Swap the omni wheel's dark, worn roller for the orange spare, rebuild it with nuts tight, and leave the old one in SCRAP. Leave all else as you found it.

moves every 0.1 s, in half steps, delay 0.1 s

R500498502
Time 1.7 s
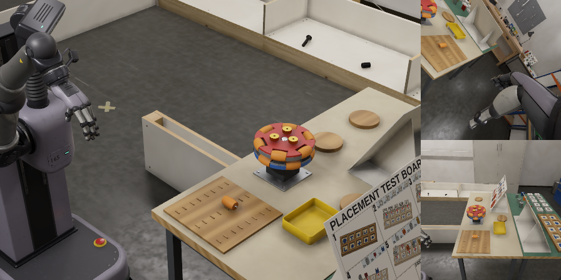C534 R419719596500600500574500433081t513490603i518589604m503590605r489590602e362728646

R500496502e500496500
R500486502e500488500
R500474502e500474500
R500458502e500460500
R502446502e512458496
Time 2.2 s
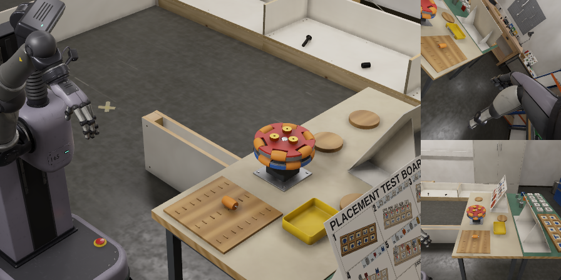C534 R419717596500600500574500433081t513490603i518589604m503590605r489590602e363726645

R502434502e542470487
R502430502e544470487
R502434502e528458493
R500436502e510448498
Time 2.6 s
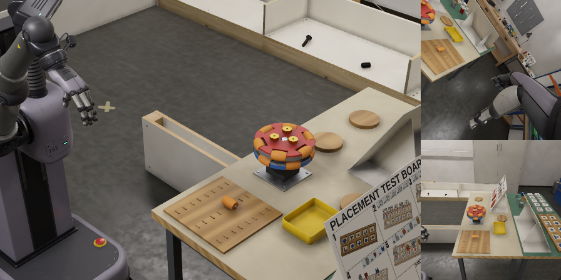C534 R419707596500600500574500433081t513490603i518589604m503590605r489590602e367720644

R500438502e500442500
R500436502e502442500
R502438502e500442500
R502438502e498440502
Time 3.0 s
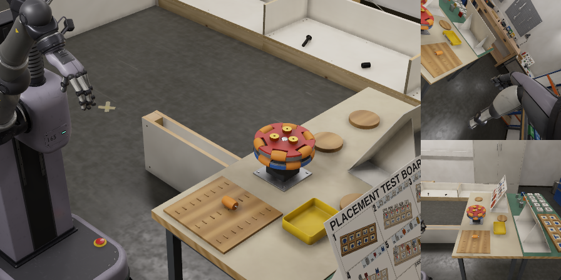C534 R419697596500600500574500433081t513490603i518589604m503590605r489590602e368711644

R502438502e498440502
R500438502e498440500
R500436502e500442500
R500438502e500442500
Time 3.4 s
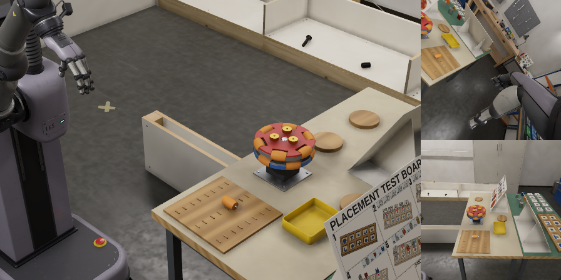C534 R419687596500600500574500433081t513490603i518589604m503590605r489590602e368701644

R502438502e500442500
R502442502e490434502
R502450502e456416513
R500462502e452426513
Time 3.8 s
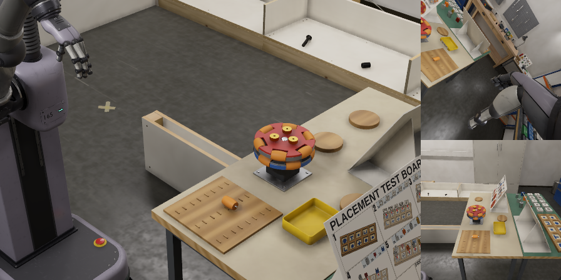C534 R419678596500600500574500433081t513490603i518589604m503590605r489590602e368691644

hold
hold
hold
hold
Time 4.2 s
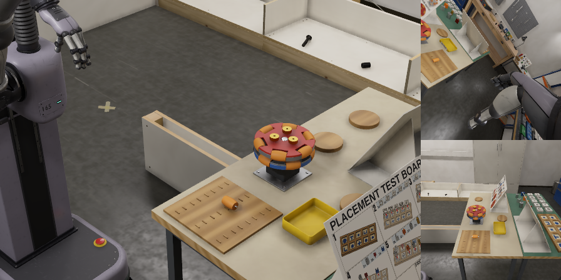C534 R419673596500600500574500433081t513490603i518589604m503590605r489590602e362682645

hold
hold
B501501500
B505505501
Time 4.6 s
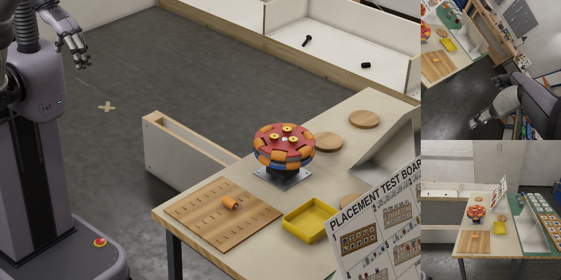C534 R419673596500600500574500433081t513490603i518589604m503590605r489590602e362682645

B510511503
B516518505
B521524507
B527530508
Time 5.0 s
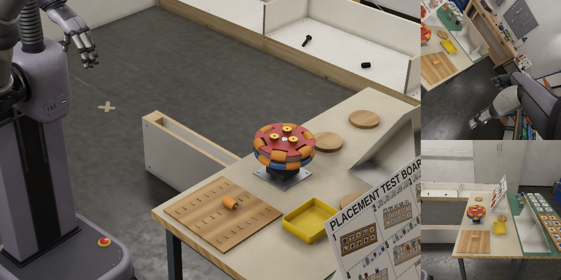C534 R425673597500600500575500433081t513490603i518589604m503590605r489590602e368682646

B532535510
B536540511
B539545512
B542548513
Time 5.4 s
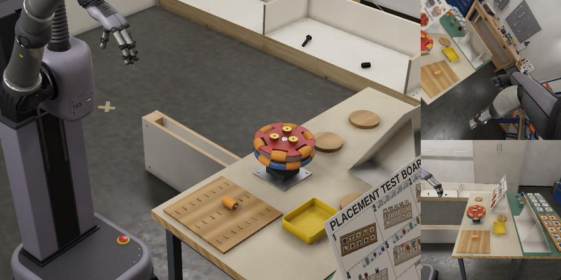C534 R447673601500600500577500436081t513490603i518589604m503590605r489590602e389682649

B545551514
B547553515
B548555515
B548555515
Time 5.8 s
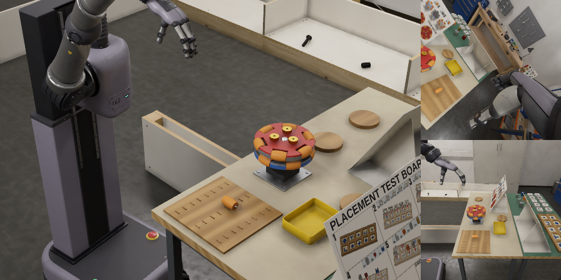C534 R480673608500600500579500439081t513490603i518589604m503590605r489590602e420682653

B548554515
B548553515
B546552514
B544549513
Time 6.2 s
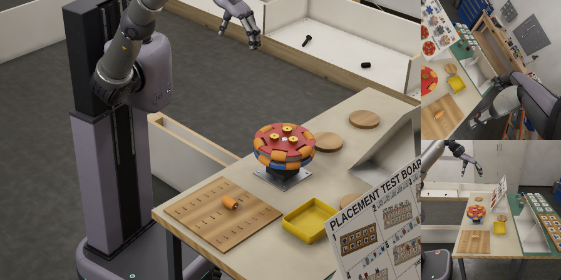C534 R515673618500600500582500442081t513490603i518589604m503590605r489590602e453682660

B541546512
B537542512
B532537510
B528531509
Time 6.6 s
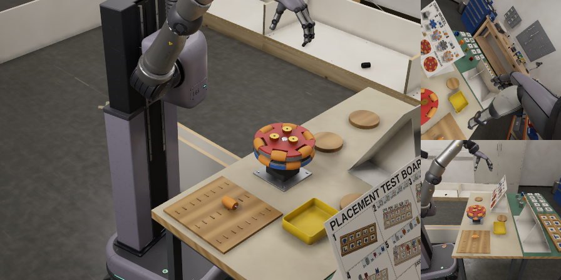C534 R545673627500600500584500445081t513490603i518589604m503590605r489590602e481682667

B524526507
B518521506
B512514504
B507507502
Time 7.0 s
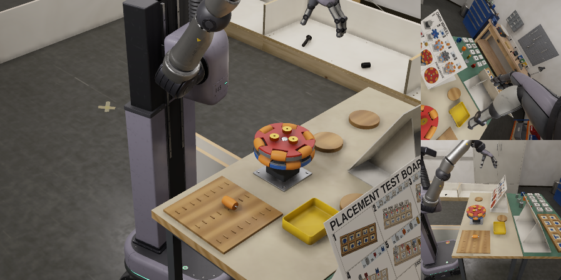C534 R563673633500600500585500447081t513490603i518589604m503590605r489590602e498682671

hold
hold
hold
hold
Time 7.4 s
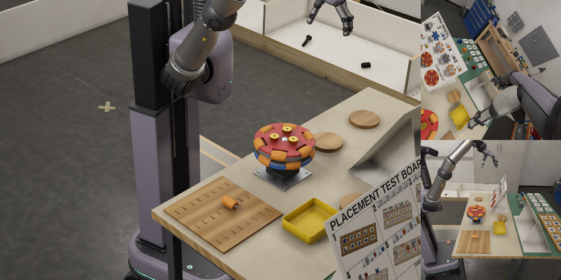C534 R565673633500600500585500447081t513490603i518589604m503590605r489590602e500682672

hold
hold
hold
hold
Rr500499500
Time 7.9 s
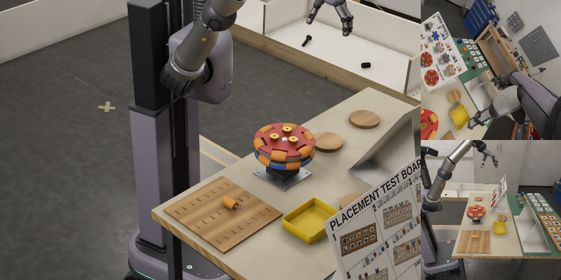C534 R565673634500600500585500447081t513490603i518589604m503590605r489590602e500682672

Ri501500500m501500500r500483501
Ri502500500r501456489
Rm502500500r502447464
Rr502465456
Rr501488467
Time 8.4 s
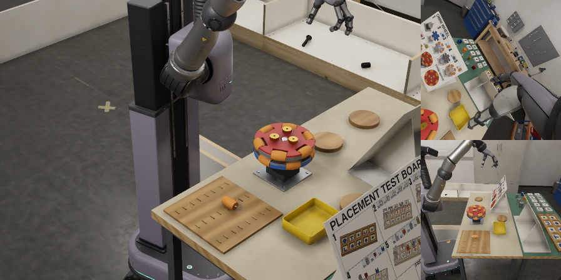C534 R565673634500600500585500447081t513490603i519589604m504590605r490545590e500682672

hold
Rr500500495
R500500504500502500500t500504501i500494501m500496500
R496512506500518500500t500512501i500485501m500488500
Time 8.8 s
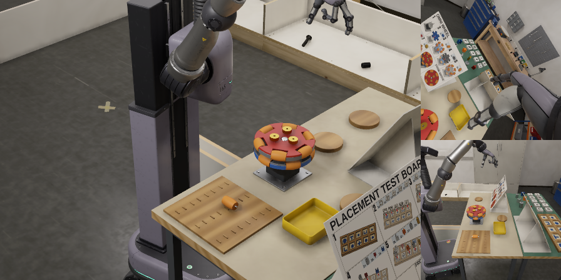C534 R565673634500600500585500447081t513489603i520589604m505590605r491533557e500682672

R490528508500536500500m500488500
R478552515500564500500t500512500i500489500m500488500
R470572517500586500500t500511500i500489500m500488500e425460558
R466584517500600500500t500513500i500489500m500488500e437476527
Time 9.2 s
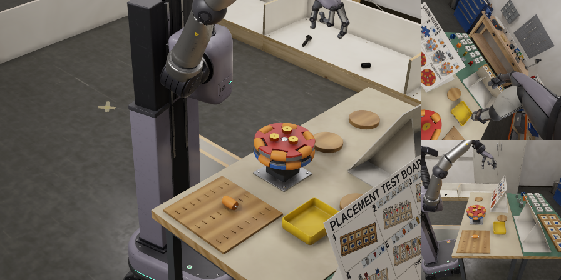C534 R564676634500600500578500438064t513500604i520575605m505578605r491534556e492677676

R468586517498602500500t500506500i500496500m500493500e458492501
R468586517498604500500t500504500i500497500m500495500e482498494
R466590517498612500500t500503500m500497500e508498516
R464598521498622500500t500501500m500499500e531498533
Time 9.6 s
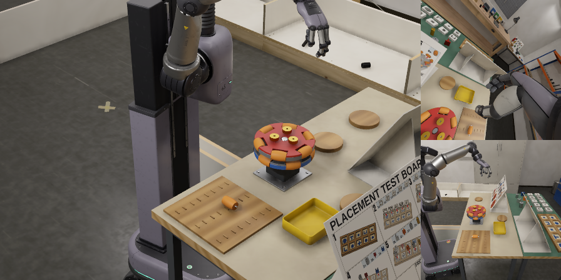C534 R558691637500600501527501404041t513512605i520565606m505566605r491534556e484674679

R463602523498628500500t500509499i500494499m500495499r500500498e549500541
R462606521498630500500t500502500i500498500m500498500r500500499e561506537
R460606519500630500500i500501500m499500500e565514525
R460606519500630502500m500502500r500500501e564518513
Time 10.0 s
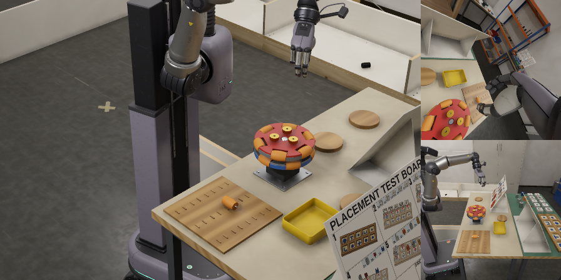C534 R552708640500600500459500409031t513518604i520560605m505561605r491534555e490674685

R460604521500630502500e562522503
R460604521500630502500e556522493
R460604521500630502500e550524491
R460602521500624502500e548524501
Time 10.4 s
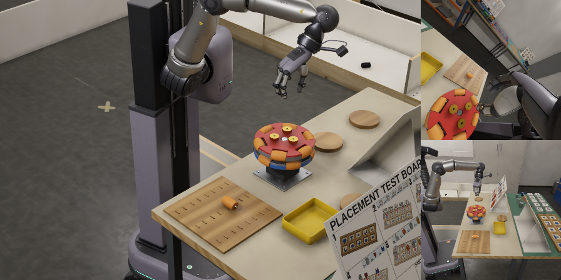C534 R546726643500600500408501461035t513516605i520563605m505563605r491534555e500677686

R464594519500614502500e544522509
R470580517498594500500
R480562512498568500500
R486542508500542500500
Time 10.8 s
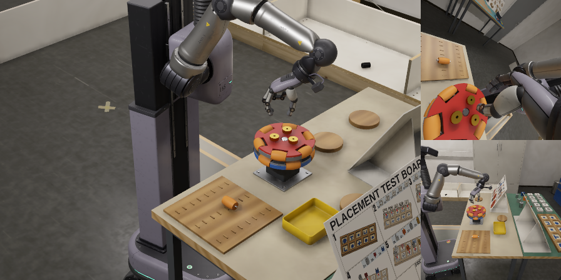C534 R540742646500600500403500526035t513516605i520563605m505563605r491534556e507681687

R494524504
hold
hold
hold
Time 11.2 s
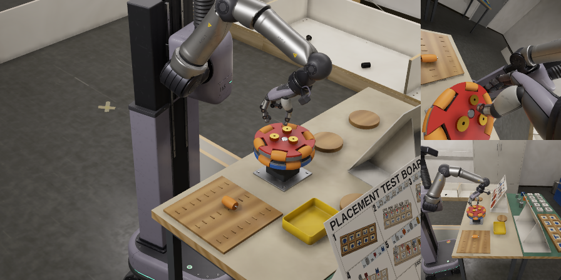C534 R538748647500600500410500543035t513516605i520563605m505563605r491534556e509682686

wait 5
R498498504
hold
hold
R500498502
hold
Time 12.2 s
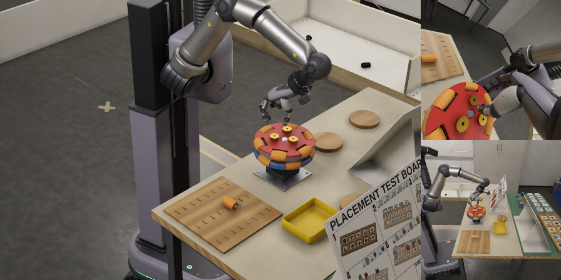C534 R538747647500600500410500543035t513516605i520563605m505563605r491534556e509682686

hold
R498518504
R498538506
R496556510
R498562510
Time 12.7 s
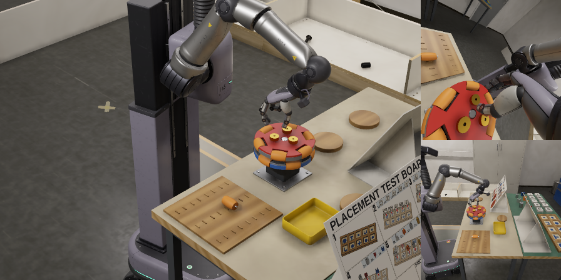C534 R538751647500600500410500543035t513516605i520563605m505563605r491534556e509682686

R498556508
R498544506
R498526504
hold
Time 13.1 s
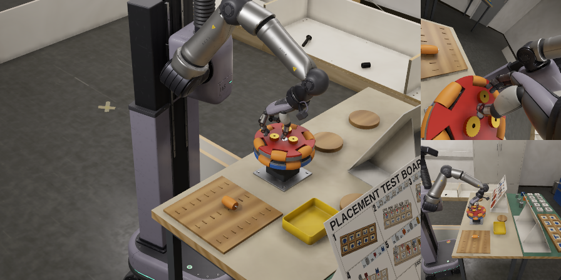C534 R538760648500600500410500543035t513516605i520563605m505563605r491534556e512684686

hold
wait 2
Rt500506500i500492500m500492500
Ri500489500m500489500
Ri500495500m500495500
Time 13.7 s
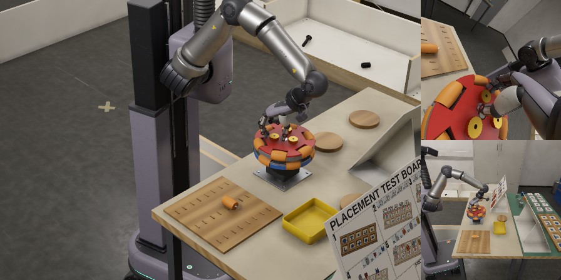C534 R538761649500600500410500543032t513517605i520561605m505562605r491534556e512684686

R500498502498498500500t500505500i500496500m500496500
Rt500504499i500497499
R500500502500496500500t501511497i499493498m500495498r500500498
R500500502500488500500t501517495i499490497m500493497
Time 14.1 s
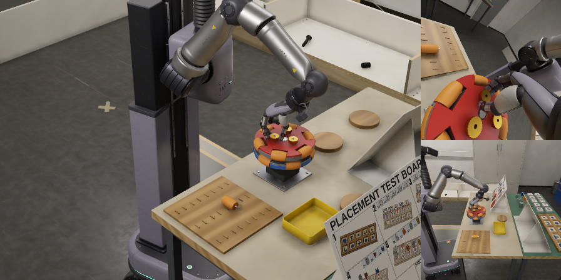C534 R538761649500600500410500543021t513521605i520556606m505555605r491534556e512684686

R500500500500474500500r500500497
R500498502500436500500t501517495i499489497m499492497e486488520
R500498502500396500500i498489497r500500498
R500498502500366500500r500500498e457468545
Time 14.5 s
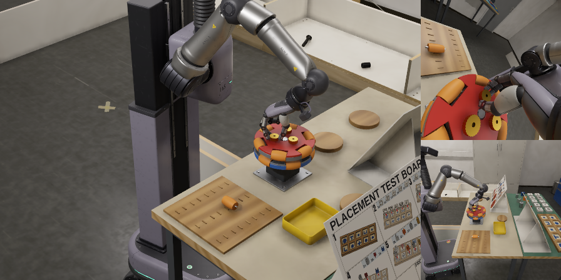C534 R538761649500600500404500529019t513523604i521554605m505553605r491534553e512684687

R500498502500352500500t502517495r500500498e437462541
R500498502500348500500t502520494i498488496m500492497r500500498e414456518
R500498502500350500500t502522492i498487495m500491496r500501498e398458496
R500498502500364500500t502523492i498486495m500490496r500501498e380468431
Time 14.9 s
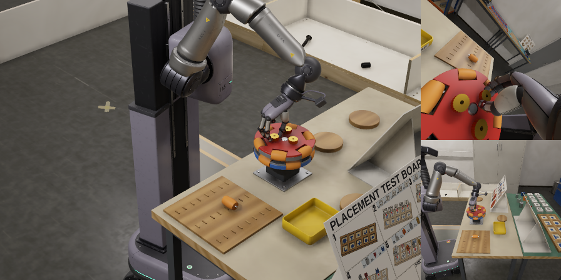C534 R537761648500600500412500453018t513523604i520554606m504553605r491534550e503678693

R502498502500380500500r500501498e373490371
R502498502500390498500e368520329
R502498502500384498500e361558307
R504498504500372496500r500501499e353604301
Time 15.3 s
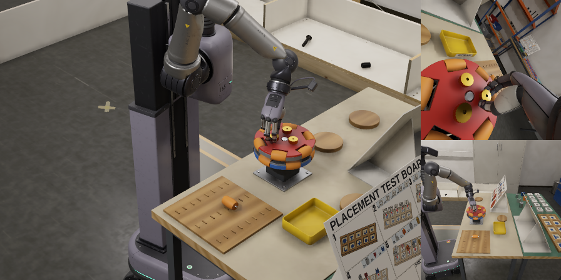C534 R537761648499600501467500406018t513523604i520554605m505553605r491535548e483675678

R504498504500362498500e350650309
R504498504500358496500e356692333
R504498506500360498500e375726363
R504498506500362498500e402740400
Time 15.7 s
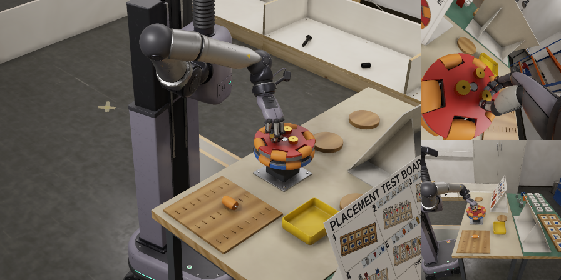C534 R537761648499600501541501409018t512524604i520554605m504554605r491536547e459695647

R502500504500360500500e429718442
R500500502500356500500
R498500502500352500500
R500500502502350500500
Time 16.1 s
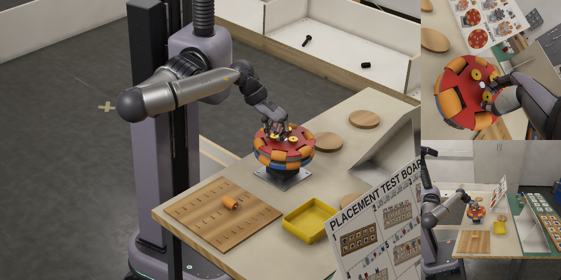C534 R538761649499600500590501457018t509524604i520553605m504554605r491536547e445730634

R500500502504350500500t506522492m500488495e520494492
R500498502504348500500
R500498504502348498500
R500498504502346498500
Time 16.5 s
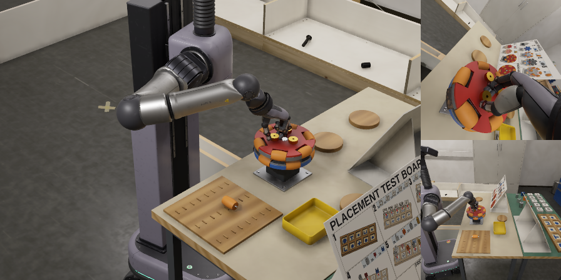C534 R537761648498600499587502549018t511523604i520553605m504553605r491536547e447731633

R500498504502348498500
R500498504502348500500
R500498504502348500500
R500498504502348500500
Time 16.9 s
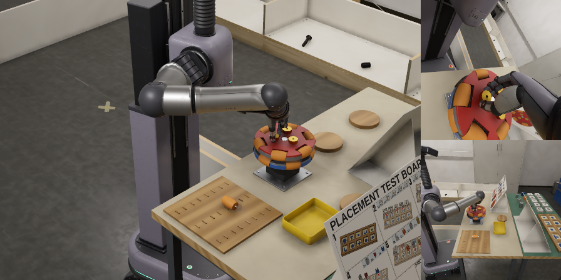C534 R538761648499600499520501598018t512523604i520553605m504553605r491536547e463721631

R500498504502348500500
R500498504502348500500m501491496e597464526
R500498502500348500500e581450536
R500498502500348500500e561438545
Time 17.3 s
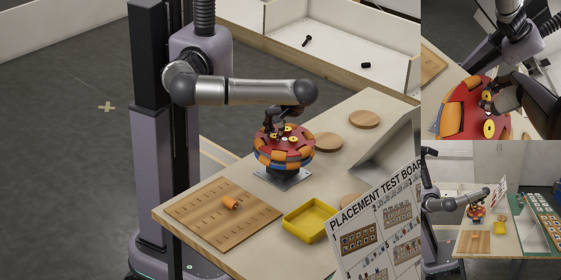C534 R538761648500600500438500578018t514523604i520553605m504552605r491536547e482715633

R500498502500378500500
R500498502500424502500
hold
hold
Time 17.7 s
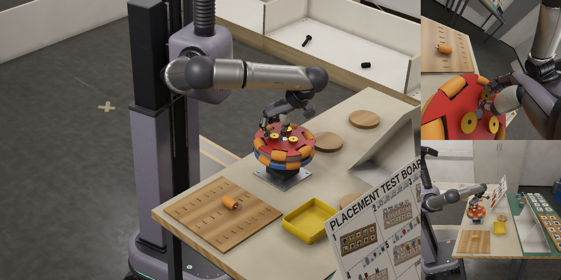C534 R537761649500600500402500518018t514523604i521554605m505552605r491536547e490707639

hold
hold
Rt501516495i498490497m500493497
R502498502500510500500t500505499i499497499m500498499
R500498502500550500500t500499500i500501500m500501500
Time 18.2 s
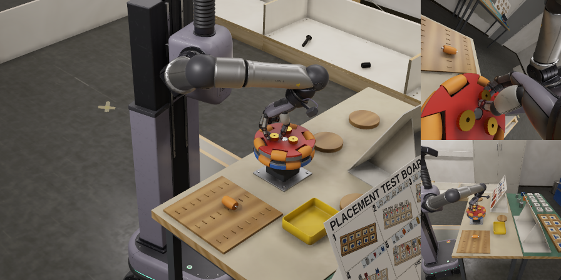C534 R537761649500600500401500513018t514523604i520554605m505553605r491536547e490706639

R500498502500598500500t500498500i500502500m500502500
R500498500500632500500t500497500i500503500m500503500
R500498500500648500500t501496500i500504500m500505500
R500498502500652500500t500495500i500506500m500507500r500499504
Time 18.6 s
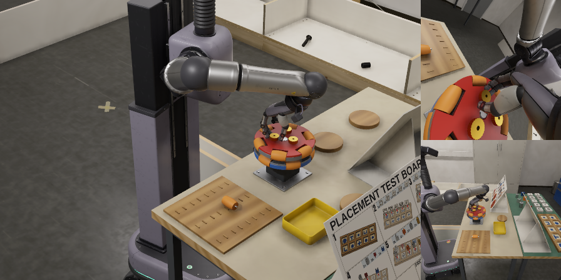C534 R538761648500600500421500562025t513520605i521557605m505556605r491536547e487707638

R500498502500654500500t499497500m500505500r500498505
R500498504500654500500i499502500r500498506
R500498502502654500500r500499505
R500498504502654500500e368558493
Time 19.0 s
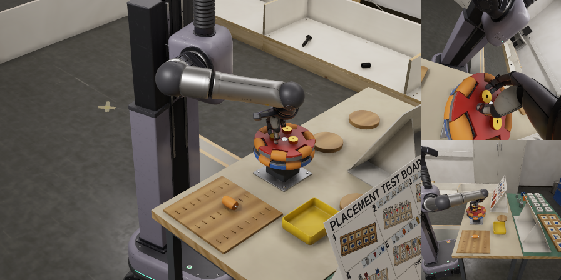C534 R538761648500600499497501600034t513516605i520562606m505562605r491534553e472709635

R500498504502652500500e374598489
R502498506502650500500e390628489
R502496504502650498500e416632494
R504496502500652498500
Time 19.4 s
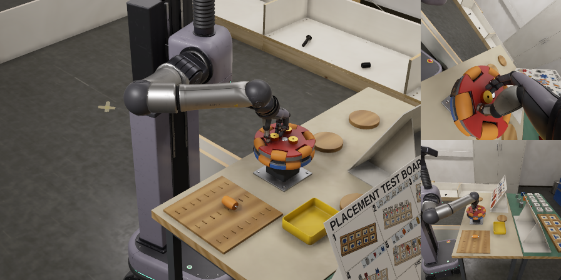C534 R537761649498600499574502567034t513516605i520562605m505562605r491534555e451722634

R502496500500654498500
R502496500500656498500e492518500
R504496502500656496500
R504498502500656496500
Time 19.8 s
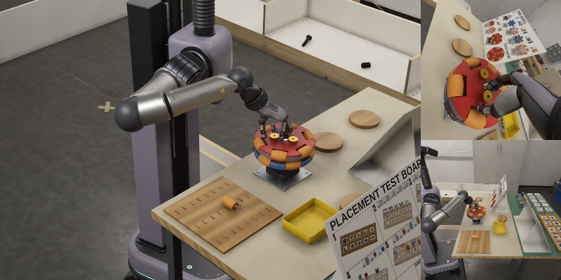C534 R537761649498600500599502487034t513516605i520562605m505562605r491534555e444734634

R504496500498656496500
R504496500498656498500
R504498500498654498500
R502498500498654498500
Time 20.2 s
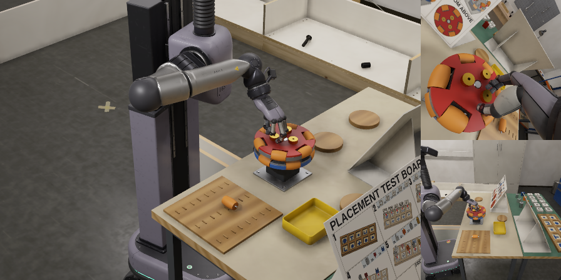C534 R537761649499600501553502415034t513516605i520562605m505562605r491534555e454719633

R502498502496654500500e629394551
R500498502498654500500e622402567
R502498504498654502500e608402588
R500498502498656502500e596406604
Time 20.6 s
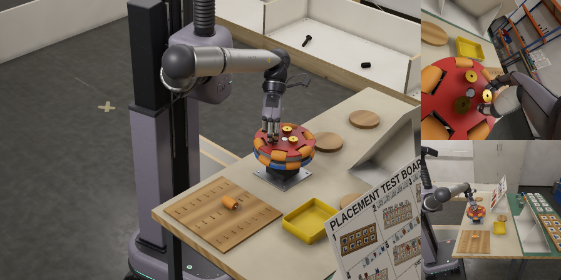C534 R537761649500600501469501405034t513516605i520562605m505562605r491534555e476700641

R500498502496656502500e591416618
R500496502496654500500e587430624
R502496502496654500500e587450624
R502494502498654498500e587472616
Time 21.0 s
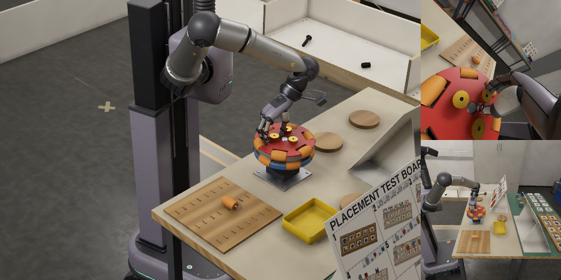C534 R537761649499600501407499464034t513516605i520562605m505562605r491534555e491686658

R504496502498648498500e587490608
R506496502498608498500e566500578
R504496502498562498500
hold
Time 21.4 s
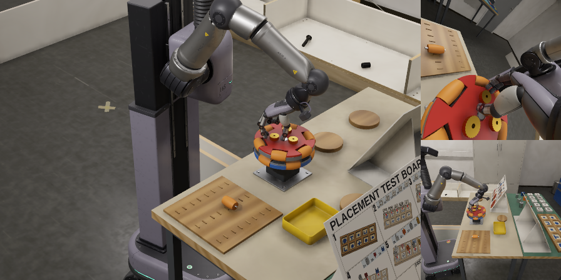C534 R538761648499600500408500539034t513516605i520562605m505562605r491534555e505683676

hold
hold
hold
R500500502500498500500t500506500i500494500m500495500e504502508
Re508502512
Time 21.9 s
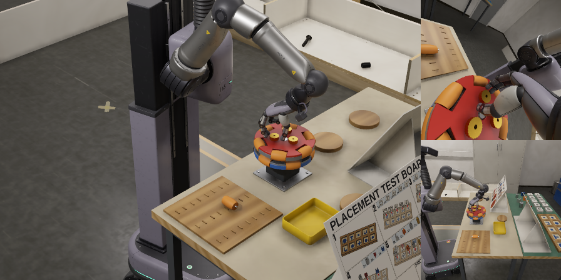C534 R538761648500600499410500544034t513516605i520562605m505562605r491534555e507683678

R500498502500498500500t500505500i500494500m500495500e510502518
R500498502500498500500t500505500i500495500m500495500e512502518
R500498502t500503499i500498499m500499499e512502518
R500498502500496500500t501512497i499494498m500496498r500500499e512502520
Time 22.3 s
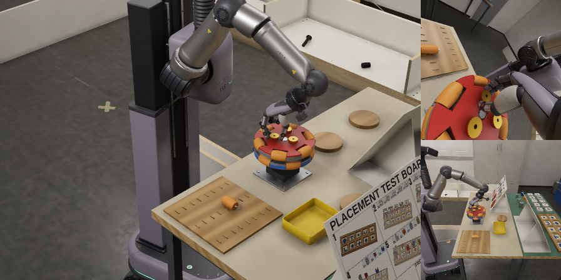C534 R538761648500600500410500543022t513521605i520556606m505556605r491534555e508683680

R500500502500488500500t502521493i499490497m500492497r500500497e513502524
R500498502500474500500t502523492i498488496m499491497
R500498502500434500500t502523492i498486496m499490497
R498498502500394500500r500500498e477478537
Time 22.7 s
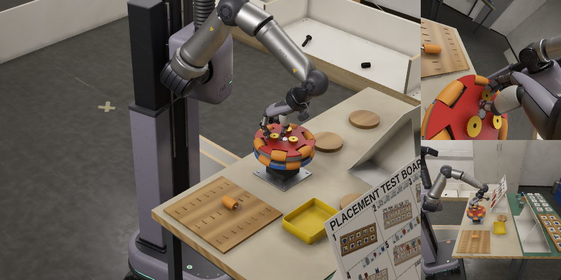C534 R538761648500600500407500538019t513524604i520555605m505554604r491534553e510683684

R498498502500366500500r500500498e455468537
R500498502500354500500r500500498
R500498502500350500500e423460532
R500498502500350500500r500501498e408460516
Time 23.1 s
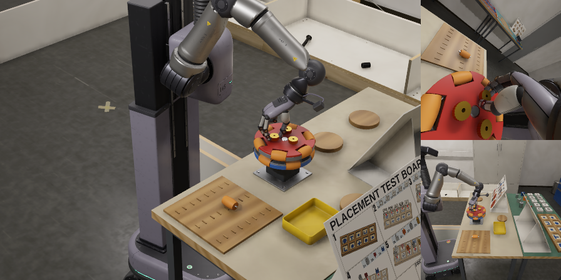C534 R537761648500600500404500473018t514524604i520555605m504553605r491534550e505679690

R500498502500366500500e389470447
R500498502500382500500e377492381
R502498502500394500500t500523491r500501498e374520337
R502498502500386498500e366556315
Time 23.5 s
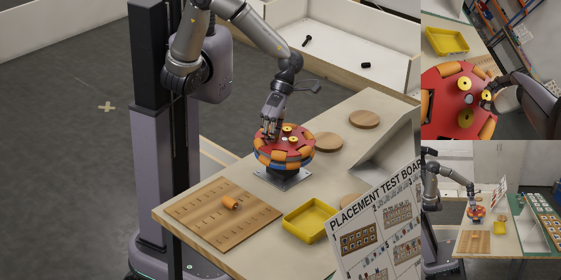C534 R537761648499600500452500412018t514524604i520555606m504553605r491535549e488674685

R502498502500374498500e357598307
R502498502500364498500e352644311
R502498502500360498500e356688331
R502498504500358498500e373722363
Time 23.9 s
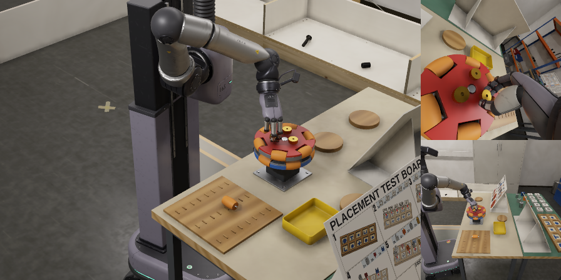C534 R537761648499600501519501402018t513525604i520555606m504554605r491535547e465686654

R504498504500358498500e398738398
R502498504500356498500t502521492i498486495m501489495r500501500e425724438
R502498502500354498500
R500500500500352500500
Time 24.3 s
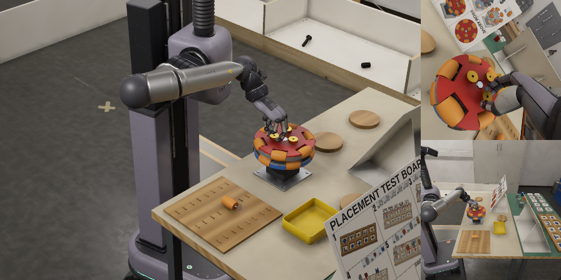C534 R538760649499600500585501447018t510524604i520554605m504555605r491536547e447722635

R500498502502350500500e496542494
R500498502502348500500
R500498502502348500500t505523492i498488496m499490496
R500498502502346498500e572434486
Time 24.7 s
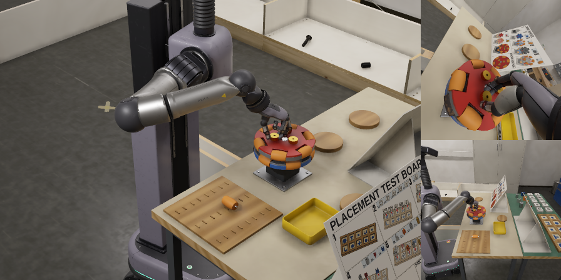C534 R537761648498600500596502529018t510524604i520553605m505554605r491536547e445734634

R502498502502348498500
R502498504502348498500
R502498504502348498500
R500498504502346498500
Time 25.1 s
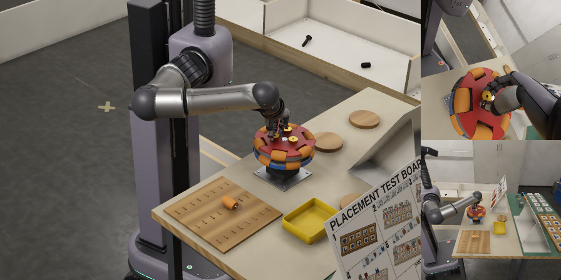C534 R537761648499600499540501591018t512524604i520554605m504554605r491536547e458723631

R500496504502346500500
R500498504500348500500
R502498504500348500500e599458528
R500498504500348500500e581440542
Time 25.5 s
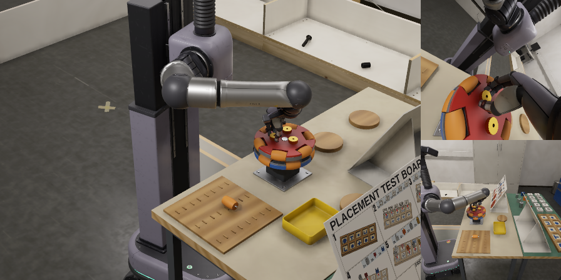C534 R537761648500600500456500590018t513523604i520554605m504553604r491536547e478716632

R500496504500348500500
R500496504498378502500
R500496502498424500500
hold
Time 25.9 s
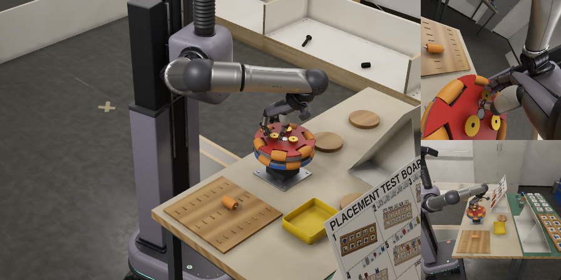C534 R538760649500600501404500528018t515524604i520555605m504553604r491536547e489708638

Rt499523492i498486495m501492497
R500498502
hold
Rt499516495i498490497m500494498
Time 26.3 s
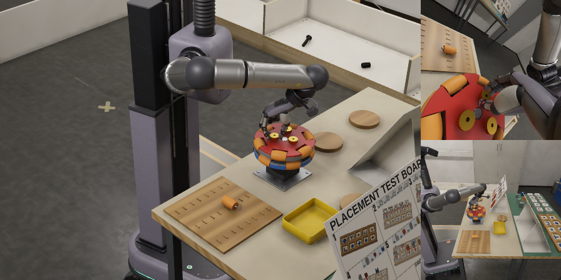C534 R538760649500600500401500513018t514524604i520555606m505553605r491536547e490707639

Rt500505499i499497499m500498499
R500498502500512500500t501499500i500501500m500501500
R500498502500554500500t501498500i500502500m500502500
R500498502500602500500t500497500i500503500m500503500
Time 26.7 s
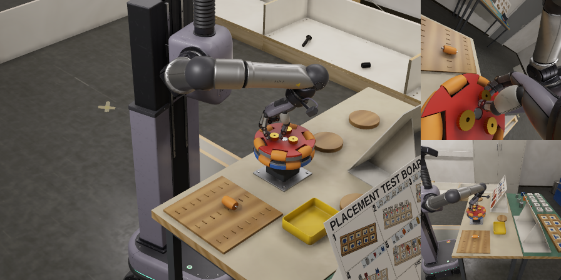C534 R538760648500600500401500514020t514523605i520556606m505555605r491536547e490707639

R500498502500636500500t500496500i500504500m500504500
R500498502500650500500t499494500i500505500m500506500r500499504
R500498502500652500500t499496500r500498505
R500498502502654500500t499498500r500498506
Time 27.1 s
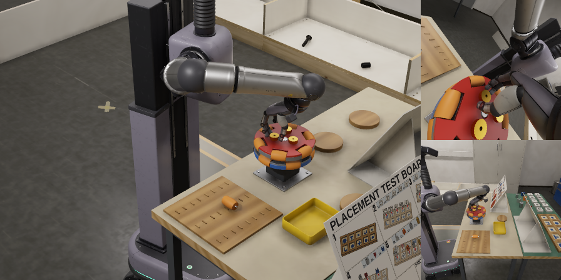C534 R538760648501600499430501572030t514518605i520560606m505559605r491536548e484708637

R500498502502654500500r500499504
R498498502502654500500r500500503
R498498504502652500500r500500502e370558495
R500498506502652500500e378600491
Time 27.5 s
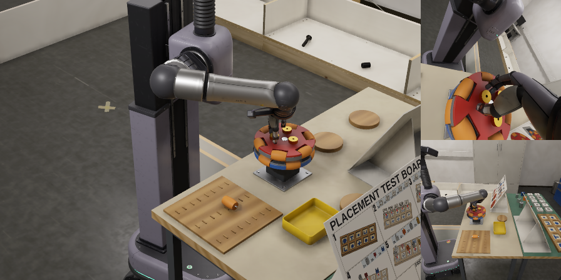C534 R537760648500600499511501599034t513516605i520562606m505562605r491534554e465711635

R502498506502652500500e396628490
R504498504502654498500
R504496500502656498500
R504494502500656498500
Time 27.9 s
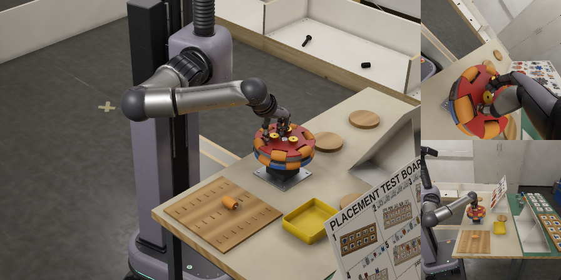C534 R537761649498600499582502557034t513516605i520562606m505562605r491534555e447728633

R502496502500656498500e498508500
R502498502500656498500
R504498500498656496500
R504496500498656496500
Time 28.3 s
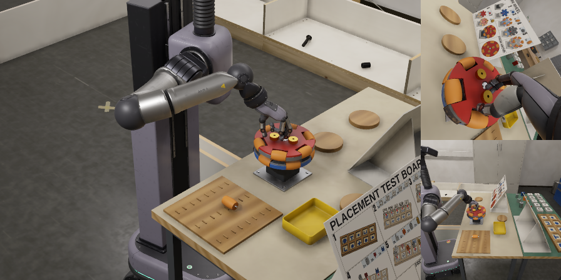C534 R537761649498600501596502472034t513516605i520562606m505562605r491534555e445732634

R504496500498656496500
R504498500498656498500
R502498500498656498500
R502498502496654500500
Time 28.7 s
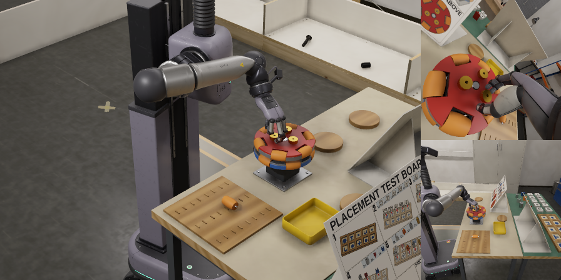C534 R537760649499600501539502408034t513516605i520562606m505562605r491534555e460711636

R500498502496654500500e620416563
R500498502498654502500e606420578
R500498502498654502500e594416600
R500496504498654500500e589420616
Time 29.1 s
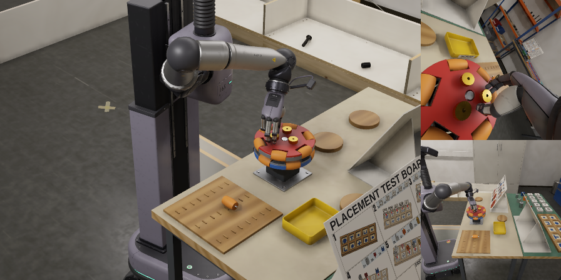C534 R537761648499600501454501411034t513516605i520562606m505562605r491534555e481695645

R502496504496654500500e587434626
R502496504496654500500e587454624
R502496502498654500500e587476614
R504496502498642498500e582492602
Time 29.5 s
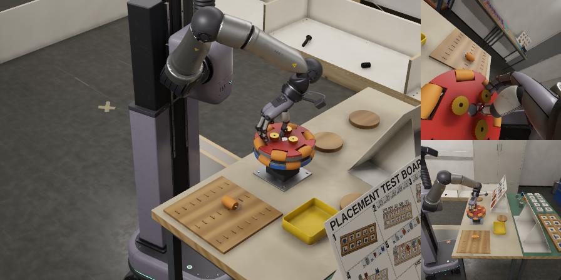C534 R537761649499600500402499479034t513516605i520562606m505562605r491534555e496684664

R506496500498600496500e560500571
hold
R502496502500518498500
hold
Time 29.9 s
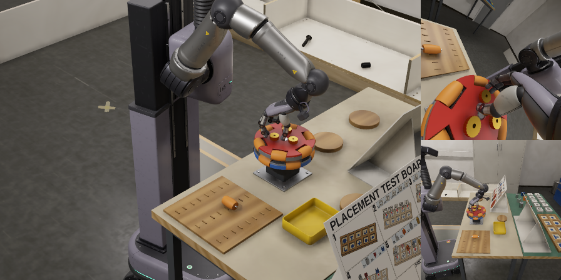C534 R538760648500600500409500542034t513516605i520562606m505562605r491534555e506683678

hold
Rt499502500i500498500m500499500
Rt499506500i500494500m500495500e504502506
R500500502500498500500i500494500
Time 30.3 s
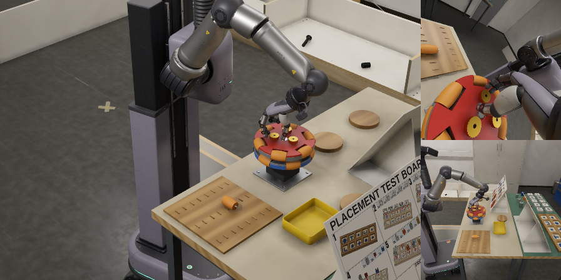C534 R538760649500600500410500544032t513517605i520561606m505562605r491534555e507683678

Rt500505500i499493500m500495500e510502518
R500500502500498500500t500505500m500495500
R500500502500498500500t500504499i499497499m500499499e515502522
R500500502500496500500t501513496i499493497m500496498r500500499e515502522
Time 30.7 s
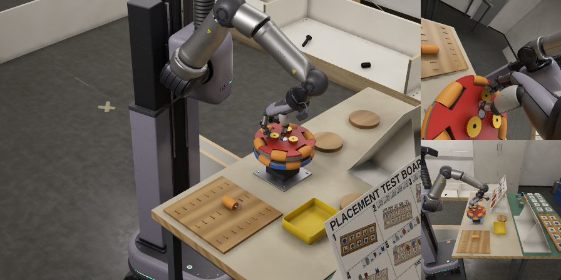C534 R538760649500600500410500543022t512522605i520556606m505556605r491534555e508683680

R500498502500488500500t502521492i499489496m500492496r500500497e517502528
R500498502500474500500t502516495i499491497m500494498
R498498502500436500500t502515495i499490497m500494498
R498498502500396500500r500500498e479480541
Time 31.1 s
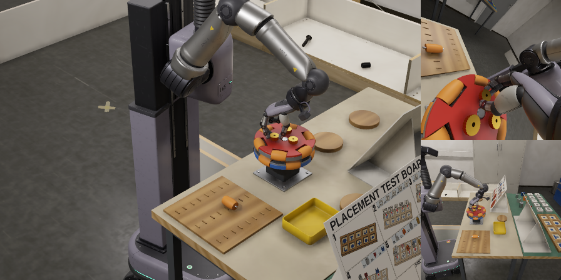C534 R538760649500600500406500534019t512524604i520556605m505555604r491534552e510683684

R498498502500366500500r500500498e455468537
R500498500498352500500r500500498
R500498500500348500500t503518494i498489497m499493498r500500498e421460530
R500498500500350500500t503520493i498488496m499492497r500501498e406460510
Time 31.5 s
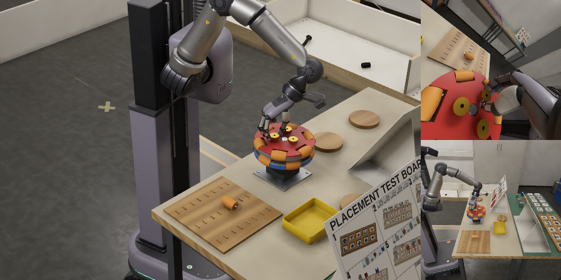C534 R537761649500600500407500462019t512524604i521555605m505554604r491534550e505679690

R500498500500364502500t504522492i498487496m500491497r500501498e385472439
R500498502500380500500m500492497r500501498e375492375
R502498502500390498500t503522492i497486496e370522331
R504498500500382498500r500501499e362562309
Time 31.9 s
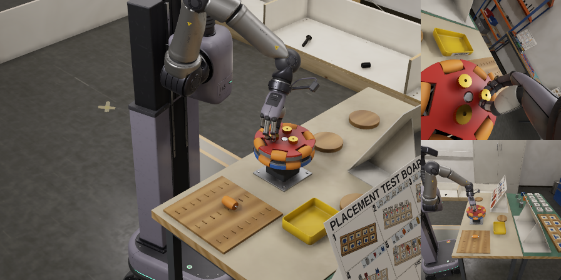C534 R537760649499600501459500409018t513524604i521555605m505554604r491535548e488674684

R504498502500368498500e353610303
R506498502500356496500e348660310
R506498502500352496500e354702333
R506498504500354498500e379734367
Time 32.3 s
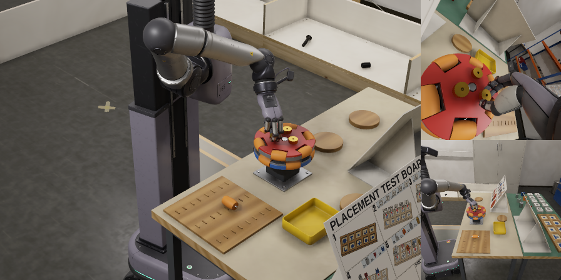C534 R537760648499600501533501406018t512525604i520556606m504554605r491536547e464688653

R506500506500358498500e408738408
R504500504500358500500e437708449
R502500502500354500500
R500500502500350500500
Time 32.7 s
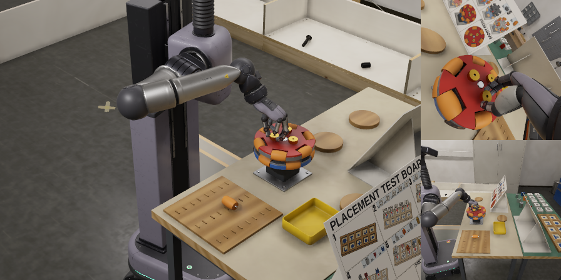C534 R537760648499600500592501460018t509524604i519555606m504555605r491536547e447725634

R502500504502348500500
R502500504502348500500e524482491
R502500504504348500500
R502500506504348500500
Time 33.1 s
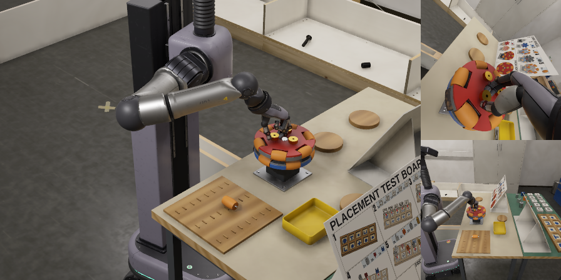C534 R537760648499600499590502543018t510524604i520555606m504554605r491536547e445733634

R500498506504348500500
R500498506502346500500
R500498506502346500500
R500498506502346500500
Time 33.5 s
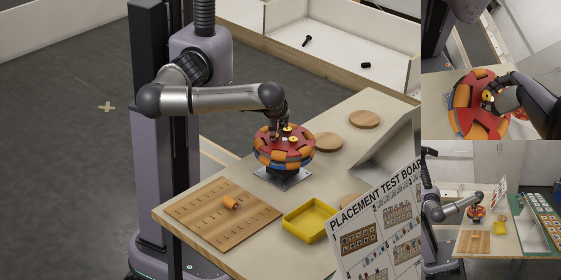C534 R538760648500600499526501597018t511524604i520555606m505554605r491536547e459722631

R500498506502348502500t506522492e618470509
R500498504502348502500
R500500504500348502500e597456530
R498500504500348502500e579436542
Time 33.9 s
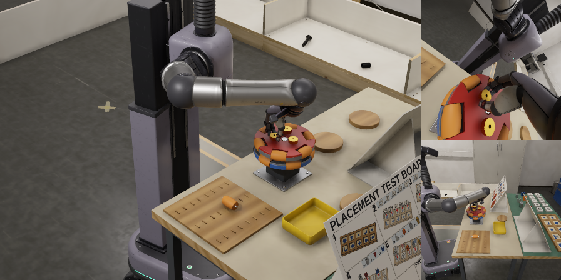C534 R538760648501600500443501582018t513524604i520555606m505553604r491536547e478716632

R498498502498352502500t502517494i499488496m500496498
R498498502500386502500t501517495
hold
Rt501516496i498489497
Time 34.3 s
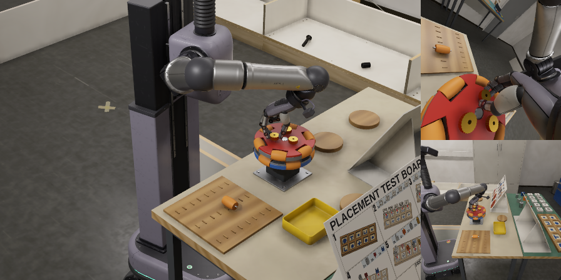C534 R538760649500600500402500520018t513524604i520555606m505553604r491536547e489708638

R500500500500492500500t502516495m500497499
hold
Rt502517494i498489496m501496498
Rt503519493i498487495m501494498
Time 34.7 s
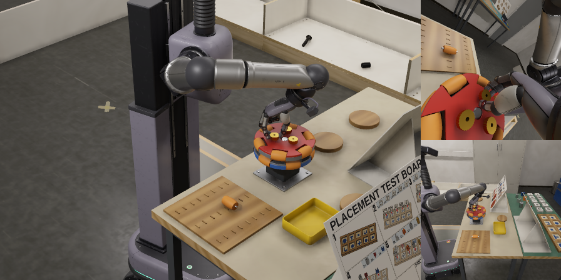C534 R538760649500600500401500513018t513524604i520555606m504554604r491536547e490707638

Rt501512497i499492498m500497499
R500500500500502500500t500502500i500499500m499499500
R500500500500520500500t500499500i500501500m499501500
R500500502500564500500t500498500i500502500m500503500
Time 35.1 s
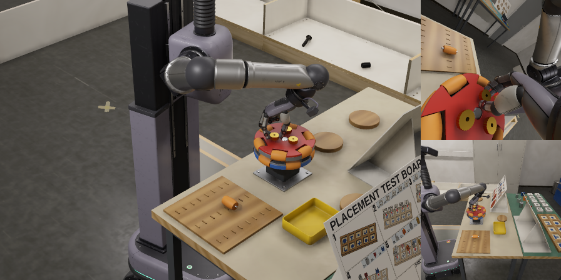C534 R538760649500600500401500514020t512523605i520556606m504554605r491536547e490707638

R500500502500610500500t500497500i500504500m500504500
R500498502500640500500t501495500i500507500m500506500r500499501
R498498502500650500500i500505500r500499504
R498496502500652500500m501503501r500499504
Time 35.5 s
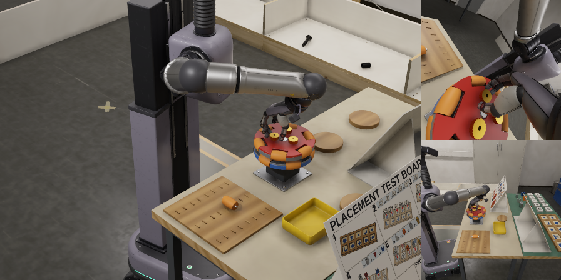C534 R538761648500600500426500567030t512518604i520562606m504559605r491535548e486708637

R500498502500654500500r500499505
R500498502502654500500i500499499m501501500r500499504
R500498502502654500500i500499500r500499504
R500498504502654500500e372566495
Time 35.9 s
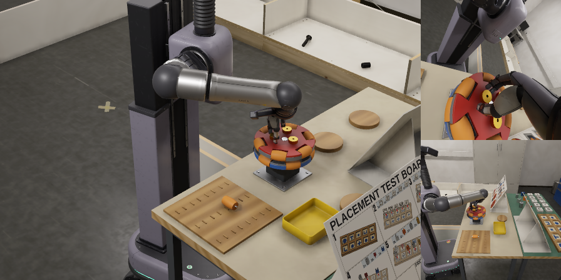C534 R537761648500600499504501600033t513517604i520562605m505562605r492534554e470711634

R500498506502652500500e382604493
R502498506502652500500e400630492
R502496504502654498500
R504496502500656498500
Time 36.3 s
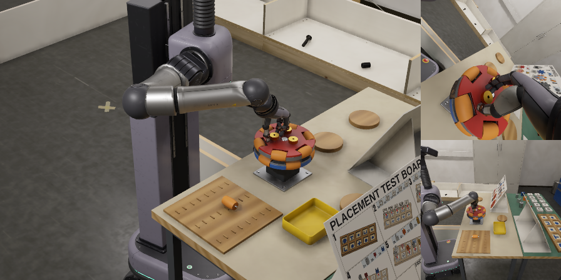C534 R537761649498600499578502562033t513516604i520562606m505562605r492534555e450724633

R504494502500656496500
R504496502500656498500e504498498
R504496500500656496500
R504498500500656496500
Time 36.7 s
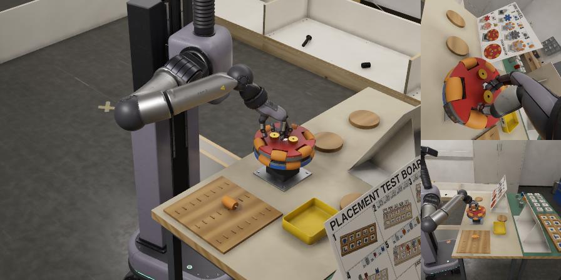C534 R537760649498600500598502479033t513516604i520562606m505562605r492534555e444734634

R504496500498656496500
R502498500498656498500
R502498500498656498500e627360535
R502498500498654500500
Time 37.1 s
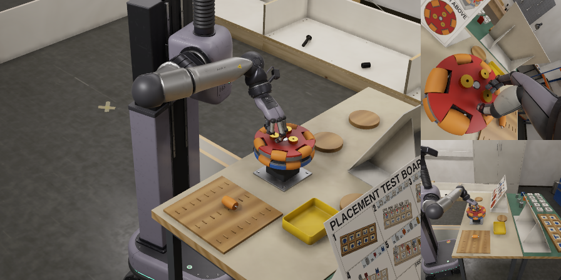C534 R537760649499600501545502411033t513516604i520562606m505562605r492534555e456717634

R502498502496654500500e627396559
R502498502496654500500e616408573
R500498504496654502500e604410592
R500496502498654502500e595410610
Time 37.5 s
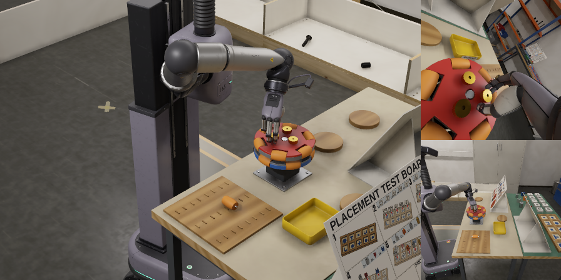C534 R537761648500600501461501408033t513516604i520562606m505562605r492534555e477698642

R500496502498654500500e589420624
R502496502498656500500e589438628
R502496502496654500500e589460624
R504496502498654498500e589482612
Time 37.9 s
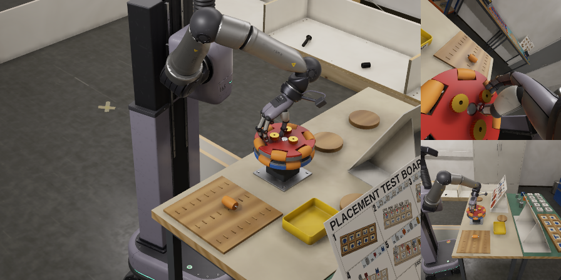C534 R537761649499600501404499473033t513516604i520562606m505562605r492534555e493685661

R504496502498634498500e578496592
R504496502498590496500
R504496502
hold
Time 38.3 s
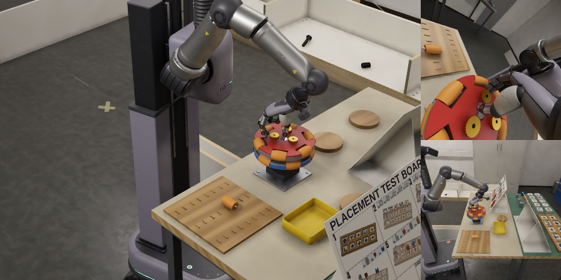C534 R538760648500600500409500541033t513516604i520562606m505562605r492534555e506683677

hold
hold
Rt500503500i500496499m500498500e506502510
Rt500505500i500494499m500496500
Ri500494500m500496500e512502520
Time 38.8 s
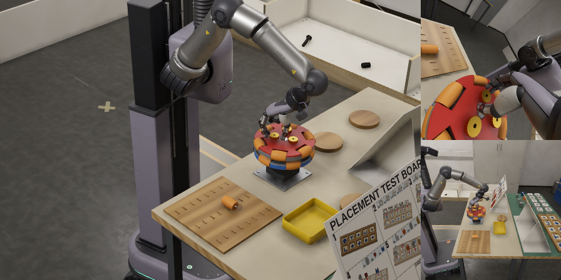C534 R538760648500600500410500543032t513517604i520561605m505562605r492534555e507683678

R500498502500498500500t500504500m500496500
Rt500504500i500501500m500496500e514502520
R500500502500496500500t500504500m500496500
R500500502500488500500t500503499i499497499m500499500e517504528
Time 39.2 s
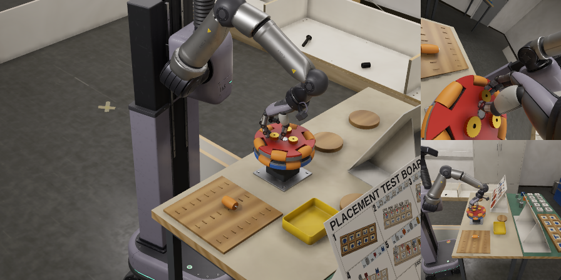C534 R538760648500600500410500543023t513522605i520557606m505556605r492534555e508683681

R498500502500474500500t501512496i499491498m500496498r500500498
R498498502500434500500t502520493i498487497m499492496
R498498502500396500500i499489498r500500497e479480541
R498498502500366500500t501515495i499492498m500495498e457468537
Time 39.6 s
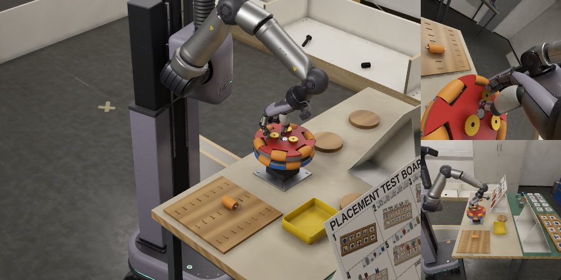C534 R538760648501600500404500529019t513524604i520555605m505555604r492534554e510683685

R500498502498354500500r500500498e437462533
R500498502498348500500t501517494i498491497m500494498r500500498
R500498502500350500500t501519494i498489497m500493498r500500498e406462510
R500498502500366502500t501521492i498488496m500492497r500500498e389472443
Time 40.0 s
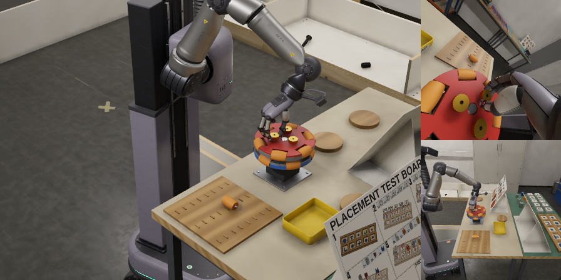C534 R537760648501600500412501453019t513524604i520555605m505554604r492534551e502677691

R500498502500382502500r500501498e377492375
R502498502500394500500r500501498e374520337
R502498502500386498500e364558315
R502498502500370496500e353604303
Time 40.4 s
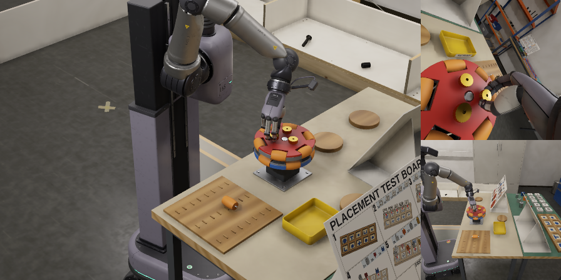C534 R537760649499600500466500406018t514525604i520556605m505554604r492534549e483675677

R502498502500358496500t500520493r500501499e345654308
R502498502500352496500e352698331
R504498504500354498500e375730365
R504498504500358498500e406738406
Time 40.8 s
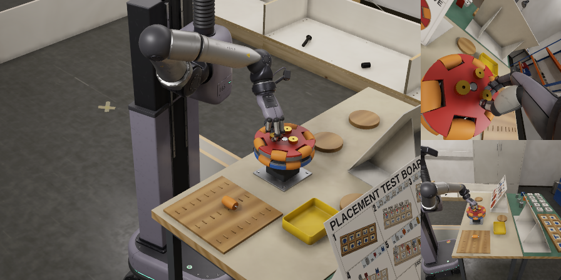C534 R537760648500600501541501409018t512525604i520556605m505555604r491535548e458696646

R502498504500358500500e433716444
R500498502500356500500t505520493m500489496r500501499
R500498500500352500500
R500498500500350498500
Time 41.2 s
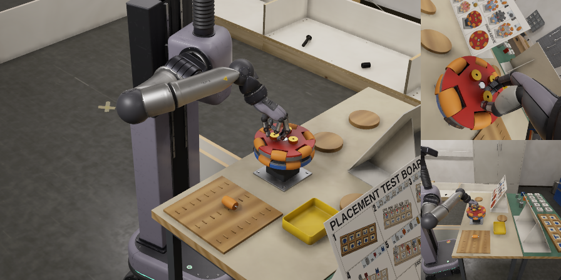C534 R537760649499600500595501468018t509525604i519554605m505556605r491536547e445730634

R500498502502348498500e524490491
R502498502502348498500
R502498504502348498500
R502498504502348498500
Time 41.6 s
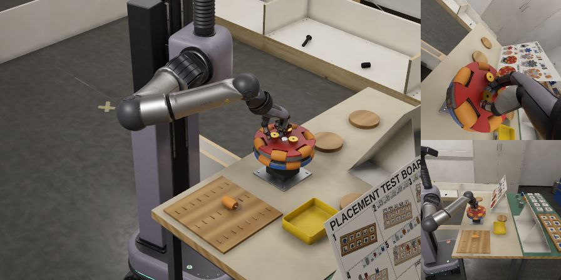C534 R537760648499600499586502551018t511524604i519554605m505555604r491537546e447732633

R502496504502348498500
R502496504502346500500t504522492m500491496
R502498504502346500500
R500498506502346500500
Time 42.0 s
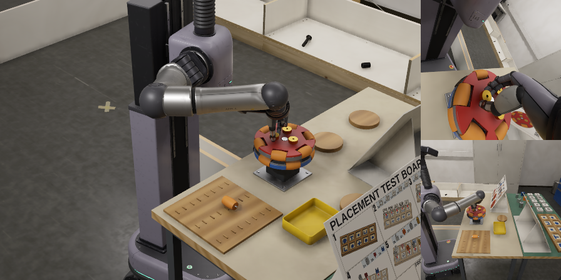C534 R537760648500600499518501598018t512524604i519555605m505554604r491537546e464721631

R500498504502348500500
R500498504500348500500e593454530
R500496504500348500500m500493497e579434544
R498496504498350500500
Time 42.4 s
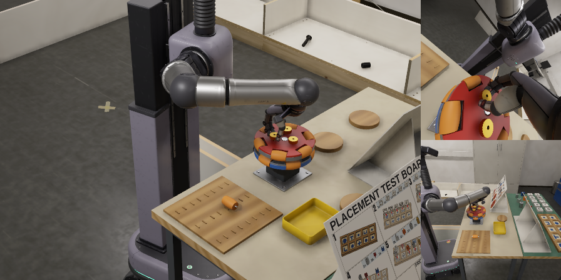C534 R538760648500600500436500577018t514524604i520555605m505554604r491537546e482715633

R498496502500384500500
R498498502498430500500
R500498502498470500500
R500498502
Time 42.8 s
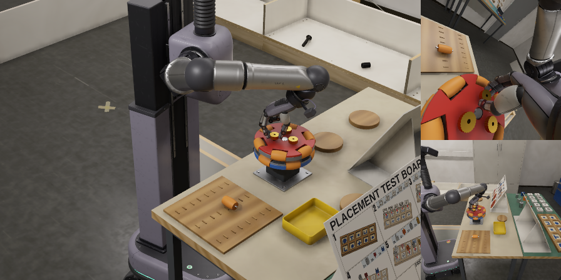C534 R538760649500600501402500518018t514524604i520555605m505554604r491537546e490708638

Rt500517494i499490497m500495498
Rt499515496i499492498m500496499
R500494502500502500500
R500484502500508500500e496486508
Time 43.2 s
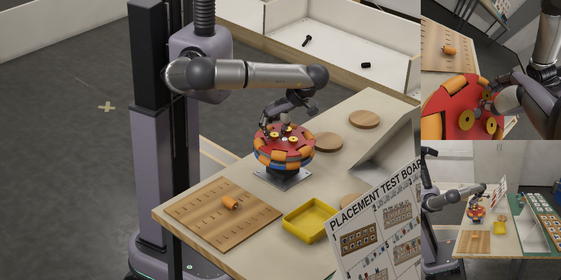C534 R538760649500600500401500513019t513524604i520555605m505554604r491537546e490707638

R500474502500518500500e494480510
R500468502500534500500
R498468500500544500500
R494476494500542500500
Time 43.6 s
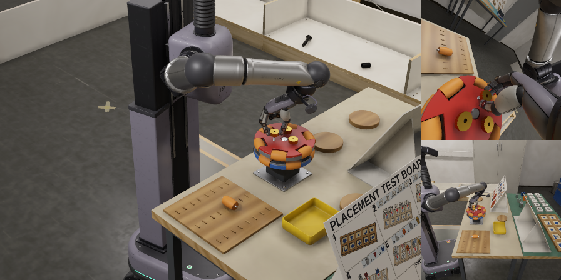C534 R538757649500600500402500522019t512524604i520555605m505555605r491537546e489705640

R488484482500540500500t502514495m500494497
R475492463500548500500e464498493
R463496437498564500500e446502489
R446498409498586500500
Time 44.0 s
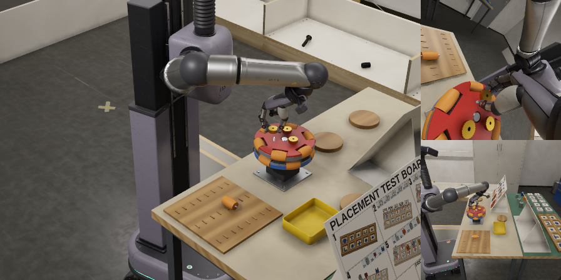C534 R536754646500600501411500545019t512524604i520555605m505555604r491537546e486705639

R431498388498606500500t503516495i499490497m500493498
R421500374500620500500t503518494i498489496m500492497
R417500368500628500500t503521493i498488496m499491497
R417500366500632500500
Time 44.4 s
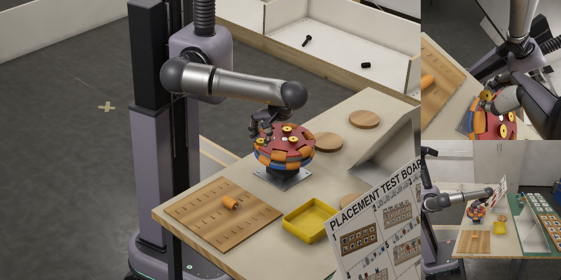C534 R526754629500600500448500585018t513524604i520555605m505555604r491537546e472708636

R419506368500632502500
R423520376500630502500e422560492
R433542392500622502500e424570496
R450572421500610502500e420590498
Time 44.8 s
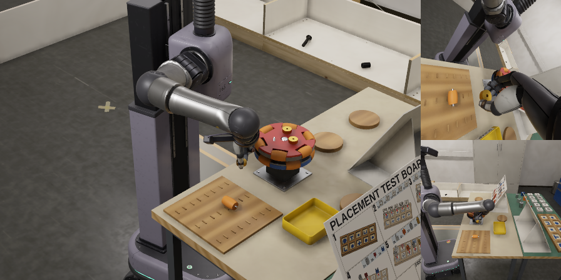C534 R512755607500600500521500598018t513524604i520555605m504554604r491537546e458717634

R469596449500594500500e422614502
R487612476498576500500e428628508
R496614490498564500500e442626513
R500606500498552500500e454606519
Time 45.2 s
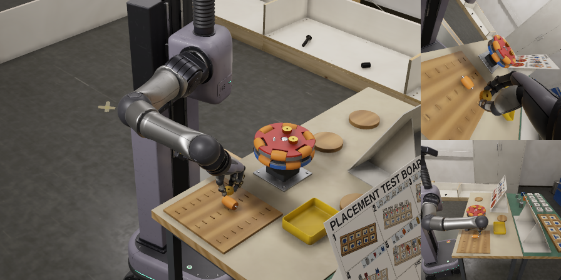C534 R505769596500600501571499571018t513524604i520555605m504554604r491537546e445733633

R500592502500542500500e464576521
R500572502500528500500t502520493m501492497
R500550502t501514495i499491497m501495498
R500526502
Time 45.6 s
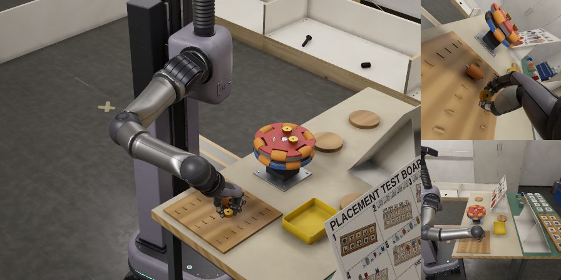C534 R505786595500600501587500550018t513524604i520555605m504554604r491537546e439748636

hold
R500502502498500500500t502514496i498492498
hold
hold
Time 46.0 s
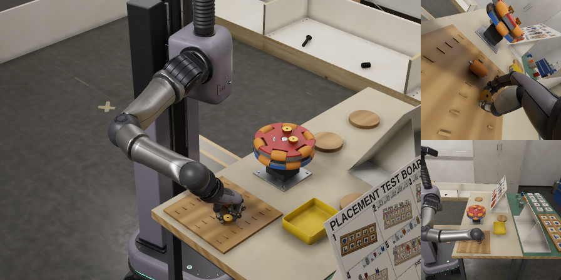C534 R505789595500600500588500548019t512524604i521555605m505555605r491537546e438749637

Rt502513496m500495498
Rt501506499i499496499m500498499
Rt500499500i500501500m500501500
Rt500498500i500502500m500502500
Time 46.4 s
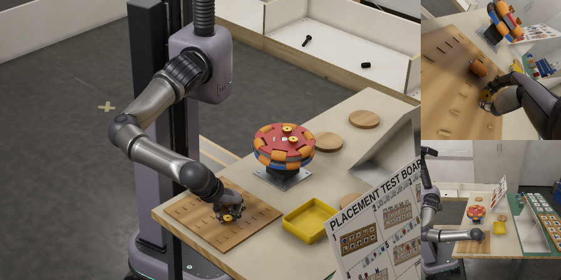C534 R505789595500600500588500548019t513523604i520555605m505555605r491537546e438749637

Rt500498500i500503500m500503500
Rt500497500i500504500m500504500
Rt500495500i500505500m500506500r500499503
Rt500495500i500504500r500499504
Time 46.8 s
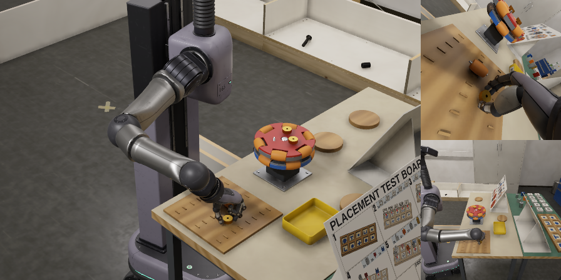C534 R505789595500600500588500548025t513521604i520559605m505558605r491537546e438749637

Rr500499504
Rr500499505
Rr500499504
R500486502500506500500r500499504
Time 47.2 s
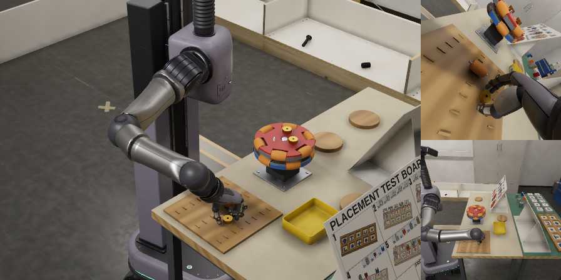C534 R505789595500600500588500548034t513516604i520562605m505563605r492535551e438749637

R500468502500512500500
R500442502500532500500
R502420502500552500500
R502394502500578500500
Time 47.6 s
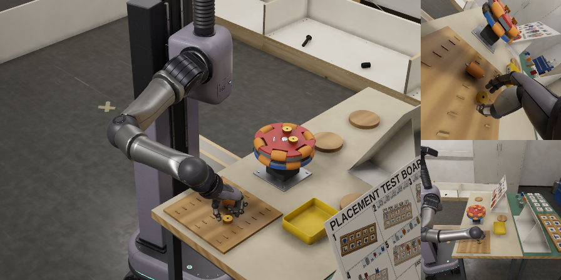C534 R505785595500600500591500542035t513516604i520563605m505563605r492534555e437751638

R502374502500598500500
R506372510500612500500
R513384522500620500500
R525410539500624498500
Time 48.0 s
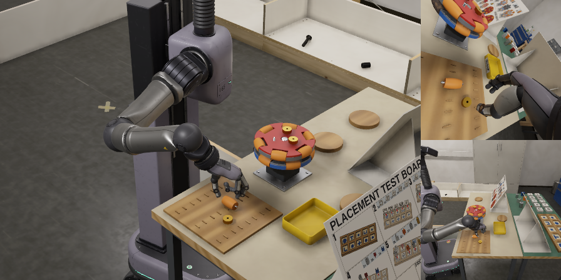C534 R505767595499600500600501493035t513516604i520563605m505563605r492534555e434754640

R537436555500626498500
R548462569500628498500
R554482579500628498500
R558494583500626498500
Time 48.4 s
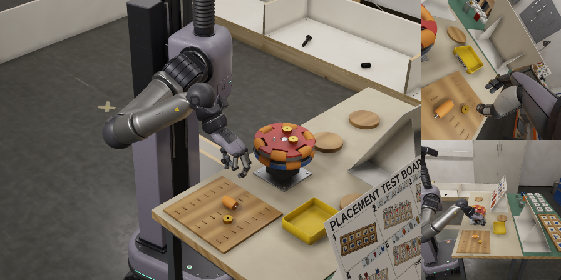C534 R510754603499600500571501430035t513516604i520563605m505563605r492534555e434751640

R560498585498626498500
R558498587498626498500
R558498587498628500500e630346483
R558498587498628500500e642338509
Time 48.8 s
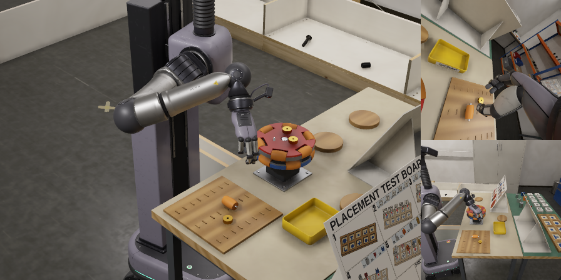C534 R520754617500600501508501400035t513516604i520563605m505563605r492534555e446733633

R558498587498628500500e649336539
R556496587498628500500e648344567
R556496587498628500500e642358593
R556496587498628500500e637378611
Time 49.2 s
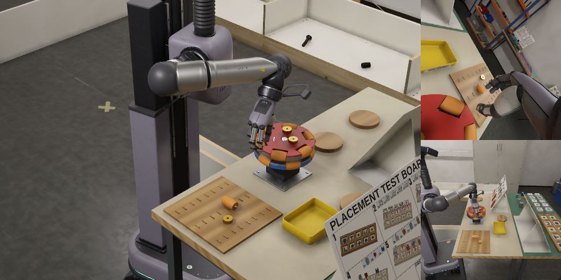C534 R529754631499600501440500420035t513516604i520563605m505563605r492534555e470706637

R556496589498628500500e629402625
R556496589498626500500e626416651
R554498587500624500500e628434681
R552498577498612498500e620460683
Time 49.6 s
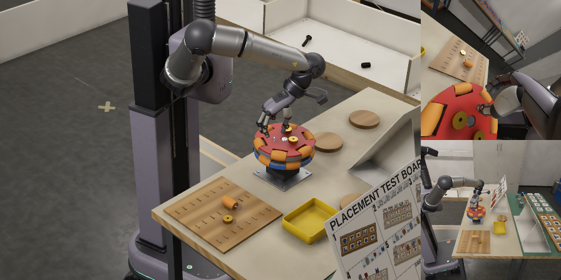C534 R538754645499600500402499480035t513516604i520563605m505563605r492534555e492688656

R548500567498594496500e604490662
R535510547498566496500e577510612
R521524528500538496500e550516565
R510534514500518498500
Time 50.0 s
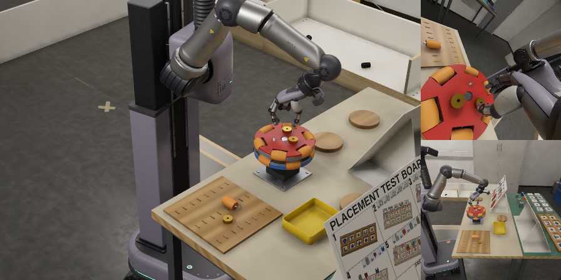C534 R546754656499600500407499536035t513516604i520563605m505563605r492534555e510683683

R502536506
R500528504
hold
hold
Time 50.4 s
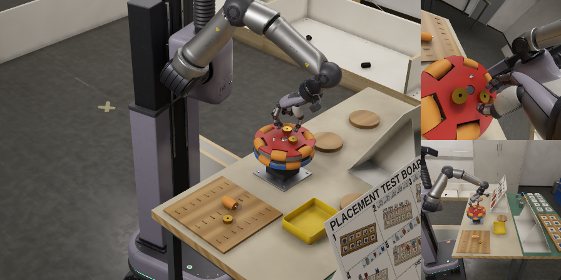C534 R547760657500600500410500544035t513516604i520563605m505563605r492534555e514686687

hold
hold
Rt500505500i500495500m500495500
R500500502500498500500t500510500m500490500
Ri500495500
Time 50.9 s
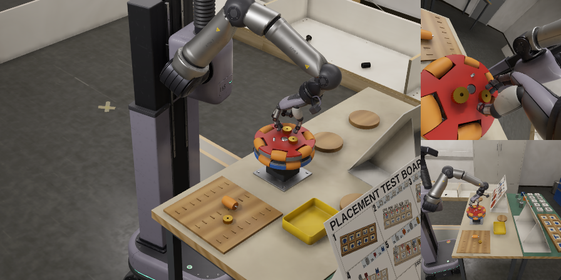C534 R547761657500600500410500544030t513518604i520560605m505560605r492534555e515686686

Rt500504500i500495500m500496500
R500498500500498500500t500499500m500501500
R498498500500496500500t500508498i499496499m500496499r500500499
R500498500500488500500t501517495i498493498m500492497r500500497
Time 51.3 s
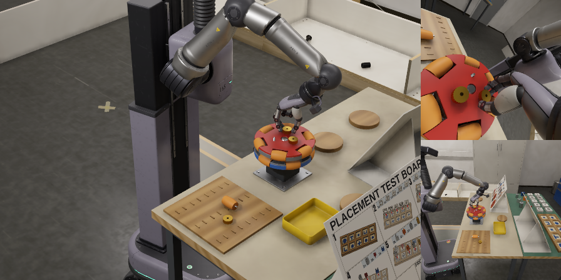C534 R547761657500600500410500543022t513522605i521556606m505556605r492534555e515686686

R500500502500474500500
R500500502500436500500t501517495i499492498m500492497
R498498502500396500500r500500498e481482534
R498498502500366500500r500500498
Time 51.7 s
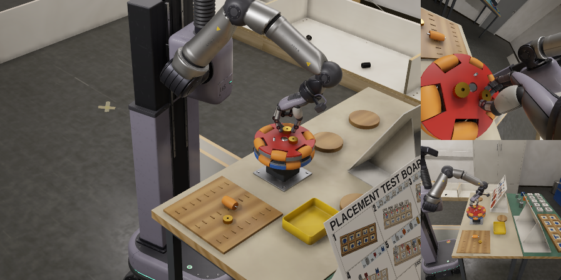C534 R547761657500600500403500522019t513524604i520556605m505554605r492534552e514685688

R498498500500352500500r500500498e443462523
R500498500500348500500t502519494i499491497m499490496r500500498e426456510
R500498500500348500500t502521493i499490497m499489496r500500498
R502498500500348500500t502523491i498489496m499488495r500501498e406458498
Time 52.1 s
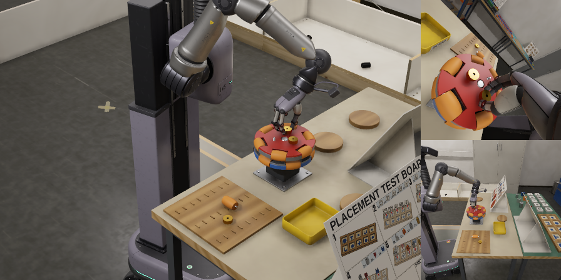C534 R547761657500600500418500443018t513524604i520555605m505554605r492534550e507680693

R500498502500348500500i498490497r500501498e391466457
R500500502500348500500m500489495e375484387
R500498502500348500500r500501499e362514331
R502498502500348498500e357554303
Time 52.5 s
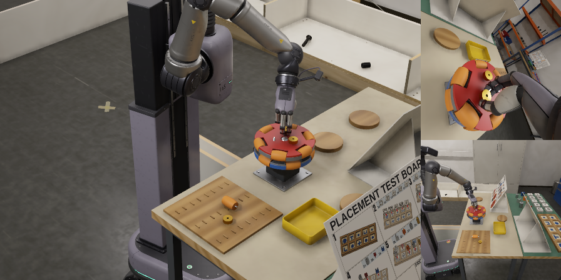C534 R547761657499600501490500401018t513524604i520556605m504554605r492535548e490674687

R502498502500350498500e357594303
R504498502500350496500e364630319
R504498504500350498500e376658341
R504498504500354498500e401686362
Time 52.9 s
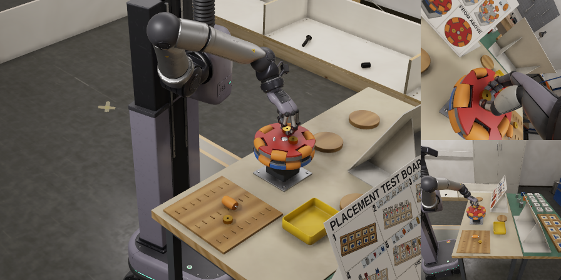C534 R547761657499600501569501428018t513525604i520556605m504554605r492536547e466686655

R504500506500358498500e433696388
R502500504500360498500e464674421
R500500502500362498500
R500500502500362500500e517558476
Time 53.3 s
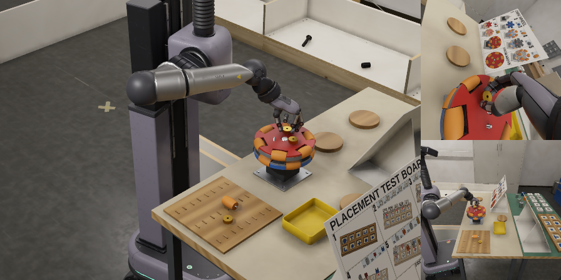C534 R547761657500600500600501501018t510524604i520554605m504554605r492536547e453715635

R500500502502360500500
R502500504504356502500
R502500504504350500500
R502498506504348500500
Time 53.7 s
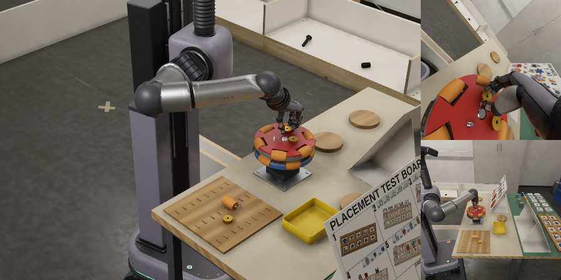C534 R547761657499600499569501572018t511524604i520555605m504554605r492536547e458721632

R500498506502346500500
R500498506502346502500
R500500506502346502500
R500500506502346502500
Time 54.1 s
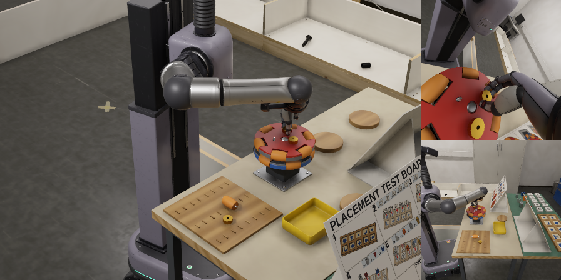C534 R547761657501600499489501599018t512524604i520555605m504554605r492536547e476717632

R500500506500348502500
R500500506500348502500e589462546
R498500506498348502500e571446554
R498498504498372504500
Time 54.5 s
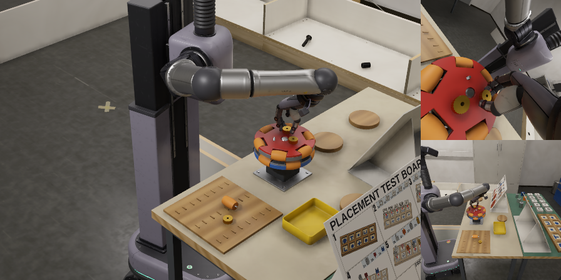C534 R547761657501600500417501556018t513524604i520555605m504553604r492536547e494714637

R498498504498418504500
hold
hold
hold
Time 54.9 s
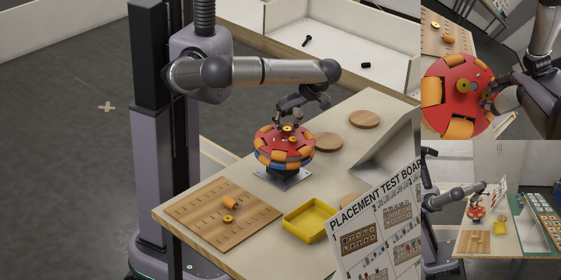C534 R547761657500600501401500514018t514524604i520555605m504553604r492536547e500708642

hold
Rt500518494i499492497m500493497
R498498502500510500500t500506498i500497499m500497499
R498500502500550500500t500499500i500501500m500501500
R498500502500598500500t500498500i500502500m500502500
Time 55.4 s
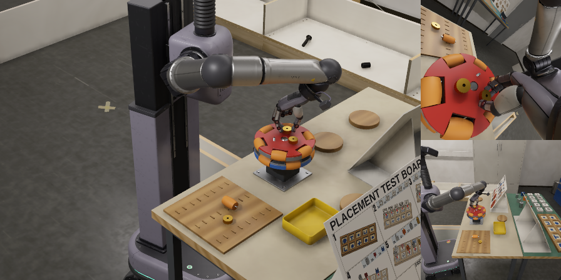C534 R547761657500600500401500516019t513523604i520555605m504553605r492536547e500708642

R500500502500634500500t500497500i500504500m500503500
R500498502500648500500t501497500i500504500m500504500
R500496502500654500500t500495500i500504500m500506500r500499504
R498496502500654502500t500497500i500503500m501505500
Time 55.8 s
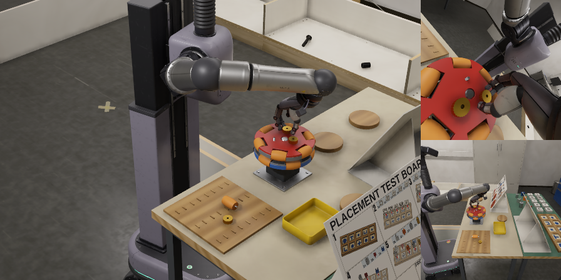C534 R547761657501600500436501577027t513519604i520560605m504557605r492536547e493708639

R498498502502654502500r500499505
R500498502502654500500r500499504
R500498504502654500500m500501500r500499504
R500496504502650498500
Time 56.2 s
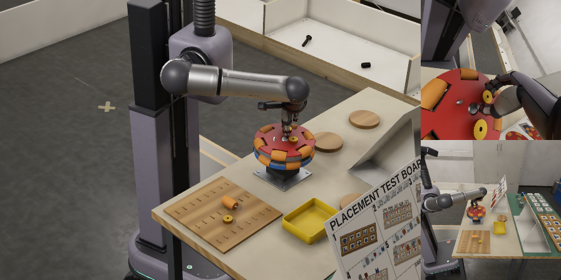C534 R547761657500600499519501598033t513517604i520562605m505561605r492534553e475708636

R500496506502636498500
R502496506502618498500e423480528
R502498504502604498500e443486523
R502500502500598500500
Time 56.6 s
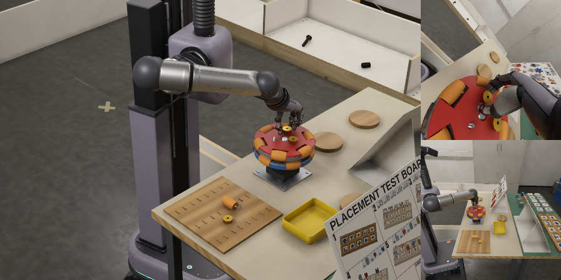C534 R547761658500600500582501558033t513516604i520562605m505562605r492534555e458707638

R502498502500600500500
R502498502500602498500e484522492
R502496502500610498500e502504496
R502498502500618498500e526486499
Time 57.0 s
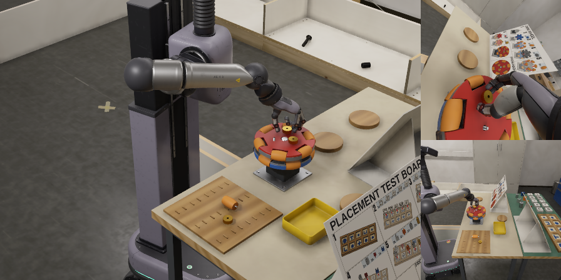C534 R546761658499600500600501505033t513516604i520562605m505562605r492534555e452708639

R504498500500630498500e558474499
R504498500498640498500e590460504
R504496500498648498500
R504496502498652498500e629416551
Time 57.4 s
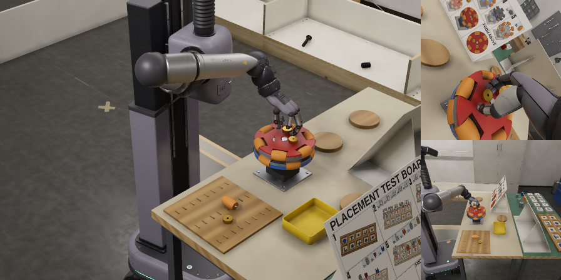C534 R546761657498600500577502437033t513516604i520562605m505562605r492534555e459705639

R504496504498654498500
R502498504498654498500e630438569
R502500502498654498500
R500500502498654500500
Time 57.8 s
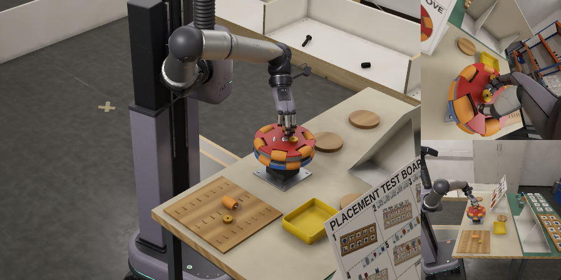C534 R547761657500600501501501400033t513516604i520562605m505562605r492534555e480692648

R500500502498654502500e594476572
R500498504498654502500e584468594
R500498504498654502500e579466614
R500496504498654500500e575472622
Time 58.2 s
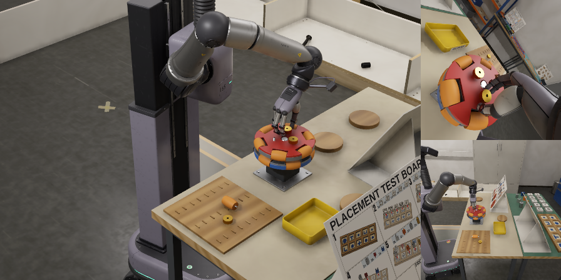C534 R546761657499600501423500436033t513516604i520562605m505562605r492534555e497687660

R502496504498654500500e573488618
R502496502498652498500e572504606
R506496502498630498500e564516591
R506496502498584496500
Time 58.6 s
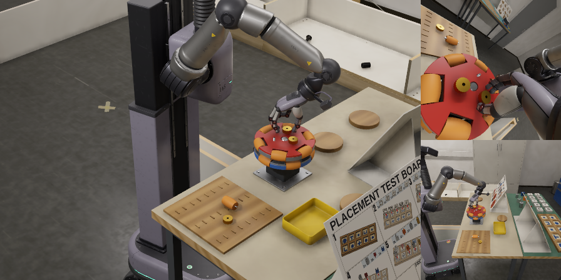C534 R546761658499600500402499518033t513516604i520562605m505562605r492534555e509684679

R504496502500540498500
hold
hold
hold
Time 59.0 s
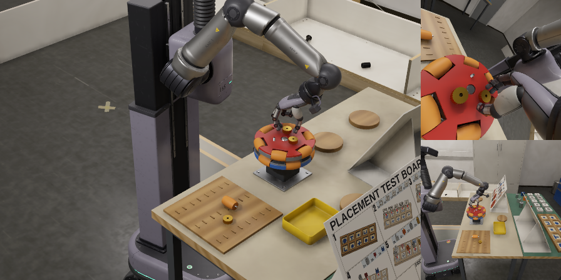C534 R547761658500600500410500543033t513516604i520562605m505562605r492534555e514686686

Rt500503500i500497500m500498500
Rt500510500i500491500m500491500
R500500502500498500500t500506500i499498500m500498500
Rt499501500i500498500m500499500
Rt500502500i500499500m500499500
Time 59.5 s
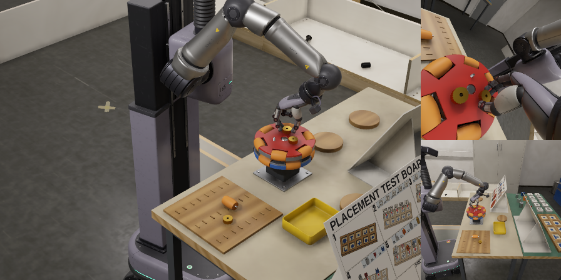C534 R547761658500600500410500543024t513521604i520557605m505557605r492534555e514686686

R498500502500496500500t501510498i499494499m500494499r500500499
R498498502500488500500t501518495i499491498m500491498r500500497
R498498502500472500500t502520493i499490497m500492497
R498498502500434500500t502520493i499489497m500493497
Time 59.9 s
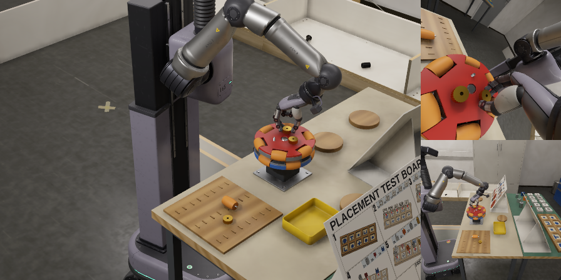C534 R547761658500600500408500539019t513523604i520555605m505554604r492534553e514686686

R498498502500396498500t501516495i499491498m500494498r500500498
R498498502500366498500t501518494i498490497r500500498
R498498502500354500500t501516495i498491497r500500498e445462527
R500498500498350500500t502518494i498489497m500493497r500500498e426458510
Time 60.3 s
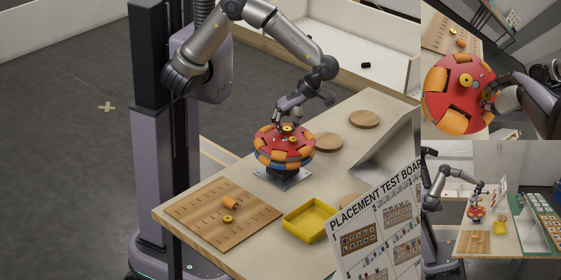C534 R547761658500600501401501483019t513524604i520555605m505554604r492534551e512683691

R500498500498348500500t502520493i499488497m500492497r500500498
R500498502500348498500t502523492i499487496m500491496r500501498e404458498
R500498502500348500500e391466453
R502500502500348502500r500501499e375484383
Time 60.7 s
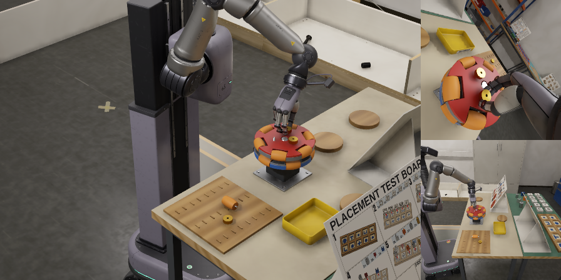C534 R546761657500600500449500414018t513524604i520555605m505553604r492534548e499676693

R502500502500348500500r500501499e364516327
R504498502500348498500e359554303
R504498504502348498500e357594303
R504498506500350498500e364630319
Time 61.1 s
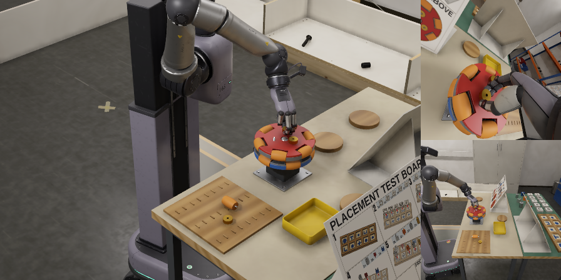C534 R546761657499600500533501406018t513524604i521556605m506554604r492535547e478676671

R504500506500350498500e376660343
R502500506500354498500e401688362
R502500506500358498500e431696390
R502500504500362498500t506521492m499488495r500501499e464674421
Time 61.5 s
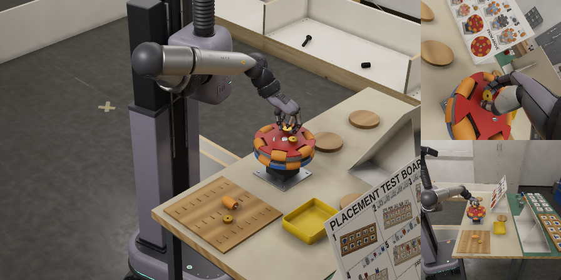C534 R547761657499600500593501463018t510525604i520555605m505555605r492535547e457700643

R500500502502364500500
R500500502502362500500e513562474
R500500502502358502500
R500500504502354500500t505523491m501491496
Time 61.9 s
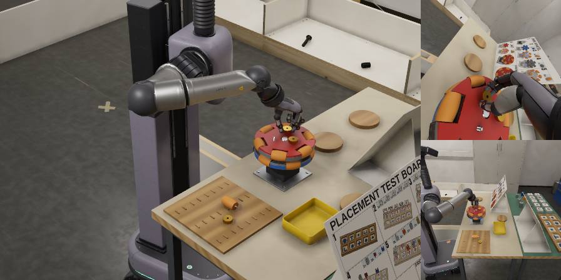C534 R547761657500600499592501539018t512524604i520553605m504553604r492536546e453721633

R500500504504352502500
R500500506504350500500
R498500506504348502500
R498500506502346500500
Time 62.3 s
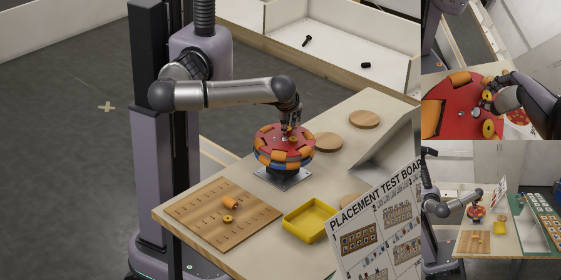C534 R547761657500600499533501595018t514524604i520554605m505553604r492536546e466719631

R498500506502346502500
R498500506502346502500
R498500504500346502500t501523491m500492497
R498500504500348502500e589462546
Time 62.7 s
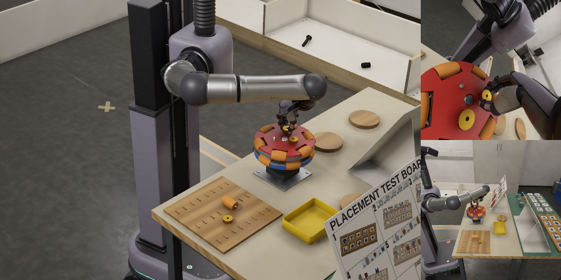C534 R547761657501600500448501586018t515523604i520554605m505553604r492536546e486715634

R498500504498348502500e571446554
R498498504498374504500
R498498502498420504500
Rt499522492
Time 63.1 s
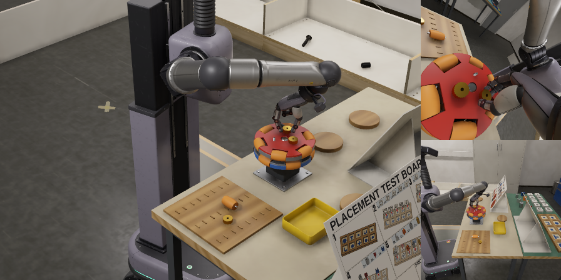C534 R547761658501600501403501523018t515524604i521555605m505553604r492536546e499709641

R498500502498488502500
hold
hold
Rt499517495i498491498m500494498
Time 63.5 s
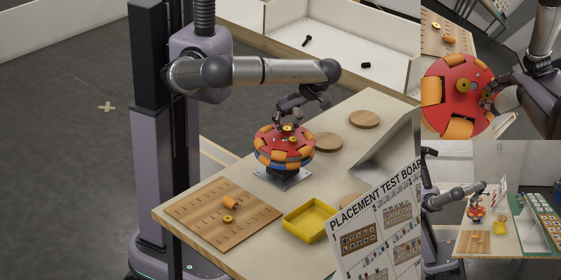C534 R547761658500600500401500513018t515524604i521555605m505553604r492536546e500708642

R498500502500510500500t500506498i499497499m500498499
R498500502500550500500t500499500i500501500m500501500
R498500502500596498500t500498500i500502500m500502500
R500500502500632500500t500498500i500503500m500503500
R500498502500648500500t501497500i500504500m500504500
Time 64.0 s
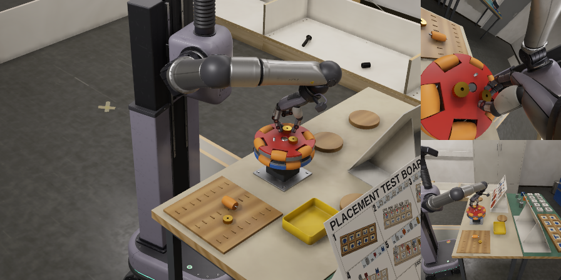C534 R547761658500600500406500535022t514521604i521556605m505555604r492536546e498708641

R500496502500654500500t500496500i500505500m500506501r500499504
R498496502500654500500r500497505
R498496502502654500500t499498500r500498506
R500498502502654500500i499501500m500502500r500499505
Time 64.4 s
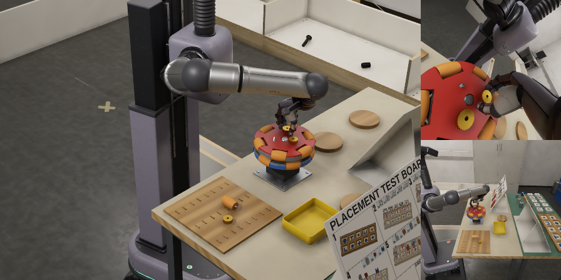C534 R547761657500600499465501594031t514517604i521561605m505560605r492535550e485708637

R500498502502654500500t499500500
R500498504502652500500r500500502
R502496506502636498500
R502496506502618498500r500500501e423480528
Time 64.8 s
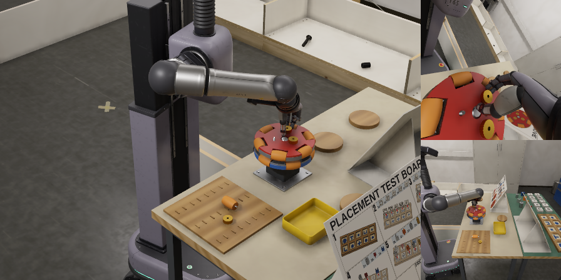C534 R547761657499600499550502587033t513516604i520562605m505562605r492534554e465708636

R502498504502604498500e441486523
R500500502500598500500
R500498502500600498500
R502498502500602498500e482522492
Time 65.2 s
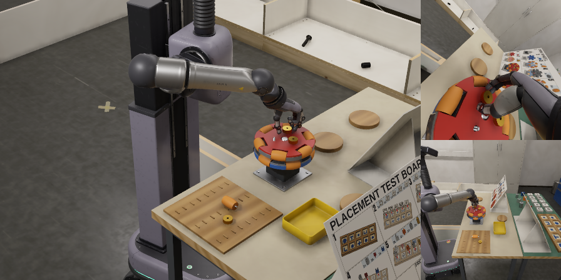C534 R547761658499600500592501540033t513516604i520562605m505562605r492534555e454706640

R504496502500610498500e502502498
R504498502500618498500e528482501
R504498502500628498500e558472501
R504496500498640498500e588458504
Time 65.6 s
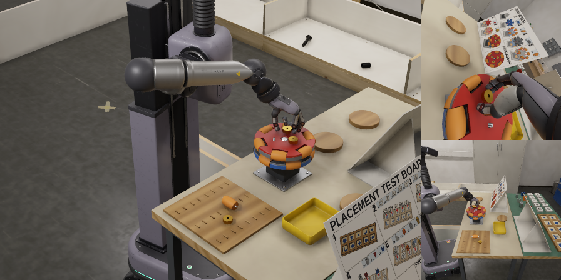C534 R546761658499600500599501489033t513516604i520562605m505562605r492534555e453708639

R504496500498650498500e615432525
R504498502498654498500
R504498504498654498500
R502498502498654498500e628436569
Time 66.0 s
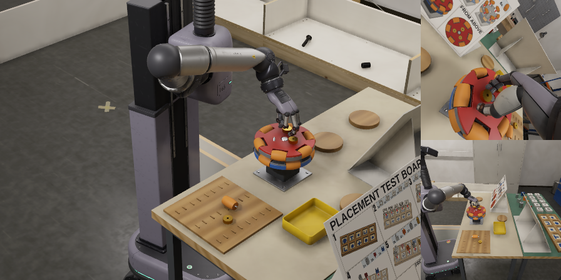C534 R547761657499600501553501415033t513516604i520562605m505562605r492534555e469698642

R500498502498654498500
R500498502498654500500
R500500504498654502500e594476570
R500500504498654502500e584468594
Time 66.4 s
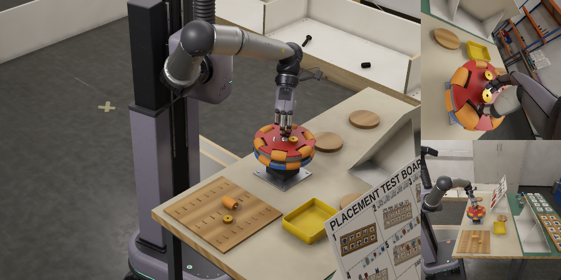C534 R547761657500600501468501405033t513516604i520562605m505562605r492534555e489689653

R500500504498654502500e577466614
R500496502498654500500e575472624
R502496502498652500500e573488618
R504496502498652498500e572504606
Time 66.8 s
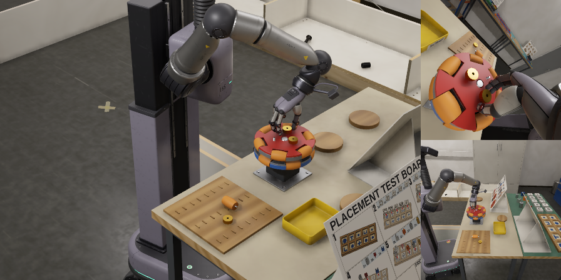C534 R546761658498600501406499465033t513516604i520562605m505562605r492534555e503684670

R506496502498630498500e564514591
R506496502498584496500
R504496502500540498500
R500498502
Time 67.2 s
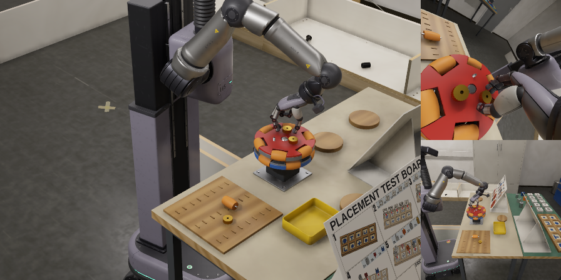C534 R547761657499600500408499538033t513516604i520562605m505562605r492534555e514685685

hold
hold
Rt500503500i500497500m500497500
Rt500505500i500495500m500495500
R500498502500498500500
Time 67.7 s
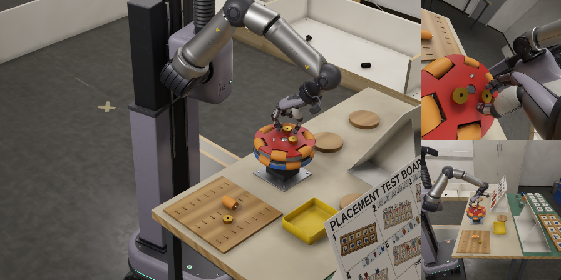C534 R547761658500600500410500543032t513517604i520561605m505562605r492534555e514686686

Rt499504500i500495500m500495500
Rt499499500i500495500m500495500
R498500502500496500500t500501500i500499500m501500500
R498500502500488500500t501510498i500497499m500498499r500500499
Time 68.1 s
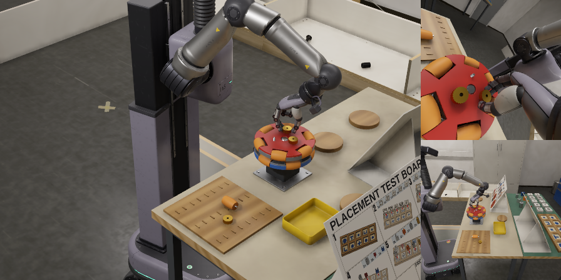C534 R547761658500600500410500543023t513520605i520556606m505555605r492534555e514686686

R500500502500472500500t502519495i499492497m500494497r500500497
R500500502500434500500t502523492i499489496m499491496
R498498502500396498500
R498498502500366498500t502522492i498487496m500491496r500500498
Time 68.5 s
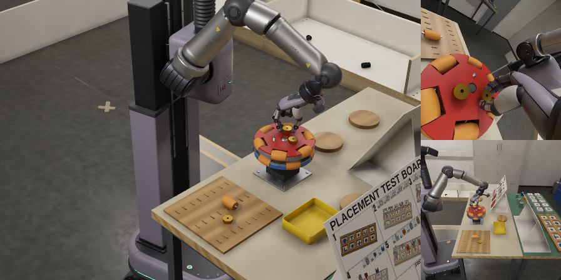C534 R547761658500600500404500529019t513523604i520555605m505554604r492534553e514685687

R498498502500354500500m500491497r500500498e443464525
R498498500498350500500r500500498e426458510
R500498500498348500500r500500498
R502496500500348500500e404458498
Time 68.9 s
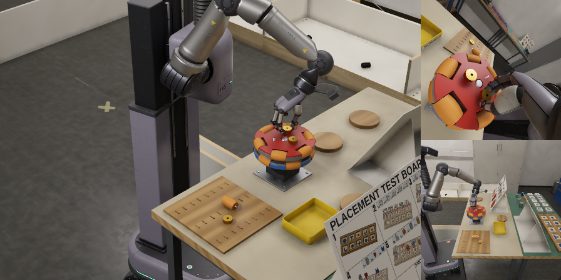C534 R547761658500600500412500453018t513524604i520555605m505553604r492534551e507680693

R502498502500348500500r500501498e389466453
R502498502500348500500e373486381
R502498502500348500500e362516327
R504498502500348498500r500501499e357554303
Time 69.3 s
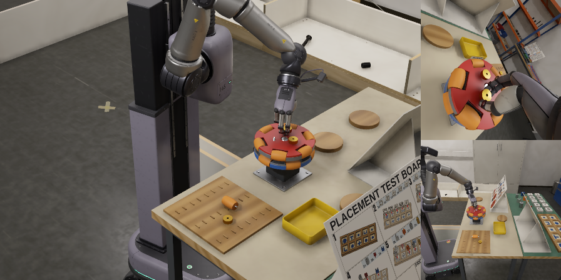C534 R546761657499600500479500402018t513524604i520555605m504553604r492535549e489674686

R504498504500350498500e357594303
R504498506500350498500e362630319
R504498506500350498500e376660343
R504498506500354498500e401688362
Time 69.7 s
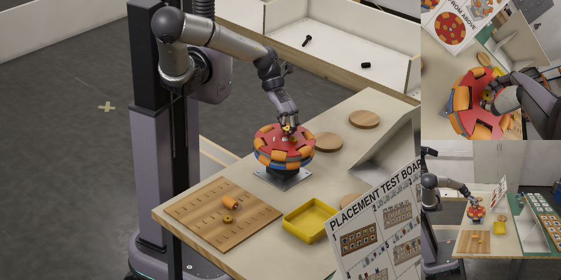C534 R546761657499600500561501421018t512525604i520556605m504554605r492536548e466686655

R502498506500358498500e433696390
R502498504500362500500e462674419
R500498504502362500500
R498498504502362500500
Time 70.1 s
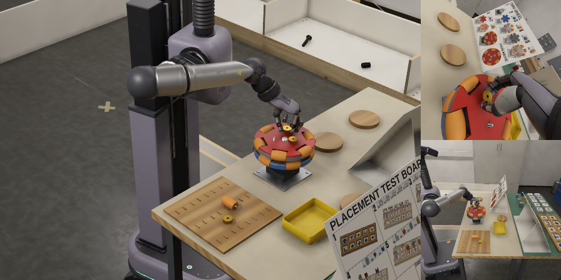C534 R547761657500600499600500492018t509524604i519554605m504554605r492536548e453715635

R498498504502358500500
R498498504502356500500t507522492r500501499
R500498506502352502500
R500498506504348502500
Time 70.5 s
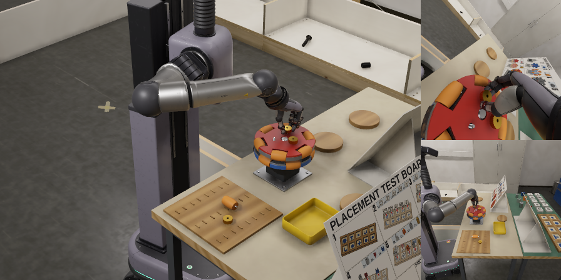C534 R547761657500600498576501565018t510524604i520554605m504553605r492536547e458721632

R498498506504346504500
R498498506504346502500e628484509
R496498506502348502500
R496498504502348502500
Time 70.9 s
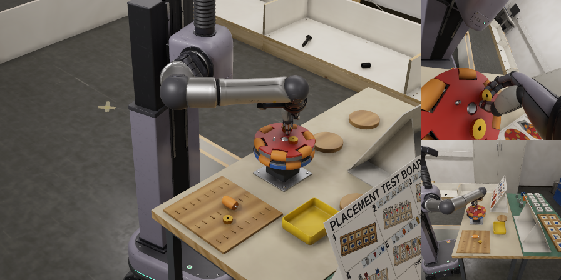C534 R547761657501600499500501600018t512523604i520555605m504553604r492537547e477716632

R498498504500348502500e605478536
R498498504500346502500e591452552
R498498504498348502500e571444556
R498496502500374504500
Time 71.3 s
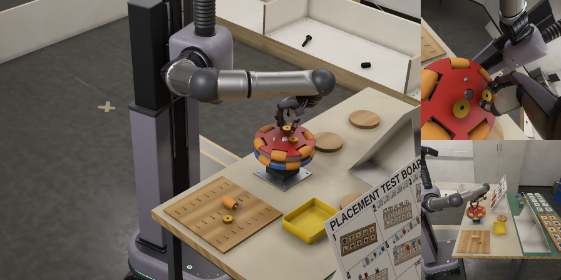C534 R547761658501600500424501565018t513523604i520555605m504552604r492537547e494713637

R498496502500420504500
R498498500500464502500
hold
hold
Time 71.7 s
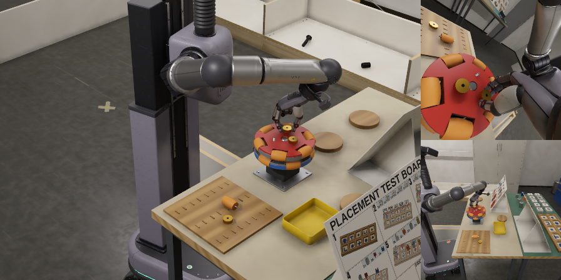C534 R547761658499600500401499514018t514523604i520555605m504552604r492537547e500708642

Rt501522492
Rt501517495i499490497m500495498
Rt500506499i500497499m500498499
R500498502500510500500t501499500i500501500m500501500
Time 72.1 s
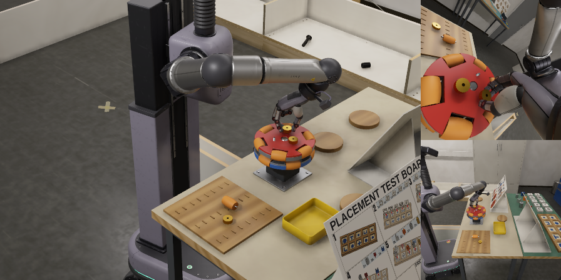C534 R547761658500600500401500513018t513523604i520555605m504552604r492537547e500708642

R500498502500550500500t501498500i500502500m500502500
R500498502500598500500t501497500i500503500m500503500
R500498500500634500500t501497500i500504500m500504500
R498498500500648500500t500495500i500505500m500506500r500498504
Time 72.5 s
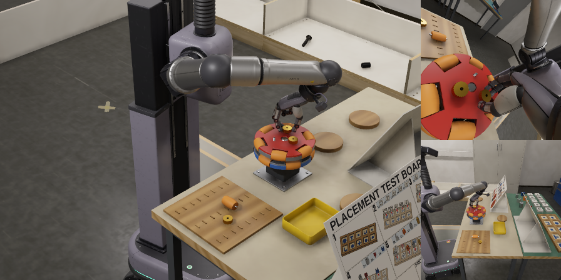C534 R547761658500600500406500535023t513520604i520557605m504555604r492537547e499708642

R498498502500652500500t499497500m501506501r500497505
R500498502500654500500r500498505
R500496502500654500500r500499505
R500496502502654500500
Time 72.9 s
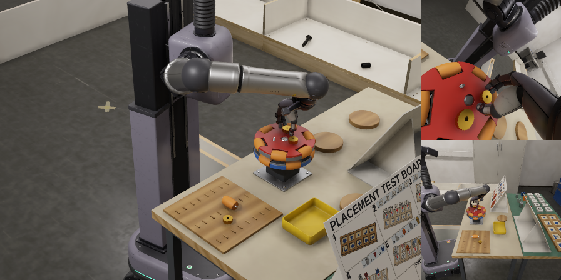C534 R547761657500600499465501594033t513516604i520562605m505561605r492534551e485708637

R500498504502654500500e370512493
R500498504502650498500r500500501
R502498506502636498500
R502496506502618498500
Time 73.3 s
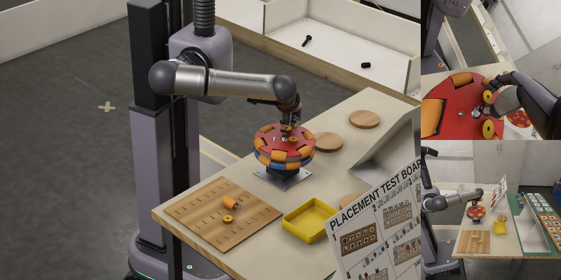C534 R547761657499600499550501587033t513516604i520562605m505562605r492534555e465709636

R502498504502604498500e443482525
R500498504500598500500
R500498502500600500500
R502498502500602498500e482520494
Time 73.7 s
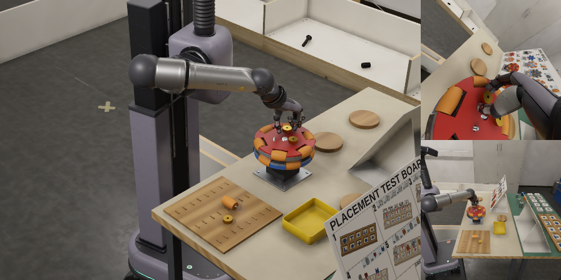C534 R547761658500600499589501546033t513516604i520562605m505562605r492534555e454706640

R502498500500610498500e502504498
R504498502500618498500e526486499
R504496502500630498500e558474499
R504496500500640498500e590458504
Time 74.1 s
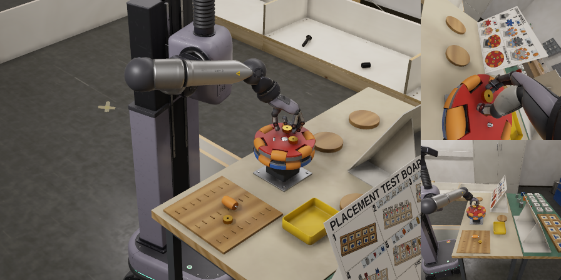C534 R546761658498600500598502481033t513516604i520562605m505562605r492534555e453708639

R504496500498648496500e615432525
R504498502498652498500
R504498504498654498500e634418569
R502498504498656498500
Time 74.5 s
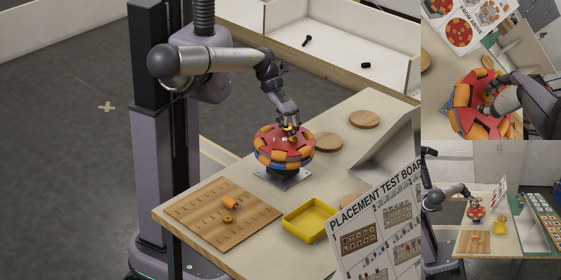C534 R546761657499600501553501415033t513516604i520562605m505562605r492534555e469698642

R500498502498654500500
R500498502498654500500
R500500502498654502500e594478568
R500500504498654502500e584470590
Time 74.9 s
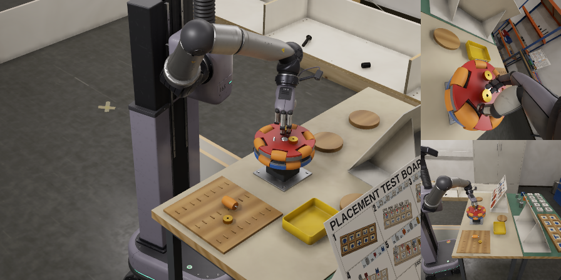C534 R547761657500600501468501405033t513516604i520562605m505562605r492534555e489689654

R500498504498654502500e579466612
R502496504498652500500e575472622
R502496504498652500500e573488618
R502496502498652498500e572506606
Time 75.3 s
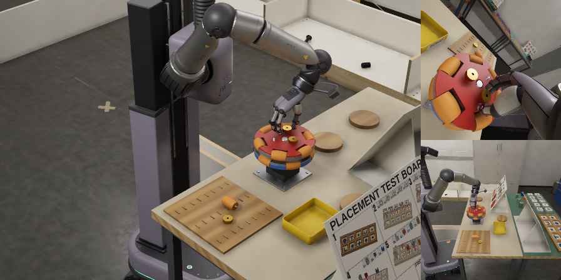C534 R546761658498600501407499464033t513516604i520562605m505562605r492534555e503684670

R504496502498630498500e564514589
R506496502498586496500
R504496502
hold
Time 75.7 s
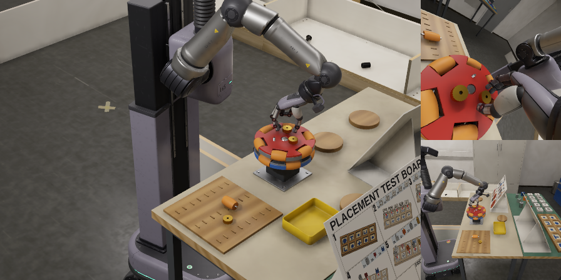C534 R547761658499600500408499538033t513516604i520562605m505562605r492534555e513685685

hold
hold
Rt500503500i500497500m500496500
Rt500505500i500495500m500495500
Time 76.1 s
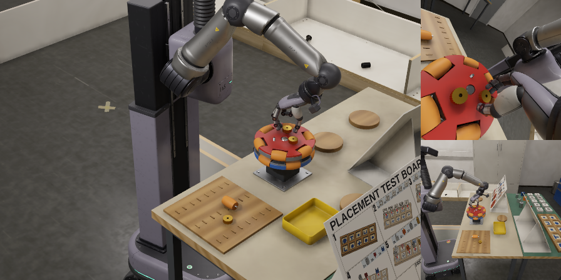C534 R547760658500600500410500544033t513516604i520562605m505562605r492534555e514685686

R500500502500498500500t500505500i500495500m500494500
Rt500504500i500495500m500494500
Rt500504500i500495500
R500498502500496500500t500504499i500498499m500498499
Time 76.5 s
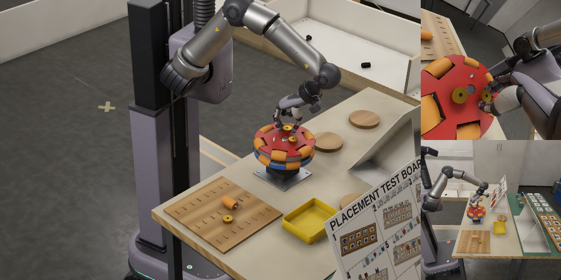C534 R547760658500600500410500543022t513521605i520556605m505554606r492534555e514685686

R500498502500488500500t501513496i499495498m500495497r500500498
R500500502500472500500t502522493i498491497m499491496
R498498502500434500500t502522492i498490497m499491496r500500497
R498498502500394500500t501522493i498488497m500490496
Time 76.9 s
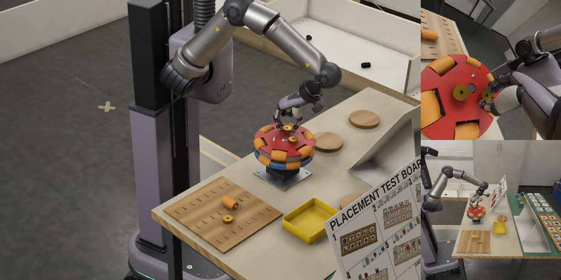C534 R547761658500600500406500534018t514523604i520556605m505553605r492534553e514685686

R498498502500366500500t501522492r500500498
R498498502500354502500r500500498e447464525
R500498502500350502500i499488496r500500498e426458510
R500498500500348500500
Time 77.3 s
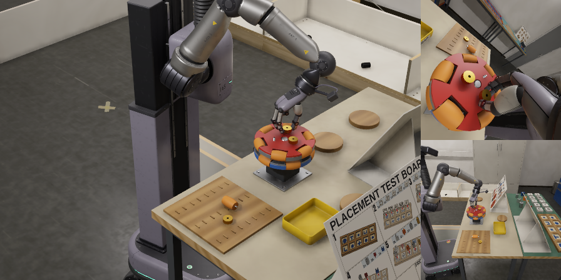C534 R547761658500600500407500462018t514524604i519555605m505553605r492534551e510682693

R500498500500348498500t500522492r500501498e402458498
R500498502500348500500e389466451
R502500502500348500500e373486381
R502500502500348500500r500501498e364518327
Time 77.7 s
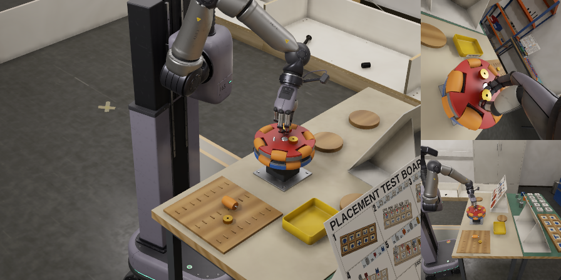C534 R546760657499600500469500405018t513524604i520555605m506553605r492535549e494675691

R502498504500348498500e357556303
R502498504500350498500e357596303
R502498504500350498500e364632319
R502500506502350498500e376660343
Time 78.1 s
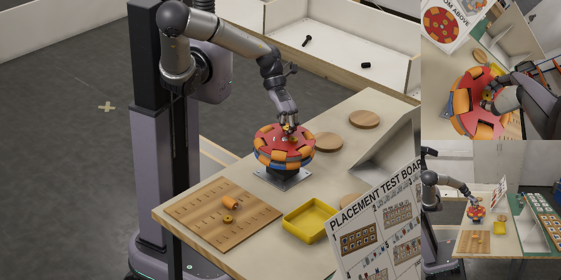C534 R546760657499600500553501415018t512524604i520555605m506554605r492535547e472680663

R502500506500354498500t503521493m499488495r500501500e401688364
R502500506500358498500e433696390
R500500504500362498500t506520492m499487494e466676421
R500500502502364500500
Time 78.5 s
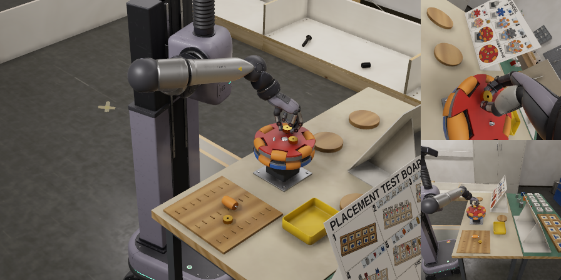C534 R547760658500600499598500482018t509524604i520553605m504555605r492536547e454708639

R498500502502362502500t508522492m500488495
R498500502502360502500
R498500504504356502500
R498500504504352502500
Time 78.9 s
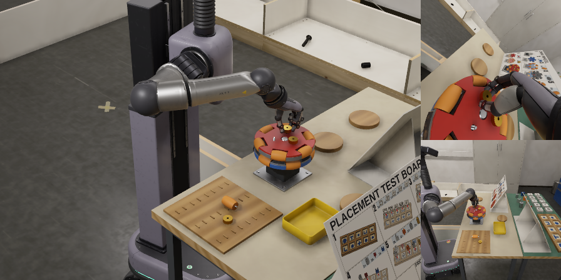C534 R547760657500600498582502557018t513523604i520554605m504553605r492536547e455721633

R498500506504348502500
R498500506504346502500t502522492m501491496e622482501
R498498506504346502500
R498500506504346502500
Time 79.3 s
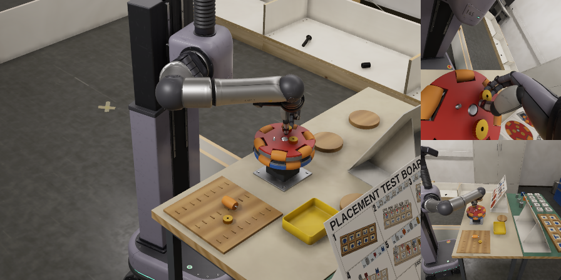C534 R547760657501600498511502599018t514523604i520554605m504552604r492536547e471717632

R498500504502348502500
R498500504502348504500e605480534
R498500504500348504500e591454550
R498500504500348504500e571444554
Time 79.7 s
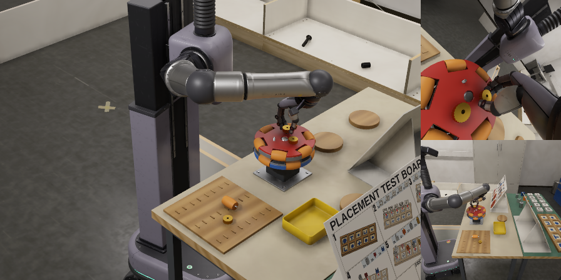C534 R547760657501600500431501573018t514523604i520554605m505552604r492536547e490715635

R498498502500374502500
R498498502500420502500
hold
hold
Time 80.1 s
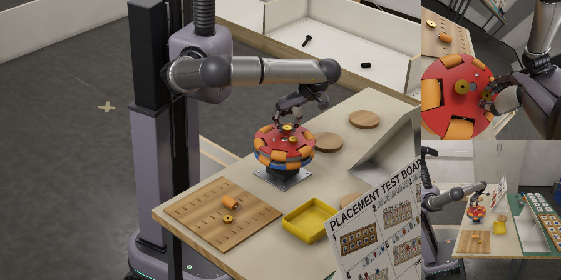C534 R547760658500600500401500516018t514523604i520554605m505552604r492536547e499708642

hold
Rt501523492m500491497
R500498502
R500488502500506500500
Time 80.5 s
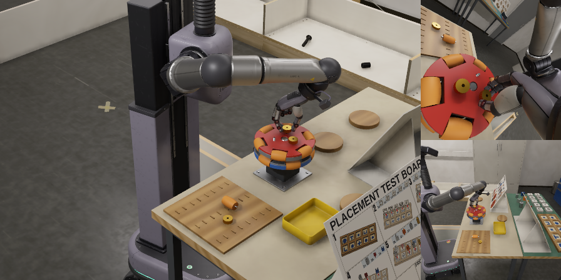C534 R547760658500600500401500513018t514523604i520554605m505553605r492536547e500707642

R500476502500516500500
R500468502500532500500
R500468502500544500500
R498474496500546500500
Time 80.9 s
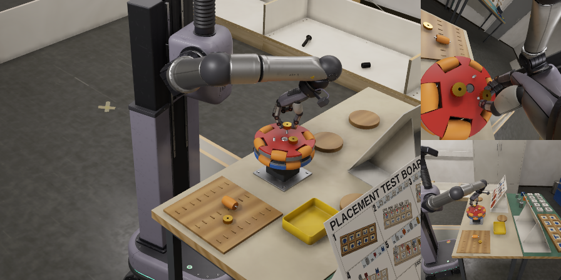C534 R547757658500600500403500524018t513524604i520555605m505553605r492536547e499707642

R496482488500544502500
R493490470500554502500e474490497
R491494452500574500500e464492491
R488498432498598500500e446500481
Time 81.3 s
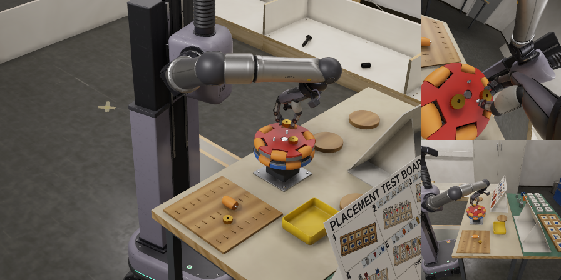C534 R546754654500600501414499550018t513524604i520555605m505553605r492536547e496706642

R484498418498618500500
R482500410500628500500
R482498408500632500500
R482498408500632500500
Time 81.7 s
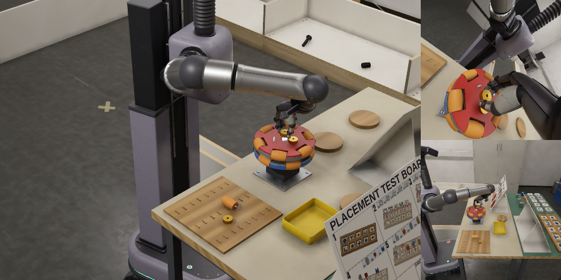C534 R544754641500600500463500593018t513524604i520555605m505553605r492536547e486706638

R482498408500634500500
R482498408500634500500e400532484
R482498408500634500500e400534490
R484500408500634500500e404534496
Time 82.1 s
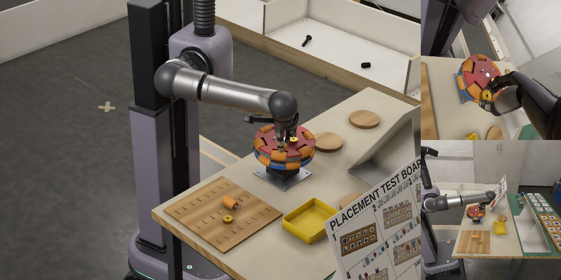C534 R541754625500600500538500593018t513524604i520555605m505553605r492536547e471710635

R484500408500634500500
R484498408500632500500e420538502
R484498410500632500500e428554500
R484498410500632500500e444572493
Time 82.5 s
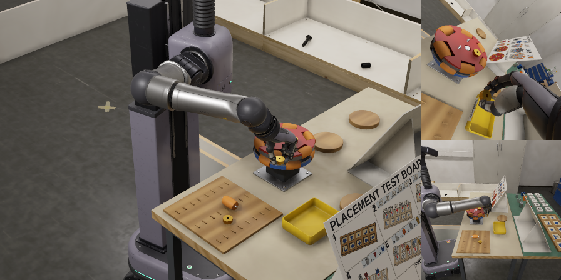C534 R538755610499600500591501541018t513524604i520555605m505553605r492536547e456715635

R486498408498634498500e460568493
R484496406498634498500e478558493
R484498406498636498500e500530492
R484504410498636500500e516502494
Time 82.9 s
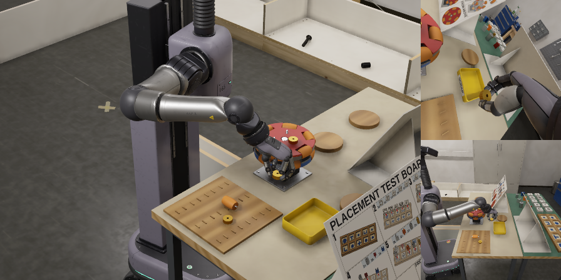C534 R535755594500600501594500467018t513524604i520555605m505553605r492536547e448726634

R486512416498636500500t502522492i498488496m500489495
R488532430498634502500
R491554446496634502500
R493580464496630502500
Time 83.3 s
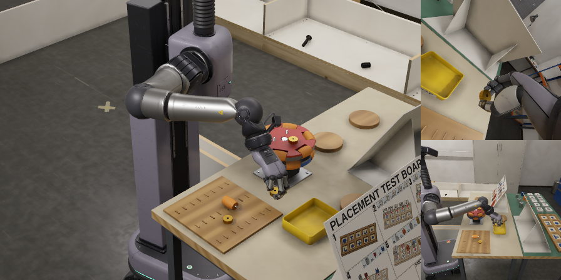C534 R532758581501600502545501411018t513524604i521554605m506553605r492536547e452724633

R498598480496626502500
R500610492498622502500
R500612498498616502500
R500604502498602502500
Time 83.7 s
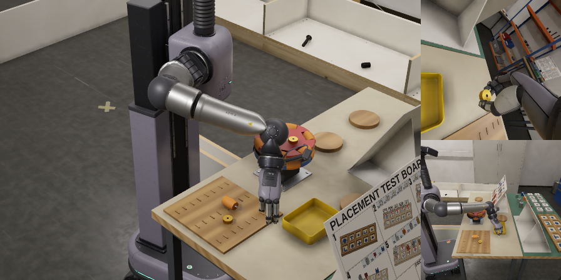C534 R532775577500600501475501403018t513524604i521554605m506553605r492536547e467717632

R500588504498582500500
R500568504498554500500
R500548504498530500500
R500528504
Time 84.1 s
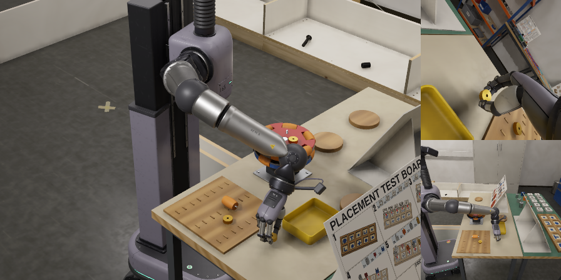C534 R532789577500600500436500423018t513524604i521554605m506553605r492536547e483720632

hold
hold
R498500502
hold
hold
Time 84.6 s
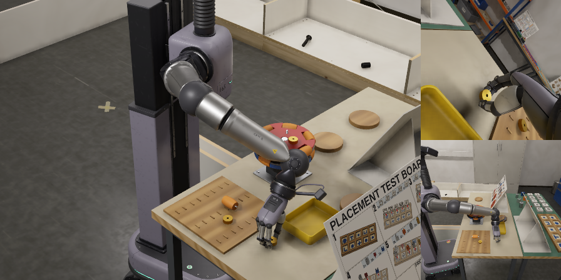C534 R532792577500600500433500425018t513524604i521554605m506553605r492536547e486721631

Rt501511497i498494498m499495498
Rt500501500i500499500m500499500
Rt500499500i500501500m500501500
Rt500498500i500503500m501503500
Rt500497500i500504500m500504500
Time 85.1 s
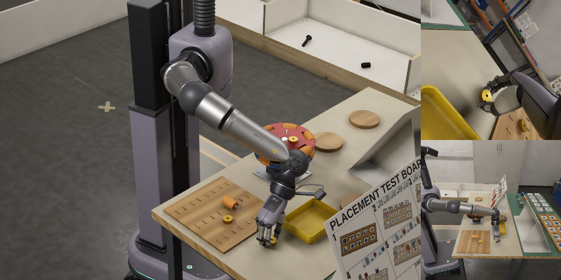C534 R532792577500600500433500425021t513522604i521555605m505554605r492536547e486721631

Rt500493500i500508500m500509500r500499502
Ri500505500r500498505
Rt500496500i499503500m500507500r500498506
Rt500499500r500499505
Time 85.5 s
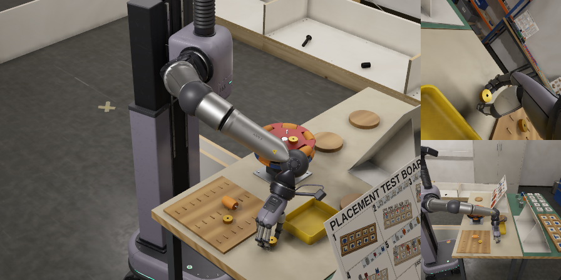C534 R532792577500600500433500425034t513516604i521562605m506562605r492535549e486721631

Rm500501500r500499504
R500486502500502500500m500499500
R500464502500504500500e494494500
R500432502500510500500
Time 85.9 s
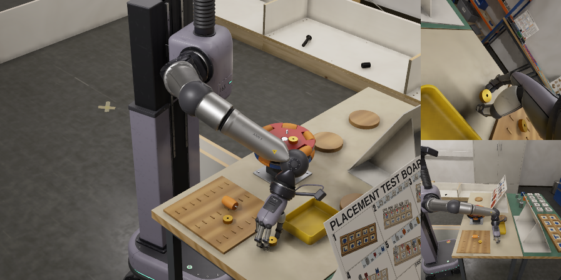C534 R532792577500600500433500426036t513515604i520563605m506564605r492533555e486721631

R500400502500520500500
R502372506500530500500
R504356512500538500500
R509360532500544500500
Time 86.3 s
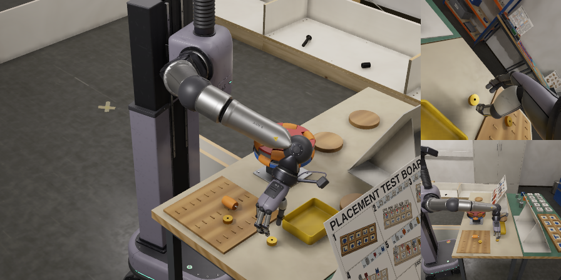C534 R532778577500600500427500432036t513515604i520563605m506563605r492533555e486717633

R515380560500550500500
R524412593500556500500e545448541
R531446623500562502500e549440553
R535472643500566502500e553436563
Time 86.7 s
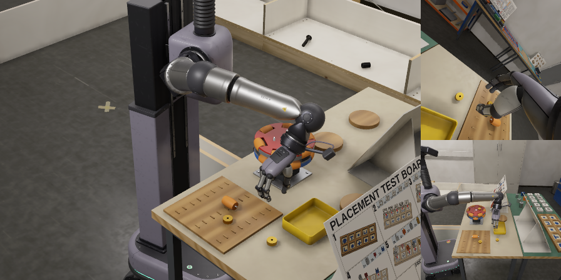C534 R534758585501600500411501454036t513515604i520563605m506563605r492533555e492709638

R538488653500568502500e554436573
R538496657500568502500e556440581
R538498659502568500500e558444591
R538500657502568500500e556450597
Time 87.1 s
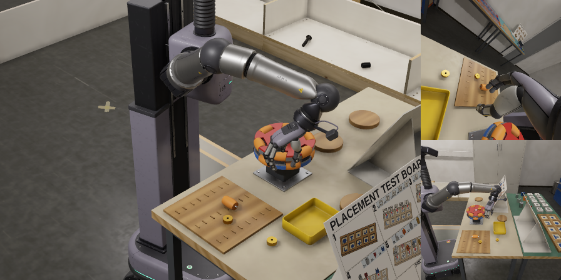C534 R540754608500600499401500490036t513515604i520563605m506563605r492533555e500698649

R538500653502566500500e554458601
R533502639500560500500e548468597
R529504619500552500500e542478589
R520512588500538500500e538488577
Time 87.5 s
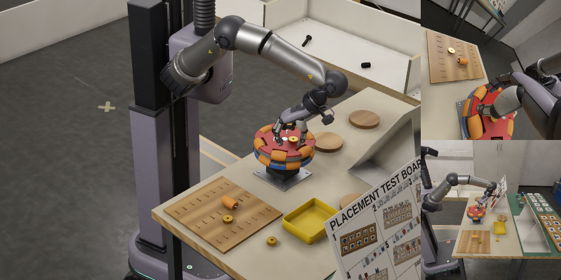C534 R547754633500600500403500526036t513515604i520563605m506563605r492533555e509691665

R513524554502524500500e535498559
R507534528502512500500e531506539
R502538512e527512523
R500532504500502500500e518510514
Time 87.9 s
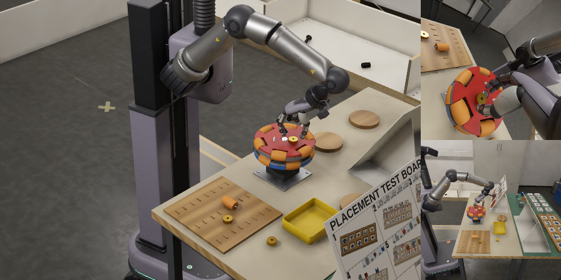C534 R550757645500600500409500543036t513515604i520563605m506563605r492533555e516690676

hold
hold
hold
hold
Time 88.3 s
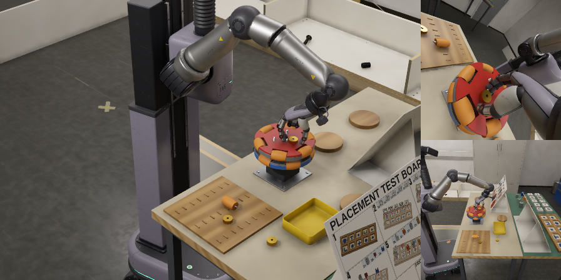C534 R550761645500600500410500543036t513515604i520563605m506563605r492533555e518691678

Rt500504500i500496500m500496500
Rt500509500i500492500m500491500e504502510
R500500502500498500500t500507499i500498500m500497499
Rt500502500i500498500m500498500e510504518
R500498502500498500500t500498500i500495500m500495500
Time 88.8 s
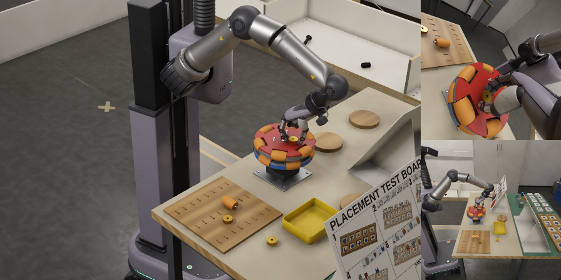C534 R550762645500600500410500543024t513521604i520557605m506557605r492533555e518691679

R498498502500496500500i500496500m500496500
R498498502500488500500t499500500
R500498502500474500500t500510498i499497499m499497499r500501499
R500498502500436500500t501519495i499493498m499494497r500500498e491486522
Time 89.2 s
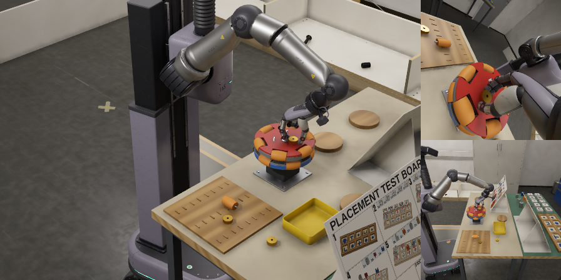C534 R550762645500600500409500541023t513519604i520555605m506555605r492533555e519691680

R500498502500396500500t502520494i499491497m499492496r500500497e477472535
R498498502500366500500t502520494i499489497m500491496
R498498502500352500500r500500498e449450553
R500496502500348500500t502522493i498488496m500491497r500500498
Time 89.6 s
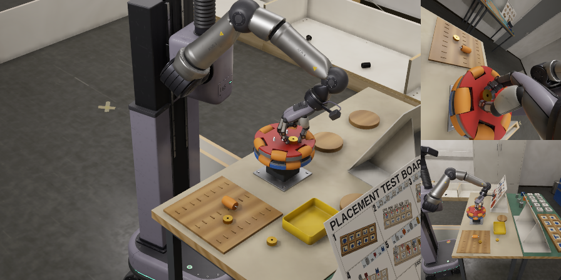C534 R550762645500600500400500494019t513523604i520555605m505553604r492534552e517688685

R500496500500348500500t502522492r500500498e419444538
R500498500500348500500r500500498
R502498502500352500500m500491496r500500498e398452504
R502498502500368500500
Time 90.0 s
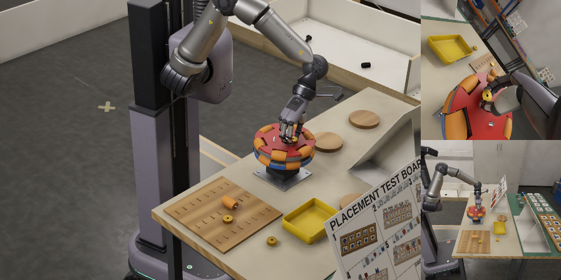C534 R550762645500600500440500420018t513523604i520555605m505553605r492534550e505679692

R500498504500388500500e399474438
R502498504500402500500i498487496r500501499e389494381
R502498504500402498500e372524327
R502498502502392498500e359562303
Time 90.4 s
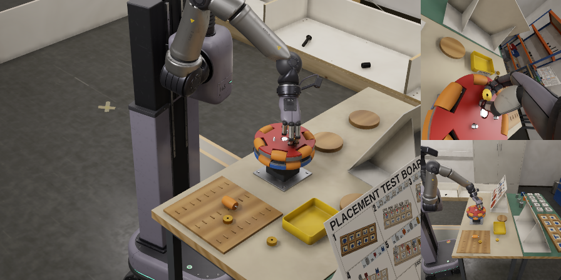C534 R549762645499600500506500400018t513524604i520556605m505553605r492534549e488674685

R504498504502380498500e357604301
R504498504500370498500t501520493i498485495m500490496r500501499e360638319
R504498506500364498500e376670343
R502498506500362498500e405696366
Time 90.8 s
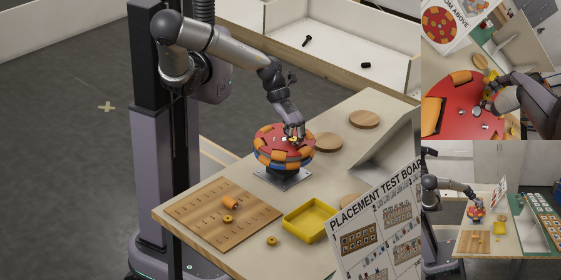C534 R549761644499600500566501425018t512525604i520556605m505554605r492535548e466687654

R502498506500362498500e440692397
R498498504502364500500
R498498502502366500500t508522492i498489496m500489495r500501500
R498498502502366500500
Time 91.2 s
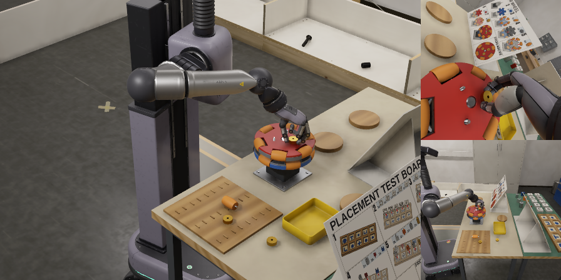C534 R550761645499600499600500493018t508523604i520553605m505554605r492536547e453716635

R498498502502362500500e556512483
R498498504502356500500
R500498504504350500500
R498498504504348500500
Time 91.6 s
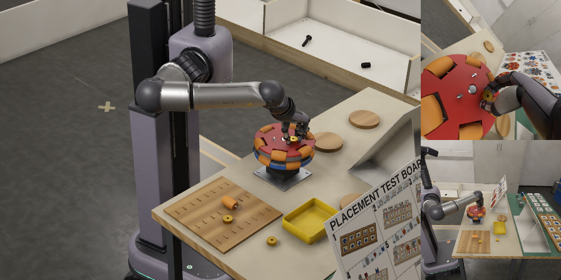C534 R550761644499600498576502565018t512524604i520554605m505554605r492536547e461719632

R498498506504346500500
R498498506502348500500
R498498504502348500500e621496521
R498498504500348500500
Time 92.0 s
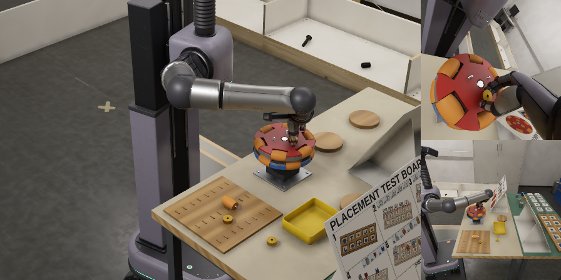C534 R550761645500600500500500600018t512523604i520554605m505554605r492536547e481716633

R498498504500346500500e597474540
R498498504500348500500e579460546
R498496504498348502500e559448551
R498496502498374502500t501522492m500491496e537456541
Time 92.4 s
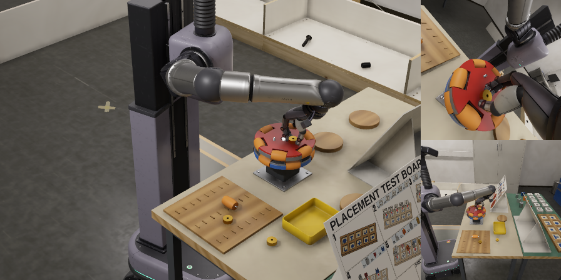C534 R550761645501600501424500565018t514523604i520554605m505553604r492536547e497713638

R498496500498420502500t500519494i499489497m500494498
Rt499515495i499490497m500496498
Rt499516495m500495498
Rt500519494i498489496m500493497
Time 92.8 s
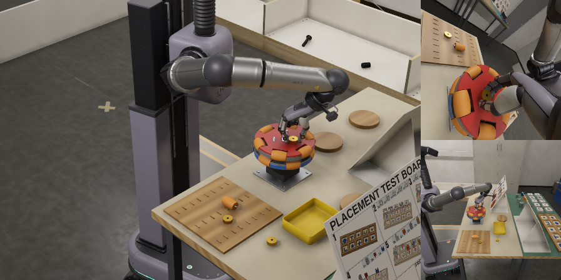C534 R550761645500600501401500515018t513523604i520555605m505553605r492536547e502708643

Rt502521493i498488496m500491496
Rt502517495i498490497m500493497
Rt501506499i500497499m500498499
R498498502500508500500t500499500i500501500m500501500
R498498502500548500500t500498500i500502500m500502500
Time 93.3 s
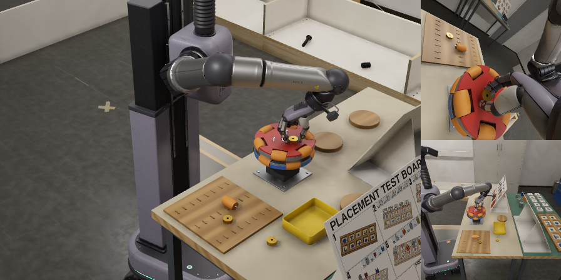C534 R550761645500600500401500514019t512523604i520555605m505553605r492536547e502708643

R500498502500596500500t500497500i500503500m500503500
R500498500500632500500t500497500i500504500m500504500
R500498500500648500500t500495500i500505500m500506500r500498504
R498498502500654500500t500497500r500499504
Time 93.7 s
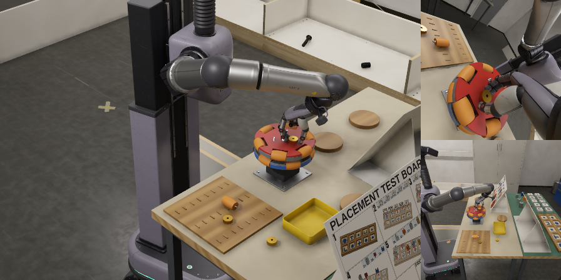C534 R550761645500600500415500553026t512519604i520558605m505557605r492536547e499708641

R498496504500654500500m500503500r500499504
R498496504500654500500r500499504
R500496504502654500500r500499504
R500498504502654500500r500499503
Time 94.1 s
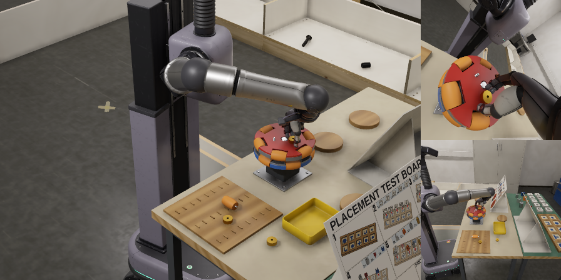C534 R550761645500600499486501599033t512516604i520562605m505561605r492535552e485708637

R500498504502654500500
R500498504502654498500r500500501
R502498504502650498500m500501500e407452544
R500498504502628498500e429472534
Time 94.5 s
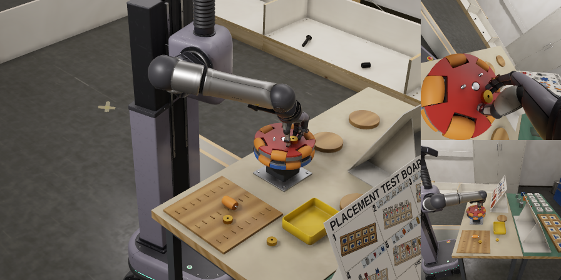C534 R550761645499600499568502574033t512516604i520562605m505561605r492534555e465705638

R500496504502604498500e444510509
R502496504500588498500e460538487
R504496500500582498500e474536485
R504496500500590498500e492510496
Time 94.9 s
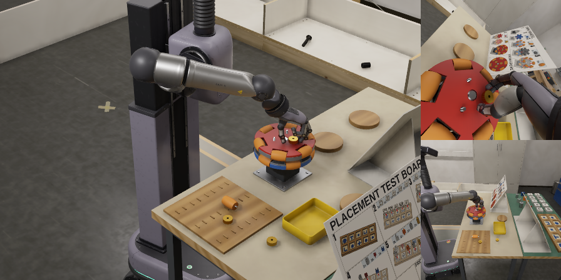C534 R549761645499600500599501517034t512516604i520562605m505562605r492534555e454704641

R502498502500602498500e510486506
R502498502498614500500e532478503
R502498500498630500500e562480497
R504498498498644498500e592474498
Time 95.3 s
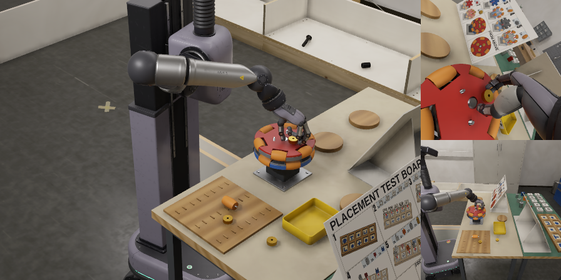C534 R549761645499600500593501463034t512516604i520562605m505562605r492534555e455704641

R504498500498652496500e616452519
R504496502498654496500
R502498504498654498500e635440557
R502498504498654500500
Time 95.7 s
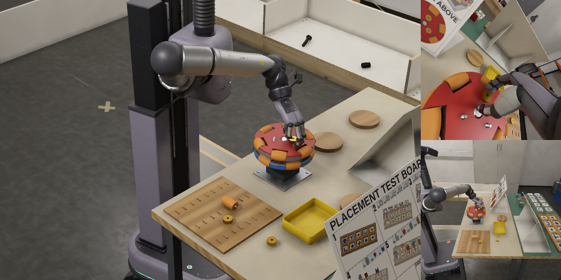C534 R550761645500600501535501407034t512516604i520562605m505562605r492534555e472697643

R502498502498654500500
R500498502498654502500
R500498504498654502500e602482574
R498500504498654502500e598476594
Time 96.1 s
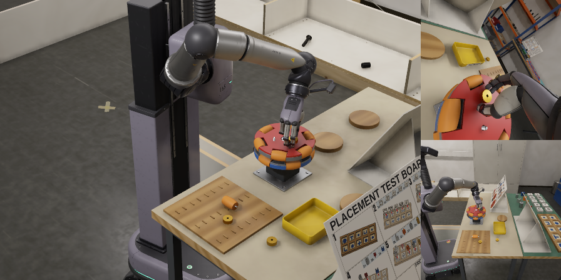C534 R550761645500600501450501413034t512516604i520562605m505562605r492534555e492691652

R500498504498654500500e594478606
R502496504498654500500e588494600
R504496502498652500500t501500500e584512586
R506496502498634498500e568520566
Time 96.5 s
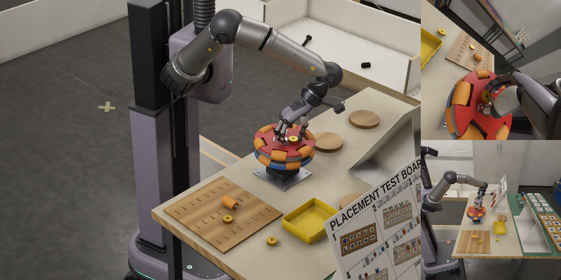C534 R549762645499600500401499484034t512516604i520562605m505562605r492534555e508688667

R506496502498588498500
R504496504500544498500
hold
hold
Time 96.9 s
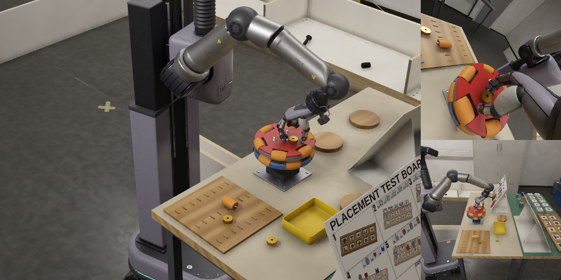C534 R550761645499600500409500542034t513516604i520562605m505562605r492534555e516691676

hold
Rt500502500i500498500m500498500e504498510
R498498502500498500500t500510500i500495500m500490500
Rt500507500e510500518
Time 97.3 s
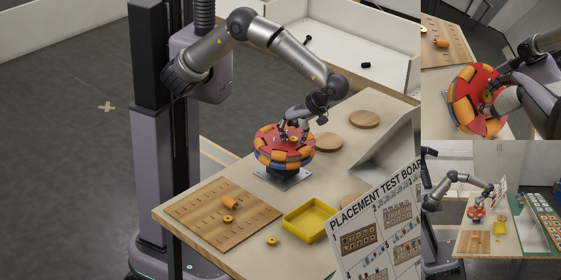C534 R550761645500600500410499544033t513516604i520561605m505562605r492534555e516691676

Ri500495500m500495500
R498500502500498500500t500499500i500495500m500498500
R498498502500496498500t501505499i500499500
R500498502500488498500t501514496i499496498m500494497r500500498
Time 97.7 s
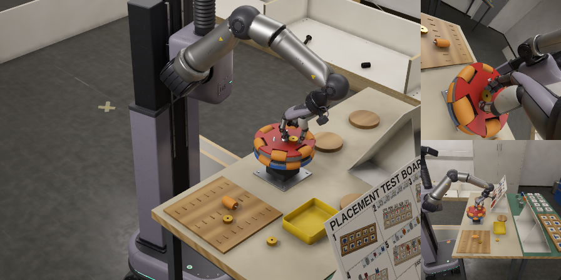C534 R550761645499600500410499543022t512521605i520556605m505554605r492534555e518691678

R500498502500474500500t502519495i499494498m500493497
R500500502500434500500t501517495r500500497
R498498502500396500500i499493498m499492497
R498498502498366500500r500500498e465460547
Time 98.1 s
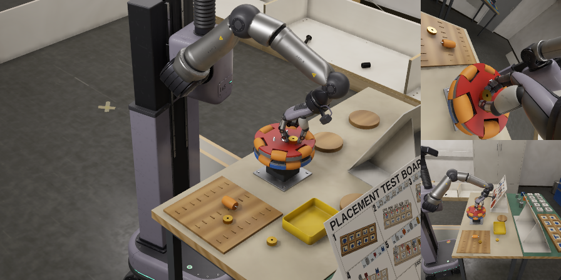C534 R550761645500600500404500529019t513523604i520555605m505553605r492534553e518690680

R498498502498354500500r500500498
R500498502500348500500t501518494i499492498m500492497r500500498e431446540
R500498502500348500500t501521493i499491497m500491496r500500498
R500498502500348500500t501523492i498489497m500490496r500500498e406450516
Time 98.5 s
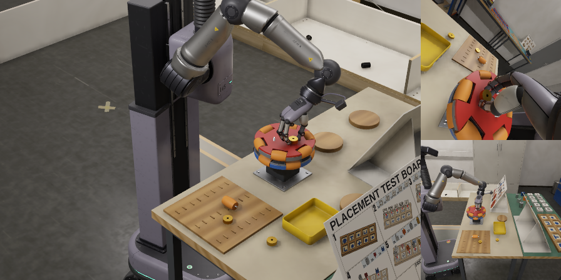C534 R550761645500600500412500453018t513523604i520555605m504553605r492534551e511683687

R500498502500350500500r500500498
R500498502500362500500r500501498e398464482
R500498502500376500500e388480429
R500498504500384500500e373508363
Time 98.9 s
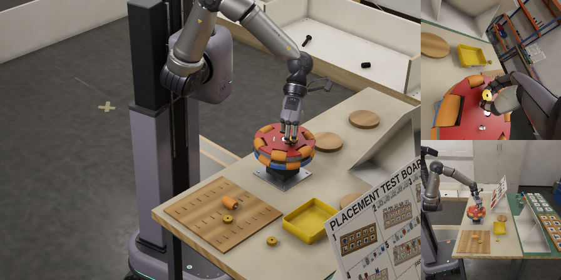C534 R550761645500600500477500403018t513524604i519555605m504553605r492534548e495675689

R502498504500384500500e358546313
R502498502500380498500t500521492i499488496m500489495r500501499e353588299
R502498502500372498500e358628311
R502498504502366498500e370656335
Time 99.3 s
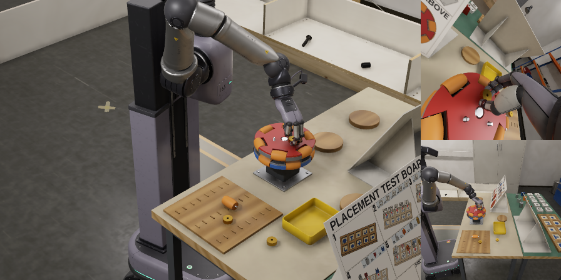C534 R549761645499600500544501410018t513525604i520556605m504554605r492535547e473680664

R502498506500362498500e395688356
R502498504500360498500e427694386
R500498502502364498500m501486494e460666421
R500498500502366500500
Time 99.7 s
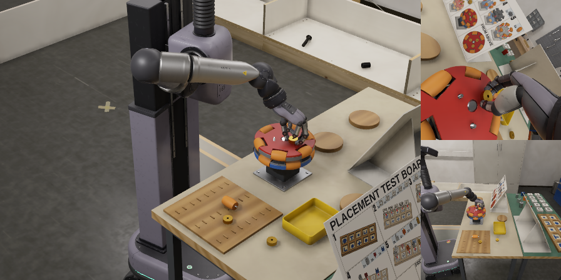C534 R550761645499600500591501458018t510525604i520555605m504555605r492536547e455707639

R500498502502366500500
R498498502502362500500
R498498504504358500500
R500498504504354500500t505522492i498491497m499487495e594492488
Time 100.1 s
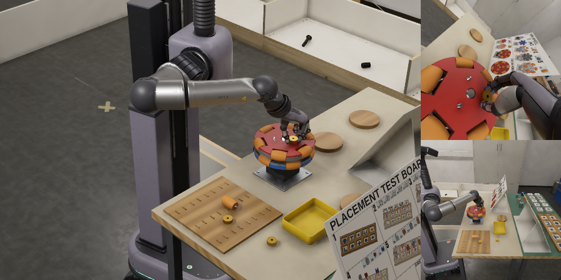C534 R550761645499600499591501542018t510524604i520554605m505554605r492536547e456719633

R500498504502350500500
R500498504502348498500
R500498504502348498500
R498498504502348500500
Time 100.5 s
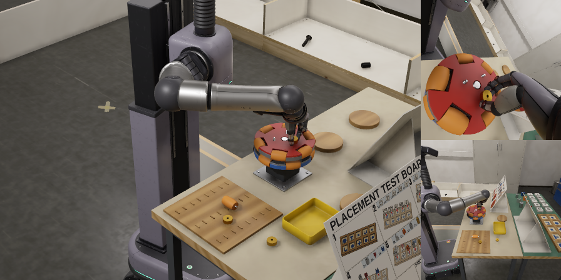C534 R550761644499600499530501595018t512524604i520554605m504553605r492536547e473717632

R498498504502348500500
R498498504500348500500e603482536
R498498504500348500500e585466544
R498498504498348500500e565452550
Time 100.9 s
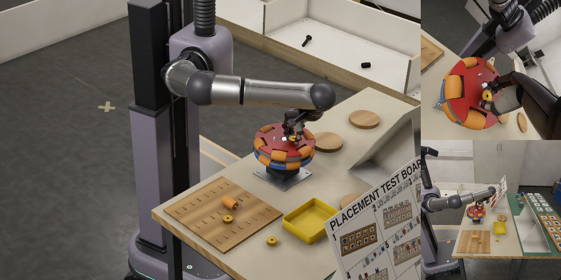C534 R550761645501600500447500585018t513523604i520554605m504552605r492536547e492715635

R498496502498358502500e545448549
R498496502498400502500
R498498502498446502500t499523492m501491496
hold
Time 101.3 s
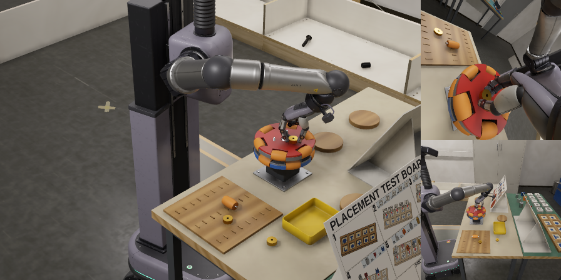C534 R550761645500600501402500522018t515523604i520555605m504552605r492536547e501708643

hold
Rt497516495i499493498m500493497
Rt497515495i499494498
Rt499507498i499497499m500497498
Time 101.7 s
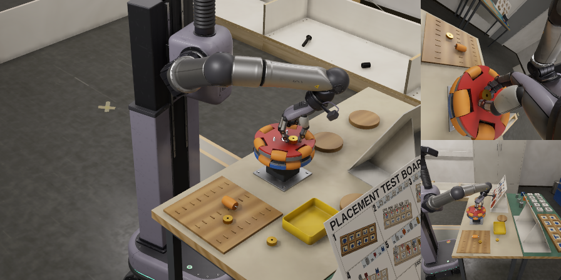C534 R550761645500600501401500513018t514523604i520555605m506553605r492536547e502707643

Rt501500500i499500500m500499500
R498498502500532500500t501499500i500502500m500501500
R500498502500578500500t501498500i500503500m500502500
R500498500500622500500t501497500i500504500m500504500
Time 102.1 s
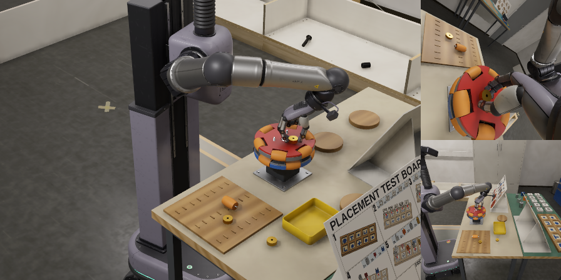C534 R550761645500600500401500516022t514521605i520556605m506554605r492536547e501707643

R500498500500644500500t500495500i500505500m500508500r500499502
R498498502500652500500i500503500r500498505
R498496502500654500500t499498500i500502500m500504500r500498505
R498496502500654500500r500499505
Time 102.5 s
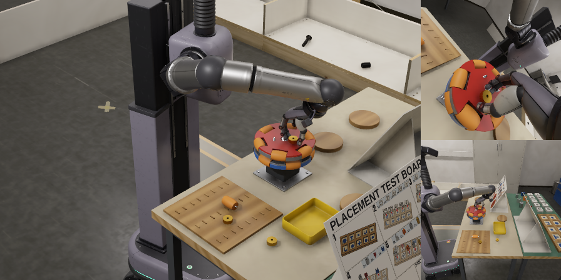C534 R550761645501600500438501578032t514517605i520561605m506561605r492535549e495708640

R500496502500654500500t499500500r500500504
R500498504502654500500
R500498504502654500500r500500502
R500498504502654498500
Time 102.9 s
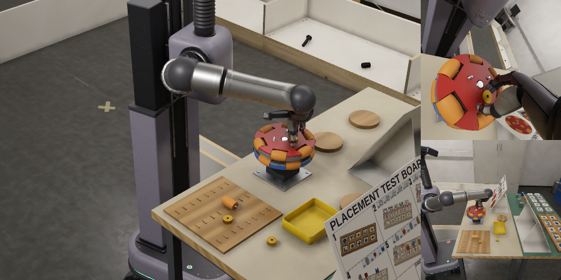C534 R550761644500600498521502598033t513516605i520562605m506562605r492534554e477707637

R500498504502654498500
R500498504502638498500e419464538
R500496504502614498500e436502513
R502496504502594498500e452536489
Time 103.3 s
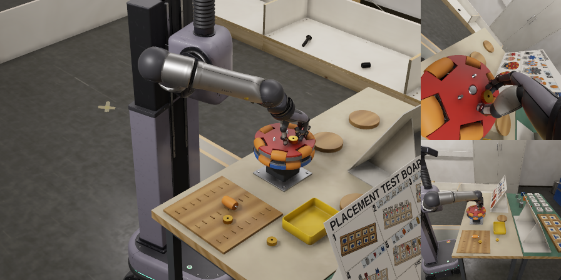C534 R549761645499600499588502547034t513516605i520562605m506562605r492534555e459701642

R504498502500584498500e468542483
R504496500500590498500e486520492
R504496502498602498500e506492504
R502496502498614500500e526480503
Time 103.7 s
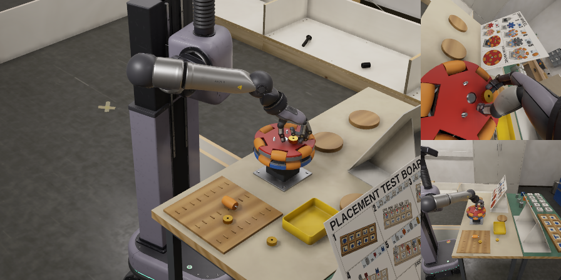C534 R549761645499600500600501497034t513516605i520562605m506562605r492534555e453706640

R502498500498630500500e556478499
R504498498498644498500e586476496
R504498500498652496500e612456515
R504498502498654496500
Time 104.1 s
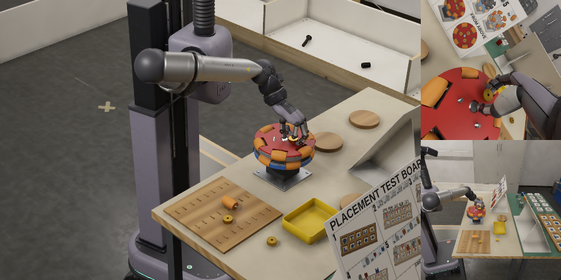C534 R549761645498600501575502434034t513516605i520562605m506562605r492534555e460703640

R502498504498654498500e633438555
R502498504498654500500
R500498502498654500500
R502498502498654500500
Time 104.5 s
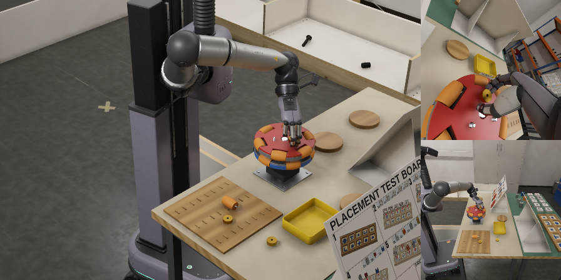C534 R550761645500600501496501400034t513516605i520562605m506562605r492534555e481693647

R500498504498654502500e604482568
R500500504498654502500e598476590
R500498504498654502500e594478604
R502496504498654500500e590490604
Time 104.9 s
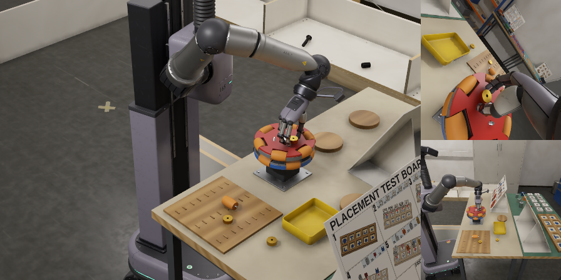C534 R549761645499600501420500439034t513516605i520562605m506562605r492534555e499689658

R502494504498652498500e584508590
R504496502498640498500e572518572
R506496502498598498500
R504496502500552498500
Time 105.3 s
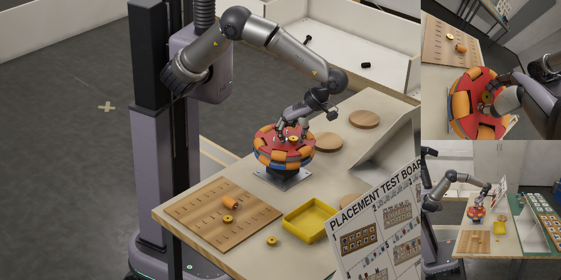C534 R549761645499600500402499522034t513516605i520562605m506562605r492534555e513689674

hold
hold
hold
Rt500501500m500499500e504500506
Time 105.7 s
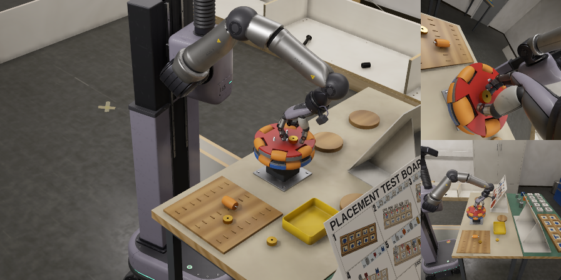C534 R550761645500600500410500543034t513516605i520562605m506562605r492534555e516690676

Rt500505500i500492500m500495500
Rt500505500i500491500e508502514
Rt500505500i500496500m500495500
R500498502500498500500t500505500i500497500m500495500e510502518
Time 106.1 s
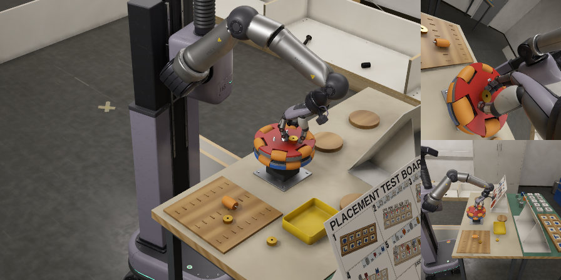C534 R550761645500600500410500543024t513520605i520555605m506558605r492534555e517690677

R500498502t500504499m500498499
R500498502500496500500t501513497i499493499m499496498r500500498
R498500502500488500500t502521493i498489497m499492496
R498500502500474500500t502523492i498488496m499491496r500500497
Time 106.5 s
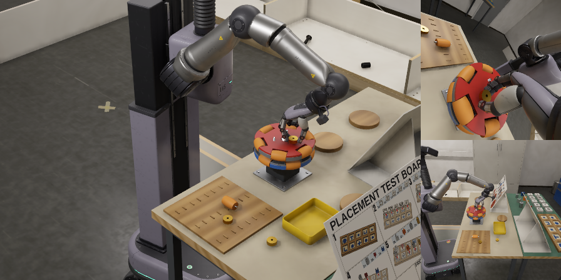C534 R550761645500600500409500542020t513522604i520555606m505555604r492534554e518691679

R498498502498434500500t503523491i498486495m500490496
R498498502498396500500m500491497r500500498e481474538
R498498502500366500500t502520493i498488496m500493498r500500498e463460541
R498498500500352500500t502516496i498490497m500495499r500500498
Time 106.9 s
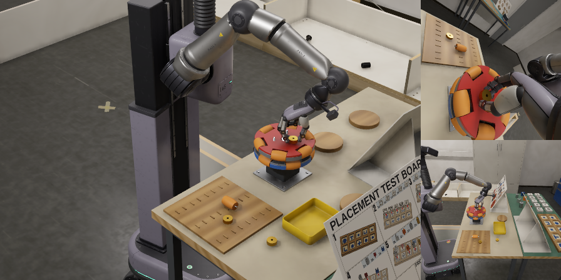C534 R550761645500600500400500504018t513523604i520554605m505553604r492534552e517689682

R500498500500348500500t502518494i498488496m500494498r500500498e431446538
R500498502500348500500t502521493i498487496m500493497r500500498
R502498502500348500500t503524492m500492497r500500498e406450516
R502498502500350500500i498486495r500501498
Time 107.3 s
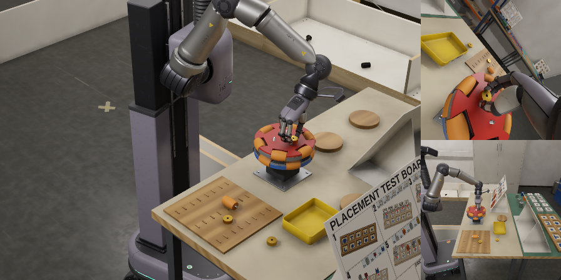C534 R549761645500600500432500427018t512523604i520554605m505553604r492534549e507681689

R502498502500362500500e396464480
R502498502500374500500t503523492e384482417
R502500504500380500500e366512349
R502500504500378498500i497485495r500501499e351554303
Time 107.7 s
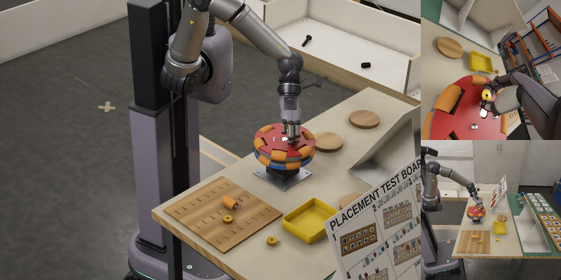C534 R549761645499600500503500400018t513524604i521555606m505553605r492535548e490674686

R502498504502372498500e349598295
R504498504502368498500e356636313
R504498506500362498500e374664341
R504498506500360498500e403690364
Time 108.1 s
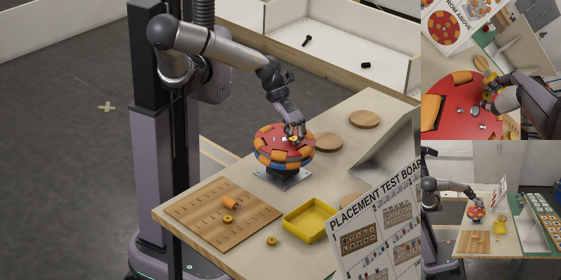C534 R550761644499600501570501428018t512525604i521555606m505554605r492536547e466686655

R502498506500360498500e435694391
R500500504502364500500t506521492m500489495e468656427
R498500502502368500500
R498500504502366500500t508521492i498487495m500491496
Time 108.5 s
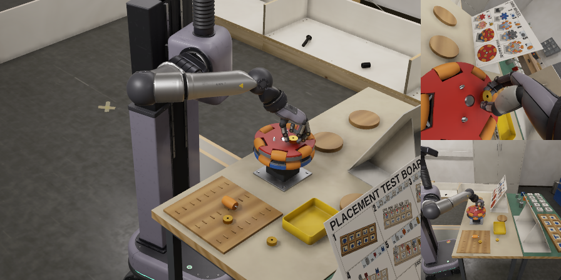C534 R550761645499600499600501499018t509524604i520554605m505554605r492536547e454715635

R498498504502360500500
R498498504504352500500t507523492i497486495
R498498506504348500500
R498498506504346502500
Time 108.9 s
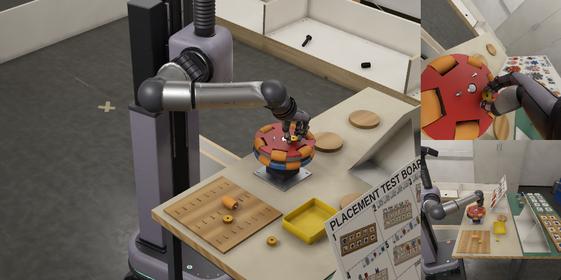C534 R550761644500600498571502571018t512524604i520555605m505554604r492536547e460719632

R498498506504346502500e628488503
R498498506504346502500
R496498506504346502500
R496498506502348502500
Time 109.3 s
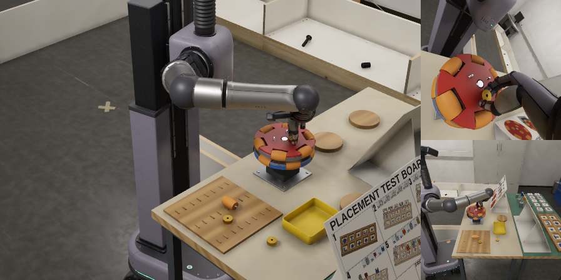C534 R550761644501600499491501600018t513524604i519555606m505553604r492536547e480716632

R496498504500348502500e599474542
R496498504500348502500e581460548
R496498502498348502500e561444555
R498498502500370504500t502523492i498484494m500493498
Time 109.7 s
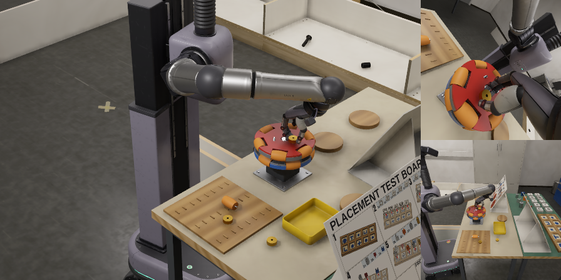C534 R550761645501600500418501558018t514523604i519555606m505552604r492536547e496713638

R498498500500416502500t501521493i499485495m501495499r499501500e521466530
R498498500500460502500t501516495i499488496m501497500
hold
Rt502517494i498487495m500496498
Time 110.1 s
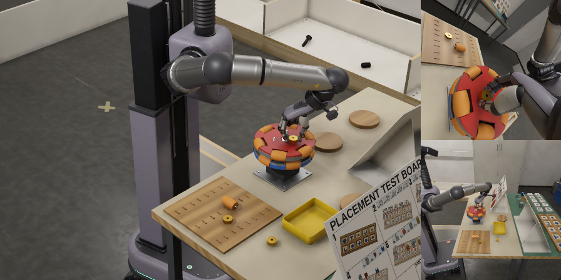C534 R550760645500600500401500514019t513523604i520554605m505553605r491537547e501707643

Rt502520493m500494497
R500498502500500500500t502517495i498489496m500495498
Rt501507499i499496499m500498500
R500498502500508500500t501499500i500501500m500501500
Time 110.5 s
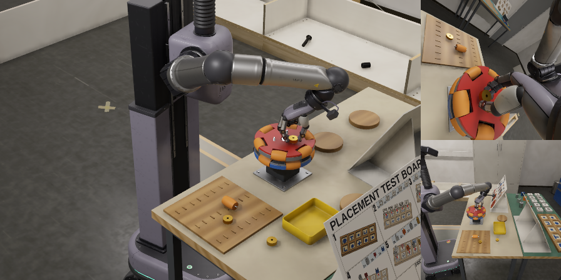C534 R550760645500600500401500513019t512523604i520554605m505553605r491537547e501706644

R500498502500546500500t501498500i500502500m500502500
R500498502500594500500t501497500i500503500m500504500
R500498500500630500500t501497500i500504500m500504500
R500498500500648500500t500495500i500506500m500507500r500498503
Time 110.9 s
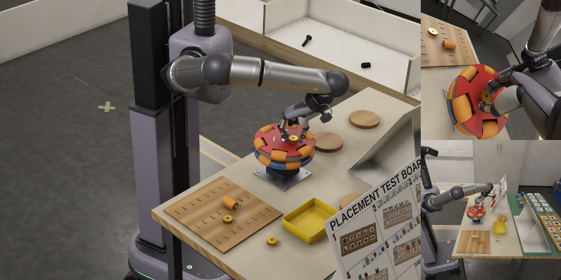C534 R550761645500600500409500542025t513519605i520557605m505556605r491537547e501707643

R498498502500652500500t500497500r501497505
R498498502500654500500r501498505
R498498504500654500500m500501500r500499505e387500473
R500498504502654500500r500500504
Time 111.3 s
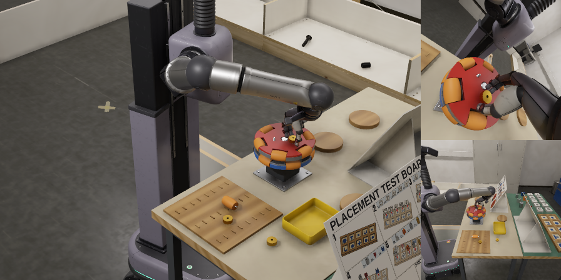C534 R550761645500600499473501596034t513516605i520562605m505562605r492534552e490707639

R500496504502654500500
R500496504502654498500
R500496504500654498500
R500498504500652498500
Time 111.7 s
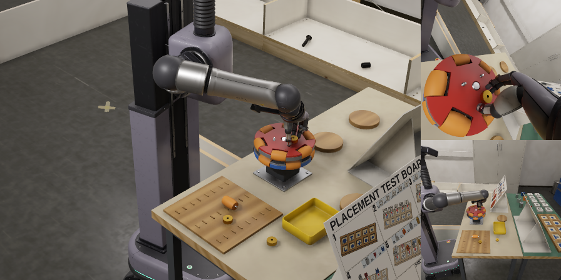C534 R550761644499600499557501582034t513516605i520562605m505562605r492534555e470706637

R500498504502632498500e425476532
R500498504502610498500e440518503
R502498502502592496500e456548481
R504496500500588496500e474538483
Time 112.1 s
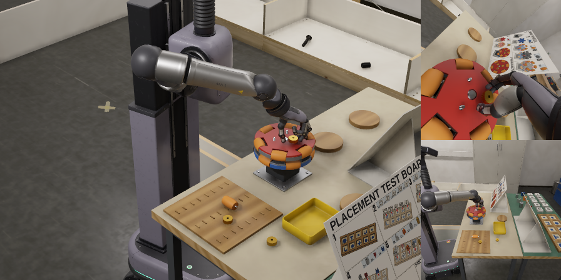C534 R549761645498600500597502523034t513516605i520562605m505562605r492534555e456702642

R504496500500596498500e494508496
R504496502498606500500e514486504
R504498502498620500500e540478503
R504498500498636498500e568480496
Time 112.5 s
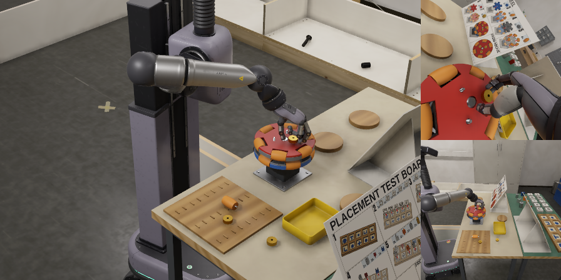C534 R549761645498600500595502469034t513516605i520562605m505562605r492534555e454705640

R504496500498648496500e596468504
R504496500498654496500
R504496502498654498500e631436545
R502498502498654498500
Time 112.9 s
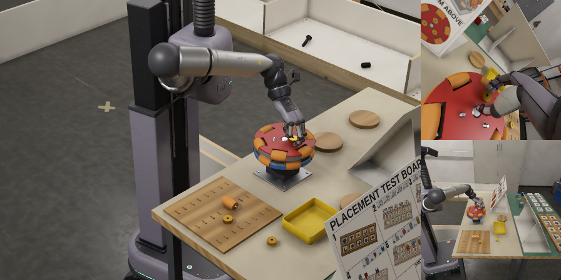C534 R550761645499600501541501409034t513516605i520562605m505562605r492534555e467700641

R500500504498654500500
R500500502498654500500
R500500504498654502500e610478567
R500498504498654502500e602474588
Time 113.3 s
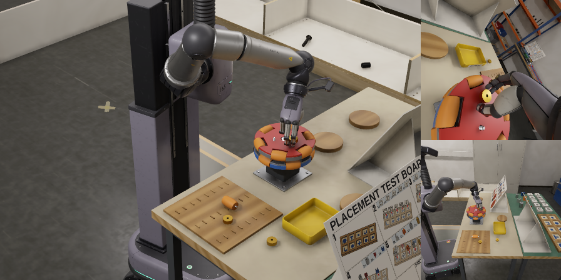C534 R550761645500600501456501410034t513516605i520562605m505562605r492534555e488691651

R500498504498654502500e598474604
R502496504498654500500e595484608
R502496504498654498500e590502598
R504496502498652498500e584518584
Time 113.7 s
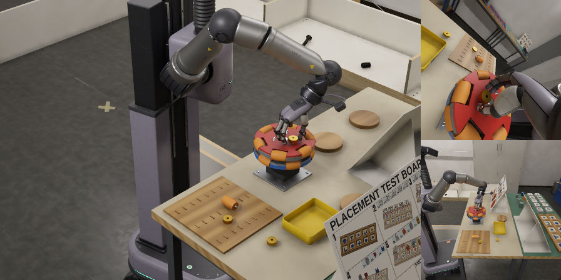C534 R549761645499600501403499478034t513516605i520562605m505562605r492534555e505688666

R504494502498626498500e565522560
R506494502500578498500
R504496504500536498500
hold
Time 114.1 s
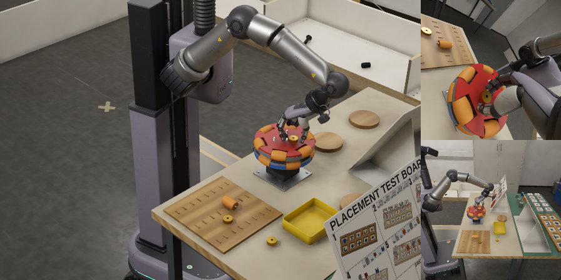C534 R550760645500600500409500542034t513516605i520562605m505562605r492534555e517690677

R498500502
hold
Rt500505500i500496500m500496500
R500498502500498500500i500495500m500495500e504502508
Rt500505500i500495500m500495500e506502512
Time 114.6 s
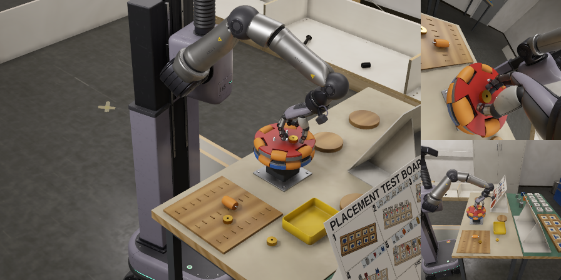C534 R550760645500600500410500544032t513517605i520562605m505561605r492534555e517690677

R500498502500498500500t500504500i500495500m500495500
R498498502500498500500t500504500i500495500m500495500e508502514
Rt500504499i500498499m500499499e508502512
R498500502500496500500t501513496i499495498m500496498r500500499
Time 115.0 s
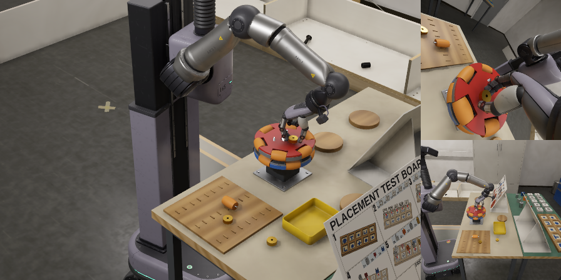C534 R550760645500600500410500543022t513521605i520556606m505555605r492534555e518691679

R500500502500488500500t502521492i498491497m500492496r500500497
R498498502500474500500t502523492i498490497m499491497
R498498504500436500500t502523492i498488497m499490497
R498498504500396500500t502522492r500500498e477472535
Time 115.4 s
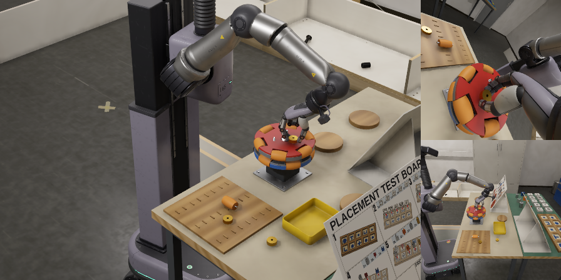C534 R550761645500600500407500537019t513524604i520555605m505554604r492534553e519691681

R498498502500364500500r500500498
R498498502500352500500m500492496r500500498e445450545
R500498502500348500500
R500498502498348500500t500523492r500500498e417444534
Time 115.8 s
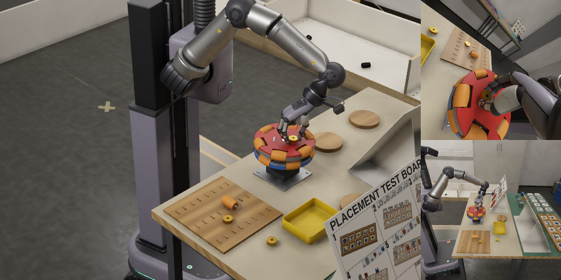C534 R550761645500600501404500473018t514523604i519555605m504553605r492534550e514685687

R500498502500348500500
R500498502500350500500
R500498502500364500500t500522492r500501499e396462480
R500498504500382500500e386480419
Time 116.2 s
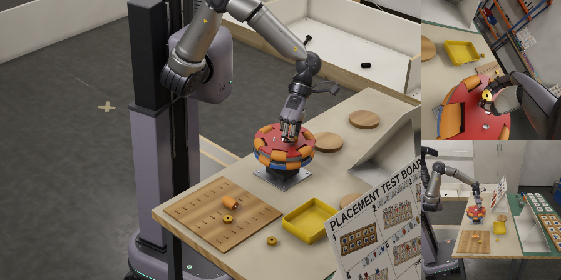C534 R550760645500600500458500409018t514524604i519555605m504553604r492534549e500677691

R500498504500394500500e377504357
R500498504502392498500e362540311
R502498502502382498500t499521492i499487495r500501499e355582299
R502498502502372498500e355622307
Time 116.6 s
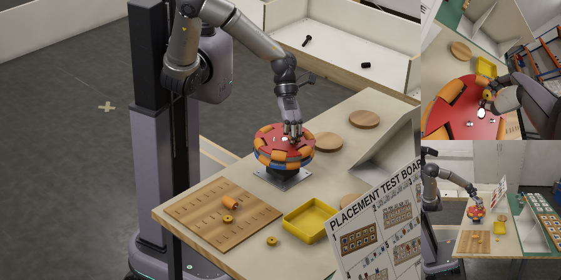C534 R550760645499600500523500403018t514525604i519556606m504554604r492535548e480676674

R502498504500364498500e368652333
R502498504500362498500e389682355
R502498504500360498500e423694382
R500498502500364498500t504520493i498489497m501488496e456672415
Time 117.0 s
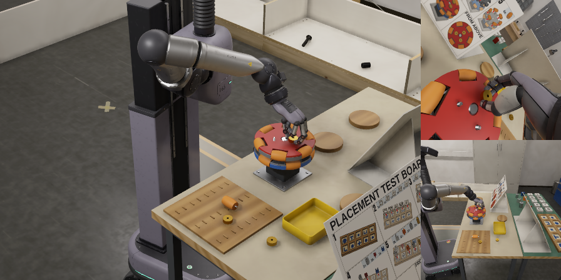C534 R550760645499600500584501445018t510525604i520554605m504555605r492536547e458697645

R498498500502366498500
R498498500502366500500
R500498500502362500500t506522492
R500498502502356500500e572500484
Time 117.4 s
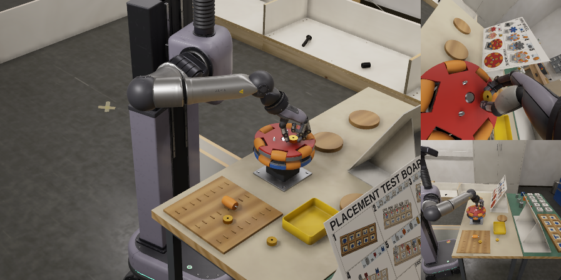C534 R550760645499600499598501519018t510524604i520554605m505555605r492536547e454719634

R500498504502350500500
R500498504502346498500
R500498504502346498500
R500498504502346498500
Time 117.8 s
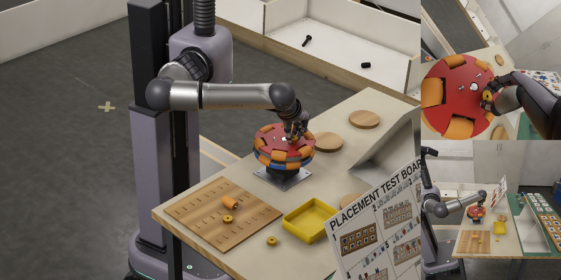C534 R550760644499600499552502585018t512524604i520554605m505554605r492536547e467718632

R498498504502348500500e624494517
R498498504502348500500
R498498504500348500500e603486534
R498498504500348500500e587460548
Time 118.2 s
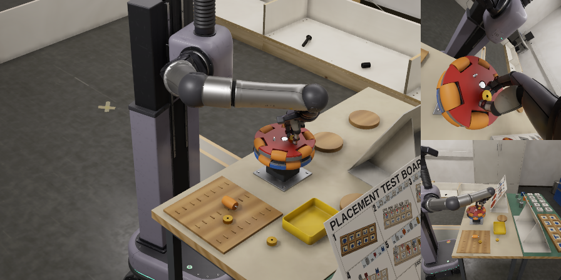C534 R550760645501600500468500595018t513524604i520554605m505554605r492536547e488716634

R498498504498348500500e569442556
R498496502498356502500m499491496e547442553
R498496502498396502500
R498496502498442502500
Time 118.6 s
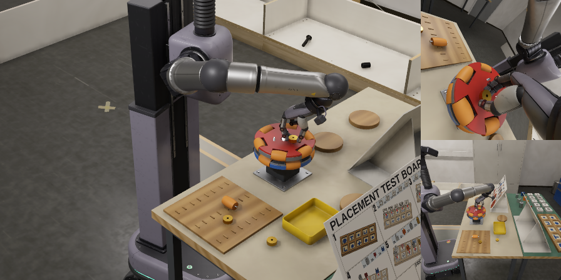C534 R550760645501600501407500538018t514524604i521554605m505553605r492536547e500709642

hold
hold
hold
hold
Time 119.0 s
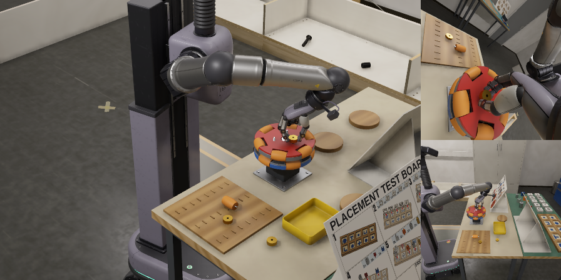C534 R550760645499600501401499513018t514524604i521554605m504553605r492536547e502707644

R498486502498506498500e498486508
R498474502498516498500e496478512
R500466502500532500500e496476514
R498468502500544500500t500522492m501492496
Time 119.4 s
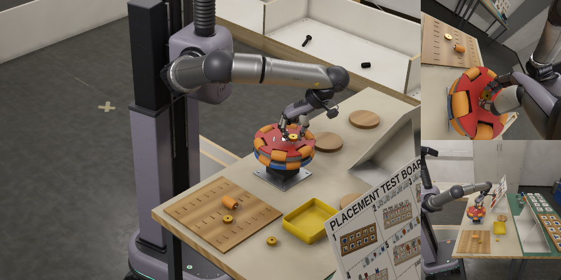C534 R550759645500600500401500516018t514524604i520554605m504553605r492536547e501705645

R492476496500540500500
R482484490500532500500
R459490475500530500500
R437496459500536500500
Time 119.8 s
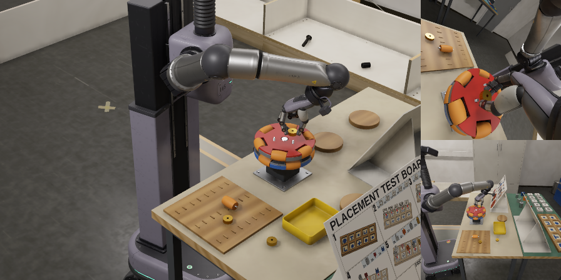C534 R549754644500600500407500537018t512524604i521554605m505554605r492536547e500703645

R407498440500548500500
R384502427500560500500
R370502417500568500500
R364504413500570502500
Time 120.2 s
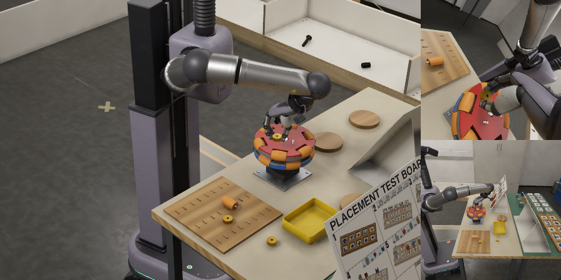C534 R536754635501600500419500559018t512524604i521554605m506554605r492536547e485704639

R362502411500570502500t504521492i497488496m499490496e370532485
R362504411500570502500e382524501
R362502411500572502500e394514512
R368504415500570502500e418500520
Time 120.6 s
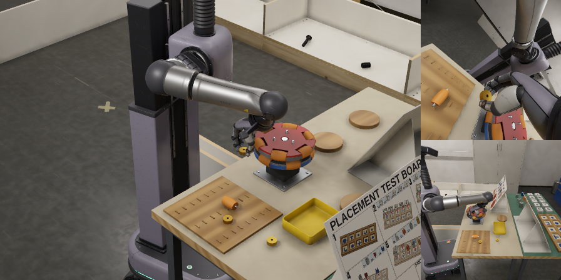C534 R513755620501600500449500586018t513524604i520554605m505554605r492536547e463709636

R390510431500560502500e467456535
R413514444498548502500e505434540
R431512456496542502500e517440534
R439514459496538502500e510468518
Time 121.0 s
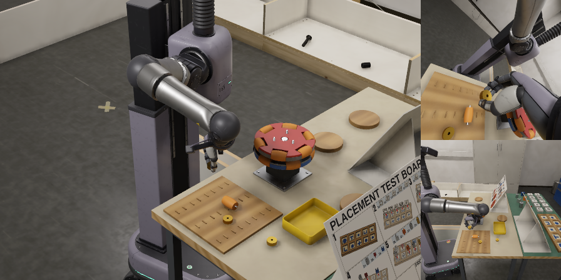C534 R494757608500600502483498598018t514524604i519555605m504554605r492536547e454705640

R445540463498542500500e508490504
R451572467500548500500e514500496
R465598479500550502500t501521492e524506489
R482608488498546502500e520514486
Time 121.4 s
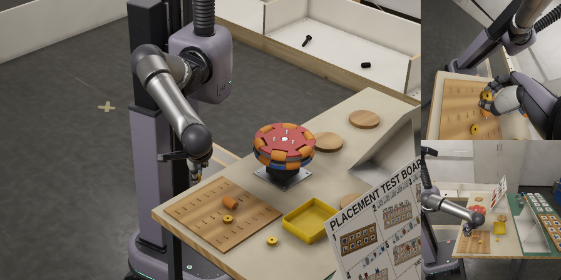C534 R484763602501600501507499600018t514524604i519555605m504554605r492536547e456701642

R492608496498540502500e510524482
R498602500498534500500
R498582502498524500500
R500560502498514500500
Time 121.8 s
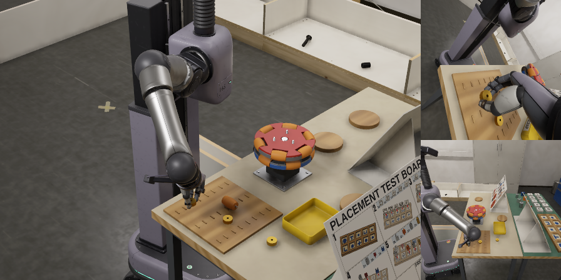C534 R482781600500600500531500595018t513524604i519555605m504554605r492536547e459705639

R500534502
hold
hold
hold
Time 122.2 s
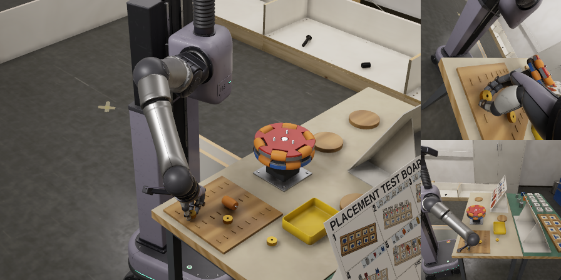C534 R482789600500600500537500593018t513524604i519555605m504554605r492536547e458708638

hold
Rt500513496i499492498m501495498
Rt500502500i500499500m500499500
Rt500499500i500501500m500501500
Rt500498500i500502500m499502500
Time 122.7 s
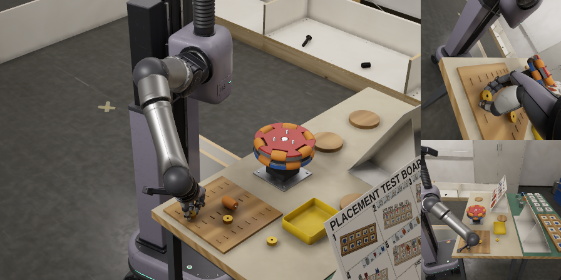C534 R481789600500600500537500593019t513523604i520555606m505554605r492536547e458708638

R502498502t500497500i500504500m500504500
Rt500494500i500506500m500506500r500499501
Rt500486500i500514500m501514500r500499504
Rt500480500i500520500m501521500r500498505
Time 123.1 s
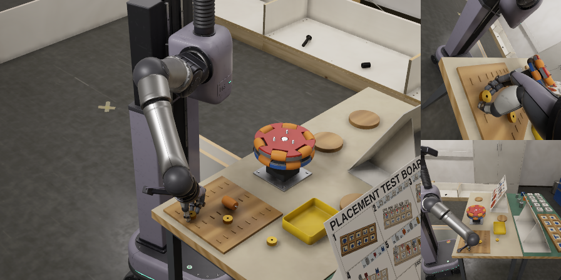C534 R482789600500600500537500593027t513519604i520559606m504559605r492536547e458708638

Rt500481500i500518500m501519500r500499505
Rt500488500r500499504
Rr500500503
Rr500500502
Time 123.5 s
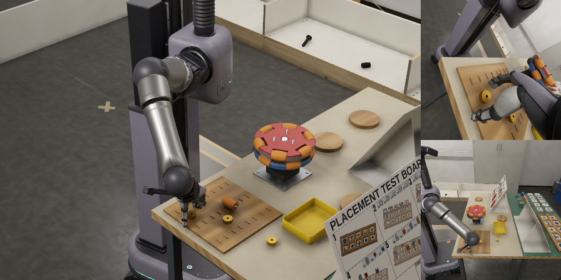C534 R482789600500600500537500593070t513498605i520580606m505580605r492534553e458708638

R500490502
R500470502
R500442502500496500500
R500408502498492500500e519454526
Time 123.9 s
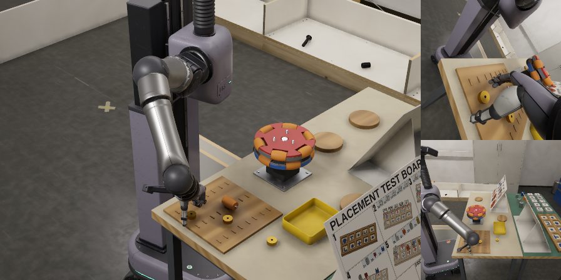C534 R482787600500600500537500593072t513497605i520581606m505581605r492534555e458707638

R504382506498486500500e527442535
R510366512496482502500e527436541
R525368525496480502500e529434549
R543388547496476502500e539430557
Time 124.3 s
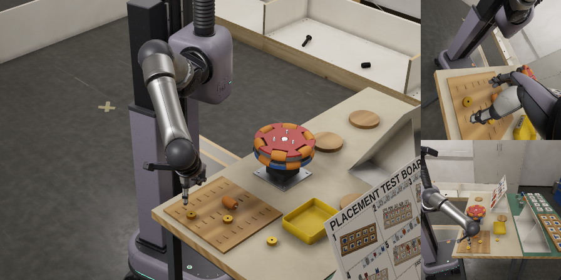C534 R482768601500600498529502596072t513497605i520581606m505581605r492534555e461698643

R564416571496476502500e543432563
R586448592496474502500e542438567
R598474606496474500500e538446565
R605490612496474500500
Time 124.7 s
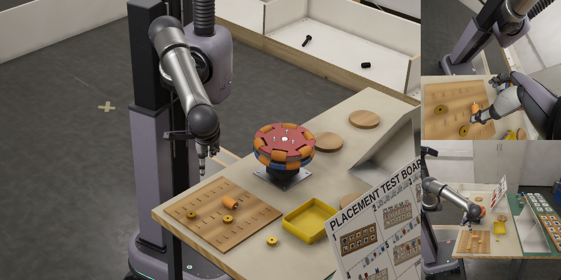C534 R493755612499600495516505599072t513497605i520581606m505581605r492534555e467687653

R607496616496476500500
R609498615496476500500
R609498617496476500500e543474553
R609500617496476498500e549478551
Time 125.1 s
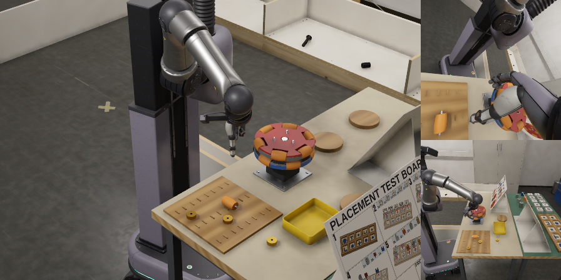C534 R511754630499600492501508600072t513497605i520581606m505581605r492534555e474680663

R607500618496476498500e551484547
R607500616496476498500e547490537
R603500610496476498500
R594502600496480498500
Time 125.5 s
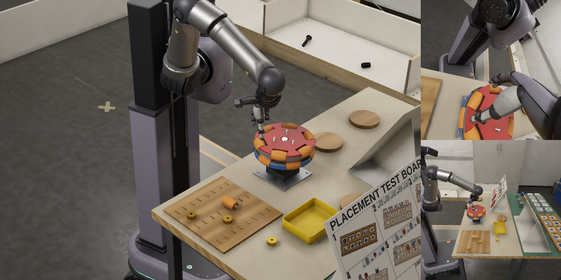C534 R529754649501599489487511599072t513497605i520581606m505581605r492534555e482677671

R578506582496484498500
R553512559498488498500
R531516533
R514512516
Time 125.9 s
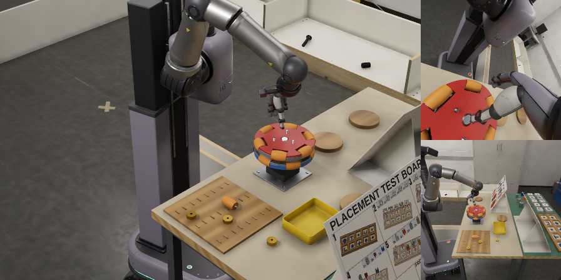C534 R541756661502599487478513597072t513497605i520581606m505581605r492534555e489677676

hold
hold
hold
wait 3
R502514502
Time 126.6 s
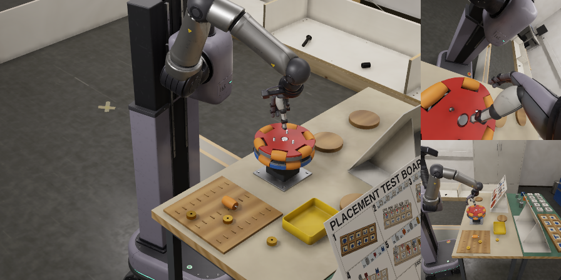C534 R542757662503599487477513597072t513497605i520581606m505581605r492534555e491677675

R502528500e514506496
R502536500e518508494
R502532500e516506494
R502522498e510506494
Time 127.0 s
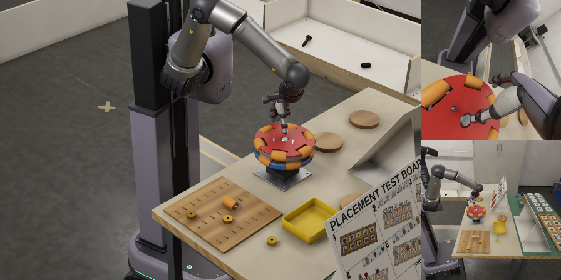C534 R542761662503599487477513597072t513497605i520581606m505581605r492534555e493678675

R502510494e506504494
R502504490
R502500490
R502498492502500500500
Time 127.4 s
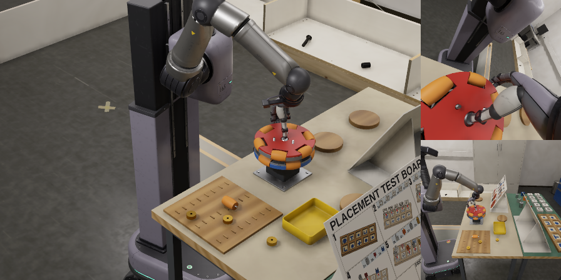C534 R543763661503599487477513597073t513497605i520582606m505582605r492534555e494679674

R502496492506500502500i500499500
R502496494510500502500i500498500
R502494494514500504500i500497500
R502492496516500504500i500496500m500496501
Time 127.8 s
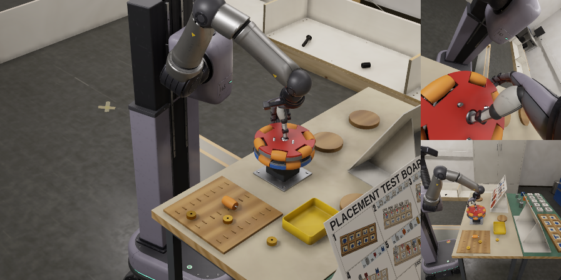C534 R543763660502600491477509597075t513497605i520584605m505584605r492534555e494680672

R502492496518500504500i500495501
R502492496518500504500i500495501m500495501
R502492496518500504500i500495501m500495500
R502492494516500504500i500495501m500495500
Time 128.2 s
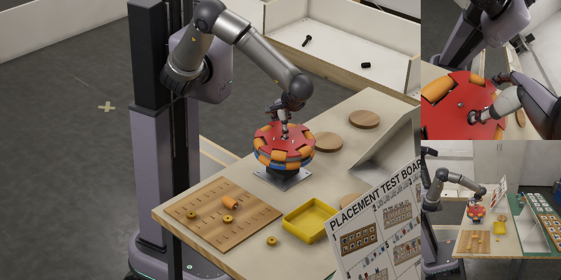C534 R543762660500600501477499597075t513497605i520583605m505584606r492534555e495682668

R502492494516500504500
R502494496514500504500i499494501m500494500
R502494496512500504500
hold
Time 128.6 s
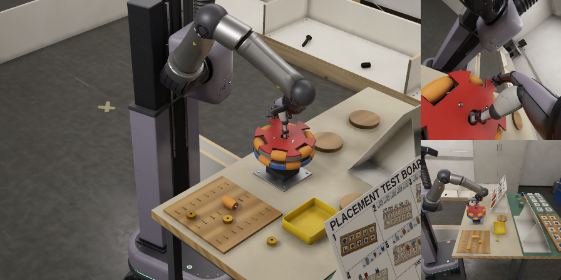C534 R543761660498599510477490597074t513497605i520583605m505583605r492534555e496684664

Ri500494501
R502498496502500500500i500493501m500494500
hold
hold
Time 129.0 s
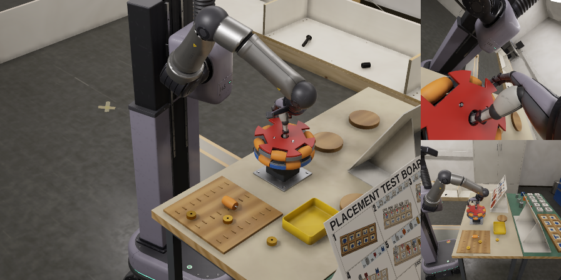C534 R543760660497599513477487596073t513497605i520582605m505583605r492534555e496685663

Rt500503500i500496501m500497500
Rt500504500i500498501m500499500
Rt500504500m500500499
Rt500504500i500499500m500499500
Rt500504500m500499500
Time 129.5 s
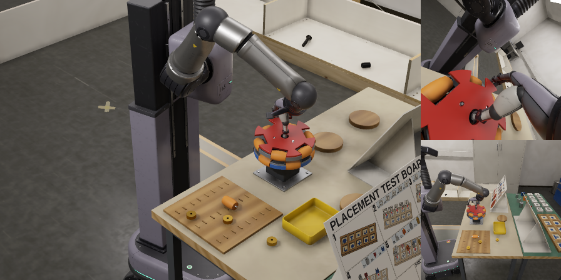C534 R543760660497599513477487596071t513501605i520585605m505585605r492534555e496685663

Rt500504500
Rt500502500i499496501m500497500
Rt500506501i499493502m500494501r500500499
Rt500512500i499490502m500491501r500500497
Rt500513500i500490502
Rm500491500
R500496500r500500498
R500494502r500500498
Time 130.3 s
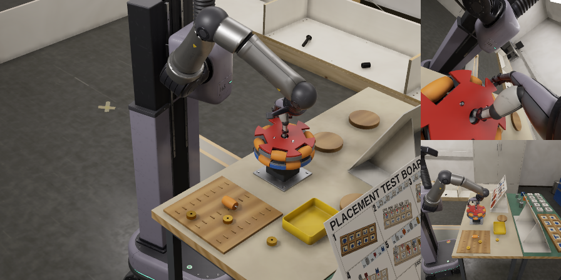C534 R543760660497599513477487596067t513505605i520584605m505584605r492534552e496685663

R500492502498500500500r500500498
R500494502496500500500
R500494502494500498500m500492500r500500498
R500494504492500498500
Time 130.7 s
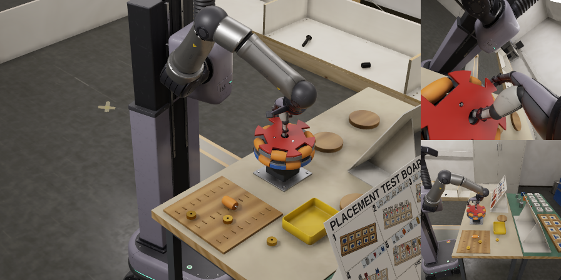C534 R543760660497599512477487597067t513504605i520584605m505584605r492534550e496685663

R500494504490500498500
R500494504490500498500r500501499
R500494504490500498500
R500492502490500496500
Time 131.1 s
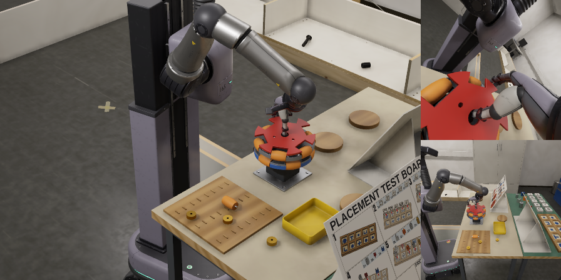C534 R543759660498600508477492597067t513504605i520583605m505583605r492534548e495683665

R500492504490500498500
R500492504492500498500t500514499r500501499
R500488504494500498500e498490518
R500486502496500498500
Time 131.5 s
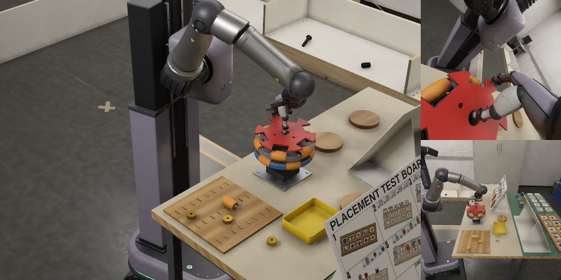C534 R543758660499600502477498597067t513503605i520583606m505583605r492535548e494682667

R500482502
R500480502498500500500
R500484502
hold
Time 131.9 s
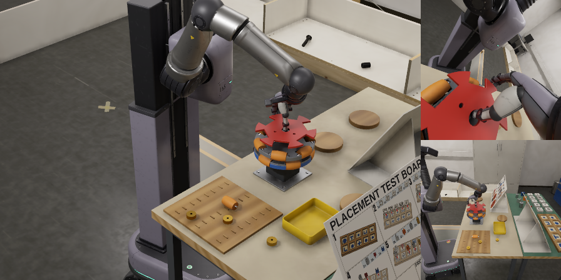C534 R543756660500600501477499597067t513503604i520583606m505583605r492536547e493680669

hold
hold
R510498514500496500500
R521498528500492500500
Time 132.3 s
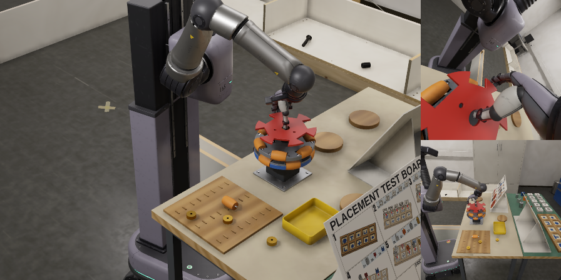C534 R543755660500600500477500597067t513503604i520583606m505583605r492536547e493680670

R537498547498486500500
R551498561498480500500
R566500578498476502500e559512533
R576500590500472502500e571518538
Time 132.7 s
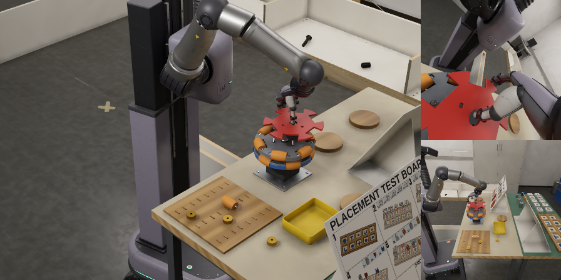C534 R549755667500600500469500595067t513503604i520583606m505583605r492536547e497681672

R582500600500470502500e577524544
R584502602500468500500e577532544
R580514598500468500500t501514500i499493501r500501500e579540544
R574528590500468500500
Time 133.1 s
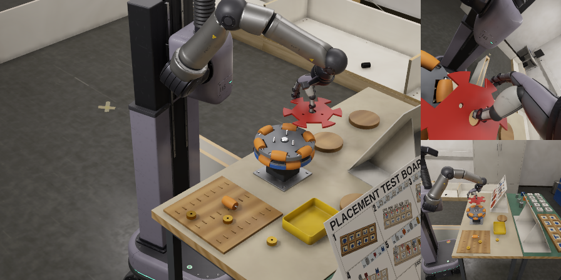C534 R563755682498600499453500588067t513503604i520583606m505583605r492536547e509684678

R562548575500470500500
R545568557500474500500
R529584537500480500500e552552501
R514592520500484500500e542550489
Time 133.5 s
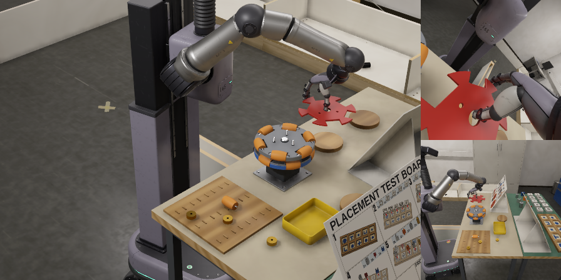C534 R573764694498600499439499579067t513503605i520583605m505583605r492537547e521692684

R504594508500488500500
R500592504500488500500e530546481
R498582502e525544477
R500568502500494500500e520538480
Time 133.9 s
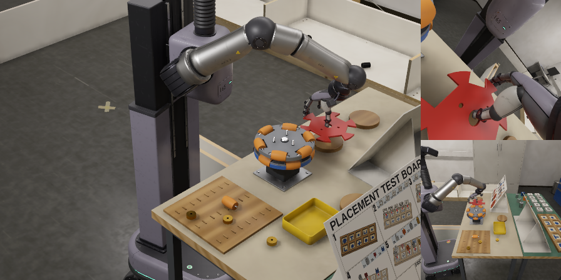C534 R574779696497600499433499574067t513503605i520583605m505583605r492537547e528701682

R500550500
R500534500
R498520502498500498500
hold
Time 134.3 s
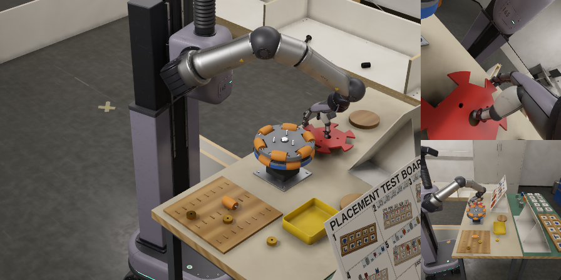C534 R574788696497600499432499573067t513503605i520583605m505583605r492537547e531706679

R498502502
hold
hold
Rt501507500i500497500m500497500
Rt500499500i500499500m500499500
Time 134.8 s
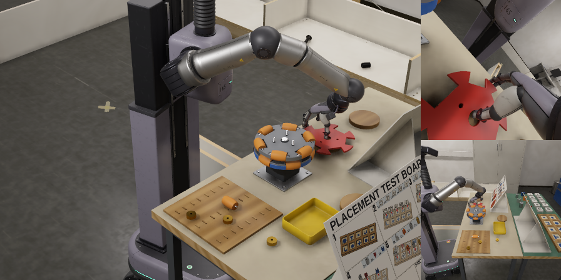C534 R574789696498600498432500573067t513503605i520582605m505582605r492537547e531706679

Rt500498500i500501500m500502500
Rt500497500i500503500m500503500
Rt500497500i500504500m500504500
Ri500502500m500502500
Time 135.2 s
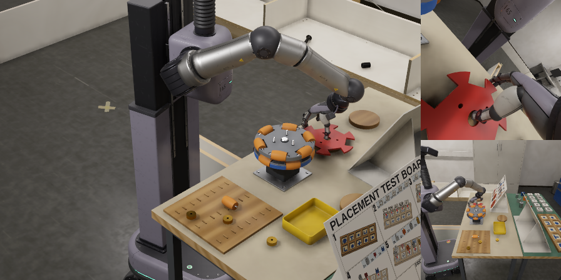C534 R574789696498600498432500573072t513501604i520584605m506585605r492537547e531706679

Ri500498500m500499500
Rt500498500i500496500m500497500
R500492500i500497500
R500478500
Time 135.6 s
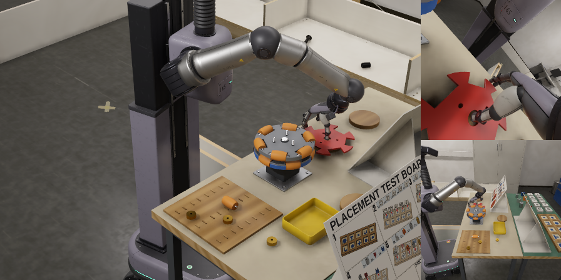C534 R574789696498600498432500573074t513498604i520584605m506585605r492537547e531706679

R500468500
R498464502t500498500r500499502
R498470502r500498505
Rr500498506
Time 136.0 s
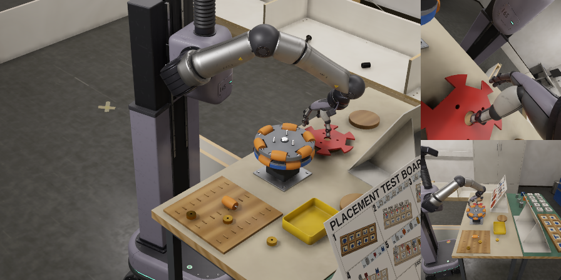C534 R574785696498600498432500573075t512496604i520583605m505584605r492536548e530705679

Ri500501500r500499505
Rr500499503
Rr500500502
hold
R500494502t500505500i500495500m500496500r500500501
R500476502498500498500t500512500i500488500m500488500
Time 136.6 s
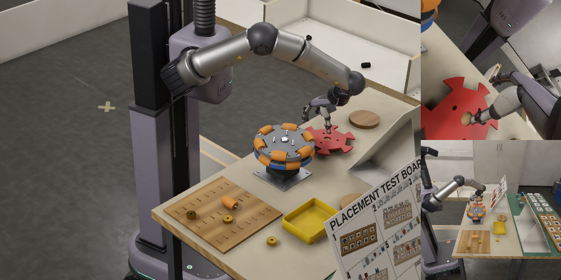C534 R574783696498600498432500573077t512495604i520584605m505584605r492534555e529704679

R498450502496500496500t500512500i500488500m500488500
R496414500494500492500t500511500i500488500m500488500
R490386496490498488500t500503500i500497500m500495500
R472376485486500484500t500505500i500497500r500500499e428418518
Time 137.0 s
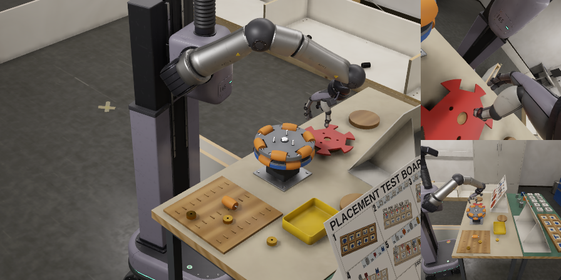C534 R574776696499600497432502573051t513507605i520570605m505571605r492534555e527700680

R451384469482500482500t500502500i500497500m500497500r499500500
R421414446479500478500t500504500i500495500m500495500r500500501
R396444426475500477500t500504500r500500501
R378472411475498475500m500499500e349432472
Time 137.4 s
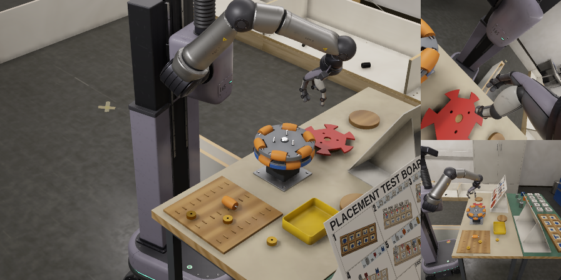C534 R569759692508599489432514572044t513511605i520567605m505567605r491534555e513686682

R372488407475498475500t500508499i499496499m500497499r500500498e341456442
R378496413477498477500t500501500i500499500m500499500r500500499e342482418
R388500419477498479500e346514396
R402510428480500480500r500500501e361546379
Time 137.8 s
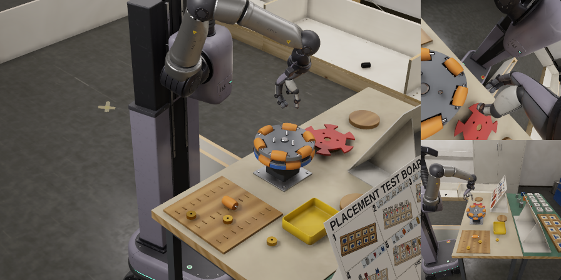C534 R548754676524594474436535568033t513517604i520562605m505563605r492534555e487677675

R419520440484500484500e383570377
R445538457488500488500e424574394
R469554477e466564421
R488560492e497546446
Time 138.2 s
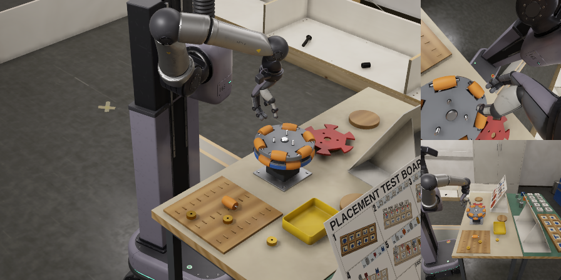C534 R534756665534588466440548564036t513515605i520563605m505563605r492534555e466685656

R498552500e511532464
R500536502e509520478
Re506512488
hold
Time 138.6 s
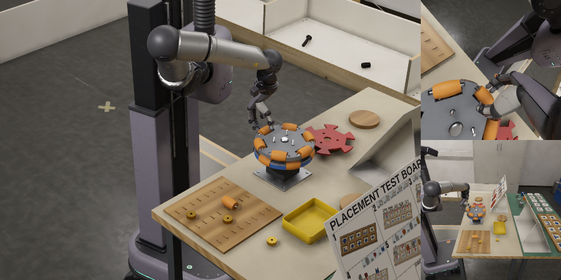C534 R532765664534587464440550563036t512515605i520563605m505563605r492534556e467692648

hold
Rt500501500i500499500m500499500
Rt500506500i500491500m500491500
Ri500492500m500490500
Rt500505500m500495500
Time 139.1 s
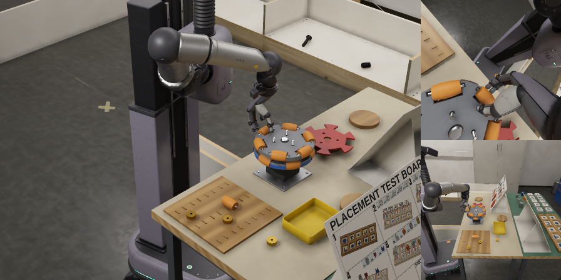C534 R532766664534587464440550563032t513516605i520561605m505561605r492534556e467692647

Rt500501500i500499500
Rt500505499i499498499m500498499r500500499
Rt501510498i499496499m500496498r500500497
Rt501512497i499494499m500495498
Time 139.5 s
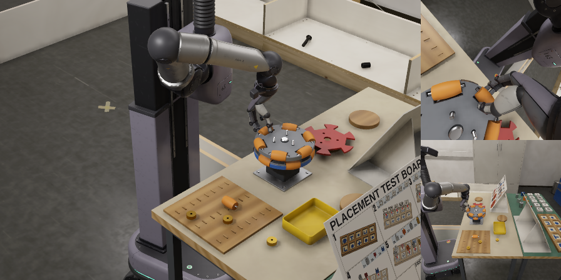C534 R532766664534587464440550563025t513519605i520557605m505557605r492534555e467692647

hold
R502488502t501511497i499493498m499494498r500500498e496504496
R502470500r500500498e490512490
R498450498500504500500r500500498e482518484
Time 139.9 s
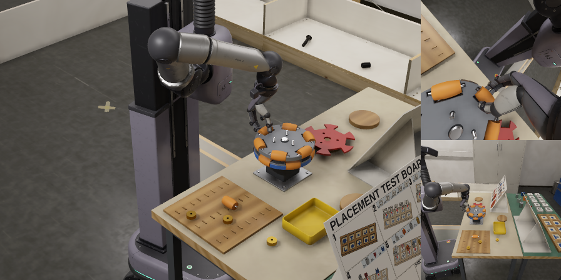C534 R532766664534587464440550563023t513521604i520556606m505556605r492534552e467693647

R494436494502508502500e478522483
R482440480506524504500r500500498e471538473
R467456465512544510500e463562459
R449476441520570514500e447600443
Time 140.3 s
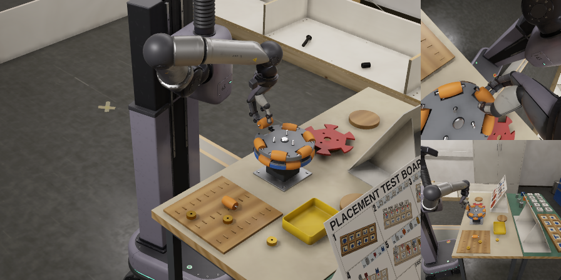C534 R531757662532587464443548566023t513520604i520556605m505556605r492534550e463696645

R432488424526592513500r500501498e431636440
R420496410534606511500e417668448
R412500404536614509500e411682468
R414516406538614503500
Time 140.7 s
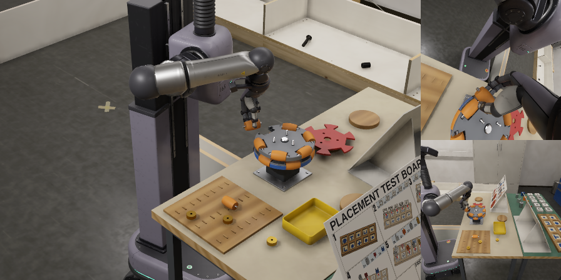C534 R520754651510594467477535591023t513520604i520555605m505555605r492535548e453716635

R420536414536610499500t500512498r500501499
R436564433532598493500
R457586457526580491500e433626548
R475604477518562492500
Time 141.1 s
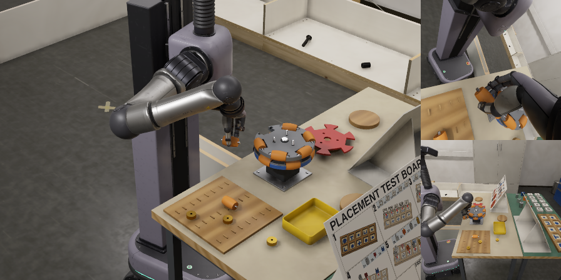C534 R506759637496599487537514592023t512520605i520555605m505555605r492536547e439744636

R490608490512550494500
R496606496510540494500
R500596500508532494500
R500580500504522496500
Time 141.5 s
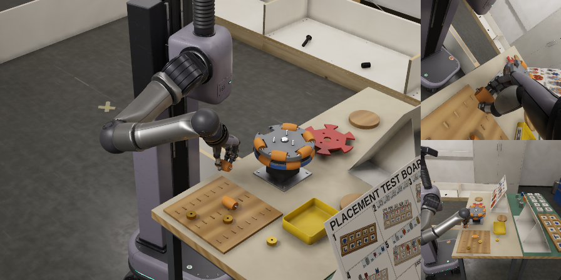C534 R503776634498600498565503576023t512520605i520555605m505555605r492536547e430759645

R500558502502512498500
R502536502
R502518502
hold
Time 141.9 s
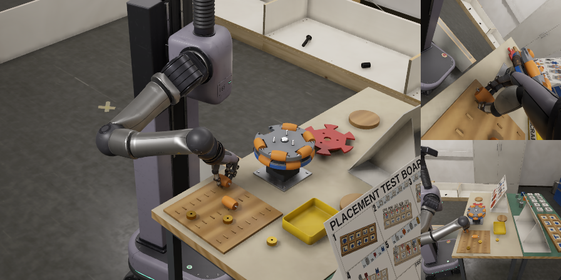C534 R503788634500600500572500570023t512520605i520555605m505555605r492536547e427764650

hold
Rt501509498i500496499m500496499
Rt500503500i500499500m500499500
Rt500499500i500501500m500501500
R500500500500500500500t500498500i500502500m500502500
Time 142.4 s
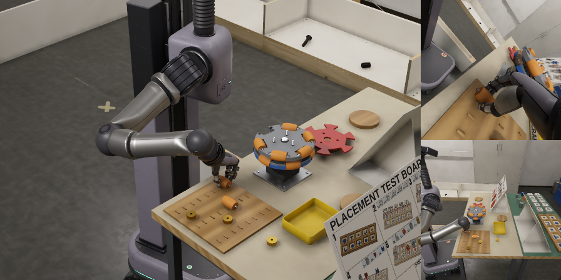C534 R503788634500600500572500570024t512519605i520556605m505556605r492536547e427765650

Rt500497500i500504500m500504500
Rt500496500i500505500m500505500
Ri500505500m500505500r500499504
R502498502i500504500m500504500r500499505
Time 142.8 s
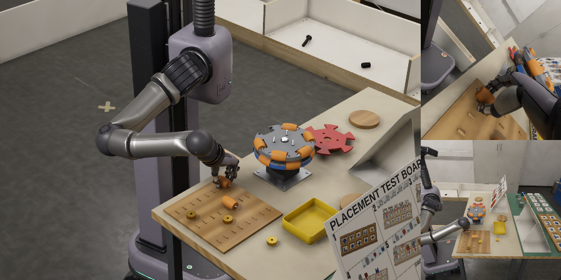C534 R503788634500600500572500569032t512516605i520560605m505560605r492536547e427765650

Rt501500499r500500505
Rr500499505
R502494502t501500500
R502474502498502500500r500499503
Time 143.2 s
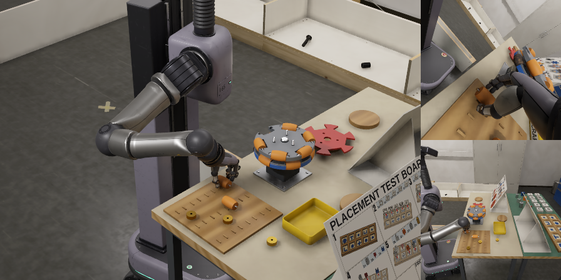C534 R503788634500600500572500569036t512515604i520563605m505563605r492534553e427765650

R502446502496504502500e510492488
R502408502494508506500e517478476
R506380504492512510500
R518364508490516512500
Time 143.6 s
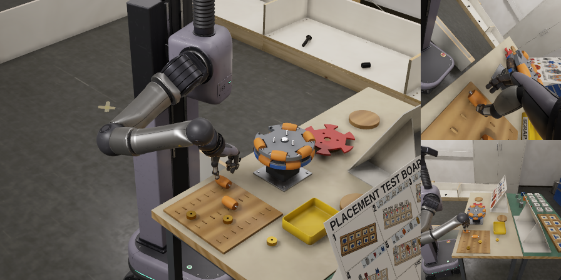C534 R503779634498600498574503567036t513515605i520563605m505563605r492534555e428763648

R536366515486520516500
R571388526484526520500
R605418538485530524500
R635454549485532524500
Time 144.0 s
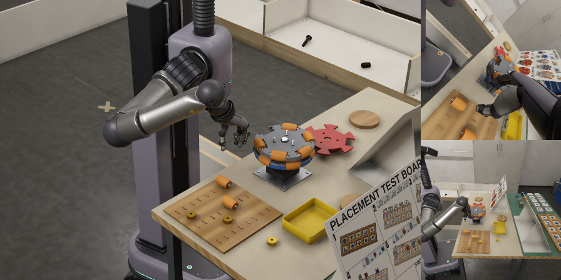C534 R510758636488599491581515557036t513515605i520563605m505563605r492534555e434750639

R651480554485532526500
R659496556485532526500
R661502556487530526500
R659504554489530526500
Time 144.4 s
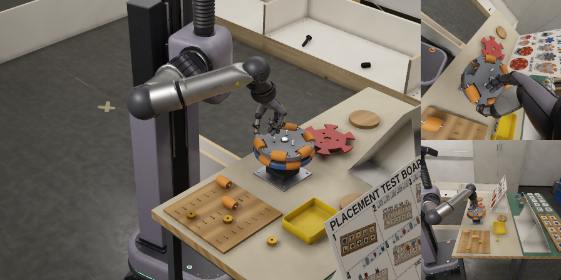C534 R533753644470594487586533540036t513515605i520563605m505563605r492534555e453724632

R653508552489530524500
R631516545490526520500e657446540
R603528536494520516500
R563546523496512510500
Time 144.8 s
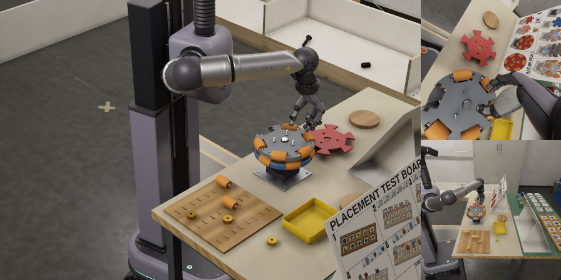C534 R557755652454588487585547524036t513515605i520563605m505563605r492534555e482707637

R530560511
R510558504
R502546502
R500528502
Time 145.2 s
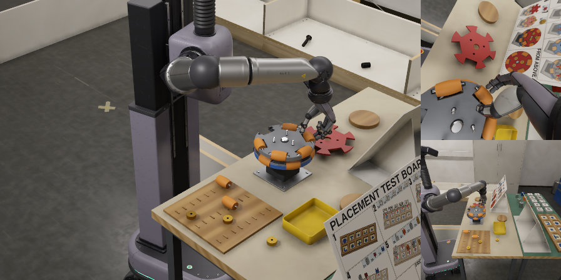C534 R563763654451586488584551520036t513515605i520563605m505563605r492534555e492707639

hold
hold
hold
Rt500501500i500499500
Rt500510500i500491500m500491500
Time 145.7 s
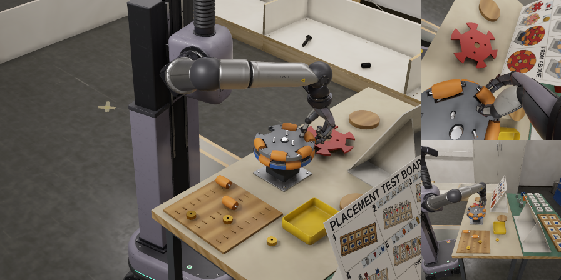C534 R563766654451586488584550520036t513515605i520563605m505563605r492534555e493708639

Rt500504500i500499500m500499500
Rt500508498i500497499m500496499r500500498
Rt500500499i500495500m500495500r500500501
Rt500499500i500496500m500496500r500500501
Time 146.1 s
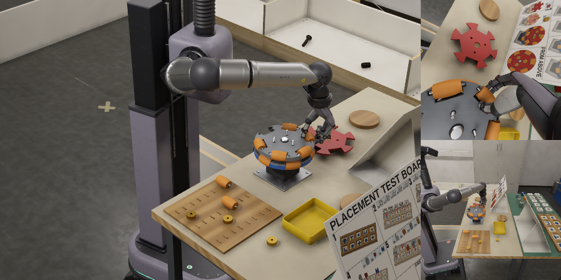C534 R563766654451586488584550520026t513521604i520559605m505559605r492534555e493708639

Rt500501500i500501500m500501500r500500501
Rt501507499i500501499m500501499r500500499
Rt501512498i499499500m500499499r500500497
Ri499496499m500496498
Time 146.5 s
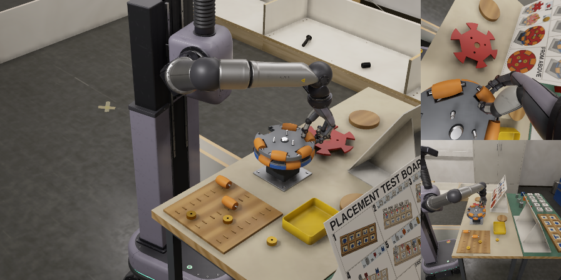C534 R563766654451586488584550520026t513520604i520558605m505559605r492534556e493708639

Rt501510498i499495499m500494499r500500497
R500488502i500494499
R500468502m500494499r500500498
R496446498500504498500r500500498
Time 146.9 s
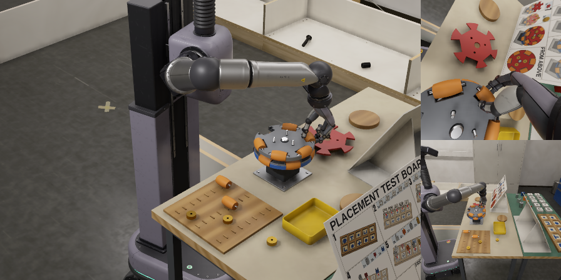C534 R563765654451586488584550520023t513522604i520558605m505558605r492534552e493708639

R492432490500510498500r500500498
R475440471502524496500e460492493
R455456443502544492500t500510497r500501498e432504482
R430476414500566488500e397518470
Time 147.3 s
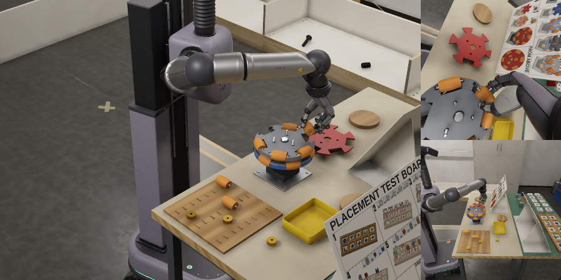C534 R561756651452587492586549514023t513522604i520558605m505557605r492534550e490705640

R411488388498584484500e373532469
R399494374496594482500r500501499
R393498368494600480500
R391498369492602482500
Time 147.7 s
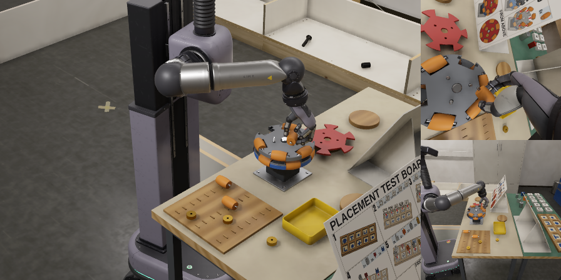C534 R546754633462592512587540472023t513522604i520558605m505558605r492535548e471710635

R391498371488602482500
R391498371486602486500e412586496
R391500371482602488500e432588498
R391500369482604492500e450582499
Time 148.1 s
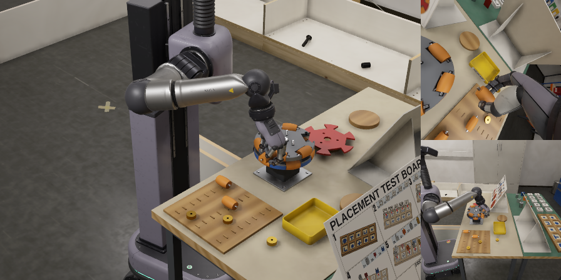C534 R529754612482596523560529426023t513522604i520557605m505558605r492536548e452721634

R391498369480604494500
R395508376478606497500
R403522386476606501500
R422550408476602505500
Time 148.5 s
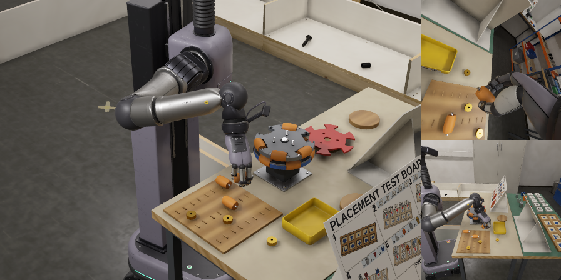C534 R512755591499598519508519402023t513522604i520557605m505558605r492536548e445733634

R442578433478598507500
R465602461482588508500
R484612482484578508500
R494610494486566508500
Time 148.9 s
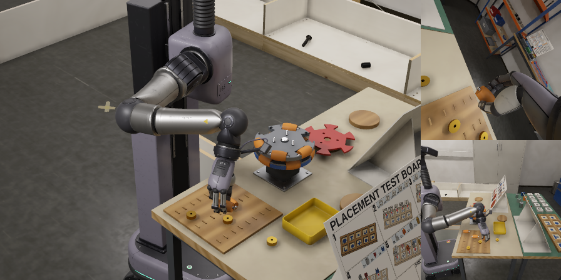C534 R503768580503600507455508411023t513522604i520557605m505558605r492536548e445735633

R500602500488556508500
R500586502492542506500
R500564504
R500540502498512500500
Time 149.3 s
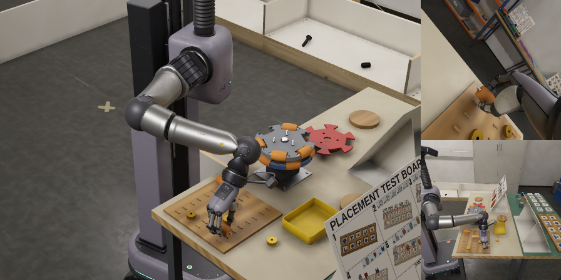C534 R502785579500600501430500429023t513522604i520557605m505558605r492536548e451732631

hold
hold
hold
Rt501510498i499496499m500495498r500501499
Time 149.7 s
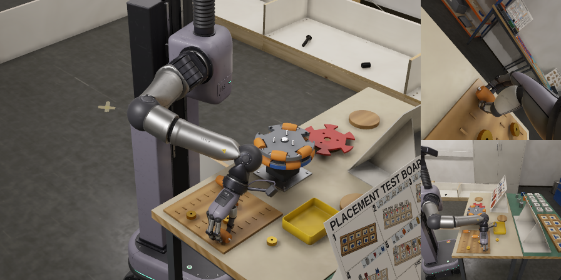C534 R502788579500600500428500431023t513522604i520557605m505558605r492536548e453732631

Rt500505499i500498499m500498499
Rt500499500i501500500m500501500r500499500
Rt500498500i500502500m500502500r500499501
Rt500497500i500503500m500503500
Rt500496500i500504500m500503500
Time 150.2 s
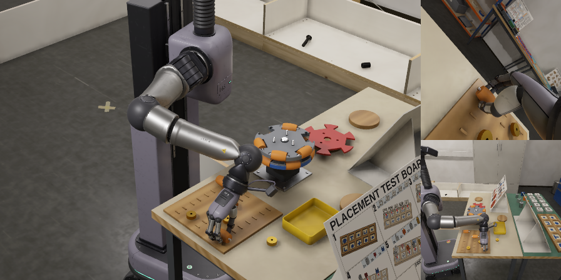C534 R502788579500600500428500431026t512521604i521559605m505559605r492535547e453732631

Rt500496500i500504500m500504500r500500501
Rr500499504
Rt500498500r500498505
R500482502500498500500r500499505
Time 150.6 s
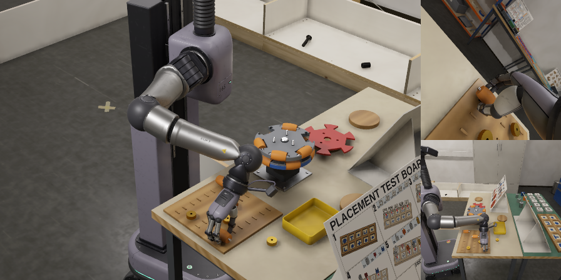C534 R502789579500600500428500431034t512517604i521563605m505563605r492535549e453732631

R500460502i499500500r500500504
R500422502504494496500
R500388502508490494500
R504366508512486490500
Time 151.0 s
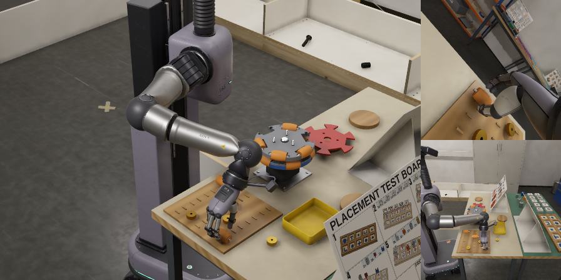C534 R502783579501600501429501430036t512516604i520564605m505564605r492534555e452731631

R513358522514482488500
R531376547518476486500
R552404577520472484500
R572440604524470483500t500499500
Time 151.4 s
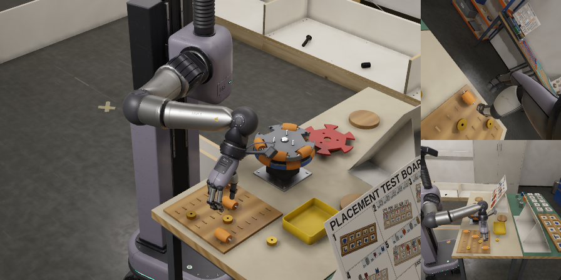C534 R504761582507599509436511424036t512516604i520564605m505564605r492534555e450727633

R585470622526470483500
R593488632528470485500e524476499
R595498638528470485500e532476497
R595500638528472487500e538470499
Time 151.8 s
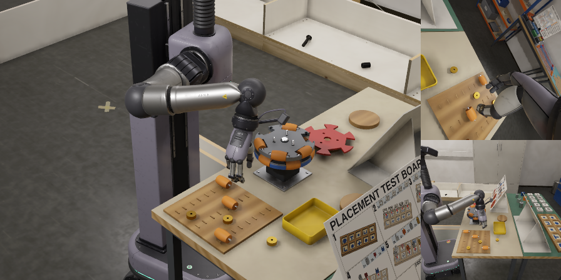C534 R517754600514596523452527417036t512515604i520564605m505564605r492534555e452723633

R595502636530472487500e548468499
R587508624528474489500
R574518604524478491500
R552536575516484494500
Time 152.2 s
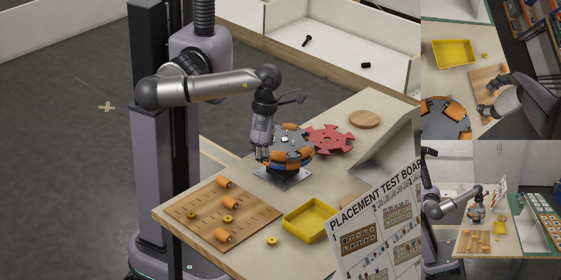C534 R533754623515590540468543416036t512515604i520564605m505564605r492534555e459718633

R529554543510492496500
R512560520
R504556508
R502538504
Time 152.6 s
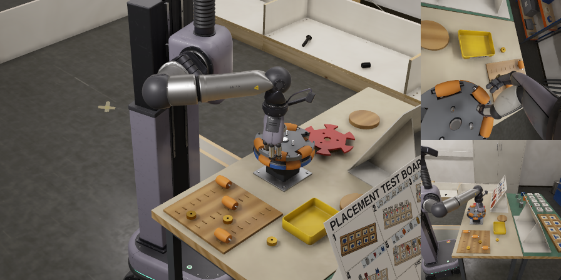C534 R539761632514587547475549417036t512515604i520564605m505564605r492534555e463717632

hold
R500508502500500500500
hold
R500500502
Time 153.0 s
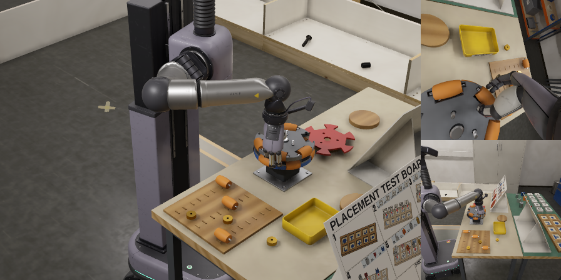C534 R540766632515587548475550417036t512515604i520564605m505564605r492534555e463719632

hold
Rt500505500i500495500m500495500
Rt500506500i500494500m500494500
Rt501505500i500498500m500498500
Rt500502500i500497500m500497500
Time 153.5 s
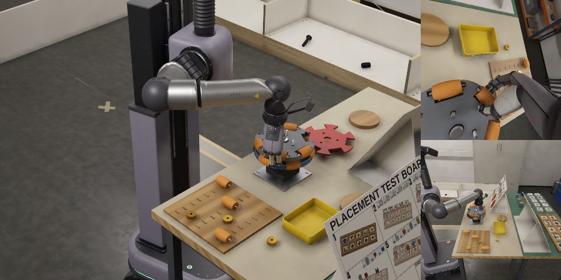C534 R539766632514587548475550417029t512518604i520560605m505560605r492534555e463719632

Rt500503500i500495500m500495500
hold
Rt500499500i500499500m500499500
Rt501505499i500499499m500499499
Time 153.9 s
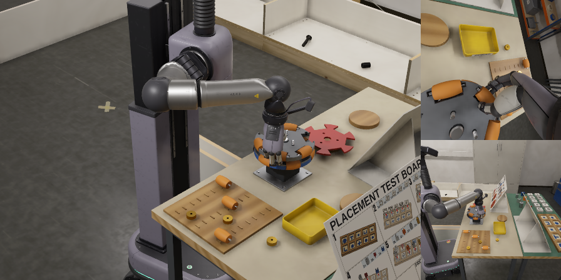C534 R539766632514587548475550417025t512520604i520557606m505557606r492534555e463719632

Rt501509498i500497499m500497498r500500498
Rt501512498i499495499m500495498
R500494502i499495499r500500498
R500478502i499494499r500500498
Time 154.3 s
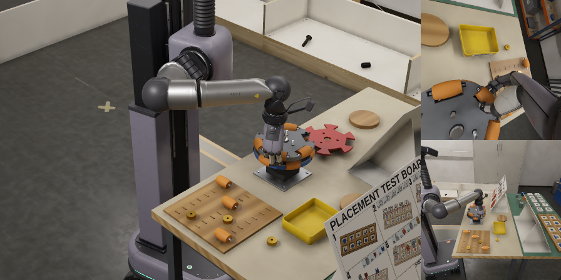C534 R539766632515587548475550417024t513521604i520557605m505557605r492534554e463719632

R498458502m500494498r500500498
R496440496498502500500r500500498
R490434484494506502500r500500498
R475446457484516506500e492492504
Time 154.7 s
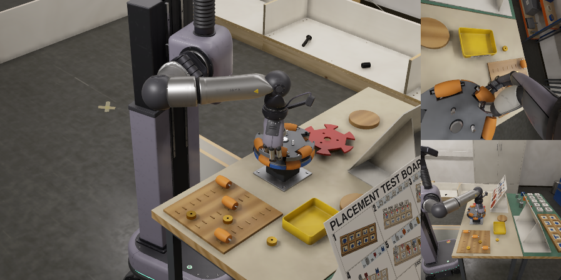C534 R539761632515587548475550417023t513521604i520557606m505557605r492534551e463717632

R460464427474526511500t501511497r500500498
R444482397466536515500
R435494379462540519500r500501498
R433514376461544523500
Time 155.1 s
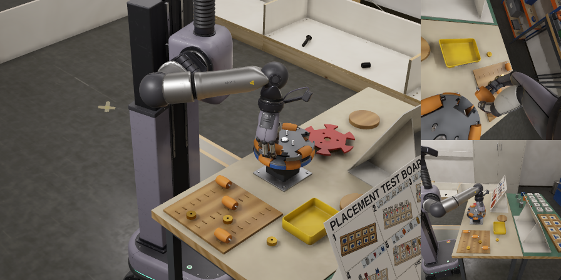C534 R534754621516592536463539416023t513521604i520557606m505557605r492534549e461716633

R439536385461542523500
R454566411467538523500r500501499
R469592441472530521500
R483608468480522516500
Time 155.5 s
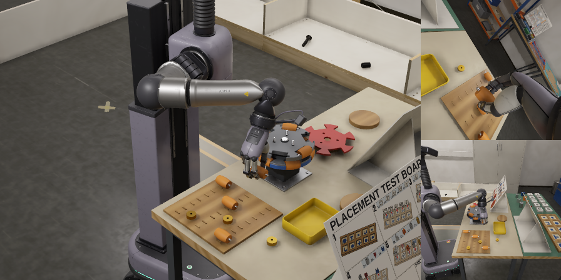C534 R523759602509599513440516422023t513521604i520557606m505557605r492535548e460717633

R494614488484516512500
R498608498488514508500
R500598502492510506500
R500576504494508504500
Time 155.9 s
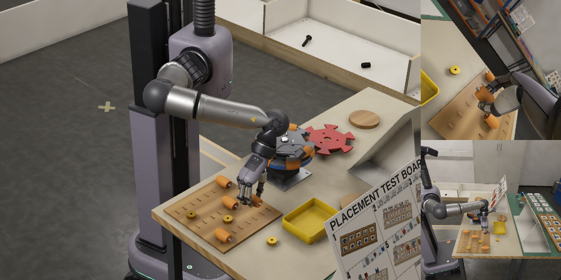C534 R521777597502600502430503428023t513521604i520557606m505557605r492536547e464720631

R500554504
R500528502
hold
R500502502
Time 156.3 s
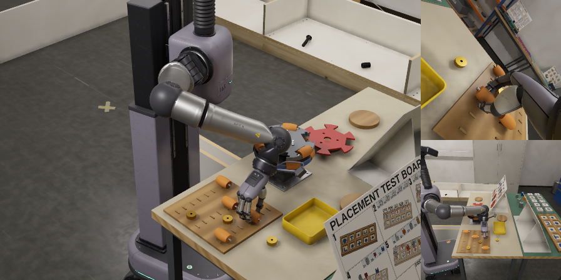C534 R521788597500600500428500431023t513521604i520557606m505557605r492536547e468721630

hold
hold
Rt500507498i500496499m500497499
Rt500502500i500499500m500499500
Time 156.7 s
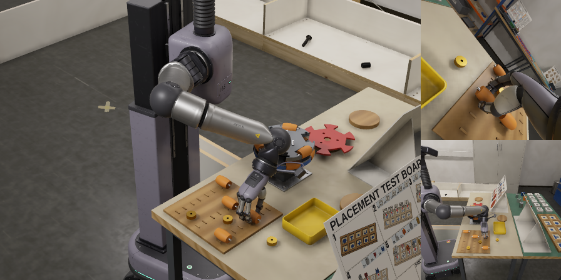C534 R521788597500600500428500431023t513521604i520557606m505557605r492536547e468721630

Rt500499500i500501500m500501500
Rt500498500i500502500m500502500
Rt500497500i500503500m500503500
Rt500495500i500505500m500504500
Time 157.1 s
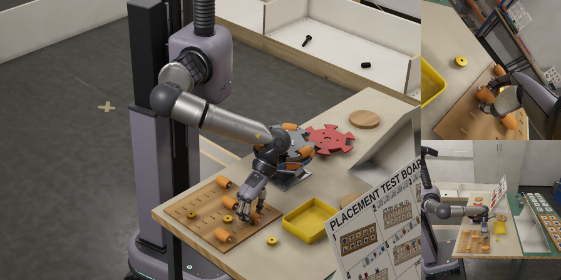C534 R521788597500600500428500431027t513520604i520559606m505559605r492536547e468722630

Ri500505500m500504500r500499504
hold
Ri500501500r500499505
Rr500499504
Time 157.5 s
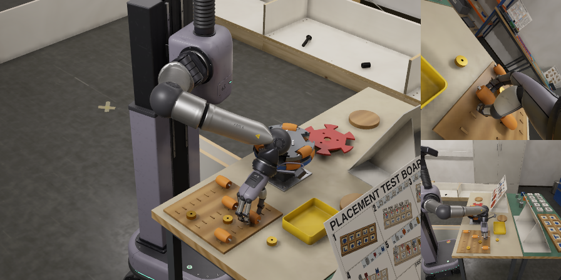C534 R521789597500600500428500431036t512515604i520564606m506563605r492535551e468722630

R500492502500498500500r500499504
R500474502502496500500
R500448500502490498500
R500414500506480496500
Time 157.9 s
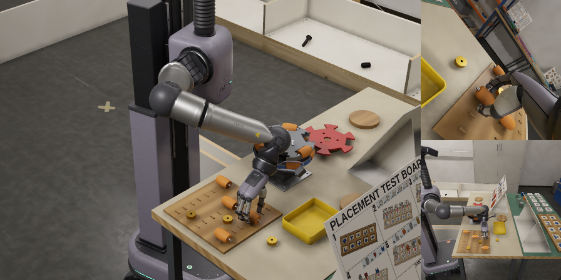C534 R521787597500600500429500430036t512515604i520564606m506563605r492534555e467721630

R500386502508466492500e448492509
R506368508512454490500e444492511
R514364518516442490500e454492511
R535384537520430490500
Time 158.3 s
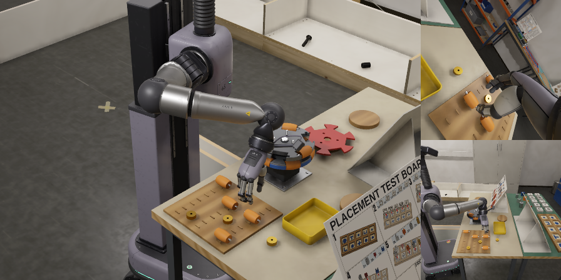C534 R522769598504600506444507418036t512515604i520564606m506563605r492534555e460719632

R555412561526418491500
R580448584530408493500
R596472602532402497500
R607490612534398501500
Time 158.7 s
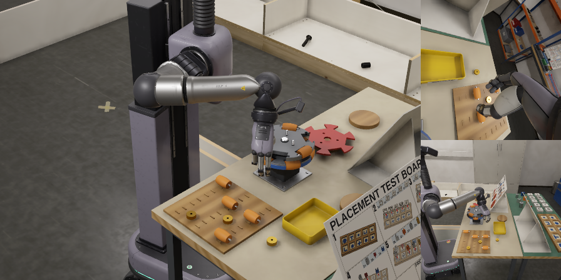C534 R531755608502597522487522403036t512515604i520564606m506563605r492534555e458716634

R611498615534398505500e576470504
R609502611534402509500e592474506
R600506604530410511500e598480508
R582514586524428509500e588488508
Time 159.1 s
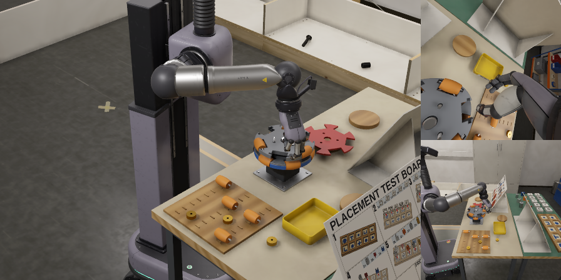C534 R548754626482591536539540417036t512515604i520564606m506563605r492534555e469711634

R560528565516446508500e570498506
R535546539510468506500e542512499
R516558520
R506558508
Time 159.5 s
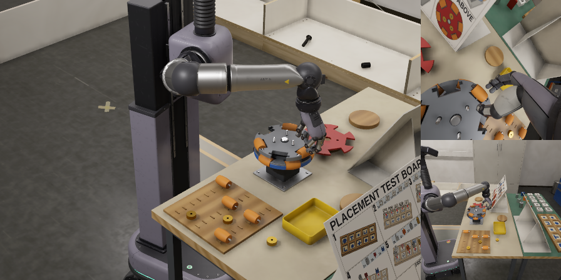C534 R557759636466587536559550436036t512515604i520564606m506563605r492534555e481710635

R500546504
R500526504
R500512504
hold
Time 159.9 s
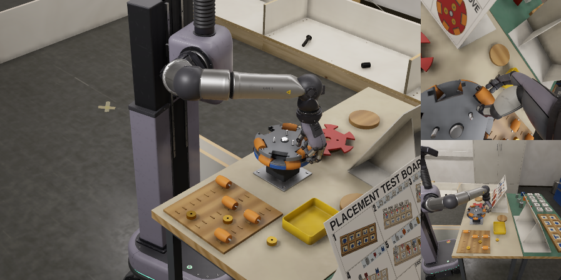C534 R557766636466586537559550437036t512515604i520564606m506563605r492534555e483712634

hold
hold
Ri500498500m500499500
Rt500509501i500494500m500491500
Rt500510501i500494500m500495500
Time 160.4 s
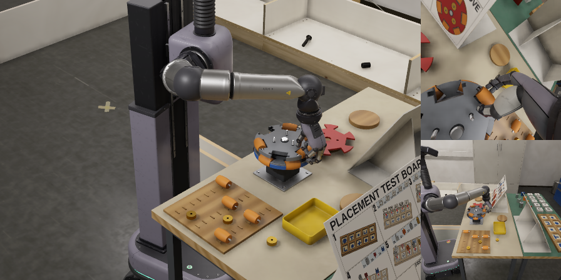C534 R557766637466587537559550437035t512515604i520563606m505563605r492534555e483712634

Rt500505500i500493500m500495500
Rt500502499i500498499
Rt501506498i499497499m500496499
Rt501511497i499496498m500495498r500500497
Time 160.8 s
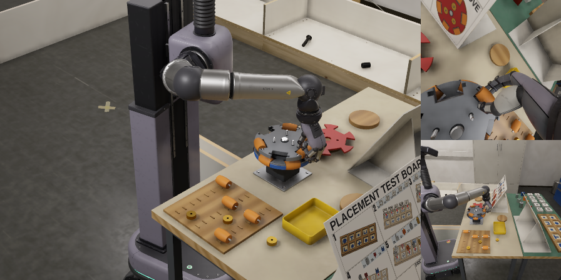C534 R557766637466587537559550437025t512520605i520557605m506557606r492534555e483712634

R500488502t501511497
R500470502t501512497i500495499m499494498
R498448500498496498500r500500498
R494434498498492498500i499494499r500500498
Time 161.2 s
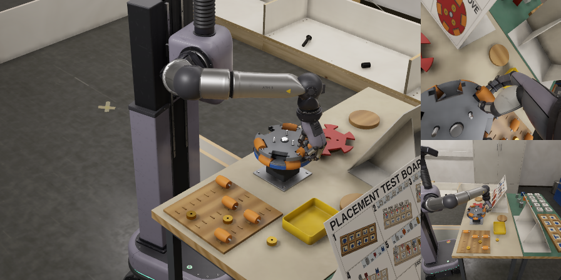C534 R557764636466586537559550437023t513522604i520557605m505557605r492534552e483712635

R482438484494476494500r500500498
R467454467492456488500
R447472445488430480500r500500498e424534480
R428484428485410474500e399558474
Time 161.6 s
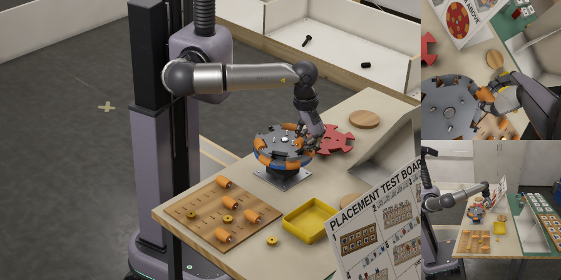C534 R554755633464589528571545446023t513522604i520557605m505557605r492534550e479709635

R416494416487394468500
R410498408491386462500t500511498r500501498
R414512410497384462500
R420532416501388462500
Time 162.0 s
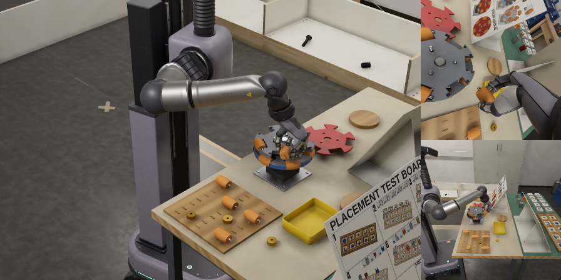C534 R543754620470595506594530487023t513521604i520557605m505557605r492534548e462720631

R436560435505400468500
R455584455507418472500t500512497i500495499r500501499
R473602475508436480500
R488610488508450486500
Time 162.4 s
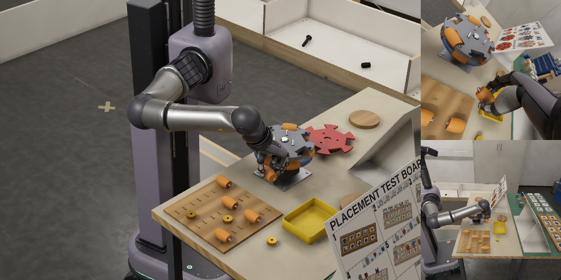C534 R531764607492600497588509547023t512521605i520557605m505557605r492536547e453730631

R496608496506460490500
R500598500506466492500
R500580500504476494500
R498560502502486496500
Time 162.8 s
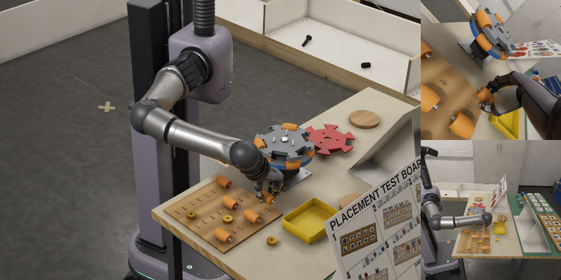C534 R530782606499600500575501566023t512522605i520557605m505557605r492536546e454734630

R498538502
hold
hold
hold
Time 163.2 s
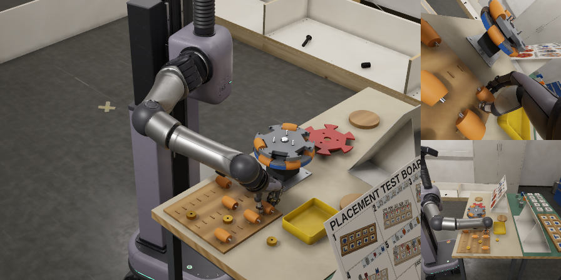C534 R530788606500600500572500569023t512522605i520557605m505557605r492536546e456735630

Rt501511497
Rt501505499i500498500m500497499
R502498502t500499500i500501500m500501500
Rt500498500i500502500m500502500
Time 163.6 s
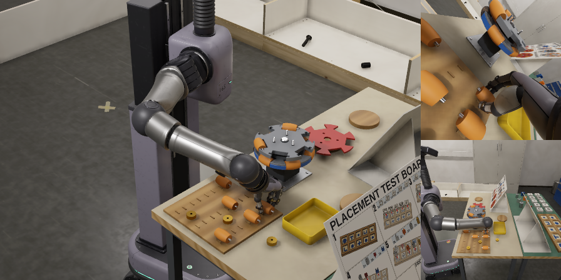C534 R530788606500600500572500569024t512521605i520557606m505557605r492536546e456735630

Rt500497500i500503500m500503500
Rt500497500i500504500m500504500
Rt500495500i500505500m500505500r500499503
Rt500497500r500498505
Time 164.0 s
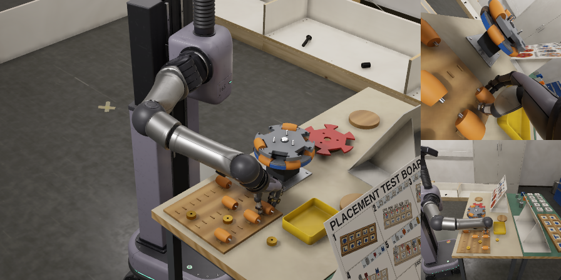C534 R530788606500600500572500569031t512517605i520561605m505561605r492536546e456735630

Rt501498500r500498507
hold
Rr500500504
R500484502500496500500
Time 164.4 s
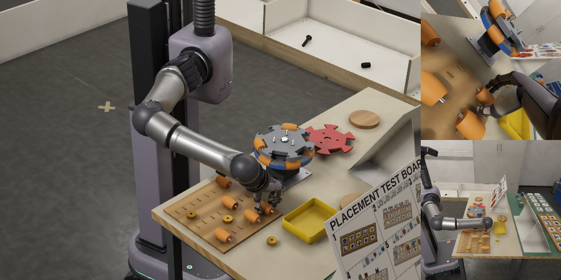C534 R530788606500600500572500569036t512515605i520564605m505564605r492534554e456735630

R500462502500492500500
R500428502500482498500
R500396502502470498500
R502374508502454498500e542466497
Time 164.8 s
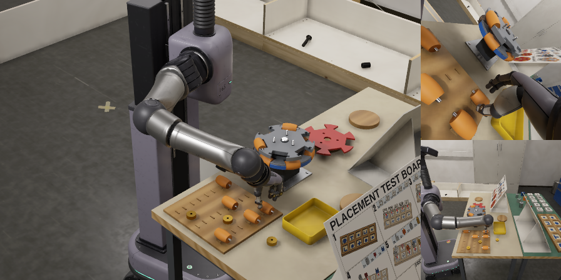C534 R530782606500600500568500573037t513515605i520564605m505564605r492534555e456734630

R506364518502440500500
R513378544502424500500
R522404574504408500500
R530438603504392500500
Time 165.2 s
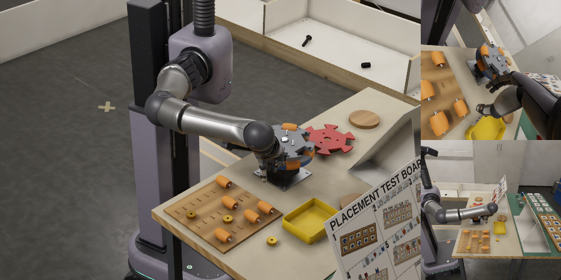C534 R531761610501600501539498592037t513515605i520564605m505564605r492534555e464727629

R539468625506382500500
R543488637506376502500
R543496641506378502500e589456524
R537502629504390504500e585448532
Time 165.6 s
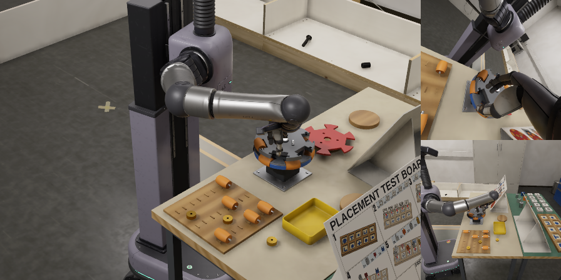C534 R538755630499600504473496596037t513515605i520564605m505564605r492534555e477721630

R531508609504408504500e575444538
R522518578504436502500e557456533
R513528546502462502500e535476521
R505528522502482500500e516490510
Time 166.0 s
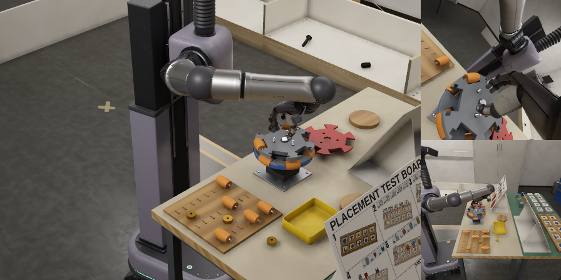C534 R543756646495600505432493573037t513515605i520564605m505564605r492534555e490713636

hold
R500508504
hold
hold
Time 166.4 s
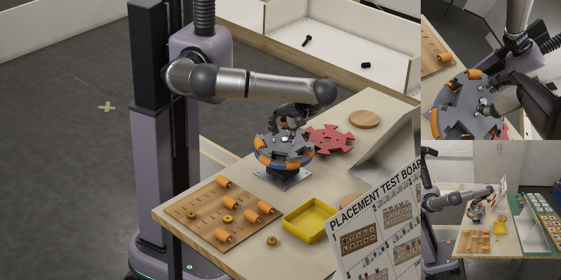C534 R543760648495600505426492567037t513515605i520564605m505564605r492534555e492711637

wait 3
Rt499494501i500509500m500504500r500500502
Rt497478499i499525496m500517499r499502515
Rt499465493i498538489m500529495r497525538
Rt497462486i498534486m499539487r497556537
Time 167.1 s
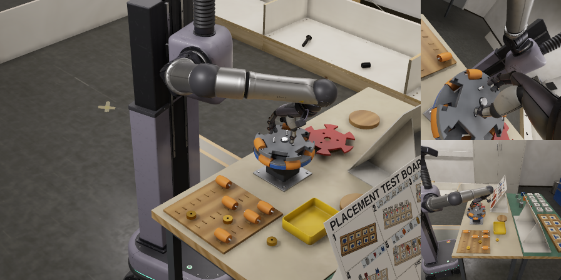C534 R543760648495600505426493567062t512503605i520580604m505574605r491534565e492712637

Rt501473484i498523487r498569517
Rt501486489i499510493m499518490r501550497
Rm499507495
Rr501511494
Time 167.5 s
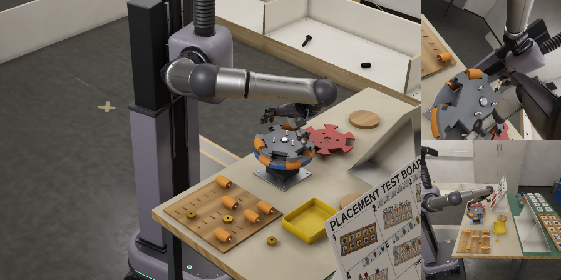C534 R543760648495600505426493567081t512469590i518609590m504609592r489603592e493712637

Rt500503503i500495504m500495504r500501501
Rt500504504m500495504
Rt500504504m500495504
Rt500501500i500499500m499500500
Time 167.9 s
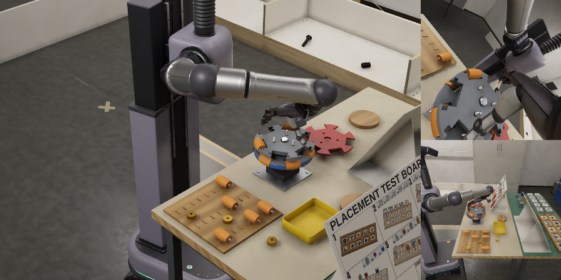C534 R543760648495600505426493567081t512472592i518605593m503606595r490606592e493712637

Rt500506504i500497502m500498501
Rt500501501i500501500m500499500
Rt500505503i500497502m500497501
Rt500499499i500501500m500500501
R500500504t500503502i500497502m500499501
R500510504t500498499i500501500m500501500
R500520504498500500500
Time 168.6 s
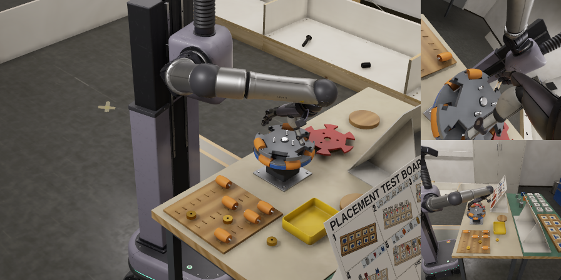C534 R543760648495600505426493567081t513476595i517603595m503604596r490605592e493712637

R500526502
R500524502
R500524502
R500522502
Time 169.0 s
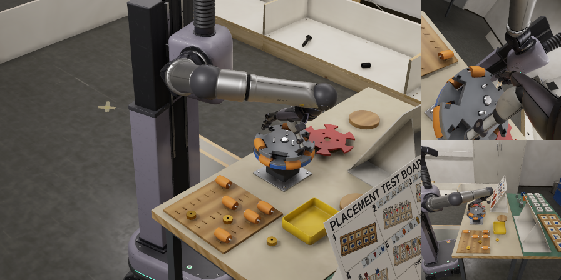C534 R543764648495600505426493567081t513475594i518604595m503604596r490605592e493713637

R500522502
R500520502
R500514502
hold
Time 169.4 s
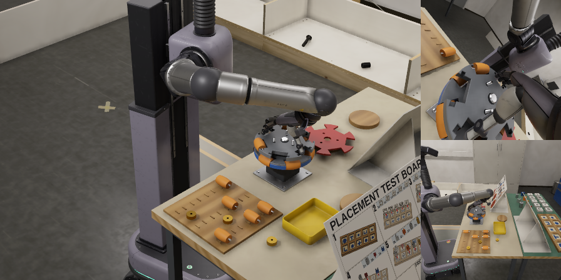C534 R543768648495600505426493567081t513475594i517604595m503604596r490605592e493714636

Ri501499500
hold
hold
Rm500500501r500499501
Ri501491506m500491506r500491506
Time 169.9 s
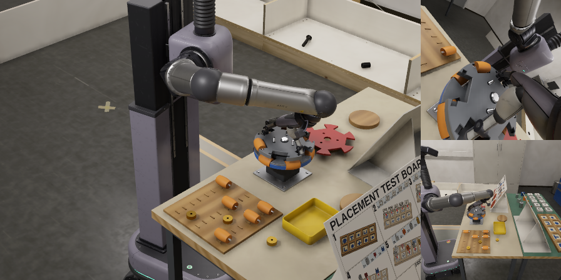C534 R543769648495600504427493567081t513474594i517604594m503604596r490605592e493714636

Ri501489508m500488508r500488508
Ri501489508m500488507r500488507
R500500502t500505503i501499500m500501498r500499500
Rt500513507i500496500m500501497r500500499
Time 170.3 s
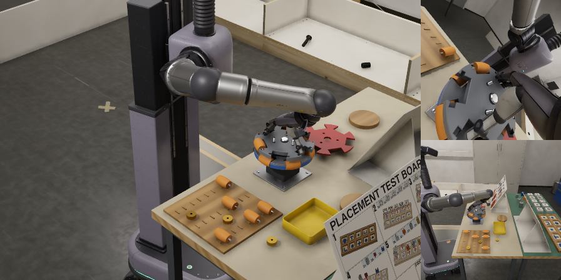C534 R543768649495600505426493567081t513474594i517599599m503597603r490596599e493714636

Rt500521509i500492501m500498498r500499500
Rt500520508i500490504m500495501
Rt500520507i500487506m500491503r500496501
Rt500519506r500495502
Rr500496502
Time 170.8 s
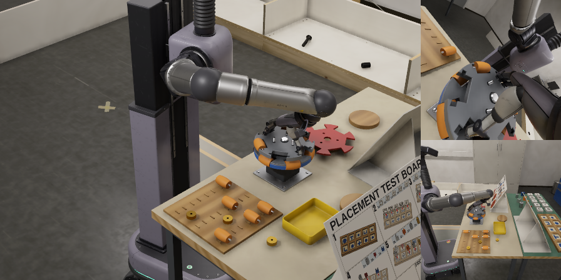C534 R543769648495600504426493567081t513480598i517600598m503598600r490598598e493714636

Rt500518506r500497501
Ri501487505r500496502
hold
hold
Rt499517506r500495502
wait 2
R500500502
R500496502t499516505m501491502r500495502
R500494502
R500492502
R500490502
R498486502
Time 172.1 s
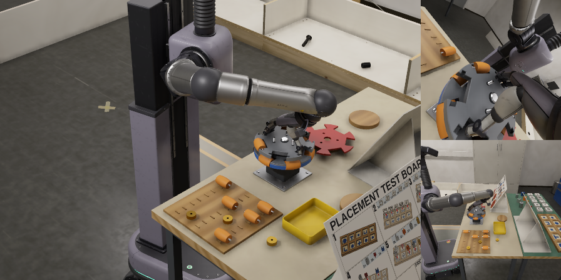C534 R543768648495600505427493567081t513481598i517599598m503598600r490598598e493714636

R498482502
R498480502t498514505i500487505r501494502
R500478502
R500476502
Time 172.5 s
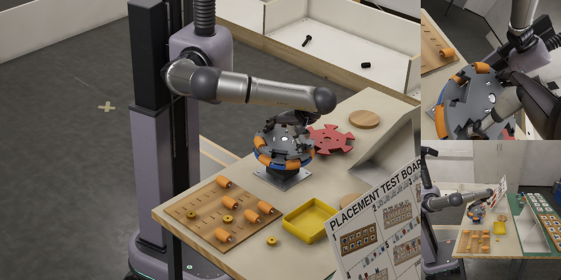C534 R543766648495600504427493567081t512481598i517599598m503598600r490598598e493713636

R500474502
R500474502
R500480502
hold
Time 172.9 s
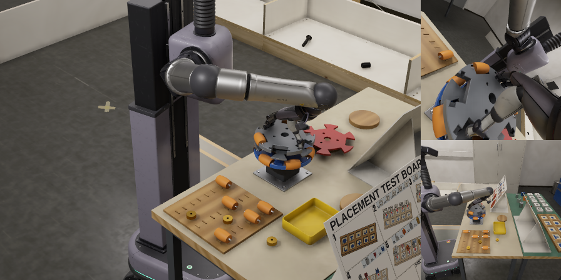C534 R543763648495600504427493568081t512480598i517599598m503598601r490597598e493712637

hold
hold
R500486502t499513504m500490502r500494502
R500476502
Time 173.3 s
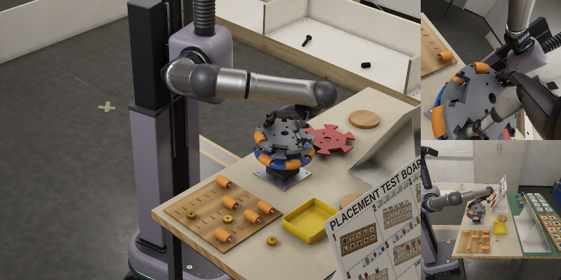C534 R543762648495600504427493567081t513480598i517599598m503598601r490597598e493712637

R500462502
R500456504e500474514
R502456506e502472516
R508456512t496512504
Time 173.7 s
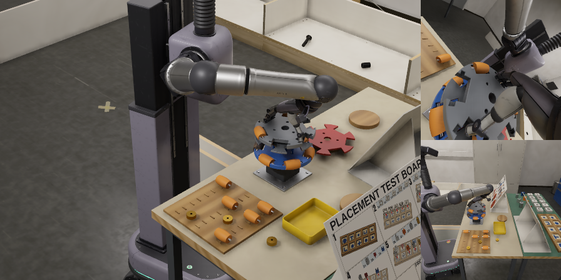C534 R543757648495600505427493567081t514481598i517599598m503598601r490597598e492710638

R519466524
R531476535
R545488551
R555494561
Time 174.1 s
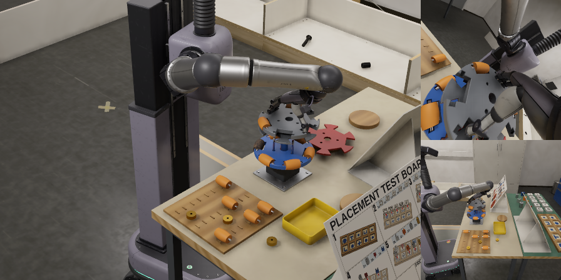C534 R547752652495600504426493567081t513481598i517599598m503598601r490597598e495706641

R562496569
R564496573
R566496574
R568496574
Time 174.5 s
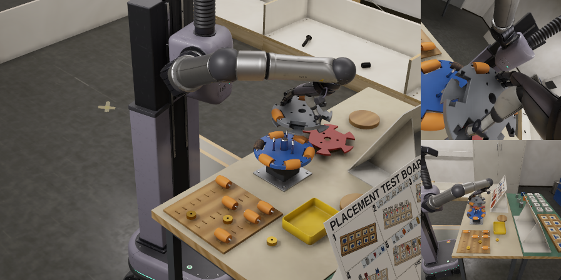C534 R556752661494600504426493567081t513481598i517599598m503598601r490597598e505706646

R568496574
R566496574
R564500573
R562504569t496511504i501487505m501489503r501494502
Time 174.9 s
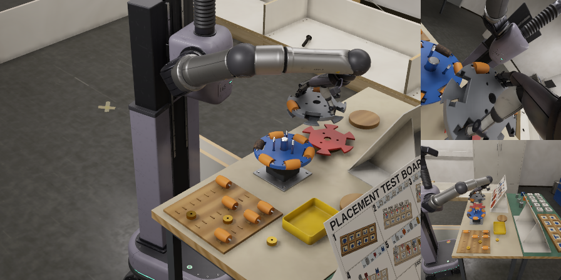C534 R568752674494600504426493567081t513481598i517599598m503598601r490597598e516707654

R553516561
R543528549
R529546535
R519560524
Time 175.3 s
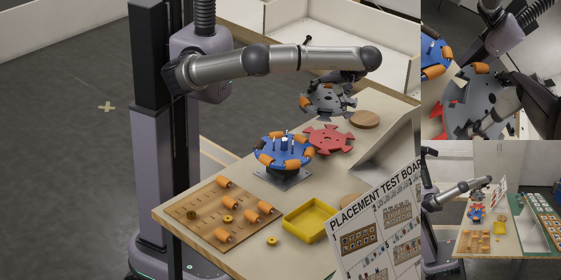C534 R577755683494600504426493567081t512480598i518599599m504597601r491597598e526710663

R510572514
R504576510
R502576506t499512504m499489502r500493502
R500574506
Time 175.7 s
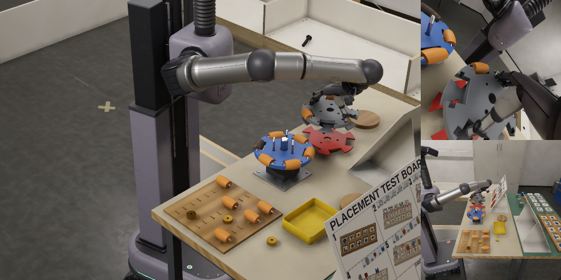C534 R580768686494600504426493567081t512480598i518599599m504597601r491597598e529716664

R500568504
R500560504
R500548504
R500536504
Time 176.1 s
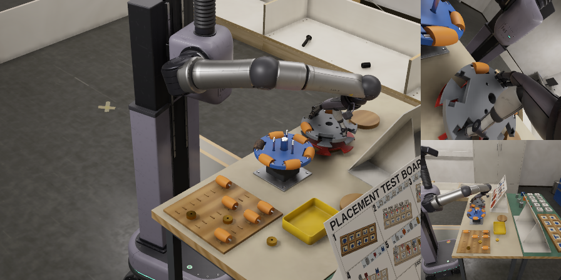C534 R580780686495600504426493567081t513480598i517599599m503597601r490597598e531721663

R500526502
R498518502
hold
R498502502
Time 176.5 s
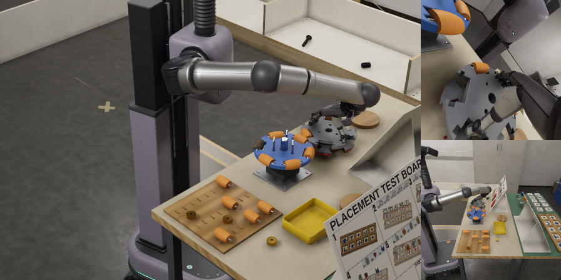C534 R580785686495600504426493567081t513480598i517599599m503597601r490597598e531723663

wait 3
R498498502t498506502i500493502m500495501r500497501
Rt500499500i500499500m500500501r500499500
Rt498498499i500501499m500501499r500501499
Rt500497498i500502499m500502498r500502498
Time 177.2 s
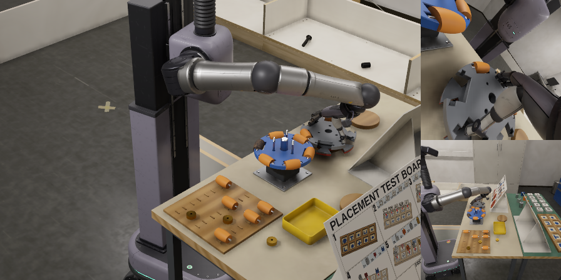C534 R580785686495600504426493567081t514480598i517600598m503598601r490598598e532724663

Rt499496497i500503498m500503497r500504497
Rt497495496i500504497m500506495r500506496
Rt498496496i501504497
Rt500498498i501502499m500503498
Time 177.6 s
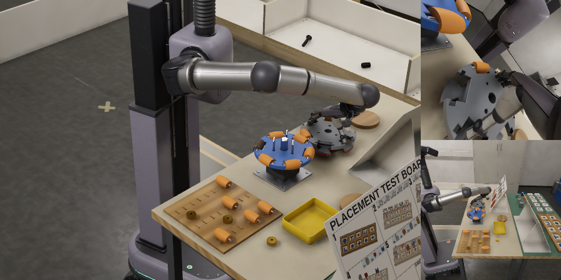C534 R580785686495600504426493567081t513475595i517603596m503602598r490602595e531724663

R500492502t501501500i501500500
R500478502t501502501
R500460502i500499500
R498444502
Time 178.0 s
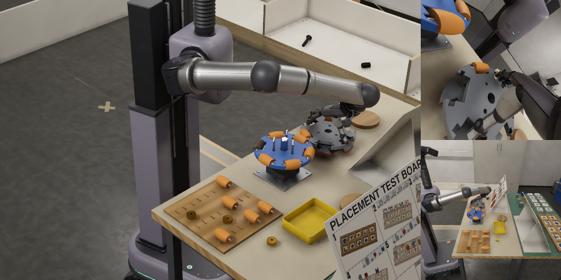C534 R580784686495600505426493567081t513474593i518605594m503605596r490605593e531723663

R498440500t500500501
R498446500
R498462500
R500478502
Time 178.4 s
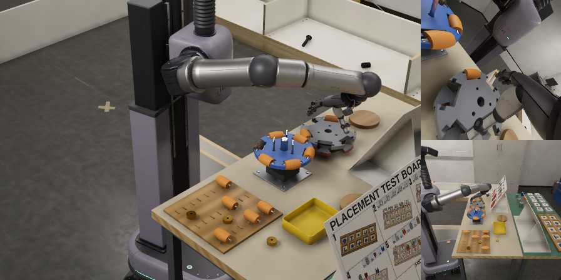C534 R580775686495600504426493567081t513474594i518604594m503605596r490605593e530719663

Rm500499500
hold
hold
hold
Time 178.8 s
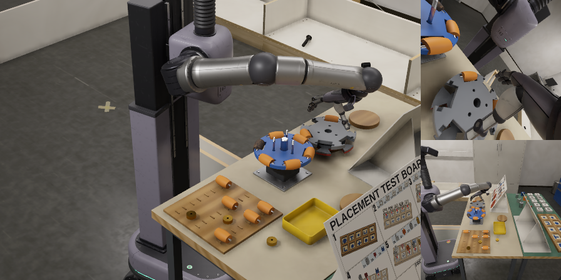C534 R580772686495600505426493567081t513474595i518604594m503604596r490605593e530718664

Ri500499501
Rt500503503i501496504m501498502r499493503
Rt501508505i501491507m501493505r499464505
Rt501512507i502487508m502489508r501436485
Rt501512506i501489506m501488507r502441463
Rr505468459
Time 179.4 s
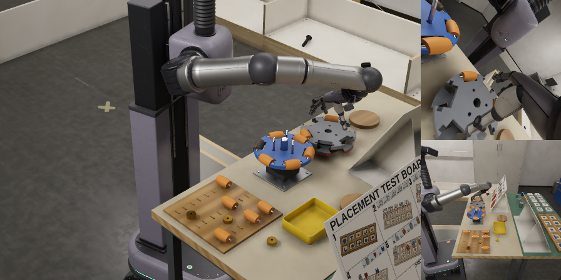C534 R580773686495600505426493567081t513483600i519594602m505596602r487551590e530718664

Rt499504502
hold
hold
hold
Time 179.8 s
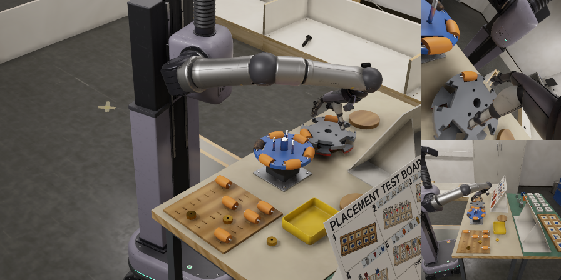C534 R580773686495600505426493567081t513489603i520590604m505590605r492534556e530718664

R498478502498498496500t500509501i500488501m500491500
R496454502494494492500t500513501i500484501m500487500
R486426496490488486500t500513501i500486500m500487500
R472412491486484484500i500488500m500487500
R443416471484480480500i500489500m500488500
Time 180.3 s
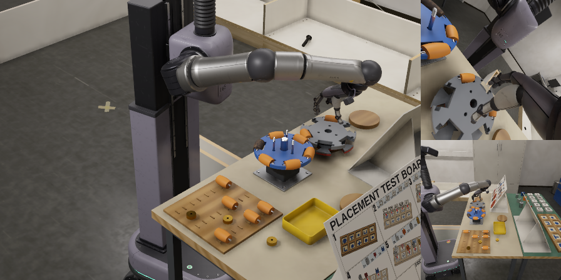C534 R580767686498600502424497565064t512500606i519575605m505578605r492534556e528714664

R415430456483478478500t500503498i500495500m500489500e401424444
R389456439483478476500t500508499i500496500m501495500
R372476429485480478500t500503500i500499500m501500500
R364492425487480478500t500504500i500495500m500498500r500500499
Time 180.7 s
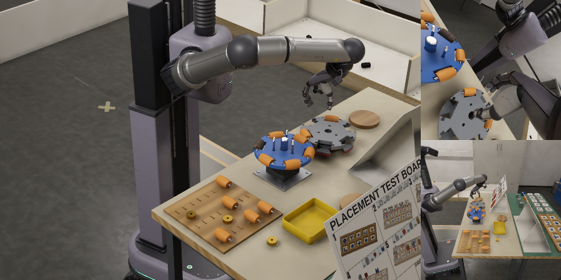C534 R569755679511599493418513556046t513507604i519566605m505565605r492534556e514701657

R362498425488482480500t500503500i500499500m500498500r499500500
R362500425490482480500t500505500
R366502427490482480500t500501500i500501500
R380510433490482482500t500505500i500498500m500498500r500500499
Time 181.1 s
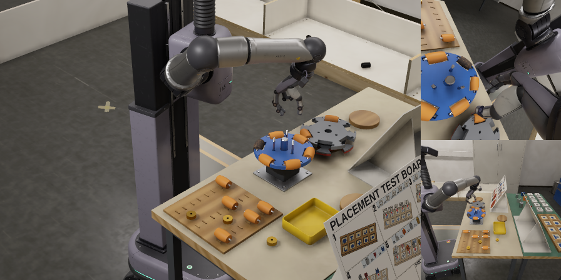C534 R547754667525596488415528545039t513512604i519563605m505564605r491534555e488698644

R401522444490482482500t500503500i501500500m500500501r501500500
R431546464490482480500t500504500i500499500m500499500
R457568479492482480500t500501500i500501500m500501500
R480580490492484480500i500501500
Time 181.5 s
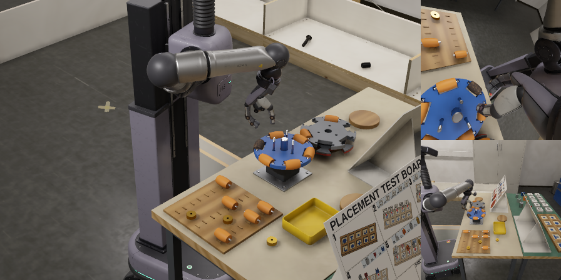C534 R529757657537592485415540535035t513515604i520563605m505563606r492534555e465706637

R492578498494486484500t500499500
R496564502496490490500
R498548502e496528490
R500528502500498498500
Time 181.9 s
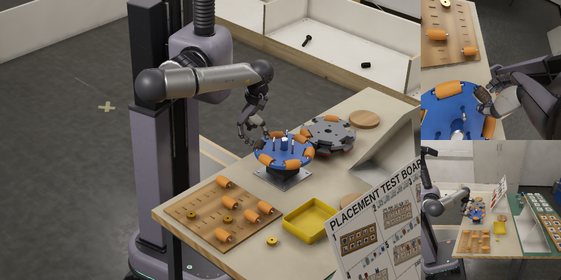C534 R527769655547587485417549526036t513515604i520563605m505564605r492534555e459714634

R500514502
hold
hold
hold
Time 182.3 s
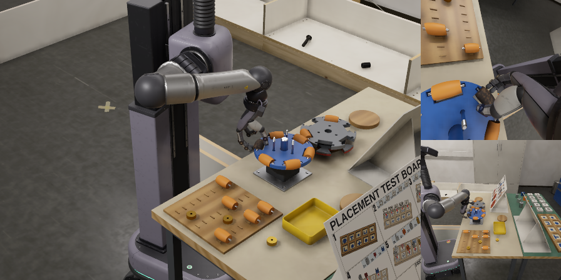C534 R527773655548587486417550525036t513515604i520563605m505564605r492534555e458717633

Rt500508500i500492500m500491500
Rt500503500i500499500m500499500
Rt500507499i500497500m500497499r500500499
Rt500504500i500495500m500495500r499500500
Rt500499500i500495500m500495500
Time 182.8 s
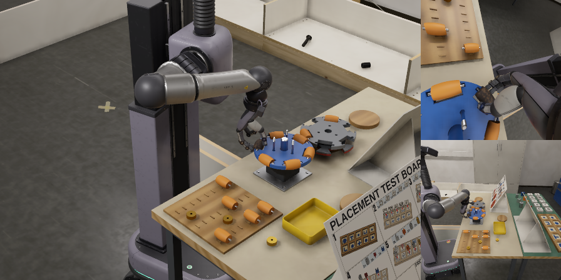C534 R527773655548587486417550525029t513519604i520560605m505560605r492534555e458717633

Ri500495500m500496500r500500501
Rt500504499i500499499m500500499
Rt501511498i499499499m500499499r500500498
Rt501515497i499497499m500497499
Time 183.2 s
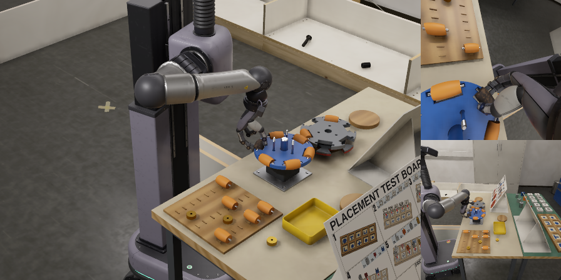C534 R527773655548587486417550525025t513518604i520556605m506556605r492534556e458717633

Rt501512497i499495499
R502490502m499495498r500500498
R502472502r500500498
R502446500i500494499r500500498
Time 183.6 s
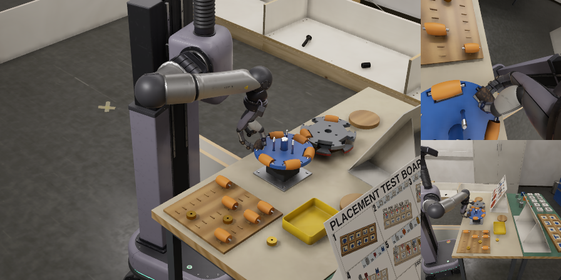C534 R527773655548587486417550525023t513522604i520557605m506557605r491534553e458717633

R502418500r500500498
R506408494500510502500
R514414484500522504500r500500498
R525438465502546508500
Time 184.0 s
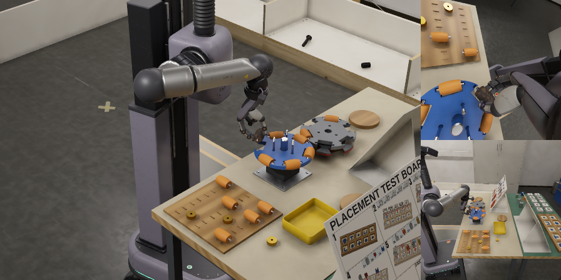C534 R527762655548587486417550526023t513522604i520557605m505557605r491534551e458713635

R539464445506570510500r500501498
R550484427508592512500
R558494413512608514500
R562498405514616514500r500501499e566488500
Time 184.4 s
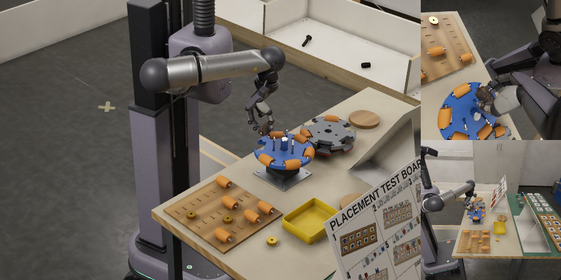C534 R532754647536589474428545554023t513522604i520557605m505557605r491535548e463707637

R564498398516620512500
R564498396518622508500
R564498394518622504500
R562498395518622500500
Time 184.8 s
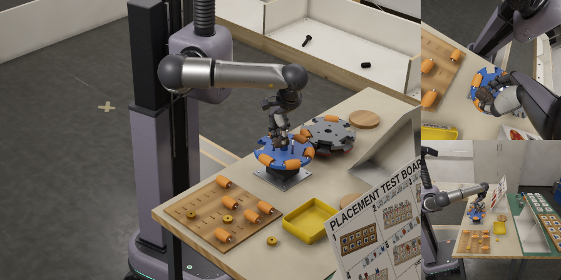C534 R541754630508594468476533591023t513522604i520557605m505557605r491535548e474705637

R562498395518622496500
R560498395516622492500
R558502395516622490500
R552510403514622486500
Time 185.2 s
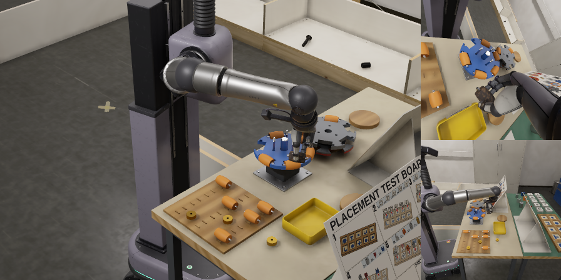C534 R551754613490597479542523588023t513522604i520557605m505557605r491535548e485708637

R546526415512622484500
R534546431508620482500e464516485
R521566452506614482500
R511578472502604480500
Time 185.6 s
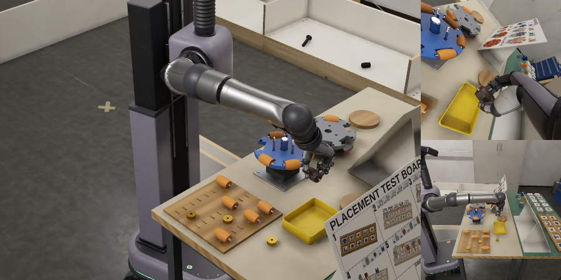C534 R559758598488599495590513541023t513522604i520557605m505557605r491535548e488712635

R504584490500592482500
R500576502500574484500
R498560506498556488500
R498540506498536492500
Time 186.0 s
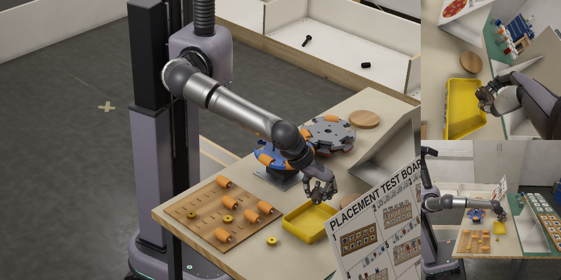C534 R560771594496600500599504487023t513522604i520557605m505557605r491535548e478710635

R500520504498520496500
hold
R500502502
hold
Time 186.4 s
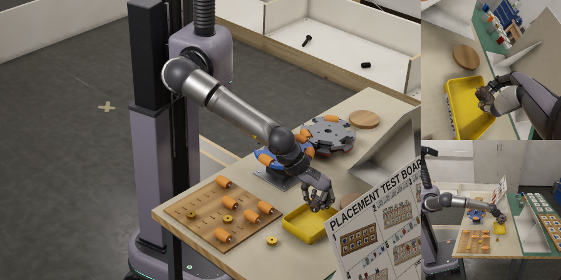C534 R560776594500600500596500471023t513522604i520557605m505557605r491535548e478708636

hold
Rt500510498i498493498m501495499r500501499
hold
hold
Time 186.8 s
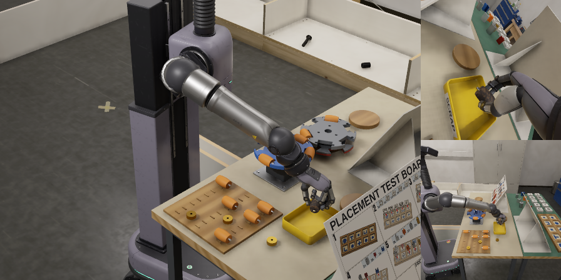C534 R560777594500600500596500471023t513522604i520557605m505557605r491536547e478708636

R498514502
R496532500
R492550500i500495499
R492558500
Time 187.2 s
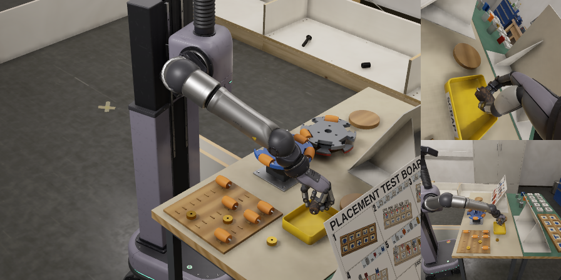C534 R560779594500600500596500471023t512521604i519556605m506557605r491536547e478709636

R494552500
R496540502
R498522502
hold
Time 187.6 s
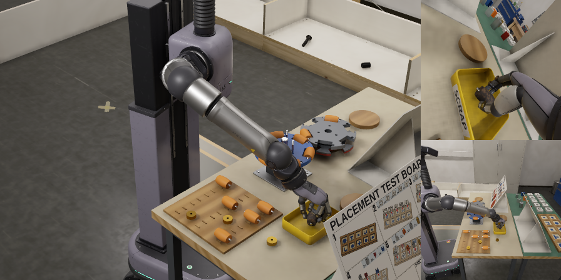C534 R559788594500600500596500471023t512521604i520556605m506557605r491536547e479712634

hold
R500498502
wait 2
Rt501506499i500497499m500498499
Rt500501500i500499500m500499500
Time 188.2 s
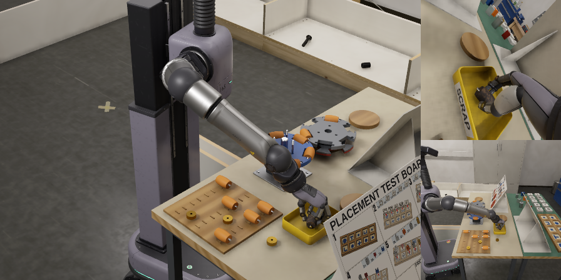C534 R559789594500600500596500471023t512521604i520556605m506557605r491536547e479713634

Rt500499500i500502500m500502500
Rt500497500i500503500m500503500
Rt500496500i500504500m500504500
Rt500495500i500505500m500505500r500499502
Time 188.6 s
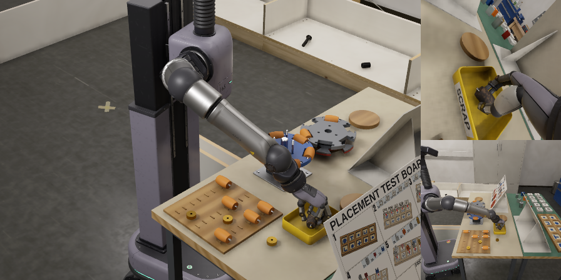C534 R559789594500600500596500471028t512519604i520559605m506559605r491536547e479713634

Rt501497500r500499504
Rm499502500r500499504
Rr500499505
Rr500499504
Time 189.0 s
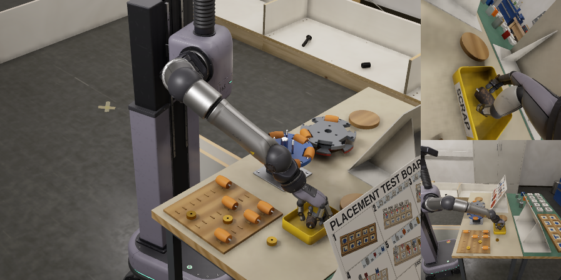C534 R559789594500600500596500471036t513515604i520563605m506563605r491535551e479713634

R500486502r500499504
R500466502
R498446502
R492432504500496500500
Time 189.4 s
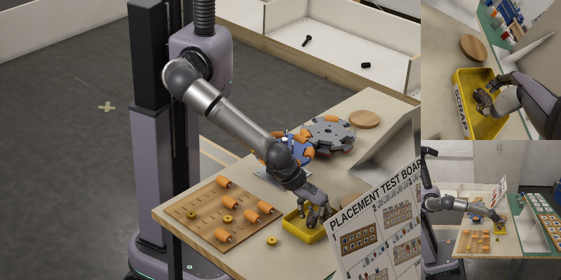C534 R559786594500600500596500471036t513515604i520563605m505563605r491534555e479712634

R474434511500486500500
R446444519500470500500
R415462528500452500500
R385476539500434500500
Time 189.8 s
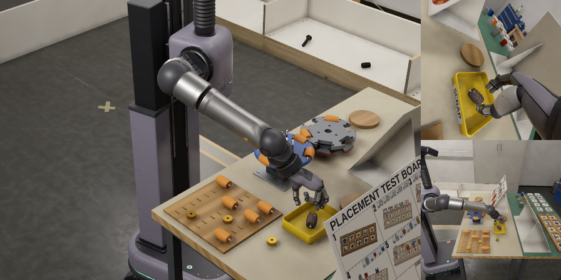C534 R554776596500600500598500481036t513515604i520563605m505563605r491534555e473709635

R373488543500426500500
R377494545502426500500e384590499
R387498545502428500500e402626498
R387502545502426502500
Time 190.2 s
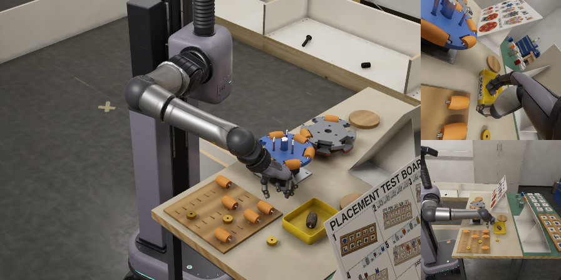C534 R534774602501600500598499520036t513515604i520563605m505563605r491534555e452719634

R379504543500424502500e442682509
R381510539500430502500e462652517
R393516533500442502500e469596523
R423522524500458502500e474550521
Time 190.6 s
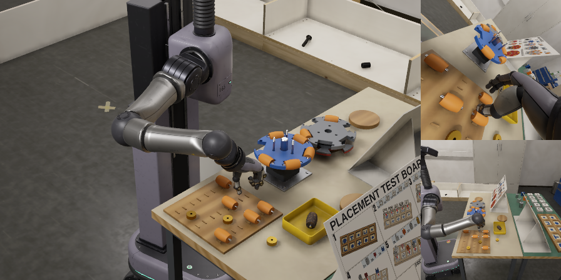C534 R516775609501600500582499557036t513515604i520563605m505563605r491534555e441746635

R452526515500474504500e484522512
R478522509e492510506
R492514504e496500502
Re494492502
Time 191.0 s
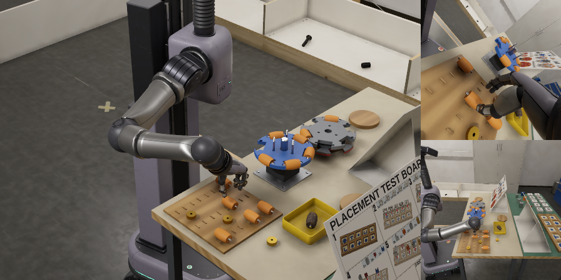C534 R508779611500600500572500569036t513515604i520563605m505563605r491534555e438753638

hold
R500500502500500500500
Re494490502
hold
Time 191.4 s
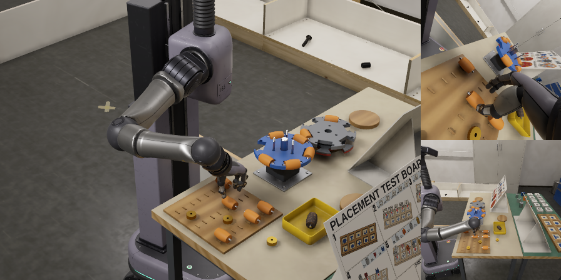C534 R507779611500600500572500569036t513515604i520563605m505563605r491534555e437752638

hold
hold
hold
R500512500
R498526500500498500500
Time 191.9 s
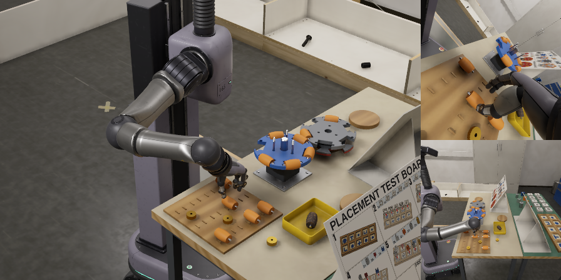C534 R507779611500600500572500569036t513515604i520563605m505563605r491534555e437751638

R498538500
R498542500
R500536502
R500528502
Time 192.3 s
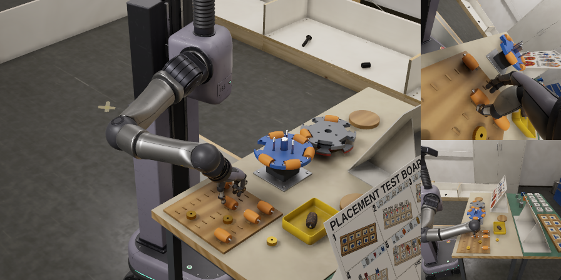C534 R507784611500600500572500570036t513515604i520563605m505563605r491534555e436752639

R502516502
hold
R500502502
hold
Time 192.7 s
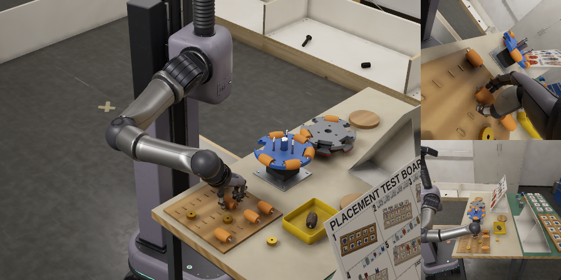C534 R507788611500600500572500570036t513515604i520563605m505563605r491534555e436753639

hold
hold
Rt500509500i500491500m500491500
Rt500503500i500499500m500498500
Rt500507499i499497499m500496499r500500499
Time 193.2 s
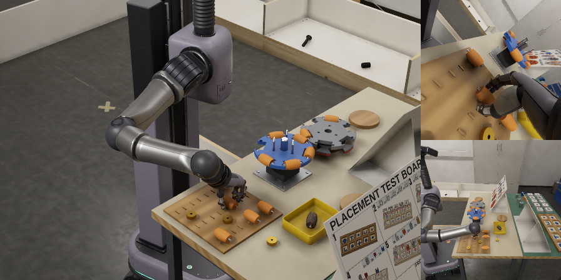C534 R507788611500600500572500570033t513517605i520561605m505562606r491534555e436753639

Rt500504500i500494500m500495500r500500501
Ri500495500m500495500r500500501
Rt499500500i500501500m500500499
Rt500506498i499501499m500499498r500500499
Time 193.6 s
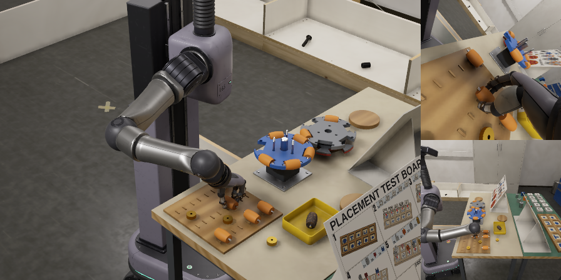C534 R507788611500600500572500570024t513520605i520557606m505557606r491534556e436753639

Rt501510497i499498499m500497498r500500497
Rt501511497i499495499m500495499
Rt501509498r500500498
R502486502498498500500t501509498i500494499m500494499r500500498
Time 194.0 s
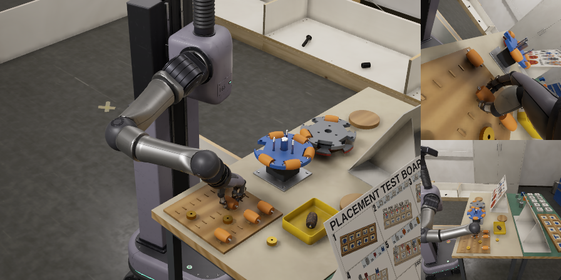C534 R507788611500600500572500570024t513522604i519558605m505558605r491534553e436753639

R502466502498492502500r500500498
R502436502496482504500r500500498
R502404502494468506500
R504378506490450508500r500500498
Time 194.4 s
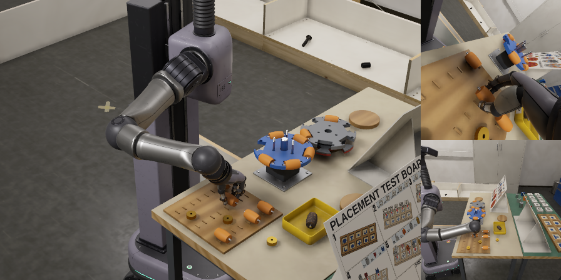C534 R507784611499600499569501572023t513522604i520558605m505557605r491534551e437751638

R506362514486434508500
R515368534480418508500
R523390555476404509500t501510498i499496499r500501498
R534424581472392505500
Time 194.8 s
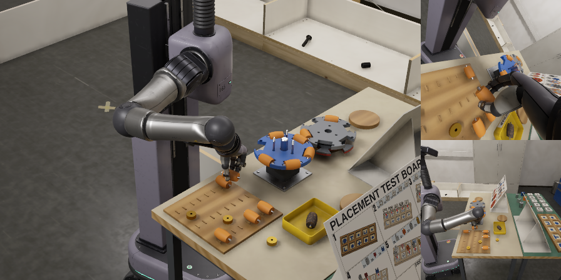C534 R508764613497600491541509591023t513522604i520557605m505557605r491534549e444736634

R540458599470384503500
R545482613470380497500
R545496617472378493500r500501499
R545500617474378487500
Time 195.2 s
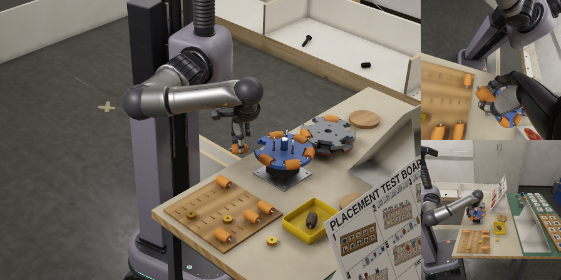C534 R514754626506596474479526594023t513522604i520558605m505557605r491535548e451724633

R545502615478380483500
R543506607482388480500
R536512593488402480500e522480501
R528528569492424482500
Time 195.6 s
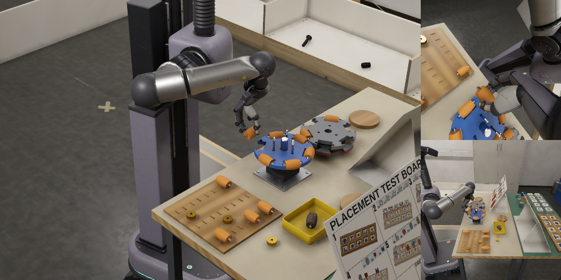C534 R523754645533591474428542556023t513522604i520558605m505557605r491536547e456716634

R519550546496450488500
R511564526498472492500
R506564514
R502550506
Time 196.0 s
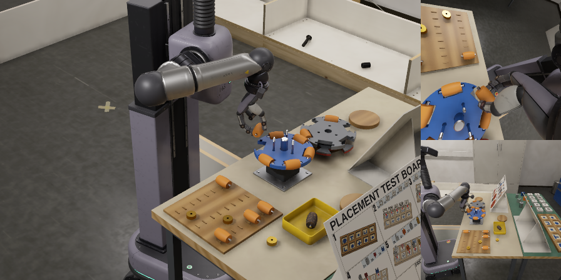C534 R527761655547587484417549526023t513522604i520558605m505557605r491536547e459716634

hold
hold
hold
R502500502t499510498
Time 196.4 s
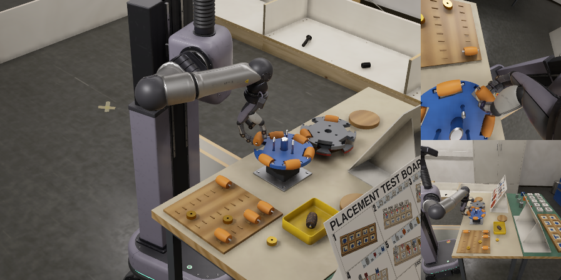C534 R527767655548587485417550525023t513522604i520558605m505557605r491536547e458718633

hold
hold
hold
R500508502502498500500
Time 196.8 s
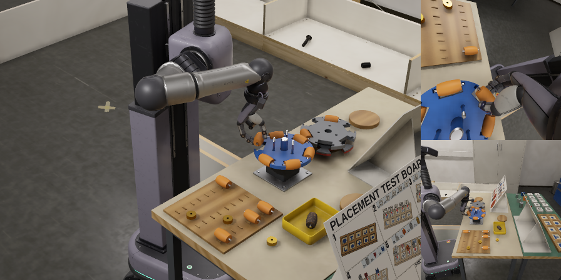C534 R527767655548586485417550525023t512522604i520558605m505557605r491536547e459718633

R502518502504496500500
R502524502
R502524500502496500500
R500522502
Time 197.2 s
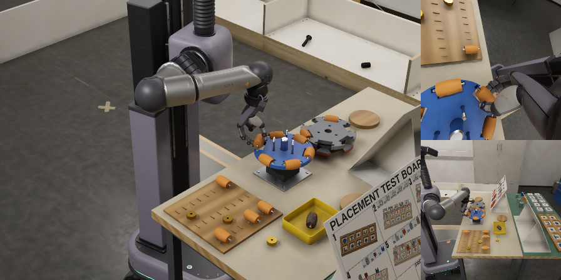C534 R527770655548587487417550524023t512522604i520558605m505557605r491536547e459719632

R500520502
R500514502
Rt501510497i500496499m499494497
hold
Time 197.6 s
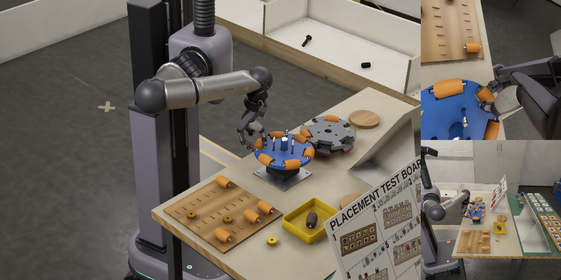C534 R527773655549587488417550524023t512522605i520558605m505557606r491536547e459720632

hold
hold
Rt501508498i500498499m500497499
Rt500503500i500499500m500499500
Rt500499500i500501500m500501500
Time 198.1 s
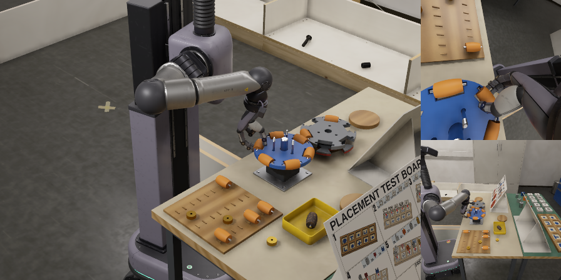C534 R527773655549587488417550524023t512521604i520557605m505557605r491536547e458720632

Rt500498500i500502500m500502500
Rt500497500i500504500m500503500
Rt500496500i500505500m500504500
Rt500496500i500503500
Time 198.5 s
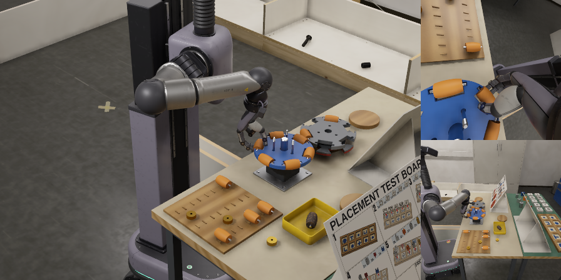C534 R527773655549587488417550524028t512519604i520560605m505559605r491536547e458720632

Ri500501500
R502496502r500500501
R500478502m500501500r500499504
R502454502i500501500r500498505
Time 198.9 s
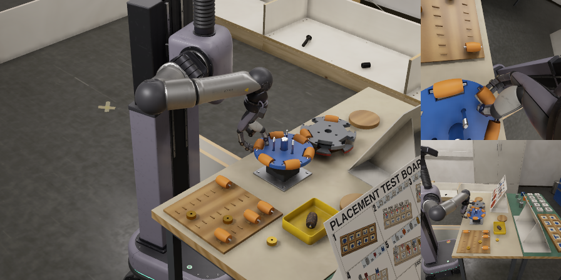C534 R527773655549587488417550524034t512516604i520563605m505562605r491536547e459720632

R502426502r500498506
R508408506500502500500
R522412515500504506500r500500503
R543428527502508510500m501501500
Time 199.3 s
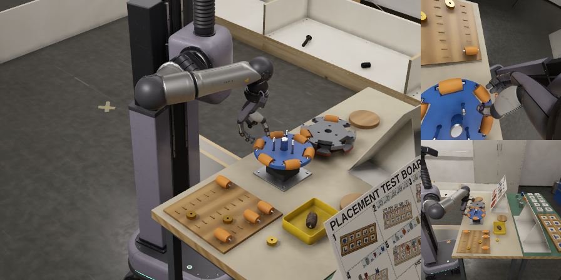C534 R528764655549587488417550524035t512515604i520563605m505563605r491534553e458717633

R573454544504514518500e601428526
R599476558509520524500r500500501
R620492571511522528500
R632498577511524530500
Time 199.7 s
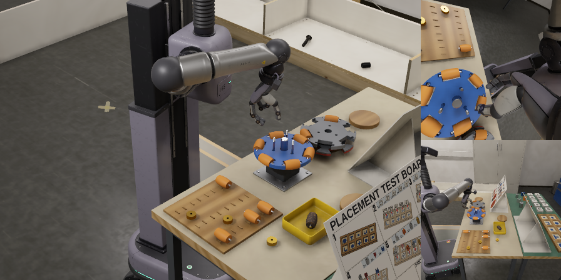C534 R537754661540591487415542531036t512515604i520563605m506564605r491534555e472705637

R636500581513526530500
R636500581515526528500
R632508579515526528500
R624518573517526528500
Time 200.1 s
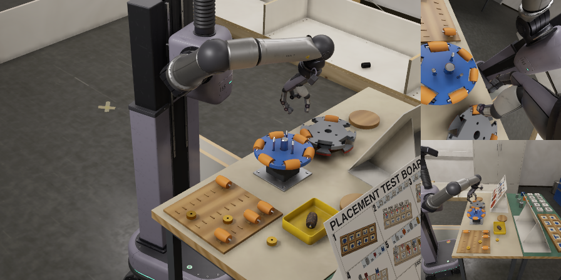C534 R558754673521597489414524546036t512515604i520563605m506564605r491534556e501700648

R605538562517526528500
R583560548517524524500
R553576531514522520500
R528582515512518516500
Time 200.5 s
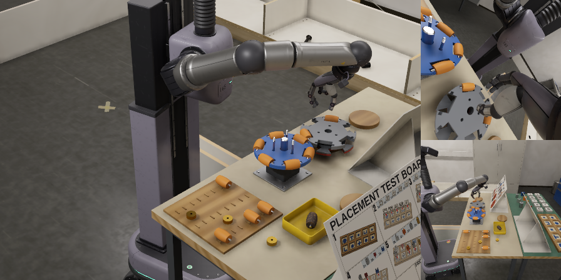C534 R576759684504600497420505559036t512515604i520563605m506564605r491534556e523709661

R512574506510514512500
R504560500508510510500
R500536500
R500518502
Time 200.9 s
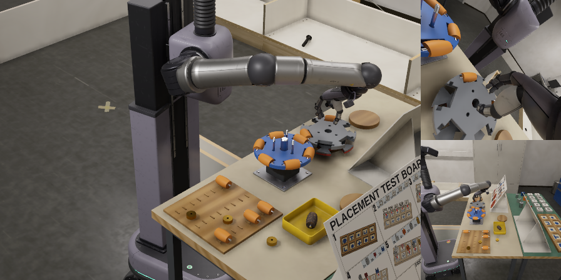C534 R580772686496600503425495566036t512515604i520563605m506564605r491534556e530719663

hold
hold
hold
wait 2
Rt501498500i500503500
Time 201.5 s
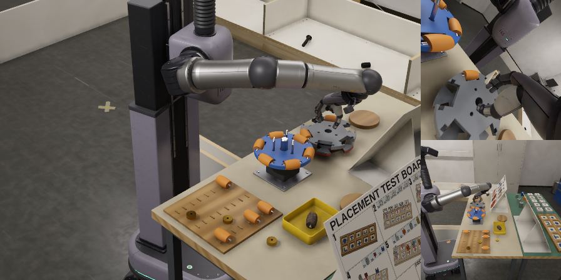C534 R580774686495600505426493567036t512515604i520563605m506564605r491534556e530720663

Rt500488501i500515499m500508500r500500505
Rt499471497i499531494m499522498r499506523
Rt500461488i498537488m498536491r498540541
Rt499467485i498531486m498534489r497564531
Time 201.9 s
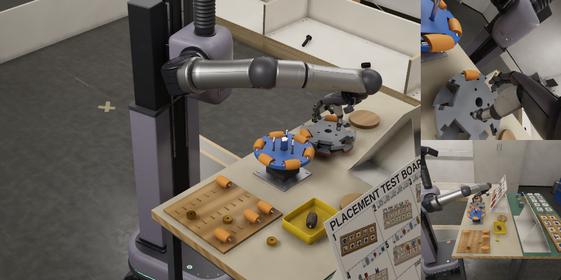C534 R580774686495600505426493567074t512496604i520586602m505579604r491535571e530720663

Rt500481488r498564509
Rt501492492m499513492r501539493
Rr501517492
Rr501509495
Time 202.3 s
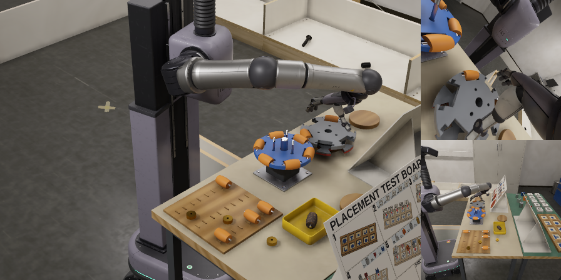C534 R580774686495600505426493567081t512470590i518610590m503608593r489604592e530720663

Rt500504504i500495504m500495504r500500502
Rm500495504
Rt500504504i500495504m500495504r500496503
Rt500500501i500499500m500500499
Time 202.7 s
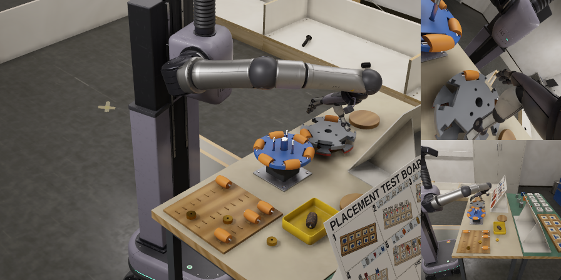C534 R580774686495600505426493567081t513473592i518605594m503606595r489606592e530720663

Rt500503502i500498501m500499500
Rt500500501i499500500m500501500
Rt500501500i500498502m500499502
Rt500499499i500501500
R498506500t500502501i500499500m500499500
R496520500t500500501i500501499
R496532500
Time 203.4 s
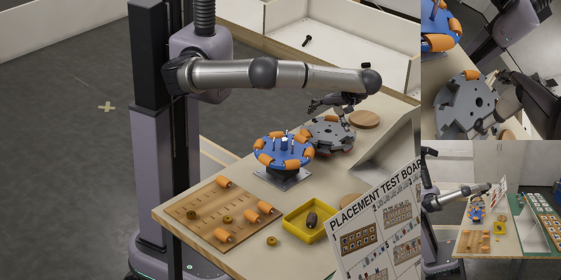C534 R580775686495600505426493567081t513475594i518603595m503604596r490605593e530720663

R498536502t500499499i500501500
R498534502
R498532502
R498530502m500500501
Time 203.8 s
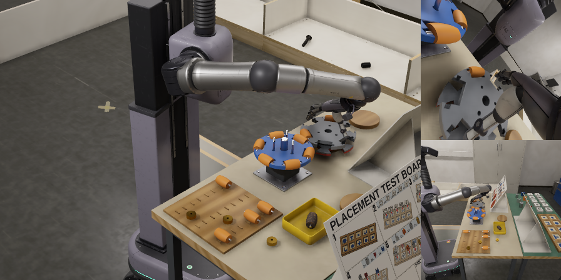C534 R580781686495600505426493567081t513474594i518605594m503605595r490605593e531723662

R498528502
R500522502
R500514502
hold
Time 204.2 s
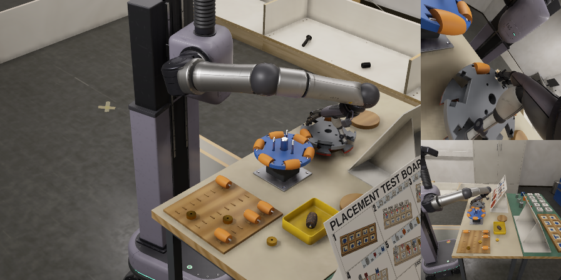C534 R580785686495600505426493567081t513474594i517605594m503605596r490605593e531725662

hold
Ri501498501
hold
Rt500499499i501494504m500495503r500496503
Ri501488508m500488508r500488508
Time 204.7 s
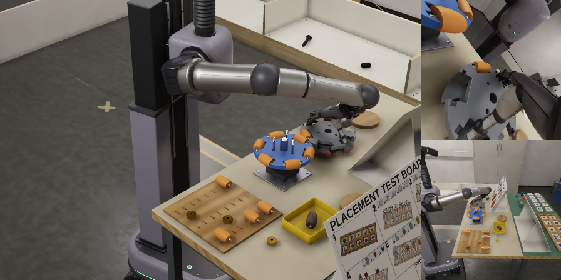C534 R580786686495600504426493567081t513474593i517604594m503605596r490605593e531725662

Ri501488508m500488508
Rt500503502i501496503m500498501r500496503
Rt500508505i500499499m500503496
Rt500510506i500498500m500502497r500499500
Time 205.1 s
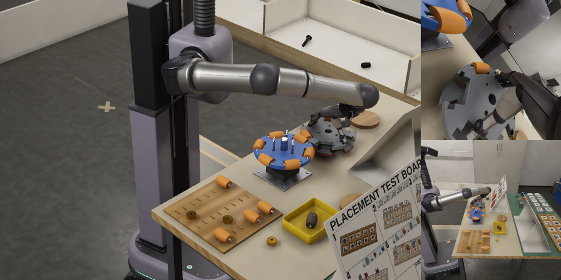C534 R579785686495600505426493567081t513472592i517598600m503596603r490596599e531725662

Rt500511506i500495502m500498501
Rt499506503i500493503m500495502
Rt499505502i500491504m500494502
Rt499506503i500491504m500494502r500496501
hold
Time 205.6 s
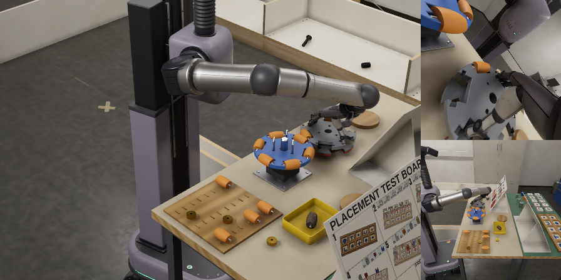C534 R580785686495600504426493567081t514479597i517600598m503598600r489598598e531725662

Rt498507503i500490504m500493502
Rt498508503i500489505
hold
Rt498509503i500488505m500492502
hold
Rt498510504i500486505m501491502r501495502
hold
Rt498511504i500485505m501490502
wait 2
R498498502t498512504i500484505r500494502
R498496502
R498494500
R498492500
R498488502t497511504i500485506m500490503r501494502
R498486502
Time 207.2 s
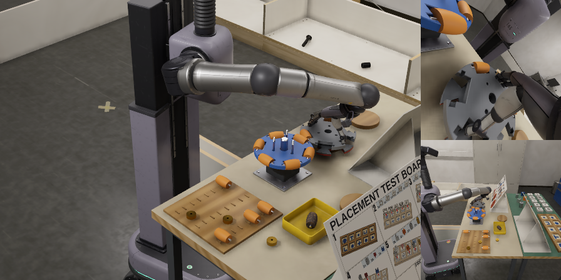C534 R580785686495600504426493567081t514480598i517599598m504598601r490597598e531725662

R498482502
R498480502t497510503m500490502
R500478502
R500474502
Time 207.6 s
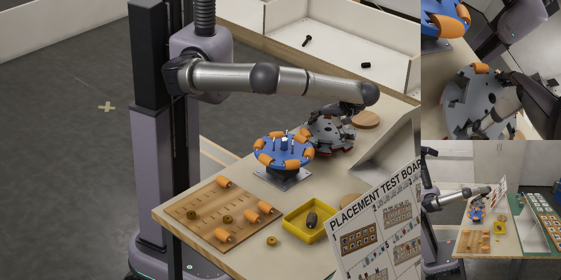C534 R579783686495600504426493567081t513480598i517599599m503597601r490597598e531724662

R500472502
R498472502i500484505m500489502r500493503
hold
R498488502
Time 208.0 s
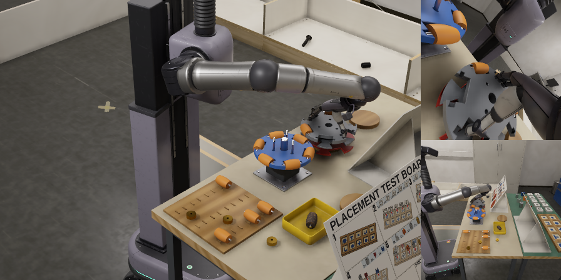C534 R580779686495600504426493567081t513481598i517599599m503597601r490597598e530722662

Rr501491503
hold
hold
R498486502e496502494
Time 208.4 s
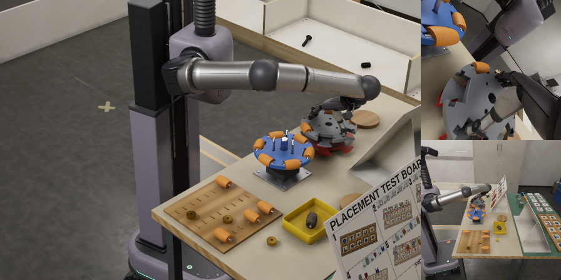C534 R580779686495600504426493567081t514481598i517598599m503597601r490597599e530722662

R498472502e496496496
R496454500
R496440498
R496422498
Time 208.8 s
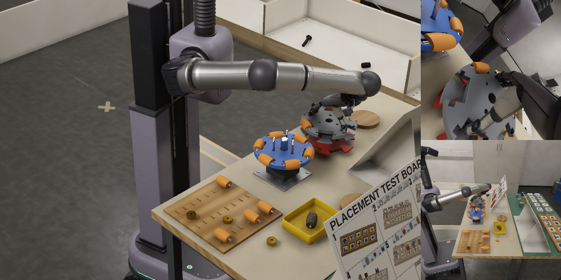C534 R579774686495600504426493567081t514481598i517598599m503597601r490597599e530721661

R494412496
R490406494
R484412488500502500500
R473426477t495510503m501489502r501490503
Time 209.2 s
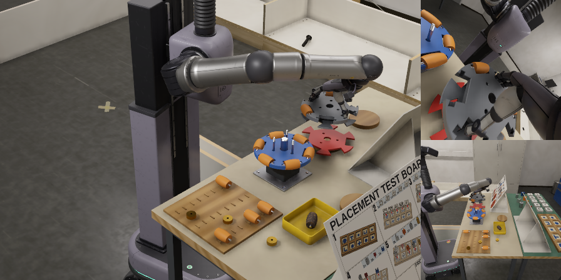C534 R579761685495600504426493567081t514481598i517598599m503597601r490597599e528716662

R463444465
R449464451
R439478439
R432488434
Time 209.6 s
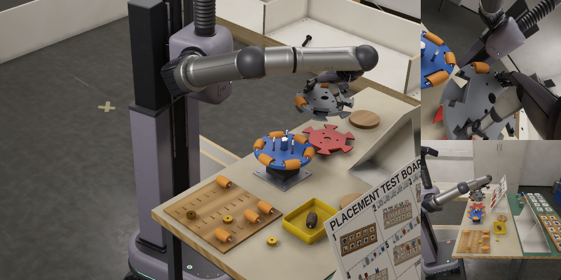C534 R572752678495600504426493567081t514481598i517598599m504597601r490596599e522710659

R428494430
R428496430500502500500
R428496430
R428496430
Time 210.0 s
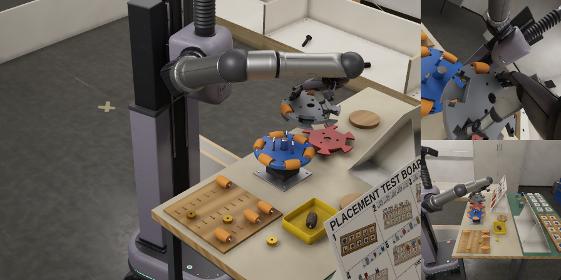C534 R561752667495600505427493568081t514481598i518598599m504597601r490596599e511708649

R428496432i500483505m501488502
R432496436
R439496441
R451500453e454496483
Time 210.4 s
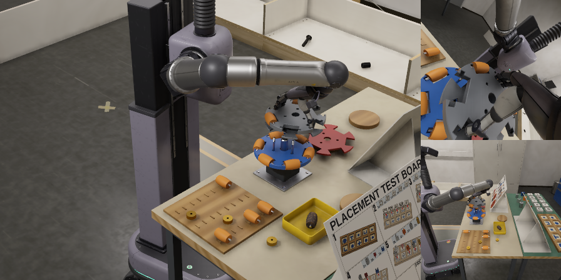C534 R549752655495600505427493568081t514481598i518598599m504597601r490596599e499708642

R463506465e466496489
R478512481
R490516492
R496512498
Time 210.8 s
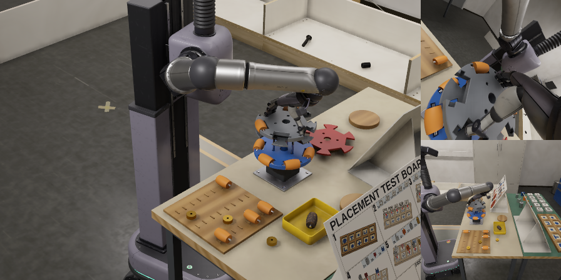C534 R543754649495600505427493568081t514481598i518598599m504597601r490596599e492707639

hold
hold
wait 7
R498496504t497510504i500484506m500488503
hold
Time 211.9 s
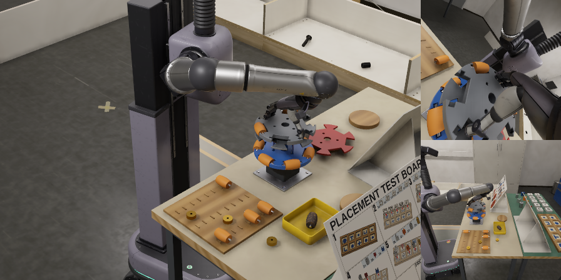C534 R543755649495600505427493568081t514481598i518598599m504597601r490596599e492708639

hold
R500496504500502500500
hold
hold
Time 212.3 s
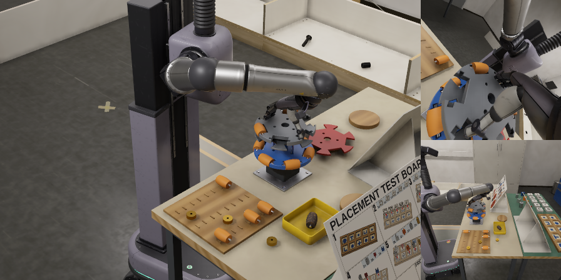C534 R543755649495600505427493568081t514479598i518597600m504596602r490595599e492708639

R500500504498500502500
R500506504496500504500
R500510504
R500512504
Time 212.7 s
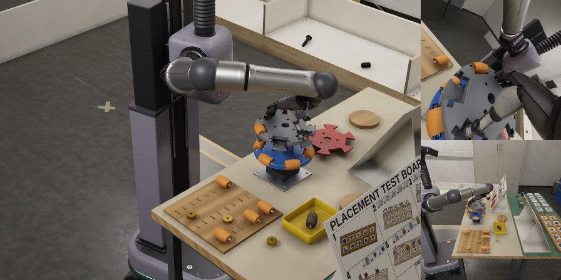C534 R543756649494600504428493569081t514479598i518597600m504596602r490595599e493708639

R498510504
R498510504
Rt495512504m500490502
hold
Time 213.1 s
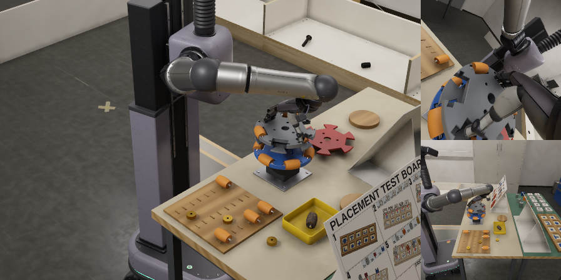C534 R543758649493600503428493569081t514479598i518597600m504596602r490595599e493709639

hold
hold
R500506502
R500514502
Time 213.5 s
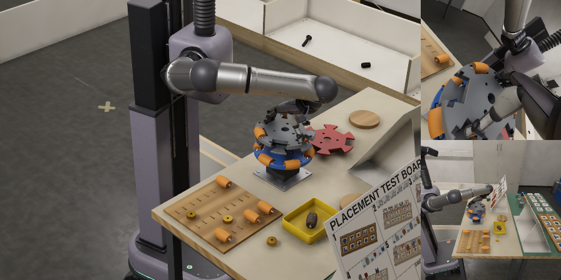C534 R543759649493600503428493569081t514479598i518598600m504596602r490595599e493709639

R500526504
R498530504
R498530504
R498526504
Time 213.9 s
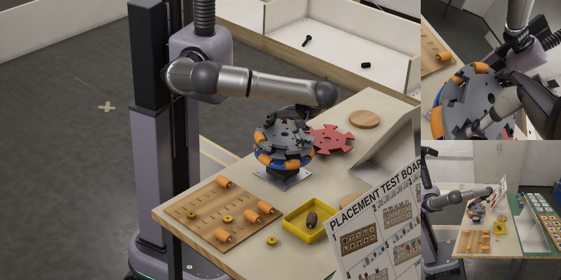C534 R543764649493600503428493569081t514479598i518598600m504596602r490595599e493710638

R500520504
R500514504
hold
R498502504500500500500
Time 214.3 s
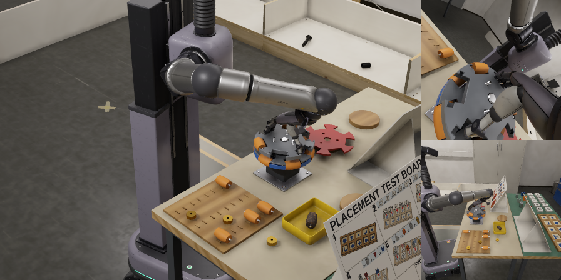C534 R543768649493600503428493569081t514479598i518598600m504596602r490595599e494712637

R498498504
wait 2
R498498504t496506502i500492503m500495501r500496502
Rt501500500i500500501m500500501r500500501
Rt499498499i500501499m500501499r500501499
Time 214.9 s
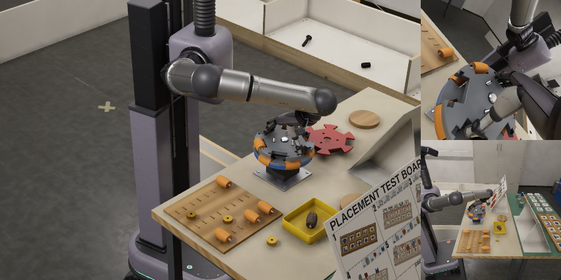C534 R543768649493600503428493569081t514479598i518598599m504597602r490596599e494712637

Rt500497498i500502498m500502498r500502498
R498498504t500496497i500503497m500503497r500503497
Rt498495495i500506495m500508493r500508494
Rt495496496i500504497m500506495
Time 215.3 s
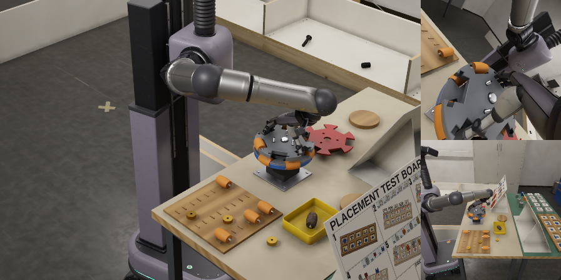C534 R543768649493600503428493569081t515474595i518602597m504600600r490599597e494712637

Rt496498497
R500490502t498500499
R500476502t501502501r499500500
R500458502t501502502i500499500
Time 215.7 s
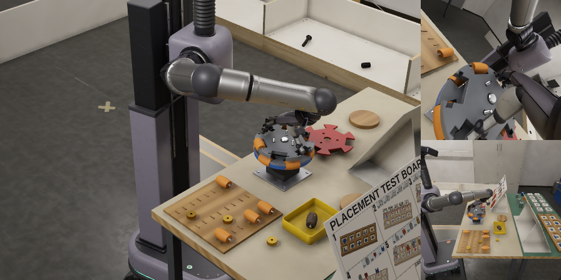C534 R543767649493600503428493569081t511472591i518605594m504605595r490606592e494712637

R500444502t501502502
R500440502
R500446502
R498462502
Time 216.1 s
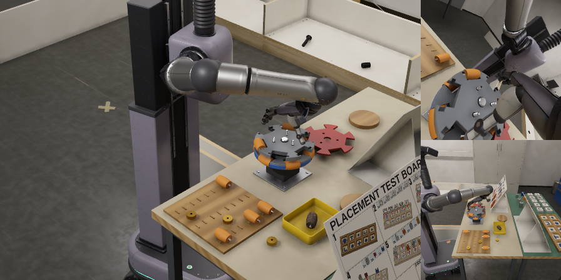C534 R543759649493600503428493569081t512474594i518604594m504605595r489605592e493709639

hold
hold
hold
hold
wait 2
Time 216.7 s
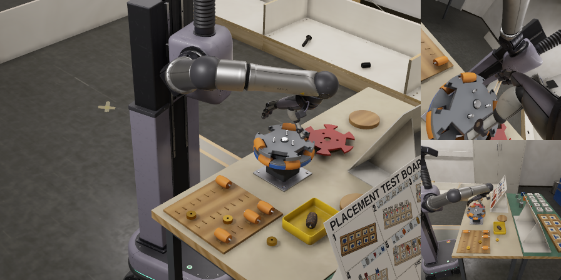C534 R543756649493600503428493569081t512474594i518604594m504605595r489605592e493708639

R502500502
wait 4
Rt500501501i500500501m499499501
Rt500504503i501496504m500497502r500492503
Rt501508506i501491507m501493505r500465506
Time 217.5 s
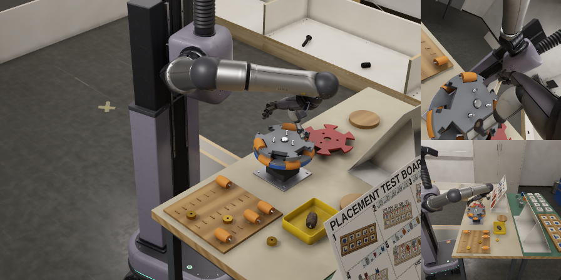C534 R543756649493600503428493569081t512475594i518604595m503605596r489605593e493708639

Rt501512508i502487508m502488508r501436485
Rt500512506i501489506m501488507r502441464
Rt500508504m501491505r500467460
Rr500491479
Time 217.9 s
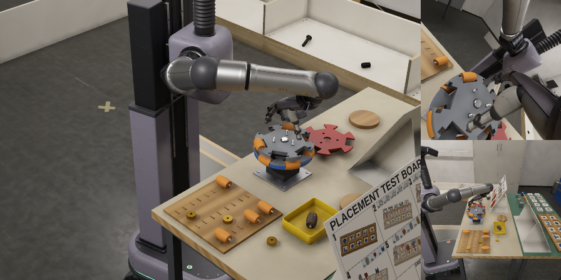C534 R543756649493600503428493569081t513487602i520591603m505592604r490537571e493708639

Rr501499491
hold
hold
R496480502500502500500t500506501i500496501m500498500
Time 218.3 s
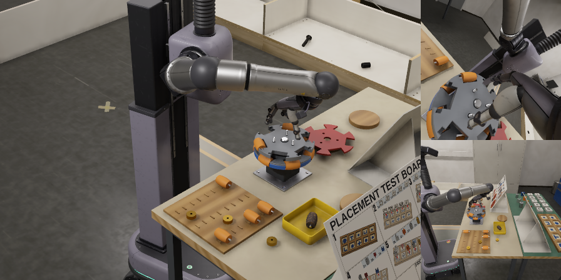C534 R543756649493600503428493569081t513489603i520590604m506590605r491534556e493708639

R490466500500508500500t500515501i500486501m500489500
R470464493498526500500t500515501i500486501m500488500
R448474483498548498500t500512500i500488500m500489500
R417492470498574498500t499512500i500489500m500488500
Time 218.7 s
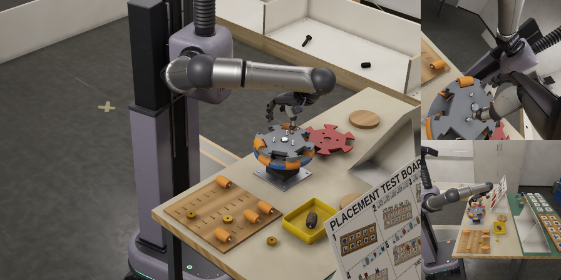C534 R541751648493600503433493574062t513504605i520576605m505579605r491534556e491706639

R393504460496594496500t500507500i500489500m500488500
R377514457496608496500t500507500i500496500m500489500
R371520457496616496500i500496500m500495500
R381532463498614498500m500499500r500500499
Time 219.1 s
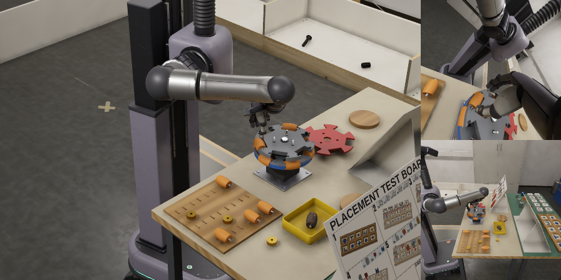C534 R523752641498600503480497598040t513513605i520566606m505565606r491534556e465712634

R395548468498610498500t500499500i500499500m500499500e362724515
R421568476498598500500t500504499i500497499m500496499
R442584479498588502500t500501500i501500500m500499500e423670554
R462590487498574504500e439616557
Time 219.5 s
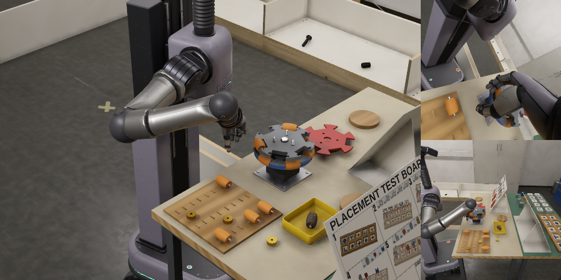C534 R507761636501600502540498592035t513516604i520563605m505563605r491534555e440744636

R480592494498558504500i500501500e449578555
R490580498498544502500
R498566500498532502500
R500544500498520500500
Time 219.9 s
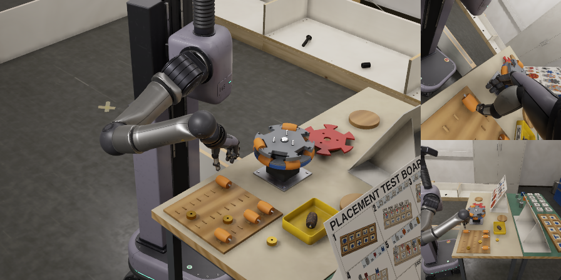C534 R503775635500600501568499574036t513515605i520563605m505564605r491534555e431761645

hold
hold
hold
hold
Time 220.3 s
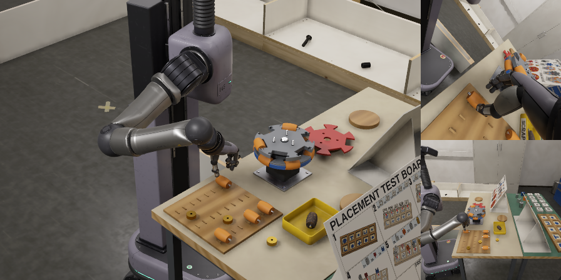C534 R503779634500600500572500569036t513515605i520563605m505564605r491534555e429764648

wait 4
R502500500
hold
hold
hold
R502512500
R500526500
R500538500
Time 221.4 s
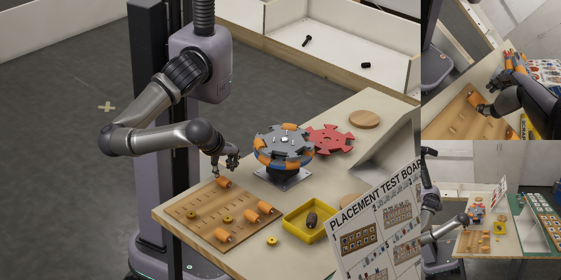C534 R503780634500600500572500569036t513515605i520563605m505564605r491534555e429764648

R500542500
R500536500
R502528500
R502516500
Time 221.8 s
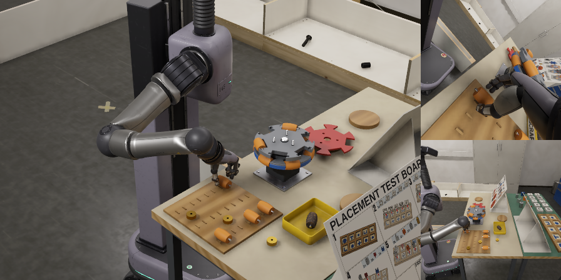C534 R503787634500600500572500569036t513515605i520563605m505564605r491534555e427765650

hold
hold
hold
Rt500505500i500496500m500495500
Rt500508500i500492500m500492500
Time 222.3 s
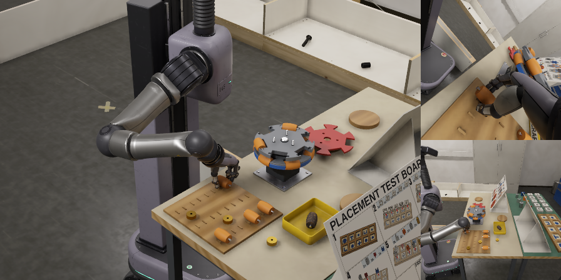C534 R503788634500600500572500569036t513515605i520563605m505564605r491534555e427766650

Rt500505499i500498500m500497499
Rt500502500i500498500m500497500
Rt500501500
Rt500506499i500497500m500496499r500500499
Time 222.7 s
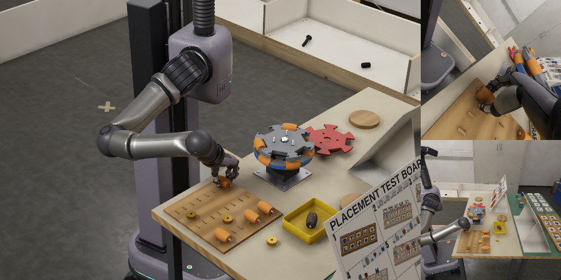C534 R503788634500600500572500569026t513520604i520559605m505558605r491534555e427766650

Rt501511498i500495499m500494498r500500497
Rt501511497
R500496502t501511497i499494499m499494498
R500476502498500502500m499493498r500500498
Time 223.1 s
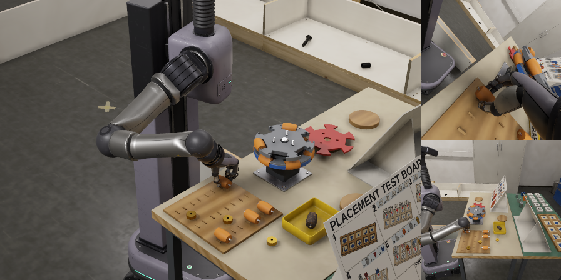C534 R503788634500600500572500569023t513522604i520558605m506557605r491534552e427766650

R502450502496502502500r500500498
R502412502494506506500m500494498r500500498
R506382504492512508500
R516364508490516512500t500511497r500501498
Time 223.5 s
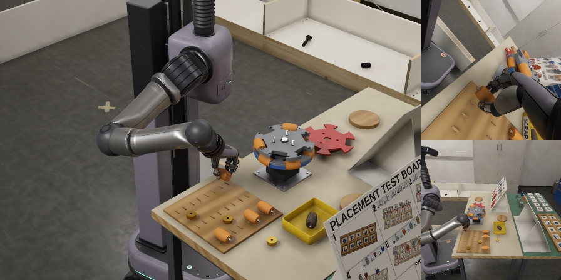C534 R503779634498600498573503568023t513522604i520557605m505557605r491534550e428764648

R532364513488520516500
R565386525484524520500
R597414536485528522500r500501498
R627448547485530524500
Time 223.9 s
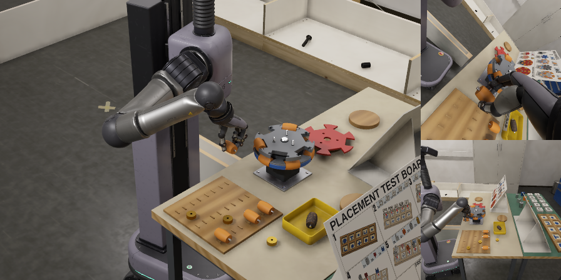C534 R509759636488599492580515558023t513522604i520557605m505557605r491535549e434751640

R647476553485532524500
R657494556485532526500
R659502556487532526500
R659504556487530526500
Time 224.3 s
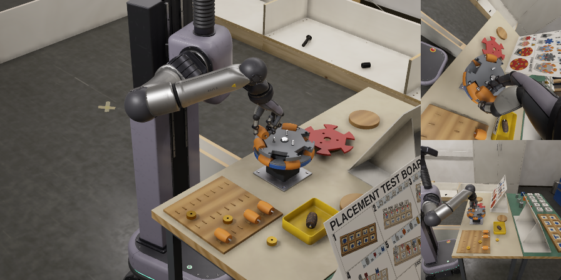C534 R532753643471595487585532541023t513522604i520557605m505557605r491536547e451726632

R655506554489530524500
R637512549491526522500
R611522541492522518500
R573532526496514512500
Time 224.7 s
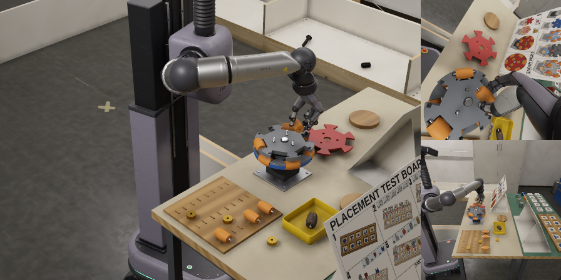C534 R556754652455588487585547525023t513522604i520557605m505557605r491536547e480707636

R538538513498508504500
R516530506
R504518502
hold
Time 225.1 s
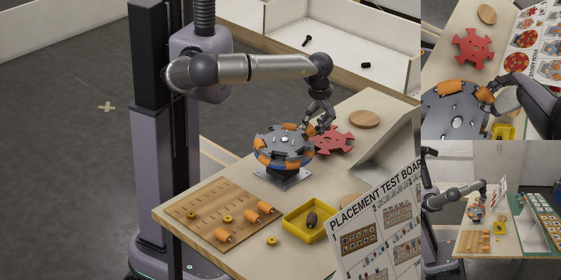C534 R563760654451587489584550520023t513522604i520557605m505557605r491536547e492706640

hold
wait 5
R498498502
hold
hold
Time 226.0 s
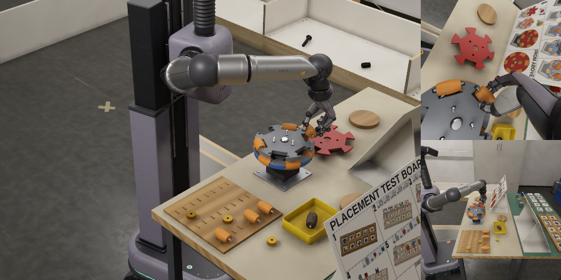C534 R563760654452587489584550520023t513522604i520557605m505557605r491536547e492706640

hold
R500498504
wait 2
R500506502500502502500
R500516502500504502500
R500522502
R500522502
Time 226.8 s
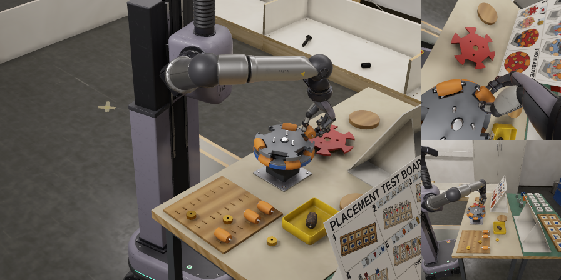C534 R562761654451586489584550520023t513522604i520557605m505557605r491536547e492706640

R500522502
R500520502
R500514502
hold
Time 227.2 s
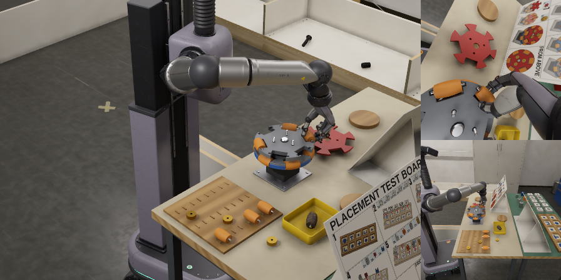C534 R562765654451586490584551519023t513522604i520557605m505557605r491536547e492707639

hold
hold
Rt500508499i500496499m500496499
Rt500503500i500499500m500499500
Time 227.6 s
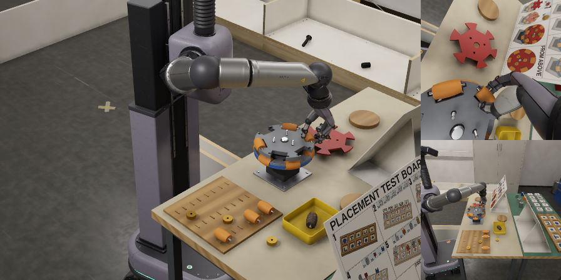C534 R563766654451586490584550519023t513522604i520557605m505557605r491536547e493707639

Rt500499500i500501500m500501500
Rt500498500i500502500m500502500
Rt500497500i500503500m500503500
Rt500496500i500505500m500504500
Rt500495500m500505500r500499504
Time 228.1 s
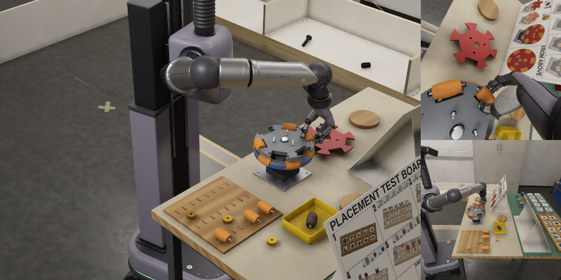C534 R563766654451586490584550519029t512519604i520560606m505560606r491536547e493707639

Rt500497500
Rr500499505
Rr500499504
R500494502r500499504
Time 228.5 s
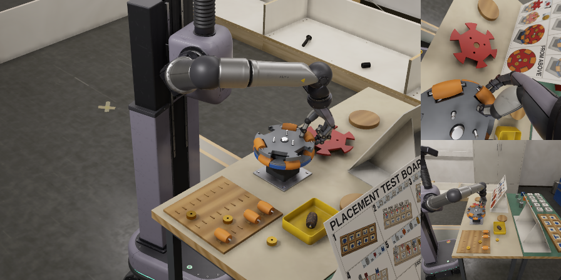C534 R562766654451586490584550519036t512515604i520563606m505564606r491535552e493707639

R500476502e498502500
R500456502
R494444494502508498500r500500501
R486442482502518496500
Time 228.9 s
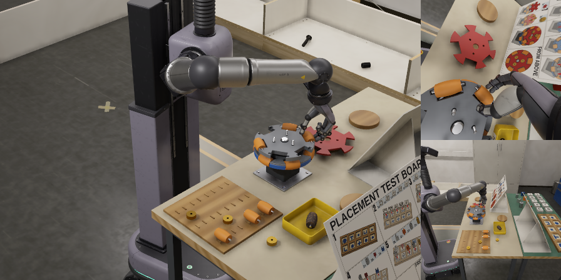C534 R563762654451586490584550519036t512515604i520563606m505564606r491534555e492707639

R469456459500542492500
R452472435500564488500
R434486410498588482500e393514474
R422494394495606478500e377528475
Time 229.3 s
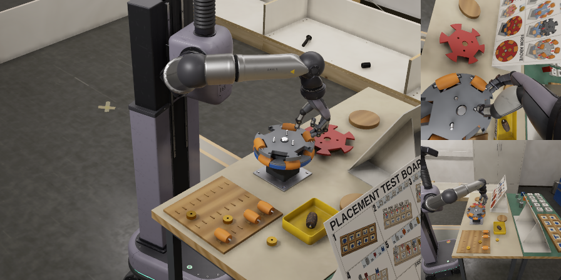C534 R557756647454589502589546497036t512515604i520563606m505564606r491534555e485705638

R413498384491616478500e375538479
R409498382487620478500e384544487
R409498382484622482500e398546492
R407498382480624484500e418554494
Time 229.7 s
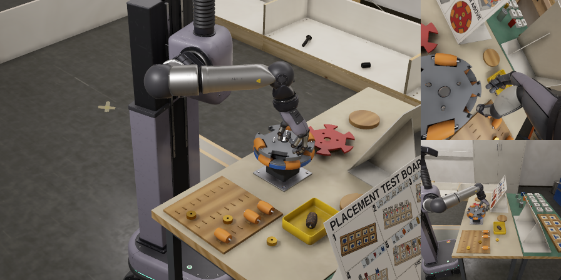C534 R544755628474594522573534440036t512515604i520563606m505564606r491534555e465711635

R409498382478624489500e440556493
R411502384474624493500e458548495
R420518396474624499500
R430538412474622503500
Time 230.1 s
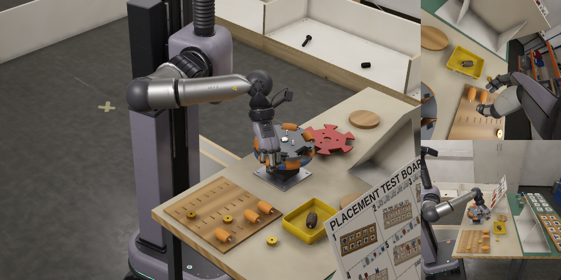C534 R529756609497598521517521404037t512515604i520563606m505564606r491534556e453720634

R451560437476612507500
R467578461478600509500
R484586480480586510500
R494586492484572508500
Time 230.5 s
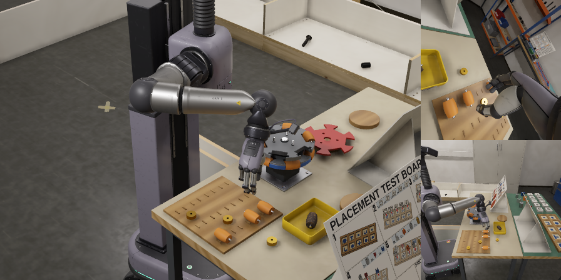C534 R521766598503600508456509410037t512515604i520563606m505564606r491534556e455720633

R498574500488556508500
R500556502492540504500
R500534504496524504500
hold
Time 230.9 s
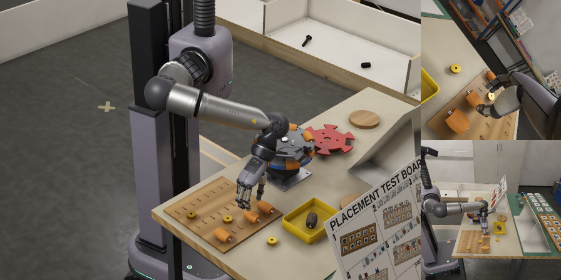C534 R521778597501600501430501428037t512515604i520563606m505564606r491534556e464717632

R500504502500504500500
hold
hold
hold
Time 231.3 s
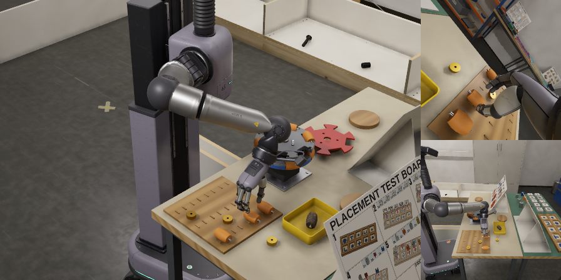C534 R521779597500600501428501431037t512515604i520563606m505564606r491534556e466717632

hold
R500512500
R500526500498502500500
R500538500
R500540500
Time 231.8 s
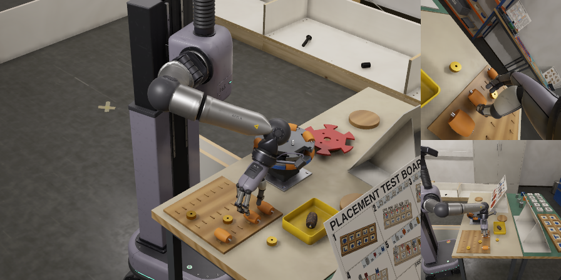C534 R521782597500600500428500431037t512515604i520563606m505564606r491534556e467718632

R500534500
R500528502
R500516502
hold
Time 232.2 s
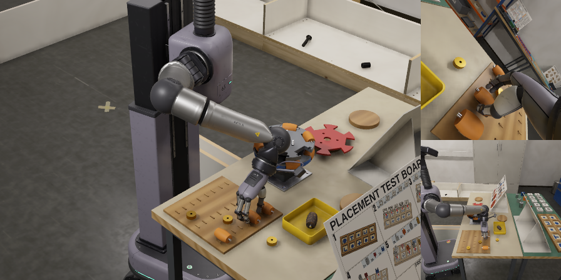C534 R521788597500600500427500431037t512515604i520563606m505564606r491534556e468719631

hold
hold
Rt500504500i500495500m500495500
Rt500511500i500494500m500489500
Rt500507500i500494500m500494500
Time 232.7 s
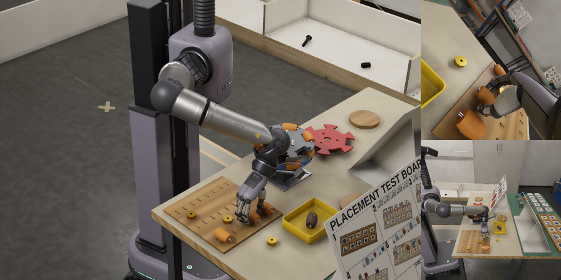C534 R521788597500600500428500431032t512517605i520561606m505561606r491534556e468719631

Rt500504500i500494500m500494500
Ri500498499m500497498
Rt501507498i500497499m500495498r500500499
Rt501512497i499496499m500494498r500500497
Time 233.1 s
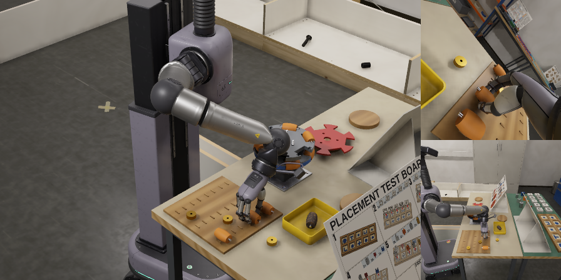C534 R521788597500600500428500431025t512520605i520557605m505557606r491534555e468719631

Rt501513497
R500494502i499494499m500493498
R500478502500498500500t501512497r500500498
R500454502502496498500r500500498
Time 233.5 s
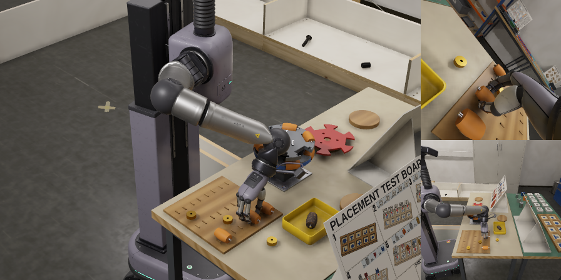C534 R521788597500600500428500431023t513521605i520557606m506556606r491534553e468719631

R500422500504494496500r500500498e470488507
R500394502508490494500e462486509
R502374508512486490500r500501498e462482511
R506366518514482488500e466478513
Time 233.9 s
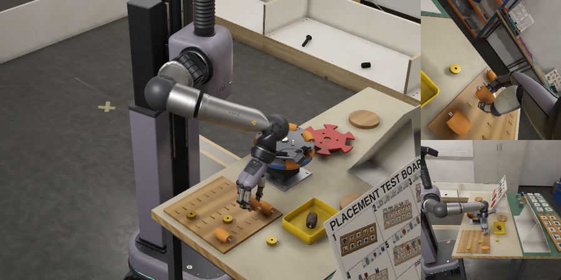C534 R521775597503600503430504428023t513521605i520557606m506556606r491534550e465718632

R519380538520476486500
R531404561524470481500r500501498
R546438591530462479500
R557466611534458479500
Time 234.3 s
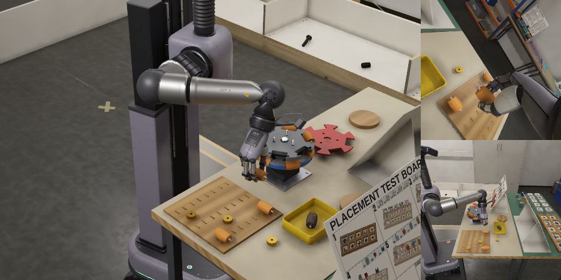C534 R524757604511598515442519421023t513521604i520557606m506556606r491535548e460714634

R563486621538458481500
R565496621538460483500e516496500
R556510605534466485500
R546520583528474489500
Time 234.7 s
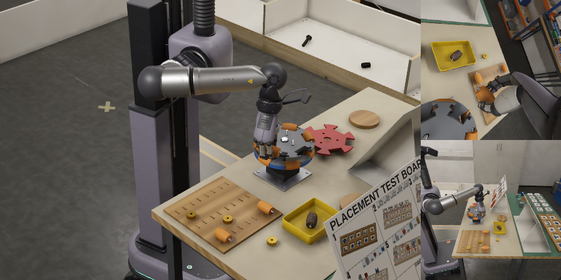C534 R535754623515592537465540415023t513521604i520557606m506556606r491536547e460712635

R529532553518482494500
R517536530
R506530514504496498500
hold
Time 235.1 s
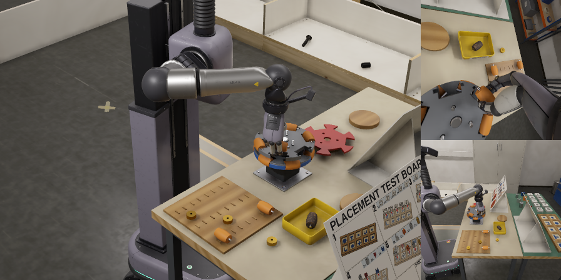C534 R539759632514587547475549417023t513521604i520557606m506556606r491536547e463713634

hold
hold
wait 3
R500508502
R498516502500502500500
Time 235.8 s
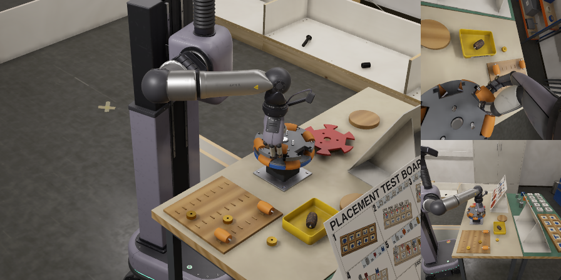C534 R539760632515587548475550417023t513521604i520557606m506556606r491536547e463713634

R498524502
R500524502
R500522502
R500520502
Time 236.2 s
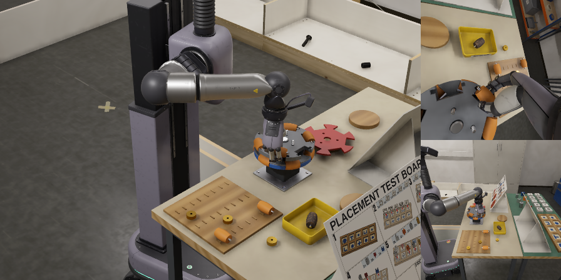C534 R539764632515587548475550417023t513521604i520557606m506556606r491536547e463714634

hold
R500506502
hold
hold
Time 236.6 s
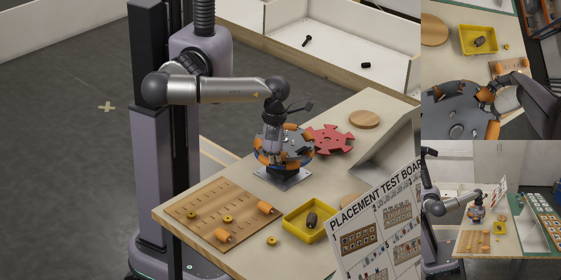C534 R539766632515587548475550417023t513521604i520557606m506556606r491536547e462715633

Rt500506499i500497499m500497499
Rt500501500i500500501m500499500
Rt500499500i500502500m500502500
Rt500497500i500503500m500503500
Rt500496500i500504500m500504500
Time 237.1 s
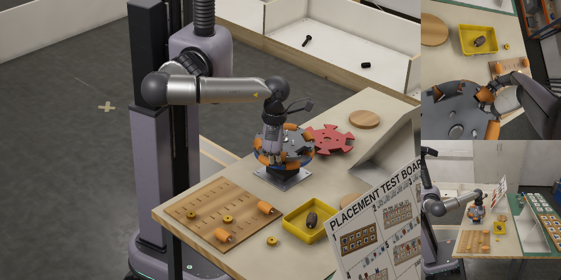C534 R539766632515586548475550417025t513520605i520558606m506558606r491536547e462715633

Rt500494500i500505500m500506500r500499502
Rt500494500r500499504
Rt500498500i500502499m500502499r500498505
Rr500499505
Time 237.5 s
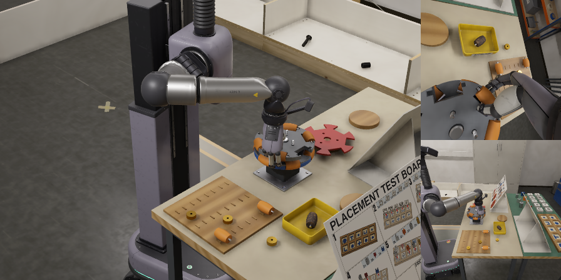C534 R539766632515587548475550417036t512515605i520563606m506564606r491535549e462715633

Rr500500504
R500488502
R500466502
R498448498r500500501
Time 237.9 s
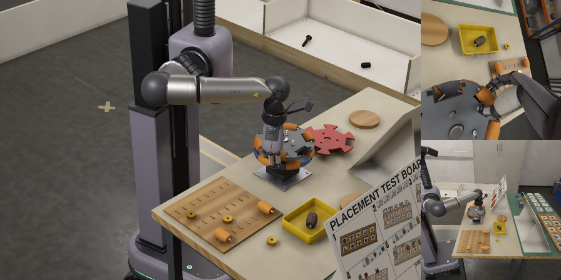C534 R539766632515587548475550417037t513515605i520564605m506564605r491534555e462715633

R492440490498502500500
R477448469492508502500e486500502
R459464443486514504500
R440480415482518508500
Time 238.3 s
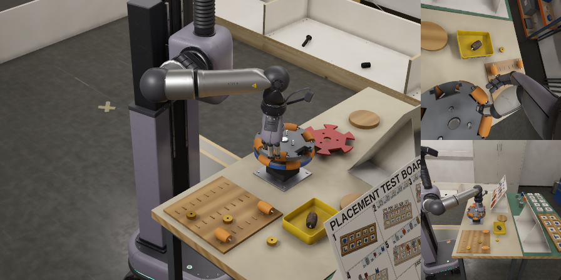C534 R538759631515587547474550417037t513515605i520564605m506564605r491534555e461713634

R426490396478522511500
R417496384476526513500
R413498380474528513500
R411498378474528513500e468536497
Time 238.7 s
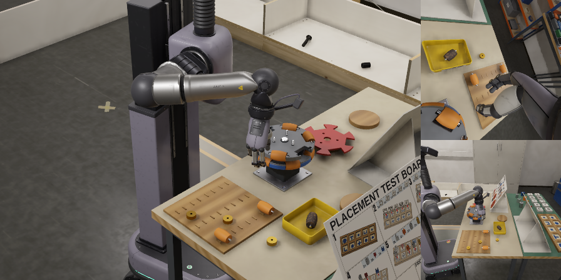C534 R527755614516592535462538416037t513515605i520564605m506564605r491534556e455717634

R413498376474528515500e476534497
R417508382474528517500
R423526392474528519500
R436548411476526519500
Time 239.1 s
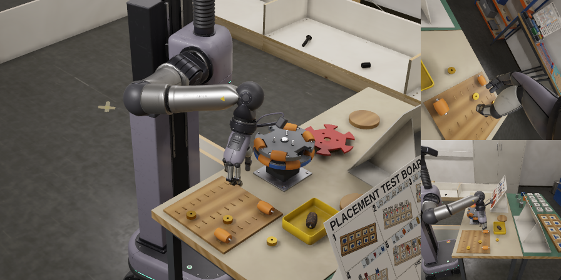C534 R512756594513597520446524419037t513515605i520564605m506564605r491534556e451723634

R452570433478524517500
R471582457482520514500
R485588478484518512500
R494582492488514510500
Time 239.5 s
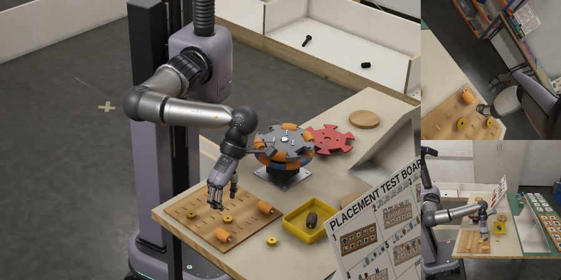C534 R503765580506600507434509426037t513515605i520564605m506564605r491534556e450726633

R500570500490510508500
R500550502494506506500
hold
hold
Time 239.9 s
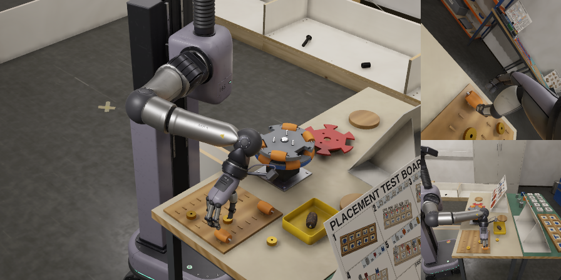C534 R502778579500600501428501430037t513515605i520564605m506564605r491534556e452727632

hold
hold
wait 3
R500512502
R500526500
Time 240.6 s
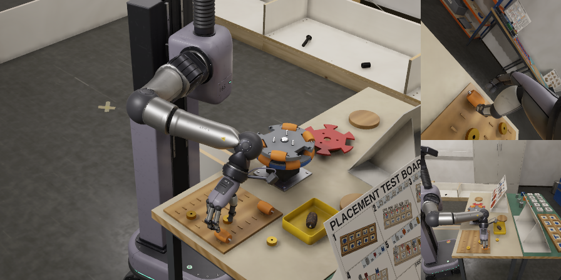C534 R502779579500600500428500431037t513515605i520564605m506564605r491534556e452727632

R500540500
R500542500
R500536502
R500526502
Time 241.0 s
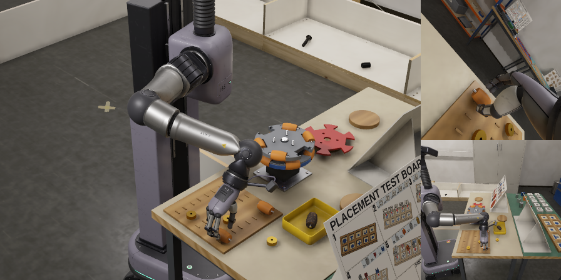C534 R502786579500600501428500431037t513515605i520564605m506564605r491534556e453728631

R500516502
hold
hold
hold
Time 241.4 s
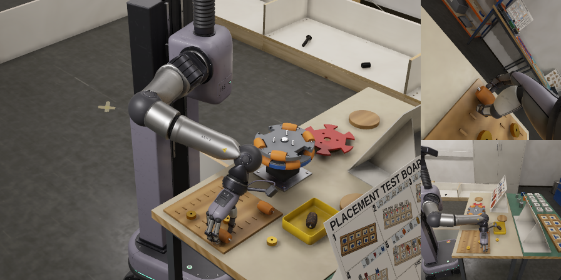C534 R502789579500600500428500431037t513515605i520564605m506564605r491534556e454728631

Rt500505500i500496500m499496500
Rt500511500i500489500m499490500
Rt500505499i500498500m500498499
Rt500502500i500498500m500498500
Rt500503499i499498499m500498499
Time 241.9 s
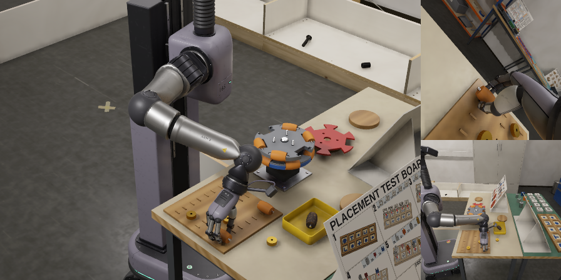C534 R502789579500600500428500431026t513520605i520559605m505559605r491534556e454728631

Rt501508498i499495499m500495499r500500498
Rt501512497i499494499m500494498
Rt501512497r500500497
R500494502498498500500
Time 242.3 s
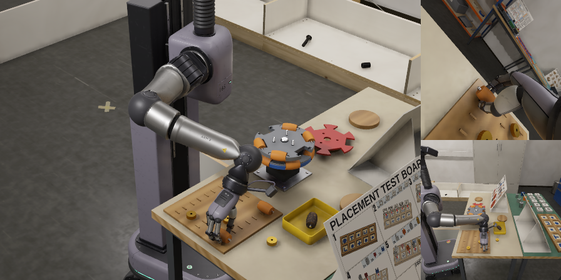C534 R502789579500600500428500431023t513522604i520558605m505557605r491534554e454728631

R500476502500496498500r500500498
R500454502502490498500r500500498
R500420500504482496500t500510498r500500498
R502394502508470494500
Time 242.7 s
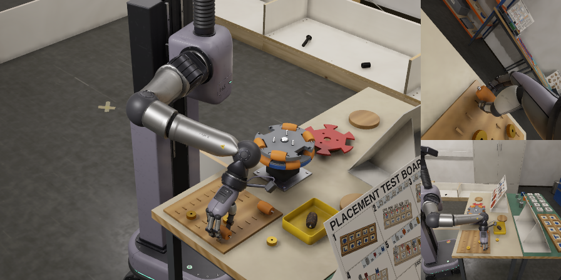C534 R502784579501600501430501428023t513522604i520558605m505557605r491534551e452729632

R506372506510460492500r500501498e466510511
R512366516514450492500e478510507
R531380533516444492500
R549404553518438492500r500501498
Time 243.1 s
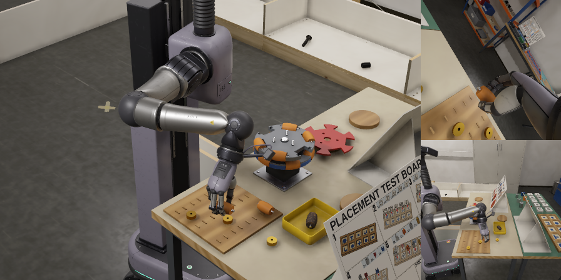C534 R503764580505600508449509415023t512522604i520557605m505557605r491535549e447730633

R574438576520434494500
R592464594522432493500
R604486606524432495500
R609494611524432497500
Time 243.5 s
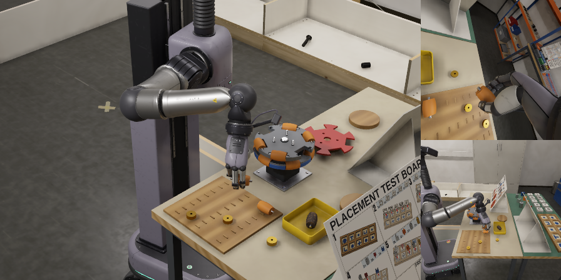C534 R515754593503598520484521403023t512522604i520557605m505557605r491536547e448726634

R611498613524432499500
R611500613524434503500e564454499
R613502613524434505500e578448502
R613504613522434507500e588446508
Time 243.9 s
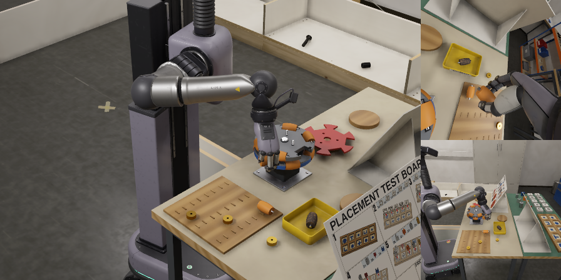C534 R533754611492594532521533408023t512522604i520557605m505557605r491536547e456718634

R611502613522434507500e596450512
R605504608520438508500
R590510594516446508500
R572522574512458508500
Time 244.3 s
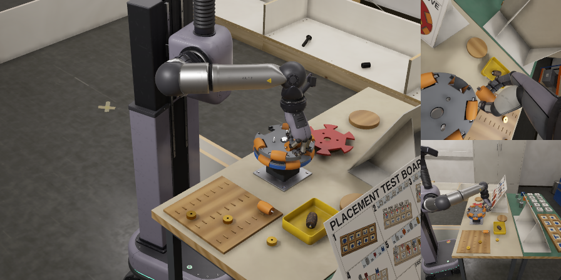C534 R550754629474589537550545426023t512522604i520557605m505557605r491536547e472709635

R545532549508474506500
R525538527506486502500
R508528512
R502516504
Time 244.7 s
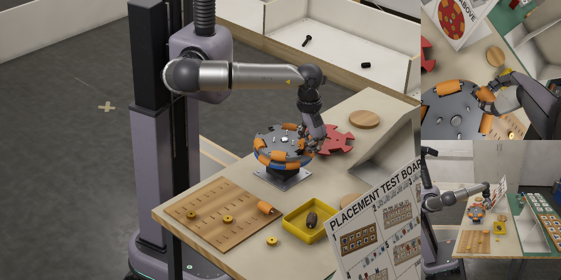C534 R557759636466587537559550437023t512522604i520557605m505557605r491536547e482708637

hold
hold
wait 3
R498508504498500500500
R498518506
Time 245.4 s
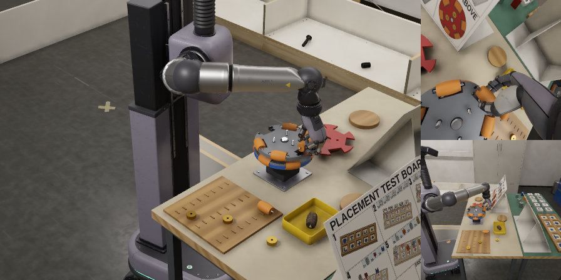C534 R557760636466586537560550437023t512522604i520557605m505557605r491536547e482708636

R498524506
R500524504
R500522502
R500520502
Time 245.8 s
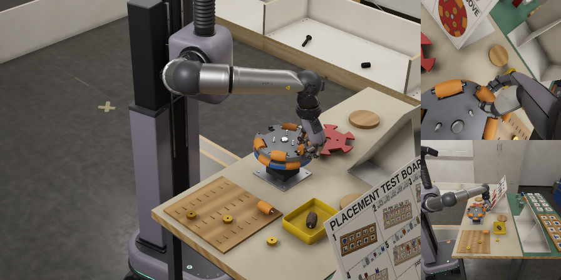C534 R557764637466587536560550437023t512522604i520557605m505557605r491536547e482709636

R500514502
hold
hold
hold
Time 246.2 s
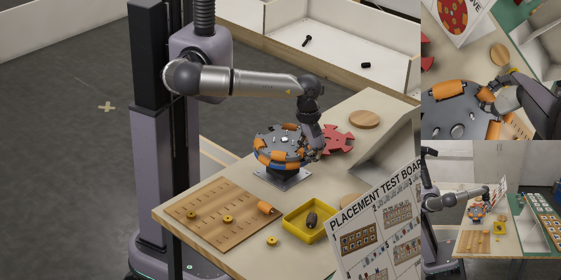C534 R557766637466587536560550437023t512522604i520557605m505557605r491536547e482710636

Rt501505499i500497499m500497499
Rt500501500i500500501m500499500
Rt500499500i500502500m500502500
Rt500498500i500503500m500503500
Rt500496500i500504500m500504500
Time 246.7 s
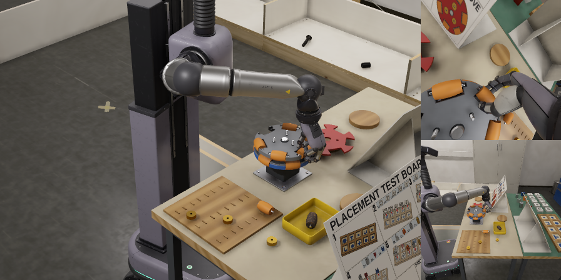C534 R557766637466587536559550437026t512520605i520558606m505558605r491536547e482710636

Rt500494500i500504500m500504500r500499502
Rr500499504
Rt501496500r500498505
Rt501499500r500499505
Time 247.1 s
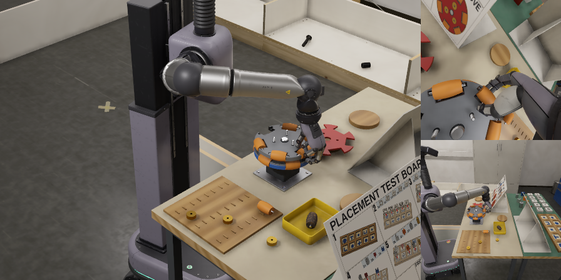C534 R557767637466587536559550437035t512516604i520563606m505563605r491535549e482710636

Rr500499504
R500486502t500501500r500500503e500504498
R500468502
R496450500498496500500
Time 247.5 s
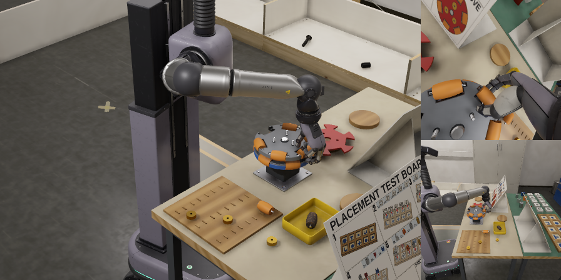C534 R557766637466587536560550437036t513515604i520563605m505563605r491533555e482710635

R492440494498490498500
R482446482494476494500
R465462465492454488500
R447478445488432482500
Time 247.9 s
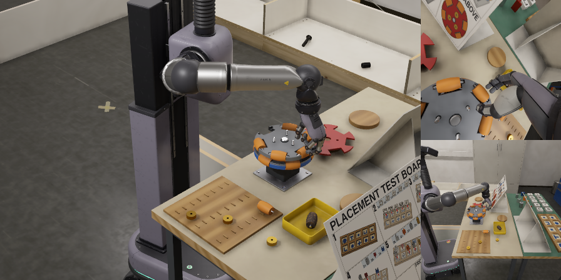C534 R556758636465588533563548439036t513515604i520563605m505563605r491534555e480708636

R430488430485410474500
R420494418487396468500
R416498412491390464500
R416510414497388462500
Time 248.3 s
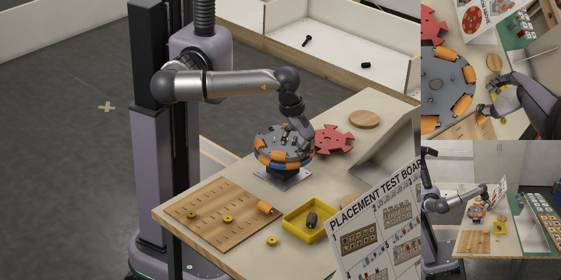C534 R546755624467594511589535471036t513515604i520563605m505563605r491534555e466715633

R422528420501390462500
R436552433505398466500
R455572451507412472500
R473584471507430478500
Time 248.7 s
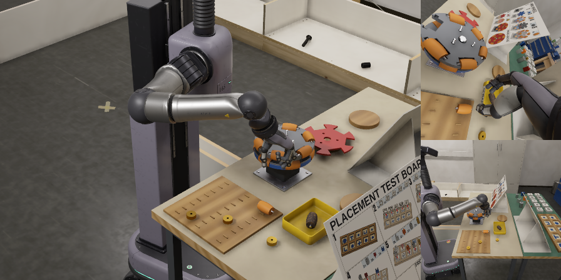C534 R533759610486599497594514531036t513515604i520563605m505563605r491534555e453728632

R488588486508444484500
R494580494508458490500
R498566500506468492500
R500544500504480496500
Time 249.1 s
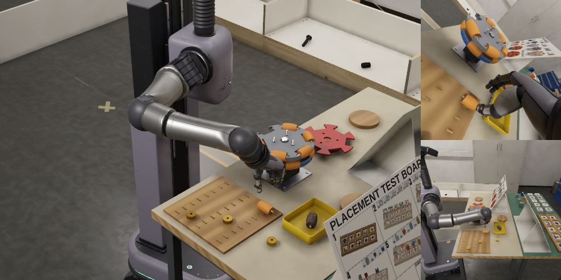C534 R530773606498600499578503562036t513515604i520563605m505563605r491534555e454732631

R500524502
R500510502500496500500
hold
hold
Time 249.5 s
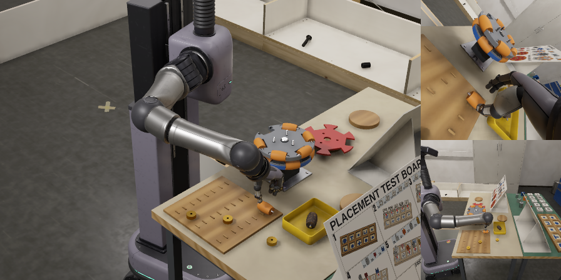C534 R530779606500600500572500569036t513515604i520563605m505563605r491534555e455732630

hold
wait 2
R500512500
R498526500
R498538498500498500500e502516498
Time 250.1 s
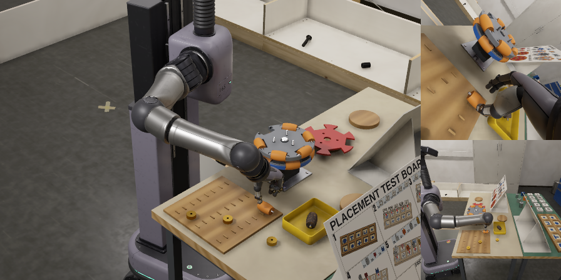C534 R530780606500600500572500569036t513515604i520563605m505563605r491534555e455732630

R498540500
R500536500
R500526502
R500516502
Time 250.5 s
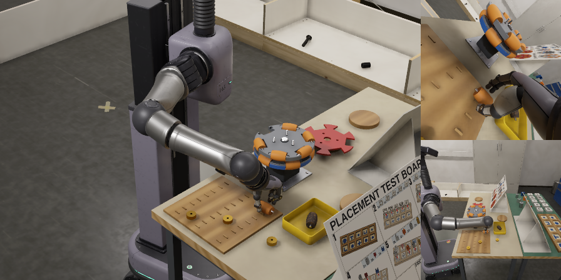C534 R530787606500600500572500570036t513515604i520563605m505563605r491534555e456735630

hold
hold
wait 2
Rt500508500i500494500m500492500
Rt500510500m500490500
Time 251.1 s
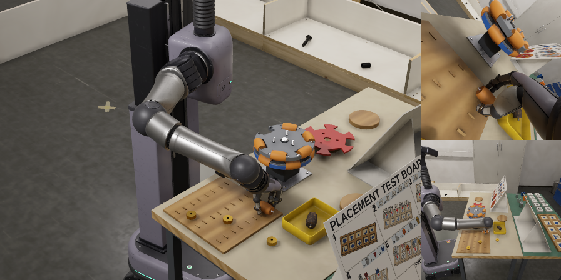C534 R530789606500600500572500570036t513515604i520563605m505563605r491534555e456735630

Rt500505500i500494500m500495500
Rt500499500i500494500m500501500
Rt500504499i500498499m500498499
Rt501509498i499497499m500495499r500500498
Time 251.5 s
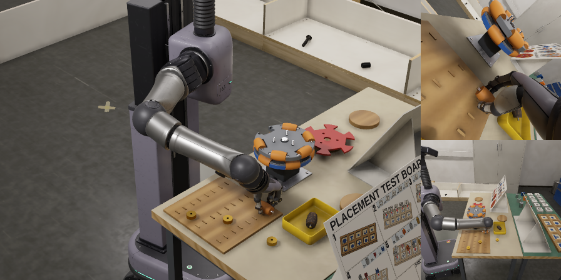C534 R530788606500600500572500570025t513520605i520557606m505558605r491534555e456735630

Rt501514497i499496499m500494498
Rt501512497i499496499r500500497
R500486502500498500500t501512497i499494498m499494498
R502466502498494500500r500500498
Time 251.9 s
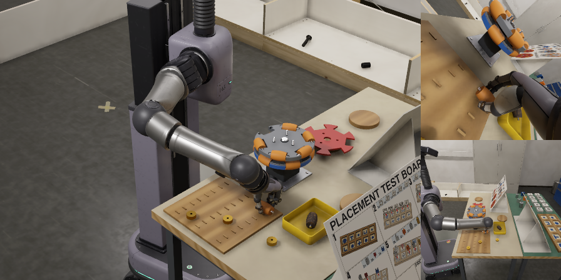C534 R530788606500600500572500570023t513522604i520557606m506557605r491534553e456735630

R502432502496486502500r500500498
R502400504492474506500
R502376510490462508500i500494499r500500498
R502362520486450510500
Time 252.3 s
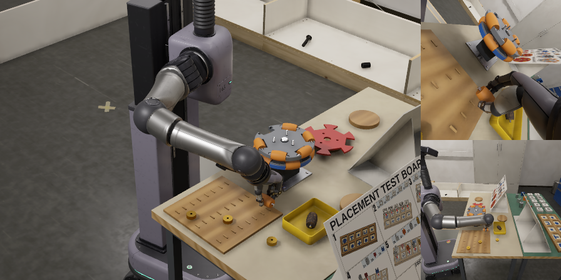C534 R530780606499600498567502574023t513522604i519557605m505557605r491534551e457732630

R503370542482438510500t500511497r500501498
R502392572476426511500
R503426608472416511500
R503460638468410507500r500501499
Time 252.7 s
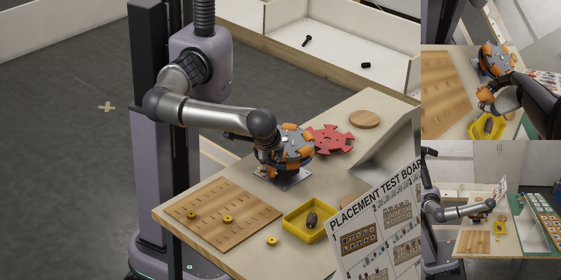C534 R530759611496599488539513591023t513522604i520557605m505557605r491535549e463724630

R502482656468406503500e498480506
R500494664468404499500e504480506
R498500662470404495500e512480506
R500502658472406491500
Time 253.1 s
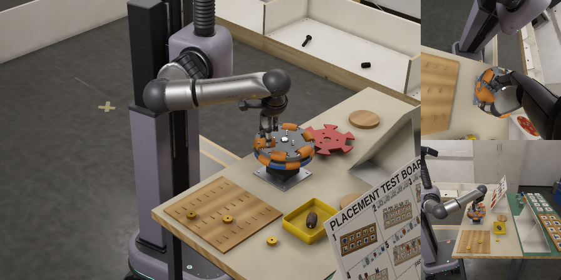C534 R531754634505595469488531594023t513522604i520557605m505557605r491536548e464719632

R499508642476416489500
R499516618482430488500
R498528586488450490500
R499538552494470494500
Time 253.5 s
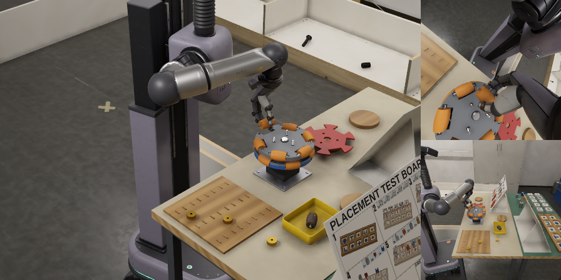C534 R532754657527588462449547572023t513522604i520557605m505557605r491536548e467714633

R501536526
hold
hold
hold
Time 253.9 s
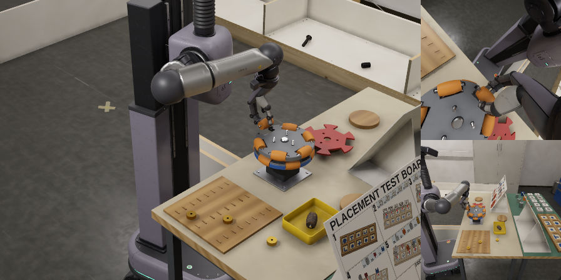C534 R532760663534587463441550563023t513522604i520557605m505557605r491536548e469714633

R500500502
hold
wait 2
R500508502500498500500
R500518500502496498500
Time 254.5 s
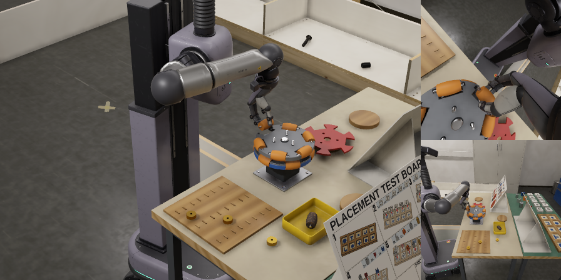C534 R532760663534587464441550563023t513522604i520557605m505557605r491536548e469714633

R498524500
R498524500
R500522502
R502520502
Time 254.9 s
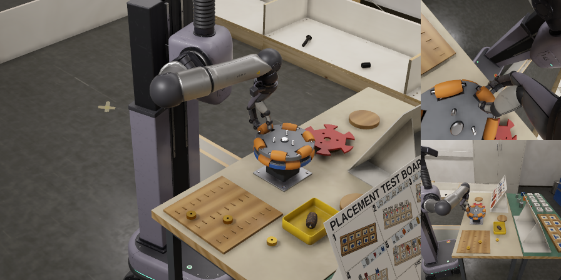C534 R532764663535587465440550563023t512522604i520557605m505557605r491536548e468716632

hold
R500506502
hold
hold
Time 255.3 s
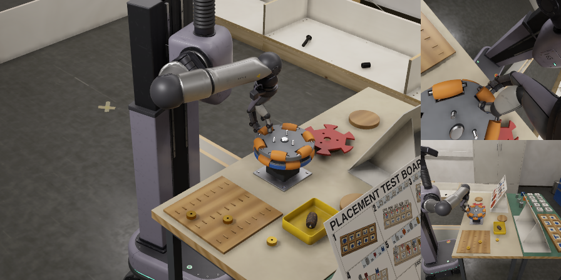C534 R532766663535587465440550563023t512521604i520557605m505557605r491536548e468716632

hold
Rt501509498i499496499m501495498r500501499
Rt500503500i500499500m500498500r500500499
Rt500499500i500501500m500501500r500499500
Rt500498500i500502500m499502500r500499501
Rt500497500i500503500m500504500r500500501
Rt500496500i500504500m500504500
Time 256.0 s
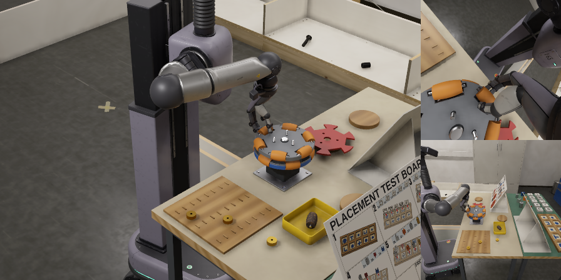C534 R532766663535587465440550563027t512519604i520558605m505559605r491535548e468717632

Rt500487500i500512500m500512500r500499503
Rt500481500i500519500m500518500r500499505
Rt500480500i500520500m500520500r500499505
Rr500499504
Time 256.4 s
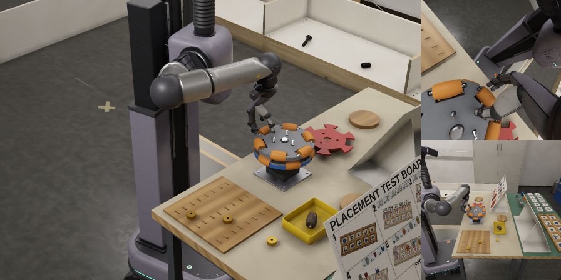C534 R532766663535587465440550563057t512504605i520574606m505574606r491534552e468717632

Rr500500503
Rr500500502
R500496502
R500478502
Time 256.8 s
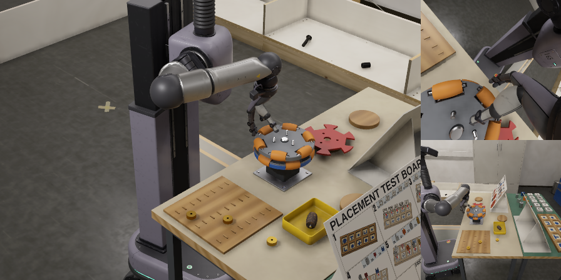C534 R532766663535587465440550563076t512495605i520583606m505583606r491534555e468717632

R502456502
R510442510500500502500
R524442519504498504500
R551456539508500510500e568464516
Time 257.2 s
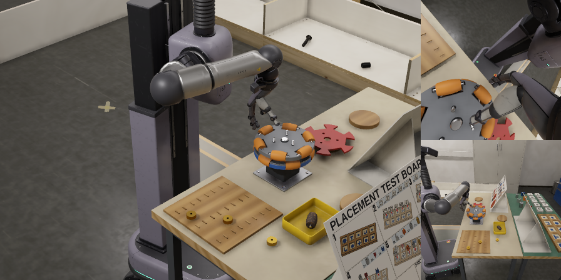C534 R533760664535587465440549563076t512495605i520583606m505583606r491534555e468714633

R577472560514500516500
R602488580518500520500
R618496591521500522500
R624500597523500521500
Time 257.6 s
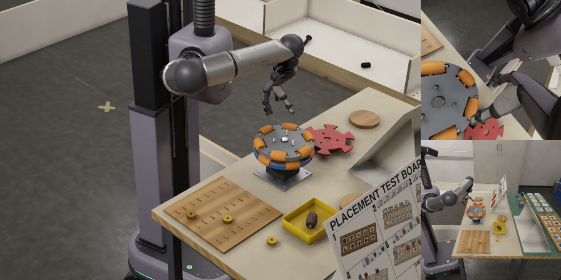C534 R545755673527592472436539566076t512494605i520583606m505583606r491534555e483708637

R624504597525500521500
R616520589525498521500e640528569
R602540580523498521500e626546565
R577564560520500520500
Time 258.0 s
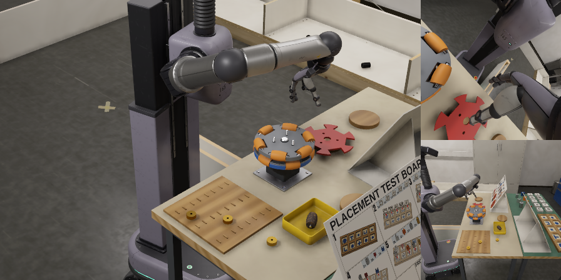C534 R565757689514598485432521570076t512495605i520583606m505583606r491534555e508707648

R553580543516500516500
R531590523514500512500
R514590512510500508500
R504580504508500506500
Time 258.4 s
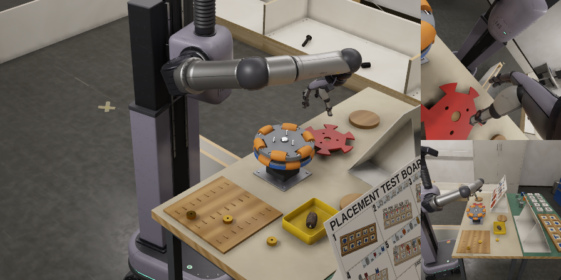C534 R573770696505600495430507571076t512495605i520583606m505583606r491534555e522716654

R500564500506500504500
R500540500
R500518500502500502500
hold
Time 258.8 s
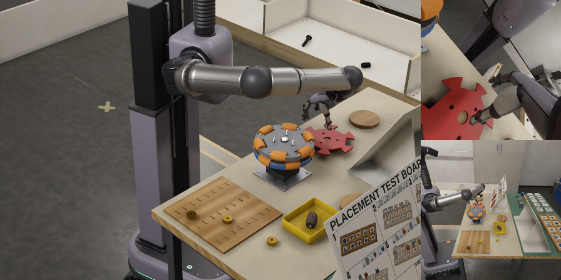C534 R574780696502600498430503572076t512495605i520583606m505583606r491534555e525723654

hold
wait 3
R498512502
R496526502
R496538502
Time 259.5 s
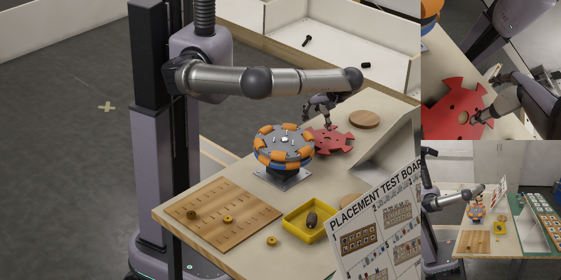C534 R574781696502600499430502572076t512495605i520583606m505583606r491534555e525723654

R498542502
R498536502
R498528502498498500500
hold
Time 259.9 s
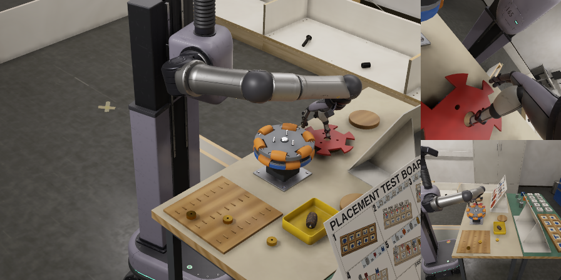C534 R573787696502600499430502572076t512495605i520583606m505583606r491534555e526726654

hold
R500502502
hold
R500500502t501501500
hold
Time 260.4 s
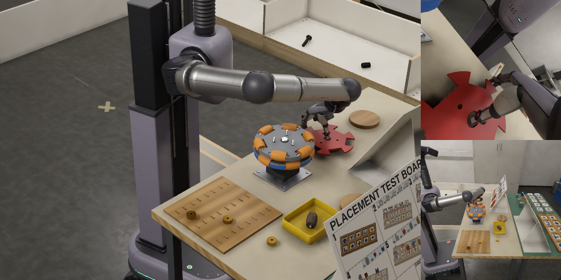C534 R573789696502600498430503571076t513494604i520583606m505583606r491534555e526727654

Rt500505500i500496500m500496500
hold
Rt500506500i500496500m500496500
Rt500506501i500496500m500496500
Rt500504501i499500500m500499500
Rt500509501i500498500m500498499r500500499
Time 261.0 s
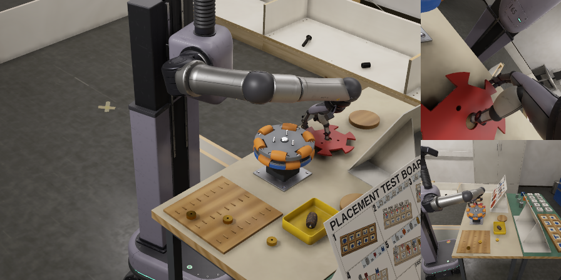C534 R573789696502600498430503571070t513497604i520579606m505579606r491534555e526727654

Rt500511501m500497499r500500497
Ri500497501m500497500
R498500502502500502500t500511501i500496501m500496501
R500498502506500506500r500500498
R500498500510500508500m500495500r500500498
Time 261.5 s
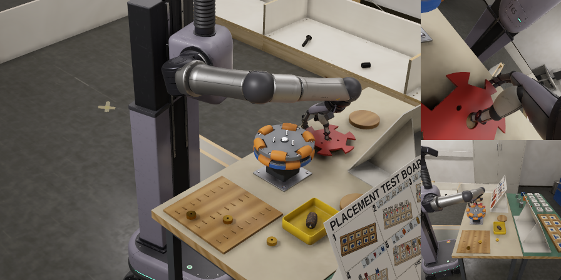C534 R573789696502600498430503571069t512498604i520579606m505579605r491534553e526727654

R500496500512500510500r500500498
R500496500512500512500
R502496500512500512500i499496500r500501498
R502496500510500512500
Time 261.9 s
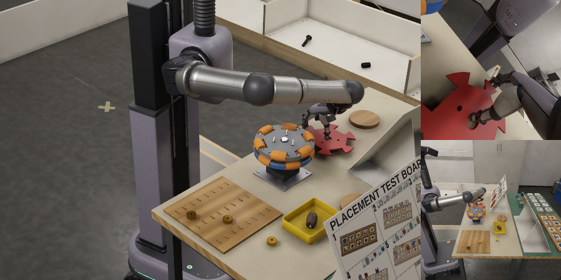C534 R573788696497600503430496571068t512498604i520579606m505579606r491534550e527728654

R500498500510500512500
R500498500508500510500t501510501m500496500r500501498
R500500502506500506500
hold
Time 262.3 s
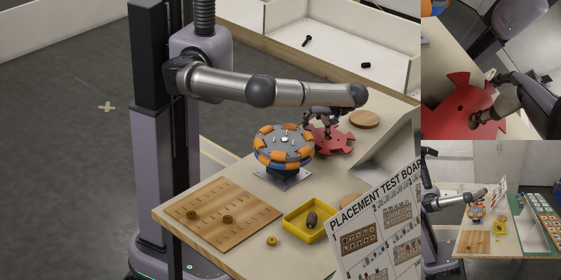C534 R574787696492599508430488571068t512498604i520579606m505579606r491535548e528730655

hold
hold
R498502502498500498500t500514501i500495501m500495500
R496500504494500494500t500515501i500494501m500494500
R496496504490500490500
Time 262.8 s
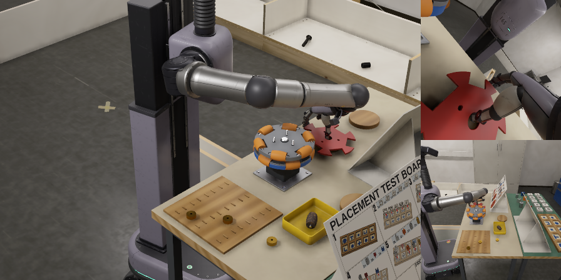C534 R574787696492599509430488571068t513498605i520578606m505578606r491536547e528731656

R496490504490500490500m500494499
R498484502490500490500e490484492
R498480502492500490500
R498472502494500492500
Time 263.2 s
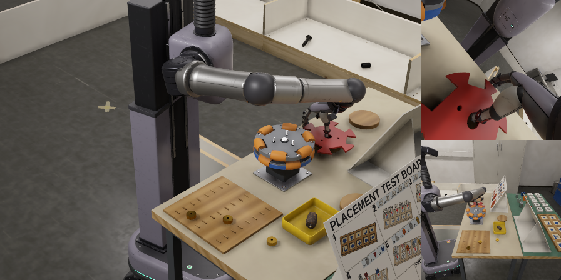C534 R573786696497600503430496571067t513499605i520579606m505579605r491536547e527728655

R498464502
R498456502496500498500
R498448502
R500430502
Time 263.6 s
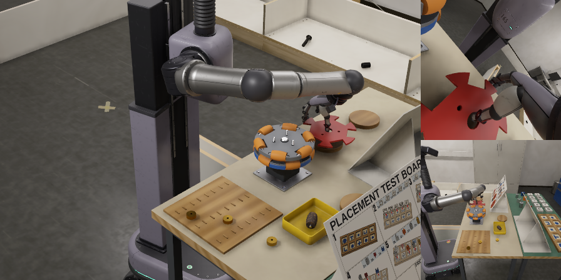C534 R573781696500600501430500571067t513499605i520579606m505579605r491536547e525725654

R498410502
R496392498500502500500
R488388490500506500500
R473402475500512500500
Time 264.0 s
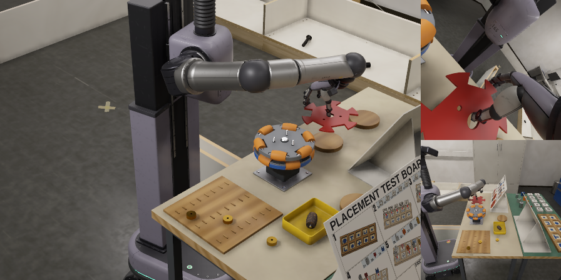C534 R573766696500600500430500572067t512499605i520579606m505579605r491536547e524718655

R459422457500520500500
R438452433500530500500e416482434
R422474416500538500500
R412490404500544500500
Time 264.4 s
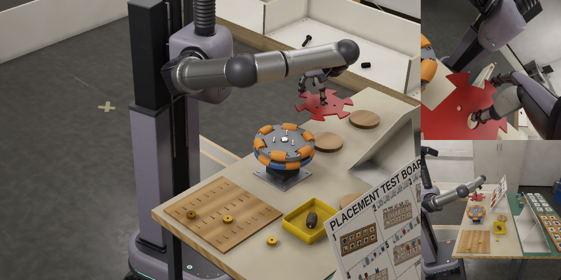C534 R566754688500600500440500580067t512499605i520579606m505579605r491536547e515712650

R408496400500546500500
R410498404500546500500
R416498412500542500500
R430504428500536500500
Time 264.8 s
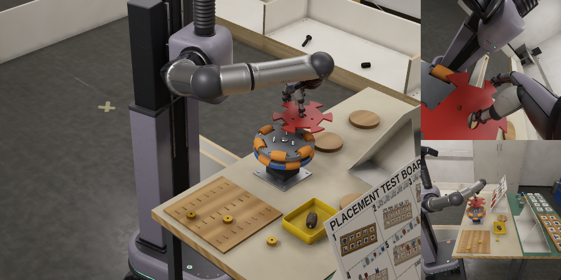C534 R551754671501600500462500593067t512499605i520579606m505579605r491536547e494713637

R447512445500526502500
R467524467500516502500
R484528482
R494522494
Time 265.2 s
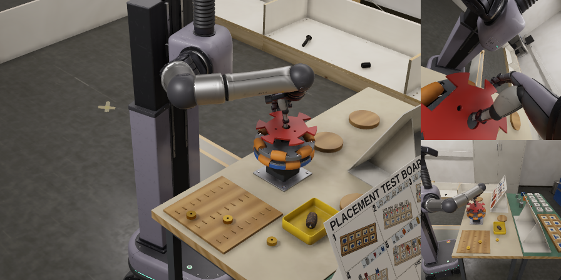C534 R542756662501600501476499597067t512499605i520579606m505579605r491536547e479716632

hold
hold
R500500502
hold
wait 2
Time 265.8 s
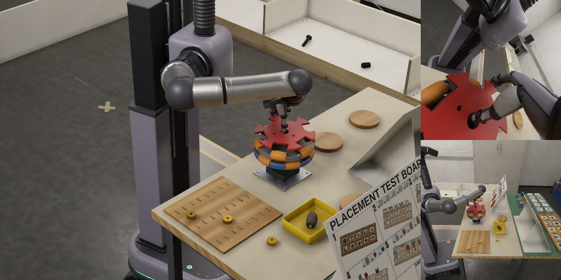C534 R542758662500600501477499597067t512499605i520579606m505579605r491536547e478718632

R502502502498504504500
R502508502496504506500
R502512502496504506500
R502514502
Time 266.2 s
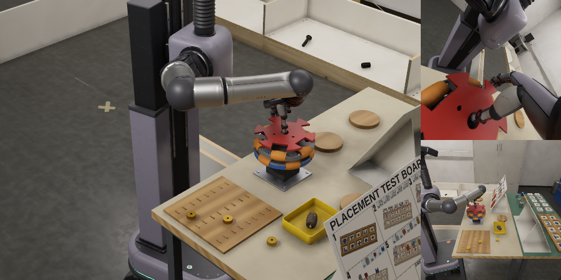C534 R542759662498600500478500598067t512499605i520579606m505579605r491536547e478718632

R500512502
R500512502
hold
hold
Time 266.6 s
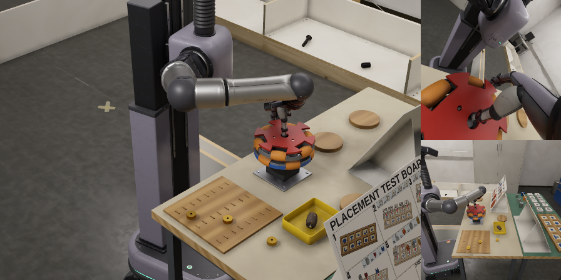C534 R542762661497600499479500598067t512499605i520579606m505579605r491536547e479718632

hold
hold
R500500502494500498500
R500502504490500498500
R500502504488500496500
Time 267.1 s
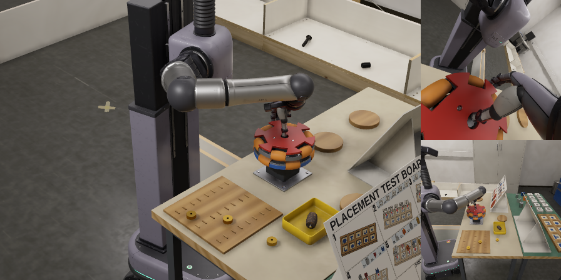C534 R542762661498600498479502598067t512499605i520579606m505579605r491536547e479718632

R500502504488500498500
R500502504490500498500
hold
hold
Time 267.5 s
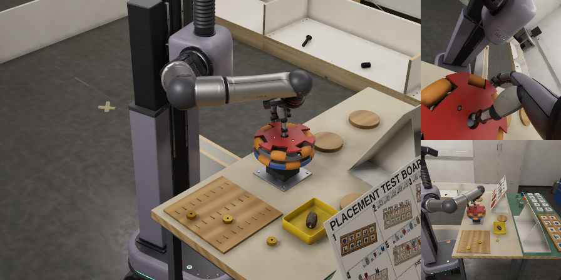C534 R542763661499600492479508597067t512499605i520579606m505579605r491536547e478717632

R500498502
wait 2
Rt500507500i500497500m500497500
Rt500499500i500499500m500499500
Rt500498500i500501500m500501500
Rt500498500i500503500m500503500
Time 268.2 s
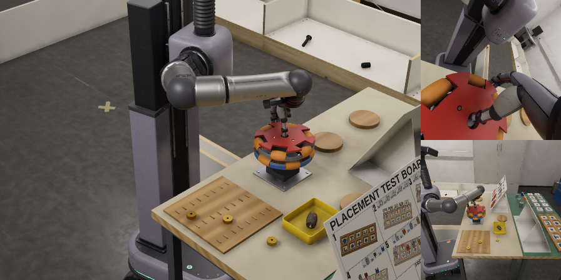C534 R542763661499600491479509597069t512498604i520579606m505579605r491536547e478717632

Rt500499500
Ri500501500
Rt500499500m500502500r500499503
Ri500501500r500499504
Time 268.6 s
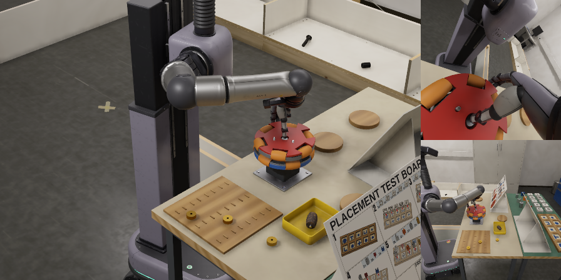C534 R542763661499600491479509597073t512496604i520582606m505582605r491536547e478717632

R500490502r500499505e500506498
R500476502r500499505
R500462502r500499504
R500456502
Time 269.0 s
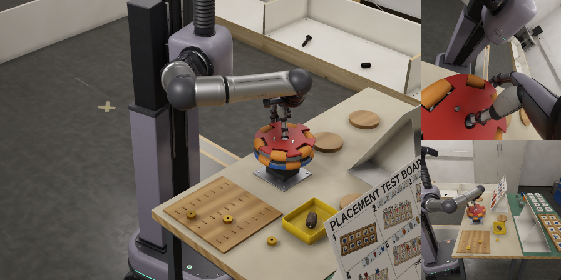C534 R542762661499600491479509597075t512496604i520583606m505583605r491534553e478717632

R500464502
R500478502r500500501
hold
hold
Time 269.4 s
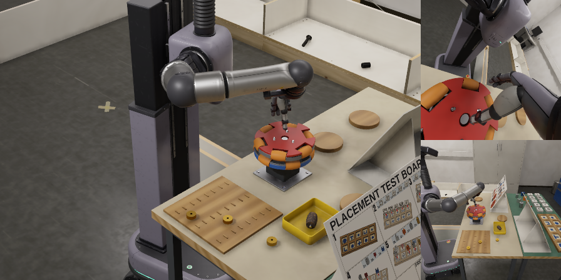C534 R542756661499600491479509597075t512495604i520583606m505583605r491534555e478715633

hold
R518502508
R538506513
R567512522
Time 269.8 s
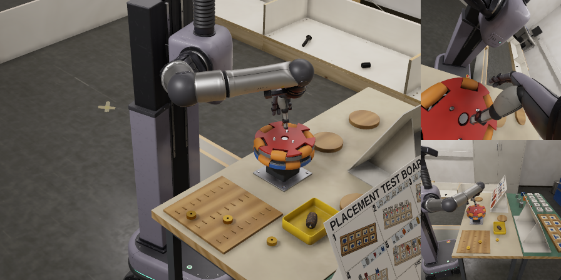C534 R543756662499600491479509597075t512495604i520583606m505583605r491534556e479715633

R585516526
R585520528
R573520524
R547522521
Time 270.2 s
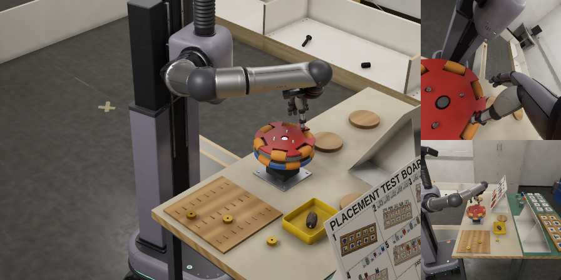C534 R556758665499600491479509597075t512495604i520583606m505583605r491534556e491713636

R522522517
R506518516
R498510514
R496504512
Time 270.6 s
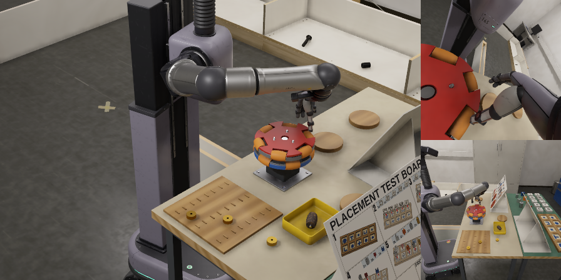C534 R561762668499600491479509597075t512495604i520583606m505583605r491534556e497714637

R498500510
R498500508
R498500508
hold
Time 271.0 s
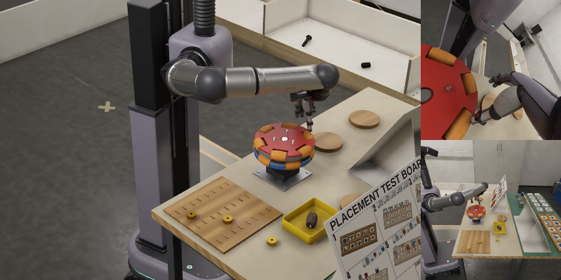C534 R560762669499600491479509597075t512495604i520583606m505583605r491534556e497714637

R498496504
R498484500
R498470496
R498462494
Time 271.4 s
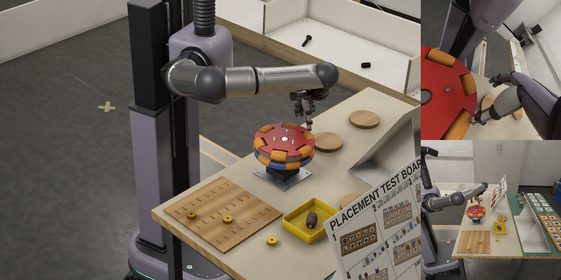C534 R560761669499600491479509597075t512495604i520583606m505583605r491534556e496714637

R496462496
R496474498
R498486500
hold
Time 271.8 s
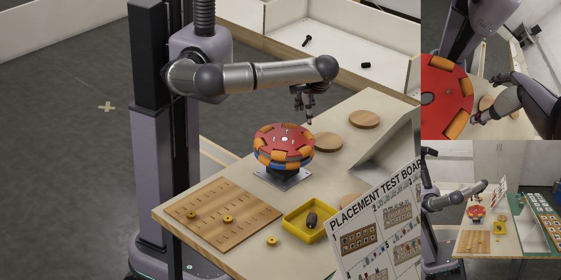C534 R559756668499600491479509597075t512495604i520583606m505583605r491534556e496712638

hold
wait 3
R496480500t500509500i500493500m500491500
R492464492500504500500t500512500i500489500m500488500
R475462469502510500500t500511500i500490500m500488500
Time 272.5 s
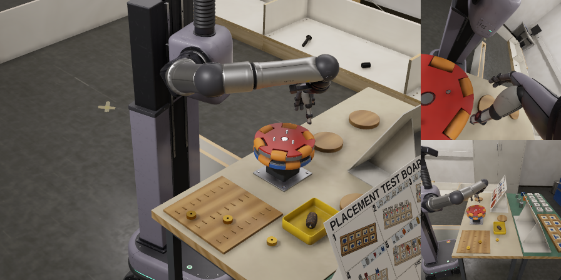C534 R559755668499600491479509597072t512497605i520581606m505581605r491534556e495712638

R457472443502518500500t500511500i500490500m500488500e443510477
R434488412502526500500t500505500i500490500m500495500
R419500392502532500500t500504500i500497500m500495500
R409506378504534500500t500503500i500496500
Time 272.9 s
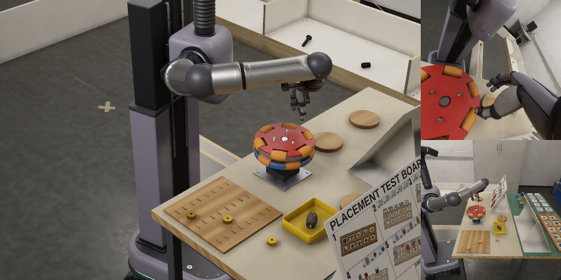C534 R553750660499600492487508599044t512511605i520567606m505567605r491534556e487712635

R405510374504536500500t500504500
R405510374502536500500i499496499m500498499r500500499
R405510374502538500500i500499500m501499500r500501500
R405510372502538500500r500501500
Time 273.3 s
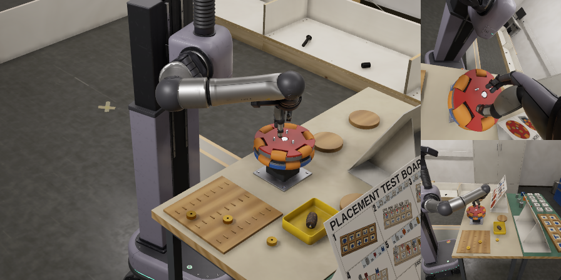C534 R538752640498600495507505600037t512514605i520563606m505564605r491534555e469719631

R405510372502538498500i500501500r500500501
R405510372502536498500
R405514374502536498500
R411524380502538500500
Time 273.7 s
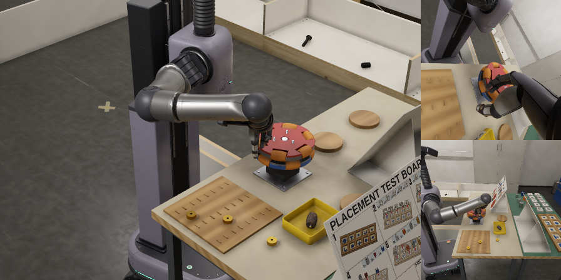C534 R524753621498600497526503596036t512515605i520563606m506564605r491534556e457726631

R419540392502540500500
R438562415500538500500
R455580441500536498500
R473590465500532498500
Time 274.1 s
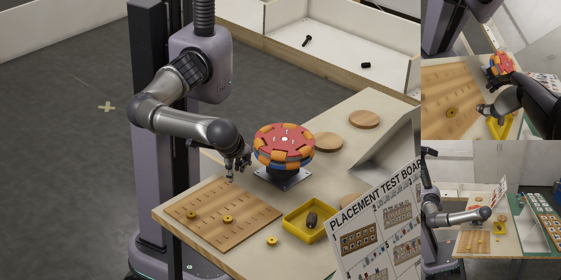C534 R509760600499600500549501587036t512515605i520563605m506564605r491534556e452730631

R488590482500528498500
R496578494500522500500
R500562500500518500500
R500538502
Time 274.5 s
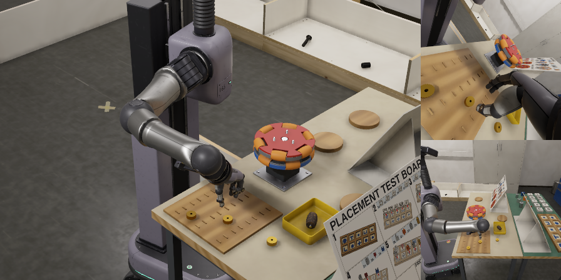C534 R505774595500600500563500578036t512515605i520563605m506564605r491534556e447736632

R500518502
hold
hold
hold
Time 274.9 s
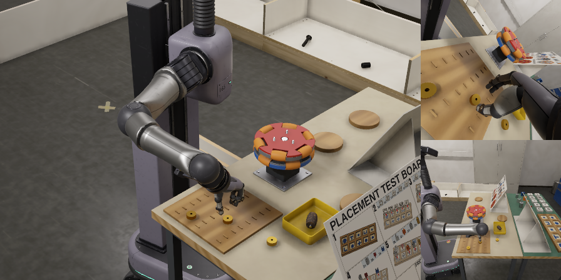C534 R505779595500600500567500575036t512515605i520563605m506564605r491534556e446738633

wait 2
R502514502
R502530502
R502544504
R500546504
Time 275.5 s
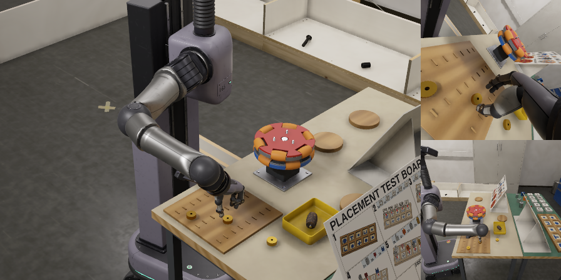C534 R505782595500600500567500575036t512515605i520563605m506564605r491534556e446738633

R500540502
R500530502
R500518502
hold
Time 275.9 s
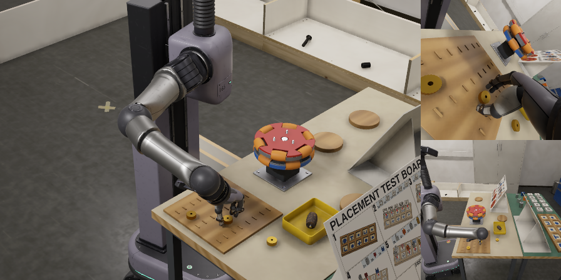C534 R505789595500600500567500575036t512515605i520563605m506564605r491534556e446739633

hold
hold
Rt500505500i500496500m500496500
Rt500509500i500491500m500491500
Rt500506499i500497499m499498499r500500499
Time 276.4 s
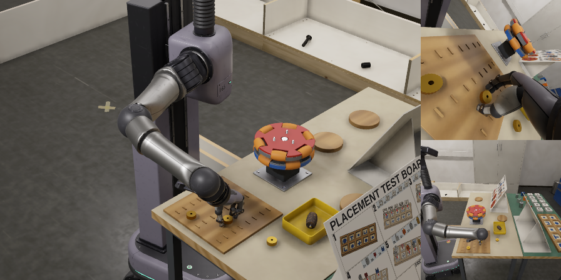C534 R505790596500600500567500575032t512517605i520561605m506561605r491534556e446739633

Rt500502500i500498500m500498500
Rt500504500i500495500m500495500
Rt500503500i500496500m500496500
Rt500502500i500499500m500498500
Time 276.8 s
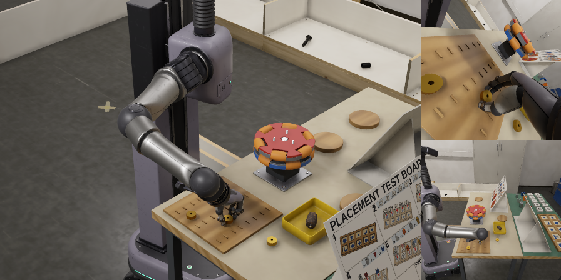C534 R505789596500600500567500575023t512522605i520557605m506557605r492534555e446739633

Rt501507498i499498499m500498499
Rt501513496i499495498m500495498r500500498
Rt502517495i499492498m499493497
R500496502t501516495r500500497
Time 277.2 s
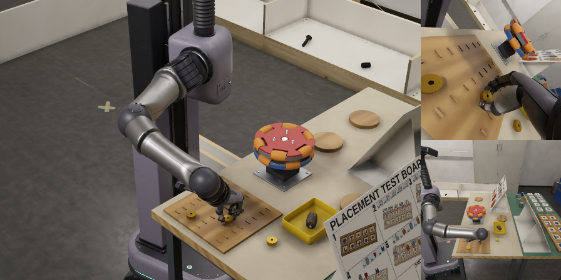C534 R505790595500600500567500575020t513524604i520556605m506556605r492534554e446739633

R500476502500496498500i499491498m500492497
R502452502500490498500m500492497r500500498
R502416502500478500500r500500498
R502388504500466500500
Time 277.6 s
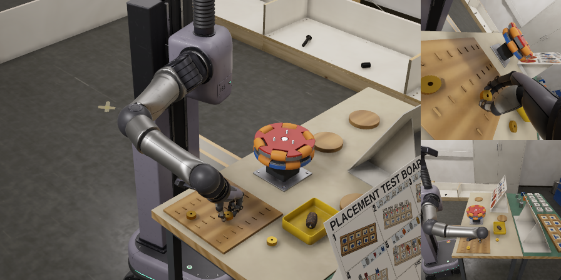C534 R505785595501600500564499577019t513524604i520556605m505556605r492534551e446739633

R506368512500450500500r500500498e548458487
R515364524500440500500e558450489
R531386551500426500500r500501498e558450491
R548414579500416502500e554438499
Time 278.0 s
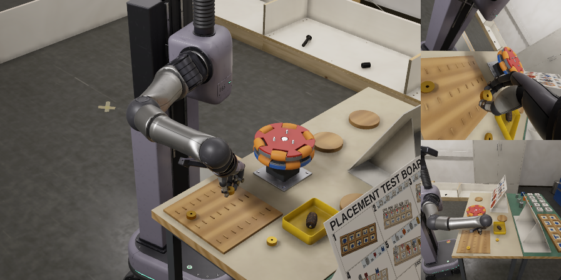C534 R506765597501600500541500591019t513524604i520555605m505556605r492534549e452732631

R565448607500408502500e550440503
R573472624500404502500
R579488634500404500500r500501499
R581496638500404500500e570444510
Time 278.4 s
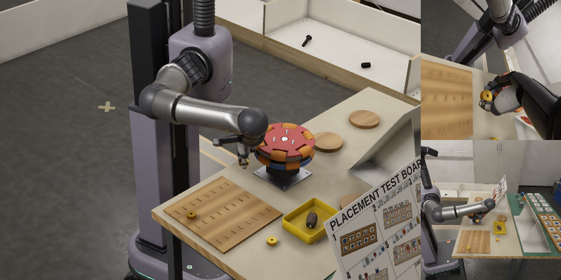C534 R517756614500600500490500599019t513524604i520555605m505556605r492535548e461723631

R581500640502404500500e584432520
R577500636502406500500e593420534
R569500620502418500500e591432536
R556502601502432500500
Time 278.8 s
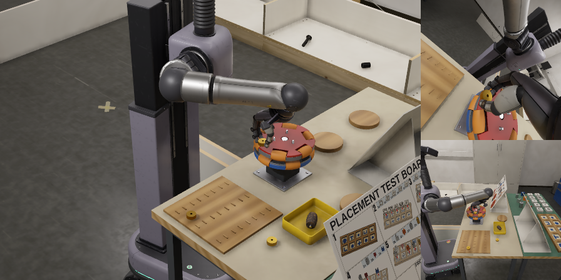C534 R530756636500600500439500579019t513524604i520555605m505556605r491536547e474712634

R540508571502452500500
R525512545502468500500
R513510524
R506506512500494498500
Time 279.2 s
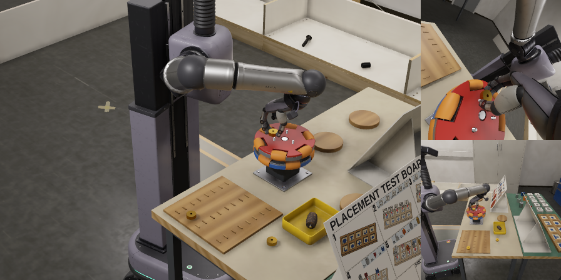C534 R537757648499600501420499560019t513524604i520555605m505556605r491536547e485706638

hold
hold
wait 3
R500504500
R502508500
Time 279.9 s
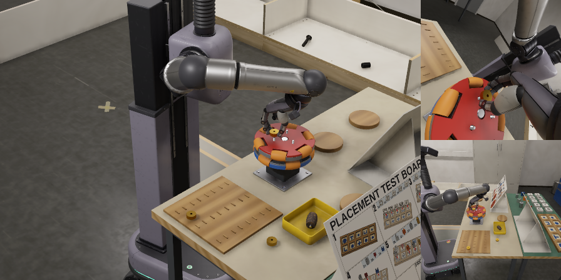C534 R538758648500600501419500559019t513524604i520555605m505556605r491536547e486706638

R502514500
R500514502
R500510502
hold
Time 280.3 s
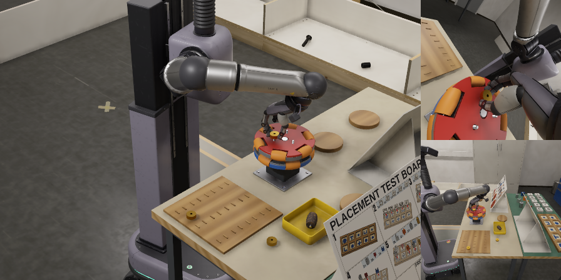C534 R538759648500600501419500559019t513524604i520555605m505556605r491536547e486707638

Rt500515495
hold
hold
R500500502500548500500t501520493i498489496m500490496
R498500502500596500500t501522492i498488496
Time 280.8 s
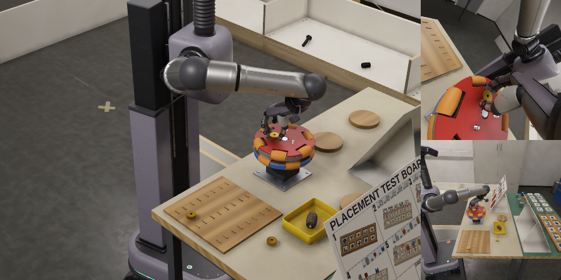C534 R538760648500600501419500559019t512524604i520555605m505555605r491536547e486707638

R498500502500636500500
R498500502500648500500
R500498502500652500500
R500500502500652500500
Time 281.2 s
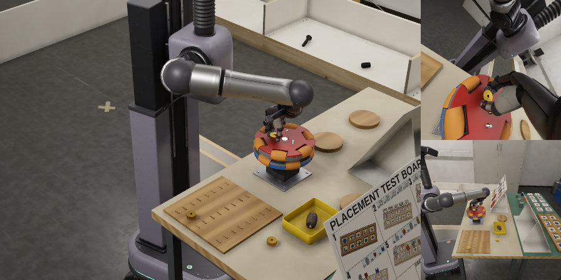C534 R537761648501600500469501595018t511524604i520555605m505555605r491536547e475708635

R500500504502652500500e370570491
R500500504502652500500e378614487
R500500504502652500500t505522492m500489496e394640488
R500500504502654498500
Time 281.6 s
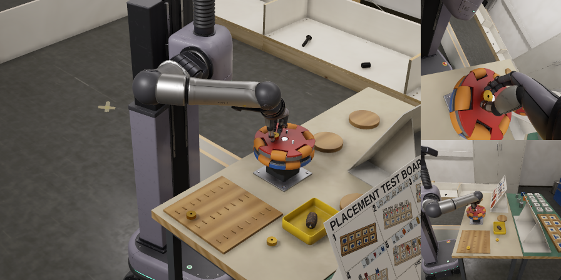C534 R537761648500600499552501585018t510525604i520554605m505556605r491536547e454718634

R500498502500654498500
R500498502500654498500
R500498502498654498500e500506500
R502498502498656498500
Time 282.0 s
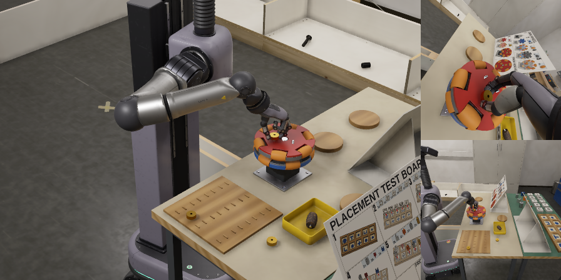C534 R537761648499600500599501515018t510525604i520555605m506556605r491536547e444735634

R502500502498656500500
R502498502498654500500e588378500
R500498502498654500500
R500500502496654500500t506522492
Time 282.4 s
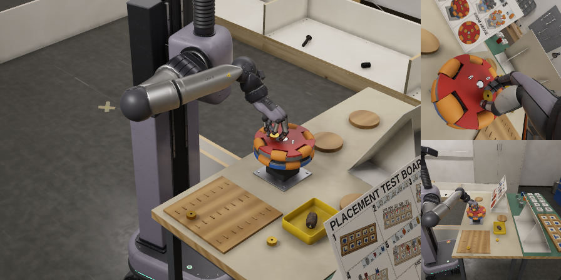C534 R537761649499600502575502434018t511525604i520555605m506556605r491536547e450723633

R500498502496654500500
R502500502496654502500e633392555
R502498502496654504500e624400571
R502500502496654504500e612406587
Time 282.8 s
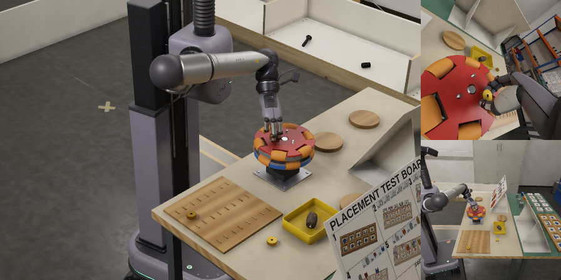C534 R537761648501600502498502400018t513525604i520555605m506555605r491536547e471703638

R502498502498654504500e600414602
R500498502498654502500e593422614
R500498502498654502500e591436622
R500498500498654502500t501522491i498488496e591454622
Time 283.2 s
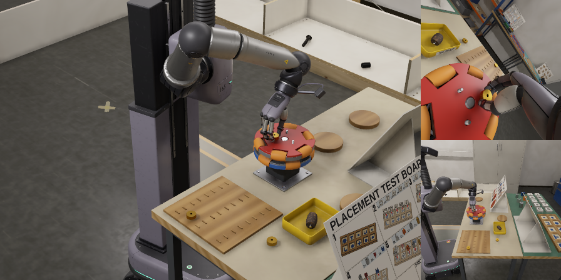C534 R537761648500600501422501438018t515524604i520555605m506554605r491536547e488689654

R500498500498654502500e589476614
R500498500498646500500e586492604
R502498500498604498500e564502575
R502496500498556498500
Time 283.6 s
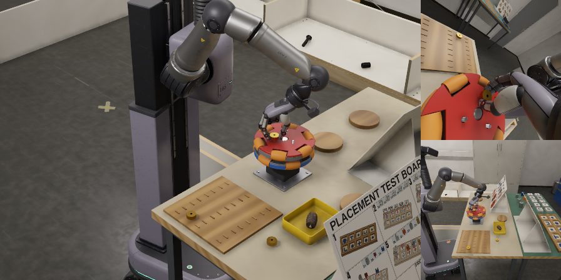C534 R537761648499600501402499520018t514523604i520554605m506554604r491536547e502683672

hold
hold
hold
hold
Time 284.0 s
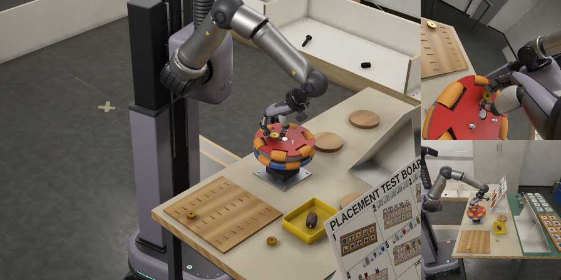C534 R538761648500600500410500544018t513524604i520555605m506555605r491536547e507683677

R500498502t501512497i499494498m500495498
R500498502500492500500t500499500i500499500m500499500e512500520
R500498502500450500500t500498500i500501500m500501500e521496558
R500498502498404500500t500498500i500503500m500503500
R500498502498368500500t500497500i500504500m500504500e481476564
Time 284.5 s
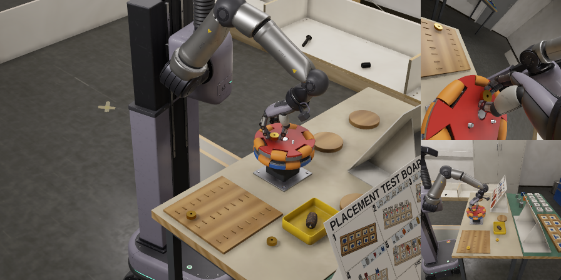C534 R538761648500600500405500531022t513522604i520556605m506556605r491536547e508683680

R500498502500352500500t500495500i500505500m500505500r500499502e451466547
R500498502500346500500r500499504e431460536
R500498502500350500500r500498505
R500498504498368502500r500499505e414466506
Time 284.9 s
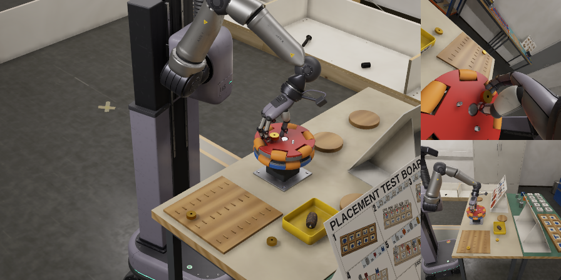C534 R538761648500600500413501451032t513518604i520561605m506562605r492535550e503678690

R498500504500390502500r500499504e403480442
R500500502500406502500r500500503e395498384
R502500500500408498500e384522343
R502498498500392498500e370558317
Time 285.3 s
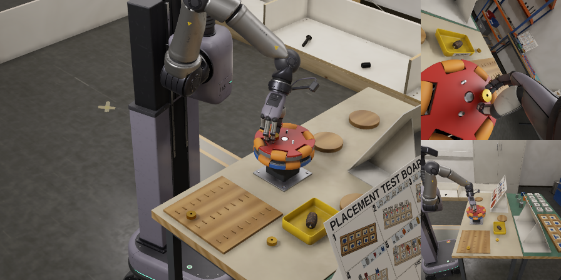C534 R537761648499600501460500408033t513517604i520562605m506562605r492534555e488674684

R502498500500374498500e355602303
R502498502500360496500t499500500e348650310
R502498500500356496500e354692333
R502498502500358496500e373726365
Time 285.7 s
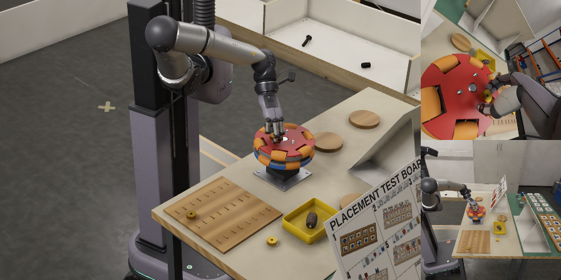C534 R537761648499600501531501405033t513517604i520562605m506562605r492534555e465687654

R504498502498358498500e402738402
R502500502498356498500e431722442
R500500498498354498500
R496500496500350498500
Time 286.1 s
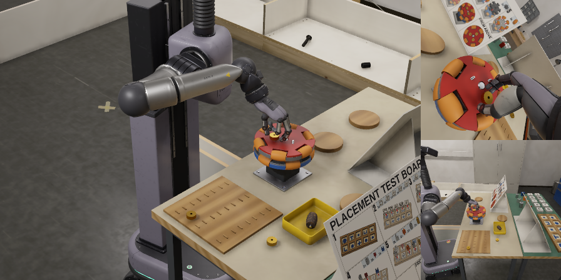C534 R538761649499600501591501458033t512517604i520562605m506562605r492534555e447723635

R498498496500348498500
R500498500500346498500e522488491
R504498500500346496500
R504498502502346496500
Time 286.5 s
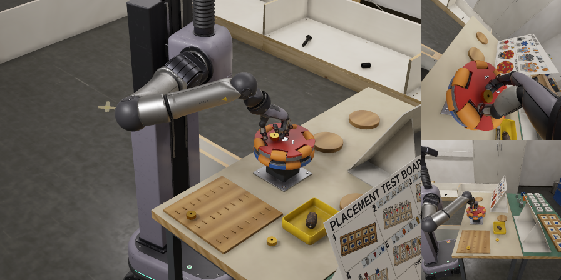C534 R537761648498600500591502541033t512517604i520562605m506562605r492534555e445734634

R504498502502344498500
R502496504502344498500
R502496504502344498500
R502498504502346498500
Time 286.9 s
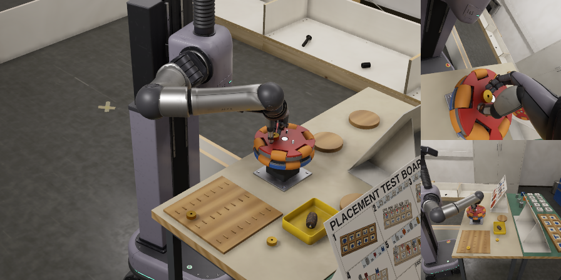C534 R537761648499600499526501596033t512517604i520562605m506562605r492534555e459723631

R502498504502346500500
R502500504500346500500
R502498504500346500500e597448534
R500498502500346500500e579436544
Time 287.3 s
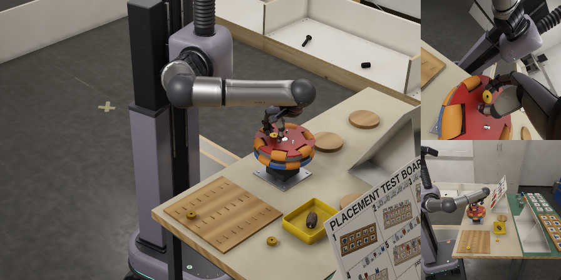C534 R537761648500600500442500582033t512517604i520562605m506562605r492534555e478716632

R500496502500352502500
R498496502500390502500
R500498502500438502500
R500500500500476500500
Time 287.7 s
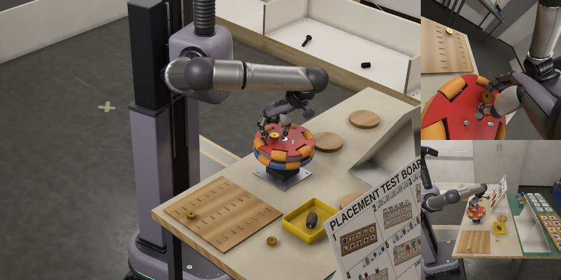C534 R537760648500600500402500520033t512517604i520562605m506562605r492534555e489708638

R500500502
hold
hold
Rt500507500i500496500m500495500
Rt500509500
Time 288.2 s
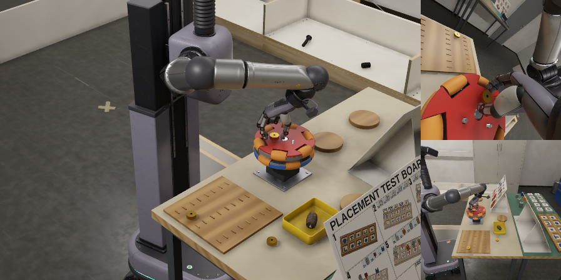C534 R537761648500600500401500514033t512517604i520562605m506562605r492534555e490707638

R500498502500502500500t500504500i500496500m500495500
Rt500498500i500496500m500495500
Ri500496500m500495500
R500498502500510500500i500496500m499500500
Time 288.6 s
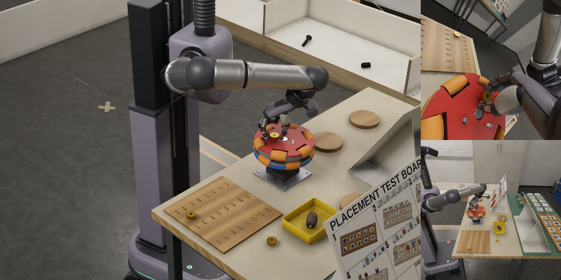C534 R538761648500600500401500514024t512521604i520557605m506557606r492534555e490707638

R500498502500550500500t501508498i499498499m499496498r500500499
R502500502500598500500t502515497i499496499m499494497r500500497
R500500502498632500500
R500498502500648500500t502513497i499494498m500494498
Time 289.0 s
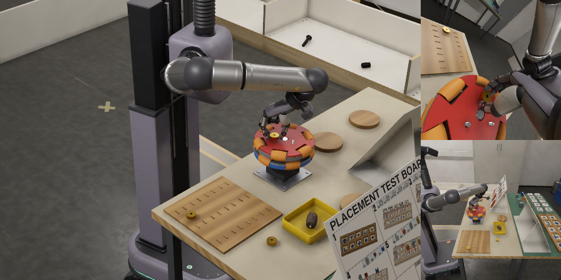C534 R537761648500600500407500536020t512522604i520555605m505554605r492534554e488708638

R498498502500652500500t502515495i499492497m500492497r500500498
R500498502500654500500t502517494i499491497r500500498
R500498502500654500500t503520493m500490496r500500498
R500498504502654500500i498491497r500500498
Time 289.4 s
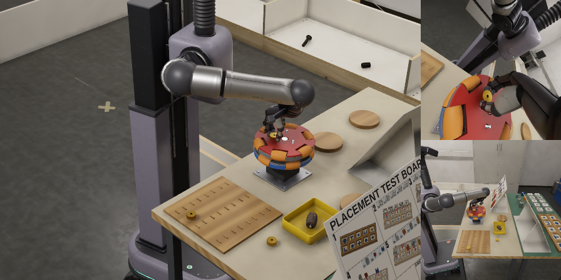C534 R537761648500600499466501594018t511524604i520554605m505554605r492534551e476709635

R498500504502654500500r500500498e368564493
R500500504502654500500i498490497r500501498e374606489
R500500504500652498500e392632491
R500498504500654498500
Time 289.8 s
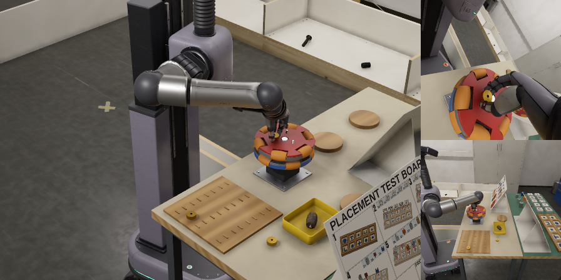C534 R537761648499600499551501586018t511524604i520554604m505555605r492534549e455718634

R500498502500656498500t505520493i498491497r500501499
R500498502498656496500
R500498502498654496500e494512502
R500498502498654498500
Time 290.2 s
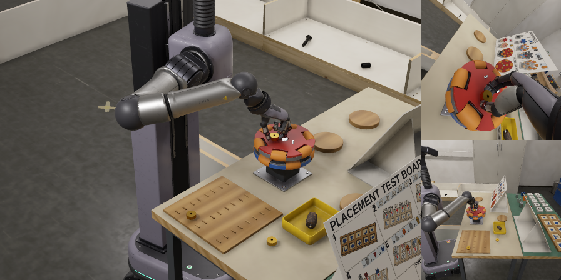C534 R537761648498600501599502516018t511524603i520554605m505555605r492535548e444734634

R500498502498654498500e554420495
R502498502496656498500
R502498502496654498500
R502498502496654500500
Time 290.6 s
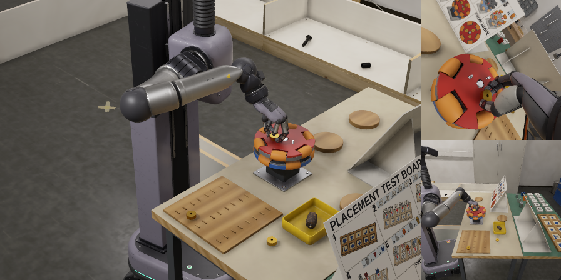C534 R537761648499600502576502435018t512524603i520555605m505555605r492536548e450724633

R500498502496654500500
R500500502496654502500
R500500502496654502500e622408565
R500500502496654502500e610408585
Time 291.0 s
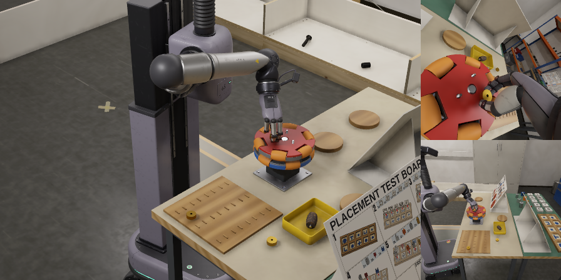C534 R537761648500600502498502400018t513524604i520555605m505554605r492536548e471703638

R500498502496654502500e598408604
R500500502496654502500e591418618
R498500502498654500500e587434624
R498498502498654500500e587454622
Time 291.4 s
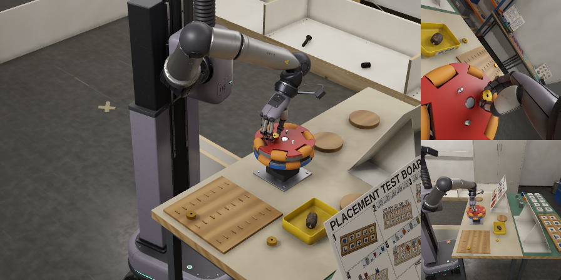C534 R537761648499600501422500437018t514524604i520555605m505554605r492536548e488689653

R498498502498656498500e585474614
R500498502498646498500t500521493m500492497r500501499e584492604
R500498500498606498500e564500575
hold
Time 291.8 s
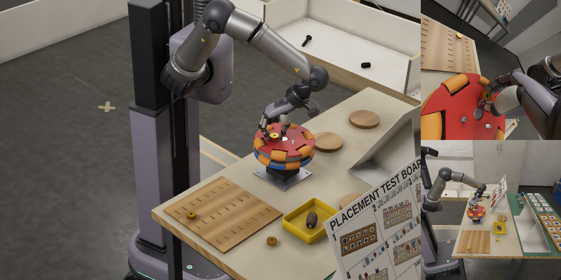C534 R537761648499600501402499520018t514523604i520554604m505553604r492536547e502683673

hold
hold
hold
hold
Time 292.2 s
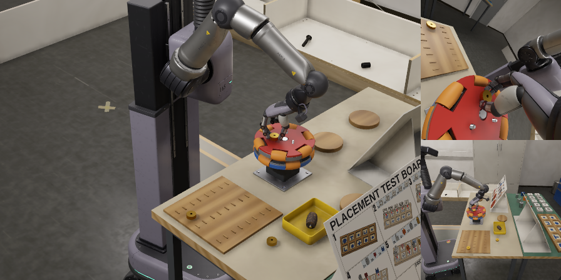C534 R537761648500600500410500544018t511523604i520554604m505554605r492537547e507683678

Rt501511497i499495499m500495498
R500500504500492500500t500501500i500499500m500499500e510500520
R500500504500450500500t500499500i500501500m500501500e521498558
R500500504498404498500t500498500i500503500m500503500
R500498502498368500500t500497500i500504500m500504500e482476566
R500498502500352500500t500496500i500506500m500507500r500499502
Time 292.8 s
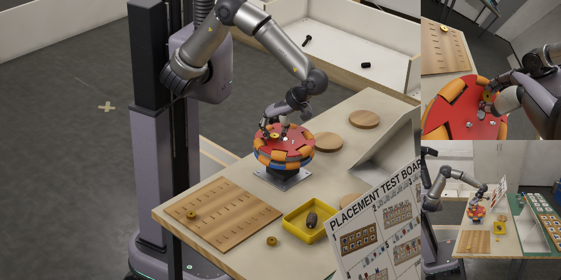C534 R537761648500600500403500523023t512521604i520556605m505556605r492537547e509683684

R498498500500346502500i500505500m500505500r500499504e431460538
R500498502500350500500i500503500r500499504
R500498502500368500500t501499500r500499505e410466500
R500498504500390500500r500499504e400478436
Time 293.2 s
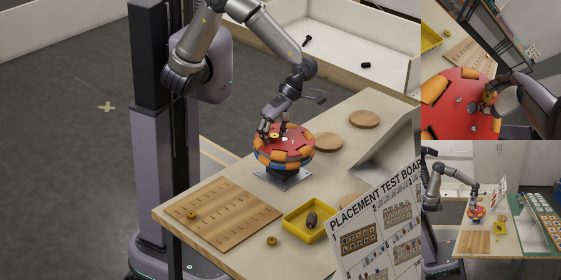C534 R537761648500600500419500442032t512517604i520562605m505562605r492535550e500677692

R500498502500404500500r500499504e393498380
R502500500500404500500e380524337
R502498498500388498500e366562313
R502498500500370498500e353608301
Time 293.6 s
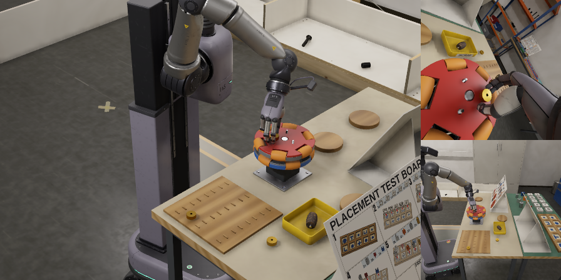C534 R537761649499600501467501406033t512517604i520562605m505562605r492534555e483675677

R504498500500360496500e348654310
R502498500500356496500e354698333
R504498502500356496500e373732367
R502498504498354496500e404744408
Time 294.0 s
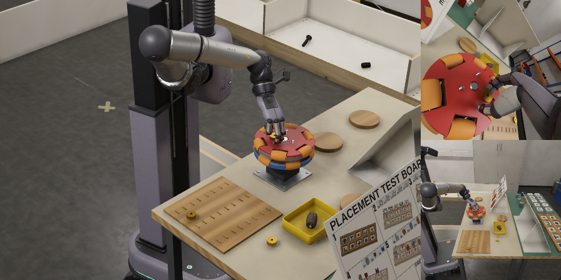C534 R537761648499600501542502409033t513517604i520562605m505562605r492534555e458696646

R502500502498352498500e433716448
R500500498498350498500
R498500494498348498500
R498498496500346498500
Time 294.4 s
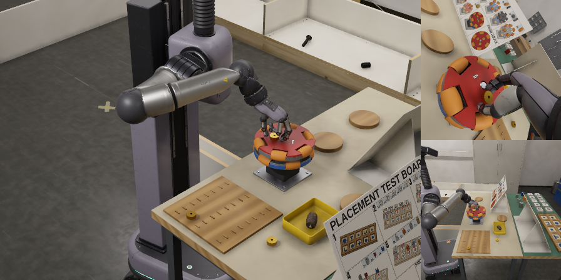C534 R537761649498600501596502471033t513517604i520562605m505562605r492534555e445731634

R500498498500346496500e526476493
R504498500502346496500
R504498502502346496500
R504496504502344498500
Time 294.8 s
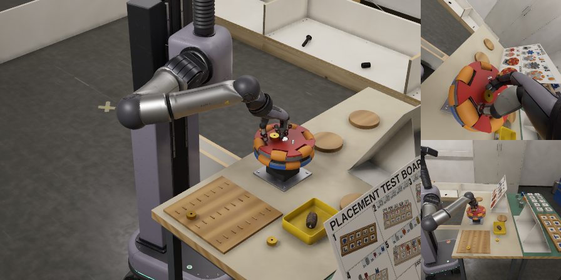C534 R537761648498600499584502554033t513517604i520562605m505562605r492534555e447731633

R504496504502344498500
R504496504502344498500e626448497
R504498504502346498500
R502500504502346500500
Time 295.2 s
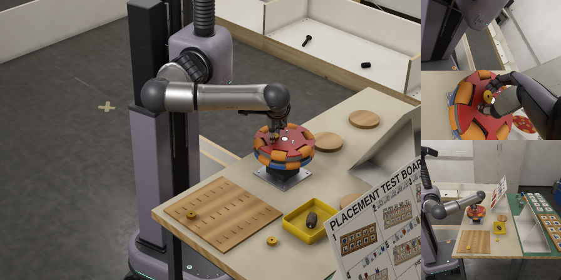C534 R537761648499600499511501599033t513517604i520562605m505562605r492534555e465718632

R502500504500346500500
R500498504500346500500e595454532
R500498504500346500500
R500498502500356502500e553454535
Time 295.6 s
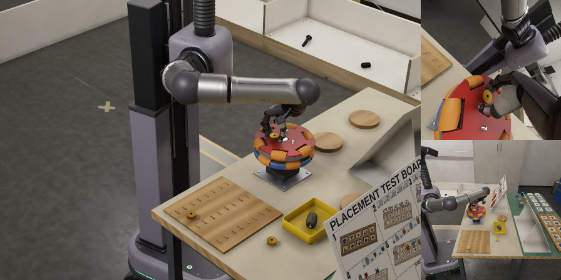C534 R538761648501600500431501572033t513517604i520562605m505562605r492534555e483713634

R500498502500400502500
R500498502500446502500
hold
hold
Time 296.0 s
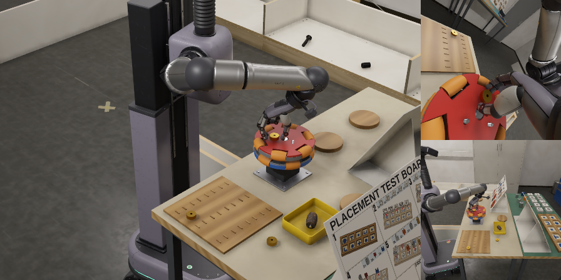C534 R538761648500600500401500516033t513517604i520562605m505562605r492534555e490708638

R500498502
Rm500499500
Rt500504500i500492500m500495500
Ri500491500
R500498502500502500500i500496500m500495500
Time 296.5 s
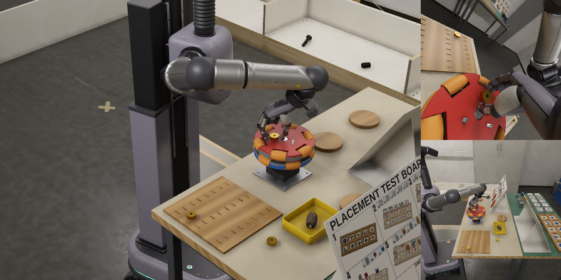C534 R537761648500600500401500514028t513519604i520558605m505559605r492534555e490707638

Rt500503500i500498500m500495500
Rt500503500i500501500
R500500502500502500500t500499500m500499500
R500500502500532500500t501508498i499495499m500496498r500500499
R500500502500580500500t502517495i499491497m499492496r500500497
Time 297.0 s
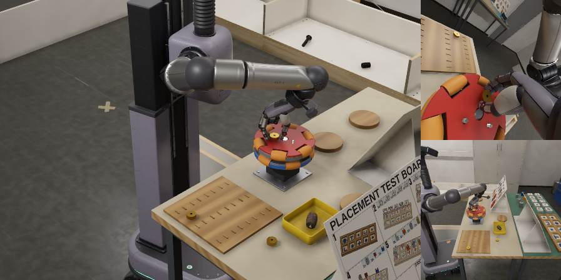C534 R537761648500600500401500514023t513521604i520556605m505555606r492534555e490707638

R500498502500622500500t502523492i498489496m499489495
R500498502500644500500i498490497
R500498502500652500500t503519494m500491497r500500498
R500498502500654500500t503516495i499492498m500492497r500500498
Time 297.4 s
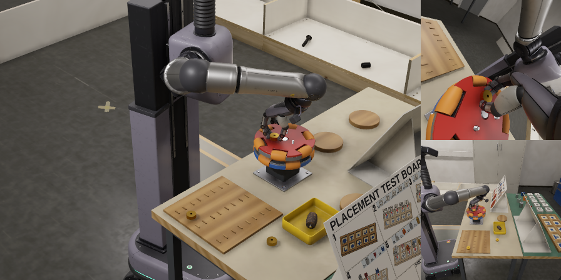C534 R537761648500600500424500564018t512523603i520554604m505554604r492534552e485708637

R500498502500654500500t503515496r500500498
R500498502500654500500t503518495i499491498m500491497r500500498
R500498502502652500500t504520493i498490497m500490496r500500498
R500498504502652500500t504521493i498489497m500489496r500501498e370576495
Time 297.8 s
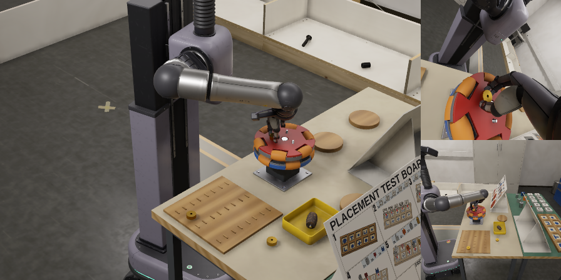C534 R537761648500600499501501600019t512523604i520554605m505554605r492534550e468711634

R500498504502650500500i498489496r500501498e386616491
R500498504502650500500e408636492
R500498502500650498500
R500498502498652498500r500501499
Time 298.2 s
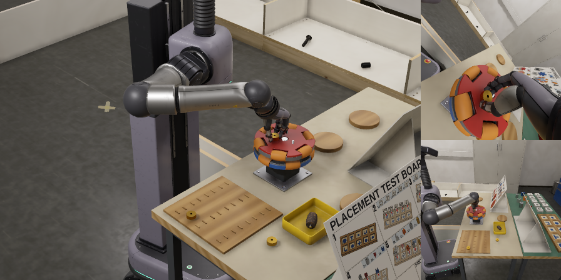C534 R537761648499600500576501565018t511523604i520554605m505554605r492535548e449726633

R500498502498654498500
R500498502498654498500e506488498
R500498502498654498500
R500498502496654498500
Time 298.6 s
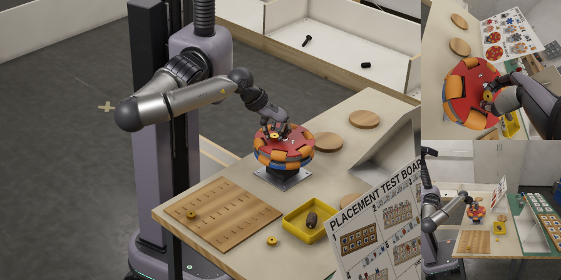C534 R537761648499600501599502484018t511524604i520554605m505555605r492536547e444734634

R500498502496656500500
R500498502496656500500
R500498502496656500500
R500496502494654502500
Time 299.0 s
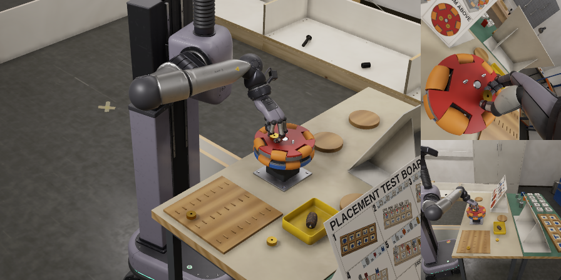C534 R537761648500600503551502414018t512524604i520554605m505554605r492536547e457715634

R500498502494654502500e629406557
R500498504496654504500e618408575
R500498504496654502500e604408596
R500498504498654502500e592416606
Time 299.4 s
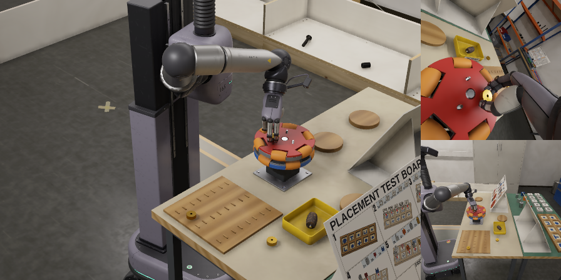C534 R537761648500600501466501406018t512524604i520554605m505554605r492536547e478698643

R498498504498654502500e587430614
R498498502498654500500e585446618
R498496502498654500500e585462616
R498498502498654500500e589480614
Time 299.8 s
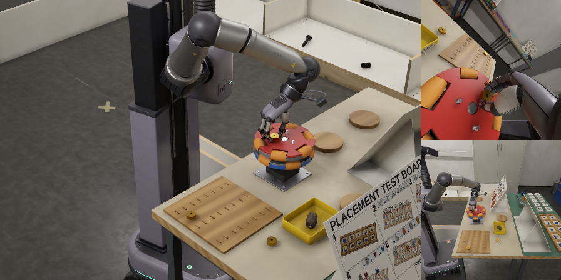C534 R537761648499600501406499466018t514523604i520554605m505553605r492536547e493685661

R500496502498626498500e578496594
R502496502498580498500
hold
hold
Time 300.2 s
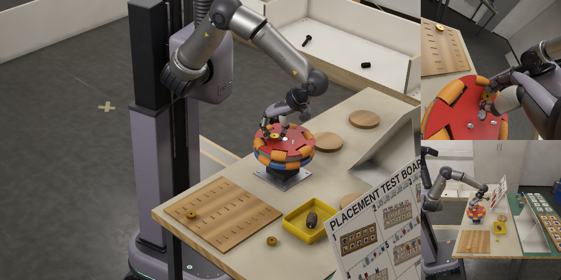C534 R537761648500600500408500539018t513523604i520554605m505553605r492536547e506683677

hold
hold
Rt502517495i499492498m500492497e506500510
R500498502500490500500t501506499i500497500m500497499e513500524
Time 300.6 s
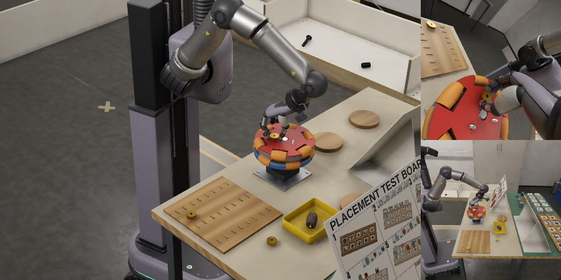C534 R537761648500600500410500544018t513523604i520554605m505553605r492536547e507683677

R500498502500450500500t500499500i500501500m500501500e521496558
R500498502500404500500t500498500i500502500m500502500
R498498502500368500500t500497500i499503500m500503500e479476562
R500498502500352500500t500496500i500504500m500504500e451466547
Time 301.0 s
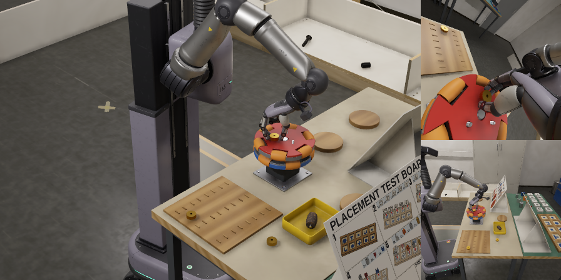C534 R537761648501600500403501523023t513521604i520556605m505556606r492536547e509682684

R500498502500346500500t500496500i500506500m500506500r500499504
R500498502498350500500i500504500e419460530
R500498504498368502500r500500505e412466502
R498498504500390502500r500499505e400478436
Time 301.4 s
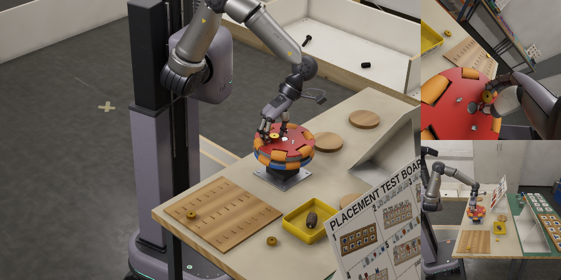C534 R537761648500600500419501442032t513517604i520562605m505561606r492535550e500677691

R500500502500404500500e393498380
R502500500500404498500r500499503e380524339
R502498498500388498500e366562313
R502498500500370498500e353608303
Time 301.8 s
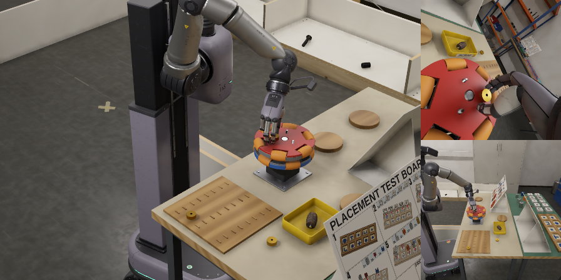C534 R537761649499600501467500406033t513517604i520562605m505562606r492534555e483675677

R502498500500360498500e348656310
R504498500500356496500e356698335
R504498502500358496500e377730369
R504498502500358496500e404740408
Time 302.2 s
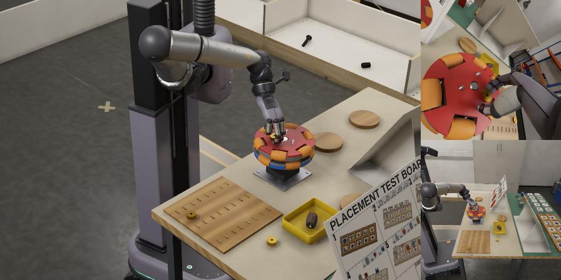C534 R537761649499600501542502409033t513517604i520562605m505562606r492534555e458696646

R502500502498356498500e433718446
R500500498498352498500
R496500494498350498500
R498498496500348498500
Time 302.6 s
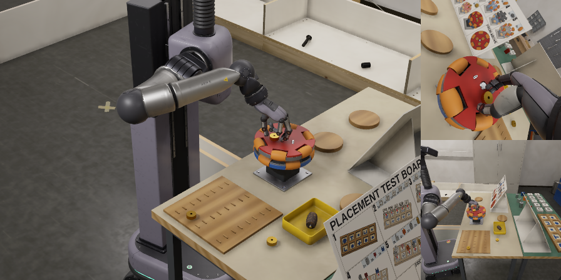C534 R538761649499600501595502469033t513517604i520562605m505562606r492534555e445731634

R500498498500346498500e524482491
R504498500500346496500
R504498502502346496500
R504496504502346498500
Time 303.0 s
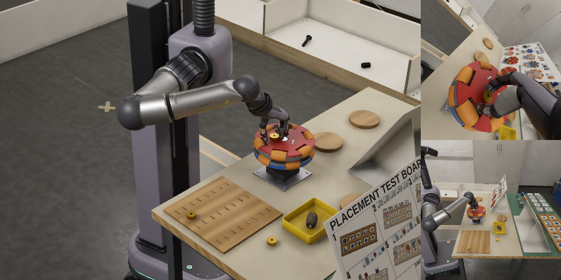C534 R537761648498600499585502553033t513517604i520562605m505562606r492534555e447732633

R502496504502344498500
R504496504502344498500
R502498504502344498500
R502500504502346500500
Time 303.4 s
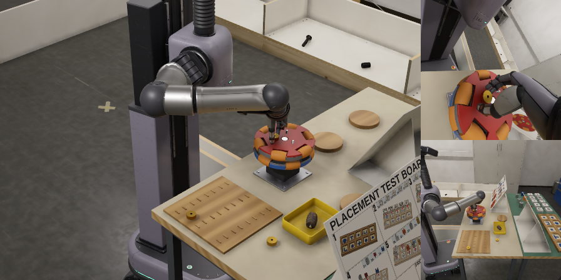C534 R537761648500600499514501599033t513517604i520562605m505562606r492534555e464720631

R502500504502346500500
R502500504500346500500e595456530
R502498502500346500500e577440542
R500496502500354500500
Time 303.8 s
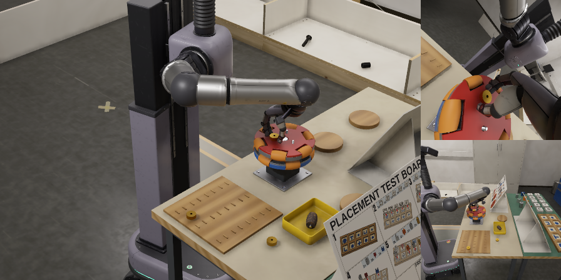C534 R537761648501600500432500573033t513517604i520562605m505562606r492534555e483714633

R498496502500396502500
R498498502500442502500
hold
hold
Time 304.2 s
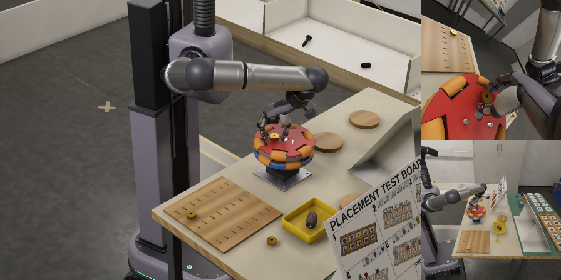C534 R537761648500600500401500516033t513517604i520562605m505562606r492534555e490708638

hold
hold
Rt500505500i500495500m500494500
hold
R500498502500502500500i500495500m500494500
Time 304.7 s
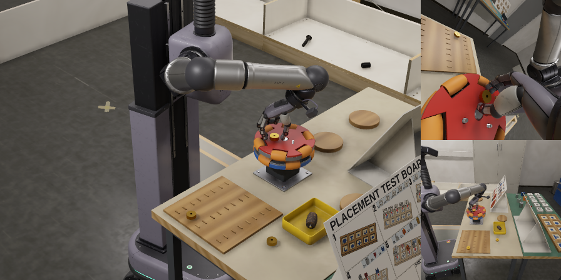C534 R537761648500600500401500514031t513517604i520561605m505561606r492534555e490708638

Rt500504500i500495500m500495500
Rt500499500i500497500m500498500
R500498502498510500500t501508498i499496499m500496498r500500499
R500500502498550500500t502517495i499493497m500492496r500500497
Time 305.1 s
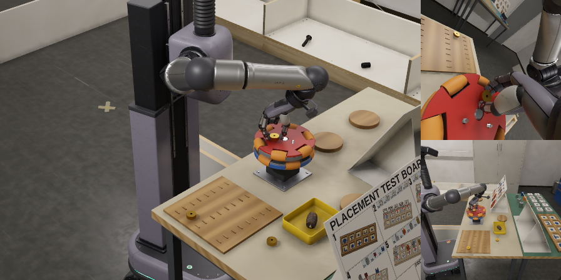C534 R537761648500600500401500514022t513521605i520556606m505555606r492534555e490708638

R500500502500598500500t502524492i499490496m500490495
R500498502500632500500
R500498502500648500500i498489497m499489496r500500498
R500498502500652500500t504522492r500500498
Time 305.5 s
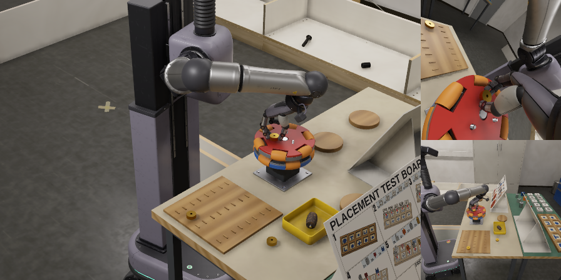C534 R537761648500600500416500554019t511523604i520554605m506554605r492534553e486708637

R500498502500654500500r500500498
R500498502500656500500r500500498
R498498502502656500500
R498500502502654500500r500501498e364558495
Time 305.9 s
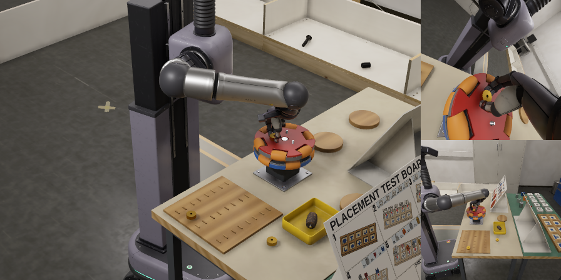C534 R538761648500600499487501599019t512524604i519555605m505554605r492534550e471710634

R498500504502652498500e376602491
R500500504500652498500e390628493
R500498504500654498500i499488496m500488495r500501499
R500498504500656498500
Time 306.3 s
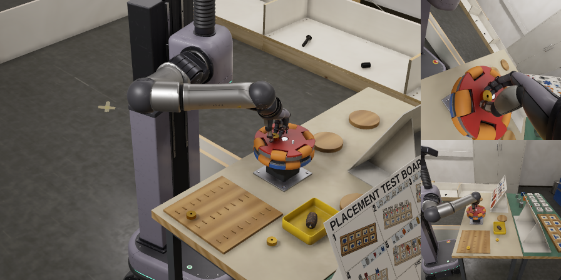C534 R537761648498600499567502574019t511524604i519555605m505554605r492535548e451723633

R500498504500656498500
R500498504498656496500e494520498
R500498504498654498500
R500498504498656498500t505521493r500500499e550422493
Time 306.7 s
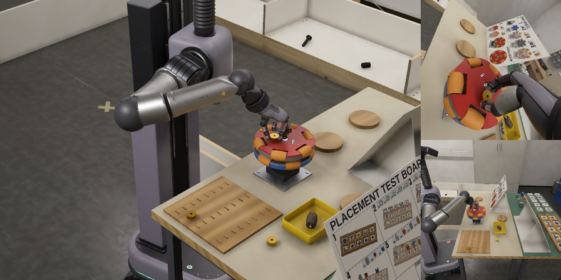C534 R537761648498600501600502495018t511524604i520555605m505555605r492536548e444734634

R500498504498656498500
R500498504496656498500
R500498504496654500500
R500498504494654500500
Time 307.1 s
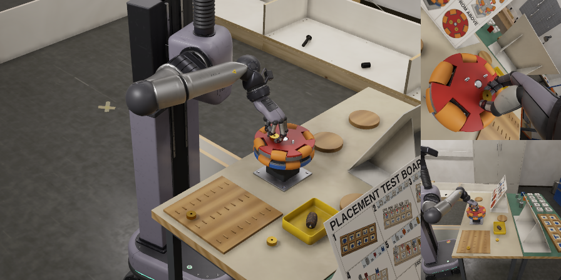C534 R537761648499600502560502420019t513524604i520555605m505554605r492536547e455719634

R500500504496654500500
R502500504496654502500e624404567
R502500504496654502500e610408583
R502500504496654504500e600404606
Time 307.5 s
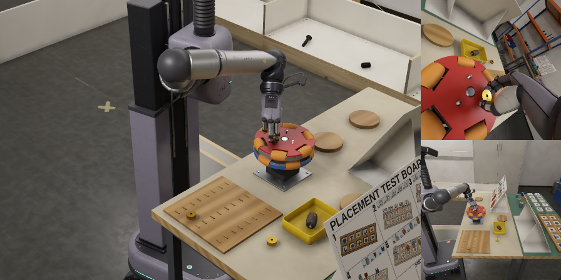C534 R537761648501600502477502403019t513524604i520555605m505554605r492536547e475700641

R500500504498656502500e595416620
R500498502498656502500e591430628
R500498502498656500500e589452626
R502498500498654500500t502523492m499491496e589474616
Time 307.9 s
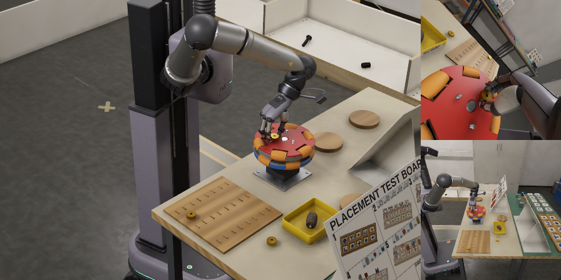C534 R537761649499600501410500456018t514523604i520554605m505553605r492536547e491686659

R502498500496646500500e586492606
R502498500498604498500e566502574
R500498500498558498500
hold
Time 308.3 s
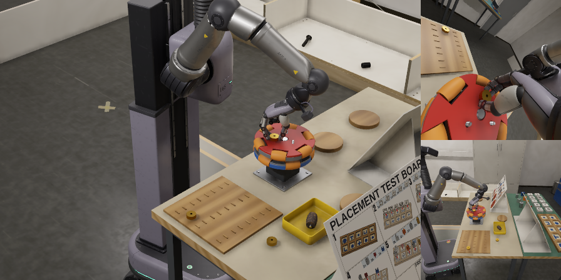C534 R537761649500600500406499535018t513523604i520554605m504552605r492536547e505683676

hold
Rt504520493i498490497m501492497
Rt503516495i498492498m501495498
Rt502508498i499496499m500497499
Rt499500500i500499500m499499500e508502510
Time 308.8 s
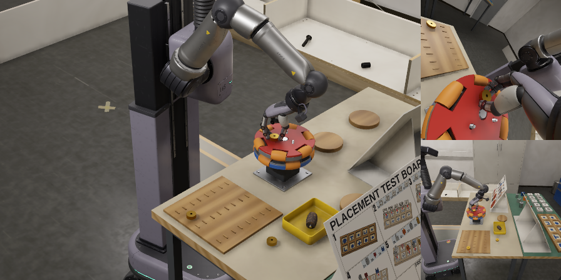C534 R538761649501600500410501544019t513523604i520555605m505553605r492536547e507683678

R500500502500472500500t500499500i500501500m499500500e521500540
R500500502500426500500t500498500i500503500m500502500e518494568
R500500502500382500500t501497500i500504500m500503500e496482570
R500498502498356500500t500495500i500506500m500507500r500499502e465470555
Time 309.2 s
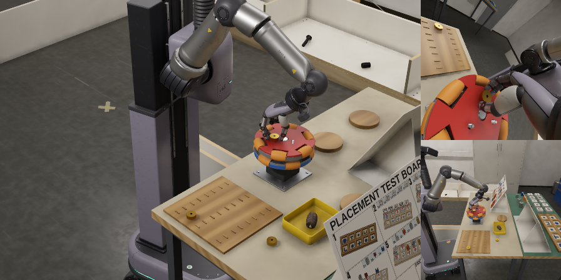C534 R537761648501600500405501531023t512521604i520556605m504555605r492536547e509683683

R500496502498348500500t500496500i500504500r500499504
R500496502498346500500t500498500m501504500r500500505e421460534
R500498502500356502500r500499505
R500500502500376502500m501501500r500499504e403472462
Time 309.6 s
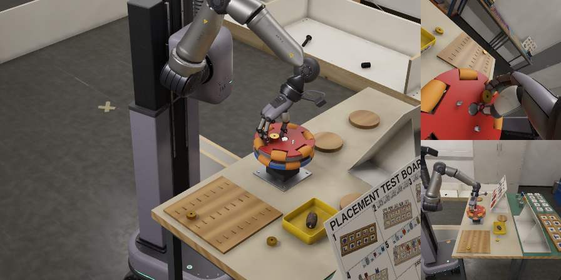C534 R537761648501600500413501450033t512517604i520561605m504561605r492535550e501677691

R500500502500396502500r500499503e392488397
R502500502500404500500r500500502e382512347
R502498500500394498500e370546319
R504498500500378496500r500500501e357586307
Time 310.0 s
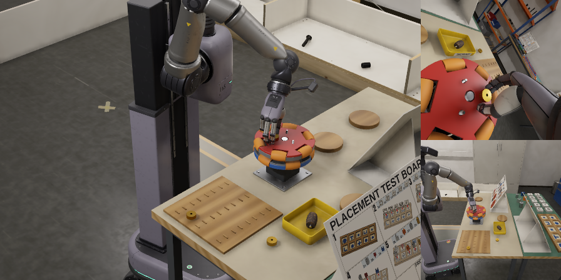C534 R537762649499600501462500407033t512516604i520562605m505562605r492534555e485674679

R504496500500366496500e349634307
R502498500500358496500e352682323
R502498500500358498500e365720353
R502500502498358498500e391742391
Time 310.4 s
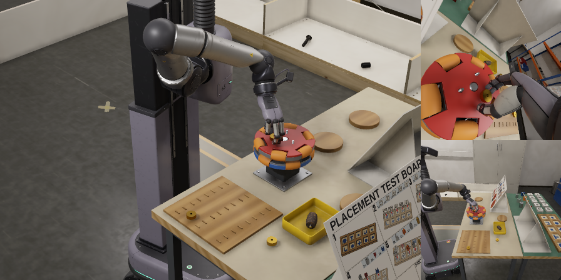C534 R537761649499600501534502406033t512516604i520562605m505562605r492534555e461692649

R502500502498356498500e420732432
R500500500500352498500
R498498496500376498500
R500498498498420496500
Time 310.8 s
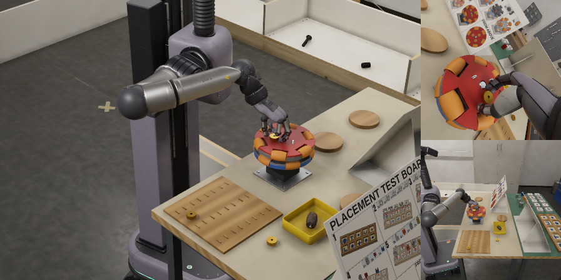C534 R537761649499600501592502462033t512516604i520562605m505562605r492534555e446729634

hold
hold
hold
hold
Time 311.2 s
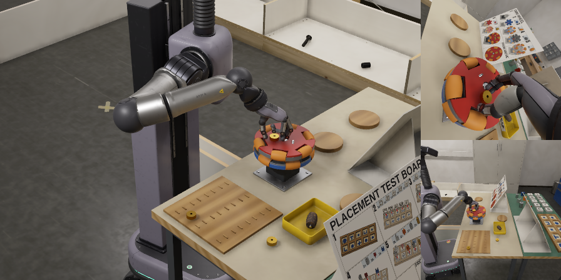C534 R537761648500600500600500495033t512516604i520562605m505562605r492534555e443735634

Rt500504500i500496500m500495500
Rt500505500i500495500
R500500502500502500500t500505500i500495500m500494500
Rt500504500i500495500m500494500
Rt500504500i500496500
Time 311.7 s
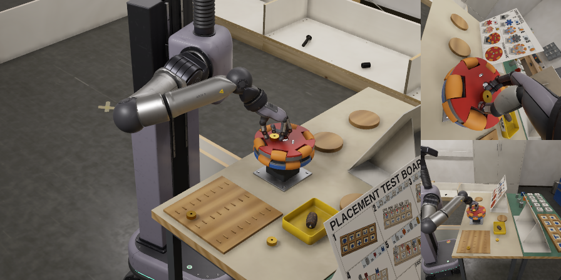C534 R537761648500600500600500495024t512521604i520557605m505557606r492534555e443735634

R500498500500510502500t500499500i500498500m500498499
R500500502500548502500t501508498i499496499m500495498r500500499e508490496
R500500502500592502500t502518495i499492498m499491496r500500497
R500500502500624500500t502523492i498488496m499487495
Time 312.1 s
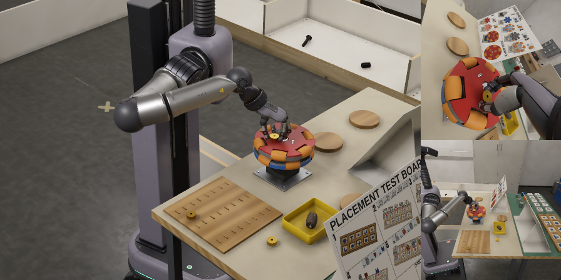C534 R537761648500600500599501488021t513522604i520555606m506556606r492534555e443735634

R500498502500640498500
R502498502498644498500t503521492i498487495m500486494r500500498
R500498500498646498500r500500498
R500498500498646500500i498487496r500500498
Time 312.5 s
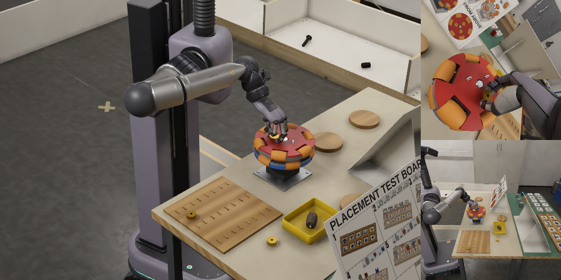C534 R537761648499600501565501424018t512525604i520554605m505555605r492534552e453720634

R500498502498646500500t504522492r500500498
R500498502498646500500e621410553
R498498502498646500500i497489496m499487495r500500498e610418565
R498498504498646502500e598414586
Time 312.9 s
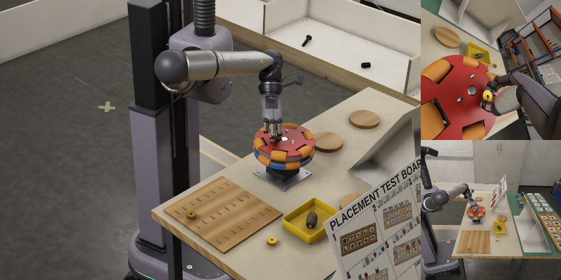C534 R538761648500600501488501401018t510524604i521553605m506555605r492534550e473701640

R498498504498638500500e584420598
R498496504498600500500t509523492r500501499
R498496504498556498500
hold
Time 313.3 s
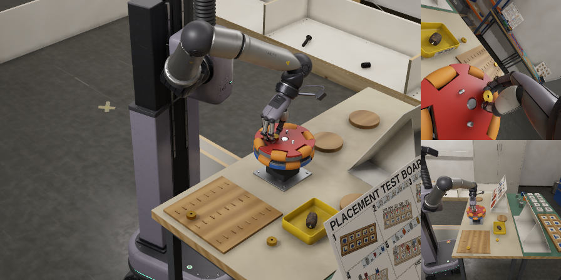C534 R538762648499600500423500436017t507525604i521553605m506555606r492534548e488689653

Rt512522492i497487496r500501499
hold
hold
Rt507511497i499493498m499494498
Rt499500500i500500499m500499500
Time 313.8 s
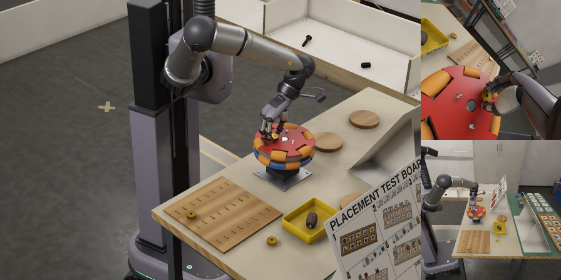C534 R537761648500600500418500443017t508525604i520554605m506553605r492536547e489688655

R502498500500502500500t500499500i500501500m500501500
Rt500498500i500503500m500503500
R500498502t501497500i500504500m500504499
Rt503492500i500508500m500508499r500499502
Rt504493500i499506500m500507500r500498505
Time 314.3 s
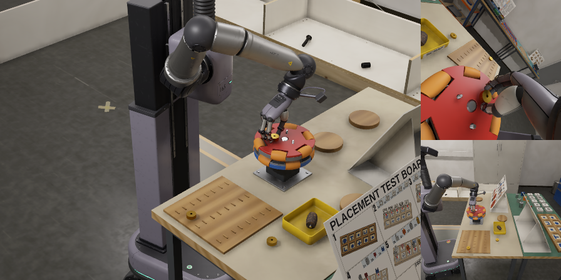C534 R537761648500600500417500444025t507521604i521558605m505558605r492536547e489688655

Rt504495500i499504500r500498505
Rr500499505
Rt502500501r500500504
R500490502
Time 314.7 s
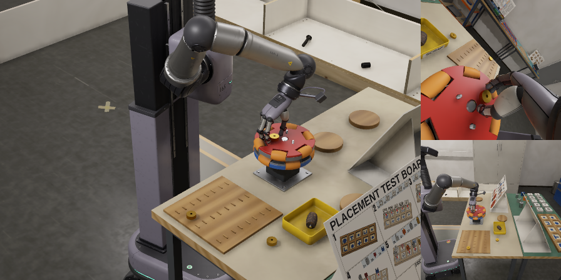C534 R537761648500600500417500444036t511515604i520563605m505564605r492533553e489688655

R500472502
R500460496500494500500t501500500
R500458482500486500500
R497468456500472500500
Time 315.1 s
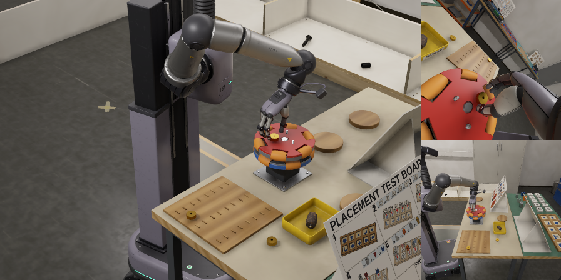C534 R537757648500600500418500443036t512515605i520563605m505564605r492534555e488687656

R494482426500454500500
R494492396500436500500
R491496372498420500500e417536448
R489498356498408500500e403552442
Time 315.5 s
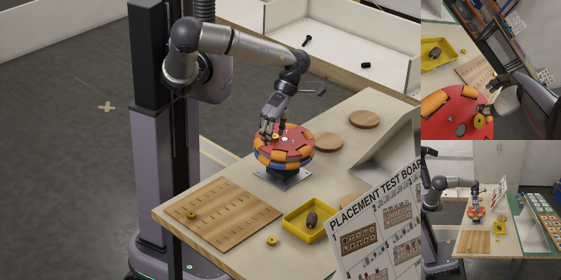C534 R536754635500600501436501423036t513515605i520563605m505564605r492534555e481688653

R488498348498402500500e395564440
R488500344498400500500e395582442
R490498344498400498500e400612436
R490502346498400498500e414640434
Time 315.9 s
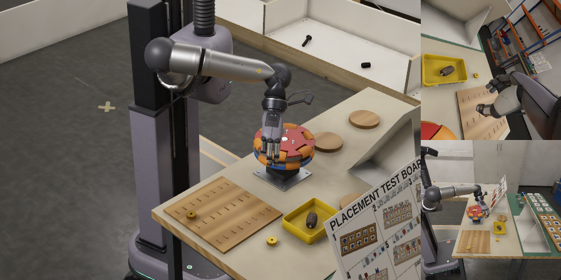C534 R535754610500600502486502401036t513515605i520563605m505564605r492534555e465697644

R488508348498400498500e435644444
R487526360496404500500e457620461
R485550384496408498500
R490570418496418498500
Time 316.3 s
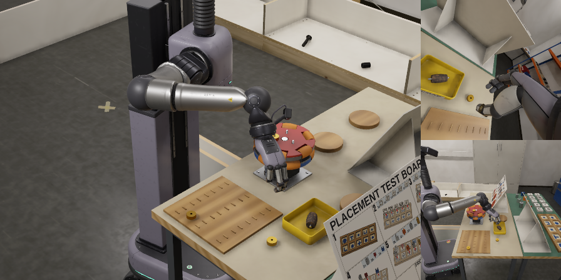C534 R533756586499600502541502409036t513515605i520563605m505564605r492534555e453718634

R493584448496430498500
R497588472498442498500
R500590488498452498500
R500580498498460498500
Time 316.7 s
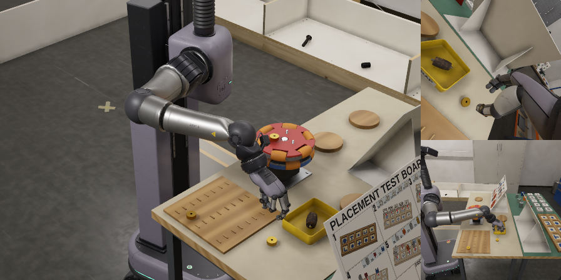C534 R532770577499600501573501432036t513515605i520563605m505564605r492534555e451727632

R500568502498468498500
R500546502500478500500
R500526502500488500500
hold
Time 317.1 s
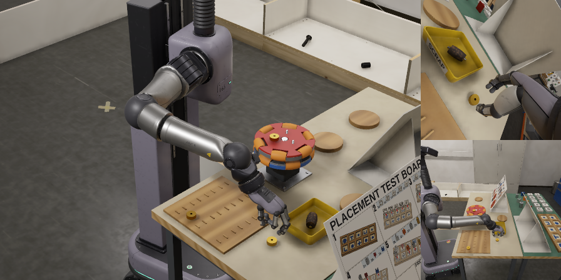C534 R532780577500600500584500445036t513515605i520563605m505564605r492534555e451731632

R500502502500498500500
hold
hold
hold
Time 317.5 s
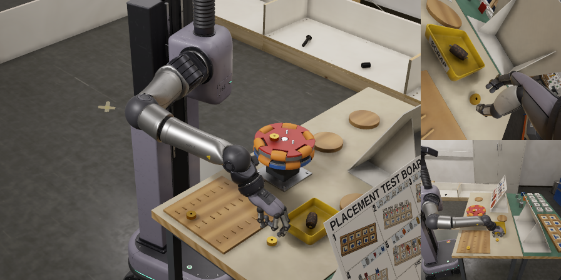C534 R532782577500600500585500447036t513515605i520563605m505564605r492534555e451731631

hold
R502512502
R502528502
R502542502
R502546502
R502540502
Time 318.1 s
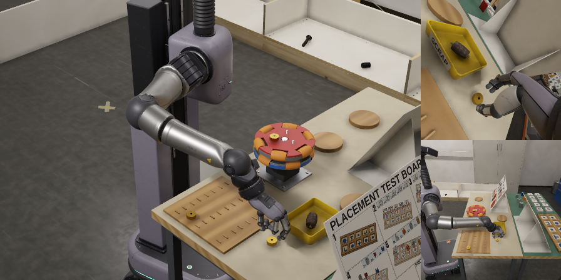C534 R532785577500600500585500447036t513515605i520563605m505564605r492534555e452731631

R500532502
R500518502
hold
hold
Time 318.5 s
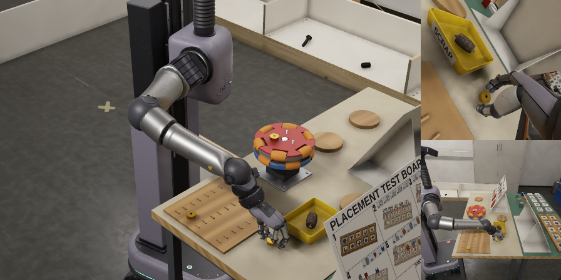C534 R532791577500600500585500447036t513515605i520563605m505564605r492534555e453732631

hold
Rt500505500i500496500m500495500
Rt500509500i500491500m500491500
Rt500506499i500498500m500497499
Rt500502500i500498500m500497500
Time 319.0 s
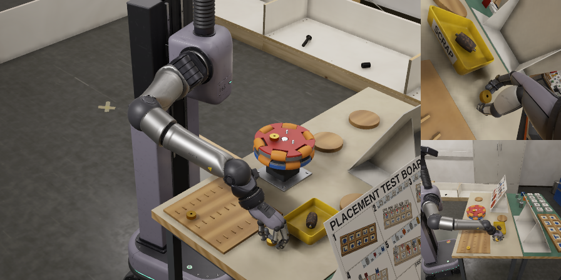C534 R532792577500600500585500447028t513519605i520560605m505559606r492534555e453732631

Rt500504500i500495500m500495500
Rt500503500i500495500m500495500
Rt500501500i500497500m500499500
Rt500507498i499498499m500497498
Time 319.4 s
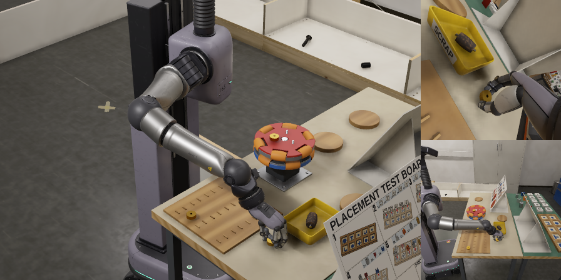C534 R532791577500600500585500447022t513522605i520556606m505556606r492534555e453732631

Rt501514496i499495498m500494497r500500498
Rt502518495i499493498m500492497
R500494502500498500500i499493498r500500497
R500476502500492500500t501517495i499492498m499491497
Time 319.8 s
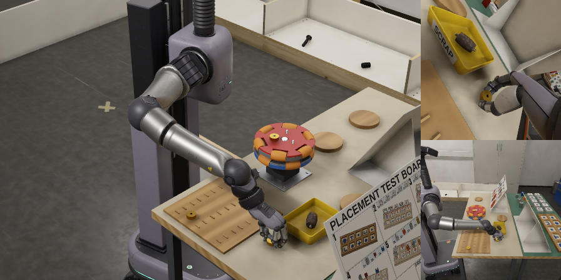C534 R532792577500600500585500447020t513523604i520555605m506556605r492534554e453732631

R500452502500484500500t501516495r500500498
R500418502500466500500r500500498
R500390502500446500500
R502364506500424500500r500500498
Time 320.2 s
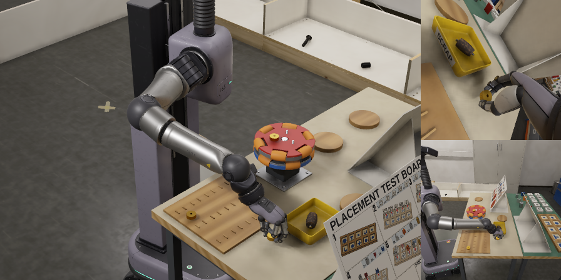C534 R532786577500600501589501454019t513524604i520555605m505555605r492534551e453731631

R504352516500406500500
R509364542500392498500r500501498
R516390572500382498500
R520430606500374498500
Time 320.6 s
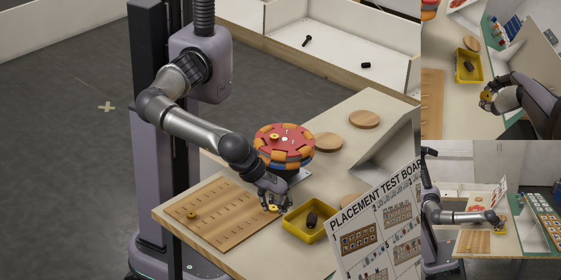C534 R532763579499600500600501500019t513524604i520555605m505555605r492534549e460725631

R525462629500370500500
R525484645500368500500r500501499
R526494653502366502500e544492501
R526498657502366502500
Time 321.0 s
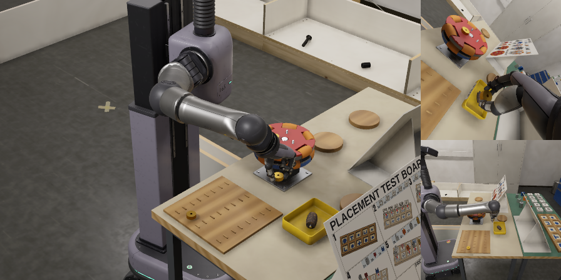C534 R536754597500600499575500566019t513524604i520555605m505555605r492535548e468720631

R528500659502366502500
R528502659500366502500
R526502657500368502500
R526500655500370502500
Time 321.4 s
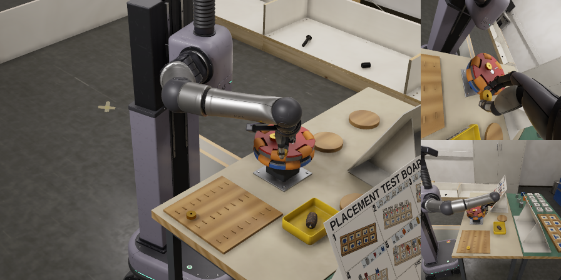C534 R541754622500600499509500600019t513524604i520555605m505555605r492536547e477718631

R523502649502374502500
R521502634502388502500e575466534
R517506612502406500500e565456540
R512512578500436500500e545464533
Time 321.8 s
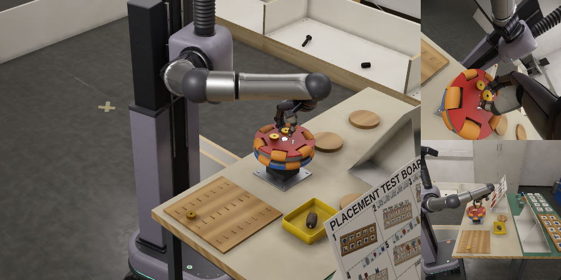C534 R545754647500600500440500580019t513524604i520555605m505555605r492536547e489713635

R505518548500460500500
R503518522
hold
hold
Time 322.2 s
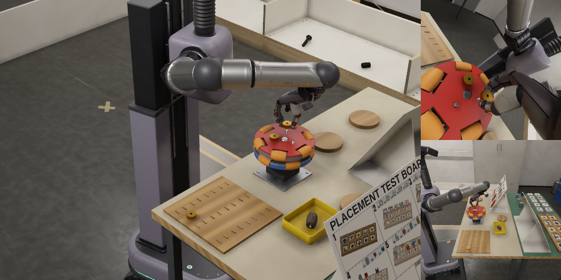C534 R547757657500600500419500559019t513524604i520555605m505555605r492536547e495709639

hold
R500498504
R500498504500500500500
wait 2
R500504502
R500510502
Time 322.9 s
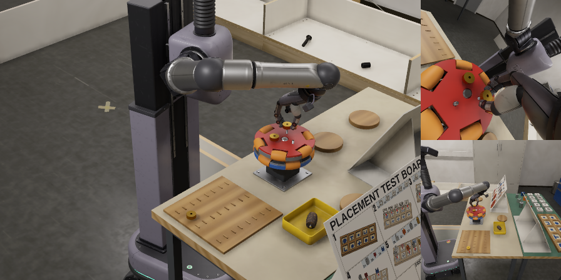C534 R547758657500600500419500559019t513524604i520555605m505555605r492536547e495709640

R500516502
R500516502
hold
hold
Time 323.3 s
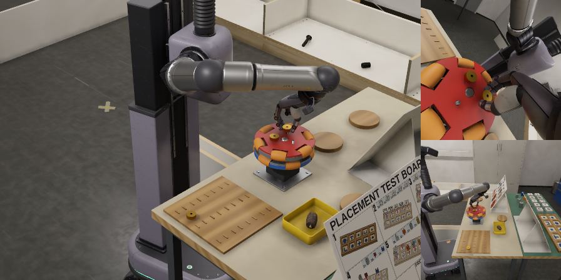C534 R547760657500600500419500558019t513524604i520555605m505555605r492536547e496710639

hold
R500500502500548500500t502519494i498490497m500491497
R498500502500596500500t503522492i498489496m500489496
R498500502500636500500t503523491i498488496
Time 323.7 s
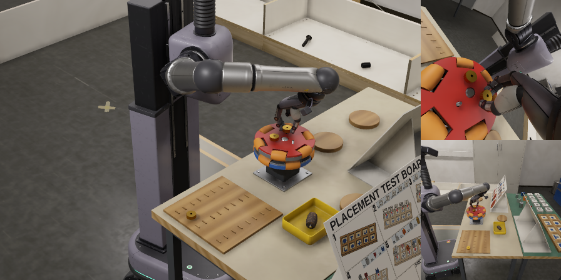C534 R547760657500600500426500568018t512524604i520555605m505555605r492536547e495710639

R498500502500648500500
R498500502500652500500
R498500504500654500500
R498500504502654500500e370520493
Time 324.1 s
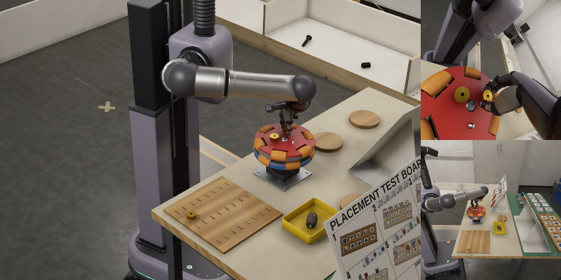C534 R547761657500600499500501600018t512524604i520554605m505555605r492536547e479710635

R498500504502654498500
R500500504502650498500
R500498506500646498500
R500500506500636498500e437482527
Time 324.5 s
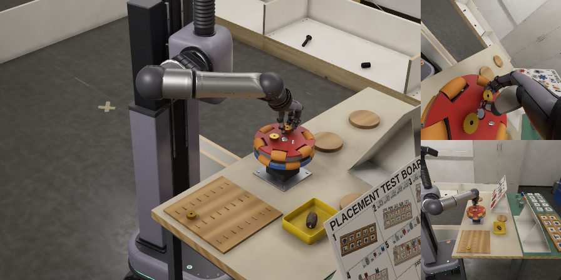C534 R547761657499600499577501564018t511525604i520554605m505555605r492536547e459712635

R500500506500624498500
R500500504500616498500e486494508
R500500504500616498500t506522492m500488495e512484506
R500500504498622500500e538476501
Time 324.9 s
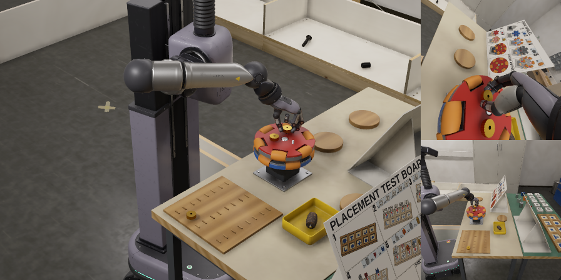C534 R547761657499600501600501498018t510525604i520554605m505556605r492536547e451709639

R500500504498632500500e572470498
R502498504498642498500e602450510
R502498504498650498500
R502498504496652498500e635414557
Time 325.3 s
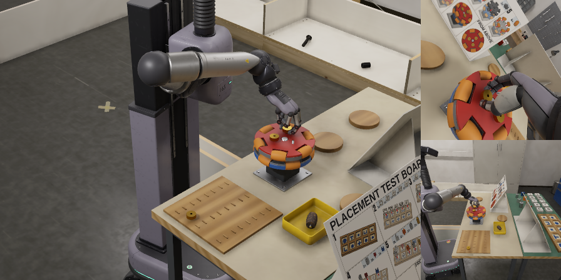C534 R547761657499600502572502430018t512525604i521555605m505555605r492536547e460704639

R502498504496654500500
R502500504496652502500
R502498504498654502500
R502500504498654502500
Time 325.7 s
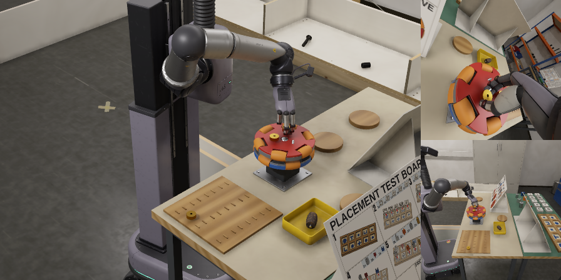C534 R547761657501600501493501400018t512525604i521555605m505555605r492536547e482691649

R500500504498654504500e594472584
R500500502498652504500e585466608
R500498502498652502500e579466626
R500498502498652500500e577480626
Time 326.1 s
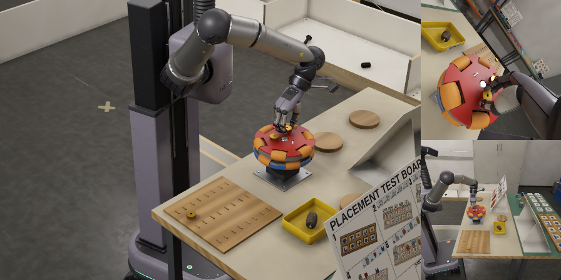C534 R547761657499600501419500442018t514524604i521555605m505554605r492536547e498686662

R500498500498652500500e577498614
R500498500498650500500e574514598
R502498500498618498500e558518573
R502498502498570498500
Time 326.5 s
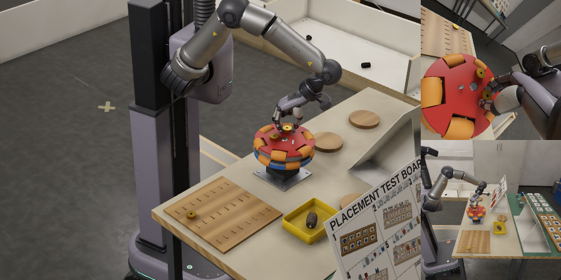C534 R547761657499600501403499524018t514524604i520554605m505554605r492536547e510684681

R500498502
hold
hold
hold
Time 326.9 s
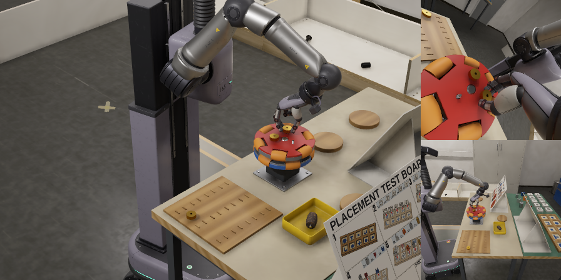C534 R547761657500600500410500543018t514524604i520554605m505554605r492536547e514686686

Rt501516495i498492497m500494497
R500498502500492500500t500504499i499498499m500498499
R500498502500450500500t500499500i500501500m500501500
R500498502500404500500t500498500i500502500m500502500
R500498502500368500500t500497500i500503500m500503500e473476545
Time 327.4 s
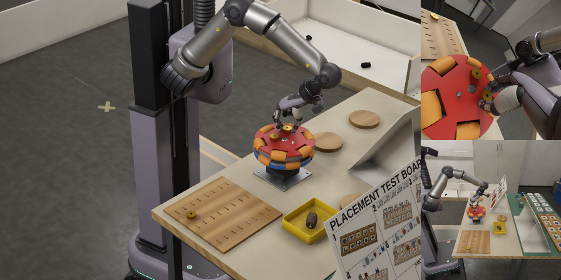C534 R547761657500600500405500531022t514522604i520556605m505556605r492536547e514686687

R498498502500352500500t500495500i500505500m500505500r500500501e451464531
R500498502498348500500t499495500i500505500m500505500r500499504e430458514
R500498502498346500500i500503500r500498505
R502498502498346500500r500498505e408456502
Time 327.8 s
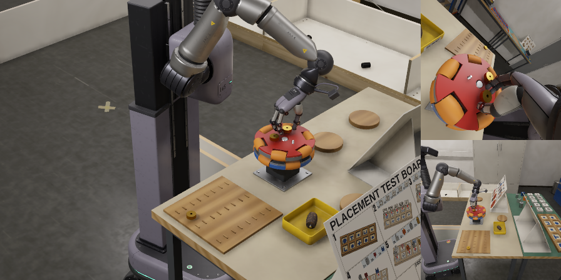C534 R547761657500600500413500451032t514517604i520562605m505561605r492535550e508681692

R500498502500346500500r500499504e395460476
R500498502500346500500r500500503e378476407
R498500502500346500500e362504345
R500500502500346498500e355544307
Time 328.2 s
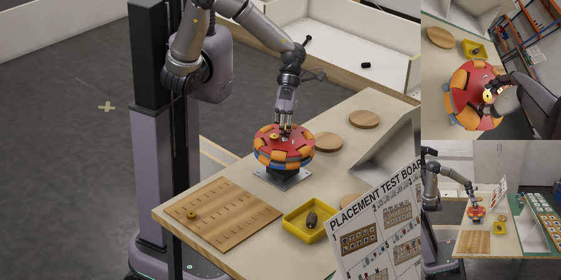C534 R547761657499600500483500402033t513516604i520562605m505562605r492534555e491674688

R502498502500346498500e355584301
R504498502500348498500e360622313
R504498502500348498500e370650337
R502500502500352498500e393680356
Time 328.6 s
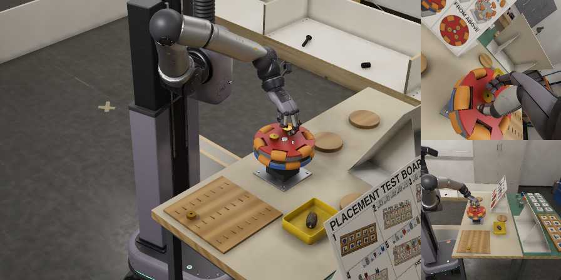C534 R547761658499600501565501424033t513516604i520562605m505562605r492534555e468684657

R502500502500356498500e423696380
R500500500500360498500e454672415
R500498496500364498500
R498498496500364498500
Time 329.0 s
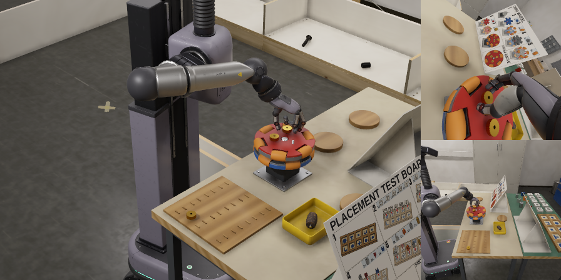C534 R547761658498600501600502496033t513516604i520562605m505562605r492534555e454713636

R500498500500362496500
R502498500500358496500
R502498502500354496500
R504498502502350498500e606482492
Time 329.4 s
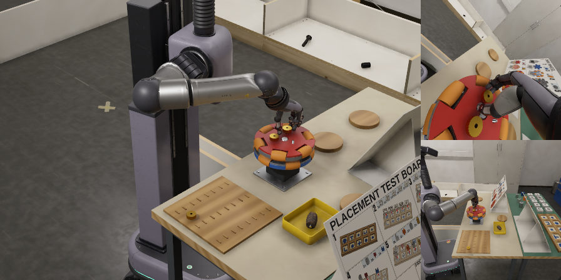C534 R546761657499600499574501567033t513516604i520562605m505562605r492534555e457720633

R502498504502346498500
R502498504502344500500
R502498506502344500500
R502498506502344500500
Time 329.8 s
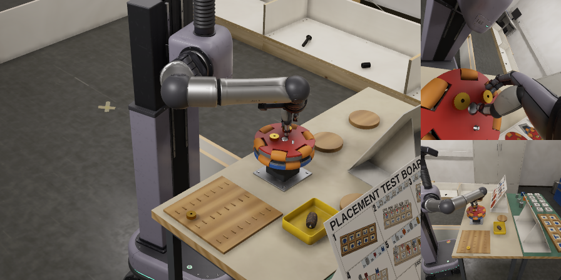C534 R547761657500600499496501600033t513516604i520562605m505562605r492534555e475716632

R502498504502346500500
R500498504500346500500e593468544
R500498502498346500500e573446554
R498498502498364500500
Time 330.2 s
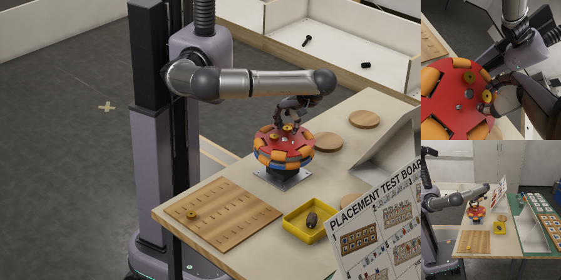C534 R547761657501600501420500560033t513516604i520562605m505562605r492534555e493713636

R498496502498410502500
R498498502500454502500
hold
hold
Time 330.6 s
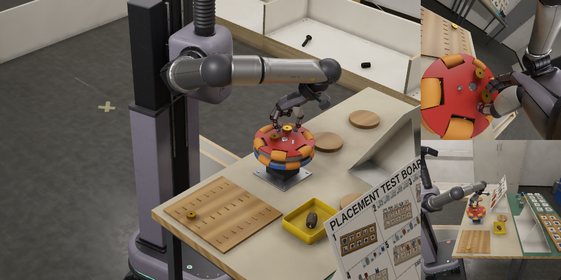C534 R547761658500600500401500514033t513516604i520562605m505562605r492534555e500707642

hold
R500498502498502500500t499502500i500498500m500498500
Rt499505500i500495500m500495500
hold
R500500502500502500500t500504500i500495500m500495500
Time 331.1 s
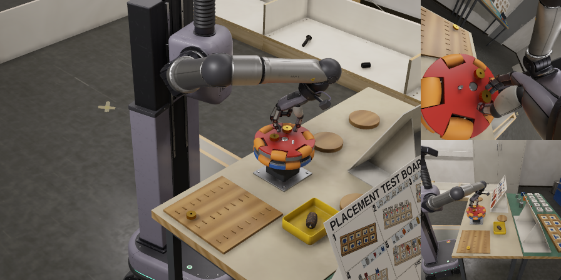C534 R547761658500600500401500514031t513517604i520561605m505561605r492534555e500707642

Rt500504500i500495500m500495500
R500500502500510500500t501500500i499500500m501500500
R500500502500550498500t501508498i499497499m500497499r500500499
R500500502500596498500t502518495i499493498m500494497r500500498
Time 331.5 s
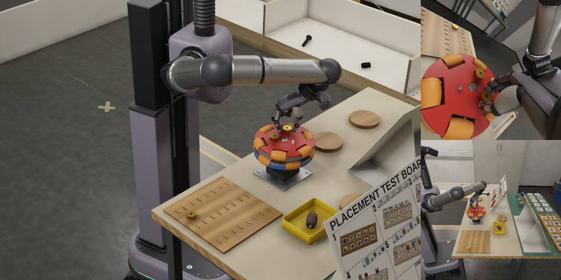C534 R547761657500600500401500515022t512521605i520556605m505555605r492534555e500707642

R498498500500634500500t502523492i499489497m499490496
R498498500500648500500t503519494i499491497m499492497r500500498
R498498502500654502500t504521493i498490497m500492497r500500498
R498498502500654500500r500500498
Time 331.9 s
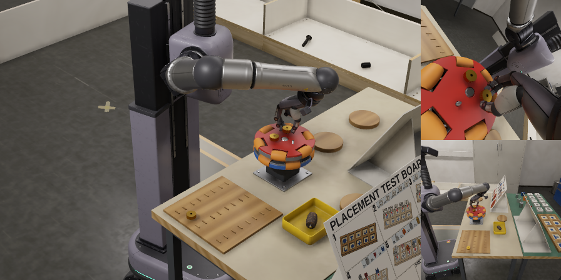C534 R547761657501600500429501570018t510524604i521555605m505554604r492534553e493708639

R498498502502656500500t506521493r500500498
R496498502502656500500r500500498
R496498504502656500500
R496498504502650500500r500500498
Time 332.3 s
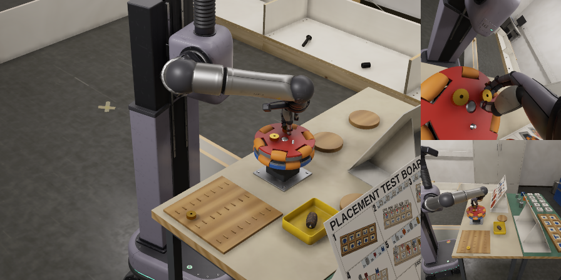C534 R547761657500600499509501600018t510524604i520555605m505554604r492534550e475708636

R498498506502634498500
R498498506502616498500
R496498506502602498500t507520492r500501499e441488523
R496498508500598500500
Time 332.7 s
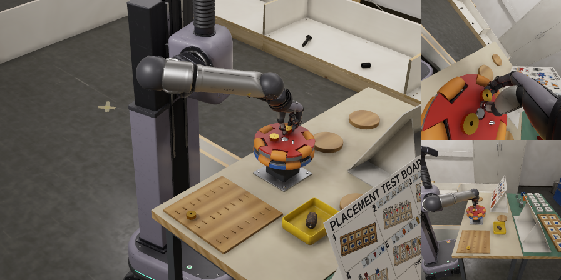C534 R547761657499600500577501563018t510524604i520555605m505554605r492534549e458706639

R498498508500598500500
R498498508500600498500e480526492
R500498508498608498500t508520493i498489496m499491496r500501499e500504498
R500498508498616498500e524490499
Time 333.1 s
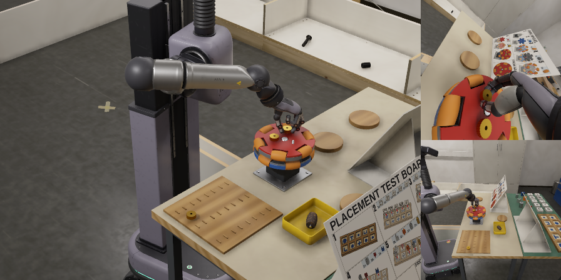C534 R547761657499600501599501513018t510525603i520555605m505554605r492535548e452708639

R500498506498628500500e554476499
R500498506498638498500e586462502
R502498506498648498500e613436521
R504498506496652498500
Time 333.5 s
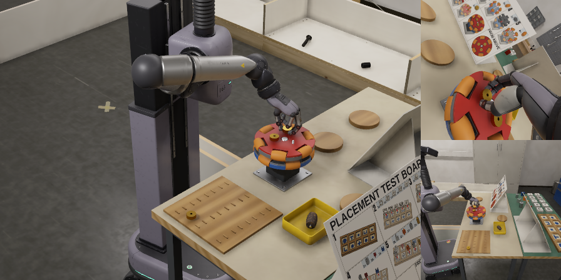C534 R546761657498600501584502446018t513525604i520556605m504554604r492536547e458705639

R504498506496654498500t504519493m500493497
R504498506496654500500e632434571
R504498504496654500500
R504498502498654500500
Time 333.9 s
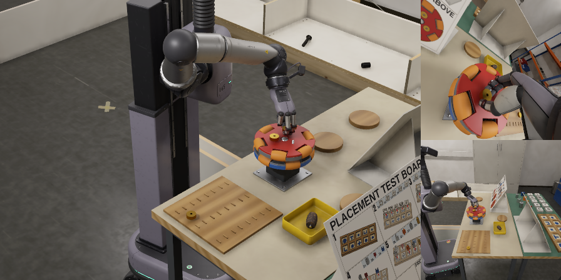C534 R546761657500600501513501401018t513525604i520556605m504553604r492536547e479692648

R504498502498654502500e598476568
R502498502498654502500e586468590
R502498502498654504500e581464614
R500498502496656502500t503520493m501494498e577470626
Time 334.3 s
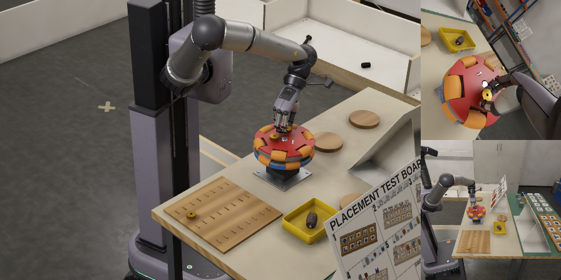C534 R547761658500600501433501426018t513524604i520556605m504553604r492536547e496687659

R500498500496656500500e575486622
R500498500496656500500e575502610
R500498498498636498500e568514596
R500496498498590498500
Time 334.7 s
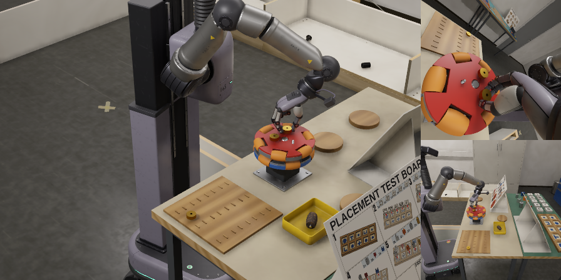C534 R547761658499600500400499505018t513523604i520555604m505552604r492536547e508684678

hold
R498498500
R498498500500504500500
hold
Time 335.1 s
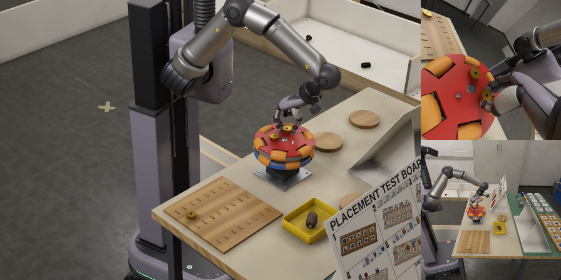C534 R547761658500600500410500543018t512524604i520555605m505553604r492536547e514685686

hold
Rt503518494i499491497m500495498
R498498500500490500500t501508498i499496499m500498499
R496498500500450500500t500499500i500501500m500501500
R496498500500404500500t500498500i500502500m500502500
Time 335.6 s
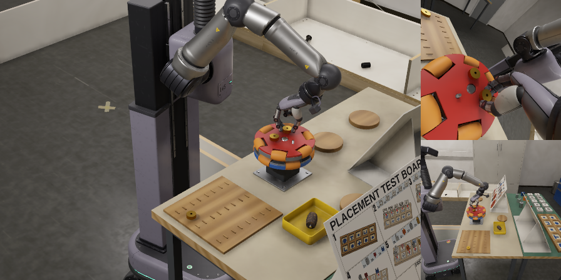C534 R547761658500600500410500543018t512524604i520555605m505553604r492536547e514686686

R498498500500366500500t500497500i500503500m500503500
R498498502500352502500t500497500i500504500m500503500e455466537
R500498502500346502500t500495500i500504500m500505500r500499503e434460518
R500498502500346500500t501496500m500505500r500499504
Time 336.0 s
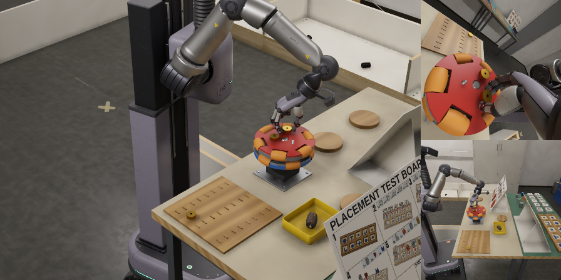C534 R547761657501600500402501482025t512520604i520559605m505557604r492536547e511682692

R500498502500346500500m500504501r500499505e406458504
R500498502498346500500i500501501r500499505e393462474
R500498504500346500500r500499504e378476405
R500500502500346500500e364504343
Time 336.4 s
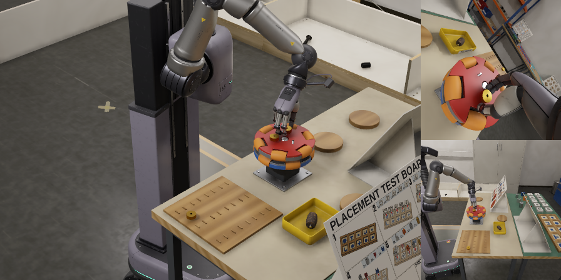C534 R547761657500600500451500413033t512516604i520562605m505561605r492534553e496675692

R502498502502346498500e357542305
R504498502500346496500r500500501e355584299
R504498502500348496500e358622311
R502498502500348496500e370652337
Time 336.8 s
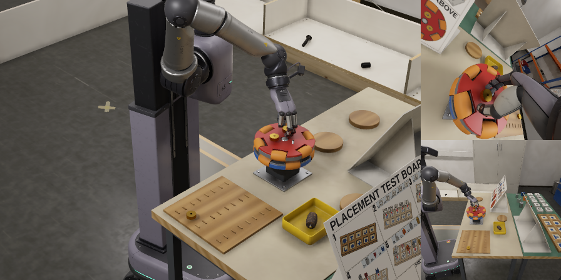C534 R546761657499600501537502407033t512516604i520562606m505562605r492534555e474679665

R502500502500352498500e393680358
R502500502498356498500e423696382
R502500500498358498500e458680413
R500500496500360498500e483636444
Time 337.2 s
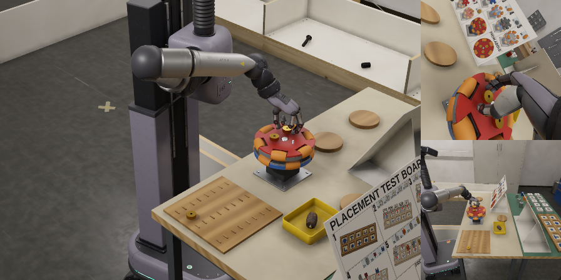C534 R547761658499600501594502467034t513516604i520562606m505562605r492534555e455706640

R498498496500360498500
R500498498500360498500
R502498500500358496500
R502498502502352498500
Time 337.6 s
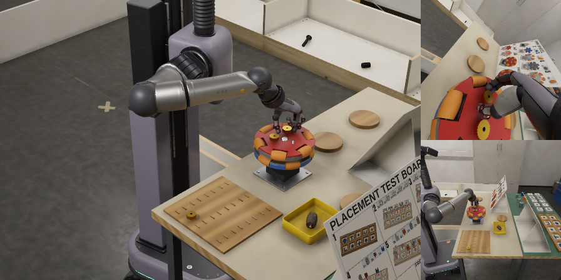C534 R546761657498600500590502544034t513516604i520562606m505562605r492534555e455722632

R502498502502348498500
R504496504502346498500
R504498504502344498500
R502498504502344500500
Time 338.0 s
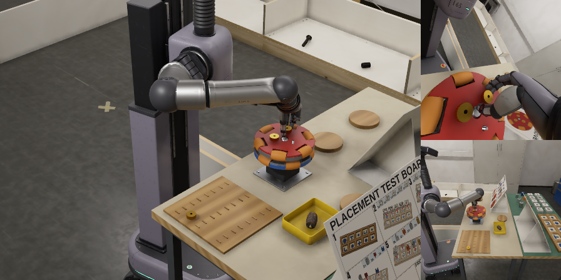C534 R546761657499600499527501596034t513516604i520562606m505562605r492534555e470718631

R500498504502344500500
R500498504502346500500
R500500504500346500500e591466544
R500500504498346500500e573446554
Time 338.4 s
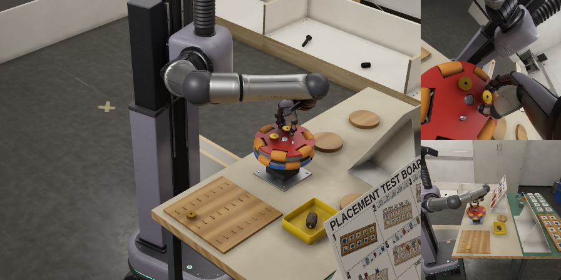C534 R547761657500600500442500582034t513516604i520562606m505562605r492534555e490715635

R500498502498368502500
R500496502498414502500
hold
hold
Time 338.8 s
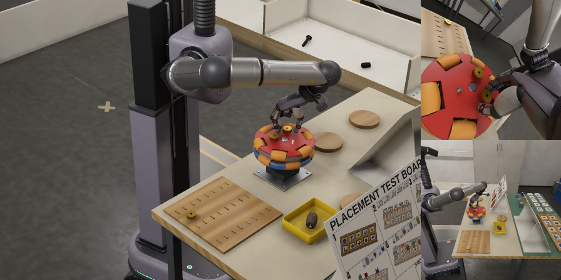C534 R547761658500600500402500519034t513516604i520562606m505562605r492534555e500708642

hold
hold
Rt500502501i500495500m500496500
Rt500510501i500494500m500495500
R498498502500502500500i500493500m500495500
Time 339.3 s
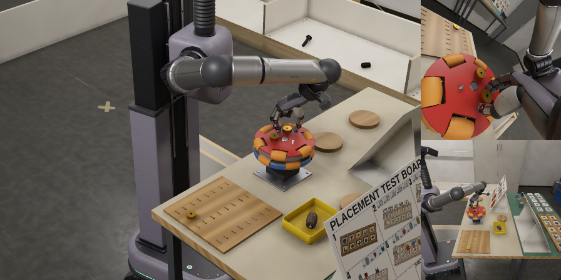C534 R547761657500600500401500514032t513516604i520561606m505561605r492534555e500708642

Rt500506500i500494500m500495500
Rt500504498i500497499m500498499
R500500502500510500500t501514496i499493498m500495498r500500498
R500500502500550500500t503523492i498490496m500492496
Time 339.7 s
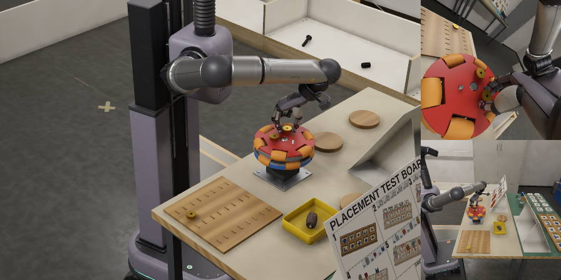C534 R547761657500600500401500514021t512522605i520556606m505555605r492534555e500708642

R500498502500598500500t503524491i498488496m500491496r500500497
R498498502500632500500t504524491i498487496m500490496
R498498502500648500500r500500498
R498498502500652500500r500500498
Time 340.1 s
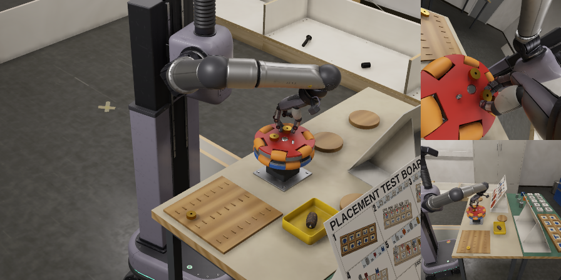C534 R547761657500600499416501554018t511524604i520555605m506554604r492534553e496708640

R498498502500654500500r500500498
R498498502502656500500
R498498504502656500500t506524491r500500498
R498498504502656500500
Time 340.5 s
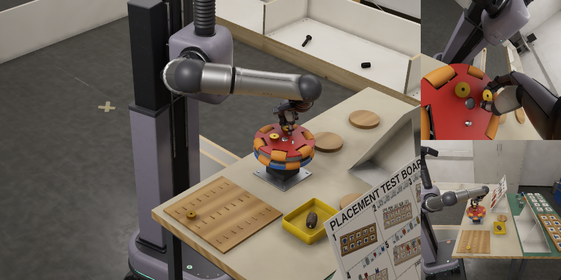C534 R547761657500600499487501599018t510524604i520555605m506554604r492534550e480708636

R498498504502650498500
R498498506502634498500t507524491i498487496r500501498e396496516
R498498506502618498500
R498498506500604498500e441484525
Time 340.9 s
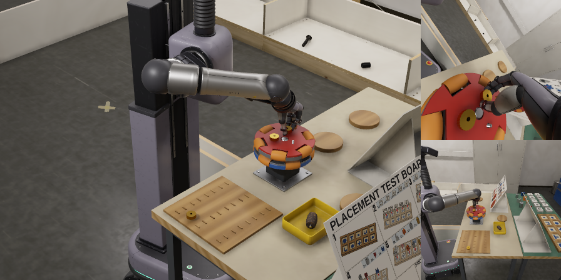C534 R547761657499600499566501575018t511524604i520555605m506554604r492534548e461708637

R498498506500600500500
R498498506500600500500m499490496r499501500
R500498506500602498500e482520494
R500498506498608498500e502502498
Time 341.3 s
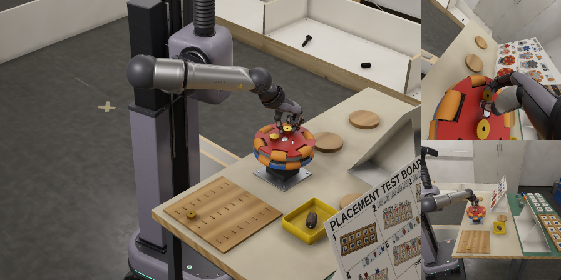C534 R547761657499600501597501525018t511524604i521555605m506555604r492535547e452707640

R500498506498616498500e528484501
R500498506498628500500e558474499
R500498504498640498500e590460504
R502498504498648498500e615434525
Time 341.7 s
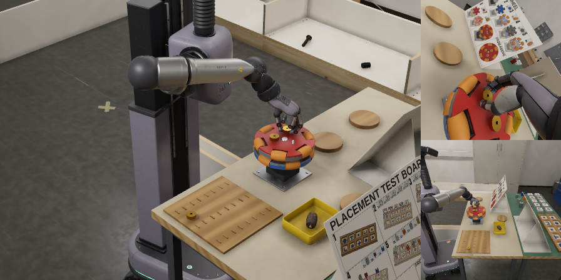C534 R547761657498600501593502462018t512525604i521555606m505555604r491536547e455706639

R502498504496652498500
R502498504496654500500e636418567
R502498504496654500500
R502498504496654502500
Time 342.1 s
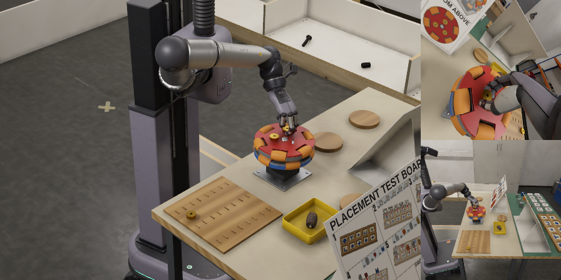C534 R546761657500600502533502405018t513524604i521555606m505554604r491536547e474695645

R502498504496654502500
R502500504498654502500e598478570
R500500504498654502500e586470590
R500500502498654502500e579466612
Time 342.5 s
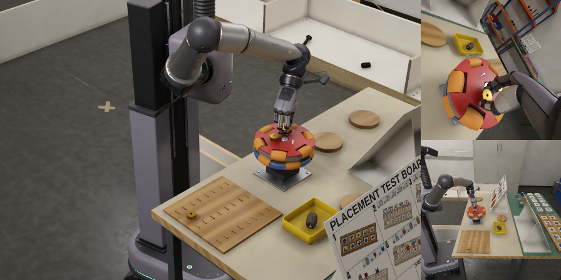C534 R547761657500600501448501415018t514524604i521555606m505554604r491536547e493688656

R500498502498654502500e577474624
R500498502498654502500e577490620
R500498500498654500500i497486495m500493497r500501499e575506610
R500498500498632500500e566514594
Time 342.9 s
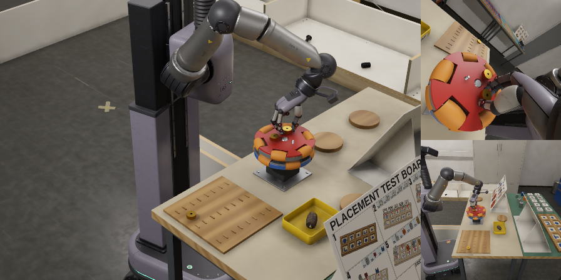C534 R547762658499600501401499485018t515523605i521555606m505552604r491536547e506684674

R500498500498586498500
hold
hold
Rt501525491
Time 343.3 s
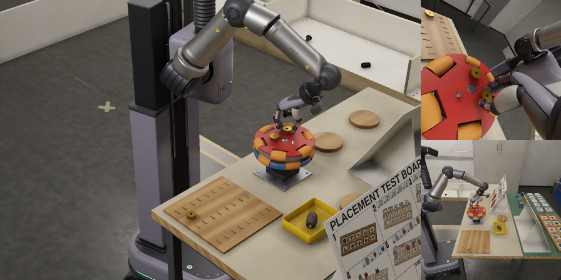C534 R547761657500600500409500542018t515523605i520555605m505553604r491537546e514686686

hold
Rt501520493i499489497m500494498
Rt501508498i500496499m500498499
R498498502500494500500t501499500i500501500m500501500
R498498502500456500500t500498500i499502500m500502500
R498498502500408500500t500497500i499503500m500503500
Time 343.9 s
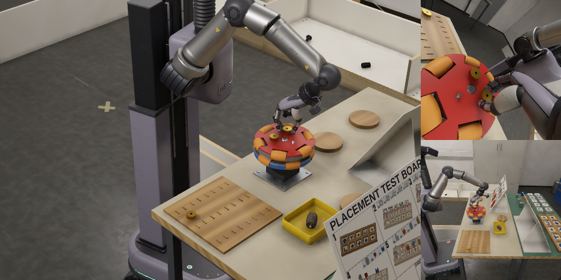C534 R547761657500600500409500542021t514521605i520556606m505554604r491537546e514686686

R500500502500370500500t500497500i500504500m500504500
R500498502498352500500t499494500i500505500m500507501r500498503e455466539
R500498502498348500500t499496500m500505501r501497505e434458520
R500498502500346500500t499498500r501498506
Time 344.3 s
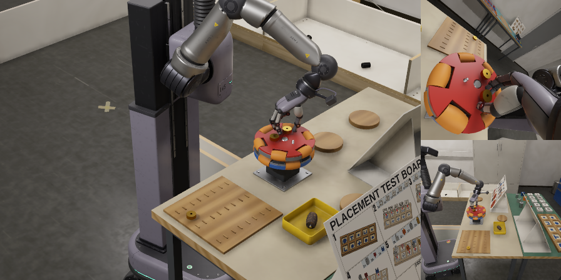C534 R547762657500600500404500473031t514517605i520561606m505560605r491535548e511683692

R500498502500346500500r500499505e408456504
R500498502500346500500r500500504e396460482
R500498502500346500500e378474415
R500498502500346500500t499501500m500502500e364500349
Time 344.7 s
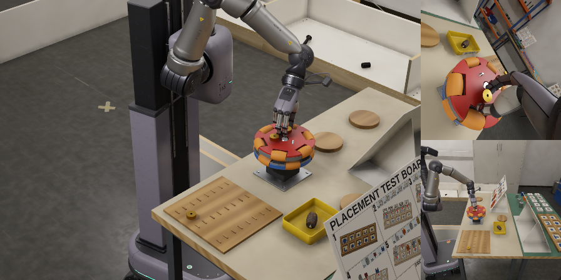C534 R547761657500600500459500409033t513516605i519562606m505561605r492534554e497675693

R502498502500346498500m500501500r500500501e357536307
R504498502500346498500e355578299
R504498502500348496500e358618309
R502498502500348498500e366650331
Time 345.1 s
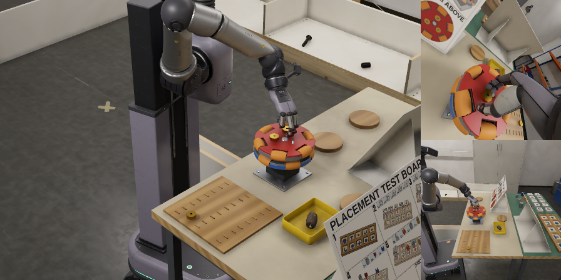C534 R547761658499600501545502411033t513517605i519562606m505562605r492534555e475678666

R502500502500352498500e387678353
R502500502500354498500e419696378
R502500500500360498500e450686407
R500500496500364498500e483640442
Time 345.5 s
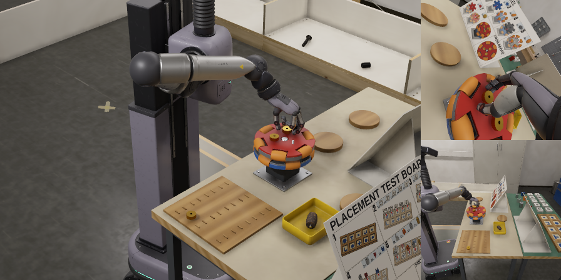C534 R547761658499600501597502475033t512517605i519562606m505562605r492534556e455705640

R498500496500364498500
R500498498500362496500
R502498500500360496500
R502498500500354496500
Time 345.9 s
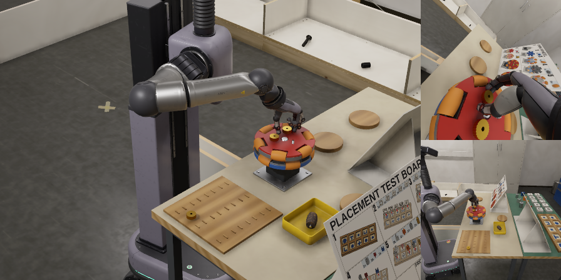C534 R546761657498600500587502550033t512517605i519562606m505562605r492534556e455722633

R502498502502350498500
R502498504502346498500
R504498506502344498500
R502498504502344500500
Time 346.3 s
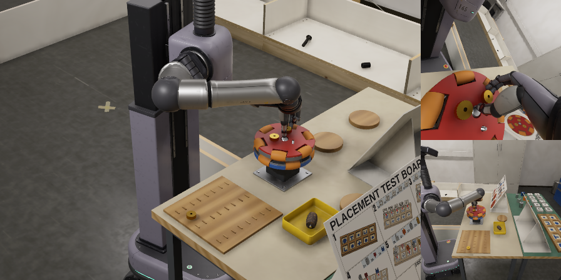C534 R546762657499600499520501598033t512517605i519562606m505562605r492534556e469718631

R502498504502344500500e623490521
R500498504500346500500
R500498504500346500500e595472540
R500500502500346500500e577444556
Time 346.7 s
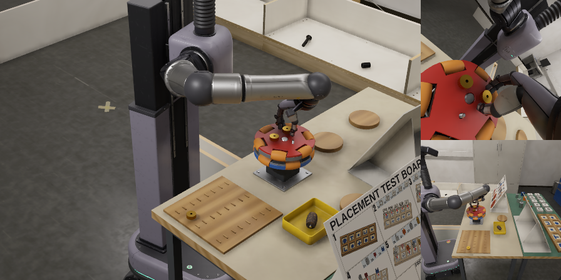C534 R547761657501600500437500578033t512517605i519562606m505562605r492534556e489715634

R500498502498360502500
R500496502498404502500
hold
hold
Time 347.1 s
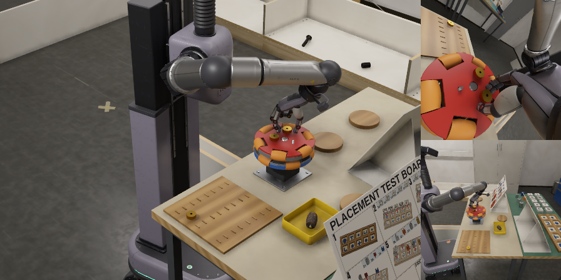C534 R547761658500600500402500517033t512517605i519562606m505562605r492534556e500708642

hold
hold
Rt500503500i500497500m500498500
Rt500506500i500494500m500495500
R500500502500502500500m500495500
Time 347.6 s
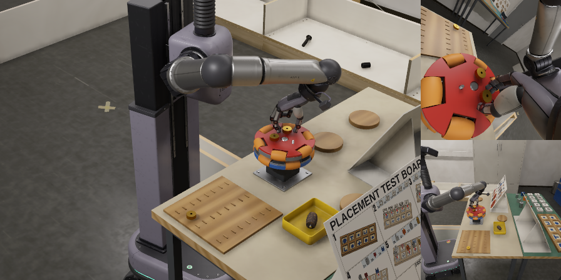C534 R547761657500600500401500514030t513518605i519560606m505561605r492534556e500708642

Rt500505500i500494500m500495500
Rt500500499i500495500m500495500
R498500502500510500500t500505499i500497499m500498499
R498500502500550500500t501514496i499493498m500496498r500500498
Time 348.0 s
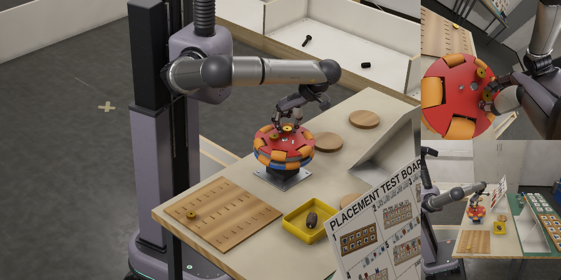C534 R547761657500600500401500515022t512521605i520556606m505555605r492534556e500708642

R500500502500596500500t502523492i499490496m500492496
R500498502500632500500t504524491i499489496m500491496r500500497
R498498502500648500500t505524492i498488496
R498498502500654500500m499491497r500500498
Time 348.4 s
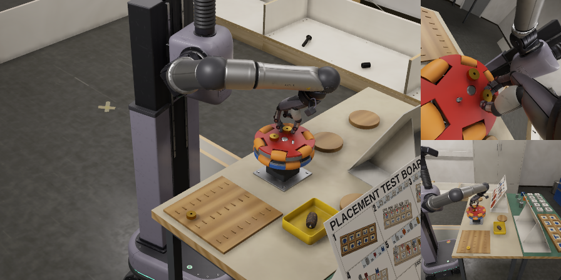C534 R547762657500600499422501562018t510524604i521555605m506554604r492534553e496708640

R498498502500656500500r500500498
R498498502502656500500r500500498
R498498504502656500500
R498498504502654500500t506523492i498487496r500500498
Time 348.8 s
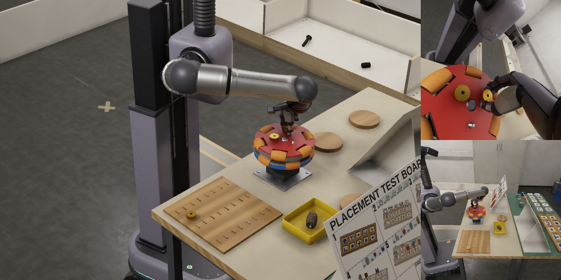C534 R547762657500600499498501600018t510524604i520555605m505554604r492534551e481708636

R498498504502652498500
R498498506502636498500
R498498506502618498500t507523492r500501498e421478528
R498498506502604498500e441484523
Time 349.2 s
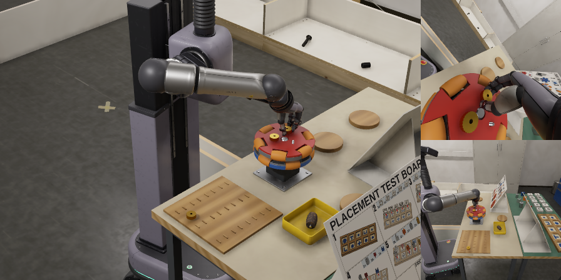C534 R547762657499600499573501569018t511524604i519555605m505554604r492534549e461708637

R498498506500598500500e452510507
R498498508500600498500
R500498506500602498500t506523491r500501499e482520494
R500498506500610498500e502498500
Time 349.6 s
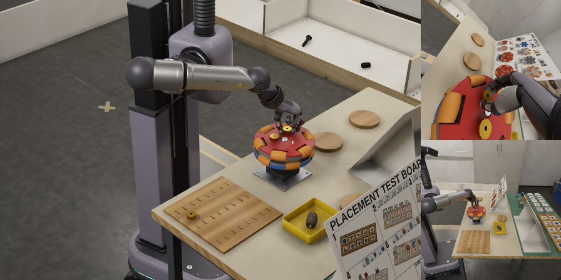C534 R547762657499600500598501518018t512524604i519555605m504554604r492535547e452708639

R500500506498618500500e528482501
R500500506498628500500e558474499
R502498506498640498500e590462504
R502498506498648498500
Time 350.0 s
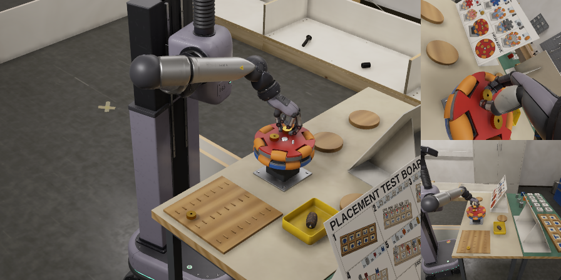C534 R546762657498600501588502453018t512525604i519556606m504554605r492536547e455706639

R502500506496652498500e631418549
R502500506496654500500
R502500504496654500500
R502500504498654500500
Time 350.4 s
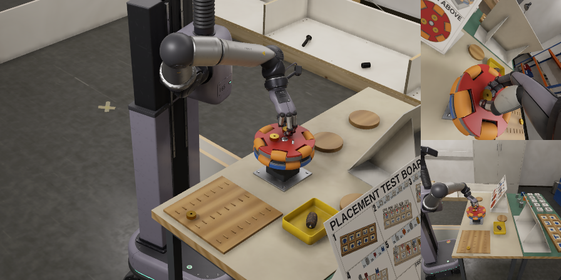C534 R546762657500600502522501402018t513525604i519556606m504554605r492536546e475695645

R502500502498654502500
R502500502498654502500e598480566
R502500502498654504500e588472588
R500500502498654504500e581468610
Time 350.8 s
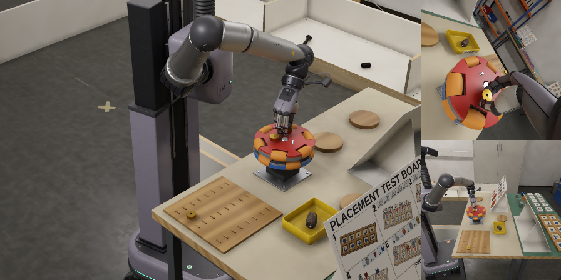C534 R547762658501600501439501421018t513524604i519555605m505553604r492536546e493688656

R500500502498656502500e577472622
R500500502498656500500t503523491i498486495m500494497r500501500e575488618
R500500500498656500500e575504610
R500500500498632498500e568516596
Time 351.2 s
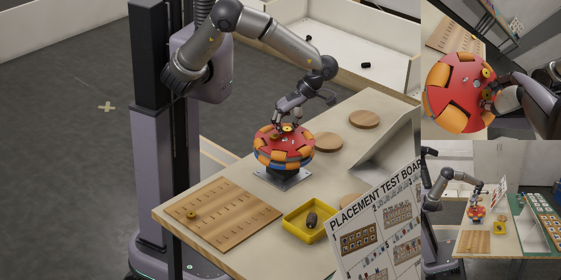C534 R547762658499600501400499496017t512523604i519555605m505552604r492536546e506684674

R500498500498586498500
hold
Rt506524491m500495498
hold
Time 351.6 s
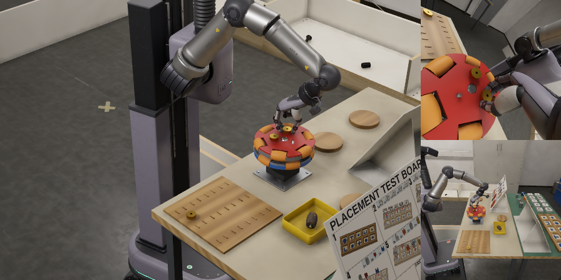C534 R547762657500600500410501543018t511523604i519554605m504553604r492537546e514686686

hold
Rt505520494i499489497m500496499
R498498502500492500500t502508498i500496499m500498499
R498498502500450500500t500499500i500501500m500501500
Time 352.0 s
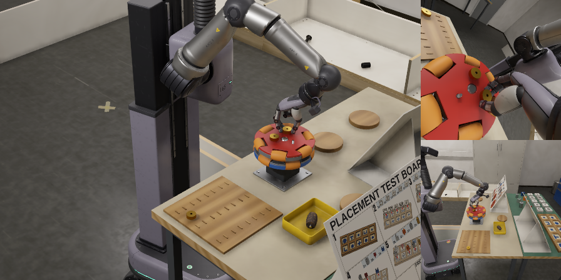C534 R547762658500600500410500543018t512523604i520555605m504553604r492537546e514686686

R498500502500404500500t500498500i499502500m500502500
R498500502500366500500t499497500i499503500m500503500
R498500500500350500500t499497500i500504500m500504500e453466535
R500500500500346500500t500495500i500506500m500506501r500498503e432458516
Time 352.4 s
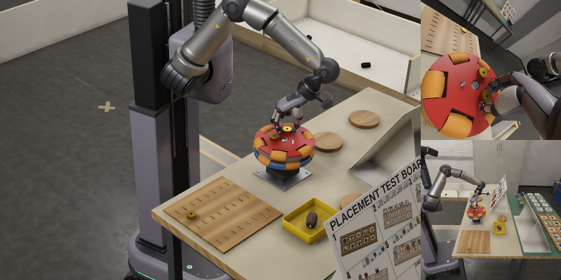C534 R547762658501600500400501492024t512520604i519557605m504555604r492537546e513684691

R502498500500346500500i501506500m501505501r500499504e418454506
R502498502498346500500t501497500i501506500m501504501r500499504e408456502
R502498502498344500500t501499500r500499505e395462478
R500500502500344500500i501501500r500499504e378476411
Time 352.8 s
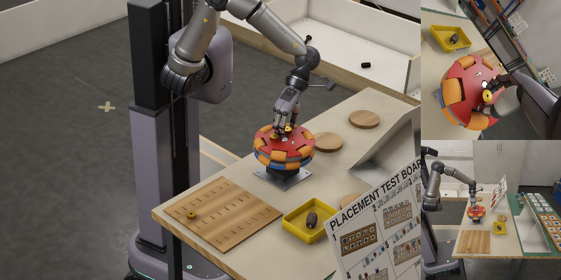C534 R547762657500600500443500418034t512516604i520564605m505560605r492535551e501677693

R500500502500344500500t500501500i500498500r500499504e364504345
R500500502502346498500e355542303
R502500502500346498500i500498500m500501500e353584295
R504500502500346498500i500498500e357624307
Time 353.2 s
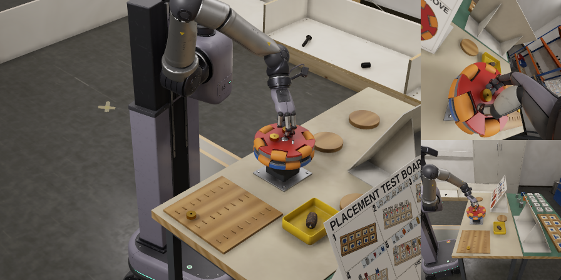C534 R546762658499600501528501404033t513517604i520563605m505561605r492534555e480676674

R504500502500348498500e370658329
R502500502500350498500e393692352
R502500500500358498500e423700382
R502500496498394496500i500501500
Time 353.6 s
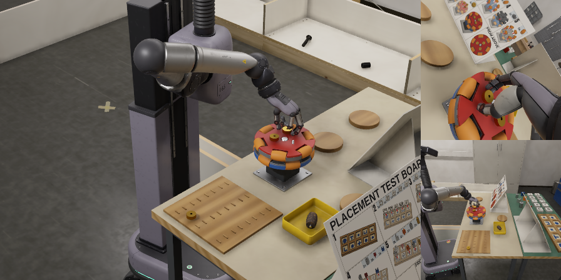C534 R547762658499600501591502460033t513517604i520561605m505562605r492534555e458698644

R500500496498440496500
hold
R500498502
hold
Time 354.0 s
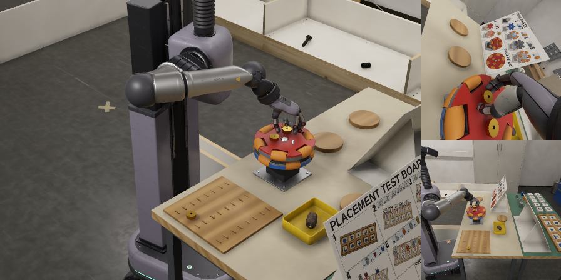C534 R547762658500600500600500495033t513517604i520562605m505562605r492534555e452717635

hold
Rt500505500i500494500m500495500e504510496
Ri500490500
Ri500495500m500495500e504514494
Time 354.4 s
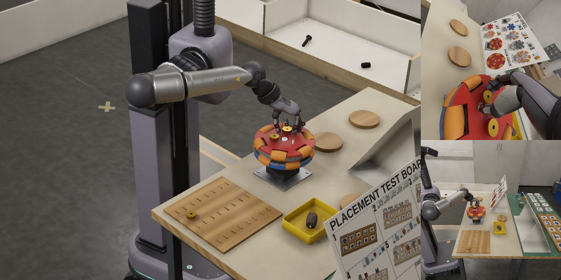C534 R547761657500600500600500495028t513519604i520559605m505560605r492534555e452717635

R500500502500502502500t500504500i500495500m500495500
Ri499500500m500495500e502514494
R500500502500510500500t500501500m500500499
R500500502500546500500t501507498i499496499m500496498r500500499e514494498
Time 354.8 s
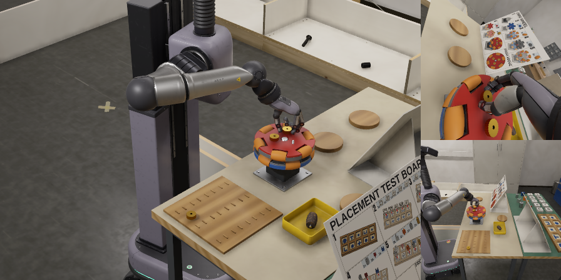C534 R547762657500600500600500494022t513522605i520555606m505556606r492534555e453719634

R500500502500586500500t502517495i499491497m500492496r500500498
R500500502500620500500t502522492i499487496m500488495r500500497
R502498502500636500500t502519494i498489497m499489496
R500498500500644498500t503520493i498488497m499488496r500500498e609386551
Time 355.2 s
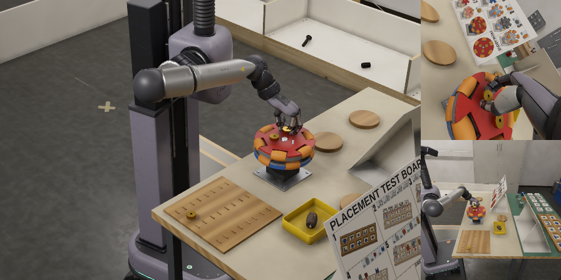C534 R547762658499600501586501449018t512525604i521554605m506556605r492534553e457714635

R500498500498646500500i498488496r500500498
R500498500498646500500t503518493i498490496m500490496r500500498e626420565
R498498502498646500500t503515495i498492497m500492497r500500498
R498498502498646500500t503518494i498491497m500491497r500500498
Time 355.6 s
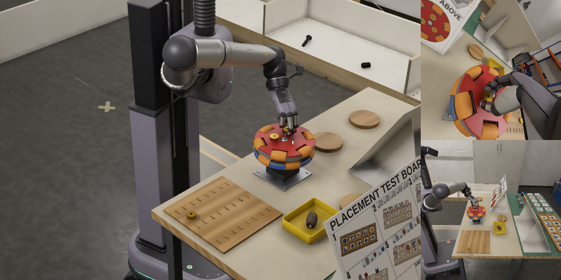C534 R547762657500600501521501402018t511524604i521554605m505555605r492534551e476696644

R498498502498646500500t504516495i498492498m500492497r500500498
R496498502498646502500t506518494i498491497m500491496r500501498e588464576
R496498502498640500500t506521493i498490497m499490496e576458592
R496498504498604500500t507522492m499489495
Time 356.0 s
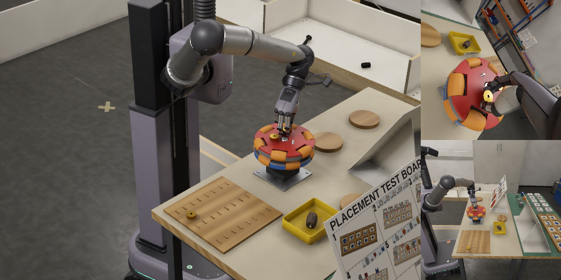C534 R547762657499600501442500418019t510523604i521553605m506555605r492534548e493690654

R500496504498560498500m499491496r500501499e527480547
Rt508521492i497489496
hold
Rt510521493m500490496r500501500
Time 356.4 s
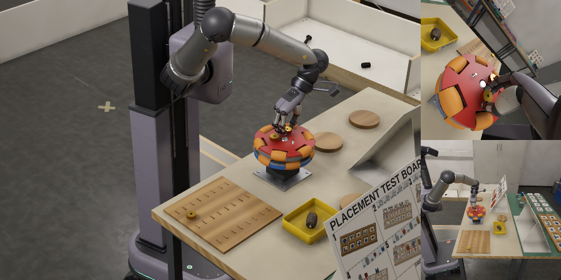C534 R547762657500600499417499444017t508525603i521553605m505555605r492536547e500686664

R498498502
Rt506512497i498494498m500494498
Rt501501500i500499500m499499500r500499500
Rt500499500i500502500m499501500
Rt500498500i500503500m499503500
Rt501497500i500504500m500504500
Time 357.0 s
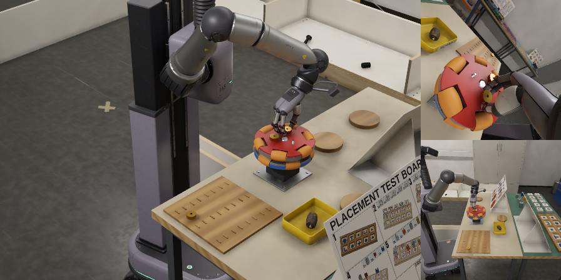C534 R547762657500600500417500444021t507522604i522555605m505556605r492535547e500686664

R500498502t502493500i500508500m500507500r500500502
Rt503494500i499507500r500499504
Rt503495500r500499505
Rr500499505
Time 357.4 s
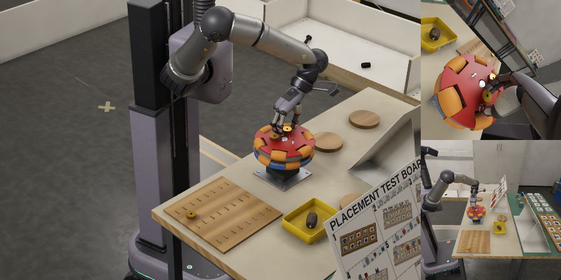C534 R547762657500600500417500444034t510516604i521563605m505563605r492535550e500685664

Rt502499500i499500500r500499504
R500490502t501500501
R500472502t501500501r500500502
R496460498500496500500
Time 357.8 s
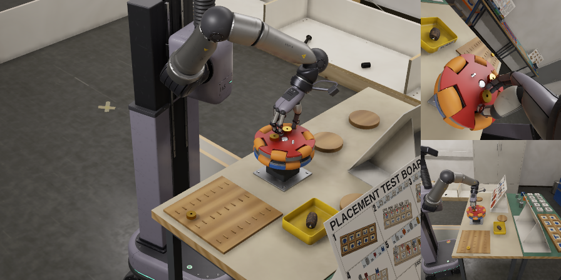C534 R547761657500600500417500444036t512515604i520563605m505564605r492533555e500685664

R486458488500486500500
R469468473500470500500
R445480453500452500500e411492466
R424488432500432500500e375504449
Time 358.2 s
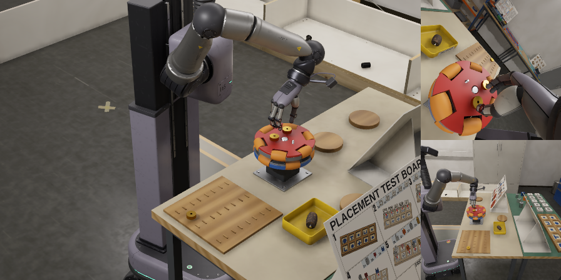C534 R544755655500600500423500436036t512515605i520563605m505564605r492534556e495683664

R404494414500412500500e332524432
R398498412500406500500e310572406
R408500424500412500500e319632382
R422502436498424500500e345690378
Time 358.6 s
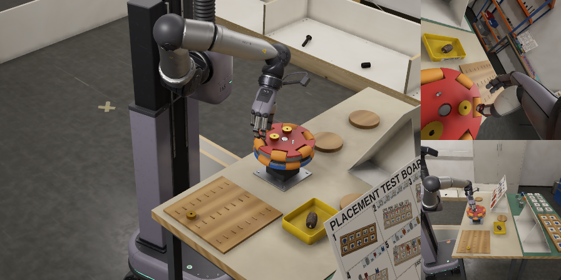C534 R529754641501600501461501408036t512515605i520563605m505564605r492534556e470686654

R433502440498432500500e376728397
R433500438498434500500e398754430
R428500436498432500500e421762470
R420500430498430500500e436744507
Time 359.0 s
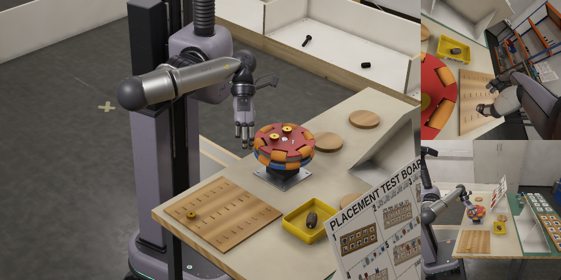C534 R517754631501600501502501400036t512515605i520563605m505564605r492534556e446720636

R410502422498420502500e443714541
R396504410498410502500e440668567
R386506401498400502500e438614575
R382508399498394502500e436560570
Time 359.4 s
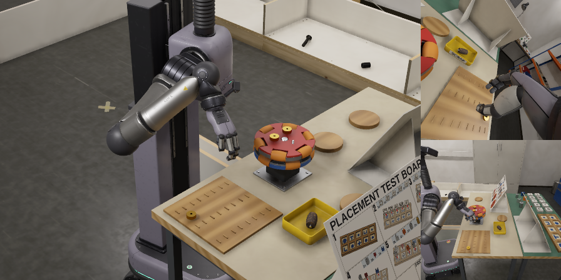C534 R503754618501600502547501412036t512515605i520563605m505564605r492534556e436757640

R394524408496390500500e443520555
R412542424496390500500e459502537
R439564445496398498500e479506523
R463580465496408498500e492510512
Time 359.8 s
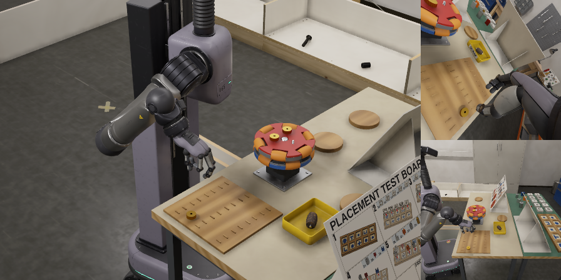C534 R485759603500600502589501455036t512515605i520563605m505564605r492534556e427764650

R482588484498422500500e500514508
R494588494498432500500
R500576500498446500500
R502560500498458500500
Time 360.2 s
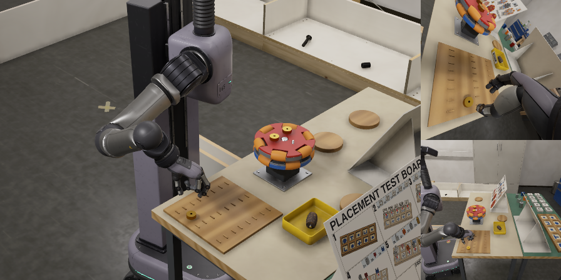C534 R482773600500600501600500498036t512515605i520563605m505564605r492534556e426766652

R502538502498474500500
R502518502500486500500
R502506502
hold
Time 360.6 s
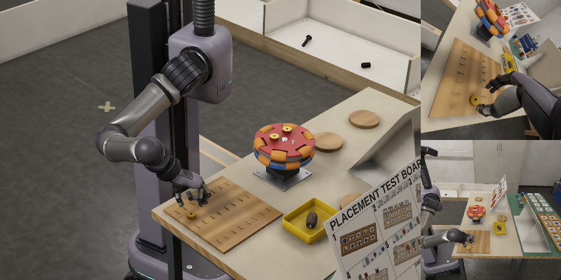C534 R482779600500600500599500514036t512515605i520563605m505564605r492534556e426767652

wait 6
R502500500
hold
hold
hold
R502512502
R502528502
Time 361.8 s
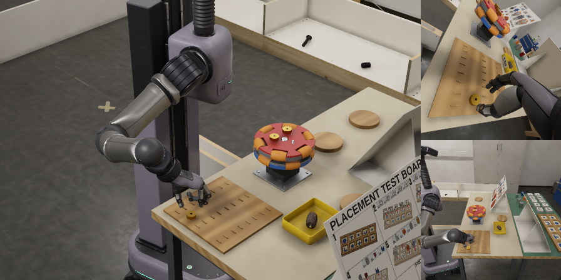C534 R482780600500600501599500514036t512515605i520563605m505564605r492534556e426766652

R500542502
R500546502498498500500
R500540502
R500530502
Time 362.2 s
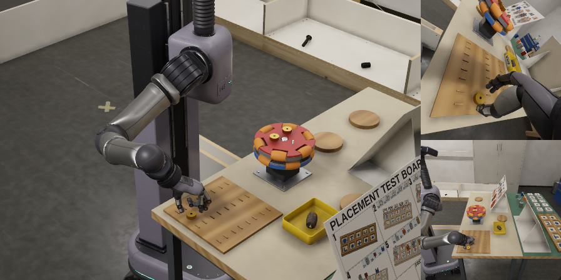C534 R482785600500600500599500514036t512515605i520563605m505564605r492534556e426768653

R502518502
Re502508502
hold
hold
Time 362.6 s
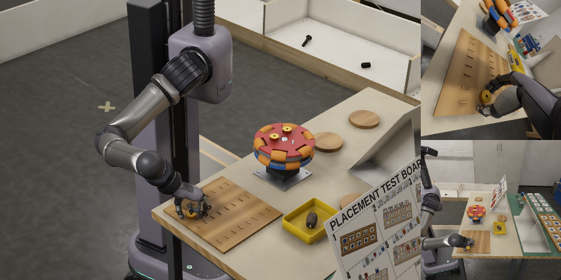C534 R482790600500600500599500515036t512515605i520563605m505564605r492534556e425769654

hold
Rt500505500i500496500m501496500
Rt500511500i500489500m501489500
Rt501505499i500498500m500498500
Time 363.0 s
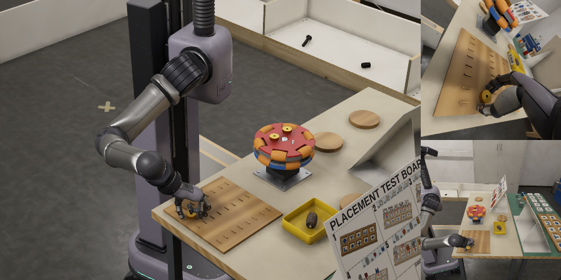C534 R482790600500600500599500515032t512517605i520561605m505561605r492534556e425770654

Rt500502500i500498500m500498500
Rt500501500i500498500m500499500
Rt501508498i499494499m500495499r500500499
Rt501515496i499492498m500492498r500500497
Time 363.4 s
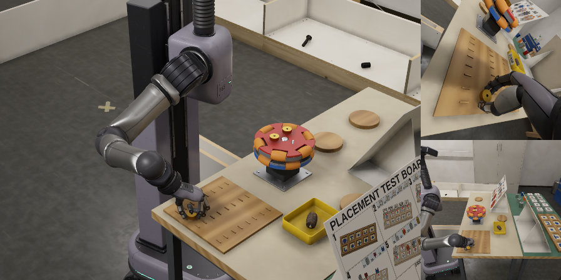C534 R482790600500600500599500515023t513522605i520557606m506557605r492534556e425770654

Ri499492498
R500496502i499492498
R500478502500496502500t501511497i499493498m499495498r500500498
R502454502500488502500r500500498
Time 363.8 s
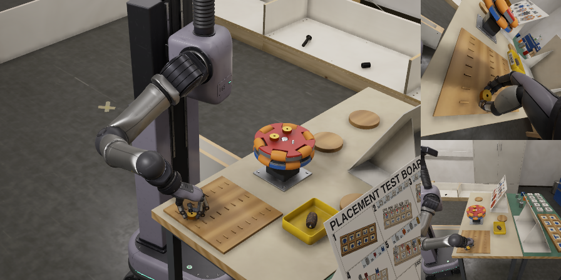C534 R482789600500600500599500515019t512524604i520556605m506555605r492534553e425770654

R502422500500472500500r500500498
R502396502500456500500i499494499r500500498
R506372504500440500500
R514364510500430500500r500500498
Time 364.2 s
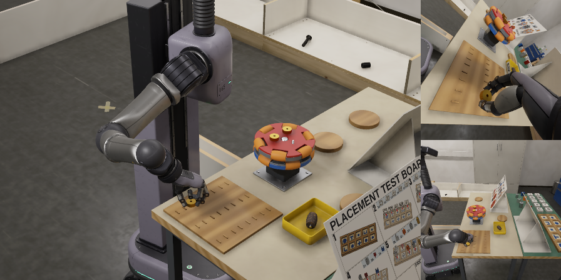C534 R482777600500600500595500531019t513524604i520556605m505555605r492534550e427764650

R530382519500426500500t501513497i499493498r500501498
R545408529500426500500t501514496i499492497m500494498
R563436543500424502500
R587458558500414502500t501515496r500501499
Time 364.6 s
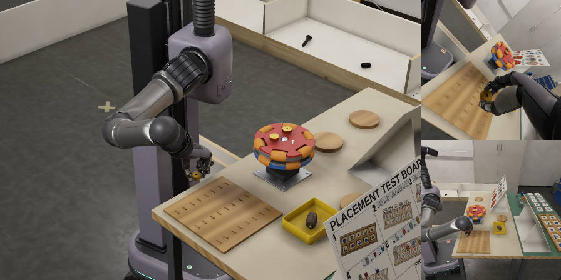C534 R487758603500600500574500567019t512524604i520555605m505555605r492535548e434750640

R610478573500406500500t502516495i499492498
R624490583502400500500e579420466
R630498589502398500500m500493498r500501499
R632500591502398500500
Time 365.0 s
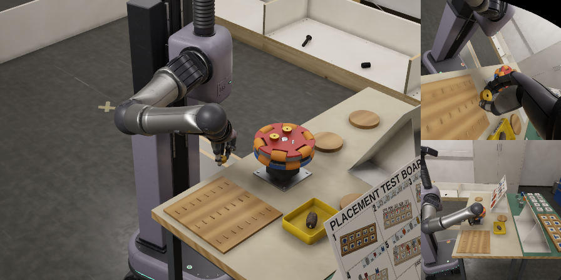C534 R504754614500600499530501595019t512524604i520556605m505555605r492536547e444736634

R632500591500398500500
R630500591500398500500
R628500589502400498500
R626500587502402498500e657430526
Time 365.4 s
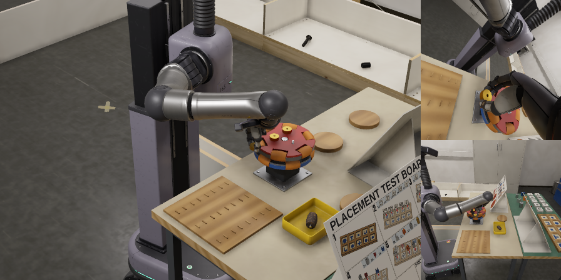C534 R526754628499600499471501596019t512524604i520556605m505555605r492536546e464724630

R618500581502408498500e649428545
R602502572500420500500e631436555
R579506556500438498500e603454552
R551514539500458498500
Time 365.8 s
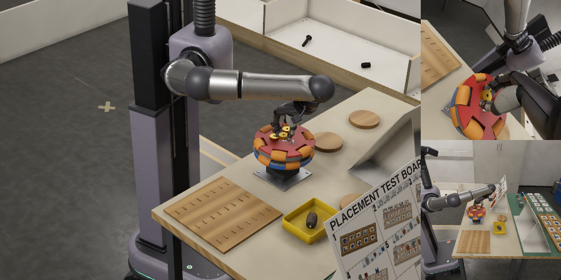C534 R545755641499600500428499570019t512524604i520556605m505555605r492536546e489713635

R529518521500476498500t501513496m500494497
Rt501510497i499493498m500495498
hold
hold
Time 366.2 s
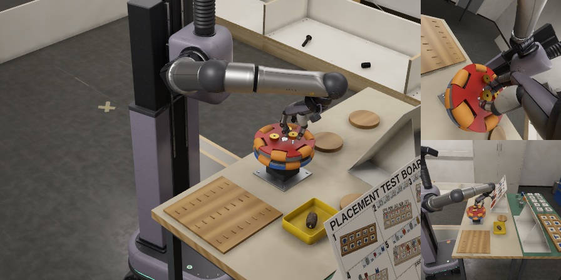C534 R550758644500600500419500558019t512524604i520555605m505555605r492536546e498710640

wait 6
R500498504
hold
hold
R498504504
R498510504
R500516504
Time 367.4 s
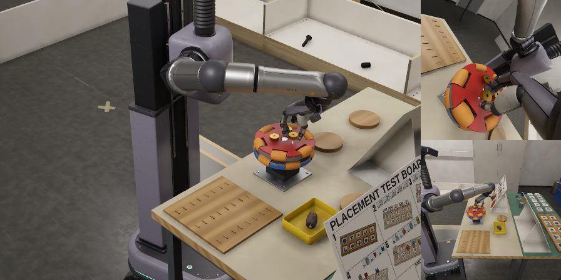C534 R550758645500600500419500558019t512524604i520555605m505555605r492536546e498710640

R500516504
hold
hold
Rt501512497
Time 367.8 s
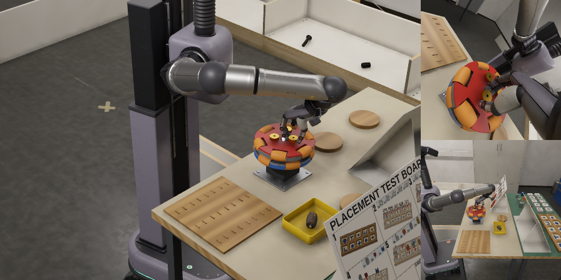C534 R550761645500600500419500559019t512523604i520555605m505554605r492536546e498711640

hold
Rt501514496
Rt502516495i498493498m500494498
R500500502498526500500t502522492i498490497m500492496
R498500502498572500500t503523492i498489497m500491496
R498500502498616500500
R498500502500642500500t502519494i498490497m500493497
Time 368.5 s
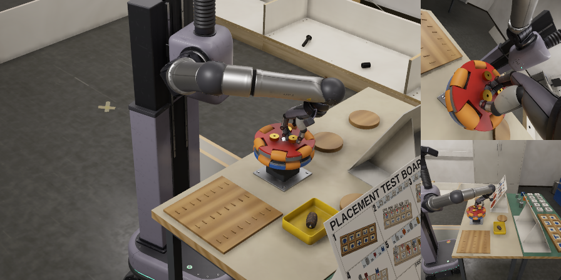C534 R550761645500600499433501575018t512524604i520554605m505554604r492536546e497711639

R498498502502650500500t503522493i498490497m500492497
R498498502502654500500t504523492i499489497m500491497
R498500502502654500500e368510485
R498500502500654500500
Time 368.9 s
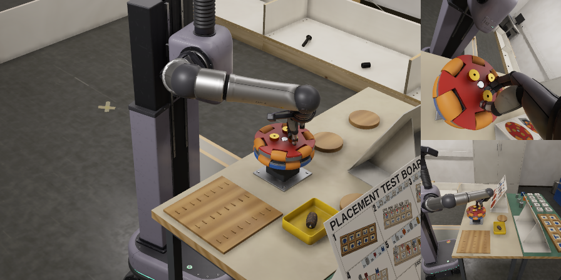C534 R550761644499600499512501599018t511524604i520554605m505554605r492536546e481711635

R498500502500654498500
R498500504500654498500
R498500504502644496500
R498500504502626496500t506522492i497488496m499489495e439464533
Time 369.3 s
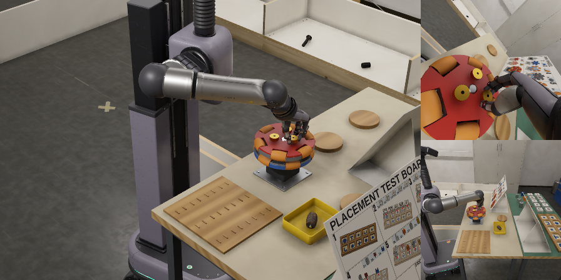C534 R550761644498600499584502555018t510525604i521554605m505555605r492536546e461711636

R496500504500610498500e460484519
R498500504500604500500e480498506
R498500504500608500500e500488508
R498500504498614500500e520478508
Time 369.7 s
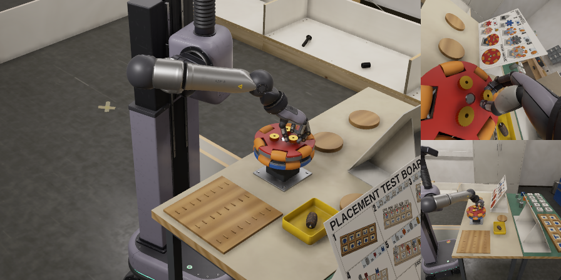C534 R550761645499600501600501493018t511525604i520555605m504555605r492536546e453707640

R498500506498626500500e548474503
R500500504496638500500e580478496
R500498504496648498500e606462508
R500498504496652498500
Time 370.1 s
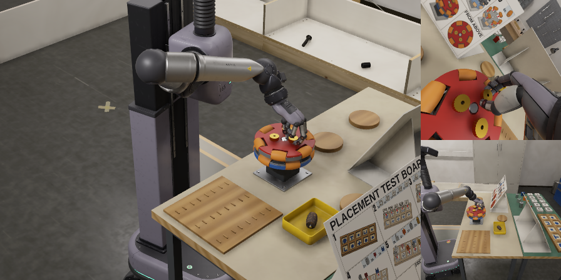C534 R549761645499600502570502429018t513525604i520556606m504555604r492536546e459703640

R500498504496654500500e635436549
R500498504496654502500
R502500504498654502500
R502500504498652500500t501521492i498486495
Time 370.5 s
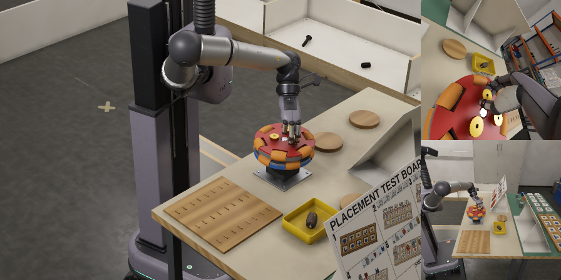C534 R550761645500600501490501400018t514525604i520556606m504554604r492536546e480694646

R500500504498652502500e606476572
R500500504498652502500e600472594
R500500504498652502500m501491497e597474610
R500498502498652500500e593488608
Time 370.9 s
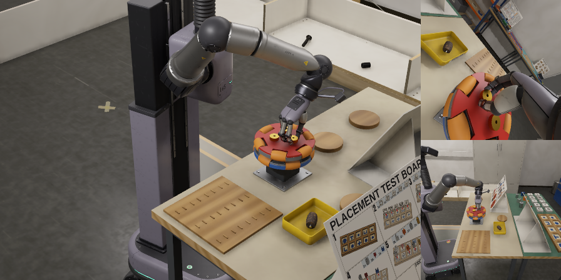C534 R550761645499600501418500443018t514524604i520555605m504553604r492536546e498689657

R500498502498652500500e588506596
R500498502498650498500t500523492i498488496m500493497e580520578
R500498502498614498500e557520553
R500498502
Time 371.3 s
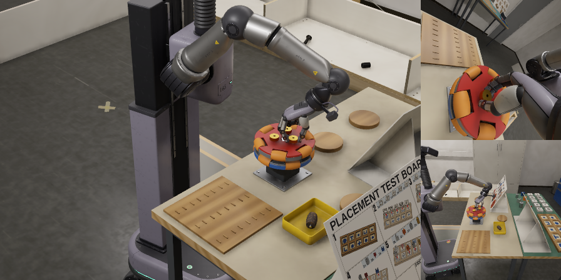C534 R550761645499600500403499526018t513523604i520554605m506553604r492536546e513689674

R500498502500526498500
hold
hold
hold
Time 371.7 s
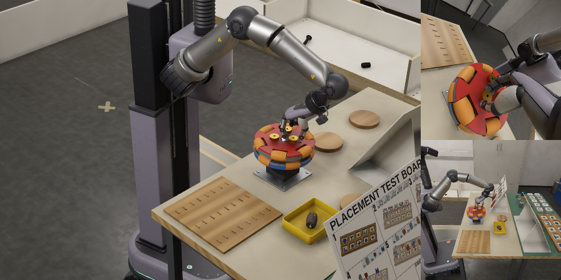C534 R550761645500600500410500544018t511524604i520554605m506554604r492536546e517691677

R498498504500498500500t502514496i499493498m499494498
R500498504500490500500t500502500i500499500m500499500e508500518
R500498504500450500500t500499500i500501500m500501500e509494540
R498500502500404500500t500498500i500503500m501503500
R498500502500368500500t500497500i500503500m500504500e473464551
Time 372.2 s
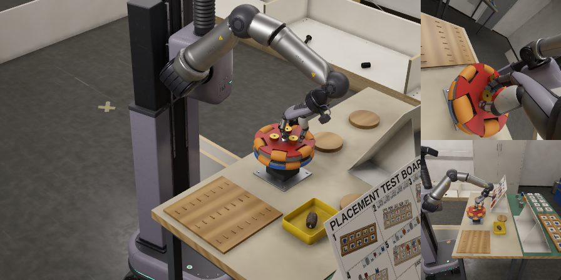C534 R550761645501600500405500531022t512522605i520556605m506555605r492536546e518690679

R498498502498352500500t500494500i500505500m500506500r500499501
R500496502498346500500t500495500r500499504e435446544
R500496502498344500500t501497500r500499505
R500496502500346500500r500500505
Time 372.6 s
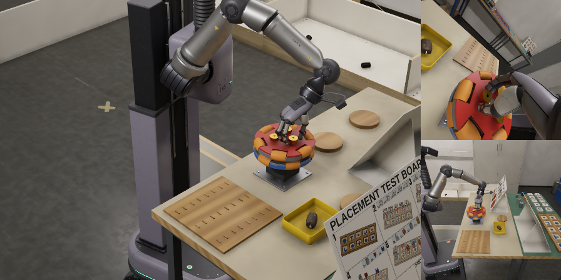C534 R550761645501600500413501451032t512517605i520561605m506561605r492535549e512684688

R500498502500350500500r500499504e400452508
R500498504500364500500r500499504
R500500504500382500500r500499503e405472462
R500500504500396500500e394490402
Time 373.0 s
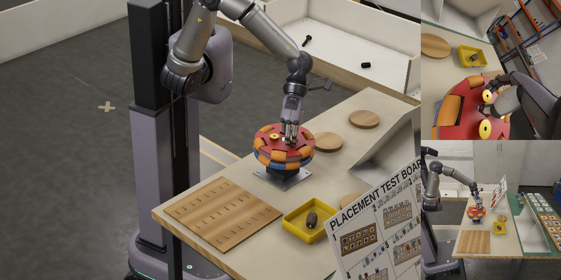C534 R550761645500600501478501402033t513516605i520562605m506562605r492534554e497676690

R500500504500394500500e374520339
R502498500500386498500e357560303
R502498498500376498500e351602299
R502498500500366498500e358638317
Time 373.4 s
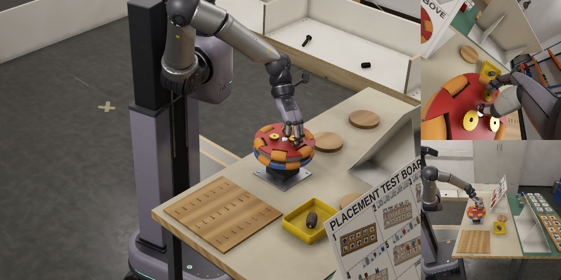C534 R550761645499600501540501408033t513516605i520562605m506562605r492534555e478677670

R502498502500360498500e376666343
R502498502500358498500e405690366
R502500500500360498500e440692395
R500500498500364498500
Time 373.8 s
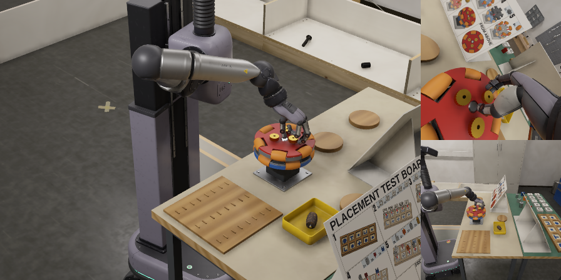C534 R550761646499600501593502464033t513516605i520562605m506562605r492534555e457701642

R498500496500364498500
R498498498500362498500
R500498500500358496500
R502498502500352496500e582496486
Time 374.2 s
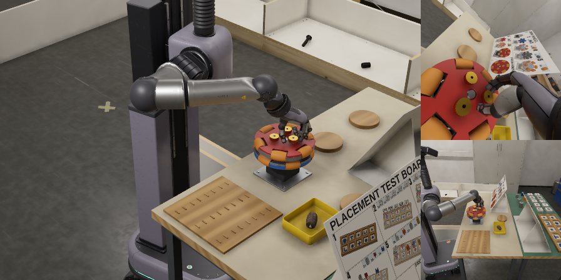C534 R549761645498600500592502539033t513516605i520562605m506562605r492534555e455719633

R502498502502348496500
R502498504502346498500
R502498506502344498500
R502498506502344500500
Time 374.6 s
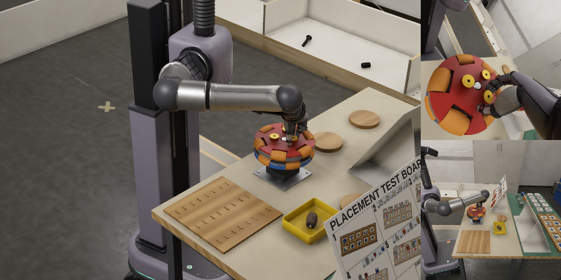C534 R549761644499600499531501595033t513516605i520562605m506562605r492534555e470718632

R502498504502344500500
R502498504500346500500
R500498504500346500500e595472542
R500498504498346500500e575460546
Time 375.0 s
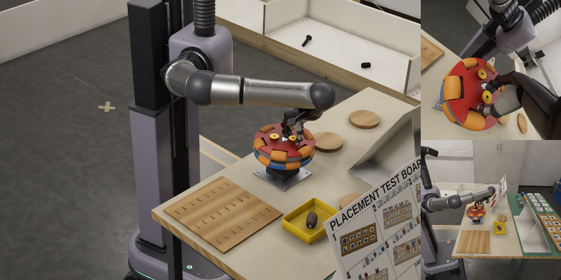C534 R550761645501600500446501584033t513516605i520562605m506562605r492534555e490715635

R498498502498348502500e555448551
R498498502498380502500
R498498500498428502500
hold
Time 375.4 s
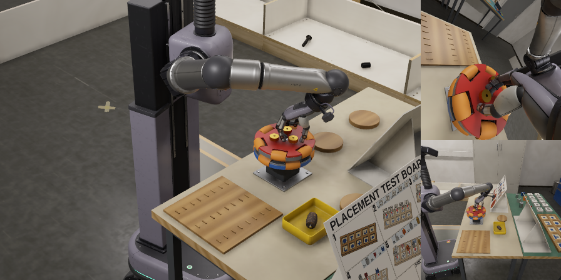C534 R550761645500600500402500521033t513516605i520562605m506562605r492534555e501709642

R500498500
R500498502
hold
Rt500505500i500495500m499496500
hold
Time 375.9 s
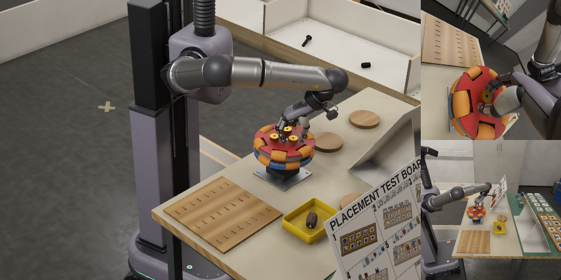C534 R550761645500600500401500514033t513516605i520562605m506562605r492534555e501708643

Rt500505500i500495500m500496500
R500498502500502500500t500505500i500495500m500496500
Rt500499500i500496500m500496500
R498498502500502500500t500499500i500499500m500496501
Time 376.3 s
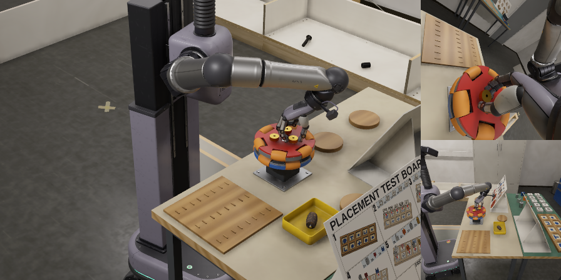C534 R550761645500600500401500514023t513521605i520556605m505557605r492534555e501708643

R500500502500516500500t501508498i499497499m500499499
R500500502500560500500t502518495i499493497m500496497r500500498
R500500502500606500500t502522493i499491497m500494496
R498498502500638500500t502513497i499493498m500497499r500500497
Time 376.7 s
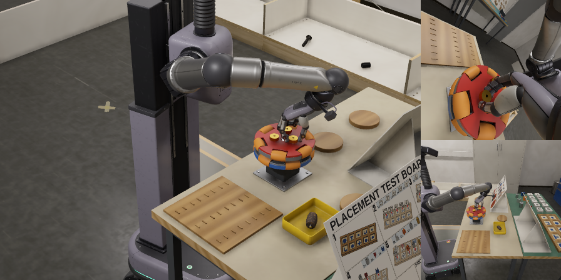C534 R550761645500600500403500524020t512522604i520555605m505554604r492534555e501708643

R498498502500650500500t503515496i498492498m500496499
R496498502500654500500t505517495i498491498m500495499r500500498
R496498502500654500500t505520494i498490497m499494498r500500498
R496498502502654500500t506523492i498489496m499493497r500500498
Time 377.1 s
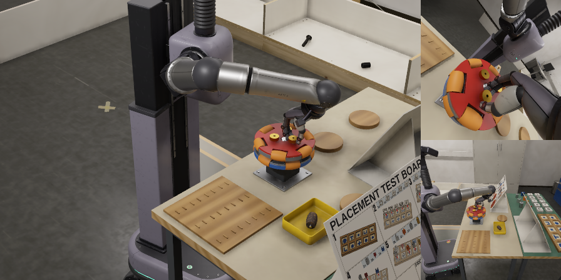C534 R550761645501600499450501586019t510523604i520554605m505553604r492534552e493708639

R496498504502654500500r500500498
R496498504502656500500m500493497r500500498
R496498504502656500500t507522492r500500498
R498498506502654498500
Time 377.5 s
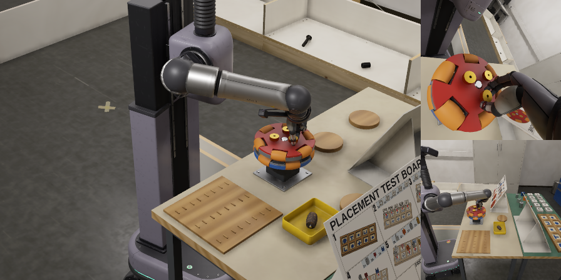C534 R550761644499600498534502594018t510524604i520554605m504553604r492534550e473707636

R496498506502646498500e411452546
R496498508500626498500i499487496r500501499e429480528
R496498508500604498500e446516503
R498498508500588498500e462538487
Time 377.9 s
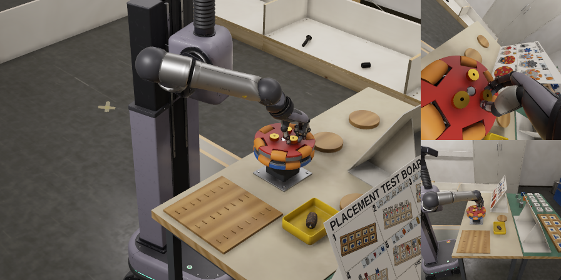C534 R550761644498600500593502537018t510524604i520555605m504554604r492534548e458702642

R498498508500588498500e478528489
R500498506498598498500t507520493i497487496m500490497r499501499e498498502
R500498506498610500500e518482506
R500498506498624500500e546476501
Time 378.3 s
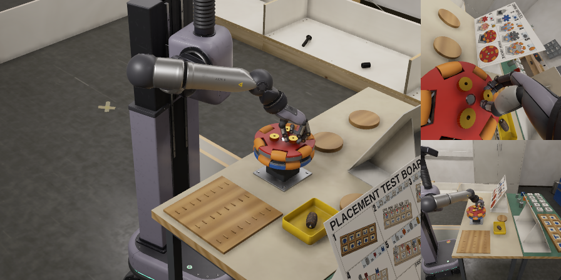C534 R550761645499600501599501486018t511525604i521554605m504555604r492535547e453706640

R500498504498638498500e576480494
R500498504498648498500e604462508
R500498504496654498500
R500498504496654500500e635436551
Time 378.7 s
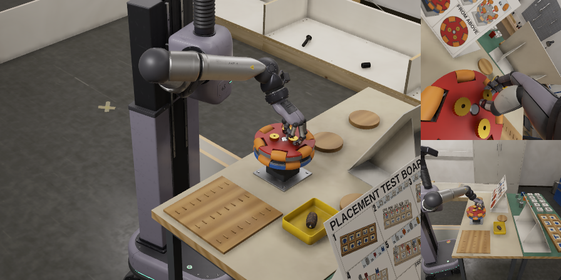C534 R550761645499600502563502423018t514525604i520555605m504554605r491536547e463702640

R500500506496654500500
R500500504498654502500t501520493i498486495
R500500504498654502500
R500500504498654502500e606484564
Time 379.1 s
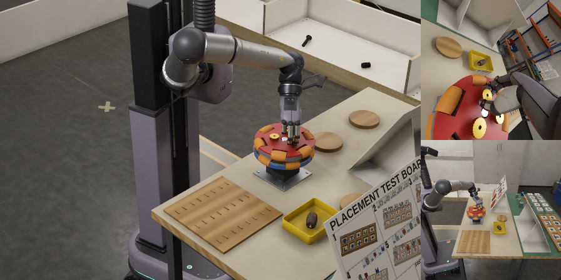C534 R550761645500600501481501402018t515524604i520555605m504554604r491536547e485692649

R498500504498652502500e598478584
R498500504498652502500e594478600
R498500504498654500500m500493497e590486604
R498500504498654500500e586502594
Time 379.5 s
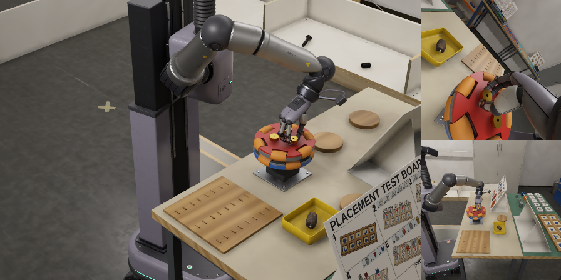C534 R550761645500600501412500452018t514523604i521554605m504552604r491536547e502689661

R498498502498650500500t501522492i497488496m500494497e578516580
R500498502498614498500e557518555
hold
R498498504500526498500
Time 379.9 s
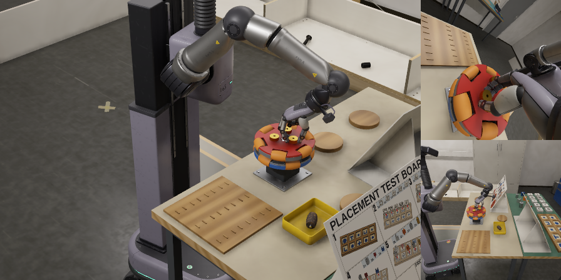C534 R550761645499600500406499533018t513523604i520554605m504552604r491536547e515690675

hold
hold
hold
Rt500514496i499493498m500496499
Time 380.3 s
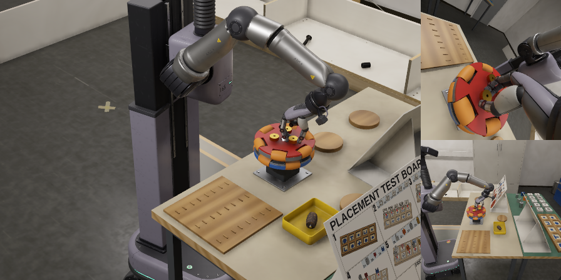C534 R550761645500600500410500544018t513523604i520554605m504553604r491536547e516690676

R498498504500490500500t500502500i500499500m500499500e508500518
R498500504500448500500t500499500i500501500m500501500e509492540
R496500504500402500500t500498500i500502500m500502500
R496500502500366500500t500497500i500503500m500504500e475464551
R498498500500352500500t499495500i500505500m500506500r500499501
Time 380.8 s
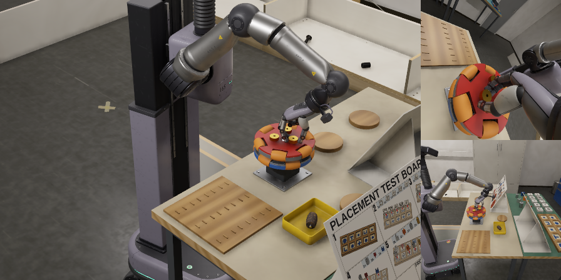C534 R550761645501600500403501523022t514521604i520556605m504554604r491536547e517689681

R498496500500346500500i500505500m501506500r500499504e435448540
R500496502498346500500t499498500m501504501r501498506
R500496502498346500500m501503501r501499506e408448520
R500498502498348500500r500499505
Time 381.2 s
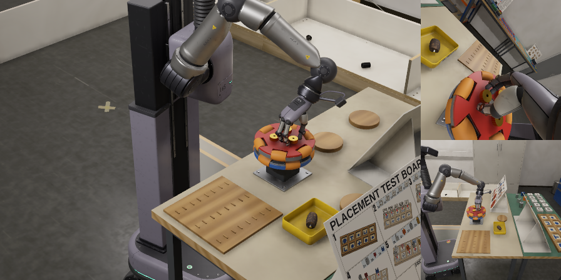C534 R550761645501600501419501441032t513516604i520562605m505561605r491535550e509681688

R500498504500360500500r500500503
R500500504500376500500e399474458
R500500504500386500500e385496391
R500500502500386500500e366530327
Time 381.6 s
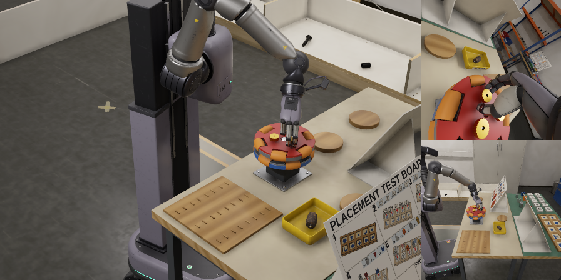C534 R549761645500600500487500401033t512517604i520562605m505562605r492534555e493675688

R502500500500380498500e353570299
R502498500500372498500e351614301
R502498502500364498500e362646327
R502498502500360498500e382678349
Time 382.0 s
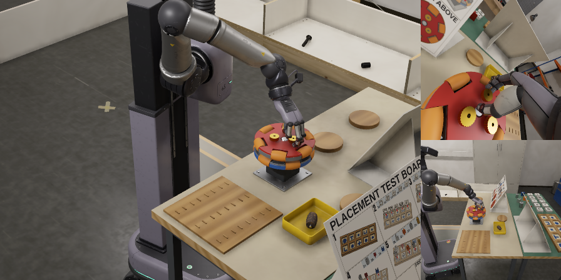C534 R549761645499600501553501415033t512517604i520562605m505562605r492534555e470683659

R502498502500358498500e415694376
R502500500500360498500e450684405
R500500496500362498500
R498500496500364498500
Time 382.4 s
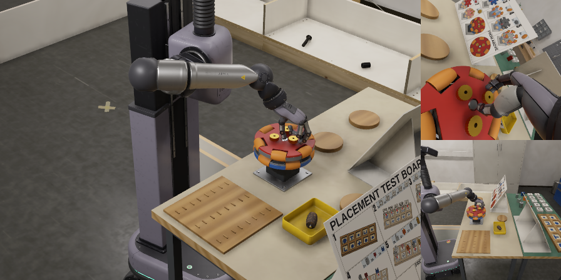C534 R550761646498600501598502479033t512517604i520562605m505562605r492534555e454712637

R498498498500360498500
R502498500500356496500
R502498502502352496500
R504498504502348496500e610484493
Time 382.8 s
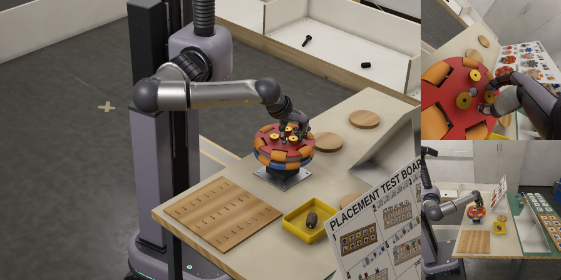C534 R549761645498600499584502554033t512517604i520562605m505562605r492534555e458719632

R502496504502346498500
R504498504502344498500
R502498504502344500500
R502498504502344500500e619498523
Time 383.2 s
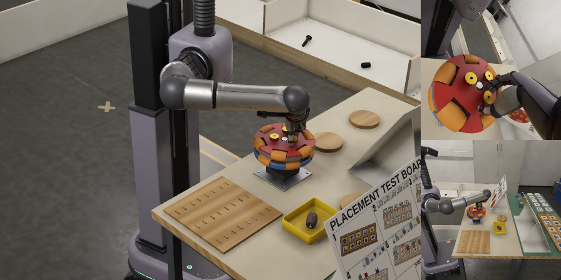C534 R549761645500600499514501599033t512517604i520562605m505562605r492534555e477716632

R500498504500346500500e605486534
R500500504500346500500e589468544
R498500504498346500500e569454548
R498498502498354500500e547448547
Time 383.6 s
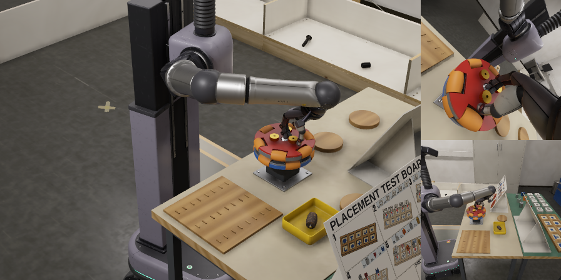C534 R550761645501600501441500581033t512517604i520562605m505561605r492534555e495714637

R498496502498394502500
R498496500498442502500
hold
hold
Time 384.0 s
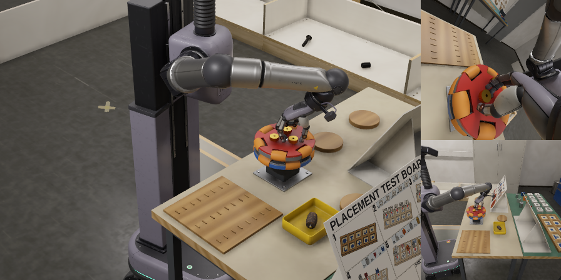C534 R550761645500600500401500516033t512517604i520562605m505562605r492534555e501708643

hold
R500500502
Rt500505500i500495500m500495500
hold
Rt500505500i500495500m500495500
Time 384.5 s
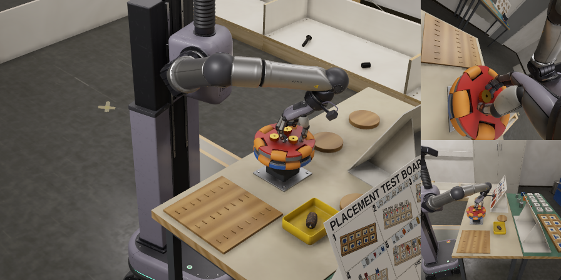C534 R550761645500600500401500514028t512519604i520560605m505559605r492534555e501707643

Rt500505500i500495500m500495500
R500498502500502500500t500502500i500499500m500499500
Rt501510498i499496499m500497499r500500499
R498498502500528500500t502518494i498492497m500493496r500500497
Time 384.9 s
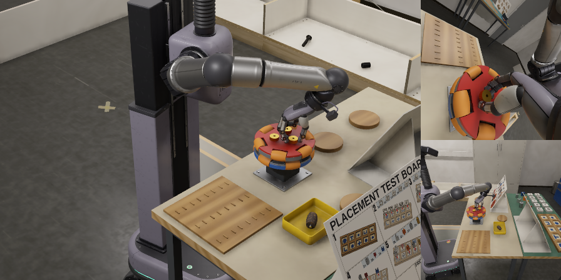C534 R550761645500600500401500514022t512521605i520556606m505555605r492534555e501708643

R498500502500574500500t503523491i498489496m500491495
R498498502500618500500t503522492m499492496
R498498502500642500500t503523492i499488497m499491497r500500498
R498496502500652500500i499489497r500500498
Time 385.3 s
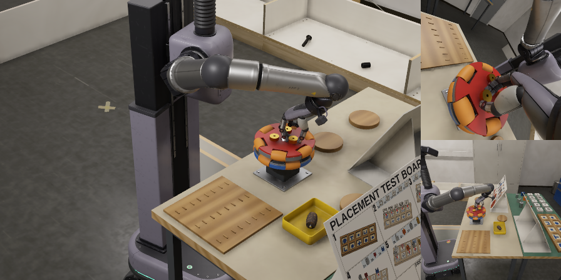C534 R550761645500600500416501553018t511523604i519554605m505553604r492534552e500708642

R498496502500654500500r500500498
R496498502500656500500t506523492r500500498
R496498504502656500500
R496498504502656500500t508523492r500501498
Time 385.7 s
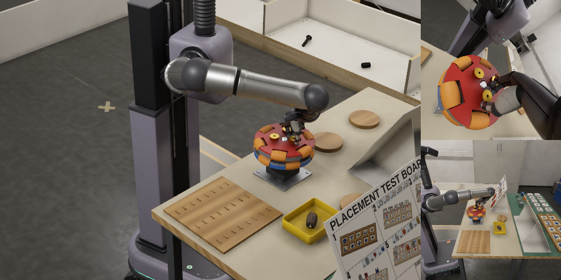C534 R550761645500600498486502599017t509524604i520554605m504553604r492534550e487708637

R496498504502656500500e368498497
R496498504502656500500
R496498506502654498500i498489496m500491496r500501499
R496498506502642498500e419454546
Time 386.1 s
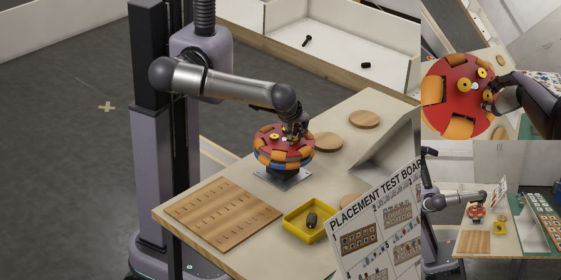C534 R550761644499600498560502580017t509524604i520554605m504553604r492535548e467707637

R496498508502618498500e437484525
R496498508502596498500e452518503
R498498508500584498500e466536487
R498498508500588498500t509522492i498488496m501490496e484520492
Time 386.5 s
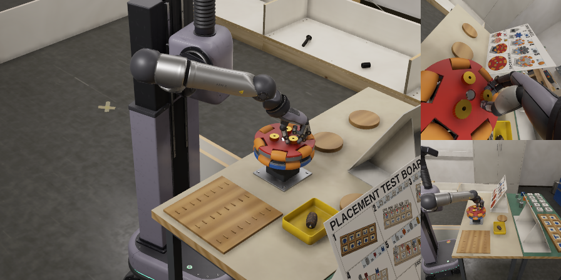C534 R550761644499600500599501515017t510525604i520555605m504554604r492536547e455703641

R498498508498600498500e502494504
R498498508498614500500e524480505
R498498508498628500500e552478501
R500498508498642498500e584478496
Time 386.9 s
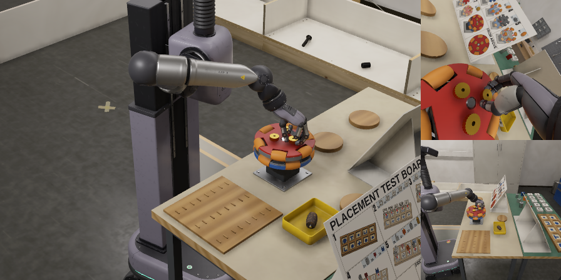C534 R549761644498600501591502459018t511525604i521556605m505554605r492536547e454704641

R502498508498650498500t507521492i497486495e610460511
R502498508498654498500e627442535
R502498508498654498500e635438553
R504498506496654500500
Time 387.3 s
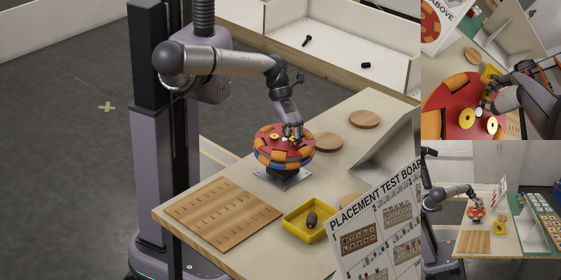C534 R549761644499600502531502405018t514525604i520556605m505553604r492536547e470698642

R504498506496654500500
R504498504498654502500
R502500504498654502500t503522492e604482568
R502500502498654502500e600478588
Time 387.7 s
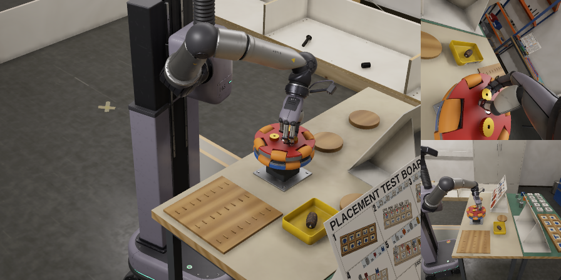C534 R549761645500600501447501415018t515524604i519556605m505552604r492536547e490691652

R502500502498656502500e596478604
R502498502498656500500t502523491i499487496m499493497e592490604
R500498500498656500500e586506594
R500498500498646500500e574516572
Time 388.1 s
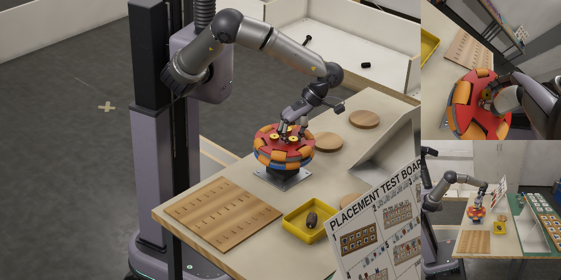C534 R550762645500600501401500487017t514523604i520554605m505551604r492536547e506688666

R500496500498606500500m500495498
hold
hold
hold
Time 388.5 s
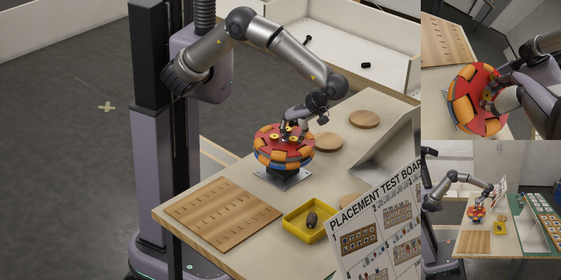C534 R550761645500600500409500542017t512523604i521554605m504551604r492536547e515690675

hold
hold
Rt503512497i499494499m500497499e506500510
R496498502498492500500t500499500i500499500m500499500e511500522
R496498502498450500500t500499500i500501500m500501500e509494542
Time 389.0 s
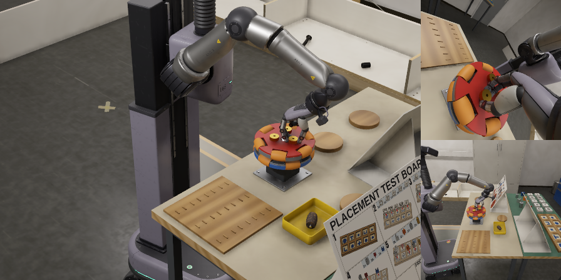C534 R550761645500600500410500543018t512523604i521554605m504552604r492536547e516690675

R498498502500404500500t500498500i500503500m500503500
R498498500500368500500t500498500i500504500m500504500e477466553
R500498502500352500500t500495500i500506500m500508500r500499502e455454545
R500498502500346500500t501495500r500499504
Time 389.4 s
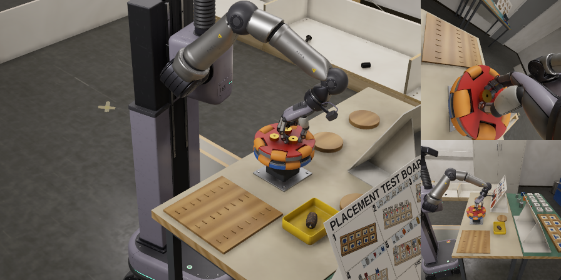C534 R550762645501600500400501503024t512520604i521557605m504555604r492536547e516688682

R500498502500346500500t501497500i499503500m501505501r500499505e423446532
R500498502500346500500t501500500r500499505
R500498502498350500500r500499504e400452506
R500498504498362500500m500501500
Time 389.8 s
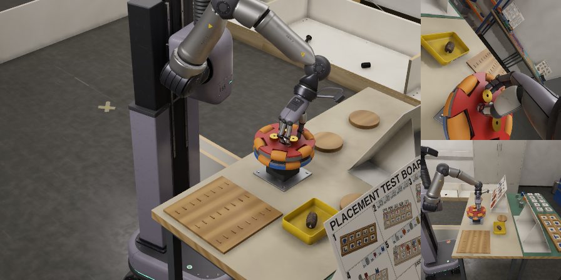C534 R550762645500600501434501425033t512516604i520562605m505561605r492534553e505679688

R500498504500378500500e405472472
R500498504500388500500e394492414
R500500504500388500500e372522349
R502500502500382498500e355564307
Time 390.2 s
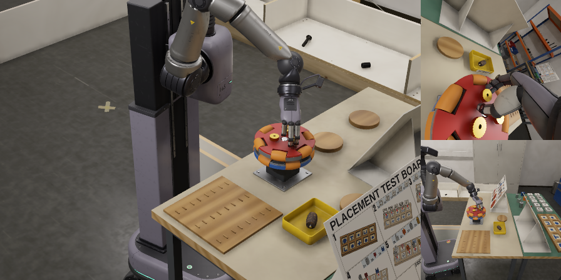C534 R549761645499600500502500400033t513517604i520562605m505562605r492534555e488674684

R502498500500374498500e351608299
R502498500500364498500e358644321
R502498502500360498500e378674345
R502500502500358498500e409696370
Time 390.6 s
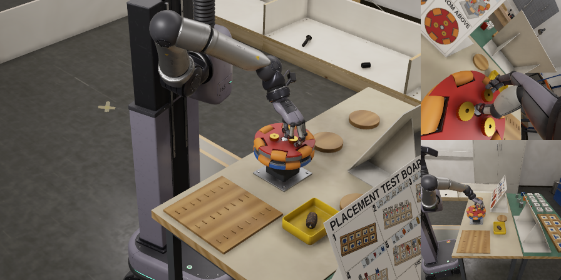C534 R549761645499600501567501425033t513517604i520562605m505562605r492534555e465688653

R502498500500360498500e446686401
R500500496500364498500
R498500494500364498500
R498498498500362498500
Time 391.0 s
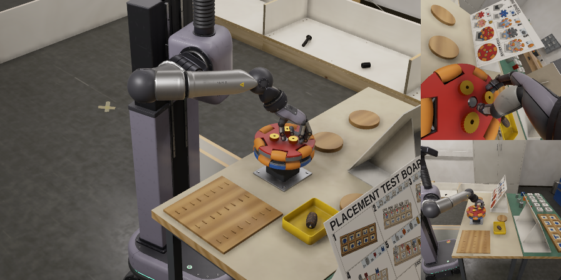C534 R550762645498600501600502496033t513517604i520562605m505562605r492534555e454716635

R500498500500356498500
R502498502500352498500e588494486
R504498504502348496500
R504498504504346498500
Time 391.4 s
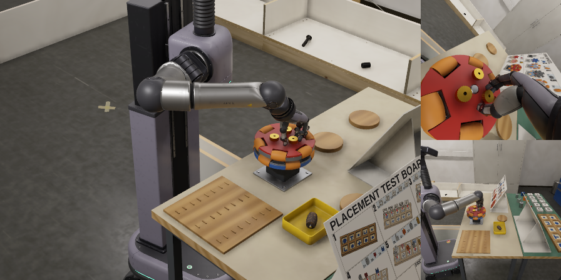C534 R549762645498600499573502568033t513517604i520562605m505562605r492534555e461719632

R504498504504344498500
R502498504502344498500
R502498504502344500500
R500498504500346500500
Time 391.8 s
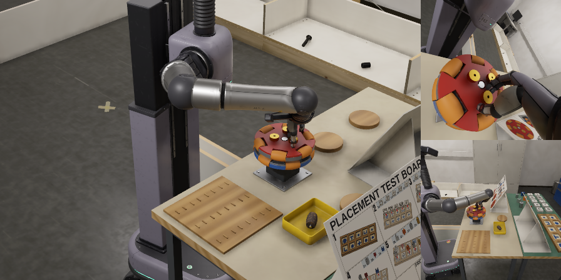C534 R550762645500600499494501600033t513517604i520562605m505562605r492534555e482716632

R500500504498346502500e591470544
R498500504498346500500m501503501e569460546
R498498504498350500500e549450549
R498496502498390502500
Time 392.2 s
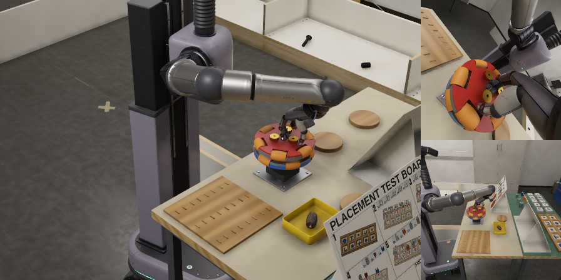C534 R550762645501600500419501559033t513517604i520562605m505562605r492534555e498713638

R498496500498436502500
R498498500
hold
hold
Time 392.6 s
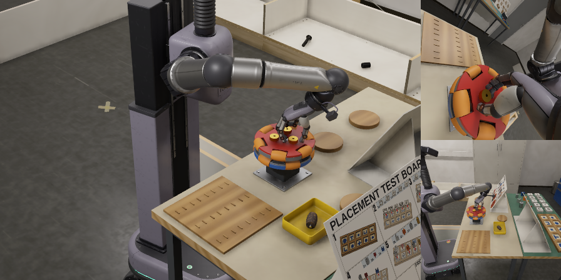C534 R550761645500600500401500514033t513517604i520562605m505561605r492534555e501708643

Rm500502500
Rt500505500i500496500m500495500
hold
R500500502500502498500t500505500i500496500
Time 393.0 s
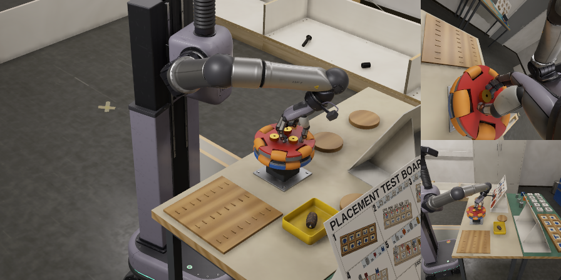C534 R550761645500600500401500513028t513519604i520560605m505559605r492534555e501708643

R500498502t500501500i500496500m500495500
R500498502500502500500t500499500i500496500
R498498502500502500500i500496500
R500498502500524500500t501509498i500498499m500498498
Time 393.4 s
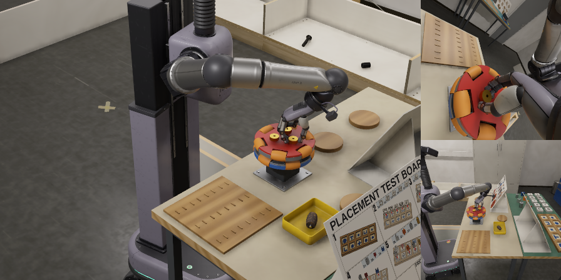C534 R550761645500600500401500514023t512520605i520556605m505554606r492534555e501708643

R500500502500570500500t502518495i499494498m500494497r500500498
R500500502500614500500t502525492i498490497m500490496
R498498502500640500500t503522493i498490497m500490496r500500497
R498498502500650500500t503523493i499489497m499489496
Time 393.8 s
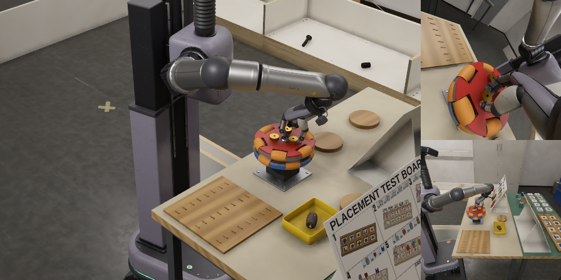C534 R550762645501600500415501552019t511523604i519554605m506553605r492534553e500709642

R498498502500654500500t504523492r500500498
R498498502502656500500t505523492r500500498
R498498502502656500500r500500498
R498498502502656500500
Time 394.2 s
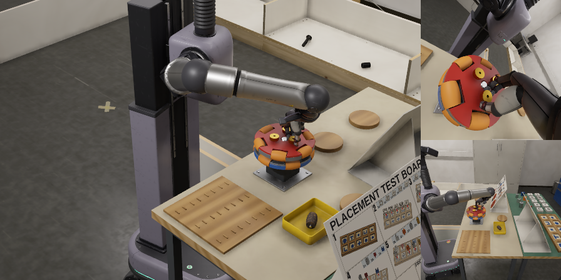C534 R550762645500600499485502599018t510523604i520553605m504552605r492534551e487709637

R496498502502654500500t506523492m500489495r500500498
R496498504502654500500
R496498504502654498500
R496498506502644498500r500501499e415454544
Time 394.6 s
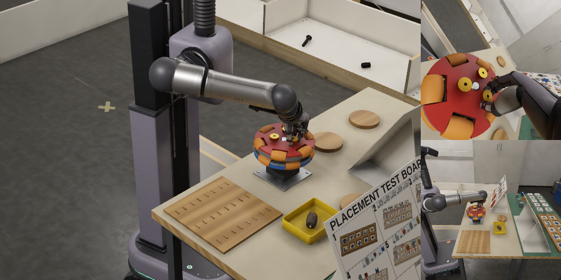C534 R550762644499600499566502575018t511523604i521554605m504553605r492534549e467707637

R496500506500620498500e435482526
R496500506500598498500e452516503
R496500506500586498500e466534489
R496498506500588498500t506521493i497489496r500501499e480522492
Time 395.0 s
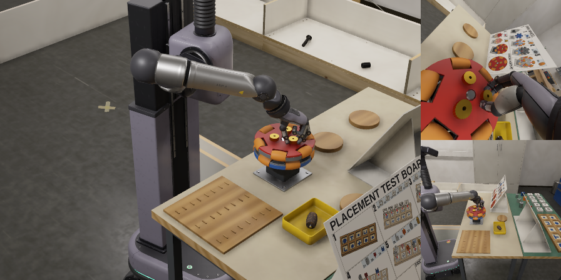C534 R550762644499600500599501516018t511524604i521554605m504553605r492535548e455703641

R496498506500598500500e500494502
R498500506498610500500e522480505
R498500506498626500500e550478499
R498500506498640500500e580482494
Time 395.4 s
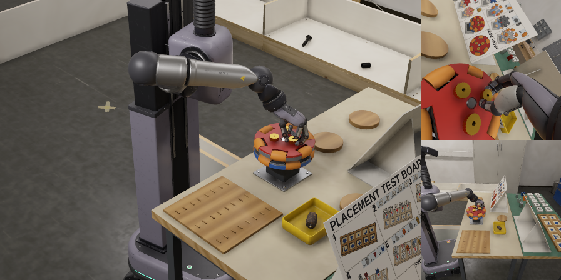C534 R550762644499600501592502461018t513525604i519556605m504554605r492536547e454704641

R498498504498650498500e606462510
R500500504496654498500t502520493i499486495r500501500
R500500506496654500500e635438551
R500500506496654502500
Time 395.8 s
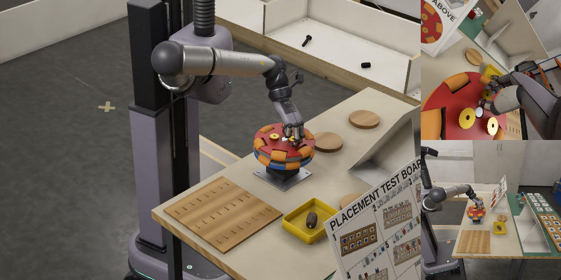C534 R549762644500600502532502405018t515524604i520555605m504552605r492536547e469699642

R500498504498654502500
R500498504498654502500
R500500504498652502500e604482564
R500500504498652502500t500522492i497488496m500490496e598476584
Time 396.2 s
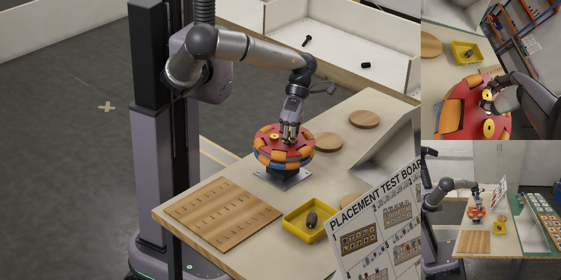C534 R549762645500600501447501415018t514523604i521555605m504552605r492537547e490692651

R498500502498652502500e594476600
R498500502498654502500e590486602
R498500502498654500500e586502594
R500500500498648500500t504523492m500494497e576516576
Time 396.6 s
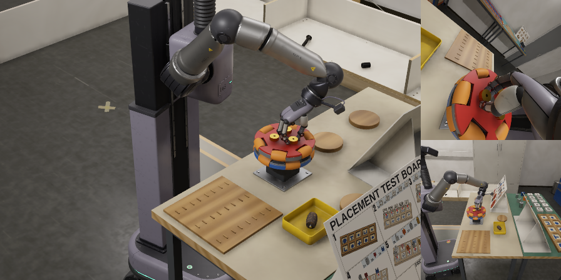C534 R549762645499600501401500486016t510523604i519554604m504550604r492537547e506688665

R500500498498610498500
R500498498t509523492i499490497
hold
hold
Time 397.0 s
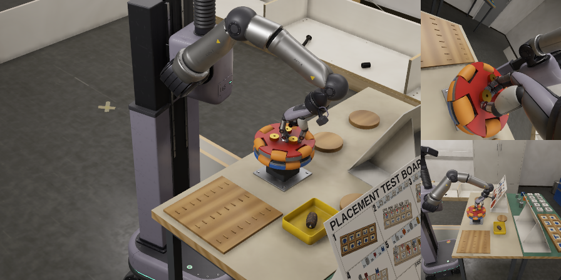C534 R550762645501600500410500543016t509523604i520554605m504551604r492537547e515690674

hold
hold
Rt504513497i499493498m500496498e506500510
R494500498500490500500t500501500i500499500m500499500
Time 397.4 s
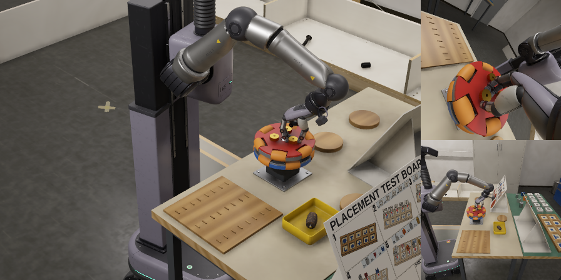C534 R550762645501600500410500544017t510524604i520554605m504551604r492537547e516690675

R494500498500450500500t500499500i500501500m500501500e509492540
R496500498500402500500t500498500i500503500m500503500
R496500498498366500500t500497500i500504500m500504500e479466554
R498500500500350500500t501495500i500507500m500508500r500499502e455454545
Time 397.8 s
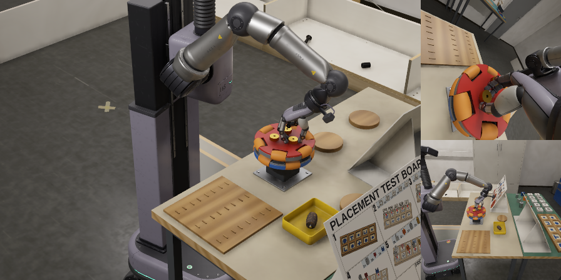C534 R550762645501600500401501513022t510520604i520556605m504553605r492537547e517689680

R498500502500346500500t501495499i500507500m501508500r500498505
R500500502500344500500t502496499i500507500r500498505e423446532
R500498502498344500500t502499500r500499505
R502498502498346500500t501501501i500504501r500499504e400454504
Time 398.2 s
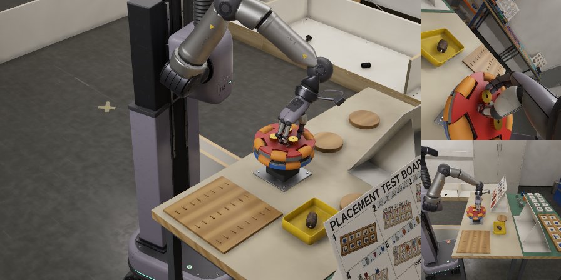C534 R549762645501600501426501433035t512515604i520564605m505562605r492534552e508681687

R500498504498360500500
R500500504500376500500i500499500e403474468
R500500504500388500500i500497500e394494410
R502500502500390500500e372526345
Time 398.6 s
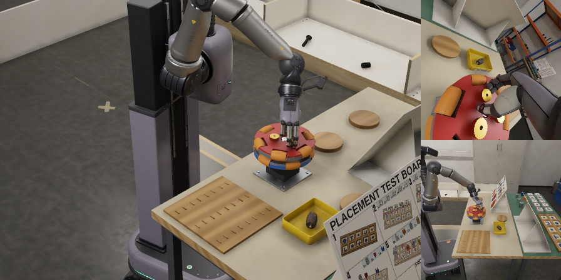C534 R549762645500600500488500401036t513516605i520566606m505562605r492534555e492675687

R502500502500384500500i500497500e357566305
R502500500500376498500e353610301
R502500500500368498500e360646321
R502500500500362498500e378674347
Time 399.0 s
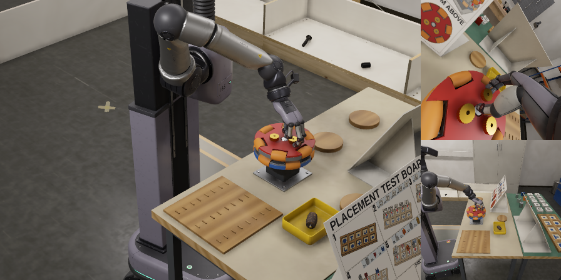C534 R549762645499600501560501420034t513516605i520562605m505562605r492534555e470682660

R502500500500362500500e409694372
R500500498500372498500e444678407
R500500496500412498500
R498500496500452498500e487564476
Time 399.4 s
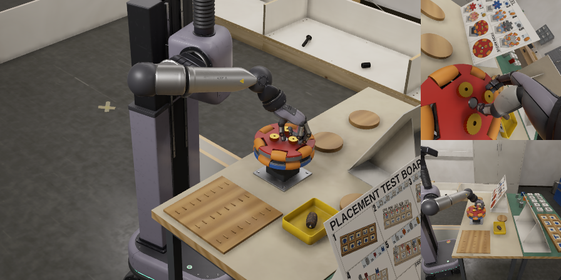C534 R550762645499600501598501483033t513516605i520562605m505562605r492534555e454711637

hold
hold
hold
Rt500501500i500499500
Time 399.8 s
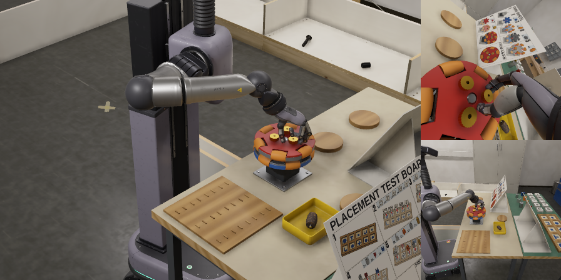C534 R549762645500600501600500496033t513517605i520562605m505562605r492534555e452719634

Rt500506500i500495500m500492501
R502500502498502500500m500491501e500506498
Rt500506500i500495500m500495500e502510496
Rt500505500i500494500m500501499
R498500502500502500500t500504498i500498499m500496498
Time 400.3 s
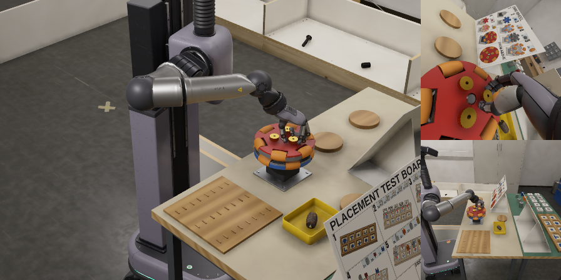C534 R550762645500600500600500495023t513522605i520557605m505557606r492534555e452719634

R498500502500510500500t501513496i499494498m500491497r500501498e500514496
R500500502500544500500t502519494i498491497m500487496r500500497e508502498
R500500502500582502500t502516494e522486497
R500500502500616500500t502518494i499490497m499488496r500500498
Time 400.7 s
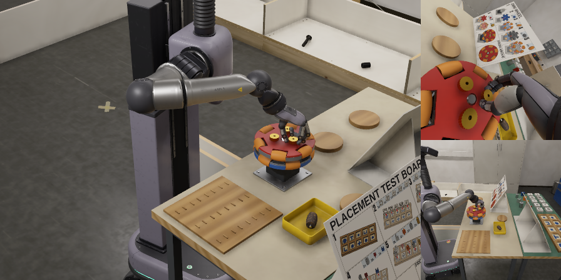C534 R549762645500600500599500488019t513525604i520556605m506556605r492534553e453721634

R500500502500636500500t502520493i499489497m499487495r500500498
R500500502498644498500r500500498e595404528
R500498502498646500500r500500498
R500498502498646500500r500500498
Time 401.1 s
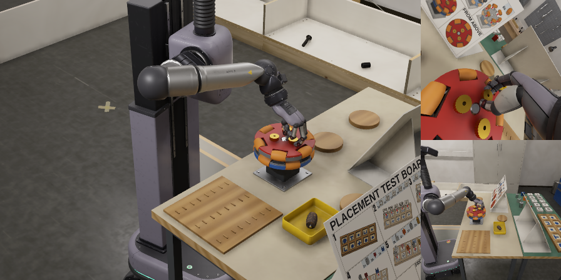C534 R550762645499600501569501427018t513525604i521555605m505556605r492534551e462710636

R500498502498646500500
R498498502498646500500t502520492r500501498
R498498502498646500500t502515495i498493498m499491497
R498500502498646502500e604460574
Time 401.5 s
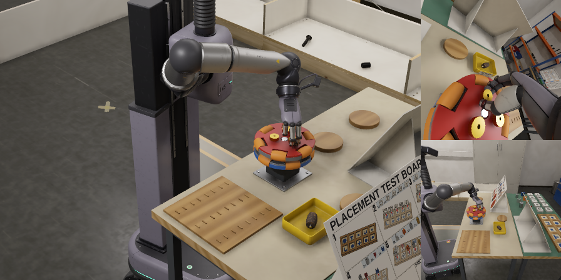C534 R550762645500600501492501400018t513525604i521555605m505555605r492534548e482697644

R496498502498642502500t503518494i498492498m500490497r500501499e596456590
R498498504498608500500t504521492i498491497m500490496e570462578
R498498504498564500500t505522492m500489496
Rt506521492i498490497
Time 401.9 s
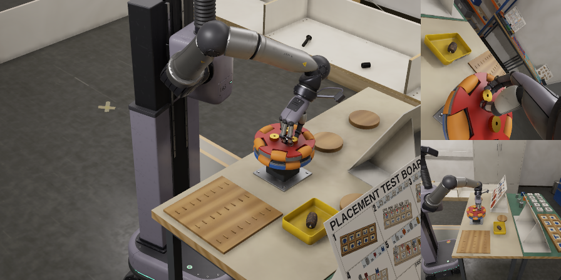C534 R550762645499600501424500435018t510524604i521555605m505554605r492536547e498690656

Rt507521492
hold
Rt509521492
R498498500500514498500e506496512
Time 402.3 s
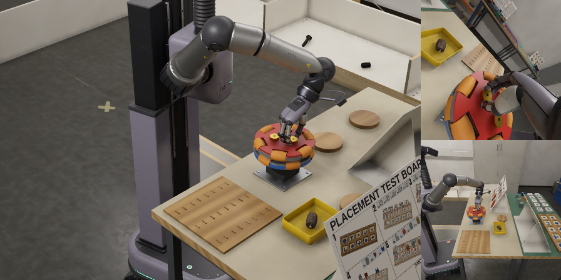C534 R550762645500600500417500444017t509525604i521555605m506554605r492536547e500690659

R498498500500546500500i497489496e525490535
R498498500500580500500e545490557
R500498500500602500500e558494569
R500498500498612500500t511522492m499493497e560502567
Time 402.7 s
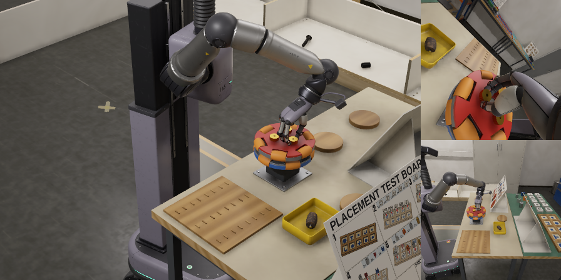C534 R549762645500600501408500461017t509524604i521555605m506552605r492536547e504688663

R502498496498614500500e559510561
R502498494498600498500e549514547
R500496494498568498500t514521492m500498499
R498496492i498489496
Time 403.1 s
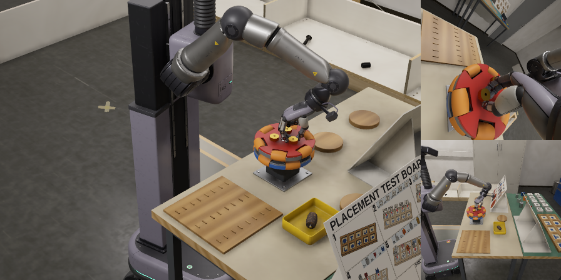C534 R550762646499600501402499521012t507527603i520554604m505548603r492536547e513689673

Ri498488496
Rt515520492
hold
Rt514517494i499490497
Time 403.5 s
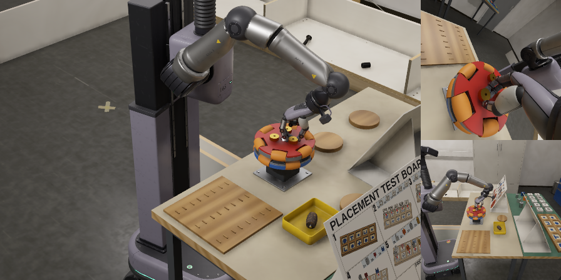C534 R550762646500600500407500535012t508527603i519555604m505549603r492536547e515690675

Rt506507498i499496499m500499500e504500504
Rt500499500i500501500m500501500
Rt500498500i500502500m500502500
R496498494t501497500i500503500m500503500
Rt502497500i500504500m500504500
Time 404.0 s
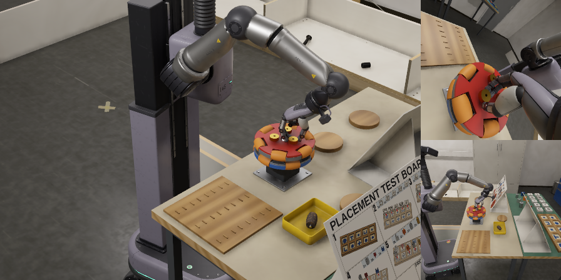C534 R550762645500600500407500536017t505524603i519557605m505551604r492536547e515690675

Rt504489501i500511501m500513501r500499503
Rt507478501i500519501m500525501r500498505
Rt507478500i500515500r500499506
Rt503489500i500507499m501513500r500499505
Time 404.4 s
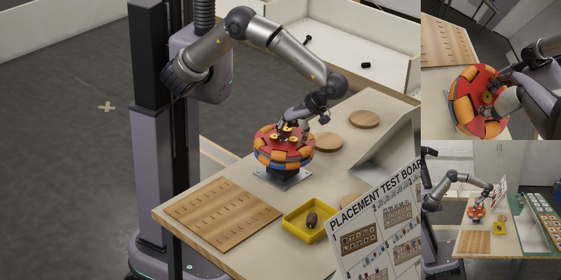C534 R550762645501600500407501536048t510509604i520570606m505566605r492534551e515690675

Rt501498500i500505499m501510500
Rm501508500r500500502
Ri500506500m501507500e504500508
R494484502m502507500
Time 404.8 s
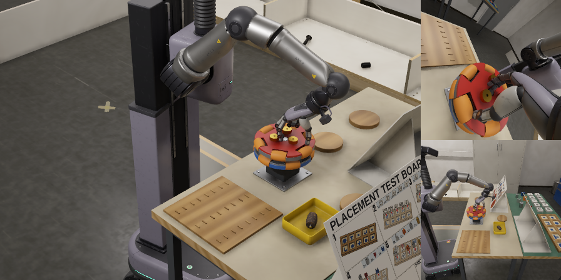C534 R550761645500600500407500536058t512502604i520572605m504574605r492534555e515690675

R492464502500498500500i500507499e503492528
R482448494500486500500m502506500e497484538
R470440487500468500500i501507499
R451438473500442500500i501501500m500498500
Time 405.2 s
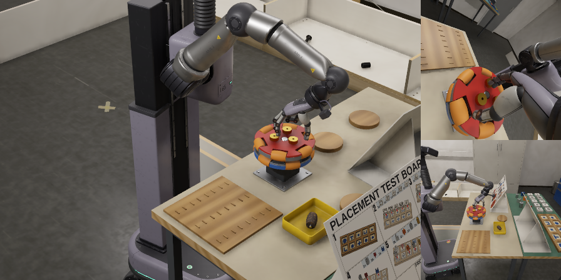C534 R549756644500600500405500533064t513503604i520578605m506580605r492534555e516689679

R433438460500418500500i500497500m499495500
R413434450500398500500
R403432444500386500500e375432529
R415440454498400502500e374446513
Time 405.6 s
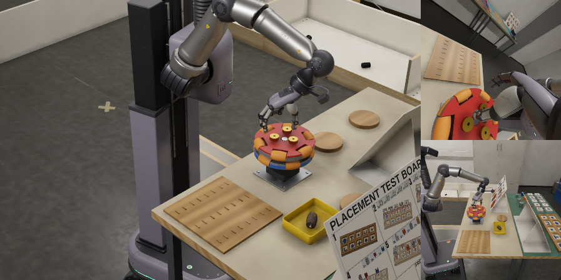C534 R538746637501600501401501487061t513503604i520577605m506576605r492534555e507681684

R437460467500424502500e429468544
R459474477500448502500e506494600
R472478483498462500500e551512629
R480476486496470500500e553520611
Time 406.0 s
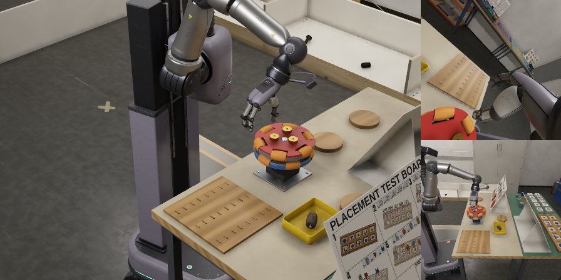C534 R527740631500600502415501447061t513503604i520576605m505576605r492534555e493674692

R486480490496480500500e532516567
R490490494498488500500e515510530
hold
hold
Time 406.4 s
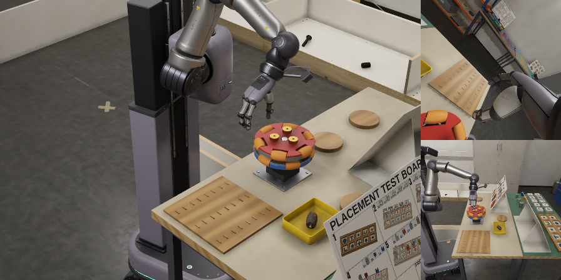C534 R524737630500600500422500437061t513503604i520576605m505576605r492534555e500677706

hold
R500496502
hold
hold
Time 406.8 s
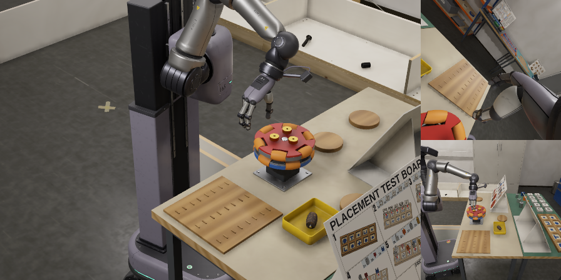C534 R524737630500600500422500437061t513503604i520576605m505576605r492534555e500677706

hold
hold
hold
hold
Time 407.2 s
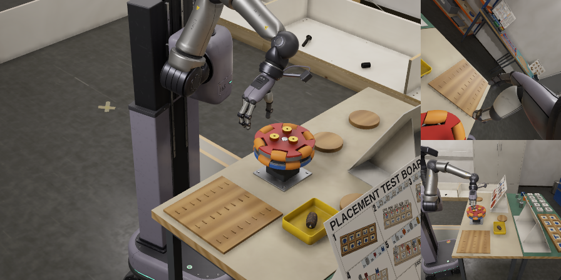C534 R524737630500600500422500437061t513503604i520576605m505576605r492534555e500677706

hold
hold
hold
hold
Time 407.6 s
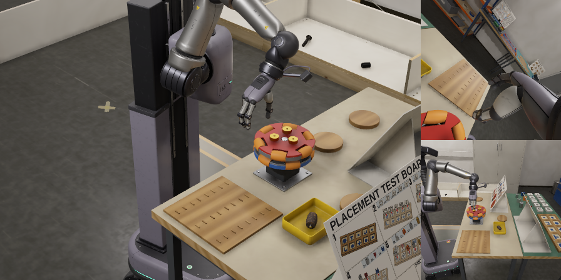C534 R524737630500600500422500437061t513503604i520576605m505576605r492534555e500677706

done
